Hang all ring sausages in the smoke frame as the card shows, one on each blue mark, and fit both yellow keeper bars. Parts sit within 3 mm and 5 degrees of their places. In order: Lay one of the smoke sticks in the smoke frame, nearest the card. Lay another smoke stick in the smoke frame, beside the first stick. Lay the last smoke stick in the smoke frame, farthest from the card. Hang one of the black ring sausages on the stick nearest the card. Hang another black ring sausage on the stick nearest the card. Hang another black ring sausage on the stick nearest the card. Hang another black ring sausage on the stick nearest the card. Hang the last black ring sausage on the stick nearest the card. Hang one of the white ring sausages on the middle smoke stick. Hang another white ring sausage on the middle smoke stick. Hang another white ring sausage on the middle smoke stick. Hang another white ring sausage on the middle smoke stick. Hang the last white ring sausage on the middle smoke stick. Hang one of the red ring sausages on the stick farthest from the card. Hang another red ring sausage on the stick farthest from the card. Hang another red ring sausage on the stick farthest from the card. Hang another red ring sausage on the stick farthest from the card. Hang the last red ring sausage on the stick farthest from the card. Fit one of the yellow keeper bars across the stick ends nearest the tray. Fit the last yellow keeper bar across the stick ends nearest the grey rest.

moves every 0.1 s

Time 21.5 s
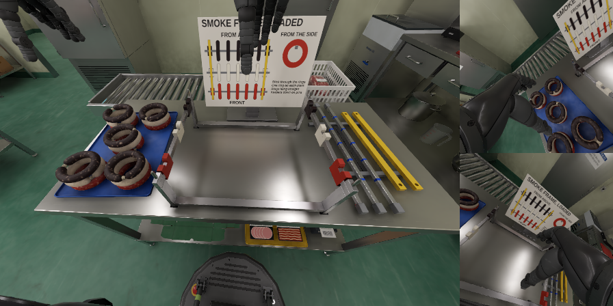C550 R505524324500600500512500599096t515488623i521606624m504606625r487607622l472604602e576497278 L410525345500600500488500401096t515512623i521394624m504394625r487393622l472396602e376509256 E507542

R501499499 L501499499
B498499505
B494495518
B488490537
B482486553
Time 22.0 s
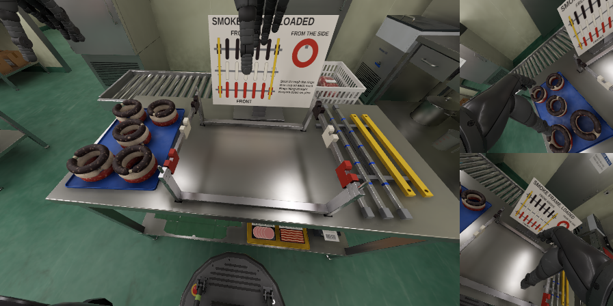C551 R505524324501600499512501599096t515488623i521606624m504606625r487607622l472604602e576497276 L410526345500600499488499401096t515512623i521394624m504394625r487393622l472396602e377509255 E507542

L502496495 B478483564
B476481569
B477481568
B480483561
B484486549
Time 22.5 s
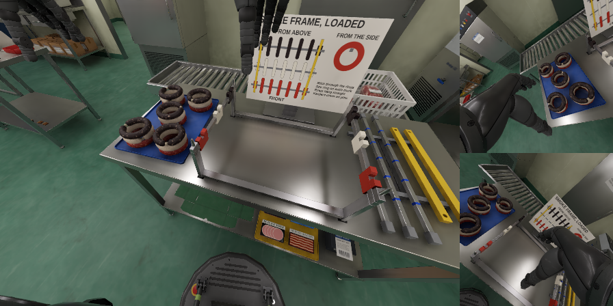C550 R506524324501600500512500599096t515488623i521606624m504606625r487607622l472604602e576497278 L410525345500600500488500401096t515512623i521394624m504394625r487393622l472396602e377509257 E507542

B489491532
B495497514
hold
hold
hold
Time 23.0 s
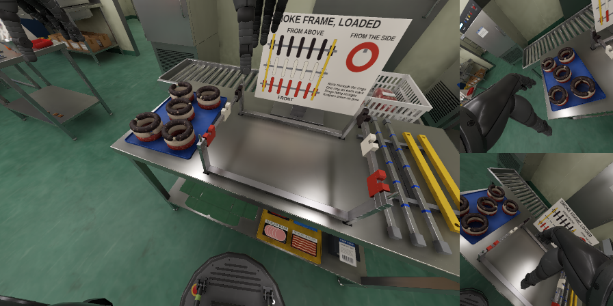C550 R505524324501600500512500599096t515488623i521606624m504606625r487607622l472604602e576497277 L409526345500600500488500401096t515512623i521394624m504394625r487393622l472396602e377509256 E507542

hold
hold
hold
hold
hold
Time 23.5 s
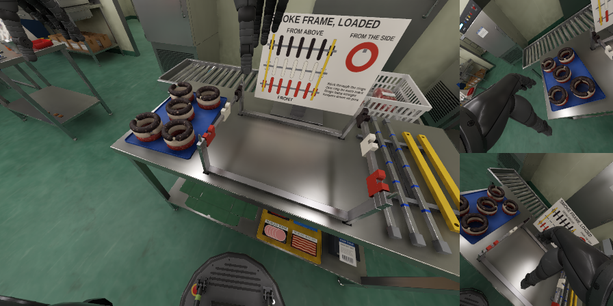C550 R505524324501600500512500599096t515488623i521606624m504606625r487607622l472604602e576497278 L410525345500600500488500401096t515512623i521394624m504394625r487393622l472396602e376509256 E507542

hold
hold
E497500
E479498
E449496
E414493
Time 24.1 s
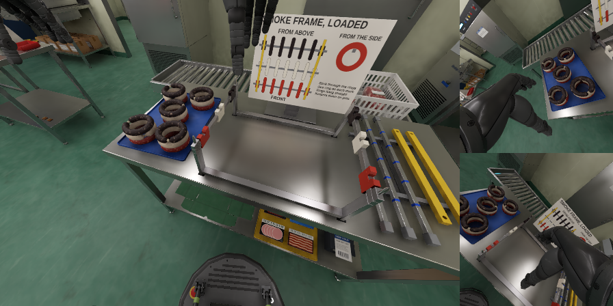C550 R499524324501600500505500600096t515488623i521606624m504606625r487607622l472604602e573497283 L402526339500600500495500400096t515512623i521394624m504394625r487393622l472396602e375509248 E503542

E387491
E376490
E384490
E411492
hold
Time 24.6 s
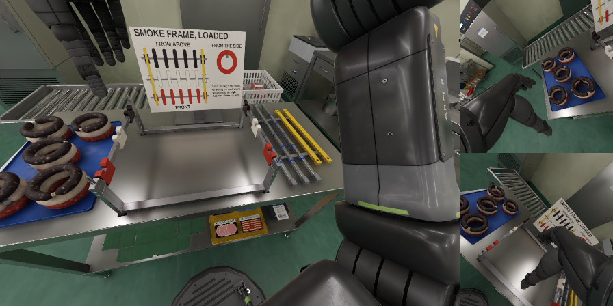C546 R449525310501600500451500587096t515488623i521606624m504606625r487607622l472604602e534499314 L360527271500600500549500413096t515512623i521394624m504394625r487393622l472396602e385510180 E470539

hold
hold
hold
hold
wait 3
Li501500500r500505501
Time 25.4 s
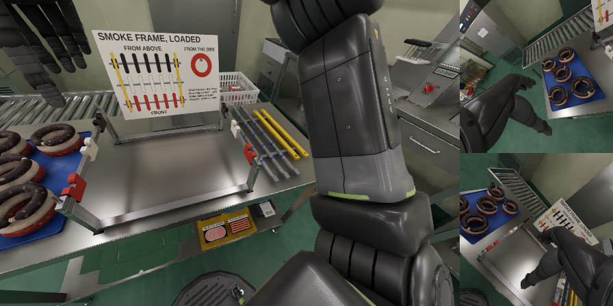C545 R443526306501600500444500583096t515488623i521606624m504606625r487607622l472604602e527499317 L357527259500600500556500417096t515512623i521394624m504394625r487393622l472396602e390511170 E465539

Lm501500500r500528499l501515506
Li502500500m502500500r501560478l505546502
Lr502558452l507563477
Lr504533448l506546454
Lr502507468l503517460
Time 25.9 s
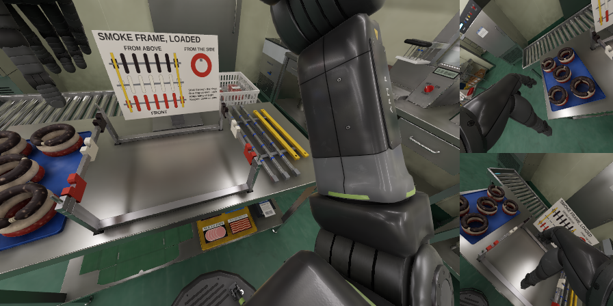C545 R443526306501600500444500583096t515488623i521606624m504606625r487607622l472604602e527499317 L357527259500600500556500417096t515512623i523394624m506394625r490460572l478463572e390511170 E465539

Ll501500479
Lr500500497
Lr500500499
Ri501500500r500495501 Ll500500498
Rm501500500r500472499l501485506
Ri502500500m502500500r501440477l505454502
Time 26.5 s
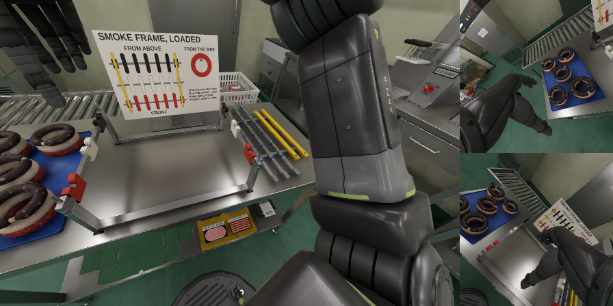C545 R443526306501600500444500583096t515488623i522605624m504606625r487603622l472604603e527499317 L357527259500600500556500417096t515512623i523394624m506394625r490460566l479461560e390511170 E465539

Rr502442452l507437477
Rr505468448l506454454
Rr502494469l504483460
Rr500500490l501499482
Rr500500498l500501494
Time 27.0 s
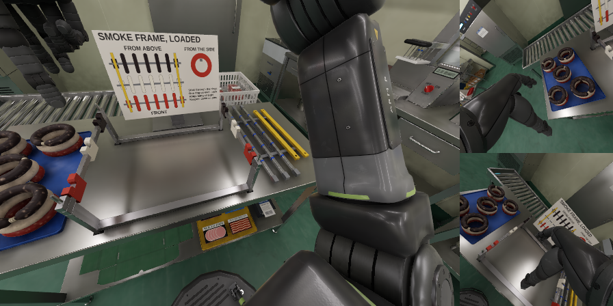C545 R443526306501600500444500583096t515488623i523606624m506606625r490540568l478538564e527499317 L357527259500600500556500417096t515512623i523394624m506394625r490460566l479461559e390511170 E465539

Rr500500498l500501497
Rl500501497 L501499498
L500499495500499501500
Rl501500499 L499499491500498502500e502502492
L498499488501498502500e504502489
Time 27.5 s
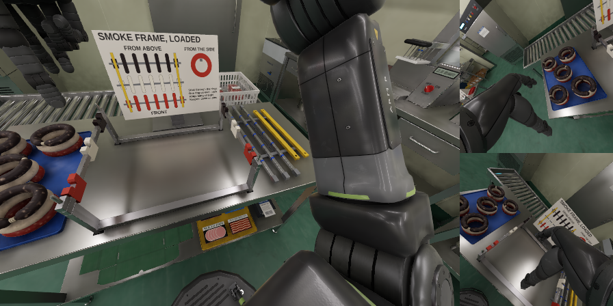C545 R443526306501600500444500583096t515488623i523606624m506606625r490540566l478539560e527499317 L356527257499600500557500418096t515512623i523394624m506394625r490460566l479461559e390511169 E465539

L497500484501498502500e505503485
L495502481501497503500e506505483
L495503478501496503500e506507480
L495505477502496503500e507509479
L496506476502496503500e507511477
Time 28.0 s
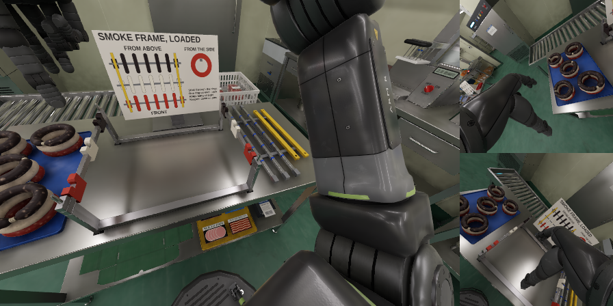C545 R443526306501600500444500583096t515488623i523606624m506606625r490540566l479539560e527499317 L353529248495600502561505421096t515512623i523394624m506394625r490460566l479461559e393514160 E465539

L497509476502497503500e507514477
L498511477502498502500e506517477
L499515480503498502500e505519478
L501516483503499501500e504520480
L504517487503500501500e503522482
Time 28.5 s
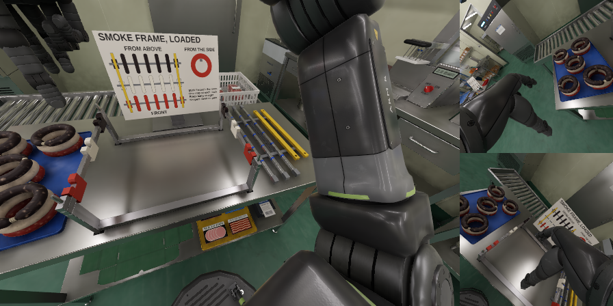C545 R443526306501600500444500583096t515488623i523606624m506606625r490540566l479539560e527499317 L351536238491599507564511424096t515512623i523394624m506394625r490460566l479461559e396523149 E465539

L506519491503501501500e502524485
L508519496503502501500e501524487
L509519500503503501500e500524489
L511518503503505501500e498524492
L513517507503505502500e497523495
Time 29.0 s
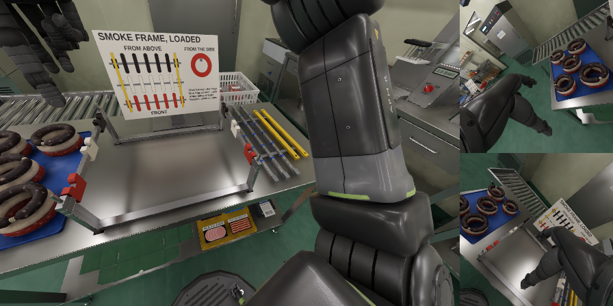C545 R443525306501600500444500583096t515488623i523606624m506606625r490540566l479539560e527499317 L354546236490599513561517422096t515512623i523394624m506394625r490460566l479461559e396534143 E465539

L514514510503506502500e496521497
L515513512503506501500e495519500
L516510512503506501500e495517501
L516509512502506502500e495515502
L515506512502505502500e496511502
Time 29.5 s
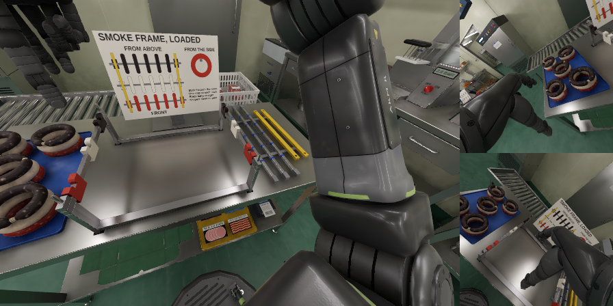C545 R443526306501600500444500583096t515488623i523606624m506606625r490540566l479539560e527499317 L361553241489597520552523418096t515512623i523394624m506394625r490460566l479461559e394544142 E465539

L513505511502505502500e496510503
L511503509502504501500e497508502
L509502507501504501500e497506503
L507501505
L504500503500501501500
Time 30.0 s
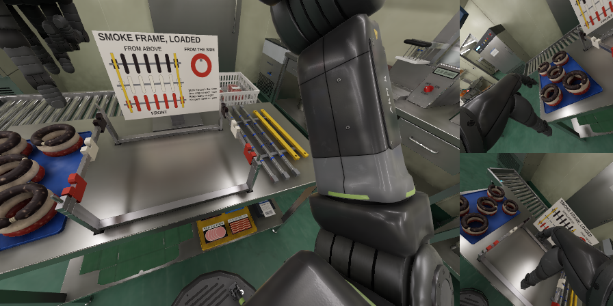C545 R443526306501600500444500583096t515488623i523606624m506606625r490540566l479539560e526499317 L366555245488597522546525415096t515512623i523394624m506394625r490460566l479461559e392547144 E465539

L502499501
hold
hold
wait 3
L502498500
L502497500
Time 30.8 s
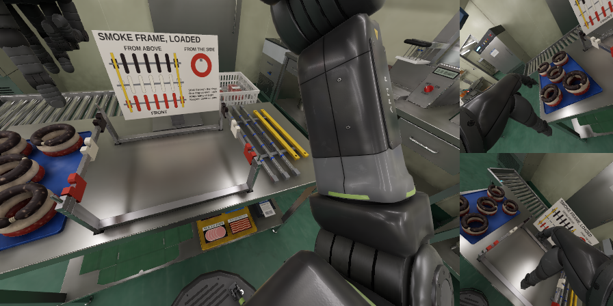C545 R443526306501600500444500583096t515488623i523606624m506606625r490540566l479539560e527499317 L366555245488597523546526415096t515512623i523394624m506394625r490460566l479461559e392547144 E465539

hold
hold
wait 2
R501500499499500500500
R501501497496499501500
R501503495493499502500e503502503
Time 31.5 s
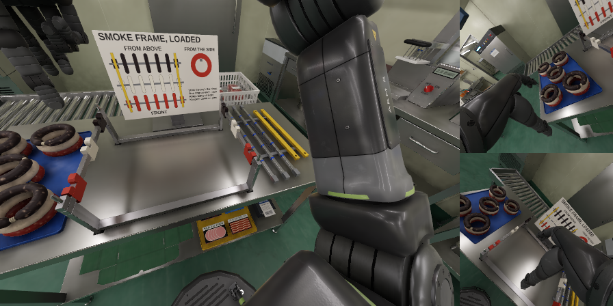C545 R443526305500600497443502582096t515488623i523606624m506606625r490540566l479539560e526500318 L366554245488597523546526415096t515512623i523394624m506394625r490460566l479461559e392547144 E465539

R501505492490498503500e505503505
R501507489487498504500e507504506 L502499501
R500507485483498504500e507507508
R501506483480498505500e508509510
R501504480476498506500e510511512
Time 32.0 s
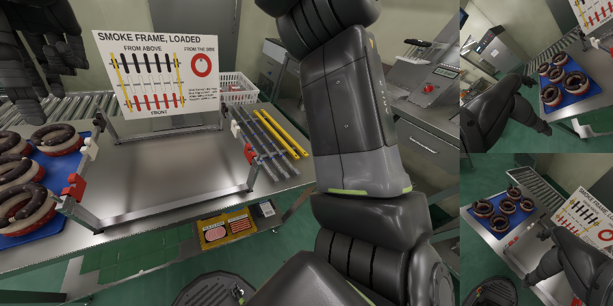C545 R442529297493595471440520577096t515488623i523606624m506606625r490540566l479539560e530502321 L366554246488597523546526415096t515512623i523394624m506394625r490460566l479461559e392547144 E465539

R502501476473499507500e512512513
R503497474469500507500e513513513
R505491473466501507500e515514513
R506486474462502507500e517517514
R507478476459504507500e518518514
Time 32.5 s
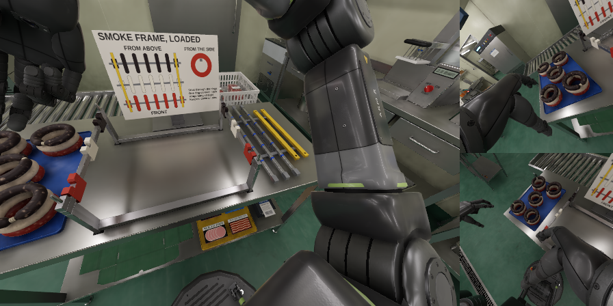C545 R443525282482563425436551558096t515488623i523606624m506606625r490540566l479539560e537509328 L366554246488597523546526415096t515512623i523394624m506394625r490460566l479461559e392547144 E465539

R508470479456505506500e520521515
R509462485453507505500e522521514
R510456494450509504500e524522513
R510451506448510503500e526524512
R511449518446511501500e527526511
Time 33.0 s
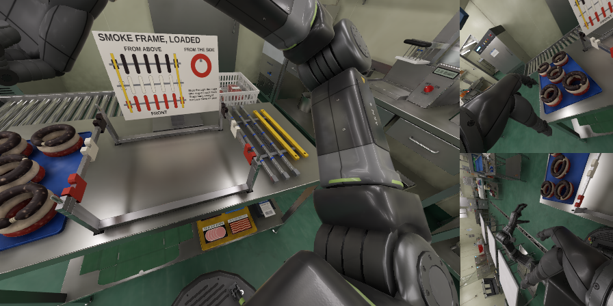C545 R446502278467488406436576512096t515488623i523606624m506606625r490540566l479539560e548519334 L366554246488597523546526415096t515512623i523394624m506394625r490460566l479461559e392547144 E465539

R511450532444512499500e528526509
R512454545442513497500e531526507
R512461559440514495500e530526505
R513472569440514494500e531527503
R514485578439514492500e530527501
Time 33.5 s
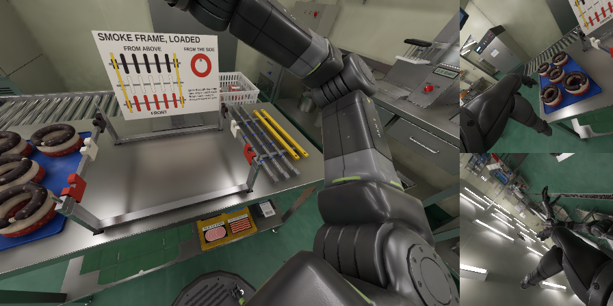C545 R450481301449425458438566459096t515488623i523606624m506606625r490540566l479539560e563531337 L366554246488597523546526415096t515512623i523394624m506394625r490460566l479461559e392547144 E465539

R515501583439514490500e532524499
R517516585439514489500e531524496
R519532581440513488500e530523494
R522547575441512487500e530521491
R526558569441513487500e531518489 Le500501499
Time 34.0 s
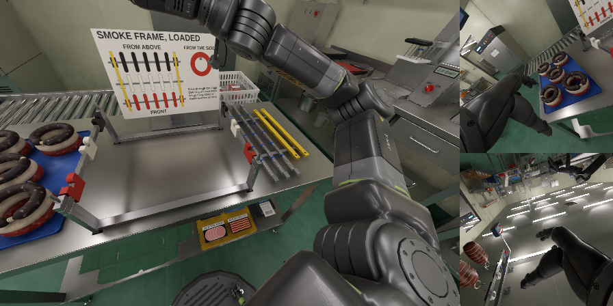C545 R459493347435447555431511429096t515488623i523606624m506606625r490540566l479539560e578541334 L366553245488597523546526415096t515512623i523394624m506394625r490460566l479461559e392546143 E465539

R532569565441515485500e531516487
R542567561444519486500e530512485
R548566554451520485500e526511486
R553554549459521486500e521507487
R556547543464521486500
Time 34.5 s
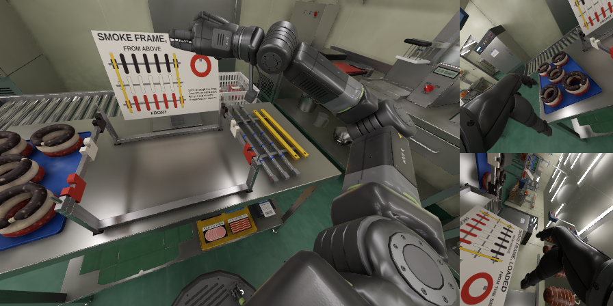C545 R481529378457526587410479462096t515488623i523606624m506606625r490540566l479539560e592549327 L366554246488597523546526415096t515512623i523394624m506394625r490460566l479461559e391548144 E465539

R558541534468520487500
R558536524470518488500
R556531515472515490500
R552527507474513491500
R547524500476511492500
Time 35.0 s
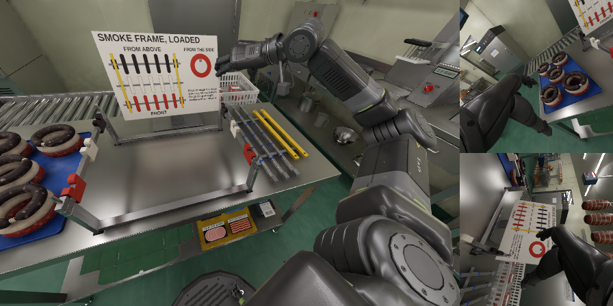C545 R510548386487570570401486496096t515488623i523606624m506606625r490540566l479539560e599550322 L366555246488597523546526415096t515512623i523394624m506394625r490460566l479461559e391547144 E465539

R543521495477509492500
R539517492479507494500
R534513490482505495500
R529511489485504496500
R524508490487503496500
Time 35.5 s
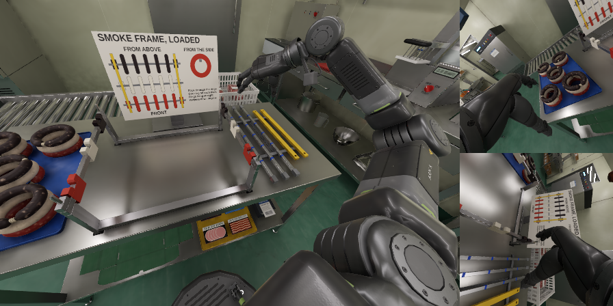C545 R526556381500588547401495509096t515488623i523606624m506606625r490540566l479539560e604550317 L366554246487597523546526415096t515512623i523394624m506394625r490460566l479461559e391547144 E465539

R519506491489502497500
R515504493491501498500
R510503495494501498500
R506501497
R502500498498501499500
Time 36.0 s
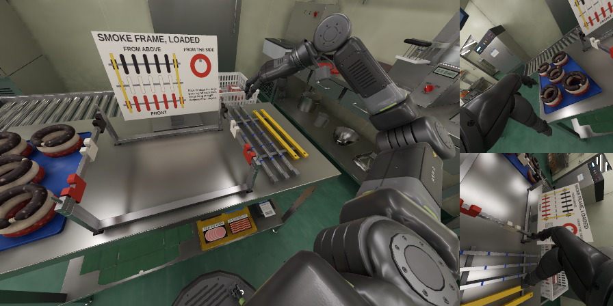C545 R534559377504594535401500511096t515488623i523606624m506606625r490540566l479539560e605551316 L366554246487597523546526415096t515512623i523394624m506394625r490460566l479461559e391547144 E465539

hold
R499499500500500500500
hold
hold
R498502504499496500500t500505501i500491501m500494500 Lt500495501i500509501m500506500
R495506508498492500500t500511501i500486501m500489500 Lt500489501i500514501m500511500
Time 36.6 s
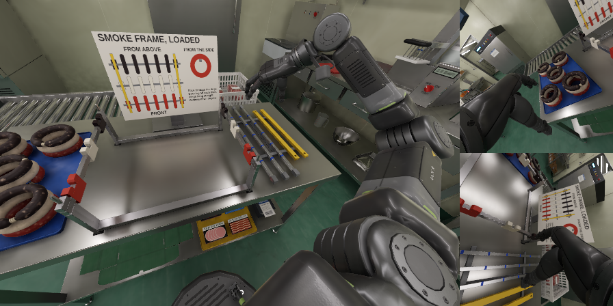C545 R533559378503594534400500509095t515491624i523599625m506603625r490540566l479539560e605551316 L366554246487597523546526415095t515509624i523401625m506397625r490460566l479461559e391548144 E465539

R490511516495485500500t500511501i500486500m500488500 Lt500489501i501514500m500512500
R487515521494480499500t500513500i501489500m500488500 Lt500487500i501511500m500512500
R486522523494478499500t500512500i501488500m500488500 Lt500488500i500512500m500512500
R488529521495479499500t500512500i500487500m500488500 Lt500488500i500513500m500512500
R492537516496484499500t500513500i500488500m500488500 Lt500487500i500511500m500512500
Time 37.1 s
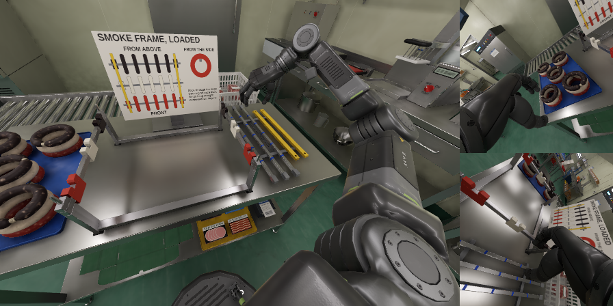C545 R527570387495597524403501476055t515510624i524578625m506583625r490540566l479539560e594551326 L366555246487597523546526415055t515490624i524422625m506417625r490460566l479461559e391547143 E465539

R496543510497489500500t500511500i500488500m500488500 Lt500489500i500505500m500511500
R499548506498494500500t500510500i500495500m500488500 Lt500497500i500503500m500505500
R501550505499496500500t500509500i500495500m500495500 Lt500498500m500503500
R501549504499496500500t500503500m500495500 Lt500499500i500502500m500502500
R501547503499496500500t500503500 Lt501487498i499507499m500507498r500499498l500500498
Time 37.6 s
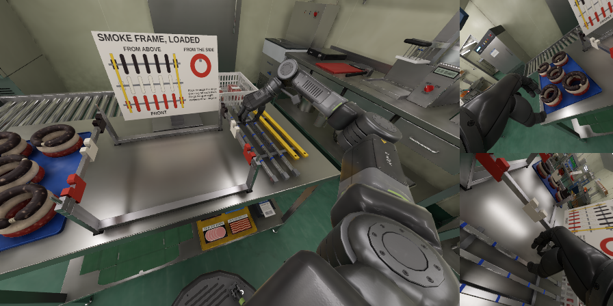C545 R526594390492598520406500466031t515523624i524568625m506570625r490540566l479539560e591557328 L366554246487597523546526415040t515482624i524427625m506426625r490460566l479461559e391547144 E465539

R500539502t500503499i500498499m500497499 Lt500498500i500501500m500501500r500499500l501500500
R501529501t501512498i499494499m500494498r500500498l500500498 Li500498500
R500515500t500501500i500499500m500499500r499500500l500500499 Lr500500501l500500501
R500506499t500506499i500498500m500497500r500500499l500500499
Rt499495501i500504501m501503501r500500501l500500501
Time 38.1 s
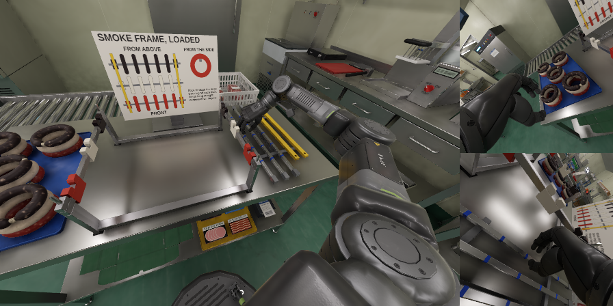C545 R527605391492598519407500464020t515530623i524565625m506565625r490540565l479539559e591561328 L366554246487597523546526415038t515480624i524426625m506427625r490459566l479461559e391547144 E465539

Rr500500501
R500499500
Rm500501500
R500499500500499500500
hold
hold
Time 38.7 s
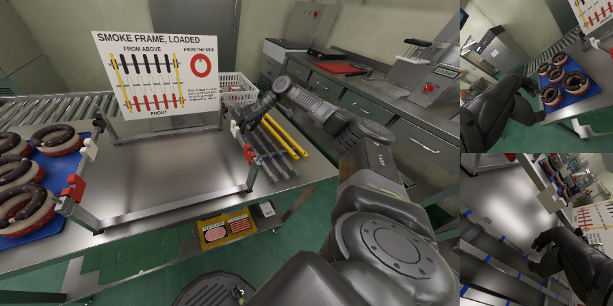C545 R527605391492598519407500464028t515525624i523568626m507568625r490540566l479539560e590561328 L366555246487597523546526415039t515480624i524426625m506427625r490459566l478461559e391547144 E465539

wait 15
R500498499 L499500499
hold
hold
hold
R500503500
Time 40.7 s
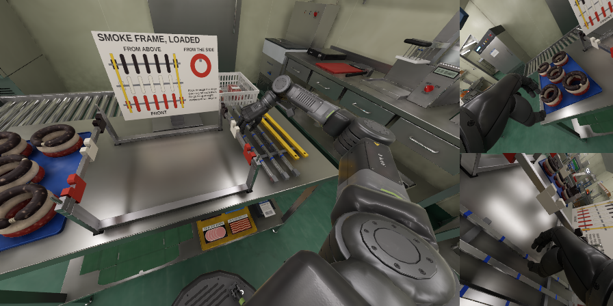C545 R527605391492598519407500464028t515525624i523568626m507568625r490540566l479539560e590561328 L366555245488597523546526415039t515480624i524426625m506427625r490459566l478461559e392547143 E465539

R500508499
R499514499
R499517499t500503500i500496500m500498500
R499516499t500505500i500494500m500495500e500501500
R499513499t500505500i500494500
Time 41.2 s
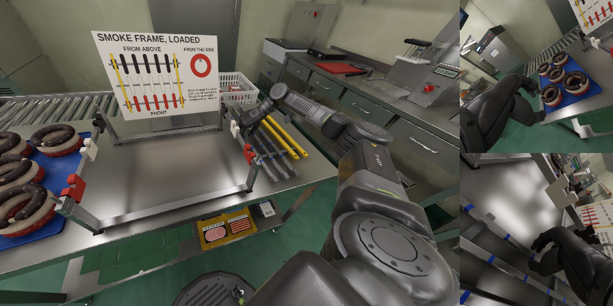C545 R526612390492598519407500464021t515529624i523564626m507565625r490540566l479539560e590562328 L366555245487597522546526415039t515480624i524426625m506427625r490459566l478461559e392547143 E465539

R500507500t500504500i500494500m500495500
R500504500t500504500i500494500m500495500
Rt500504500i500494499m500495500
R500500499t500504500i500497499m500495500
Rt500502500i500499499m500495500
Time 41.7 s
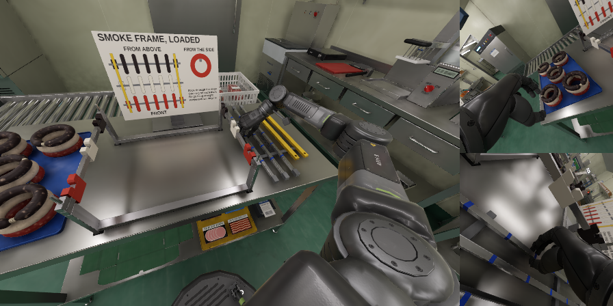C545 R526614390492598519407500464010t515533625i524558625m507558625r490540566l479539560e590563328 L366555245487597523546526415039t515480624i524426625m506427625r490459566l478461559e392547143 E465539

Rt500501500i500499500m499500500
Rt501508497i499495499m499497498r500500499l500500499
Rt502516494i499492497m499494496r500500497l501500497
Rt503520492i498490496m500491495
Rt502519493i498490496r500500497l501501497
Rr500500497l501500498
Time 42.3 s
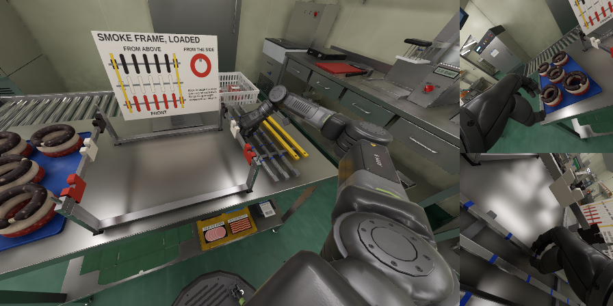C545 R526614390492598519407500464007t515535624i524557625m506557625r490540563l479540557e590563328 L366555245487597523546526415039t515480624i524426625m506427625r490459566l478461559e392547143 E465539

Rl500500498
Rr500500497l500500498
hold
Rr500501497l500501498
R500496500
R500492500
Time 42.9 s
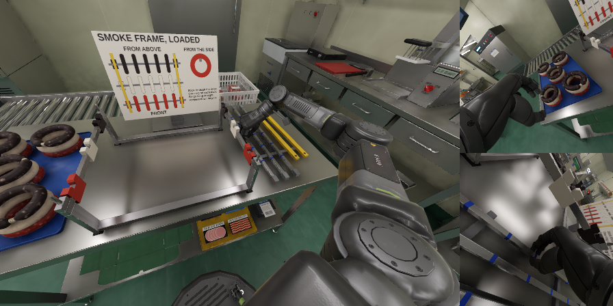C545 R526614390492598519407500464007t515535624i524557625m507557624r490541558l478541553e590563328 L366555245487597522546526415039t515480624i524426625m506427625r490459566l478461559e392547143 E465539

R500483500r500501499l500501498
R500472499
R500458499
R500448499r499501499
R500442499
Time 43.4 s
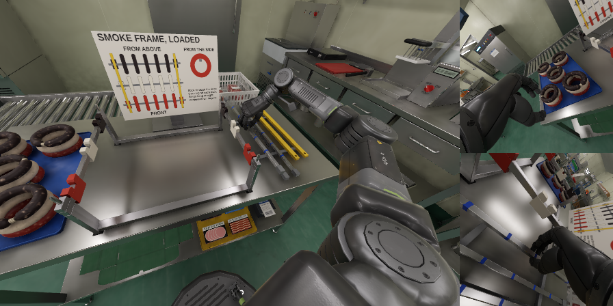C545 R526596390492598519407500464007t515535624i524557625m507557624r490542556l478542551e590559328 L366555245487597523546526415039t515480624i524426625m506427625r490459566l478461559e391547143 E465539

R499438500
R498439499500501499500e491481505
R496442498500503499500e490479506
R491452495500507500500
R482463492500512500500
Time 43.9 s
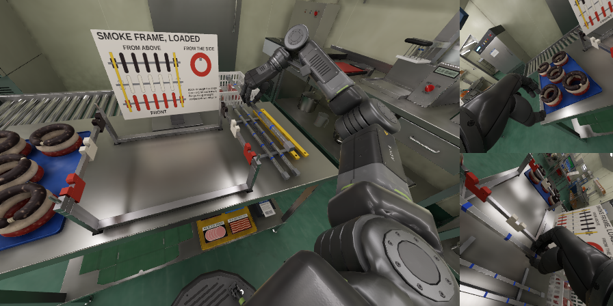C545 R524569389494598520405500470007t515535624i524557625m507557624r490542556l478542551e587550330 L366554245487597522546526415039t515480624i524426625m506427625r490459566l478461559e392547143 E465539

R474475489500518500500
R468484486500522500500
R465489485500524500500
R465490485500525500500
R464490485500525500500
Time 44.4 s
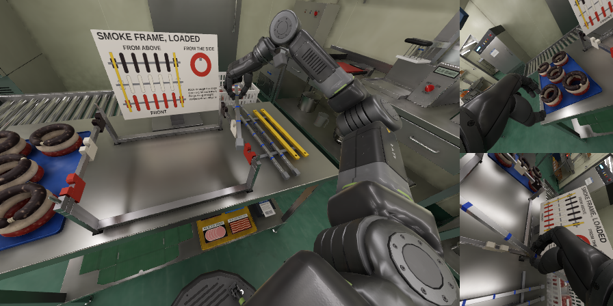C545 R510563384501598521400501503007t515535624i524557625m507557624r490542556l478542551e586548331 L366554245487597522546526415039t515480624i524426625m506427625r490459566l478461559e392547143 E465539

R464491484500525501500
R463492486501525501500e484490507
R462493488501526500500e477486509
R459496493500525500500
R456500497500525500500
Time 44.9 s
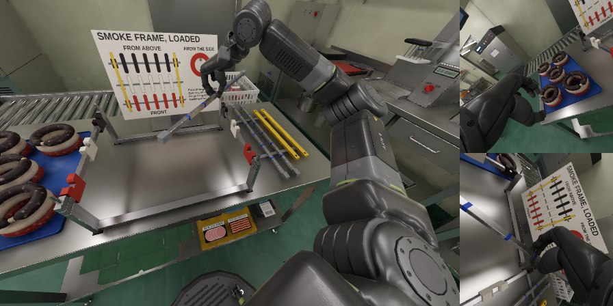C545 R489560378510598518412500548007t515535624i524557625m507557624r490542556l478542551e576543335 L366554245487597523546526415039t515480624i524426625m506427625r490459566l478461559e392547143 E465539

R454504501500525500500
R452505502500525500500
R452505504500524500500
R451505504501524500500
R452505504501524500500e439489499
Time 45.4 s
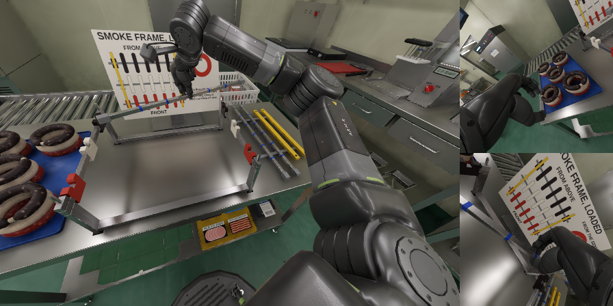C545 R468563379517598513436501577007t515535624i524557625m507557624r490542556l478542551e550538340 L366554245487597522546526415039t515480624i524426625m506427625r490459566l478461559e392547143 E465539

R452506503501524500500e436490494
R457507503501522500500e439495491 L502498499
R464511503501518500500e448499489
R476515503500513500500
R488517502500508501500
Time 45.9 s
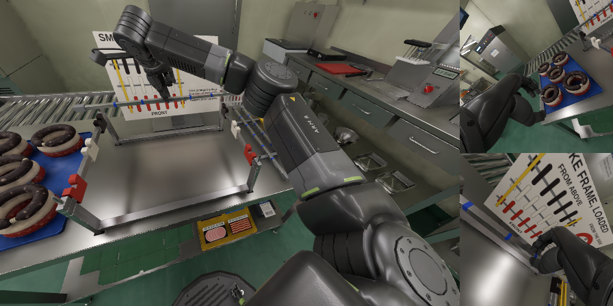C545 R448569381520598507466500594007t515535624i524557625m507557624r490542556l478542551e523536336 L366555245488597523546526415039t515480624i524426625m506427625r490459566l478461559e393547143 E465539

R497519500
R500514500
R501508500501500500500
R501503499
hold
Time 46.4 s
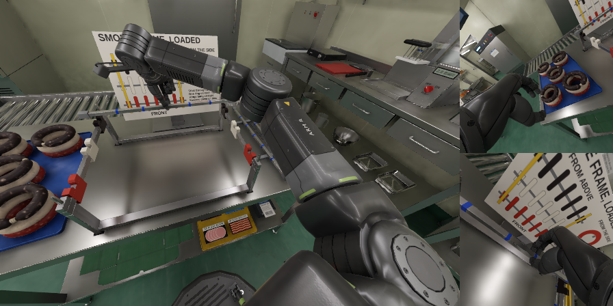C545 R447576381520598507469500595007t515535624i524557625m507557625r490542556l478542551e522540337 L366555245488597523546526415039t515480624i524426625m506427625r490459566l478461559e392547143 E465539

hold
hold
hold
hold
R502498500
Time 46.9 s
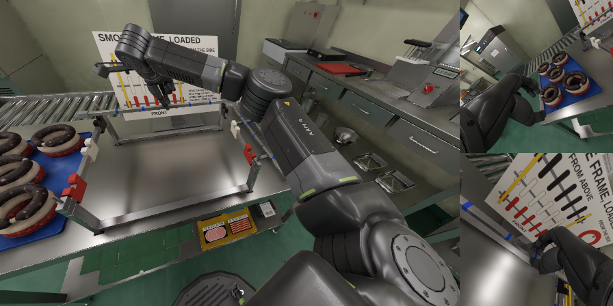C545 R447576381520598507469500595007t515535624i524557625m507557624r490542556l478542551e522540337 L366555245488597523546526415039t515480624i524426625m506427625r490459566l478461559e392547143 E465539

hold
hold
hold
hold
R501500499
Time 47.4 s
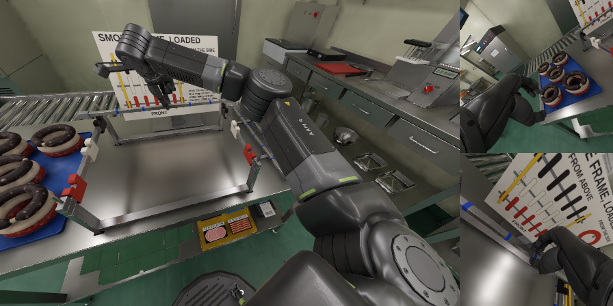C545 R447576381520598507469500595007t515535624i524557625m507557624r490542556l478542551e522540337 L366555245488597523546526415039t515480624i524426625m506427625r490459566l478461559e392547143 E465539

R501502499
R500504500500501501500
R500505500
R500506500
R501508499
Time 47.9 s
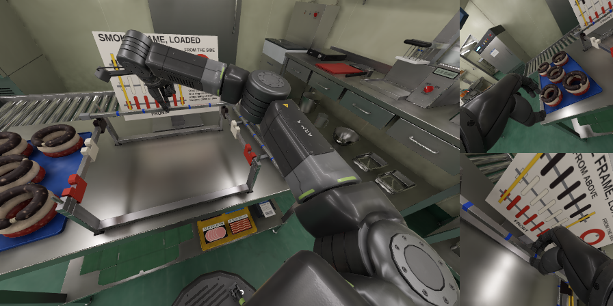C545 R446579381520598507470500595007t515535624i524557625m507557624r490542556l478542551e522541337 L366555245488597523546526415039t515480624i524426625m506427625r490459566l478461559e392547143 E465539

R501508499
R502508500
R501506500
R502505500
R501502499
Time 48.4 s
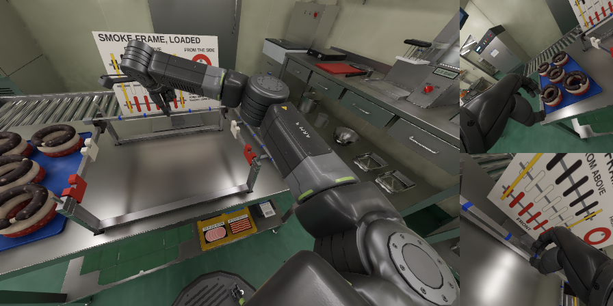C545 R446583381520598507470500595007t515535624i524557625m507557624r490542556l478542551e522544337 L366555245488597523546526415039t515480624i524426625m506427625r490459566l478461559e392547143 E465539

hold
hold
R502499500t502514495i499492497m499494497
Rt501505499i500497499m500498499
Rt500499500i500501500m500501500
Rt500499500i499502500m500501500
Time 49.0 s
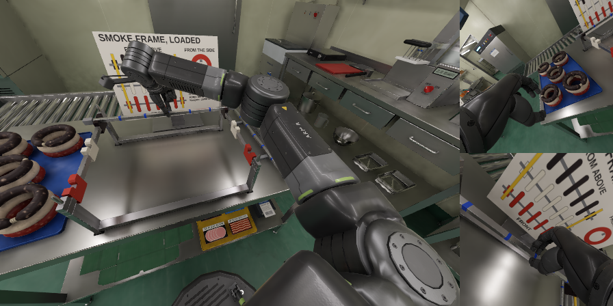C545 R446583381519598507469500595010t515533624i524558625m507559625r490542556l478542551e522544338 L366555245488597523546526415039t515480624i524426625m506427625r490459566l478461559e392547143 E465539

Rt500498500i499502500m500502500
Rt500498500i500502500m500502500
Rt500495500i500506500m500506500r500499501l500499501
Rt500493500i500508500m500508500r501497503
Ri500507500r500499506l501498505
Rr500499505l501499504
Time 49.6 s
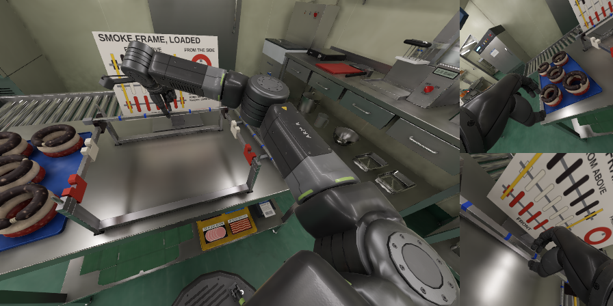C545 R446583381520598507470500595025t515526624i524567625m507567625r490540559l478540553e522544338 L366555246488597523546526415039t515480624i524426625m506427625r490459566l478461559e392547143 E465539

Rl501498504
Rr500500502l500500504
Rr500500502
Rr500500502l501500502
Rr500500502l501500501
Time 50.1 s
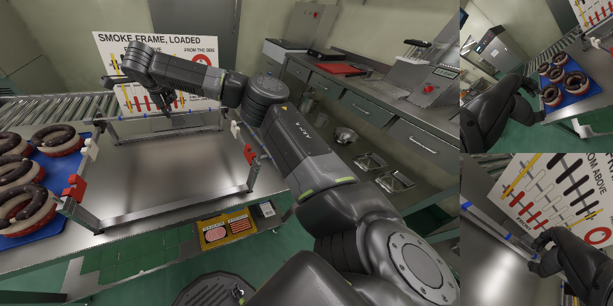C545 R446583381520598507470500595028t515525624i524568625m507568625r490540564l479539559e522544338 L366555246488597523546526415039t515480624i524426625m506427625r490459566l478461559e392547143 E465539

R501497499r500500502
R501493499
R501483500
R502472500
R506462500500498500500e502480497
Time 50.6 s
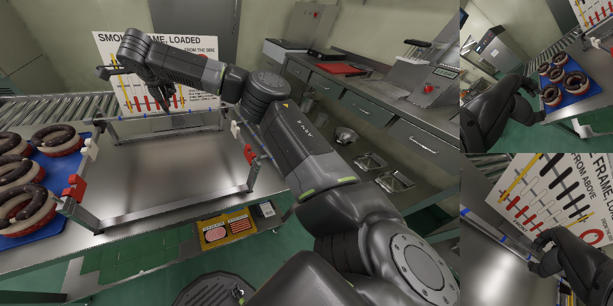C545 R446577381520598507470500595028t515525624i524568625m507568625r490540566l479539559e522541337 L366555245488597523546526415039t515480624i524426625m506427625r490459566l478461559e392547143 E465539

R514460500500495500500e512480500
R530468503500488500500e535486506
R546480505499482500500
R561490508499476500500
R568499507499472500500
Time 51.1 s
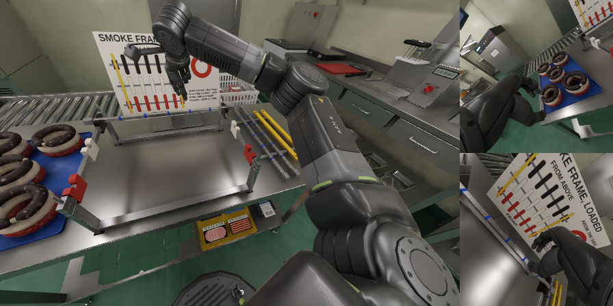C545 R466565384518598512444500583028t515525624i524568625m507568625r490540566l479539559e541537340 L366555246488597523546526415039t515480624i524426625m506427625r490459566l478461559e392547143 E465539

R570501508500470501500 L501499500
R570501507500471501500
R570501507499471500500e569515485
R571501507499470500500e562514481
R570501508499470500500e554512478
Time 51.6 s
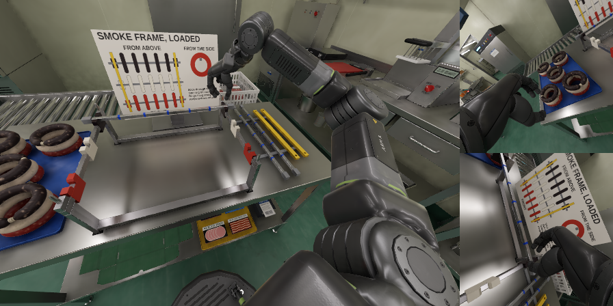C545 R499565387509598519411500545028t515525624i524568625m507568625r490540566l479539559e578545335 L366554245488597523546526415039t515480624i524426625m506427625r490459566l478461559e392547143 E465539

R571501508500471500500
R571501508500471500500
R566504508499471500500
R555512508499473500500
R542523507500476500500
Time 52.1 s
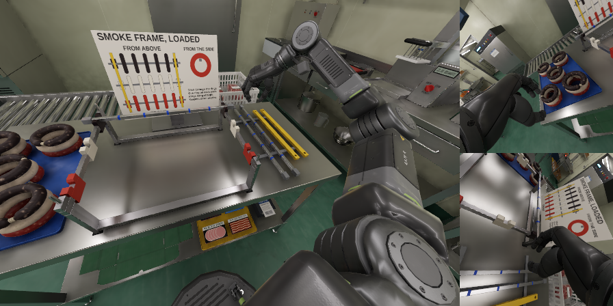C545 R530568391499598521400499499028t515525624i524568625m507568625r490540566l479539559e593550326 L366554245487597523546526415039t515480624i524426625m506427625r490459566l478461559e391547143 E465539

R528537507500479499500
R516546507500482499500
R509552507500484499500
R507552506500486500500
R505548505500488500500e494509504
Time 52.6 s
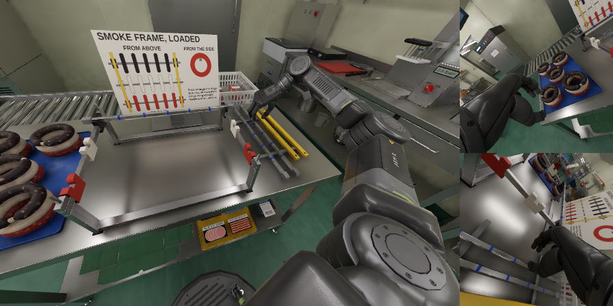C545 R537592394494598520404500471028t515525624i524568625m507568625r490540566l479539559e593556326 L366554245487597523546526415039t515480624i524426625m506427625r490459566l478461559e391547143 E465539

R504542504500490500500
R503531502
R502520500500497500500
R501509500
hold
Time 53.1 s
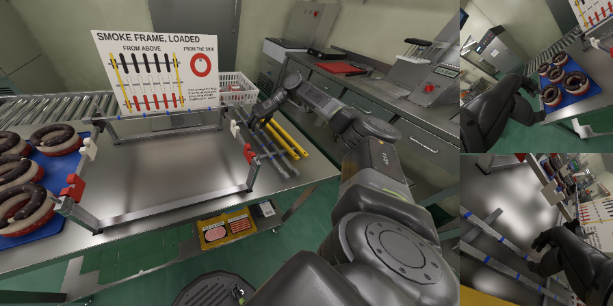C545 R538604395492598519407500463028t515525624i524568625m507568625r490540566l479539559e591559327 L366554245487597523546526415039t515480624i524426625m506427625r490459566l478461559e391547143 E465539

hold
R499499499
hold
R500501499
R500506500
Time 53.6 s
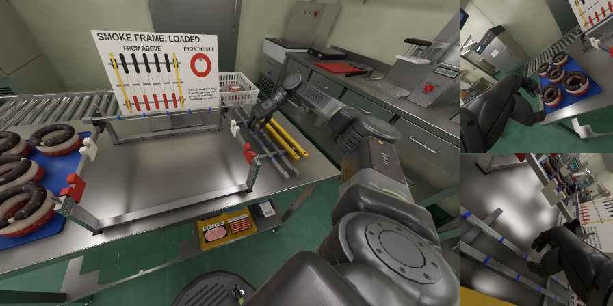C545 R538604395492598519407500464028t515525624i524568625m507568625r490540566l479539559e591559327 L366554245487597523546526415039t515480624i524426625m506427625r490459566l478461559e391547143 E465539

R500512500
R499517500
R499518499t500505500i500495500m500496500
R499516499
R500511499i500495500m500496500
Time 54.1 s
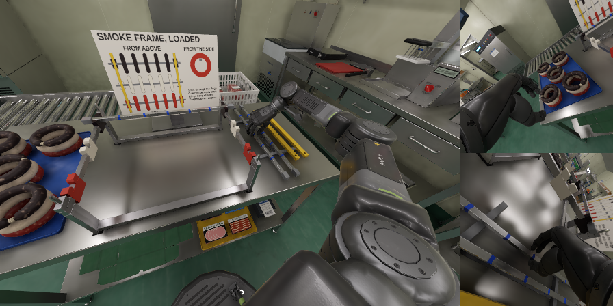C545 R538612395492598519407500464021t515529624i524564625m507565625r490540566l479539559e591561327 L366554245487597523546526415039t515480624i524426625m506427625r490459566l478461559e391547143 E465539

R500506500t500504500i500495500m500496500
R500503500i500495500m500496500
Rt500504500i500495500m500496500
Rt500504500i500495500m500496500
Rt500504500i500499500m500496500
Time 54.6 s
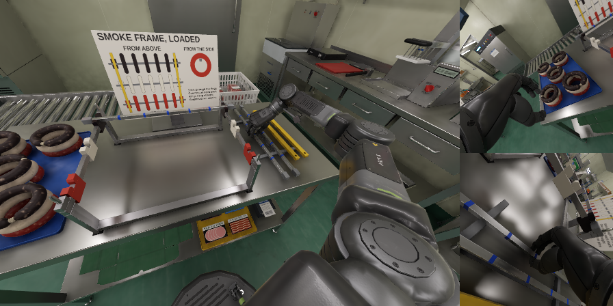C545 R538614395492598519407500464010t515534625i524558626m507559625r490540566l479539559e591562328 L366554245487597523546526415039t515480624i524426625m506427625r490459566l478461559e392547143 E465539

Rt500499500m500496500
Rt500504499i499496499m500499500
Rt501512496i499492497m499496497r500501498l500500498
Rt502520493i498489496m499493496r500500497
Rt502520492i498489496m499492496r500500497l501500497
Rr500500497
Rt502519493r500500497l501501498
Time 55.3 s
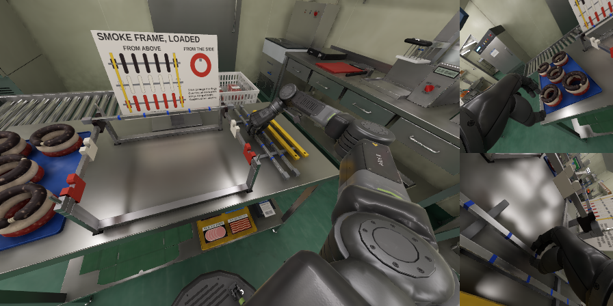C545 R538614395492598519407500464007t515535624i524557626m506558625r490540563l479539556e591562327 L366554245487597523546526415039t515480624i524426625m506427625r490459566l478461559e391547143 E465539

Rr500500497l500500498
Rr500500497l500500498
hold
Rr500501497l500501498
hold
R499499499
Rr500501499l500501499
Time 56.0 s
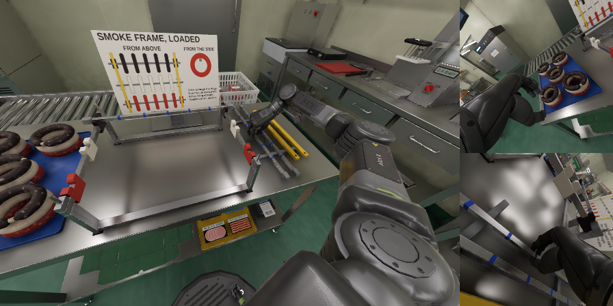C545 R537614395492598519407500464007t515535624i524557626m506557625r490541557l479540552e591562327 L366554245487597523546526415039t515480624i524426625m506427625r490459566l478461559e391547143 E465539

hold
hold
R500494500r499501499l500501499
R500488500
R499477500
R500466499
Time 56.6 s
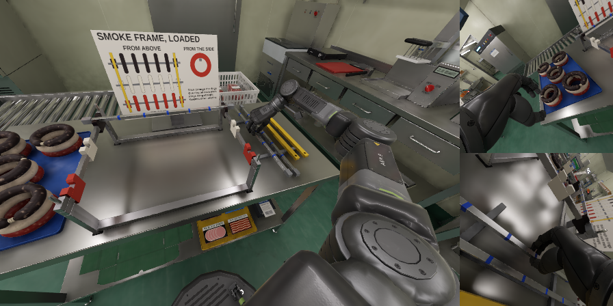C545 R537609395492598519407500464007t515535624i524557626m506558625r490542556l478542551e591561327 L366554245487597522546526415039t515480624i524426625m506427625r490459566l478461559e391547143 E465539

R500453499
R500445499e498483502
R499439499e495482503
R499438499e492481504
R497441498500502499500
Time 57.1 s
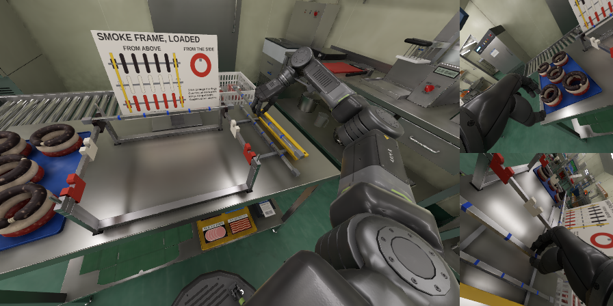C545 R537581395492598519407500464007t515535624i524557626m506558625r490542556l478542551e590553329 L366554245487597523546526415039t515480624i524426625m506427625r490459566l478461559e391547143 E465539

R493445495500505500500
R485457489500510500500
R477469484500515500500
R469480479500520499500
R464487476500523500500
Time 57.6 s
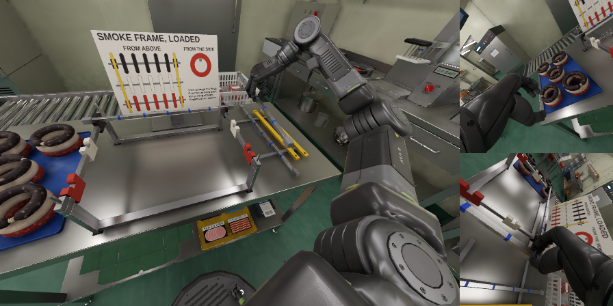C545 R527565388498598521401501487007t514535624i524556625m506558625r490542556l478542551e590549328 L366554245487597522546526415039t515480624i524426625m506427625r490459566l478461559e391547143 E465539

R461490473500525500500
R462491473500525501500e506494496
R461490473500525501500
R462491474500525501500
R460493475500525500500
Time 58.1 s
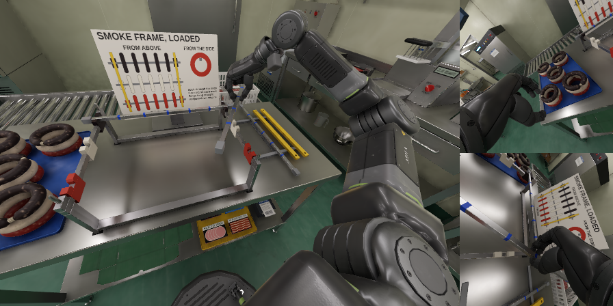C545 R509561375506598520404500529007t514535624i524557626m506558625r490542556l478542551e591546327 L366554245487597523546526415039t515480624i524426625m506427625r490459566l478461559e391547143 E465539

R459495475500525500500
R456498476500525500500
R455501476500525501500
R453504477500525501500
R453505477500524500500e450482515
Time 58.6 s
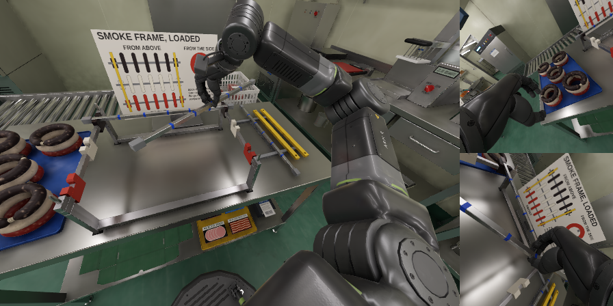C545 R487562364513598516425500566007t514535624i524557626m506558625r490542556l478542551e576541335 L366554245487597522546526415039t515480624i524426625m506427625r490459566l478461559e392547143 E465539

R453505478500524500500
R453505478500524500500
R454506478500524500500
R455507478500524500500
R462509481500520500500
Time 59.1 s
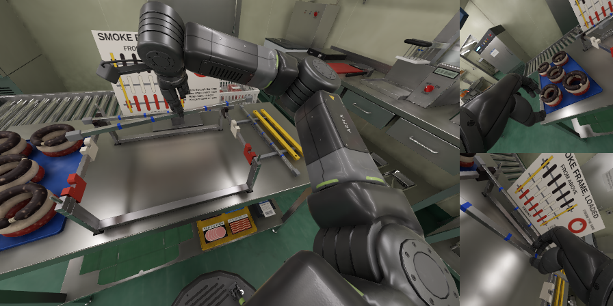C545 R466565354519598510453500588007t514535624i524557626m506558625r490542556l478542551e546534339 L366555245488597522546526415039t515480624i524426625m506427625r490459566l478461559e392547143 E465539

R469513484500516501500e455491494
R482517491501510501500e474490494
R492518496501505501500e489495497
R500515498500502500500
R501511499t503518494i497489496m500491496r500501500
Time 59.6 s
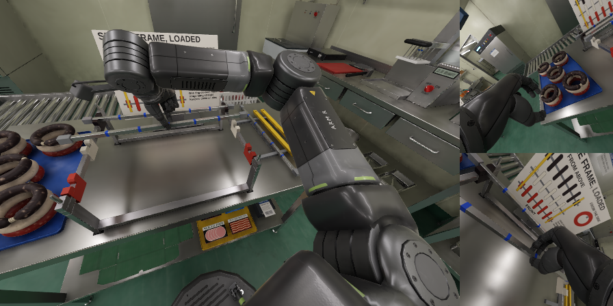C545 R457574350520598507468500595007t514535624i524557626m506558625r490542556l478542551e533532338 L366554245488597523546526415039t515480624i524426625m506427625r490459566l478461559e392547144 E465539

hold
R501501500
hold
hold
hold
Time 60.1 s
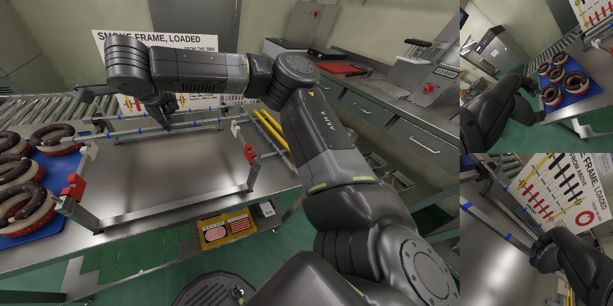C545 R457575350520598507469500595007t515535624i523557626m507557625r490543556l478542551e533533338 L366554245488597523546526415039t515480624i524426625m506427625r490459566l478461559e392547143 E465539

hold
hold
R502498500
R503498500
hold
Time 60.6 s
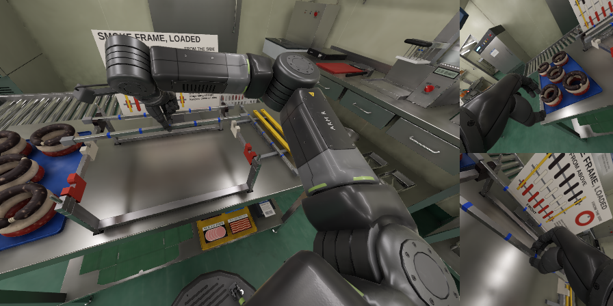C545 R457575350520598507468500595007t515535624i523556626m507557625r490543556l478542551e534533338 L366554245488597523546526415039t515480624i524426625m506427625r490459566l478461559e392547143 E465539

hold
hold
R501499500
R501501500
R501503499500501501500
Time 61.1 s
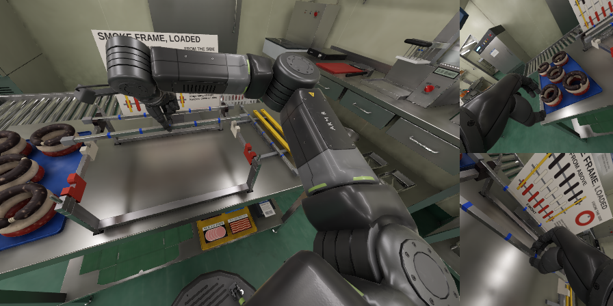C545 R457575350520598507469500595007t515535624i523556626m507557625r490543556l478542551e534533338 L366554245488597523546526415039t515480624i524426625m506427625r490459566l478461559e392547144 E465539

R501504499
R501505500499501501500
R501506500499500501500
R501508500
R501509499
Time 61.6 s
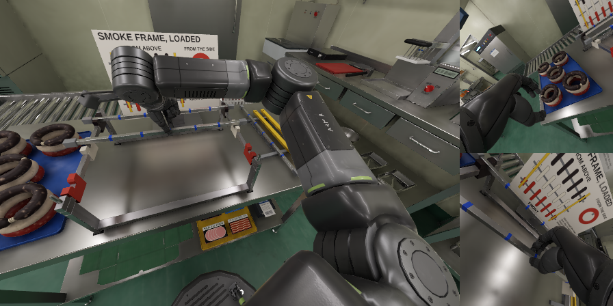C545 R457579350518598506469500595007t515535624i523556626m507557625r490543556l478542551e534535339 L366554245488597523546526415039t515480624i524426625m506427625r490459566l478461559e392547143 E465539

R501509499
R501507499
R501504500
R502501500
hold
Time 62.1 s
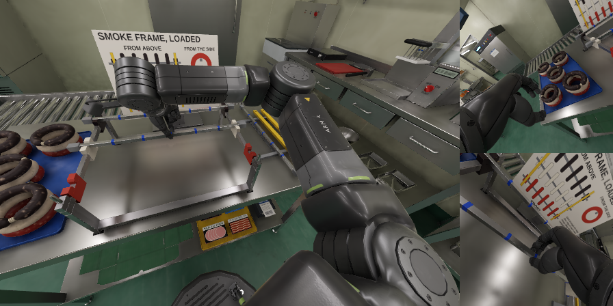C545 R457583350518598506469500595007t515535624i523556626m507557625r490543556l478542551e534537339 L366554245488597523546526415039t515480624i524426625m506427625r490459566l478461559e392547144 E465539

hold
hold
R501500500t501510497i499495498m499496498
Rt500501500i500499500m500499500
Rt500499500i500501500m500501500
Rt500499500i500502500m500502500
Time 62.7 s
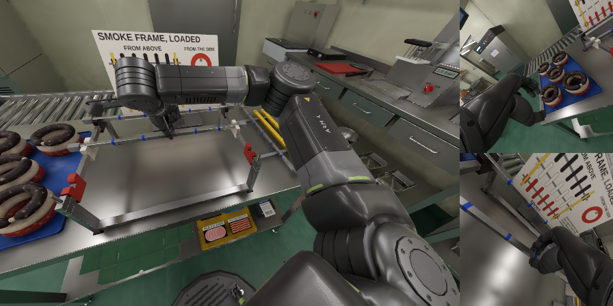C545 R457583350518598506469500595010t514533625i523558626m506558625r490543556l478542551e534537339 L366554245488597523546526415039t515480624i524426625m506427625r490459566l478461559e392547144 E465539

Rt500499500i500502500m500503500
Rt500498500i500503500m500503500
Rt501492499i500510499m500508500r500498503l501498502
Rm500508500r500497504l500499503
Rt500495500i500507500r500498506l501498506
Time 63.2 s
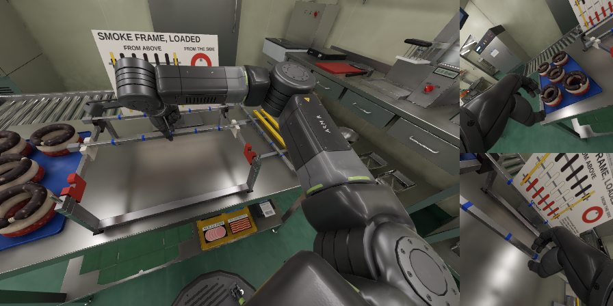C545 R457583350518598506469500595027t515526624i523567625m506567625r490540559l478541553e534537339 L366554245488597523546526415039t515480624i524426625m506427625r490459566l478461559e392547144 E465539

Rl500499504
hold
Rr500500502l500500502
R501498499i500499500r500500502
R501496499r500500502
R501489499r500500502l501500501
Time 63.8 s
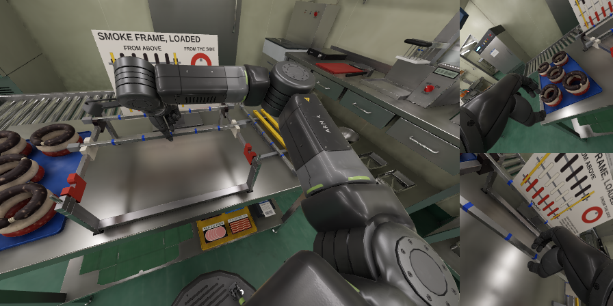C545 R457582350518598506469500595028t515525624i523568625m506568625r490540565l478540558e534537339 L366554245488597523546526415039t515480624i524426625m506427625r490459566l478461559e392547144 E465539

R502478500
R504467501
R508461503500498500500l500499501e509480496
R518463508500493500500
R532473516500487500500
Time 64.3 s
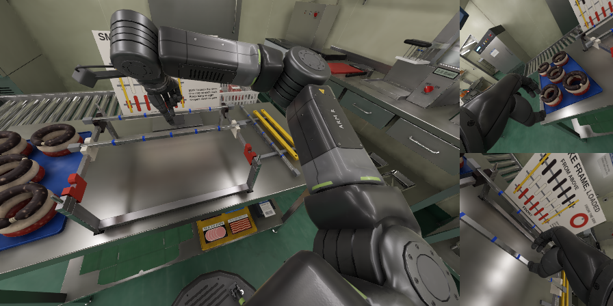C545 R461567352518598507464500593028t515525624i523568625m506568625r490540566l478539560e538530338 L366555245488597523546526415039t515480624i524426625m506427625r490459566l478461559e392547144 E465539

R546485523500481500500
R556494528500477501500
R561500530500475500500e577520494
R562501531500475500500e575521487
R563500531500474500500e569521481
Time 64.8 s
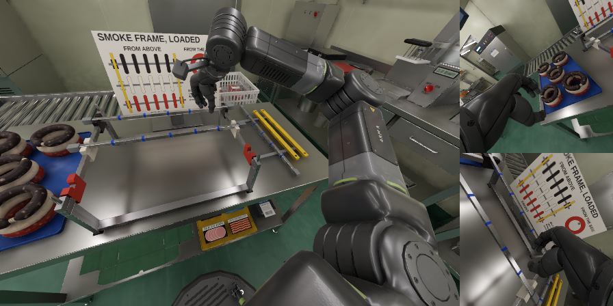C545 R488565366514598514430500572028t515525624i523568625m506568625r490540566l478539560e571537336 L366554245488597523546526415039t515480624i524426625m506427625r490459566l478461559e392547143 E465539

R562500531500474500500e560522478
R562500531501474500500e551520476
R562501531501474500500e541515478
R563501532500474500500
R562501532500474500500
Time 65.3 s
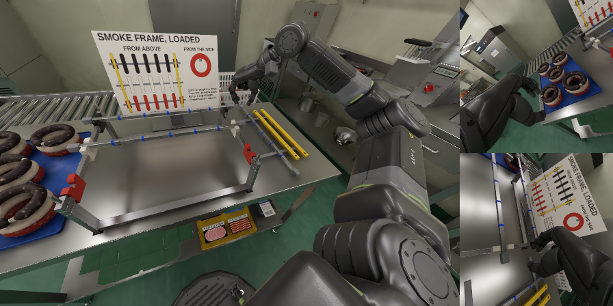C545 R515565380507598518408500539028t515525624i523568625m506568625r490540566l478539560e595546325 L366554245488597523546526415039t515480624i524426625m506427625r490459566l478461559e391547143 E465539

R561502532501474500500
R559503531501474500500
R553508528501475499500
R543517523501477499500
R530530517501480499500
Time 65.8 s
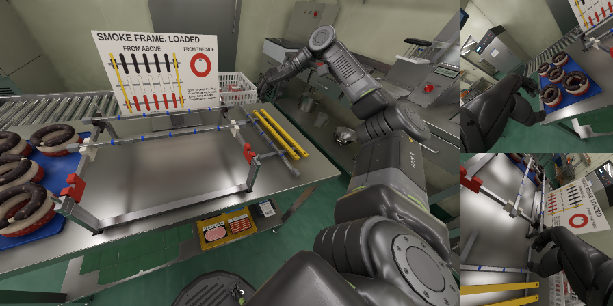C545 R544570395498598521400499494028t515525624i523568625m506568625r490540566l478539560e596549324 L366554245487597523546526415039t515480624i524426625m506427625r490459566l478461559e391547143 E465539

R518542512500483499500
R510549508500484499500
R507551506501485499500e493507506
R506550505501486499500e491508507
R505545504501489500500
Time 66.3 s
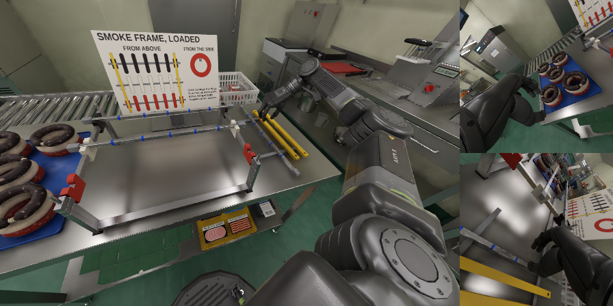C545 R549594399494598520405500469028t515525624i523568625m506568625r490540566l478539560e592553327 L366554245487597523546526415039t515480624i524426625m506427625r490459566l478461559e391547143 E465539

R503537503500493500500
R502525501500496500500
R500513500
hold
hold
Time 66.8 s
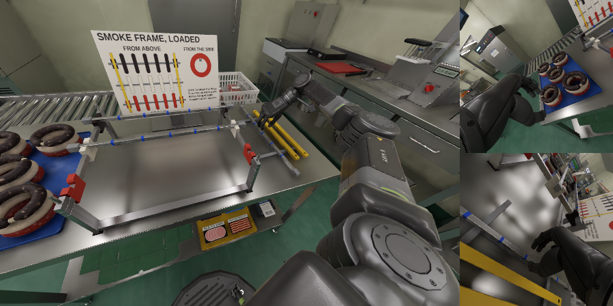C545 R550604400492598519407500464028t515525624i523568625m506568625r490540566l478539560e590557328 L366554245487597523546526415039t515480624i524426625m506427625r490459566l478461559e391547143 E465539

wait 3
R499499499
hold
hold
R499499500
hold
hold
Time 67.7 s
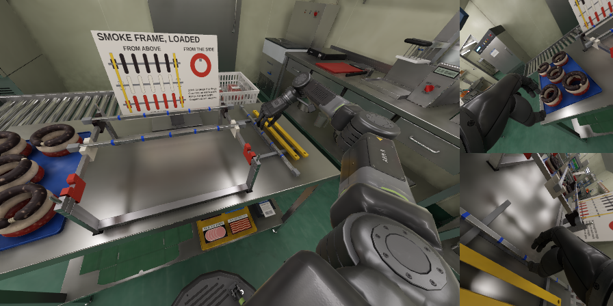C545 R549604400492598519407500464028t515525624i523568625m506568625r490540566l478539560e590557328 L366554245487597523546526415039t515480624i524426625m506427625r490459566l478461559e391547143 E465539

R500503499
R500508499
R500515499
R500518500t500503500i500497500m500498500
R500518500t500505500i500495500m500496500
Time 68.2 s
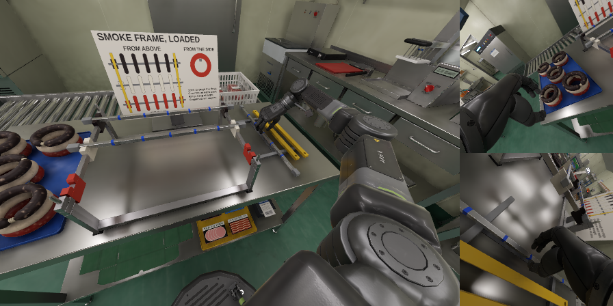C545 R549610399492598519407500464027t515525624i523567626m506568625r490540566l478539560e590558328 L366554245487597523546526415039t515480624i524426625m506427625r490459566l478461559e391547143 E465539

R500514500t500505500i500495500m500496500
R499508500t500505500i500495500m500496500
R499504499t500504500i500495500m500496500
Rt500504500i500494500m500496500
Rt500505500i500494500m500495500
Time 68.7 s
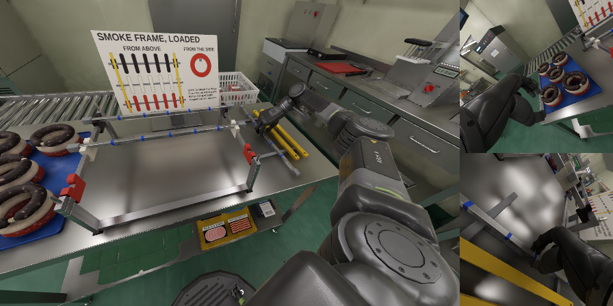C545 R549614399492598519407500464012t515533625i523558626m506561625r490540566l478539560e590560329 L366554245487597523546526415039t515480624i524426625m506427625r490459566l478461559e391547143 E465539

Rt501500500i500494500m500495500
R500499500i500499499m500495500
Rt500500499m500495500
Rm500497500
Rt500510498i499494499m500498499r500500499l500501499
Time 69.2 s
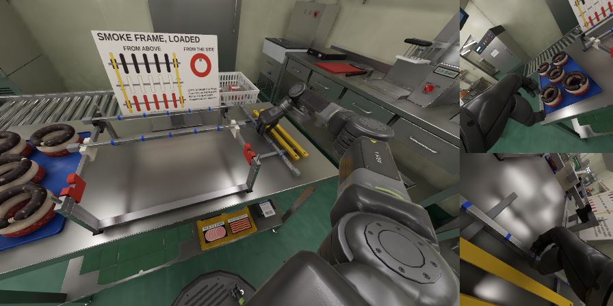C545 R549614400492598519407500464010t515531624i524557625m507556626r490540566l478539560e590560329 L366554245487597523546526415039t515480624i524426625m506427625r490459566l478461559e391547143 E465539

Rt502517495i499490498m499495496r500500497l501501498
Rt502522493i498488497m499491495l501501497
Rr500500497
Ri497489496r500500497l501500498
Ri497489495r500500497l500500498
Rr500500497l500500498
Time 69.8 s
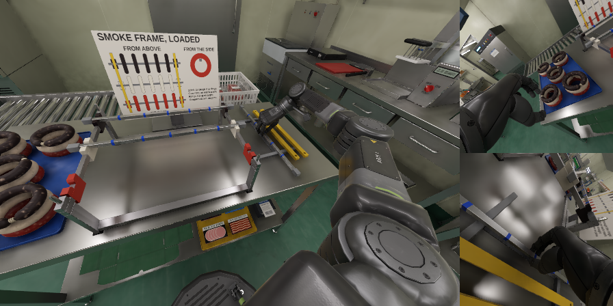C545 R549614400492598519407500464007t515533625i524555626m506556625r490540561l479540555e590560329 L366554245487597523546526415039t515480624i524426625m506427625r490459566l478461559e391547143 E465539

R500497499
R500493499r500501497l500501498
R500483500
R500471500
R500459499r500501498l500501498
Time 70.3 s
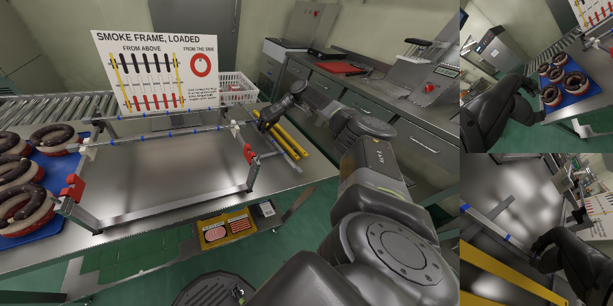C545 R549609400492598519407500464007t515533625i523555626m506556625r490541558l478541553e590558328 L366554245487597522546526415039t515480624i524426625m506427625r490459566l478461559e391547143 E465539

R499449499e499483501
R499442499e496480503
R499438499t503521493r500502499e492480505
R498438497e492479503
R496443494500502500500
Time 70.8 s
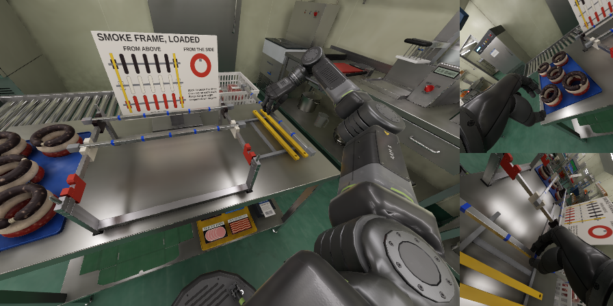C545 R549584399492598519407500464007t515534625i523555626m506556625r490543556l478542551e588550330 L366554245487597523546526415039t515480624i524426625m506427625r490459566l478461559e391547143 E465539

R490451487500507500500
R481463477500512499500
R473475467500518499500
R466484459500522500500
R463489455500524501500
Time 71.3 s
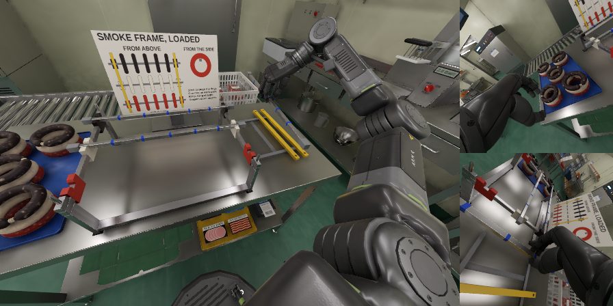C545 R539565388498598521401501486007t515534625i523555626m506556625r490543556l478542551e597548323 L366554245487597522546526415039t515480624i524426625m506427625r490459566l478461559e391547143 E465539

R461491454500525501500
R461490454500526501500
R460490454500526501500
R460492455499525501500i498488495
R459494456499525500500e487490509
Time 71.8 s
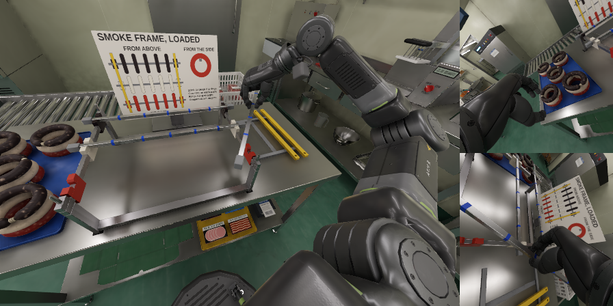C545 R520561365506598521404500529007t515534625i524555626m506556625r490543556l478542551e602548319 L366554245487597523546526415039t515480624i524426625m506427625r490459566l478461559e391547144 E465539

R457497457499525500500e479484515
R454500457500525500500e468479522
R453504458500524501500e458477525
R451504459500524501500e445472527
R452505459499524500500e435470526
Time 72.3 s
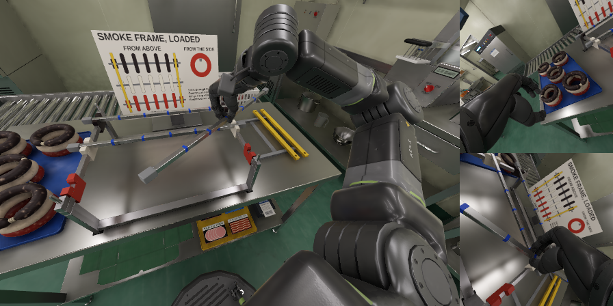C545 R498562344514598516424500565007t515533625i524554625m506556625r490543556l478542551e585538330 L366554245487597523546526415039t515480624i524426625m506427625r490459566l478461559e392547144 E465539

R451505459499525500500e424468522
R451506459500525500500e417467514
R452505459500524501500e419459500
R457507462500522500500e427455488
R464510468500519500500e439457480
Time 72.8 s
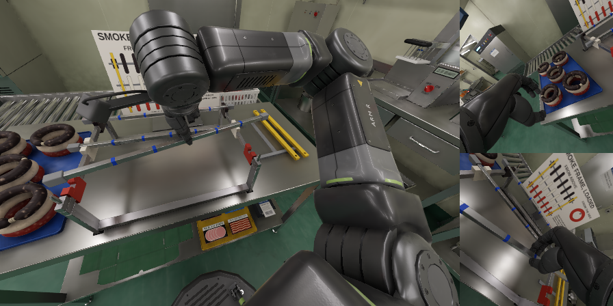C545 R475566324519598509456500590007t515533625i524554625m506556625r490543556l478542551e547520334 L366555245488597522546526415039t515480624i524426625m506427625r490459566l478461559e392547143 E465539

R476514478500514501500t504521492i497488495m499492496e456474483
R487519488500508501500e473490491
R496518496
R500514499
R501508500
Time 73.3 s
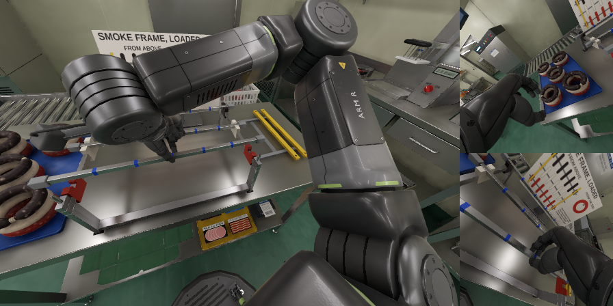C545 R468574318520598507468500595007t515534624i524554626m506556625r490543556l478542551e534514330 L366554245488597522546526415039t515480624i524426625m506427625r490459566l478461559e392547144 E465539

hold
hold
hold
hold
hold
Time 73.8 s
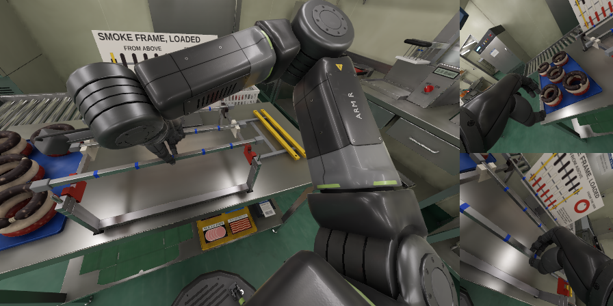C545 R467575318520598507468500595007t515534624i524554626m506556625r490543556l478542551e534515331 L366554245488597523546526415039t515480624i524426625m506427625r490459566l478461559e392547144 E465539

hold
R502499500500501500500
Rt504520493i496487495
R502499500
hold
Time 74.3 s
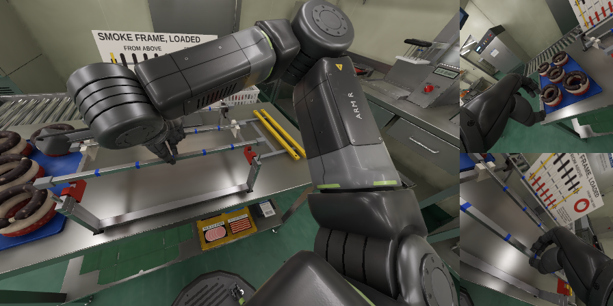C545 R468575318520598507469500595007t515534624i523555626m506556625r490543556l478542551e534515331 L366554245488597523546526415039t515480624i524426625m506427625r490459566l478461559e392547144 E465539

hold
R501500500
R501501501
R501502501500500501500
R501503501
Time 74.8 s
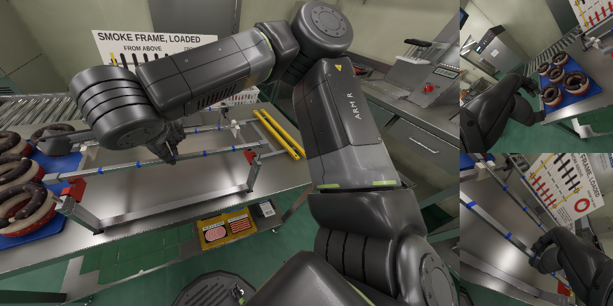C545 R468576319520598507469500595007t516533625i522555626m506555625r490543556l478542551e534515331 L366554245488597523546526415039t515480624i524426625m506427625r490459566l478461559e392547144 E465539

R500505501
R500507501500501500500
R500509501t502520493i498485494m500493497
R501509500
R501509500
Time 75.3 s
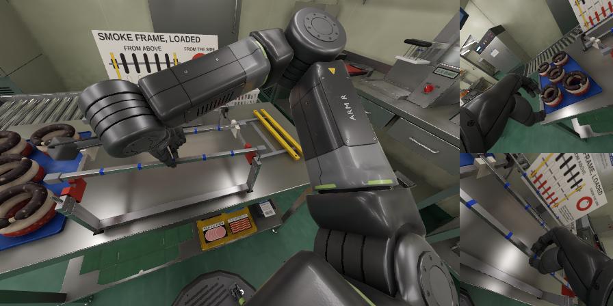C545 R467579319519598507470499595007t515533625i522555626m506555625r490543556l478542551e533517332 L366554245488597523546526415039t515480624i524426625m506427625r490459566l478461559e392547144 E465539

R502510500
R502510500499500500500
R502511500t503521493i499489496m500492496
hold
hold
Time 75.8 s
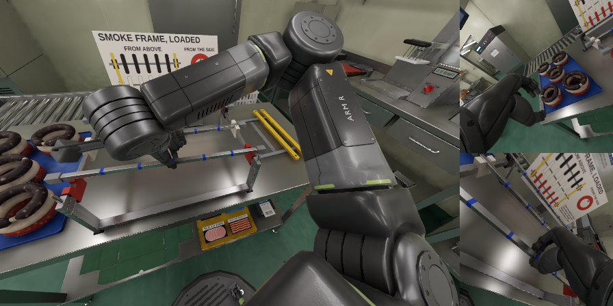C545 R467581319518598507470499595006t514534624i523555626m506555625r490543556l478542551e532518333 L366555246488597523546526415039t515480624i524426625m506427625r490459566l478461559e392548144 E465539

hold
Rt502519493i498490496m499491496
Rt501514495i498489496
Rt500512496
hold
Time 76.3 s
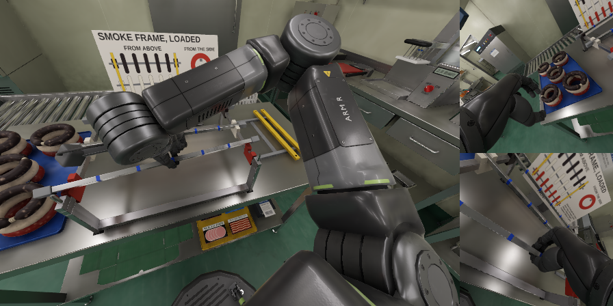C545 R467583319519598506470500595000t515542623i524551625m506549622r490543556l478542551e532519332 L366554245488597523546526415039t515480624i524426625m506427625r490459566l478461559e392547144 E465539

Rt501513495
Rt502514495i497490496m499495498
hold
hold
R501499500i496489496
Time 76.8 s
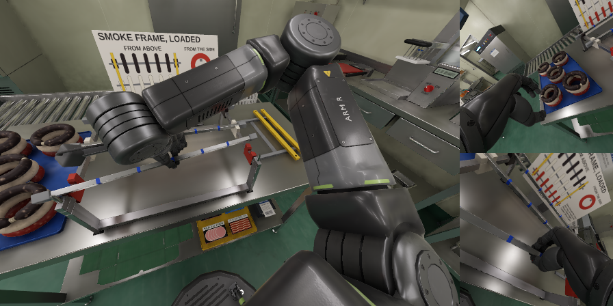C545 R467583319519598506470500595000t515542623i524551625m506549623r490543556l478542551e532519332 L366554245488597523546526415039t515480624i524426625m506427625r490459566l478461559e392547144 E465539

R501500500
R501502500i497488495
R501504500t502511496i498490496m500497498
R501504500t501504499i500497499m500499500
R501503500t500499500i499501500m500501500
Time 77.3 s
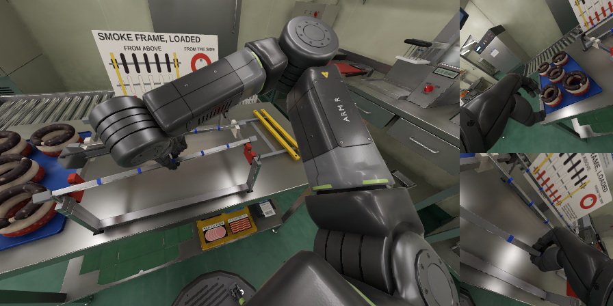C545 R467584319519598506470500595000t515541623i523552626m506549623r490543556l478542551e532519333 L366554245488597523546526415039t515480624i524426625m506427625r490459566l478461559e392547144 E465539

Rt500499500i500501500m500501500
Rt500499500i499502500m500502500
Rt500498500i500502500m500503500
Rt500494500i500509501m500507500r500499501l500499501
Rt500487501i500512500m500516501r500499502l500500503
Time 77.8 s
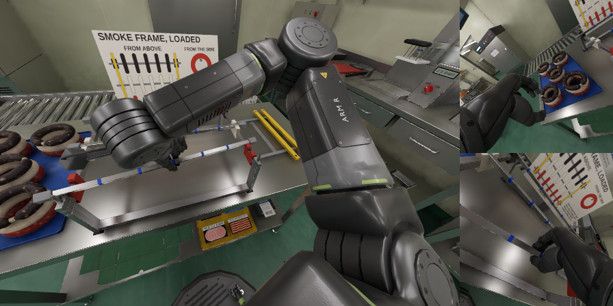C545 R467585319519598506470500595003t515537623i523556626m506554623r490543556l478541551e532520333 L366554245488597523546526415039t515480624i524426625m506427625r490459566l478461559e392547144 E465539

Rt500486501i500513499m500516501r500498506l500499503
Rt500491501m501511502r500499504l501498506
Rr500497504
Rr500498503l500500503
Ri501500500r500499503l500500502
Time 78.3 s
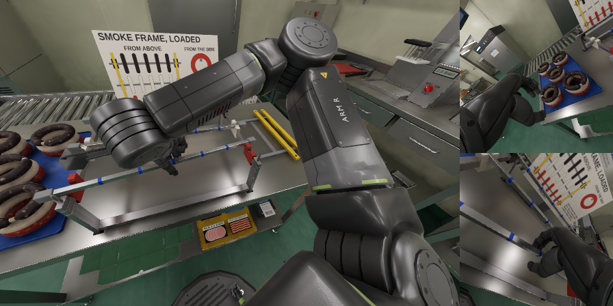C545 R467585319519598506470500595030t515524625i523569625m506569625r490540562l479539558e532520333 L366554245488597523546526415039t515480624i524426625m506427625r490459566l478461559e392547144 E465539

hold
Rr500500502
Rr500500502
Rr500501501
Rr500501501
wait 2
R501498500500498500500
R501496501500496501500
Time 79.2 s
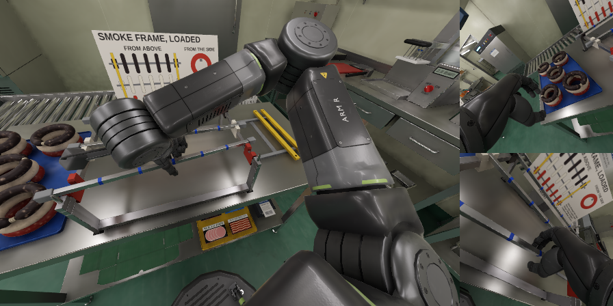C545 R467585319519598506469500595030t515524625i524569625m507570626r490540566l478539559e532520333 L366554245488597523546526415039t515480624i524426625m506427625r490459566l478461559e392547144 E465539

R501493502500493501500
R502491502499491501500t500504500i500497500m500497500
R501491501499491501500t500506500i500495500m500494500
R501492502499492501500t500506500
R500495501500495501500t500506500i500495500m500494500
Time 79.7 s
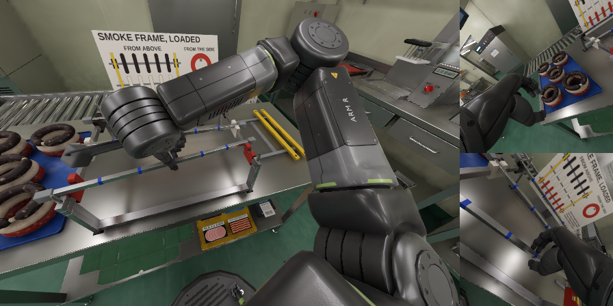C545 R467581320517598508457500590020t515529625i524565625m507565626r490540566l478539559e537520334 L366554245488597523546526415039t515480624i524426625m506427625r490459566l478461559e392547144 E465539

Rt500505500i500495500m500494500
R501499500500499500500t500505500i500495500m500494500
Rt500505500i500495500m500494500
Rt500501500i500495500
Rm500499499
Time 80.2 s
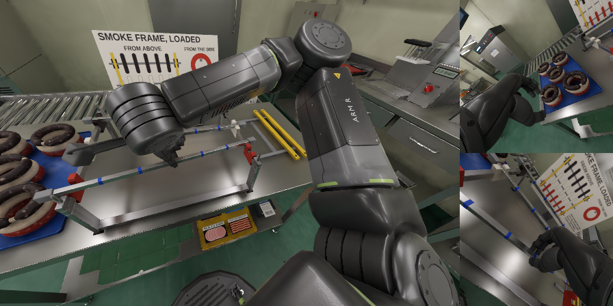C545 R467581320516598508454500589009t515534625i524558626m507558627r490540566l478539559e538520334 L366554245488597523546526415039t515480624i524426625m506427625r490459566l478461559e392547144 E465539

Rt501510497i499497499m499495498r500500499
Rt502519493i498495497m499492496r500500497l501500498
Rt502524491i498492496m499490495
Rm499490495r500500497l501501497
Rt502521493i498491497m499489495r500500497
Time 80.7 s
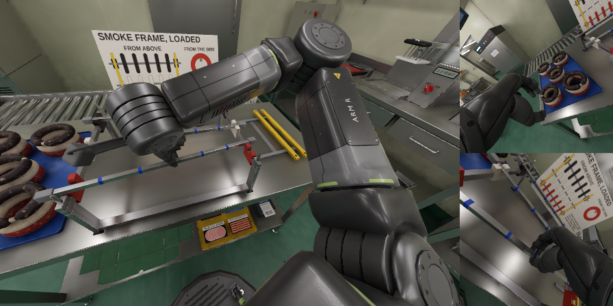C545 R467581320516598508454500589007t515536624i524558625m506558626r491540562l479540556e538520334 L366554245488597523546526415039t515480624i524426625m506427625r490459566l478461559e392547144 E465539

Rt502521492l500500498
Rr500500497l500500498
hold
Rr499500497l500501498
R501498500
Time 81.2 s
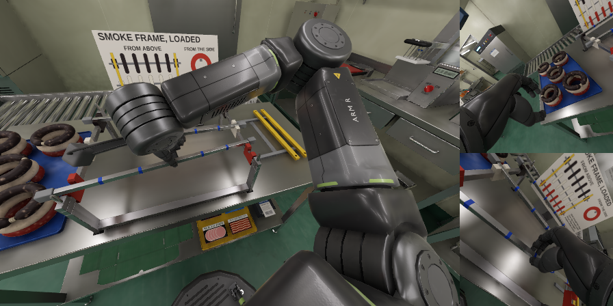C545 R467581320516598508454500589007t515536625i523558625m506558626r490540559l479540554e538520334 L366554245488597523546526415039t515480624i524426625m506427625r490459566l478461559e392547144 E465539

R501495500r500501498l500501498e501495498
R502492500500501500500e500493496
R502490499500502500500
R502491497500505500500t502520492r499501499l500501499
R502493497501507499500
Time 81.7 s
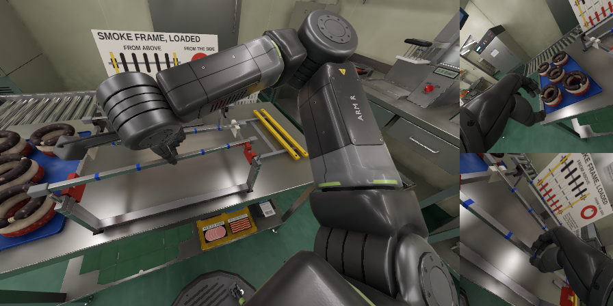C545 R467577319517598507458500591007t514536624i523558625m506558626r490541557l478542551e538517332 L366554245488597523546526415039t515480624i524426625m506427625r490459566l478461559e392547144 E465539

R502496496501508498500
R502499496501508498500m500488494r500502499
R502499497500506499500
R502499499500504499500
hold
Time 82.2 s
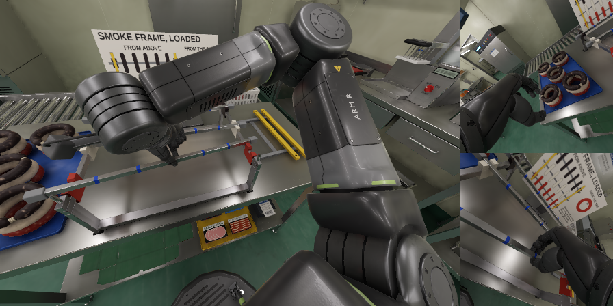C545 R468577318520598506468500595007t513536624i523557625m507559626r490543556l478542551e534515331 L366554245488597523546526415039t515480624i524426625m506427625r490459566l478461559e392547144 E465539

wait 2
R501498500
R501497500t505520492m498487493
R501495499501500499500
R501494499501500498500
R501494499e497492495
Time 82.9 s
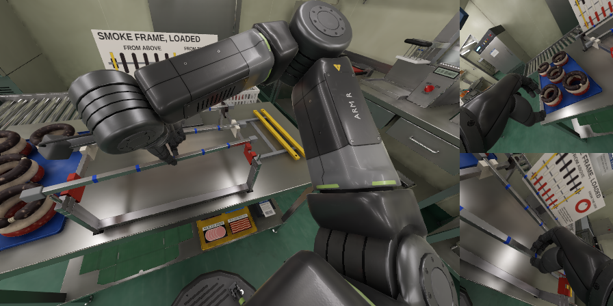C545 R468576318521597507467500595007t513536624i523556625m505559626r490543556l478542551e533515330 L366554245488597523546526415039t515480624i524426625m506427625r490459566l478461559e392547144 E465539

R501495500500501498500e498490494
Re498489493
R501498500
Rm501490495e501493496
hold
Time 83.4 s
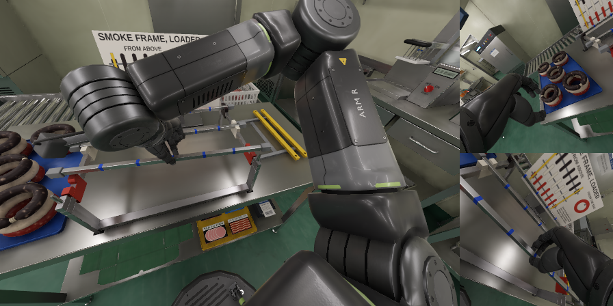C545 R468575318523597507468501595007t516536624i523558625m505557625r490543556l478542551e533511328 L366555245488597523546526415039t515480624i524426625m506427625r490459566l478461559e392548144 E465539

hold
hold
hold
hold
Rt500520493i498490496
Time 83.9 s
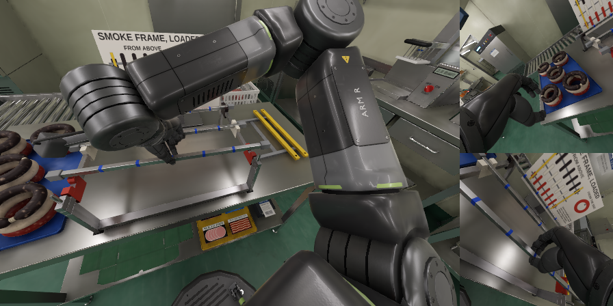C545 R468575318523597507468501595007t516536624i523558625m507557625r490543556l478542551e533510328 L366554245488597523546526415039t515480624i524426625m506427625r490459566l478461559e392547144 E465539

hold
hold
hold
hold
hold
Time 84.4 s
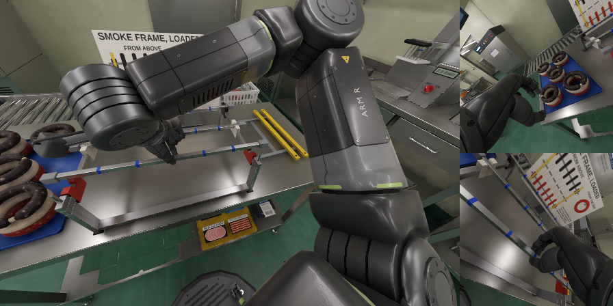C545 R468575318523597507468501595007t515536625i523558625m507557625r490543556l478542551e533510328 L366554245488597523546526415039t515480624i524426625m506427625r490459566l478461559e392547144 E465539

hold
R501499500500499501500
R501500500500498501500
R502501501500498502500
R502501501500497502500
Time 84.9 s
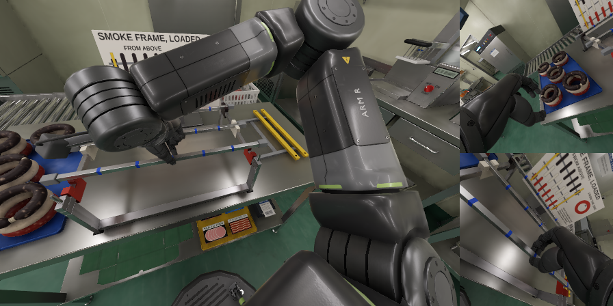C545 R468576318522597508466500594007t515536625i523558625m507557625r490543556l478542551e534511328 L366554245488597523546526415039t515480624i524426625m506427625r490459566l478461559e392547144 E465539

R502501500499497502500
R502501500499497502500
R502501500499498502500
R501501500500498502500
R501500500
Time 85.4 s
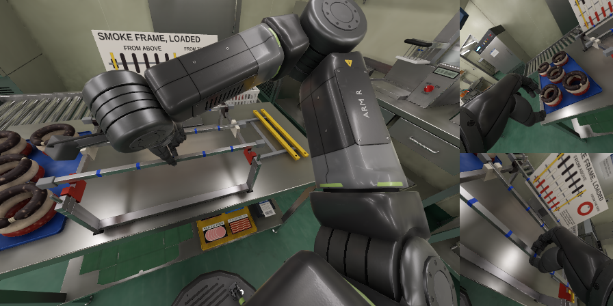C545 R468577318518598507462500593007t515536625i523558625m507557625r490543556l478542551e536512330 L366554245488597523546526415039t515480624i524426625m506427625r490459566l478461559e392547144 E465539

R501500501500499501500
hold
Rt500521492i499491497m499490496
hold
hold
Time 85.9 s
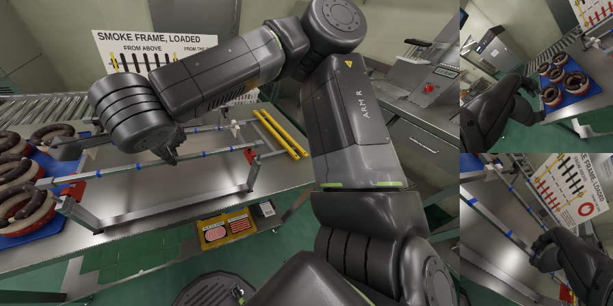C545 R468577318517598508461500592007t515536625i523558625m507557626r490543556l478542551e537513330 L366554245488597523546526415039t515480624i524426625m506427625r490459566l478461559e392547144 E465539

hold
hold
R501499499
R501500499500501500500
R502501499
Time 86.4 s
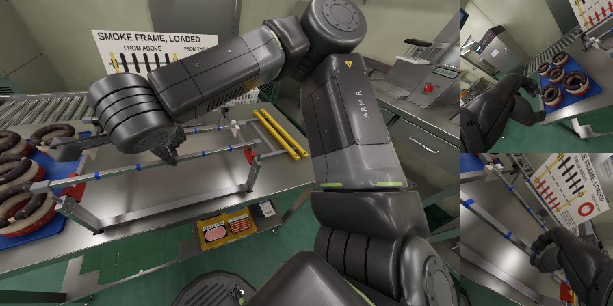C545 R468577318517598508462500592007t515536624i524558625m507558626r490543556l478542551e537513330 L366554245488597523546526415039t515480624i524426625m506427625r490459566l478461559e392547144 E465539

R502501500500501499500
R501501500
R501501500
R501502500
R501503500
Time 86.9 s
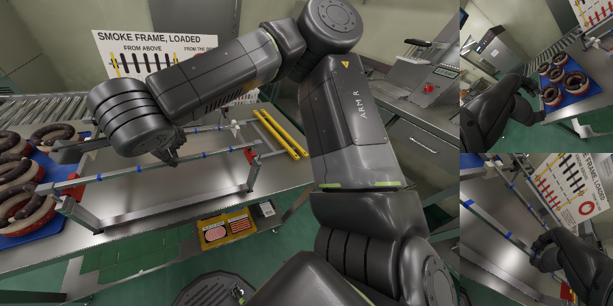C545 R468579318519598507462500593007t515536624i524558625m507558626r490543556l478542551e536513330 L366554245488597523546526415039t515480624i524426625m506427625r490459566l478461559e392547144 E465539

R501504500
R501504500
R501505500
R502506500
hold
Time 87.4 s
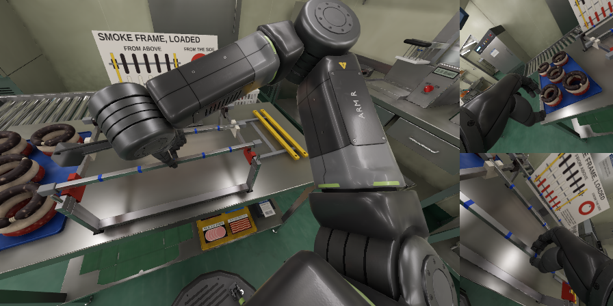C545 R468579318518598508463499593006t514536624i523558625m507557626r490543556l478542551e535514331 L366554246488597523546526415039t515480624i524426625m506427625r490459566l478461559e392547144 E465539

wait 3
R502504500
R502503500
R502502499
R503501497
R503501495
R503501494t502520493m498489495
R503501494
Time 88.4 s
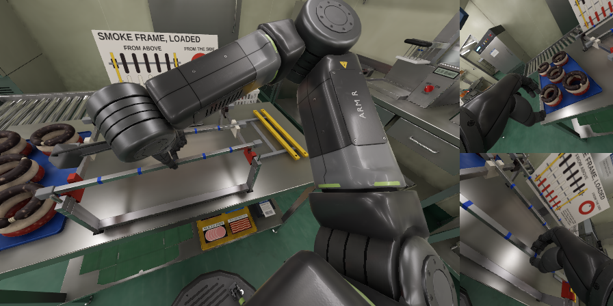C545 R468579317518598508463500593007t514536624i523558625m507558626r490543556l478542551e535513330 L366554245488597523546526415039t515480624i524426625m506427625r490459566l478461559e392547144 E465539

R503502495
R503503496
R503503497
hold
R502504498
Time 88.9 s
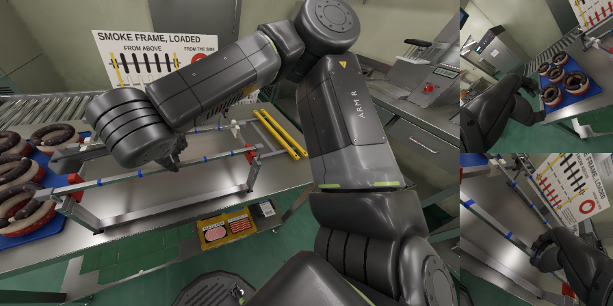C545 R469580315518598507463500593007t514536625i523558625m506558626r490543556l478542551e535513330 L366554245488597523546526415039t515480624i524426625m506427625r490459566l478461559e392547144 E465539

hold
hold
R501498500500501500500
hold
hold
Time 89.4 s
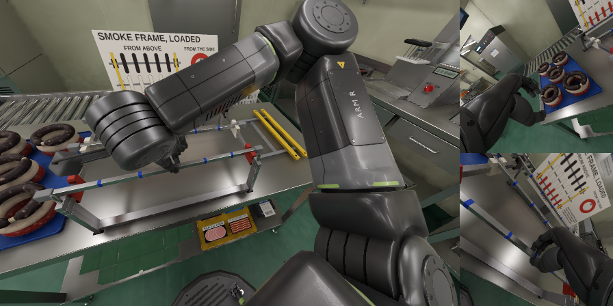C545 R469581315519598507463500593007t514536625i523558625m506558626r490543556l478542551e534513330 L366554245488597523546526415039t515480624i524426625m506427625r490459566l478461559e392547144 E465539

hold
R501499500
R501500500
R501501501
R501501502
R500501503500501500500
R500501505500502500500
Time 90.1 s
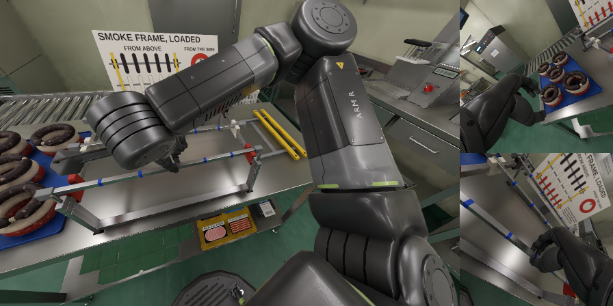C545 R469581316519598507464500593007t514536625i523557625m506557626r490543556l478542551e534514330 L366554245488597523546526415039t515480624i524426625m506427625r490459566l478461559e392547144 E465539

R499501505500503500500
R499501506
R500502505500502500500
R500502505
R500503503
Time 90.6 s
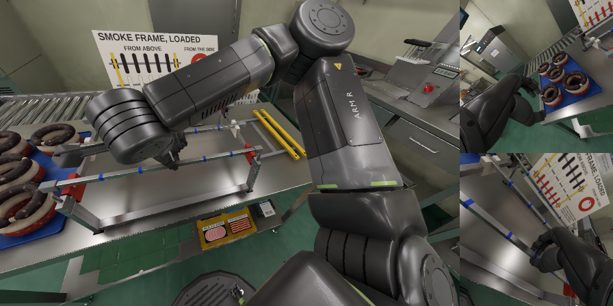C545 R468581318518598507467500594007t514536625i523557625m506557626r490543556l478542551e534514331 L366554245488597523546526415039t515480624i524426625m506427625r490459566l478461559e392547144 E465539

R500504503500501500500
R501503502
R501501500
hold
hold
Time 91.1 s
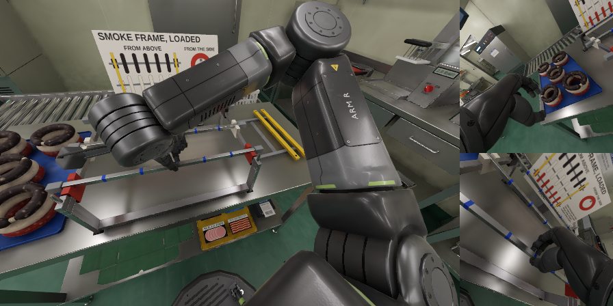C545 R468583318519598507468500595008t514535625i524558626m506558626r490543556l478542551e533515331 L366554245488597523546526415039t515480624i524426625m506427625r490459566l478461559e392547144 E465539

R501500500
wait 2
Rt502510497i500496499m500494498
Rt500499500i500499500m500499500
Ri500501500m500501500
R501501500t500499500i499502500m500502500
Rt500499500i500502500m500502500
Rt500498500i500503500m500503500
Rt501492499i500508499m500508499r500498504l501498502
Rt501492500i500508500m500508499r500499504l500499503
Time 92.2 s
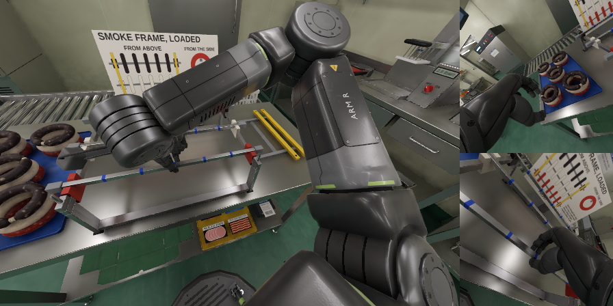C545 R468583318519598507468500595017t514531625i523563625m506563626r490543556l478542551e533515331 L366554245488597523546526415039t515480624i524426625m506427625r490459566l478461559e392547144 E465539

Rt501494500r500498507l501498505
Rl500499504
Rr500500503
Rr500500502l500500502
Rr500500502
Rl500500502
R501498500r500500502
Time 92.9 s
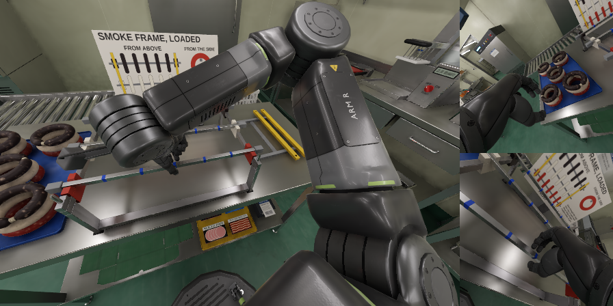C545 R468583318519598507468500595028t515525625i523568626m506568625r490541565l478540558e533515331 L366554245488597523546526415039t515480624i524426625m506427625r490459566l478461559e392547144 E465539

R501497500
R502491500l501499501e503493497
R502481500e506489495
R501470500e508486493
R501462500e509485492
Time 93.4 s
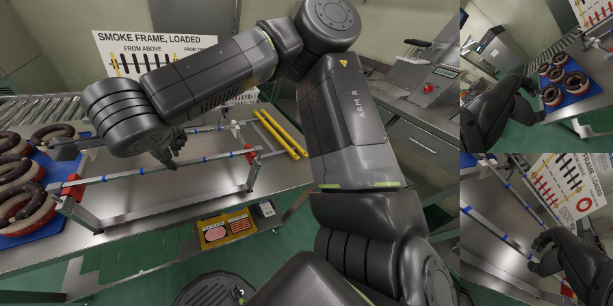C545 R468577318519598507468500595028t515525625i523568626m506568625r490541566l479539560e535512329 L366555245488597523546526415039t515480624i524426625m506427625r490459566l478461559e392547144 E465539

R501462500e509485492
R501470500e507488493
R501482500
hold
hold
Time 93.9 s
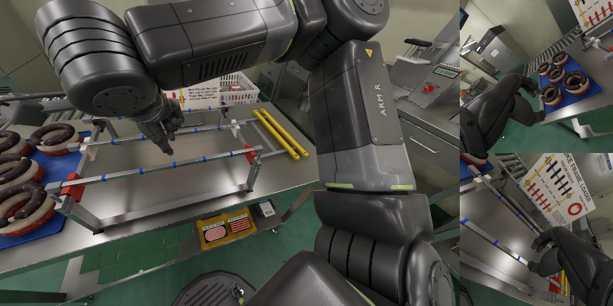C545 R468564318519598507468500595028t515525625i523568626m506568625r490541566l479539560e538507326 L366554245488597523546526415039t515480624i524426625m506427625r490459566l478461559e392547144 E465539

hold
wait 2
B500503500
B502511499
B504523498
B506535497
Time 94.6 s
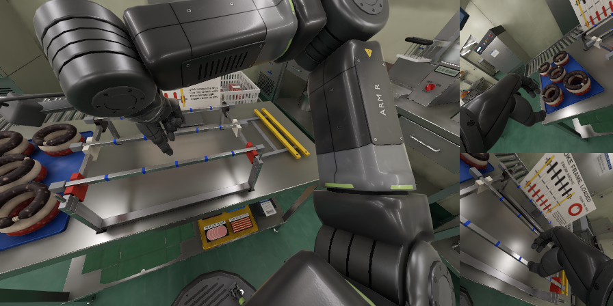C545 R467564318518598507468500595028t515525625i523568626m506568625r490541566l479539560e536507325 L366554245487597522546526415039t515480624i524426625m506427625r490459566l478461559e390547143 E465539

B508546497
B509553497
B510558496
R500499500 B510558495
B510558495
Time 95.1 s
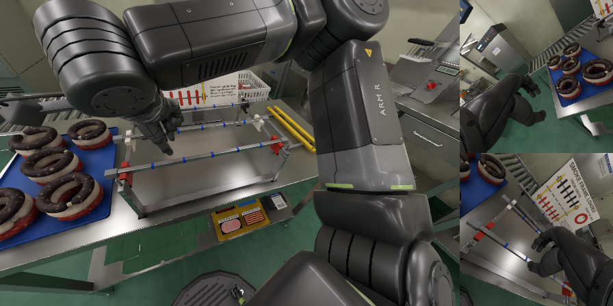C545 R468564318519598507468500595028t515525625i523568626m506568625r490541566l479539560e538507326 L366554245488597523546526415039t515480624i524426625m506427625r490459566l478461559e392547144 E465539

R502499501499500500500 B509553496
B507545497
B506536498
B504525499
B502512499
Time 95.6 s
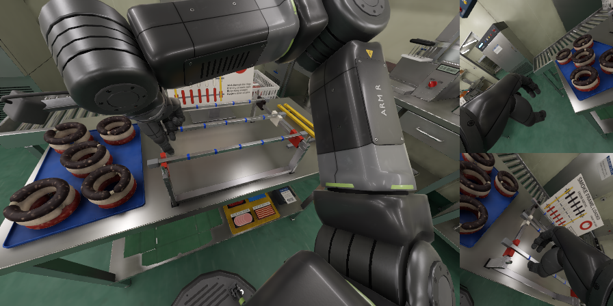C545 R468564318519598506468500595028t515525625i523568626m506568625r490541566l479539560e540507327 L367554246488597523546526415039t515480624i524426625m506427625r490459566l478461559e393548145 E465539

L503498501500500500500
hold
R502499500
hold
hold
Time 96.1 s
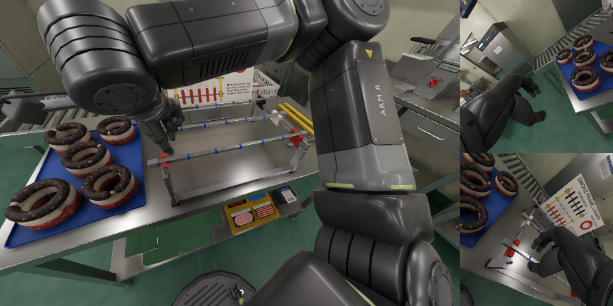C545 R468564318519598506468500595028t515525625i523568626m506568625r490541566l479539560e538507326 L366554245488597523546526415039t515480624i524426625m506427625r490459566l478461559e392547143 E465539

hold
hold
hold
E504500
E522500
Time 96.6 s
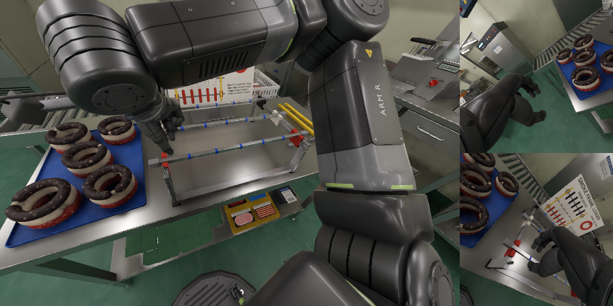C545 R468564318519598506468500595028t515525625i523568626m506568625r490541566l479539560e538507326 L366554246488597523546526415039t515480624i524426625m506427625r490459566l478461559e392547144 E465539

E544500
E555500
L501499500 E546500
hold
hold
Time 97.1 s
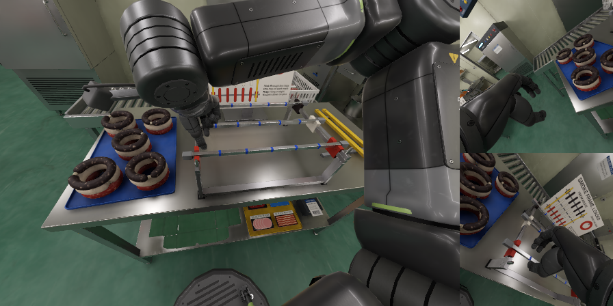C546 R487564322520598502488500599028t515525625i523568626m506568625r490541566l479539560e557507316 L372554272493597525527526407039t515480624i524426625m506427625r490459566l478461559e376547168 E477539

hold
hold
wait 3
Rt500498500i500504501m500498499
Rt500488501i498515502m499486489
Rt500475501i497525501m499479473
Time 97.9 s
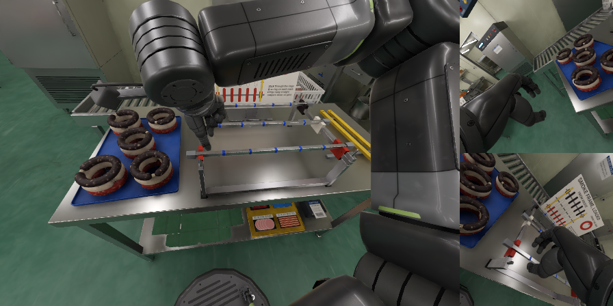C546 R488564323520598502490500599036t515518625i522578627m505559618r490541566l479539560e558506315 L372554274493597525526526407039t515480624i524426625m506427625r490459566l478461559e375547169 E478539

Rt501469499i496530498m500479457
Rt500475497i494522496m501491465
Rt500486497m501498483
Rm501499494
Rm500499496
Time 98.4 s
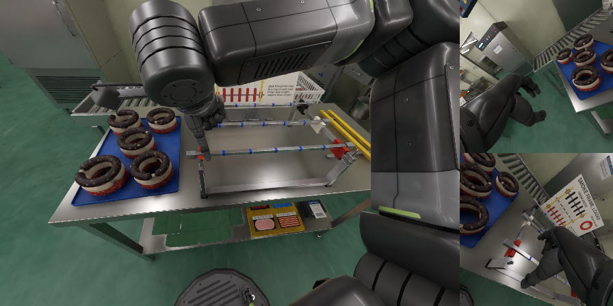C546 R488564323520598502490500599070t515488623i516603625m506543578r490541566l479539560e558506315 L372554274493597525526526407039t515480624i524426625m506427625r490459566l478461559e375547169 E478539

Ri499503499m500500496
Rt500501500i499498500
R502500507t500507502i499492501 L505502504
R504500517500500501500t500512501i500488501 L510506511500501500500
R506501534500500503500t500515501i500487500 L519514522
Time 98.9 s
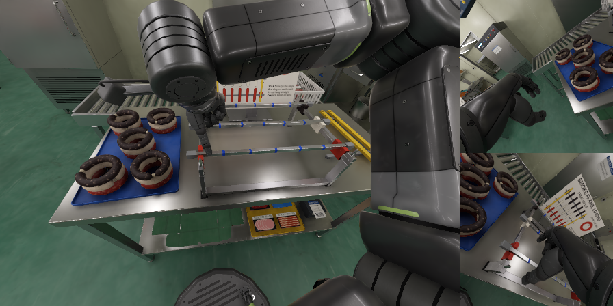C546 R489564327519598502489500599056t515497625i515593626m506544575r490541566l479539560e559508316 L375556277493597525525526407039t515480624i524426625m506427625r490459566l478461559e374547171 E478539

R509502550499500504500i500489500 L526521532500502500500
R511504561499500505500t500510500i500489500e522519508 L532527539500503500500
R512504566500500506500t500511500i500488500e520519507 L535529543500503500500
R511503567500500506500t500511500i500489500e516519507 L536530543500503500500
R511503567500500506500t500510500i500488500e510518507 L537530543500503501500
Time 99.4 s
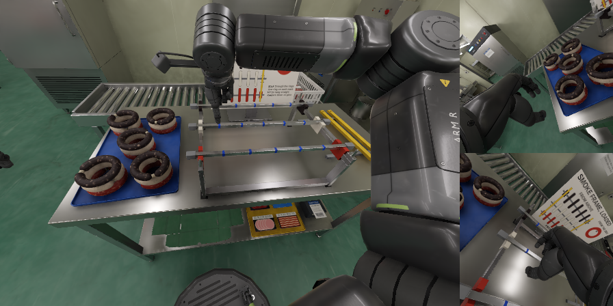C546 R493566357511599500489501599030t515514625i515575626m506544574r490541566l479539560e569517319 L390570296495597525521525406039t515480624i524426625m506427625r490459566l478461559e366556192 E478539

R512503567500500506500t500509500i500489500 L536530542500503501500
R512503567501500506500t500509500i500494500 L534530540501503500500
R512503565501500506500 L528531532501502500500
R510502561501500505500t500504499i500493499m500500499r500500499l500500499 L520530522
R508501548501500504500t500501500i500498500m501500500r500499500l500501500e488509506 L511524511500501500500
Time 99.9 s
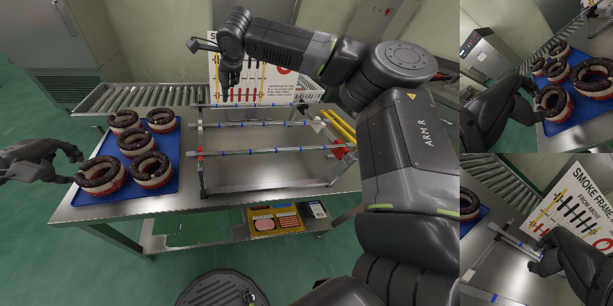C546 R498568389502600499490501599014t515525624i515564625m506544574r490541566l479539559e568526323 L404586312495597525517525405039t515480624i524426625m506427625r490459566l478461559e366569214 E478539

R505500532501500503500t500501500i500498500m500500501e490506504 L505518503
R503499516t501509498i501493498m500500499r500500499l500500499 L501509499e500501497
Rt500503500i500501500m499500500r500501500l500499500 L501503499
R500498501 L500498499501500501500
Ri499505501m500500501r500500501l500500501
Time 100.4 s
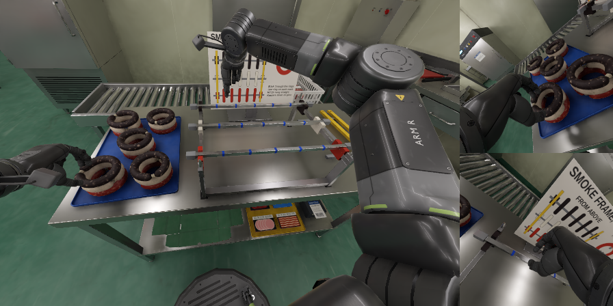C546 R499568396500600500490500599010t515529624i516563625m506544574r490541566l478539559e566527324 L404590313495597525517526405039t515480624i524426625m506427625r490459566l478461559e367570215 E478539

hold
L501501500
L501505500
L500512499
L499519499500501500500
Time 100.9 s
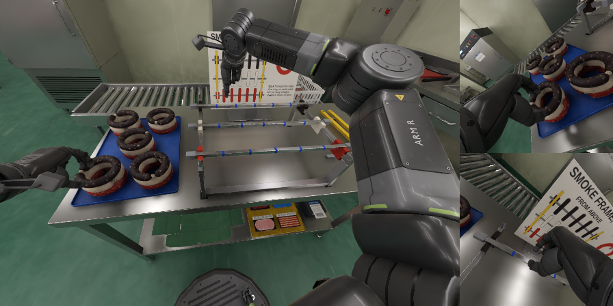C546 R499568396500600500490500599011t515528625i515565625m506544575r490540566l478539560e565527324 L404593313495597525517526405039t515480624i524426625m506427625r490459566l478461559e367571214 E478539

L499523499
L500521499
L500516499t500495500i500504500m500504500
L500511499t500494500m500505500
L501507499t500494500i500504500m500505500
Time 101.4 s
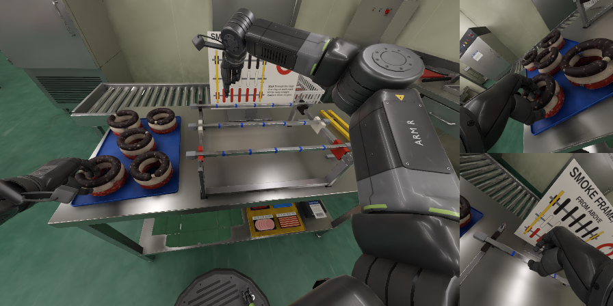C546 R499568396500600500490500599011t515528625i515565625m506544575r490540566l478539560e565527324 L404602313495597526516526405030t515476624i524430625m506431625r490459566l478461559e367574211 E478539

Lt500495500i500504500m501505500
L501500500t500496500i500504500m501505500
Lt500496500i500504500m500505500
Lt500501500i500504500m500503500
Li500504500m500500499
Lt500496499i500501500m500502499
Lt501487497i499503499m499506498r500500498l501500499
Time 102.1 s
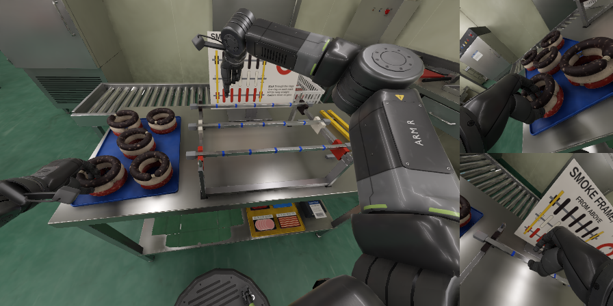C546 R499568396500600500490500599011t515528625i515565625m506544575r490540566l478539560e565527324 L404602313495597525516526405024t515474625i524435626m507435625r490459566l478461559e368574211 E478539

Lt502479494i499507498m499509497r500500497l501500497
Lt502477493i499509497m499511496
Lr500500497l501500497
Li499510497m500511496r500500497
Ll500500498
Lr499500497l500500498
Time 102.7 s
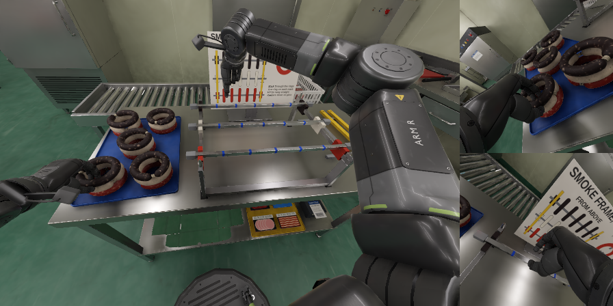C546 R499568396500600500490500599011t515528625i515565625m506544575r490540566l478539560e565527324 L404602313495597525516526405019t515470624i524436625m506437625r491460561l480461555e368574211 E478539

hold
Lr500499497l500499498
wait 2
Lr500499498l500499499
hold
L501498499
Lr499499499l500499499
hold
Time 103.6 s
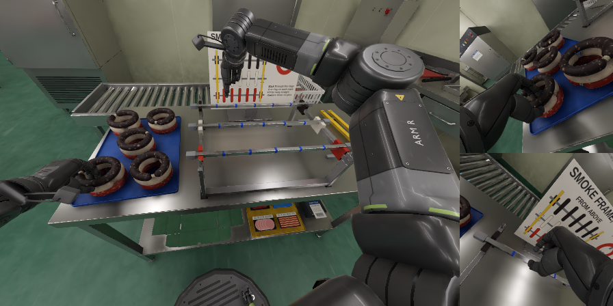C546 R499568396500600500490500599011t515528625i515565625m506544575r490540566l478539560e565527324 L404602313495597525516526405019t515470624i524436625m507437625r490458556l478459552e368574211 E478539

L501498499
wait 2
R500502499 L501494499
R500505499 L501488499
R500512499 L501478501500500499500
R500518499500499501500 L503470503500500498500
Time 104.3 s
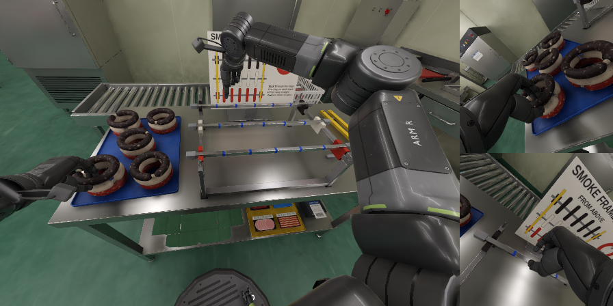C546 R498570396500600500490500599011t515528625i515565625m506544575r490540566l478539560e566528324 L404599313496597525516525405019t515470624i524436625m507437625r490457556l478458551e367573212 E478539

R500524499 L507465511500499493500
R500525499500499500500 L512465520500498487500
R501521499500499500500 L517467532500496479500e505499537
R501516499500499500500t500503500i500499500 L521471539500496474500
R501509499t500506500i500495500 L524472543501495471500
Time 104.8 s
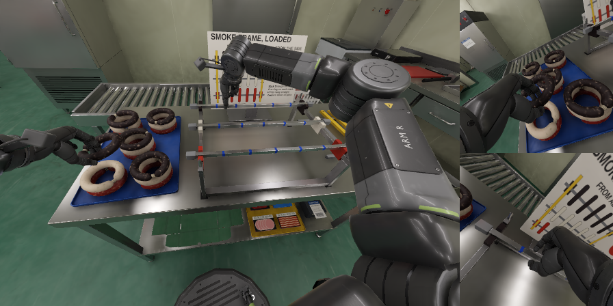C546 R498581396500600500488500599011t515528625i515564625m506544575r490540566l478539560e567533325 L411583325520595525526519405019t515470624i524436625m507437625r490457556l478458551e369572227 E478539

L525473544501495470500
Rt500505500i501495500 L525474544500495470500
R501498499t500505500i501495500 L525474544500495471500
Rt500505500i501495500 L526475544500495471500
Rt500503499i500497499 L526475545501494470500
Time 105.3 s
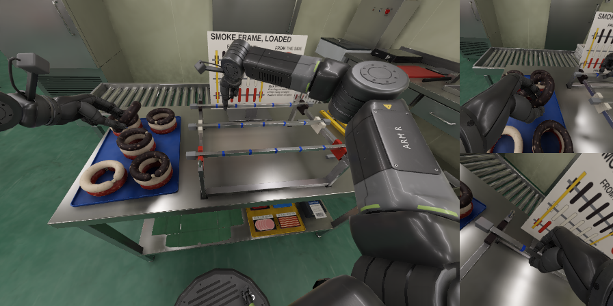C546 R498583395500600500488500599002t515534625i516558626m506544575r490540566l478539560e567534325 L425570347562574527539501408019t516470624i524436625m507437625r490457556l478458551e379575248 E478539

Rt500511496i501490496m500500498r500500498l501500498 L526475545500494470500
Rt502519492i503483492m500500497r500500497 L526475544500494470500
Rt502522491i504480491m500500497r500500497l501500497 L526476542501495471500
Rm500500497r500500497 L525478540501495472500
Ri502479491m500500497r500500497l501500497 L520482533501496478500e525500524
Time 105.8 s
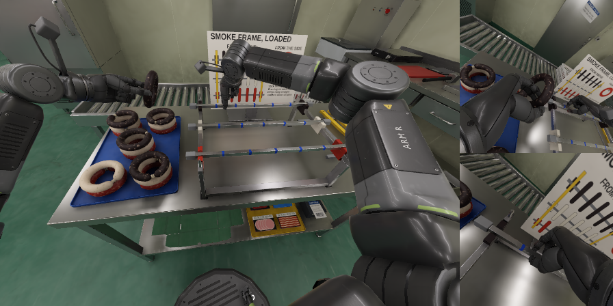C546 R498583395500600500488500599000t518536624i521557625m506544571r490540563l479539557e567534325 L439557369588535533542479412019t516470624i524436625m506437625r490457556l478458551e393577265 E478539

Rt499520492m500500497r500500497 L515486524500496484500
Rm500500497r500500497l500500498 L507492512500497491500
Rt503520492m500500497r500500497l500500498
hold
Rm500500497r500501498l500501498 L500499498501500500500
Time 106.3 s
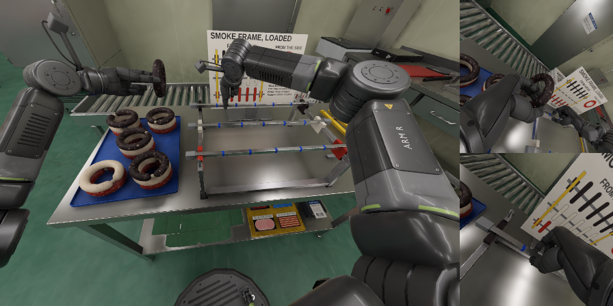C546 R498582395500600500488500599000t515536624i516557625m506544567r491540559l479539553e567533325 L443553376591521536541472413019t516470624i524436625m506437625r490457556l478458551e398577269 E478539

hold
hold
Rm500501498r499501499l500501499 Lt500479493
hold
R499498498 L499498497
R498497497t502520492r500501499l500501499
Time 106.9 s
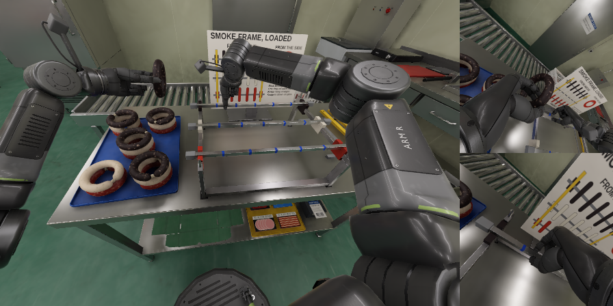C546 R498583395500600500488500599000t515536624i516557625m506545563r490542557l478541551e567534325 L443553376591521536541472413019t516470624i524436625m506437625r490457556l478458551e398577269 E478539

L499498498
hold
hold
R500497499 L501498498
R500496499500500501500 L502498499
R500491499500500502500 L503499499
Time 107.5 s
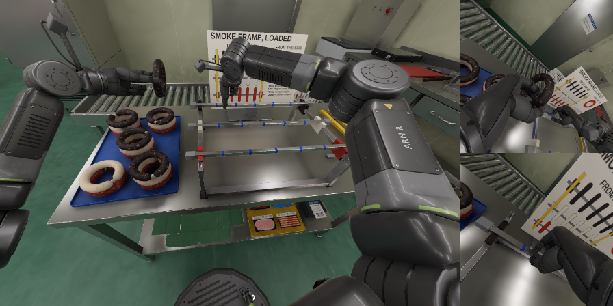C546 R498582395499600500488500599000t515536624i516557625m506545563r490542556l478542551e567533325 L443553376591521536541472413019t516470624i524436625m506437625r490457556l478458551e398577269 E478539

R501487499500500504500 L504499500
R502480499500500506500e505495498 L506499499
R503476499499500507500e506493497 L508499500
R504473499499500508500 L515501500
R504474499499500508500 L523503502
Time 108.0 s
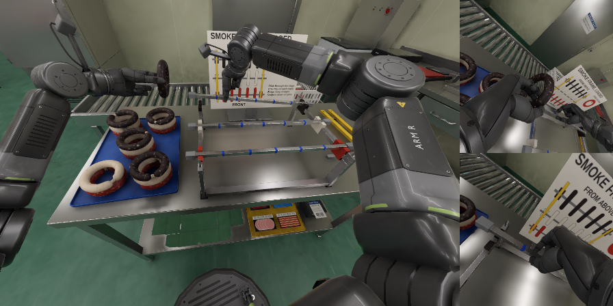C546 R498573395490599499488500599000t515536624i516557625m506545563r490542556l478542551e571531324 L447554376591521536541472413019t516470624i524436625m506437625r490457556l478458551e400577270 E478539

R504478499499500506500 L534505503
R503483499499500505500 L543506505
R502489499 L548507505t499480493
R501493499500500502500 L549507505
L548508504e523502512
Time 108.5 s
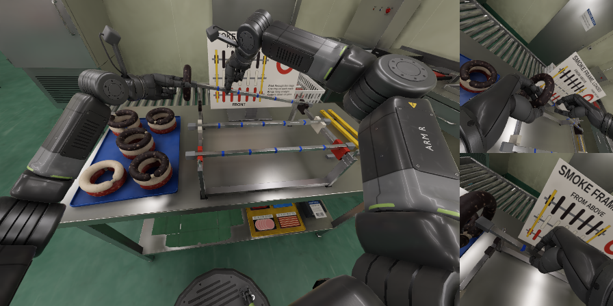C546 R499566395482598498488500599000t515536624i516557625m506545563r490542556l478542551e573530322 L467557379591521536541472413018t515470624i524436625m506437625r490457556l478458551e409579275 E478539

L545509504
L538509504
L530511503
L519512502
L510512501
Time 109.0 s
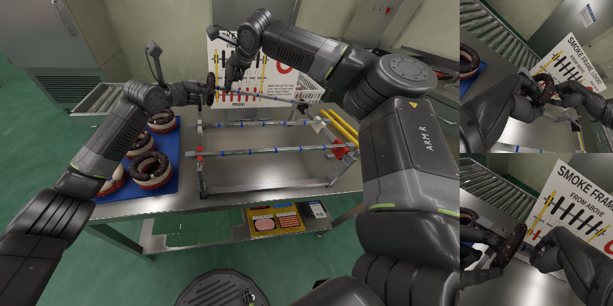C546 R499566395482598498488500599000t515536624i516557625m506545563r490542556l478542551e573530322 L485563382591521536541472413018t515470624i524436625m506437625r490457556l478458551e419581279 E478539

L503510500
L501507499
L500504498
hold
hold
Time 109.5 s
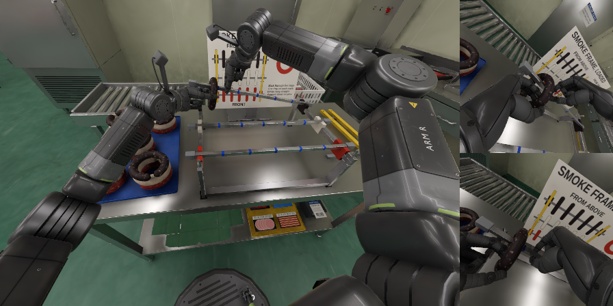C546 R499566395482598498488500599000t515536624i516557625m506545563r490542556l478542551e573530322 L486567382591521536541472413018t515470624i524436625m506437625r490457556l478458551e420584279 E478539

L499498498
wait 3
Lt500490497i499505498m500505498
Lt501500500i500501500m500501500
Lt500501500i500499500m500499500
Lt500501500i500498500m500498500
Lt499501500i500497500m500497500
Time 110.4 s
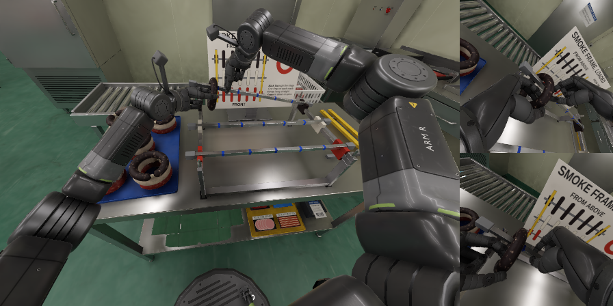C546 R499566395482598498488500599000t515536624i516557625m506545563r490542556l478542551e573530322 L486567382591521536541472413023t516473625i524435625m507436625r490457556l478458551e420584279 E478539

Lt499502500i500497500m500497500
Lt499505500i500494500m500494500r500500503l500501503
Lt500504500r500501504
Lr500502507l501502506
Li500500501
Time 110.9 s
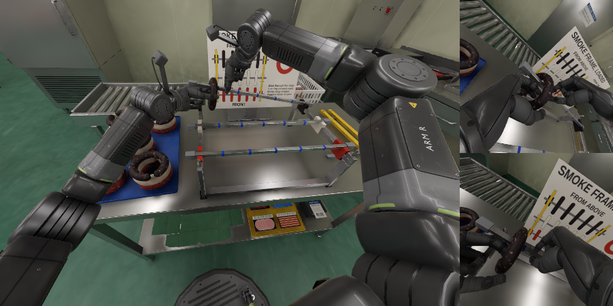C546 R499566395482598498488500599000t515536624i516557625m506545563r490542556l478542551e573530322 L486567382591521536541472413034t515477625i524428625m507429625r490459560l478460555e420584279 E478539

Li500501500r500499503l500500503
Li500501500r500500502l500500502
L498498498r500500502
L495497498
L490496496l501500501
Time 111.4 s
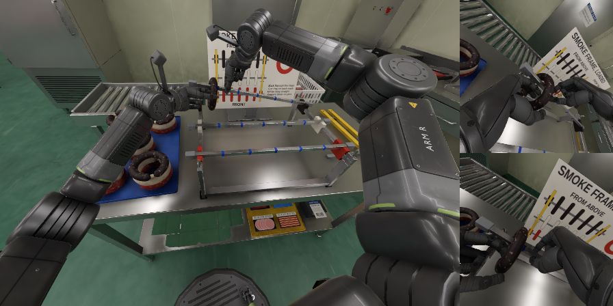C546 R499566395482598498488500599000t515536624i516557625m506545563r490542556l478542551e573530322 L486567382591521536541472413034t515478625i524429625m507429625r490459565l478461559e419584278 E478539

L484493494r500501501
L476491490t500503500i500497500m500497500
L468488485e475497489
R499498498 L461487480t500502500
R499500498501500499500 L457485475501501502500
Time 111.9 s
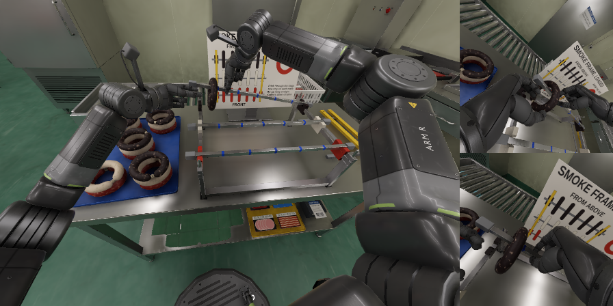C546 R499566395482598498488500599000t515536624i516557625m506545563r490542556l478542551e573530323 L471562376591521536541472413039t515480625i524426625m507426625r490460566l479461559e410583274 E478539

R498504498501500498500 L459488472502503506500
R497509498501500496500 L465494470504506511500
R496514498501499494500 L473501470505509516500
R496519498501500493500 L478506470507512521500
R496521498501500493500 L482509469508514524500
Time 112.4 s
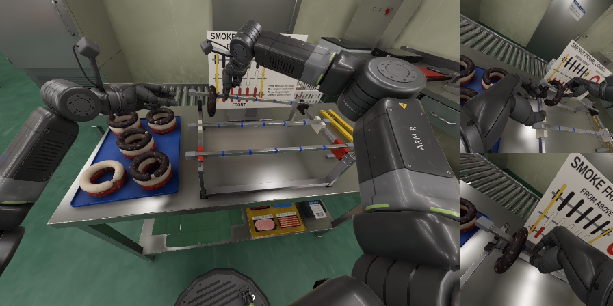C546 R498573395489599499487500599000t515536624i516557625m506545563r490542556l478542551e571532324 L457562363588538529536487408039t515480625i524426625m507426625r490460566l479461559e395582264 E478539

R496521498501500493500e488503504 L484510468509514525500
R497518498501500493500e488501503 L484510468509514525500
R497513498501500494500 L484510468509514525500
R498509498t502510497i502489496 L485510468508514525500
R499505499500500498500t501500500i500499500 L486511468508514525500
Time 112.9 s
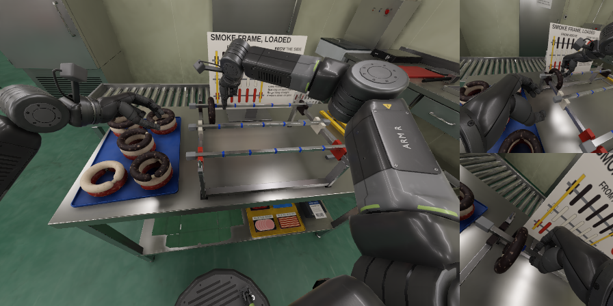C546 R497583395499600500487500599001t516536624i516558625m506545563r490542556l478542551e567533325 L447571346568572517510514402039t515480625i524426625m507426625r490460566l479461559e385579254 E478539

Rt500499500i500501500 L485511468508514525500
R501498499t500499500i500502500 L485511468509514525500
R501496498t500499500i500502500 L486511468508513525500
R500493499t500498500i500502500 L487512468508513525500
R499485499t500492500i499508500m500498503r500500503l500499503 L487513468508513525500
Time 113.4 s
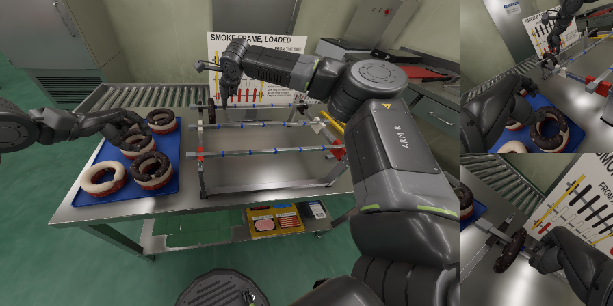C546 R497581395500600500487500599005t516533625i516561626m506545563r490542556l478542551e566533326 L439577331536592518479526406039t515480625i524426625m507426625r490460566l479461559e376576244 E478539

R497475498500501500500t500491500i499508500m500499503r500499504 L487514469508513524500
R491469497i499507500m500499507r500497504l501498506 L488516473507512521500
R481470496501502500500m500500506r500499505l500499503 L491520478505509516500
R470479495m500500504r500499504l500500503e469488500 L494522486503506510500
R461489494m500500502r500501503l500500502e462492500 L498519493e496503490
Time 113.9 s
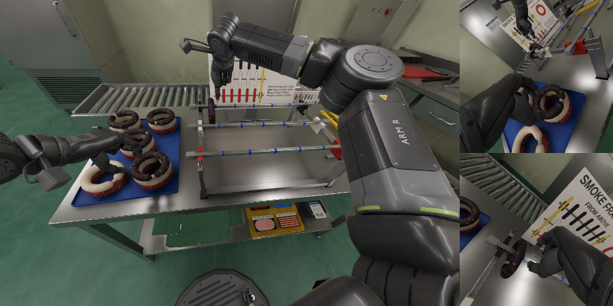C546 R488569394500600500490500599017t515524624i515570626m507543571r490540563l478540557e559528325 L433587321512597523457526414039t515480625i524426625m507426625r490460566l479461559e372575232 E478539

R462496494500500500500m500500502r500500502e464497501 L500513498
R470499495m500500502r500500502l501500501e471501501 L500505499500500500500
R484498497m500500502l501500501e483501500
Rm500500502e492501500
R500499499
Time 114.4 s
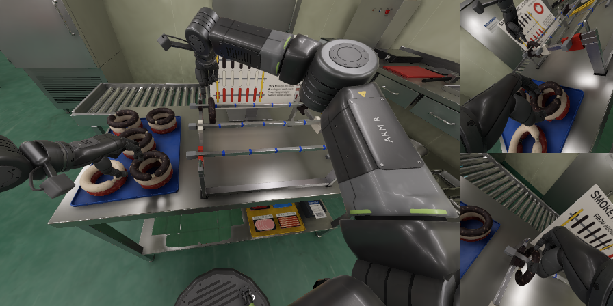C546 R478569393500600500490500599017t515524624i515570626m507543574r490540566l479540559e548527325 L433589320512597523456526414039t515480625i524426625m507426625r490460566l479461559e371575230 E478539

Rl500499501
hold
hold
hold
R502500499 L501499500
R503500500 L502500501
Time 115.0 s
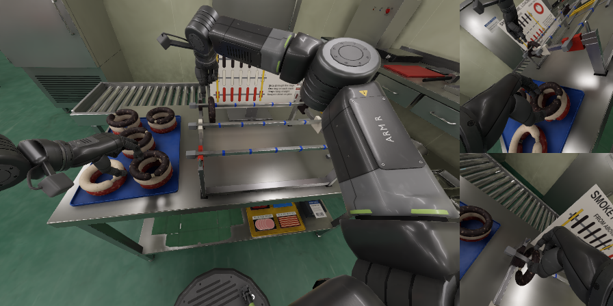C546 R478568392500600500490500599017t515524624i515570626m507543574r490540566l479539560e548526325 L433589320512597523457526414039t515480625i524426625m507426625r490460566l479461559e371575231 E478539

hold
hold
hold
R501503498 L501503499
R501509499 L501509499500499500500
R501517499 L501518499
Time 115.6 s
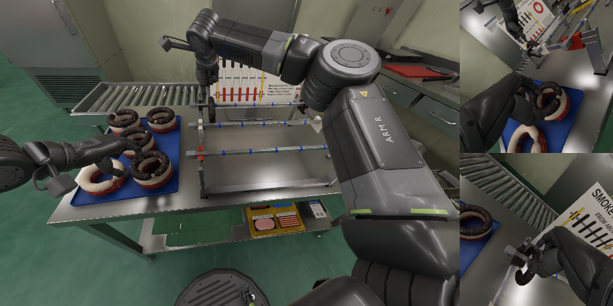C546 R478570392500600500490500599017t515524624i515570626m507543574r490540566l479539560e549527325 L434591320512597523457526414039t515480625i524426625m507426625r490460566l479461559e372576231 E478539

R503521500 L501522499500499500500
R510520500 L501522499
R520514502 L502518499501499501500t500496500i500503500m500503500
R530506503e525502500 L502512499t500494500i500505500m500505500
R538502504t499500500e530499498 L502508499t500494500i500505500m500505500
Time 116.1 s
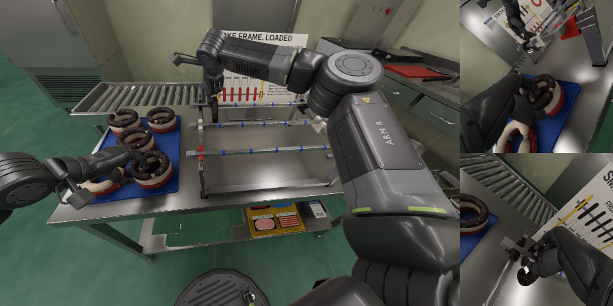C546 R485579393500600500490500599017t516524624i515570626m507543574r490540566l479539560e556531326 L434601320511597523458526413033t515477625i524429625m507429625r490460566l479461559e372580228 E478539

R543499505 L501503500500500500500t500495500i500505500m500505500
R545499505 Lt500496500i500505500m500505500
R545498505 Lt500496500i500505500m500505500
R544498505 Lt500501500i500505500m500506500
R544499505e530503493 Lt500498500i500501500m500501500
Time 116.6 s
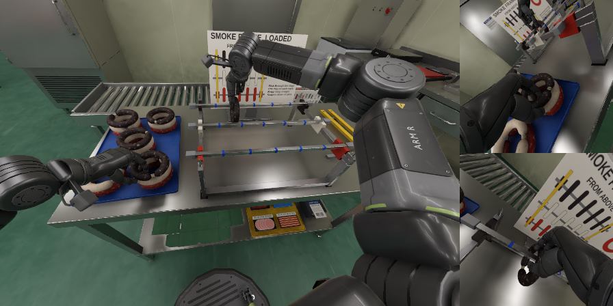C546 R504579396500600501489499599017t515524624i515570626m507543574r490540566l479539560e573532324 L434602320511597523458526413023t515473625i524435626m507435626r490460566l479461559e372581228 E478539

R544499505e529503492 Lt501490497i499504498m499504498r500500499l500500499
R545499505e527503490 Lt502481494i499507497m499506496r500500497l500500497
R545499505 Lt502476492i499510497m499510496
R544499505 Lt502479493m500510496r500500497l501500497
R545499505 Lr500500497l501499498
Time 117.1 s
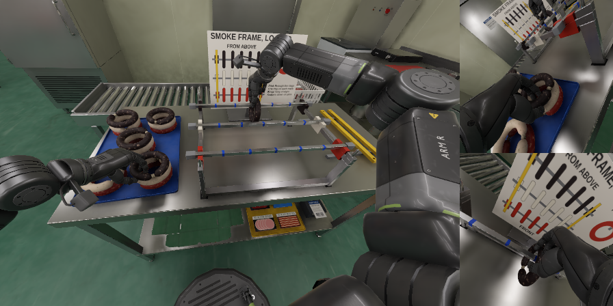C546 R528579399500600500489500599017t515524624i515570626m507543574r490540566l479539560e587535319 L434602321511597523458526413019t515471624i524436625m506436625r490460563l479461556e372581228 E478539

R544499505 Ll501499498
R544498505 Lr500500497l500500498
R544499505e519505490
R543499504e517504489 Lr500499497l500500498
R541499504e515504491
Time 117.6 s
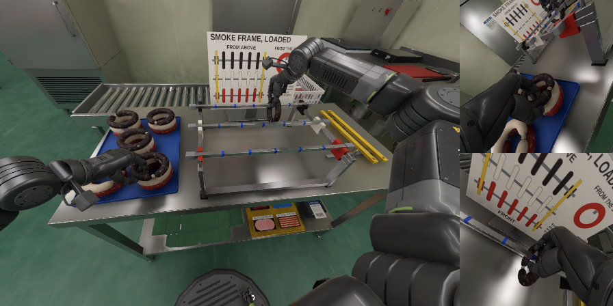C546 R549579402500600500489500599017t515524624i515570626m507543574r490540566l479539560e598538313 L433603321511597523458526413019t515470624i524436625m507436625r490460559l479460553e372581228 E478539

R537499503e512505493
R528498503e509504494 Lr500499498l500499499
R519498502e506503496
R511498500e502501499
R505498499 Lr500498499l500499499
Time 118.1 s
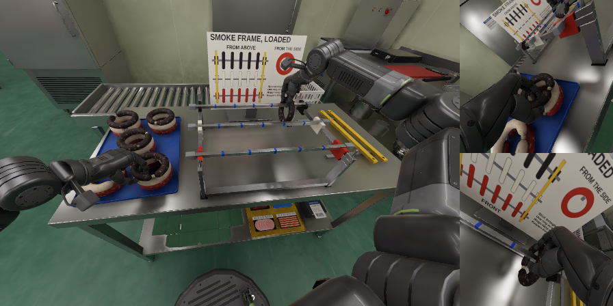C546 R562580404500600500490500599017t515524624i515570626m507543574r490540566l479539560e602540310 L433603321511597523458526413019t515470624i524436625m507436625r490459556l478459552e372581228 E478539

hold
hold
hold
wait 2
R499498499 L499499498
R498498499
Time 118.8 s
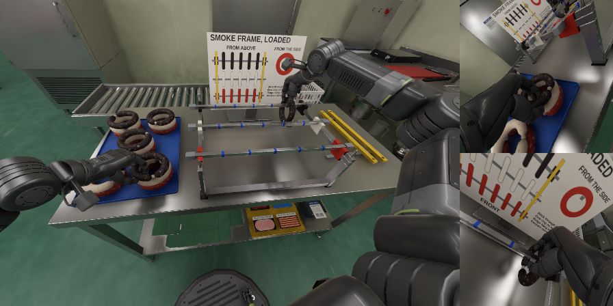C546 R562580404500600500490500599017t515524624i515570626m507543574r490540566l479539560e602540310 L433603321511597523458526413019t515470624i524436625m507436625r490457556l478458551e372581228 E478539

L499498498
R498498498 L499498499
hold
hold
R495498498t500503500i500497500 L500493499
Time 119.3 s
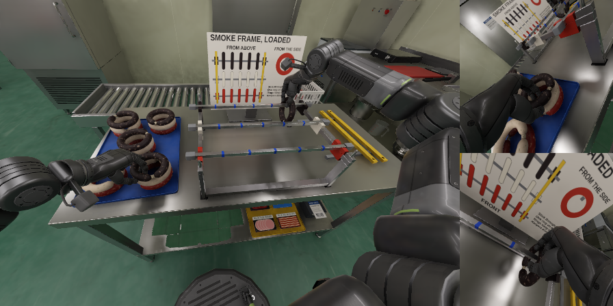C546 R562580404500600500490500599017t515524624i515569626m507543574r490540566l479539560e602540310 L433603321511597523458526413019t515470624i524436625m507436625r490457556l478458551e372581228 E478539

R488498497t500504499i500496499 L500486499
R473498495t501510498i501490498m500500498r500500498l500501498 L500476500500499499500
R459498494t500501500i500499500m500501500r500500501l501500500 L500469502500498497500
R444498492t501506499i501493499m500500499r500500499l500500499 L500466509498496492500
R436499490t499497501i499503501m500500501r500500501l500500501 L500467517496494487500
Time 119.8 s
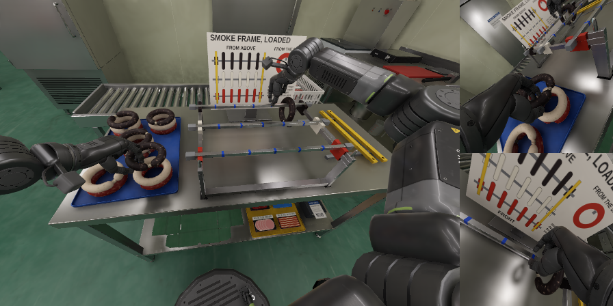C546 R544579402500600500490500599006t516532623i516562625m507543573r490540565l479539559e596539314 L433590323516596522463526411019t515470624i524436625m507436625r490457556l478458551e372578232 E478539

R432499490 L501471526494491481500
R432499490i499504501e462486518 L502474531493488477500
R432498490e458484517 L502476534492486475500
R434498489e456487515 L502476534492486474500
R441501490e458494513 L502477534492486474500
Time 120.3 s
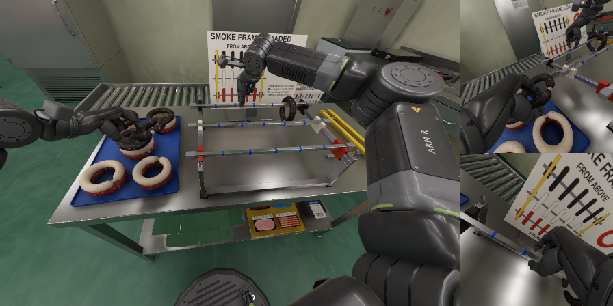C546 R511579397500600500490500599011t515528624i515565626m507543574r490540566l478539559e578533322 L436577339550585516493522403019t515470624i524436625m507436625r490457556l478458551e377577244 E478539

R449503492500499500500 L503477534492486474500
R465506494500498500500 L504477534493486474500
R480508496t500503500i500497500 L504477533493486475500
R493506498t500505500i500495500 L505478533492486475500
Rt500505500i500494500 L505477533492486474500
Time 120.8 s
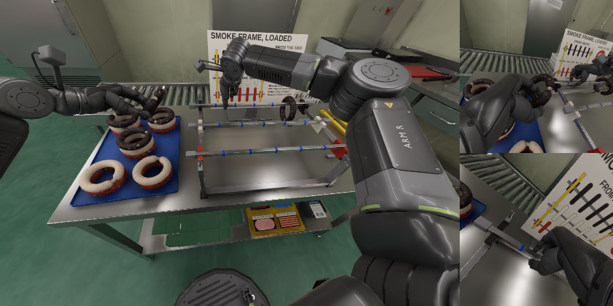C546 R498582395500600500488500599006t515532624i515562626m507543574r490540566l478539559e567533325 L439566356578559520522504403019t516470624i524436625m507436625r490457556l478458551e385577256 E478539

Rt500505500i501494500 L505479533492486474500
Rt500504500i501494500 L505479533493487475500e517495521
Rt500504500i501494500 L505479532493487476500t501481494i498511497
Rt501504499i501494498 L505481529493488478500
Rt501512495i502487494m500500498r500500498l501500498 L504485521494490482500
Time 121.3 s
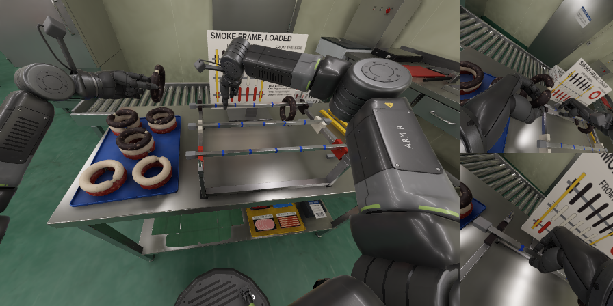C546 R498582395500600500488500599001t515534625i516557626m507543574r490540566l478539559e567533325 L442555373591527532539478411019t516470624i523436625m507437625r490457556l478458551e394575266 E478539

Rt502520492i503480491m500500497r500500497 L503489514496493488500
R500499498t502521492i504480491m500500497r500500497l501500497 L501493506499496494500
Rm500500497r500500497
Ri504480491m500500497r500500497l500500498
Rm500500497r500500497l500500498
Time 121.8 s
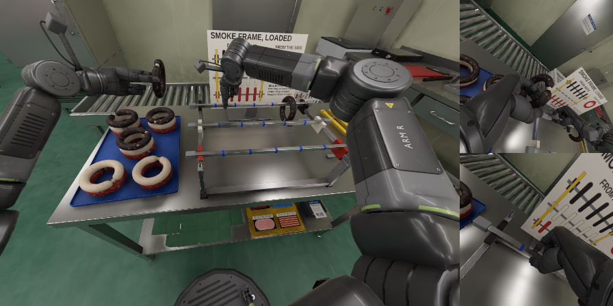C546 R498582395500600500488500599000t515536624i516557625m507544569r490540561l479539555e567533325 L443553376591521536541472413019t516470624i523436625m507437625r490457556l478458551e396575268 E478539

Rm500500497r500500497l500501498
hold
Rm500500497r500501497l500501498
hold
R500497499m500500497l500501498 L501498499
R500494499500499502500m500501498r499501499 L503498499
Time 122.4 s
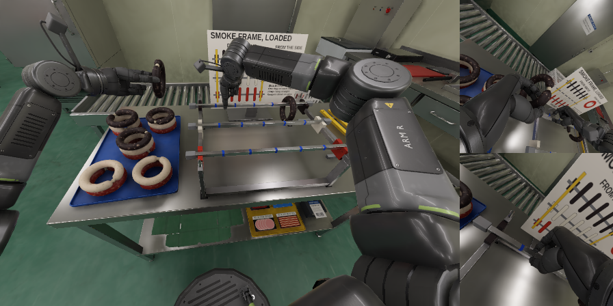C546 R498582395500600500488500599000t515535624i516557625m507544565r490541557l478541552e567533325 L443553376591521536541473413019t516470624i523436625m507437625r490457556l478458551e396575268 E478539

R501489498500499503500 L504499499
R502483498500500505500 L505499499
R502477499499500506500m500501499r500502499 L506499500
R503473500499500508500 L511499501t500481494
R504472499499500508500 L519501502
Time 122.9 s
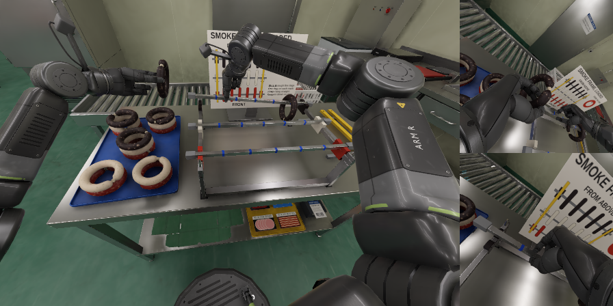C546 R499574395491600499487500599001t515535624i516556625m507545563r490543556l478541551e571532324 L446553376591521536541473413019t516470624i523436625m507437625r490457556l478458551e397575269 E478539

R504476499499500507500e506494496 L529504503
R504480499499500506500 L539506503
R503485499500500505500 L546506504
R501492499 L549509504
R500495499 L548508505
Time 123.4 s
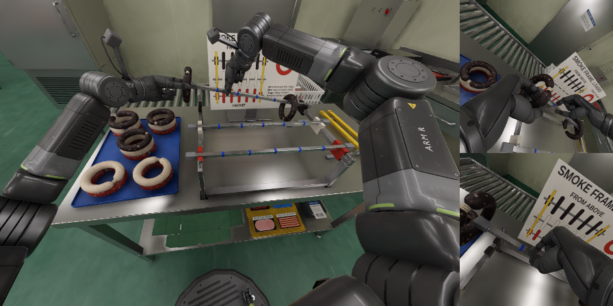C546 R500567396482598498487500599001t515535624i516556625m507546563r490543556l478541551e573531323 L467558380591521536541473413019t515471624i523437625m507437625r490457556l478458551e405577274 E478539

L547508505e524503515
L542508504e523502513
L535510503e521503510
L525511503e517504506
L514513501
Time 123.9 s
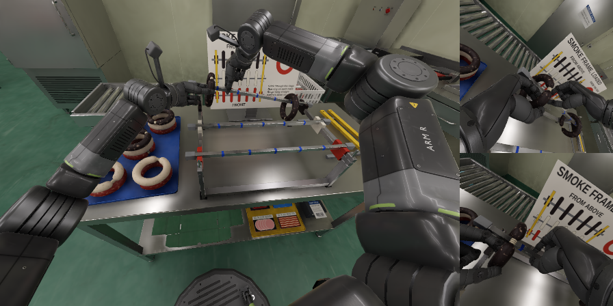C546 R500566395482598498487500599001t515536624i516557625m507546563r490543556l478541551e573530322 L485563382591521536541473413019t515471624i523437625m507437625r490457556l478458551e416578279 E478539

L506511500
L501508499
L500505499
hold
L499500498
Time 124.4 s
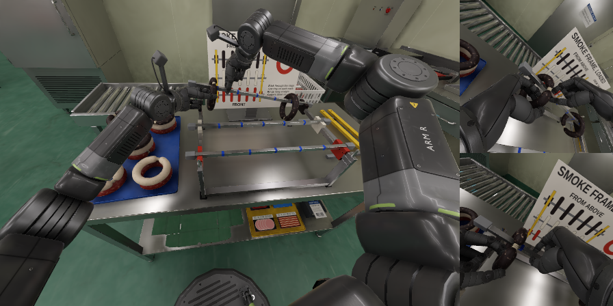C546 R500566395482598498487500599001t515536624i516557625m507546563r490543556l478541551e573530322 L486567382591521536541473413019t515471624i523437625m507437625r490457556l478458551e417581279 E478539

hold
hold
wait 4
L499497498
hold
hold
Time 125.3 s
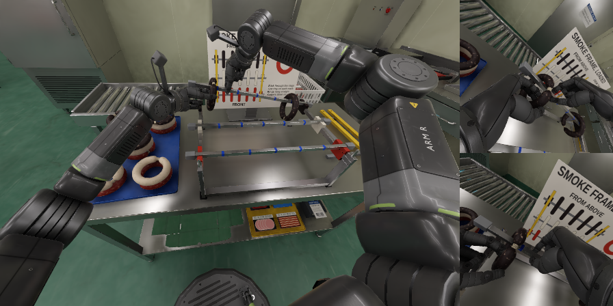C546 R500566395482598498487500599001t515536624i516557625m507546563r490543556l478541551e573530322 L486567382591521536541473413019t515471624i523437625m507437625r490457556l478458551e417581279 E478539

hold
Lt499485496i500508498m499506498
Lt500495499i500503499m500502499
Lt500501500i500499500m500499500
Li499498500
Lt500501500i500498500m500498500
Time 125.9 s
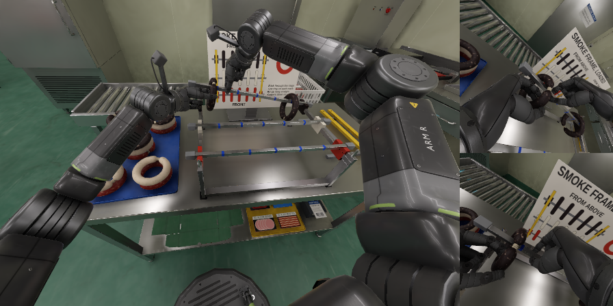C546 R500566395482598498487500599001t515536624i516557625m507546563r490543556l478541551e573530322 L486567382591521536541473413022t515473624i523435626m506436625r490457556l478458551e417581279 E478539

Lt500502500i500498500m500498500
Lt500505500i500494500m500494500r500501501l500501501
Lt500505500i500494500r500501502
Lt500503500m500496500r500502506l501502505
Rt503520492 Li501499500r500501504l501501503
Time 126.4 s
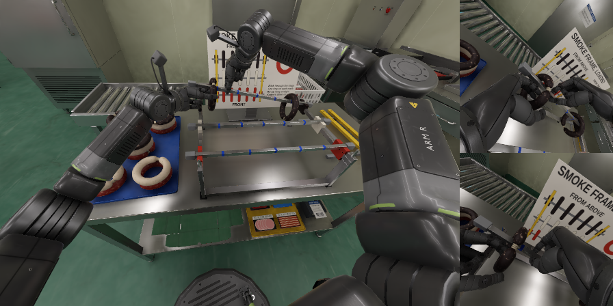C546 R500566395482598498487500599001t515536624i516557625m507546563r490543556l478541551e573530322 L486567382591521536541473413034t515478624i523428626m506430625r490458558l478459553e417581278 E478539

Lm500499500r500503504l501501506
Lr500502503
Li500501500r500501503l500501504
L497498498
L493497497r500500502
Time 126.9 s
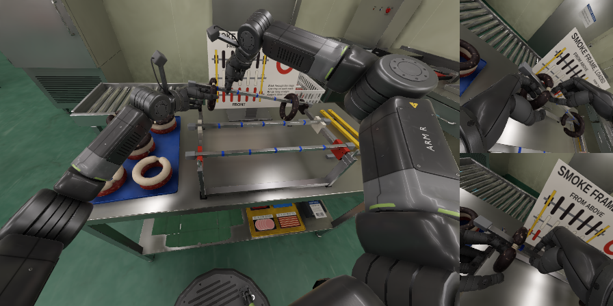C546 R500566395482598498487500599001t515536624i516557625m507546563r490543556l478541551e573530322 L486567382591521536541473413034t515478624i524428626m506429625r490461564l479461559e417581278 E478539

L486494495r500500502
L480492492t500502500i500497500m500497500r500499501
R499498498 L472489487r500499501
L466487482m500498500
R499499498 L458486478500500501500
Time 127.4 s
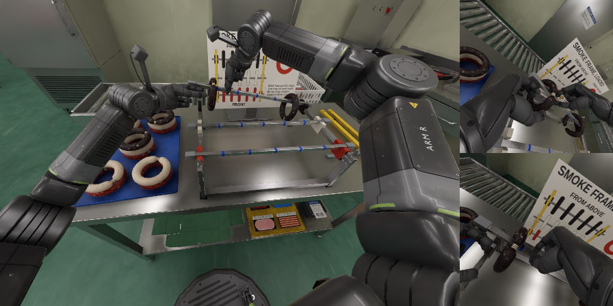C546 R500566395482598498487500599000t515536624i516557625m507546563r490543556l478541551e573530322 L477564379591521537542473413038t515479624i524426626m506426625r491460566l478461559e409581275 E478539

R499501498500500499500 L455487476500501503500e466494481
R498507498500500497500 L457492476500502509500
R497512498500500495500 L460497478500503516500
R496517498501500494500 L466504481500504523500
R497519498501500493500e490500503 L469508484500505527500
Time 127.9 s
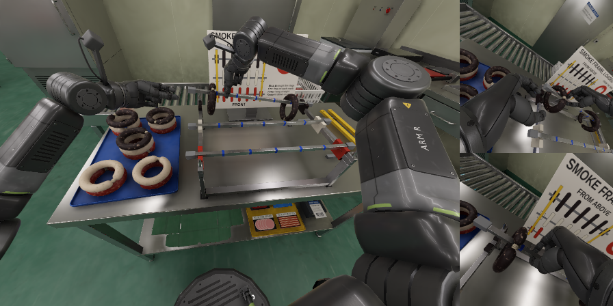C546 R499571395488599498487500599000t516536624i516557625m507546563r490543556l478541551e572531323 L454562368586539534544481412039t515480624i524426626m506426625r491460566l478461559e394576266 E478539

R497520498501500492500 L471511485500505529500
R498519498501500492500 L470512485500505529500
R498517498501500494500 L470513484500504530500
R499512499501500496500t502515494i503485494 L471512484500504529500
R500506499t501505498i501495498 L472512484500505530500
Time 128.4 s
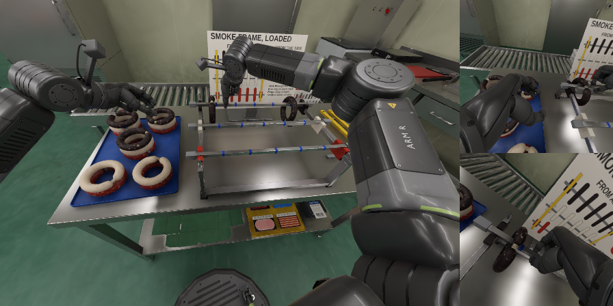C546 R498582395499600500487500599001t516535624i517557625m507546563r490543556l478541551e568533325 L439570360559576529541503409039t515480624i524426626m506426625r491460566l478461559e386568260 E478539

R500502498501500498500t500499500i499500500 L473513484500505529500
Ri499501500 L473513485500505529500e489487489
Rt500499500i500502500 L472514485500504529500
R500495499t500498500i500502500 L473515485500504529500
R499490499t499494500i499506499m500500502r500499501l500499501 L476517486500504527500
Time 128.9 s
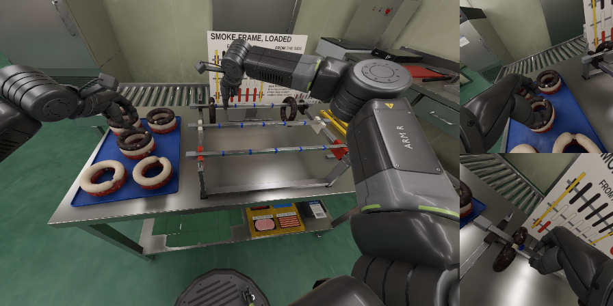C546 R498582395500600500487500599005t516533624i516560626m507546563r490543556l478541551e567533325 L423578353518595526527520406039t515480624i524426626m506426625r491460566l478461559e381563255 E478539

R496479499500501501500t500491500i499509499m500497504r500500503l500499504 L480520488500503522500
R493471498t500493500i499508500m500499504r500499504l500499503 L486523491500502515500
R484469496500501500500m499499507r500497504l501498504 L492522494500502509500
R474474495m499500506r500498505l501498503e472488500 L497516497
R463484494m500500502r500500504l501499503e463490500 L499508499e500502500
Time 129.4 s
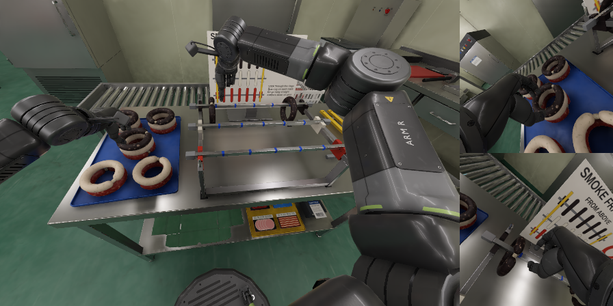C546 R492570394500600500489500599017t515525624i515569625m506543570r490540562l479539556e561528325 L416588350495597526517526405039t515480624i524426626m506426625r491460566l478461559e378565251 E478539

R460492494500501500500m500500502r500501503
R465497494m500500502r500500502l500500502
R477499495r500500502
R489499497m500500502
Rr500500501
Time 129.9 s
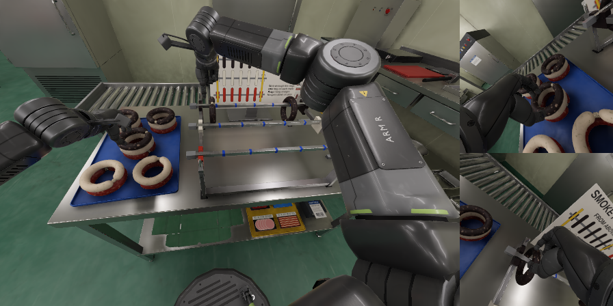C546 R478569392500600500489500599017t515524624i515569625m506543573r490541566l478538559e548527325 L416589350495597525518526405039t515480624i524426626m506426625r491460566l478461559e378565250 E478539

hold
hold
hold
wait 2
R502499500 L502499500
hold
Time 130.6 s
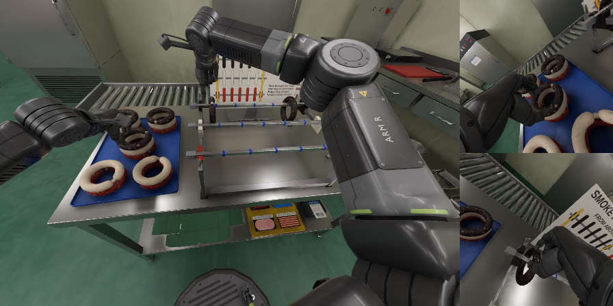C546 R478569392500600500489500599017t515524624i515569625m506543573r490541566l478538559e548527325 L416589350495597526518526405039t515480624i524426626m506426625r491460566l478461559e378565250 E478539

hold
hold
R501503498 L500504499
R501509499 L500510499
R502517499 L501518499
R504521500 L501522500
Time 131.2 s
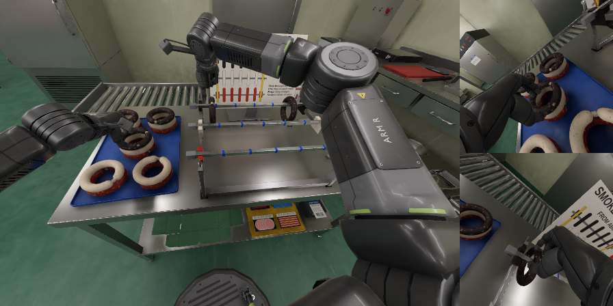C546 R478572393500600500489500599017t515524624i515569625m506543573r490541566l478538559e549528326 L416593350495597526518526405039t515480624i524426626m506426625r491460566l478461559e378567250 E478539

R510519500 L501522500
R517513502e515505501 L501519499t500497500i500504500m500502500
R526506502e521501500 L501513499t500495500i500506500m500505500
R535502503e529500498 L501508499t500495500i500506500
R541499504 Lt500495500i500506500m500505500
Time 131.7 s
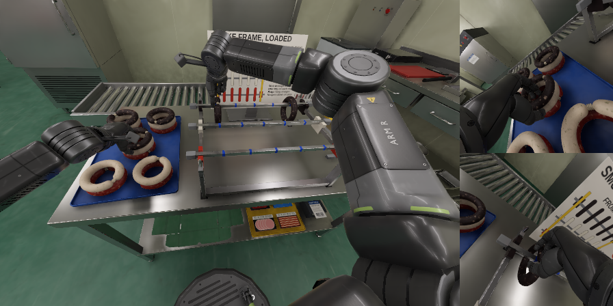C546 R488579394500600500489500599017t516524624i515569625m506543573r490541566l478538559e558530326 L416602350495597526518526405030t515476624i524431626m506430625r491460566l478461559e379572249 E478539

R544499506 L501500499t500496500i500506500m500505500
R544499506 Lt500496500i500501500m500505500
R544499505 Lt500499500m500505500
R544499504e531503493 Li500503499m500501500
R544499504e529503492 Lt500492498i499508498m500503498r500500499l501500499
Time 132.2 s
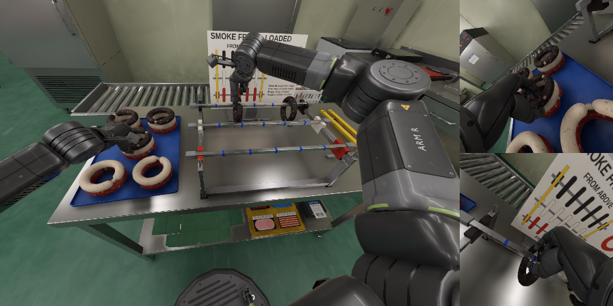C546 R509579396500600500489500599017t516524624i515569625m506543573r490541566l478538559e575532323 L416602350495597526518526405024t515473625i524433626m507435626r491460566l478461559e379572249 E478539

R544499504e527503490 Lt501483495i499512497m499507497r500500497l501500497
R544498505 Lt502478493i498513496m499509496
R543498505 Lr500500497l501500497
R543499505 Lm500509497r500500497l501500497
R540499504 Li499511497
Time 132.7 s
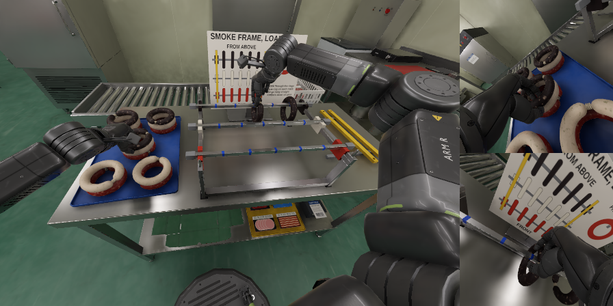C546 R530579399500600500489500599017t516524624i515569625m506543573r490541566l478538559e589535318 L416602350495597525518526405019t515471624i523436625m506436625r491460562l480461555e379572249 E478539

R536499503 Lr499500497l500500498
R527499502 Lt502483495i499509498m499507497r499500497l500500498
R518499501e507501496 Ll500499498
R510498501e503499499 L499499499r500499498
R505498500e499498498 Lm500507497l500499499
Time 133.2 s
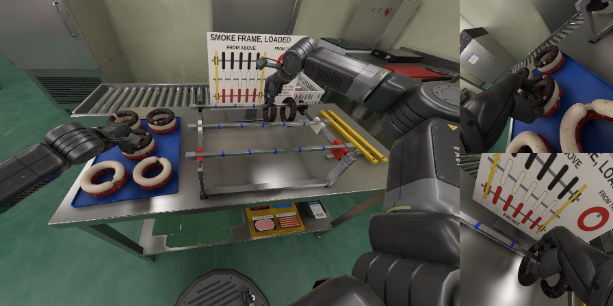C546 R542580401500600500489500599017t516524624i515569625m506543573r490541566l478538559e595537315 L416603351495597525518526405019t515471624i524436626m506436625r490460558l479460553e378572249 E478539

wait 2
Lt502486496i499508498m500506498r500499499l500499499
hold
Rt499500500 Lr500499499l500499499
Lr499499499
hold
R499498498
L499499498
hold
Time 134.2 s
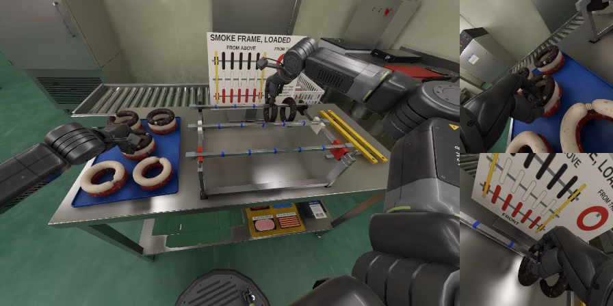C546 R543580401500600500489500599017t515524624i515569625m506543573r490541566l478538559e595537315 L416603351495597525518526405020t515471624i524437626m507436625r490458556l478458551e378572249 E478539

hold
hold
R495498498 L499494499
R488498497t500502500i500497500 L500487499
R474498495t500501500 L500476500500499499500
R461499494t501508499i501491498m500500499r500500499l500501499 L501468501500499497500
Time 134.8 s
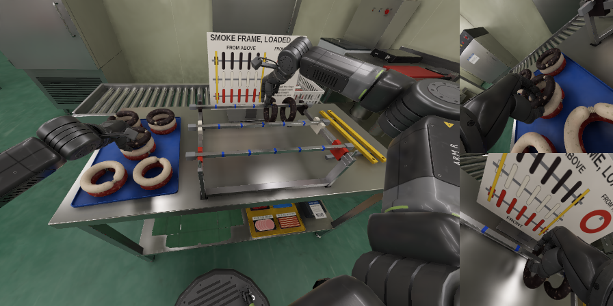C546 R537579400500600500489500599014t515526624i515567625m506543573r490541566l478538559e593537316 L416597351496597525518525405020t515471624i524436626m507436625r490458556l478458551e378571250 E478539

R447498492t500503500i500498500m500501501r500499500l500501500 L504464504500499491500t502485496i499508497m499507497r500499500
R439498491t501506499i501493499m500501500r500500499e463490516 L507465508501498485500t503483495i499509497m499508497
R436498490t499499501i499502501m500500501r500500501e458490516 L511468513501497478500t503480494i498510497m499509496
R438499490e456491514 L513471516501496473500i498511497e506496512
R446503491500499500500e460497512 L515473517500495470500t502480493
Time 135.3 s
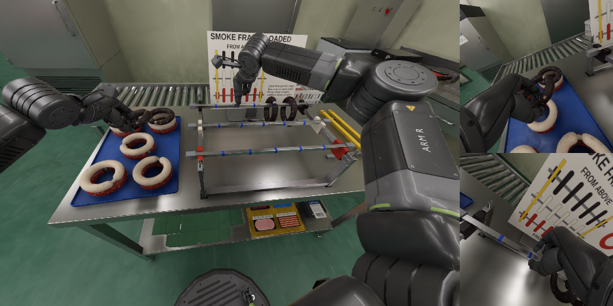C546 R508579396500600500489500599010t515529624i515564625m507543574r490540566l478539559e576532323 L422582356526593525530517406019t515471624i523436626m506436625r490457556l478458551e381566254 E478539

R458504494t500499500e468498508 L515472517500495470500
R474507495500499500500e480503505 L516473517500495470500
R488508497500499500500t500504500i500497500e490504503 L516474517501495470500
R497505498t500505500i500495500 L517474517501495470500
Rt500505500i501494500 L517476517501496471500
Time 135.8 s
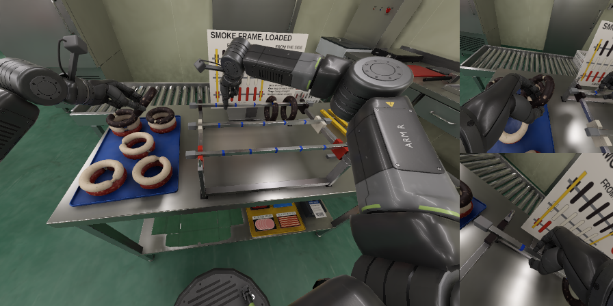C546 R498582395500600499488501599005t515532624i515561626m507543574r490540566l478539559e567532325 L432568365567568529542497409019t515470624i523436626m506436625r490457556l478458551e386567260 E478539

R500498499t500505500i501494500 L517475517500496470500
Rt500504500i501494500 L517476517500495470500
Rt500501500i500498500 L517477516500495471500
Rt501508497i501491497m500500499r500500499l501500499 L516479515501495473500
Rt502516494i503484493m500500497r500500497l501500497 L513483511501497479500
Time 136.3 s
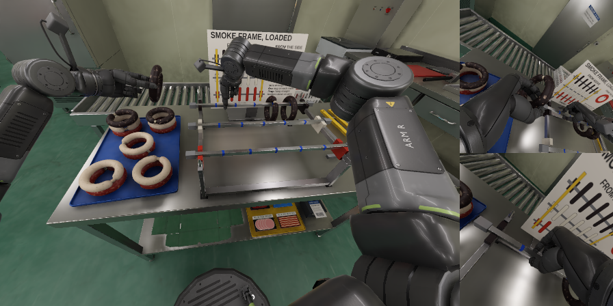C546 R498582395500600500488500599001t515535624i516557626m507543574r490540566l479539559e567532325 L441556374589530535542476413019t516470624i523436626m506437625r490457556l478458551e393572266 E478539

Rt502522491i504479490 L509488507501498485500
Rm500500497r500500497 L504492503
Rm500500497r500500497l500500498 L502496500500499497500
Rt502521492m500500497r500500497l501500498
Ri502479491m500500497r500500497l501501498
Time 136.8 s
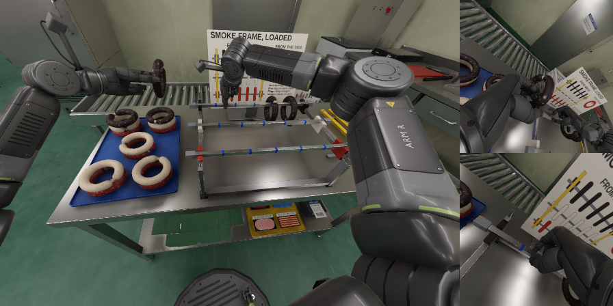C546 R498582395500600500488500599000t516536624i518557625m507543569r490540561l479540555e567532325 L443553376591521536541472413019t516470624i523436626m506437625r490457556l478458551e395573268 E478539

Rm500500497r500500497l500501498
hold
Rm500500497r500501497l500500498 Lt501481494
hold
R499497498 L500499498
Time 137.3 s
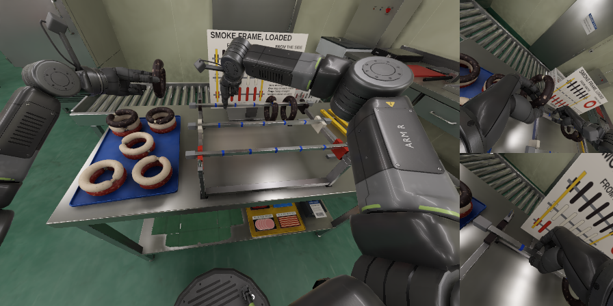C546 R498582395500600500488500599000t516536624i518557626m507543564r491541557l479540552e567532325 L443553376591521536541472413019t515470624i523436626m506437625r490457556l478458551e395573268 E478539

R500493499500499502500t502521492m500501498r499501499l500501499 L502499499
R501488499500499503500 L503499499
R502482499500500505500 L505498499
R503478498500500506500m500501500r500502499 L506498499e502497501
R504474499499500508500 L511500500e504498503
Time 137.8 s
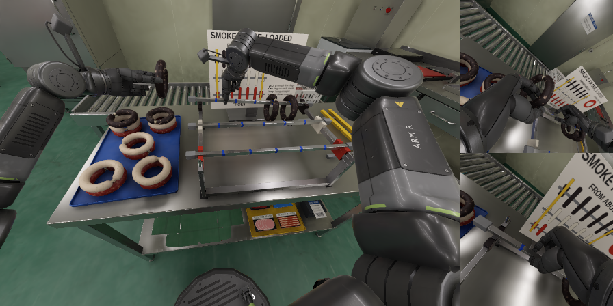C546 R499576395493600499487500599000t517536624i518557626m507545563r490543556l478541551e570531324 L445554376591521536541472413019t515471624i523436626m506437625r490457556l478458551e396574268 E478539

R504473499499500508500 L518501501501500500500e507500505
R504476499499500507500 L530505503e512503509
R504480499499500506500 L540506504
R503485499499500505500 L546507505t500480494i499511496
R502491499 L548507504
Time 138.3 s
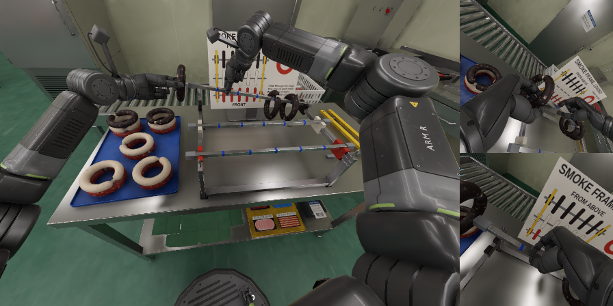C546 R500567395482598498488500599000t516536624i518557626m507545563r490543556l478541551e573530322 L462557379591521536541472413019t515471624i523437626m506437624r490457556l478458551e401575272 E478539

L548507505
L547508504
L542509504
L535510503e520502510
R499497498 L524511503
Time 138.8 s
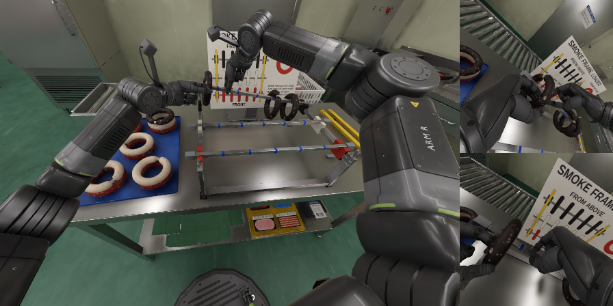C546 R500566395482598498488500599000t516536624i518557626m507545563r490543556l478541551e573530322 L483562381591521536541472413019t514471624i523437625m506437624r490457556l478458551e413577278 E478539

L514512501
L506511500
R499498498 L502509499
L500505499
L499503498
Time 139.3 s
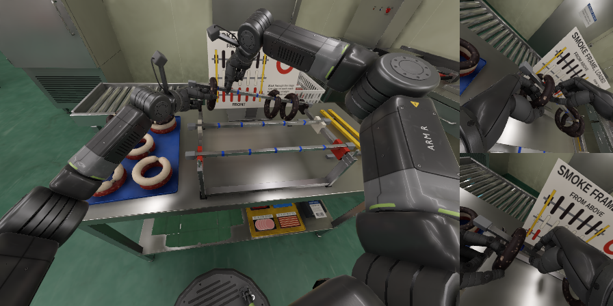C546 R500566395482598498488500599000t516536624i518557626m507545563r490543556l478541551e573530322 L486567382591521536541472413019t514471624i523437625m506437624r490457556l478458551e416579279 E478539

Rt503521492
hold
hold
L499498499
hold
Lt501489498i500505499m500504499
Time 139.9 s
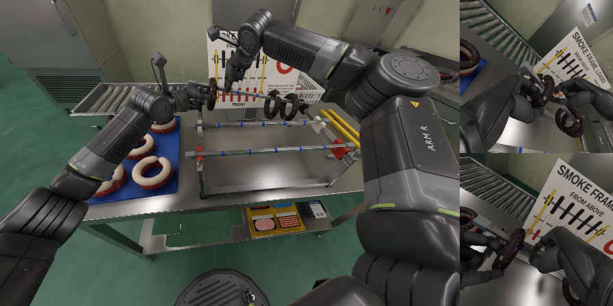C546 R500566395482598498488500599000t517536624i518557626m507545563r490543556l478541551e573530322 L486568382591521536541472413019t514471624i523437625m506437624r490457556l478458551e416579278 E478539

Lt500501500i500501500m500501500
Li500499500m500499500
Lt500501500i500499500m500498500
Lt499501500i500498500m500497500
Lt499502500i500497500m500497500
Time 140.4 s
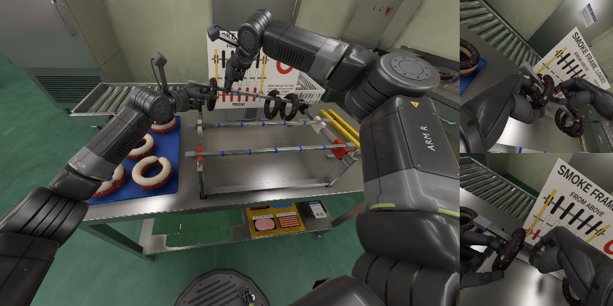C546 R500566395482598498488500599000t517536624i518557626m507545563r490543556l478541551e573530322 L486568382591521536541472413025t514474625i523434626m506434625r490457556l478458551e416579278 E478539

Lt500505499i500493499m500495500r500501502l500501503
Lt500504499i500493499r500502506
Lt501502500i500496500m500497501r500500505l501502506
Lr500501503
Li500501500m500499500r500500502l500500503
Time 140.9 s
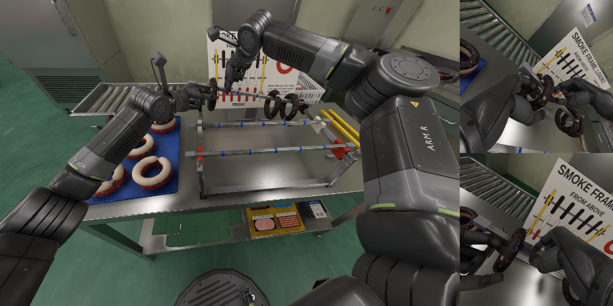C546 R500566395482598498488500599000t517536624i518557626m507545563r490543556l478541551e573530322 L486568382591521536541472413034t515478624i523428625m506429625r490459562l478460557e416579278 E478539

Li500501500r500500502l500500502
L498498498r500500502
L495497497r500500502
L490495495r500500502l501500501
L484493494r500500502
L476491490t500502500i500498500m500497500r500501501
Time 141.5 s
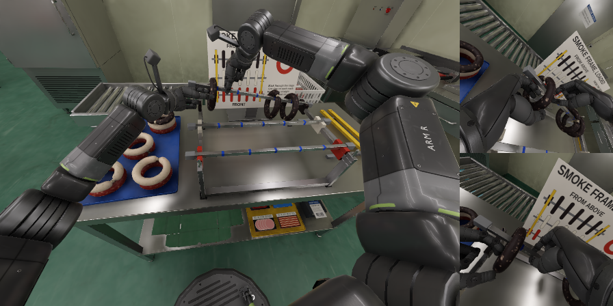C546 R500566395482598498488500599000t517536624i518557626m507545563r490543556l478541551e573530322 L481566381591521536541472413034t515478624i523429625m506429625r490459566l479461559e413579277 E478539

L468488486i500497500r500501501
R499498498 L461487481500500501500t500502500e470496484
R499500498 L456486478500501502500
R498504498501499498500 L452488480500501506500
R497508498501499496500 L451494486500502512500
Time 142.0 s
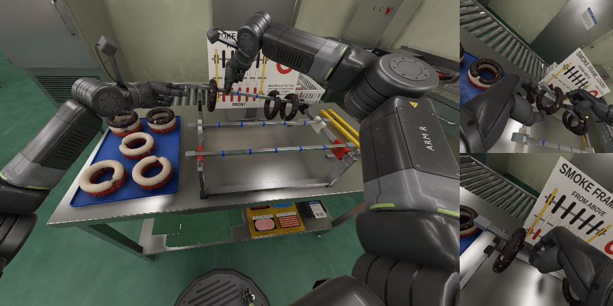C546 R500568395484599498487500599000t517536624i518557626m507545563r490543556l478541551e573530322 L461561373590526536542475413038t515480624i523426625m506426625r490460566l479461559e399577269 E478539

R496514498501500494500t504520492 L451501494500503519500
R496518498501500493500 L452507501500504525500
R496520498501500493500 L453510505500505528500
R497520498501500493500 L453512506500504530500
R497518498501500494500 L453512506500504530500
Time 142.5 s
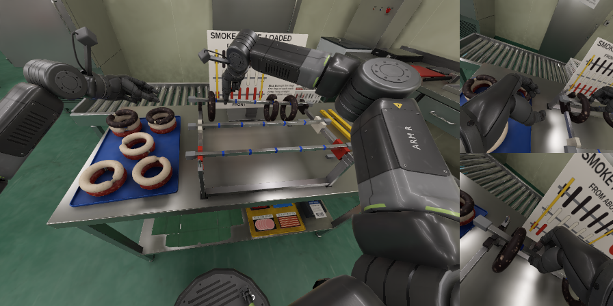C546 R499578395495600499487500599000t518536624i518557626m507545563r490543556l478541551e570532324 L437567374572562530543494410039t515480624i523426625m506426625r490460566l479461559e392568266 E478539

R498514498501500494500e489501503 L453512506500504530500
R499509499t501511497i500489496e492500502 L453512506500504530500
R499503499501500498500t499500500i500499500 L454512506500504530500
R500501498t500499500i500501500 L455513506500504530500e502485503
Rt501499500i501502500 L455513506500504530500e502486503
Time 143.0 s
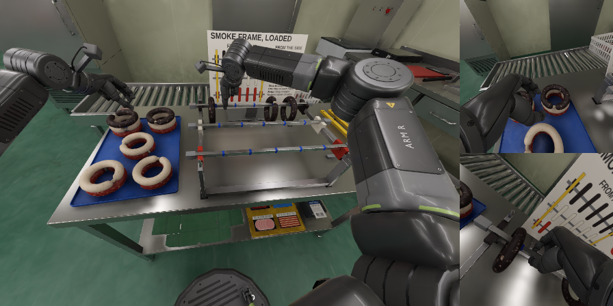C546 R498582395500600501487499599003t517534625i518559626m507545563r490543556l478541551e568533325 L412575378535590526534514407039t515480624i523426625m506426625r490460566l479461559e392560268 E478539

R500497498t501498499i500502499 L456514506500504529500
R500493499t500498500i500502500 L457516506500504528500
R497484499500501500500t499492500i499509500m500499504r500498504l500500502 L463518505500503525500
R495474498t498492500i498509500m500500506l500499503 L471522503500502519500
R488469497500502500500m500500506r500498507l501498506 L482522501501502512500
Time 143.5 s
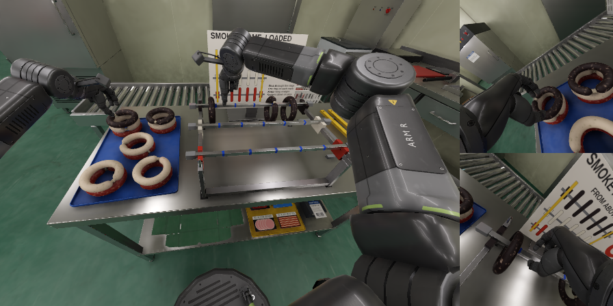C546 R497577395500600500488500599013t517527624i517567626m507544567r490541559l478541553e566531324 L394583381500597525521524405039t515480624i523426625m506426625r490460566l479461559e393558268 E478539

R480471495i498502500m500500506 L491519500501501506500
R468479494m500499505r500500504l500500503 L498512499
R461488493r500500502l500500502e462493501 L500505499
R462496494r500500502l500500502e464497500
R471498495m500500501e470498500
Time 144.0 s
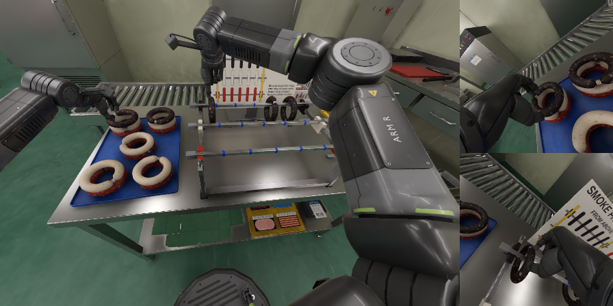C546 R481568392500600500489500599017t516525624i515569626m507544573r490541565l479539559e553526324 L391589381495597526519526405039t515480624i523426625m506426625r490460566l479461559e393560268 E478539

R483499497
hold
R499498498
hold
hold
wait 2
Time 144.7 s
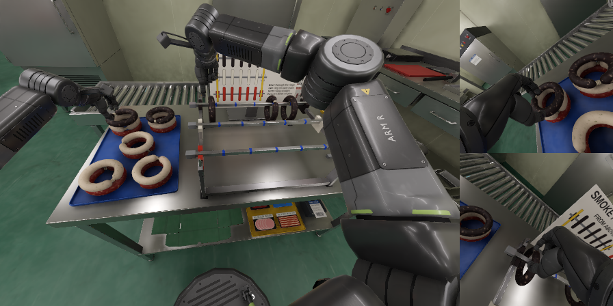C546 R478568392500600500489500599017t516525624i515569626m507544574r490541565l479539559e548525324 L391589381495597526519526405039t515480624i523426625m506426625r490460566l479461559e392561268 E478539

R502499499
L502499499
hold
hold
hold
R500503499 L500503498
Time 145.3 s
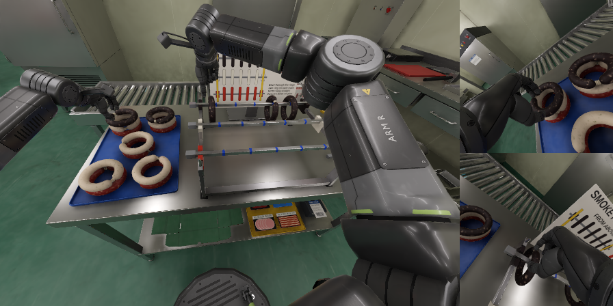C546 R478568392500600500489500599017t516525624i515569626m507544574r490541565l479539559e549526324 L392589381495597526519526405039t515480624i523426625m506426625r490460566l479461559e392561268 E478539

R501508499 L500509498500501500500
R502516499 L500517498500502500500e501506499
R503520500 L500522498500503500500
R508519500 L500521498
R515515501 L500519498500502500500t500496500i500503500m500502500
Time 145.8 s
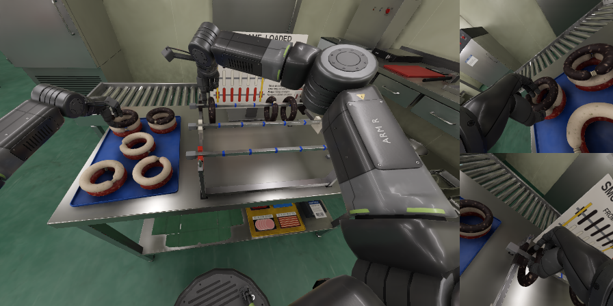C546 R479576392500600500489500599017t516525624i515569626m507544574r490541565l479539559e550529326 L391598381496597525516526405039t515480624i523426625m506426625r490460566l479461559e392565267 E478539

R526508502 L500512499t500494500i500505500m500505500
R534503503 L501507499
R540500504t499499500 L501503499t500495500i500505500m500505500
R542498505 Lt500496500i500505500m500504500
R543498505e532501495 Lt500496500i500505500m500504500
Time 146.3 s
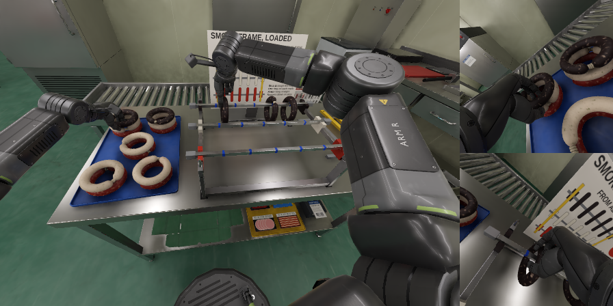C546 R495579394500600500489500599017t515524624i515569626m507544574r490541565l479539559e564531325 L391602381496597526515526405025t515472624i523433626m506433625r490460566l479461559e392567267 E478539

R542498505e530500494 Lt500496500i501500500m500505500
R541499504 Lt500499500i500501500m501500500
R541499504 Lt501492498i499505499m500503499r500500499
R538499504 Lt501484495i499510497m500507497r500500497l500500498
R534498504 Lt502479493i499512497m499510496
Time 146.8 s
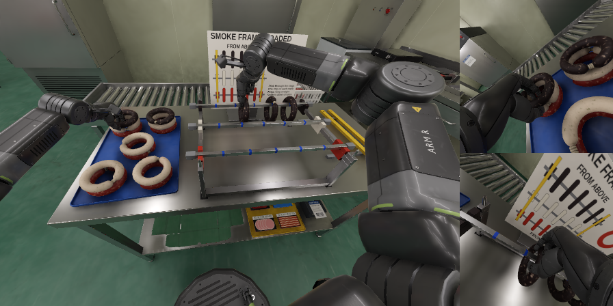C546 R513579397500600500489500599017t515524624i515569626m507544574r490541565l479539559e580533321 L391602381496597526515526405022t515471625i524434626m506434625r490460566l479461559e392567267 E478539

R525499502 Li499511497r500500497l501500497
R517499501 Lt502479493i498512497m499510496r500500497
R509499500 Lt502480493l501499498
R505498500 Lr500500497l500500498
Lt502483495i499510497m500508497l500500498
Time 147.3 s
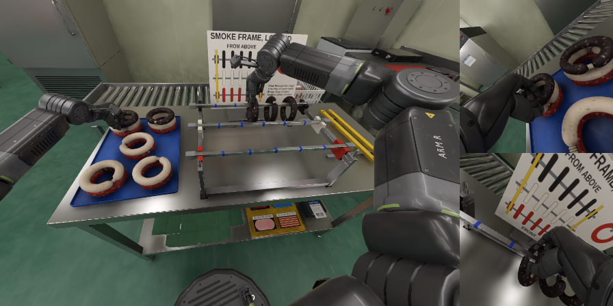C546 R523579398500600500489500599018t515524624i515569626m507544574r490541565l479539559e585534319 L391602381496597525515526405019t515469624i524435626m506435625r490460561l479460555e392567267 E478539

Lt502486496i499508498m500507498r500499497l500500498
Lr500499497l500499498
Ll500499498
Lr500499498
hold
Lr500499499l500499499
R499498498
hold
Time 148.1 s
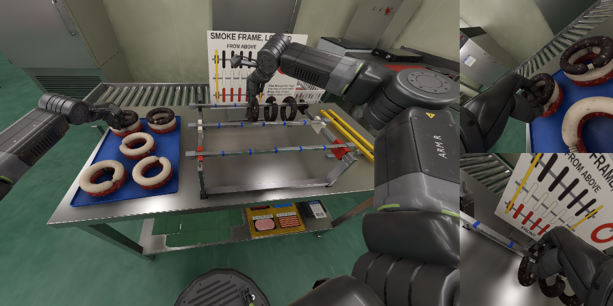C546 R523579398500600500489500599018t515524624i515569626m507544574r490541565l479539559e585534319 L391602381496597525515526405019t515470624i524435626m506435625r490458556l478458551e392567267 E478539

Lr499498499
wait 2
R494499498t500504500i500496499 L500493498
R487499497t500505499i500493498e489496505 L501486498
R472499495t500501501i500497500e479494508 L501475499500500499500
R460498493t500501500i500499500e471493510 L503468498500499497500
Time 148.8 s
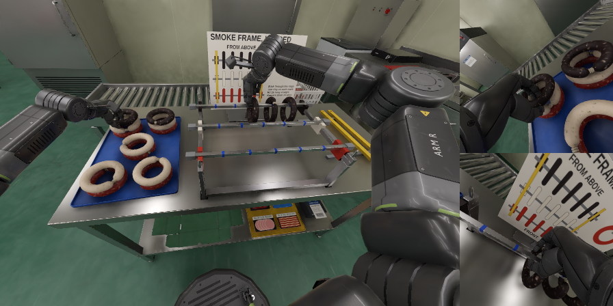C546 R518579398500600500489500599012t515527624i516564625m507544574r490541565l479539559e581533321 L391598381496597525515526405019t515470624i524435626m506435625r490457555l478458551e392565267 E478539

R451502491t501509498i501492498m500500498r500500499l500500499e464496512 L509465497500498491500t502484495i499510497m500508496
R452504492t500502500i500498500m499500500r500499501l500499500e464498510 L516466497500497485500t502482494i499511496m500509496
R463506494500499500500t501507498i501493498m500500499r500500499l500500499 L524468497500497478500t502480493i498512496m499510496
R478506496500498500500t499497501i499503501m500500502r500500501l501500501 L530471496500496474500
R492506498t500501501i500499501m500500501 L534473495500495471500t503479493i498511497
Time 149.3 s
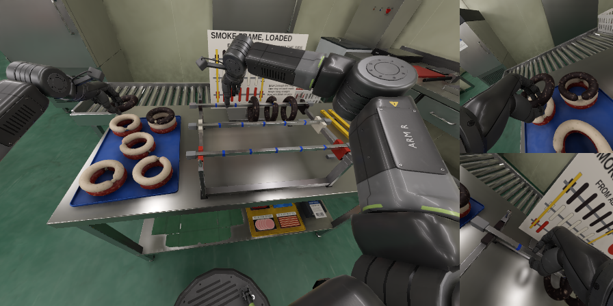C546 R499581395500600500488500599004t516533623i516559624m506544573r490540565l479539559e568532324 L401582380522594525526519405019t515470624i523436625m506436625r490457555l478458551e393560268 E478539

R497503498i499505501 L535473495500495470500m500509496
R500500499t500503501 L535474495500495470500
Rt499505500 L534475495499495470500e501504500
Rt500505500 L534475495500495470500e500505499
Rt500506500i500502501 L534474495500495470500
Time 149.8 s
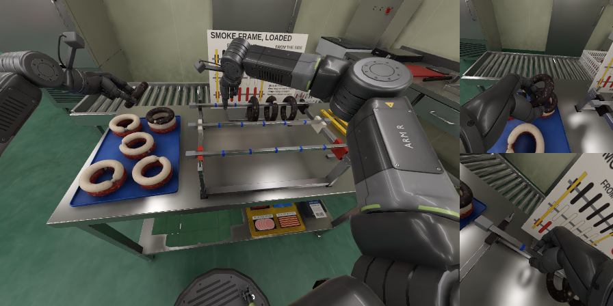C546 R498582395500600500487500599004t515535625i515564625m506544574r490540566l479539560e567532325 L420569378563572528540500409019t516470624i523435626m506436625r490457555l478458551e392562267 E478539

Rt501507498i501495499m500500499r500500499l500500499 L535475494500495470500
Rt502515494i502487496m500500497r500500497l500500497 L536477494500495470500
Rt502521491i503481493 L535477495500496471500
Rm500500497r500500497l501500497 L532479496500496473500t501480493m500508497
Rt502520492i502485494m500500497r500500497l501500498 L526482496500497478500
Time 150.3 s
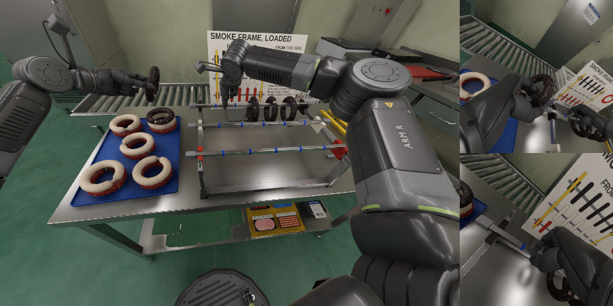C546 R498583395500600500487500599000t515538624i517559624m506544571r490540563l479539557e567533325 L438557376588534534543479412019t516470624i523435626m506436624r490457555l478458551e393569267 E478539

Rm500500497r500500497l501500498 L518488496500498484500
Rm500500497r500500497l500500498 L509492498500499492500
Rm500500497r500500497l500500498
hold
Rm500500497r500501498l500501498
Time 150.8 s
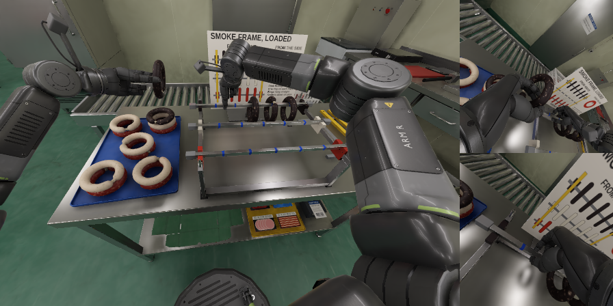C546 R498583395500600500487500599000t515538624i516559624m506544566r490540559l479539553e567533325 L443553376591521536541472413019t516470624i523435626m506436624r490457555l478458551e394571267 E478539

Lt500480493
L501499498
R500496500m500501498r499501498l500501499
R500493500500500502500 L502499499
R500488500500500503500 L504499500
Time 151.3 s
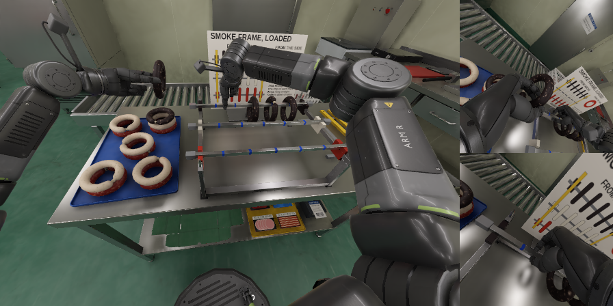C546 R498583395500600500487500599000t515538624i516559624m507545563r490542557l479541552e567533325 L443553376591521536541472413018t516469624i523435626m506436625r490457555l478458551e394571267 E478539

R501481500500500505500r500502499l500501499 L506498500
R503475500500500507500 L507498499
R504472499500500508500 L511499500
R504472499499500508500 L519501501e506500505
R504474499499500507500 L530503502e510500508
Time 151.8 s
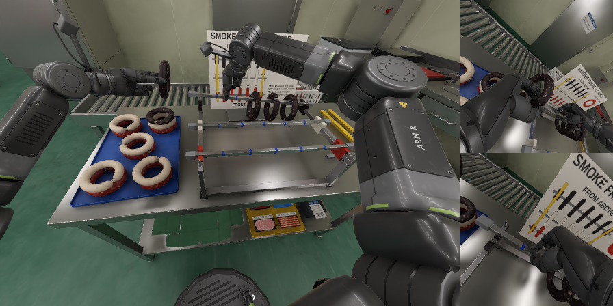C546 R499572395489599499487500599000t515538624i516560624m507545563r490543555l478542550e571531323 L448554377591521536541472413018t516469624i523435626m506436625r490457555l478458551e396571269 E478539

R504478499499500506500 L539506504e514501511
R503484498500500504500 L546507505
R502490499500500503500 L548508505
R500494499 L548506504
L547508504
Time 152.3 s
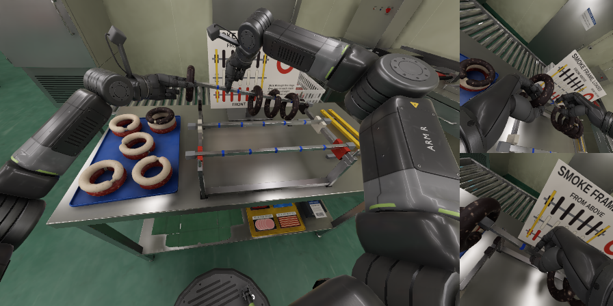C546 R500566395482598498487500599000t515538624i516560624m507545563r490543555l478542550e574530322 L470558379591522536541472413018t515469624i523435626m506436625r490457555l478458551e405572275 E478539

L542509504
L534511504
L524511502
L514512501e510505503
L506511500e504504500
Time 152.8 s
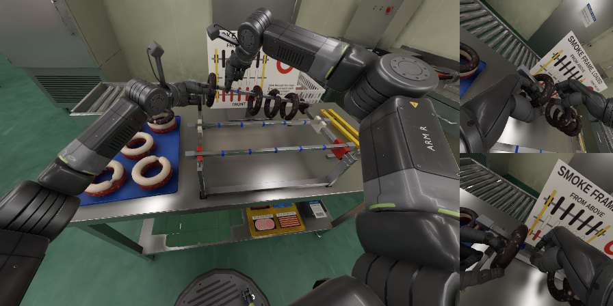C546 R499566395482598498487500599000t515538624i516560624m507545563r490543555l478542550e573530322 L486564382591522536541472413018t515469624i523435626m506436625r490457555l478458551e414575279 E478539

L502509499t499480493e502504499
L500505498e502504499
L499503498e501502500
hold
hold
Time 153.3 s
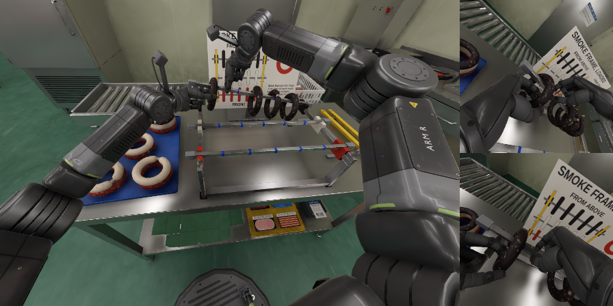C546 R499566395482598498487500599000t515538624i516560624m507545563r490543555l478542550e573530322 L486567382591522536541472413018t514469624i523436626m506436625r490457555l478458551e414577279 E478539

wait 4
L499498498
L498498498
hold
L499498498t502480493i499511496m499508497
hold
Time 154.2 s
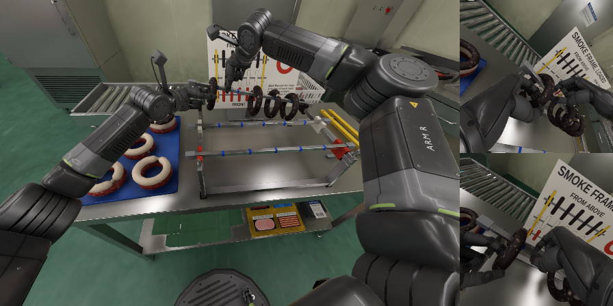C546 R499566395482598498487500599000t515538624i516560624m507545563r490543555l478542550e573530322 L486567382591522536541472413018t514469624i523436626m506436625r490457555l478458551e414576279 E478539

hold
Lt500490498i500506499m500504499
Lt499500500i500500501m501500500
Lt500501500i500499500m500499500
Lt500501500i500498500m500498500
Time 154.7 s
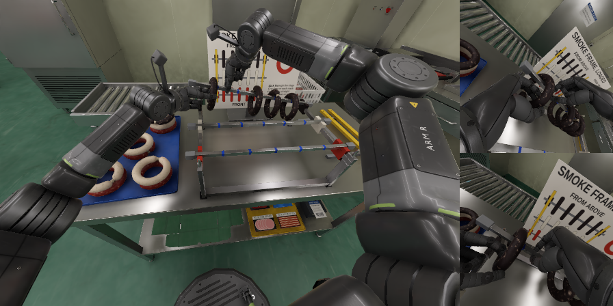C546 R499566395482598498487500599000t515538624i516560624m507545563r490543555l478542550e573530322 L486567382591522536541472413022t514472625i523434626m506435625r490457555l478458551e414576279 E478539

Lt500501500m500498500
Lt500502500i500498500m500497500
Lt500506499i500495499m500495500r500502504l500501503
Li500494499m500496500
Lt500504500i500497500r500502507l501502506
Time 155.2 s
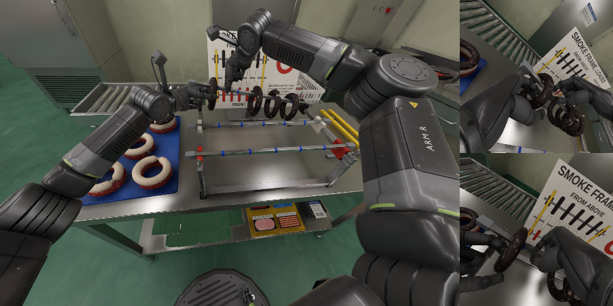C546 R499566395482598498487500599000t515538624i516560624m507545563r490543555l478542550e573530322 L486567382591522536541472413032t514477624i523429625m506429625r490458558l478459553e414576279 E478539

Lr500500504l501501503
Lr500500504l500500503
Ll500500502
L498498498r500500502
L495497497r500500502
L490495495l501500501
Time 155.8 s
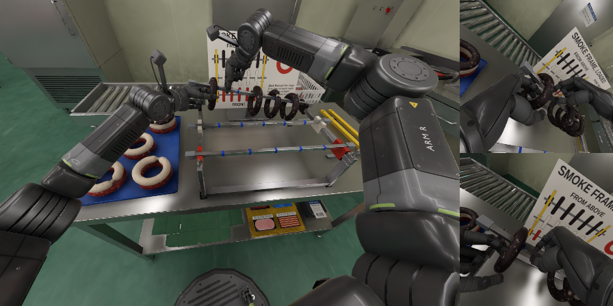C546 R499566395482598498487500599000t515538624i516560624m507545563r490543555l478542550e573530322 L485567382591522536541472413035t514478624i523428626m506429625r490459565l478460558e413576278 E478539

L484493493r500501501
L476491490t501502500i500498500m500497500r500501501
L469488486l500501501
R499498498 L462486481
R499500498500500499500 L457486478500500502500e468494480
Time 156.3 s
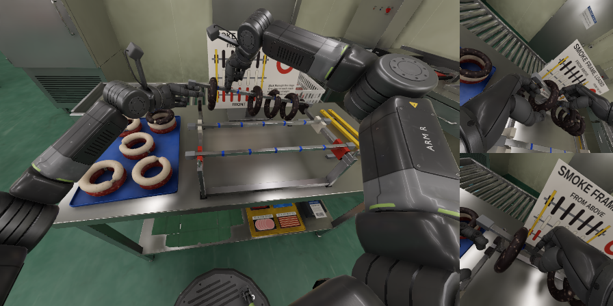C546 R499566395482598498487500599000t515538624i516560624m507545563r490543555l478542550e573530322 L473563377591522536541472413039t515480624i523426626m506426625r490460566l479461560e404576273 E478539

R498503498500500498500 L457489481500501506500e471489482
R498508498501500496500 L462494489500502513500e479484488
R497514498501500494500 L470501498500504519500e489481497
R497518498501500493500 L475507506500505525500
R497520498501500493500e490501503 L478510511500505528500
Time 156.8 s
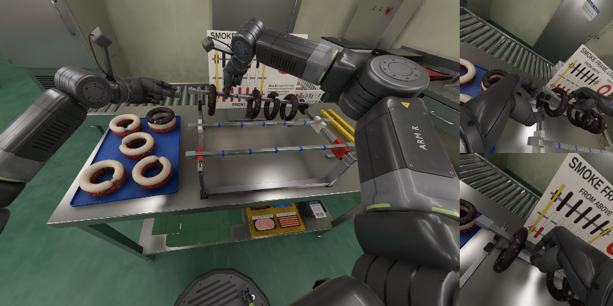C546 R499572395489599498487500599000t515538624i516560624m507545563r490543555l478542550e571531323 L455562373584543533543483411039t515480624i523426626m506426625r490460566l478461560e395568269 E478539

R497520498502500493500 L480511512501504529500
R497517498501500493500 L480511511501504529500
R499513498501500494500 L480512511500504530500
R499509498t501510497i501492498 L480512511500504530500
R500506498501500498500t500501500i500501500 L480513512500504530500
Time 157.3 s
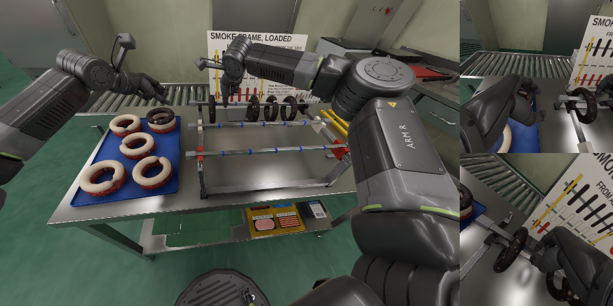C546 R498581395499600500487500599000t515538624i516560624m507545563r490543555l478542550e568532325 L444570380555579528539505408039t515480624i523426626m506426625r490460566l478461560e399559274 E478539

R500504500500500499500t500499500i500501500 L481514512500504529500
Rt500499500i500502500 L481514512500505529500
R500496499t500499499i500502500 L482515511501505529500
R499493499t500499499i500503500 L482515511501504529500e513491508
R498484498t500489500i499508501m500498503r500498504l500498503 L484518509501503525500e511495507
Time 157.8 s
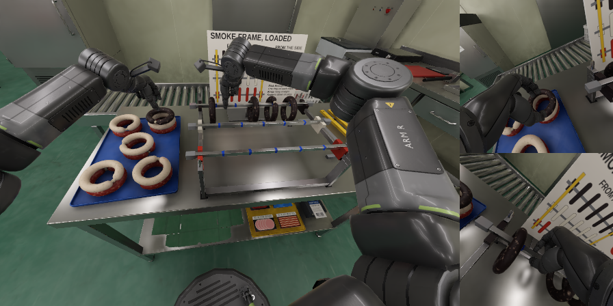C546 R498581395500600500487500599005t515534624i516563624m507545563r490543556l478542550e567532325 L433579386513596525525521406039t515480624i523426626m506426625r490460566l478461560e405553278 E478539

R495474498500501500500t500487500m500498505l500499503 L488521506501503519500
R488468497t500491500i499504501m500500507r500498507l501498506 L492522503500502512500
R478471495500502500500t500498500m500500506r500500504l501499503 L496519501
R468479493m500500502r500500504e468488500 L498512499
R461488493m500500502r500500502l500500502
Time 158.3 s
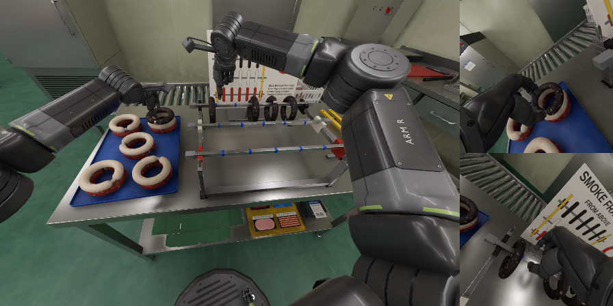C546 R490569394500600500489500599017t515524624i515569625m507543571r490541563l479540556e559527324 L429589388495597525518525405039t515480624i523426626m506426625r490460566l478461560e407555279 E478539

R462495493m500500502r500500502l500500503
R470498494r500500502l500500502 L500498499
R482499496m499500502l500500502
R493499498m499500502r500499501
hold
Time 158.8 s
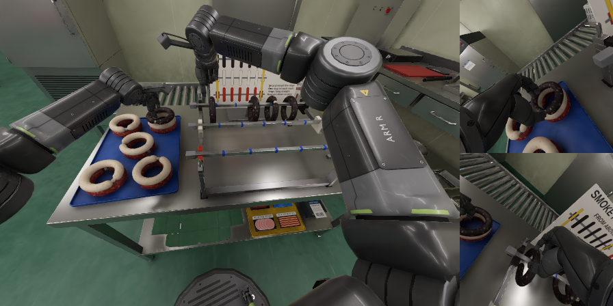C546 R478568392500600500489500599017t515524624i515569625m506543573r490541566l478539559e548526324 L429589388496597525518525405039t515480624i523426626m506426625r490460566l478461560e407556279 E478539

hold
hold
R500503499 L500504499
R500508498 L500510499
R501515498 L500518498
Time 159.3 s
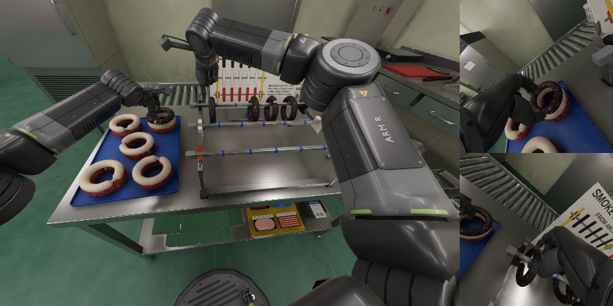C546 R478569392500600500489500599017t515524624i515569625m506543574r490540566l478539560e548527325 L429590388496597525518526405039t515480624i523426626m506426625r490460566l478461560e407557279 E478539

R502518499 L500522498
R506519499 L500523498
R512515500 L501518499t500496500i500503500m500502500
R521508501e518501500 L501512499t500494500i500506500m500505500
R529502503 L501507499
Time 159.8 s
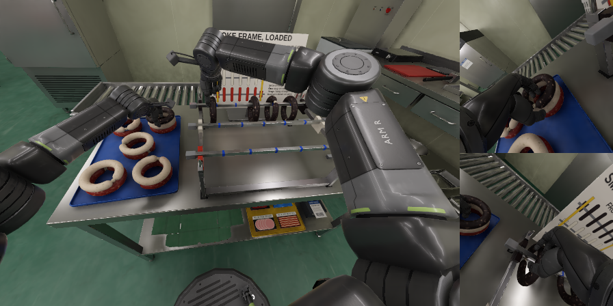C546 R482578392500600500489500599017t515524624i515569625m506543574r490540566l478539560e554530326 L429601388496597525518525405033t515477624i523429626m506428625r490460566l478461560e408562278 E478539

R536499504 L500503499t500495500i500506500m500505500
R538499505 Lt500496500i500506500m500505500
R535499505 Lt500496500i500501500m500505500
R531499504 Lt500496500m500505500
R524499502 Lt500497499i500504499m500501499
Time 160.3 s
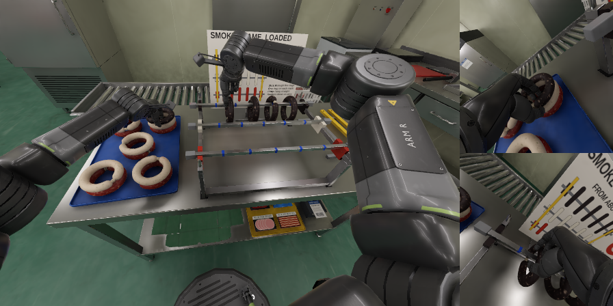C546 R499578395499600500490500599017t515524624i515569625m506543574r490540566l478539560e568531324 L429602389495597525518526405023t515472625i524433626m506434626r490460566l478461560e408563278 E478539

R516499501 Lt501489497i499509498m500504498r500500498l501499498
R508499500 Lt501485495i499511497m500507497r500500497
R504498500 Ll501500497
Re498497500 Lr500500497l501500497
Lr500500497
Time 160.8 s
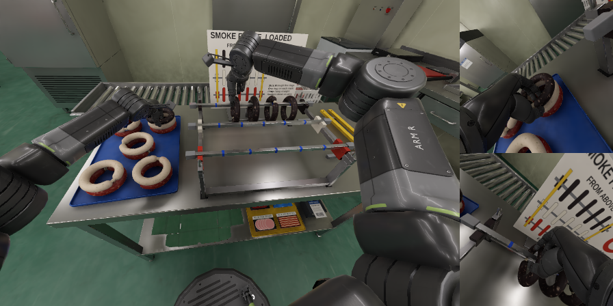C546 R504579396500600500489500599017t515524624i515569625m506543574r490540566l478539560e571532323 L429602389496597525518525405020t515471624i524436625m507435625r490460563l479461556e408563278 E478539

Lr500500497l500500498
R499499498 L500499498r500500497l500500498
hold
Lr500499497l500499498
hold
hold
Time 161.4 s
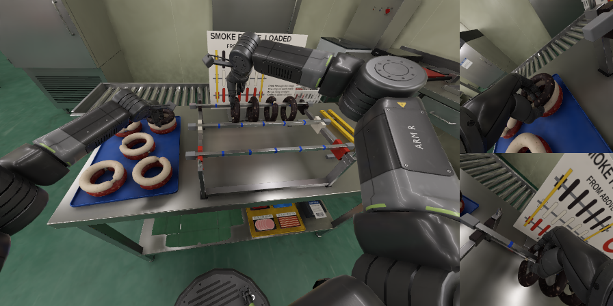C546 R504579396500600500489500599017t515524624i515569625m506543574r490540566l478539560e571531323 L429602389496597525518525405019t515470624i524436625m507436625r490460558l479460553e408563278 E478539

R496499498 L499493498r500499499l500499499
R491499497t500502500i500497500 L499486498
R487502496500499500500t500503500 L500475498501499499500
R486505496t501509498i502490498m500501499r500500498l501500499 L501468498501499497500r500499499l500499499e499483501
R489508497500499500500t500501500i500499500m500501501r500500501l501500500 L501464496501498492500t502485496m499507498
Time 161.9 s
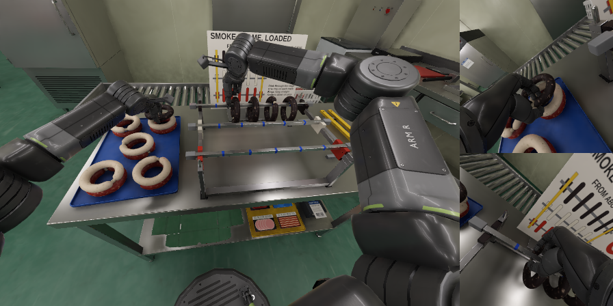C546 R501580395500600500489500599013t515527624i515567625m506543574r490540566l478539560e568532324 L429597388496597525519525405020t515470624i524436625m507435625r490459557l478459552e407559278 E478539

R492507497t500505499i500494499m500500499r500500499l501500499 L502465494500498486500t502483495i499510497m499508497r499499499
R496504498501499500500t500498501i499501501m500500501r500500501l500500501 L503468491500497478500t503481494i498511497m499509496r499499499
Rt500502501i500497501 L505470490500496473500t503480494
Rt500502501i500497501 L506472489500496470500
Rt500504500i501494500 L506473489500496470500
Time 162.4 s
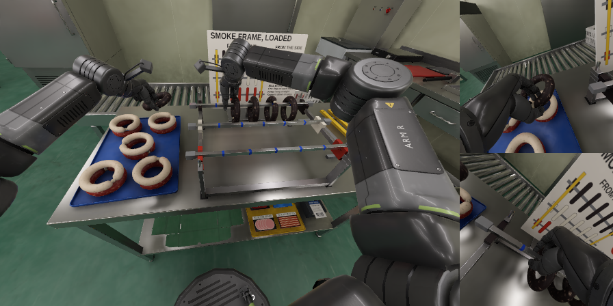C546 R498582395500600500487500599007t515531625i516562626m506543574r490540566l479539560e567533325 L433579385531592526532516407019t516470624i523436626m506436625r490457556l478458551e402556275 E478539

Rt500505500i501493500 L505475489500495470500
Rt499505500 L506475489500495470500e489508491
Rt500504500i500499499 L507475489500495470500e490510491
Rt500506498i501491497l500500499 L507475489501496470500e490511491
Rt502513495i503482493m500500497r500500497l500500497 L507475489501496469500
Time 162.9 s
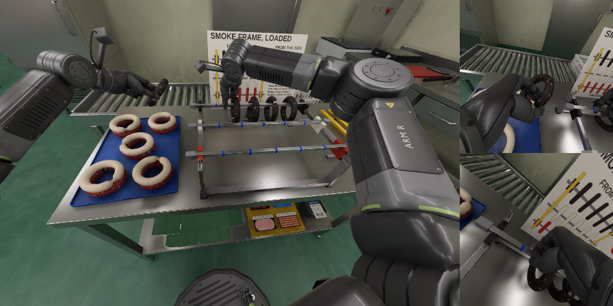C546 R498582395500600500488500599001t515535625i516559626m506544574r490540566l479539560e567533325 L437567380570565530543496410019t516470624i523436626m506436624r490457556l478458551e396561271 E478539

Rt502520492i504475490 L508476489500496470500
Rm500500497r500500497l501500497 L508477489500496471500
Rt502521492m500500497r500500497l501501498 L508478489500496473500
Rm500500497r500500497l501501498 L506483491500497478500t500480493i499512496
Rm500500497r500500497l500500498 L505487493500498485500
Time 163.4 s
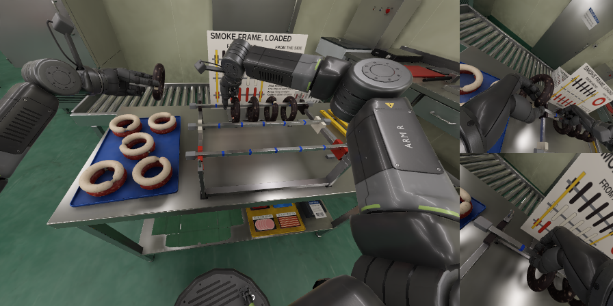C546 R498582395500600500488500599000t516535624i517556626m506544569r490540561l479540555e567533325 L442555376589527535542475413019t516470624i523436626m506437624r490457556l478458551e393569267 E478539

Rm500500497r500500497l500500498 L503493496501499492500
hold
Rm500500497r500501498l500501498
hold
Rm500500497r499501498l500501498
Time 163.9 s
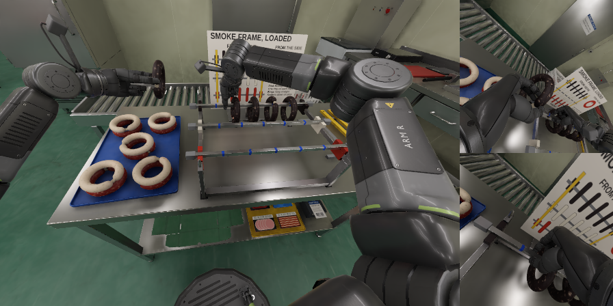C546 R498582395500600500488500599000t516535624i517556626m506544565r490541558l478541552e567533325 L443553376591521536541472413018t515470624i523436625m506436624r490457556l478458551e392570266 E478539

hold
Rm500501498r500501499
L500498499
hold
Rt503521492r499502499
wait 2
R500497498 L501499499
R500496498 L502499499
R500491498499500502500 L503499499
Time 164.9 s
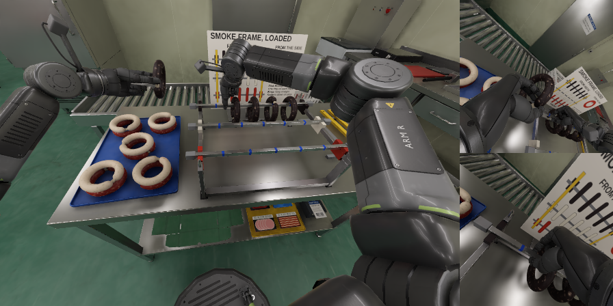C546 R498582395500600500488500599000t516535624i517556626m506545562r490543556l478542551e567533325 L443553376591521536541472413018t515470624i523436625m506436624r490457556l478458551e393570266 E478539

R501485499499500504500 L504499499
R502478499499499506500 L506499499
R503474498500499507500 L509499499
R504471499499500508500 L515501500
R504472499499500508500e506494496 L523503502m500507498
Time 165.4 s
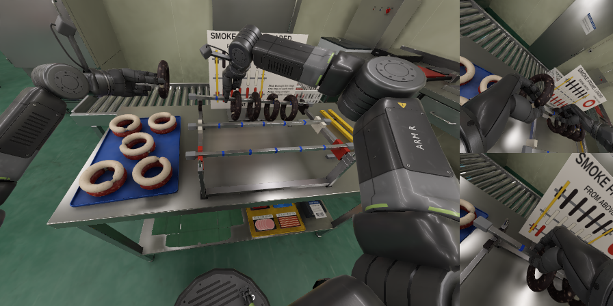C546 R499573395490599499487500599000t516535624i518556626m506545562r490543556l478542551e571531323 L447554376591521536541472413018t515470624i523436625m506436624r490457556l478458551e394570268 E478539

R504477499499500507500 L534505504e513499511
R503482499500500505500 L543506505
R502487499500500503500 L548506504
R501492499 L549509504
L547508505
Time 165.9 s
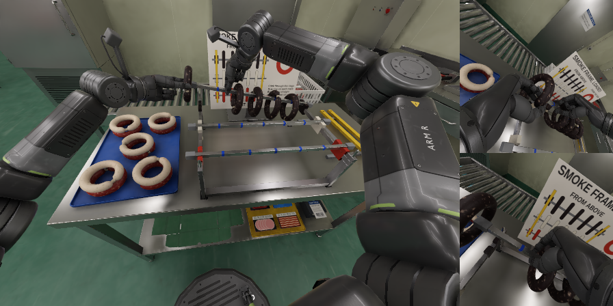C546 R500567395482598498487500599000t516535624i518556626m506545562r490543556l478542551e574529322 L468558379591521536541472413019t515470624i523436625m506436625r490457556l478458551e402571274 E478539

L545508505
R499497498 L539509503e523502513
L531510502e519503509
L519512502e513504506
L510512501
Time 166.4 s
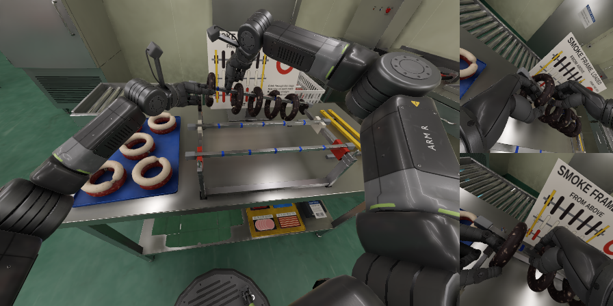C546 R500566395482598498487500599000t516535624i517556626m506545562r490543556l478542551e573529322 L485563382591521536541472413018t515470624i523436625m506436625r490457556l478458551e412573279 E478539

L503511500
L500507499
L499504498
hold
L499499498
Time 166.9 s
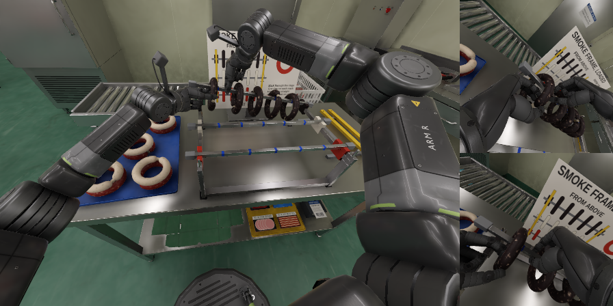C546 R500566395482598498487500599000t516535624i517556626m506545562r490543556l478542551e573529322 L486568382591521536541472413018t515470624i523436625m506436625r490457556l478458551e413575279 E478539

hold
hold
hold
Rt504522491i503478490
L499497497
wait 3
L499499498500500500500t500485496i499509498m500506498
Lt500495498i500503499m500502499
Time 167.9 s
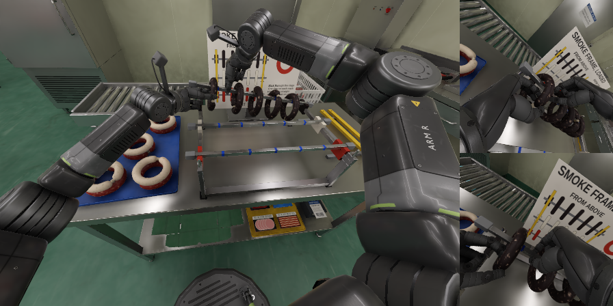C546 R500566395482598498487500599000t516535624i516556626m506545562r490543556l478542551e573529322 L486568382591521536541472413019t515470624i523436626m506436625r490457556l478458551e413575278 E478539

Lt500501500i500499500m500499500
Lt500501500i500499500
Lt500501500i500498500m500498500
Lt500502500i500498500m500497500
Lt500505500i500494500m500494500r500501501l500501501
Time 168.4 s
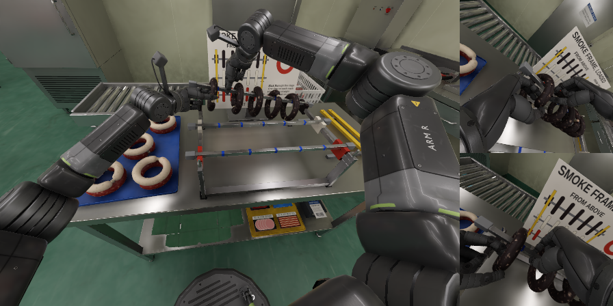C546 R500566395482598498487500599000t516535624i516556626m506545562r490543556l478542551e573529322 L486568382591521536541472413024t515473624i523434626m506434625r490457556l478458551e413575278 E478539

Li500494499r501503503l501502504
Lr500502506l500501503
Li500499500l501502505
Lr500500503l500500503
Lr500500502l500500503
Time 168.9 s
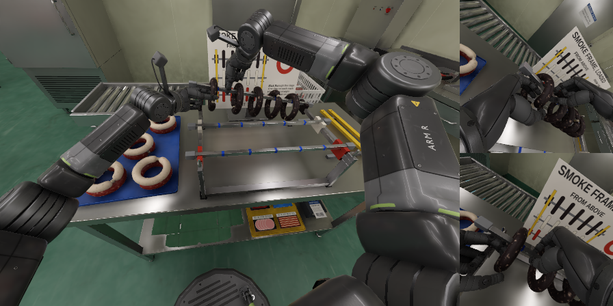C546 R500566395482598498487500599000t516535624i516556626m506545562r490543556l478542551e573529322 L486568382591521536541472413034t515477624i523428625m506429625r490460562l478460556e413575278 E478539

L499498498r500500502l500500502
L497497498r500500502
L493496497r500500502
Rt503522491 L487494495r500500502l501500501
L481492492t500503500i500498500m500498500r500500502
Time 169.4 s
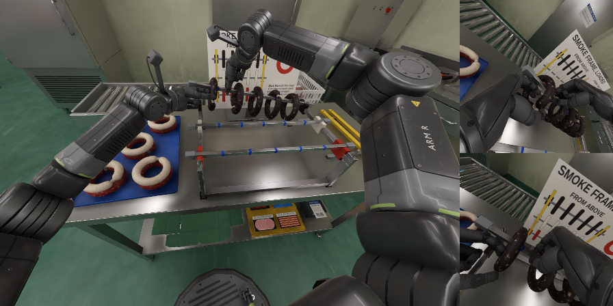C546 R500566395482598498487500599000t516535624i516556626m506545562r490543556l478542551e573529322 L484567381591521536541472413034t515477624i523429625m506429625r490460565l478460558e411575278 E478539

L472489487
L465487482i501497500l500501501
R500497498 L458486477500500501500i500499500e467495480
R499499498500500499500 L454488472500501504500m500499500e463493475
R498504498500500498500 L454493467500502510500e462491471
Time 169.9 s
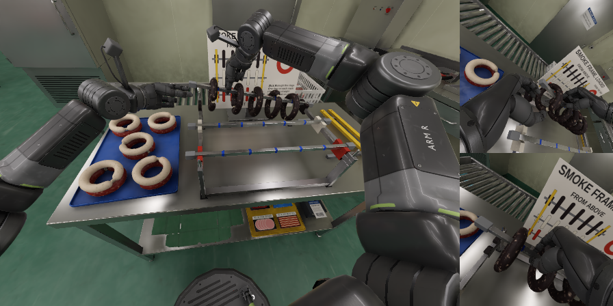C546 R500567395483599498487500599000t516535624i516556626m506545562r490543556l478542551e573529322 L464561371590524536542474413039t515480624i523426625m506426625r490460566l478461560e397573269 E478539

R497509498500500496500 L456500463500503516500e465490470
R497514498501500495500 L459507461500504522500e467488469
R497517497501500493500 L461513459500505527500e469486467
R497520497501500493500 L462516458500505529500e471486466
R497519498501500493500 L462516457500505530500
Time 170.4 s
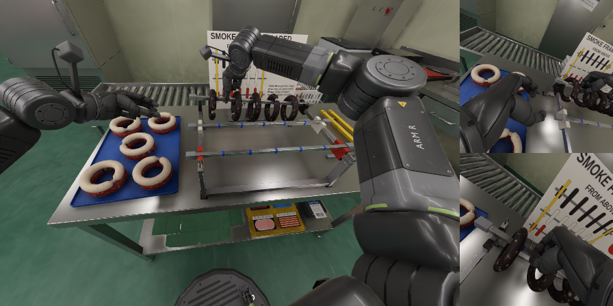C546 R499577395493600499487500599000t516535624i516556626m506545562r490543556l478542551e571531323 L443568352575558531544492410039t515480624i523426625m506426625r490460566l478461560e381567253 E478539

R498516498501500493500 L462517457500505530500
R499511499501500494500 L463516458500506530500
R500507499 L463517458500506530500
R500503499 L464518458500505530500
R501499499501500499500 L464518457500505530500
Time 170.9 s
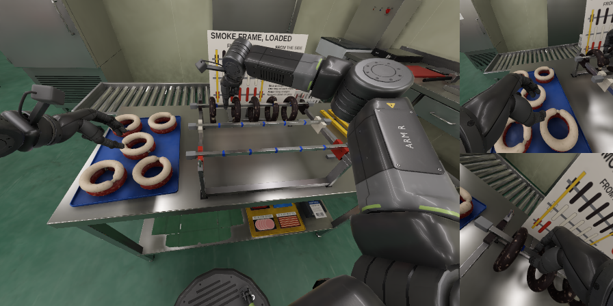C546 R499582395499600500487500599000t516535624i516556626m506545562r490543556l478542551e568533325 L423578332539588527535513407039t515480624i523426625m506426625r490460566l478461560e370563235 E478539

L465518458500505529500e488491460
L465520460499505528500e490492460
L468521462500504527500
L475524469500503522500
L482525477500503516500
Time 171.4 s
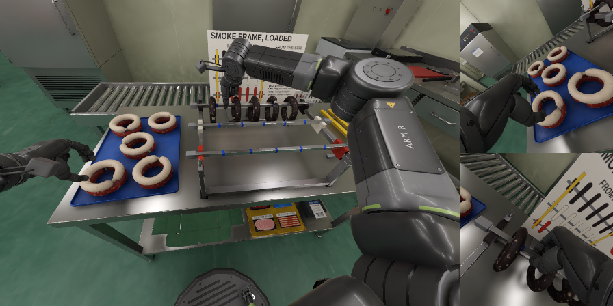C546 R499582395500600500487500599000t516535624i516556626m506545562r490543556l478542551e568532325 L406589314500597526520526405039t515480624i523426625m506426625r490460566l478461560e366560215 E478539

L490522487499502509500
L496516494
L501509498
hold
hold
hold
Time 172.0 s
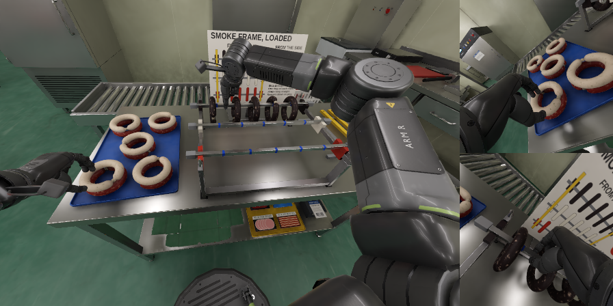C546 R499582395500600500487500599000t516535624i516556626m506545562r490543556l478542551e568532325 L404596312495597525517526405039t515480624i523426625m506426625r490460566l478461560e365562211 E478539

hold
hold
L501498500
R502498499 L501499501
hold
L501499500
Rt502522491
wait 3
R501497499
R500497499
hold
R500497498
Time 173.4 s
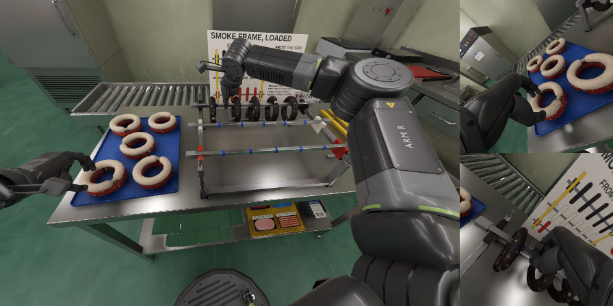C546 R499582395501600500487500599000t515535624i516556626m506545562r490543556l478542551e568533325 L404596313495597525517526405039t515480624i523426625m506426625r490460566l478461560e365562212 E478539

R500497498
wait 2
R500499499t501511496i502489496 L501504499
Rt501500500i500499500 L500510499
Rt500499500i500501500 L500518498500501500500
R500498499t500499500i500502500 L500521499
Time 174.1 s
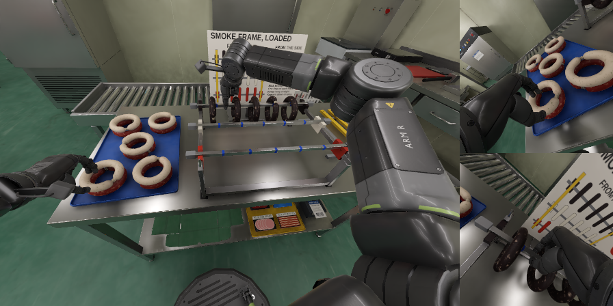C546 R498582395500600501487499599003t515533624i516558626m506545562r490543556l478542551e567533325 L404599313495597525517526405039t515480624i523426625m506426625r490460566l478461560e365563211 E478539

R500493499t500499500 L500522499500501500500
R499486499500501500500t500498500i499502500 L501518500t500497500i500503500m500502500
R496476498t500492500i499509499m500499504r500498504l501498502 L500512499t500495500i500505500m500504500
R491469497500502500500t500491500i499511499l501497503e486485498 L501507499i500505500m500504500
R481471496t500494500m500499508r500498507l500498505e478486499 L500503499t500496500i500505500m500504500
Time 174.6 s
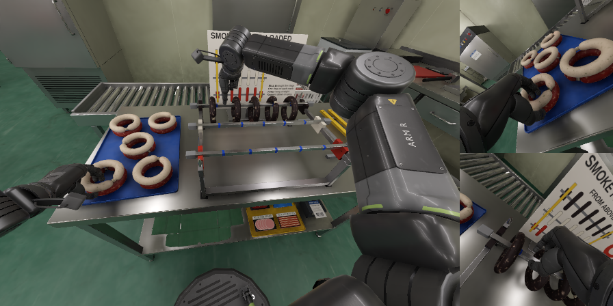C546 R497576395500600500488500599010t515528624i515563626m506544565r490542558l479540552e565529325 L404607312496597525516526405033t515477624i523429625m506429625r490460566l478461560e366566210 E478539

R470478495i500504500m500500504e469488500 Lt500496500i500505500m500504500
R463492494m500500503r500500504l500500502 Li500505500m500504500
R461500494i500499500m500500502l501500502 Lt500496500i500501500m500504500
R471513495r500500502 Lt500496500m500504500
R483519497m500500502l501500502 Lt500501500m500502500
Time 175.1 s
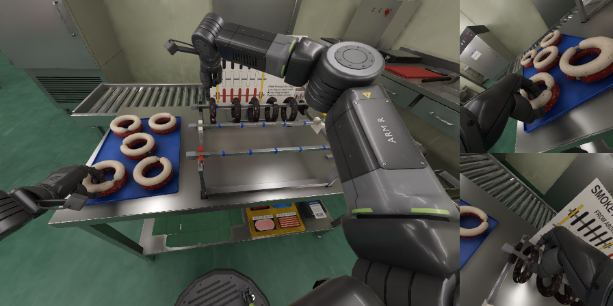C546 R480572393501600500489500599017t515524624i515570625m506543571r490541564l479539558e550528326 L404609313496597525516526405023t515472625i523434626m506434625r490460566l478461560e366567211 E478539

R498520499m500500502r500500502l500500502 Lt500494499i500506499m500503499r500500499l501500499
R506517500m500500502 Lt501485495i499510497m500506497r500500497l501500497
R511510501m500500502 Lt502479493i499512496m500509496
R510504500m500501502 Lr500500497l501500497
R510500500 Lt502480494i498512497m499509497r500500497l501500497
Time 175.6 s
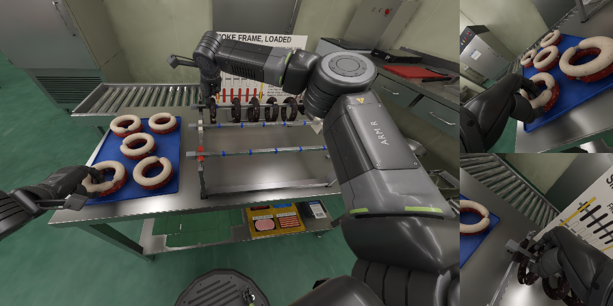C546 R481579393500600500489500599017t515524624i515570625m506543574r490541566l478539559e552531327 L404609313496597525516526405019t515470624i524436625m507435625r490460563l479461557e366567211 E478539

R508499500e504496499 Lr500500497
R507499500e504498499 Lr500500497l500500498
R507498500e503499500 Lr500499497l500500498
R506498500
R505499500 Lr500499498l500499498
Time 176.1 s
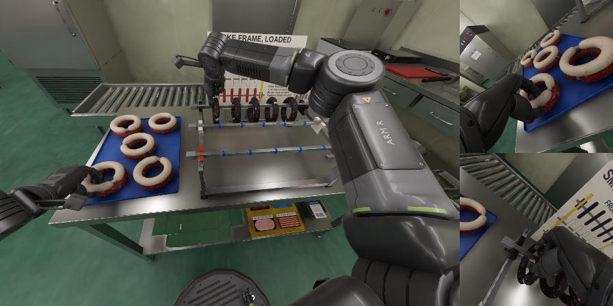C546 R484579394501600500489500599017t515524624i515569625m506544574r490541566l478539559e555530326 L404609313496597525516526405019t515470624i523436626m506436625r490460559l479461553e366567211 E478539

hold
hold
Lr500499499l500499499
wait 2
R500496499 L501493499r499499499l500499499
R498493498 L502486500
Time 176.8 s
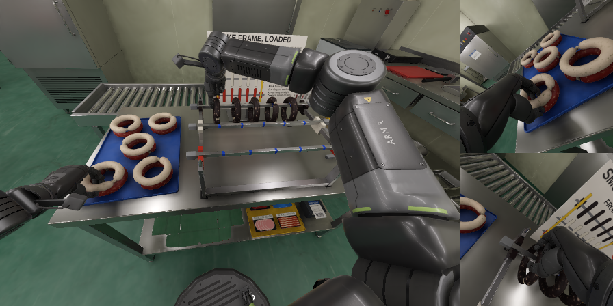C546 R484579394501600500489500599017t515524624i515569625m506544574r490541566l478539559e555530326 L404608313496597525516526405019t515470624i523436626m506436625r490458556l478459551e366566211 E478539

R497484497 L502476500501500499500
R499477493t500503500i500498500 L504468502500500497500
R508473484 L508463505500499492500
R518477472t500510498i501491498m500500498r500500498l501501499 L515463511500497485500e499490514
R528485460t500501500i500499500m499500500r500499500l501500500e541485489 L521465516500496478500
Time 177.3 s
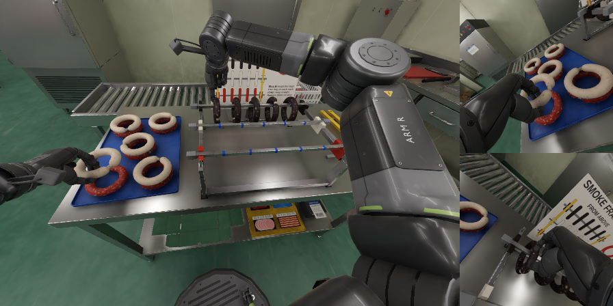C546 R488568386500600501489499599009t515530624i516564624m506544573r490541565l479539559e559526324 L408592316509596525522523405019t515470624i523436626m506436625r490458556l478458551e366562213 E478539

R534494450t501507498i501493498m500500499r500500499l500500499e549490487 L526466520500495474500
R536500447t500497501i499502501m500500501r500500501l500500501e549493485 L528467521500495471500
R533505451499500500500t500503499i500497499r500500499l500501500 L528469521500495470500
R524512464t501510497i501491497m500500498r500500497l500501498 L528470521500495470500
R515518476t500497501i500502501m500500501r500500501l501500500 L528470522500495470500
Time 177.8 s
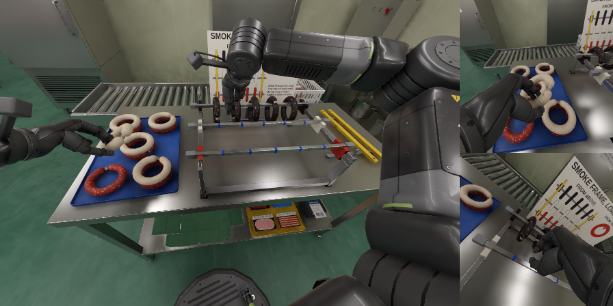C546 R501570364500600501489499599000t516537622i516558623m506544573r490540564l478540558e580523318 L423576326552581527537507408019t515470624i523436626m506436625r490458556l478458551e367561225 E478539

R507524489499499500500i499505502m500500501r500500501l500499501 L528471522500495470500
R503526496t499492502r500500502 L528472521500495470500
R501523499499499500500 L529471520500495470500
R501518499t500504500i500498500 L529471520501495470500e509507522
R501510498500499500500t500506500i500495500 L529472519501495471500
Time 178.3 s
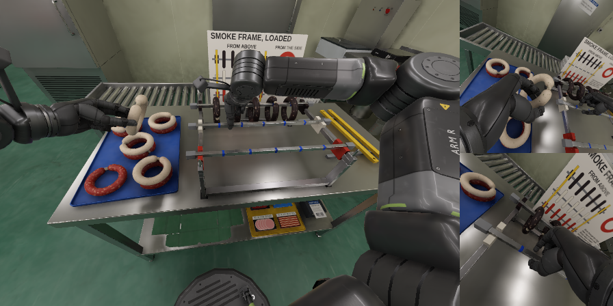C546 R503582362500600500488500599008t515530624i515564625m506544574r490540566l478539560e583528318 L439562337583545532543484411019t516470624i523436626m506437625r490458556l478458551e371565236 E478539

R501505498 L527474518500495474500
Rt500505500i501495500 L522479514500496479500
Rt500504500i501495500 L515485510500497485500
Rt500502500i501495500 L508492504501499492500
Rt500507498i500493498m500500499r500500499l501500499 L503496501501500497500
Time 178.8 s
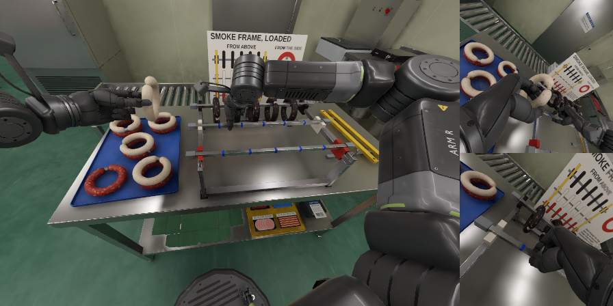C546 R503583362500600500487500599002t515535625i516559626m506544574r490540566l478539560e584529319 L447554343591522536541472413019t516470624i523436626m506437625r490458556l478458551e375569243 E478539

Rt501515494i502486494m500500497r500500497l501501497 Lt500481493r500499500
Rt502522491i504480491
R500498499m500500497r500500497l501500497
Ri502479491m500500497r500500497l500500498
Rm500500497l500500498
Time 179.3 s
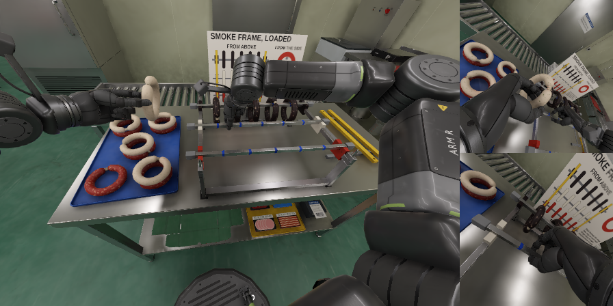C546 R503583362500600500487500599000t519536624i525557626m506544570r490540561l479540555e583529319 L447553343591521536541472413019t516470624i523436626m506437625r490457556l478458550e375569244 E478539

Rm500500497r500500497l500500498
hold
Ri493480490m500500497r500501497l501501498
hold
Rt498522491i494479490m500500497r500501498l500501498
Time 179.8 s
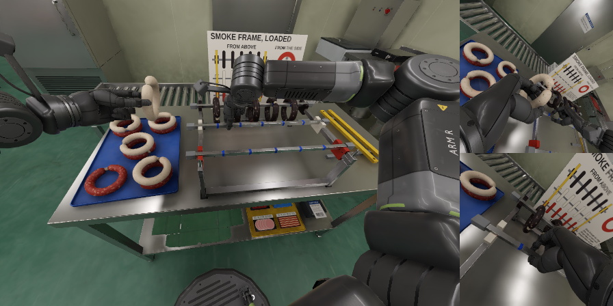C546 R503583362500600500488500599000t519536624i523557625m506544565r490541558l479541553e583529319 L447553343591521536541473413019t516470624i523436626m506437625r490457556l478458550e375569243 E478539

hold
R501498499t501522492i498480491m500501498r500501499l500501499 L501499499
R501496499500500501500 L502499499
R501491499500500502500 L504499499
R502486499500500504500t505522491i503481492r499501499 L505498499
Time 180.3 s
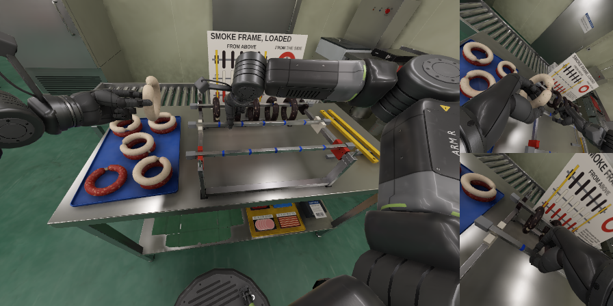C546 R503581362498600500487500599000t515536624i516557625m506545563r490542557l479542551e584529318 L448554343591521536541472413019t516470624i523436626m506437625r490457556l478458550e375569244 E478539

R503481499499500506500e508495494 L506498500
R504477499499500507500 L508499500
R504474500499500507500 L515501501
R504474500499500508500 L524503502
R504478500499500507500 L535505504e513503521
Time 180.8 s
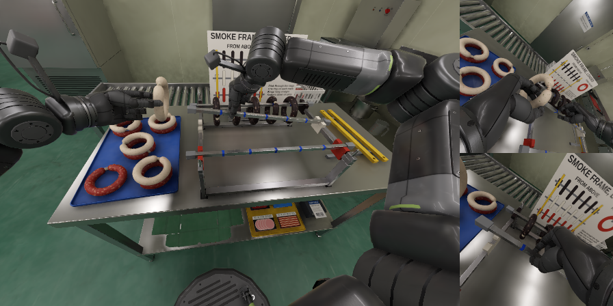C546 R504570363486599498487500599000t515537624i516558625m506545563r490542556l478542551e590527315 L455554345591521536541473413019t516470624i523436626m506437625r490457556l478458550e377570248 E478539

R504483499499500505500 L543507505e518504526
R503489499 L547507505
R501493499500500502500 L549508505
L548508505t499481494i499512496
L546508505e529509528
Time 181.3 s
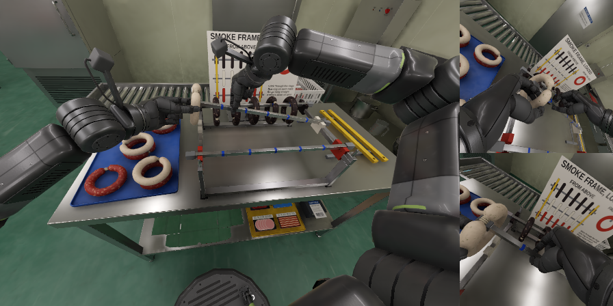C546 R504566363482598498487500599000t515537624i516558625m506545563r490542556l478542551e592527313 L478559348591521536541473413018t515470624i523436626m506437625r490457556l478458550e388574261 E478539

L539510504e525508522
L531511503
L519512502
L510511501
L503510500
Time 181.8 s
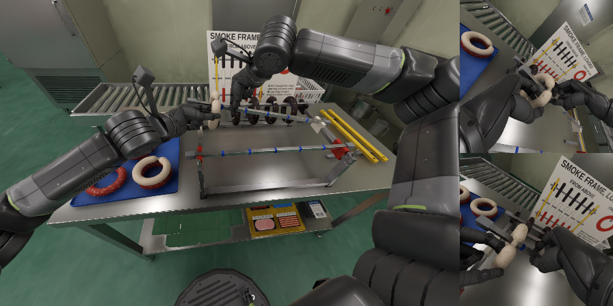C546 R504566362482598498487500599000t515537624i516558625m506545563r490542556l478542551e592527313 L490565349591521536541473413019t514471624i523437625m506437625r490457556l478458550e397578268 E478539

L501508499
hold
L499501498
Lt502480493
hold
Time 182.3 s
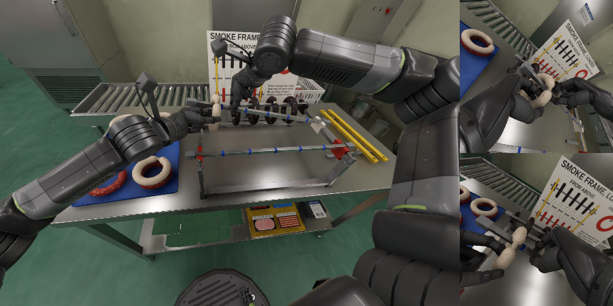C546 R504566362482598498487500599000t515537624i516558625m506545563r490542556l478542551e592527313 L490567349591521536541473413018t514470624i523437625m506437625r490457556l478458550e398580268 E478539

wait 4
R499498498 L499499498
hold
hold
L499498498
hold
L499498498500500500500t501485496i499508498m500506498
Lt500495499i500503499m500502499
Lt500501500i500499500m500499500
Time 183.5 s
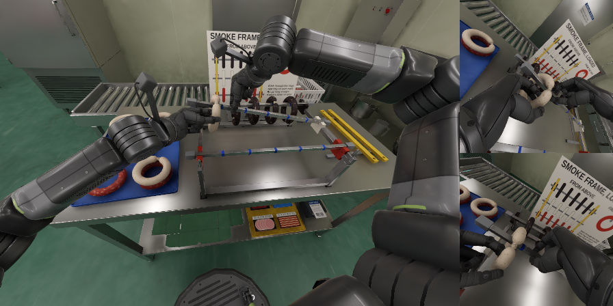C546 R504566362482598498487500599000t515537624i516558625m506545563r490542556l478542551e592527313 L490567349591521536541472413019t515471624i523436626m506437625r490457556l478458550e398580268 E478539

Rt506521492r500501499 Lt500501500i500499500
R499498499 Lt500501500i500498500m500498500
Lt500502500i500498500m500497500
Lt500505500i500494500m500494500r500501501l500501501
Li500494500r500500503l501503503
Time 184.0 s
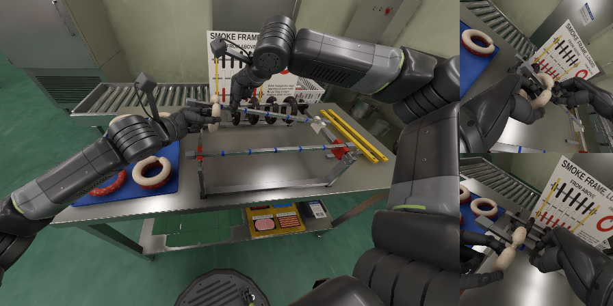C546 R504566362482598498487500599000t516537624i516558625m506545563r490543556l478542551e591527313 L490567349591521536541472413025t515474624i523433626m506433625r490457556l478458550e398580268 E478539

Lr500501504l500501504
Li500499500r500503505l501501503
Lr500502506l501500505
hold
L499499499m501499501r500499503l500500503
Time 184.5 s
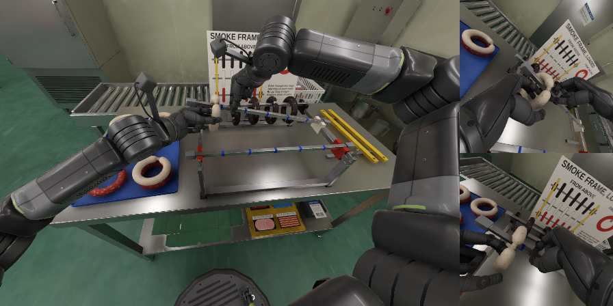C546 R504566362482598498487500599000t516537624i516558625m506545563r490543556l478542551e591527313 L490567349591521536541473413034t515478624i523428626m506429625r490460564l479461557e398580268 E478539

L497498498r500500502l500500502
L493497497
L487494495
L480492493t500502500i500498500m500498500
R499498498 L471489488e477490483
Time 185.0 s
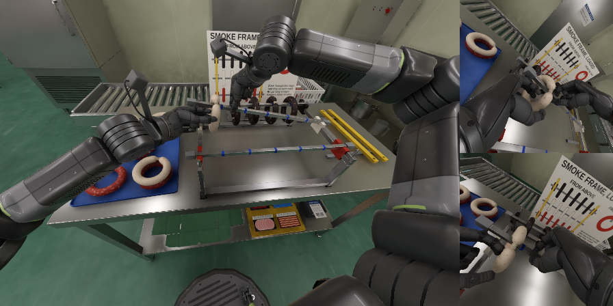C546 R504566362482598498487500599000t516537624i516558625m506545563r490543556l478542551e591527313 L485566348591521536541472413035t515478624i523428626m507428626r490460566l479461559e394579265 E478539

L464487483t500502500e471487476
R499499498500500499500 L459486478500500501500e468485470
R498501498500500498500 L458487475500501503500
R498507498500501497500 L462494476500502510500
R497512498501501495500 L468500480500503516500
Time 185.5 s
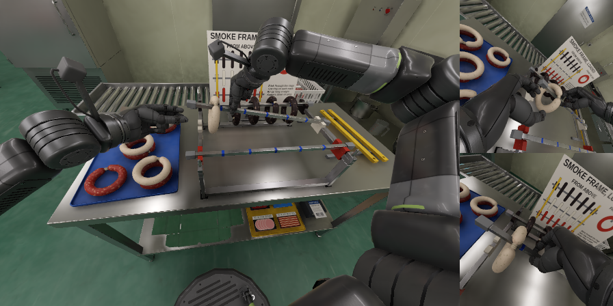C546 R504568362484599498487500599000t516537624i516558625m506545563r490543556l478542551e591527314 L467561338590526536542475413038t515480624i523426626m507426626r490460566l479461559e380572251 E478539

R496517499501500494500 L476508484500504523500
R496520499501500493500 L482513486501505527500
R496521499501500493500e487498506 L485516486501505529500
R497520498501500492500 L485517486500505529500
R498515498502500494500 L485517486500505530500e496480497
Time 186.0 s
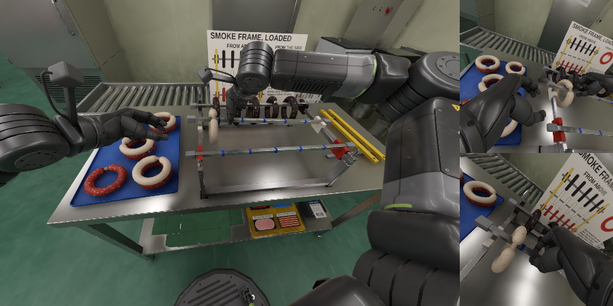C546 R503578362495600499487500599000t516537624i516558625m506545563r490543556l478542551e585527317 L456569331573562530542494409038t515480624i523426626m507426626r490460566l479461559e375562245 E478539

R498512498501500495500t504516494i502485494 L486517486500505530500e497481498
R499507499t501506498i500495498 L487517486501505530500e499484500
R500503499t500499500i500501500 L487517486500505529500e500488501
Ri500501500 L487518486500505529500e501489502
Rt500499500i500502500 L487518487501505529500e503490504
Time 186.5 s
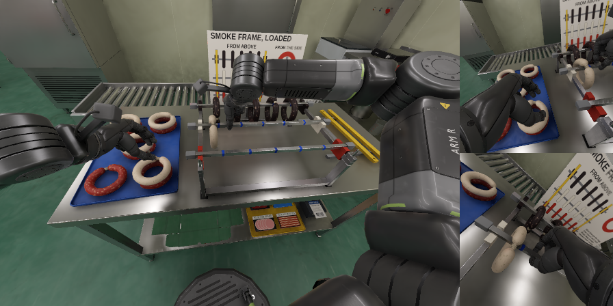C546 R502582362500600500487500599003t515534625i516560626m506545563r490543556l478542551e583528318 L448579325536590526532514406038t515480624i523426626m507426626r490460566l479461559e374555245 E478539

R500495499t500498500i500502500 L487520487501505529500
R499490499t501494500i500505500m500500502r500499501l500499501 L488522487500504527500
R496479498500501500500t500490500i499509500m500500504r500499502l500498504 L491524489500503522500
R493471497i499507500m500499504r500498506l500499503 L494525492500502516500
R483468497500501500500m500497505r500499504l501499505 L497522495500502509500
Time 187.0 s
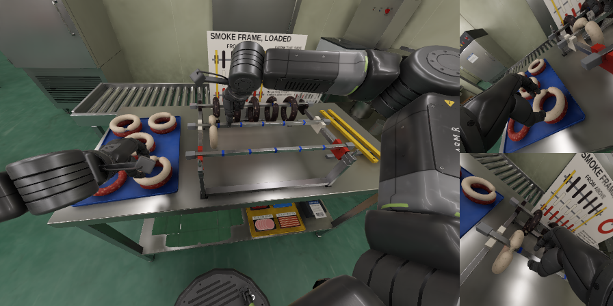C546 R501577362500600500488500599014t516527625i515567625m506545566r490542558l478540553e582525318 L441590320501597526518525405038t515480624i523426626m507426626r490460566l479461559e375555247 E478539

R474474496500501499500m500498505l501499504 L498517497
R464484494r500498503l501499504 L499509498
R460492493m500500502r500498503l500500502e461489506 L499503499
R465497494m500500502r500499503l500500502e467492504 Le500497500
R476498496
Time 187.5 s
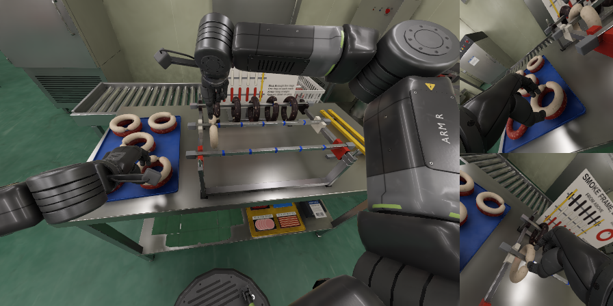C546 R485569360501600500489501599017t515524625i515569626m507542572r490539564l478539559e566519320 L440596319496597525516526405038t515480624i523426626m507426626r490460566l479461559e375557247 E478539

R489499497m500501502r500501501
R497500498r500501501
Rr500501501
Rm500501501
hold
hold
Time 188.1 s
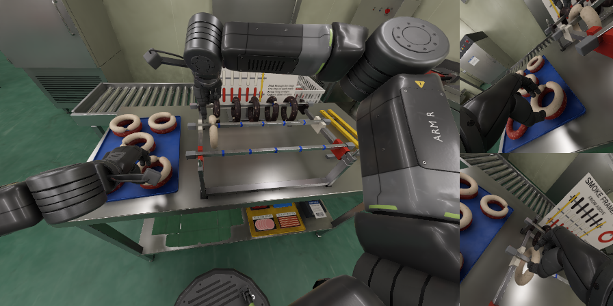C546 R482569360500600500489500599017t515524625i515569626m507543574r490540566l478539560e563519321 L440596319496597525516526405038t515480624i523426626m507426626r490460566l479461559e375556247 E478539

hold
R502499500 L501499500
hold
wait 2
R500503499 L501504499500499500500
R500509499 L502510499500498500500
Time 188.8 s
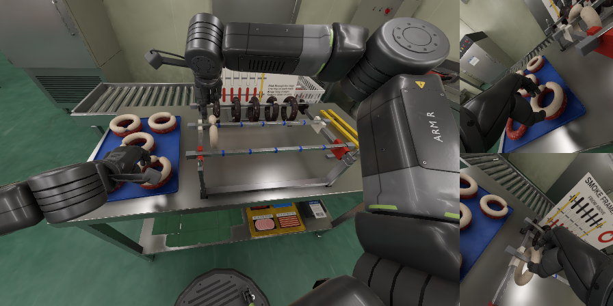C546 R482569360500600500489500599017t515524625i515569626m507543574r490540566l478539560e563519321 L441596319496597525516526405038t515480624i523426626m507426626r490460566l479461559e375557248 E478539

R501517499 L502518500500497500500
R504521500 L502522500500497500500
R510519501 L502522500
R518513502 L501518499500498500500t500497500i500504499m500504499
R529506502e527505496 L501513499t500495500i500506500m500506500
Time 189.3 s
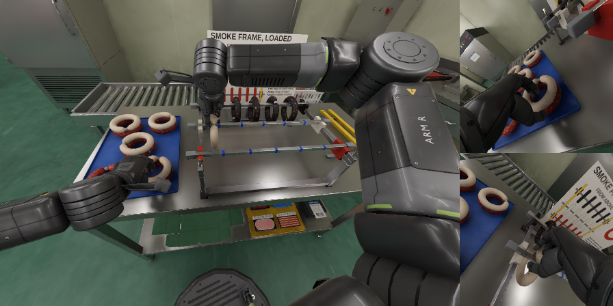C546 R484577360500600500489500599017t515524625i515569626m507543574r490540566l478539560e567524322 L441605320495597525519526405038t515480624i523427626m507426626r490460566l479461559e377563249 E478539

R539502504e535503492 L501508499t500495500
R543499505 Lt500496500i500504500m500505500
R544499505 Lt500496500i500506500m500506500
R544499505 Lt500496500i500503500m500506500
R545499505t499501500 L500500499t500496500i500500499m500500499
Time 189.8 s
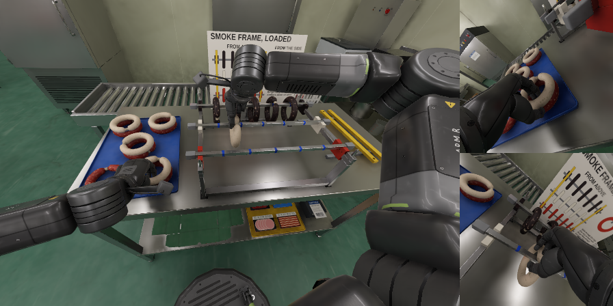C546 R505579363500600500489500599017t516524625i515569626m507543574r490540566l478539560e585527317 L441608320495597525521526406023t515473624i524434626m507435626r490460566l479461559e377565249 E478539

R544499505e537510483 Lt500496499i500503499m500503499
R545498505t499500500e535509481 Lt501488497i499508498m499506497r500500498l500500498
R544499505 Lt502481494i499512497m499511496r500500497
R544499505 L500499499t502480494m499511496r500500497l501500497
R544499505 Li499511497r500500497
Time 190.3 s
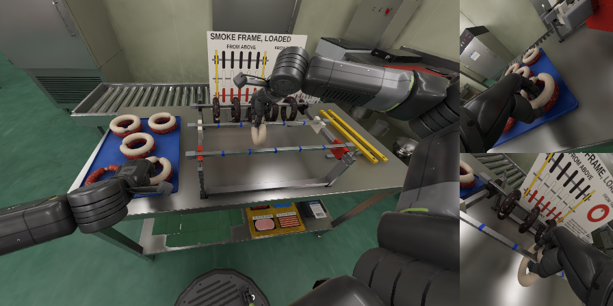C546 R527579366500600500489500599017t515524625i515569626m507543574r490540566l478539560e602533308 L441609320495597525521525405020t515471624i524436625m506436625r490460564l479461557e377565249 E478539

R544498505 Lt502480494r500500497l501499498
R543498505 Lr500500497l501499498
R544499504 Lr500500497l500500498
R544499504 Ll500500498
R544499505 Lr500499497l500500498
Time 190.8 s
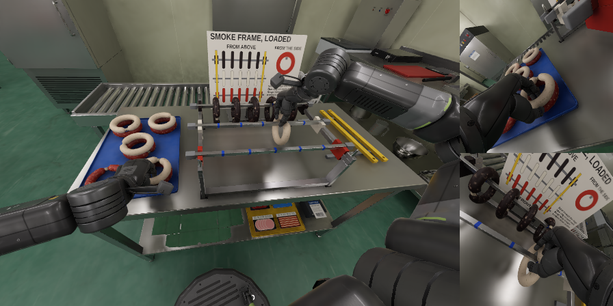C546 R549579368500600500489500599017t515524625i515569626m507543574r490540566l478539560e615542297 L441609320495597525521525405019t515471624i524436625m506437625r490460559l479460554e377565249 E478539

R541498505
R537498504
R528498502 Lt502480493r500499499l500499499
R519499501
R510499500
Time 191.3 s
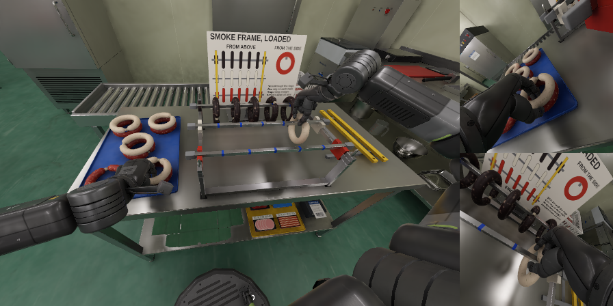C546 R565579371500600500489500599017t515524625i515569626m507543574r490540566l478539560e621548290 L441609320495597525520525405019t515471624i524437625m506437625r490459557l478459552e377565249 E478539

R505498500 Lr499499499l500499499
hold
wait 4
L499499499
R498498498
hold
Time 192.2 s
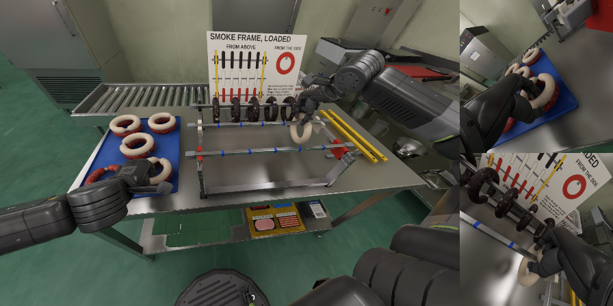C546 R567579371500600500489500599017t515524625i515569626m507543574r490540566l478539560e621548289 L441609320495597525520525405019t515471624i524437625m506437625r490458556l478458551e377565249 E478539

hold
R499499499
hold
R499499499t500503500i500497500 L499498499
R495498498t500504499i500496499 L499493499
R487498497t501511498i501489498m500500498r500500498l501500498 L499487499
R472498495t500502500i500498500m499500500r500500501l501500500e492489510 L500476499501500499500e498485501
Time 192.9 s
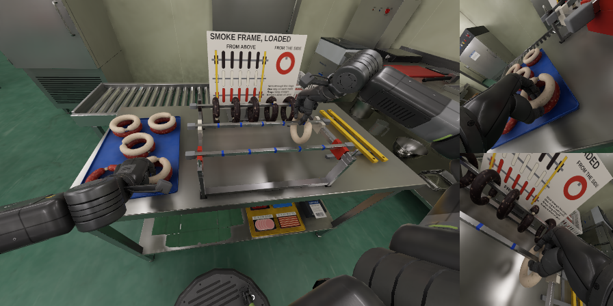C546 R565579371500600500489500599010t515529624i515564625m507543574r490540565l479539559e620547290 L441607320495597525521525405019t515471624i524437625m506436625r490458556l478458551e376564249 E478539

R458499493t501507498i501493498m500500499r500500499l500500499e486483517 L500468500501500497500e498481500
R445498492t499497501i499504501m500500501r500500501l500500501e479479524 L499463504501499492500e496482495
R437499490e472477530 L499464507500498485500e494488490
R432499490e465475533 L499466512500497478500e493493487
R432499490e460476533 L499468514500496473500
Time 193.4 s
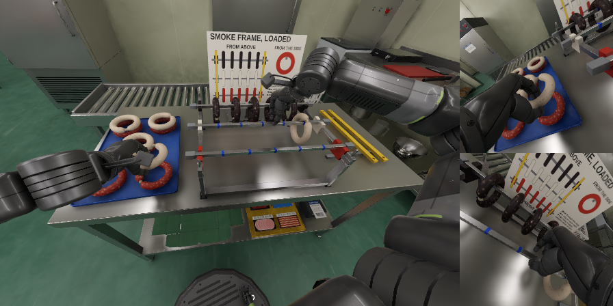C546 R538579367501600500489500599010t515529624i515565625m506543574r490540566l479539560e609537303 L441591323512596525527521406019t515471624i524436625m506436625r490458556l478458551e374557246 E478539

R432498490t500499500e456478532 L500468516501496471500
R434499489e453479529 L500469515501496470500
R439500490e453482525 L500468515501496470500
R448504492e457489521 L500469515501495470500
R464507494500499501500e470496514 L501470515501495470500
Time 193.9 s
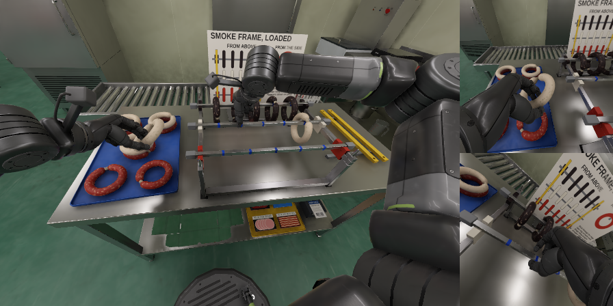C546 R508580363501600500489501599011t515529624i515565625m506543574r490540566l479539560e587527316 L444575331556578528541503409019t515471624i524436625m506437625r490458556l478458551e372558241 E478539

R480507496501498501500t500503500i500497500 L501470516501496470500
R493506498t500505500i500495500 L502471516501496470500
Ri501495500 L503471515501496470500
R501500499t500504500i500495500 L503473514501496471500
Rt500504500i500495500 L502475514501496473500e503509504
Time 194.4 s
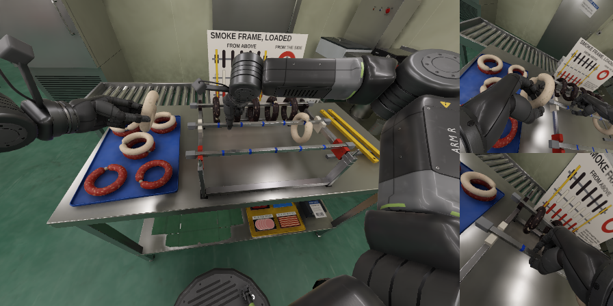C546 R502582362500600500487500599003t515533624i516560626m506543574r490540566l479539560e583527318 L446560339585541533543482412019t515471624i524436625m506437625r490458556l478458551e373563241 E478539

Rt500504500i500495500 L502480511501497479500
Rt500501500i500497499 L503486507500498485500
Rt501508497i502490496m500500499r500500499l500500499 L502492503500499492500
Rt502516494i503483493m500500497r500500497l500500497
Rt503521492i504479491l501500497 L500498499
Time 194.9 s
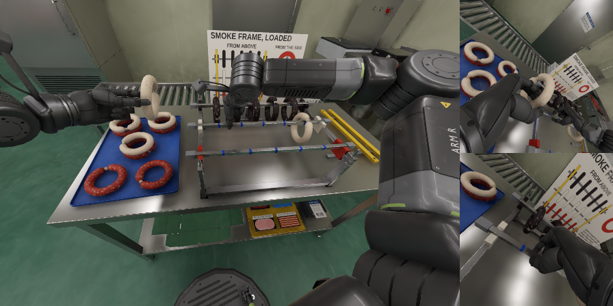C546 R502582362500600500487500599000t515535624i516557625m506544573r490540565l478539559e583527318 L447553343591521536541472413019t515471624i524436625m506437625r490458556l478458551e374565242 E478539

R500499499m500500497r500500497
Rm500500497r500500497l501501497
Rm500500497
Rt502521492m500500497r500500497l500500498
Rm500500497r500501497l500500498
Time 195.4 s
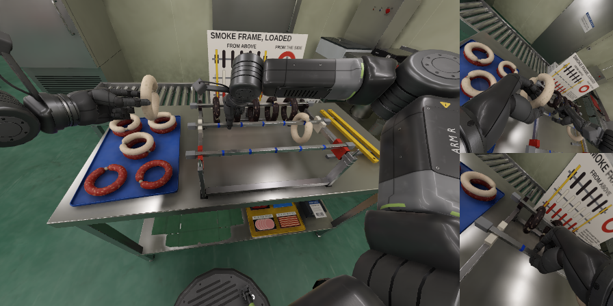C546 R502582362500600500487500599000t515535624i516557625m507544568r490540560l479540554e583527318 L447553343591521536541472413019t515471624i524436625m506437625r490458556l478458551e374565242 E478539

hold
Rm500500497r500501498l500501498
hold
R501499499 L501499499
Rm500501498r499501499l500501499
hold
L501498498
Rr500501499
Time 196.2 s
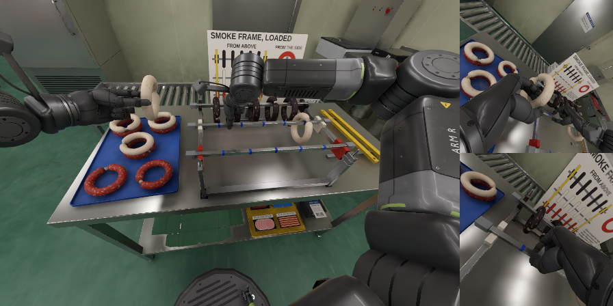C546 R502582362500600500487500599000t515536624i516557625m507545563r490542557l478542551e583527318 L447553343591521536541472413019t515471624i524436625m506437625r490458556l478458551e374566243 E478539

hold
hold
R501498499 L501499499
R501494499499500502500 L503499500
R501489499499500503500 L505499500
R502483499500500505500 L506499500
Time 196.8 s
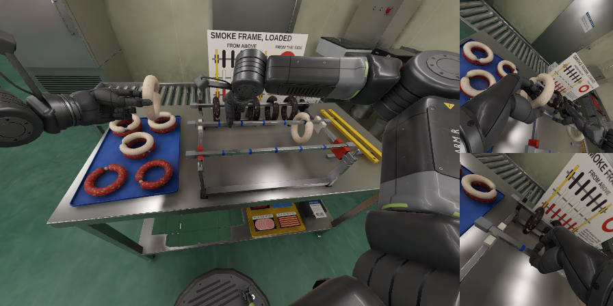C546 R502581362498600499488500599000t515535624i516557625m507545563r490543556l478542551e584527318 L448553343591521536541472413019t515471624i524436625m506437625r490458556l478458551e374566243 E478539

R502478499500500506500 L507499499
R503474499499500508500 L512500500
R504473500499500508500 L520502501
R505476500499499507500 L530504503
R504480500499500506500 L539506505
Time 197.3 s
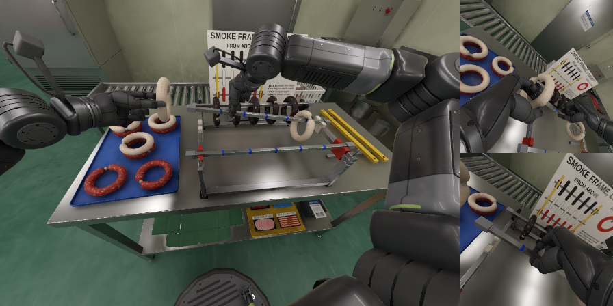C546 R504569362485599498487500599000t515536624i516557625m507545563r490543556l478542551e589527315 L458555344591521536541472413019t515471624i524436625m506437625r490458556l478458551e377567248 E478539

R503486499499500505500e506496495 L546507505
R502491499e503497497 L548508505
L549508505t501481494i498511496r500499499
L547509505e529510530
L543508505e527509525
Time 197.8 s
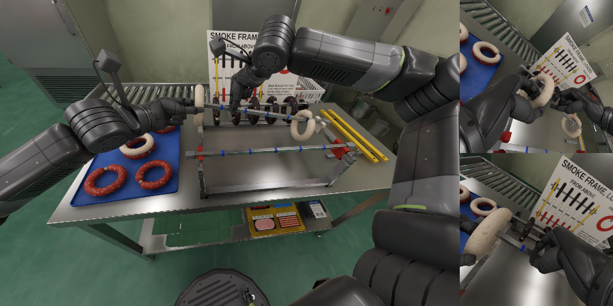C546 R504566362482598498487500599000t515536624i516557625m507545563r490543556l478542551e591527313 L481560348591521536541472413019t515471624i523437625m506437625r490457556l478458551e389572263 E478539

L535510503e524509519
L524512502e518511513
L514512501e511510506
L506512501e505509502
L502509500
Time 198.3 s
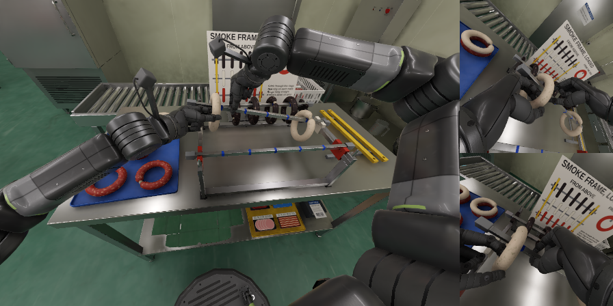C546 R504566362482598498487500599000t515536624i516557625m507545563r490543556l478542551e591526313 L490566349591521536541472413019t515471624i523437625m506437625r490457556l478458551e397576268 E478539

L499506499
R499497499
L499500498
hold
hold
Lt500480493i499510497
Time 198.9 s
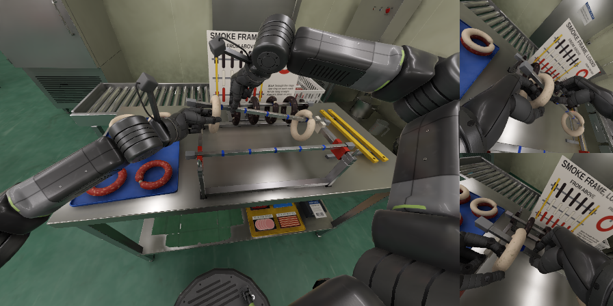C546 R504566362482598498487500599000t515536624i516557625m507545563r490543556l478542551e591526313 L490568349591521536541472413019t515471624i523437625m506437625r490457556l478458551e397578268 E478539

hold
hold
hold
R499498498 L499498498
L498498498
hold
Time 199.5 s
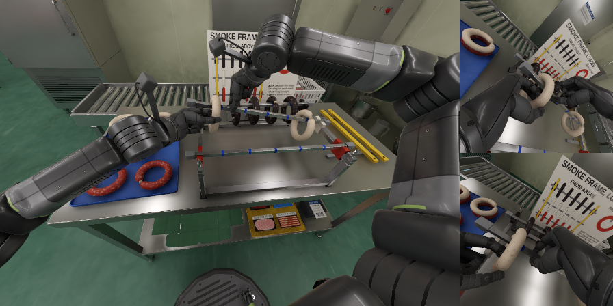C546 R504566362482598498487500599000t515536624i516557625m507545563r490543556l478542551e591526313 L490567349591521536541472413019t514471624i523437625m506437625r490457556l478458551e396578268 E478539

R499498498
Rt503521492i503481492r500501500
hold
Lt500485496i499508498m500507498
Lt500495499i500503499m500502499
Lt500501500i500499500m500499500
Lt500501500i500499500m500499500
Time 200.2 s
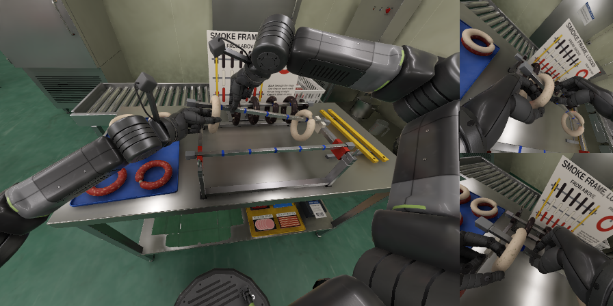C546 R504566362482598498487500599000t515536624i516557625m507545563r490543556l478542551e591526313 L490567349591521536541472413021t515472624i523435625m506436625r490457556l478458551e396578268 E478539

Lt500501500i500498500m500498500
Lt500502500i500498500m500498500
Lt500505500i500495500m500494500r500501501l500501501
Li501494500m500494500r500501502
Lt500503500r500500505l501502505
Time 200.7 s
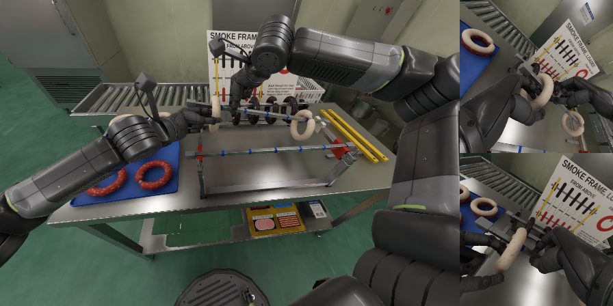C546 R504566362482598497487500599000t515536624i516557625m507545563r490543556l478542551e591526313 L490567349591521536541472413033t515478624i523429625m506430625r490458557l478459552e396578268 E478539

Li501499500r500501504l501501504
Lr500502507l501502504
Lr500501505l500501504
Lr500501504l500500504
L497498498r500500502l501500502
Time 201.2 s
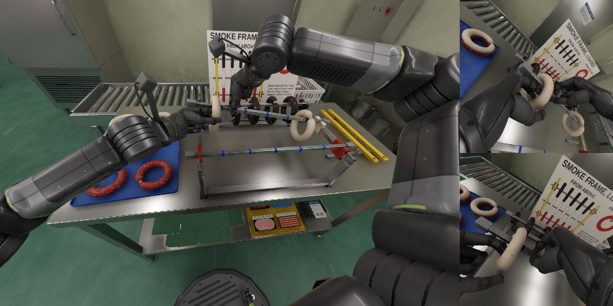C546 R504566362482598498487500599000t515536624i516557625m507545563r490543556l478542551e591526313 L490567349591521536541472413034t514478624i524429625m506429625r490460565l478461559e396578268 E478539

L493496497l501500501
L487494495
L481492492t501502500i500497500m500497500
L472490488e478491482
L465487484t500502500i500498500m500498500e473488476
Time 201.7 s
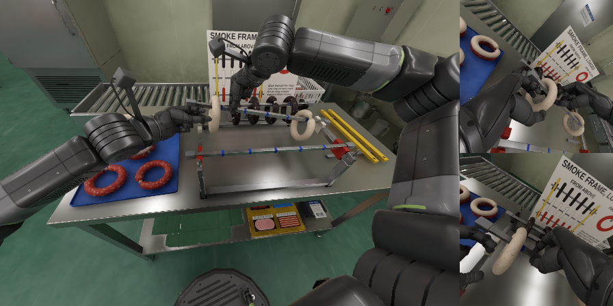C546 R504566362482598498487500599000t515536624i516557625m507545563r490543556l478542551e591526313 L483565347591521536541472413038t515479624i524427625m506426625r490460566l479461559e391576263 E478539

R499499498 L458486480500500501500e469485469
R498502498500500499500 L455487478500500504500e468483465
R497507498501500497500 L456493483500502510500e472479468
R496511498501500495500 L459500491500503516500e479477475
R496516499501500494500 L463509500500504522500e487477484
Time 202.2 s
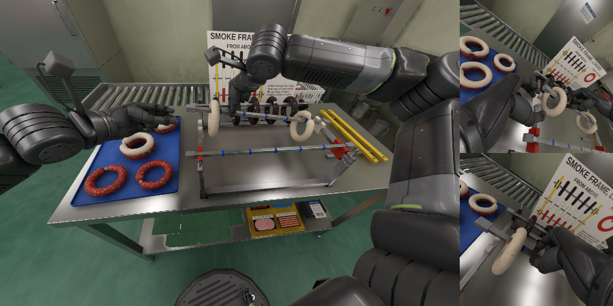C546 R503569362485599498487500599000t515536624i516557625m507545563r490543556l478542551e589527315 L462562339588532535543477412039t515480624i524426625m506426625r490460566l479461559e377567249 E478539

R496520499501500493500 L465513506500504527500e492478492
R497522498501500492500 L467516508500505529500e496480497
R498520498501500493500 L467516508500504530500
R498515498501500494500 L468516508501504530500
R499513498501500496500t502516494i502485494 L469517508501504530500
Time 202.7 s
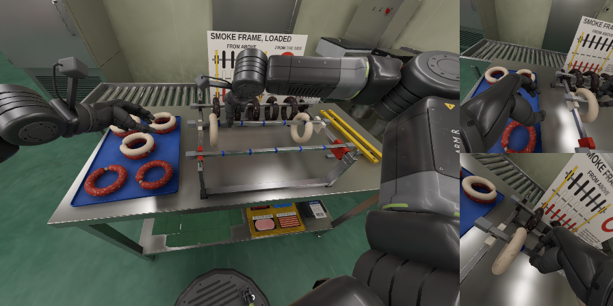C546 R502581362498600500488500599000t515536624i516557625m507545563r490543556l478542551e584527318 L443572343563572529541501409039t515480624i524426625m506426625r490460566l479461559e375558246 E478539

R499507499501500497500t501506498i501495498 L469517508500505530500
R500503499t500499500i500501500 L469517508500505530500
Rt500499500i500501500 L469517508500504529500
Rt500498500i500502500 L470518508500504529500e502491504
R500495499t500498500i500502500 L470519507500504529500e503492505
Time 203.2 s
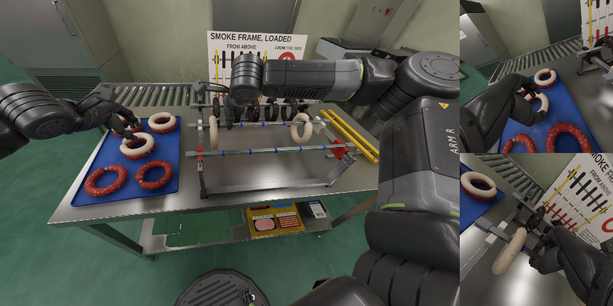C546 R502582362500600500488500599004t515533624i516560625m507545563r490543556l478542551e583528319 L426582348522594525529518406039t515480624i524426625m506426625r490460566l479461559e376553248 E478539

R499490499t500495500i499506500m500500502r500499501l500499501 L473521507501504527500e503496505
R497479498t500492500i499509500m500501504r500500503l500498504 L478523505501503522500
R494471498500501500500t500493500m500500505r500499504l500499503 L484525503500502516500
R484468497m500498507r500499503l501499505 L491522501500501509500
R474474495500501500500i500502500m499498506r500497504l501499504e472483503 L497517500
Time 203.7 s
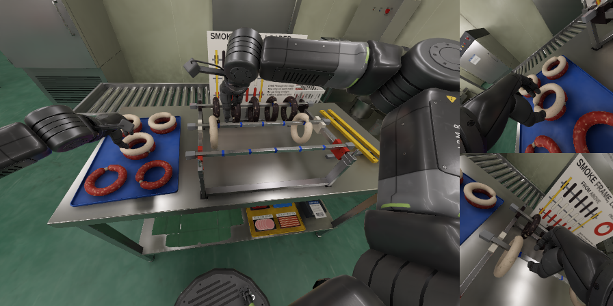C546 R499573362500600500489500599016t515525624i515568625m507544569r490542560l478540555e580524318 L416593350495597525518526405039t515480624i524426625m506426625r490460566l479461559e376554250 E478539

R464484494m499500502r500498504l501499504e464484505 L500509499
R461492493m500500502r500498503
R466498494m500500502r500500502
R477500496m500500502r500500502l500500501
R489499498m500500502
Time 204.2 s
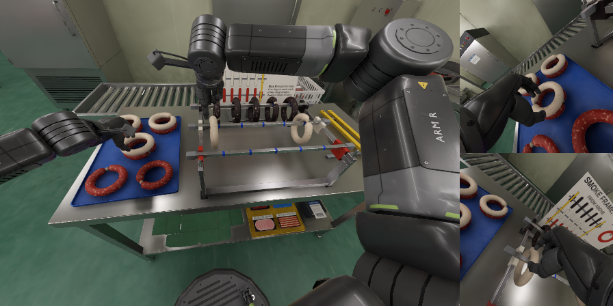C546 R483569360500600500489500599017t515525624i515570626m506543573r490540565l479539559e565519321 L416596350495597525518526405039t515480624i524426625m506426625r490460566l479461559e377556250 E478539

hold
hold
R501499499500500500500
R500499499
hold
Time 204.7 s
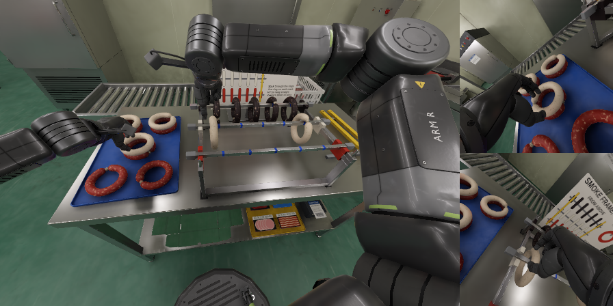C546 R482569360500600500489500599017t515525624i515570626m506543574r490540565l479539560e564519321 L416596350495597525518526405039t515480624i524426625m506426625r490460566l479461559e377556250 E478539

hold
hold
R502499499 L501499500
R502499500
R502499500 L501499500
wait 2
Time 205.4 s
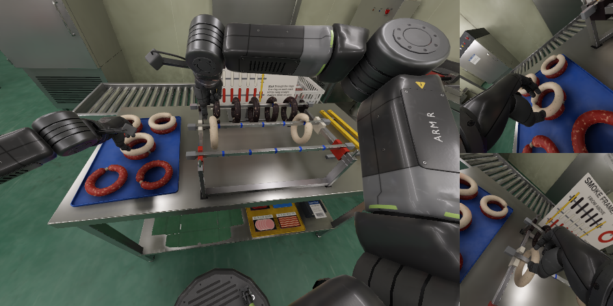C546 R482569360500600500489500599017t515525624i515570626m506543574r490540565l479539560e564519321 L416596350495597525518526405039t515480624i524426625m506426625r490460566l479461559e377556250 E478539

hold
R501503499 L500503499500502500500
R501508498 L499509499500504500500
R501516498 L497518498500506500500
R503521498 L497522498500508500500
R509520499e508508502 L498522498500507500500
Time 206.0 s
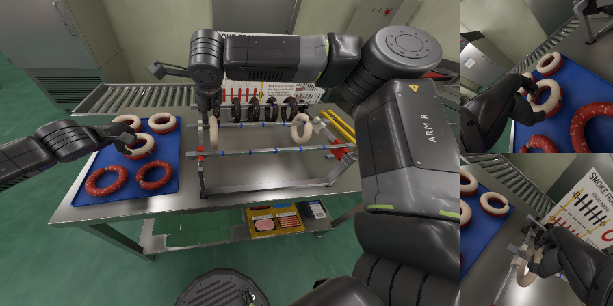C546 R483575360500600500489500599017t515525624i515570626m506543574r490540565l479539560e564522322 L415602350497597525511526404039t515480624i524426625m506426625r490460566l479461559e376559248 E478539

R517514501e513504499 L499518499t500497500i500503500m500503500
R528506503 L500513499500502500500t500495500i500505500m500505500
R537502504 L500507499t500495500i500505500m500505500
R542499505 L501503499t500496500i500505500m500505500
R543499505 L501501499t500496500i500505500m500505500
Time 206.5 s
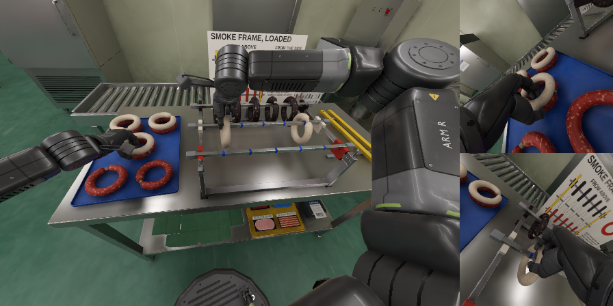C546 R496579361500600500489500599017t515524624i515570625m506543574r490540565l479539560e577525320 L415608350498597525507526404028t515475624i524432625m506432625r490460566l479461559e376562247 E478539

R543499505 Lt500496500i500505500m500505500
R544499506e536508485 Lt500496500i500500499m500505500
R544499506 Lt500499500i500502500m500501500
R543499505 Lt501492498i499505499m500504498r500500499l500500499
R543499505 Lt501484495i499510497m500508496r500500497l500500498
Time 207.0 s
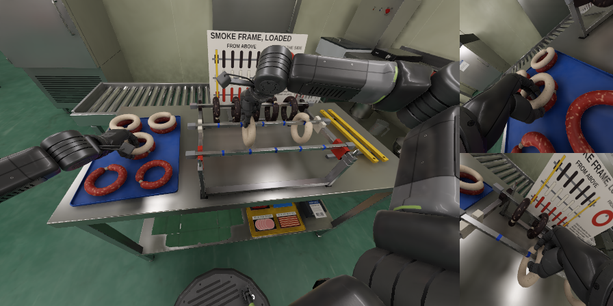C546 R518579364500600500489500599017t515524624i515570625m506543574r490540565l479539560e596530312 L415608350498597526507526404022t515472624i524434626m506435626r490460566l479461559e375562247 E478539

R543499505 Lt502480493i498512496m500510495l501500497
R543499505 Lr500500497
R542498505e526513480 Lt502480494i498511497m499510496r500500497l501499497
R540498505e523510480 Lt502481494
R535499504 Lr500500497l500500498
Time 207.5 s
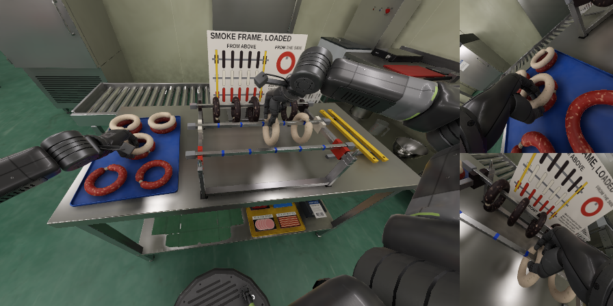C546 R539579367500600500489500599017t515524624i515570625m506543574r490540565l479539560e610537302 L415608350498597525507525404019t515470624i523436625m506437625r490460561l479460555e375562247 E478539

R527499503 Li499511497r500499497l500500498
R519499502
R510499501 L500498499501500500500
R505499500 Lr500499498l500499499
hold
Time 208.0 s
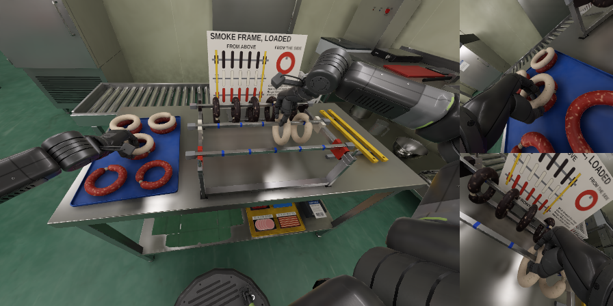C546 R547579368500600500489500599017t515524624i515570625m506543574r490540565l479539560e614540298 L415608350498597526507526404019t515470624i524436625m506437625r490459558l479460553e375562247 E478539

hold
Lr499499499l500499499
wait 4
R499498498 L499498499
hold
hold
hold
R495499498 L499493499
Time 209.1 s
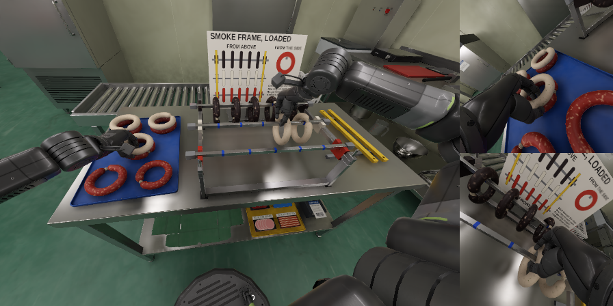C546 R547579368500600500489500599017t515524624i515570625m506543574r490540565l479539560e614540297 L415608350498597526507526404019t515470624i524436625m506437625r490458556l478459551e375562247 E478539

R488499497t500502500i500497500 L500486499
R474499495 L500476498500500499500e499486500
R462498494t501509498i501490498m500500498r500501499l500500498 L502469498500499497500e499483500
R448498492t500501500i500499500m500501500r500501501l501500500 L504463497500498492500
R440498491t500507498i500493498m500500499r500501500l500500499 L509463496500497485500
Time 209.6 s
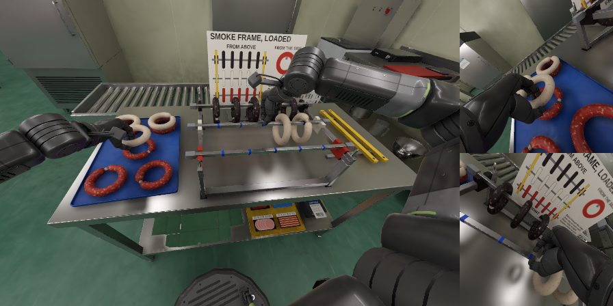C546 R533579367500600500489500599008t516530623i516563625m506543573r490540565l479539559e606535305 L416597350502597525509525404019t515470624i524436625m506437625r490458556l478459551e374556246 E478539

R436499490t499498501i499502501m500500501r500500501l500500501e453478530 L513465495499495478500
R437499490t500503499i500496499e451479527 L516468495498494473500
R446502491t501509498i502490497m500500497r500500497l500501498e454484522 L518469494498494471500
R458505492500499500500t500498501i500502501m500500501r499500500l501500500e465491516 L519469494499494471500
R474508495m500500501r500500501 L521470494499494470500
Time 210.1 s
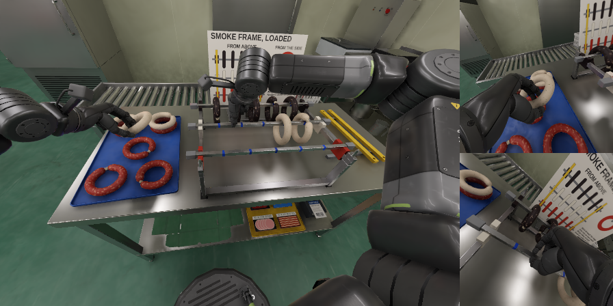C546 R506580363501600500489500599000t516535623i516558624m507543572r490541564l479539558e586527317 L425581347541588525527514405019t515470624i524436625m506437625r490458556l478459551e374555244 E478539

R487507497500499501500t500497501i499503501 L521470494499494470500
R496505499500499501500t501507498i501492498m500500498r500500499l500500499 L520471494498494470500
R500501499t501510497i501490497m500500497r500500497l500500498 L521470494498493471500t501480494m499508497r500499499e498503496
Rt499503501i500498501m500500501r500500501l500500501 L521471494498493470500e498503496
Rt500501500i500499500m500500502r500500501l500500501 L522471493499494470500
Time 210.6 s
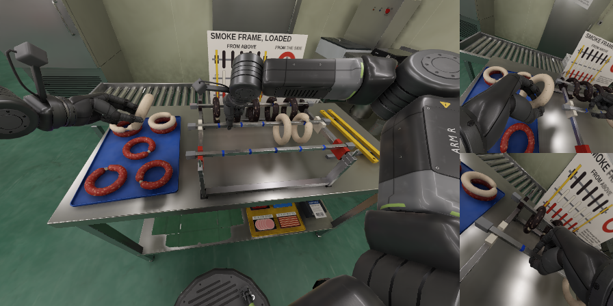C546 R502582362500600500487500599002t516534623i516558625m507543572r490540564l479539558e583527318 L437566345576558529541493409019t515470624i523436625m506437625r490457556l478459551e372556242 E478539

Rt501509497i502491497m500500499r500500499l500501499 L521473493499494471500
Rt502517493i503483492m500500497r500500497l501500497 L521474494499494473500
Rm500500497r500500497l501501497 L517479495499495478500
Rt501518494i503483493m500500497r500500497l501501498 L513484496499497483500
Rm500500497r500500497l500500498 L507491497500499491500
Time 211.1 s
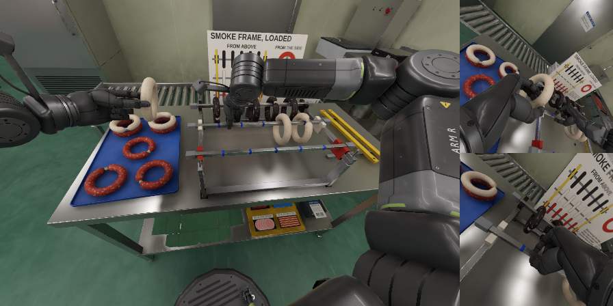C546 R502582362500600500487500599000t516536623i517557624m507543570r490540562l479540556e583527318 L447553343591522536541473413019t515470624i523436625m505437625r490457556l478459551e372560241 E478539

Rm500500497r500500497l500500498
Rm500500497r500500497l500500498
hold
Rm500500497r500501498l500501498
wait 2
Rm500501498r499501499l500501499
hold
L501499499
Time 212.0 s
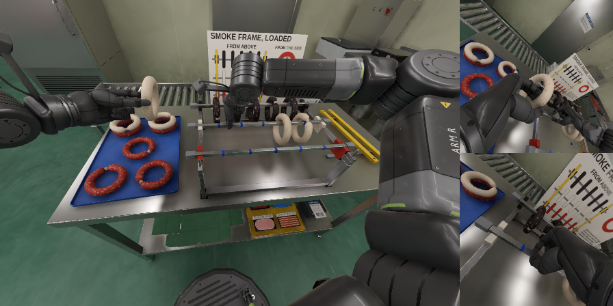C546 R502582362500600500487500599000t516536623i517557624m507545563r490542557l478542551e583527318 L447553343591521536541472413019t515470624i523436625m505437625r490457556l478459551e372561241 E478539

R501499500t502517493m500501499r500501499
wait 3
R501498499 L502499499
R501496499500500501500 Lt500480493
R501492499500500502500 L504498500
R501486499500500504500 L505498500
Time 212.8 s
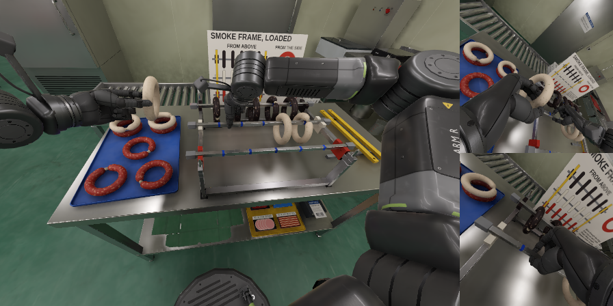C546 R502581362498600499487500599000t516536623i517557624m507545563r490542556l478542551e584527318 L448553343591521536541472413019t514470624i523436625m505437625r490457556l478459551e373561241 E478539

R502480499500500506500 L507498500
R503476499499500507500 L509499500
R504473499499500508500 L516500501
R505473500499500508500e512497492 L524502503e508500516
R504478500499500507500e510497493 L535505504e513502523
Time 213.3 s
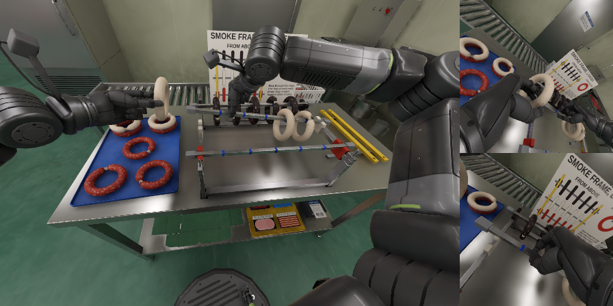C546 R504569362486599498488500599000t516536623i517557624m507545563r490542556l478542551e589526315 L456554344591521536541472413019t514470624i523436625m505437625r490457556l478459551e375561246 E478539

R504483499499500505500 L542506505e517506528
R502489499500500503500 L548507505e522510532
R501493499500500502500 L549508505e525511533
R500496499 L549508505m500507498e528511532
L546509505e529511530
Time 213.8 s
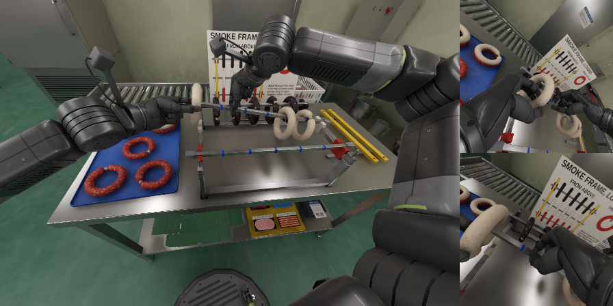C546 R504566362482598498488500599000t516536623i517557624m507545563r490542556l478542551e591526313 L479559348591521536541473413019t514470624i523436625m506437625r490457556l478459551e385565261 E478539

L538509504e526511524
L530512503e521512518
L518512502
L510513501
L503510500
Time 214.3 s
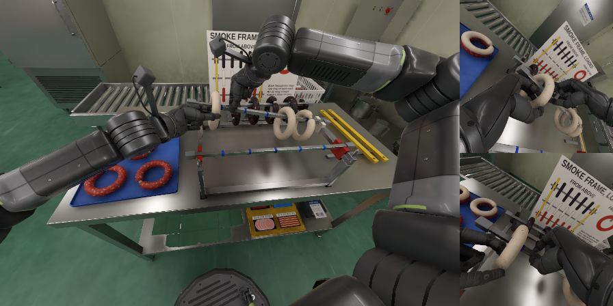C546 R504566362482598498488500599000t516536623i517557624m507545563r490542556l478542551e591526313 L490565349591521536541473413019t514470624i523435625m506437625r490457556l478459551e394570268 E478539

L501507499
hold
L499501498
hold
hold
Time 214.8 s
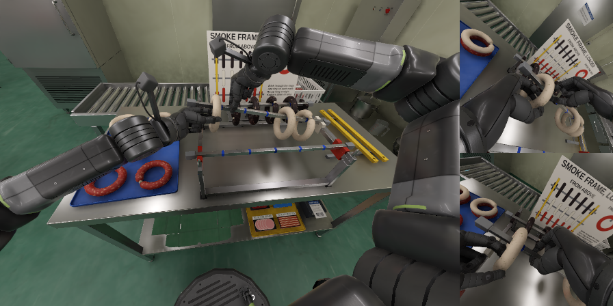C546 R504566362482598498488500599000t516536623i517557624m507545563r490542556l478542551e591526313 L490567349591521536541473413019t514470624i523435625m506437625r490457556l478459551e395572268 E478539

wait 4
R498497498 L499498498
hold
hold
hold
Lt501486496i499509498m500506498
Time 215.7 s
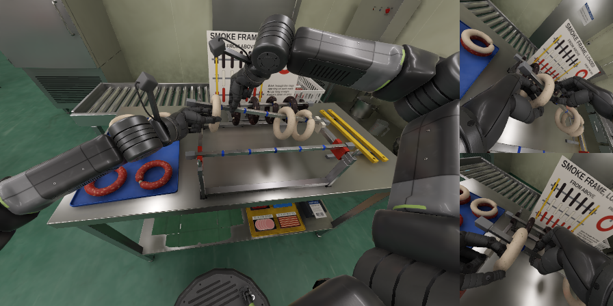C546 R504566362482598498488500599000t516536623i517557624m507545563r490542556l478542551e591526313 L490567349591521536541473413019t514470624i523435625m506437625r490457556l478459551e395572268 E478539

Lt500495499i500503499m500502499
Lt500501500i500499500m500499500
Lt500501500i500499500
Lt500501500i500498500m500498500
L499499499t500502500i500498500m500497500
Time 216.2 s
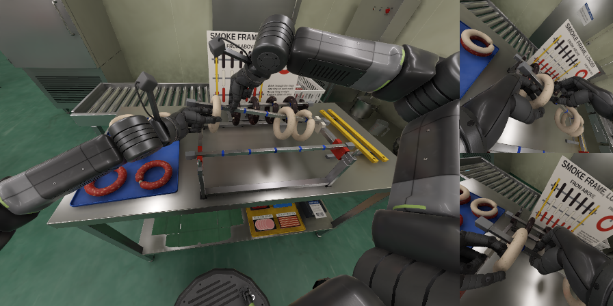C546 R504566362482598498488500599000t516536623i517557624m507545563r490542556l478542551e591526313 L490567349591521536541473413023t514473624i523433626m506435625r490457556l478459551e395572268 E478539

Lt500505500i500495500m500494500r500501501l500501501
Lt500505500i500495500r500501502l501502503
Lr500502506l501502505
Li500499500r500501504l500500504
Ll500500503
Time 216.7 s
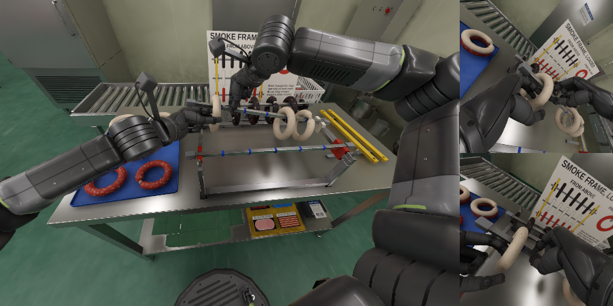C546 R504566362482598498488500599000t516536623i517557624m507545563r490542556l478542551e591526313 L490567349591521536541473413034t514478624i523427626m506429625r490459561l478460556e395572268 E478539

Lt501500500r500502503
L499498498r500502503l501500502
L497497497r500501503
Rt503517494 L493496497l500500502
L487495495r500499501
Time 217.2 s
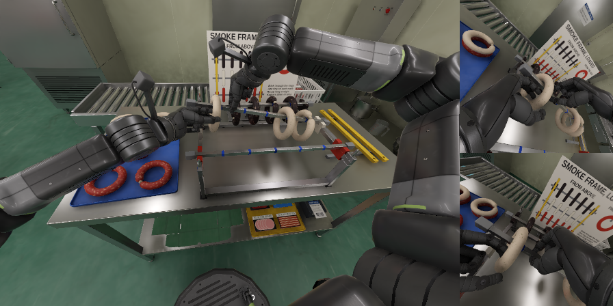C546 R504566362482598498488500599000t516536623i517557624m507545563r490542556l478542551e591526313 L489566349591521536541473413034t515478624i523428626m506429625r490461565l478460559e394572267 E478539

L480492493t500503500i500499500m501497500r500499501
L472489488r500499501l501500501e478489482
R500498498 L464487484500500500500t500502500e473486475
R499499498500500499500 L458487480500500501500m500499500r500500501e469484467
R499501498 L453487481500501503500
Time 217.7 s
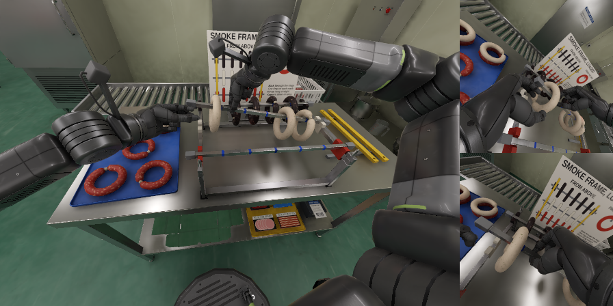C546 R504567362482598497488500599000t517536623i517557624m507545563r490542556l478542551e591526313 L472562343590522537542473413039t515480624i523427626m507426625r490460566l479461560e383567257 E478539

R498507498501500497500 L450493490500502509500
R497512498501500495500 L449501503500502516500
R496517499501500493500 L449508517500503523500
R496520499501500493500 L449513525500504527500
R497521498501500493500 L449516529500504529500
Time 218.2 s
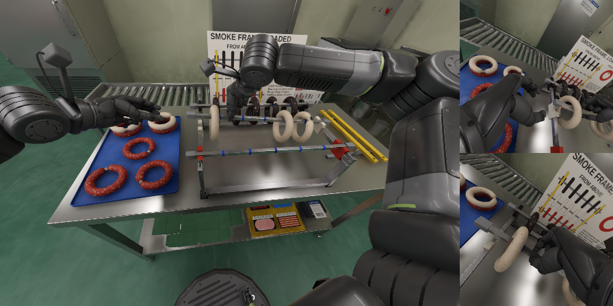C546 R503574362490600499488500599000t517536623i517557624m507545563r490542556l478542551e587527316 L449565347582547533544485411039t515480624i523427626m506426625r490460566l479461560e375557247 E478539

R498519498501500493500 L451517529500504530500
R498516498501500494500 L450517529500504531500e508485514
R499513499501500495500t502513496i502487495e491499504 L451516529500504530500
R500507499t500504499i500495499 L451517530500504530500
R500502499t500499500i500501500 L452517529500504530500
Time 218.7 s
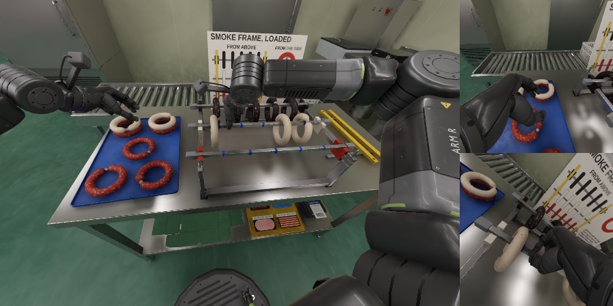C546 R502582362500600500487500599002t517535624i517558625m507545563r490542556l478542551e583527318 L421576364548583527538508408039t515480624i523427626m506426625r490460566l479461560e379550253 E478539

Rt500499500 L452519529500504530500
R500499499t500498500i500501500 L452519529501504530500
R500495499t500498500i500502500 L453520529501504530500
R499490498t500493500i500506500m500499502r500499501l500499501 L456521527501503528500
R497479498500501500500t499492500i499508500m500499505r500499504l500500503 L465524522500503523500
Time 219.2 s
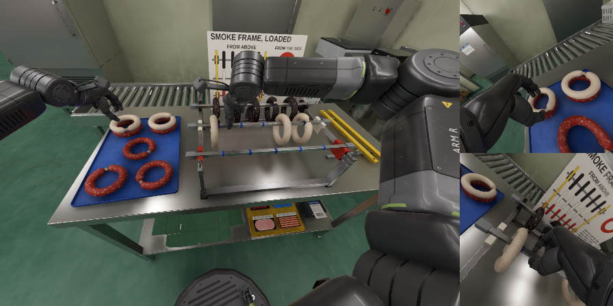C546 R502580362500600500488500599009t517530624i517563625m507545564r490542557l478541552e583527318 L396587378506597525524523406039t515480624i523427626m506426625r490460566l479461560e387550263 E478539

R493471497i498507500m500499506l501498505 L475526515500502517500
R484468497500501500500m499500506r500499507l500499503 L487523507501501510500e507508507
R474474495500501499500t499498500m499500506r500499505l501498504e473484503 L494517502
R464484494m500500502r500499504e465485505 L499509500
R459492493m500500502r500500502l501499503e460488506
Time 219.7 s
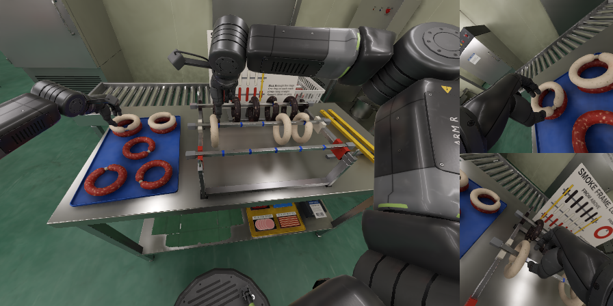C546 R491569361500600500489500599017t515525624i515569625m506544571r490540565l479539558e573520319 L391595381495597526519526405039t515480624i523427626m506426625r490460566l479461560e391553267 E478539

R465497494m500500502
R476499495r500500501
R489499497m500500502
hold
hold
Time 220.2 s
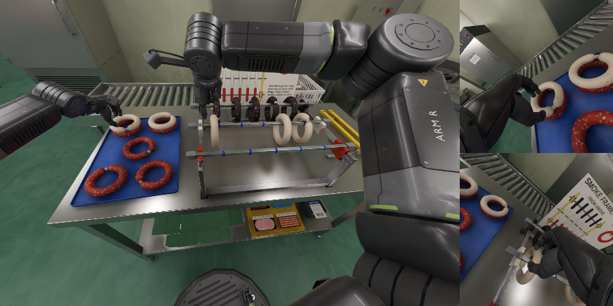C546 R482569359501600500489500599017t515524624i515569625m506544574r490540566l479539559e563518320 L391596381495597526519526405039t515480624i523427626m506426625r490460566l479461560e391553267 E478539

hold
hold
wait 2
R502500500 L502499499
hold
hold
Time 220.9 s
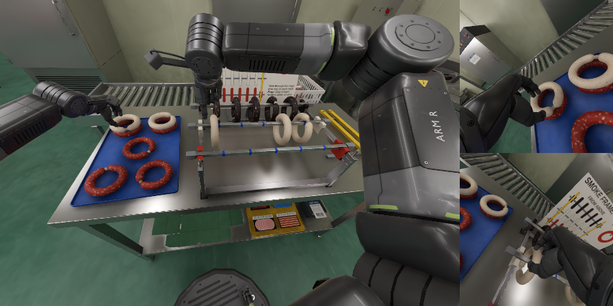C546 R482569360500600500489500599017t515524624i515569625m506544574r490540566l479539559e564518320 L391596381495597526519526405039t515480624i523427626m506426625r490460566l479461560e391553267 E478539

hold
R500503499 L501503499
R501508500 L500509499500501500500
R501516501 L500518499
R503519502 L499522499500501500500
R508519502 L500522499500501500500
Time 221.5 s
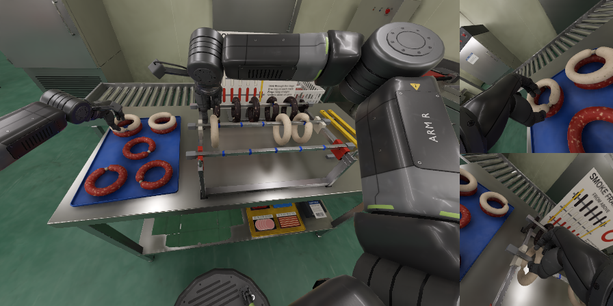C546 R483575360501600500489500599017t515524624i515569625m506544574r490540566l479539559e564521322 L391602381495597525518526405039t515480624i523427626m506426625r490460566l479461560e391557267 E478539

R515514502 L500517499t500497500i500504500m500503500
R524507502e520503497 L501512499t500495500i500506500m500505500
R532502502 L501507498i500506500m500505500
R539499503t500506499i500494499m500500499r500500499l500501499 L501503498t500496500i500507500m500505500
R542499503t501508499i501492499m500500497r500500497l501500497 Lt500496500i500507500m500505500
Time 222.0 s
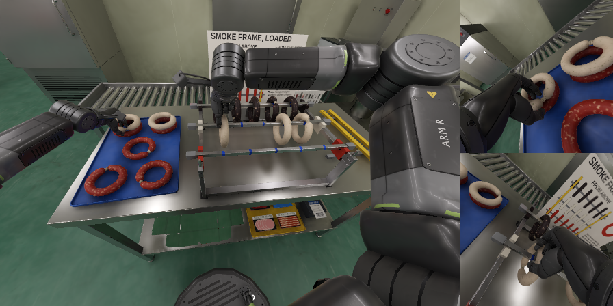C546 R495579362500600500489500599015t515525624i515568625m506544574r490540566l479539559e576524320 L391608381495597526518526405028t515475624i524433626m506432625r490460566l479461560e392560267 E478539

R543499504t500506499i500495499l501500497 Li500502499m500505500
R543499504t500502500i500499500m500500497r500500497l501500497 Lt500496500m500506500
R543499504t500498501i500502501m500500497r500500497e535509485 L500499499t500501500m500506500
R541499503m500500497l500501499e533509484 L500499499t500494498i500507499m500503498r500500499l500500499
R539499503i500501500r500501498e530510484 Lt501485496i499511498m499506496r500500497l500500497
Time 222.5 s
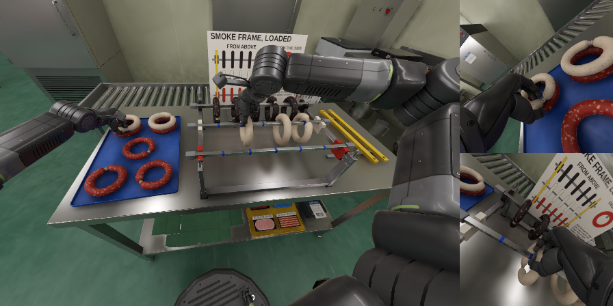C546 R516579364500600500489500599010t516529624i516564625m506544569r490540561l479539555e594529313 L391608381495597525518526405022t515474624i524436625m507437626r490460566l479461560e392560267 E478539

R534499502t499499500e527511485 Lt501484496i499509498
R526499502t499499500i499502500r500501500e518508489 Lr500500497l501500497
R517499501t499498500m500500501r500500501l500500501 Lt502483495i499509497m500507497r500500497l501499498
R509499500t500498500i500503500m500500502r500500502 Ll501499498
R504498499t500498500i500502500m500500503l500500502 Lr500500497l500500498
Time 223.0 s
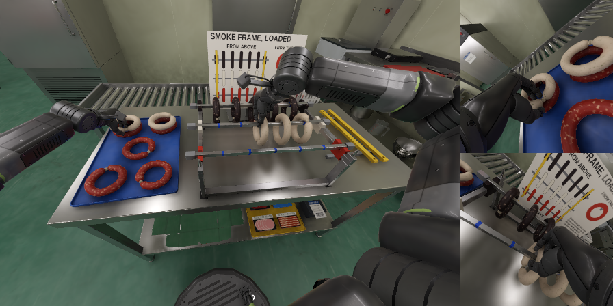C546 R527579365500600500489500599012t515528624i515566625m506544568r490541561l479540555e603533307 L391608381495597525518526405019t515472624i524437625m506437625r490460562l479460556e391560268 E478539

Rt500498500r500500502 Lt501486496i499508498m500506498l500500498
Rm500500502 Lr500499497l500500498
R500499499l500499501
Rr500500501 Lt502485496m499507497r500499498l500499498
Rt500501500i500499500 Lt502483495i498510497m499508497
R497499499t500509499i500492499m500500498r500500499l500501499 L500496499t502480493i498511496m499509496r500499499
R492499498t501511498i501489498m500500497r500500497l501501497 L500491499l500499499
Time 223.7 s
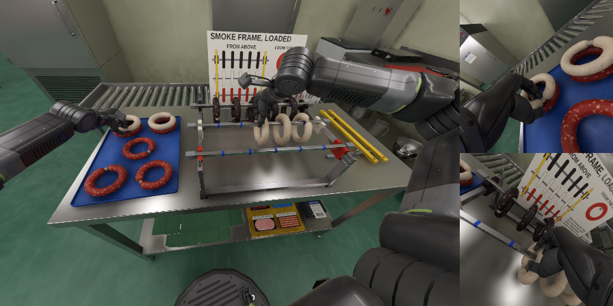C546 R528579365500600500489500599011t515528624i516565625m507543571r490541564l478539557e603533307 L391608381495597525518526405019t515471624i524438625m506437625r490459557l478459552e392560268 E478539

R481498496t500509498m500500497 L500481498t502486497i499508498m500506498r499499499
R466498494t500506499i501494499m500500497r499500497l501501498 L501471497500500499500r499499499
R455499493t499493502i499508502m500500506r499501503l499500503e464485520 L506465494501500495500t503485496m500507497r499499499e494483495
R466500495 L507475494501500494500t503482494i498510496m499508496
R485500497l500500503 L504488495t503480493i498511496m499509496r500499500
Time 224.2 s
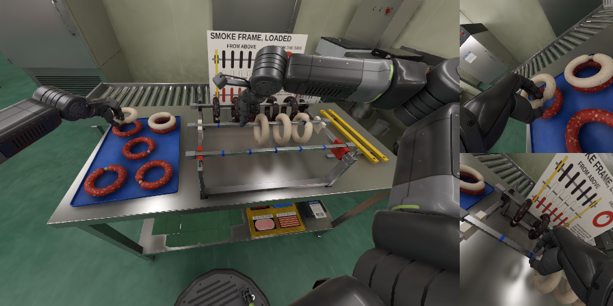C546 R513579363501600500489500599007t515532624i516563625m507543573r490541563l478540557e592528314 L393597380500597526519525405019t515471624i524438626m507437625r490458556l478458551e390554266 E478539

Rr500500502
Rl501500501 L502497499500500500500
Rt500499500r500499501
Rl500499501
Rr500499501
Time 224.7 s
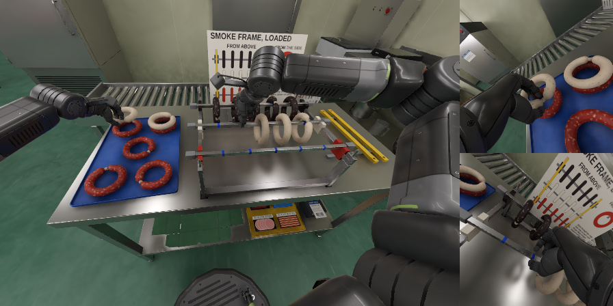C546 R513579363500600500489500599011t515528624i516566625m507543575r490541566l478540559e591528314 L393596379501597525520525405019t515471624i524438625m506437625r490457556l478458551e389554266 E478539

R489500497 L504492495500499497500
R476501496l501500500 L510482491500499492500
R471504495500499500500 L519473484501498484500
R477506496 L527470477501496476500
R488506497501499500500t500504500i500496500 L534469472500495471500
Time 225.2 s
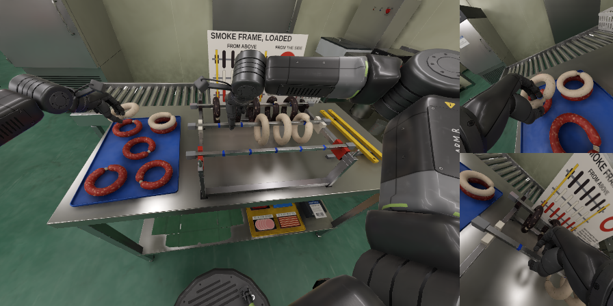C546 R504581362500600500489500599011t515528624i516566625m507543575r490540566l479539559e584527317 L401588374518595526527521406019t515471624i524438625m506437625r490457556l478458551e385552261 E478539

R495504498 L538468470500495469500e483498479
R500501499500499501500t500504500i500496500 L538470471500496470500e485499480
Rt500504500i500496500 L538470471500496469500e486501480
Ri500496500 L539470471499496469500
Rt500504500i500496500 L538471471499496469500
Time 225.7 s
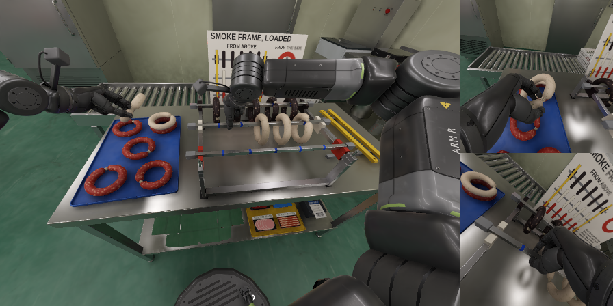C546 R502582362500600500487500599002t515534624i516559625m507543575r490540566l479539559e583527318 L423571359564571529542500409019t516471624i524437625m506437625r490457556l478458551e377552250 E478539

Rt500499500i501495500 L539471471500496469500
Rt501505498i501495498m500500499r500500499 L539471471500496469500
Rt501513495i502487495m500500497r500500497l500500498 L539471471500496470500
Rt502521492i503481491 L537474473500496472500e494504487
Rm500500497r500500497l501500497 L531478477500497476500
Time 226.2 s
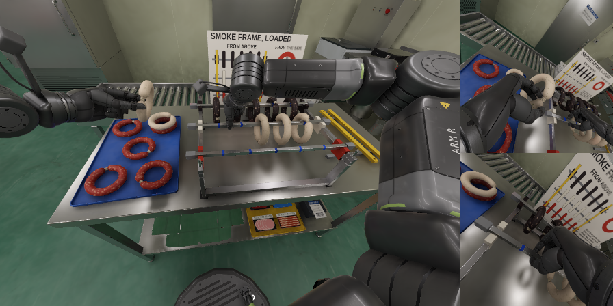C546 R502583362500600500487500599000t515536624i516557625m507544572r490540564l479539558e583527318 L442557346588532535543478412018t516471624i524437625m506438625r490457556l478458551e372556242 E478539

Rm500500497r500500497 L523484483500498482500
Rt502520493m500500497r500500497l501501498 L513491490500499490500
Rm500500497r500500497l500500498 L506495495
hold
Rm500500497r500501497l500500498 Lt501480494
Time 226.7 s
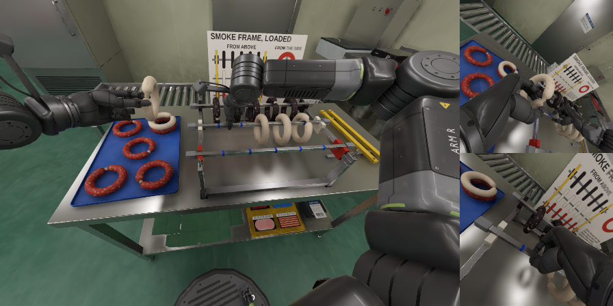C546 R502583362500600500487500599000t515536624i516557625m507544568r490540560l479540554e583527318 L447553343591521536541472413018t516471624i524437625m506438625r490457556l478458551e372557240 E478539

hold
Rm500500497r500501498l500501498
R500497499 L501499500
R500495499500500501500m500500497r500501498l500501498 L502499500
R501490499500500502500 L504499500
R502485499500500504500 L505499500
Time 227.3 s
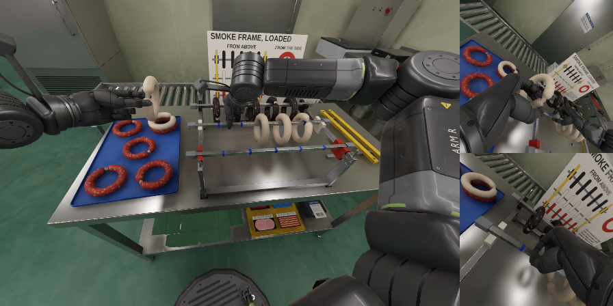C546 R502581362499600500487500599000t515536624i516557625m507544563r490542556l478541551e583527318 L447554343591521536541472413019t516471624i524437625m506438625r490457556l478458551e372557241 E478539

R503479499500500506500m500501499r499502499l500501500 L506499500
R503475499499500508500e510496493 L509500501
R504472499499500508500 L517501502
R505474500499500507500 L527503503
R504478500499500506500 L537505504e513503524
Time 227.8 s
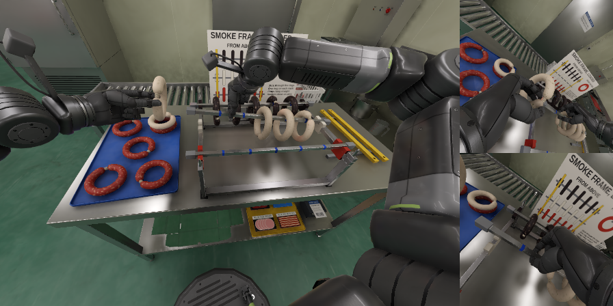C546 R503570362487599499487500599000t515536624i516557625m507545562r489543556l478542551e589526314 L454554344591521536541473413019t516471624i524437625m506438625r490457556l478458551e374557245 E478539

R503483499499500505500 L544507504e517505528
R502489499500500503500 L548507505
R501493499 L549507505500500499500
L548508505
L544509504t500480493m500507497e527511530
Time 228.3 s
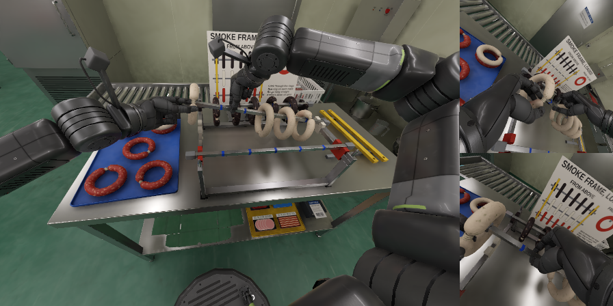C546 R504566362483598498488500599000t515536624i516557625m507545562r489543556l478542551e591526313 L477559348591521536541472413019t516471624i524437625m506438625r490457556l478458551e385563261 E478539

L537510504e524509524
L528512503
L517512502
L508512500
L503509499
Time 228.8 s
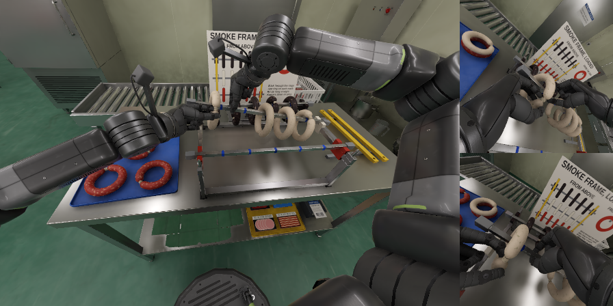C546 R504566362483598498488500599000t515536624i516557625m507545562r489543556l478542551e591526313 L490565349591521536541472413018t515471624i524437625m507437625r490457556l478458551e393568268 E478539

L500506499
L499503499
hold
L499500498
hold
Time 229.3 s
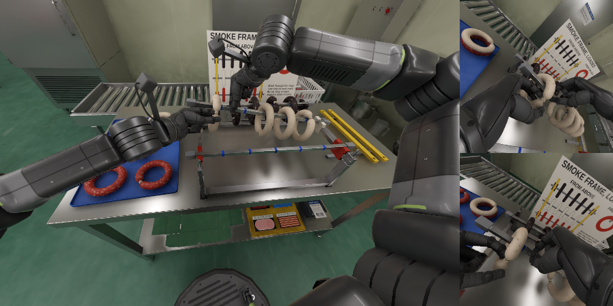C546 R504566362483598498488500599000t515536624i516557625m507545562r489543556l478542551e591526313 L490568349591521536541472413018t515471624i524437625m507437625r490457556l478458551e394569268 E478539

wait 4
R499497498 L499498498
hold
hold
R499497498 L499498499
hold
hold
Lt501487496i499508498m500505498
Lt500497500i500502500m500501500
Lt500501500i500499500m500499500
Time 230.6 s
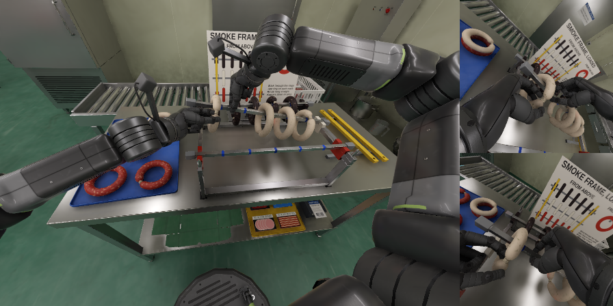C546 R504566362483598498488500599000t515536624i516557625m507545562r489543556l478542551e591526313 L490567350591521536541472413021t515473624i524437626m507437625r490457556l478458551e393569268 E478539

Lt500501500i500499500m500498500
Lt500501500i500498500m500498500
Lt500502500i500498500m500498500
Lt499505500i500493500m500494500r500501502l500501501
Lt500505500i500493499r500500504l501502505
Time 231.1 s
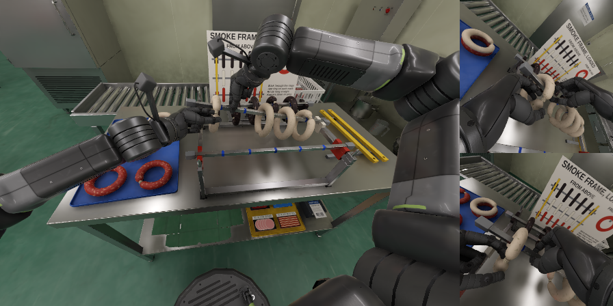C546 R504566362483598498488500599000t515536624i516557625m507545562r489543556l478542551e591526313 L490567350591521536541472413030t515477624i524431626m507432625r490458557l478458552e393569268 E478539

L499499498t500502500r500501504l500501503
Li500499500r500502506l501502505
Lr500502505l500501504
Lr500501504l501501504
L499498498r500500502
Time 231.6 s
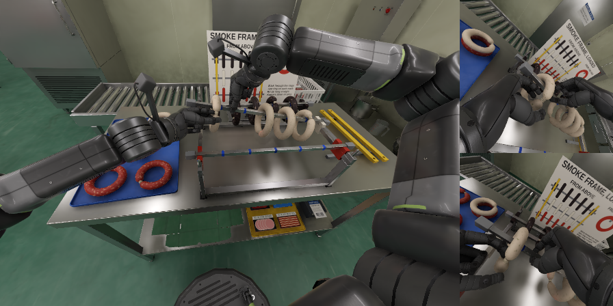C546 R504566362483598498488500599000t515536624i516557625m507545562r489543556l478542551e591526313 L490567349591521536541472413034t515478624i524428626m507429625r490460565l479461559e393570268 E478539

L496497498r500500502
L492496497r500500501l500500501
L486494494
L479492491t500503500i500498500m499497500e484491487
L470489487i500497500e477487479
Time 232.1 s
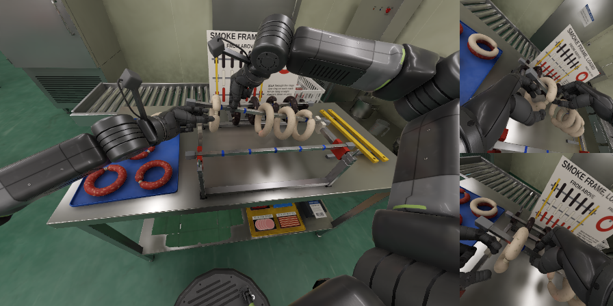C546 R504566362483598498488500599000t515536624i516558625m507545562r489543556l478542551e591526313 L483565347591521536541472413036t515479624i524428626m506428625r490460566l478461560e389568264 E478539

R499498498 L464487483500500501500t500502500
R499499498 L458485481500500502500
R498502498500500499500 L457489484500501505500
R497507499501500497500t503519492 L460495495500502510500
R496512499501500495500 L464502509500503517500e491472488
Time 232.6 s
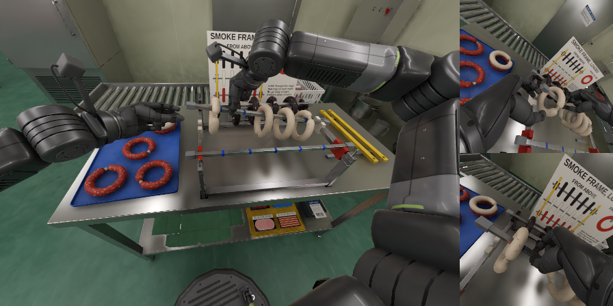C546 R503569362485599499488500599000t515536624i516558625m507545562r489543556l478542551e590526314 L464562342589529535543476413039t515480624i524426626m506426625r490460566l478461560e377560251 E478539

R496518498501500493500 L470509523500504524500
R496520498501500493500 L473513532500505528500
R497521498501500493500 L477516534500505529500
R498518499501500493500 L477516535501504530500
R498514498501500494500 L477516534501504530500
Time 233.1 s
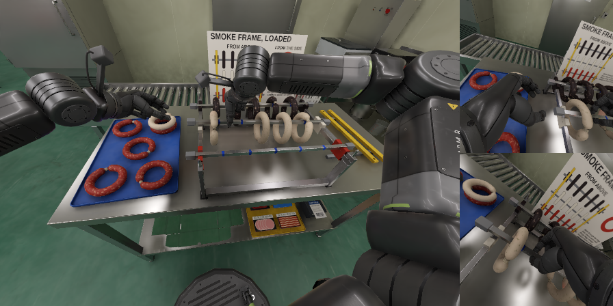C546 R502580362497600500488500599000t516536624i516558625m507545562r489543556l478542551e585527317 L450571358568567529542497409039t515480624i524426626m506426625r490460566l478461560e381549256 E478539

R499511498501500496500t502513496i502488496 L477516534501504530500e522485525
R500506498t500503499i500497499 L478517534500504530500e524486525
R500502498500500499500t500499500i500501500e496497500 L478517535501504530500e527489526
R500499499500500499500t500499500i500501500 L478518535501504530500e529495527
R500497499t500498500i500501500 L478518534501504530500e531497526
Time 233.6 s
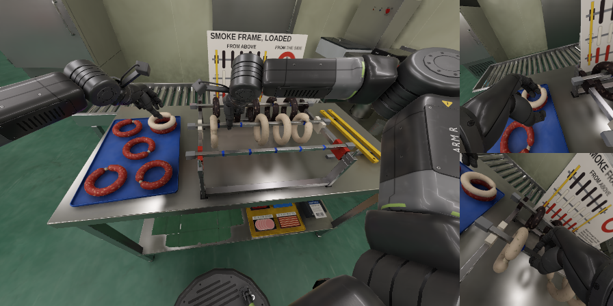C546 R502582362500600500487500599003t515534624i516560625m507545562r489543556l478542551e583526318 L437580376530592526531516406039t515480624i524426626m506426625r490460566l478461560e393543268 E478539

R500495499t500498500i500502500 L479520533501504529500e532500525
R499487499t500493500i499507500m500500502r500499502l500499501 L481521531501504526500
R496478498500501500500t500492500i499508500m500497504r501496503l501498505 L485524524501503521500
R491470497t500493500m499500505r500499505l501499503 L490525516501502515500
R481470495500501500500i500503500m499500504r500499503l501499505 L495522507501501508500
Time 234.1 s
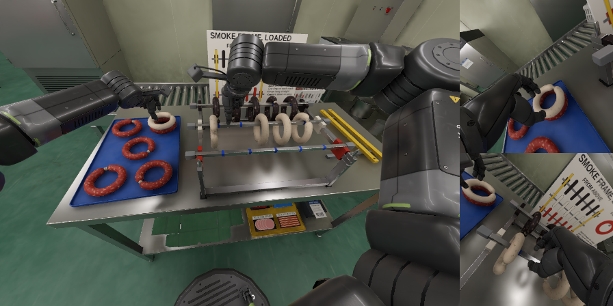C546 R500573362500600500489500599015t515526624i515568625m506544567r490541560l478540555e581523317 L429592388497597525518525405039t515480624i524426626m506426625r490460566l478461560e406545278 E478539

R471475494500501500500m499500507r500501505l501499504 L498516502
R462485493e463487506
R460493494m500500505r500501503l500499502e462490506
R467498495r500500502e467492504
R478499496l500500501e478497503
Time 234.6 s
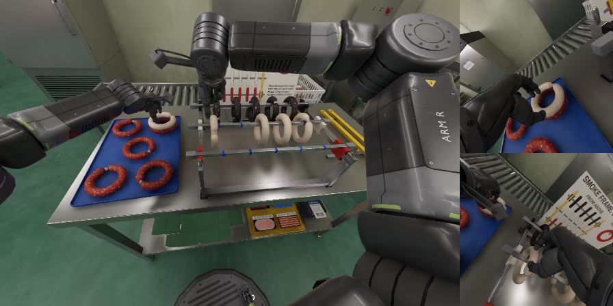C546 R484569360500600500489500599016t515525624i515569625m506543574r490541565l478539559e566518320 L429595389495597526518526405039t515480624i524426626m506426625r490460566l478461560e408548279 E478539

R490499497r500499501 L501499498
Rr500499501
hold
hold
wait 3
R501499499
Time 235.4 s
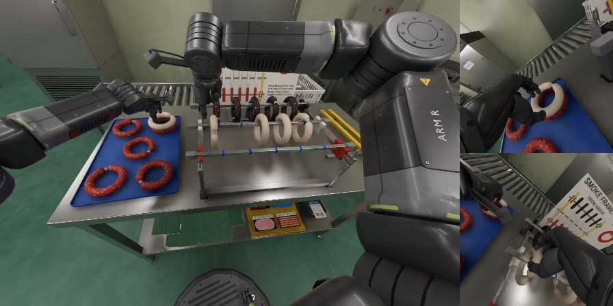C546 R482569359500600500489500599016t515525624i515569625m506543574r490540566l478539560e563517320 L429595389495597526518526405039t515480624i524426626m506426625r490460566l478461560e408548279 E478539

hold
hold
hold
R500503499 L500504499
R500508499 L500510499
R500515499 L500518499500499500500
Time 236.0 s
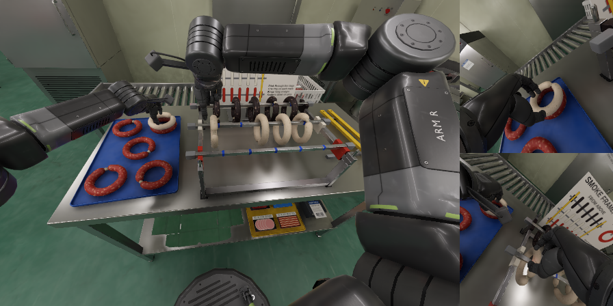C546 R482570359500600500489500599016t515525624i515569625m506543574r490540566l478539560e563518320 L429597389496597526518526405039t515480624i524426626m506426625r490460566l478461560e408549279 E478539

R501519500 L500521498
R506519500 L501522498e503511502
R512515501 L500518498t500497500i500503500m500502500e503508502
R521508502 L500512499t500495500i500506500m500504500
R529503502 L500507499t500495500m500504500
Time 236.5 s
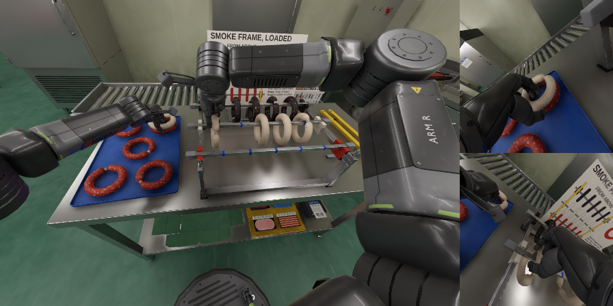C546 R485578360500600500489500599016t515525624i515569625m506543574r490540566l478539560e568522321 L429607389495597525518526405036t515479624i524428626m506427625r490460566l478461560e409553279 E478539

R535500503 Lt500495500i500506500m500504500
R538499503e532504491 L500501498t500496500i500506500m500504500
R536499503 Lt500496500i500506500m500504500
R531498502 Lt500496500i500501499m500504500
R523498502 Lt500501500m500504500
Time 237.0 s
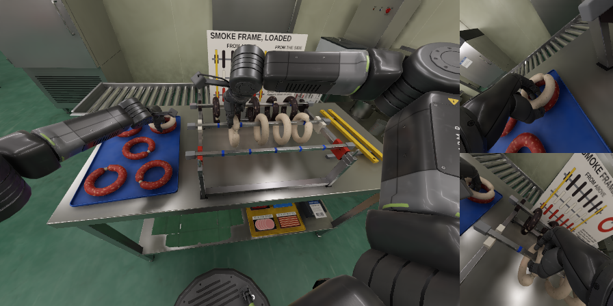C546 R502579362500600500489500599016t515525624i515569625m506543574r490540566l478539560e583525317 L429608389495597526518526405023t515473625i524435626m506434625r490460566l478461560e408554279 E478539

R515498501 Lt500499499i499504499m501500500
R508499500 Lt501491498i499508499m500503499r500500499l500500499
Lt501482495i499511498m500506497r500500497l501500497
R501499499 Lt502478493i498512496m499509496
Lr500500497l501499497
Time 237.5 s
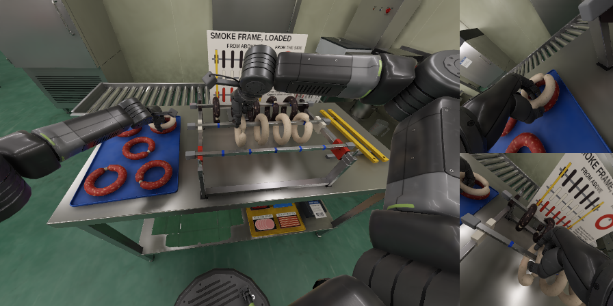C546 R508579363500600500489500599016t515525624i515569625m506543574r490540566l478539560e587526315 L429608389495597525518526405020t515471624i524436626m506435625r490460564l479461557e408554280 E478539

Li498512496m500509496r500500497l501500497
Lt502486496i499509498m500506498l500500498
Lr500500497l500500498
Ll500500498
Rt499499501 Lr500499497l500499498
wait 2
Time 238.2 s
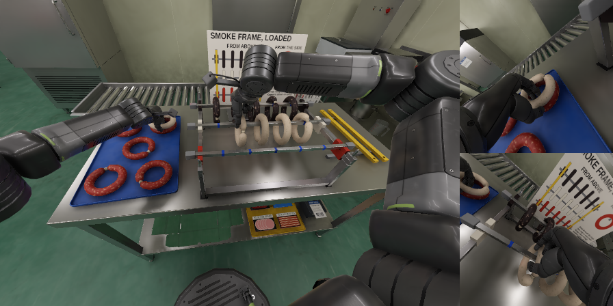C546 R508579363500600500489500599017t515524625i515569625m506543574r490540566l478539560e587526315 L429608389495597525518526405019t515470624i524436626m506436625r490459558l479460553e408554280 E478539

R496499498 L500493499r500499498l500499499
R492499498t500504500i500497500 L500486499
R487502497t500507499i500496499 L500475498500500499500
R485505496500499500500t501515496i501488497m500500498r500500498l500500498 L500467495500499497500r499499499l500499499
R488507497t500502499i500499500m500500501r499500500l501500500 L502462489501499492500t502484495i499510497m500507497e488482493
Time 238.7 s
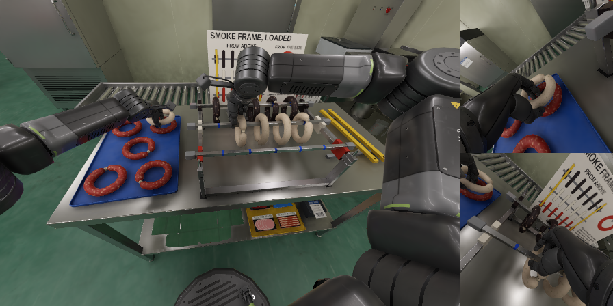C546 R504580362500600500489500599007t515531624i516564624m506543573r490540566l478539559e584526317 L429600388497597525519525405019t515470624i524436626m506435625r490458556l478458551e407550279 E478539

R492507498500499500500t501505499i501496499m500500499r500500499l501500499 L504464482500498485500t502482495i499511497m500508497e480484486
Rt501508498i501492498m500500497r500500497l500500498 L506465474500497478500t502480494i498512496m499509496r500499500e472489481
Rt502517494i502483494l500500497 L508467468500496473500e467495476
Rm500500497r500500497 L509468465500496470500e466499473
Rt501516494i502487495m500500497r500500497l501501498 L509468465500495469500e468502471
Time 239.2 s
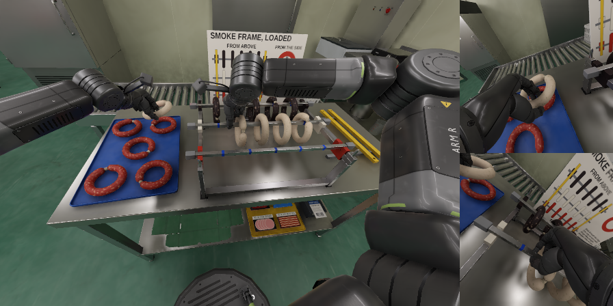C546 R502582362500600500488500599000t515536622i516558623m506543570r490540562l479539556e583527318 L434584376530592526532516407019t515470624i524437626m506436624r490457556l478458551e393545268 E478539

Rm500500497l501501498 L509469466500496469500e471504471
R500499499i503486495m500500497r500500497l501501498 L510470466500496469500
Rt502516495m500500497r500501497l500500498 L510471465500496469500
Rm500500497l500500498 L511471465500496470500
L511471465500496469500
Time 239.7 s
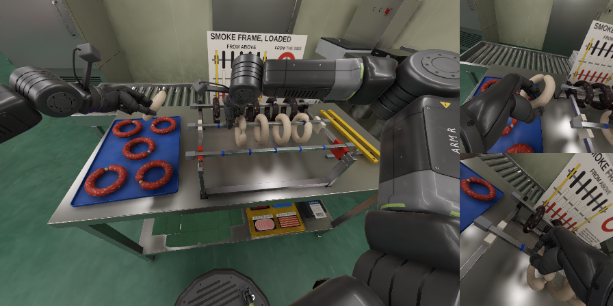C546 R502582362500600500488500599000t516537623i517558624m506543565r490541558l479540553e583527318 L440569360569565530543496410019t515470624i523437626m505436624r490457556l478458551e380548254 E478539

Ri501485494m500501498r500501498l500501498 L511472466500496469500
L511474467500496470500e484509473
L511475469500497473500
R500499499t502516494m500501499r499502499l500501500 L509480475500498479500
L507485482500498485500
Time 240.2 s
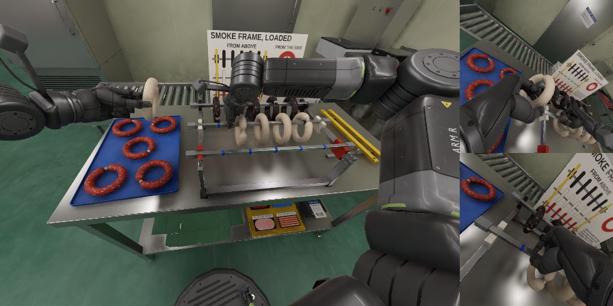C546 R502582362500600500488500599000t515537623i516558624m506545563r490542556l478541551e583527318 L446555345589528535542476413019t515470624i523437626m505437624r490457556l478458551e372552241 E478539

L504492491500499492500
hold
hold
L501499499
hold
hold
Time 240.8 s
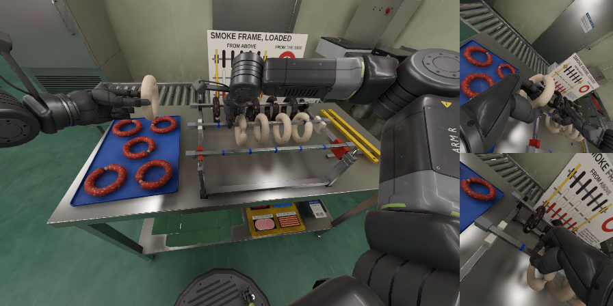C546 R502582362500600500488500599000t515537623i516558624m506545562r490543556l478542551e583527318 L447553343591521536541472413019t515470624i523437626m505437624r490457556l478458551e371553240 E478539

R500498499 L502499499t502479493m500507498
R500494499500499501500 L503499499
R501489499500499503500e504497497 L504499500
R502482499500500505500e508494494 L505499500
R503476499500500507500 L507499499
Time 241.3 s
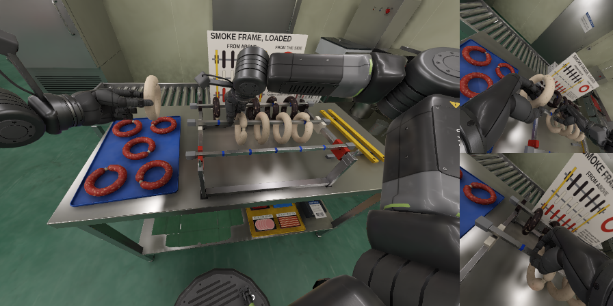C546 R502578362496600499488500599000t515537623i516558624m506545562r490543556l478542551e584526317 L449553343591521536541472413019t515470624i523437626m506437625r490457556l478458551e372553240 E478539

R503474499499500508500 L512501500
R504471500499500508500 L519502502
R504474500499500507500 L530504503
R504478500500500506500 L540506504
R503485499500500504500 L546507504e518508531
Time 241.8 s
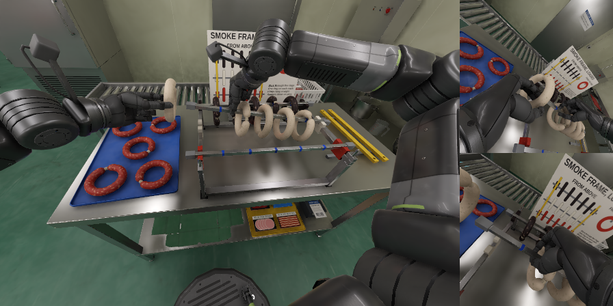C546 R504567362484599498487500599000t515537623i516558624m506545562r489543556l478542551e590526314 L462556345591522536541472413019t515470624i523437626m506437625r490457556l478458551e376555248 E478539

R502490499500500503500 L549508505e522509533
L548508505e525511534
L547508505e527513533
L542510504e527514529
L536510503e524513523
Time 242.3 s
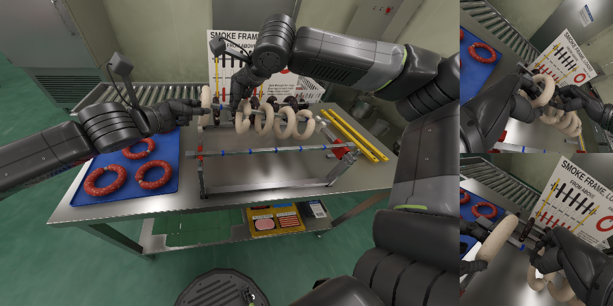C546 R504566362482598498488500599000t515537623i516558624m506545562r489543556l478542551e591526313 L485561348591522536541472413019t515470624i523437626m506437625r490457556l478458551e388561264 E478539

L525511502e518512515
L514512501e511512508
R499497498t502517494i503484494 L506512501e505510503
L501510499500500499500
L499506499
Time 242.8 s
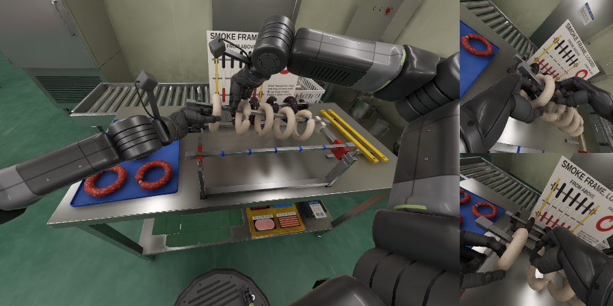C546 R504566362482598498488500599000t515537623i516559624m506545562r490543556l478542551e591526313 L490567349591521536541472413019t515470624i523437626m506437625r490457556l478458551e393566268 E478539

Ri503482493
L499500498
hold
Lt501480493
hold
hold
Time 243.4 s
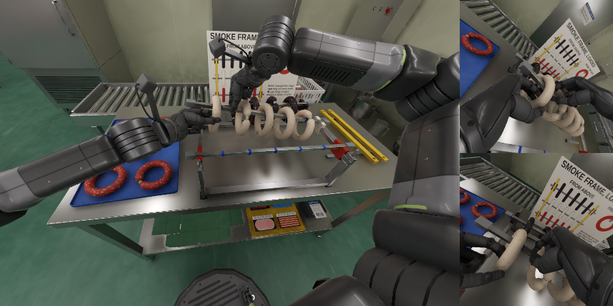C546 R504566362482598498488500599000t515537623i517558624m506545562r490543556l478542551e591526313 L490568349591521536541472413018t515470624i523437626m506437625r490457556l478458551e393567268 E478539

hold
hold
R498497498
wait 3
L500499499t501485495i499509497m500505498
Lt500495498i500503499m500502499
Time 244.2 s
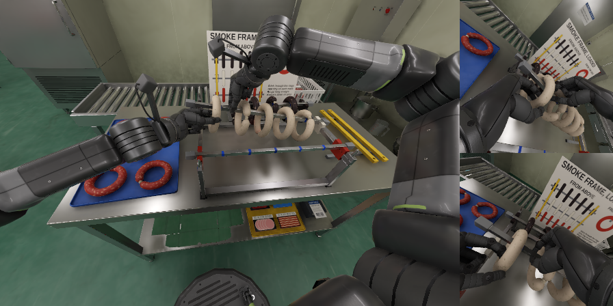C546 R504566362482598498488500599000t515537623i517558624m506545562r490543556l478542551e591526313 L490568349591521536541472413019t515471624i523437626m506436625r490457556l478458551e393567268 E478539

Lt500501500i500499500m500499500
Lt500501500i500499500
Lt500501500i500498500m500498500
Lt500502500i500498500m500497500
Rt503518493 Lt500505500i500493500m500494500r500501501l500501501
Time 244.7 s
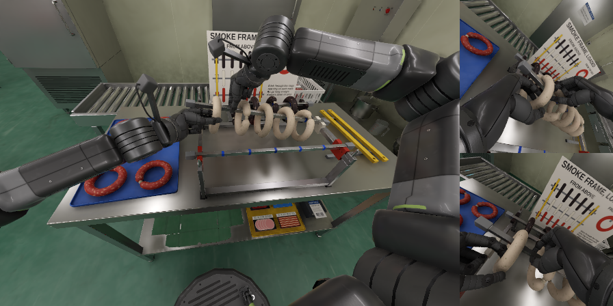C546 R504566362482598498488500599000t515537623i517558624m506545562r489543556l478542551e591526313 L490568349591521536541472413026t515474624i523433626m506433625r490457556l478458551e393567268 E478539

Lt500505500i500493499r500500503l501502504
Lt500503500i500495499r500501504l500501503
Li500499500r500503504l501502505
Li500501500r500502505l500500503
Lr500500504l500500503
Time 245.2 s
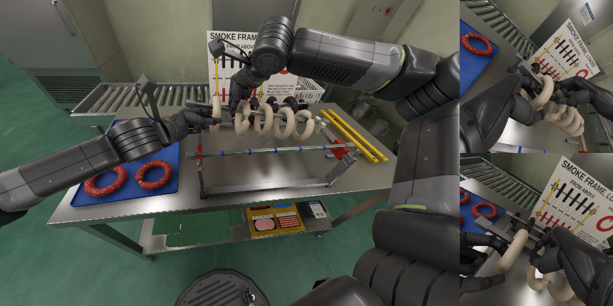C546 R504566362482598498488500599000t516537623i517558624m506545562r490543556l478542551e591526313 L490568349591521536541472413034t515478624i523428625m506429625r490460562l478460556e393567268 E478539

L499498498r500499503l500500502
L496498497r500500502
L493496496r500500502l501500501
R499496498 L487494495l501500501
L481492493t500502500i500498500m501497500r500500501
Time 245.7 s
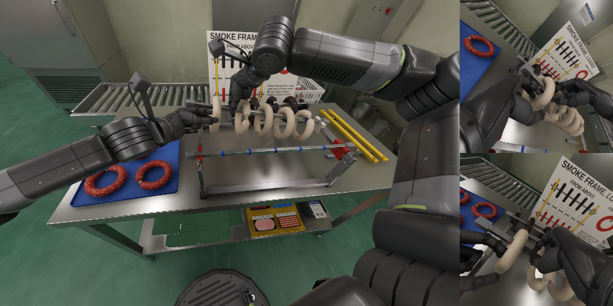C546 R504566362482598498488500599000t516537623i517558624m506545562r490543556l478542551e591526313 L487567348591521536541472413034t515478624i523428625m506429625r490459566l479460559e391566266 E478539

L471490488l500501501e479489481
L465488483t500502500e473485473
R499498498500500499500 L458486478500500502500
R499499498 L454488475500501504500
R498505498500500498500 L453494475500502510500
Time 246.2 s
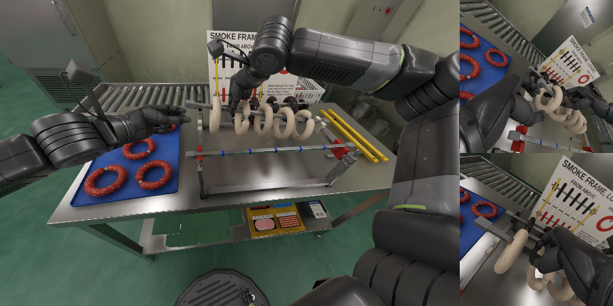C546 R504567362483598498488500599000t516537623i517558624m506545562r490543556l478542551e590526313 L470562340590523536542473413038t515480624i523426625m507426625r490459566l478461560e378560252 E478539

R497509499501500496500 L454503477500503516500
R497514499501500494500 L457511480501504522500e483477465
R497517499501500493500 L457517481500505527500e486479467
R497520498501500493500 L458520481500505529500e490482471
R498519498501500493500 L459520481500505530500
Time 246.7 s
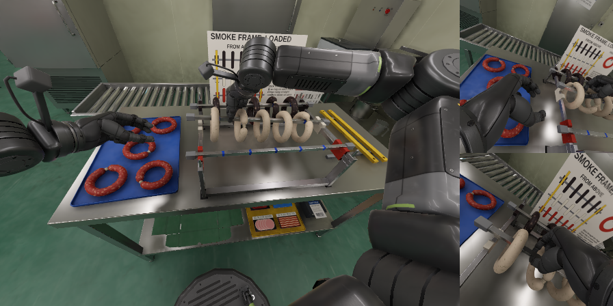C546 R503576362493600499488500599000t516537624i517558624m506545562r489543556l478542551e587526316 L446570330575558531543492410038t515480624i523426625m507426625r490459566l478461560e370550234 E478539

R499517498501500493500 L460521481500505530500
R500512499501500495500 L461520481500505530500
R500508499501500497500 L461522481500505529500
R501503499501500498500 L461522482501505530500
L461522482501504530500
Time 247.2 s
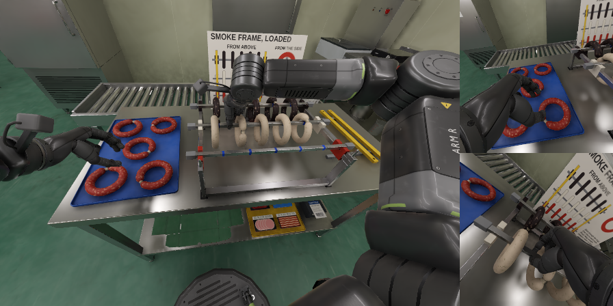C546 R502582362500600501487499599000t517537624i517558624m506545562r490543556l478542551e583527318 L424583321540588527534513407038t515480624i523426625m507426625r490459566l478461560e367548223 E478539

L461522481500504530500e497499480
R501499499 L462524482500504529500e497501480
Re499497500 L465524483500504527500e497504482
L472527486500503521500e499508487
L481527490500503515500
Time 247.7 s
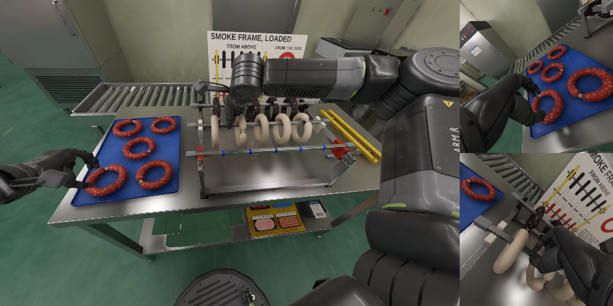C546 R502582362500600501488499599000t516537624i517558624m506545562r489543556l478542551e583526318 L406596313501597525520525405038t515480624i523426625m507426625r490459566l478461560e365549213 E478539

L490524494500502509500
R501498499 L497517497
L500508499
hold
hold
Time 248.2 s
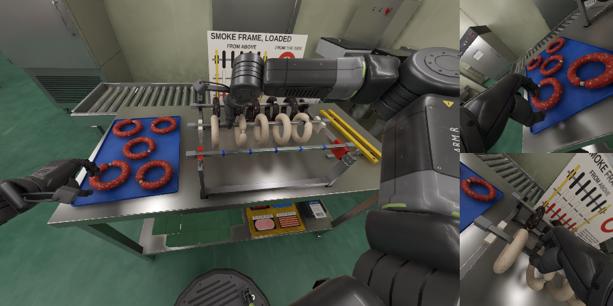C546 R502582362500600501488499599000t516537624i517558624m506545562r490543556l478542551e583526318 L404602313496597526517526405038t515480624i523426625m507426625r490459566l478461560e365552212 E478539

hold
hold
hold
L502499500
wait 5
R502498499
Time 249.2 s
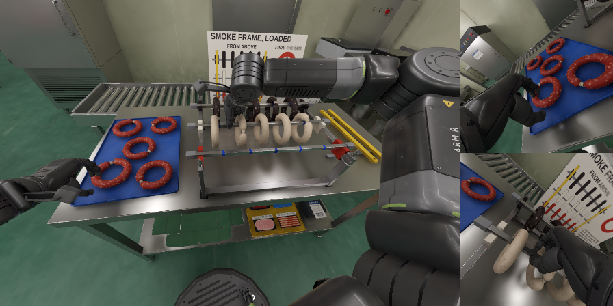C546 R502582362500600501488499599000t516537624i517558624m506545562r490543556l478542551e583526318 L404602313496597526517526405038t515480624i523426625m507426625r490459566l478461560e365552212 E478539

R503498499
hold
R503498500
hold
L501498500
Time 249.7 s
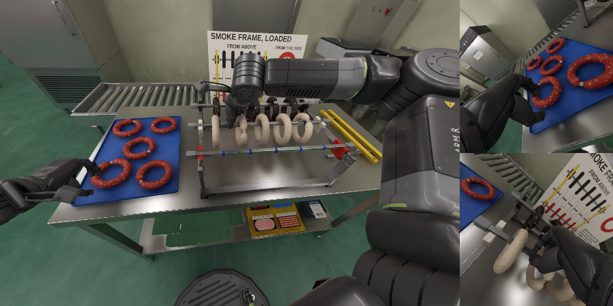C546 R503582362500600501488499599000t517537624i517558624m506545562r490543556l478542551e584526318 L404602313496597526517526405038t515480624i523426625m507426625r490459566l478461560e365552212 E478539

hold
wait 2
R501500499t501509497i501491497 L502501504500499500500
Rt500499500i500499500 L503503509500498500500
Ri500501500 L504510515500497500500
R501499499t500498500i500501500 L504516516500497500500
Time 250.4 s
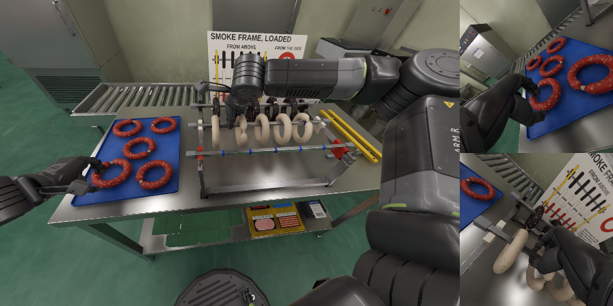C546 R503582363500600501488499599002t517535624i517560625m506545562r490543556l478542551e584527318 L405604316495597525519526405038t515480624i523426625m507426625r490459566l478461560e365553217 E478539

R500494499t500498500i500502500 L503521512
R498486499t500498500i500503500 L502521506t500498500i500502500m500502500
R494475498500501500500t499492500i499508500m500499504r500498504l501498502 L501517502t500495500i500504500m500504500
R488469497t499492500m500498507r500499504l500499503 L501512500
R477471495500501500500i498505500m500499508r500498507l501498505e478482501 L500506499t500496500i500504500m500504500
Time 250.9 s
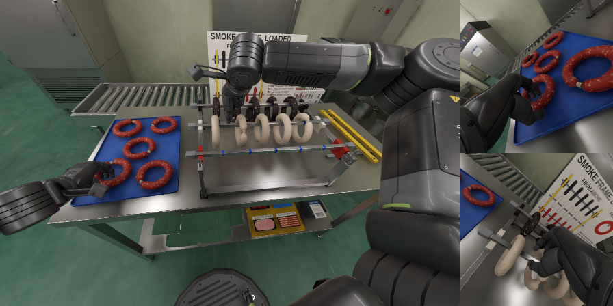C546 R500573362500600500489500599014t516527624i517568625m506543568r490542559l478541554e581523318 L405614320495597525521526406030t515475624i523430625m507430625r490459566l478461560e366557222 E478539

R468479495500501500500t499497500m500500506l500499504 L500503499t500497500i500504500m500504500
R462491494m500500505r500500503 Lt500497500i500504500m500504500
R462501494t500499501m500500502r500500502l500500502 L500501499t500497500i500504500m500504500
R471513495m500500502r500500502 Lt500497500i500499500m500504500
R483519497l501500502 Lt500501500i500501500m500499500
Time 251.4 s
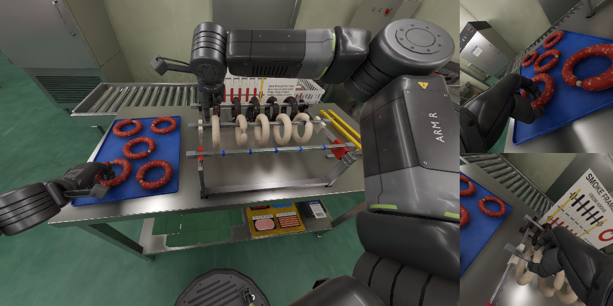C546 R483573360501600500490500599017t515525625i515569625m507543573r490541565l478540558e565519321 L405614320495597525521526406024t515472624i524432625m507434625r490459566l478461560e367558222 E478539

R497521499r500500502e495507504 Lt500493498i500504499m499502499r500500499l501500499
R506517500e504505501 Lt501486496i499509498m499507497r500500497l501500497e500496501
R511510501 Lt502481494i499511497m499510496
R511503501 Lr500500497l501500497
R510500500 Lt501482495i499510497r500500497l501499497
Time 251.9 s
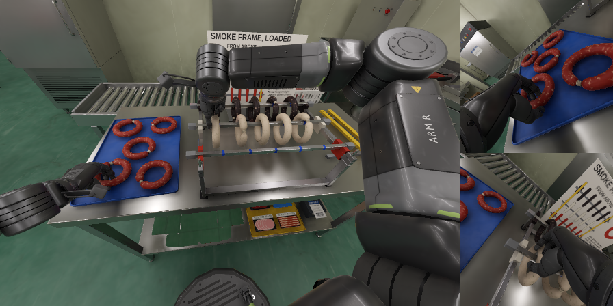C546 R486579360500600500489500599017t515525625i515569625m507543574r490541566l479540559e566522322 L405614320495597525521526406020t516470623i524434625m506435624r490460562l479461556e366556222 E478539

R508499500 Lm500509497
R506498500i500501501 Lr500500497l500500498
R505499500 Li499510497l500500498
R505499500 Lr500499497l500500498
R505499500
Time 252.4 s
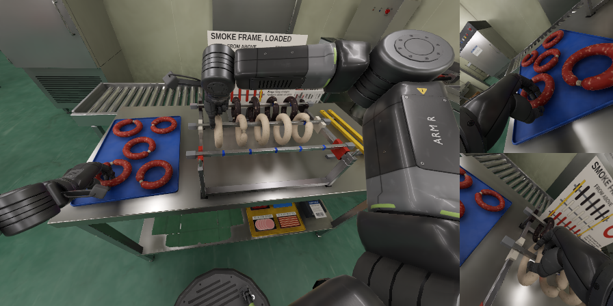C546 R488579360500600500489500599017t516525625i515570626m507543574r490541566l479540559e569522321 L405614320495597525521526406019t515469624i524435625m506435625r490460559l479460553e366556223 E478539

Ri499499500
Lr500499498l500499499
hold
Ri500499499
Lr499499499l500499499
hold
Ri500501500
R502499500
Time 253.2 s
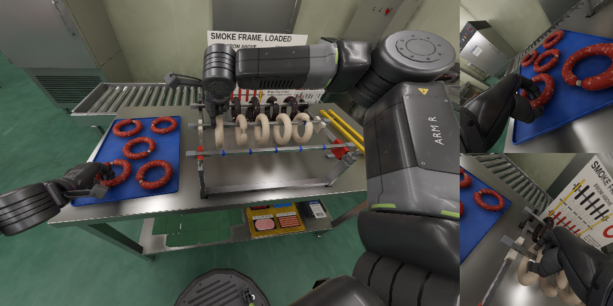C546 R489579361500600500489500599016t515525625i515569625m507543574r490541566l479540559e570522321 L405614320495597525521526406019t515469624i524435625m506435625r490457556l478458551e366556223 E478539

hold
hold
hold
R500497499 L501494500
R498493499 L501487500
R497484497 L502476500501499500500
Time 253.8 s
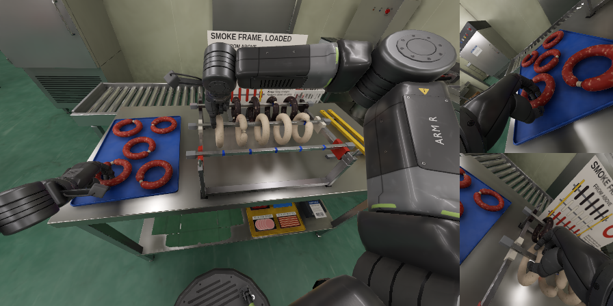C546 R489578361500600500489500599017t516525625i515569625m507543574r490541566l479540559e569522321 L405613320495597525521525405020t515470624i524435625m506435625r490457556l478458551e366556222 E478539

R499476493t500504499i500499500 L503467498501499498500
R507474483i500496500 L509461497501499492500
R517477472e519488489 L515460496500498486500
R527485458t500503500i500498500e528488485 L523460495500497479500
R534493450t500510498i501492498m500500498r500500498l500500499 L528461493500496475500
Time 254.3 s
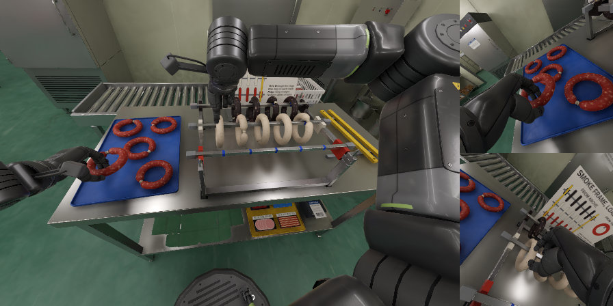C546 R493568350500600501489499599011t516529624i515566625m507543574r490541566l479540559e576517317 L411596319511596525528521406019t515470624i524435625m506435625r490457556l478458551e366550219 E478539

R535501448499500500500t499500500i500499500m499500500r500499500l500499500 L530462492501496472500
R532505452t500506498i501492498m500500499r500500499l500500499 L531462493501496470500
R523512465t499495501i499503501m500500501r500500501l501500501 L531463493501496470500
R515518477499499499500t500496501m500500501e512505496 L532464493501496470500e500495494
R507524489e505506501 L532464493501496470500
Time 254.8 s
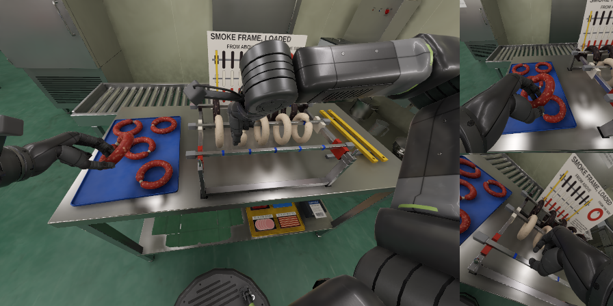C546 R506572331500600501489499599008t515531624i515563625m506543574r490540566l479539559e588518312 L428577315554579529541505409019t515470624i524435625m506435625r490457556l478458551e365548216 E478539

R503525495e501507504 L531464492500496470500
R501523498500499500500 L532464492500496471500
R501518499t500503500i500498500 L533464492501496471500
R501511499t500505500i500496500 L532467492501497472500
L529470492501497474500
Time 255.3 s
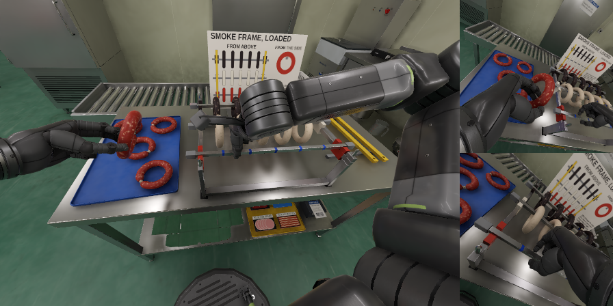C546 R507582330500600500488500599007t515531624i515563625m506543574r490540566l479539560e588522314 L445559312583544534545483412019t515470624i524435625m506435625r490457556l478458551e365548215 E478539

R500501500t500504500i501496500 L523476494500498479500
Rt500503500i501496500 L516484496500498486500
Rt500501500i501496500 L509491497500499493500
Rt500498500i500496500
Rt500505499i500496499
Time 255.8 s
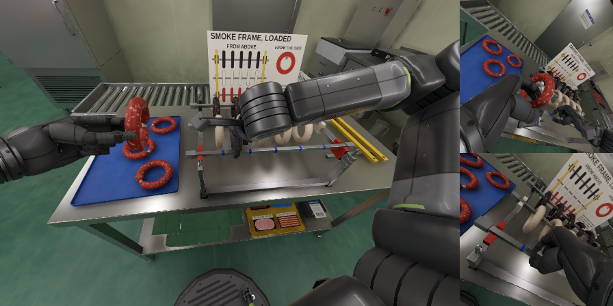C546 R507582330500600500488500599003t515533624i516558626m506543574r490540566l479539560e588522314 L452551310590525536542473414019t515470624i524435625m506436624r490457556l478458551e366548217 E478539

Rt501514496i501489496m500500497r500500497l500500498 L500499499501500500500
Rt502522492i503483492
Rt502521492i503482492m500500497r500500497l501500497
Rt502522492i503481492m500500497r500500497
Rt502521492m500500497r500500497l501501498
Rm500500497r500500497l500500498
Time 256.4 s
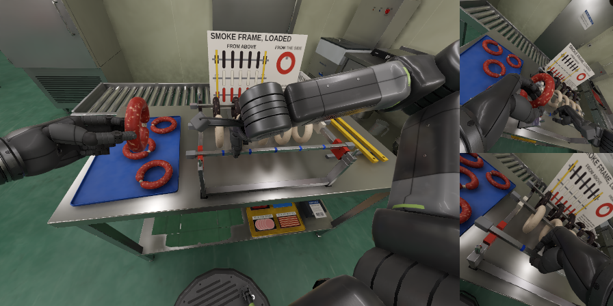C546 R507583330500600500488500599000t515536624i516557625m506544569r490540562l479540556e588522314 L452551311590525536542473413019t515470624i524435625m506436624r490457556l478458551e366549217 E478539

Rm500500497r500500497l500500498
hold
R501498499m500500497r500501497l500501498
R501497499500500501500 L502499500
R502493499500500502500i504480492m500500497r500501498l500501498 L503499500
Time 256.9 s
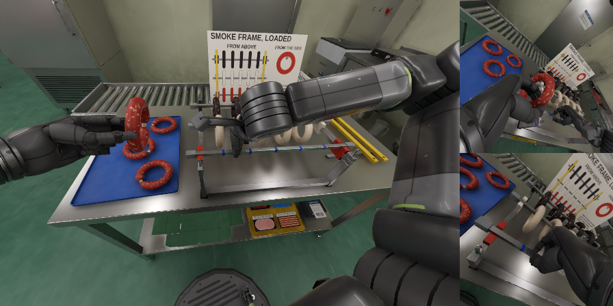C546 R507582330500600500488500599000t515536624i516557625m506544565r490541558l478541553e588522314 L452551311590525536542473413019t515470624i524435625m506436624r490457556l478458551e366549217 E478539

R502488499499499503500 L505499500
R503482499499499505500 L506498499
R503477499499500507500i497480491m500501499r500501499l500501499 L506499499
R504473500499500508500 L511500500
R505472500499500509500 L519502502e502498518
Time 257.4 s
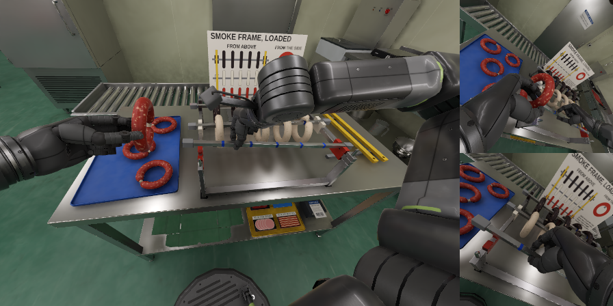C546 R508572330490599499488500599000t519536624i524557626m506545563r490542556l478542551e594523310 L456551311590525536542474413019t515470624i524435625m506436624r490457556l478458551e366549220 E478539

R505475500499499508500 L530504503e506498531
R505480500499499507500 L539507504e510501542
R504485500499500505500 L546508505e515504552
R503491499 L549509506e521506557
R501495499t499521492i496480490r499501499 L548508506
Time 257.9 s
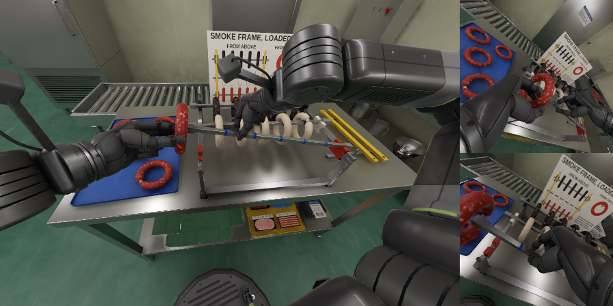C546 R509565330481598497488500599000t519536624i524557626m506545563r490542556l478542551e600524306 L476556314590525536542473413019t515470624i524435625m506436624r490457556l478458551e372549241 E478539

L548509505e532521557
L543509504e534532551
Rt505521492i504481492 L535511503e531536539
L524512503e524531525
L514513501e516526513
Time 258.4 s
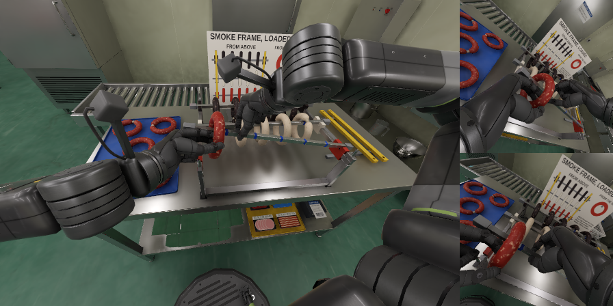C546 R509565330481598497488500599000t519536624i522557626m506545563r490543556l478542551e600524306 L494562316590526536543474413019t515470624i524435625m506436624r490457556l478458551e387562263 E478539

Rt501521492i499480491 L506512500e508522505
L502509499e504519501
L500505499e503516499
Ri496479490 L499503499e502514499
Le501510499
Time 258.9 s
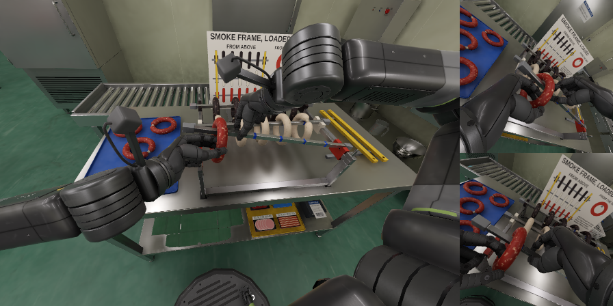C546 R509565330481598497488500599000t519536624i521557625m506545563r490543556l478542551e600524306 L495566317590525536543474413019t515470624i524435625m506436624r490457556l478458551e390571264 E478539

hold
Rt502521492i499480491
hold
hold
Ri495479490
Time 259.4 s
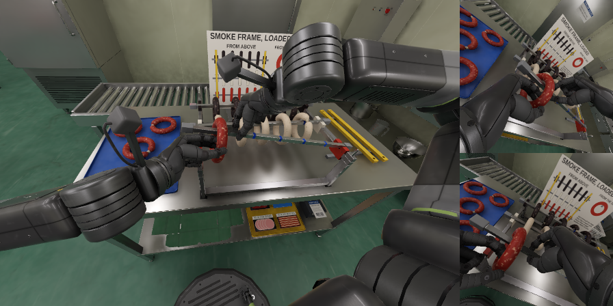C546 R509565330481598497488500599000t521535625i526556625m506545563r490543556l478542551e600524306 L495566317590525536542474413019t515470624i524435625m506436624r490457556l478458551e390572264 E478539

hold
R499499499 L499499498
R498499498t507522492i504482493 L498499498
hold
hold
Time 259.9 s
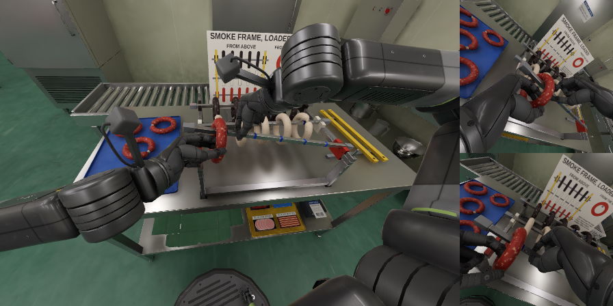C546 R508565330481598497488500599000t518537624i520558626m506545563r490543556l478542551e600524306 L494566316590525536543474413019t515470624i524435625m506436624r490457556l478458551e390572264 E478539

Rt504520492i501479490
hold
Lt501486496i499507498m500506498
Ri503480492 L500499498t500495499i500502500m500502500
Lt500501500i500499500m500499500
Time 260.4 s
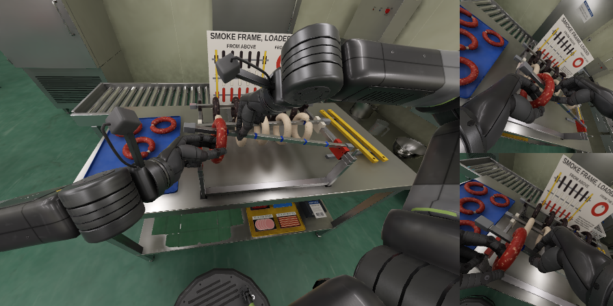C546 R508565330481598497488500599000t517536624i516557625m506545563r490543556l478542551e600524306 L494566316590525536543474413020t515470624i524435625m506436625r490457556l478458551e390572264 E478539

Lt500501500i500499500m500499500
Lt500502500i500498500m500498500
Lt500502500i500498500m500498500
L499499499t499504500i500496500m500496500
hold
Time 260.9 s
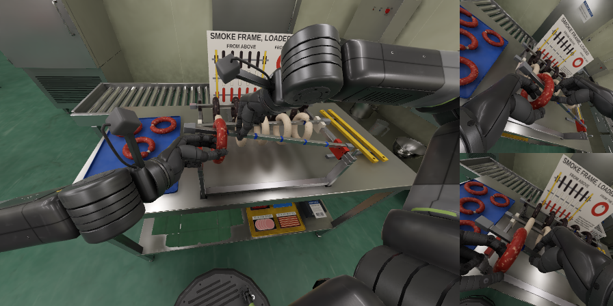C546 R508565330481598497488500599000t517537624i516558626m506545563r490543556l478542551e600524306 L494566316590525536542474413029t515475624i524430625m506431625r490457556l478458551e390573264 E478539

Lt500503500i500498500r500501502l500501501
Lt500502500m500499500r501503503l501502505
Lm500499500r500502506l500501504
Lr500501504l501502504
Rt504520492i503480491 Lr500500503l501501504
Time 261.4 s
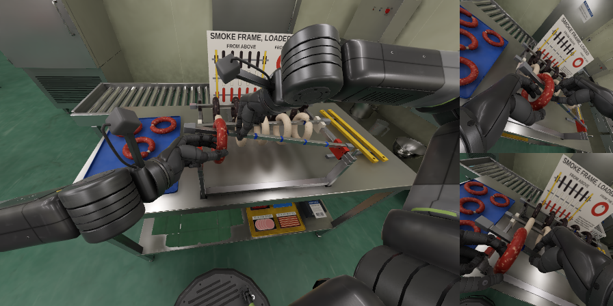C546 R508565330481598497488500599000t517537624i516558625m506545563r490543556l478542551e600524306 L494566316590525536543474413033t515477624i524429625m507429625r490460561l478461556e390573264 E478539

L497498498r500500502l501501504
L494497497r500500502
L488494495r500500502
L482492494t500503500i500497500m500497500r500500502
L472489493r500500502e476490475
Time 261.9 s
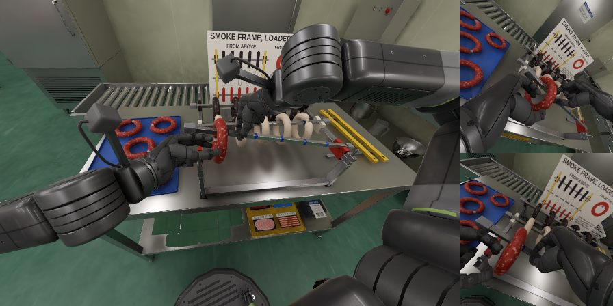C546 R508565330481598497488500599000t516537624i516558625m506545563r490543556l478542551e600524306 L489564315590525536543474413036t515479624i524427625m507428625r490460565l479461559e386572260 E478539

L465488492e471486466
R499500499 L457486492500500501500e467482456
R498502499501500499500 L454487492500501503500
R497508498501500497500 L458494494500502509500
R496513498501500494500 L465503498501503515500
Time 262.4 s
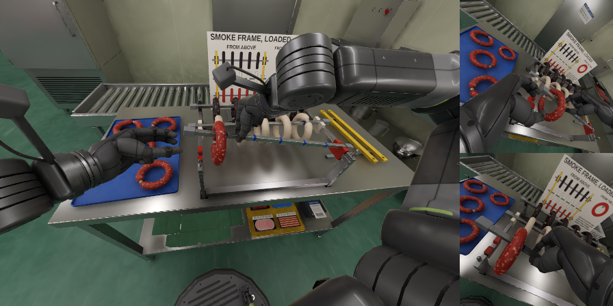C546 R508568330483599498487500599000t516537624i516558625m506545563r490543556l478542551e599524307 L469560312588532535543477413039t515480624i524426625m507426625r490460566l479461559e372564241 E478539

R496520498501500493500e484494508 L473512502501504522500
R495523499501500492500 L478518505500505526500
R496523498501500492500 L482522505500505529500
R497521498501500492500 L482523505501505529500
R498517498501500494500 L483523504501505529500e503486506
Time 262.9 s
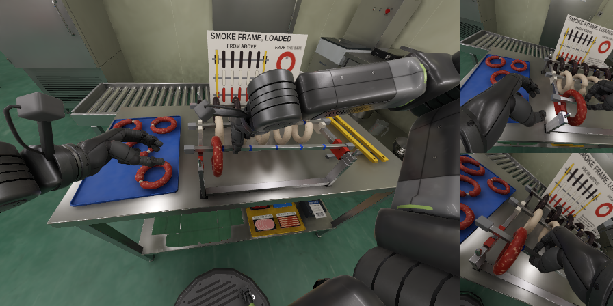C546 R506579329497600499487500599000t516537624i516558625m506545563r490543556l478542551e591522312 L458571315568567529541498409039t515480624i524426625m507426625r490460566l479461559e370557236 E478539

R498512499501500496500t502515494i502484494 L483523504501505529500
R499507499501500497500t501505498i501495498 L483522505501505529500
R500503499t501500500i500501500 L484524505500504529500
Rt500499500i500502500 L484524505500504529500
Rt501499500i500502500 L485524505501505529500
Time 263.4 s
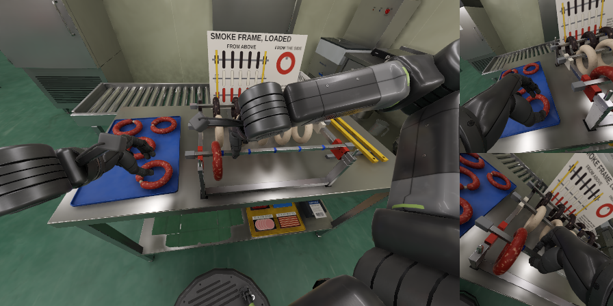C546 R506582329500600500487500599003t516534625i516559625m506545563r490543556l478542551e587522314 L449583317534590526532515406039t515480624i524426625m507426625r490460566l479461559e372553241 E478539

R500494499t501498500i500502500 L485525504501505528500
R499489499t500494500i499505500m500500502r500499501l500499501 L486526504500504526500e506498514
R497478499500501500500t499491500i499509500r500499502 L488528503500503521500e506502512
R494471498m500499507r500500505l501498505 L492528502501502515500e504507509
R484470496500502500500m500499504r500499504l501499503 L496524500501501508500
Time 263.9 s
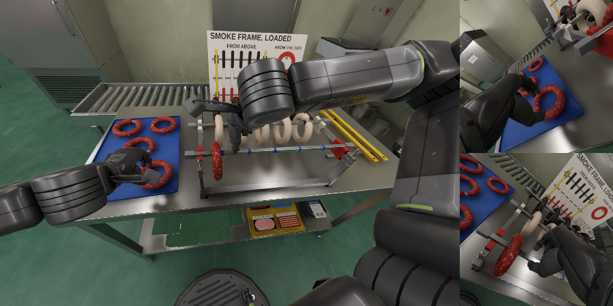C546 R504574329500600500488500599016t515525624i515569625m506544567r490542559l478540554e587519313 L440598319497597526516526405039t515480624i524426625m507426625r490460566l479461559e375553247 E478539

R474475495m500499507r500499507l501499506e473478501 L499517499500501503500
R464484494m500500505 L499508499
R461492494m500500505r500499504l501499504
R466499494r500500502
R476500496r500500501l500500501 L501499499
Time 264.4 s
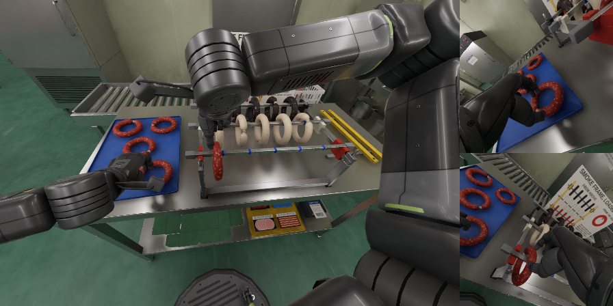C546 R488569327501600500490500599017t515524624i515570625m507543574r490540566l479539559e570511315 L440602319496597525515526405039t515480624i524426625m507426625r490460566l479461559e376556248 E478539

R489499497
R497498498
hold
hold
hold
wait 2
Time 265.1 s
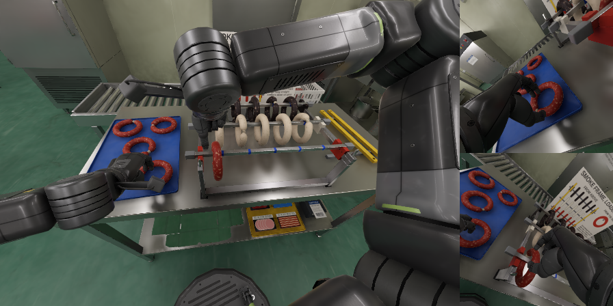C546 R486569327500600500489500599017t515524624i515570625m507543574r490541566l478539560e567510315 L440602319496597525515526405039t515480624i524426625m507426625r490460566l479461559e375556248 E478539

R502500500 L501499500
hold
hold
R501499499
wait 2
R501503499 L500504499
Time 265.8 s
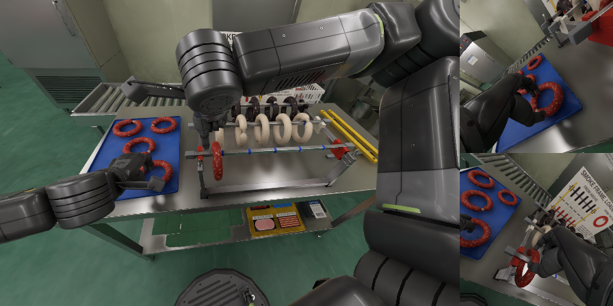C546 R487569327500600500489500599017t515524624i515570625m507543574r490541566l478539560e567511316 L441602320496597525515526405039t515480624i524426625m507426625r490460566l479461559e375556248 E478539

R501509498 L501510499
R502517498 L501517499
R503521498e499506504 L501521499
R510519499 L500521499
R518513500 L500517499t500497500i500503500m500502500
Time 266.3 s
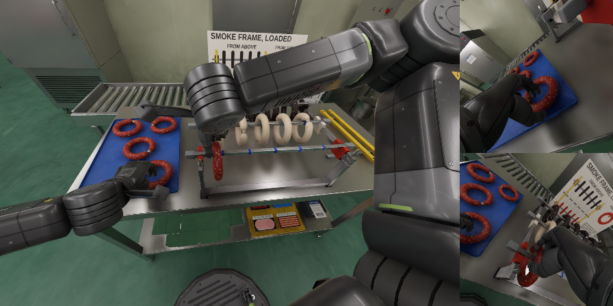C546 R488577327500600500489500599017t515524624i515570625m507543574r490541566l478539560e567513317 L441610319496597525515526405039t515480624i524426625m507426625r490460566l479461559e376561248 E478539

R529506502 L501512499t500495500i500505500m500504500
R537502504 L502507499t500495500m500504500
R543499505 L501504499t500497500i500505500m500504500
R545499506e549514484 Lt500498500i500505500m500504500
R544499506 Lt500498500i500505500m500504500
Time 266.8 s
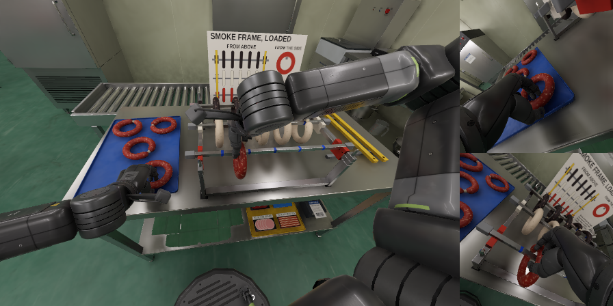C546 R508579329500600500489500599017t515524624i515570625m507543574r490541566l478539560e587519313 L441614319496597525515526405025t515473624i524433626m507433625r490460566l479461559e376564248 E478539

R544499506 L500501499t500498500i500501500m500504500
R544500505 Lt500500501i500499500m500504501
R544499505 Lt500501500i500502499m499500500
R544499506 L500501500t501494498i499506498m500503498r500500499
R544499506 Lt501486496i499510498m500507497r500500497l500500498
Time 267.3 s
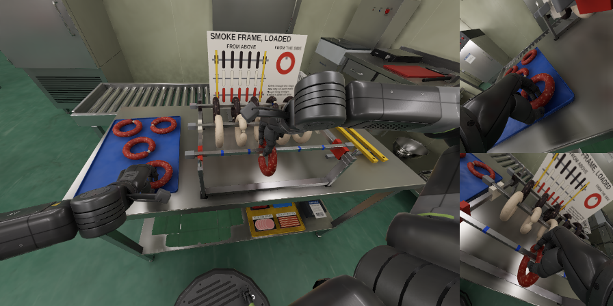C546 R529579332500600500489500599017t515524624i515570625m507543574r490541566l478539560e609532301 L440614320496597525515526405022t515472624i524435625m506435625r490460565l479461559e376564248 E478539

R544499506 Lt502480494i499511497m500509496l501500497
R544499505 Lr500500497
R544499505 Lt502481494i499510497m499509496r500500497l501499497
R543499505 Lm499509497r500500497
R543499506 Li498510497r500500497l500500498
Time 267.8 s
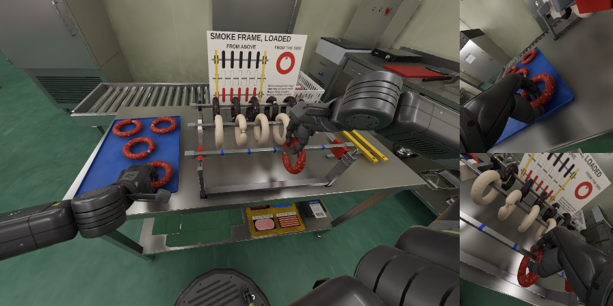C546 R551579335500600500489500599017t515524624i515570625m507543574r490541566l478539560e624550284 L440614320496597525515526405019t515470623i524436625m506436625r490460560l479461555e376564248 E478539

R543499506 Lr500499497l500500498
R541499505e508531473
R537499504
R527499503 Lr500499498l500499499
R519499502
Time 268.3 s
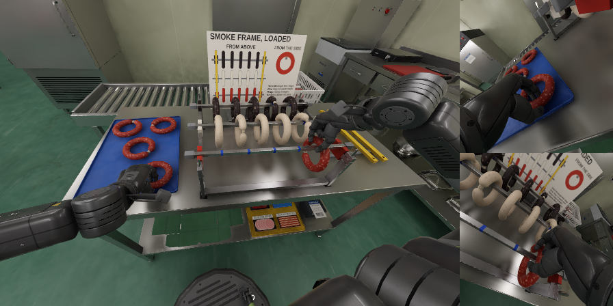C546 R569579338500600500489500599017t515524624i515570625m507543574r490541566l478539560e628564271 L440614320496597525515526405019t515470623i523436625m506436625r490459557l479460552e375564248 E478539

R510499501
R505499501 Lr499499499l500499499
hold
hold
hold
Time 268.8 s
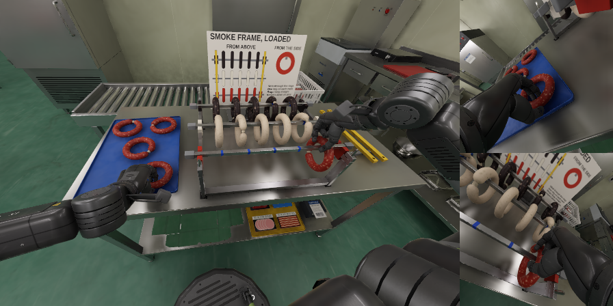C546 R571579338500600500490500599017t515524624i515570625m507543574r490541566l478539560e629566270 L440614320496597525515526405019t515470623i523436625m506436625r490458556l478459551e376564248 E478539

hold
hold
R497498499
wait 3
R494499498t500503500i500497500 L499494499
R487499497 L499488499e499490501
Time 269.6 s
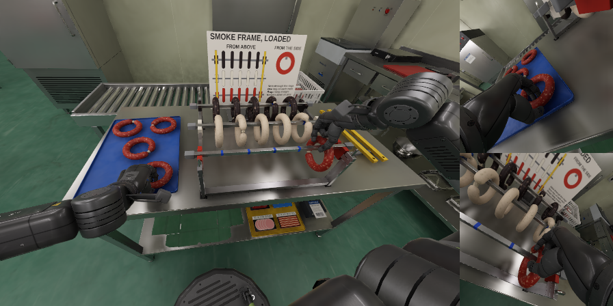C546 R570579338500600500490500599016t515525624i515569625m507543574r490541566l478539560e629565270 L440614319496597525515525404019t515470623i523436625m506436625r490458556l478459551e375564248 E478539

R472499495t500510498i501491498m500500498r500500499l501500498 L499476500501499499500e499484501
R458498494t500501500i500498500m499500500r500499500l501500500 L500468499501499497500
R444498492t501508498i501492498m500500499r500500499l500500499 L501461497500499492500
R436499491t500497501i499502501m500500501r500500501l500500501 L501461495500498486500
R433499490e467445550 L502461495500496479500
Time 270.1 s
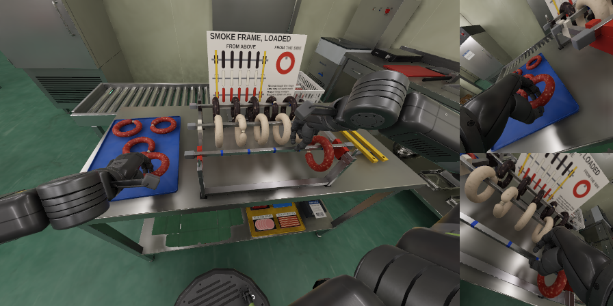C546 R549579335500600500490500599005t516533623i516561624m506543573r490540565l479539559e624550284 L441599319505597525520524405019t515470623i523436625m506436625r490458556l478459551e373556245 E478539

R432499490e457442550 L503462494500495474500
R432498490 L503462493500495471500
R433499489 L504462492500495470500e489495472
R438501490 L504462492500495470500
R448504491500499501500 L504464492500495471500
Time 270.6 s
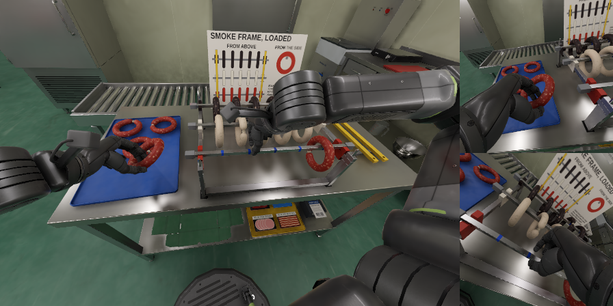C546 R517579331501600500489500599011t515528624i515565625m506543574r490540566l479539560e598524308 L445581316547584527536509407019t515470623i523436625m506436625r490458556l478459551e369553233 E478539

R465507494 L505464492500495471500
R480507496500498501500t500504500i500497500 L506464492500495470500
R493505498t500506500i501495500 L507465492500495470500
R498503499i501495500 L507465492500495471500
Rt500505500i501494500e499497499 L507467492500496472500e498501485
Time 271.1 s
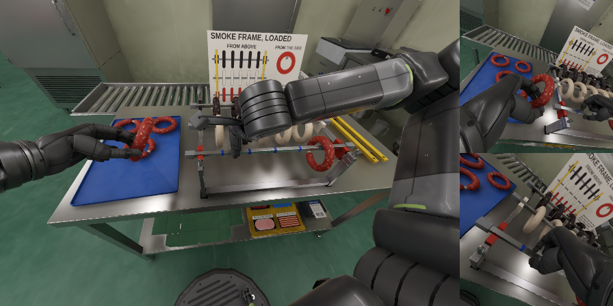C546 R506582329500600500488500599004t515533625i516561626m506543574r490540566l479539560e588521314 L449562312579552532544488411019t515470623i523436625m506437625r490458556l478459551e366555223 E478539

Rt499505500i500495500 L506470493500496474500e498500487
Rt500501500 L505476494500497480500
R501499499t501508497i501492497m500500499r500500499l500500499 L504483496500498486500
Rt502515494i503485494m500500497r500500497l500500497 L503491498500499493500t500482494m500508496r500499500
Rt502522491i504480491l501500497
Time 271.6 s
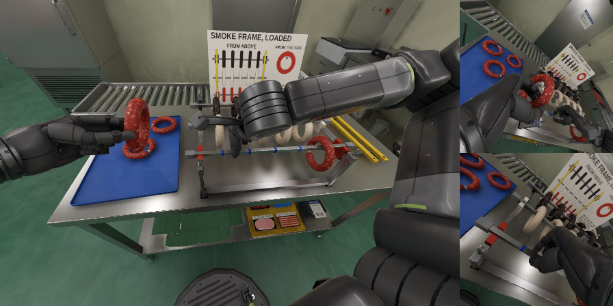C546 R506582329500600500487500599000t515535624i516557625m506544573r490540565l478539559e587520313 L452551310590525536542473413019t516470623i523436625m506437625r490458556l478459551e366555219 E478539

Rm500500497r500500497
Ri502480491m500500497r500500497l501501497
Rm500500497
Rm500500497r500500497 L500499499
Rm500500497r500501497l500500498
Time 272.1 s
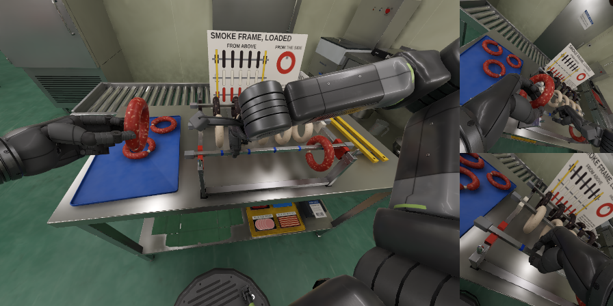C546 R506582329500600500488500599000t517536624i519557626m506544568r490540561l479540554e587520313 L452551310590525536542473413019t515470623i523436625m506437624r490457556l478459551e366555219 E478539

hold
Rt501521492m500500497r500501497l500500498
hold
hold
R502498499m500501498r500501499l500501499
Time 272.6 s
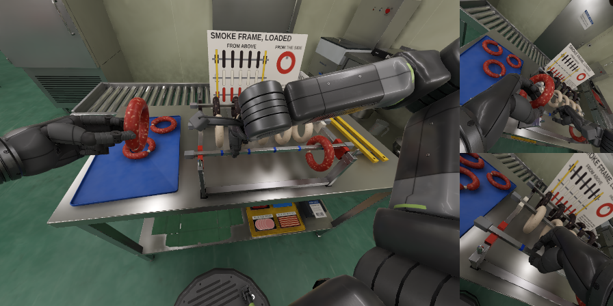C546 R506582329500600500488500599000t517536624i519557626m506544564r490541557l479540552e587520313 L452551310590525536542474413019t515470623i523436625m506437624r490457556l478459551e366555219 E478539

hold
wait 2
R501498499 L501499499
R501496500500500501500 L502499500
R501491500500500502500 L504499500
R502486500500500504500 L506499500
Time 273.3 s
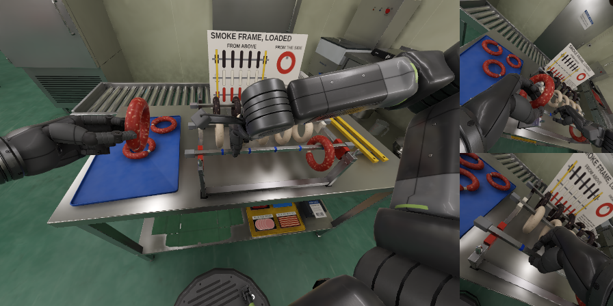C546 R507581329499600500488500599000t517536624i519557626m506545562r490542556l478541551e589521312 L452551311590525536542473413019t515470623i523436625m506437624r490457556l478459551e366555219 E478539

R503479499499500506500 L507499500
R504474499499499508500 L509499501
R505472500499499509500 L516500502
R506473500499500509500t502521492r499501499l500501500 L524503502
R505477500499500507500 L535506504
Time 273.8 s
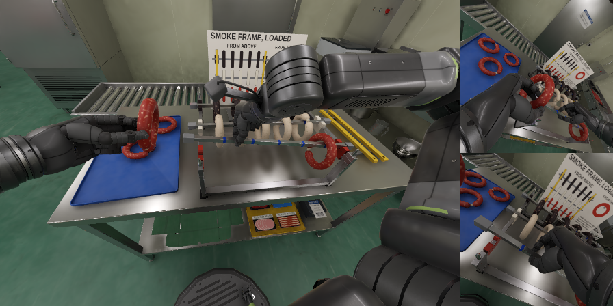C546 R508570330486599498487500599000t517536624i519557626m506545562r490542556l478541551e597522308 L458552312590525536542474413019t515470623i523436625m506437624r490457556l478459551e367556227 E478539

R504482500499500505500 L543508505
R503489499499500503500e507499494 L548508505e521506554
R502493499500500502500 L550508505e526506555
L548508505e530507553
L546509505e533509549
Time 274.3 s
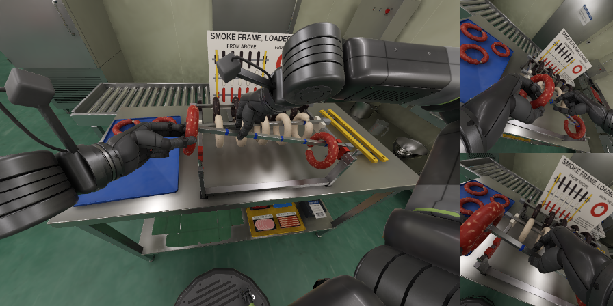C546 R509565330481598498487500599000t518536624i519557626m506545562r489543556l478542551e601523305 L481557315590525536542474413019t515470623i523436625m506437624r490457556l478459551e378560252 E478539

L539511504
L531511503t499481494m500507497e527518529
L518513502e519523516
L509512501e512523507
L503510500e505516502
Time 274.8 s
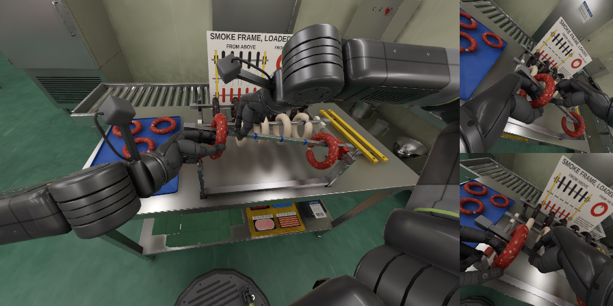C546 R509565330481598498487500599000t518536624i519557626m506545562r489543556l478542551e600523305 L494563317590525536542474413019t514470623i523436625m507436624r490457556l478459551e389569264 E478539

R499498499 L501507499e502509500
L499504499
Rt503520492i500479491 L499502498
hold
hold
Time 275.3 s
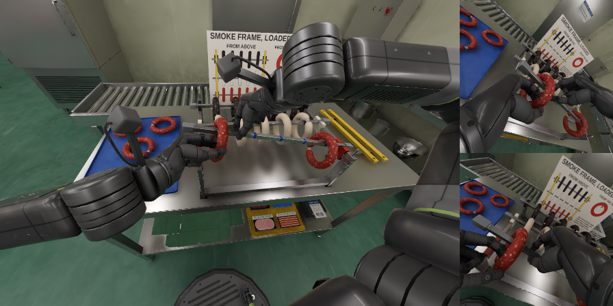C546 R509565330481598498488500599000t520536624i524557626m506545562r489543556l478542551e600523305 L495566317590525536542474413019t514470623i523436625m507436624r490457556l478459551e390571264 E478539

Rt499521492i495478489 L499498499
Lt502482494i500509498m499508497
hold
Rt504521491i501480491
hold
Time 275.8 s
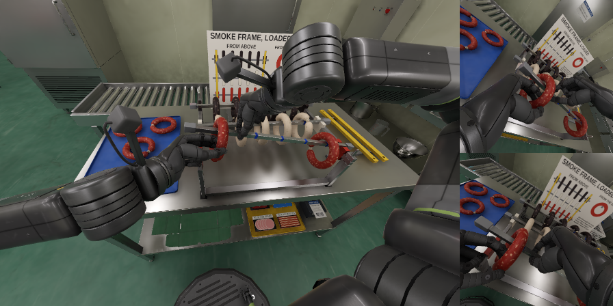C546 R509565330481598498487500599000t517536624i518557625m506545562r489543556l478542551e600523305 L495566317590525536542474413019t514470624i524436625m506436624r490457556l478459551e390571264 E478539

R499499498 L499498498
Rt502521492i498479490
hold
R499498498 L499499498
Ri504482492
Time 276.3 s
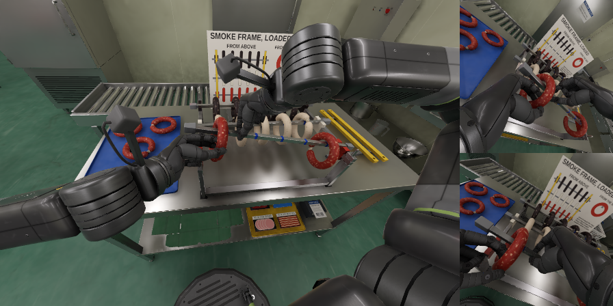C546 R508565330481598498487500599000t516536624i516557625m506545562r489543556l478542551e600523305 L495566317590525536542474413019t514470624i524436625m506436624r490457556l478459551e390571264 E478539

hold
Lt501490498i499505499m500504499
Ri501479491 Lt499500500i500501500m500501500
Lt500501500i500499500m500499500
Ri502480492 Lt500501500i500498500m500498500
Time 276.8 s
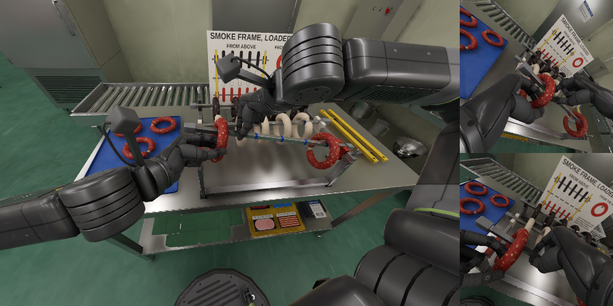C546 R508565330481598498487500599000t516536624i516557625m506545562r489543556l478542551e600522305 L494566317590525536542474413022t514472624i524435626m506436625r490457556l478459551e390571264 E478539

Lt500501500i500498500m500497500
Lt500502500i500497500m500497500
Lt500505500i500494499m500495500r500501502l500501502
Li500494499r500502506l501502505
Li500497499r500500505
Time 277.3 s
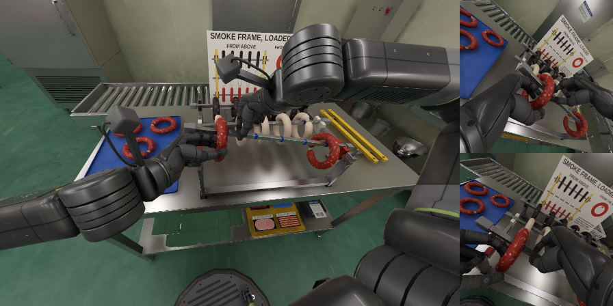C546 R508565329481598498487500599000t516536624i516557626m506545562r489543556l478542551e600523305 L494566317590525536542474413031t514476624i524430625m506430625r490458557l478459552e390571264 E478539

Li500500501r500501503
Lr500500502l500500502
Li500501500r500500502
L498499498r500500502l500500502
L496498498m500500501r500500502
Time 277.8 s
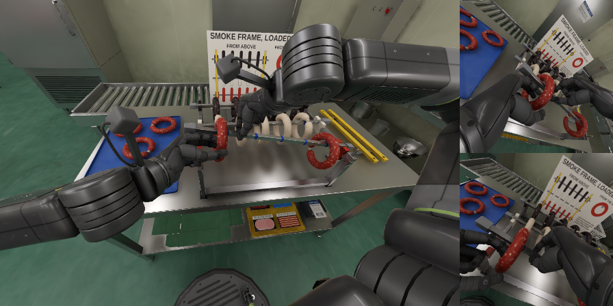C546 R508565330481598498487500599000t517536624i516557626m506545562r489543556l478542551e600523305 L494566317590525536542474413034t514478624i524429625m506429625r490459563l478461558e390571264 E478539

L491496497r500500502l500500502
L485493495r500500502
L477491493t501503500i500497500m500497500r500501501
L469488493r500501501l501500500e474488471
R499499499 L461487492e469484461
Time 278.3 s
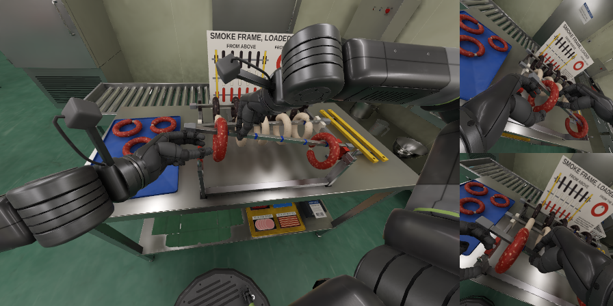C546 R508565329481598498487500599000t517536624i516558626m506545562r489543556l478542551e600523305 L486563315590525536542474413038t515480624i524427625m506427626r490460566l478461560e382569256 E478539

R499501499500500499500 L454486493500500502500
R498506498500500498500 L451491497500501506500
R497510498501500496500 L453498505500502512500
R496516498501500494500 L457507514500503518500
R496520499501500492500 L461515521500504524500
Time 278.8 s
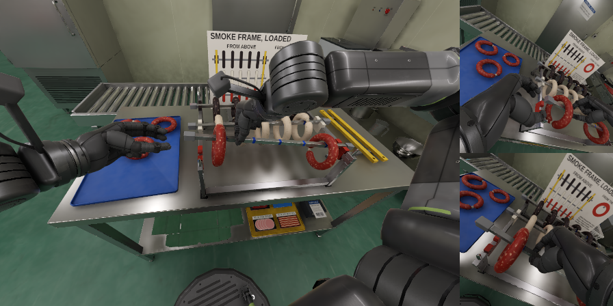C546 R508571330487599498487500599000t517536624i516558626m506545562r489543556l478542551e598522307 L461562317584541534544482412040t515481624i524426625m506426626r490460566l479461559e370560237 E478539

R496523499501500492500 L464521526500505528500
R497522499501500492500 L465523527500505529500e501486504
R498519498501500493500t504520492i504479491 L466522526500505529500e503487508
R499514498501501495500 L465522525501504529500e504489509
R500510498501500497500t502510497i502489496 L465523526501504530500
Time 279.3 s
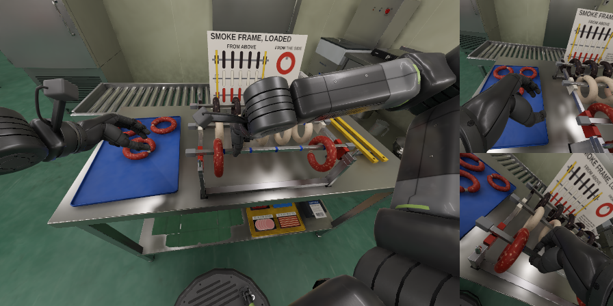C546 R507581329498600500487500599000t516536624i516557626m506545562r489543556l478542551e590522312 L443575331558577528540503408040t515481624i524426625m506426626r490460566l479461559e371554238 E478539

R500505499501500498500t501500500i501500500 L466524526501504529500
R500502499t500499500i500501500 L467524526500504529500
Rt501499500i500502500 L467524526500504529500
R500497499t501499500i500502500 L467524526501504529500
R500492499t501498500i500503500 L468526525501504528500e508499516
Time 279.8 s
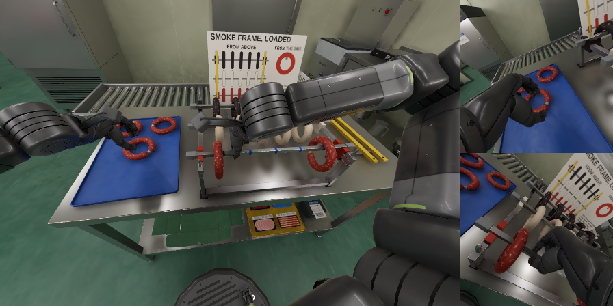C546 R507582329500600500487500599004t517533625i516560626m506545562r489543556l478542551e588521313 L424589344516595525527521406040t515481624i524426625m506426626r490460566l479461559e374553245 E478539

R498484499500501500500t500492500i499508500m500499504r500499504l501498502 L473527521500504524500e507501514
R495474498t499491500i499509500l500499503e495485495 L479528515500503518500e505505511
R488469497500501500500m500499508r500498507l501498505 L487526509501502511500
R478471495500501500500t499497500m500500505l500499504 L494520503501500505500
R468480494r500501503l500500502 L499512500
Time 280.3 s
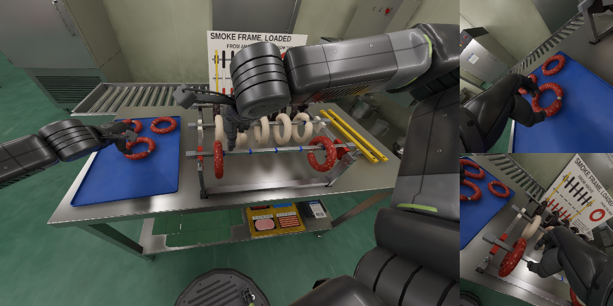C546 R500570328500600500489500599017t516524625i515570626m507543570r490541563l478540556e584515312 L416601350495597525518526405040t515481624i524426625m506426626r490460566l479461559e376555250 E478539

R461489494m500500502r500500502l500500502 L500505500
R463496494m500500502r500500502e459487506
R471498495m500500502e468490503
R483499496m500500502l501500501
R493499498m500500502r500499501l501500501
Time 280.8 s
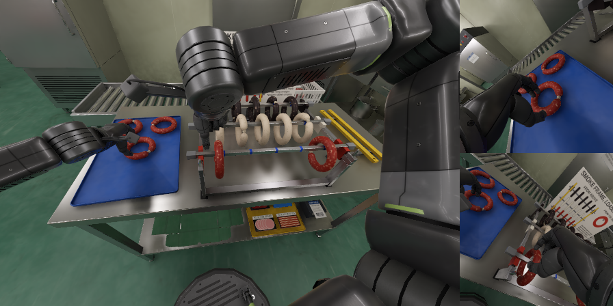C546 R487568327500600500489500599017t515524625i515570626m507543572r490541565l478540558e568509314 L416602350495597525518526405040t515481624i524426625m506426626r490460566l479461559e377556250 E478539

hold
Rl500500501
hold
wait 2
R502499499
L502499500
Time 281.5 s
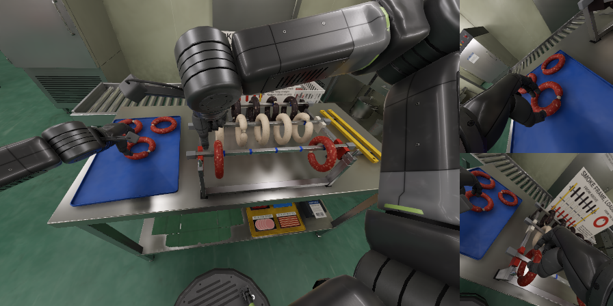C546 R486568327500600500489500599017t515524625i515570626m507543574r490540566l478539559e567509314 L416602350495597525518526405040t515481624i524426625m506426626r490460566l479461559e377556250 E478539

R502499500
hold
hold
hold
R500504499 L500503499500501500500
R500509499 L500509499
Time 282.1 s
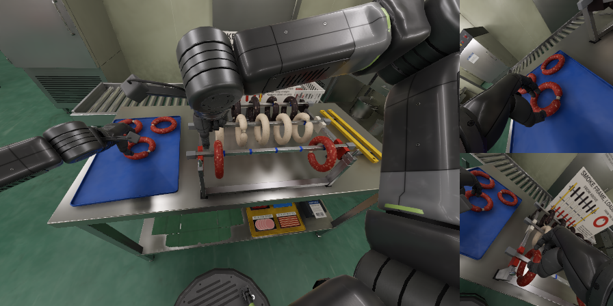C546 R487569327500600500489500599017t515524625i515570626m507543574r490540566l478540559e567509314 L416602350496597525518526405040t515481624i524426625m506426626r490460566l479461559e377556250 E478539

R501517499 L499517499500502500500
R503521499 L500521499
R509520500 L500522498500502501500
R515514501 L501518499t500497500i500502500m500503500e501507500
R525506502 L500512499t500495500i500504500m500505499
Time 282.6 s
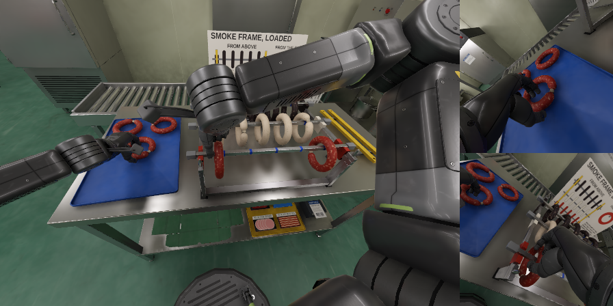C546 R489578327500600500489500599017t515524625i515570626m507543574r490540566l478540559e569513317 L416612350495597525515526405039t515480624i524426625m506426626r490460566l479461559e377561249 E478539

R533502503 L501506499i500504500m500505500
R541500505t499500500e543510489 L501503499t500496500i500504500m500505500
R544499505 Lt500497500i500504500m500504500
R545498505 Lt500497500i500504500m500505500
R544499505 Lt500497500i500504500m500501500
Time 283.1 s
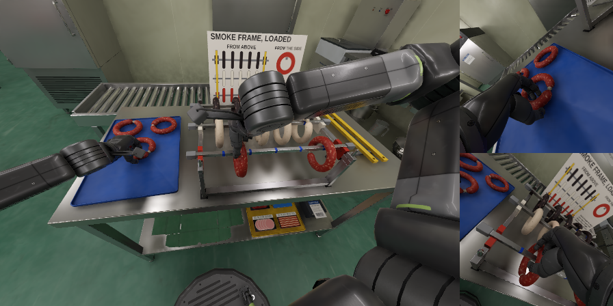C546 R508579330500600500489500599017t515524625i515570626m507543574r490540566l478540559e590519311 L416614350496597525515526405026t515474624i524433625m506434625r490460566l479461559e377562250 E478539

R544499505 L500501499t500497500i500504500m500499500
R544499505 Lt500497500i500499500
R544499505 Lt500494499i499503499m500505499r500500499
R544499505 Lt501487496i499508497m500509497r500500497l500500498
R545499505 Lt502481494i498512497m500512496
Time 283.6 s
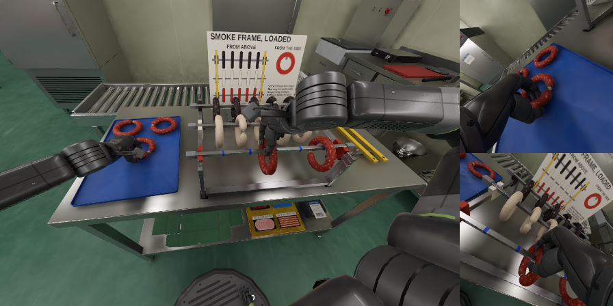C546 R530579333499600500489500599017t515524625i515570626m507543574r490540566l478540559e612534299 L416614350496597525515526405021t515471624i524434625m506435625r490460565l479461559e377562250 E478539

R544499505 Lm499510496r500500497l501500497
R541499505 Lm499510496r500500497
R537499504 Li499510497r500500497l501499498
R528499503 Lt502482494r500500497l500500498
R520499501
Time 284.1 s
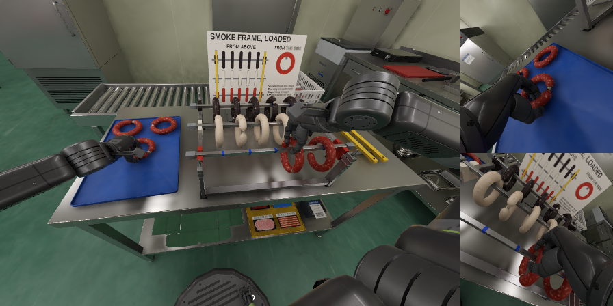C546 R549579335499600500489500599017t515524625i515570626m507543574r490540566l478540559e624550284 L415614350495597525515526405019t515470624i523436625m506436625r490460561l479460555e377562250 E478539

R511499500 Lr500499497l500500498
R505499500
hold
Lr500499498l500499498
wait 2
Lr499499499l500499499
hold
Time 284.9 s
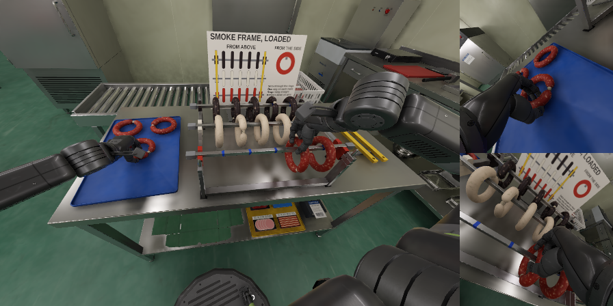C546 R552579336500600500489500599017t515524625i515570626m507543574r490540566l478540559e625553282 L416614350495597525515526405019t515470623i523436625m506436625r490458556l478458551e377562250 E478539

R499498498
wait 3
R494499498 L500494499
R488499497t500504500i500496500 L500487499
R474499496t500505499i500495499 L500476499501500499500t501485496i499508498m500508497r500499500
R462498494t501511497i501488497m500500498r500501498l501500498e480465528 L501467497501499497500t500487496i500507498m500507497
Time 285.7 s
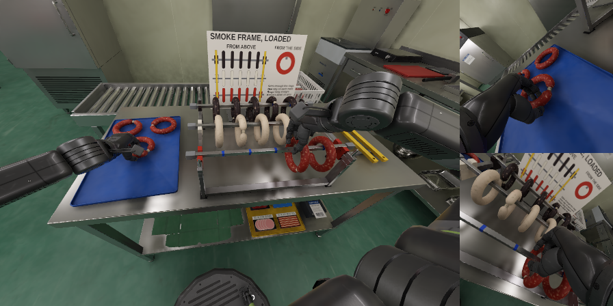C546 R547579335500600500489500599013t515527624i515567626m507543574r490540566l478540559e623549285 L416611350496597525515525404019t515470624i523436625m506436625r490458556l478458551e376560250 E478539

R448498492t500503499i500496499m500501500r501500500l501500500 L506461491501499492500
R440497491t501507498i501493498m500500499r500500499l500500499 L510460484500498486500t501485495i499508497m499508497e492484487
R435499490t500496502i499505502m500500502r500500501l500499501 L515460478500496478500t502483495i499509498m499509497e490486481
R437500490t500501500i500499500m500500501 L519461473500495473500t502482494i499509497m499510496
R445503491t499495501i499505501 L522462471500495471500
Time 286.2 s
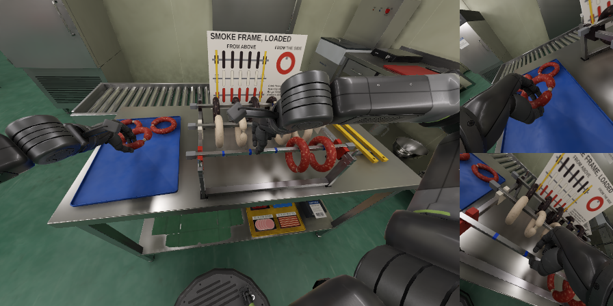C546 R519579331500600500489500599007t515531624i516563625m507543574r490540566l479539559e601525305 L423592342521594526527520406019t515470624i524436625m506436625r490457556l478458551e372554242 E478539

R457506492t500497501 L523463470499495471500
R473507495500499501500e470489513 L524463470499495470500
R487507498500498501500t500502501i500499501 L524463469499495470500
R497504499t500506500i500497501 L524464469500495470500e492499474
R500501499t500506500i500496500 L525463470500496471500
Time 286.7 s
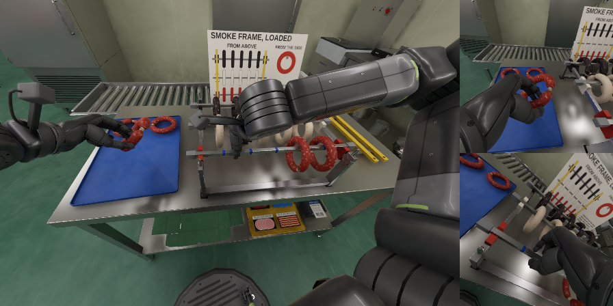C546 R506582329500600500488500599007t515531625i515564626m507543574r490540566l479539559e588519312 L436573327562573529541501409019t515470624i524436625m506437625r490457556l478458551e368554230 E478539

Rt500506500i501493500 L525464470500496471500
Rt500505500i501494500 L525465470499495470500
Rt500500499i501494500 L524468472499495471500
Rt500506498i500494498 L523470474500496473500
Rt501515495i502487495m500500497r500500498l500501498 L518477479500497480500
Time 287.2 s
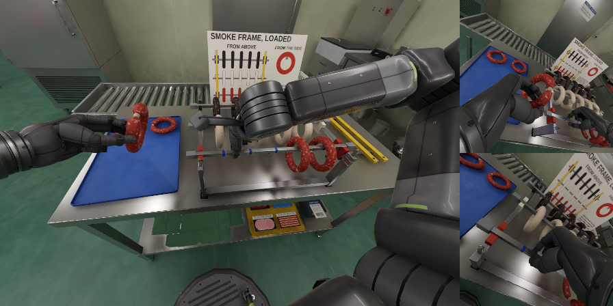C546 R506582329500600500487500599002t515534625i516558626m507543574r490540566l479539559e587519313 L448556314586536535544479412019t515470624i524436625m506437625r490457556l478458551e366555221 E478539

Rt502523492i503481491r500500497l501500497 L512483485500498486500
Rt503523491i504480491m500500497l501501497 L507490492500499493500
Rt502523491i504479491m500500497r500500497l501501497
Rm500500497r500500497
Rm500500497l500500498
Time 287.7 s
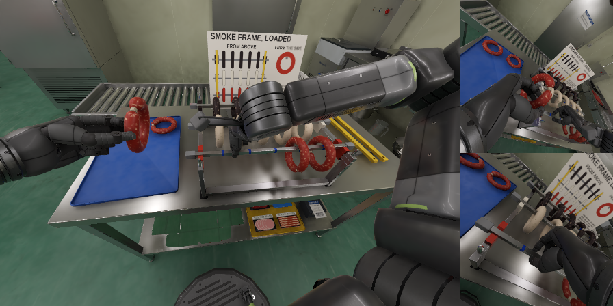C546 R506582329500600500488500599000t517536624i518557626m507544570r490540562l479540555e587519313 L452551310590525536543473414019t515470624i524436625m506437625r490457556l478458551e366555219 E478539

Rm500500497r500500497l500500498
hold
Rt502522491m500500497r500501497l500501498
hold
hold
R502499500m500501498r500501499l500501499
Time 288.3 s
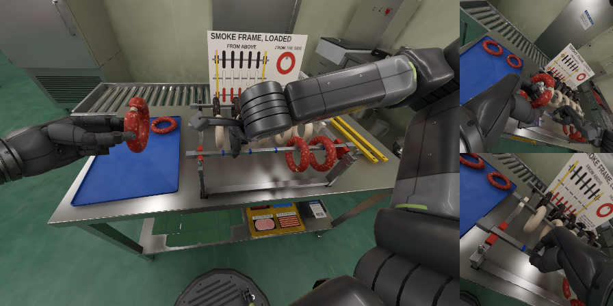C546 R506582329500600500487500599000t516537624i516558626m507544564r490541557l478541552e587519313 L452551310590525536542474413019t515470624i524436625m506437625r490457556l478458551e366555219 E478539

R503499500
hold
Rr499501499
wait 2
R501498499
R501496499 L502499500
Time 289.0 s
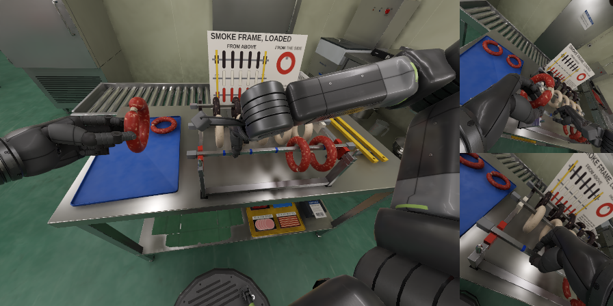C546 R507582329500600500487500599000t516537624i516558626m507545563r490542556l478542551e588520312 L452551310590525536543474413019t515470624i524436625m506437625r490457556l478458551e366555219 E478539

R501491499500500502500 L504499500
R502485500500500504500 L505500500
R503479500499500507500 L507500500
R504475500499500508500 L509500501
R505472500499500509500 L516501502e503498516
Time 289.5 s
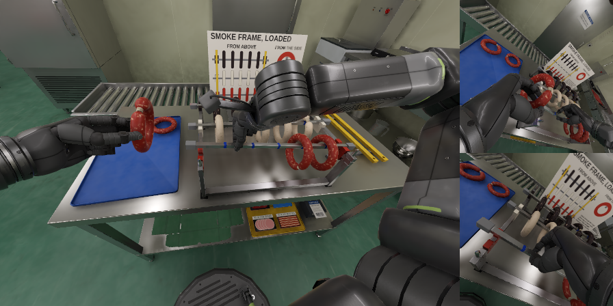C546 R507575330492600499488500599000t516537624i516558626m507545563r490542556l478542551e594520309 L454552311590525536543474413019t515470624i524436625m506437625r490457556l478458551e366555222 E478539

R506472500499500508500 L523504503
R506476500499500507500 L535506504t502481494i498509497m500508497
R505482499499500505500 L543508505
R503488500500500504500 L548508505
R501493500500500502500 L549508505e525508555
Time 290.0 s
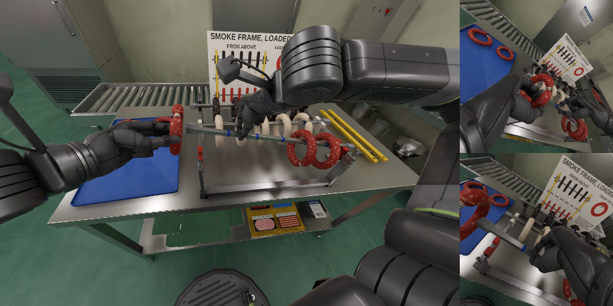C546 R509565330481598498488500599000t516537624i516558626m507545563r490542556l478542551e600522305 L471555314590525536543474413019t515470624i523436625m506437625r490457556l478458551e372558240 E478539

L549508505e530507554
R500498498 L546509505e532508549
L539511504
L530512503e526518529
L519512502e519522518
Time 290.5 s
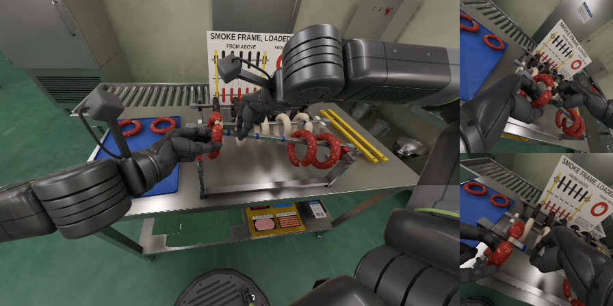C546 R509565330481598498488500599000t516537624i516558626m507545563r490542556l478542551e600523305 L493562316590526536543474413019t516470624i523436625m506437625r490457556l478458551e386563262 E478539

L510512501e512523508
L503510499e506521501
L500507499e503517498
L499504498e502515498
L499502499e502512499
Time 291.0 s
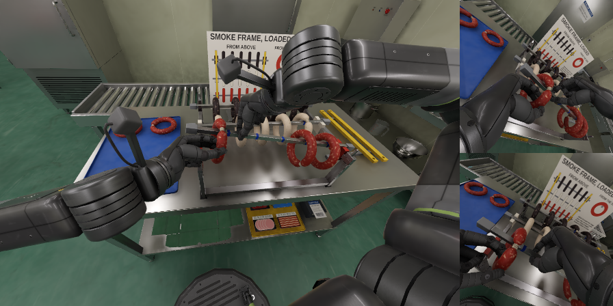C546 R509565330481598498488500599000t515537624i516558626m507545563r490542556l478542551e600523305 L494566317590526536543474413019t516470624i523436625m506437625r490457556l478458551e390573264 E478539

hold
hold
hold
Lt500481494
hold
R499497498 L499499498
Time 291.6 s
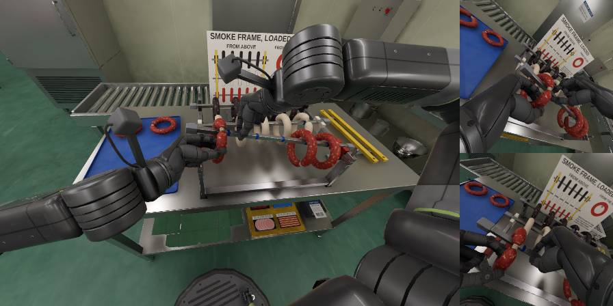C546 R509565330481598498488500599000t515537624i516558626m507545563r490542556l478542551e600523305 L494566317590526536543474413019t515470624i523436625m506437625r490457556l478458551e391574264 E478539

R498497498t503522492r500501499 L498499498
hold
L499499498
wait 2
Lt500490498i500505499m500504499
Lt499500500i500500501m500501500
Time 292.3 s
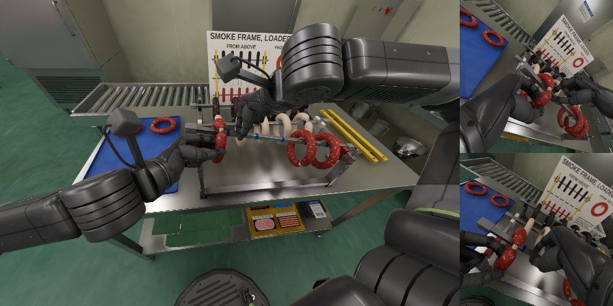C546 R508565330481598498488500599000t515537625i516558626m507545563r490543556l478542551e600522305 L494566317590526536543474413019t515471624i523436625m506437625r490457556l478458551e390574264 E478539

Lt500501500i500499500m500499500
Lt500501500i500498500m500498500
Lt500501499i500498499m500498499
Lt500502500i500497500m500497500
Lt500505500i500494500m500495500r500501504l500501503
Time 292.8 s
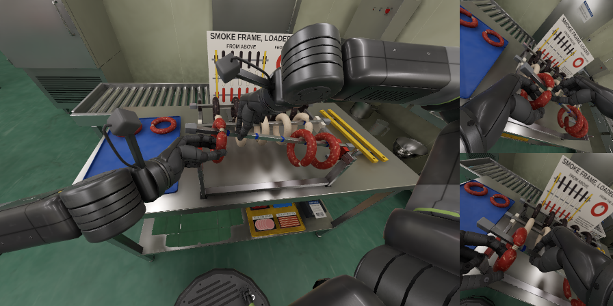C546 R508565330481598498488500599000t515537625i516558626m507545563r490543556l478542551e600522305 L494566317590526536543474413025t514473624i523433625m506434625r490457556l478458551e390574264 E478539

hold
Lm500497500r500502507l501502506
Li501500500
Lr500499503l500500503
Lr500500502l500500502
L498499498r500500502
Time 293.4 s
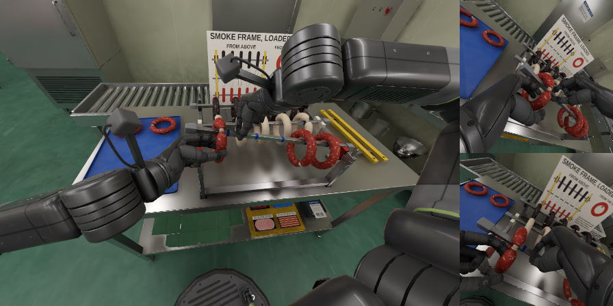C546 R508565330481598498488500599000t515537625i516558626m507545563r490543556l478542551e600522305 L494566317590526536543474413034t514478624i524429625m506429625r490458564l478460558e390574264 E478539

L495498498r500501502
L490496496l501500501
L484493495
L476490494t501502500i499497500m500497500
L468488492
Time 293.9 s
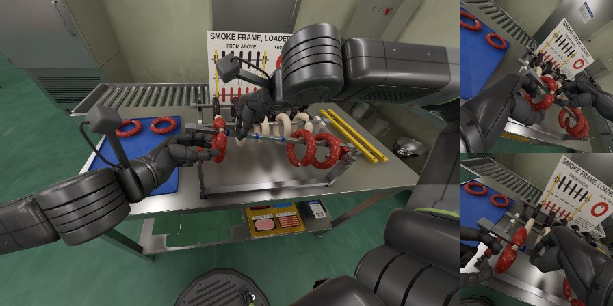C546 R508565330481598498488500599000t515537625i516558626m507545563r490543556l478542551e600522305 L488564315590525536543474413035t515478624i524429625m506428625r490459566l479461559e385573259 E478539

R499499499 L459487492e468484460
R498501498500500499500 L452486494500501502500
R497505498500500498500 L448490503500501506500
R496510498501500496500t504521491 L449498514500502511500
R495516499501500494500e486493507 L450506526500503517500
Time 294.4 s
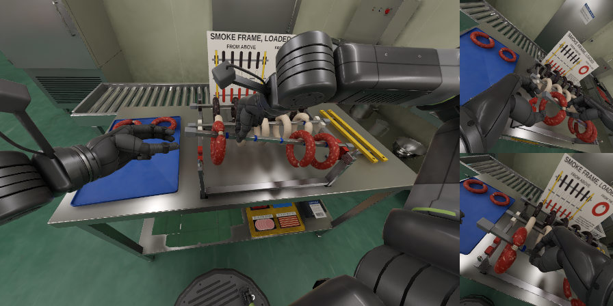C546 R508568330483599498488500599000t515537625i516558626m507545563r490543556l478542551e598522306 L466560316588532535543477413038t515480624i523426625m506426625r490459566l479461559e371564239 E478539

R494521499501500492500 L452513535500503521500
R494522498501500492500 L453517540500503524500
R495522498501500492500 L454519542500504525500e502488509
R497519498502500493500 L454519542500504526500e504488513
R498515498501500494500 L455519541501504526500e507491517
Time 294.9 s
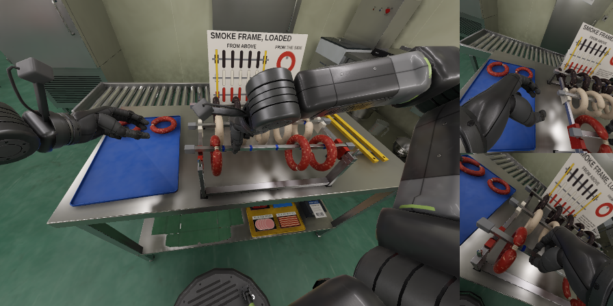C546 R506578329495600499488501599000t516537624i516558626m507545563r490543556l478542551e589519311 L444569333574561530543492410038t515480624i523426625m506426625r490459566l479461559e371558238 E478539

R499509498t502511496i502489496 L455519541501503526500e509494520
R499505499500500498500t500501500i500500501 L456520541500503525500e510495522
Rt500499500i500501500 L455520541500503525500e512495524
Rt500499500i499501500 L456521541500503526500e514496525
R501497499t500499500i499502499 L456521542501503526500e517497528
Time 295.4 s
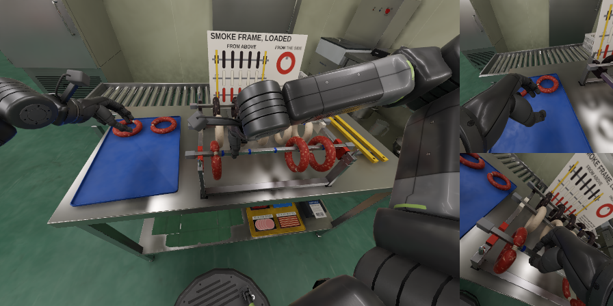C546 R506582329500600500488500599003t515534625i516560626m507545563r490543556l478542551e587519313 L418581356541588526536511407038t515480624i523426625m506426625r490459566l479461559e376555249 E478539

R501493499t501498499i500503499 L457521542501504526500
R499484499t500492499i499508499m500499504r500498504l501498502 L457521542501504526500
R497474498500501500500t500490500i500509500r500499504l501498503 L459522539501503525500
R490470497i499506500m500498505r500498507l500498506 L464525534501502521500
R480471496500501500500m499500506 L472527526501502517500
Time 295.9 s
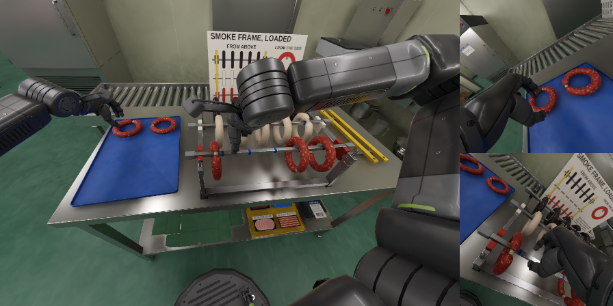C546 R504574329500600500489500599016t516525624i515569625m507543567r490541560l479540555e586516311 L396593376504597525523523406038t515480624i523426625m506426625r490459566l479461559e387556263 E478539

R469479494500501500500t500499500m499500506r500500503e467479502 L483526516501501511500
R462489493m500501505r500500502l501500502e458481504 L493521507
R463496493m500500502r500500502e459486505 L498513501500500502500
R471498495m500500502l501500502 L501505500
R483498497r500500502
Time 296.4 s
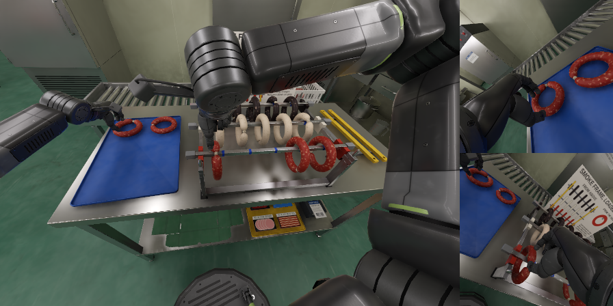C546 R488568327500600500490500599017t516524624i515569625m506543573r490541565l479539559e569508313 L391602381495597525519526405038t515480624i523426625m506426625r490459566l479461559e392560267 E478539

hold
R499499499
hold
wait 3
R502500500 L501498499
hold
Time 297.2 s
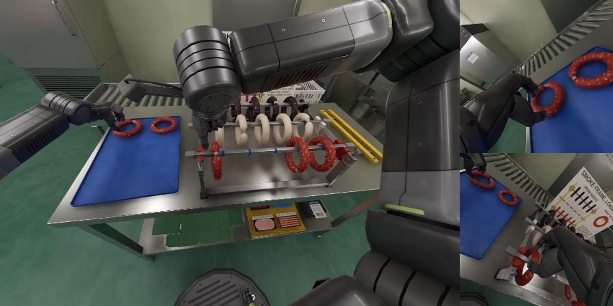C546 R486569327500600500489500599017t516524624i515569625m506543574r490541566l479539560e567508313 L391602381495597525519526405038t515480624i523426625m506426625r490459566l479461559e391560267 E478539

L502498500
hold
hold
hold
R501503499 L500503498
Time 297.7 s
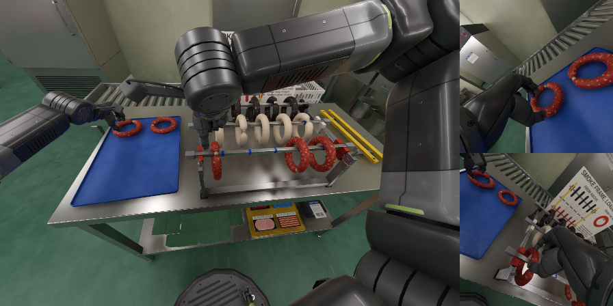C546 R486569327500600500489500599017t516524624i515569625m506543574r490541566l479539560e567508313 L391602381495597525519526405038t515480624i523426625m506426625r490459566l479461559e392560267 E478539

R501508499 L500509498501501500500
R501516499 L500517498e500507499
R501520499 L500521499500502500500
R507519499 L500521499
R515514501 L501518499t500497500i501501500m500502500
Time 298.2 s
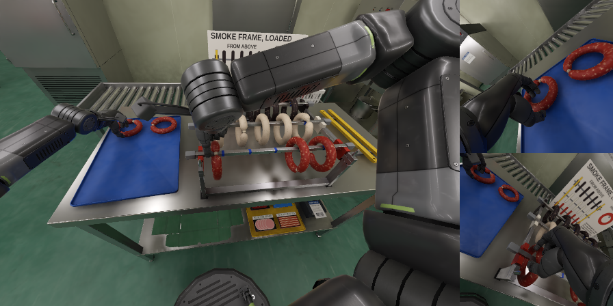C546 R488577327500600500489500599017t516524624i515569625m506543574r490541566l479539560e567511315 L391611381496597525517526405038t515480624i523426625m506426625r490459566l479461559e392563267 E478539

R526508502t499500500 L501511498t500495500i501504500m500505500
R534503503t499500500e535508494 L501505498
R540500504e541510490 L501502499t500496500i500504500m500505500
R542499505e545512487 L501501499t500497500i500504500m500505500
R542499506 L501501499t500497500i500504500
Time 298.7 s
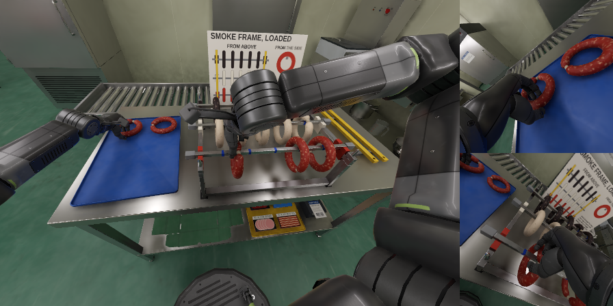C546 R505579329500600500489500599017t515524624i515569625m506543574r490541566l479539560e584516312 L391614381496597525517526405025t515473624i524432625m506434625r490459566l479461559e392565267 E478539

R542499506 Lt500497500i500504500m500505500
R543499505 Lt500497500i500501500m500499500
R542499505 Lt500498500m500501500
R539499504 Lt500490498i499504499m500505498r500500498l500500499
R534499504 Lt501483495i498509498m500510496r500500497l500500497
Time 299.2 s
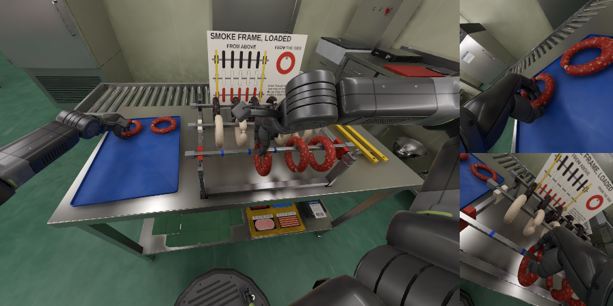C546 R524579332500600500489500599017t515524624i515569625m506543574r490541566l479539560e606528302 L391614381496597525517526405022t515471624i524433625m506434625r490459565l479461559e392565267 E478539

R525499503 Lt501481494i498510498m500511496
R517499502 Lt502481494i499510498m499512496r500500497l501500497
R509499500 Li499510497r500500497
R504499499 Ll501499498
Lr500500497l500500498
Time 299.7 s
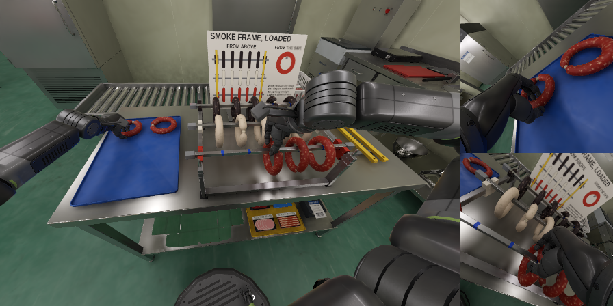C546 R532579333500600500489500599017t515524624i515569625m506543574r490541566l479539560e613535297 L391614381496597525517526405019t515470624i523436625m506436625r490460560l479460554e392566268 E478539

R500498499
Lt502481494m500510496r500499497l500500498
hold
hold
Lr500499498l500499499
hold
R499499498
Lr499499499l500499499
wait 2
R494499498t500502500i500498500e495492503 L500494499
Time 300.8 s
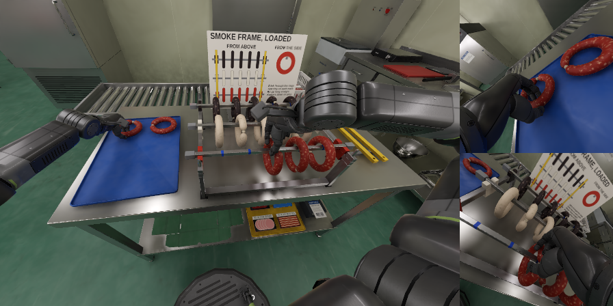C546 R532579333500600500490500599017t515524624i515569625m506543574r490541566l479539560e613534297 L391614381496597525517526405019t515470624i523436625m506436625r490457556l478458551e392565267 E478539

R487499497t501506499i501494499m500501499r500500499l500500499e488486508 L500488498
R472498496t500502500i500498500m500501500r500499500l500499500e474475518 L501476498
R459499493t500503500i500497500l500500499e460469526 L502468495501500498500
R450501492t500510498i501491498m500500498r500500498l500500498e449468530 L509462487501499493500
R450504491500499500500t500501500i500499500m500499500r500501500l500501500e447473527 L515463477500498488500
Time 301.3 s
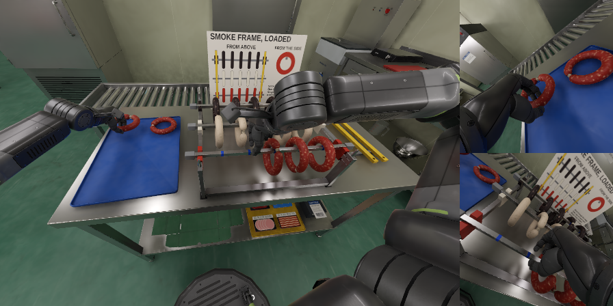C546 R517579331500600500490500599008t515530624i516563625m506544574r490540566l479539559e599523306 L393604379499597525519525405019t515470624i523436625m506436625r490457556l478458551e389561265 E478539

R462506493t501507498i501493498m500500499r500501499l500500499 L524463467500497482500
R477507495501498501500t499498501i499502501m500500502r500500501l500500501 L532463459500496477500
R492506498t499501501i499499501 L536465454500496474500e474494465
R499503499t499495501 L537466454500496474500e478495467
R501501500500500500500i500497501 L537466453500496473500e480497466
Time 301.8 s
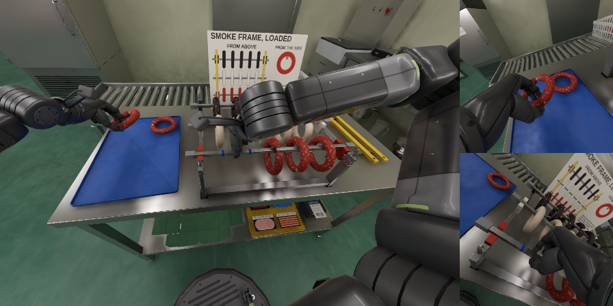C546 R506582329500600500487500599005t515532624i515561625m506543575r490540566l478539559e588519312 L409587360532591527533516407019t516470624i523436625m506436625r490457556l478458551e377557249 E478539

Ri500495500 L537468453499496473500e483500467
Ri501494500 L537468453499497473500e485501468
Rt501501500i501496499 L538468453499497473500e487501468
Rt501509498i501491497m500500499r500500499 L538468453500496473500t500481494i500508498e489501469
Rt502516496i503485494m500500497r500500497l501501498 L539468453500496473500e491501471
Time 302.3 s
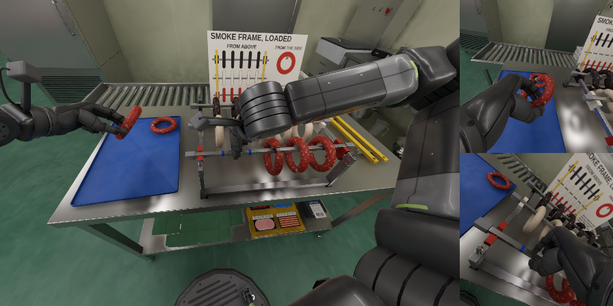C546 R506582330500600500487500599004t515531624i516556625m506544574r490540566l478539559e587519312 L428571338566569530543498410019t516470624i523436625m506437625r490457556l478458551e369557233 E478539

Rt502520493i504480491 L539469453500496473500e492502472
Rm500500497r500500497l501501497 L538469453500497473500e494501474
Ri504479491m500500497r500500497 L537470455500497474500e495501476
Rm500500497l500500498 L535472459499497476500e496500481
Rt502517494m500500497r500500497l500500498 L527478468499498482500
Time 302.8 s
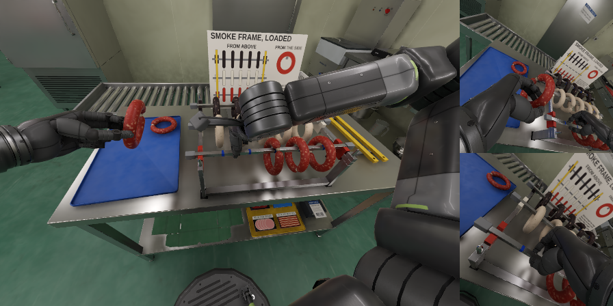C546 R506582330500600500487500599000t515534623i516555625m507544570r490540561l479540555e587519312 L447555316587535535544479413019t516470624i524436625m506437625r490457556l478458551e366557221 E478539

Rm500500497l500500498 L519485478500499487500
L510492488
Rm500500497r500501497l500501498
hold
Rm500500497l500501498
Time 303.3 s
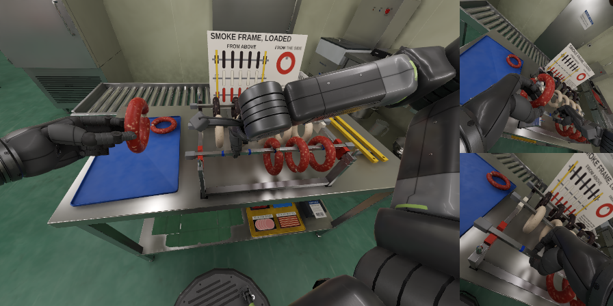C546 R506582330500600500487500599001t515534623i516555625m507544565r490541557l478541552e587519312 L452551310590525536542474413019t516470624i524436625m506437625r490457556l478458551e366557219 E478539

hold
Rm500501498r500501499
hold
R501499498
Rr499501499
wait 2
R501498498
R501496498500500501500 L502498499
R501491498499500503500 L504499499
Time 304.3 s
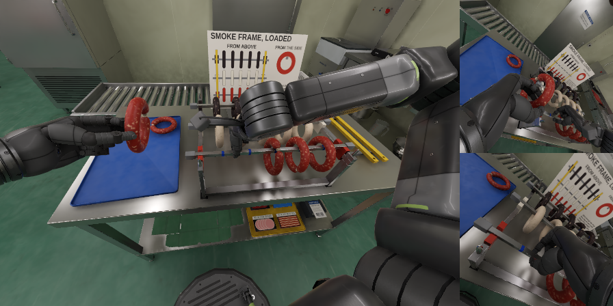C546 R506582329500600500487500599001t515534623i516556625m507545563r490542556l478542551e588519312 L452551310590525536542474413019t516470624i524436625m506437625r490457556l478458551e366557219 E478539

R502485498499500504500 L505499499
R503478499499500506500 L506499499
R504473499500500508500 L508499499
R505471500499500509500 L515501501
R505471500499499508500 L523503503
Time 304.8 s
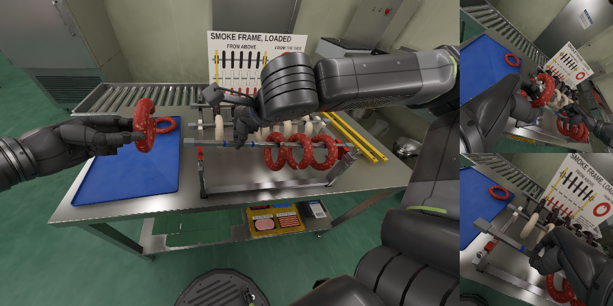C546 R507571329488599498488500599001t515534623i516555625m507545563r490542556l478542551e595520308 L457552311590525536542474413019t516470624i524436625m506437625r490457556l478458551e366558223 E478539

R505476501499500507500e516502489 L535506504
R504481500499500506500e512502491 L543507505
R503488499e508501494 L548508505
R502492499500500502500e504501497 L549509505
Re501500499 L548509505
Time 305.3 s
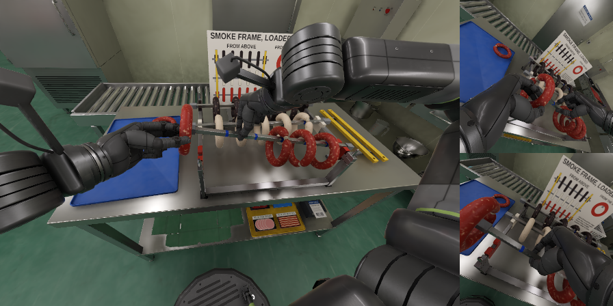C546 R508565330481598498487500599001t515534623i516555625m507545563r490542556l478542551e600521304 L478556314590525536542474413019t516470624i524436625m506437625r490457556l478458551e375562246 E478539

R500497499 L546509505
L539510504e530509539
L531512503e525510529
L519513502e517514516
L509513501e511519507
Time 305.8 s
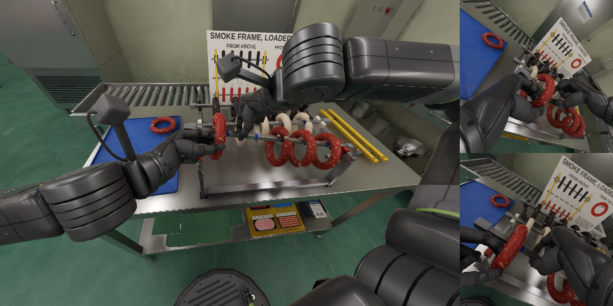C546 R508565330480598498488500599001t515534623i516555625m507545563r490542556l478542551e600521304 L493562316590526536542474413019t516470624i524436625m506437625r490457556l478458551e388567264 E478539

L503510500e506519501
L501507499e504517499
L499503499
L498501499
hold
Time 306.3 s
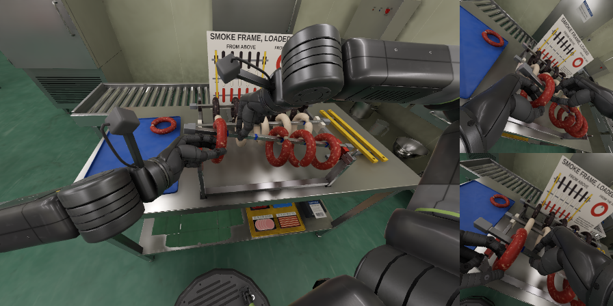C546 R508565330481598498487500599001t515534623i516555625m507545563r490542556l478542551e600521304 L494566316590526536542474413019t516470624i524436625m506437625r490457556l478458551e390573264 E478539

hold
L500499498
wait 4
R498498498 L498498498
hold
hold
hold
Lt499485495i499506498m500507497
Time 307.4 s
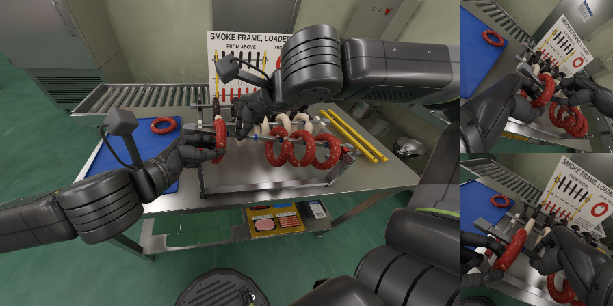C546 R508565330481598498488500599001t515534623i516555625m507545563r490542556l478542551e600521304 L494566316590526536542474413019t516470624i524436625m506437625r490457556l478458551e390574263 E478539

Lt500495498i500502499m500502499
Lt500501500i500499500m500499500
Lt500501500i500499500m500499500
Lt500501500i500498500m500498500
Lt500502500i500498500m500498500
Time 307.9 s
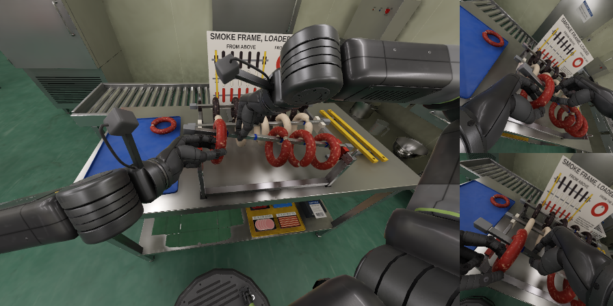C546 R508565330481598498488500599001t515534623i516555625m507545563r490542556l478542551e600521304 L494566316590525536542474413024t516473624i524433625m506434625r490457556l478458551e390574263 E478539

Lt499505500i500495500m500494500r500501502l500501501
Lt499505500i500494500
Li500496500r500502506l500501504
Lr500501504l501501503
Ll501501506
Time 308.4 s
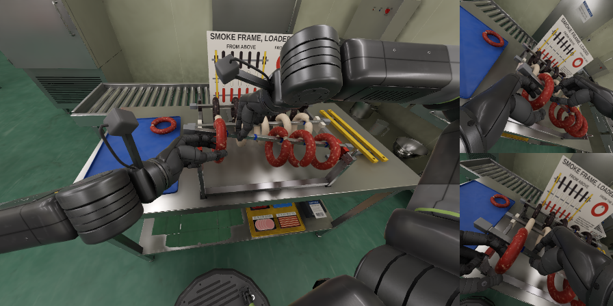C546 R508565330481598498488500599001t515534623i516555625m507545563r490542556l478542551e600521304 L494566316590525536542474413034t515478624i524428625m506429625r490459561l478460554e390574263 E478539

Lr500500505
Ll501501504
L497499498l500500502
L493497497
L487495496r500500501
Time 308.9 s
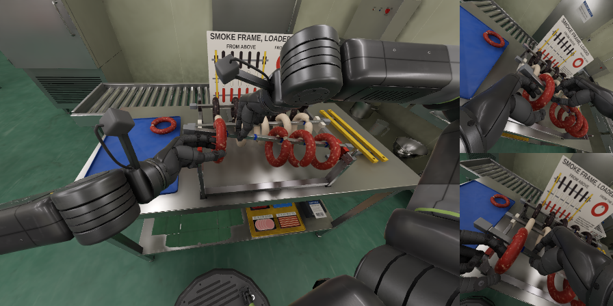C546 R508565330480598498488500599001t515534623i516555625m507545563r490542556l478542551e600521304 L492566316590525536542474413034t515478624i524428625m506429625r490460565l478461559e389574262 E478539

L481492495t500502500i500497500m500497500l501500500
L472490493
L464487492i500495500m500498500e471486467
R499500498500500499500 L456486494500500501500e467481458
R498502498500500498500 L453487498500501503500e469479454
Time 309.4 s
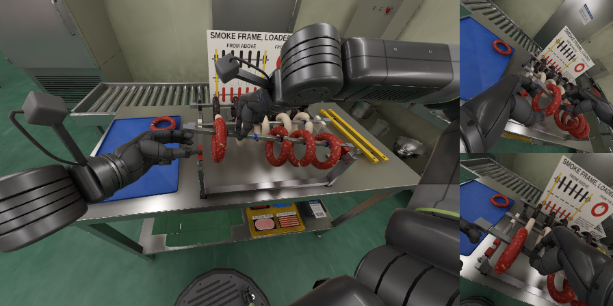C546 R508565329481598498488500599001t515534623i516555625m507545563r490542556l478542551e600521304 L479561313590526536543474413038t515480624i523426625m506426625r490460566l479461559e378568250 E478539

R497507498500500496500 L454493511500502509500
R496513498501500495500 L459502524500503515500i500500501
R496519499501500494500 L466512539500503522500i500502500
R496522499501499492500e483494510 L470519549500504526500
R497522499501500492500e481494510 L474521554501504528500
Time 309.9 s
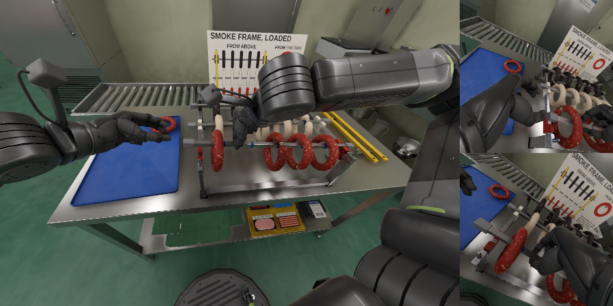C546 R507575329491600499487500599001t515534623i516555625m507545563r490542556l478542551e594520308 L458566330579553531544488411039t515480624i523426625m506426625r490460566l479461559e373560243 E478539

R497521498501500492500e481495510 L474522555501504529500
R498517498501500494500e484498508 L474523554500504530500
R499512498501500495500t502514496i503485494 L474523553500504530500
R500506498t501505499i501495498 L475522553501504529500
R500503498t500499500i499500500 L476524553501504529500e527490534
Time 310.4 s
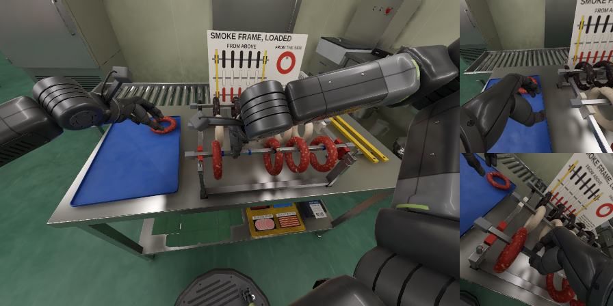C546 R506582329500600500487500599002t516534624i518556626m507545563r490542556l478542551e587518312 L446577354550582527538507408039t515480624i523426625m506426625r490460566l479461559e382554257 E478539

Rt499498500i499501500 L476524554501504529500e531490535
Rt499498500i499501500 L476524554501504530500e535493535
R500495498t500498500i500501500 L477525552501504529500e539499535
R499489498t500494500i499506499m500500502r500499501l500499501 L479526548501504527500e540503532
R497478498500501500500t500491500i499513498r501497503l500500503 L483528538501503521500e536508526
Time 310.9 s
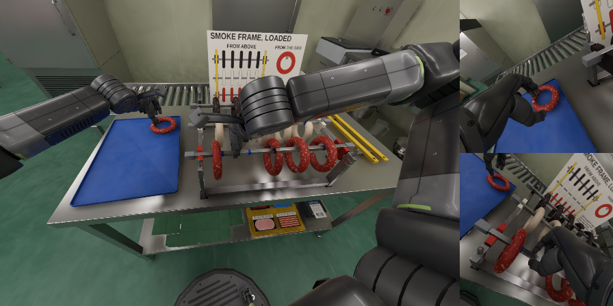C546 R506580329500600500487500599007t515530624i516559626m507545563r490542556l478541551e587518311 L432591381509597525523522405039t515480624i523426625m506426625r490460566l479461559e399551274 E478539

R493471498t500494500i499511499m500499507r500499506l500499503 L488529527501502516500
R483469497501501500500i500506500m500499504r500499504l501497504 L493523514501501509500
R473476495i500501501m500499507r500500503l501498505 L498517505
R464485493500501499500t500500501m500500505r500501504 L499509500
R459492493r500501504l500501503e456484506 L500504499
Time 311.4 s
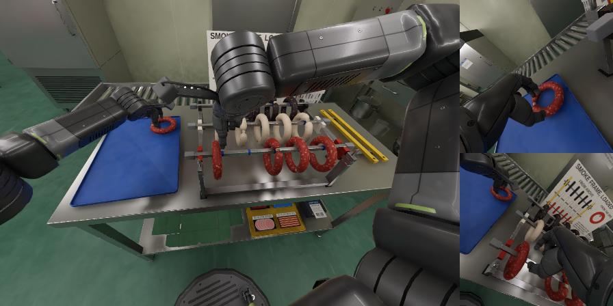C546 R494569327500600500489500599018t515524624i515570625m507544573r490541563l478539558e577510311 L428601389495597525518525405039t515480624i523426625m506426625r490460566l479461559e407556279 E478539

R466497494500500500500i500499500m499500502r500500502l500500502e463488504
R476498496r500500502
R488499497r500499501
R496500498
hold
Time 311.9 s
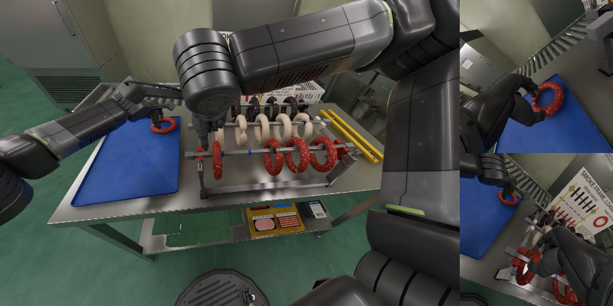C546 R486569326500600500489500599017t515524625i515569625m506543574r490540566l478539560e566507313 L428602389495597525518526405039t515480624i523426625m506426625r490460566l479461559e407556279 E478539

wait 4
R501499499
hold
hold
hold
R500503499 L500503498
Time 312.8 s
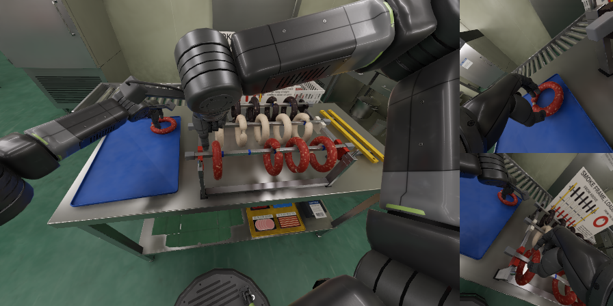C546 R486569327500600500489500599017t515524625i515569625m506543574r490540566l478539560e567507313 L428602389495597525518526405039t515480624i523426625m506426625r490460566l479461559e407556279 E478539

R500508499 L500509498501501500500
R501515499 L499517498500502500500
R502519500 L499521499500502500500
R506519501 L499521499500502500500
R512515501 L500518499t500498500i500502500m500503500
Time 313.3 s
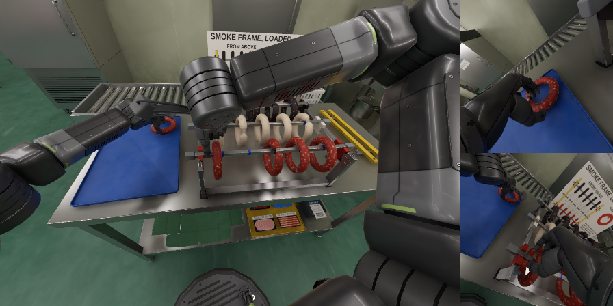C546 R487576327500600500489500599017t515524625i515569625m506543574r490540566l478539560e566510315 L428610389496597525515526405039t515480624i523426625m506426625r490460566l479461559e407561279 E478539

R521508501 L500512499t500496500i500504500m500505500
R529503502e530507495 L501507498t500496500i500504500m500505500
R536500503e537508491 Lt500496500i500504500m500505500
R538499503e541510489 L501500499t500497500i500504500m500505500
R536499503 L500500499t500497500i500504500m500505500
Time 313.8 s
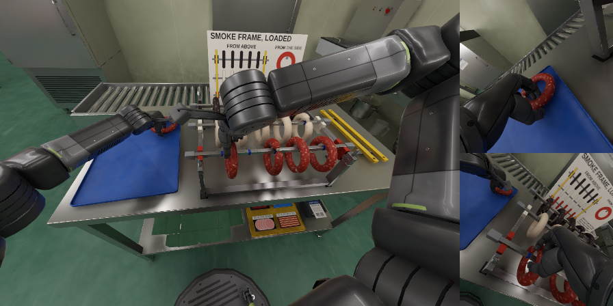C546 R501579328500600500489500599017t515524625i515569625m506543574r490540566l478539560e582514312 L428614388496597526515526405027t515475624i523432625m506433626r490460566l479461559e407563279 E478539

R531499503 L500501499t500497500i500504500m500499500
R522499502 Lt500496500i500504500m500498500
R515499501 Li500499500
R508499500 Lt500497499i500502499m500504499
Lt501489497i499506498m500508497r500500497l500500498
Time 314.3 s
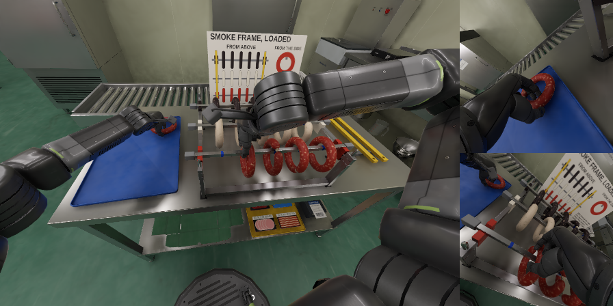C546 R512579330500600500489500599017t515524625i515569625m506543574r490540566l478539560e593520309 L428614389496597525515526405023t515472624i524433625m506433625r490460566l479461559e407563279 E478539

R500499499 Lt501482494i499511497m499511496
Lt501481494i499511497r500500497l501500497
Lm499510497r500500497
Ll501499498
Lm500509497r500500497l500500498
Rt499500499 Ll500500498
Ri499500500 Lr500499497l500500498
hold
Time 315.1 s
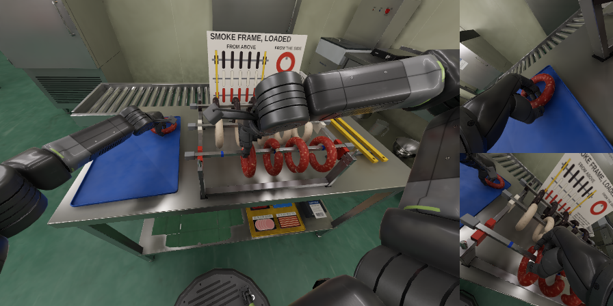C546 R512579330500600500489500599017t515524624i515569625m506543574r490540566l478539560e594520308 L428614389496597525515526405019t515470624i524436625m506436625r490460559l479460554e408563279 E478539

Lr500499498l500499498
R498499498 L499496499
R494499498t500500501 L499491499r500499498
R490501498t500503501i500496500 L500481498
R486504497500499500500t500504501 L501470496501500499500t502482494r500499499l500499499e494483498
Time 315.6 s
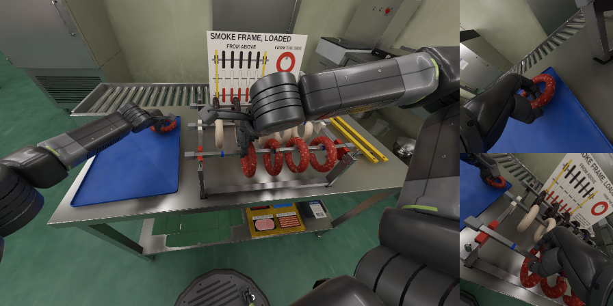C546 R510579330500600500489500599015t515525625i515568626m506543574r490540566l478539560e592519309 L428611388496597525515525404019t515470624i524436625m506436625r490458557l478459552e407562278 E478539

R487507497t501505499i501494499 L502462488501499495500e485480493
R490507497500499500500t501514496i502486496m500500498r500501498l501501498 L504460476500498489500e474481485
R495506498500499500500t500505500i500495500m500500501r500500501l501500500 L508460463500497481500e464487475
Rr500500501 L511460452500496475500e458492467
Rt500498501i499503501m500500501 L512461444499495472500e457496461
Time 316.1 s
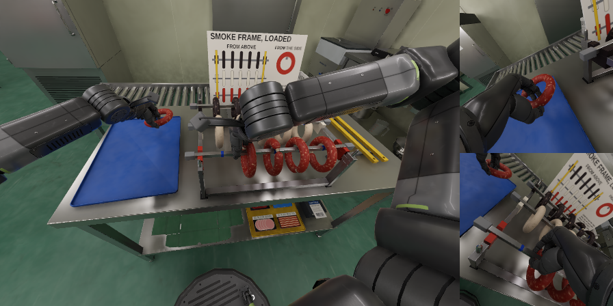C546 R506582329500600500487500599004t515533624i516560625m506543574r490540566l479539559e587518312 L432594376517595526524522405019t515470624i524436625m506436625r490458556l478458551e393554269 E478539

Rt501510497i502490497m500500498r500500498l500500498 L513463441499495470500e460500459
Rt502519493i503481493m500500497r500500497 L514462441499495470500e464502457
Rt502520493i503481493m500500497r500500497l501500497 L514463441499496470500e469504457
Ri503483493m500500497r500500497l501501497 L515463441499496470500e473505457
Rm500500497r500500497 L515464441499495470500e476505456
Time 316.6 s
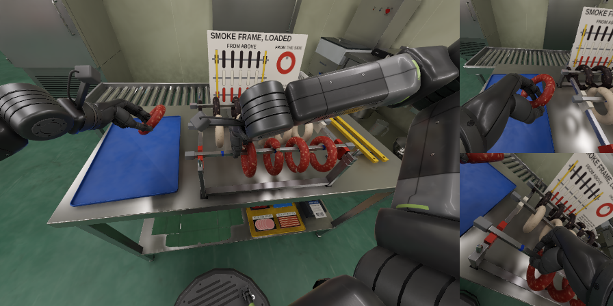C546 R507582329500600500487500599000t515535624i516557624m506543570r490540562l479540556e588519312 L441573345561573529540502408019t516470624i524436625m506436625r490458556l478458551e376555248 E478539

Rm500500497r500500497l500500498 L515465441499495470500e479505455
Rm500500497r500500497l500500498 L515465441499495469500e482505454
L516466443499496470500e485504455
Rm500500497r500501497l500501498 L516468445499496472500e487503456
L514472452500497476500
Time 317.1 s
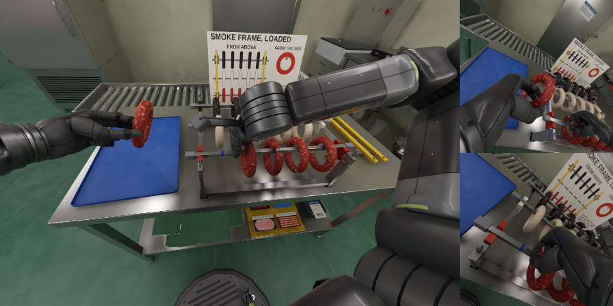C546 R506582329500600500488500599000t515535624i517557624m506543566r490540558l479540553e588519312 L449558320585541534544482412019t516470624i524436625m506437625r490458556l478458551e367557227 E478539

Rm500500497l500501498 L510479465500498482500
L507487479500499489500
Rm500501498r499501499l500501499 L503493491500500494500
hold
hold
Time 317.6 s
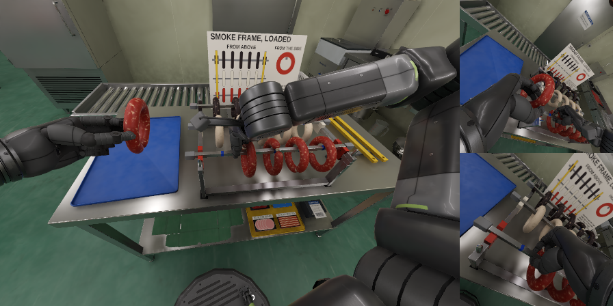C546 R506582330500600500488500599000t515535624i517557624m506544563r490541556l478541551e587519312 L451551310590525536542473413019t516470624i524436625m506437625r490458556l478458551e366557219 E478539

Rr500502499 L501499499
hold
hold
hold
Lt500482494i498510497r499499499
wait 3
R500498499 L502499500
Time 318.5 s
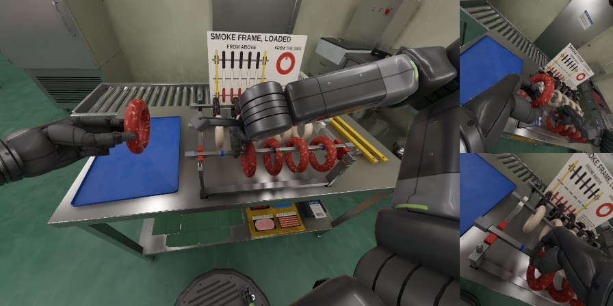C546 R506582330500600500488500599000t515535624i517557624m506545563r490543556l478542551e587519312 L452551310590525536542473413019t516470624i523436625m506437625r490457556l478458551e366557219 E478539

R500496500500500501500
R501491500500500502500 L503499500
R501485500500500504500 L504498499
R503478499500500506500e516498489 L506498499
R504472499499499508500e520501487 L508499500
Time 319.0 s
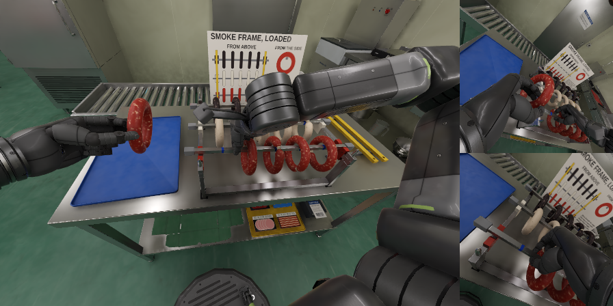C546 R507579330497600500488500599000t515535624i517557624m506545563r490543556l478542551e591519310 L453551311590525536542473413019t516470624i523436625m506437625r490457556l478458551e366557221 E478539

R505470499499500509500e522502486 L515501501t499482494
R505471500499500509500e520505488 L524502502
R505477500499500507500e516504490 L535506504
R504481500499500505500 L543507506
R503488499499500503500 L548509506
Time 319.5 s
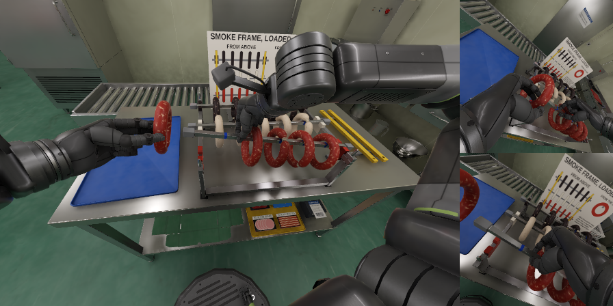C546 R508566330482598498487500599000t515535624i517557624m506545563r490543556l478542551e599520305 L466554313590525536542474413019t515470624i523436625m506437625r490457556l478458551e370560236 E478539

R502492499500500502500 L549509505e526507555
L548509504
L546508504
L538510504
L530512503
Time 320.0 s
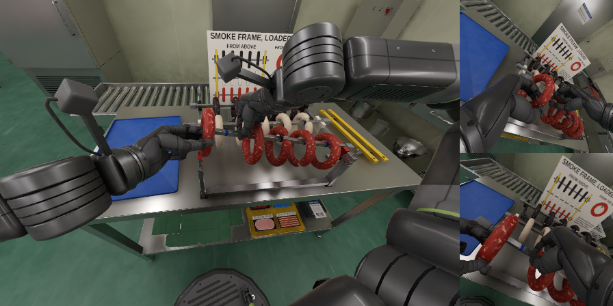C546 R509565330481598498487500599000t515535624i517557624m506545563r490543556l478542551e600521303 L489559315590525536542474413019t515470624i523436625m506437625r490457556l478458551e384564260 E478539

L518513502
L510512501
L503510500e506516502
L501508499e504517499
Rt503519493 L499505498e502513498
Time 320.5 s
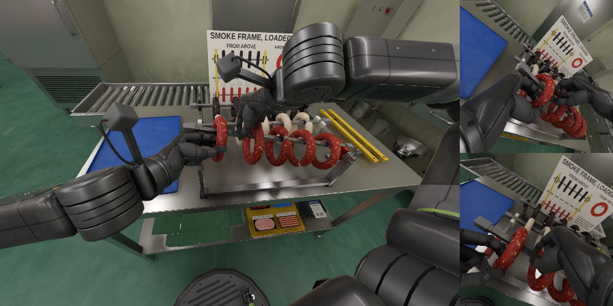C546 R509565330481598498488500599000t515535624i517557624m506545563r490543556l478542551e600521304 L495564316590525536542473413019t515470624i523436625m506437625r490457556l478458551e390572264 E478539

hold
L499500498
L499499499
hold
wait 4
R498497498 L498498498
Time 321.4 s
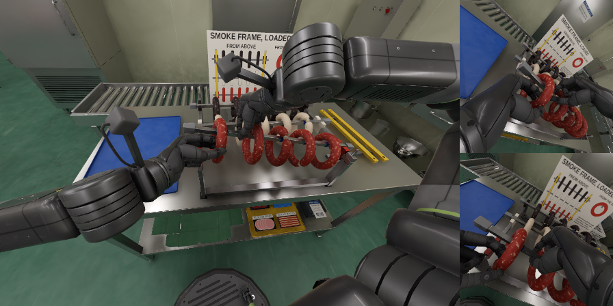C546 R509565330481598498487500599000t516536624i517557624m506545563r490543556l478542551e600521303 L494566316590525536542474413019t515470624i523436625m506437625r490457556l478458551e390573264 E478539

hold
hold
hold
Lt499487496i500508498m500506498
Lt500495499i500503499m500502499
Lt500501500i500499500m500499500
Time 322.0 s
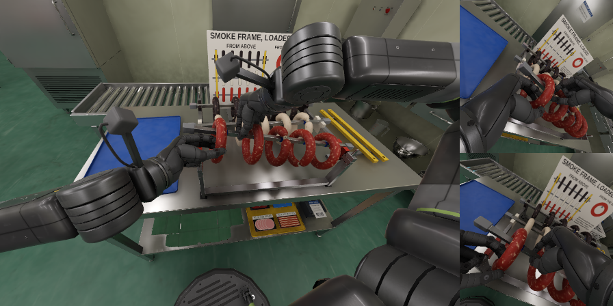C546 R508565329481598498488500599000t516536624i517557624m506545563r490543556l478542551e600520304 L494566316590525536542474413020t515471624i523435625m506436625r490457556l478458551e389573263 E478539

Lt500501500i499498500m500499500
Lt500501500i500498500m500498500
Lt500502500i500498500m500498500
Lt500504500i500496500m500494500r500501501l500501501
Lt500505500i500495500r500501502
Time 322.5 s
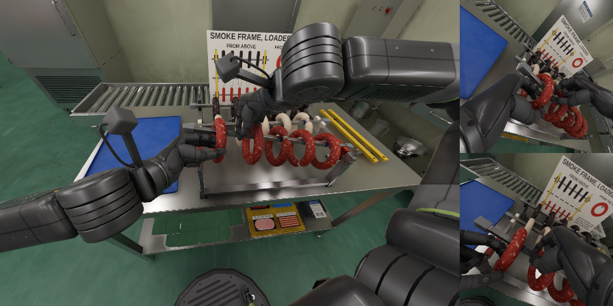C546 R508565329481598498487500599000t516536624i517557624m506545563r490543556l478542551e600520304 L494566316590525536542474413029t515475624i523431625m506431625r490458556l478459551e389573263 E478539

Lr500502506l501502505
Li501498500r500501504l501501503
Li501500500l501501505
Lr501502503l500501504
Li500501500r501502503
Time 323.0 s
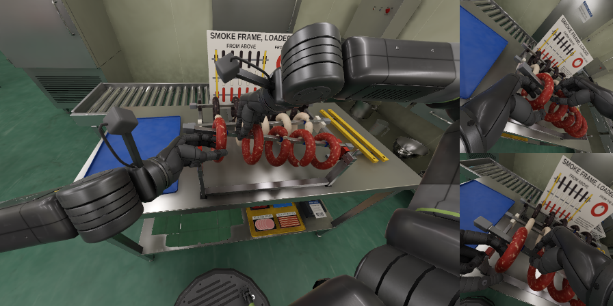C546 R508565329481598498487500599000t516536624i517557624m506545563r490543556l478542551e600520304 L494566316590525536542474413034t515478624i524428625m506429625r490460562l478461558e389573263 E478539

L497498498r500501503
L494497497l501500501
L488495495r500499501
L481493494t500502500i500498500m500497500r500499501
L472490493r500499501
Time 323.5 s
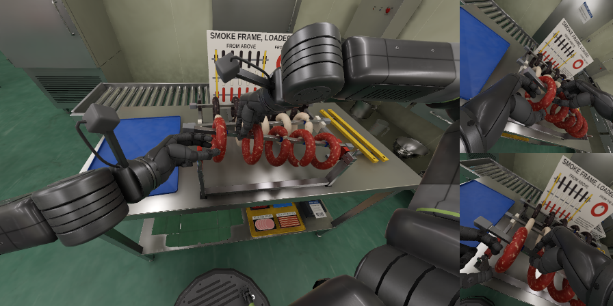C546 R508565329481598498487500599000t516536624i517557624m506545563r490543556l478542551e600520304 L489564315590525536542474413036t515479624i524428625m506427625r490460565l479461559e386572260 E478539

L464487492i500497500e472486466
R499499498 L456485490500500502500r500500501e467480456
R499501498500500499500 L450484488499500504500e468476449
R498506498500500497500 L447486486498499509500e471472446
R497510498501500496500 L446488485497499515500
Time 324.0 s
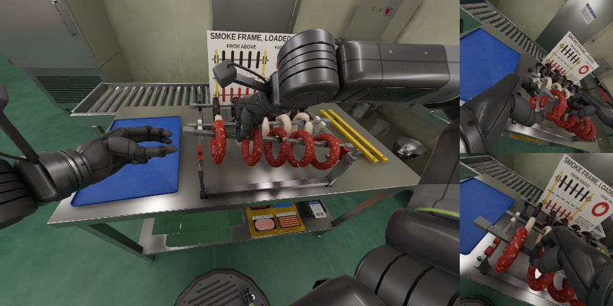C546 R508567330483599498487500599000t516536624i517557624m506545563r490543556l478542551e599520304 L466558310587533537545476414039t515480624i524426625m506426625r490460566l479461559e371562238 E478539

R496516499501500494500 L446491484496499522500i500501500
R496519499501500493500 L447494483495499526500
R497522499501500492500 L447496482495498528500
R497521498501500492500e481493509 L448497482495498529500
R498517498501500493500 L448497481494498529500
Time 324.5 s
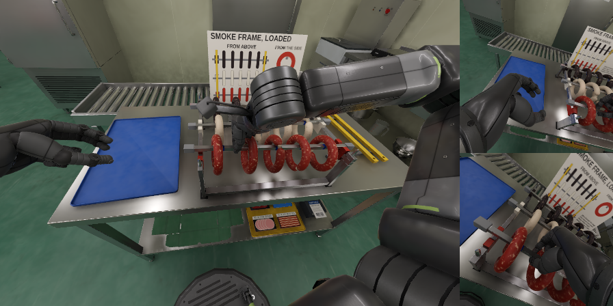C546 R507578329495600499488500599000t516536624i517557624m506545563r490543556l478542551e592519309 L438557302563570535555492417038t515480624i524427625m506426625r490460566l479461559e366551218 E478539

R499513498501500494500 L449497482494499529500
R500508499 L449498482494498529500
R501504499501500498500 L449498482495498530500
L449498482495498530500e501494482
R501498499 L450498483495498530500e501495482
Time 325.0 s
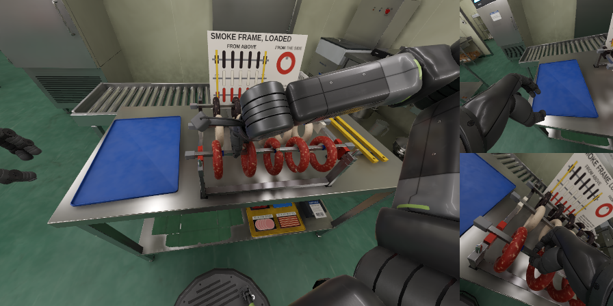C546 R507582329500600500487500599000t516536624i517557624m506545563r490543556l478542551e588518312 L411557293521594528556512418038t515480624i524427625m506426625r490460566l479461559e365547207 E478539

L452500484494498528500
L456500485495498525500
L466500488496498520500
L478499491498499514500
L490499496499500507500
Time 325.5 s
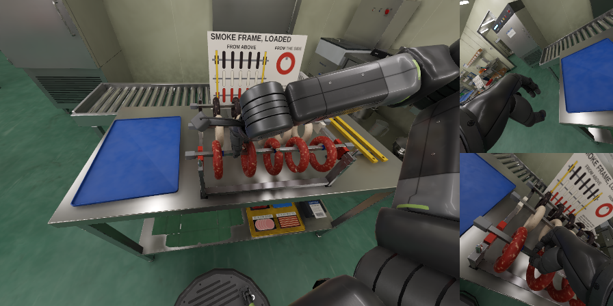C546 R507582330500600500487500599000t516536624i517557624m506545563r490543556l478542551e588518312 L392558288487597522552526418038t515480624i524427625m506426625r490460566l479461559e365548200 E478539

L497499498
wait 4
R502498500 L502498500
L503498500
hold
hold
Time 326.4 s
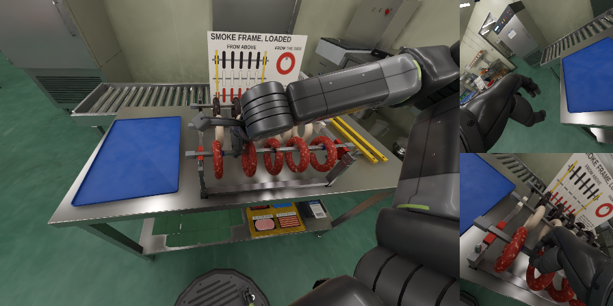C546 R507582330500600500487500599000t516536624i517557624m506545563r490543556l478542551e588518312 L392558288487597522552526418038t515480624i524427625m506426625r490460566l479461559e366548200 E478539

hold
R502500499t501510497i501490497
Rt500501500i500499500
Rt500499500i500501500
Rt500499500i500501500 L501499500
Rt500498500i500502500
Rt500497500i500502500
Rt500491500i500509500m500499503r500499502l500499501
Rt499492500i499508500m500499507r500498506l501498505
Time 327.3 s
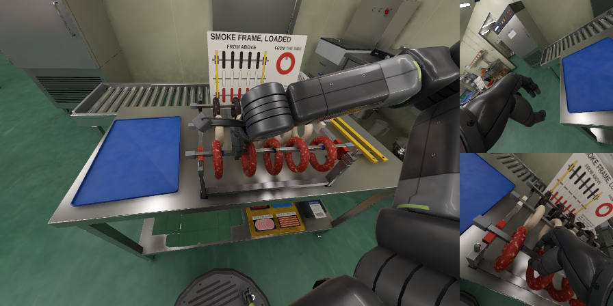C546 R507583330500600500488500599008t516530624i516562625m506544563r490543556l478541551e588518312 L392558288487597522552526418038t515480624i524427625m506426625r490460566l479461559e365548200 E478539

Rm500500505r500499504l500499504
Ri499503500m500500506r500497504l500499503
Rm500500505r500498504l500500502
Rm500500505
R500496500m500500502l501500502
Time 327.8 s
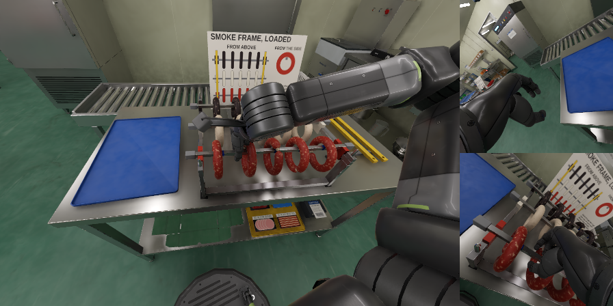C546 R507583330500600500488500599017t515524624i515570625m506543573r490539564l478540557e588518312 L392558288487597522552526418038t515480624i524427625m506426625r490460566l479461559e365548200 E478539

R499491500m500500501r500500502
R497482499m500500501l500500502
R494472498500501500500r500501501
R486469497r500501501l500500501
R475473496500501500500e474478499
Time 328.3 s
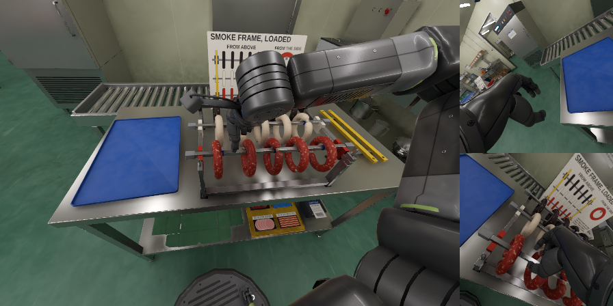C546 R503572329500600500488500599017t515524624i515570625m506543574r490540566l478540559e586514311 L392558288486597522552526418038t515480624i524427625m506426625r490460566l479461559e365548200 E478539

R466483495500501500500
R461494495l501499501
R465506495
R476517497
R489521499
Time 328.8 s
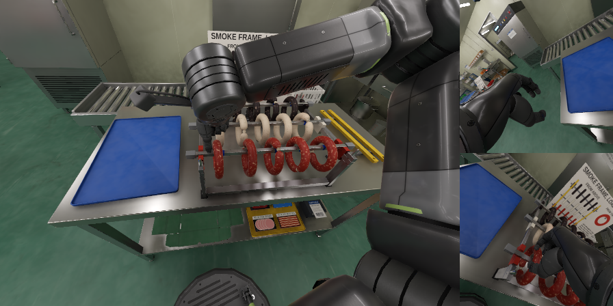C546 R488573327501600500490500599017t515524624i515570625m506543574r490540566l479539560e568508314 L392558288487597522552526418038t515480624i524427625m506426625r490460566l479461559e366548200 E478539

R501520500
R508514500e503504502
R511507500
R510501500
R509500500
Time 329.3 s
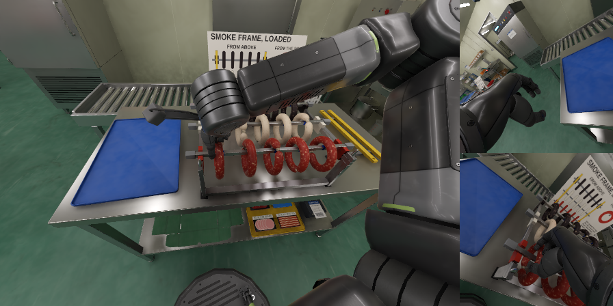C546 R490579328500600500489500599017t515524624i515570625m506543574r490540566l479539560e569510315 L392558288487597522552526418038t515480624i524427625m506426625r490460566l479461559e366548200 E478539

R508500500t500503500i500498500
R508499500t500507499i500494499m500500497r500500497l500500498
R507499500t500505499i500495499
R506499500t500502500m500500497r500500497l501500497
Rm500500497r500500497l501500497
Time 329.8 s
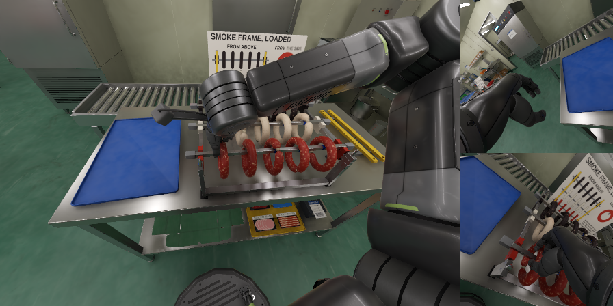C546 R493579328500600500489500599010t515529624i516565624m506543571r490540563l479539557e572511315 L392558288487597522552526418038t515480624i524427625m506426625r490460566l479461559e366548200 E478539

Rl500501498
Rm500501498r500501498
Rt500499500i500501501
Rt500498500i500502501r500501500
Rt500497500i500502501m500500502r500500501l500500501
R500497499i500502500r500500502
R498494499m500499503l500500502
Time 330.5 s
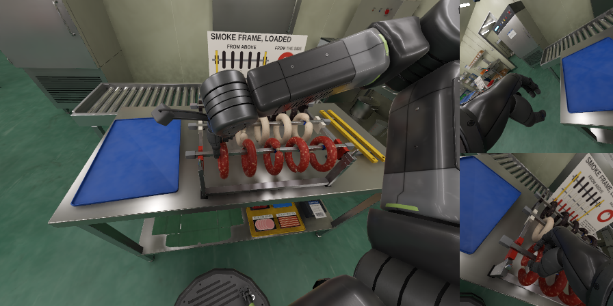C546 R493579328500600500489500599014t515526624i516567625m507544570r490541562l478540556e572511315 L392558288487597522552526418038t515480624i524427625m506426625r490460566l479461559e366548200 E478539

R497485499t500498500i500502500m500499504r500499503l501499503
R499476499r500499503
R510471502500499500500l500500502
R524472506500498500500i499501500m500501501
R543479511500497500500e549509484
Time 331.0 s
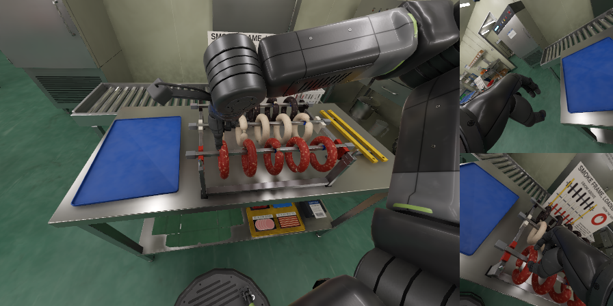C546 R496568329500600500488500599016t515525624i516569625m507543574r490540565l479539560e578509312 L392558288487597522552526418038t515480624i524427625m506426625r490460566l479461559e366548200 E478539

R556486514500497500500e562520480
R565492515500496500500e567532476
R566495516500496500500e565540473
R567495516500496500500
R566495516500496500500
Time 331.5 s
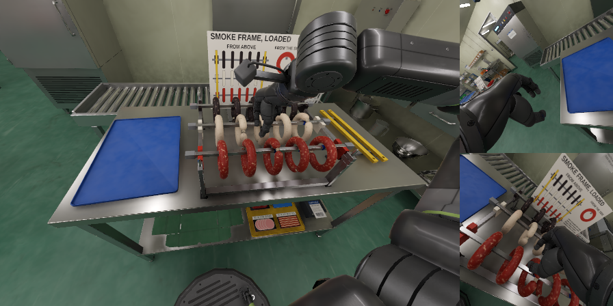C546 R525564336499600500482500598017t515525624i515570625m507544574r490540566l478539560e608525299 L392558288487597522552526418038t515480624i524427625m506426625r490460566l479461559e365548200 E478539

R566495517500496499500
R566495517500496499500
R566495517500495499500
R565495516500495500500
R562495516500496500500
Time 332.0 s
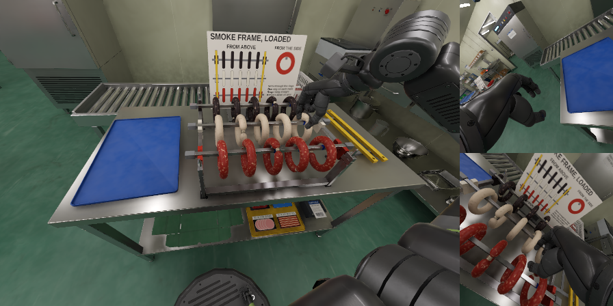C546 R558562345499600500474500597017t515525624i515570625m507544574r490540566l478539560e624549284 L392558288487597522552526418038t515480624i524427625m506426625r490460566l479461559e365548200 E478539

R559495515500497499500
R545496511500497499500
R530497508
R515498504500499499500
hold
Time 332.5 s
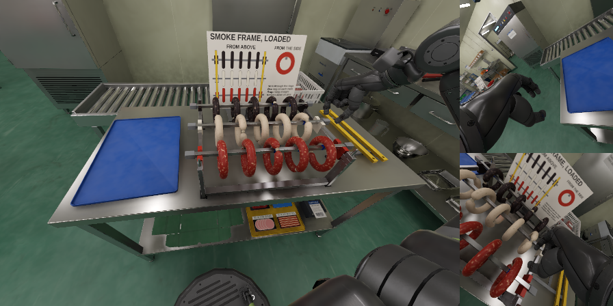C546 R578560350499600500471500596017t515525624i515570625m507544574r490540566l478539560e627556278 L392557288486597522552526418038t515480624i524427625m506426625r490460566l479461559e365548200 E478539

R500499500
hold
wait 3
R498499500
hold
R498499500
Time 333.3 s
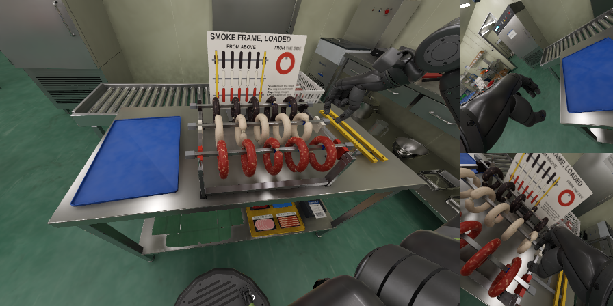C546 R578560350500600500471500596017t515525624i515570625m507544574r490540566l478539560e627556278 L392558288486597522552526418038t515480624i524427625m506426625r490460566l479461559e365548200 E478539

hold
hold
hold
R504504493500503500500
R509510486500506500500
R514520478500509500500
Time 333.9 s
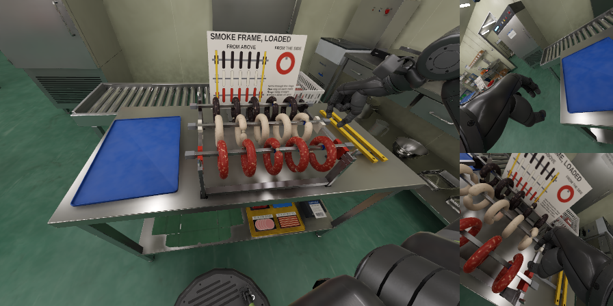C546 R580563346500600500475500597017t515525624i515570625m507544574r490540566l478539560e628559276 L392558288486597522552526418038t515480624i524427625m506426625r490460566l479461559e365548200 E478539

R516527475500510500500
R513531479500508500500
R507530487500505500500
R502525495500503500500
R499518498
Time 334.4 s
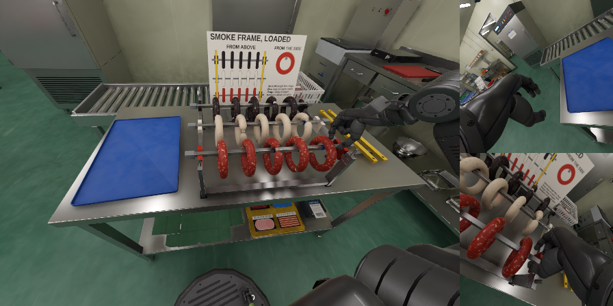C546 R584577339500600500486500599017t515525624i515570625m507544574r490540566l478539560e629570264 L392557288486597522552526418038t515480624i524427625m506426625r490460566l479461559e365548200 E478539

R496509500
R494503500
R493499500
R493499500
R493499500
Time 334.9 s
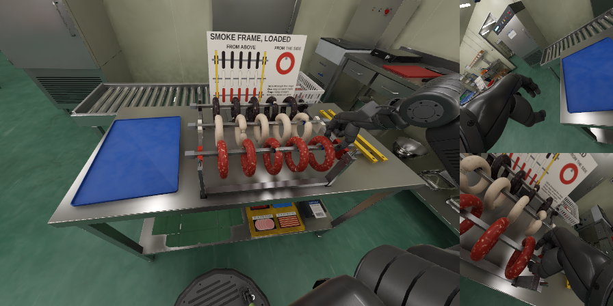C546 R582579339500600500486500599017t515525624i515570625m507544574r490540566l478539560e629570264 L392557288486597522552526418038t515480624i524427625m506426625r490460566l479461559e365548200 E478539

R493499501
R493499501
R494499501
R495499500
R497499500
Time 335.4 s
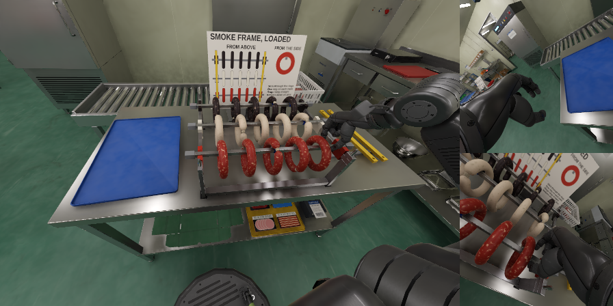C546 R579579339500600500486500599017t515525624i515570625m507544574r490540566l478539560e629569265 L392558288486597522552526418038t515480624i524427625m506426625r490460566l479461559e365548200 E478539

hold
hold
R501497500
R503493500
R502485500
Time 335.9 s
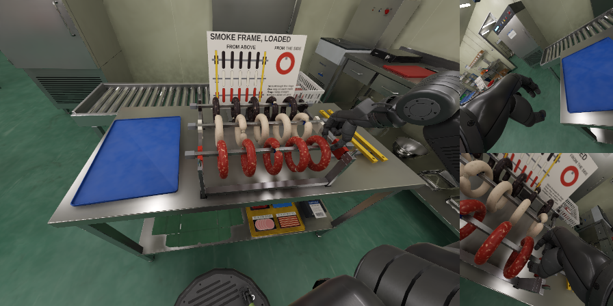C546 R580577339500600500486500599017t515525624i515570625m507544574r490540566l478539560e629569265 L392558288486597522552526418038t515480624i524427625m506426625r490460566l479461559e365548200 E478539

R497478500
R485478498500501499500
R473484496500502499500
R469499496500502500500
R474512497500502500500
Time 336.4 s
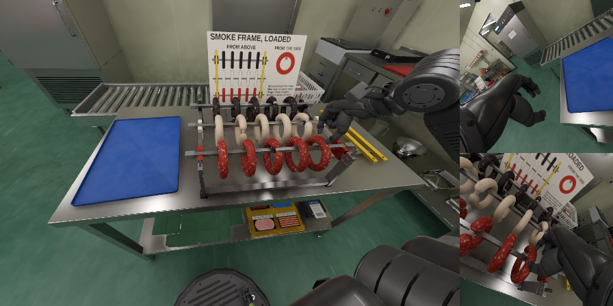C546 R571571338500600500488500599017t515525624i515570625m507544574r490540566l478539560e629561272 L392558288486597522552526418038t515480624i524427625m506426625r490460566l479461559e365548200 E478539

R485521498e499503501
R495520498
R501514500
R504507500
R505502501
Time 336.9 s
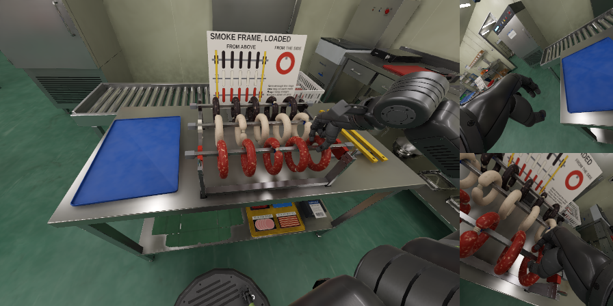C546 R569578338500600500489500599017t515525624i515570625m507544574r490540566l478539560e629563271 L392557288486597522552526418038t515480624i524427625m506426625r490460566l479461559e365548200 E478539

R506500501
R506499501
R506499501
hold
R502500500
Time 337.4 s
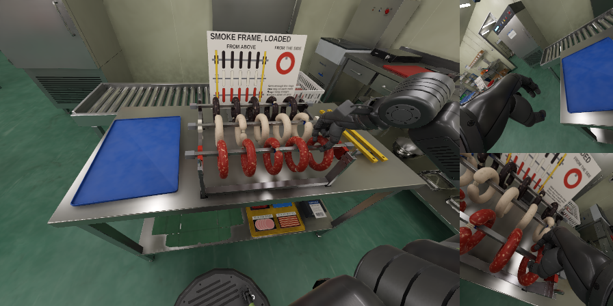C546 R571578338500600500489500599017t515525624i515570625m507544574r490540566l478539560e629565269 L392557288486597522552526418038t515480624i524427625m506426625r490460566l479461559e365548200 E478539

R501499500
hold
Ri500499500
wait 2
R498497500
R496494500
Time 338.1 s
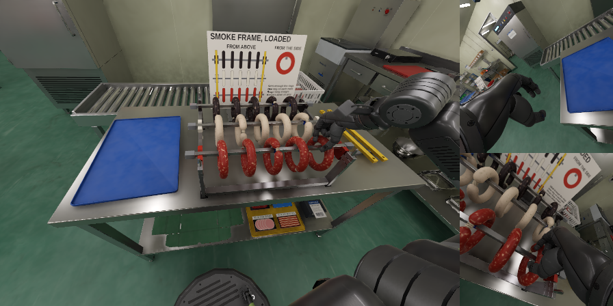C546 R572578338500600500489500599017t515525624i515569625m507544574r490540566l478539560e629565269 L392557288486597522552526418038t515480624i524427625m506426625r490460566l479461559e365548200 E478539

R495485502
R495478506
R498476518
R500480532
R503487549500499500500
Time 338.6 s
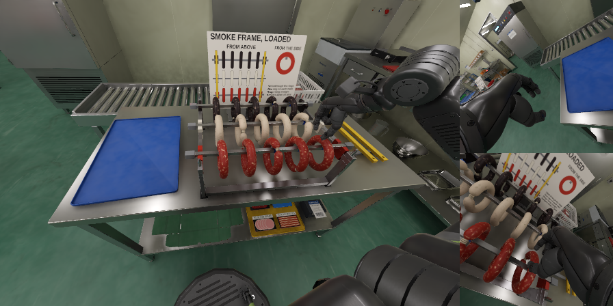C546 R570569345500600500489500599017t515525624i515569625m507544574r490540566l478539560e627557277 L392557288486597522552526418038t515480624i524427625m506426625r490460566l479461559e365548200 E478539

R504495560
R505499567500499500500
R506500568
R506500568501499500500e477472532
R505501567
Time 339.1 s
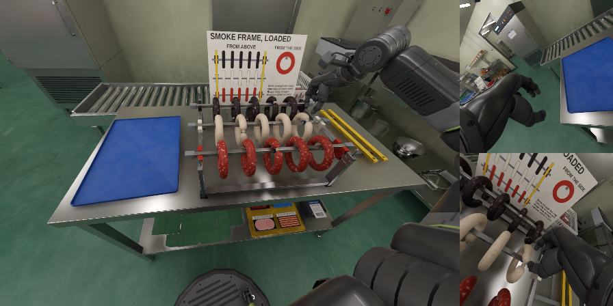C546 R573569376500600498487502599017t515525624i515569625m507544574r490540566l478539560e619544292 L392557288486597522552526418038t515480624i524427625m506426625r490460566l479461559e365548200 E478539

R505500565
R505503561501499500500
R504508549
R503515536
R502520519
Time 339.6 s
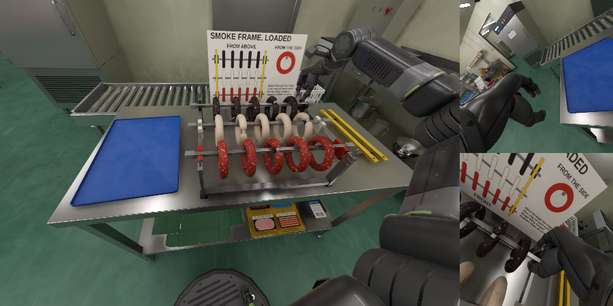C546 R575571402500600498486502599017t515525624i515569625m507544574r490540566l478539560e605537307 L392557288486597522552526418038t515480624i524427625m506426625r490460566l479461559e365548200 E478539

R501520507
R500515499
R497508498e502500497
R495502499501500500500
R494499499
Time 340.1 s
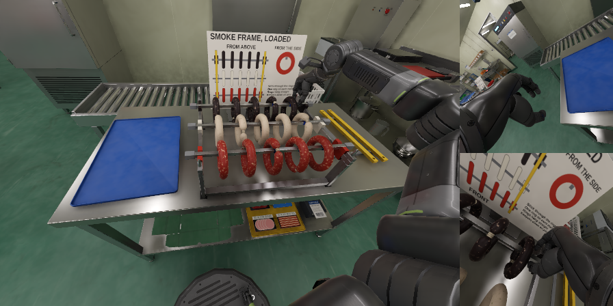C546 R575579405500600500486500599017t515525624i515569625m507544574r490540566l478539560e604539308 L392557288486597522552526418038t515480624i524427625m506426625r490460566l479461559e365548200 E478539

R496500499
R497499499
hold
hold
Rt500500501
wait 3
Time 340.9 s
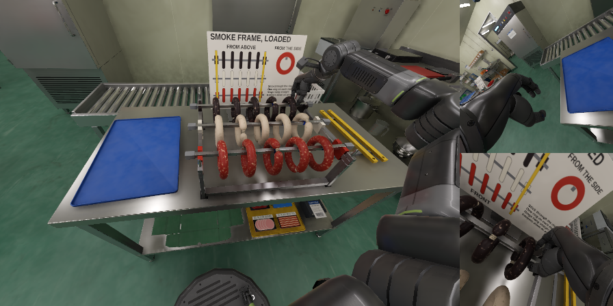C546 R573579405500600500486500599017t515524625i515569625m507544574r490540566l478539560e604539308 L392558288486597522552526418038t515480624i524427625m506426625r490460566l479461559e365548200 E478539

hold
hold
Rt500500499
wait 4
R502495499
R504492499
R502483499
R497477498
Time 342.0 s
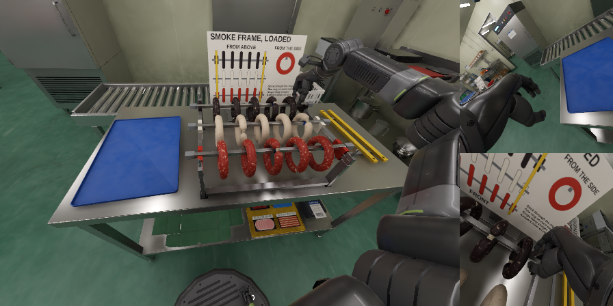C546 R574576405500600500486500599017t515524624i515569625m507544574r490540566l478539560e604538308 L392558288486597522552526418038t515480624i524427625m506426625r490460566l479461559e365548200 E478539

R481474496
R465479494
R446487491e485486507
R437494490
R430498489
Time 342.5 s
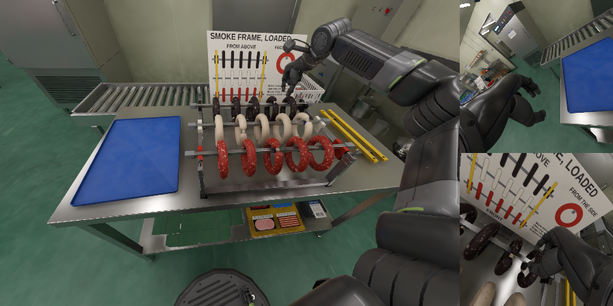C546 R556568403500600500486500599017t515524624i515569625m507544574r490540566l478539560e598532311 L392557288486597522552526418038t515480624i524427625m506426625r490460566l479461559e365548200 E478539

R430499489
R432500489e468487515
R435501489e466487514
R445505491
R458513493
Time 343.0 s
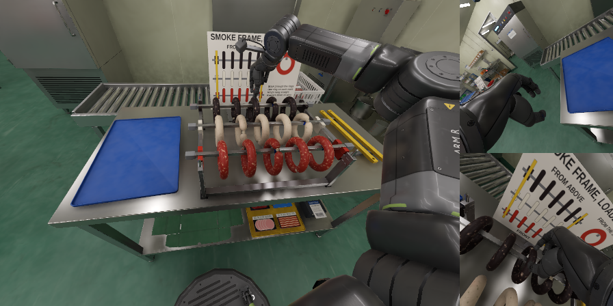C546 R525569399500600500486500599017t515524624i515569625m507544574r490540566l478539560e583527319 L392558288486597522552526418038t515480624i524427625m506426625r490460566l479461559e365548200 E478539

R476519496
R489522497
R497517498
R499510499
R497503499
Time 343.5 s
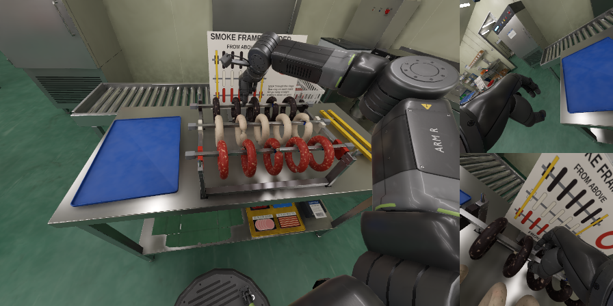C546 R516578397500600500486500599017t515524624i515569625m507544574r490540566l479539560e580530321 L392558288487597522552526418038t515480624i524427625m506426625r490460566l479461559e365548200 E478539

R496501499
R496499500
R497499500
hold
R499499500
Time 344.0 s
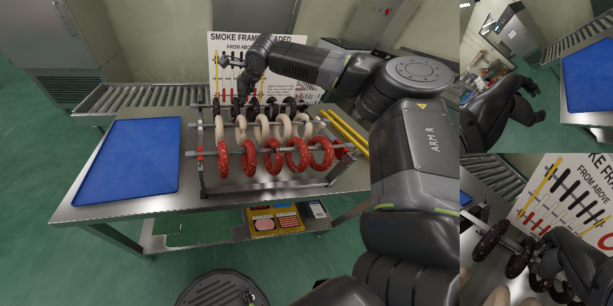C546 R514579397500600500486500599017t515524624i515569625m507544574r490540566l479539560e578530321 L392558288487597522552526418038t515480624i524427625m506426625r490460566l479461559e365548200 E478539

hold
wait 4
R501499499
R502499499t501500501
hold
hold
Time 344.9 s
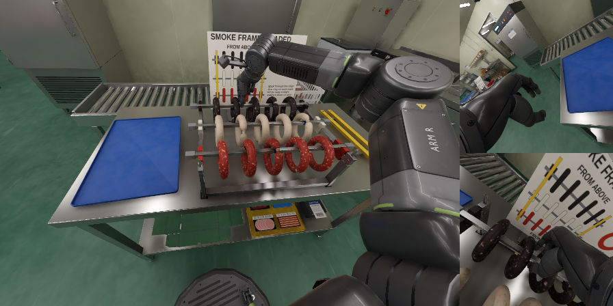C546 R514579398500600500486500599017t515524625i515569625m507544574r490540566l478539560e578530321 L392558288487597522552526418038t515480624i524427625m506426625r490460566l479461559e365548200 E478539

hold
Rt499500499
hold
R502497500
R504493500
R507483499e502493497
R509474497e504488494
R516469490500499500500
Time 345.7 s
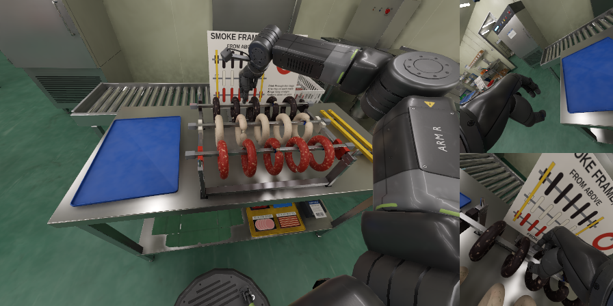C546 R516573397500600500486500599017t515524624i515569625m507544574r490540566l478539560e580528320 L392558288487597522552526418038t515480624i524427625m506426625r490460566l479461559e365548200 E478539

R524471482500498500500
R538479471500497500500
R548487464500497500500
R555493459500496500500e556514467
R555494458499496500500e553516463
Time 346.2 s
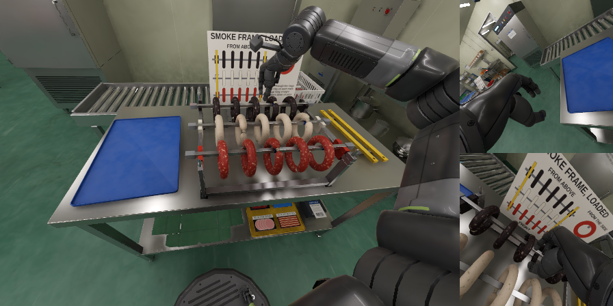C546 R532564386500600501482499598017t515524624i515569625m507544574r490540566l479539560e600529309 L392558288487597522552526418038t515480624i524427625m506426625r490460566l479461559e365548200 E478539

R555494457499496500500
R555494456499496500500
R555495457499496500500
R556494457499496500500
R553495459499496499500
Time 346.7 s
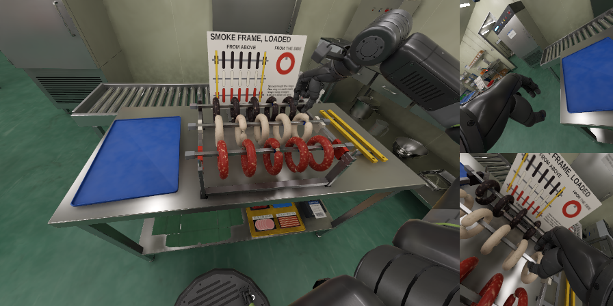C546 R561562363499600501475499597017t515524624i515569625m507544574r490540566l479539560e621544289 L392558288487597522552526418038t515480624i524427625m506426625r490460566l479461559e365548200 E478539

R549495462499496499500
R538496470499496499500
R525496480
R512498490
hold
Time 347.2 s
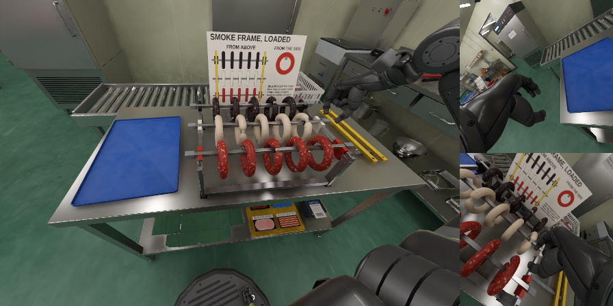C546 R578560350500600501470499596017t515524624i515569625m507544574r490540566l479539560e627556278 L392558288486597522552526418038t515480624i524427625m506426625r490460566l479461559e365548200 E478539

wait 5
R499499500
hold
hold
hold
B500497501
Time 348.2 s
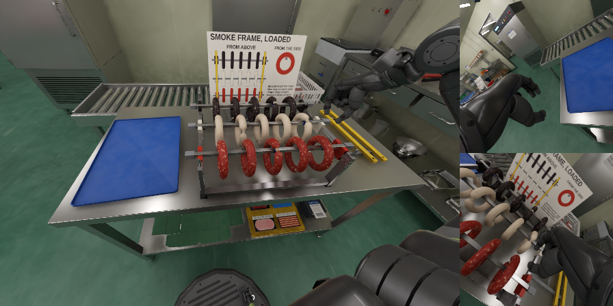C546 R578560350500600500470500596017t515524624i515569625m507544574r490540566l479539560e627556278 L392558288486597522552526418038t515480624i524427625m506426625r490460566l479461559e365548200 E478539

B499490502
B497478505
B495466507
B494456510
B493448511
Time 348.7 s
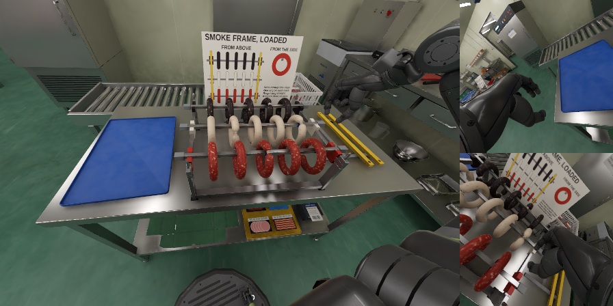C546 R579560350501600500470500596017t515524624i515569625m507544574r490540566l479539560e631556279 L393558288487597522552526418038t515480624i524427625m506426625r490460566l479461559e369548201 E478539

B492441513
B492436514
B492435514
B492435514
B492438513
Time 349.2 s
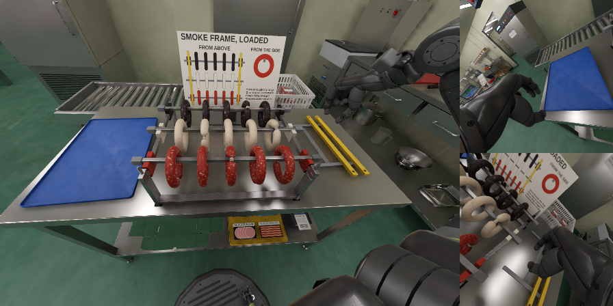C546 R578560350500600500470500596017t515524624i515569625m507544574r490540566l479539560e627556278 L392558288486597522552526418038t515480624i524427625m506426625r490460566l479461559e365548200 E478539

B493442513
B494450511
B494458509
B495469507
L497501499500500500500 B497481504
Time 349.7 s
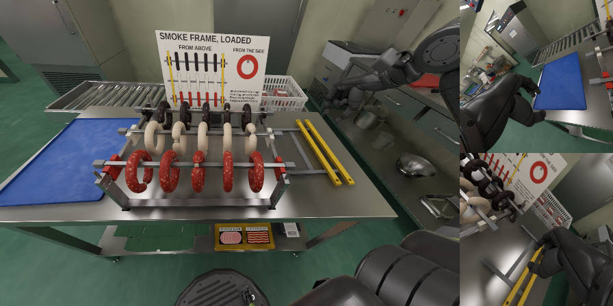C546 R577561350500600500470500596017t515524624i515569625m507544574r490540566l478539560e626556278 L392557288486597522552526418038t515480624i524427625m506426625r490460566l479461559e364548199 E478539

B499492502
hold
L498500500
hold
hold
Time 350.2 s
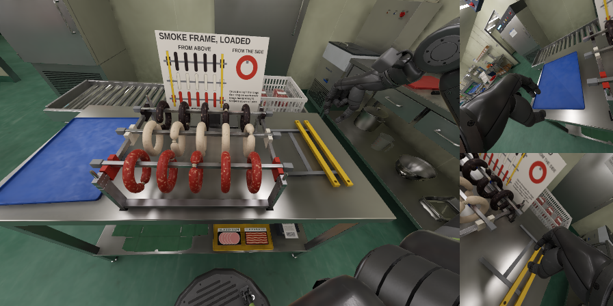C546 R578560350500600500470500596017t515524624i515569625m507544574r490540566l479539560e627556278 L392558288486597522552526418038t515480624i524427625m506426625r490460566l479461559e366548200 E478539

hold
hold
hold
hold
E492503
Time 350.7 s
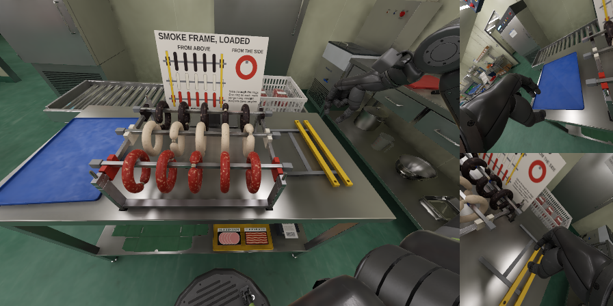C546 R578560350500600500470500596017t515524624i515569625m507544574r490540566l478539560e627556278 L392558288486597522551526418038t515480624i524427625m506426625r490460566l479461559e365548200 E478539

E475508
E459513
E458513
hold
hold
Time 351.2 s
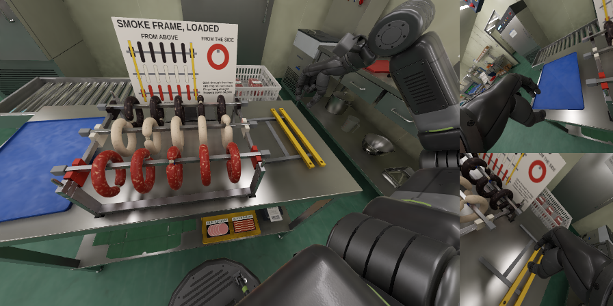C548 R560560361500600500457500590017t515524624i515569625m507544574r490540566l479539560e619555296 L385557273483597520563526426038t515480624i524427625m506426625r490460566l479461559e371547182 E470542

hold
hold
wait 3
Rt500500501i500502501
Rt500493502i500510502m499500508
Rt500481502i502521502m498512532
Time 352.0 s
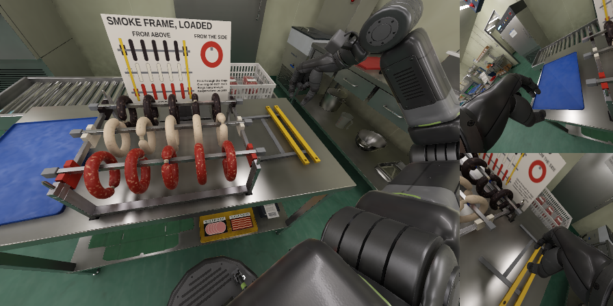C549 R556560363500600500454500589025t514520626i515576627m506543580r490540566l479539560e617555300 L384557270483597519565526428038t515480624i524427625m506426625r490460566l479461559e372547179 E468542

Rt501472499i506527499m497540547
Rt501472497i508525497m499552540
Rm502549518
Rt500491498m502524502
Rm502513499
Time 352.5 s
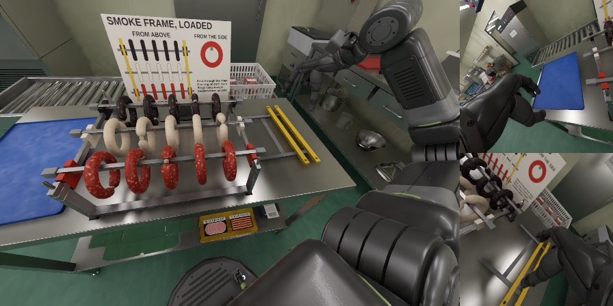C549 R556560363500600500454500589096t515489623i523605625m506601626r490540566l479539560e617555300 L384557270483597519565526428038t515480624i524427625m506426625r490460566l479461559e372547179 E468542

hold
hold
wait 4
R500499500t500502501i500499501m500499500
R502500502501496500500t500511502i500494501m500494500
R505501506501492499500t500517502i500488501m500488500
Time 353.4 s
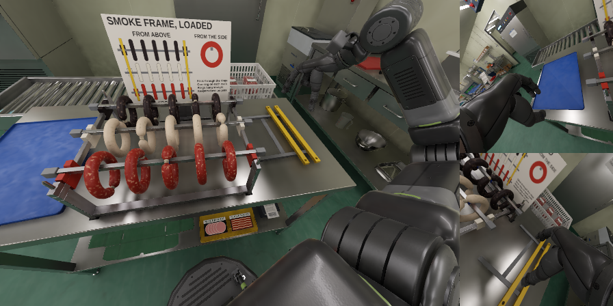C549 R557560363500600501452499587092t515495625i523600625m507603625r490540566l479539560e617556300 L384557270483597519565526428038t515480624i524427625m506426625r490460566l479461559e372547179 E468542

R511502511502485499500t500513500i501487500m500488500
R514502515503479499500t500509500i501489500m500489500
R518503518504475499500t500509500i500490500m500488500
R519504520505473498500t500513500i500488500m500488500
R519504521505472498500i500489500m500488500
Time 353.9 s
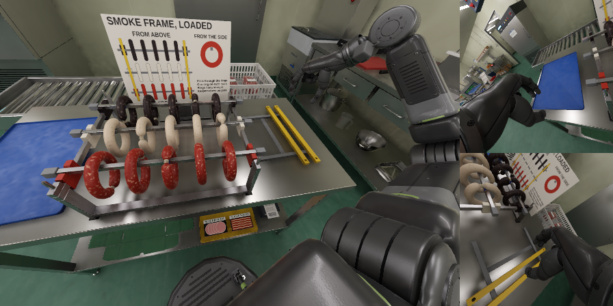C549 R565562372502600507422497563053t515514625i524580626m506583626r490540566l479539560e617556299 L384557270483597519565526428038t515480624i524427625m506426625r490460566l479461559e372547179 E468542

R519504521505471498500t500509500i500489500m500488500
R519504520505471498500t500507500i500494500m500493500
R520504520505471498500t500502500i500495500m500494500
R519505519505473498500i500499500m500499500
R518509518504474498500t500505499i500496499m500496499l500500499
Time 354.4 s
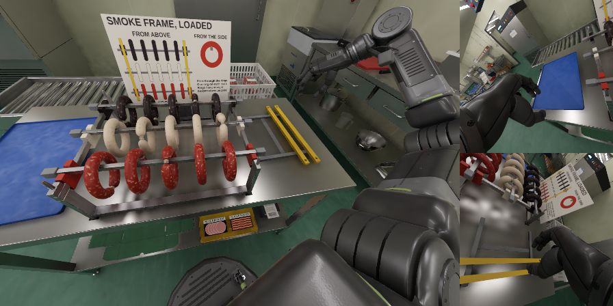C549 R575564382499599515402496519037t515520625i524571626m506572626r490540566l478539560e613550305 L384557270482597519565526428038t515480624i524427625m506426625r490460566l479461559e372547179 E468542

R515518515504477498500t500502500i500499500m500498500l501500500
R513528512503480498500t500505499i500497499m500497499
R510539508503484498500t500499500i500501500m500501500
R508546506503486498500t500499500m500501500
R507549504503488499500
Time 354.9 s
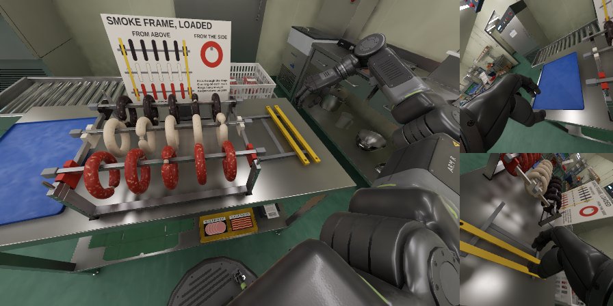C549 R580580387497598518400499491032t515523624i524570625m506571625r490540566l479539560e609548310 L384557270483597519565526428038t515480624i524427625m506426625r490460566l479461559e372547178 E468542

R507549504502489499500e497503505
R505544503501491499500e496502506
R504538503501493499500e494501506
R502528501501496500500e497502505
R500516500
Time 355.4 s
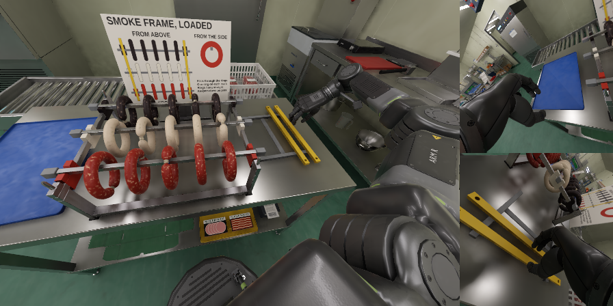C549 R583602389495598520403500476033t515523624i524570625m506571625r490540566l479539560e607549313 L384557270483597519565526428038t515480624i524427625m506426625r490460566l479461559e372547178 E468542

R500507499
hold
hold
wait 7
R499503499
R499508499
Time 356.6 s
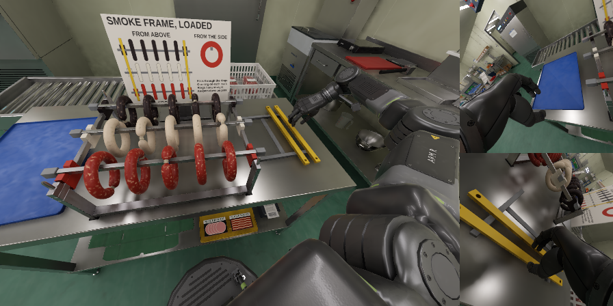C549 R582603389495598520403500477033t515523624i524570625m506571625r490540566l479539560e607550313 L384557270483597519565526428038t515480624i524427625m506426625r490460566l479461559e372547178 E468542

R499515499
R500517499500499500500t500503500i500498500m500498500
R500517499t500505500i500496500m500495500
R499513499
R499508499t500504500i500496500m500495500
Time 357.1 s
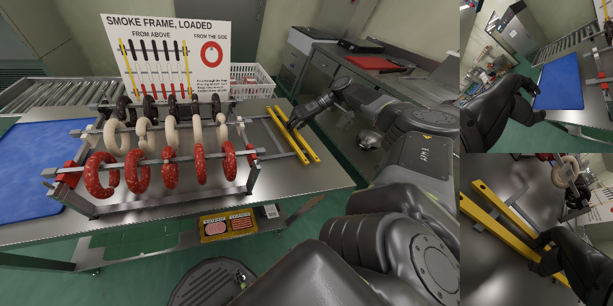C549 R583611389495598520403500476025t515527624i524567625m506567625r490540566l479539560e606551314 L384557270483597519565526428038t515480624i524427625m506426625r490460566l479461559e372547178 E468542

R499504499t500504500i500496500m500495500
Rt500504500i500496500m500495500
Rt500504500i500496500m500495500
Rt500499500i500496500m500501500
Rt500501500i499500500m500499500
Rt500509497i499497499m500496498r500501499l500500499
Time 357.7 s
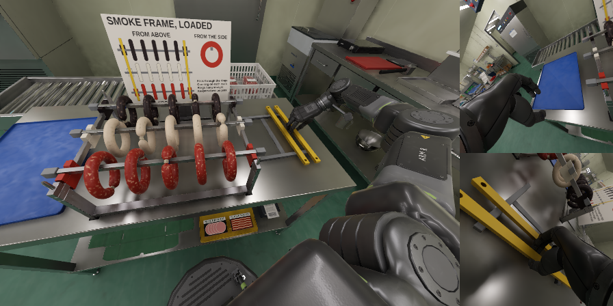C549 R582613389495598520403500476018t515529625i524563625m507563626r490540566l479539560e606551314 L384557270483597519565526428038t515480624i524427625m506426625r490460566l479461559e372547179 E468542

Rt501518495i499494498m499492497r500500497l500500497
Rt502521493i499491497m499490496
Rr500500497l500500497
Ri499491497m500489496r500500497l501500498
Rl501501498
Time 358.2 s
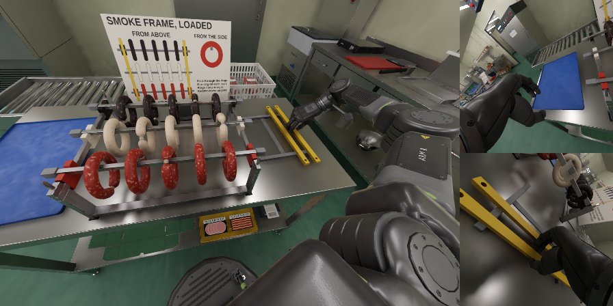C549 R582613389495598520403500476015t515532624i524562625m506562625r491540561l479539556e606551314 L384557270482597519565526428038t515480624i524427625m506426625r490460566l479461559e372547178 E468542

Rr500500497l500501498
hold
Rr499501497l500500498
hold
Rl500501498
hold
Rr500501499
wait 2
R499493499r500502499l500501499
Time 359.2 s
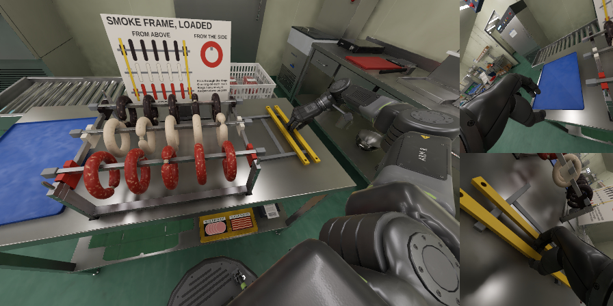C549 R582613389495598520403500476015t515532624i524562625m507562625r490541557l478541552e606551314 L384557270482597519565526428038t515480624i524427625m506426625r490460566l479461559e372547178 E468542

R500487498
R500474497
R500463494
R501451490
R501445485
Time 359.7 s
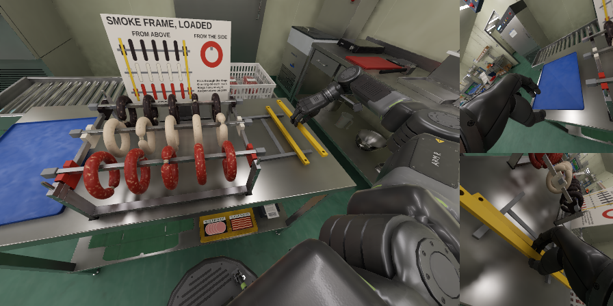C549 R583599387495598520403500476015t515532624i524562625m507562626r490543556l478542551e609550311 L384557270482597519565526428038t515480624i524427625m506426625r490460566l479461559e372547178 E468542

R497442482
R490443479500501500500
R479447477
R468452475500502500500
R459457475499502500500
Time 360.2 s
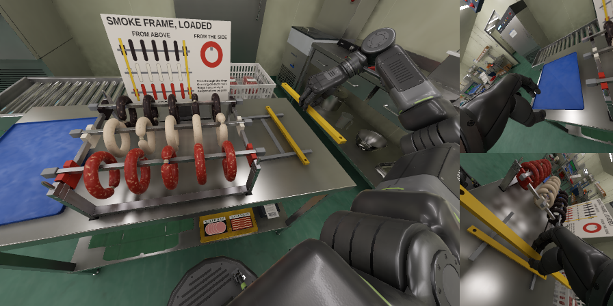C549 R578575378495598521403500477015t516532624i524562625m507562626r490543556l478542551e613550306 L384557270482597519565526428038t515480624i524427625m506426625r490460566l479461559e372547179 E468542

R454461474499503500500
R450469476
R445477478500502500500
R441487481
R438494483
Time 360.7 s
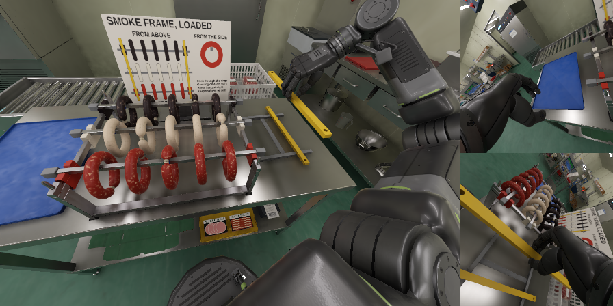C549 R554560367497598521402501481015t516532624i524562625m507562626r490543556l478542551e611548308 L384557270482597519565526428038t515480624i524427625m506426625r490460566l479461559e372547179 E468542

R436498485e486485513
R436499485e483482516
R436499485e480481518
R436500485e476482520
R435499486e472480521
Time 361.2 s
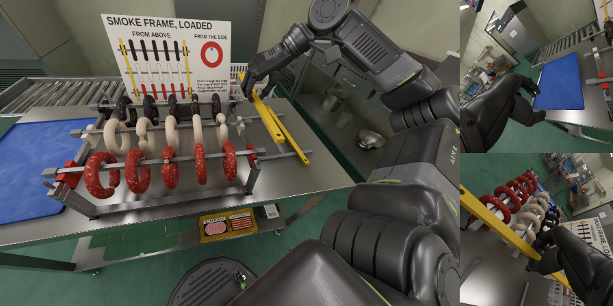C548 R519560359497598520402501481015t516532624i524562625m507562626r490543556l478542551e603540316 L384557270482597519565526428038t515480624i524427625m506426625r490460566l479461559e372547179 E468542

R436500486e467477521
R436500485
R435499485
R435499485
R436499486e452479517
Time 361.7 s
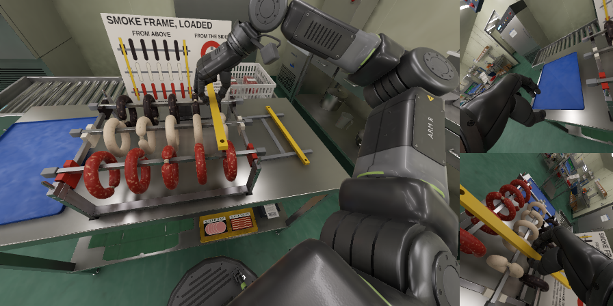C549 R488560351497598520402501481015t516532624i524562625m507562626r490543556l478542551e584529326 L384557270483597519565526428038t515480624i524427625m506426625r490460566l479461559e373547179 E468542

R437498486e450480514
R437498486e447481511
R436499486e444483508
R436499486e441486505
R437499486e441488501
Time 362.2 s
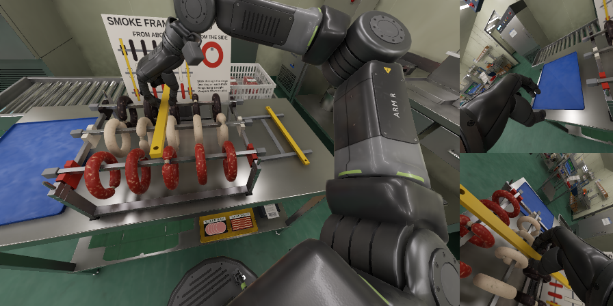C548 R456560345497598520402501481015t516532624i524562625m507562626r490543556l478542551e557520332 L384557270483597519565526428038t515480624i524427625m506426625r490460566l479461559e373547179 E468542

R438499486e440492498
R437499486e438494494
R437499486e436497490
R438499486e436501486
R439499487e436504482
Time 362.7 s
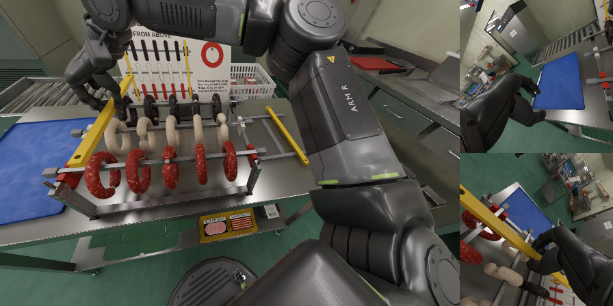C549 R425560337497598520402501481015t516532624i524562625m507562626r490543556l478542551e527518329 L384557269483597519565526428038t515480624i524427625m506426625r490460566l479461559e373547179 E468542

R447502489
R457506491
R472512495
R483514498
R493513500m499489495
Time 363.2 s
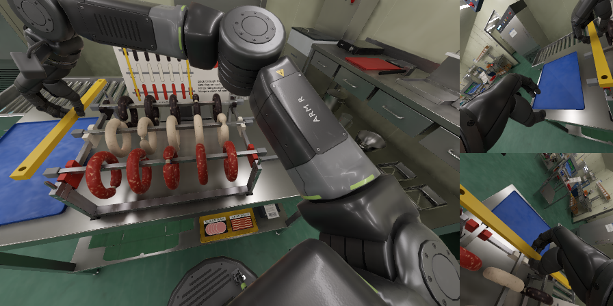C548 R405565334497598520402500481015t516532624i524562625m507562626r490543556l478542551e507523323 L384558270483597519565526428038t515480624i524427625m506426625r490460566l479461559e373547179 E468542

R497509499
R500504500
hold
hold
hold
hold
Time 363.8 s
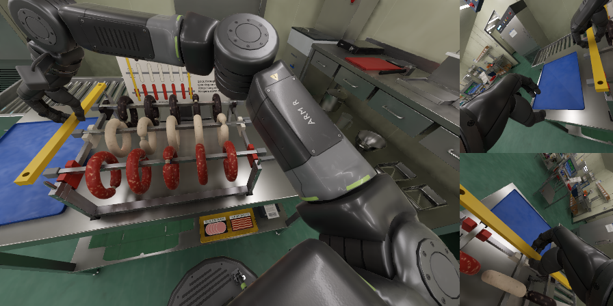C548 R404568334496598520402500481015t516532624i524562625m507561626r490543556l478542551e506524323 L384558270483597519565526428038t515480624i524427625m506426625r490460566l479461559e373547179 E468542

hold
R503498500
R504498500
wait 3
R501499499
R502500499501500500500
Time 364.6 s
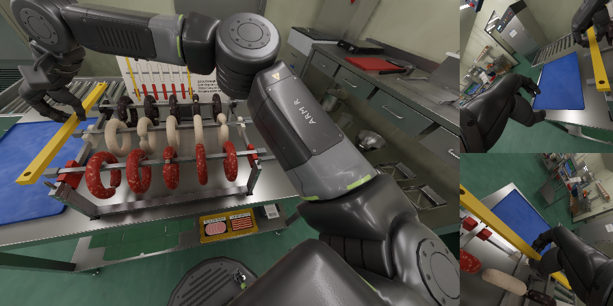C548 R404568334496598520402500481015t516532624i524562625m507561626r490543556l478542551e507524323 L384558270483597519565526428038t515480624i524427625m506426625r490460566l479461559e373547179 E468542

R502501499501499500500
R503502500501499500500
R502503500501499500500
R502503500502499501500
hold
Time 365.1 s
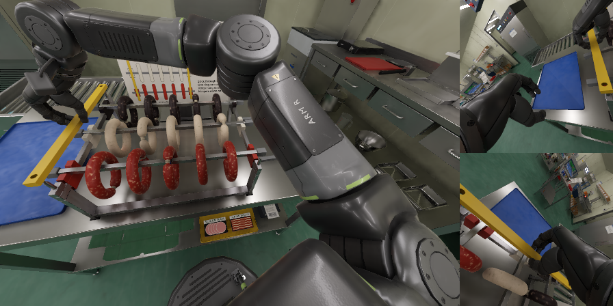C548 R405570334496597522402500479015t516532624i524562625m507561625r490543556l478542551e507525323 L384558270483597519565526428038t515480624i524427625m506426625r490460566l479461559e373547179 E468542

R502500500
hold
hold
R502499499
hold
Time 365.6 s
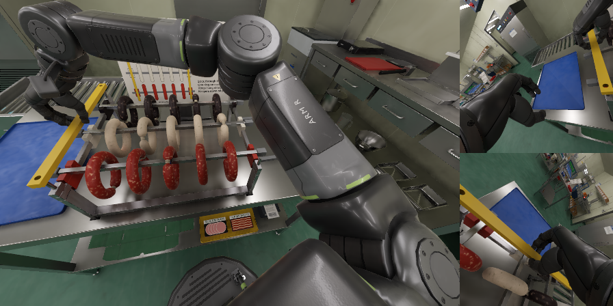C548 R405570334495597523402500479015t516532624i524562625m507561625r490543556l478542551e508525324 L384558270483597519565526428038t515480624i524427625m506426625r490460566l479461559e373547179 E468542

hold
R501499500
R501501500
R501503499
R502503499e500497498
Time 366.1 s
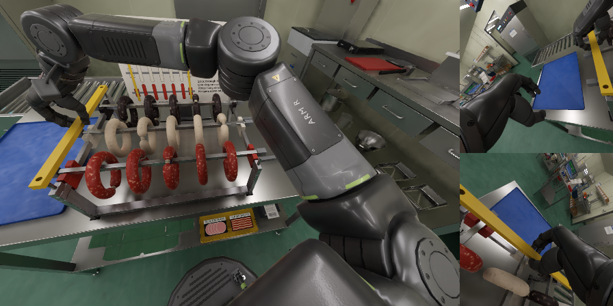C548 R405572334495597523402500479015t516532624i524562625m507561625r490543556l478542551e508525324 L384558270483597519565526428038t515480624i524427625m506426625r490460566l479461559e373547179 E468542

R502502500e500497498
R502501500e498499499
Re499502500
hold
hold
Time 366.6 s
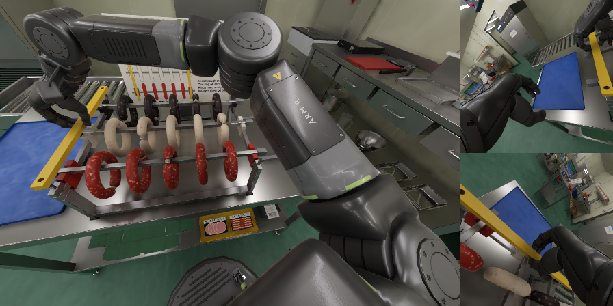C549 R405573334495597523402500479015t516532624i524562625m507561625r490543556l478542551e508524323 L384557270483597519565526428038t515480624i524427625m506426625r490460566l479461559e373547179 E468542

hold
R501500499
R501502499
R501504499
R501506500
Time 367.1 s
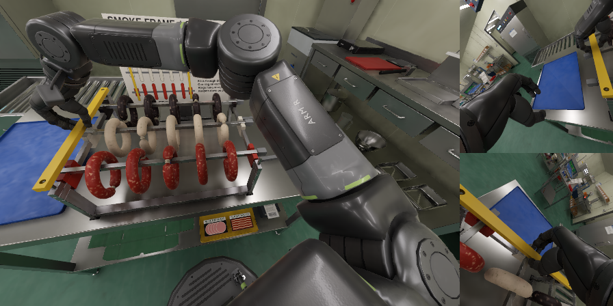C549 R405574334495597523402500479015t516532624i524562625m507561625r490543556l478542551e508525324 L384557270483597519565526428038t515480624i524427625m506426625r490460566l479461559e373547179 E468542

R501506500
R501507499t501514496i499494498m499491496
R502504499t500505499i500498500m500497499
R502503499t500499500i500501500m500501500
Rt500499500
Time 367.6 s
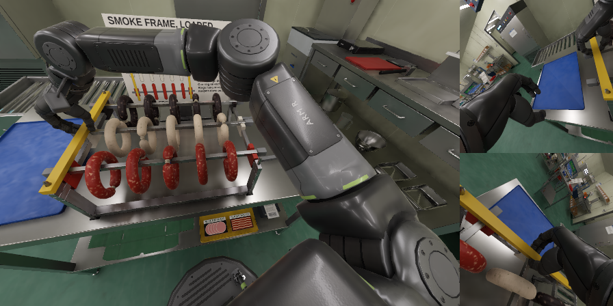C548 R405577334495597523402500479018t516530625i524562625m507563626r490543556l478542551e508526324 L384557270483597519565526428038t515480624i524427625m506426625r490460566l479461559e373547179 E468542

Rt500499500i500502500m500502500
R501497500t500499500i500503500m500503500
R501493500t500495499i500507500m500507499r500499501l500499501
R501481500t500493499i500509500m500507499r500499502l501497503
R503469499t500495500i500505500r500498506l501497504
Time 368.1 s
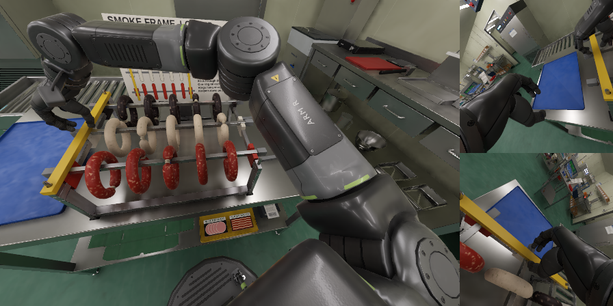C549 R405573334495597523402500479031t516524624i524570625m507570625r490542557l478540553e508526324 L384557270483597519565526428038t515480624i524427625m506426625r490460566l479461559e373547179 E468542

R508461501m499502500r500499504l501499505
R515461504r500499507l500500503
R531471509l500500502e526483506
R545482514r500499503l500500502
R559493518r500500502
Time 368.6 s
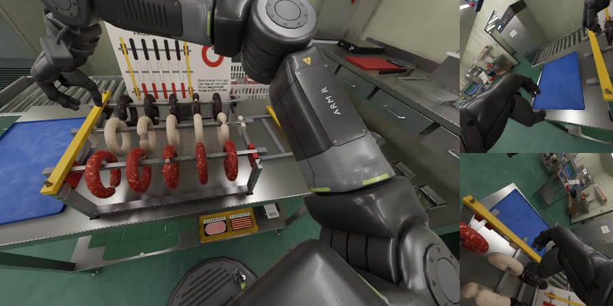C549 R418559338495597523402500479033t515523624i524571625m506571625r490540565l478539558e518518326 L385557270483597519565526428038t515480624i524427625m506426625r490460566l479461559e373547179 E468542

R564498519l500500502e559497518
R567501520e562501515
R567502520499499499500e561505511
R567502520e560510508
R566502520e559513504
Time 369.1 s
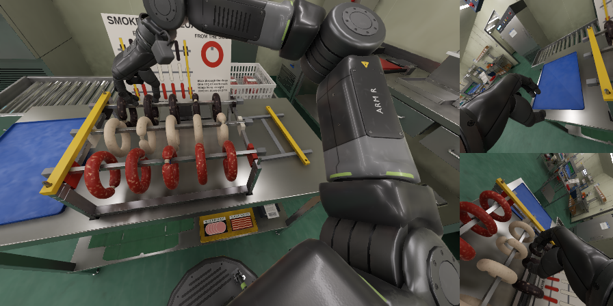C549 R450560347495597523402500478033t516523624i524571625m506571625r490540566l478539559e549519332 L384557270483597519565526428038t515480624i524427625m506426625r490460566l479461559e373547179 E468542

R567502520e559515500
R568503520e557516496
R567502520e554518493
R567502520e552518489
R566501520e548520487
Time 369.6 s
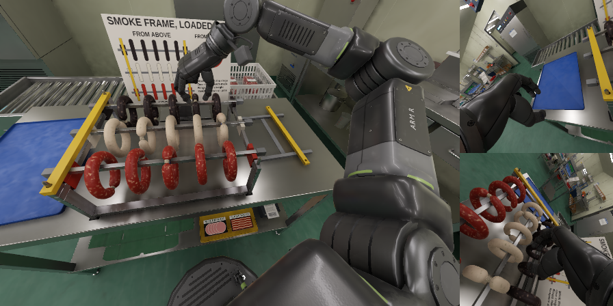C549 R482561357495597522402500478033t516523624i524571625m506571625r490540566l478539559e577528330 L384557270483597519565526428038t515480624i524427625m506426625r490460566l479461559e373547178 E468542

R566501520e544520485
R566502520499499499500e540518483
R566502520
R566501520
R566501520
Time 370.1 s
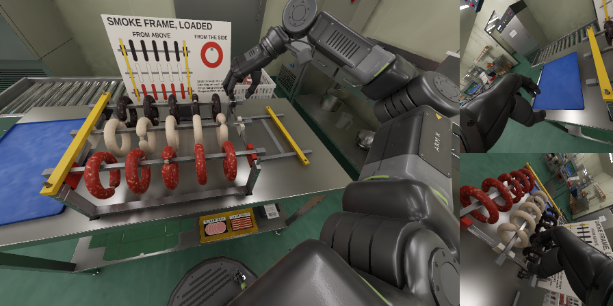C548 R515563367495597522403500477033t516523624i524571625m506571625r490540566l478539559e596538321 L384557270483597519565526428038t515480624i524427625m506426625r490460566l479461559e372547179 E468542

R566501520
R566501520
R566502520
R564502519499499500500
R563503519
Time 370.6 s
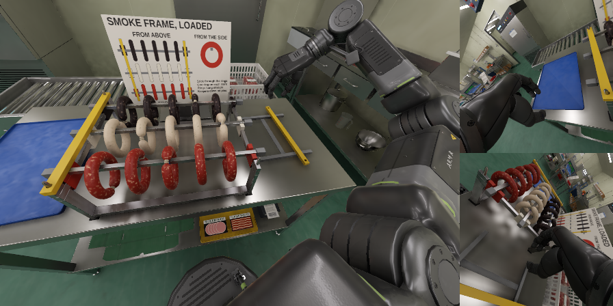C548 R547564377494598521403499477033t516523624i524571625m506571625r490540566l478539559e606545314 L384557270483597519565526428038t515480624i524427625m506426625r490460566l479461559e372547179 E468542

R561505519e504502494
R551513516e504501496
R539523514
R524535510
R515545508
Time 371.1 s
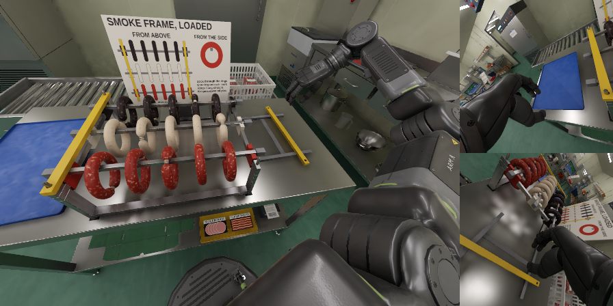C548 R568576384494598521403499477033t516523624i524571625m506571625r490540566l478539559e608547312 L384557270483597519565526428038t515480624i524427625m506426625r490460566l479461559e372547179 E468542

R508550506500500499500
R506551505
R505548503
R504540502
R503524501
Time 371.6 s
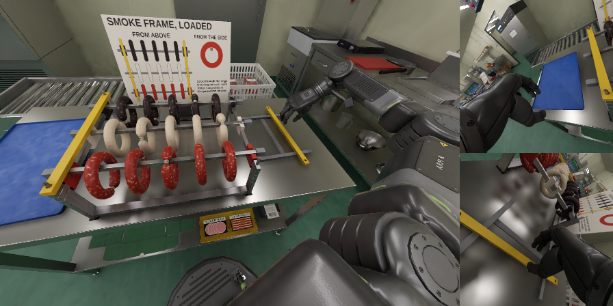C548 R571599386495598520403500477033t516523624i524571625m506571625r490540566l478539559e609551311 L384557270483597519565526428038t515480624i524427625m506426625r490460566l479461559e372547178 E468542

R501509500
hold
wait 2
R499498500
R499499500
R499504500
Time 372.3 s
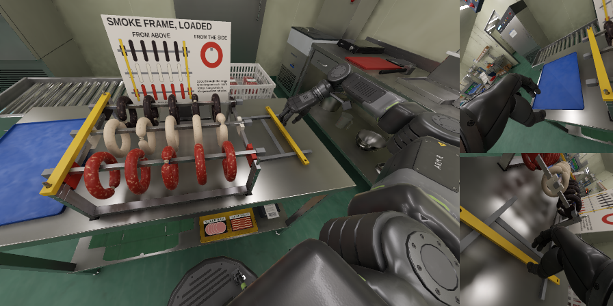C548 R571600386495598520403500477033t516523624i524571625m506571625r490540566l478539559e609552311 L384557270483597519565526428038t515480624i524427625m506426625r490460566l479461559e372547178 E468542

R499509500
R499508499
hold
hold
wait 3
R498499499
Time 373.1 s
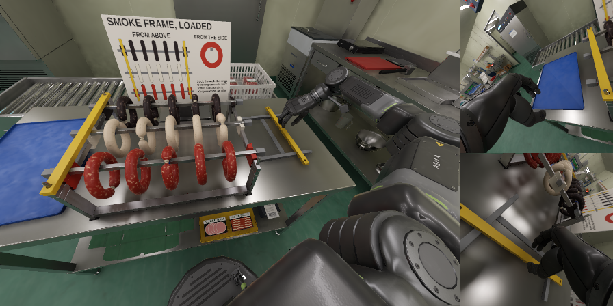C548 R571603386495598520403500477033t516523624i524571625m506571625r490540566l478539559e609552311 L384557270483597519565526428038t515480624i524427625m506426625r490460566l479461559e372547178 E468542

R497499499
hold
hold
hold
R500503500
R500508500
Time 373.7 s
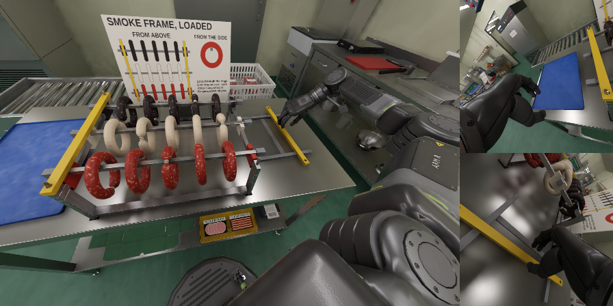C548 R570604386495598521403500476033t516523624i524571625m506571625r490540566l478539559e609552311 L384557270483597519565526428038t515480624i524427625m506426625r490460566l479461559e372547179 E468542

R500515499
R500518499t499503500i500498500m500498500
R500517499t499505500i500496500m500496500
R500513499t500505500i500496500
R499508499t500505500i500496500m500496500
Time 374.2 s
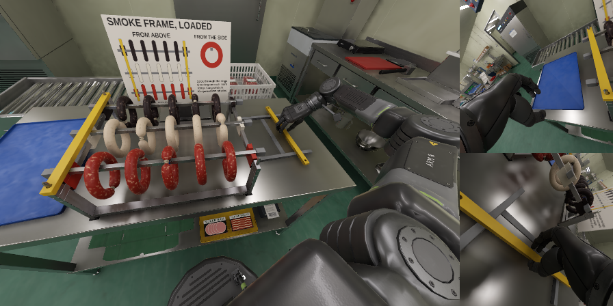C548 R570612386495598520403500477025t515527624i524567625m506567625r490540566l478539559e609553311 L384557270483597519565526428038t515480624i524427625m506426625r490460566l479461559e372547178 E468542

R499504499t500504500i500496500m500496500
R499501500t500504500i500496500m500496500
Rt500504500i500496500m500496500
Rt500499500i500496500m500496500
R500499499t500504499i499499500m500499500
Rt501512496i499496498m500496498r500500498l501500499
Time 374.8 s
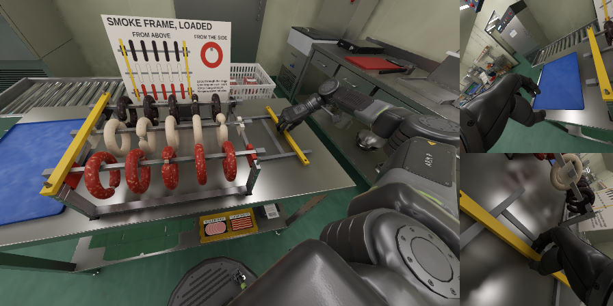C548 R570613386495598520403500477017t515530625i524562625m506563625r490540566l478539559e608553312 L384557270483597519565526428038t515480624i524427625m506426625r490460566l479461559e372547179 E468542

Rt502520493i499493497m500494496r500500497l501500497
Rt502520493i499492497m500492496
Ri498491498r500500497l501500497
Ri498491497r500500497
Rl500500498
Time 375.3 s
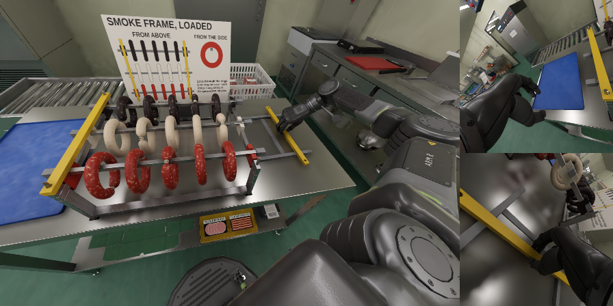C548 R570613386495598520403500477015t515533624i523562625m507563624r490540562l479539555e608553312 L384557270483597519565526428038t515480624i524427625m506426625r490460566l479461559e372547178 E468542

Rt502518494r500500497l500500498
hold
Rr500500497l500501498
R499496499
R499492499
R500482498r499501499l500501499
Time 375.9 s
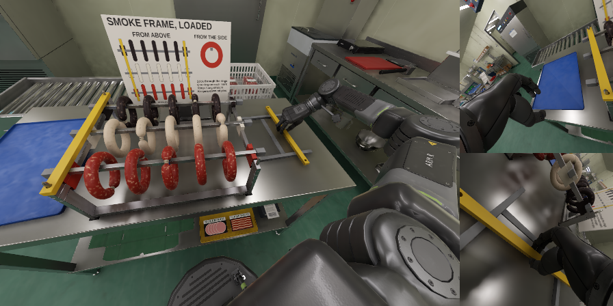C548 R570612386495598520403500476015t515533624i523562625m507563624r491540558l479540552e609553311 L384557270482597519565526428038t515480624i524427625m506426625r490460566l479461559e372547178 E468542

R500471497
R501460493500499500500
R501451489r500501499l500501499
R500445485
R497443483
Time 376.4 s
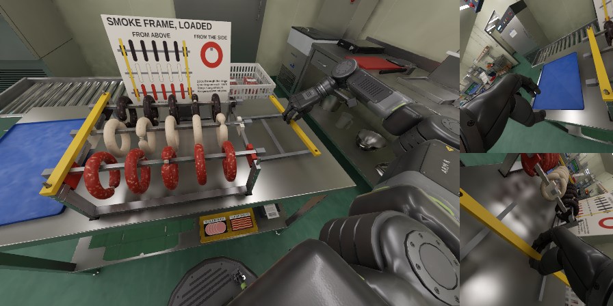C548 R571593382495598520403500476015t515533624i523562625m507563624r490542557l478542551e611552308 L384557270482597519565526428038t515480624i524427625m506426625r490460566l479461559e372547178 E468542

R488446480500501500500r500502499
R478450478500502500500
R468455477500502499500
R461459476500502500500
R455464475499502500500
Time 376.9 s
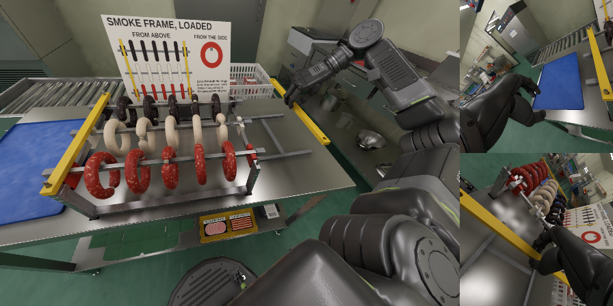C548 R559569372496598521402501478015t515533624i523562625m507563624r490543556l478542551e612551306 L384557270482597519565526428038t515480624i524427625m506426625r490460566l479461559e372547179 E468542

R452469476499502500500
R449478477
R445487479500501501500e489490511
R442495480e487489513
R441498481e485487515 Le500499499
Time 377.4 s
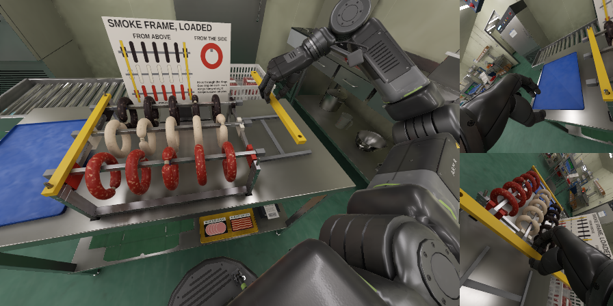C548 R533561362496598521402500481015t515533624i523562625m507563624r490543556l478542551e608547312 L384558270482596519565526428038t515480624i524427625m506426625r490460566l479461559e372547179 E468542

R447503482500500500500e482489515
R455505485
R469510490
R482513494
R494515497
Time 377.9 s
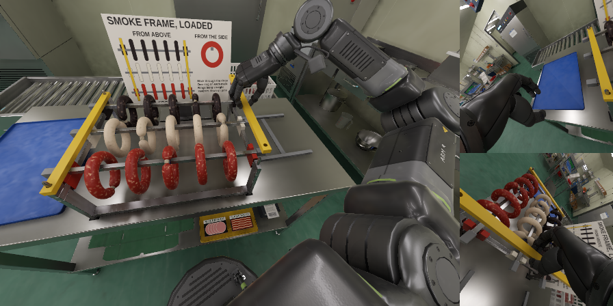C549 R514564355497598521402501481015t515533624i523562625m507563624r490543556l478542551e602543318 L384557270483597519565526428038t515480624i524427625m506426625r490460566l479461559e373547179 E468542

R499512498
R501507499
hold
hold
hold
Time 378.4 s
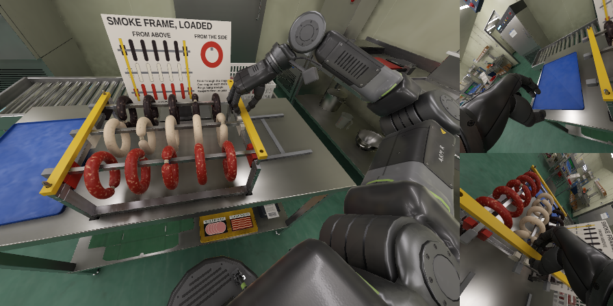C549 R514568355496598521402500481015t515533624i523562625m507563624r490543556l478542551e602544317 L384557270483597519565526428038t515480624i524427625m506426625r490460566l479461559e372547179 E468542

hold
hold
hold
R501499500
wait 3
R500499499
R500500499
R501502499
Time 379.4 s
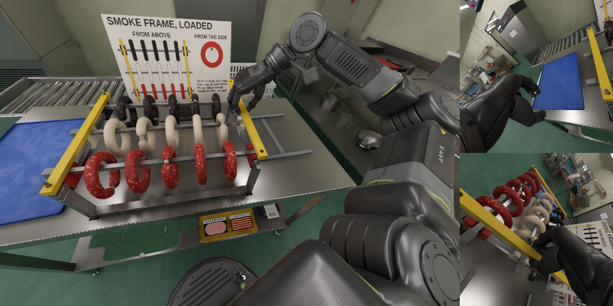C549 R514568355496598521402500481015t515533624i523562625m507563624r490543556l478542551e603544317 L384557270483597519565526428038t515480624i524427625m506426625r490460566l479461559e372547179 E468542

R501503500
R501503500
R501503500
R501502499
R501501499
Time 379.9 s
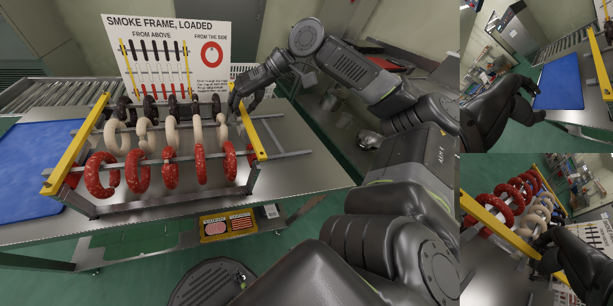C549 R515570355496598521402500481015t515533624i523562625m507563624r490543556l478542551e603545317 L384557270483597519565526428038t515480624i524427625m506426625r490460566l479461559e372547179 E468542

hold
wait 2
R500499499
R500500499
R500502499
R500503499t501517494i500492497m499491496
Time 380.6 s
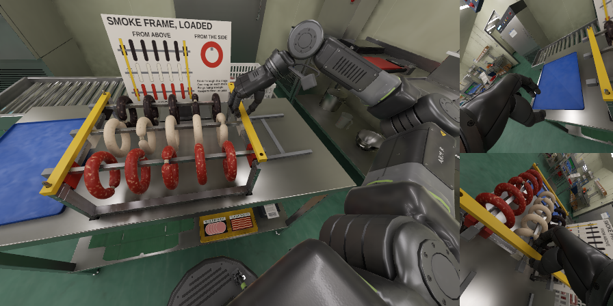C549 R515571355496598521402500481015t515533624i523562625m507563624r490543556l478542551e603545316 L384557270483597519565526428038t515480624i524427625m506426625r490460566l479461559e372547179 E468542

R500503499
R500502500
R500502500
hold
hold
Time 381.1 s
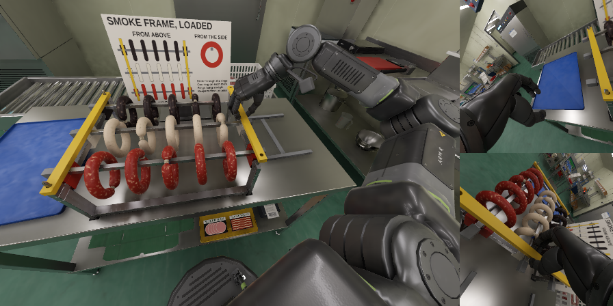C549 R515573355496598520402500481015t515533624i525562624m506563624r490543556l478542551e604546316 L384557270483597519565526428038t515480624i524427625m506426625r490460566l479461559e372547179 E468542

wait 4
R500498499
R499498498
hold
hold
R500499499
R500500499
R500501499
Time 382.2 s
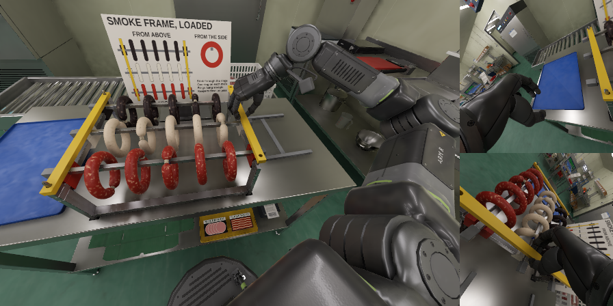C549 R514573355496598521402500481015t515533624i525562624m506563624r490543556l478542551e604546316 L384557270483597519565526428038t515480624i524427625m506426625r490460566l479461559e372547179 E468542

R500501499
R500501499
hold
hold
hold
R500500500
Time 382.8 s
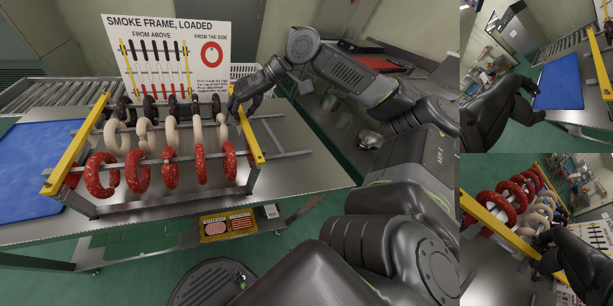C549 R514574355496598521402500481015t515533624i525562624m506563624r490543556l478542551e604546316 L384557270483597519565526428038t515480624i524427625m506426625r490460566l479461559e372547179 E468542

R500501500
R501504500
R501506499
R501506499
R500505500t502513496i499494499m499493498
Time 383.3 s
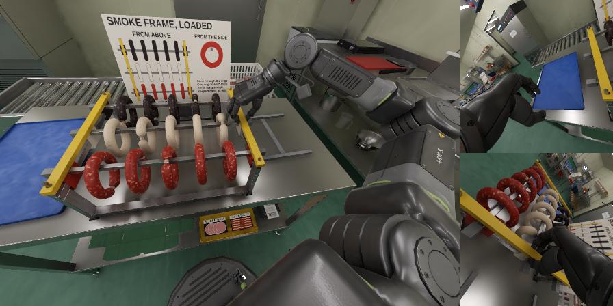C549 R514576355496598520402500481015t515533624i525562625m506563624r490543556l478542551e604547316 L384557270483597519565526428038t515480624i524427625m506426625r490460566l479461559e372547179 E468542

R500503500t500505499i500498499m500498499
R500502500t500499500i500501500m500501500
Rt500499500
R501500499t500498500i500501500m500501500
R501495500t500497500i500502500m500502500
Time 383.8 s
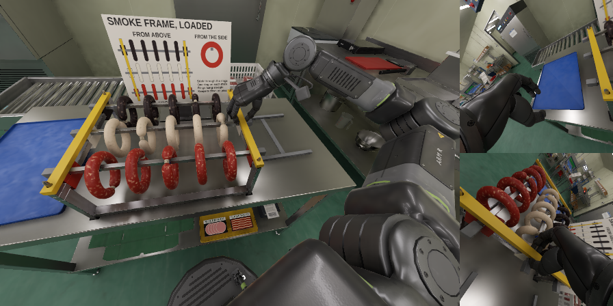C548 R514577355496598521402500481019t515531624i525565625m506565625r490543556l478542551e604547316 L384557270483597519565526428038t515480624i524427625m506426625r490460566l479461559e372547179 E468542

R501488500t500492500i500506500m500506500r500499501l500499501
R500474500t500492500i499506500m500506500r500499502
R501464497500501500500t500495500m500504500r500498506l501498505
R507460491500503500500i499501500r500499504l501499504
R515462483500506500500r500499507l501499506
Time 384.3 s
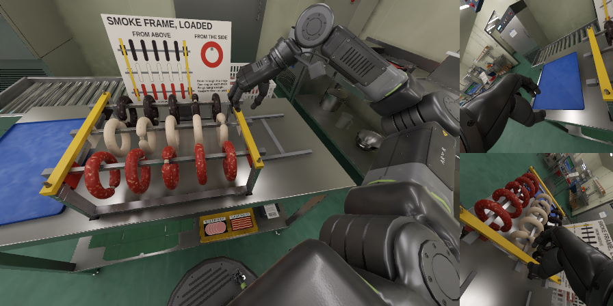C549 R516563353497598521401500483033t515523624i524571625m506571625r490541561l479540555e603544317 L384557270483597519565526428038t515480624i524427625m506426625r490460566l479461559e372547179 E468542

R527471472500510500500r500499505l500499504
R537480463500514500500r500499503
R545487456500516500500r500500502l500500502
R547489453500517500500r500500501
R545490454499517500500
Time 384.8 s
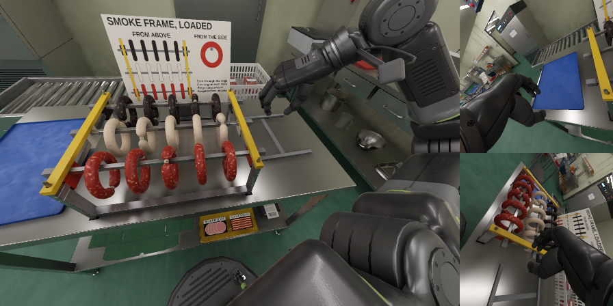C548 R536555334501598522400499509033t515523624i524570625m506571625r490540566l478539560e615551303 L384557270483597519565526428038t515480624i524427625m506426625r490460566l479461559e372547179 E468542

R540492458499516499500e517523471
R531494468499512499500e509519480 Le501498499
R521496479499508499500e505514489
R511497489
hold
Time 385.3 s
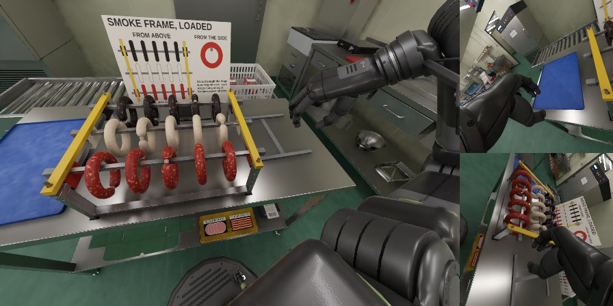C548 R548553322505598521403500524033t515523624i524570625m506571625r490540566l478539560e620559293 L384557270482597519565526428038t515480624i524427625m506426625r490460566l479461559e372547179 E468542

R500499500
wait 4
R499500500
hold
hold
R499499501500501500500
hold
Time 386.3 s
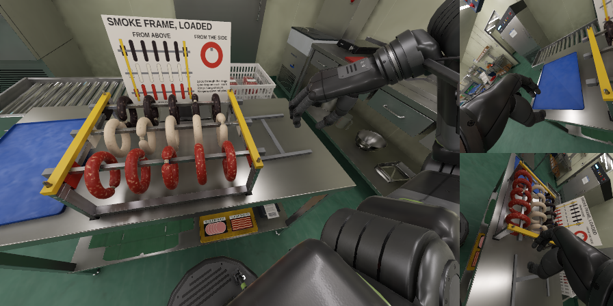C548 R547553322505598520403500524033t515523624i524570625m506571625r490540566l478539560e620559293 L384557270483597519565526428038t515480624i524427625m506426625r490460566l479461559e372547179 E468542

hold
hold
hold
hold
hold
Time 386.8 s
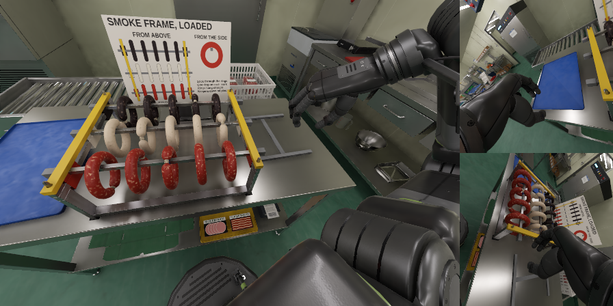C548 R547553322505598520403500524033t515523624i524570625m506571625r490540566l478539560e620559294 L384557270483597519565526428038t515480624i524427625m506426625r490460566l479461559e372547179 E468542

hold
hold
hold
hold
hold
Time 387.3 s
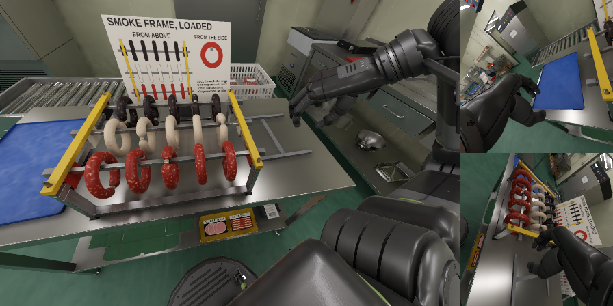C548 R547553322505598520403500524033t515523624i524570625m506571625r490540566l478539560e620559294 L384557270483597519565526428038t515480624i524427625m506426625r490460566l479461559e372547179 E468542

done
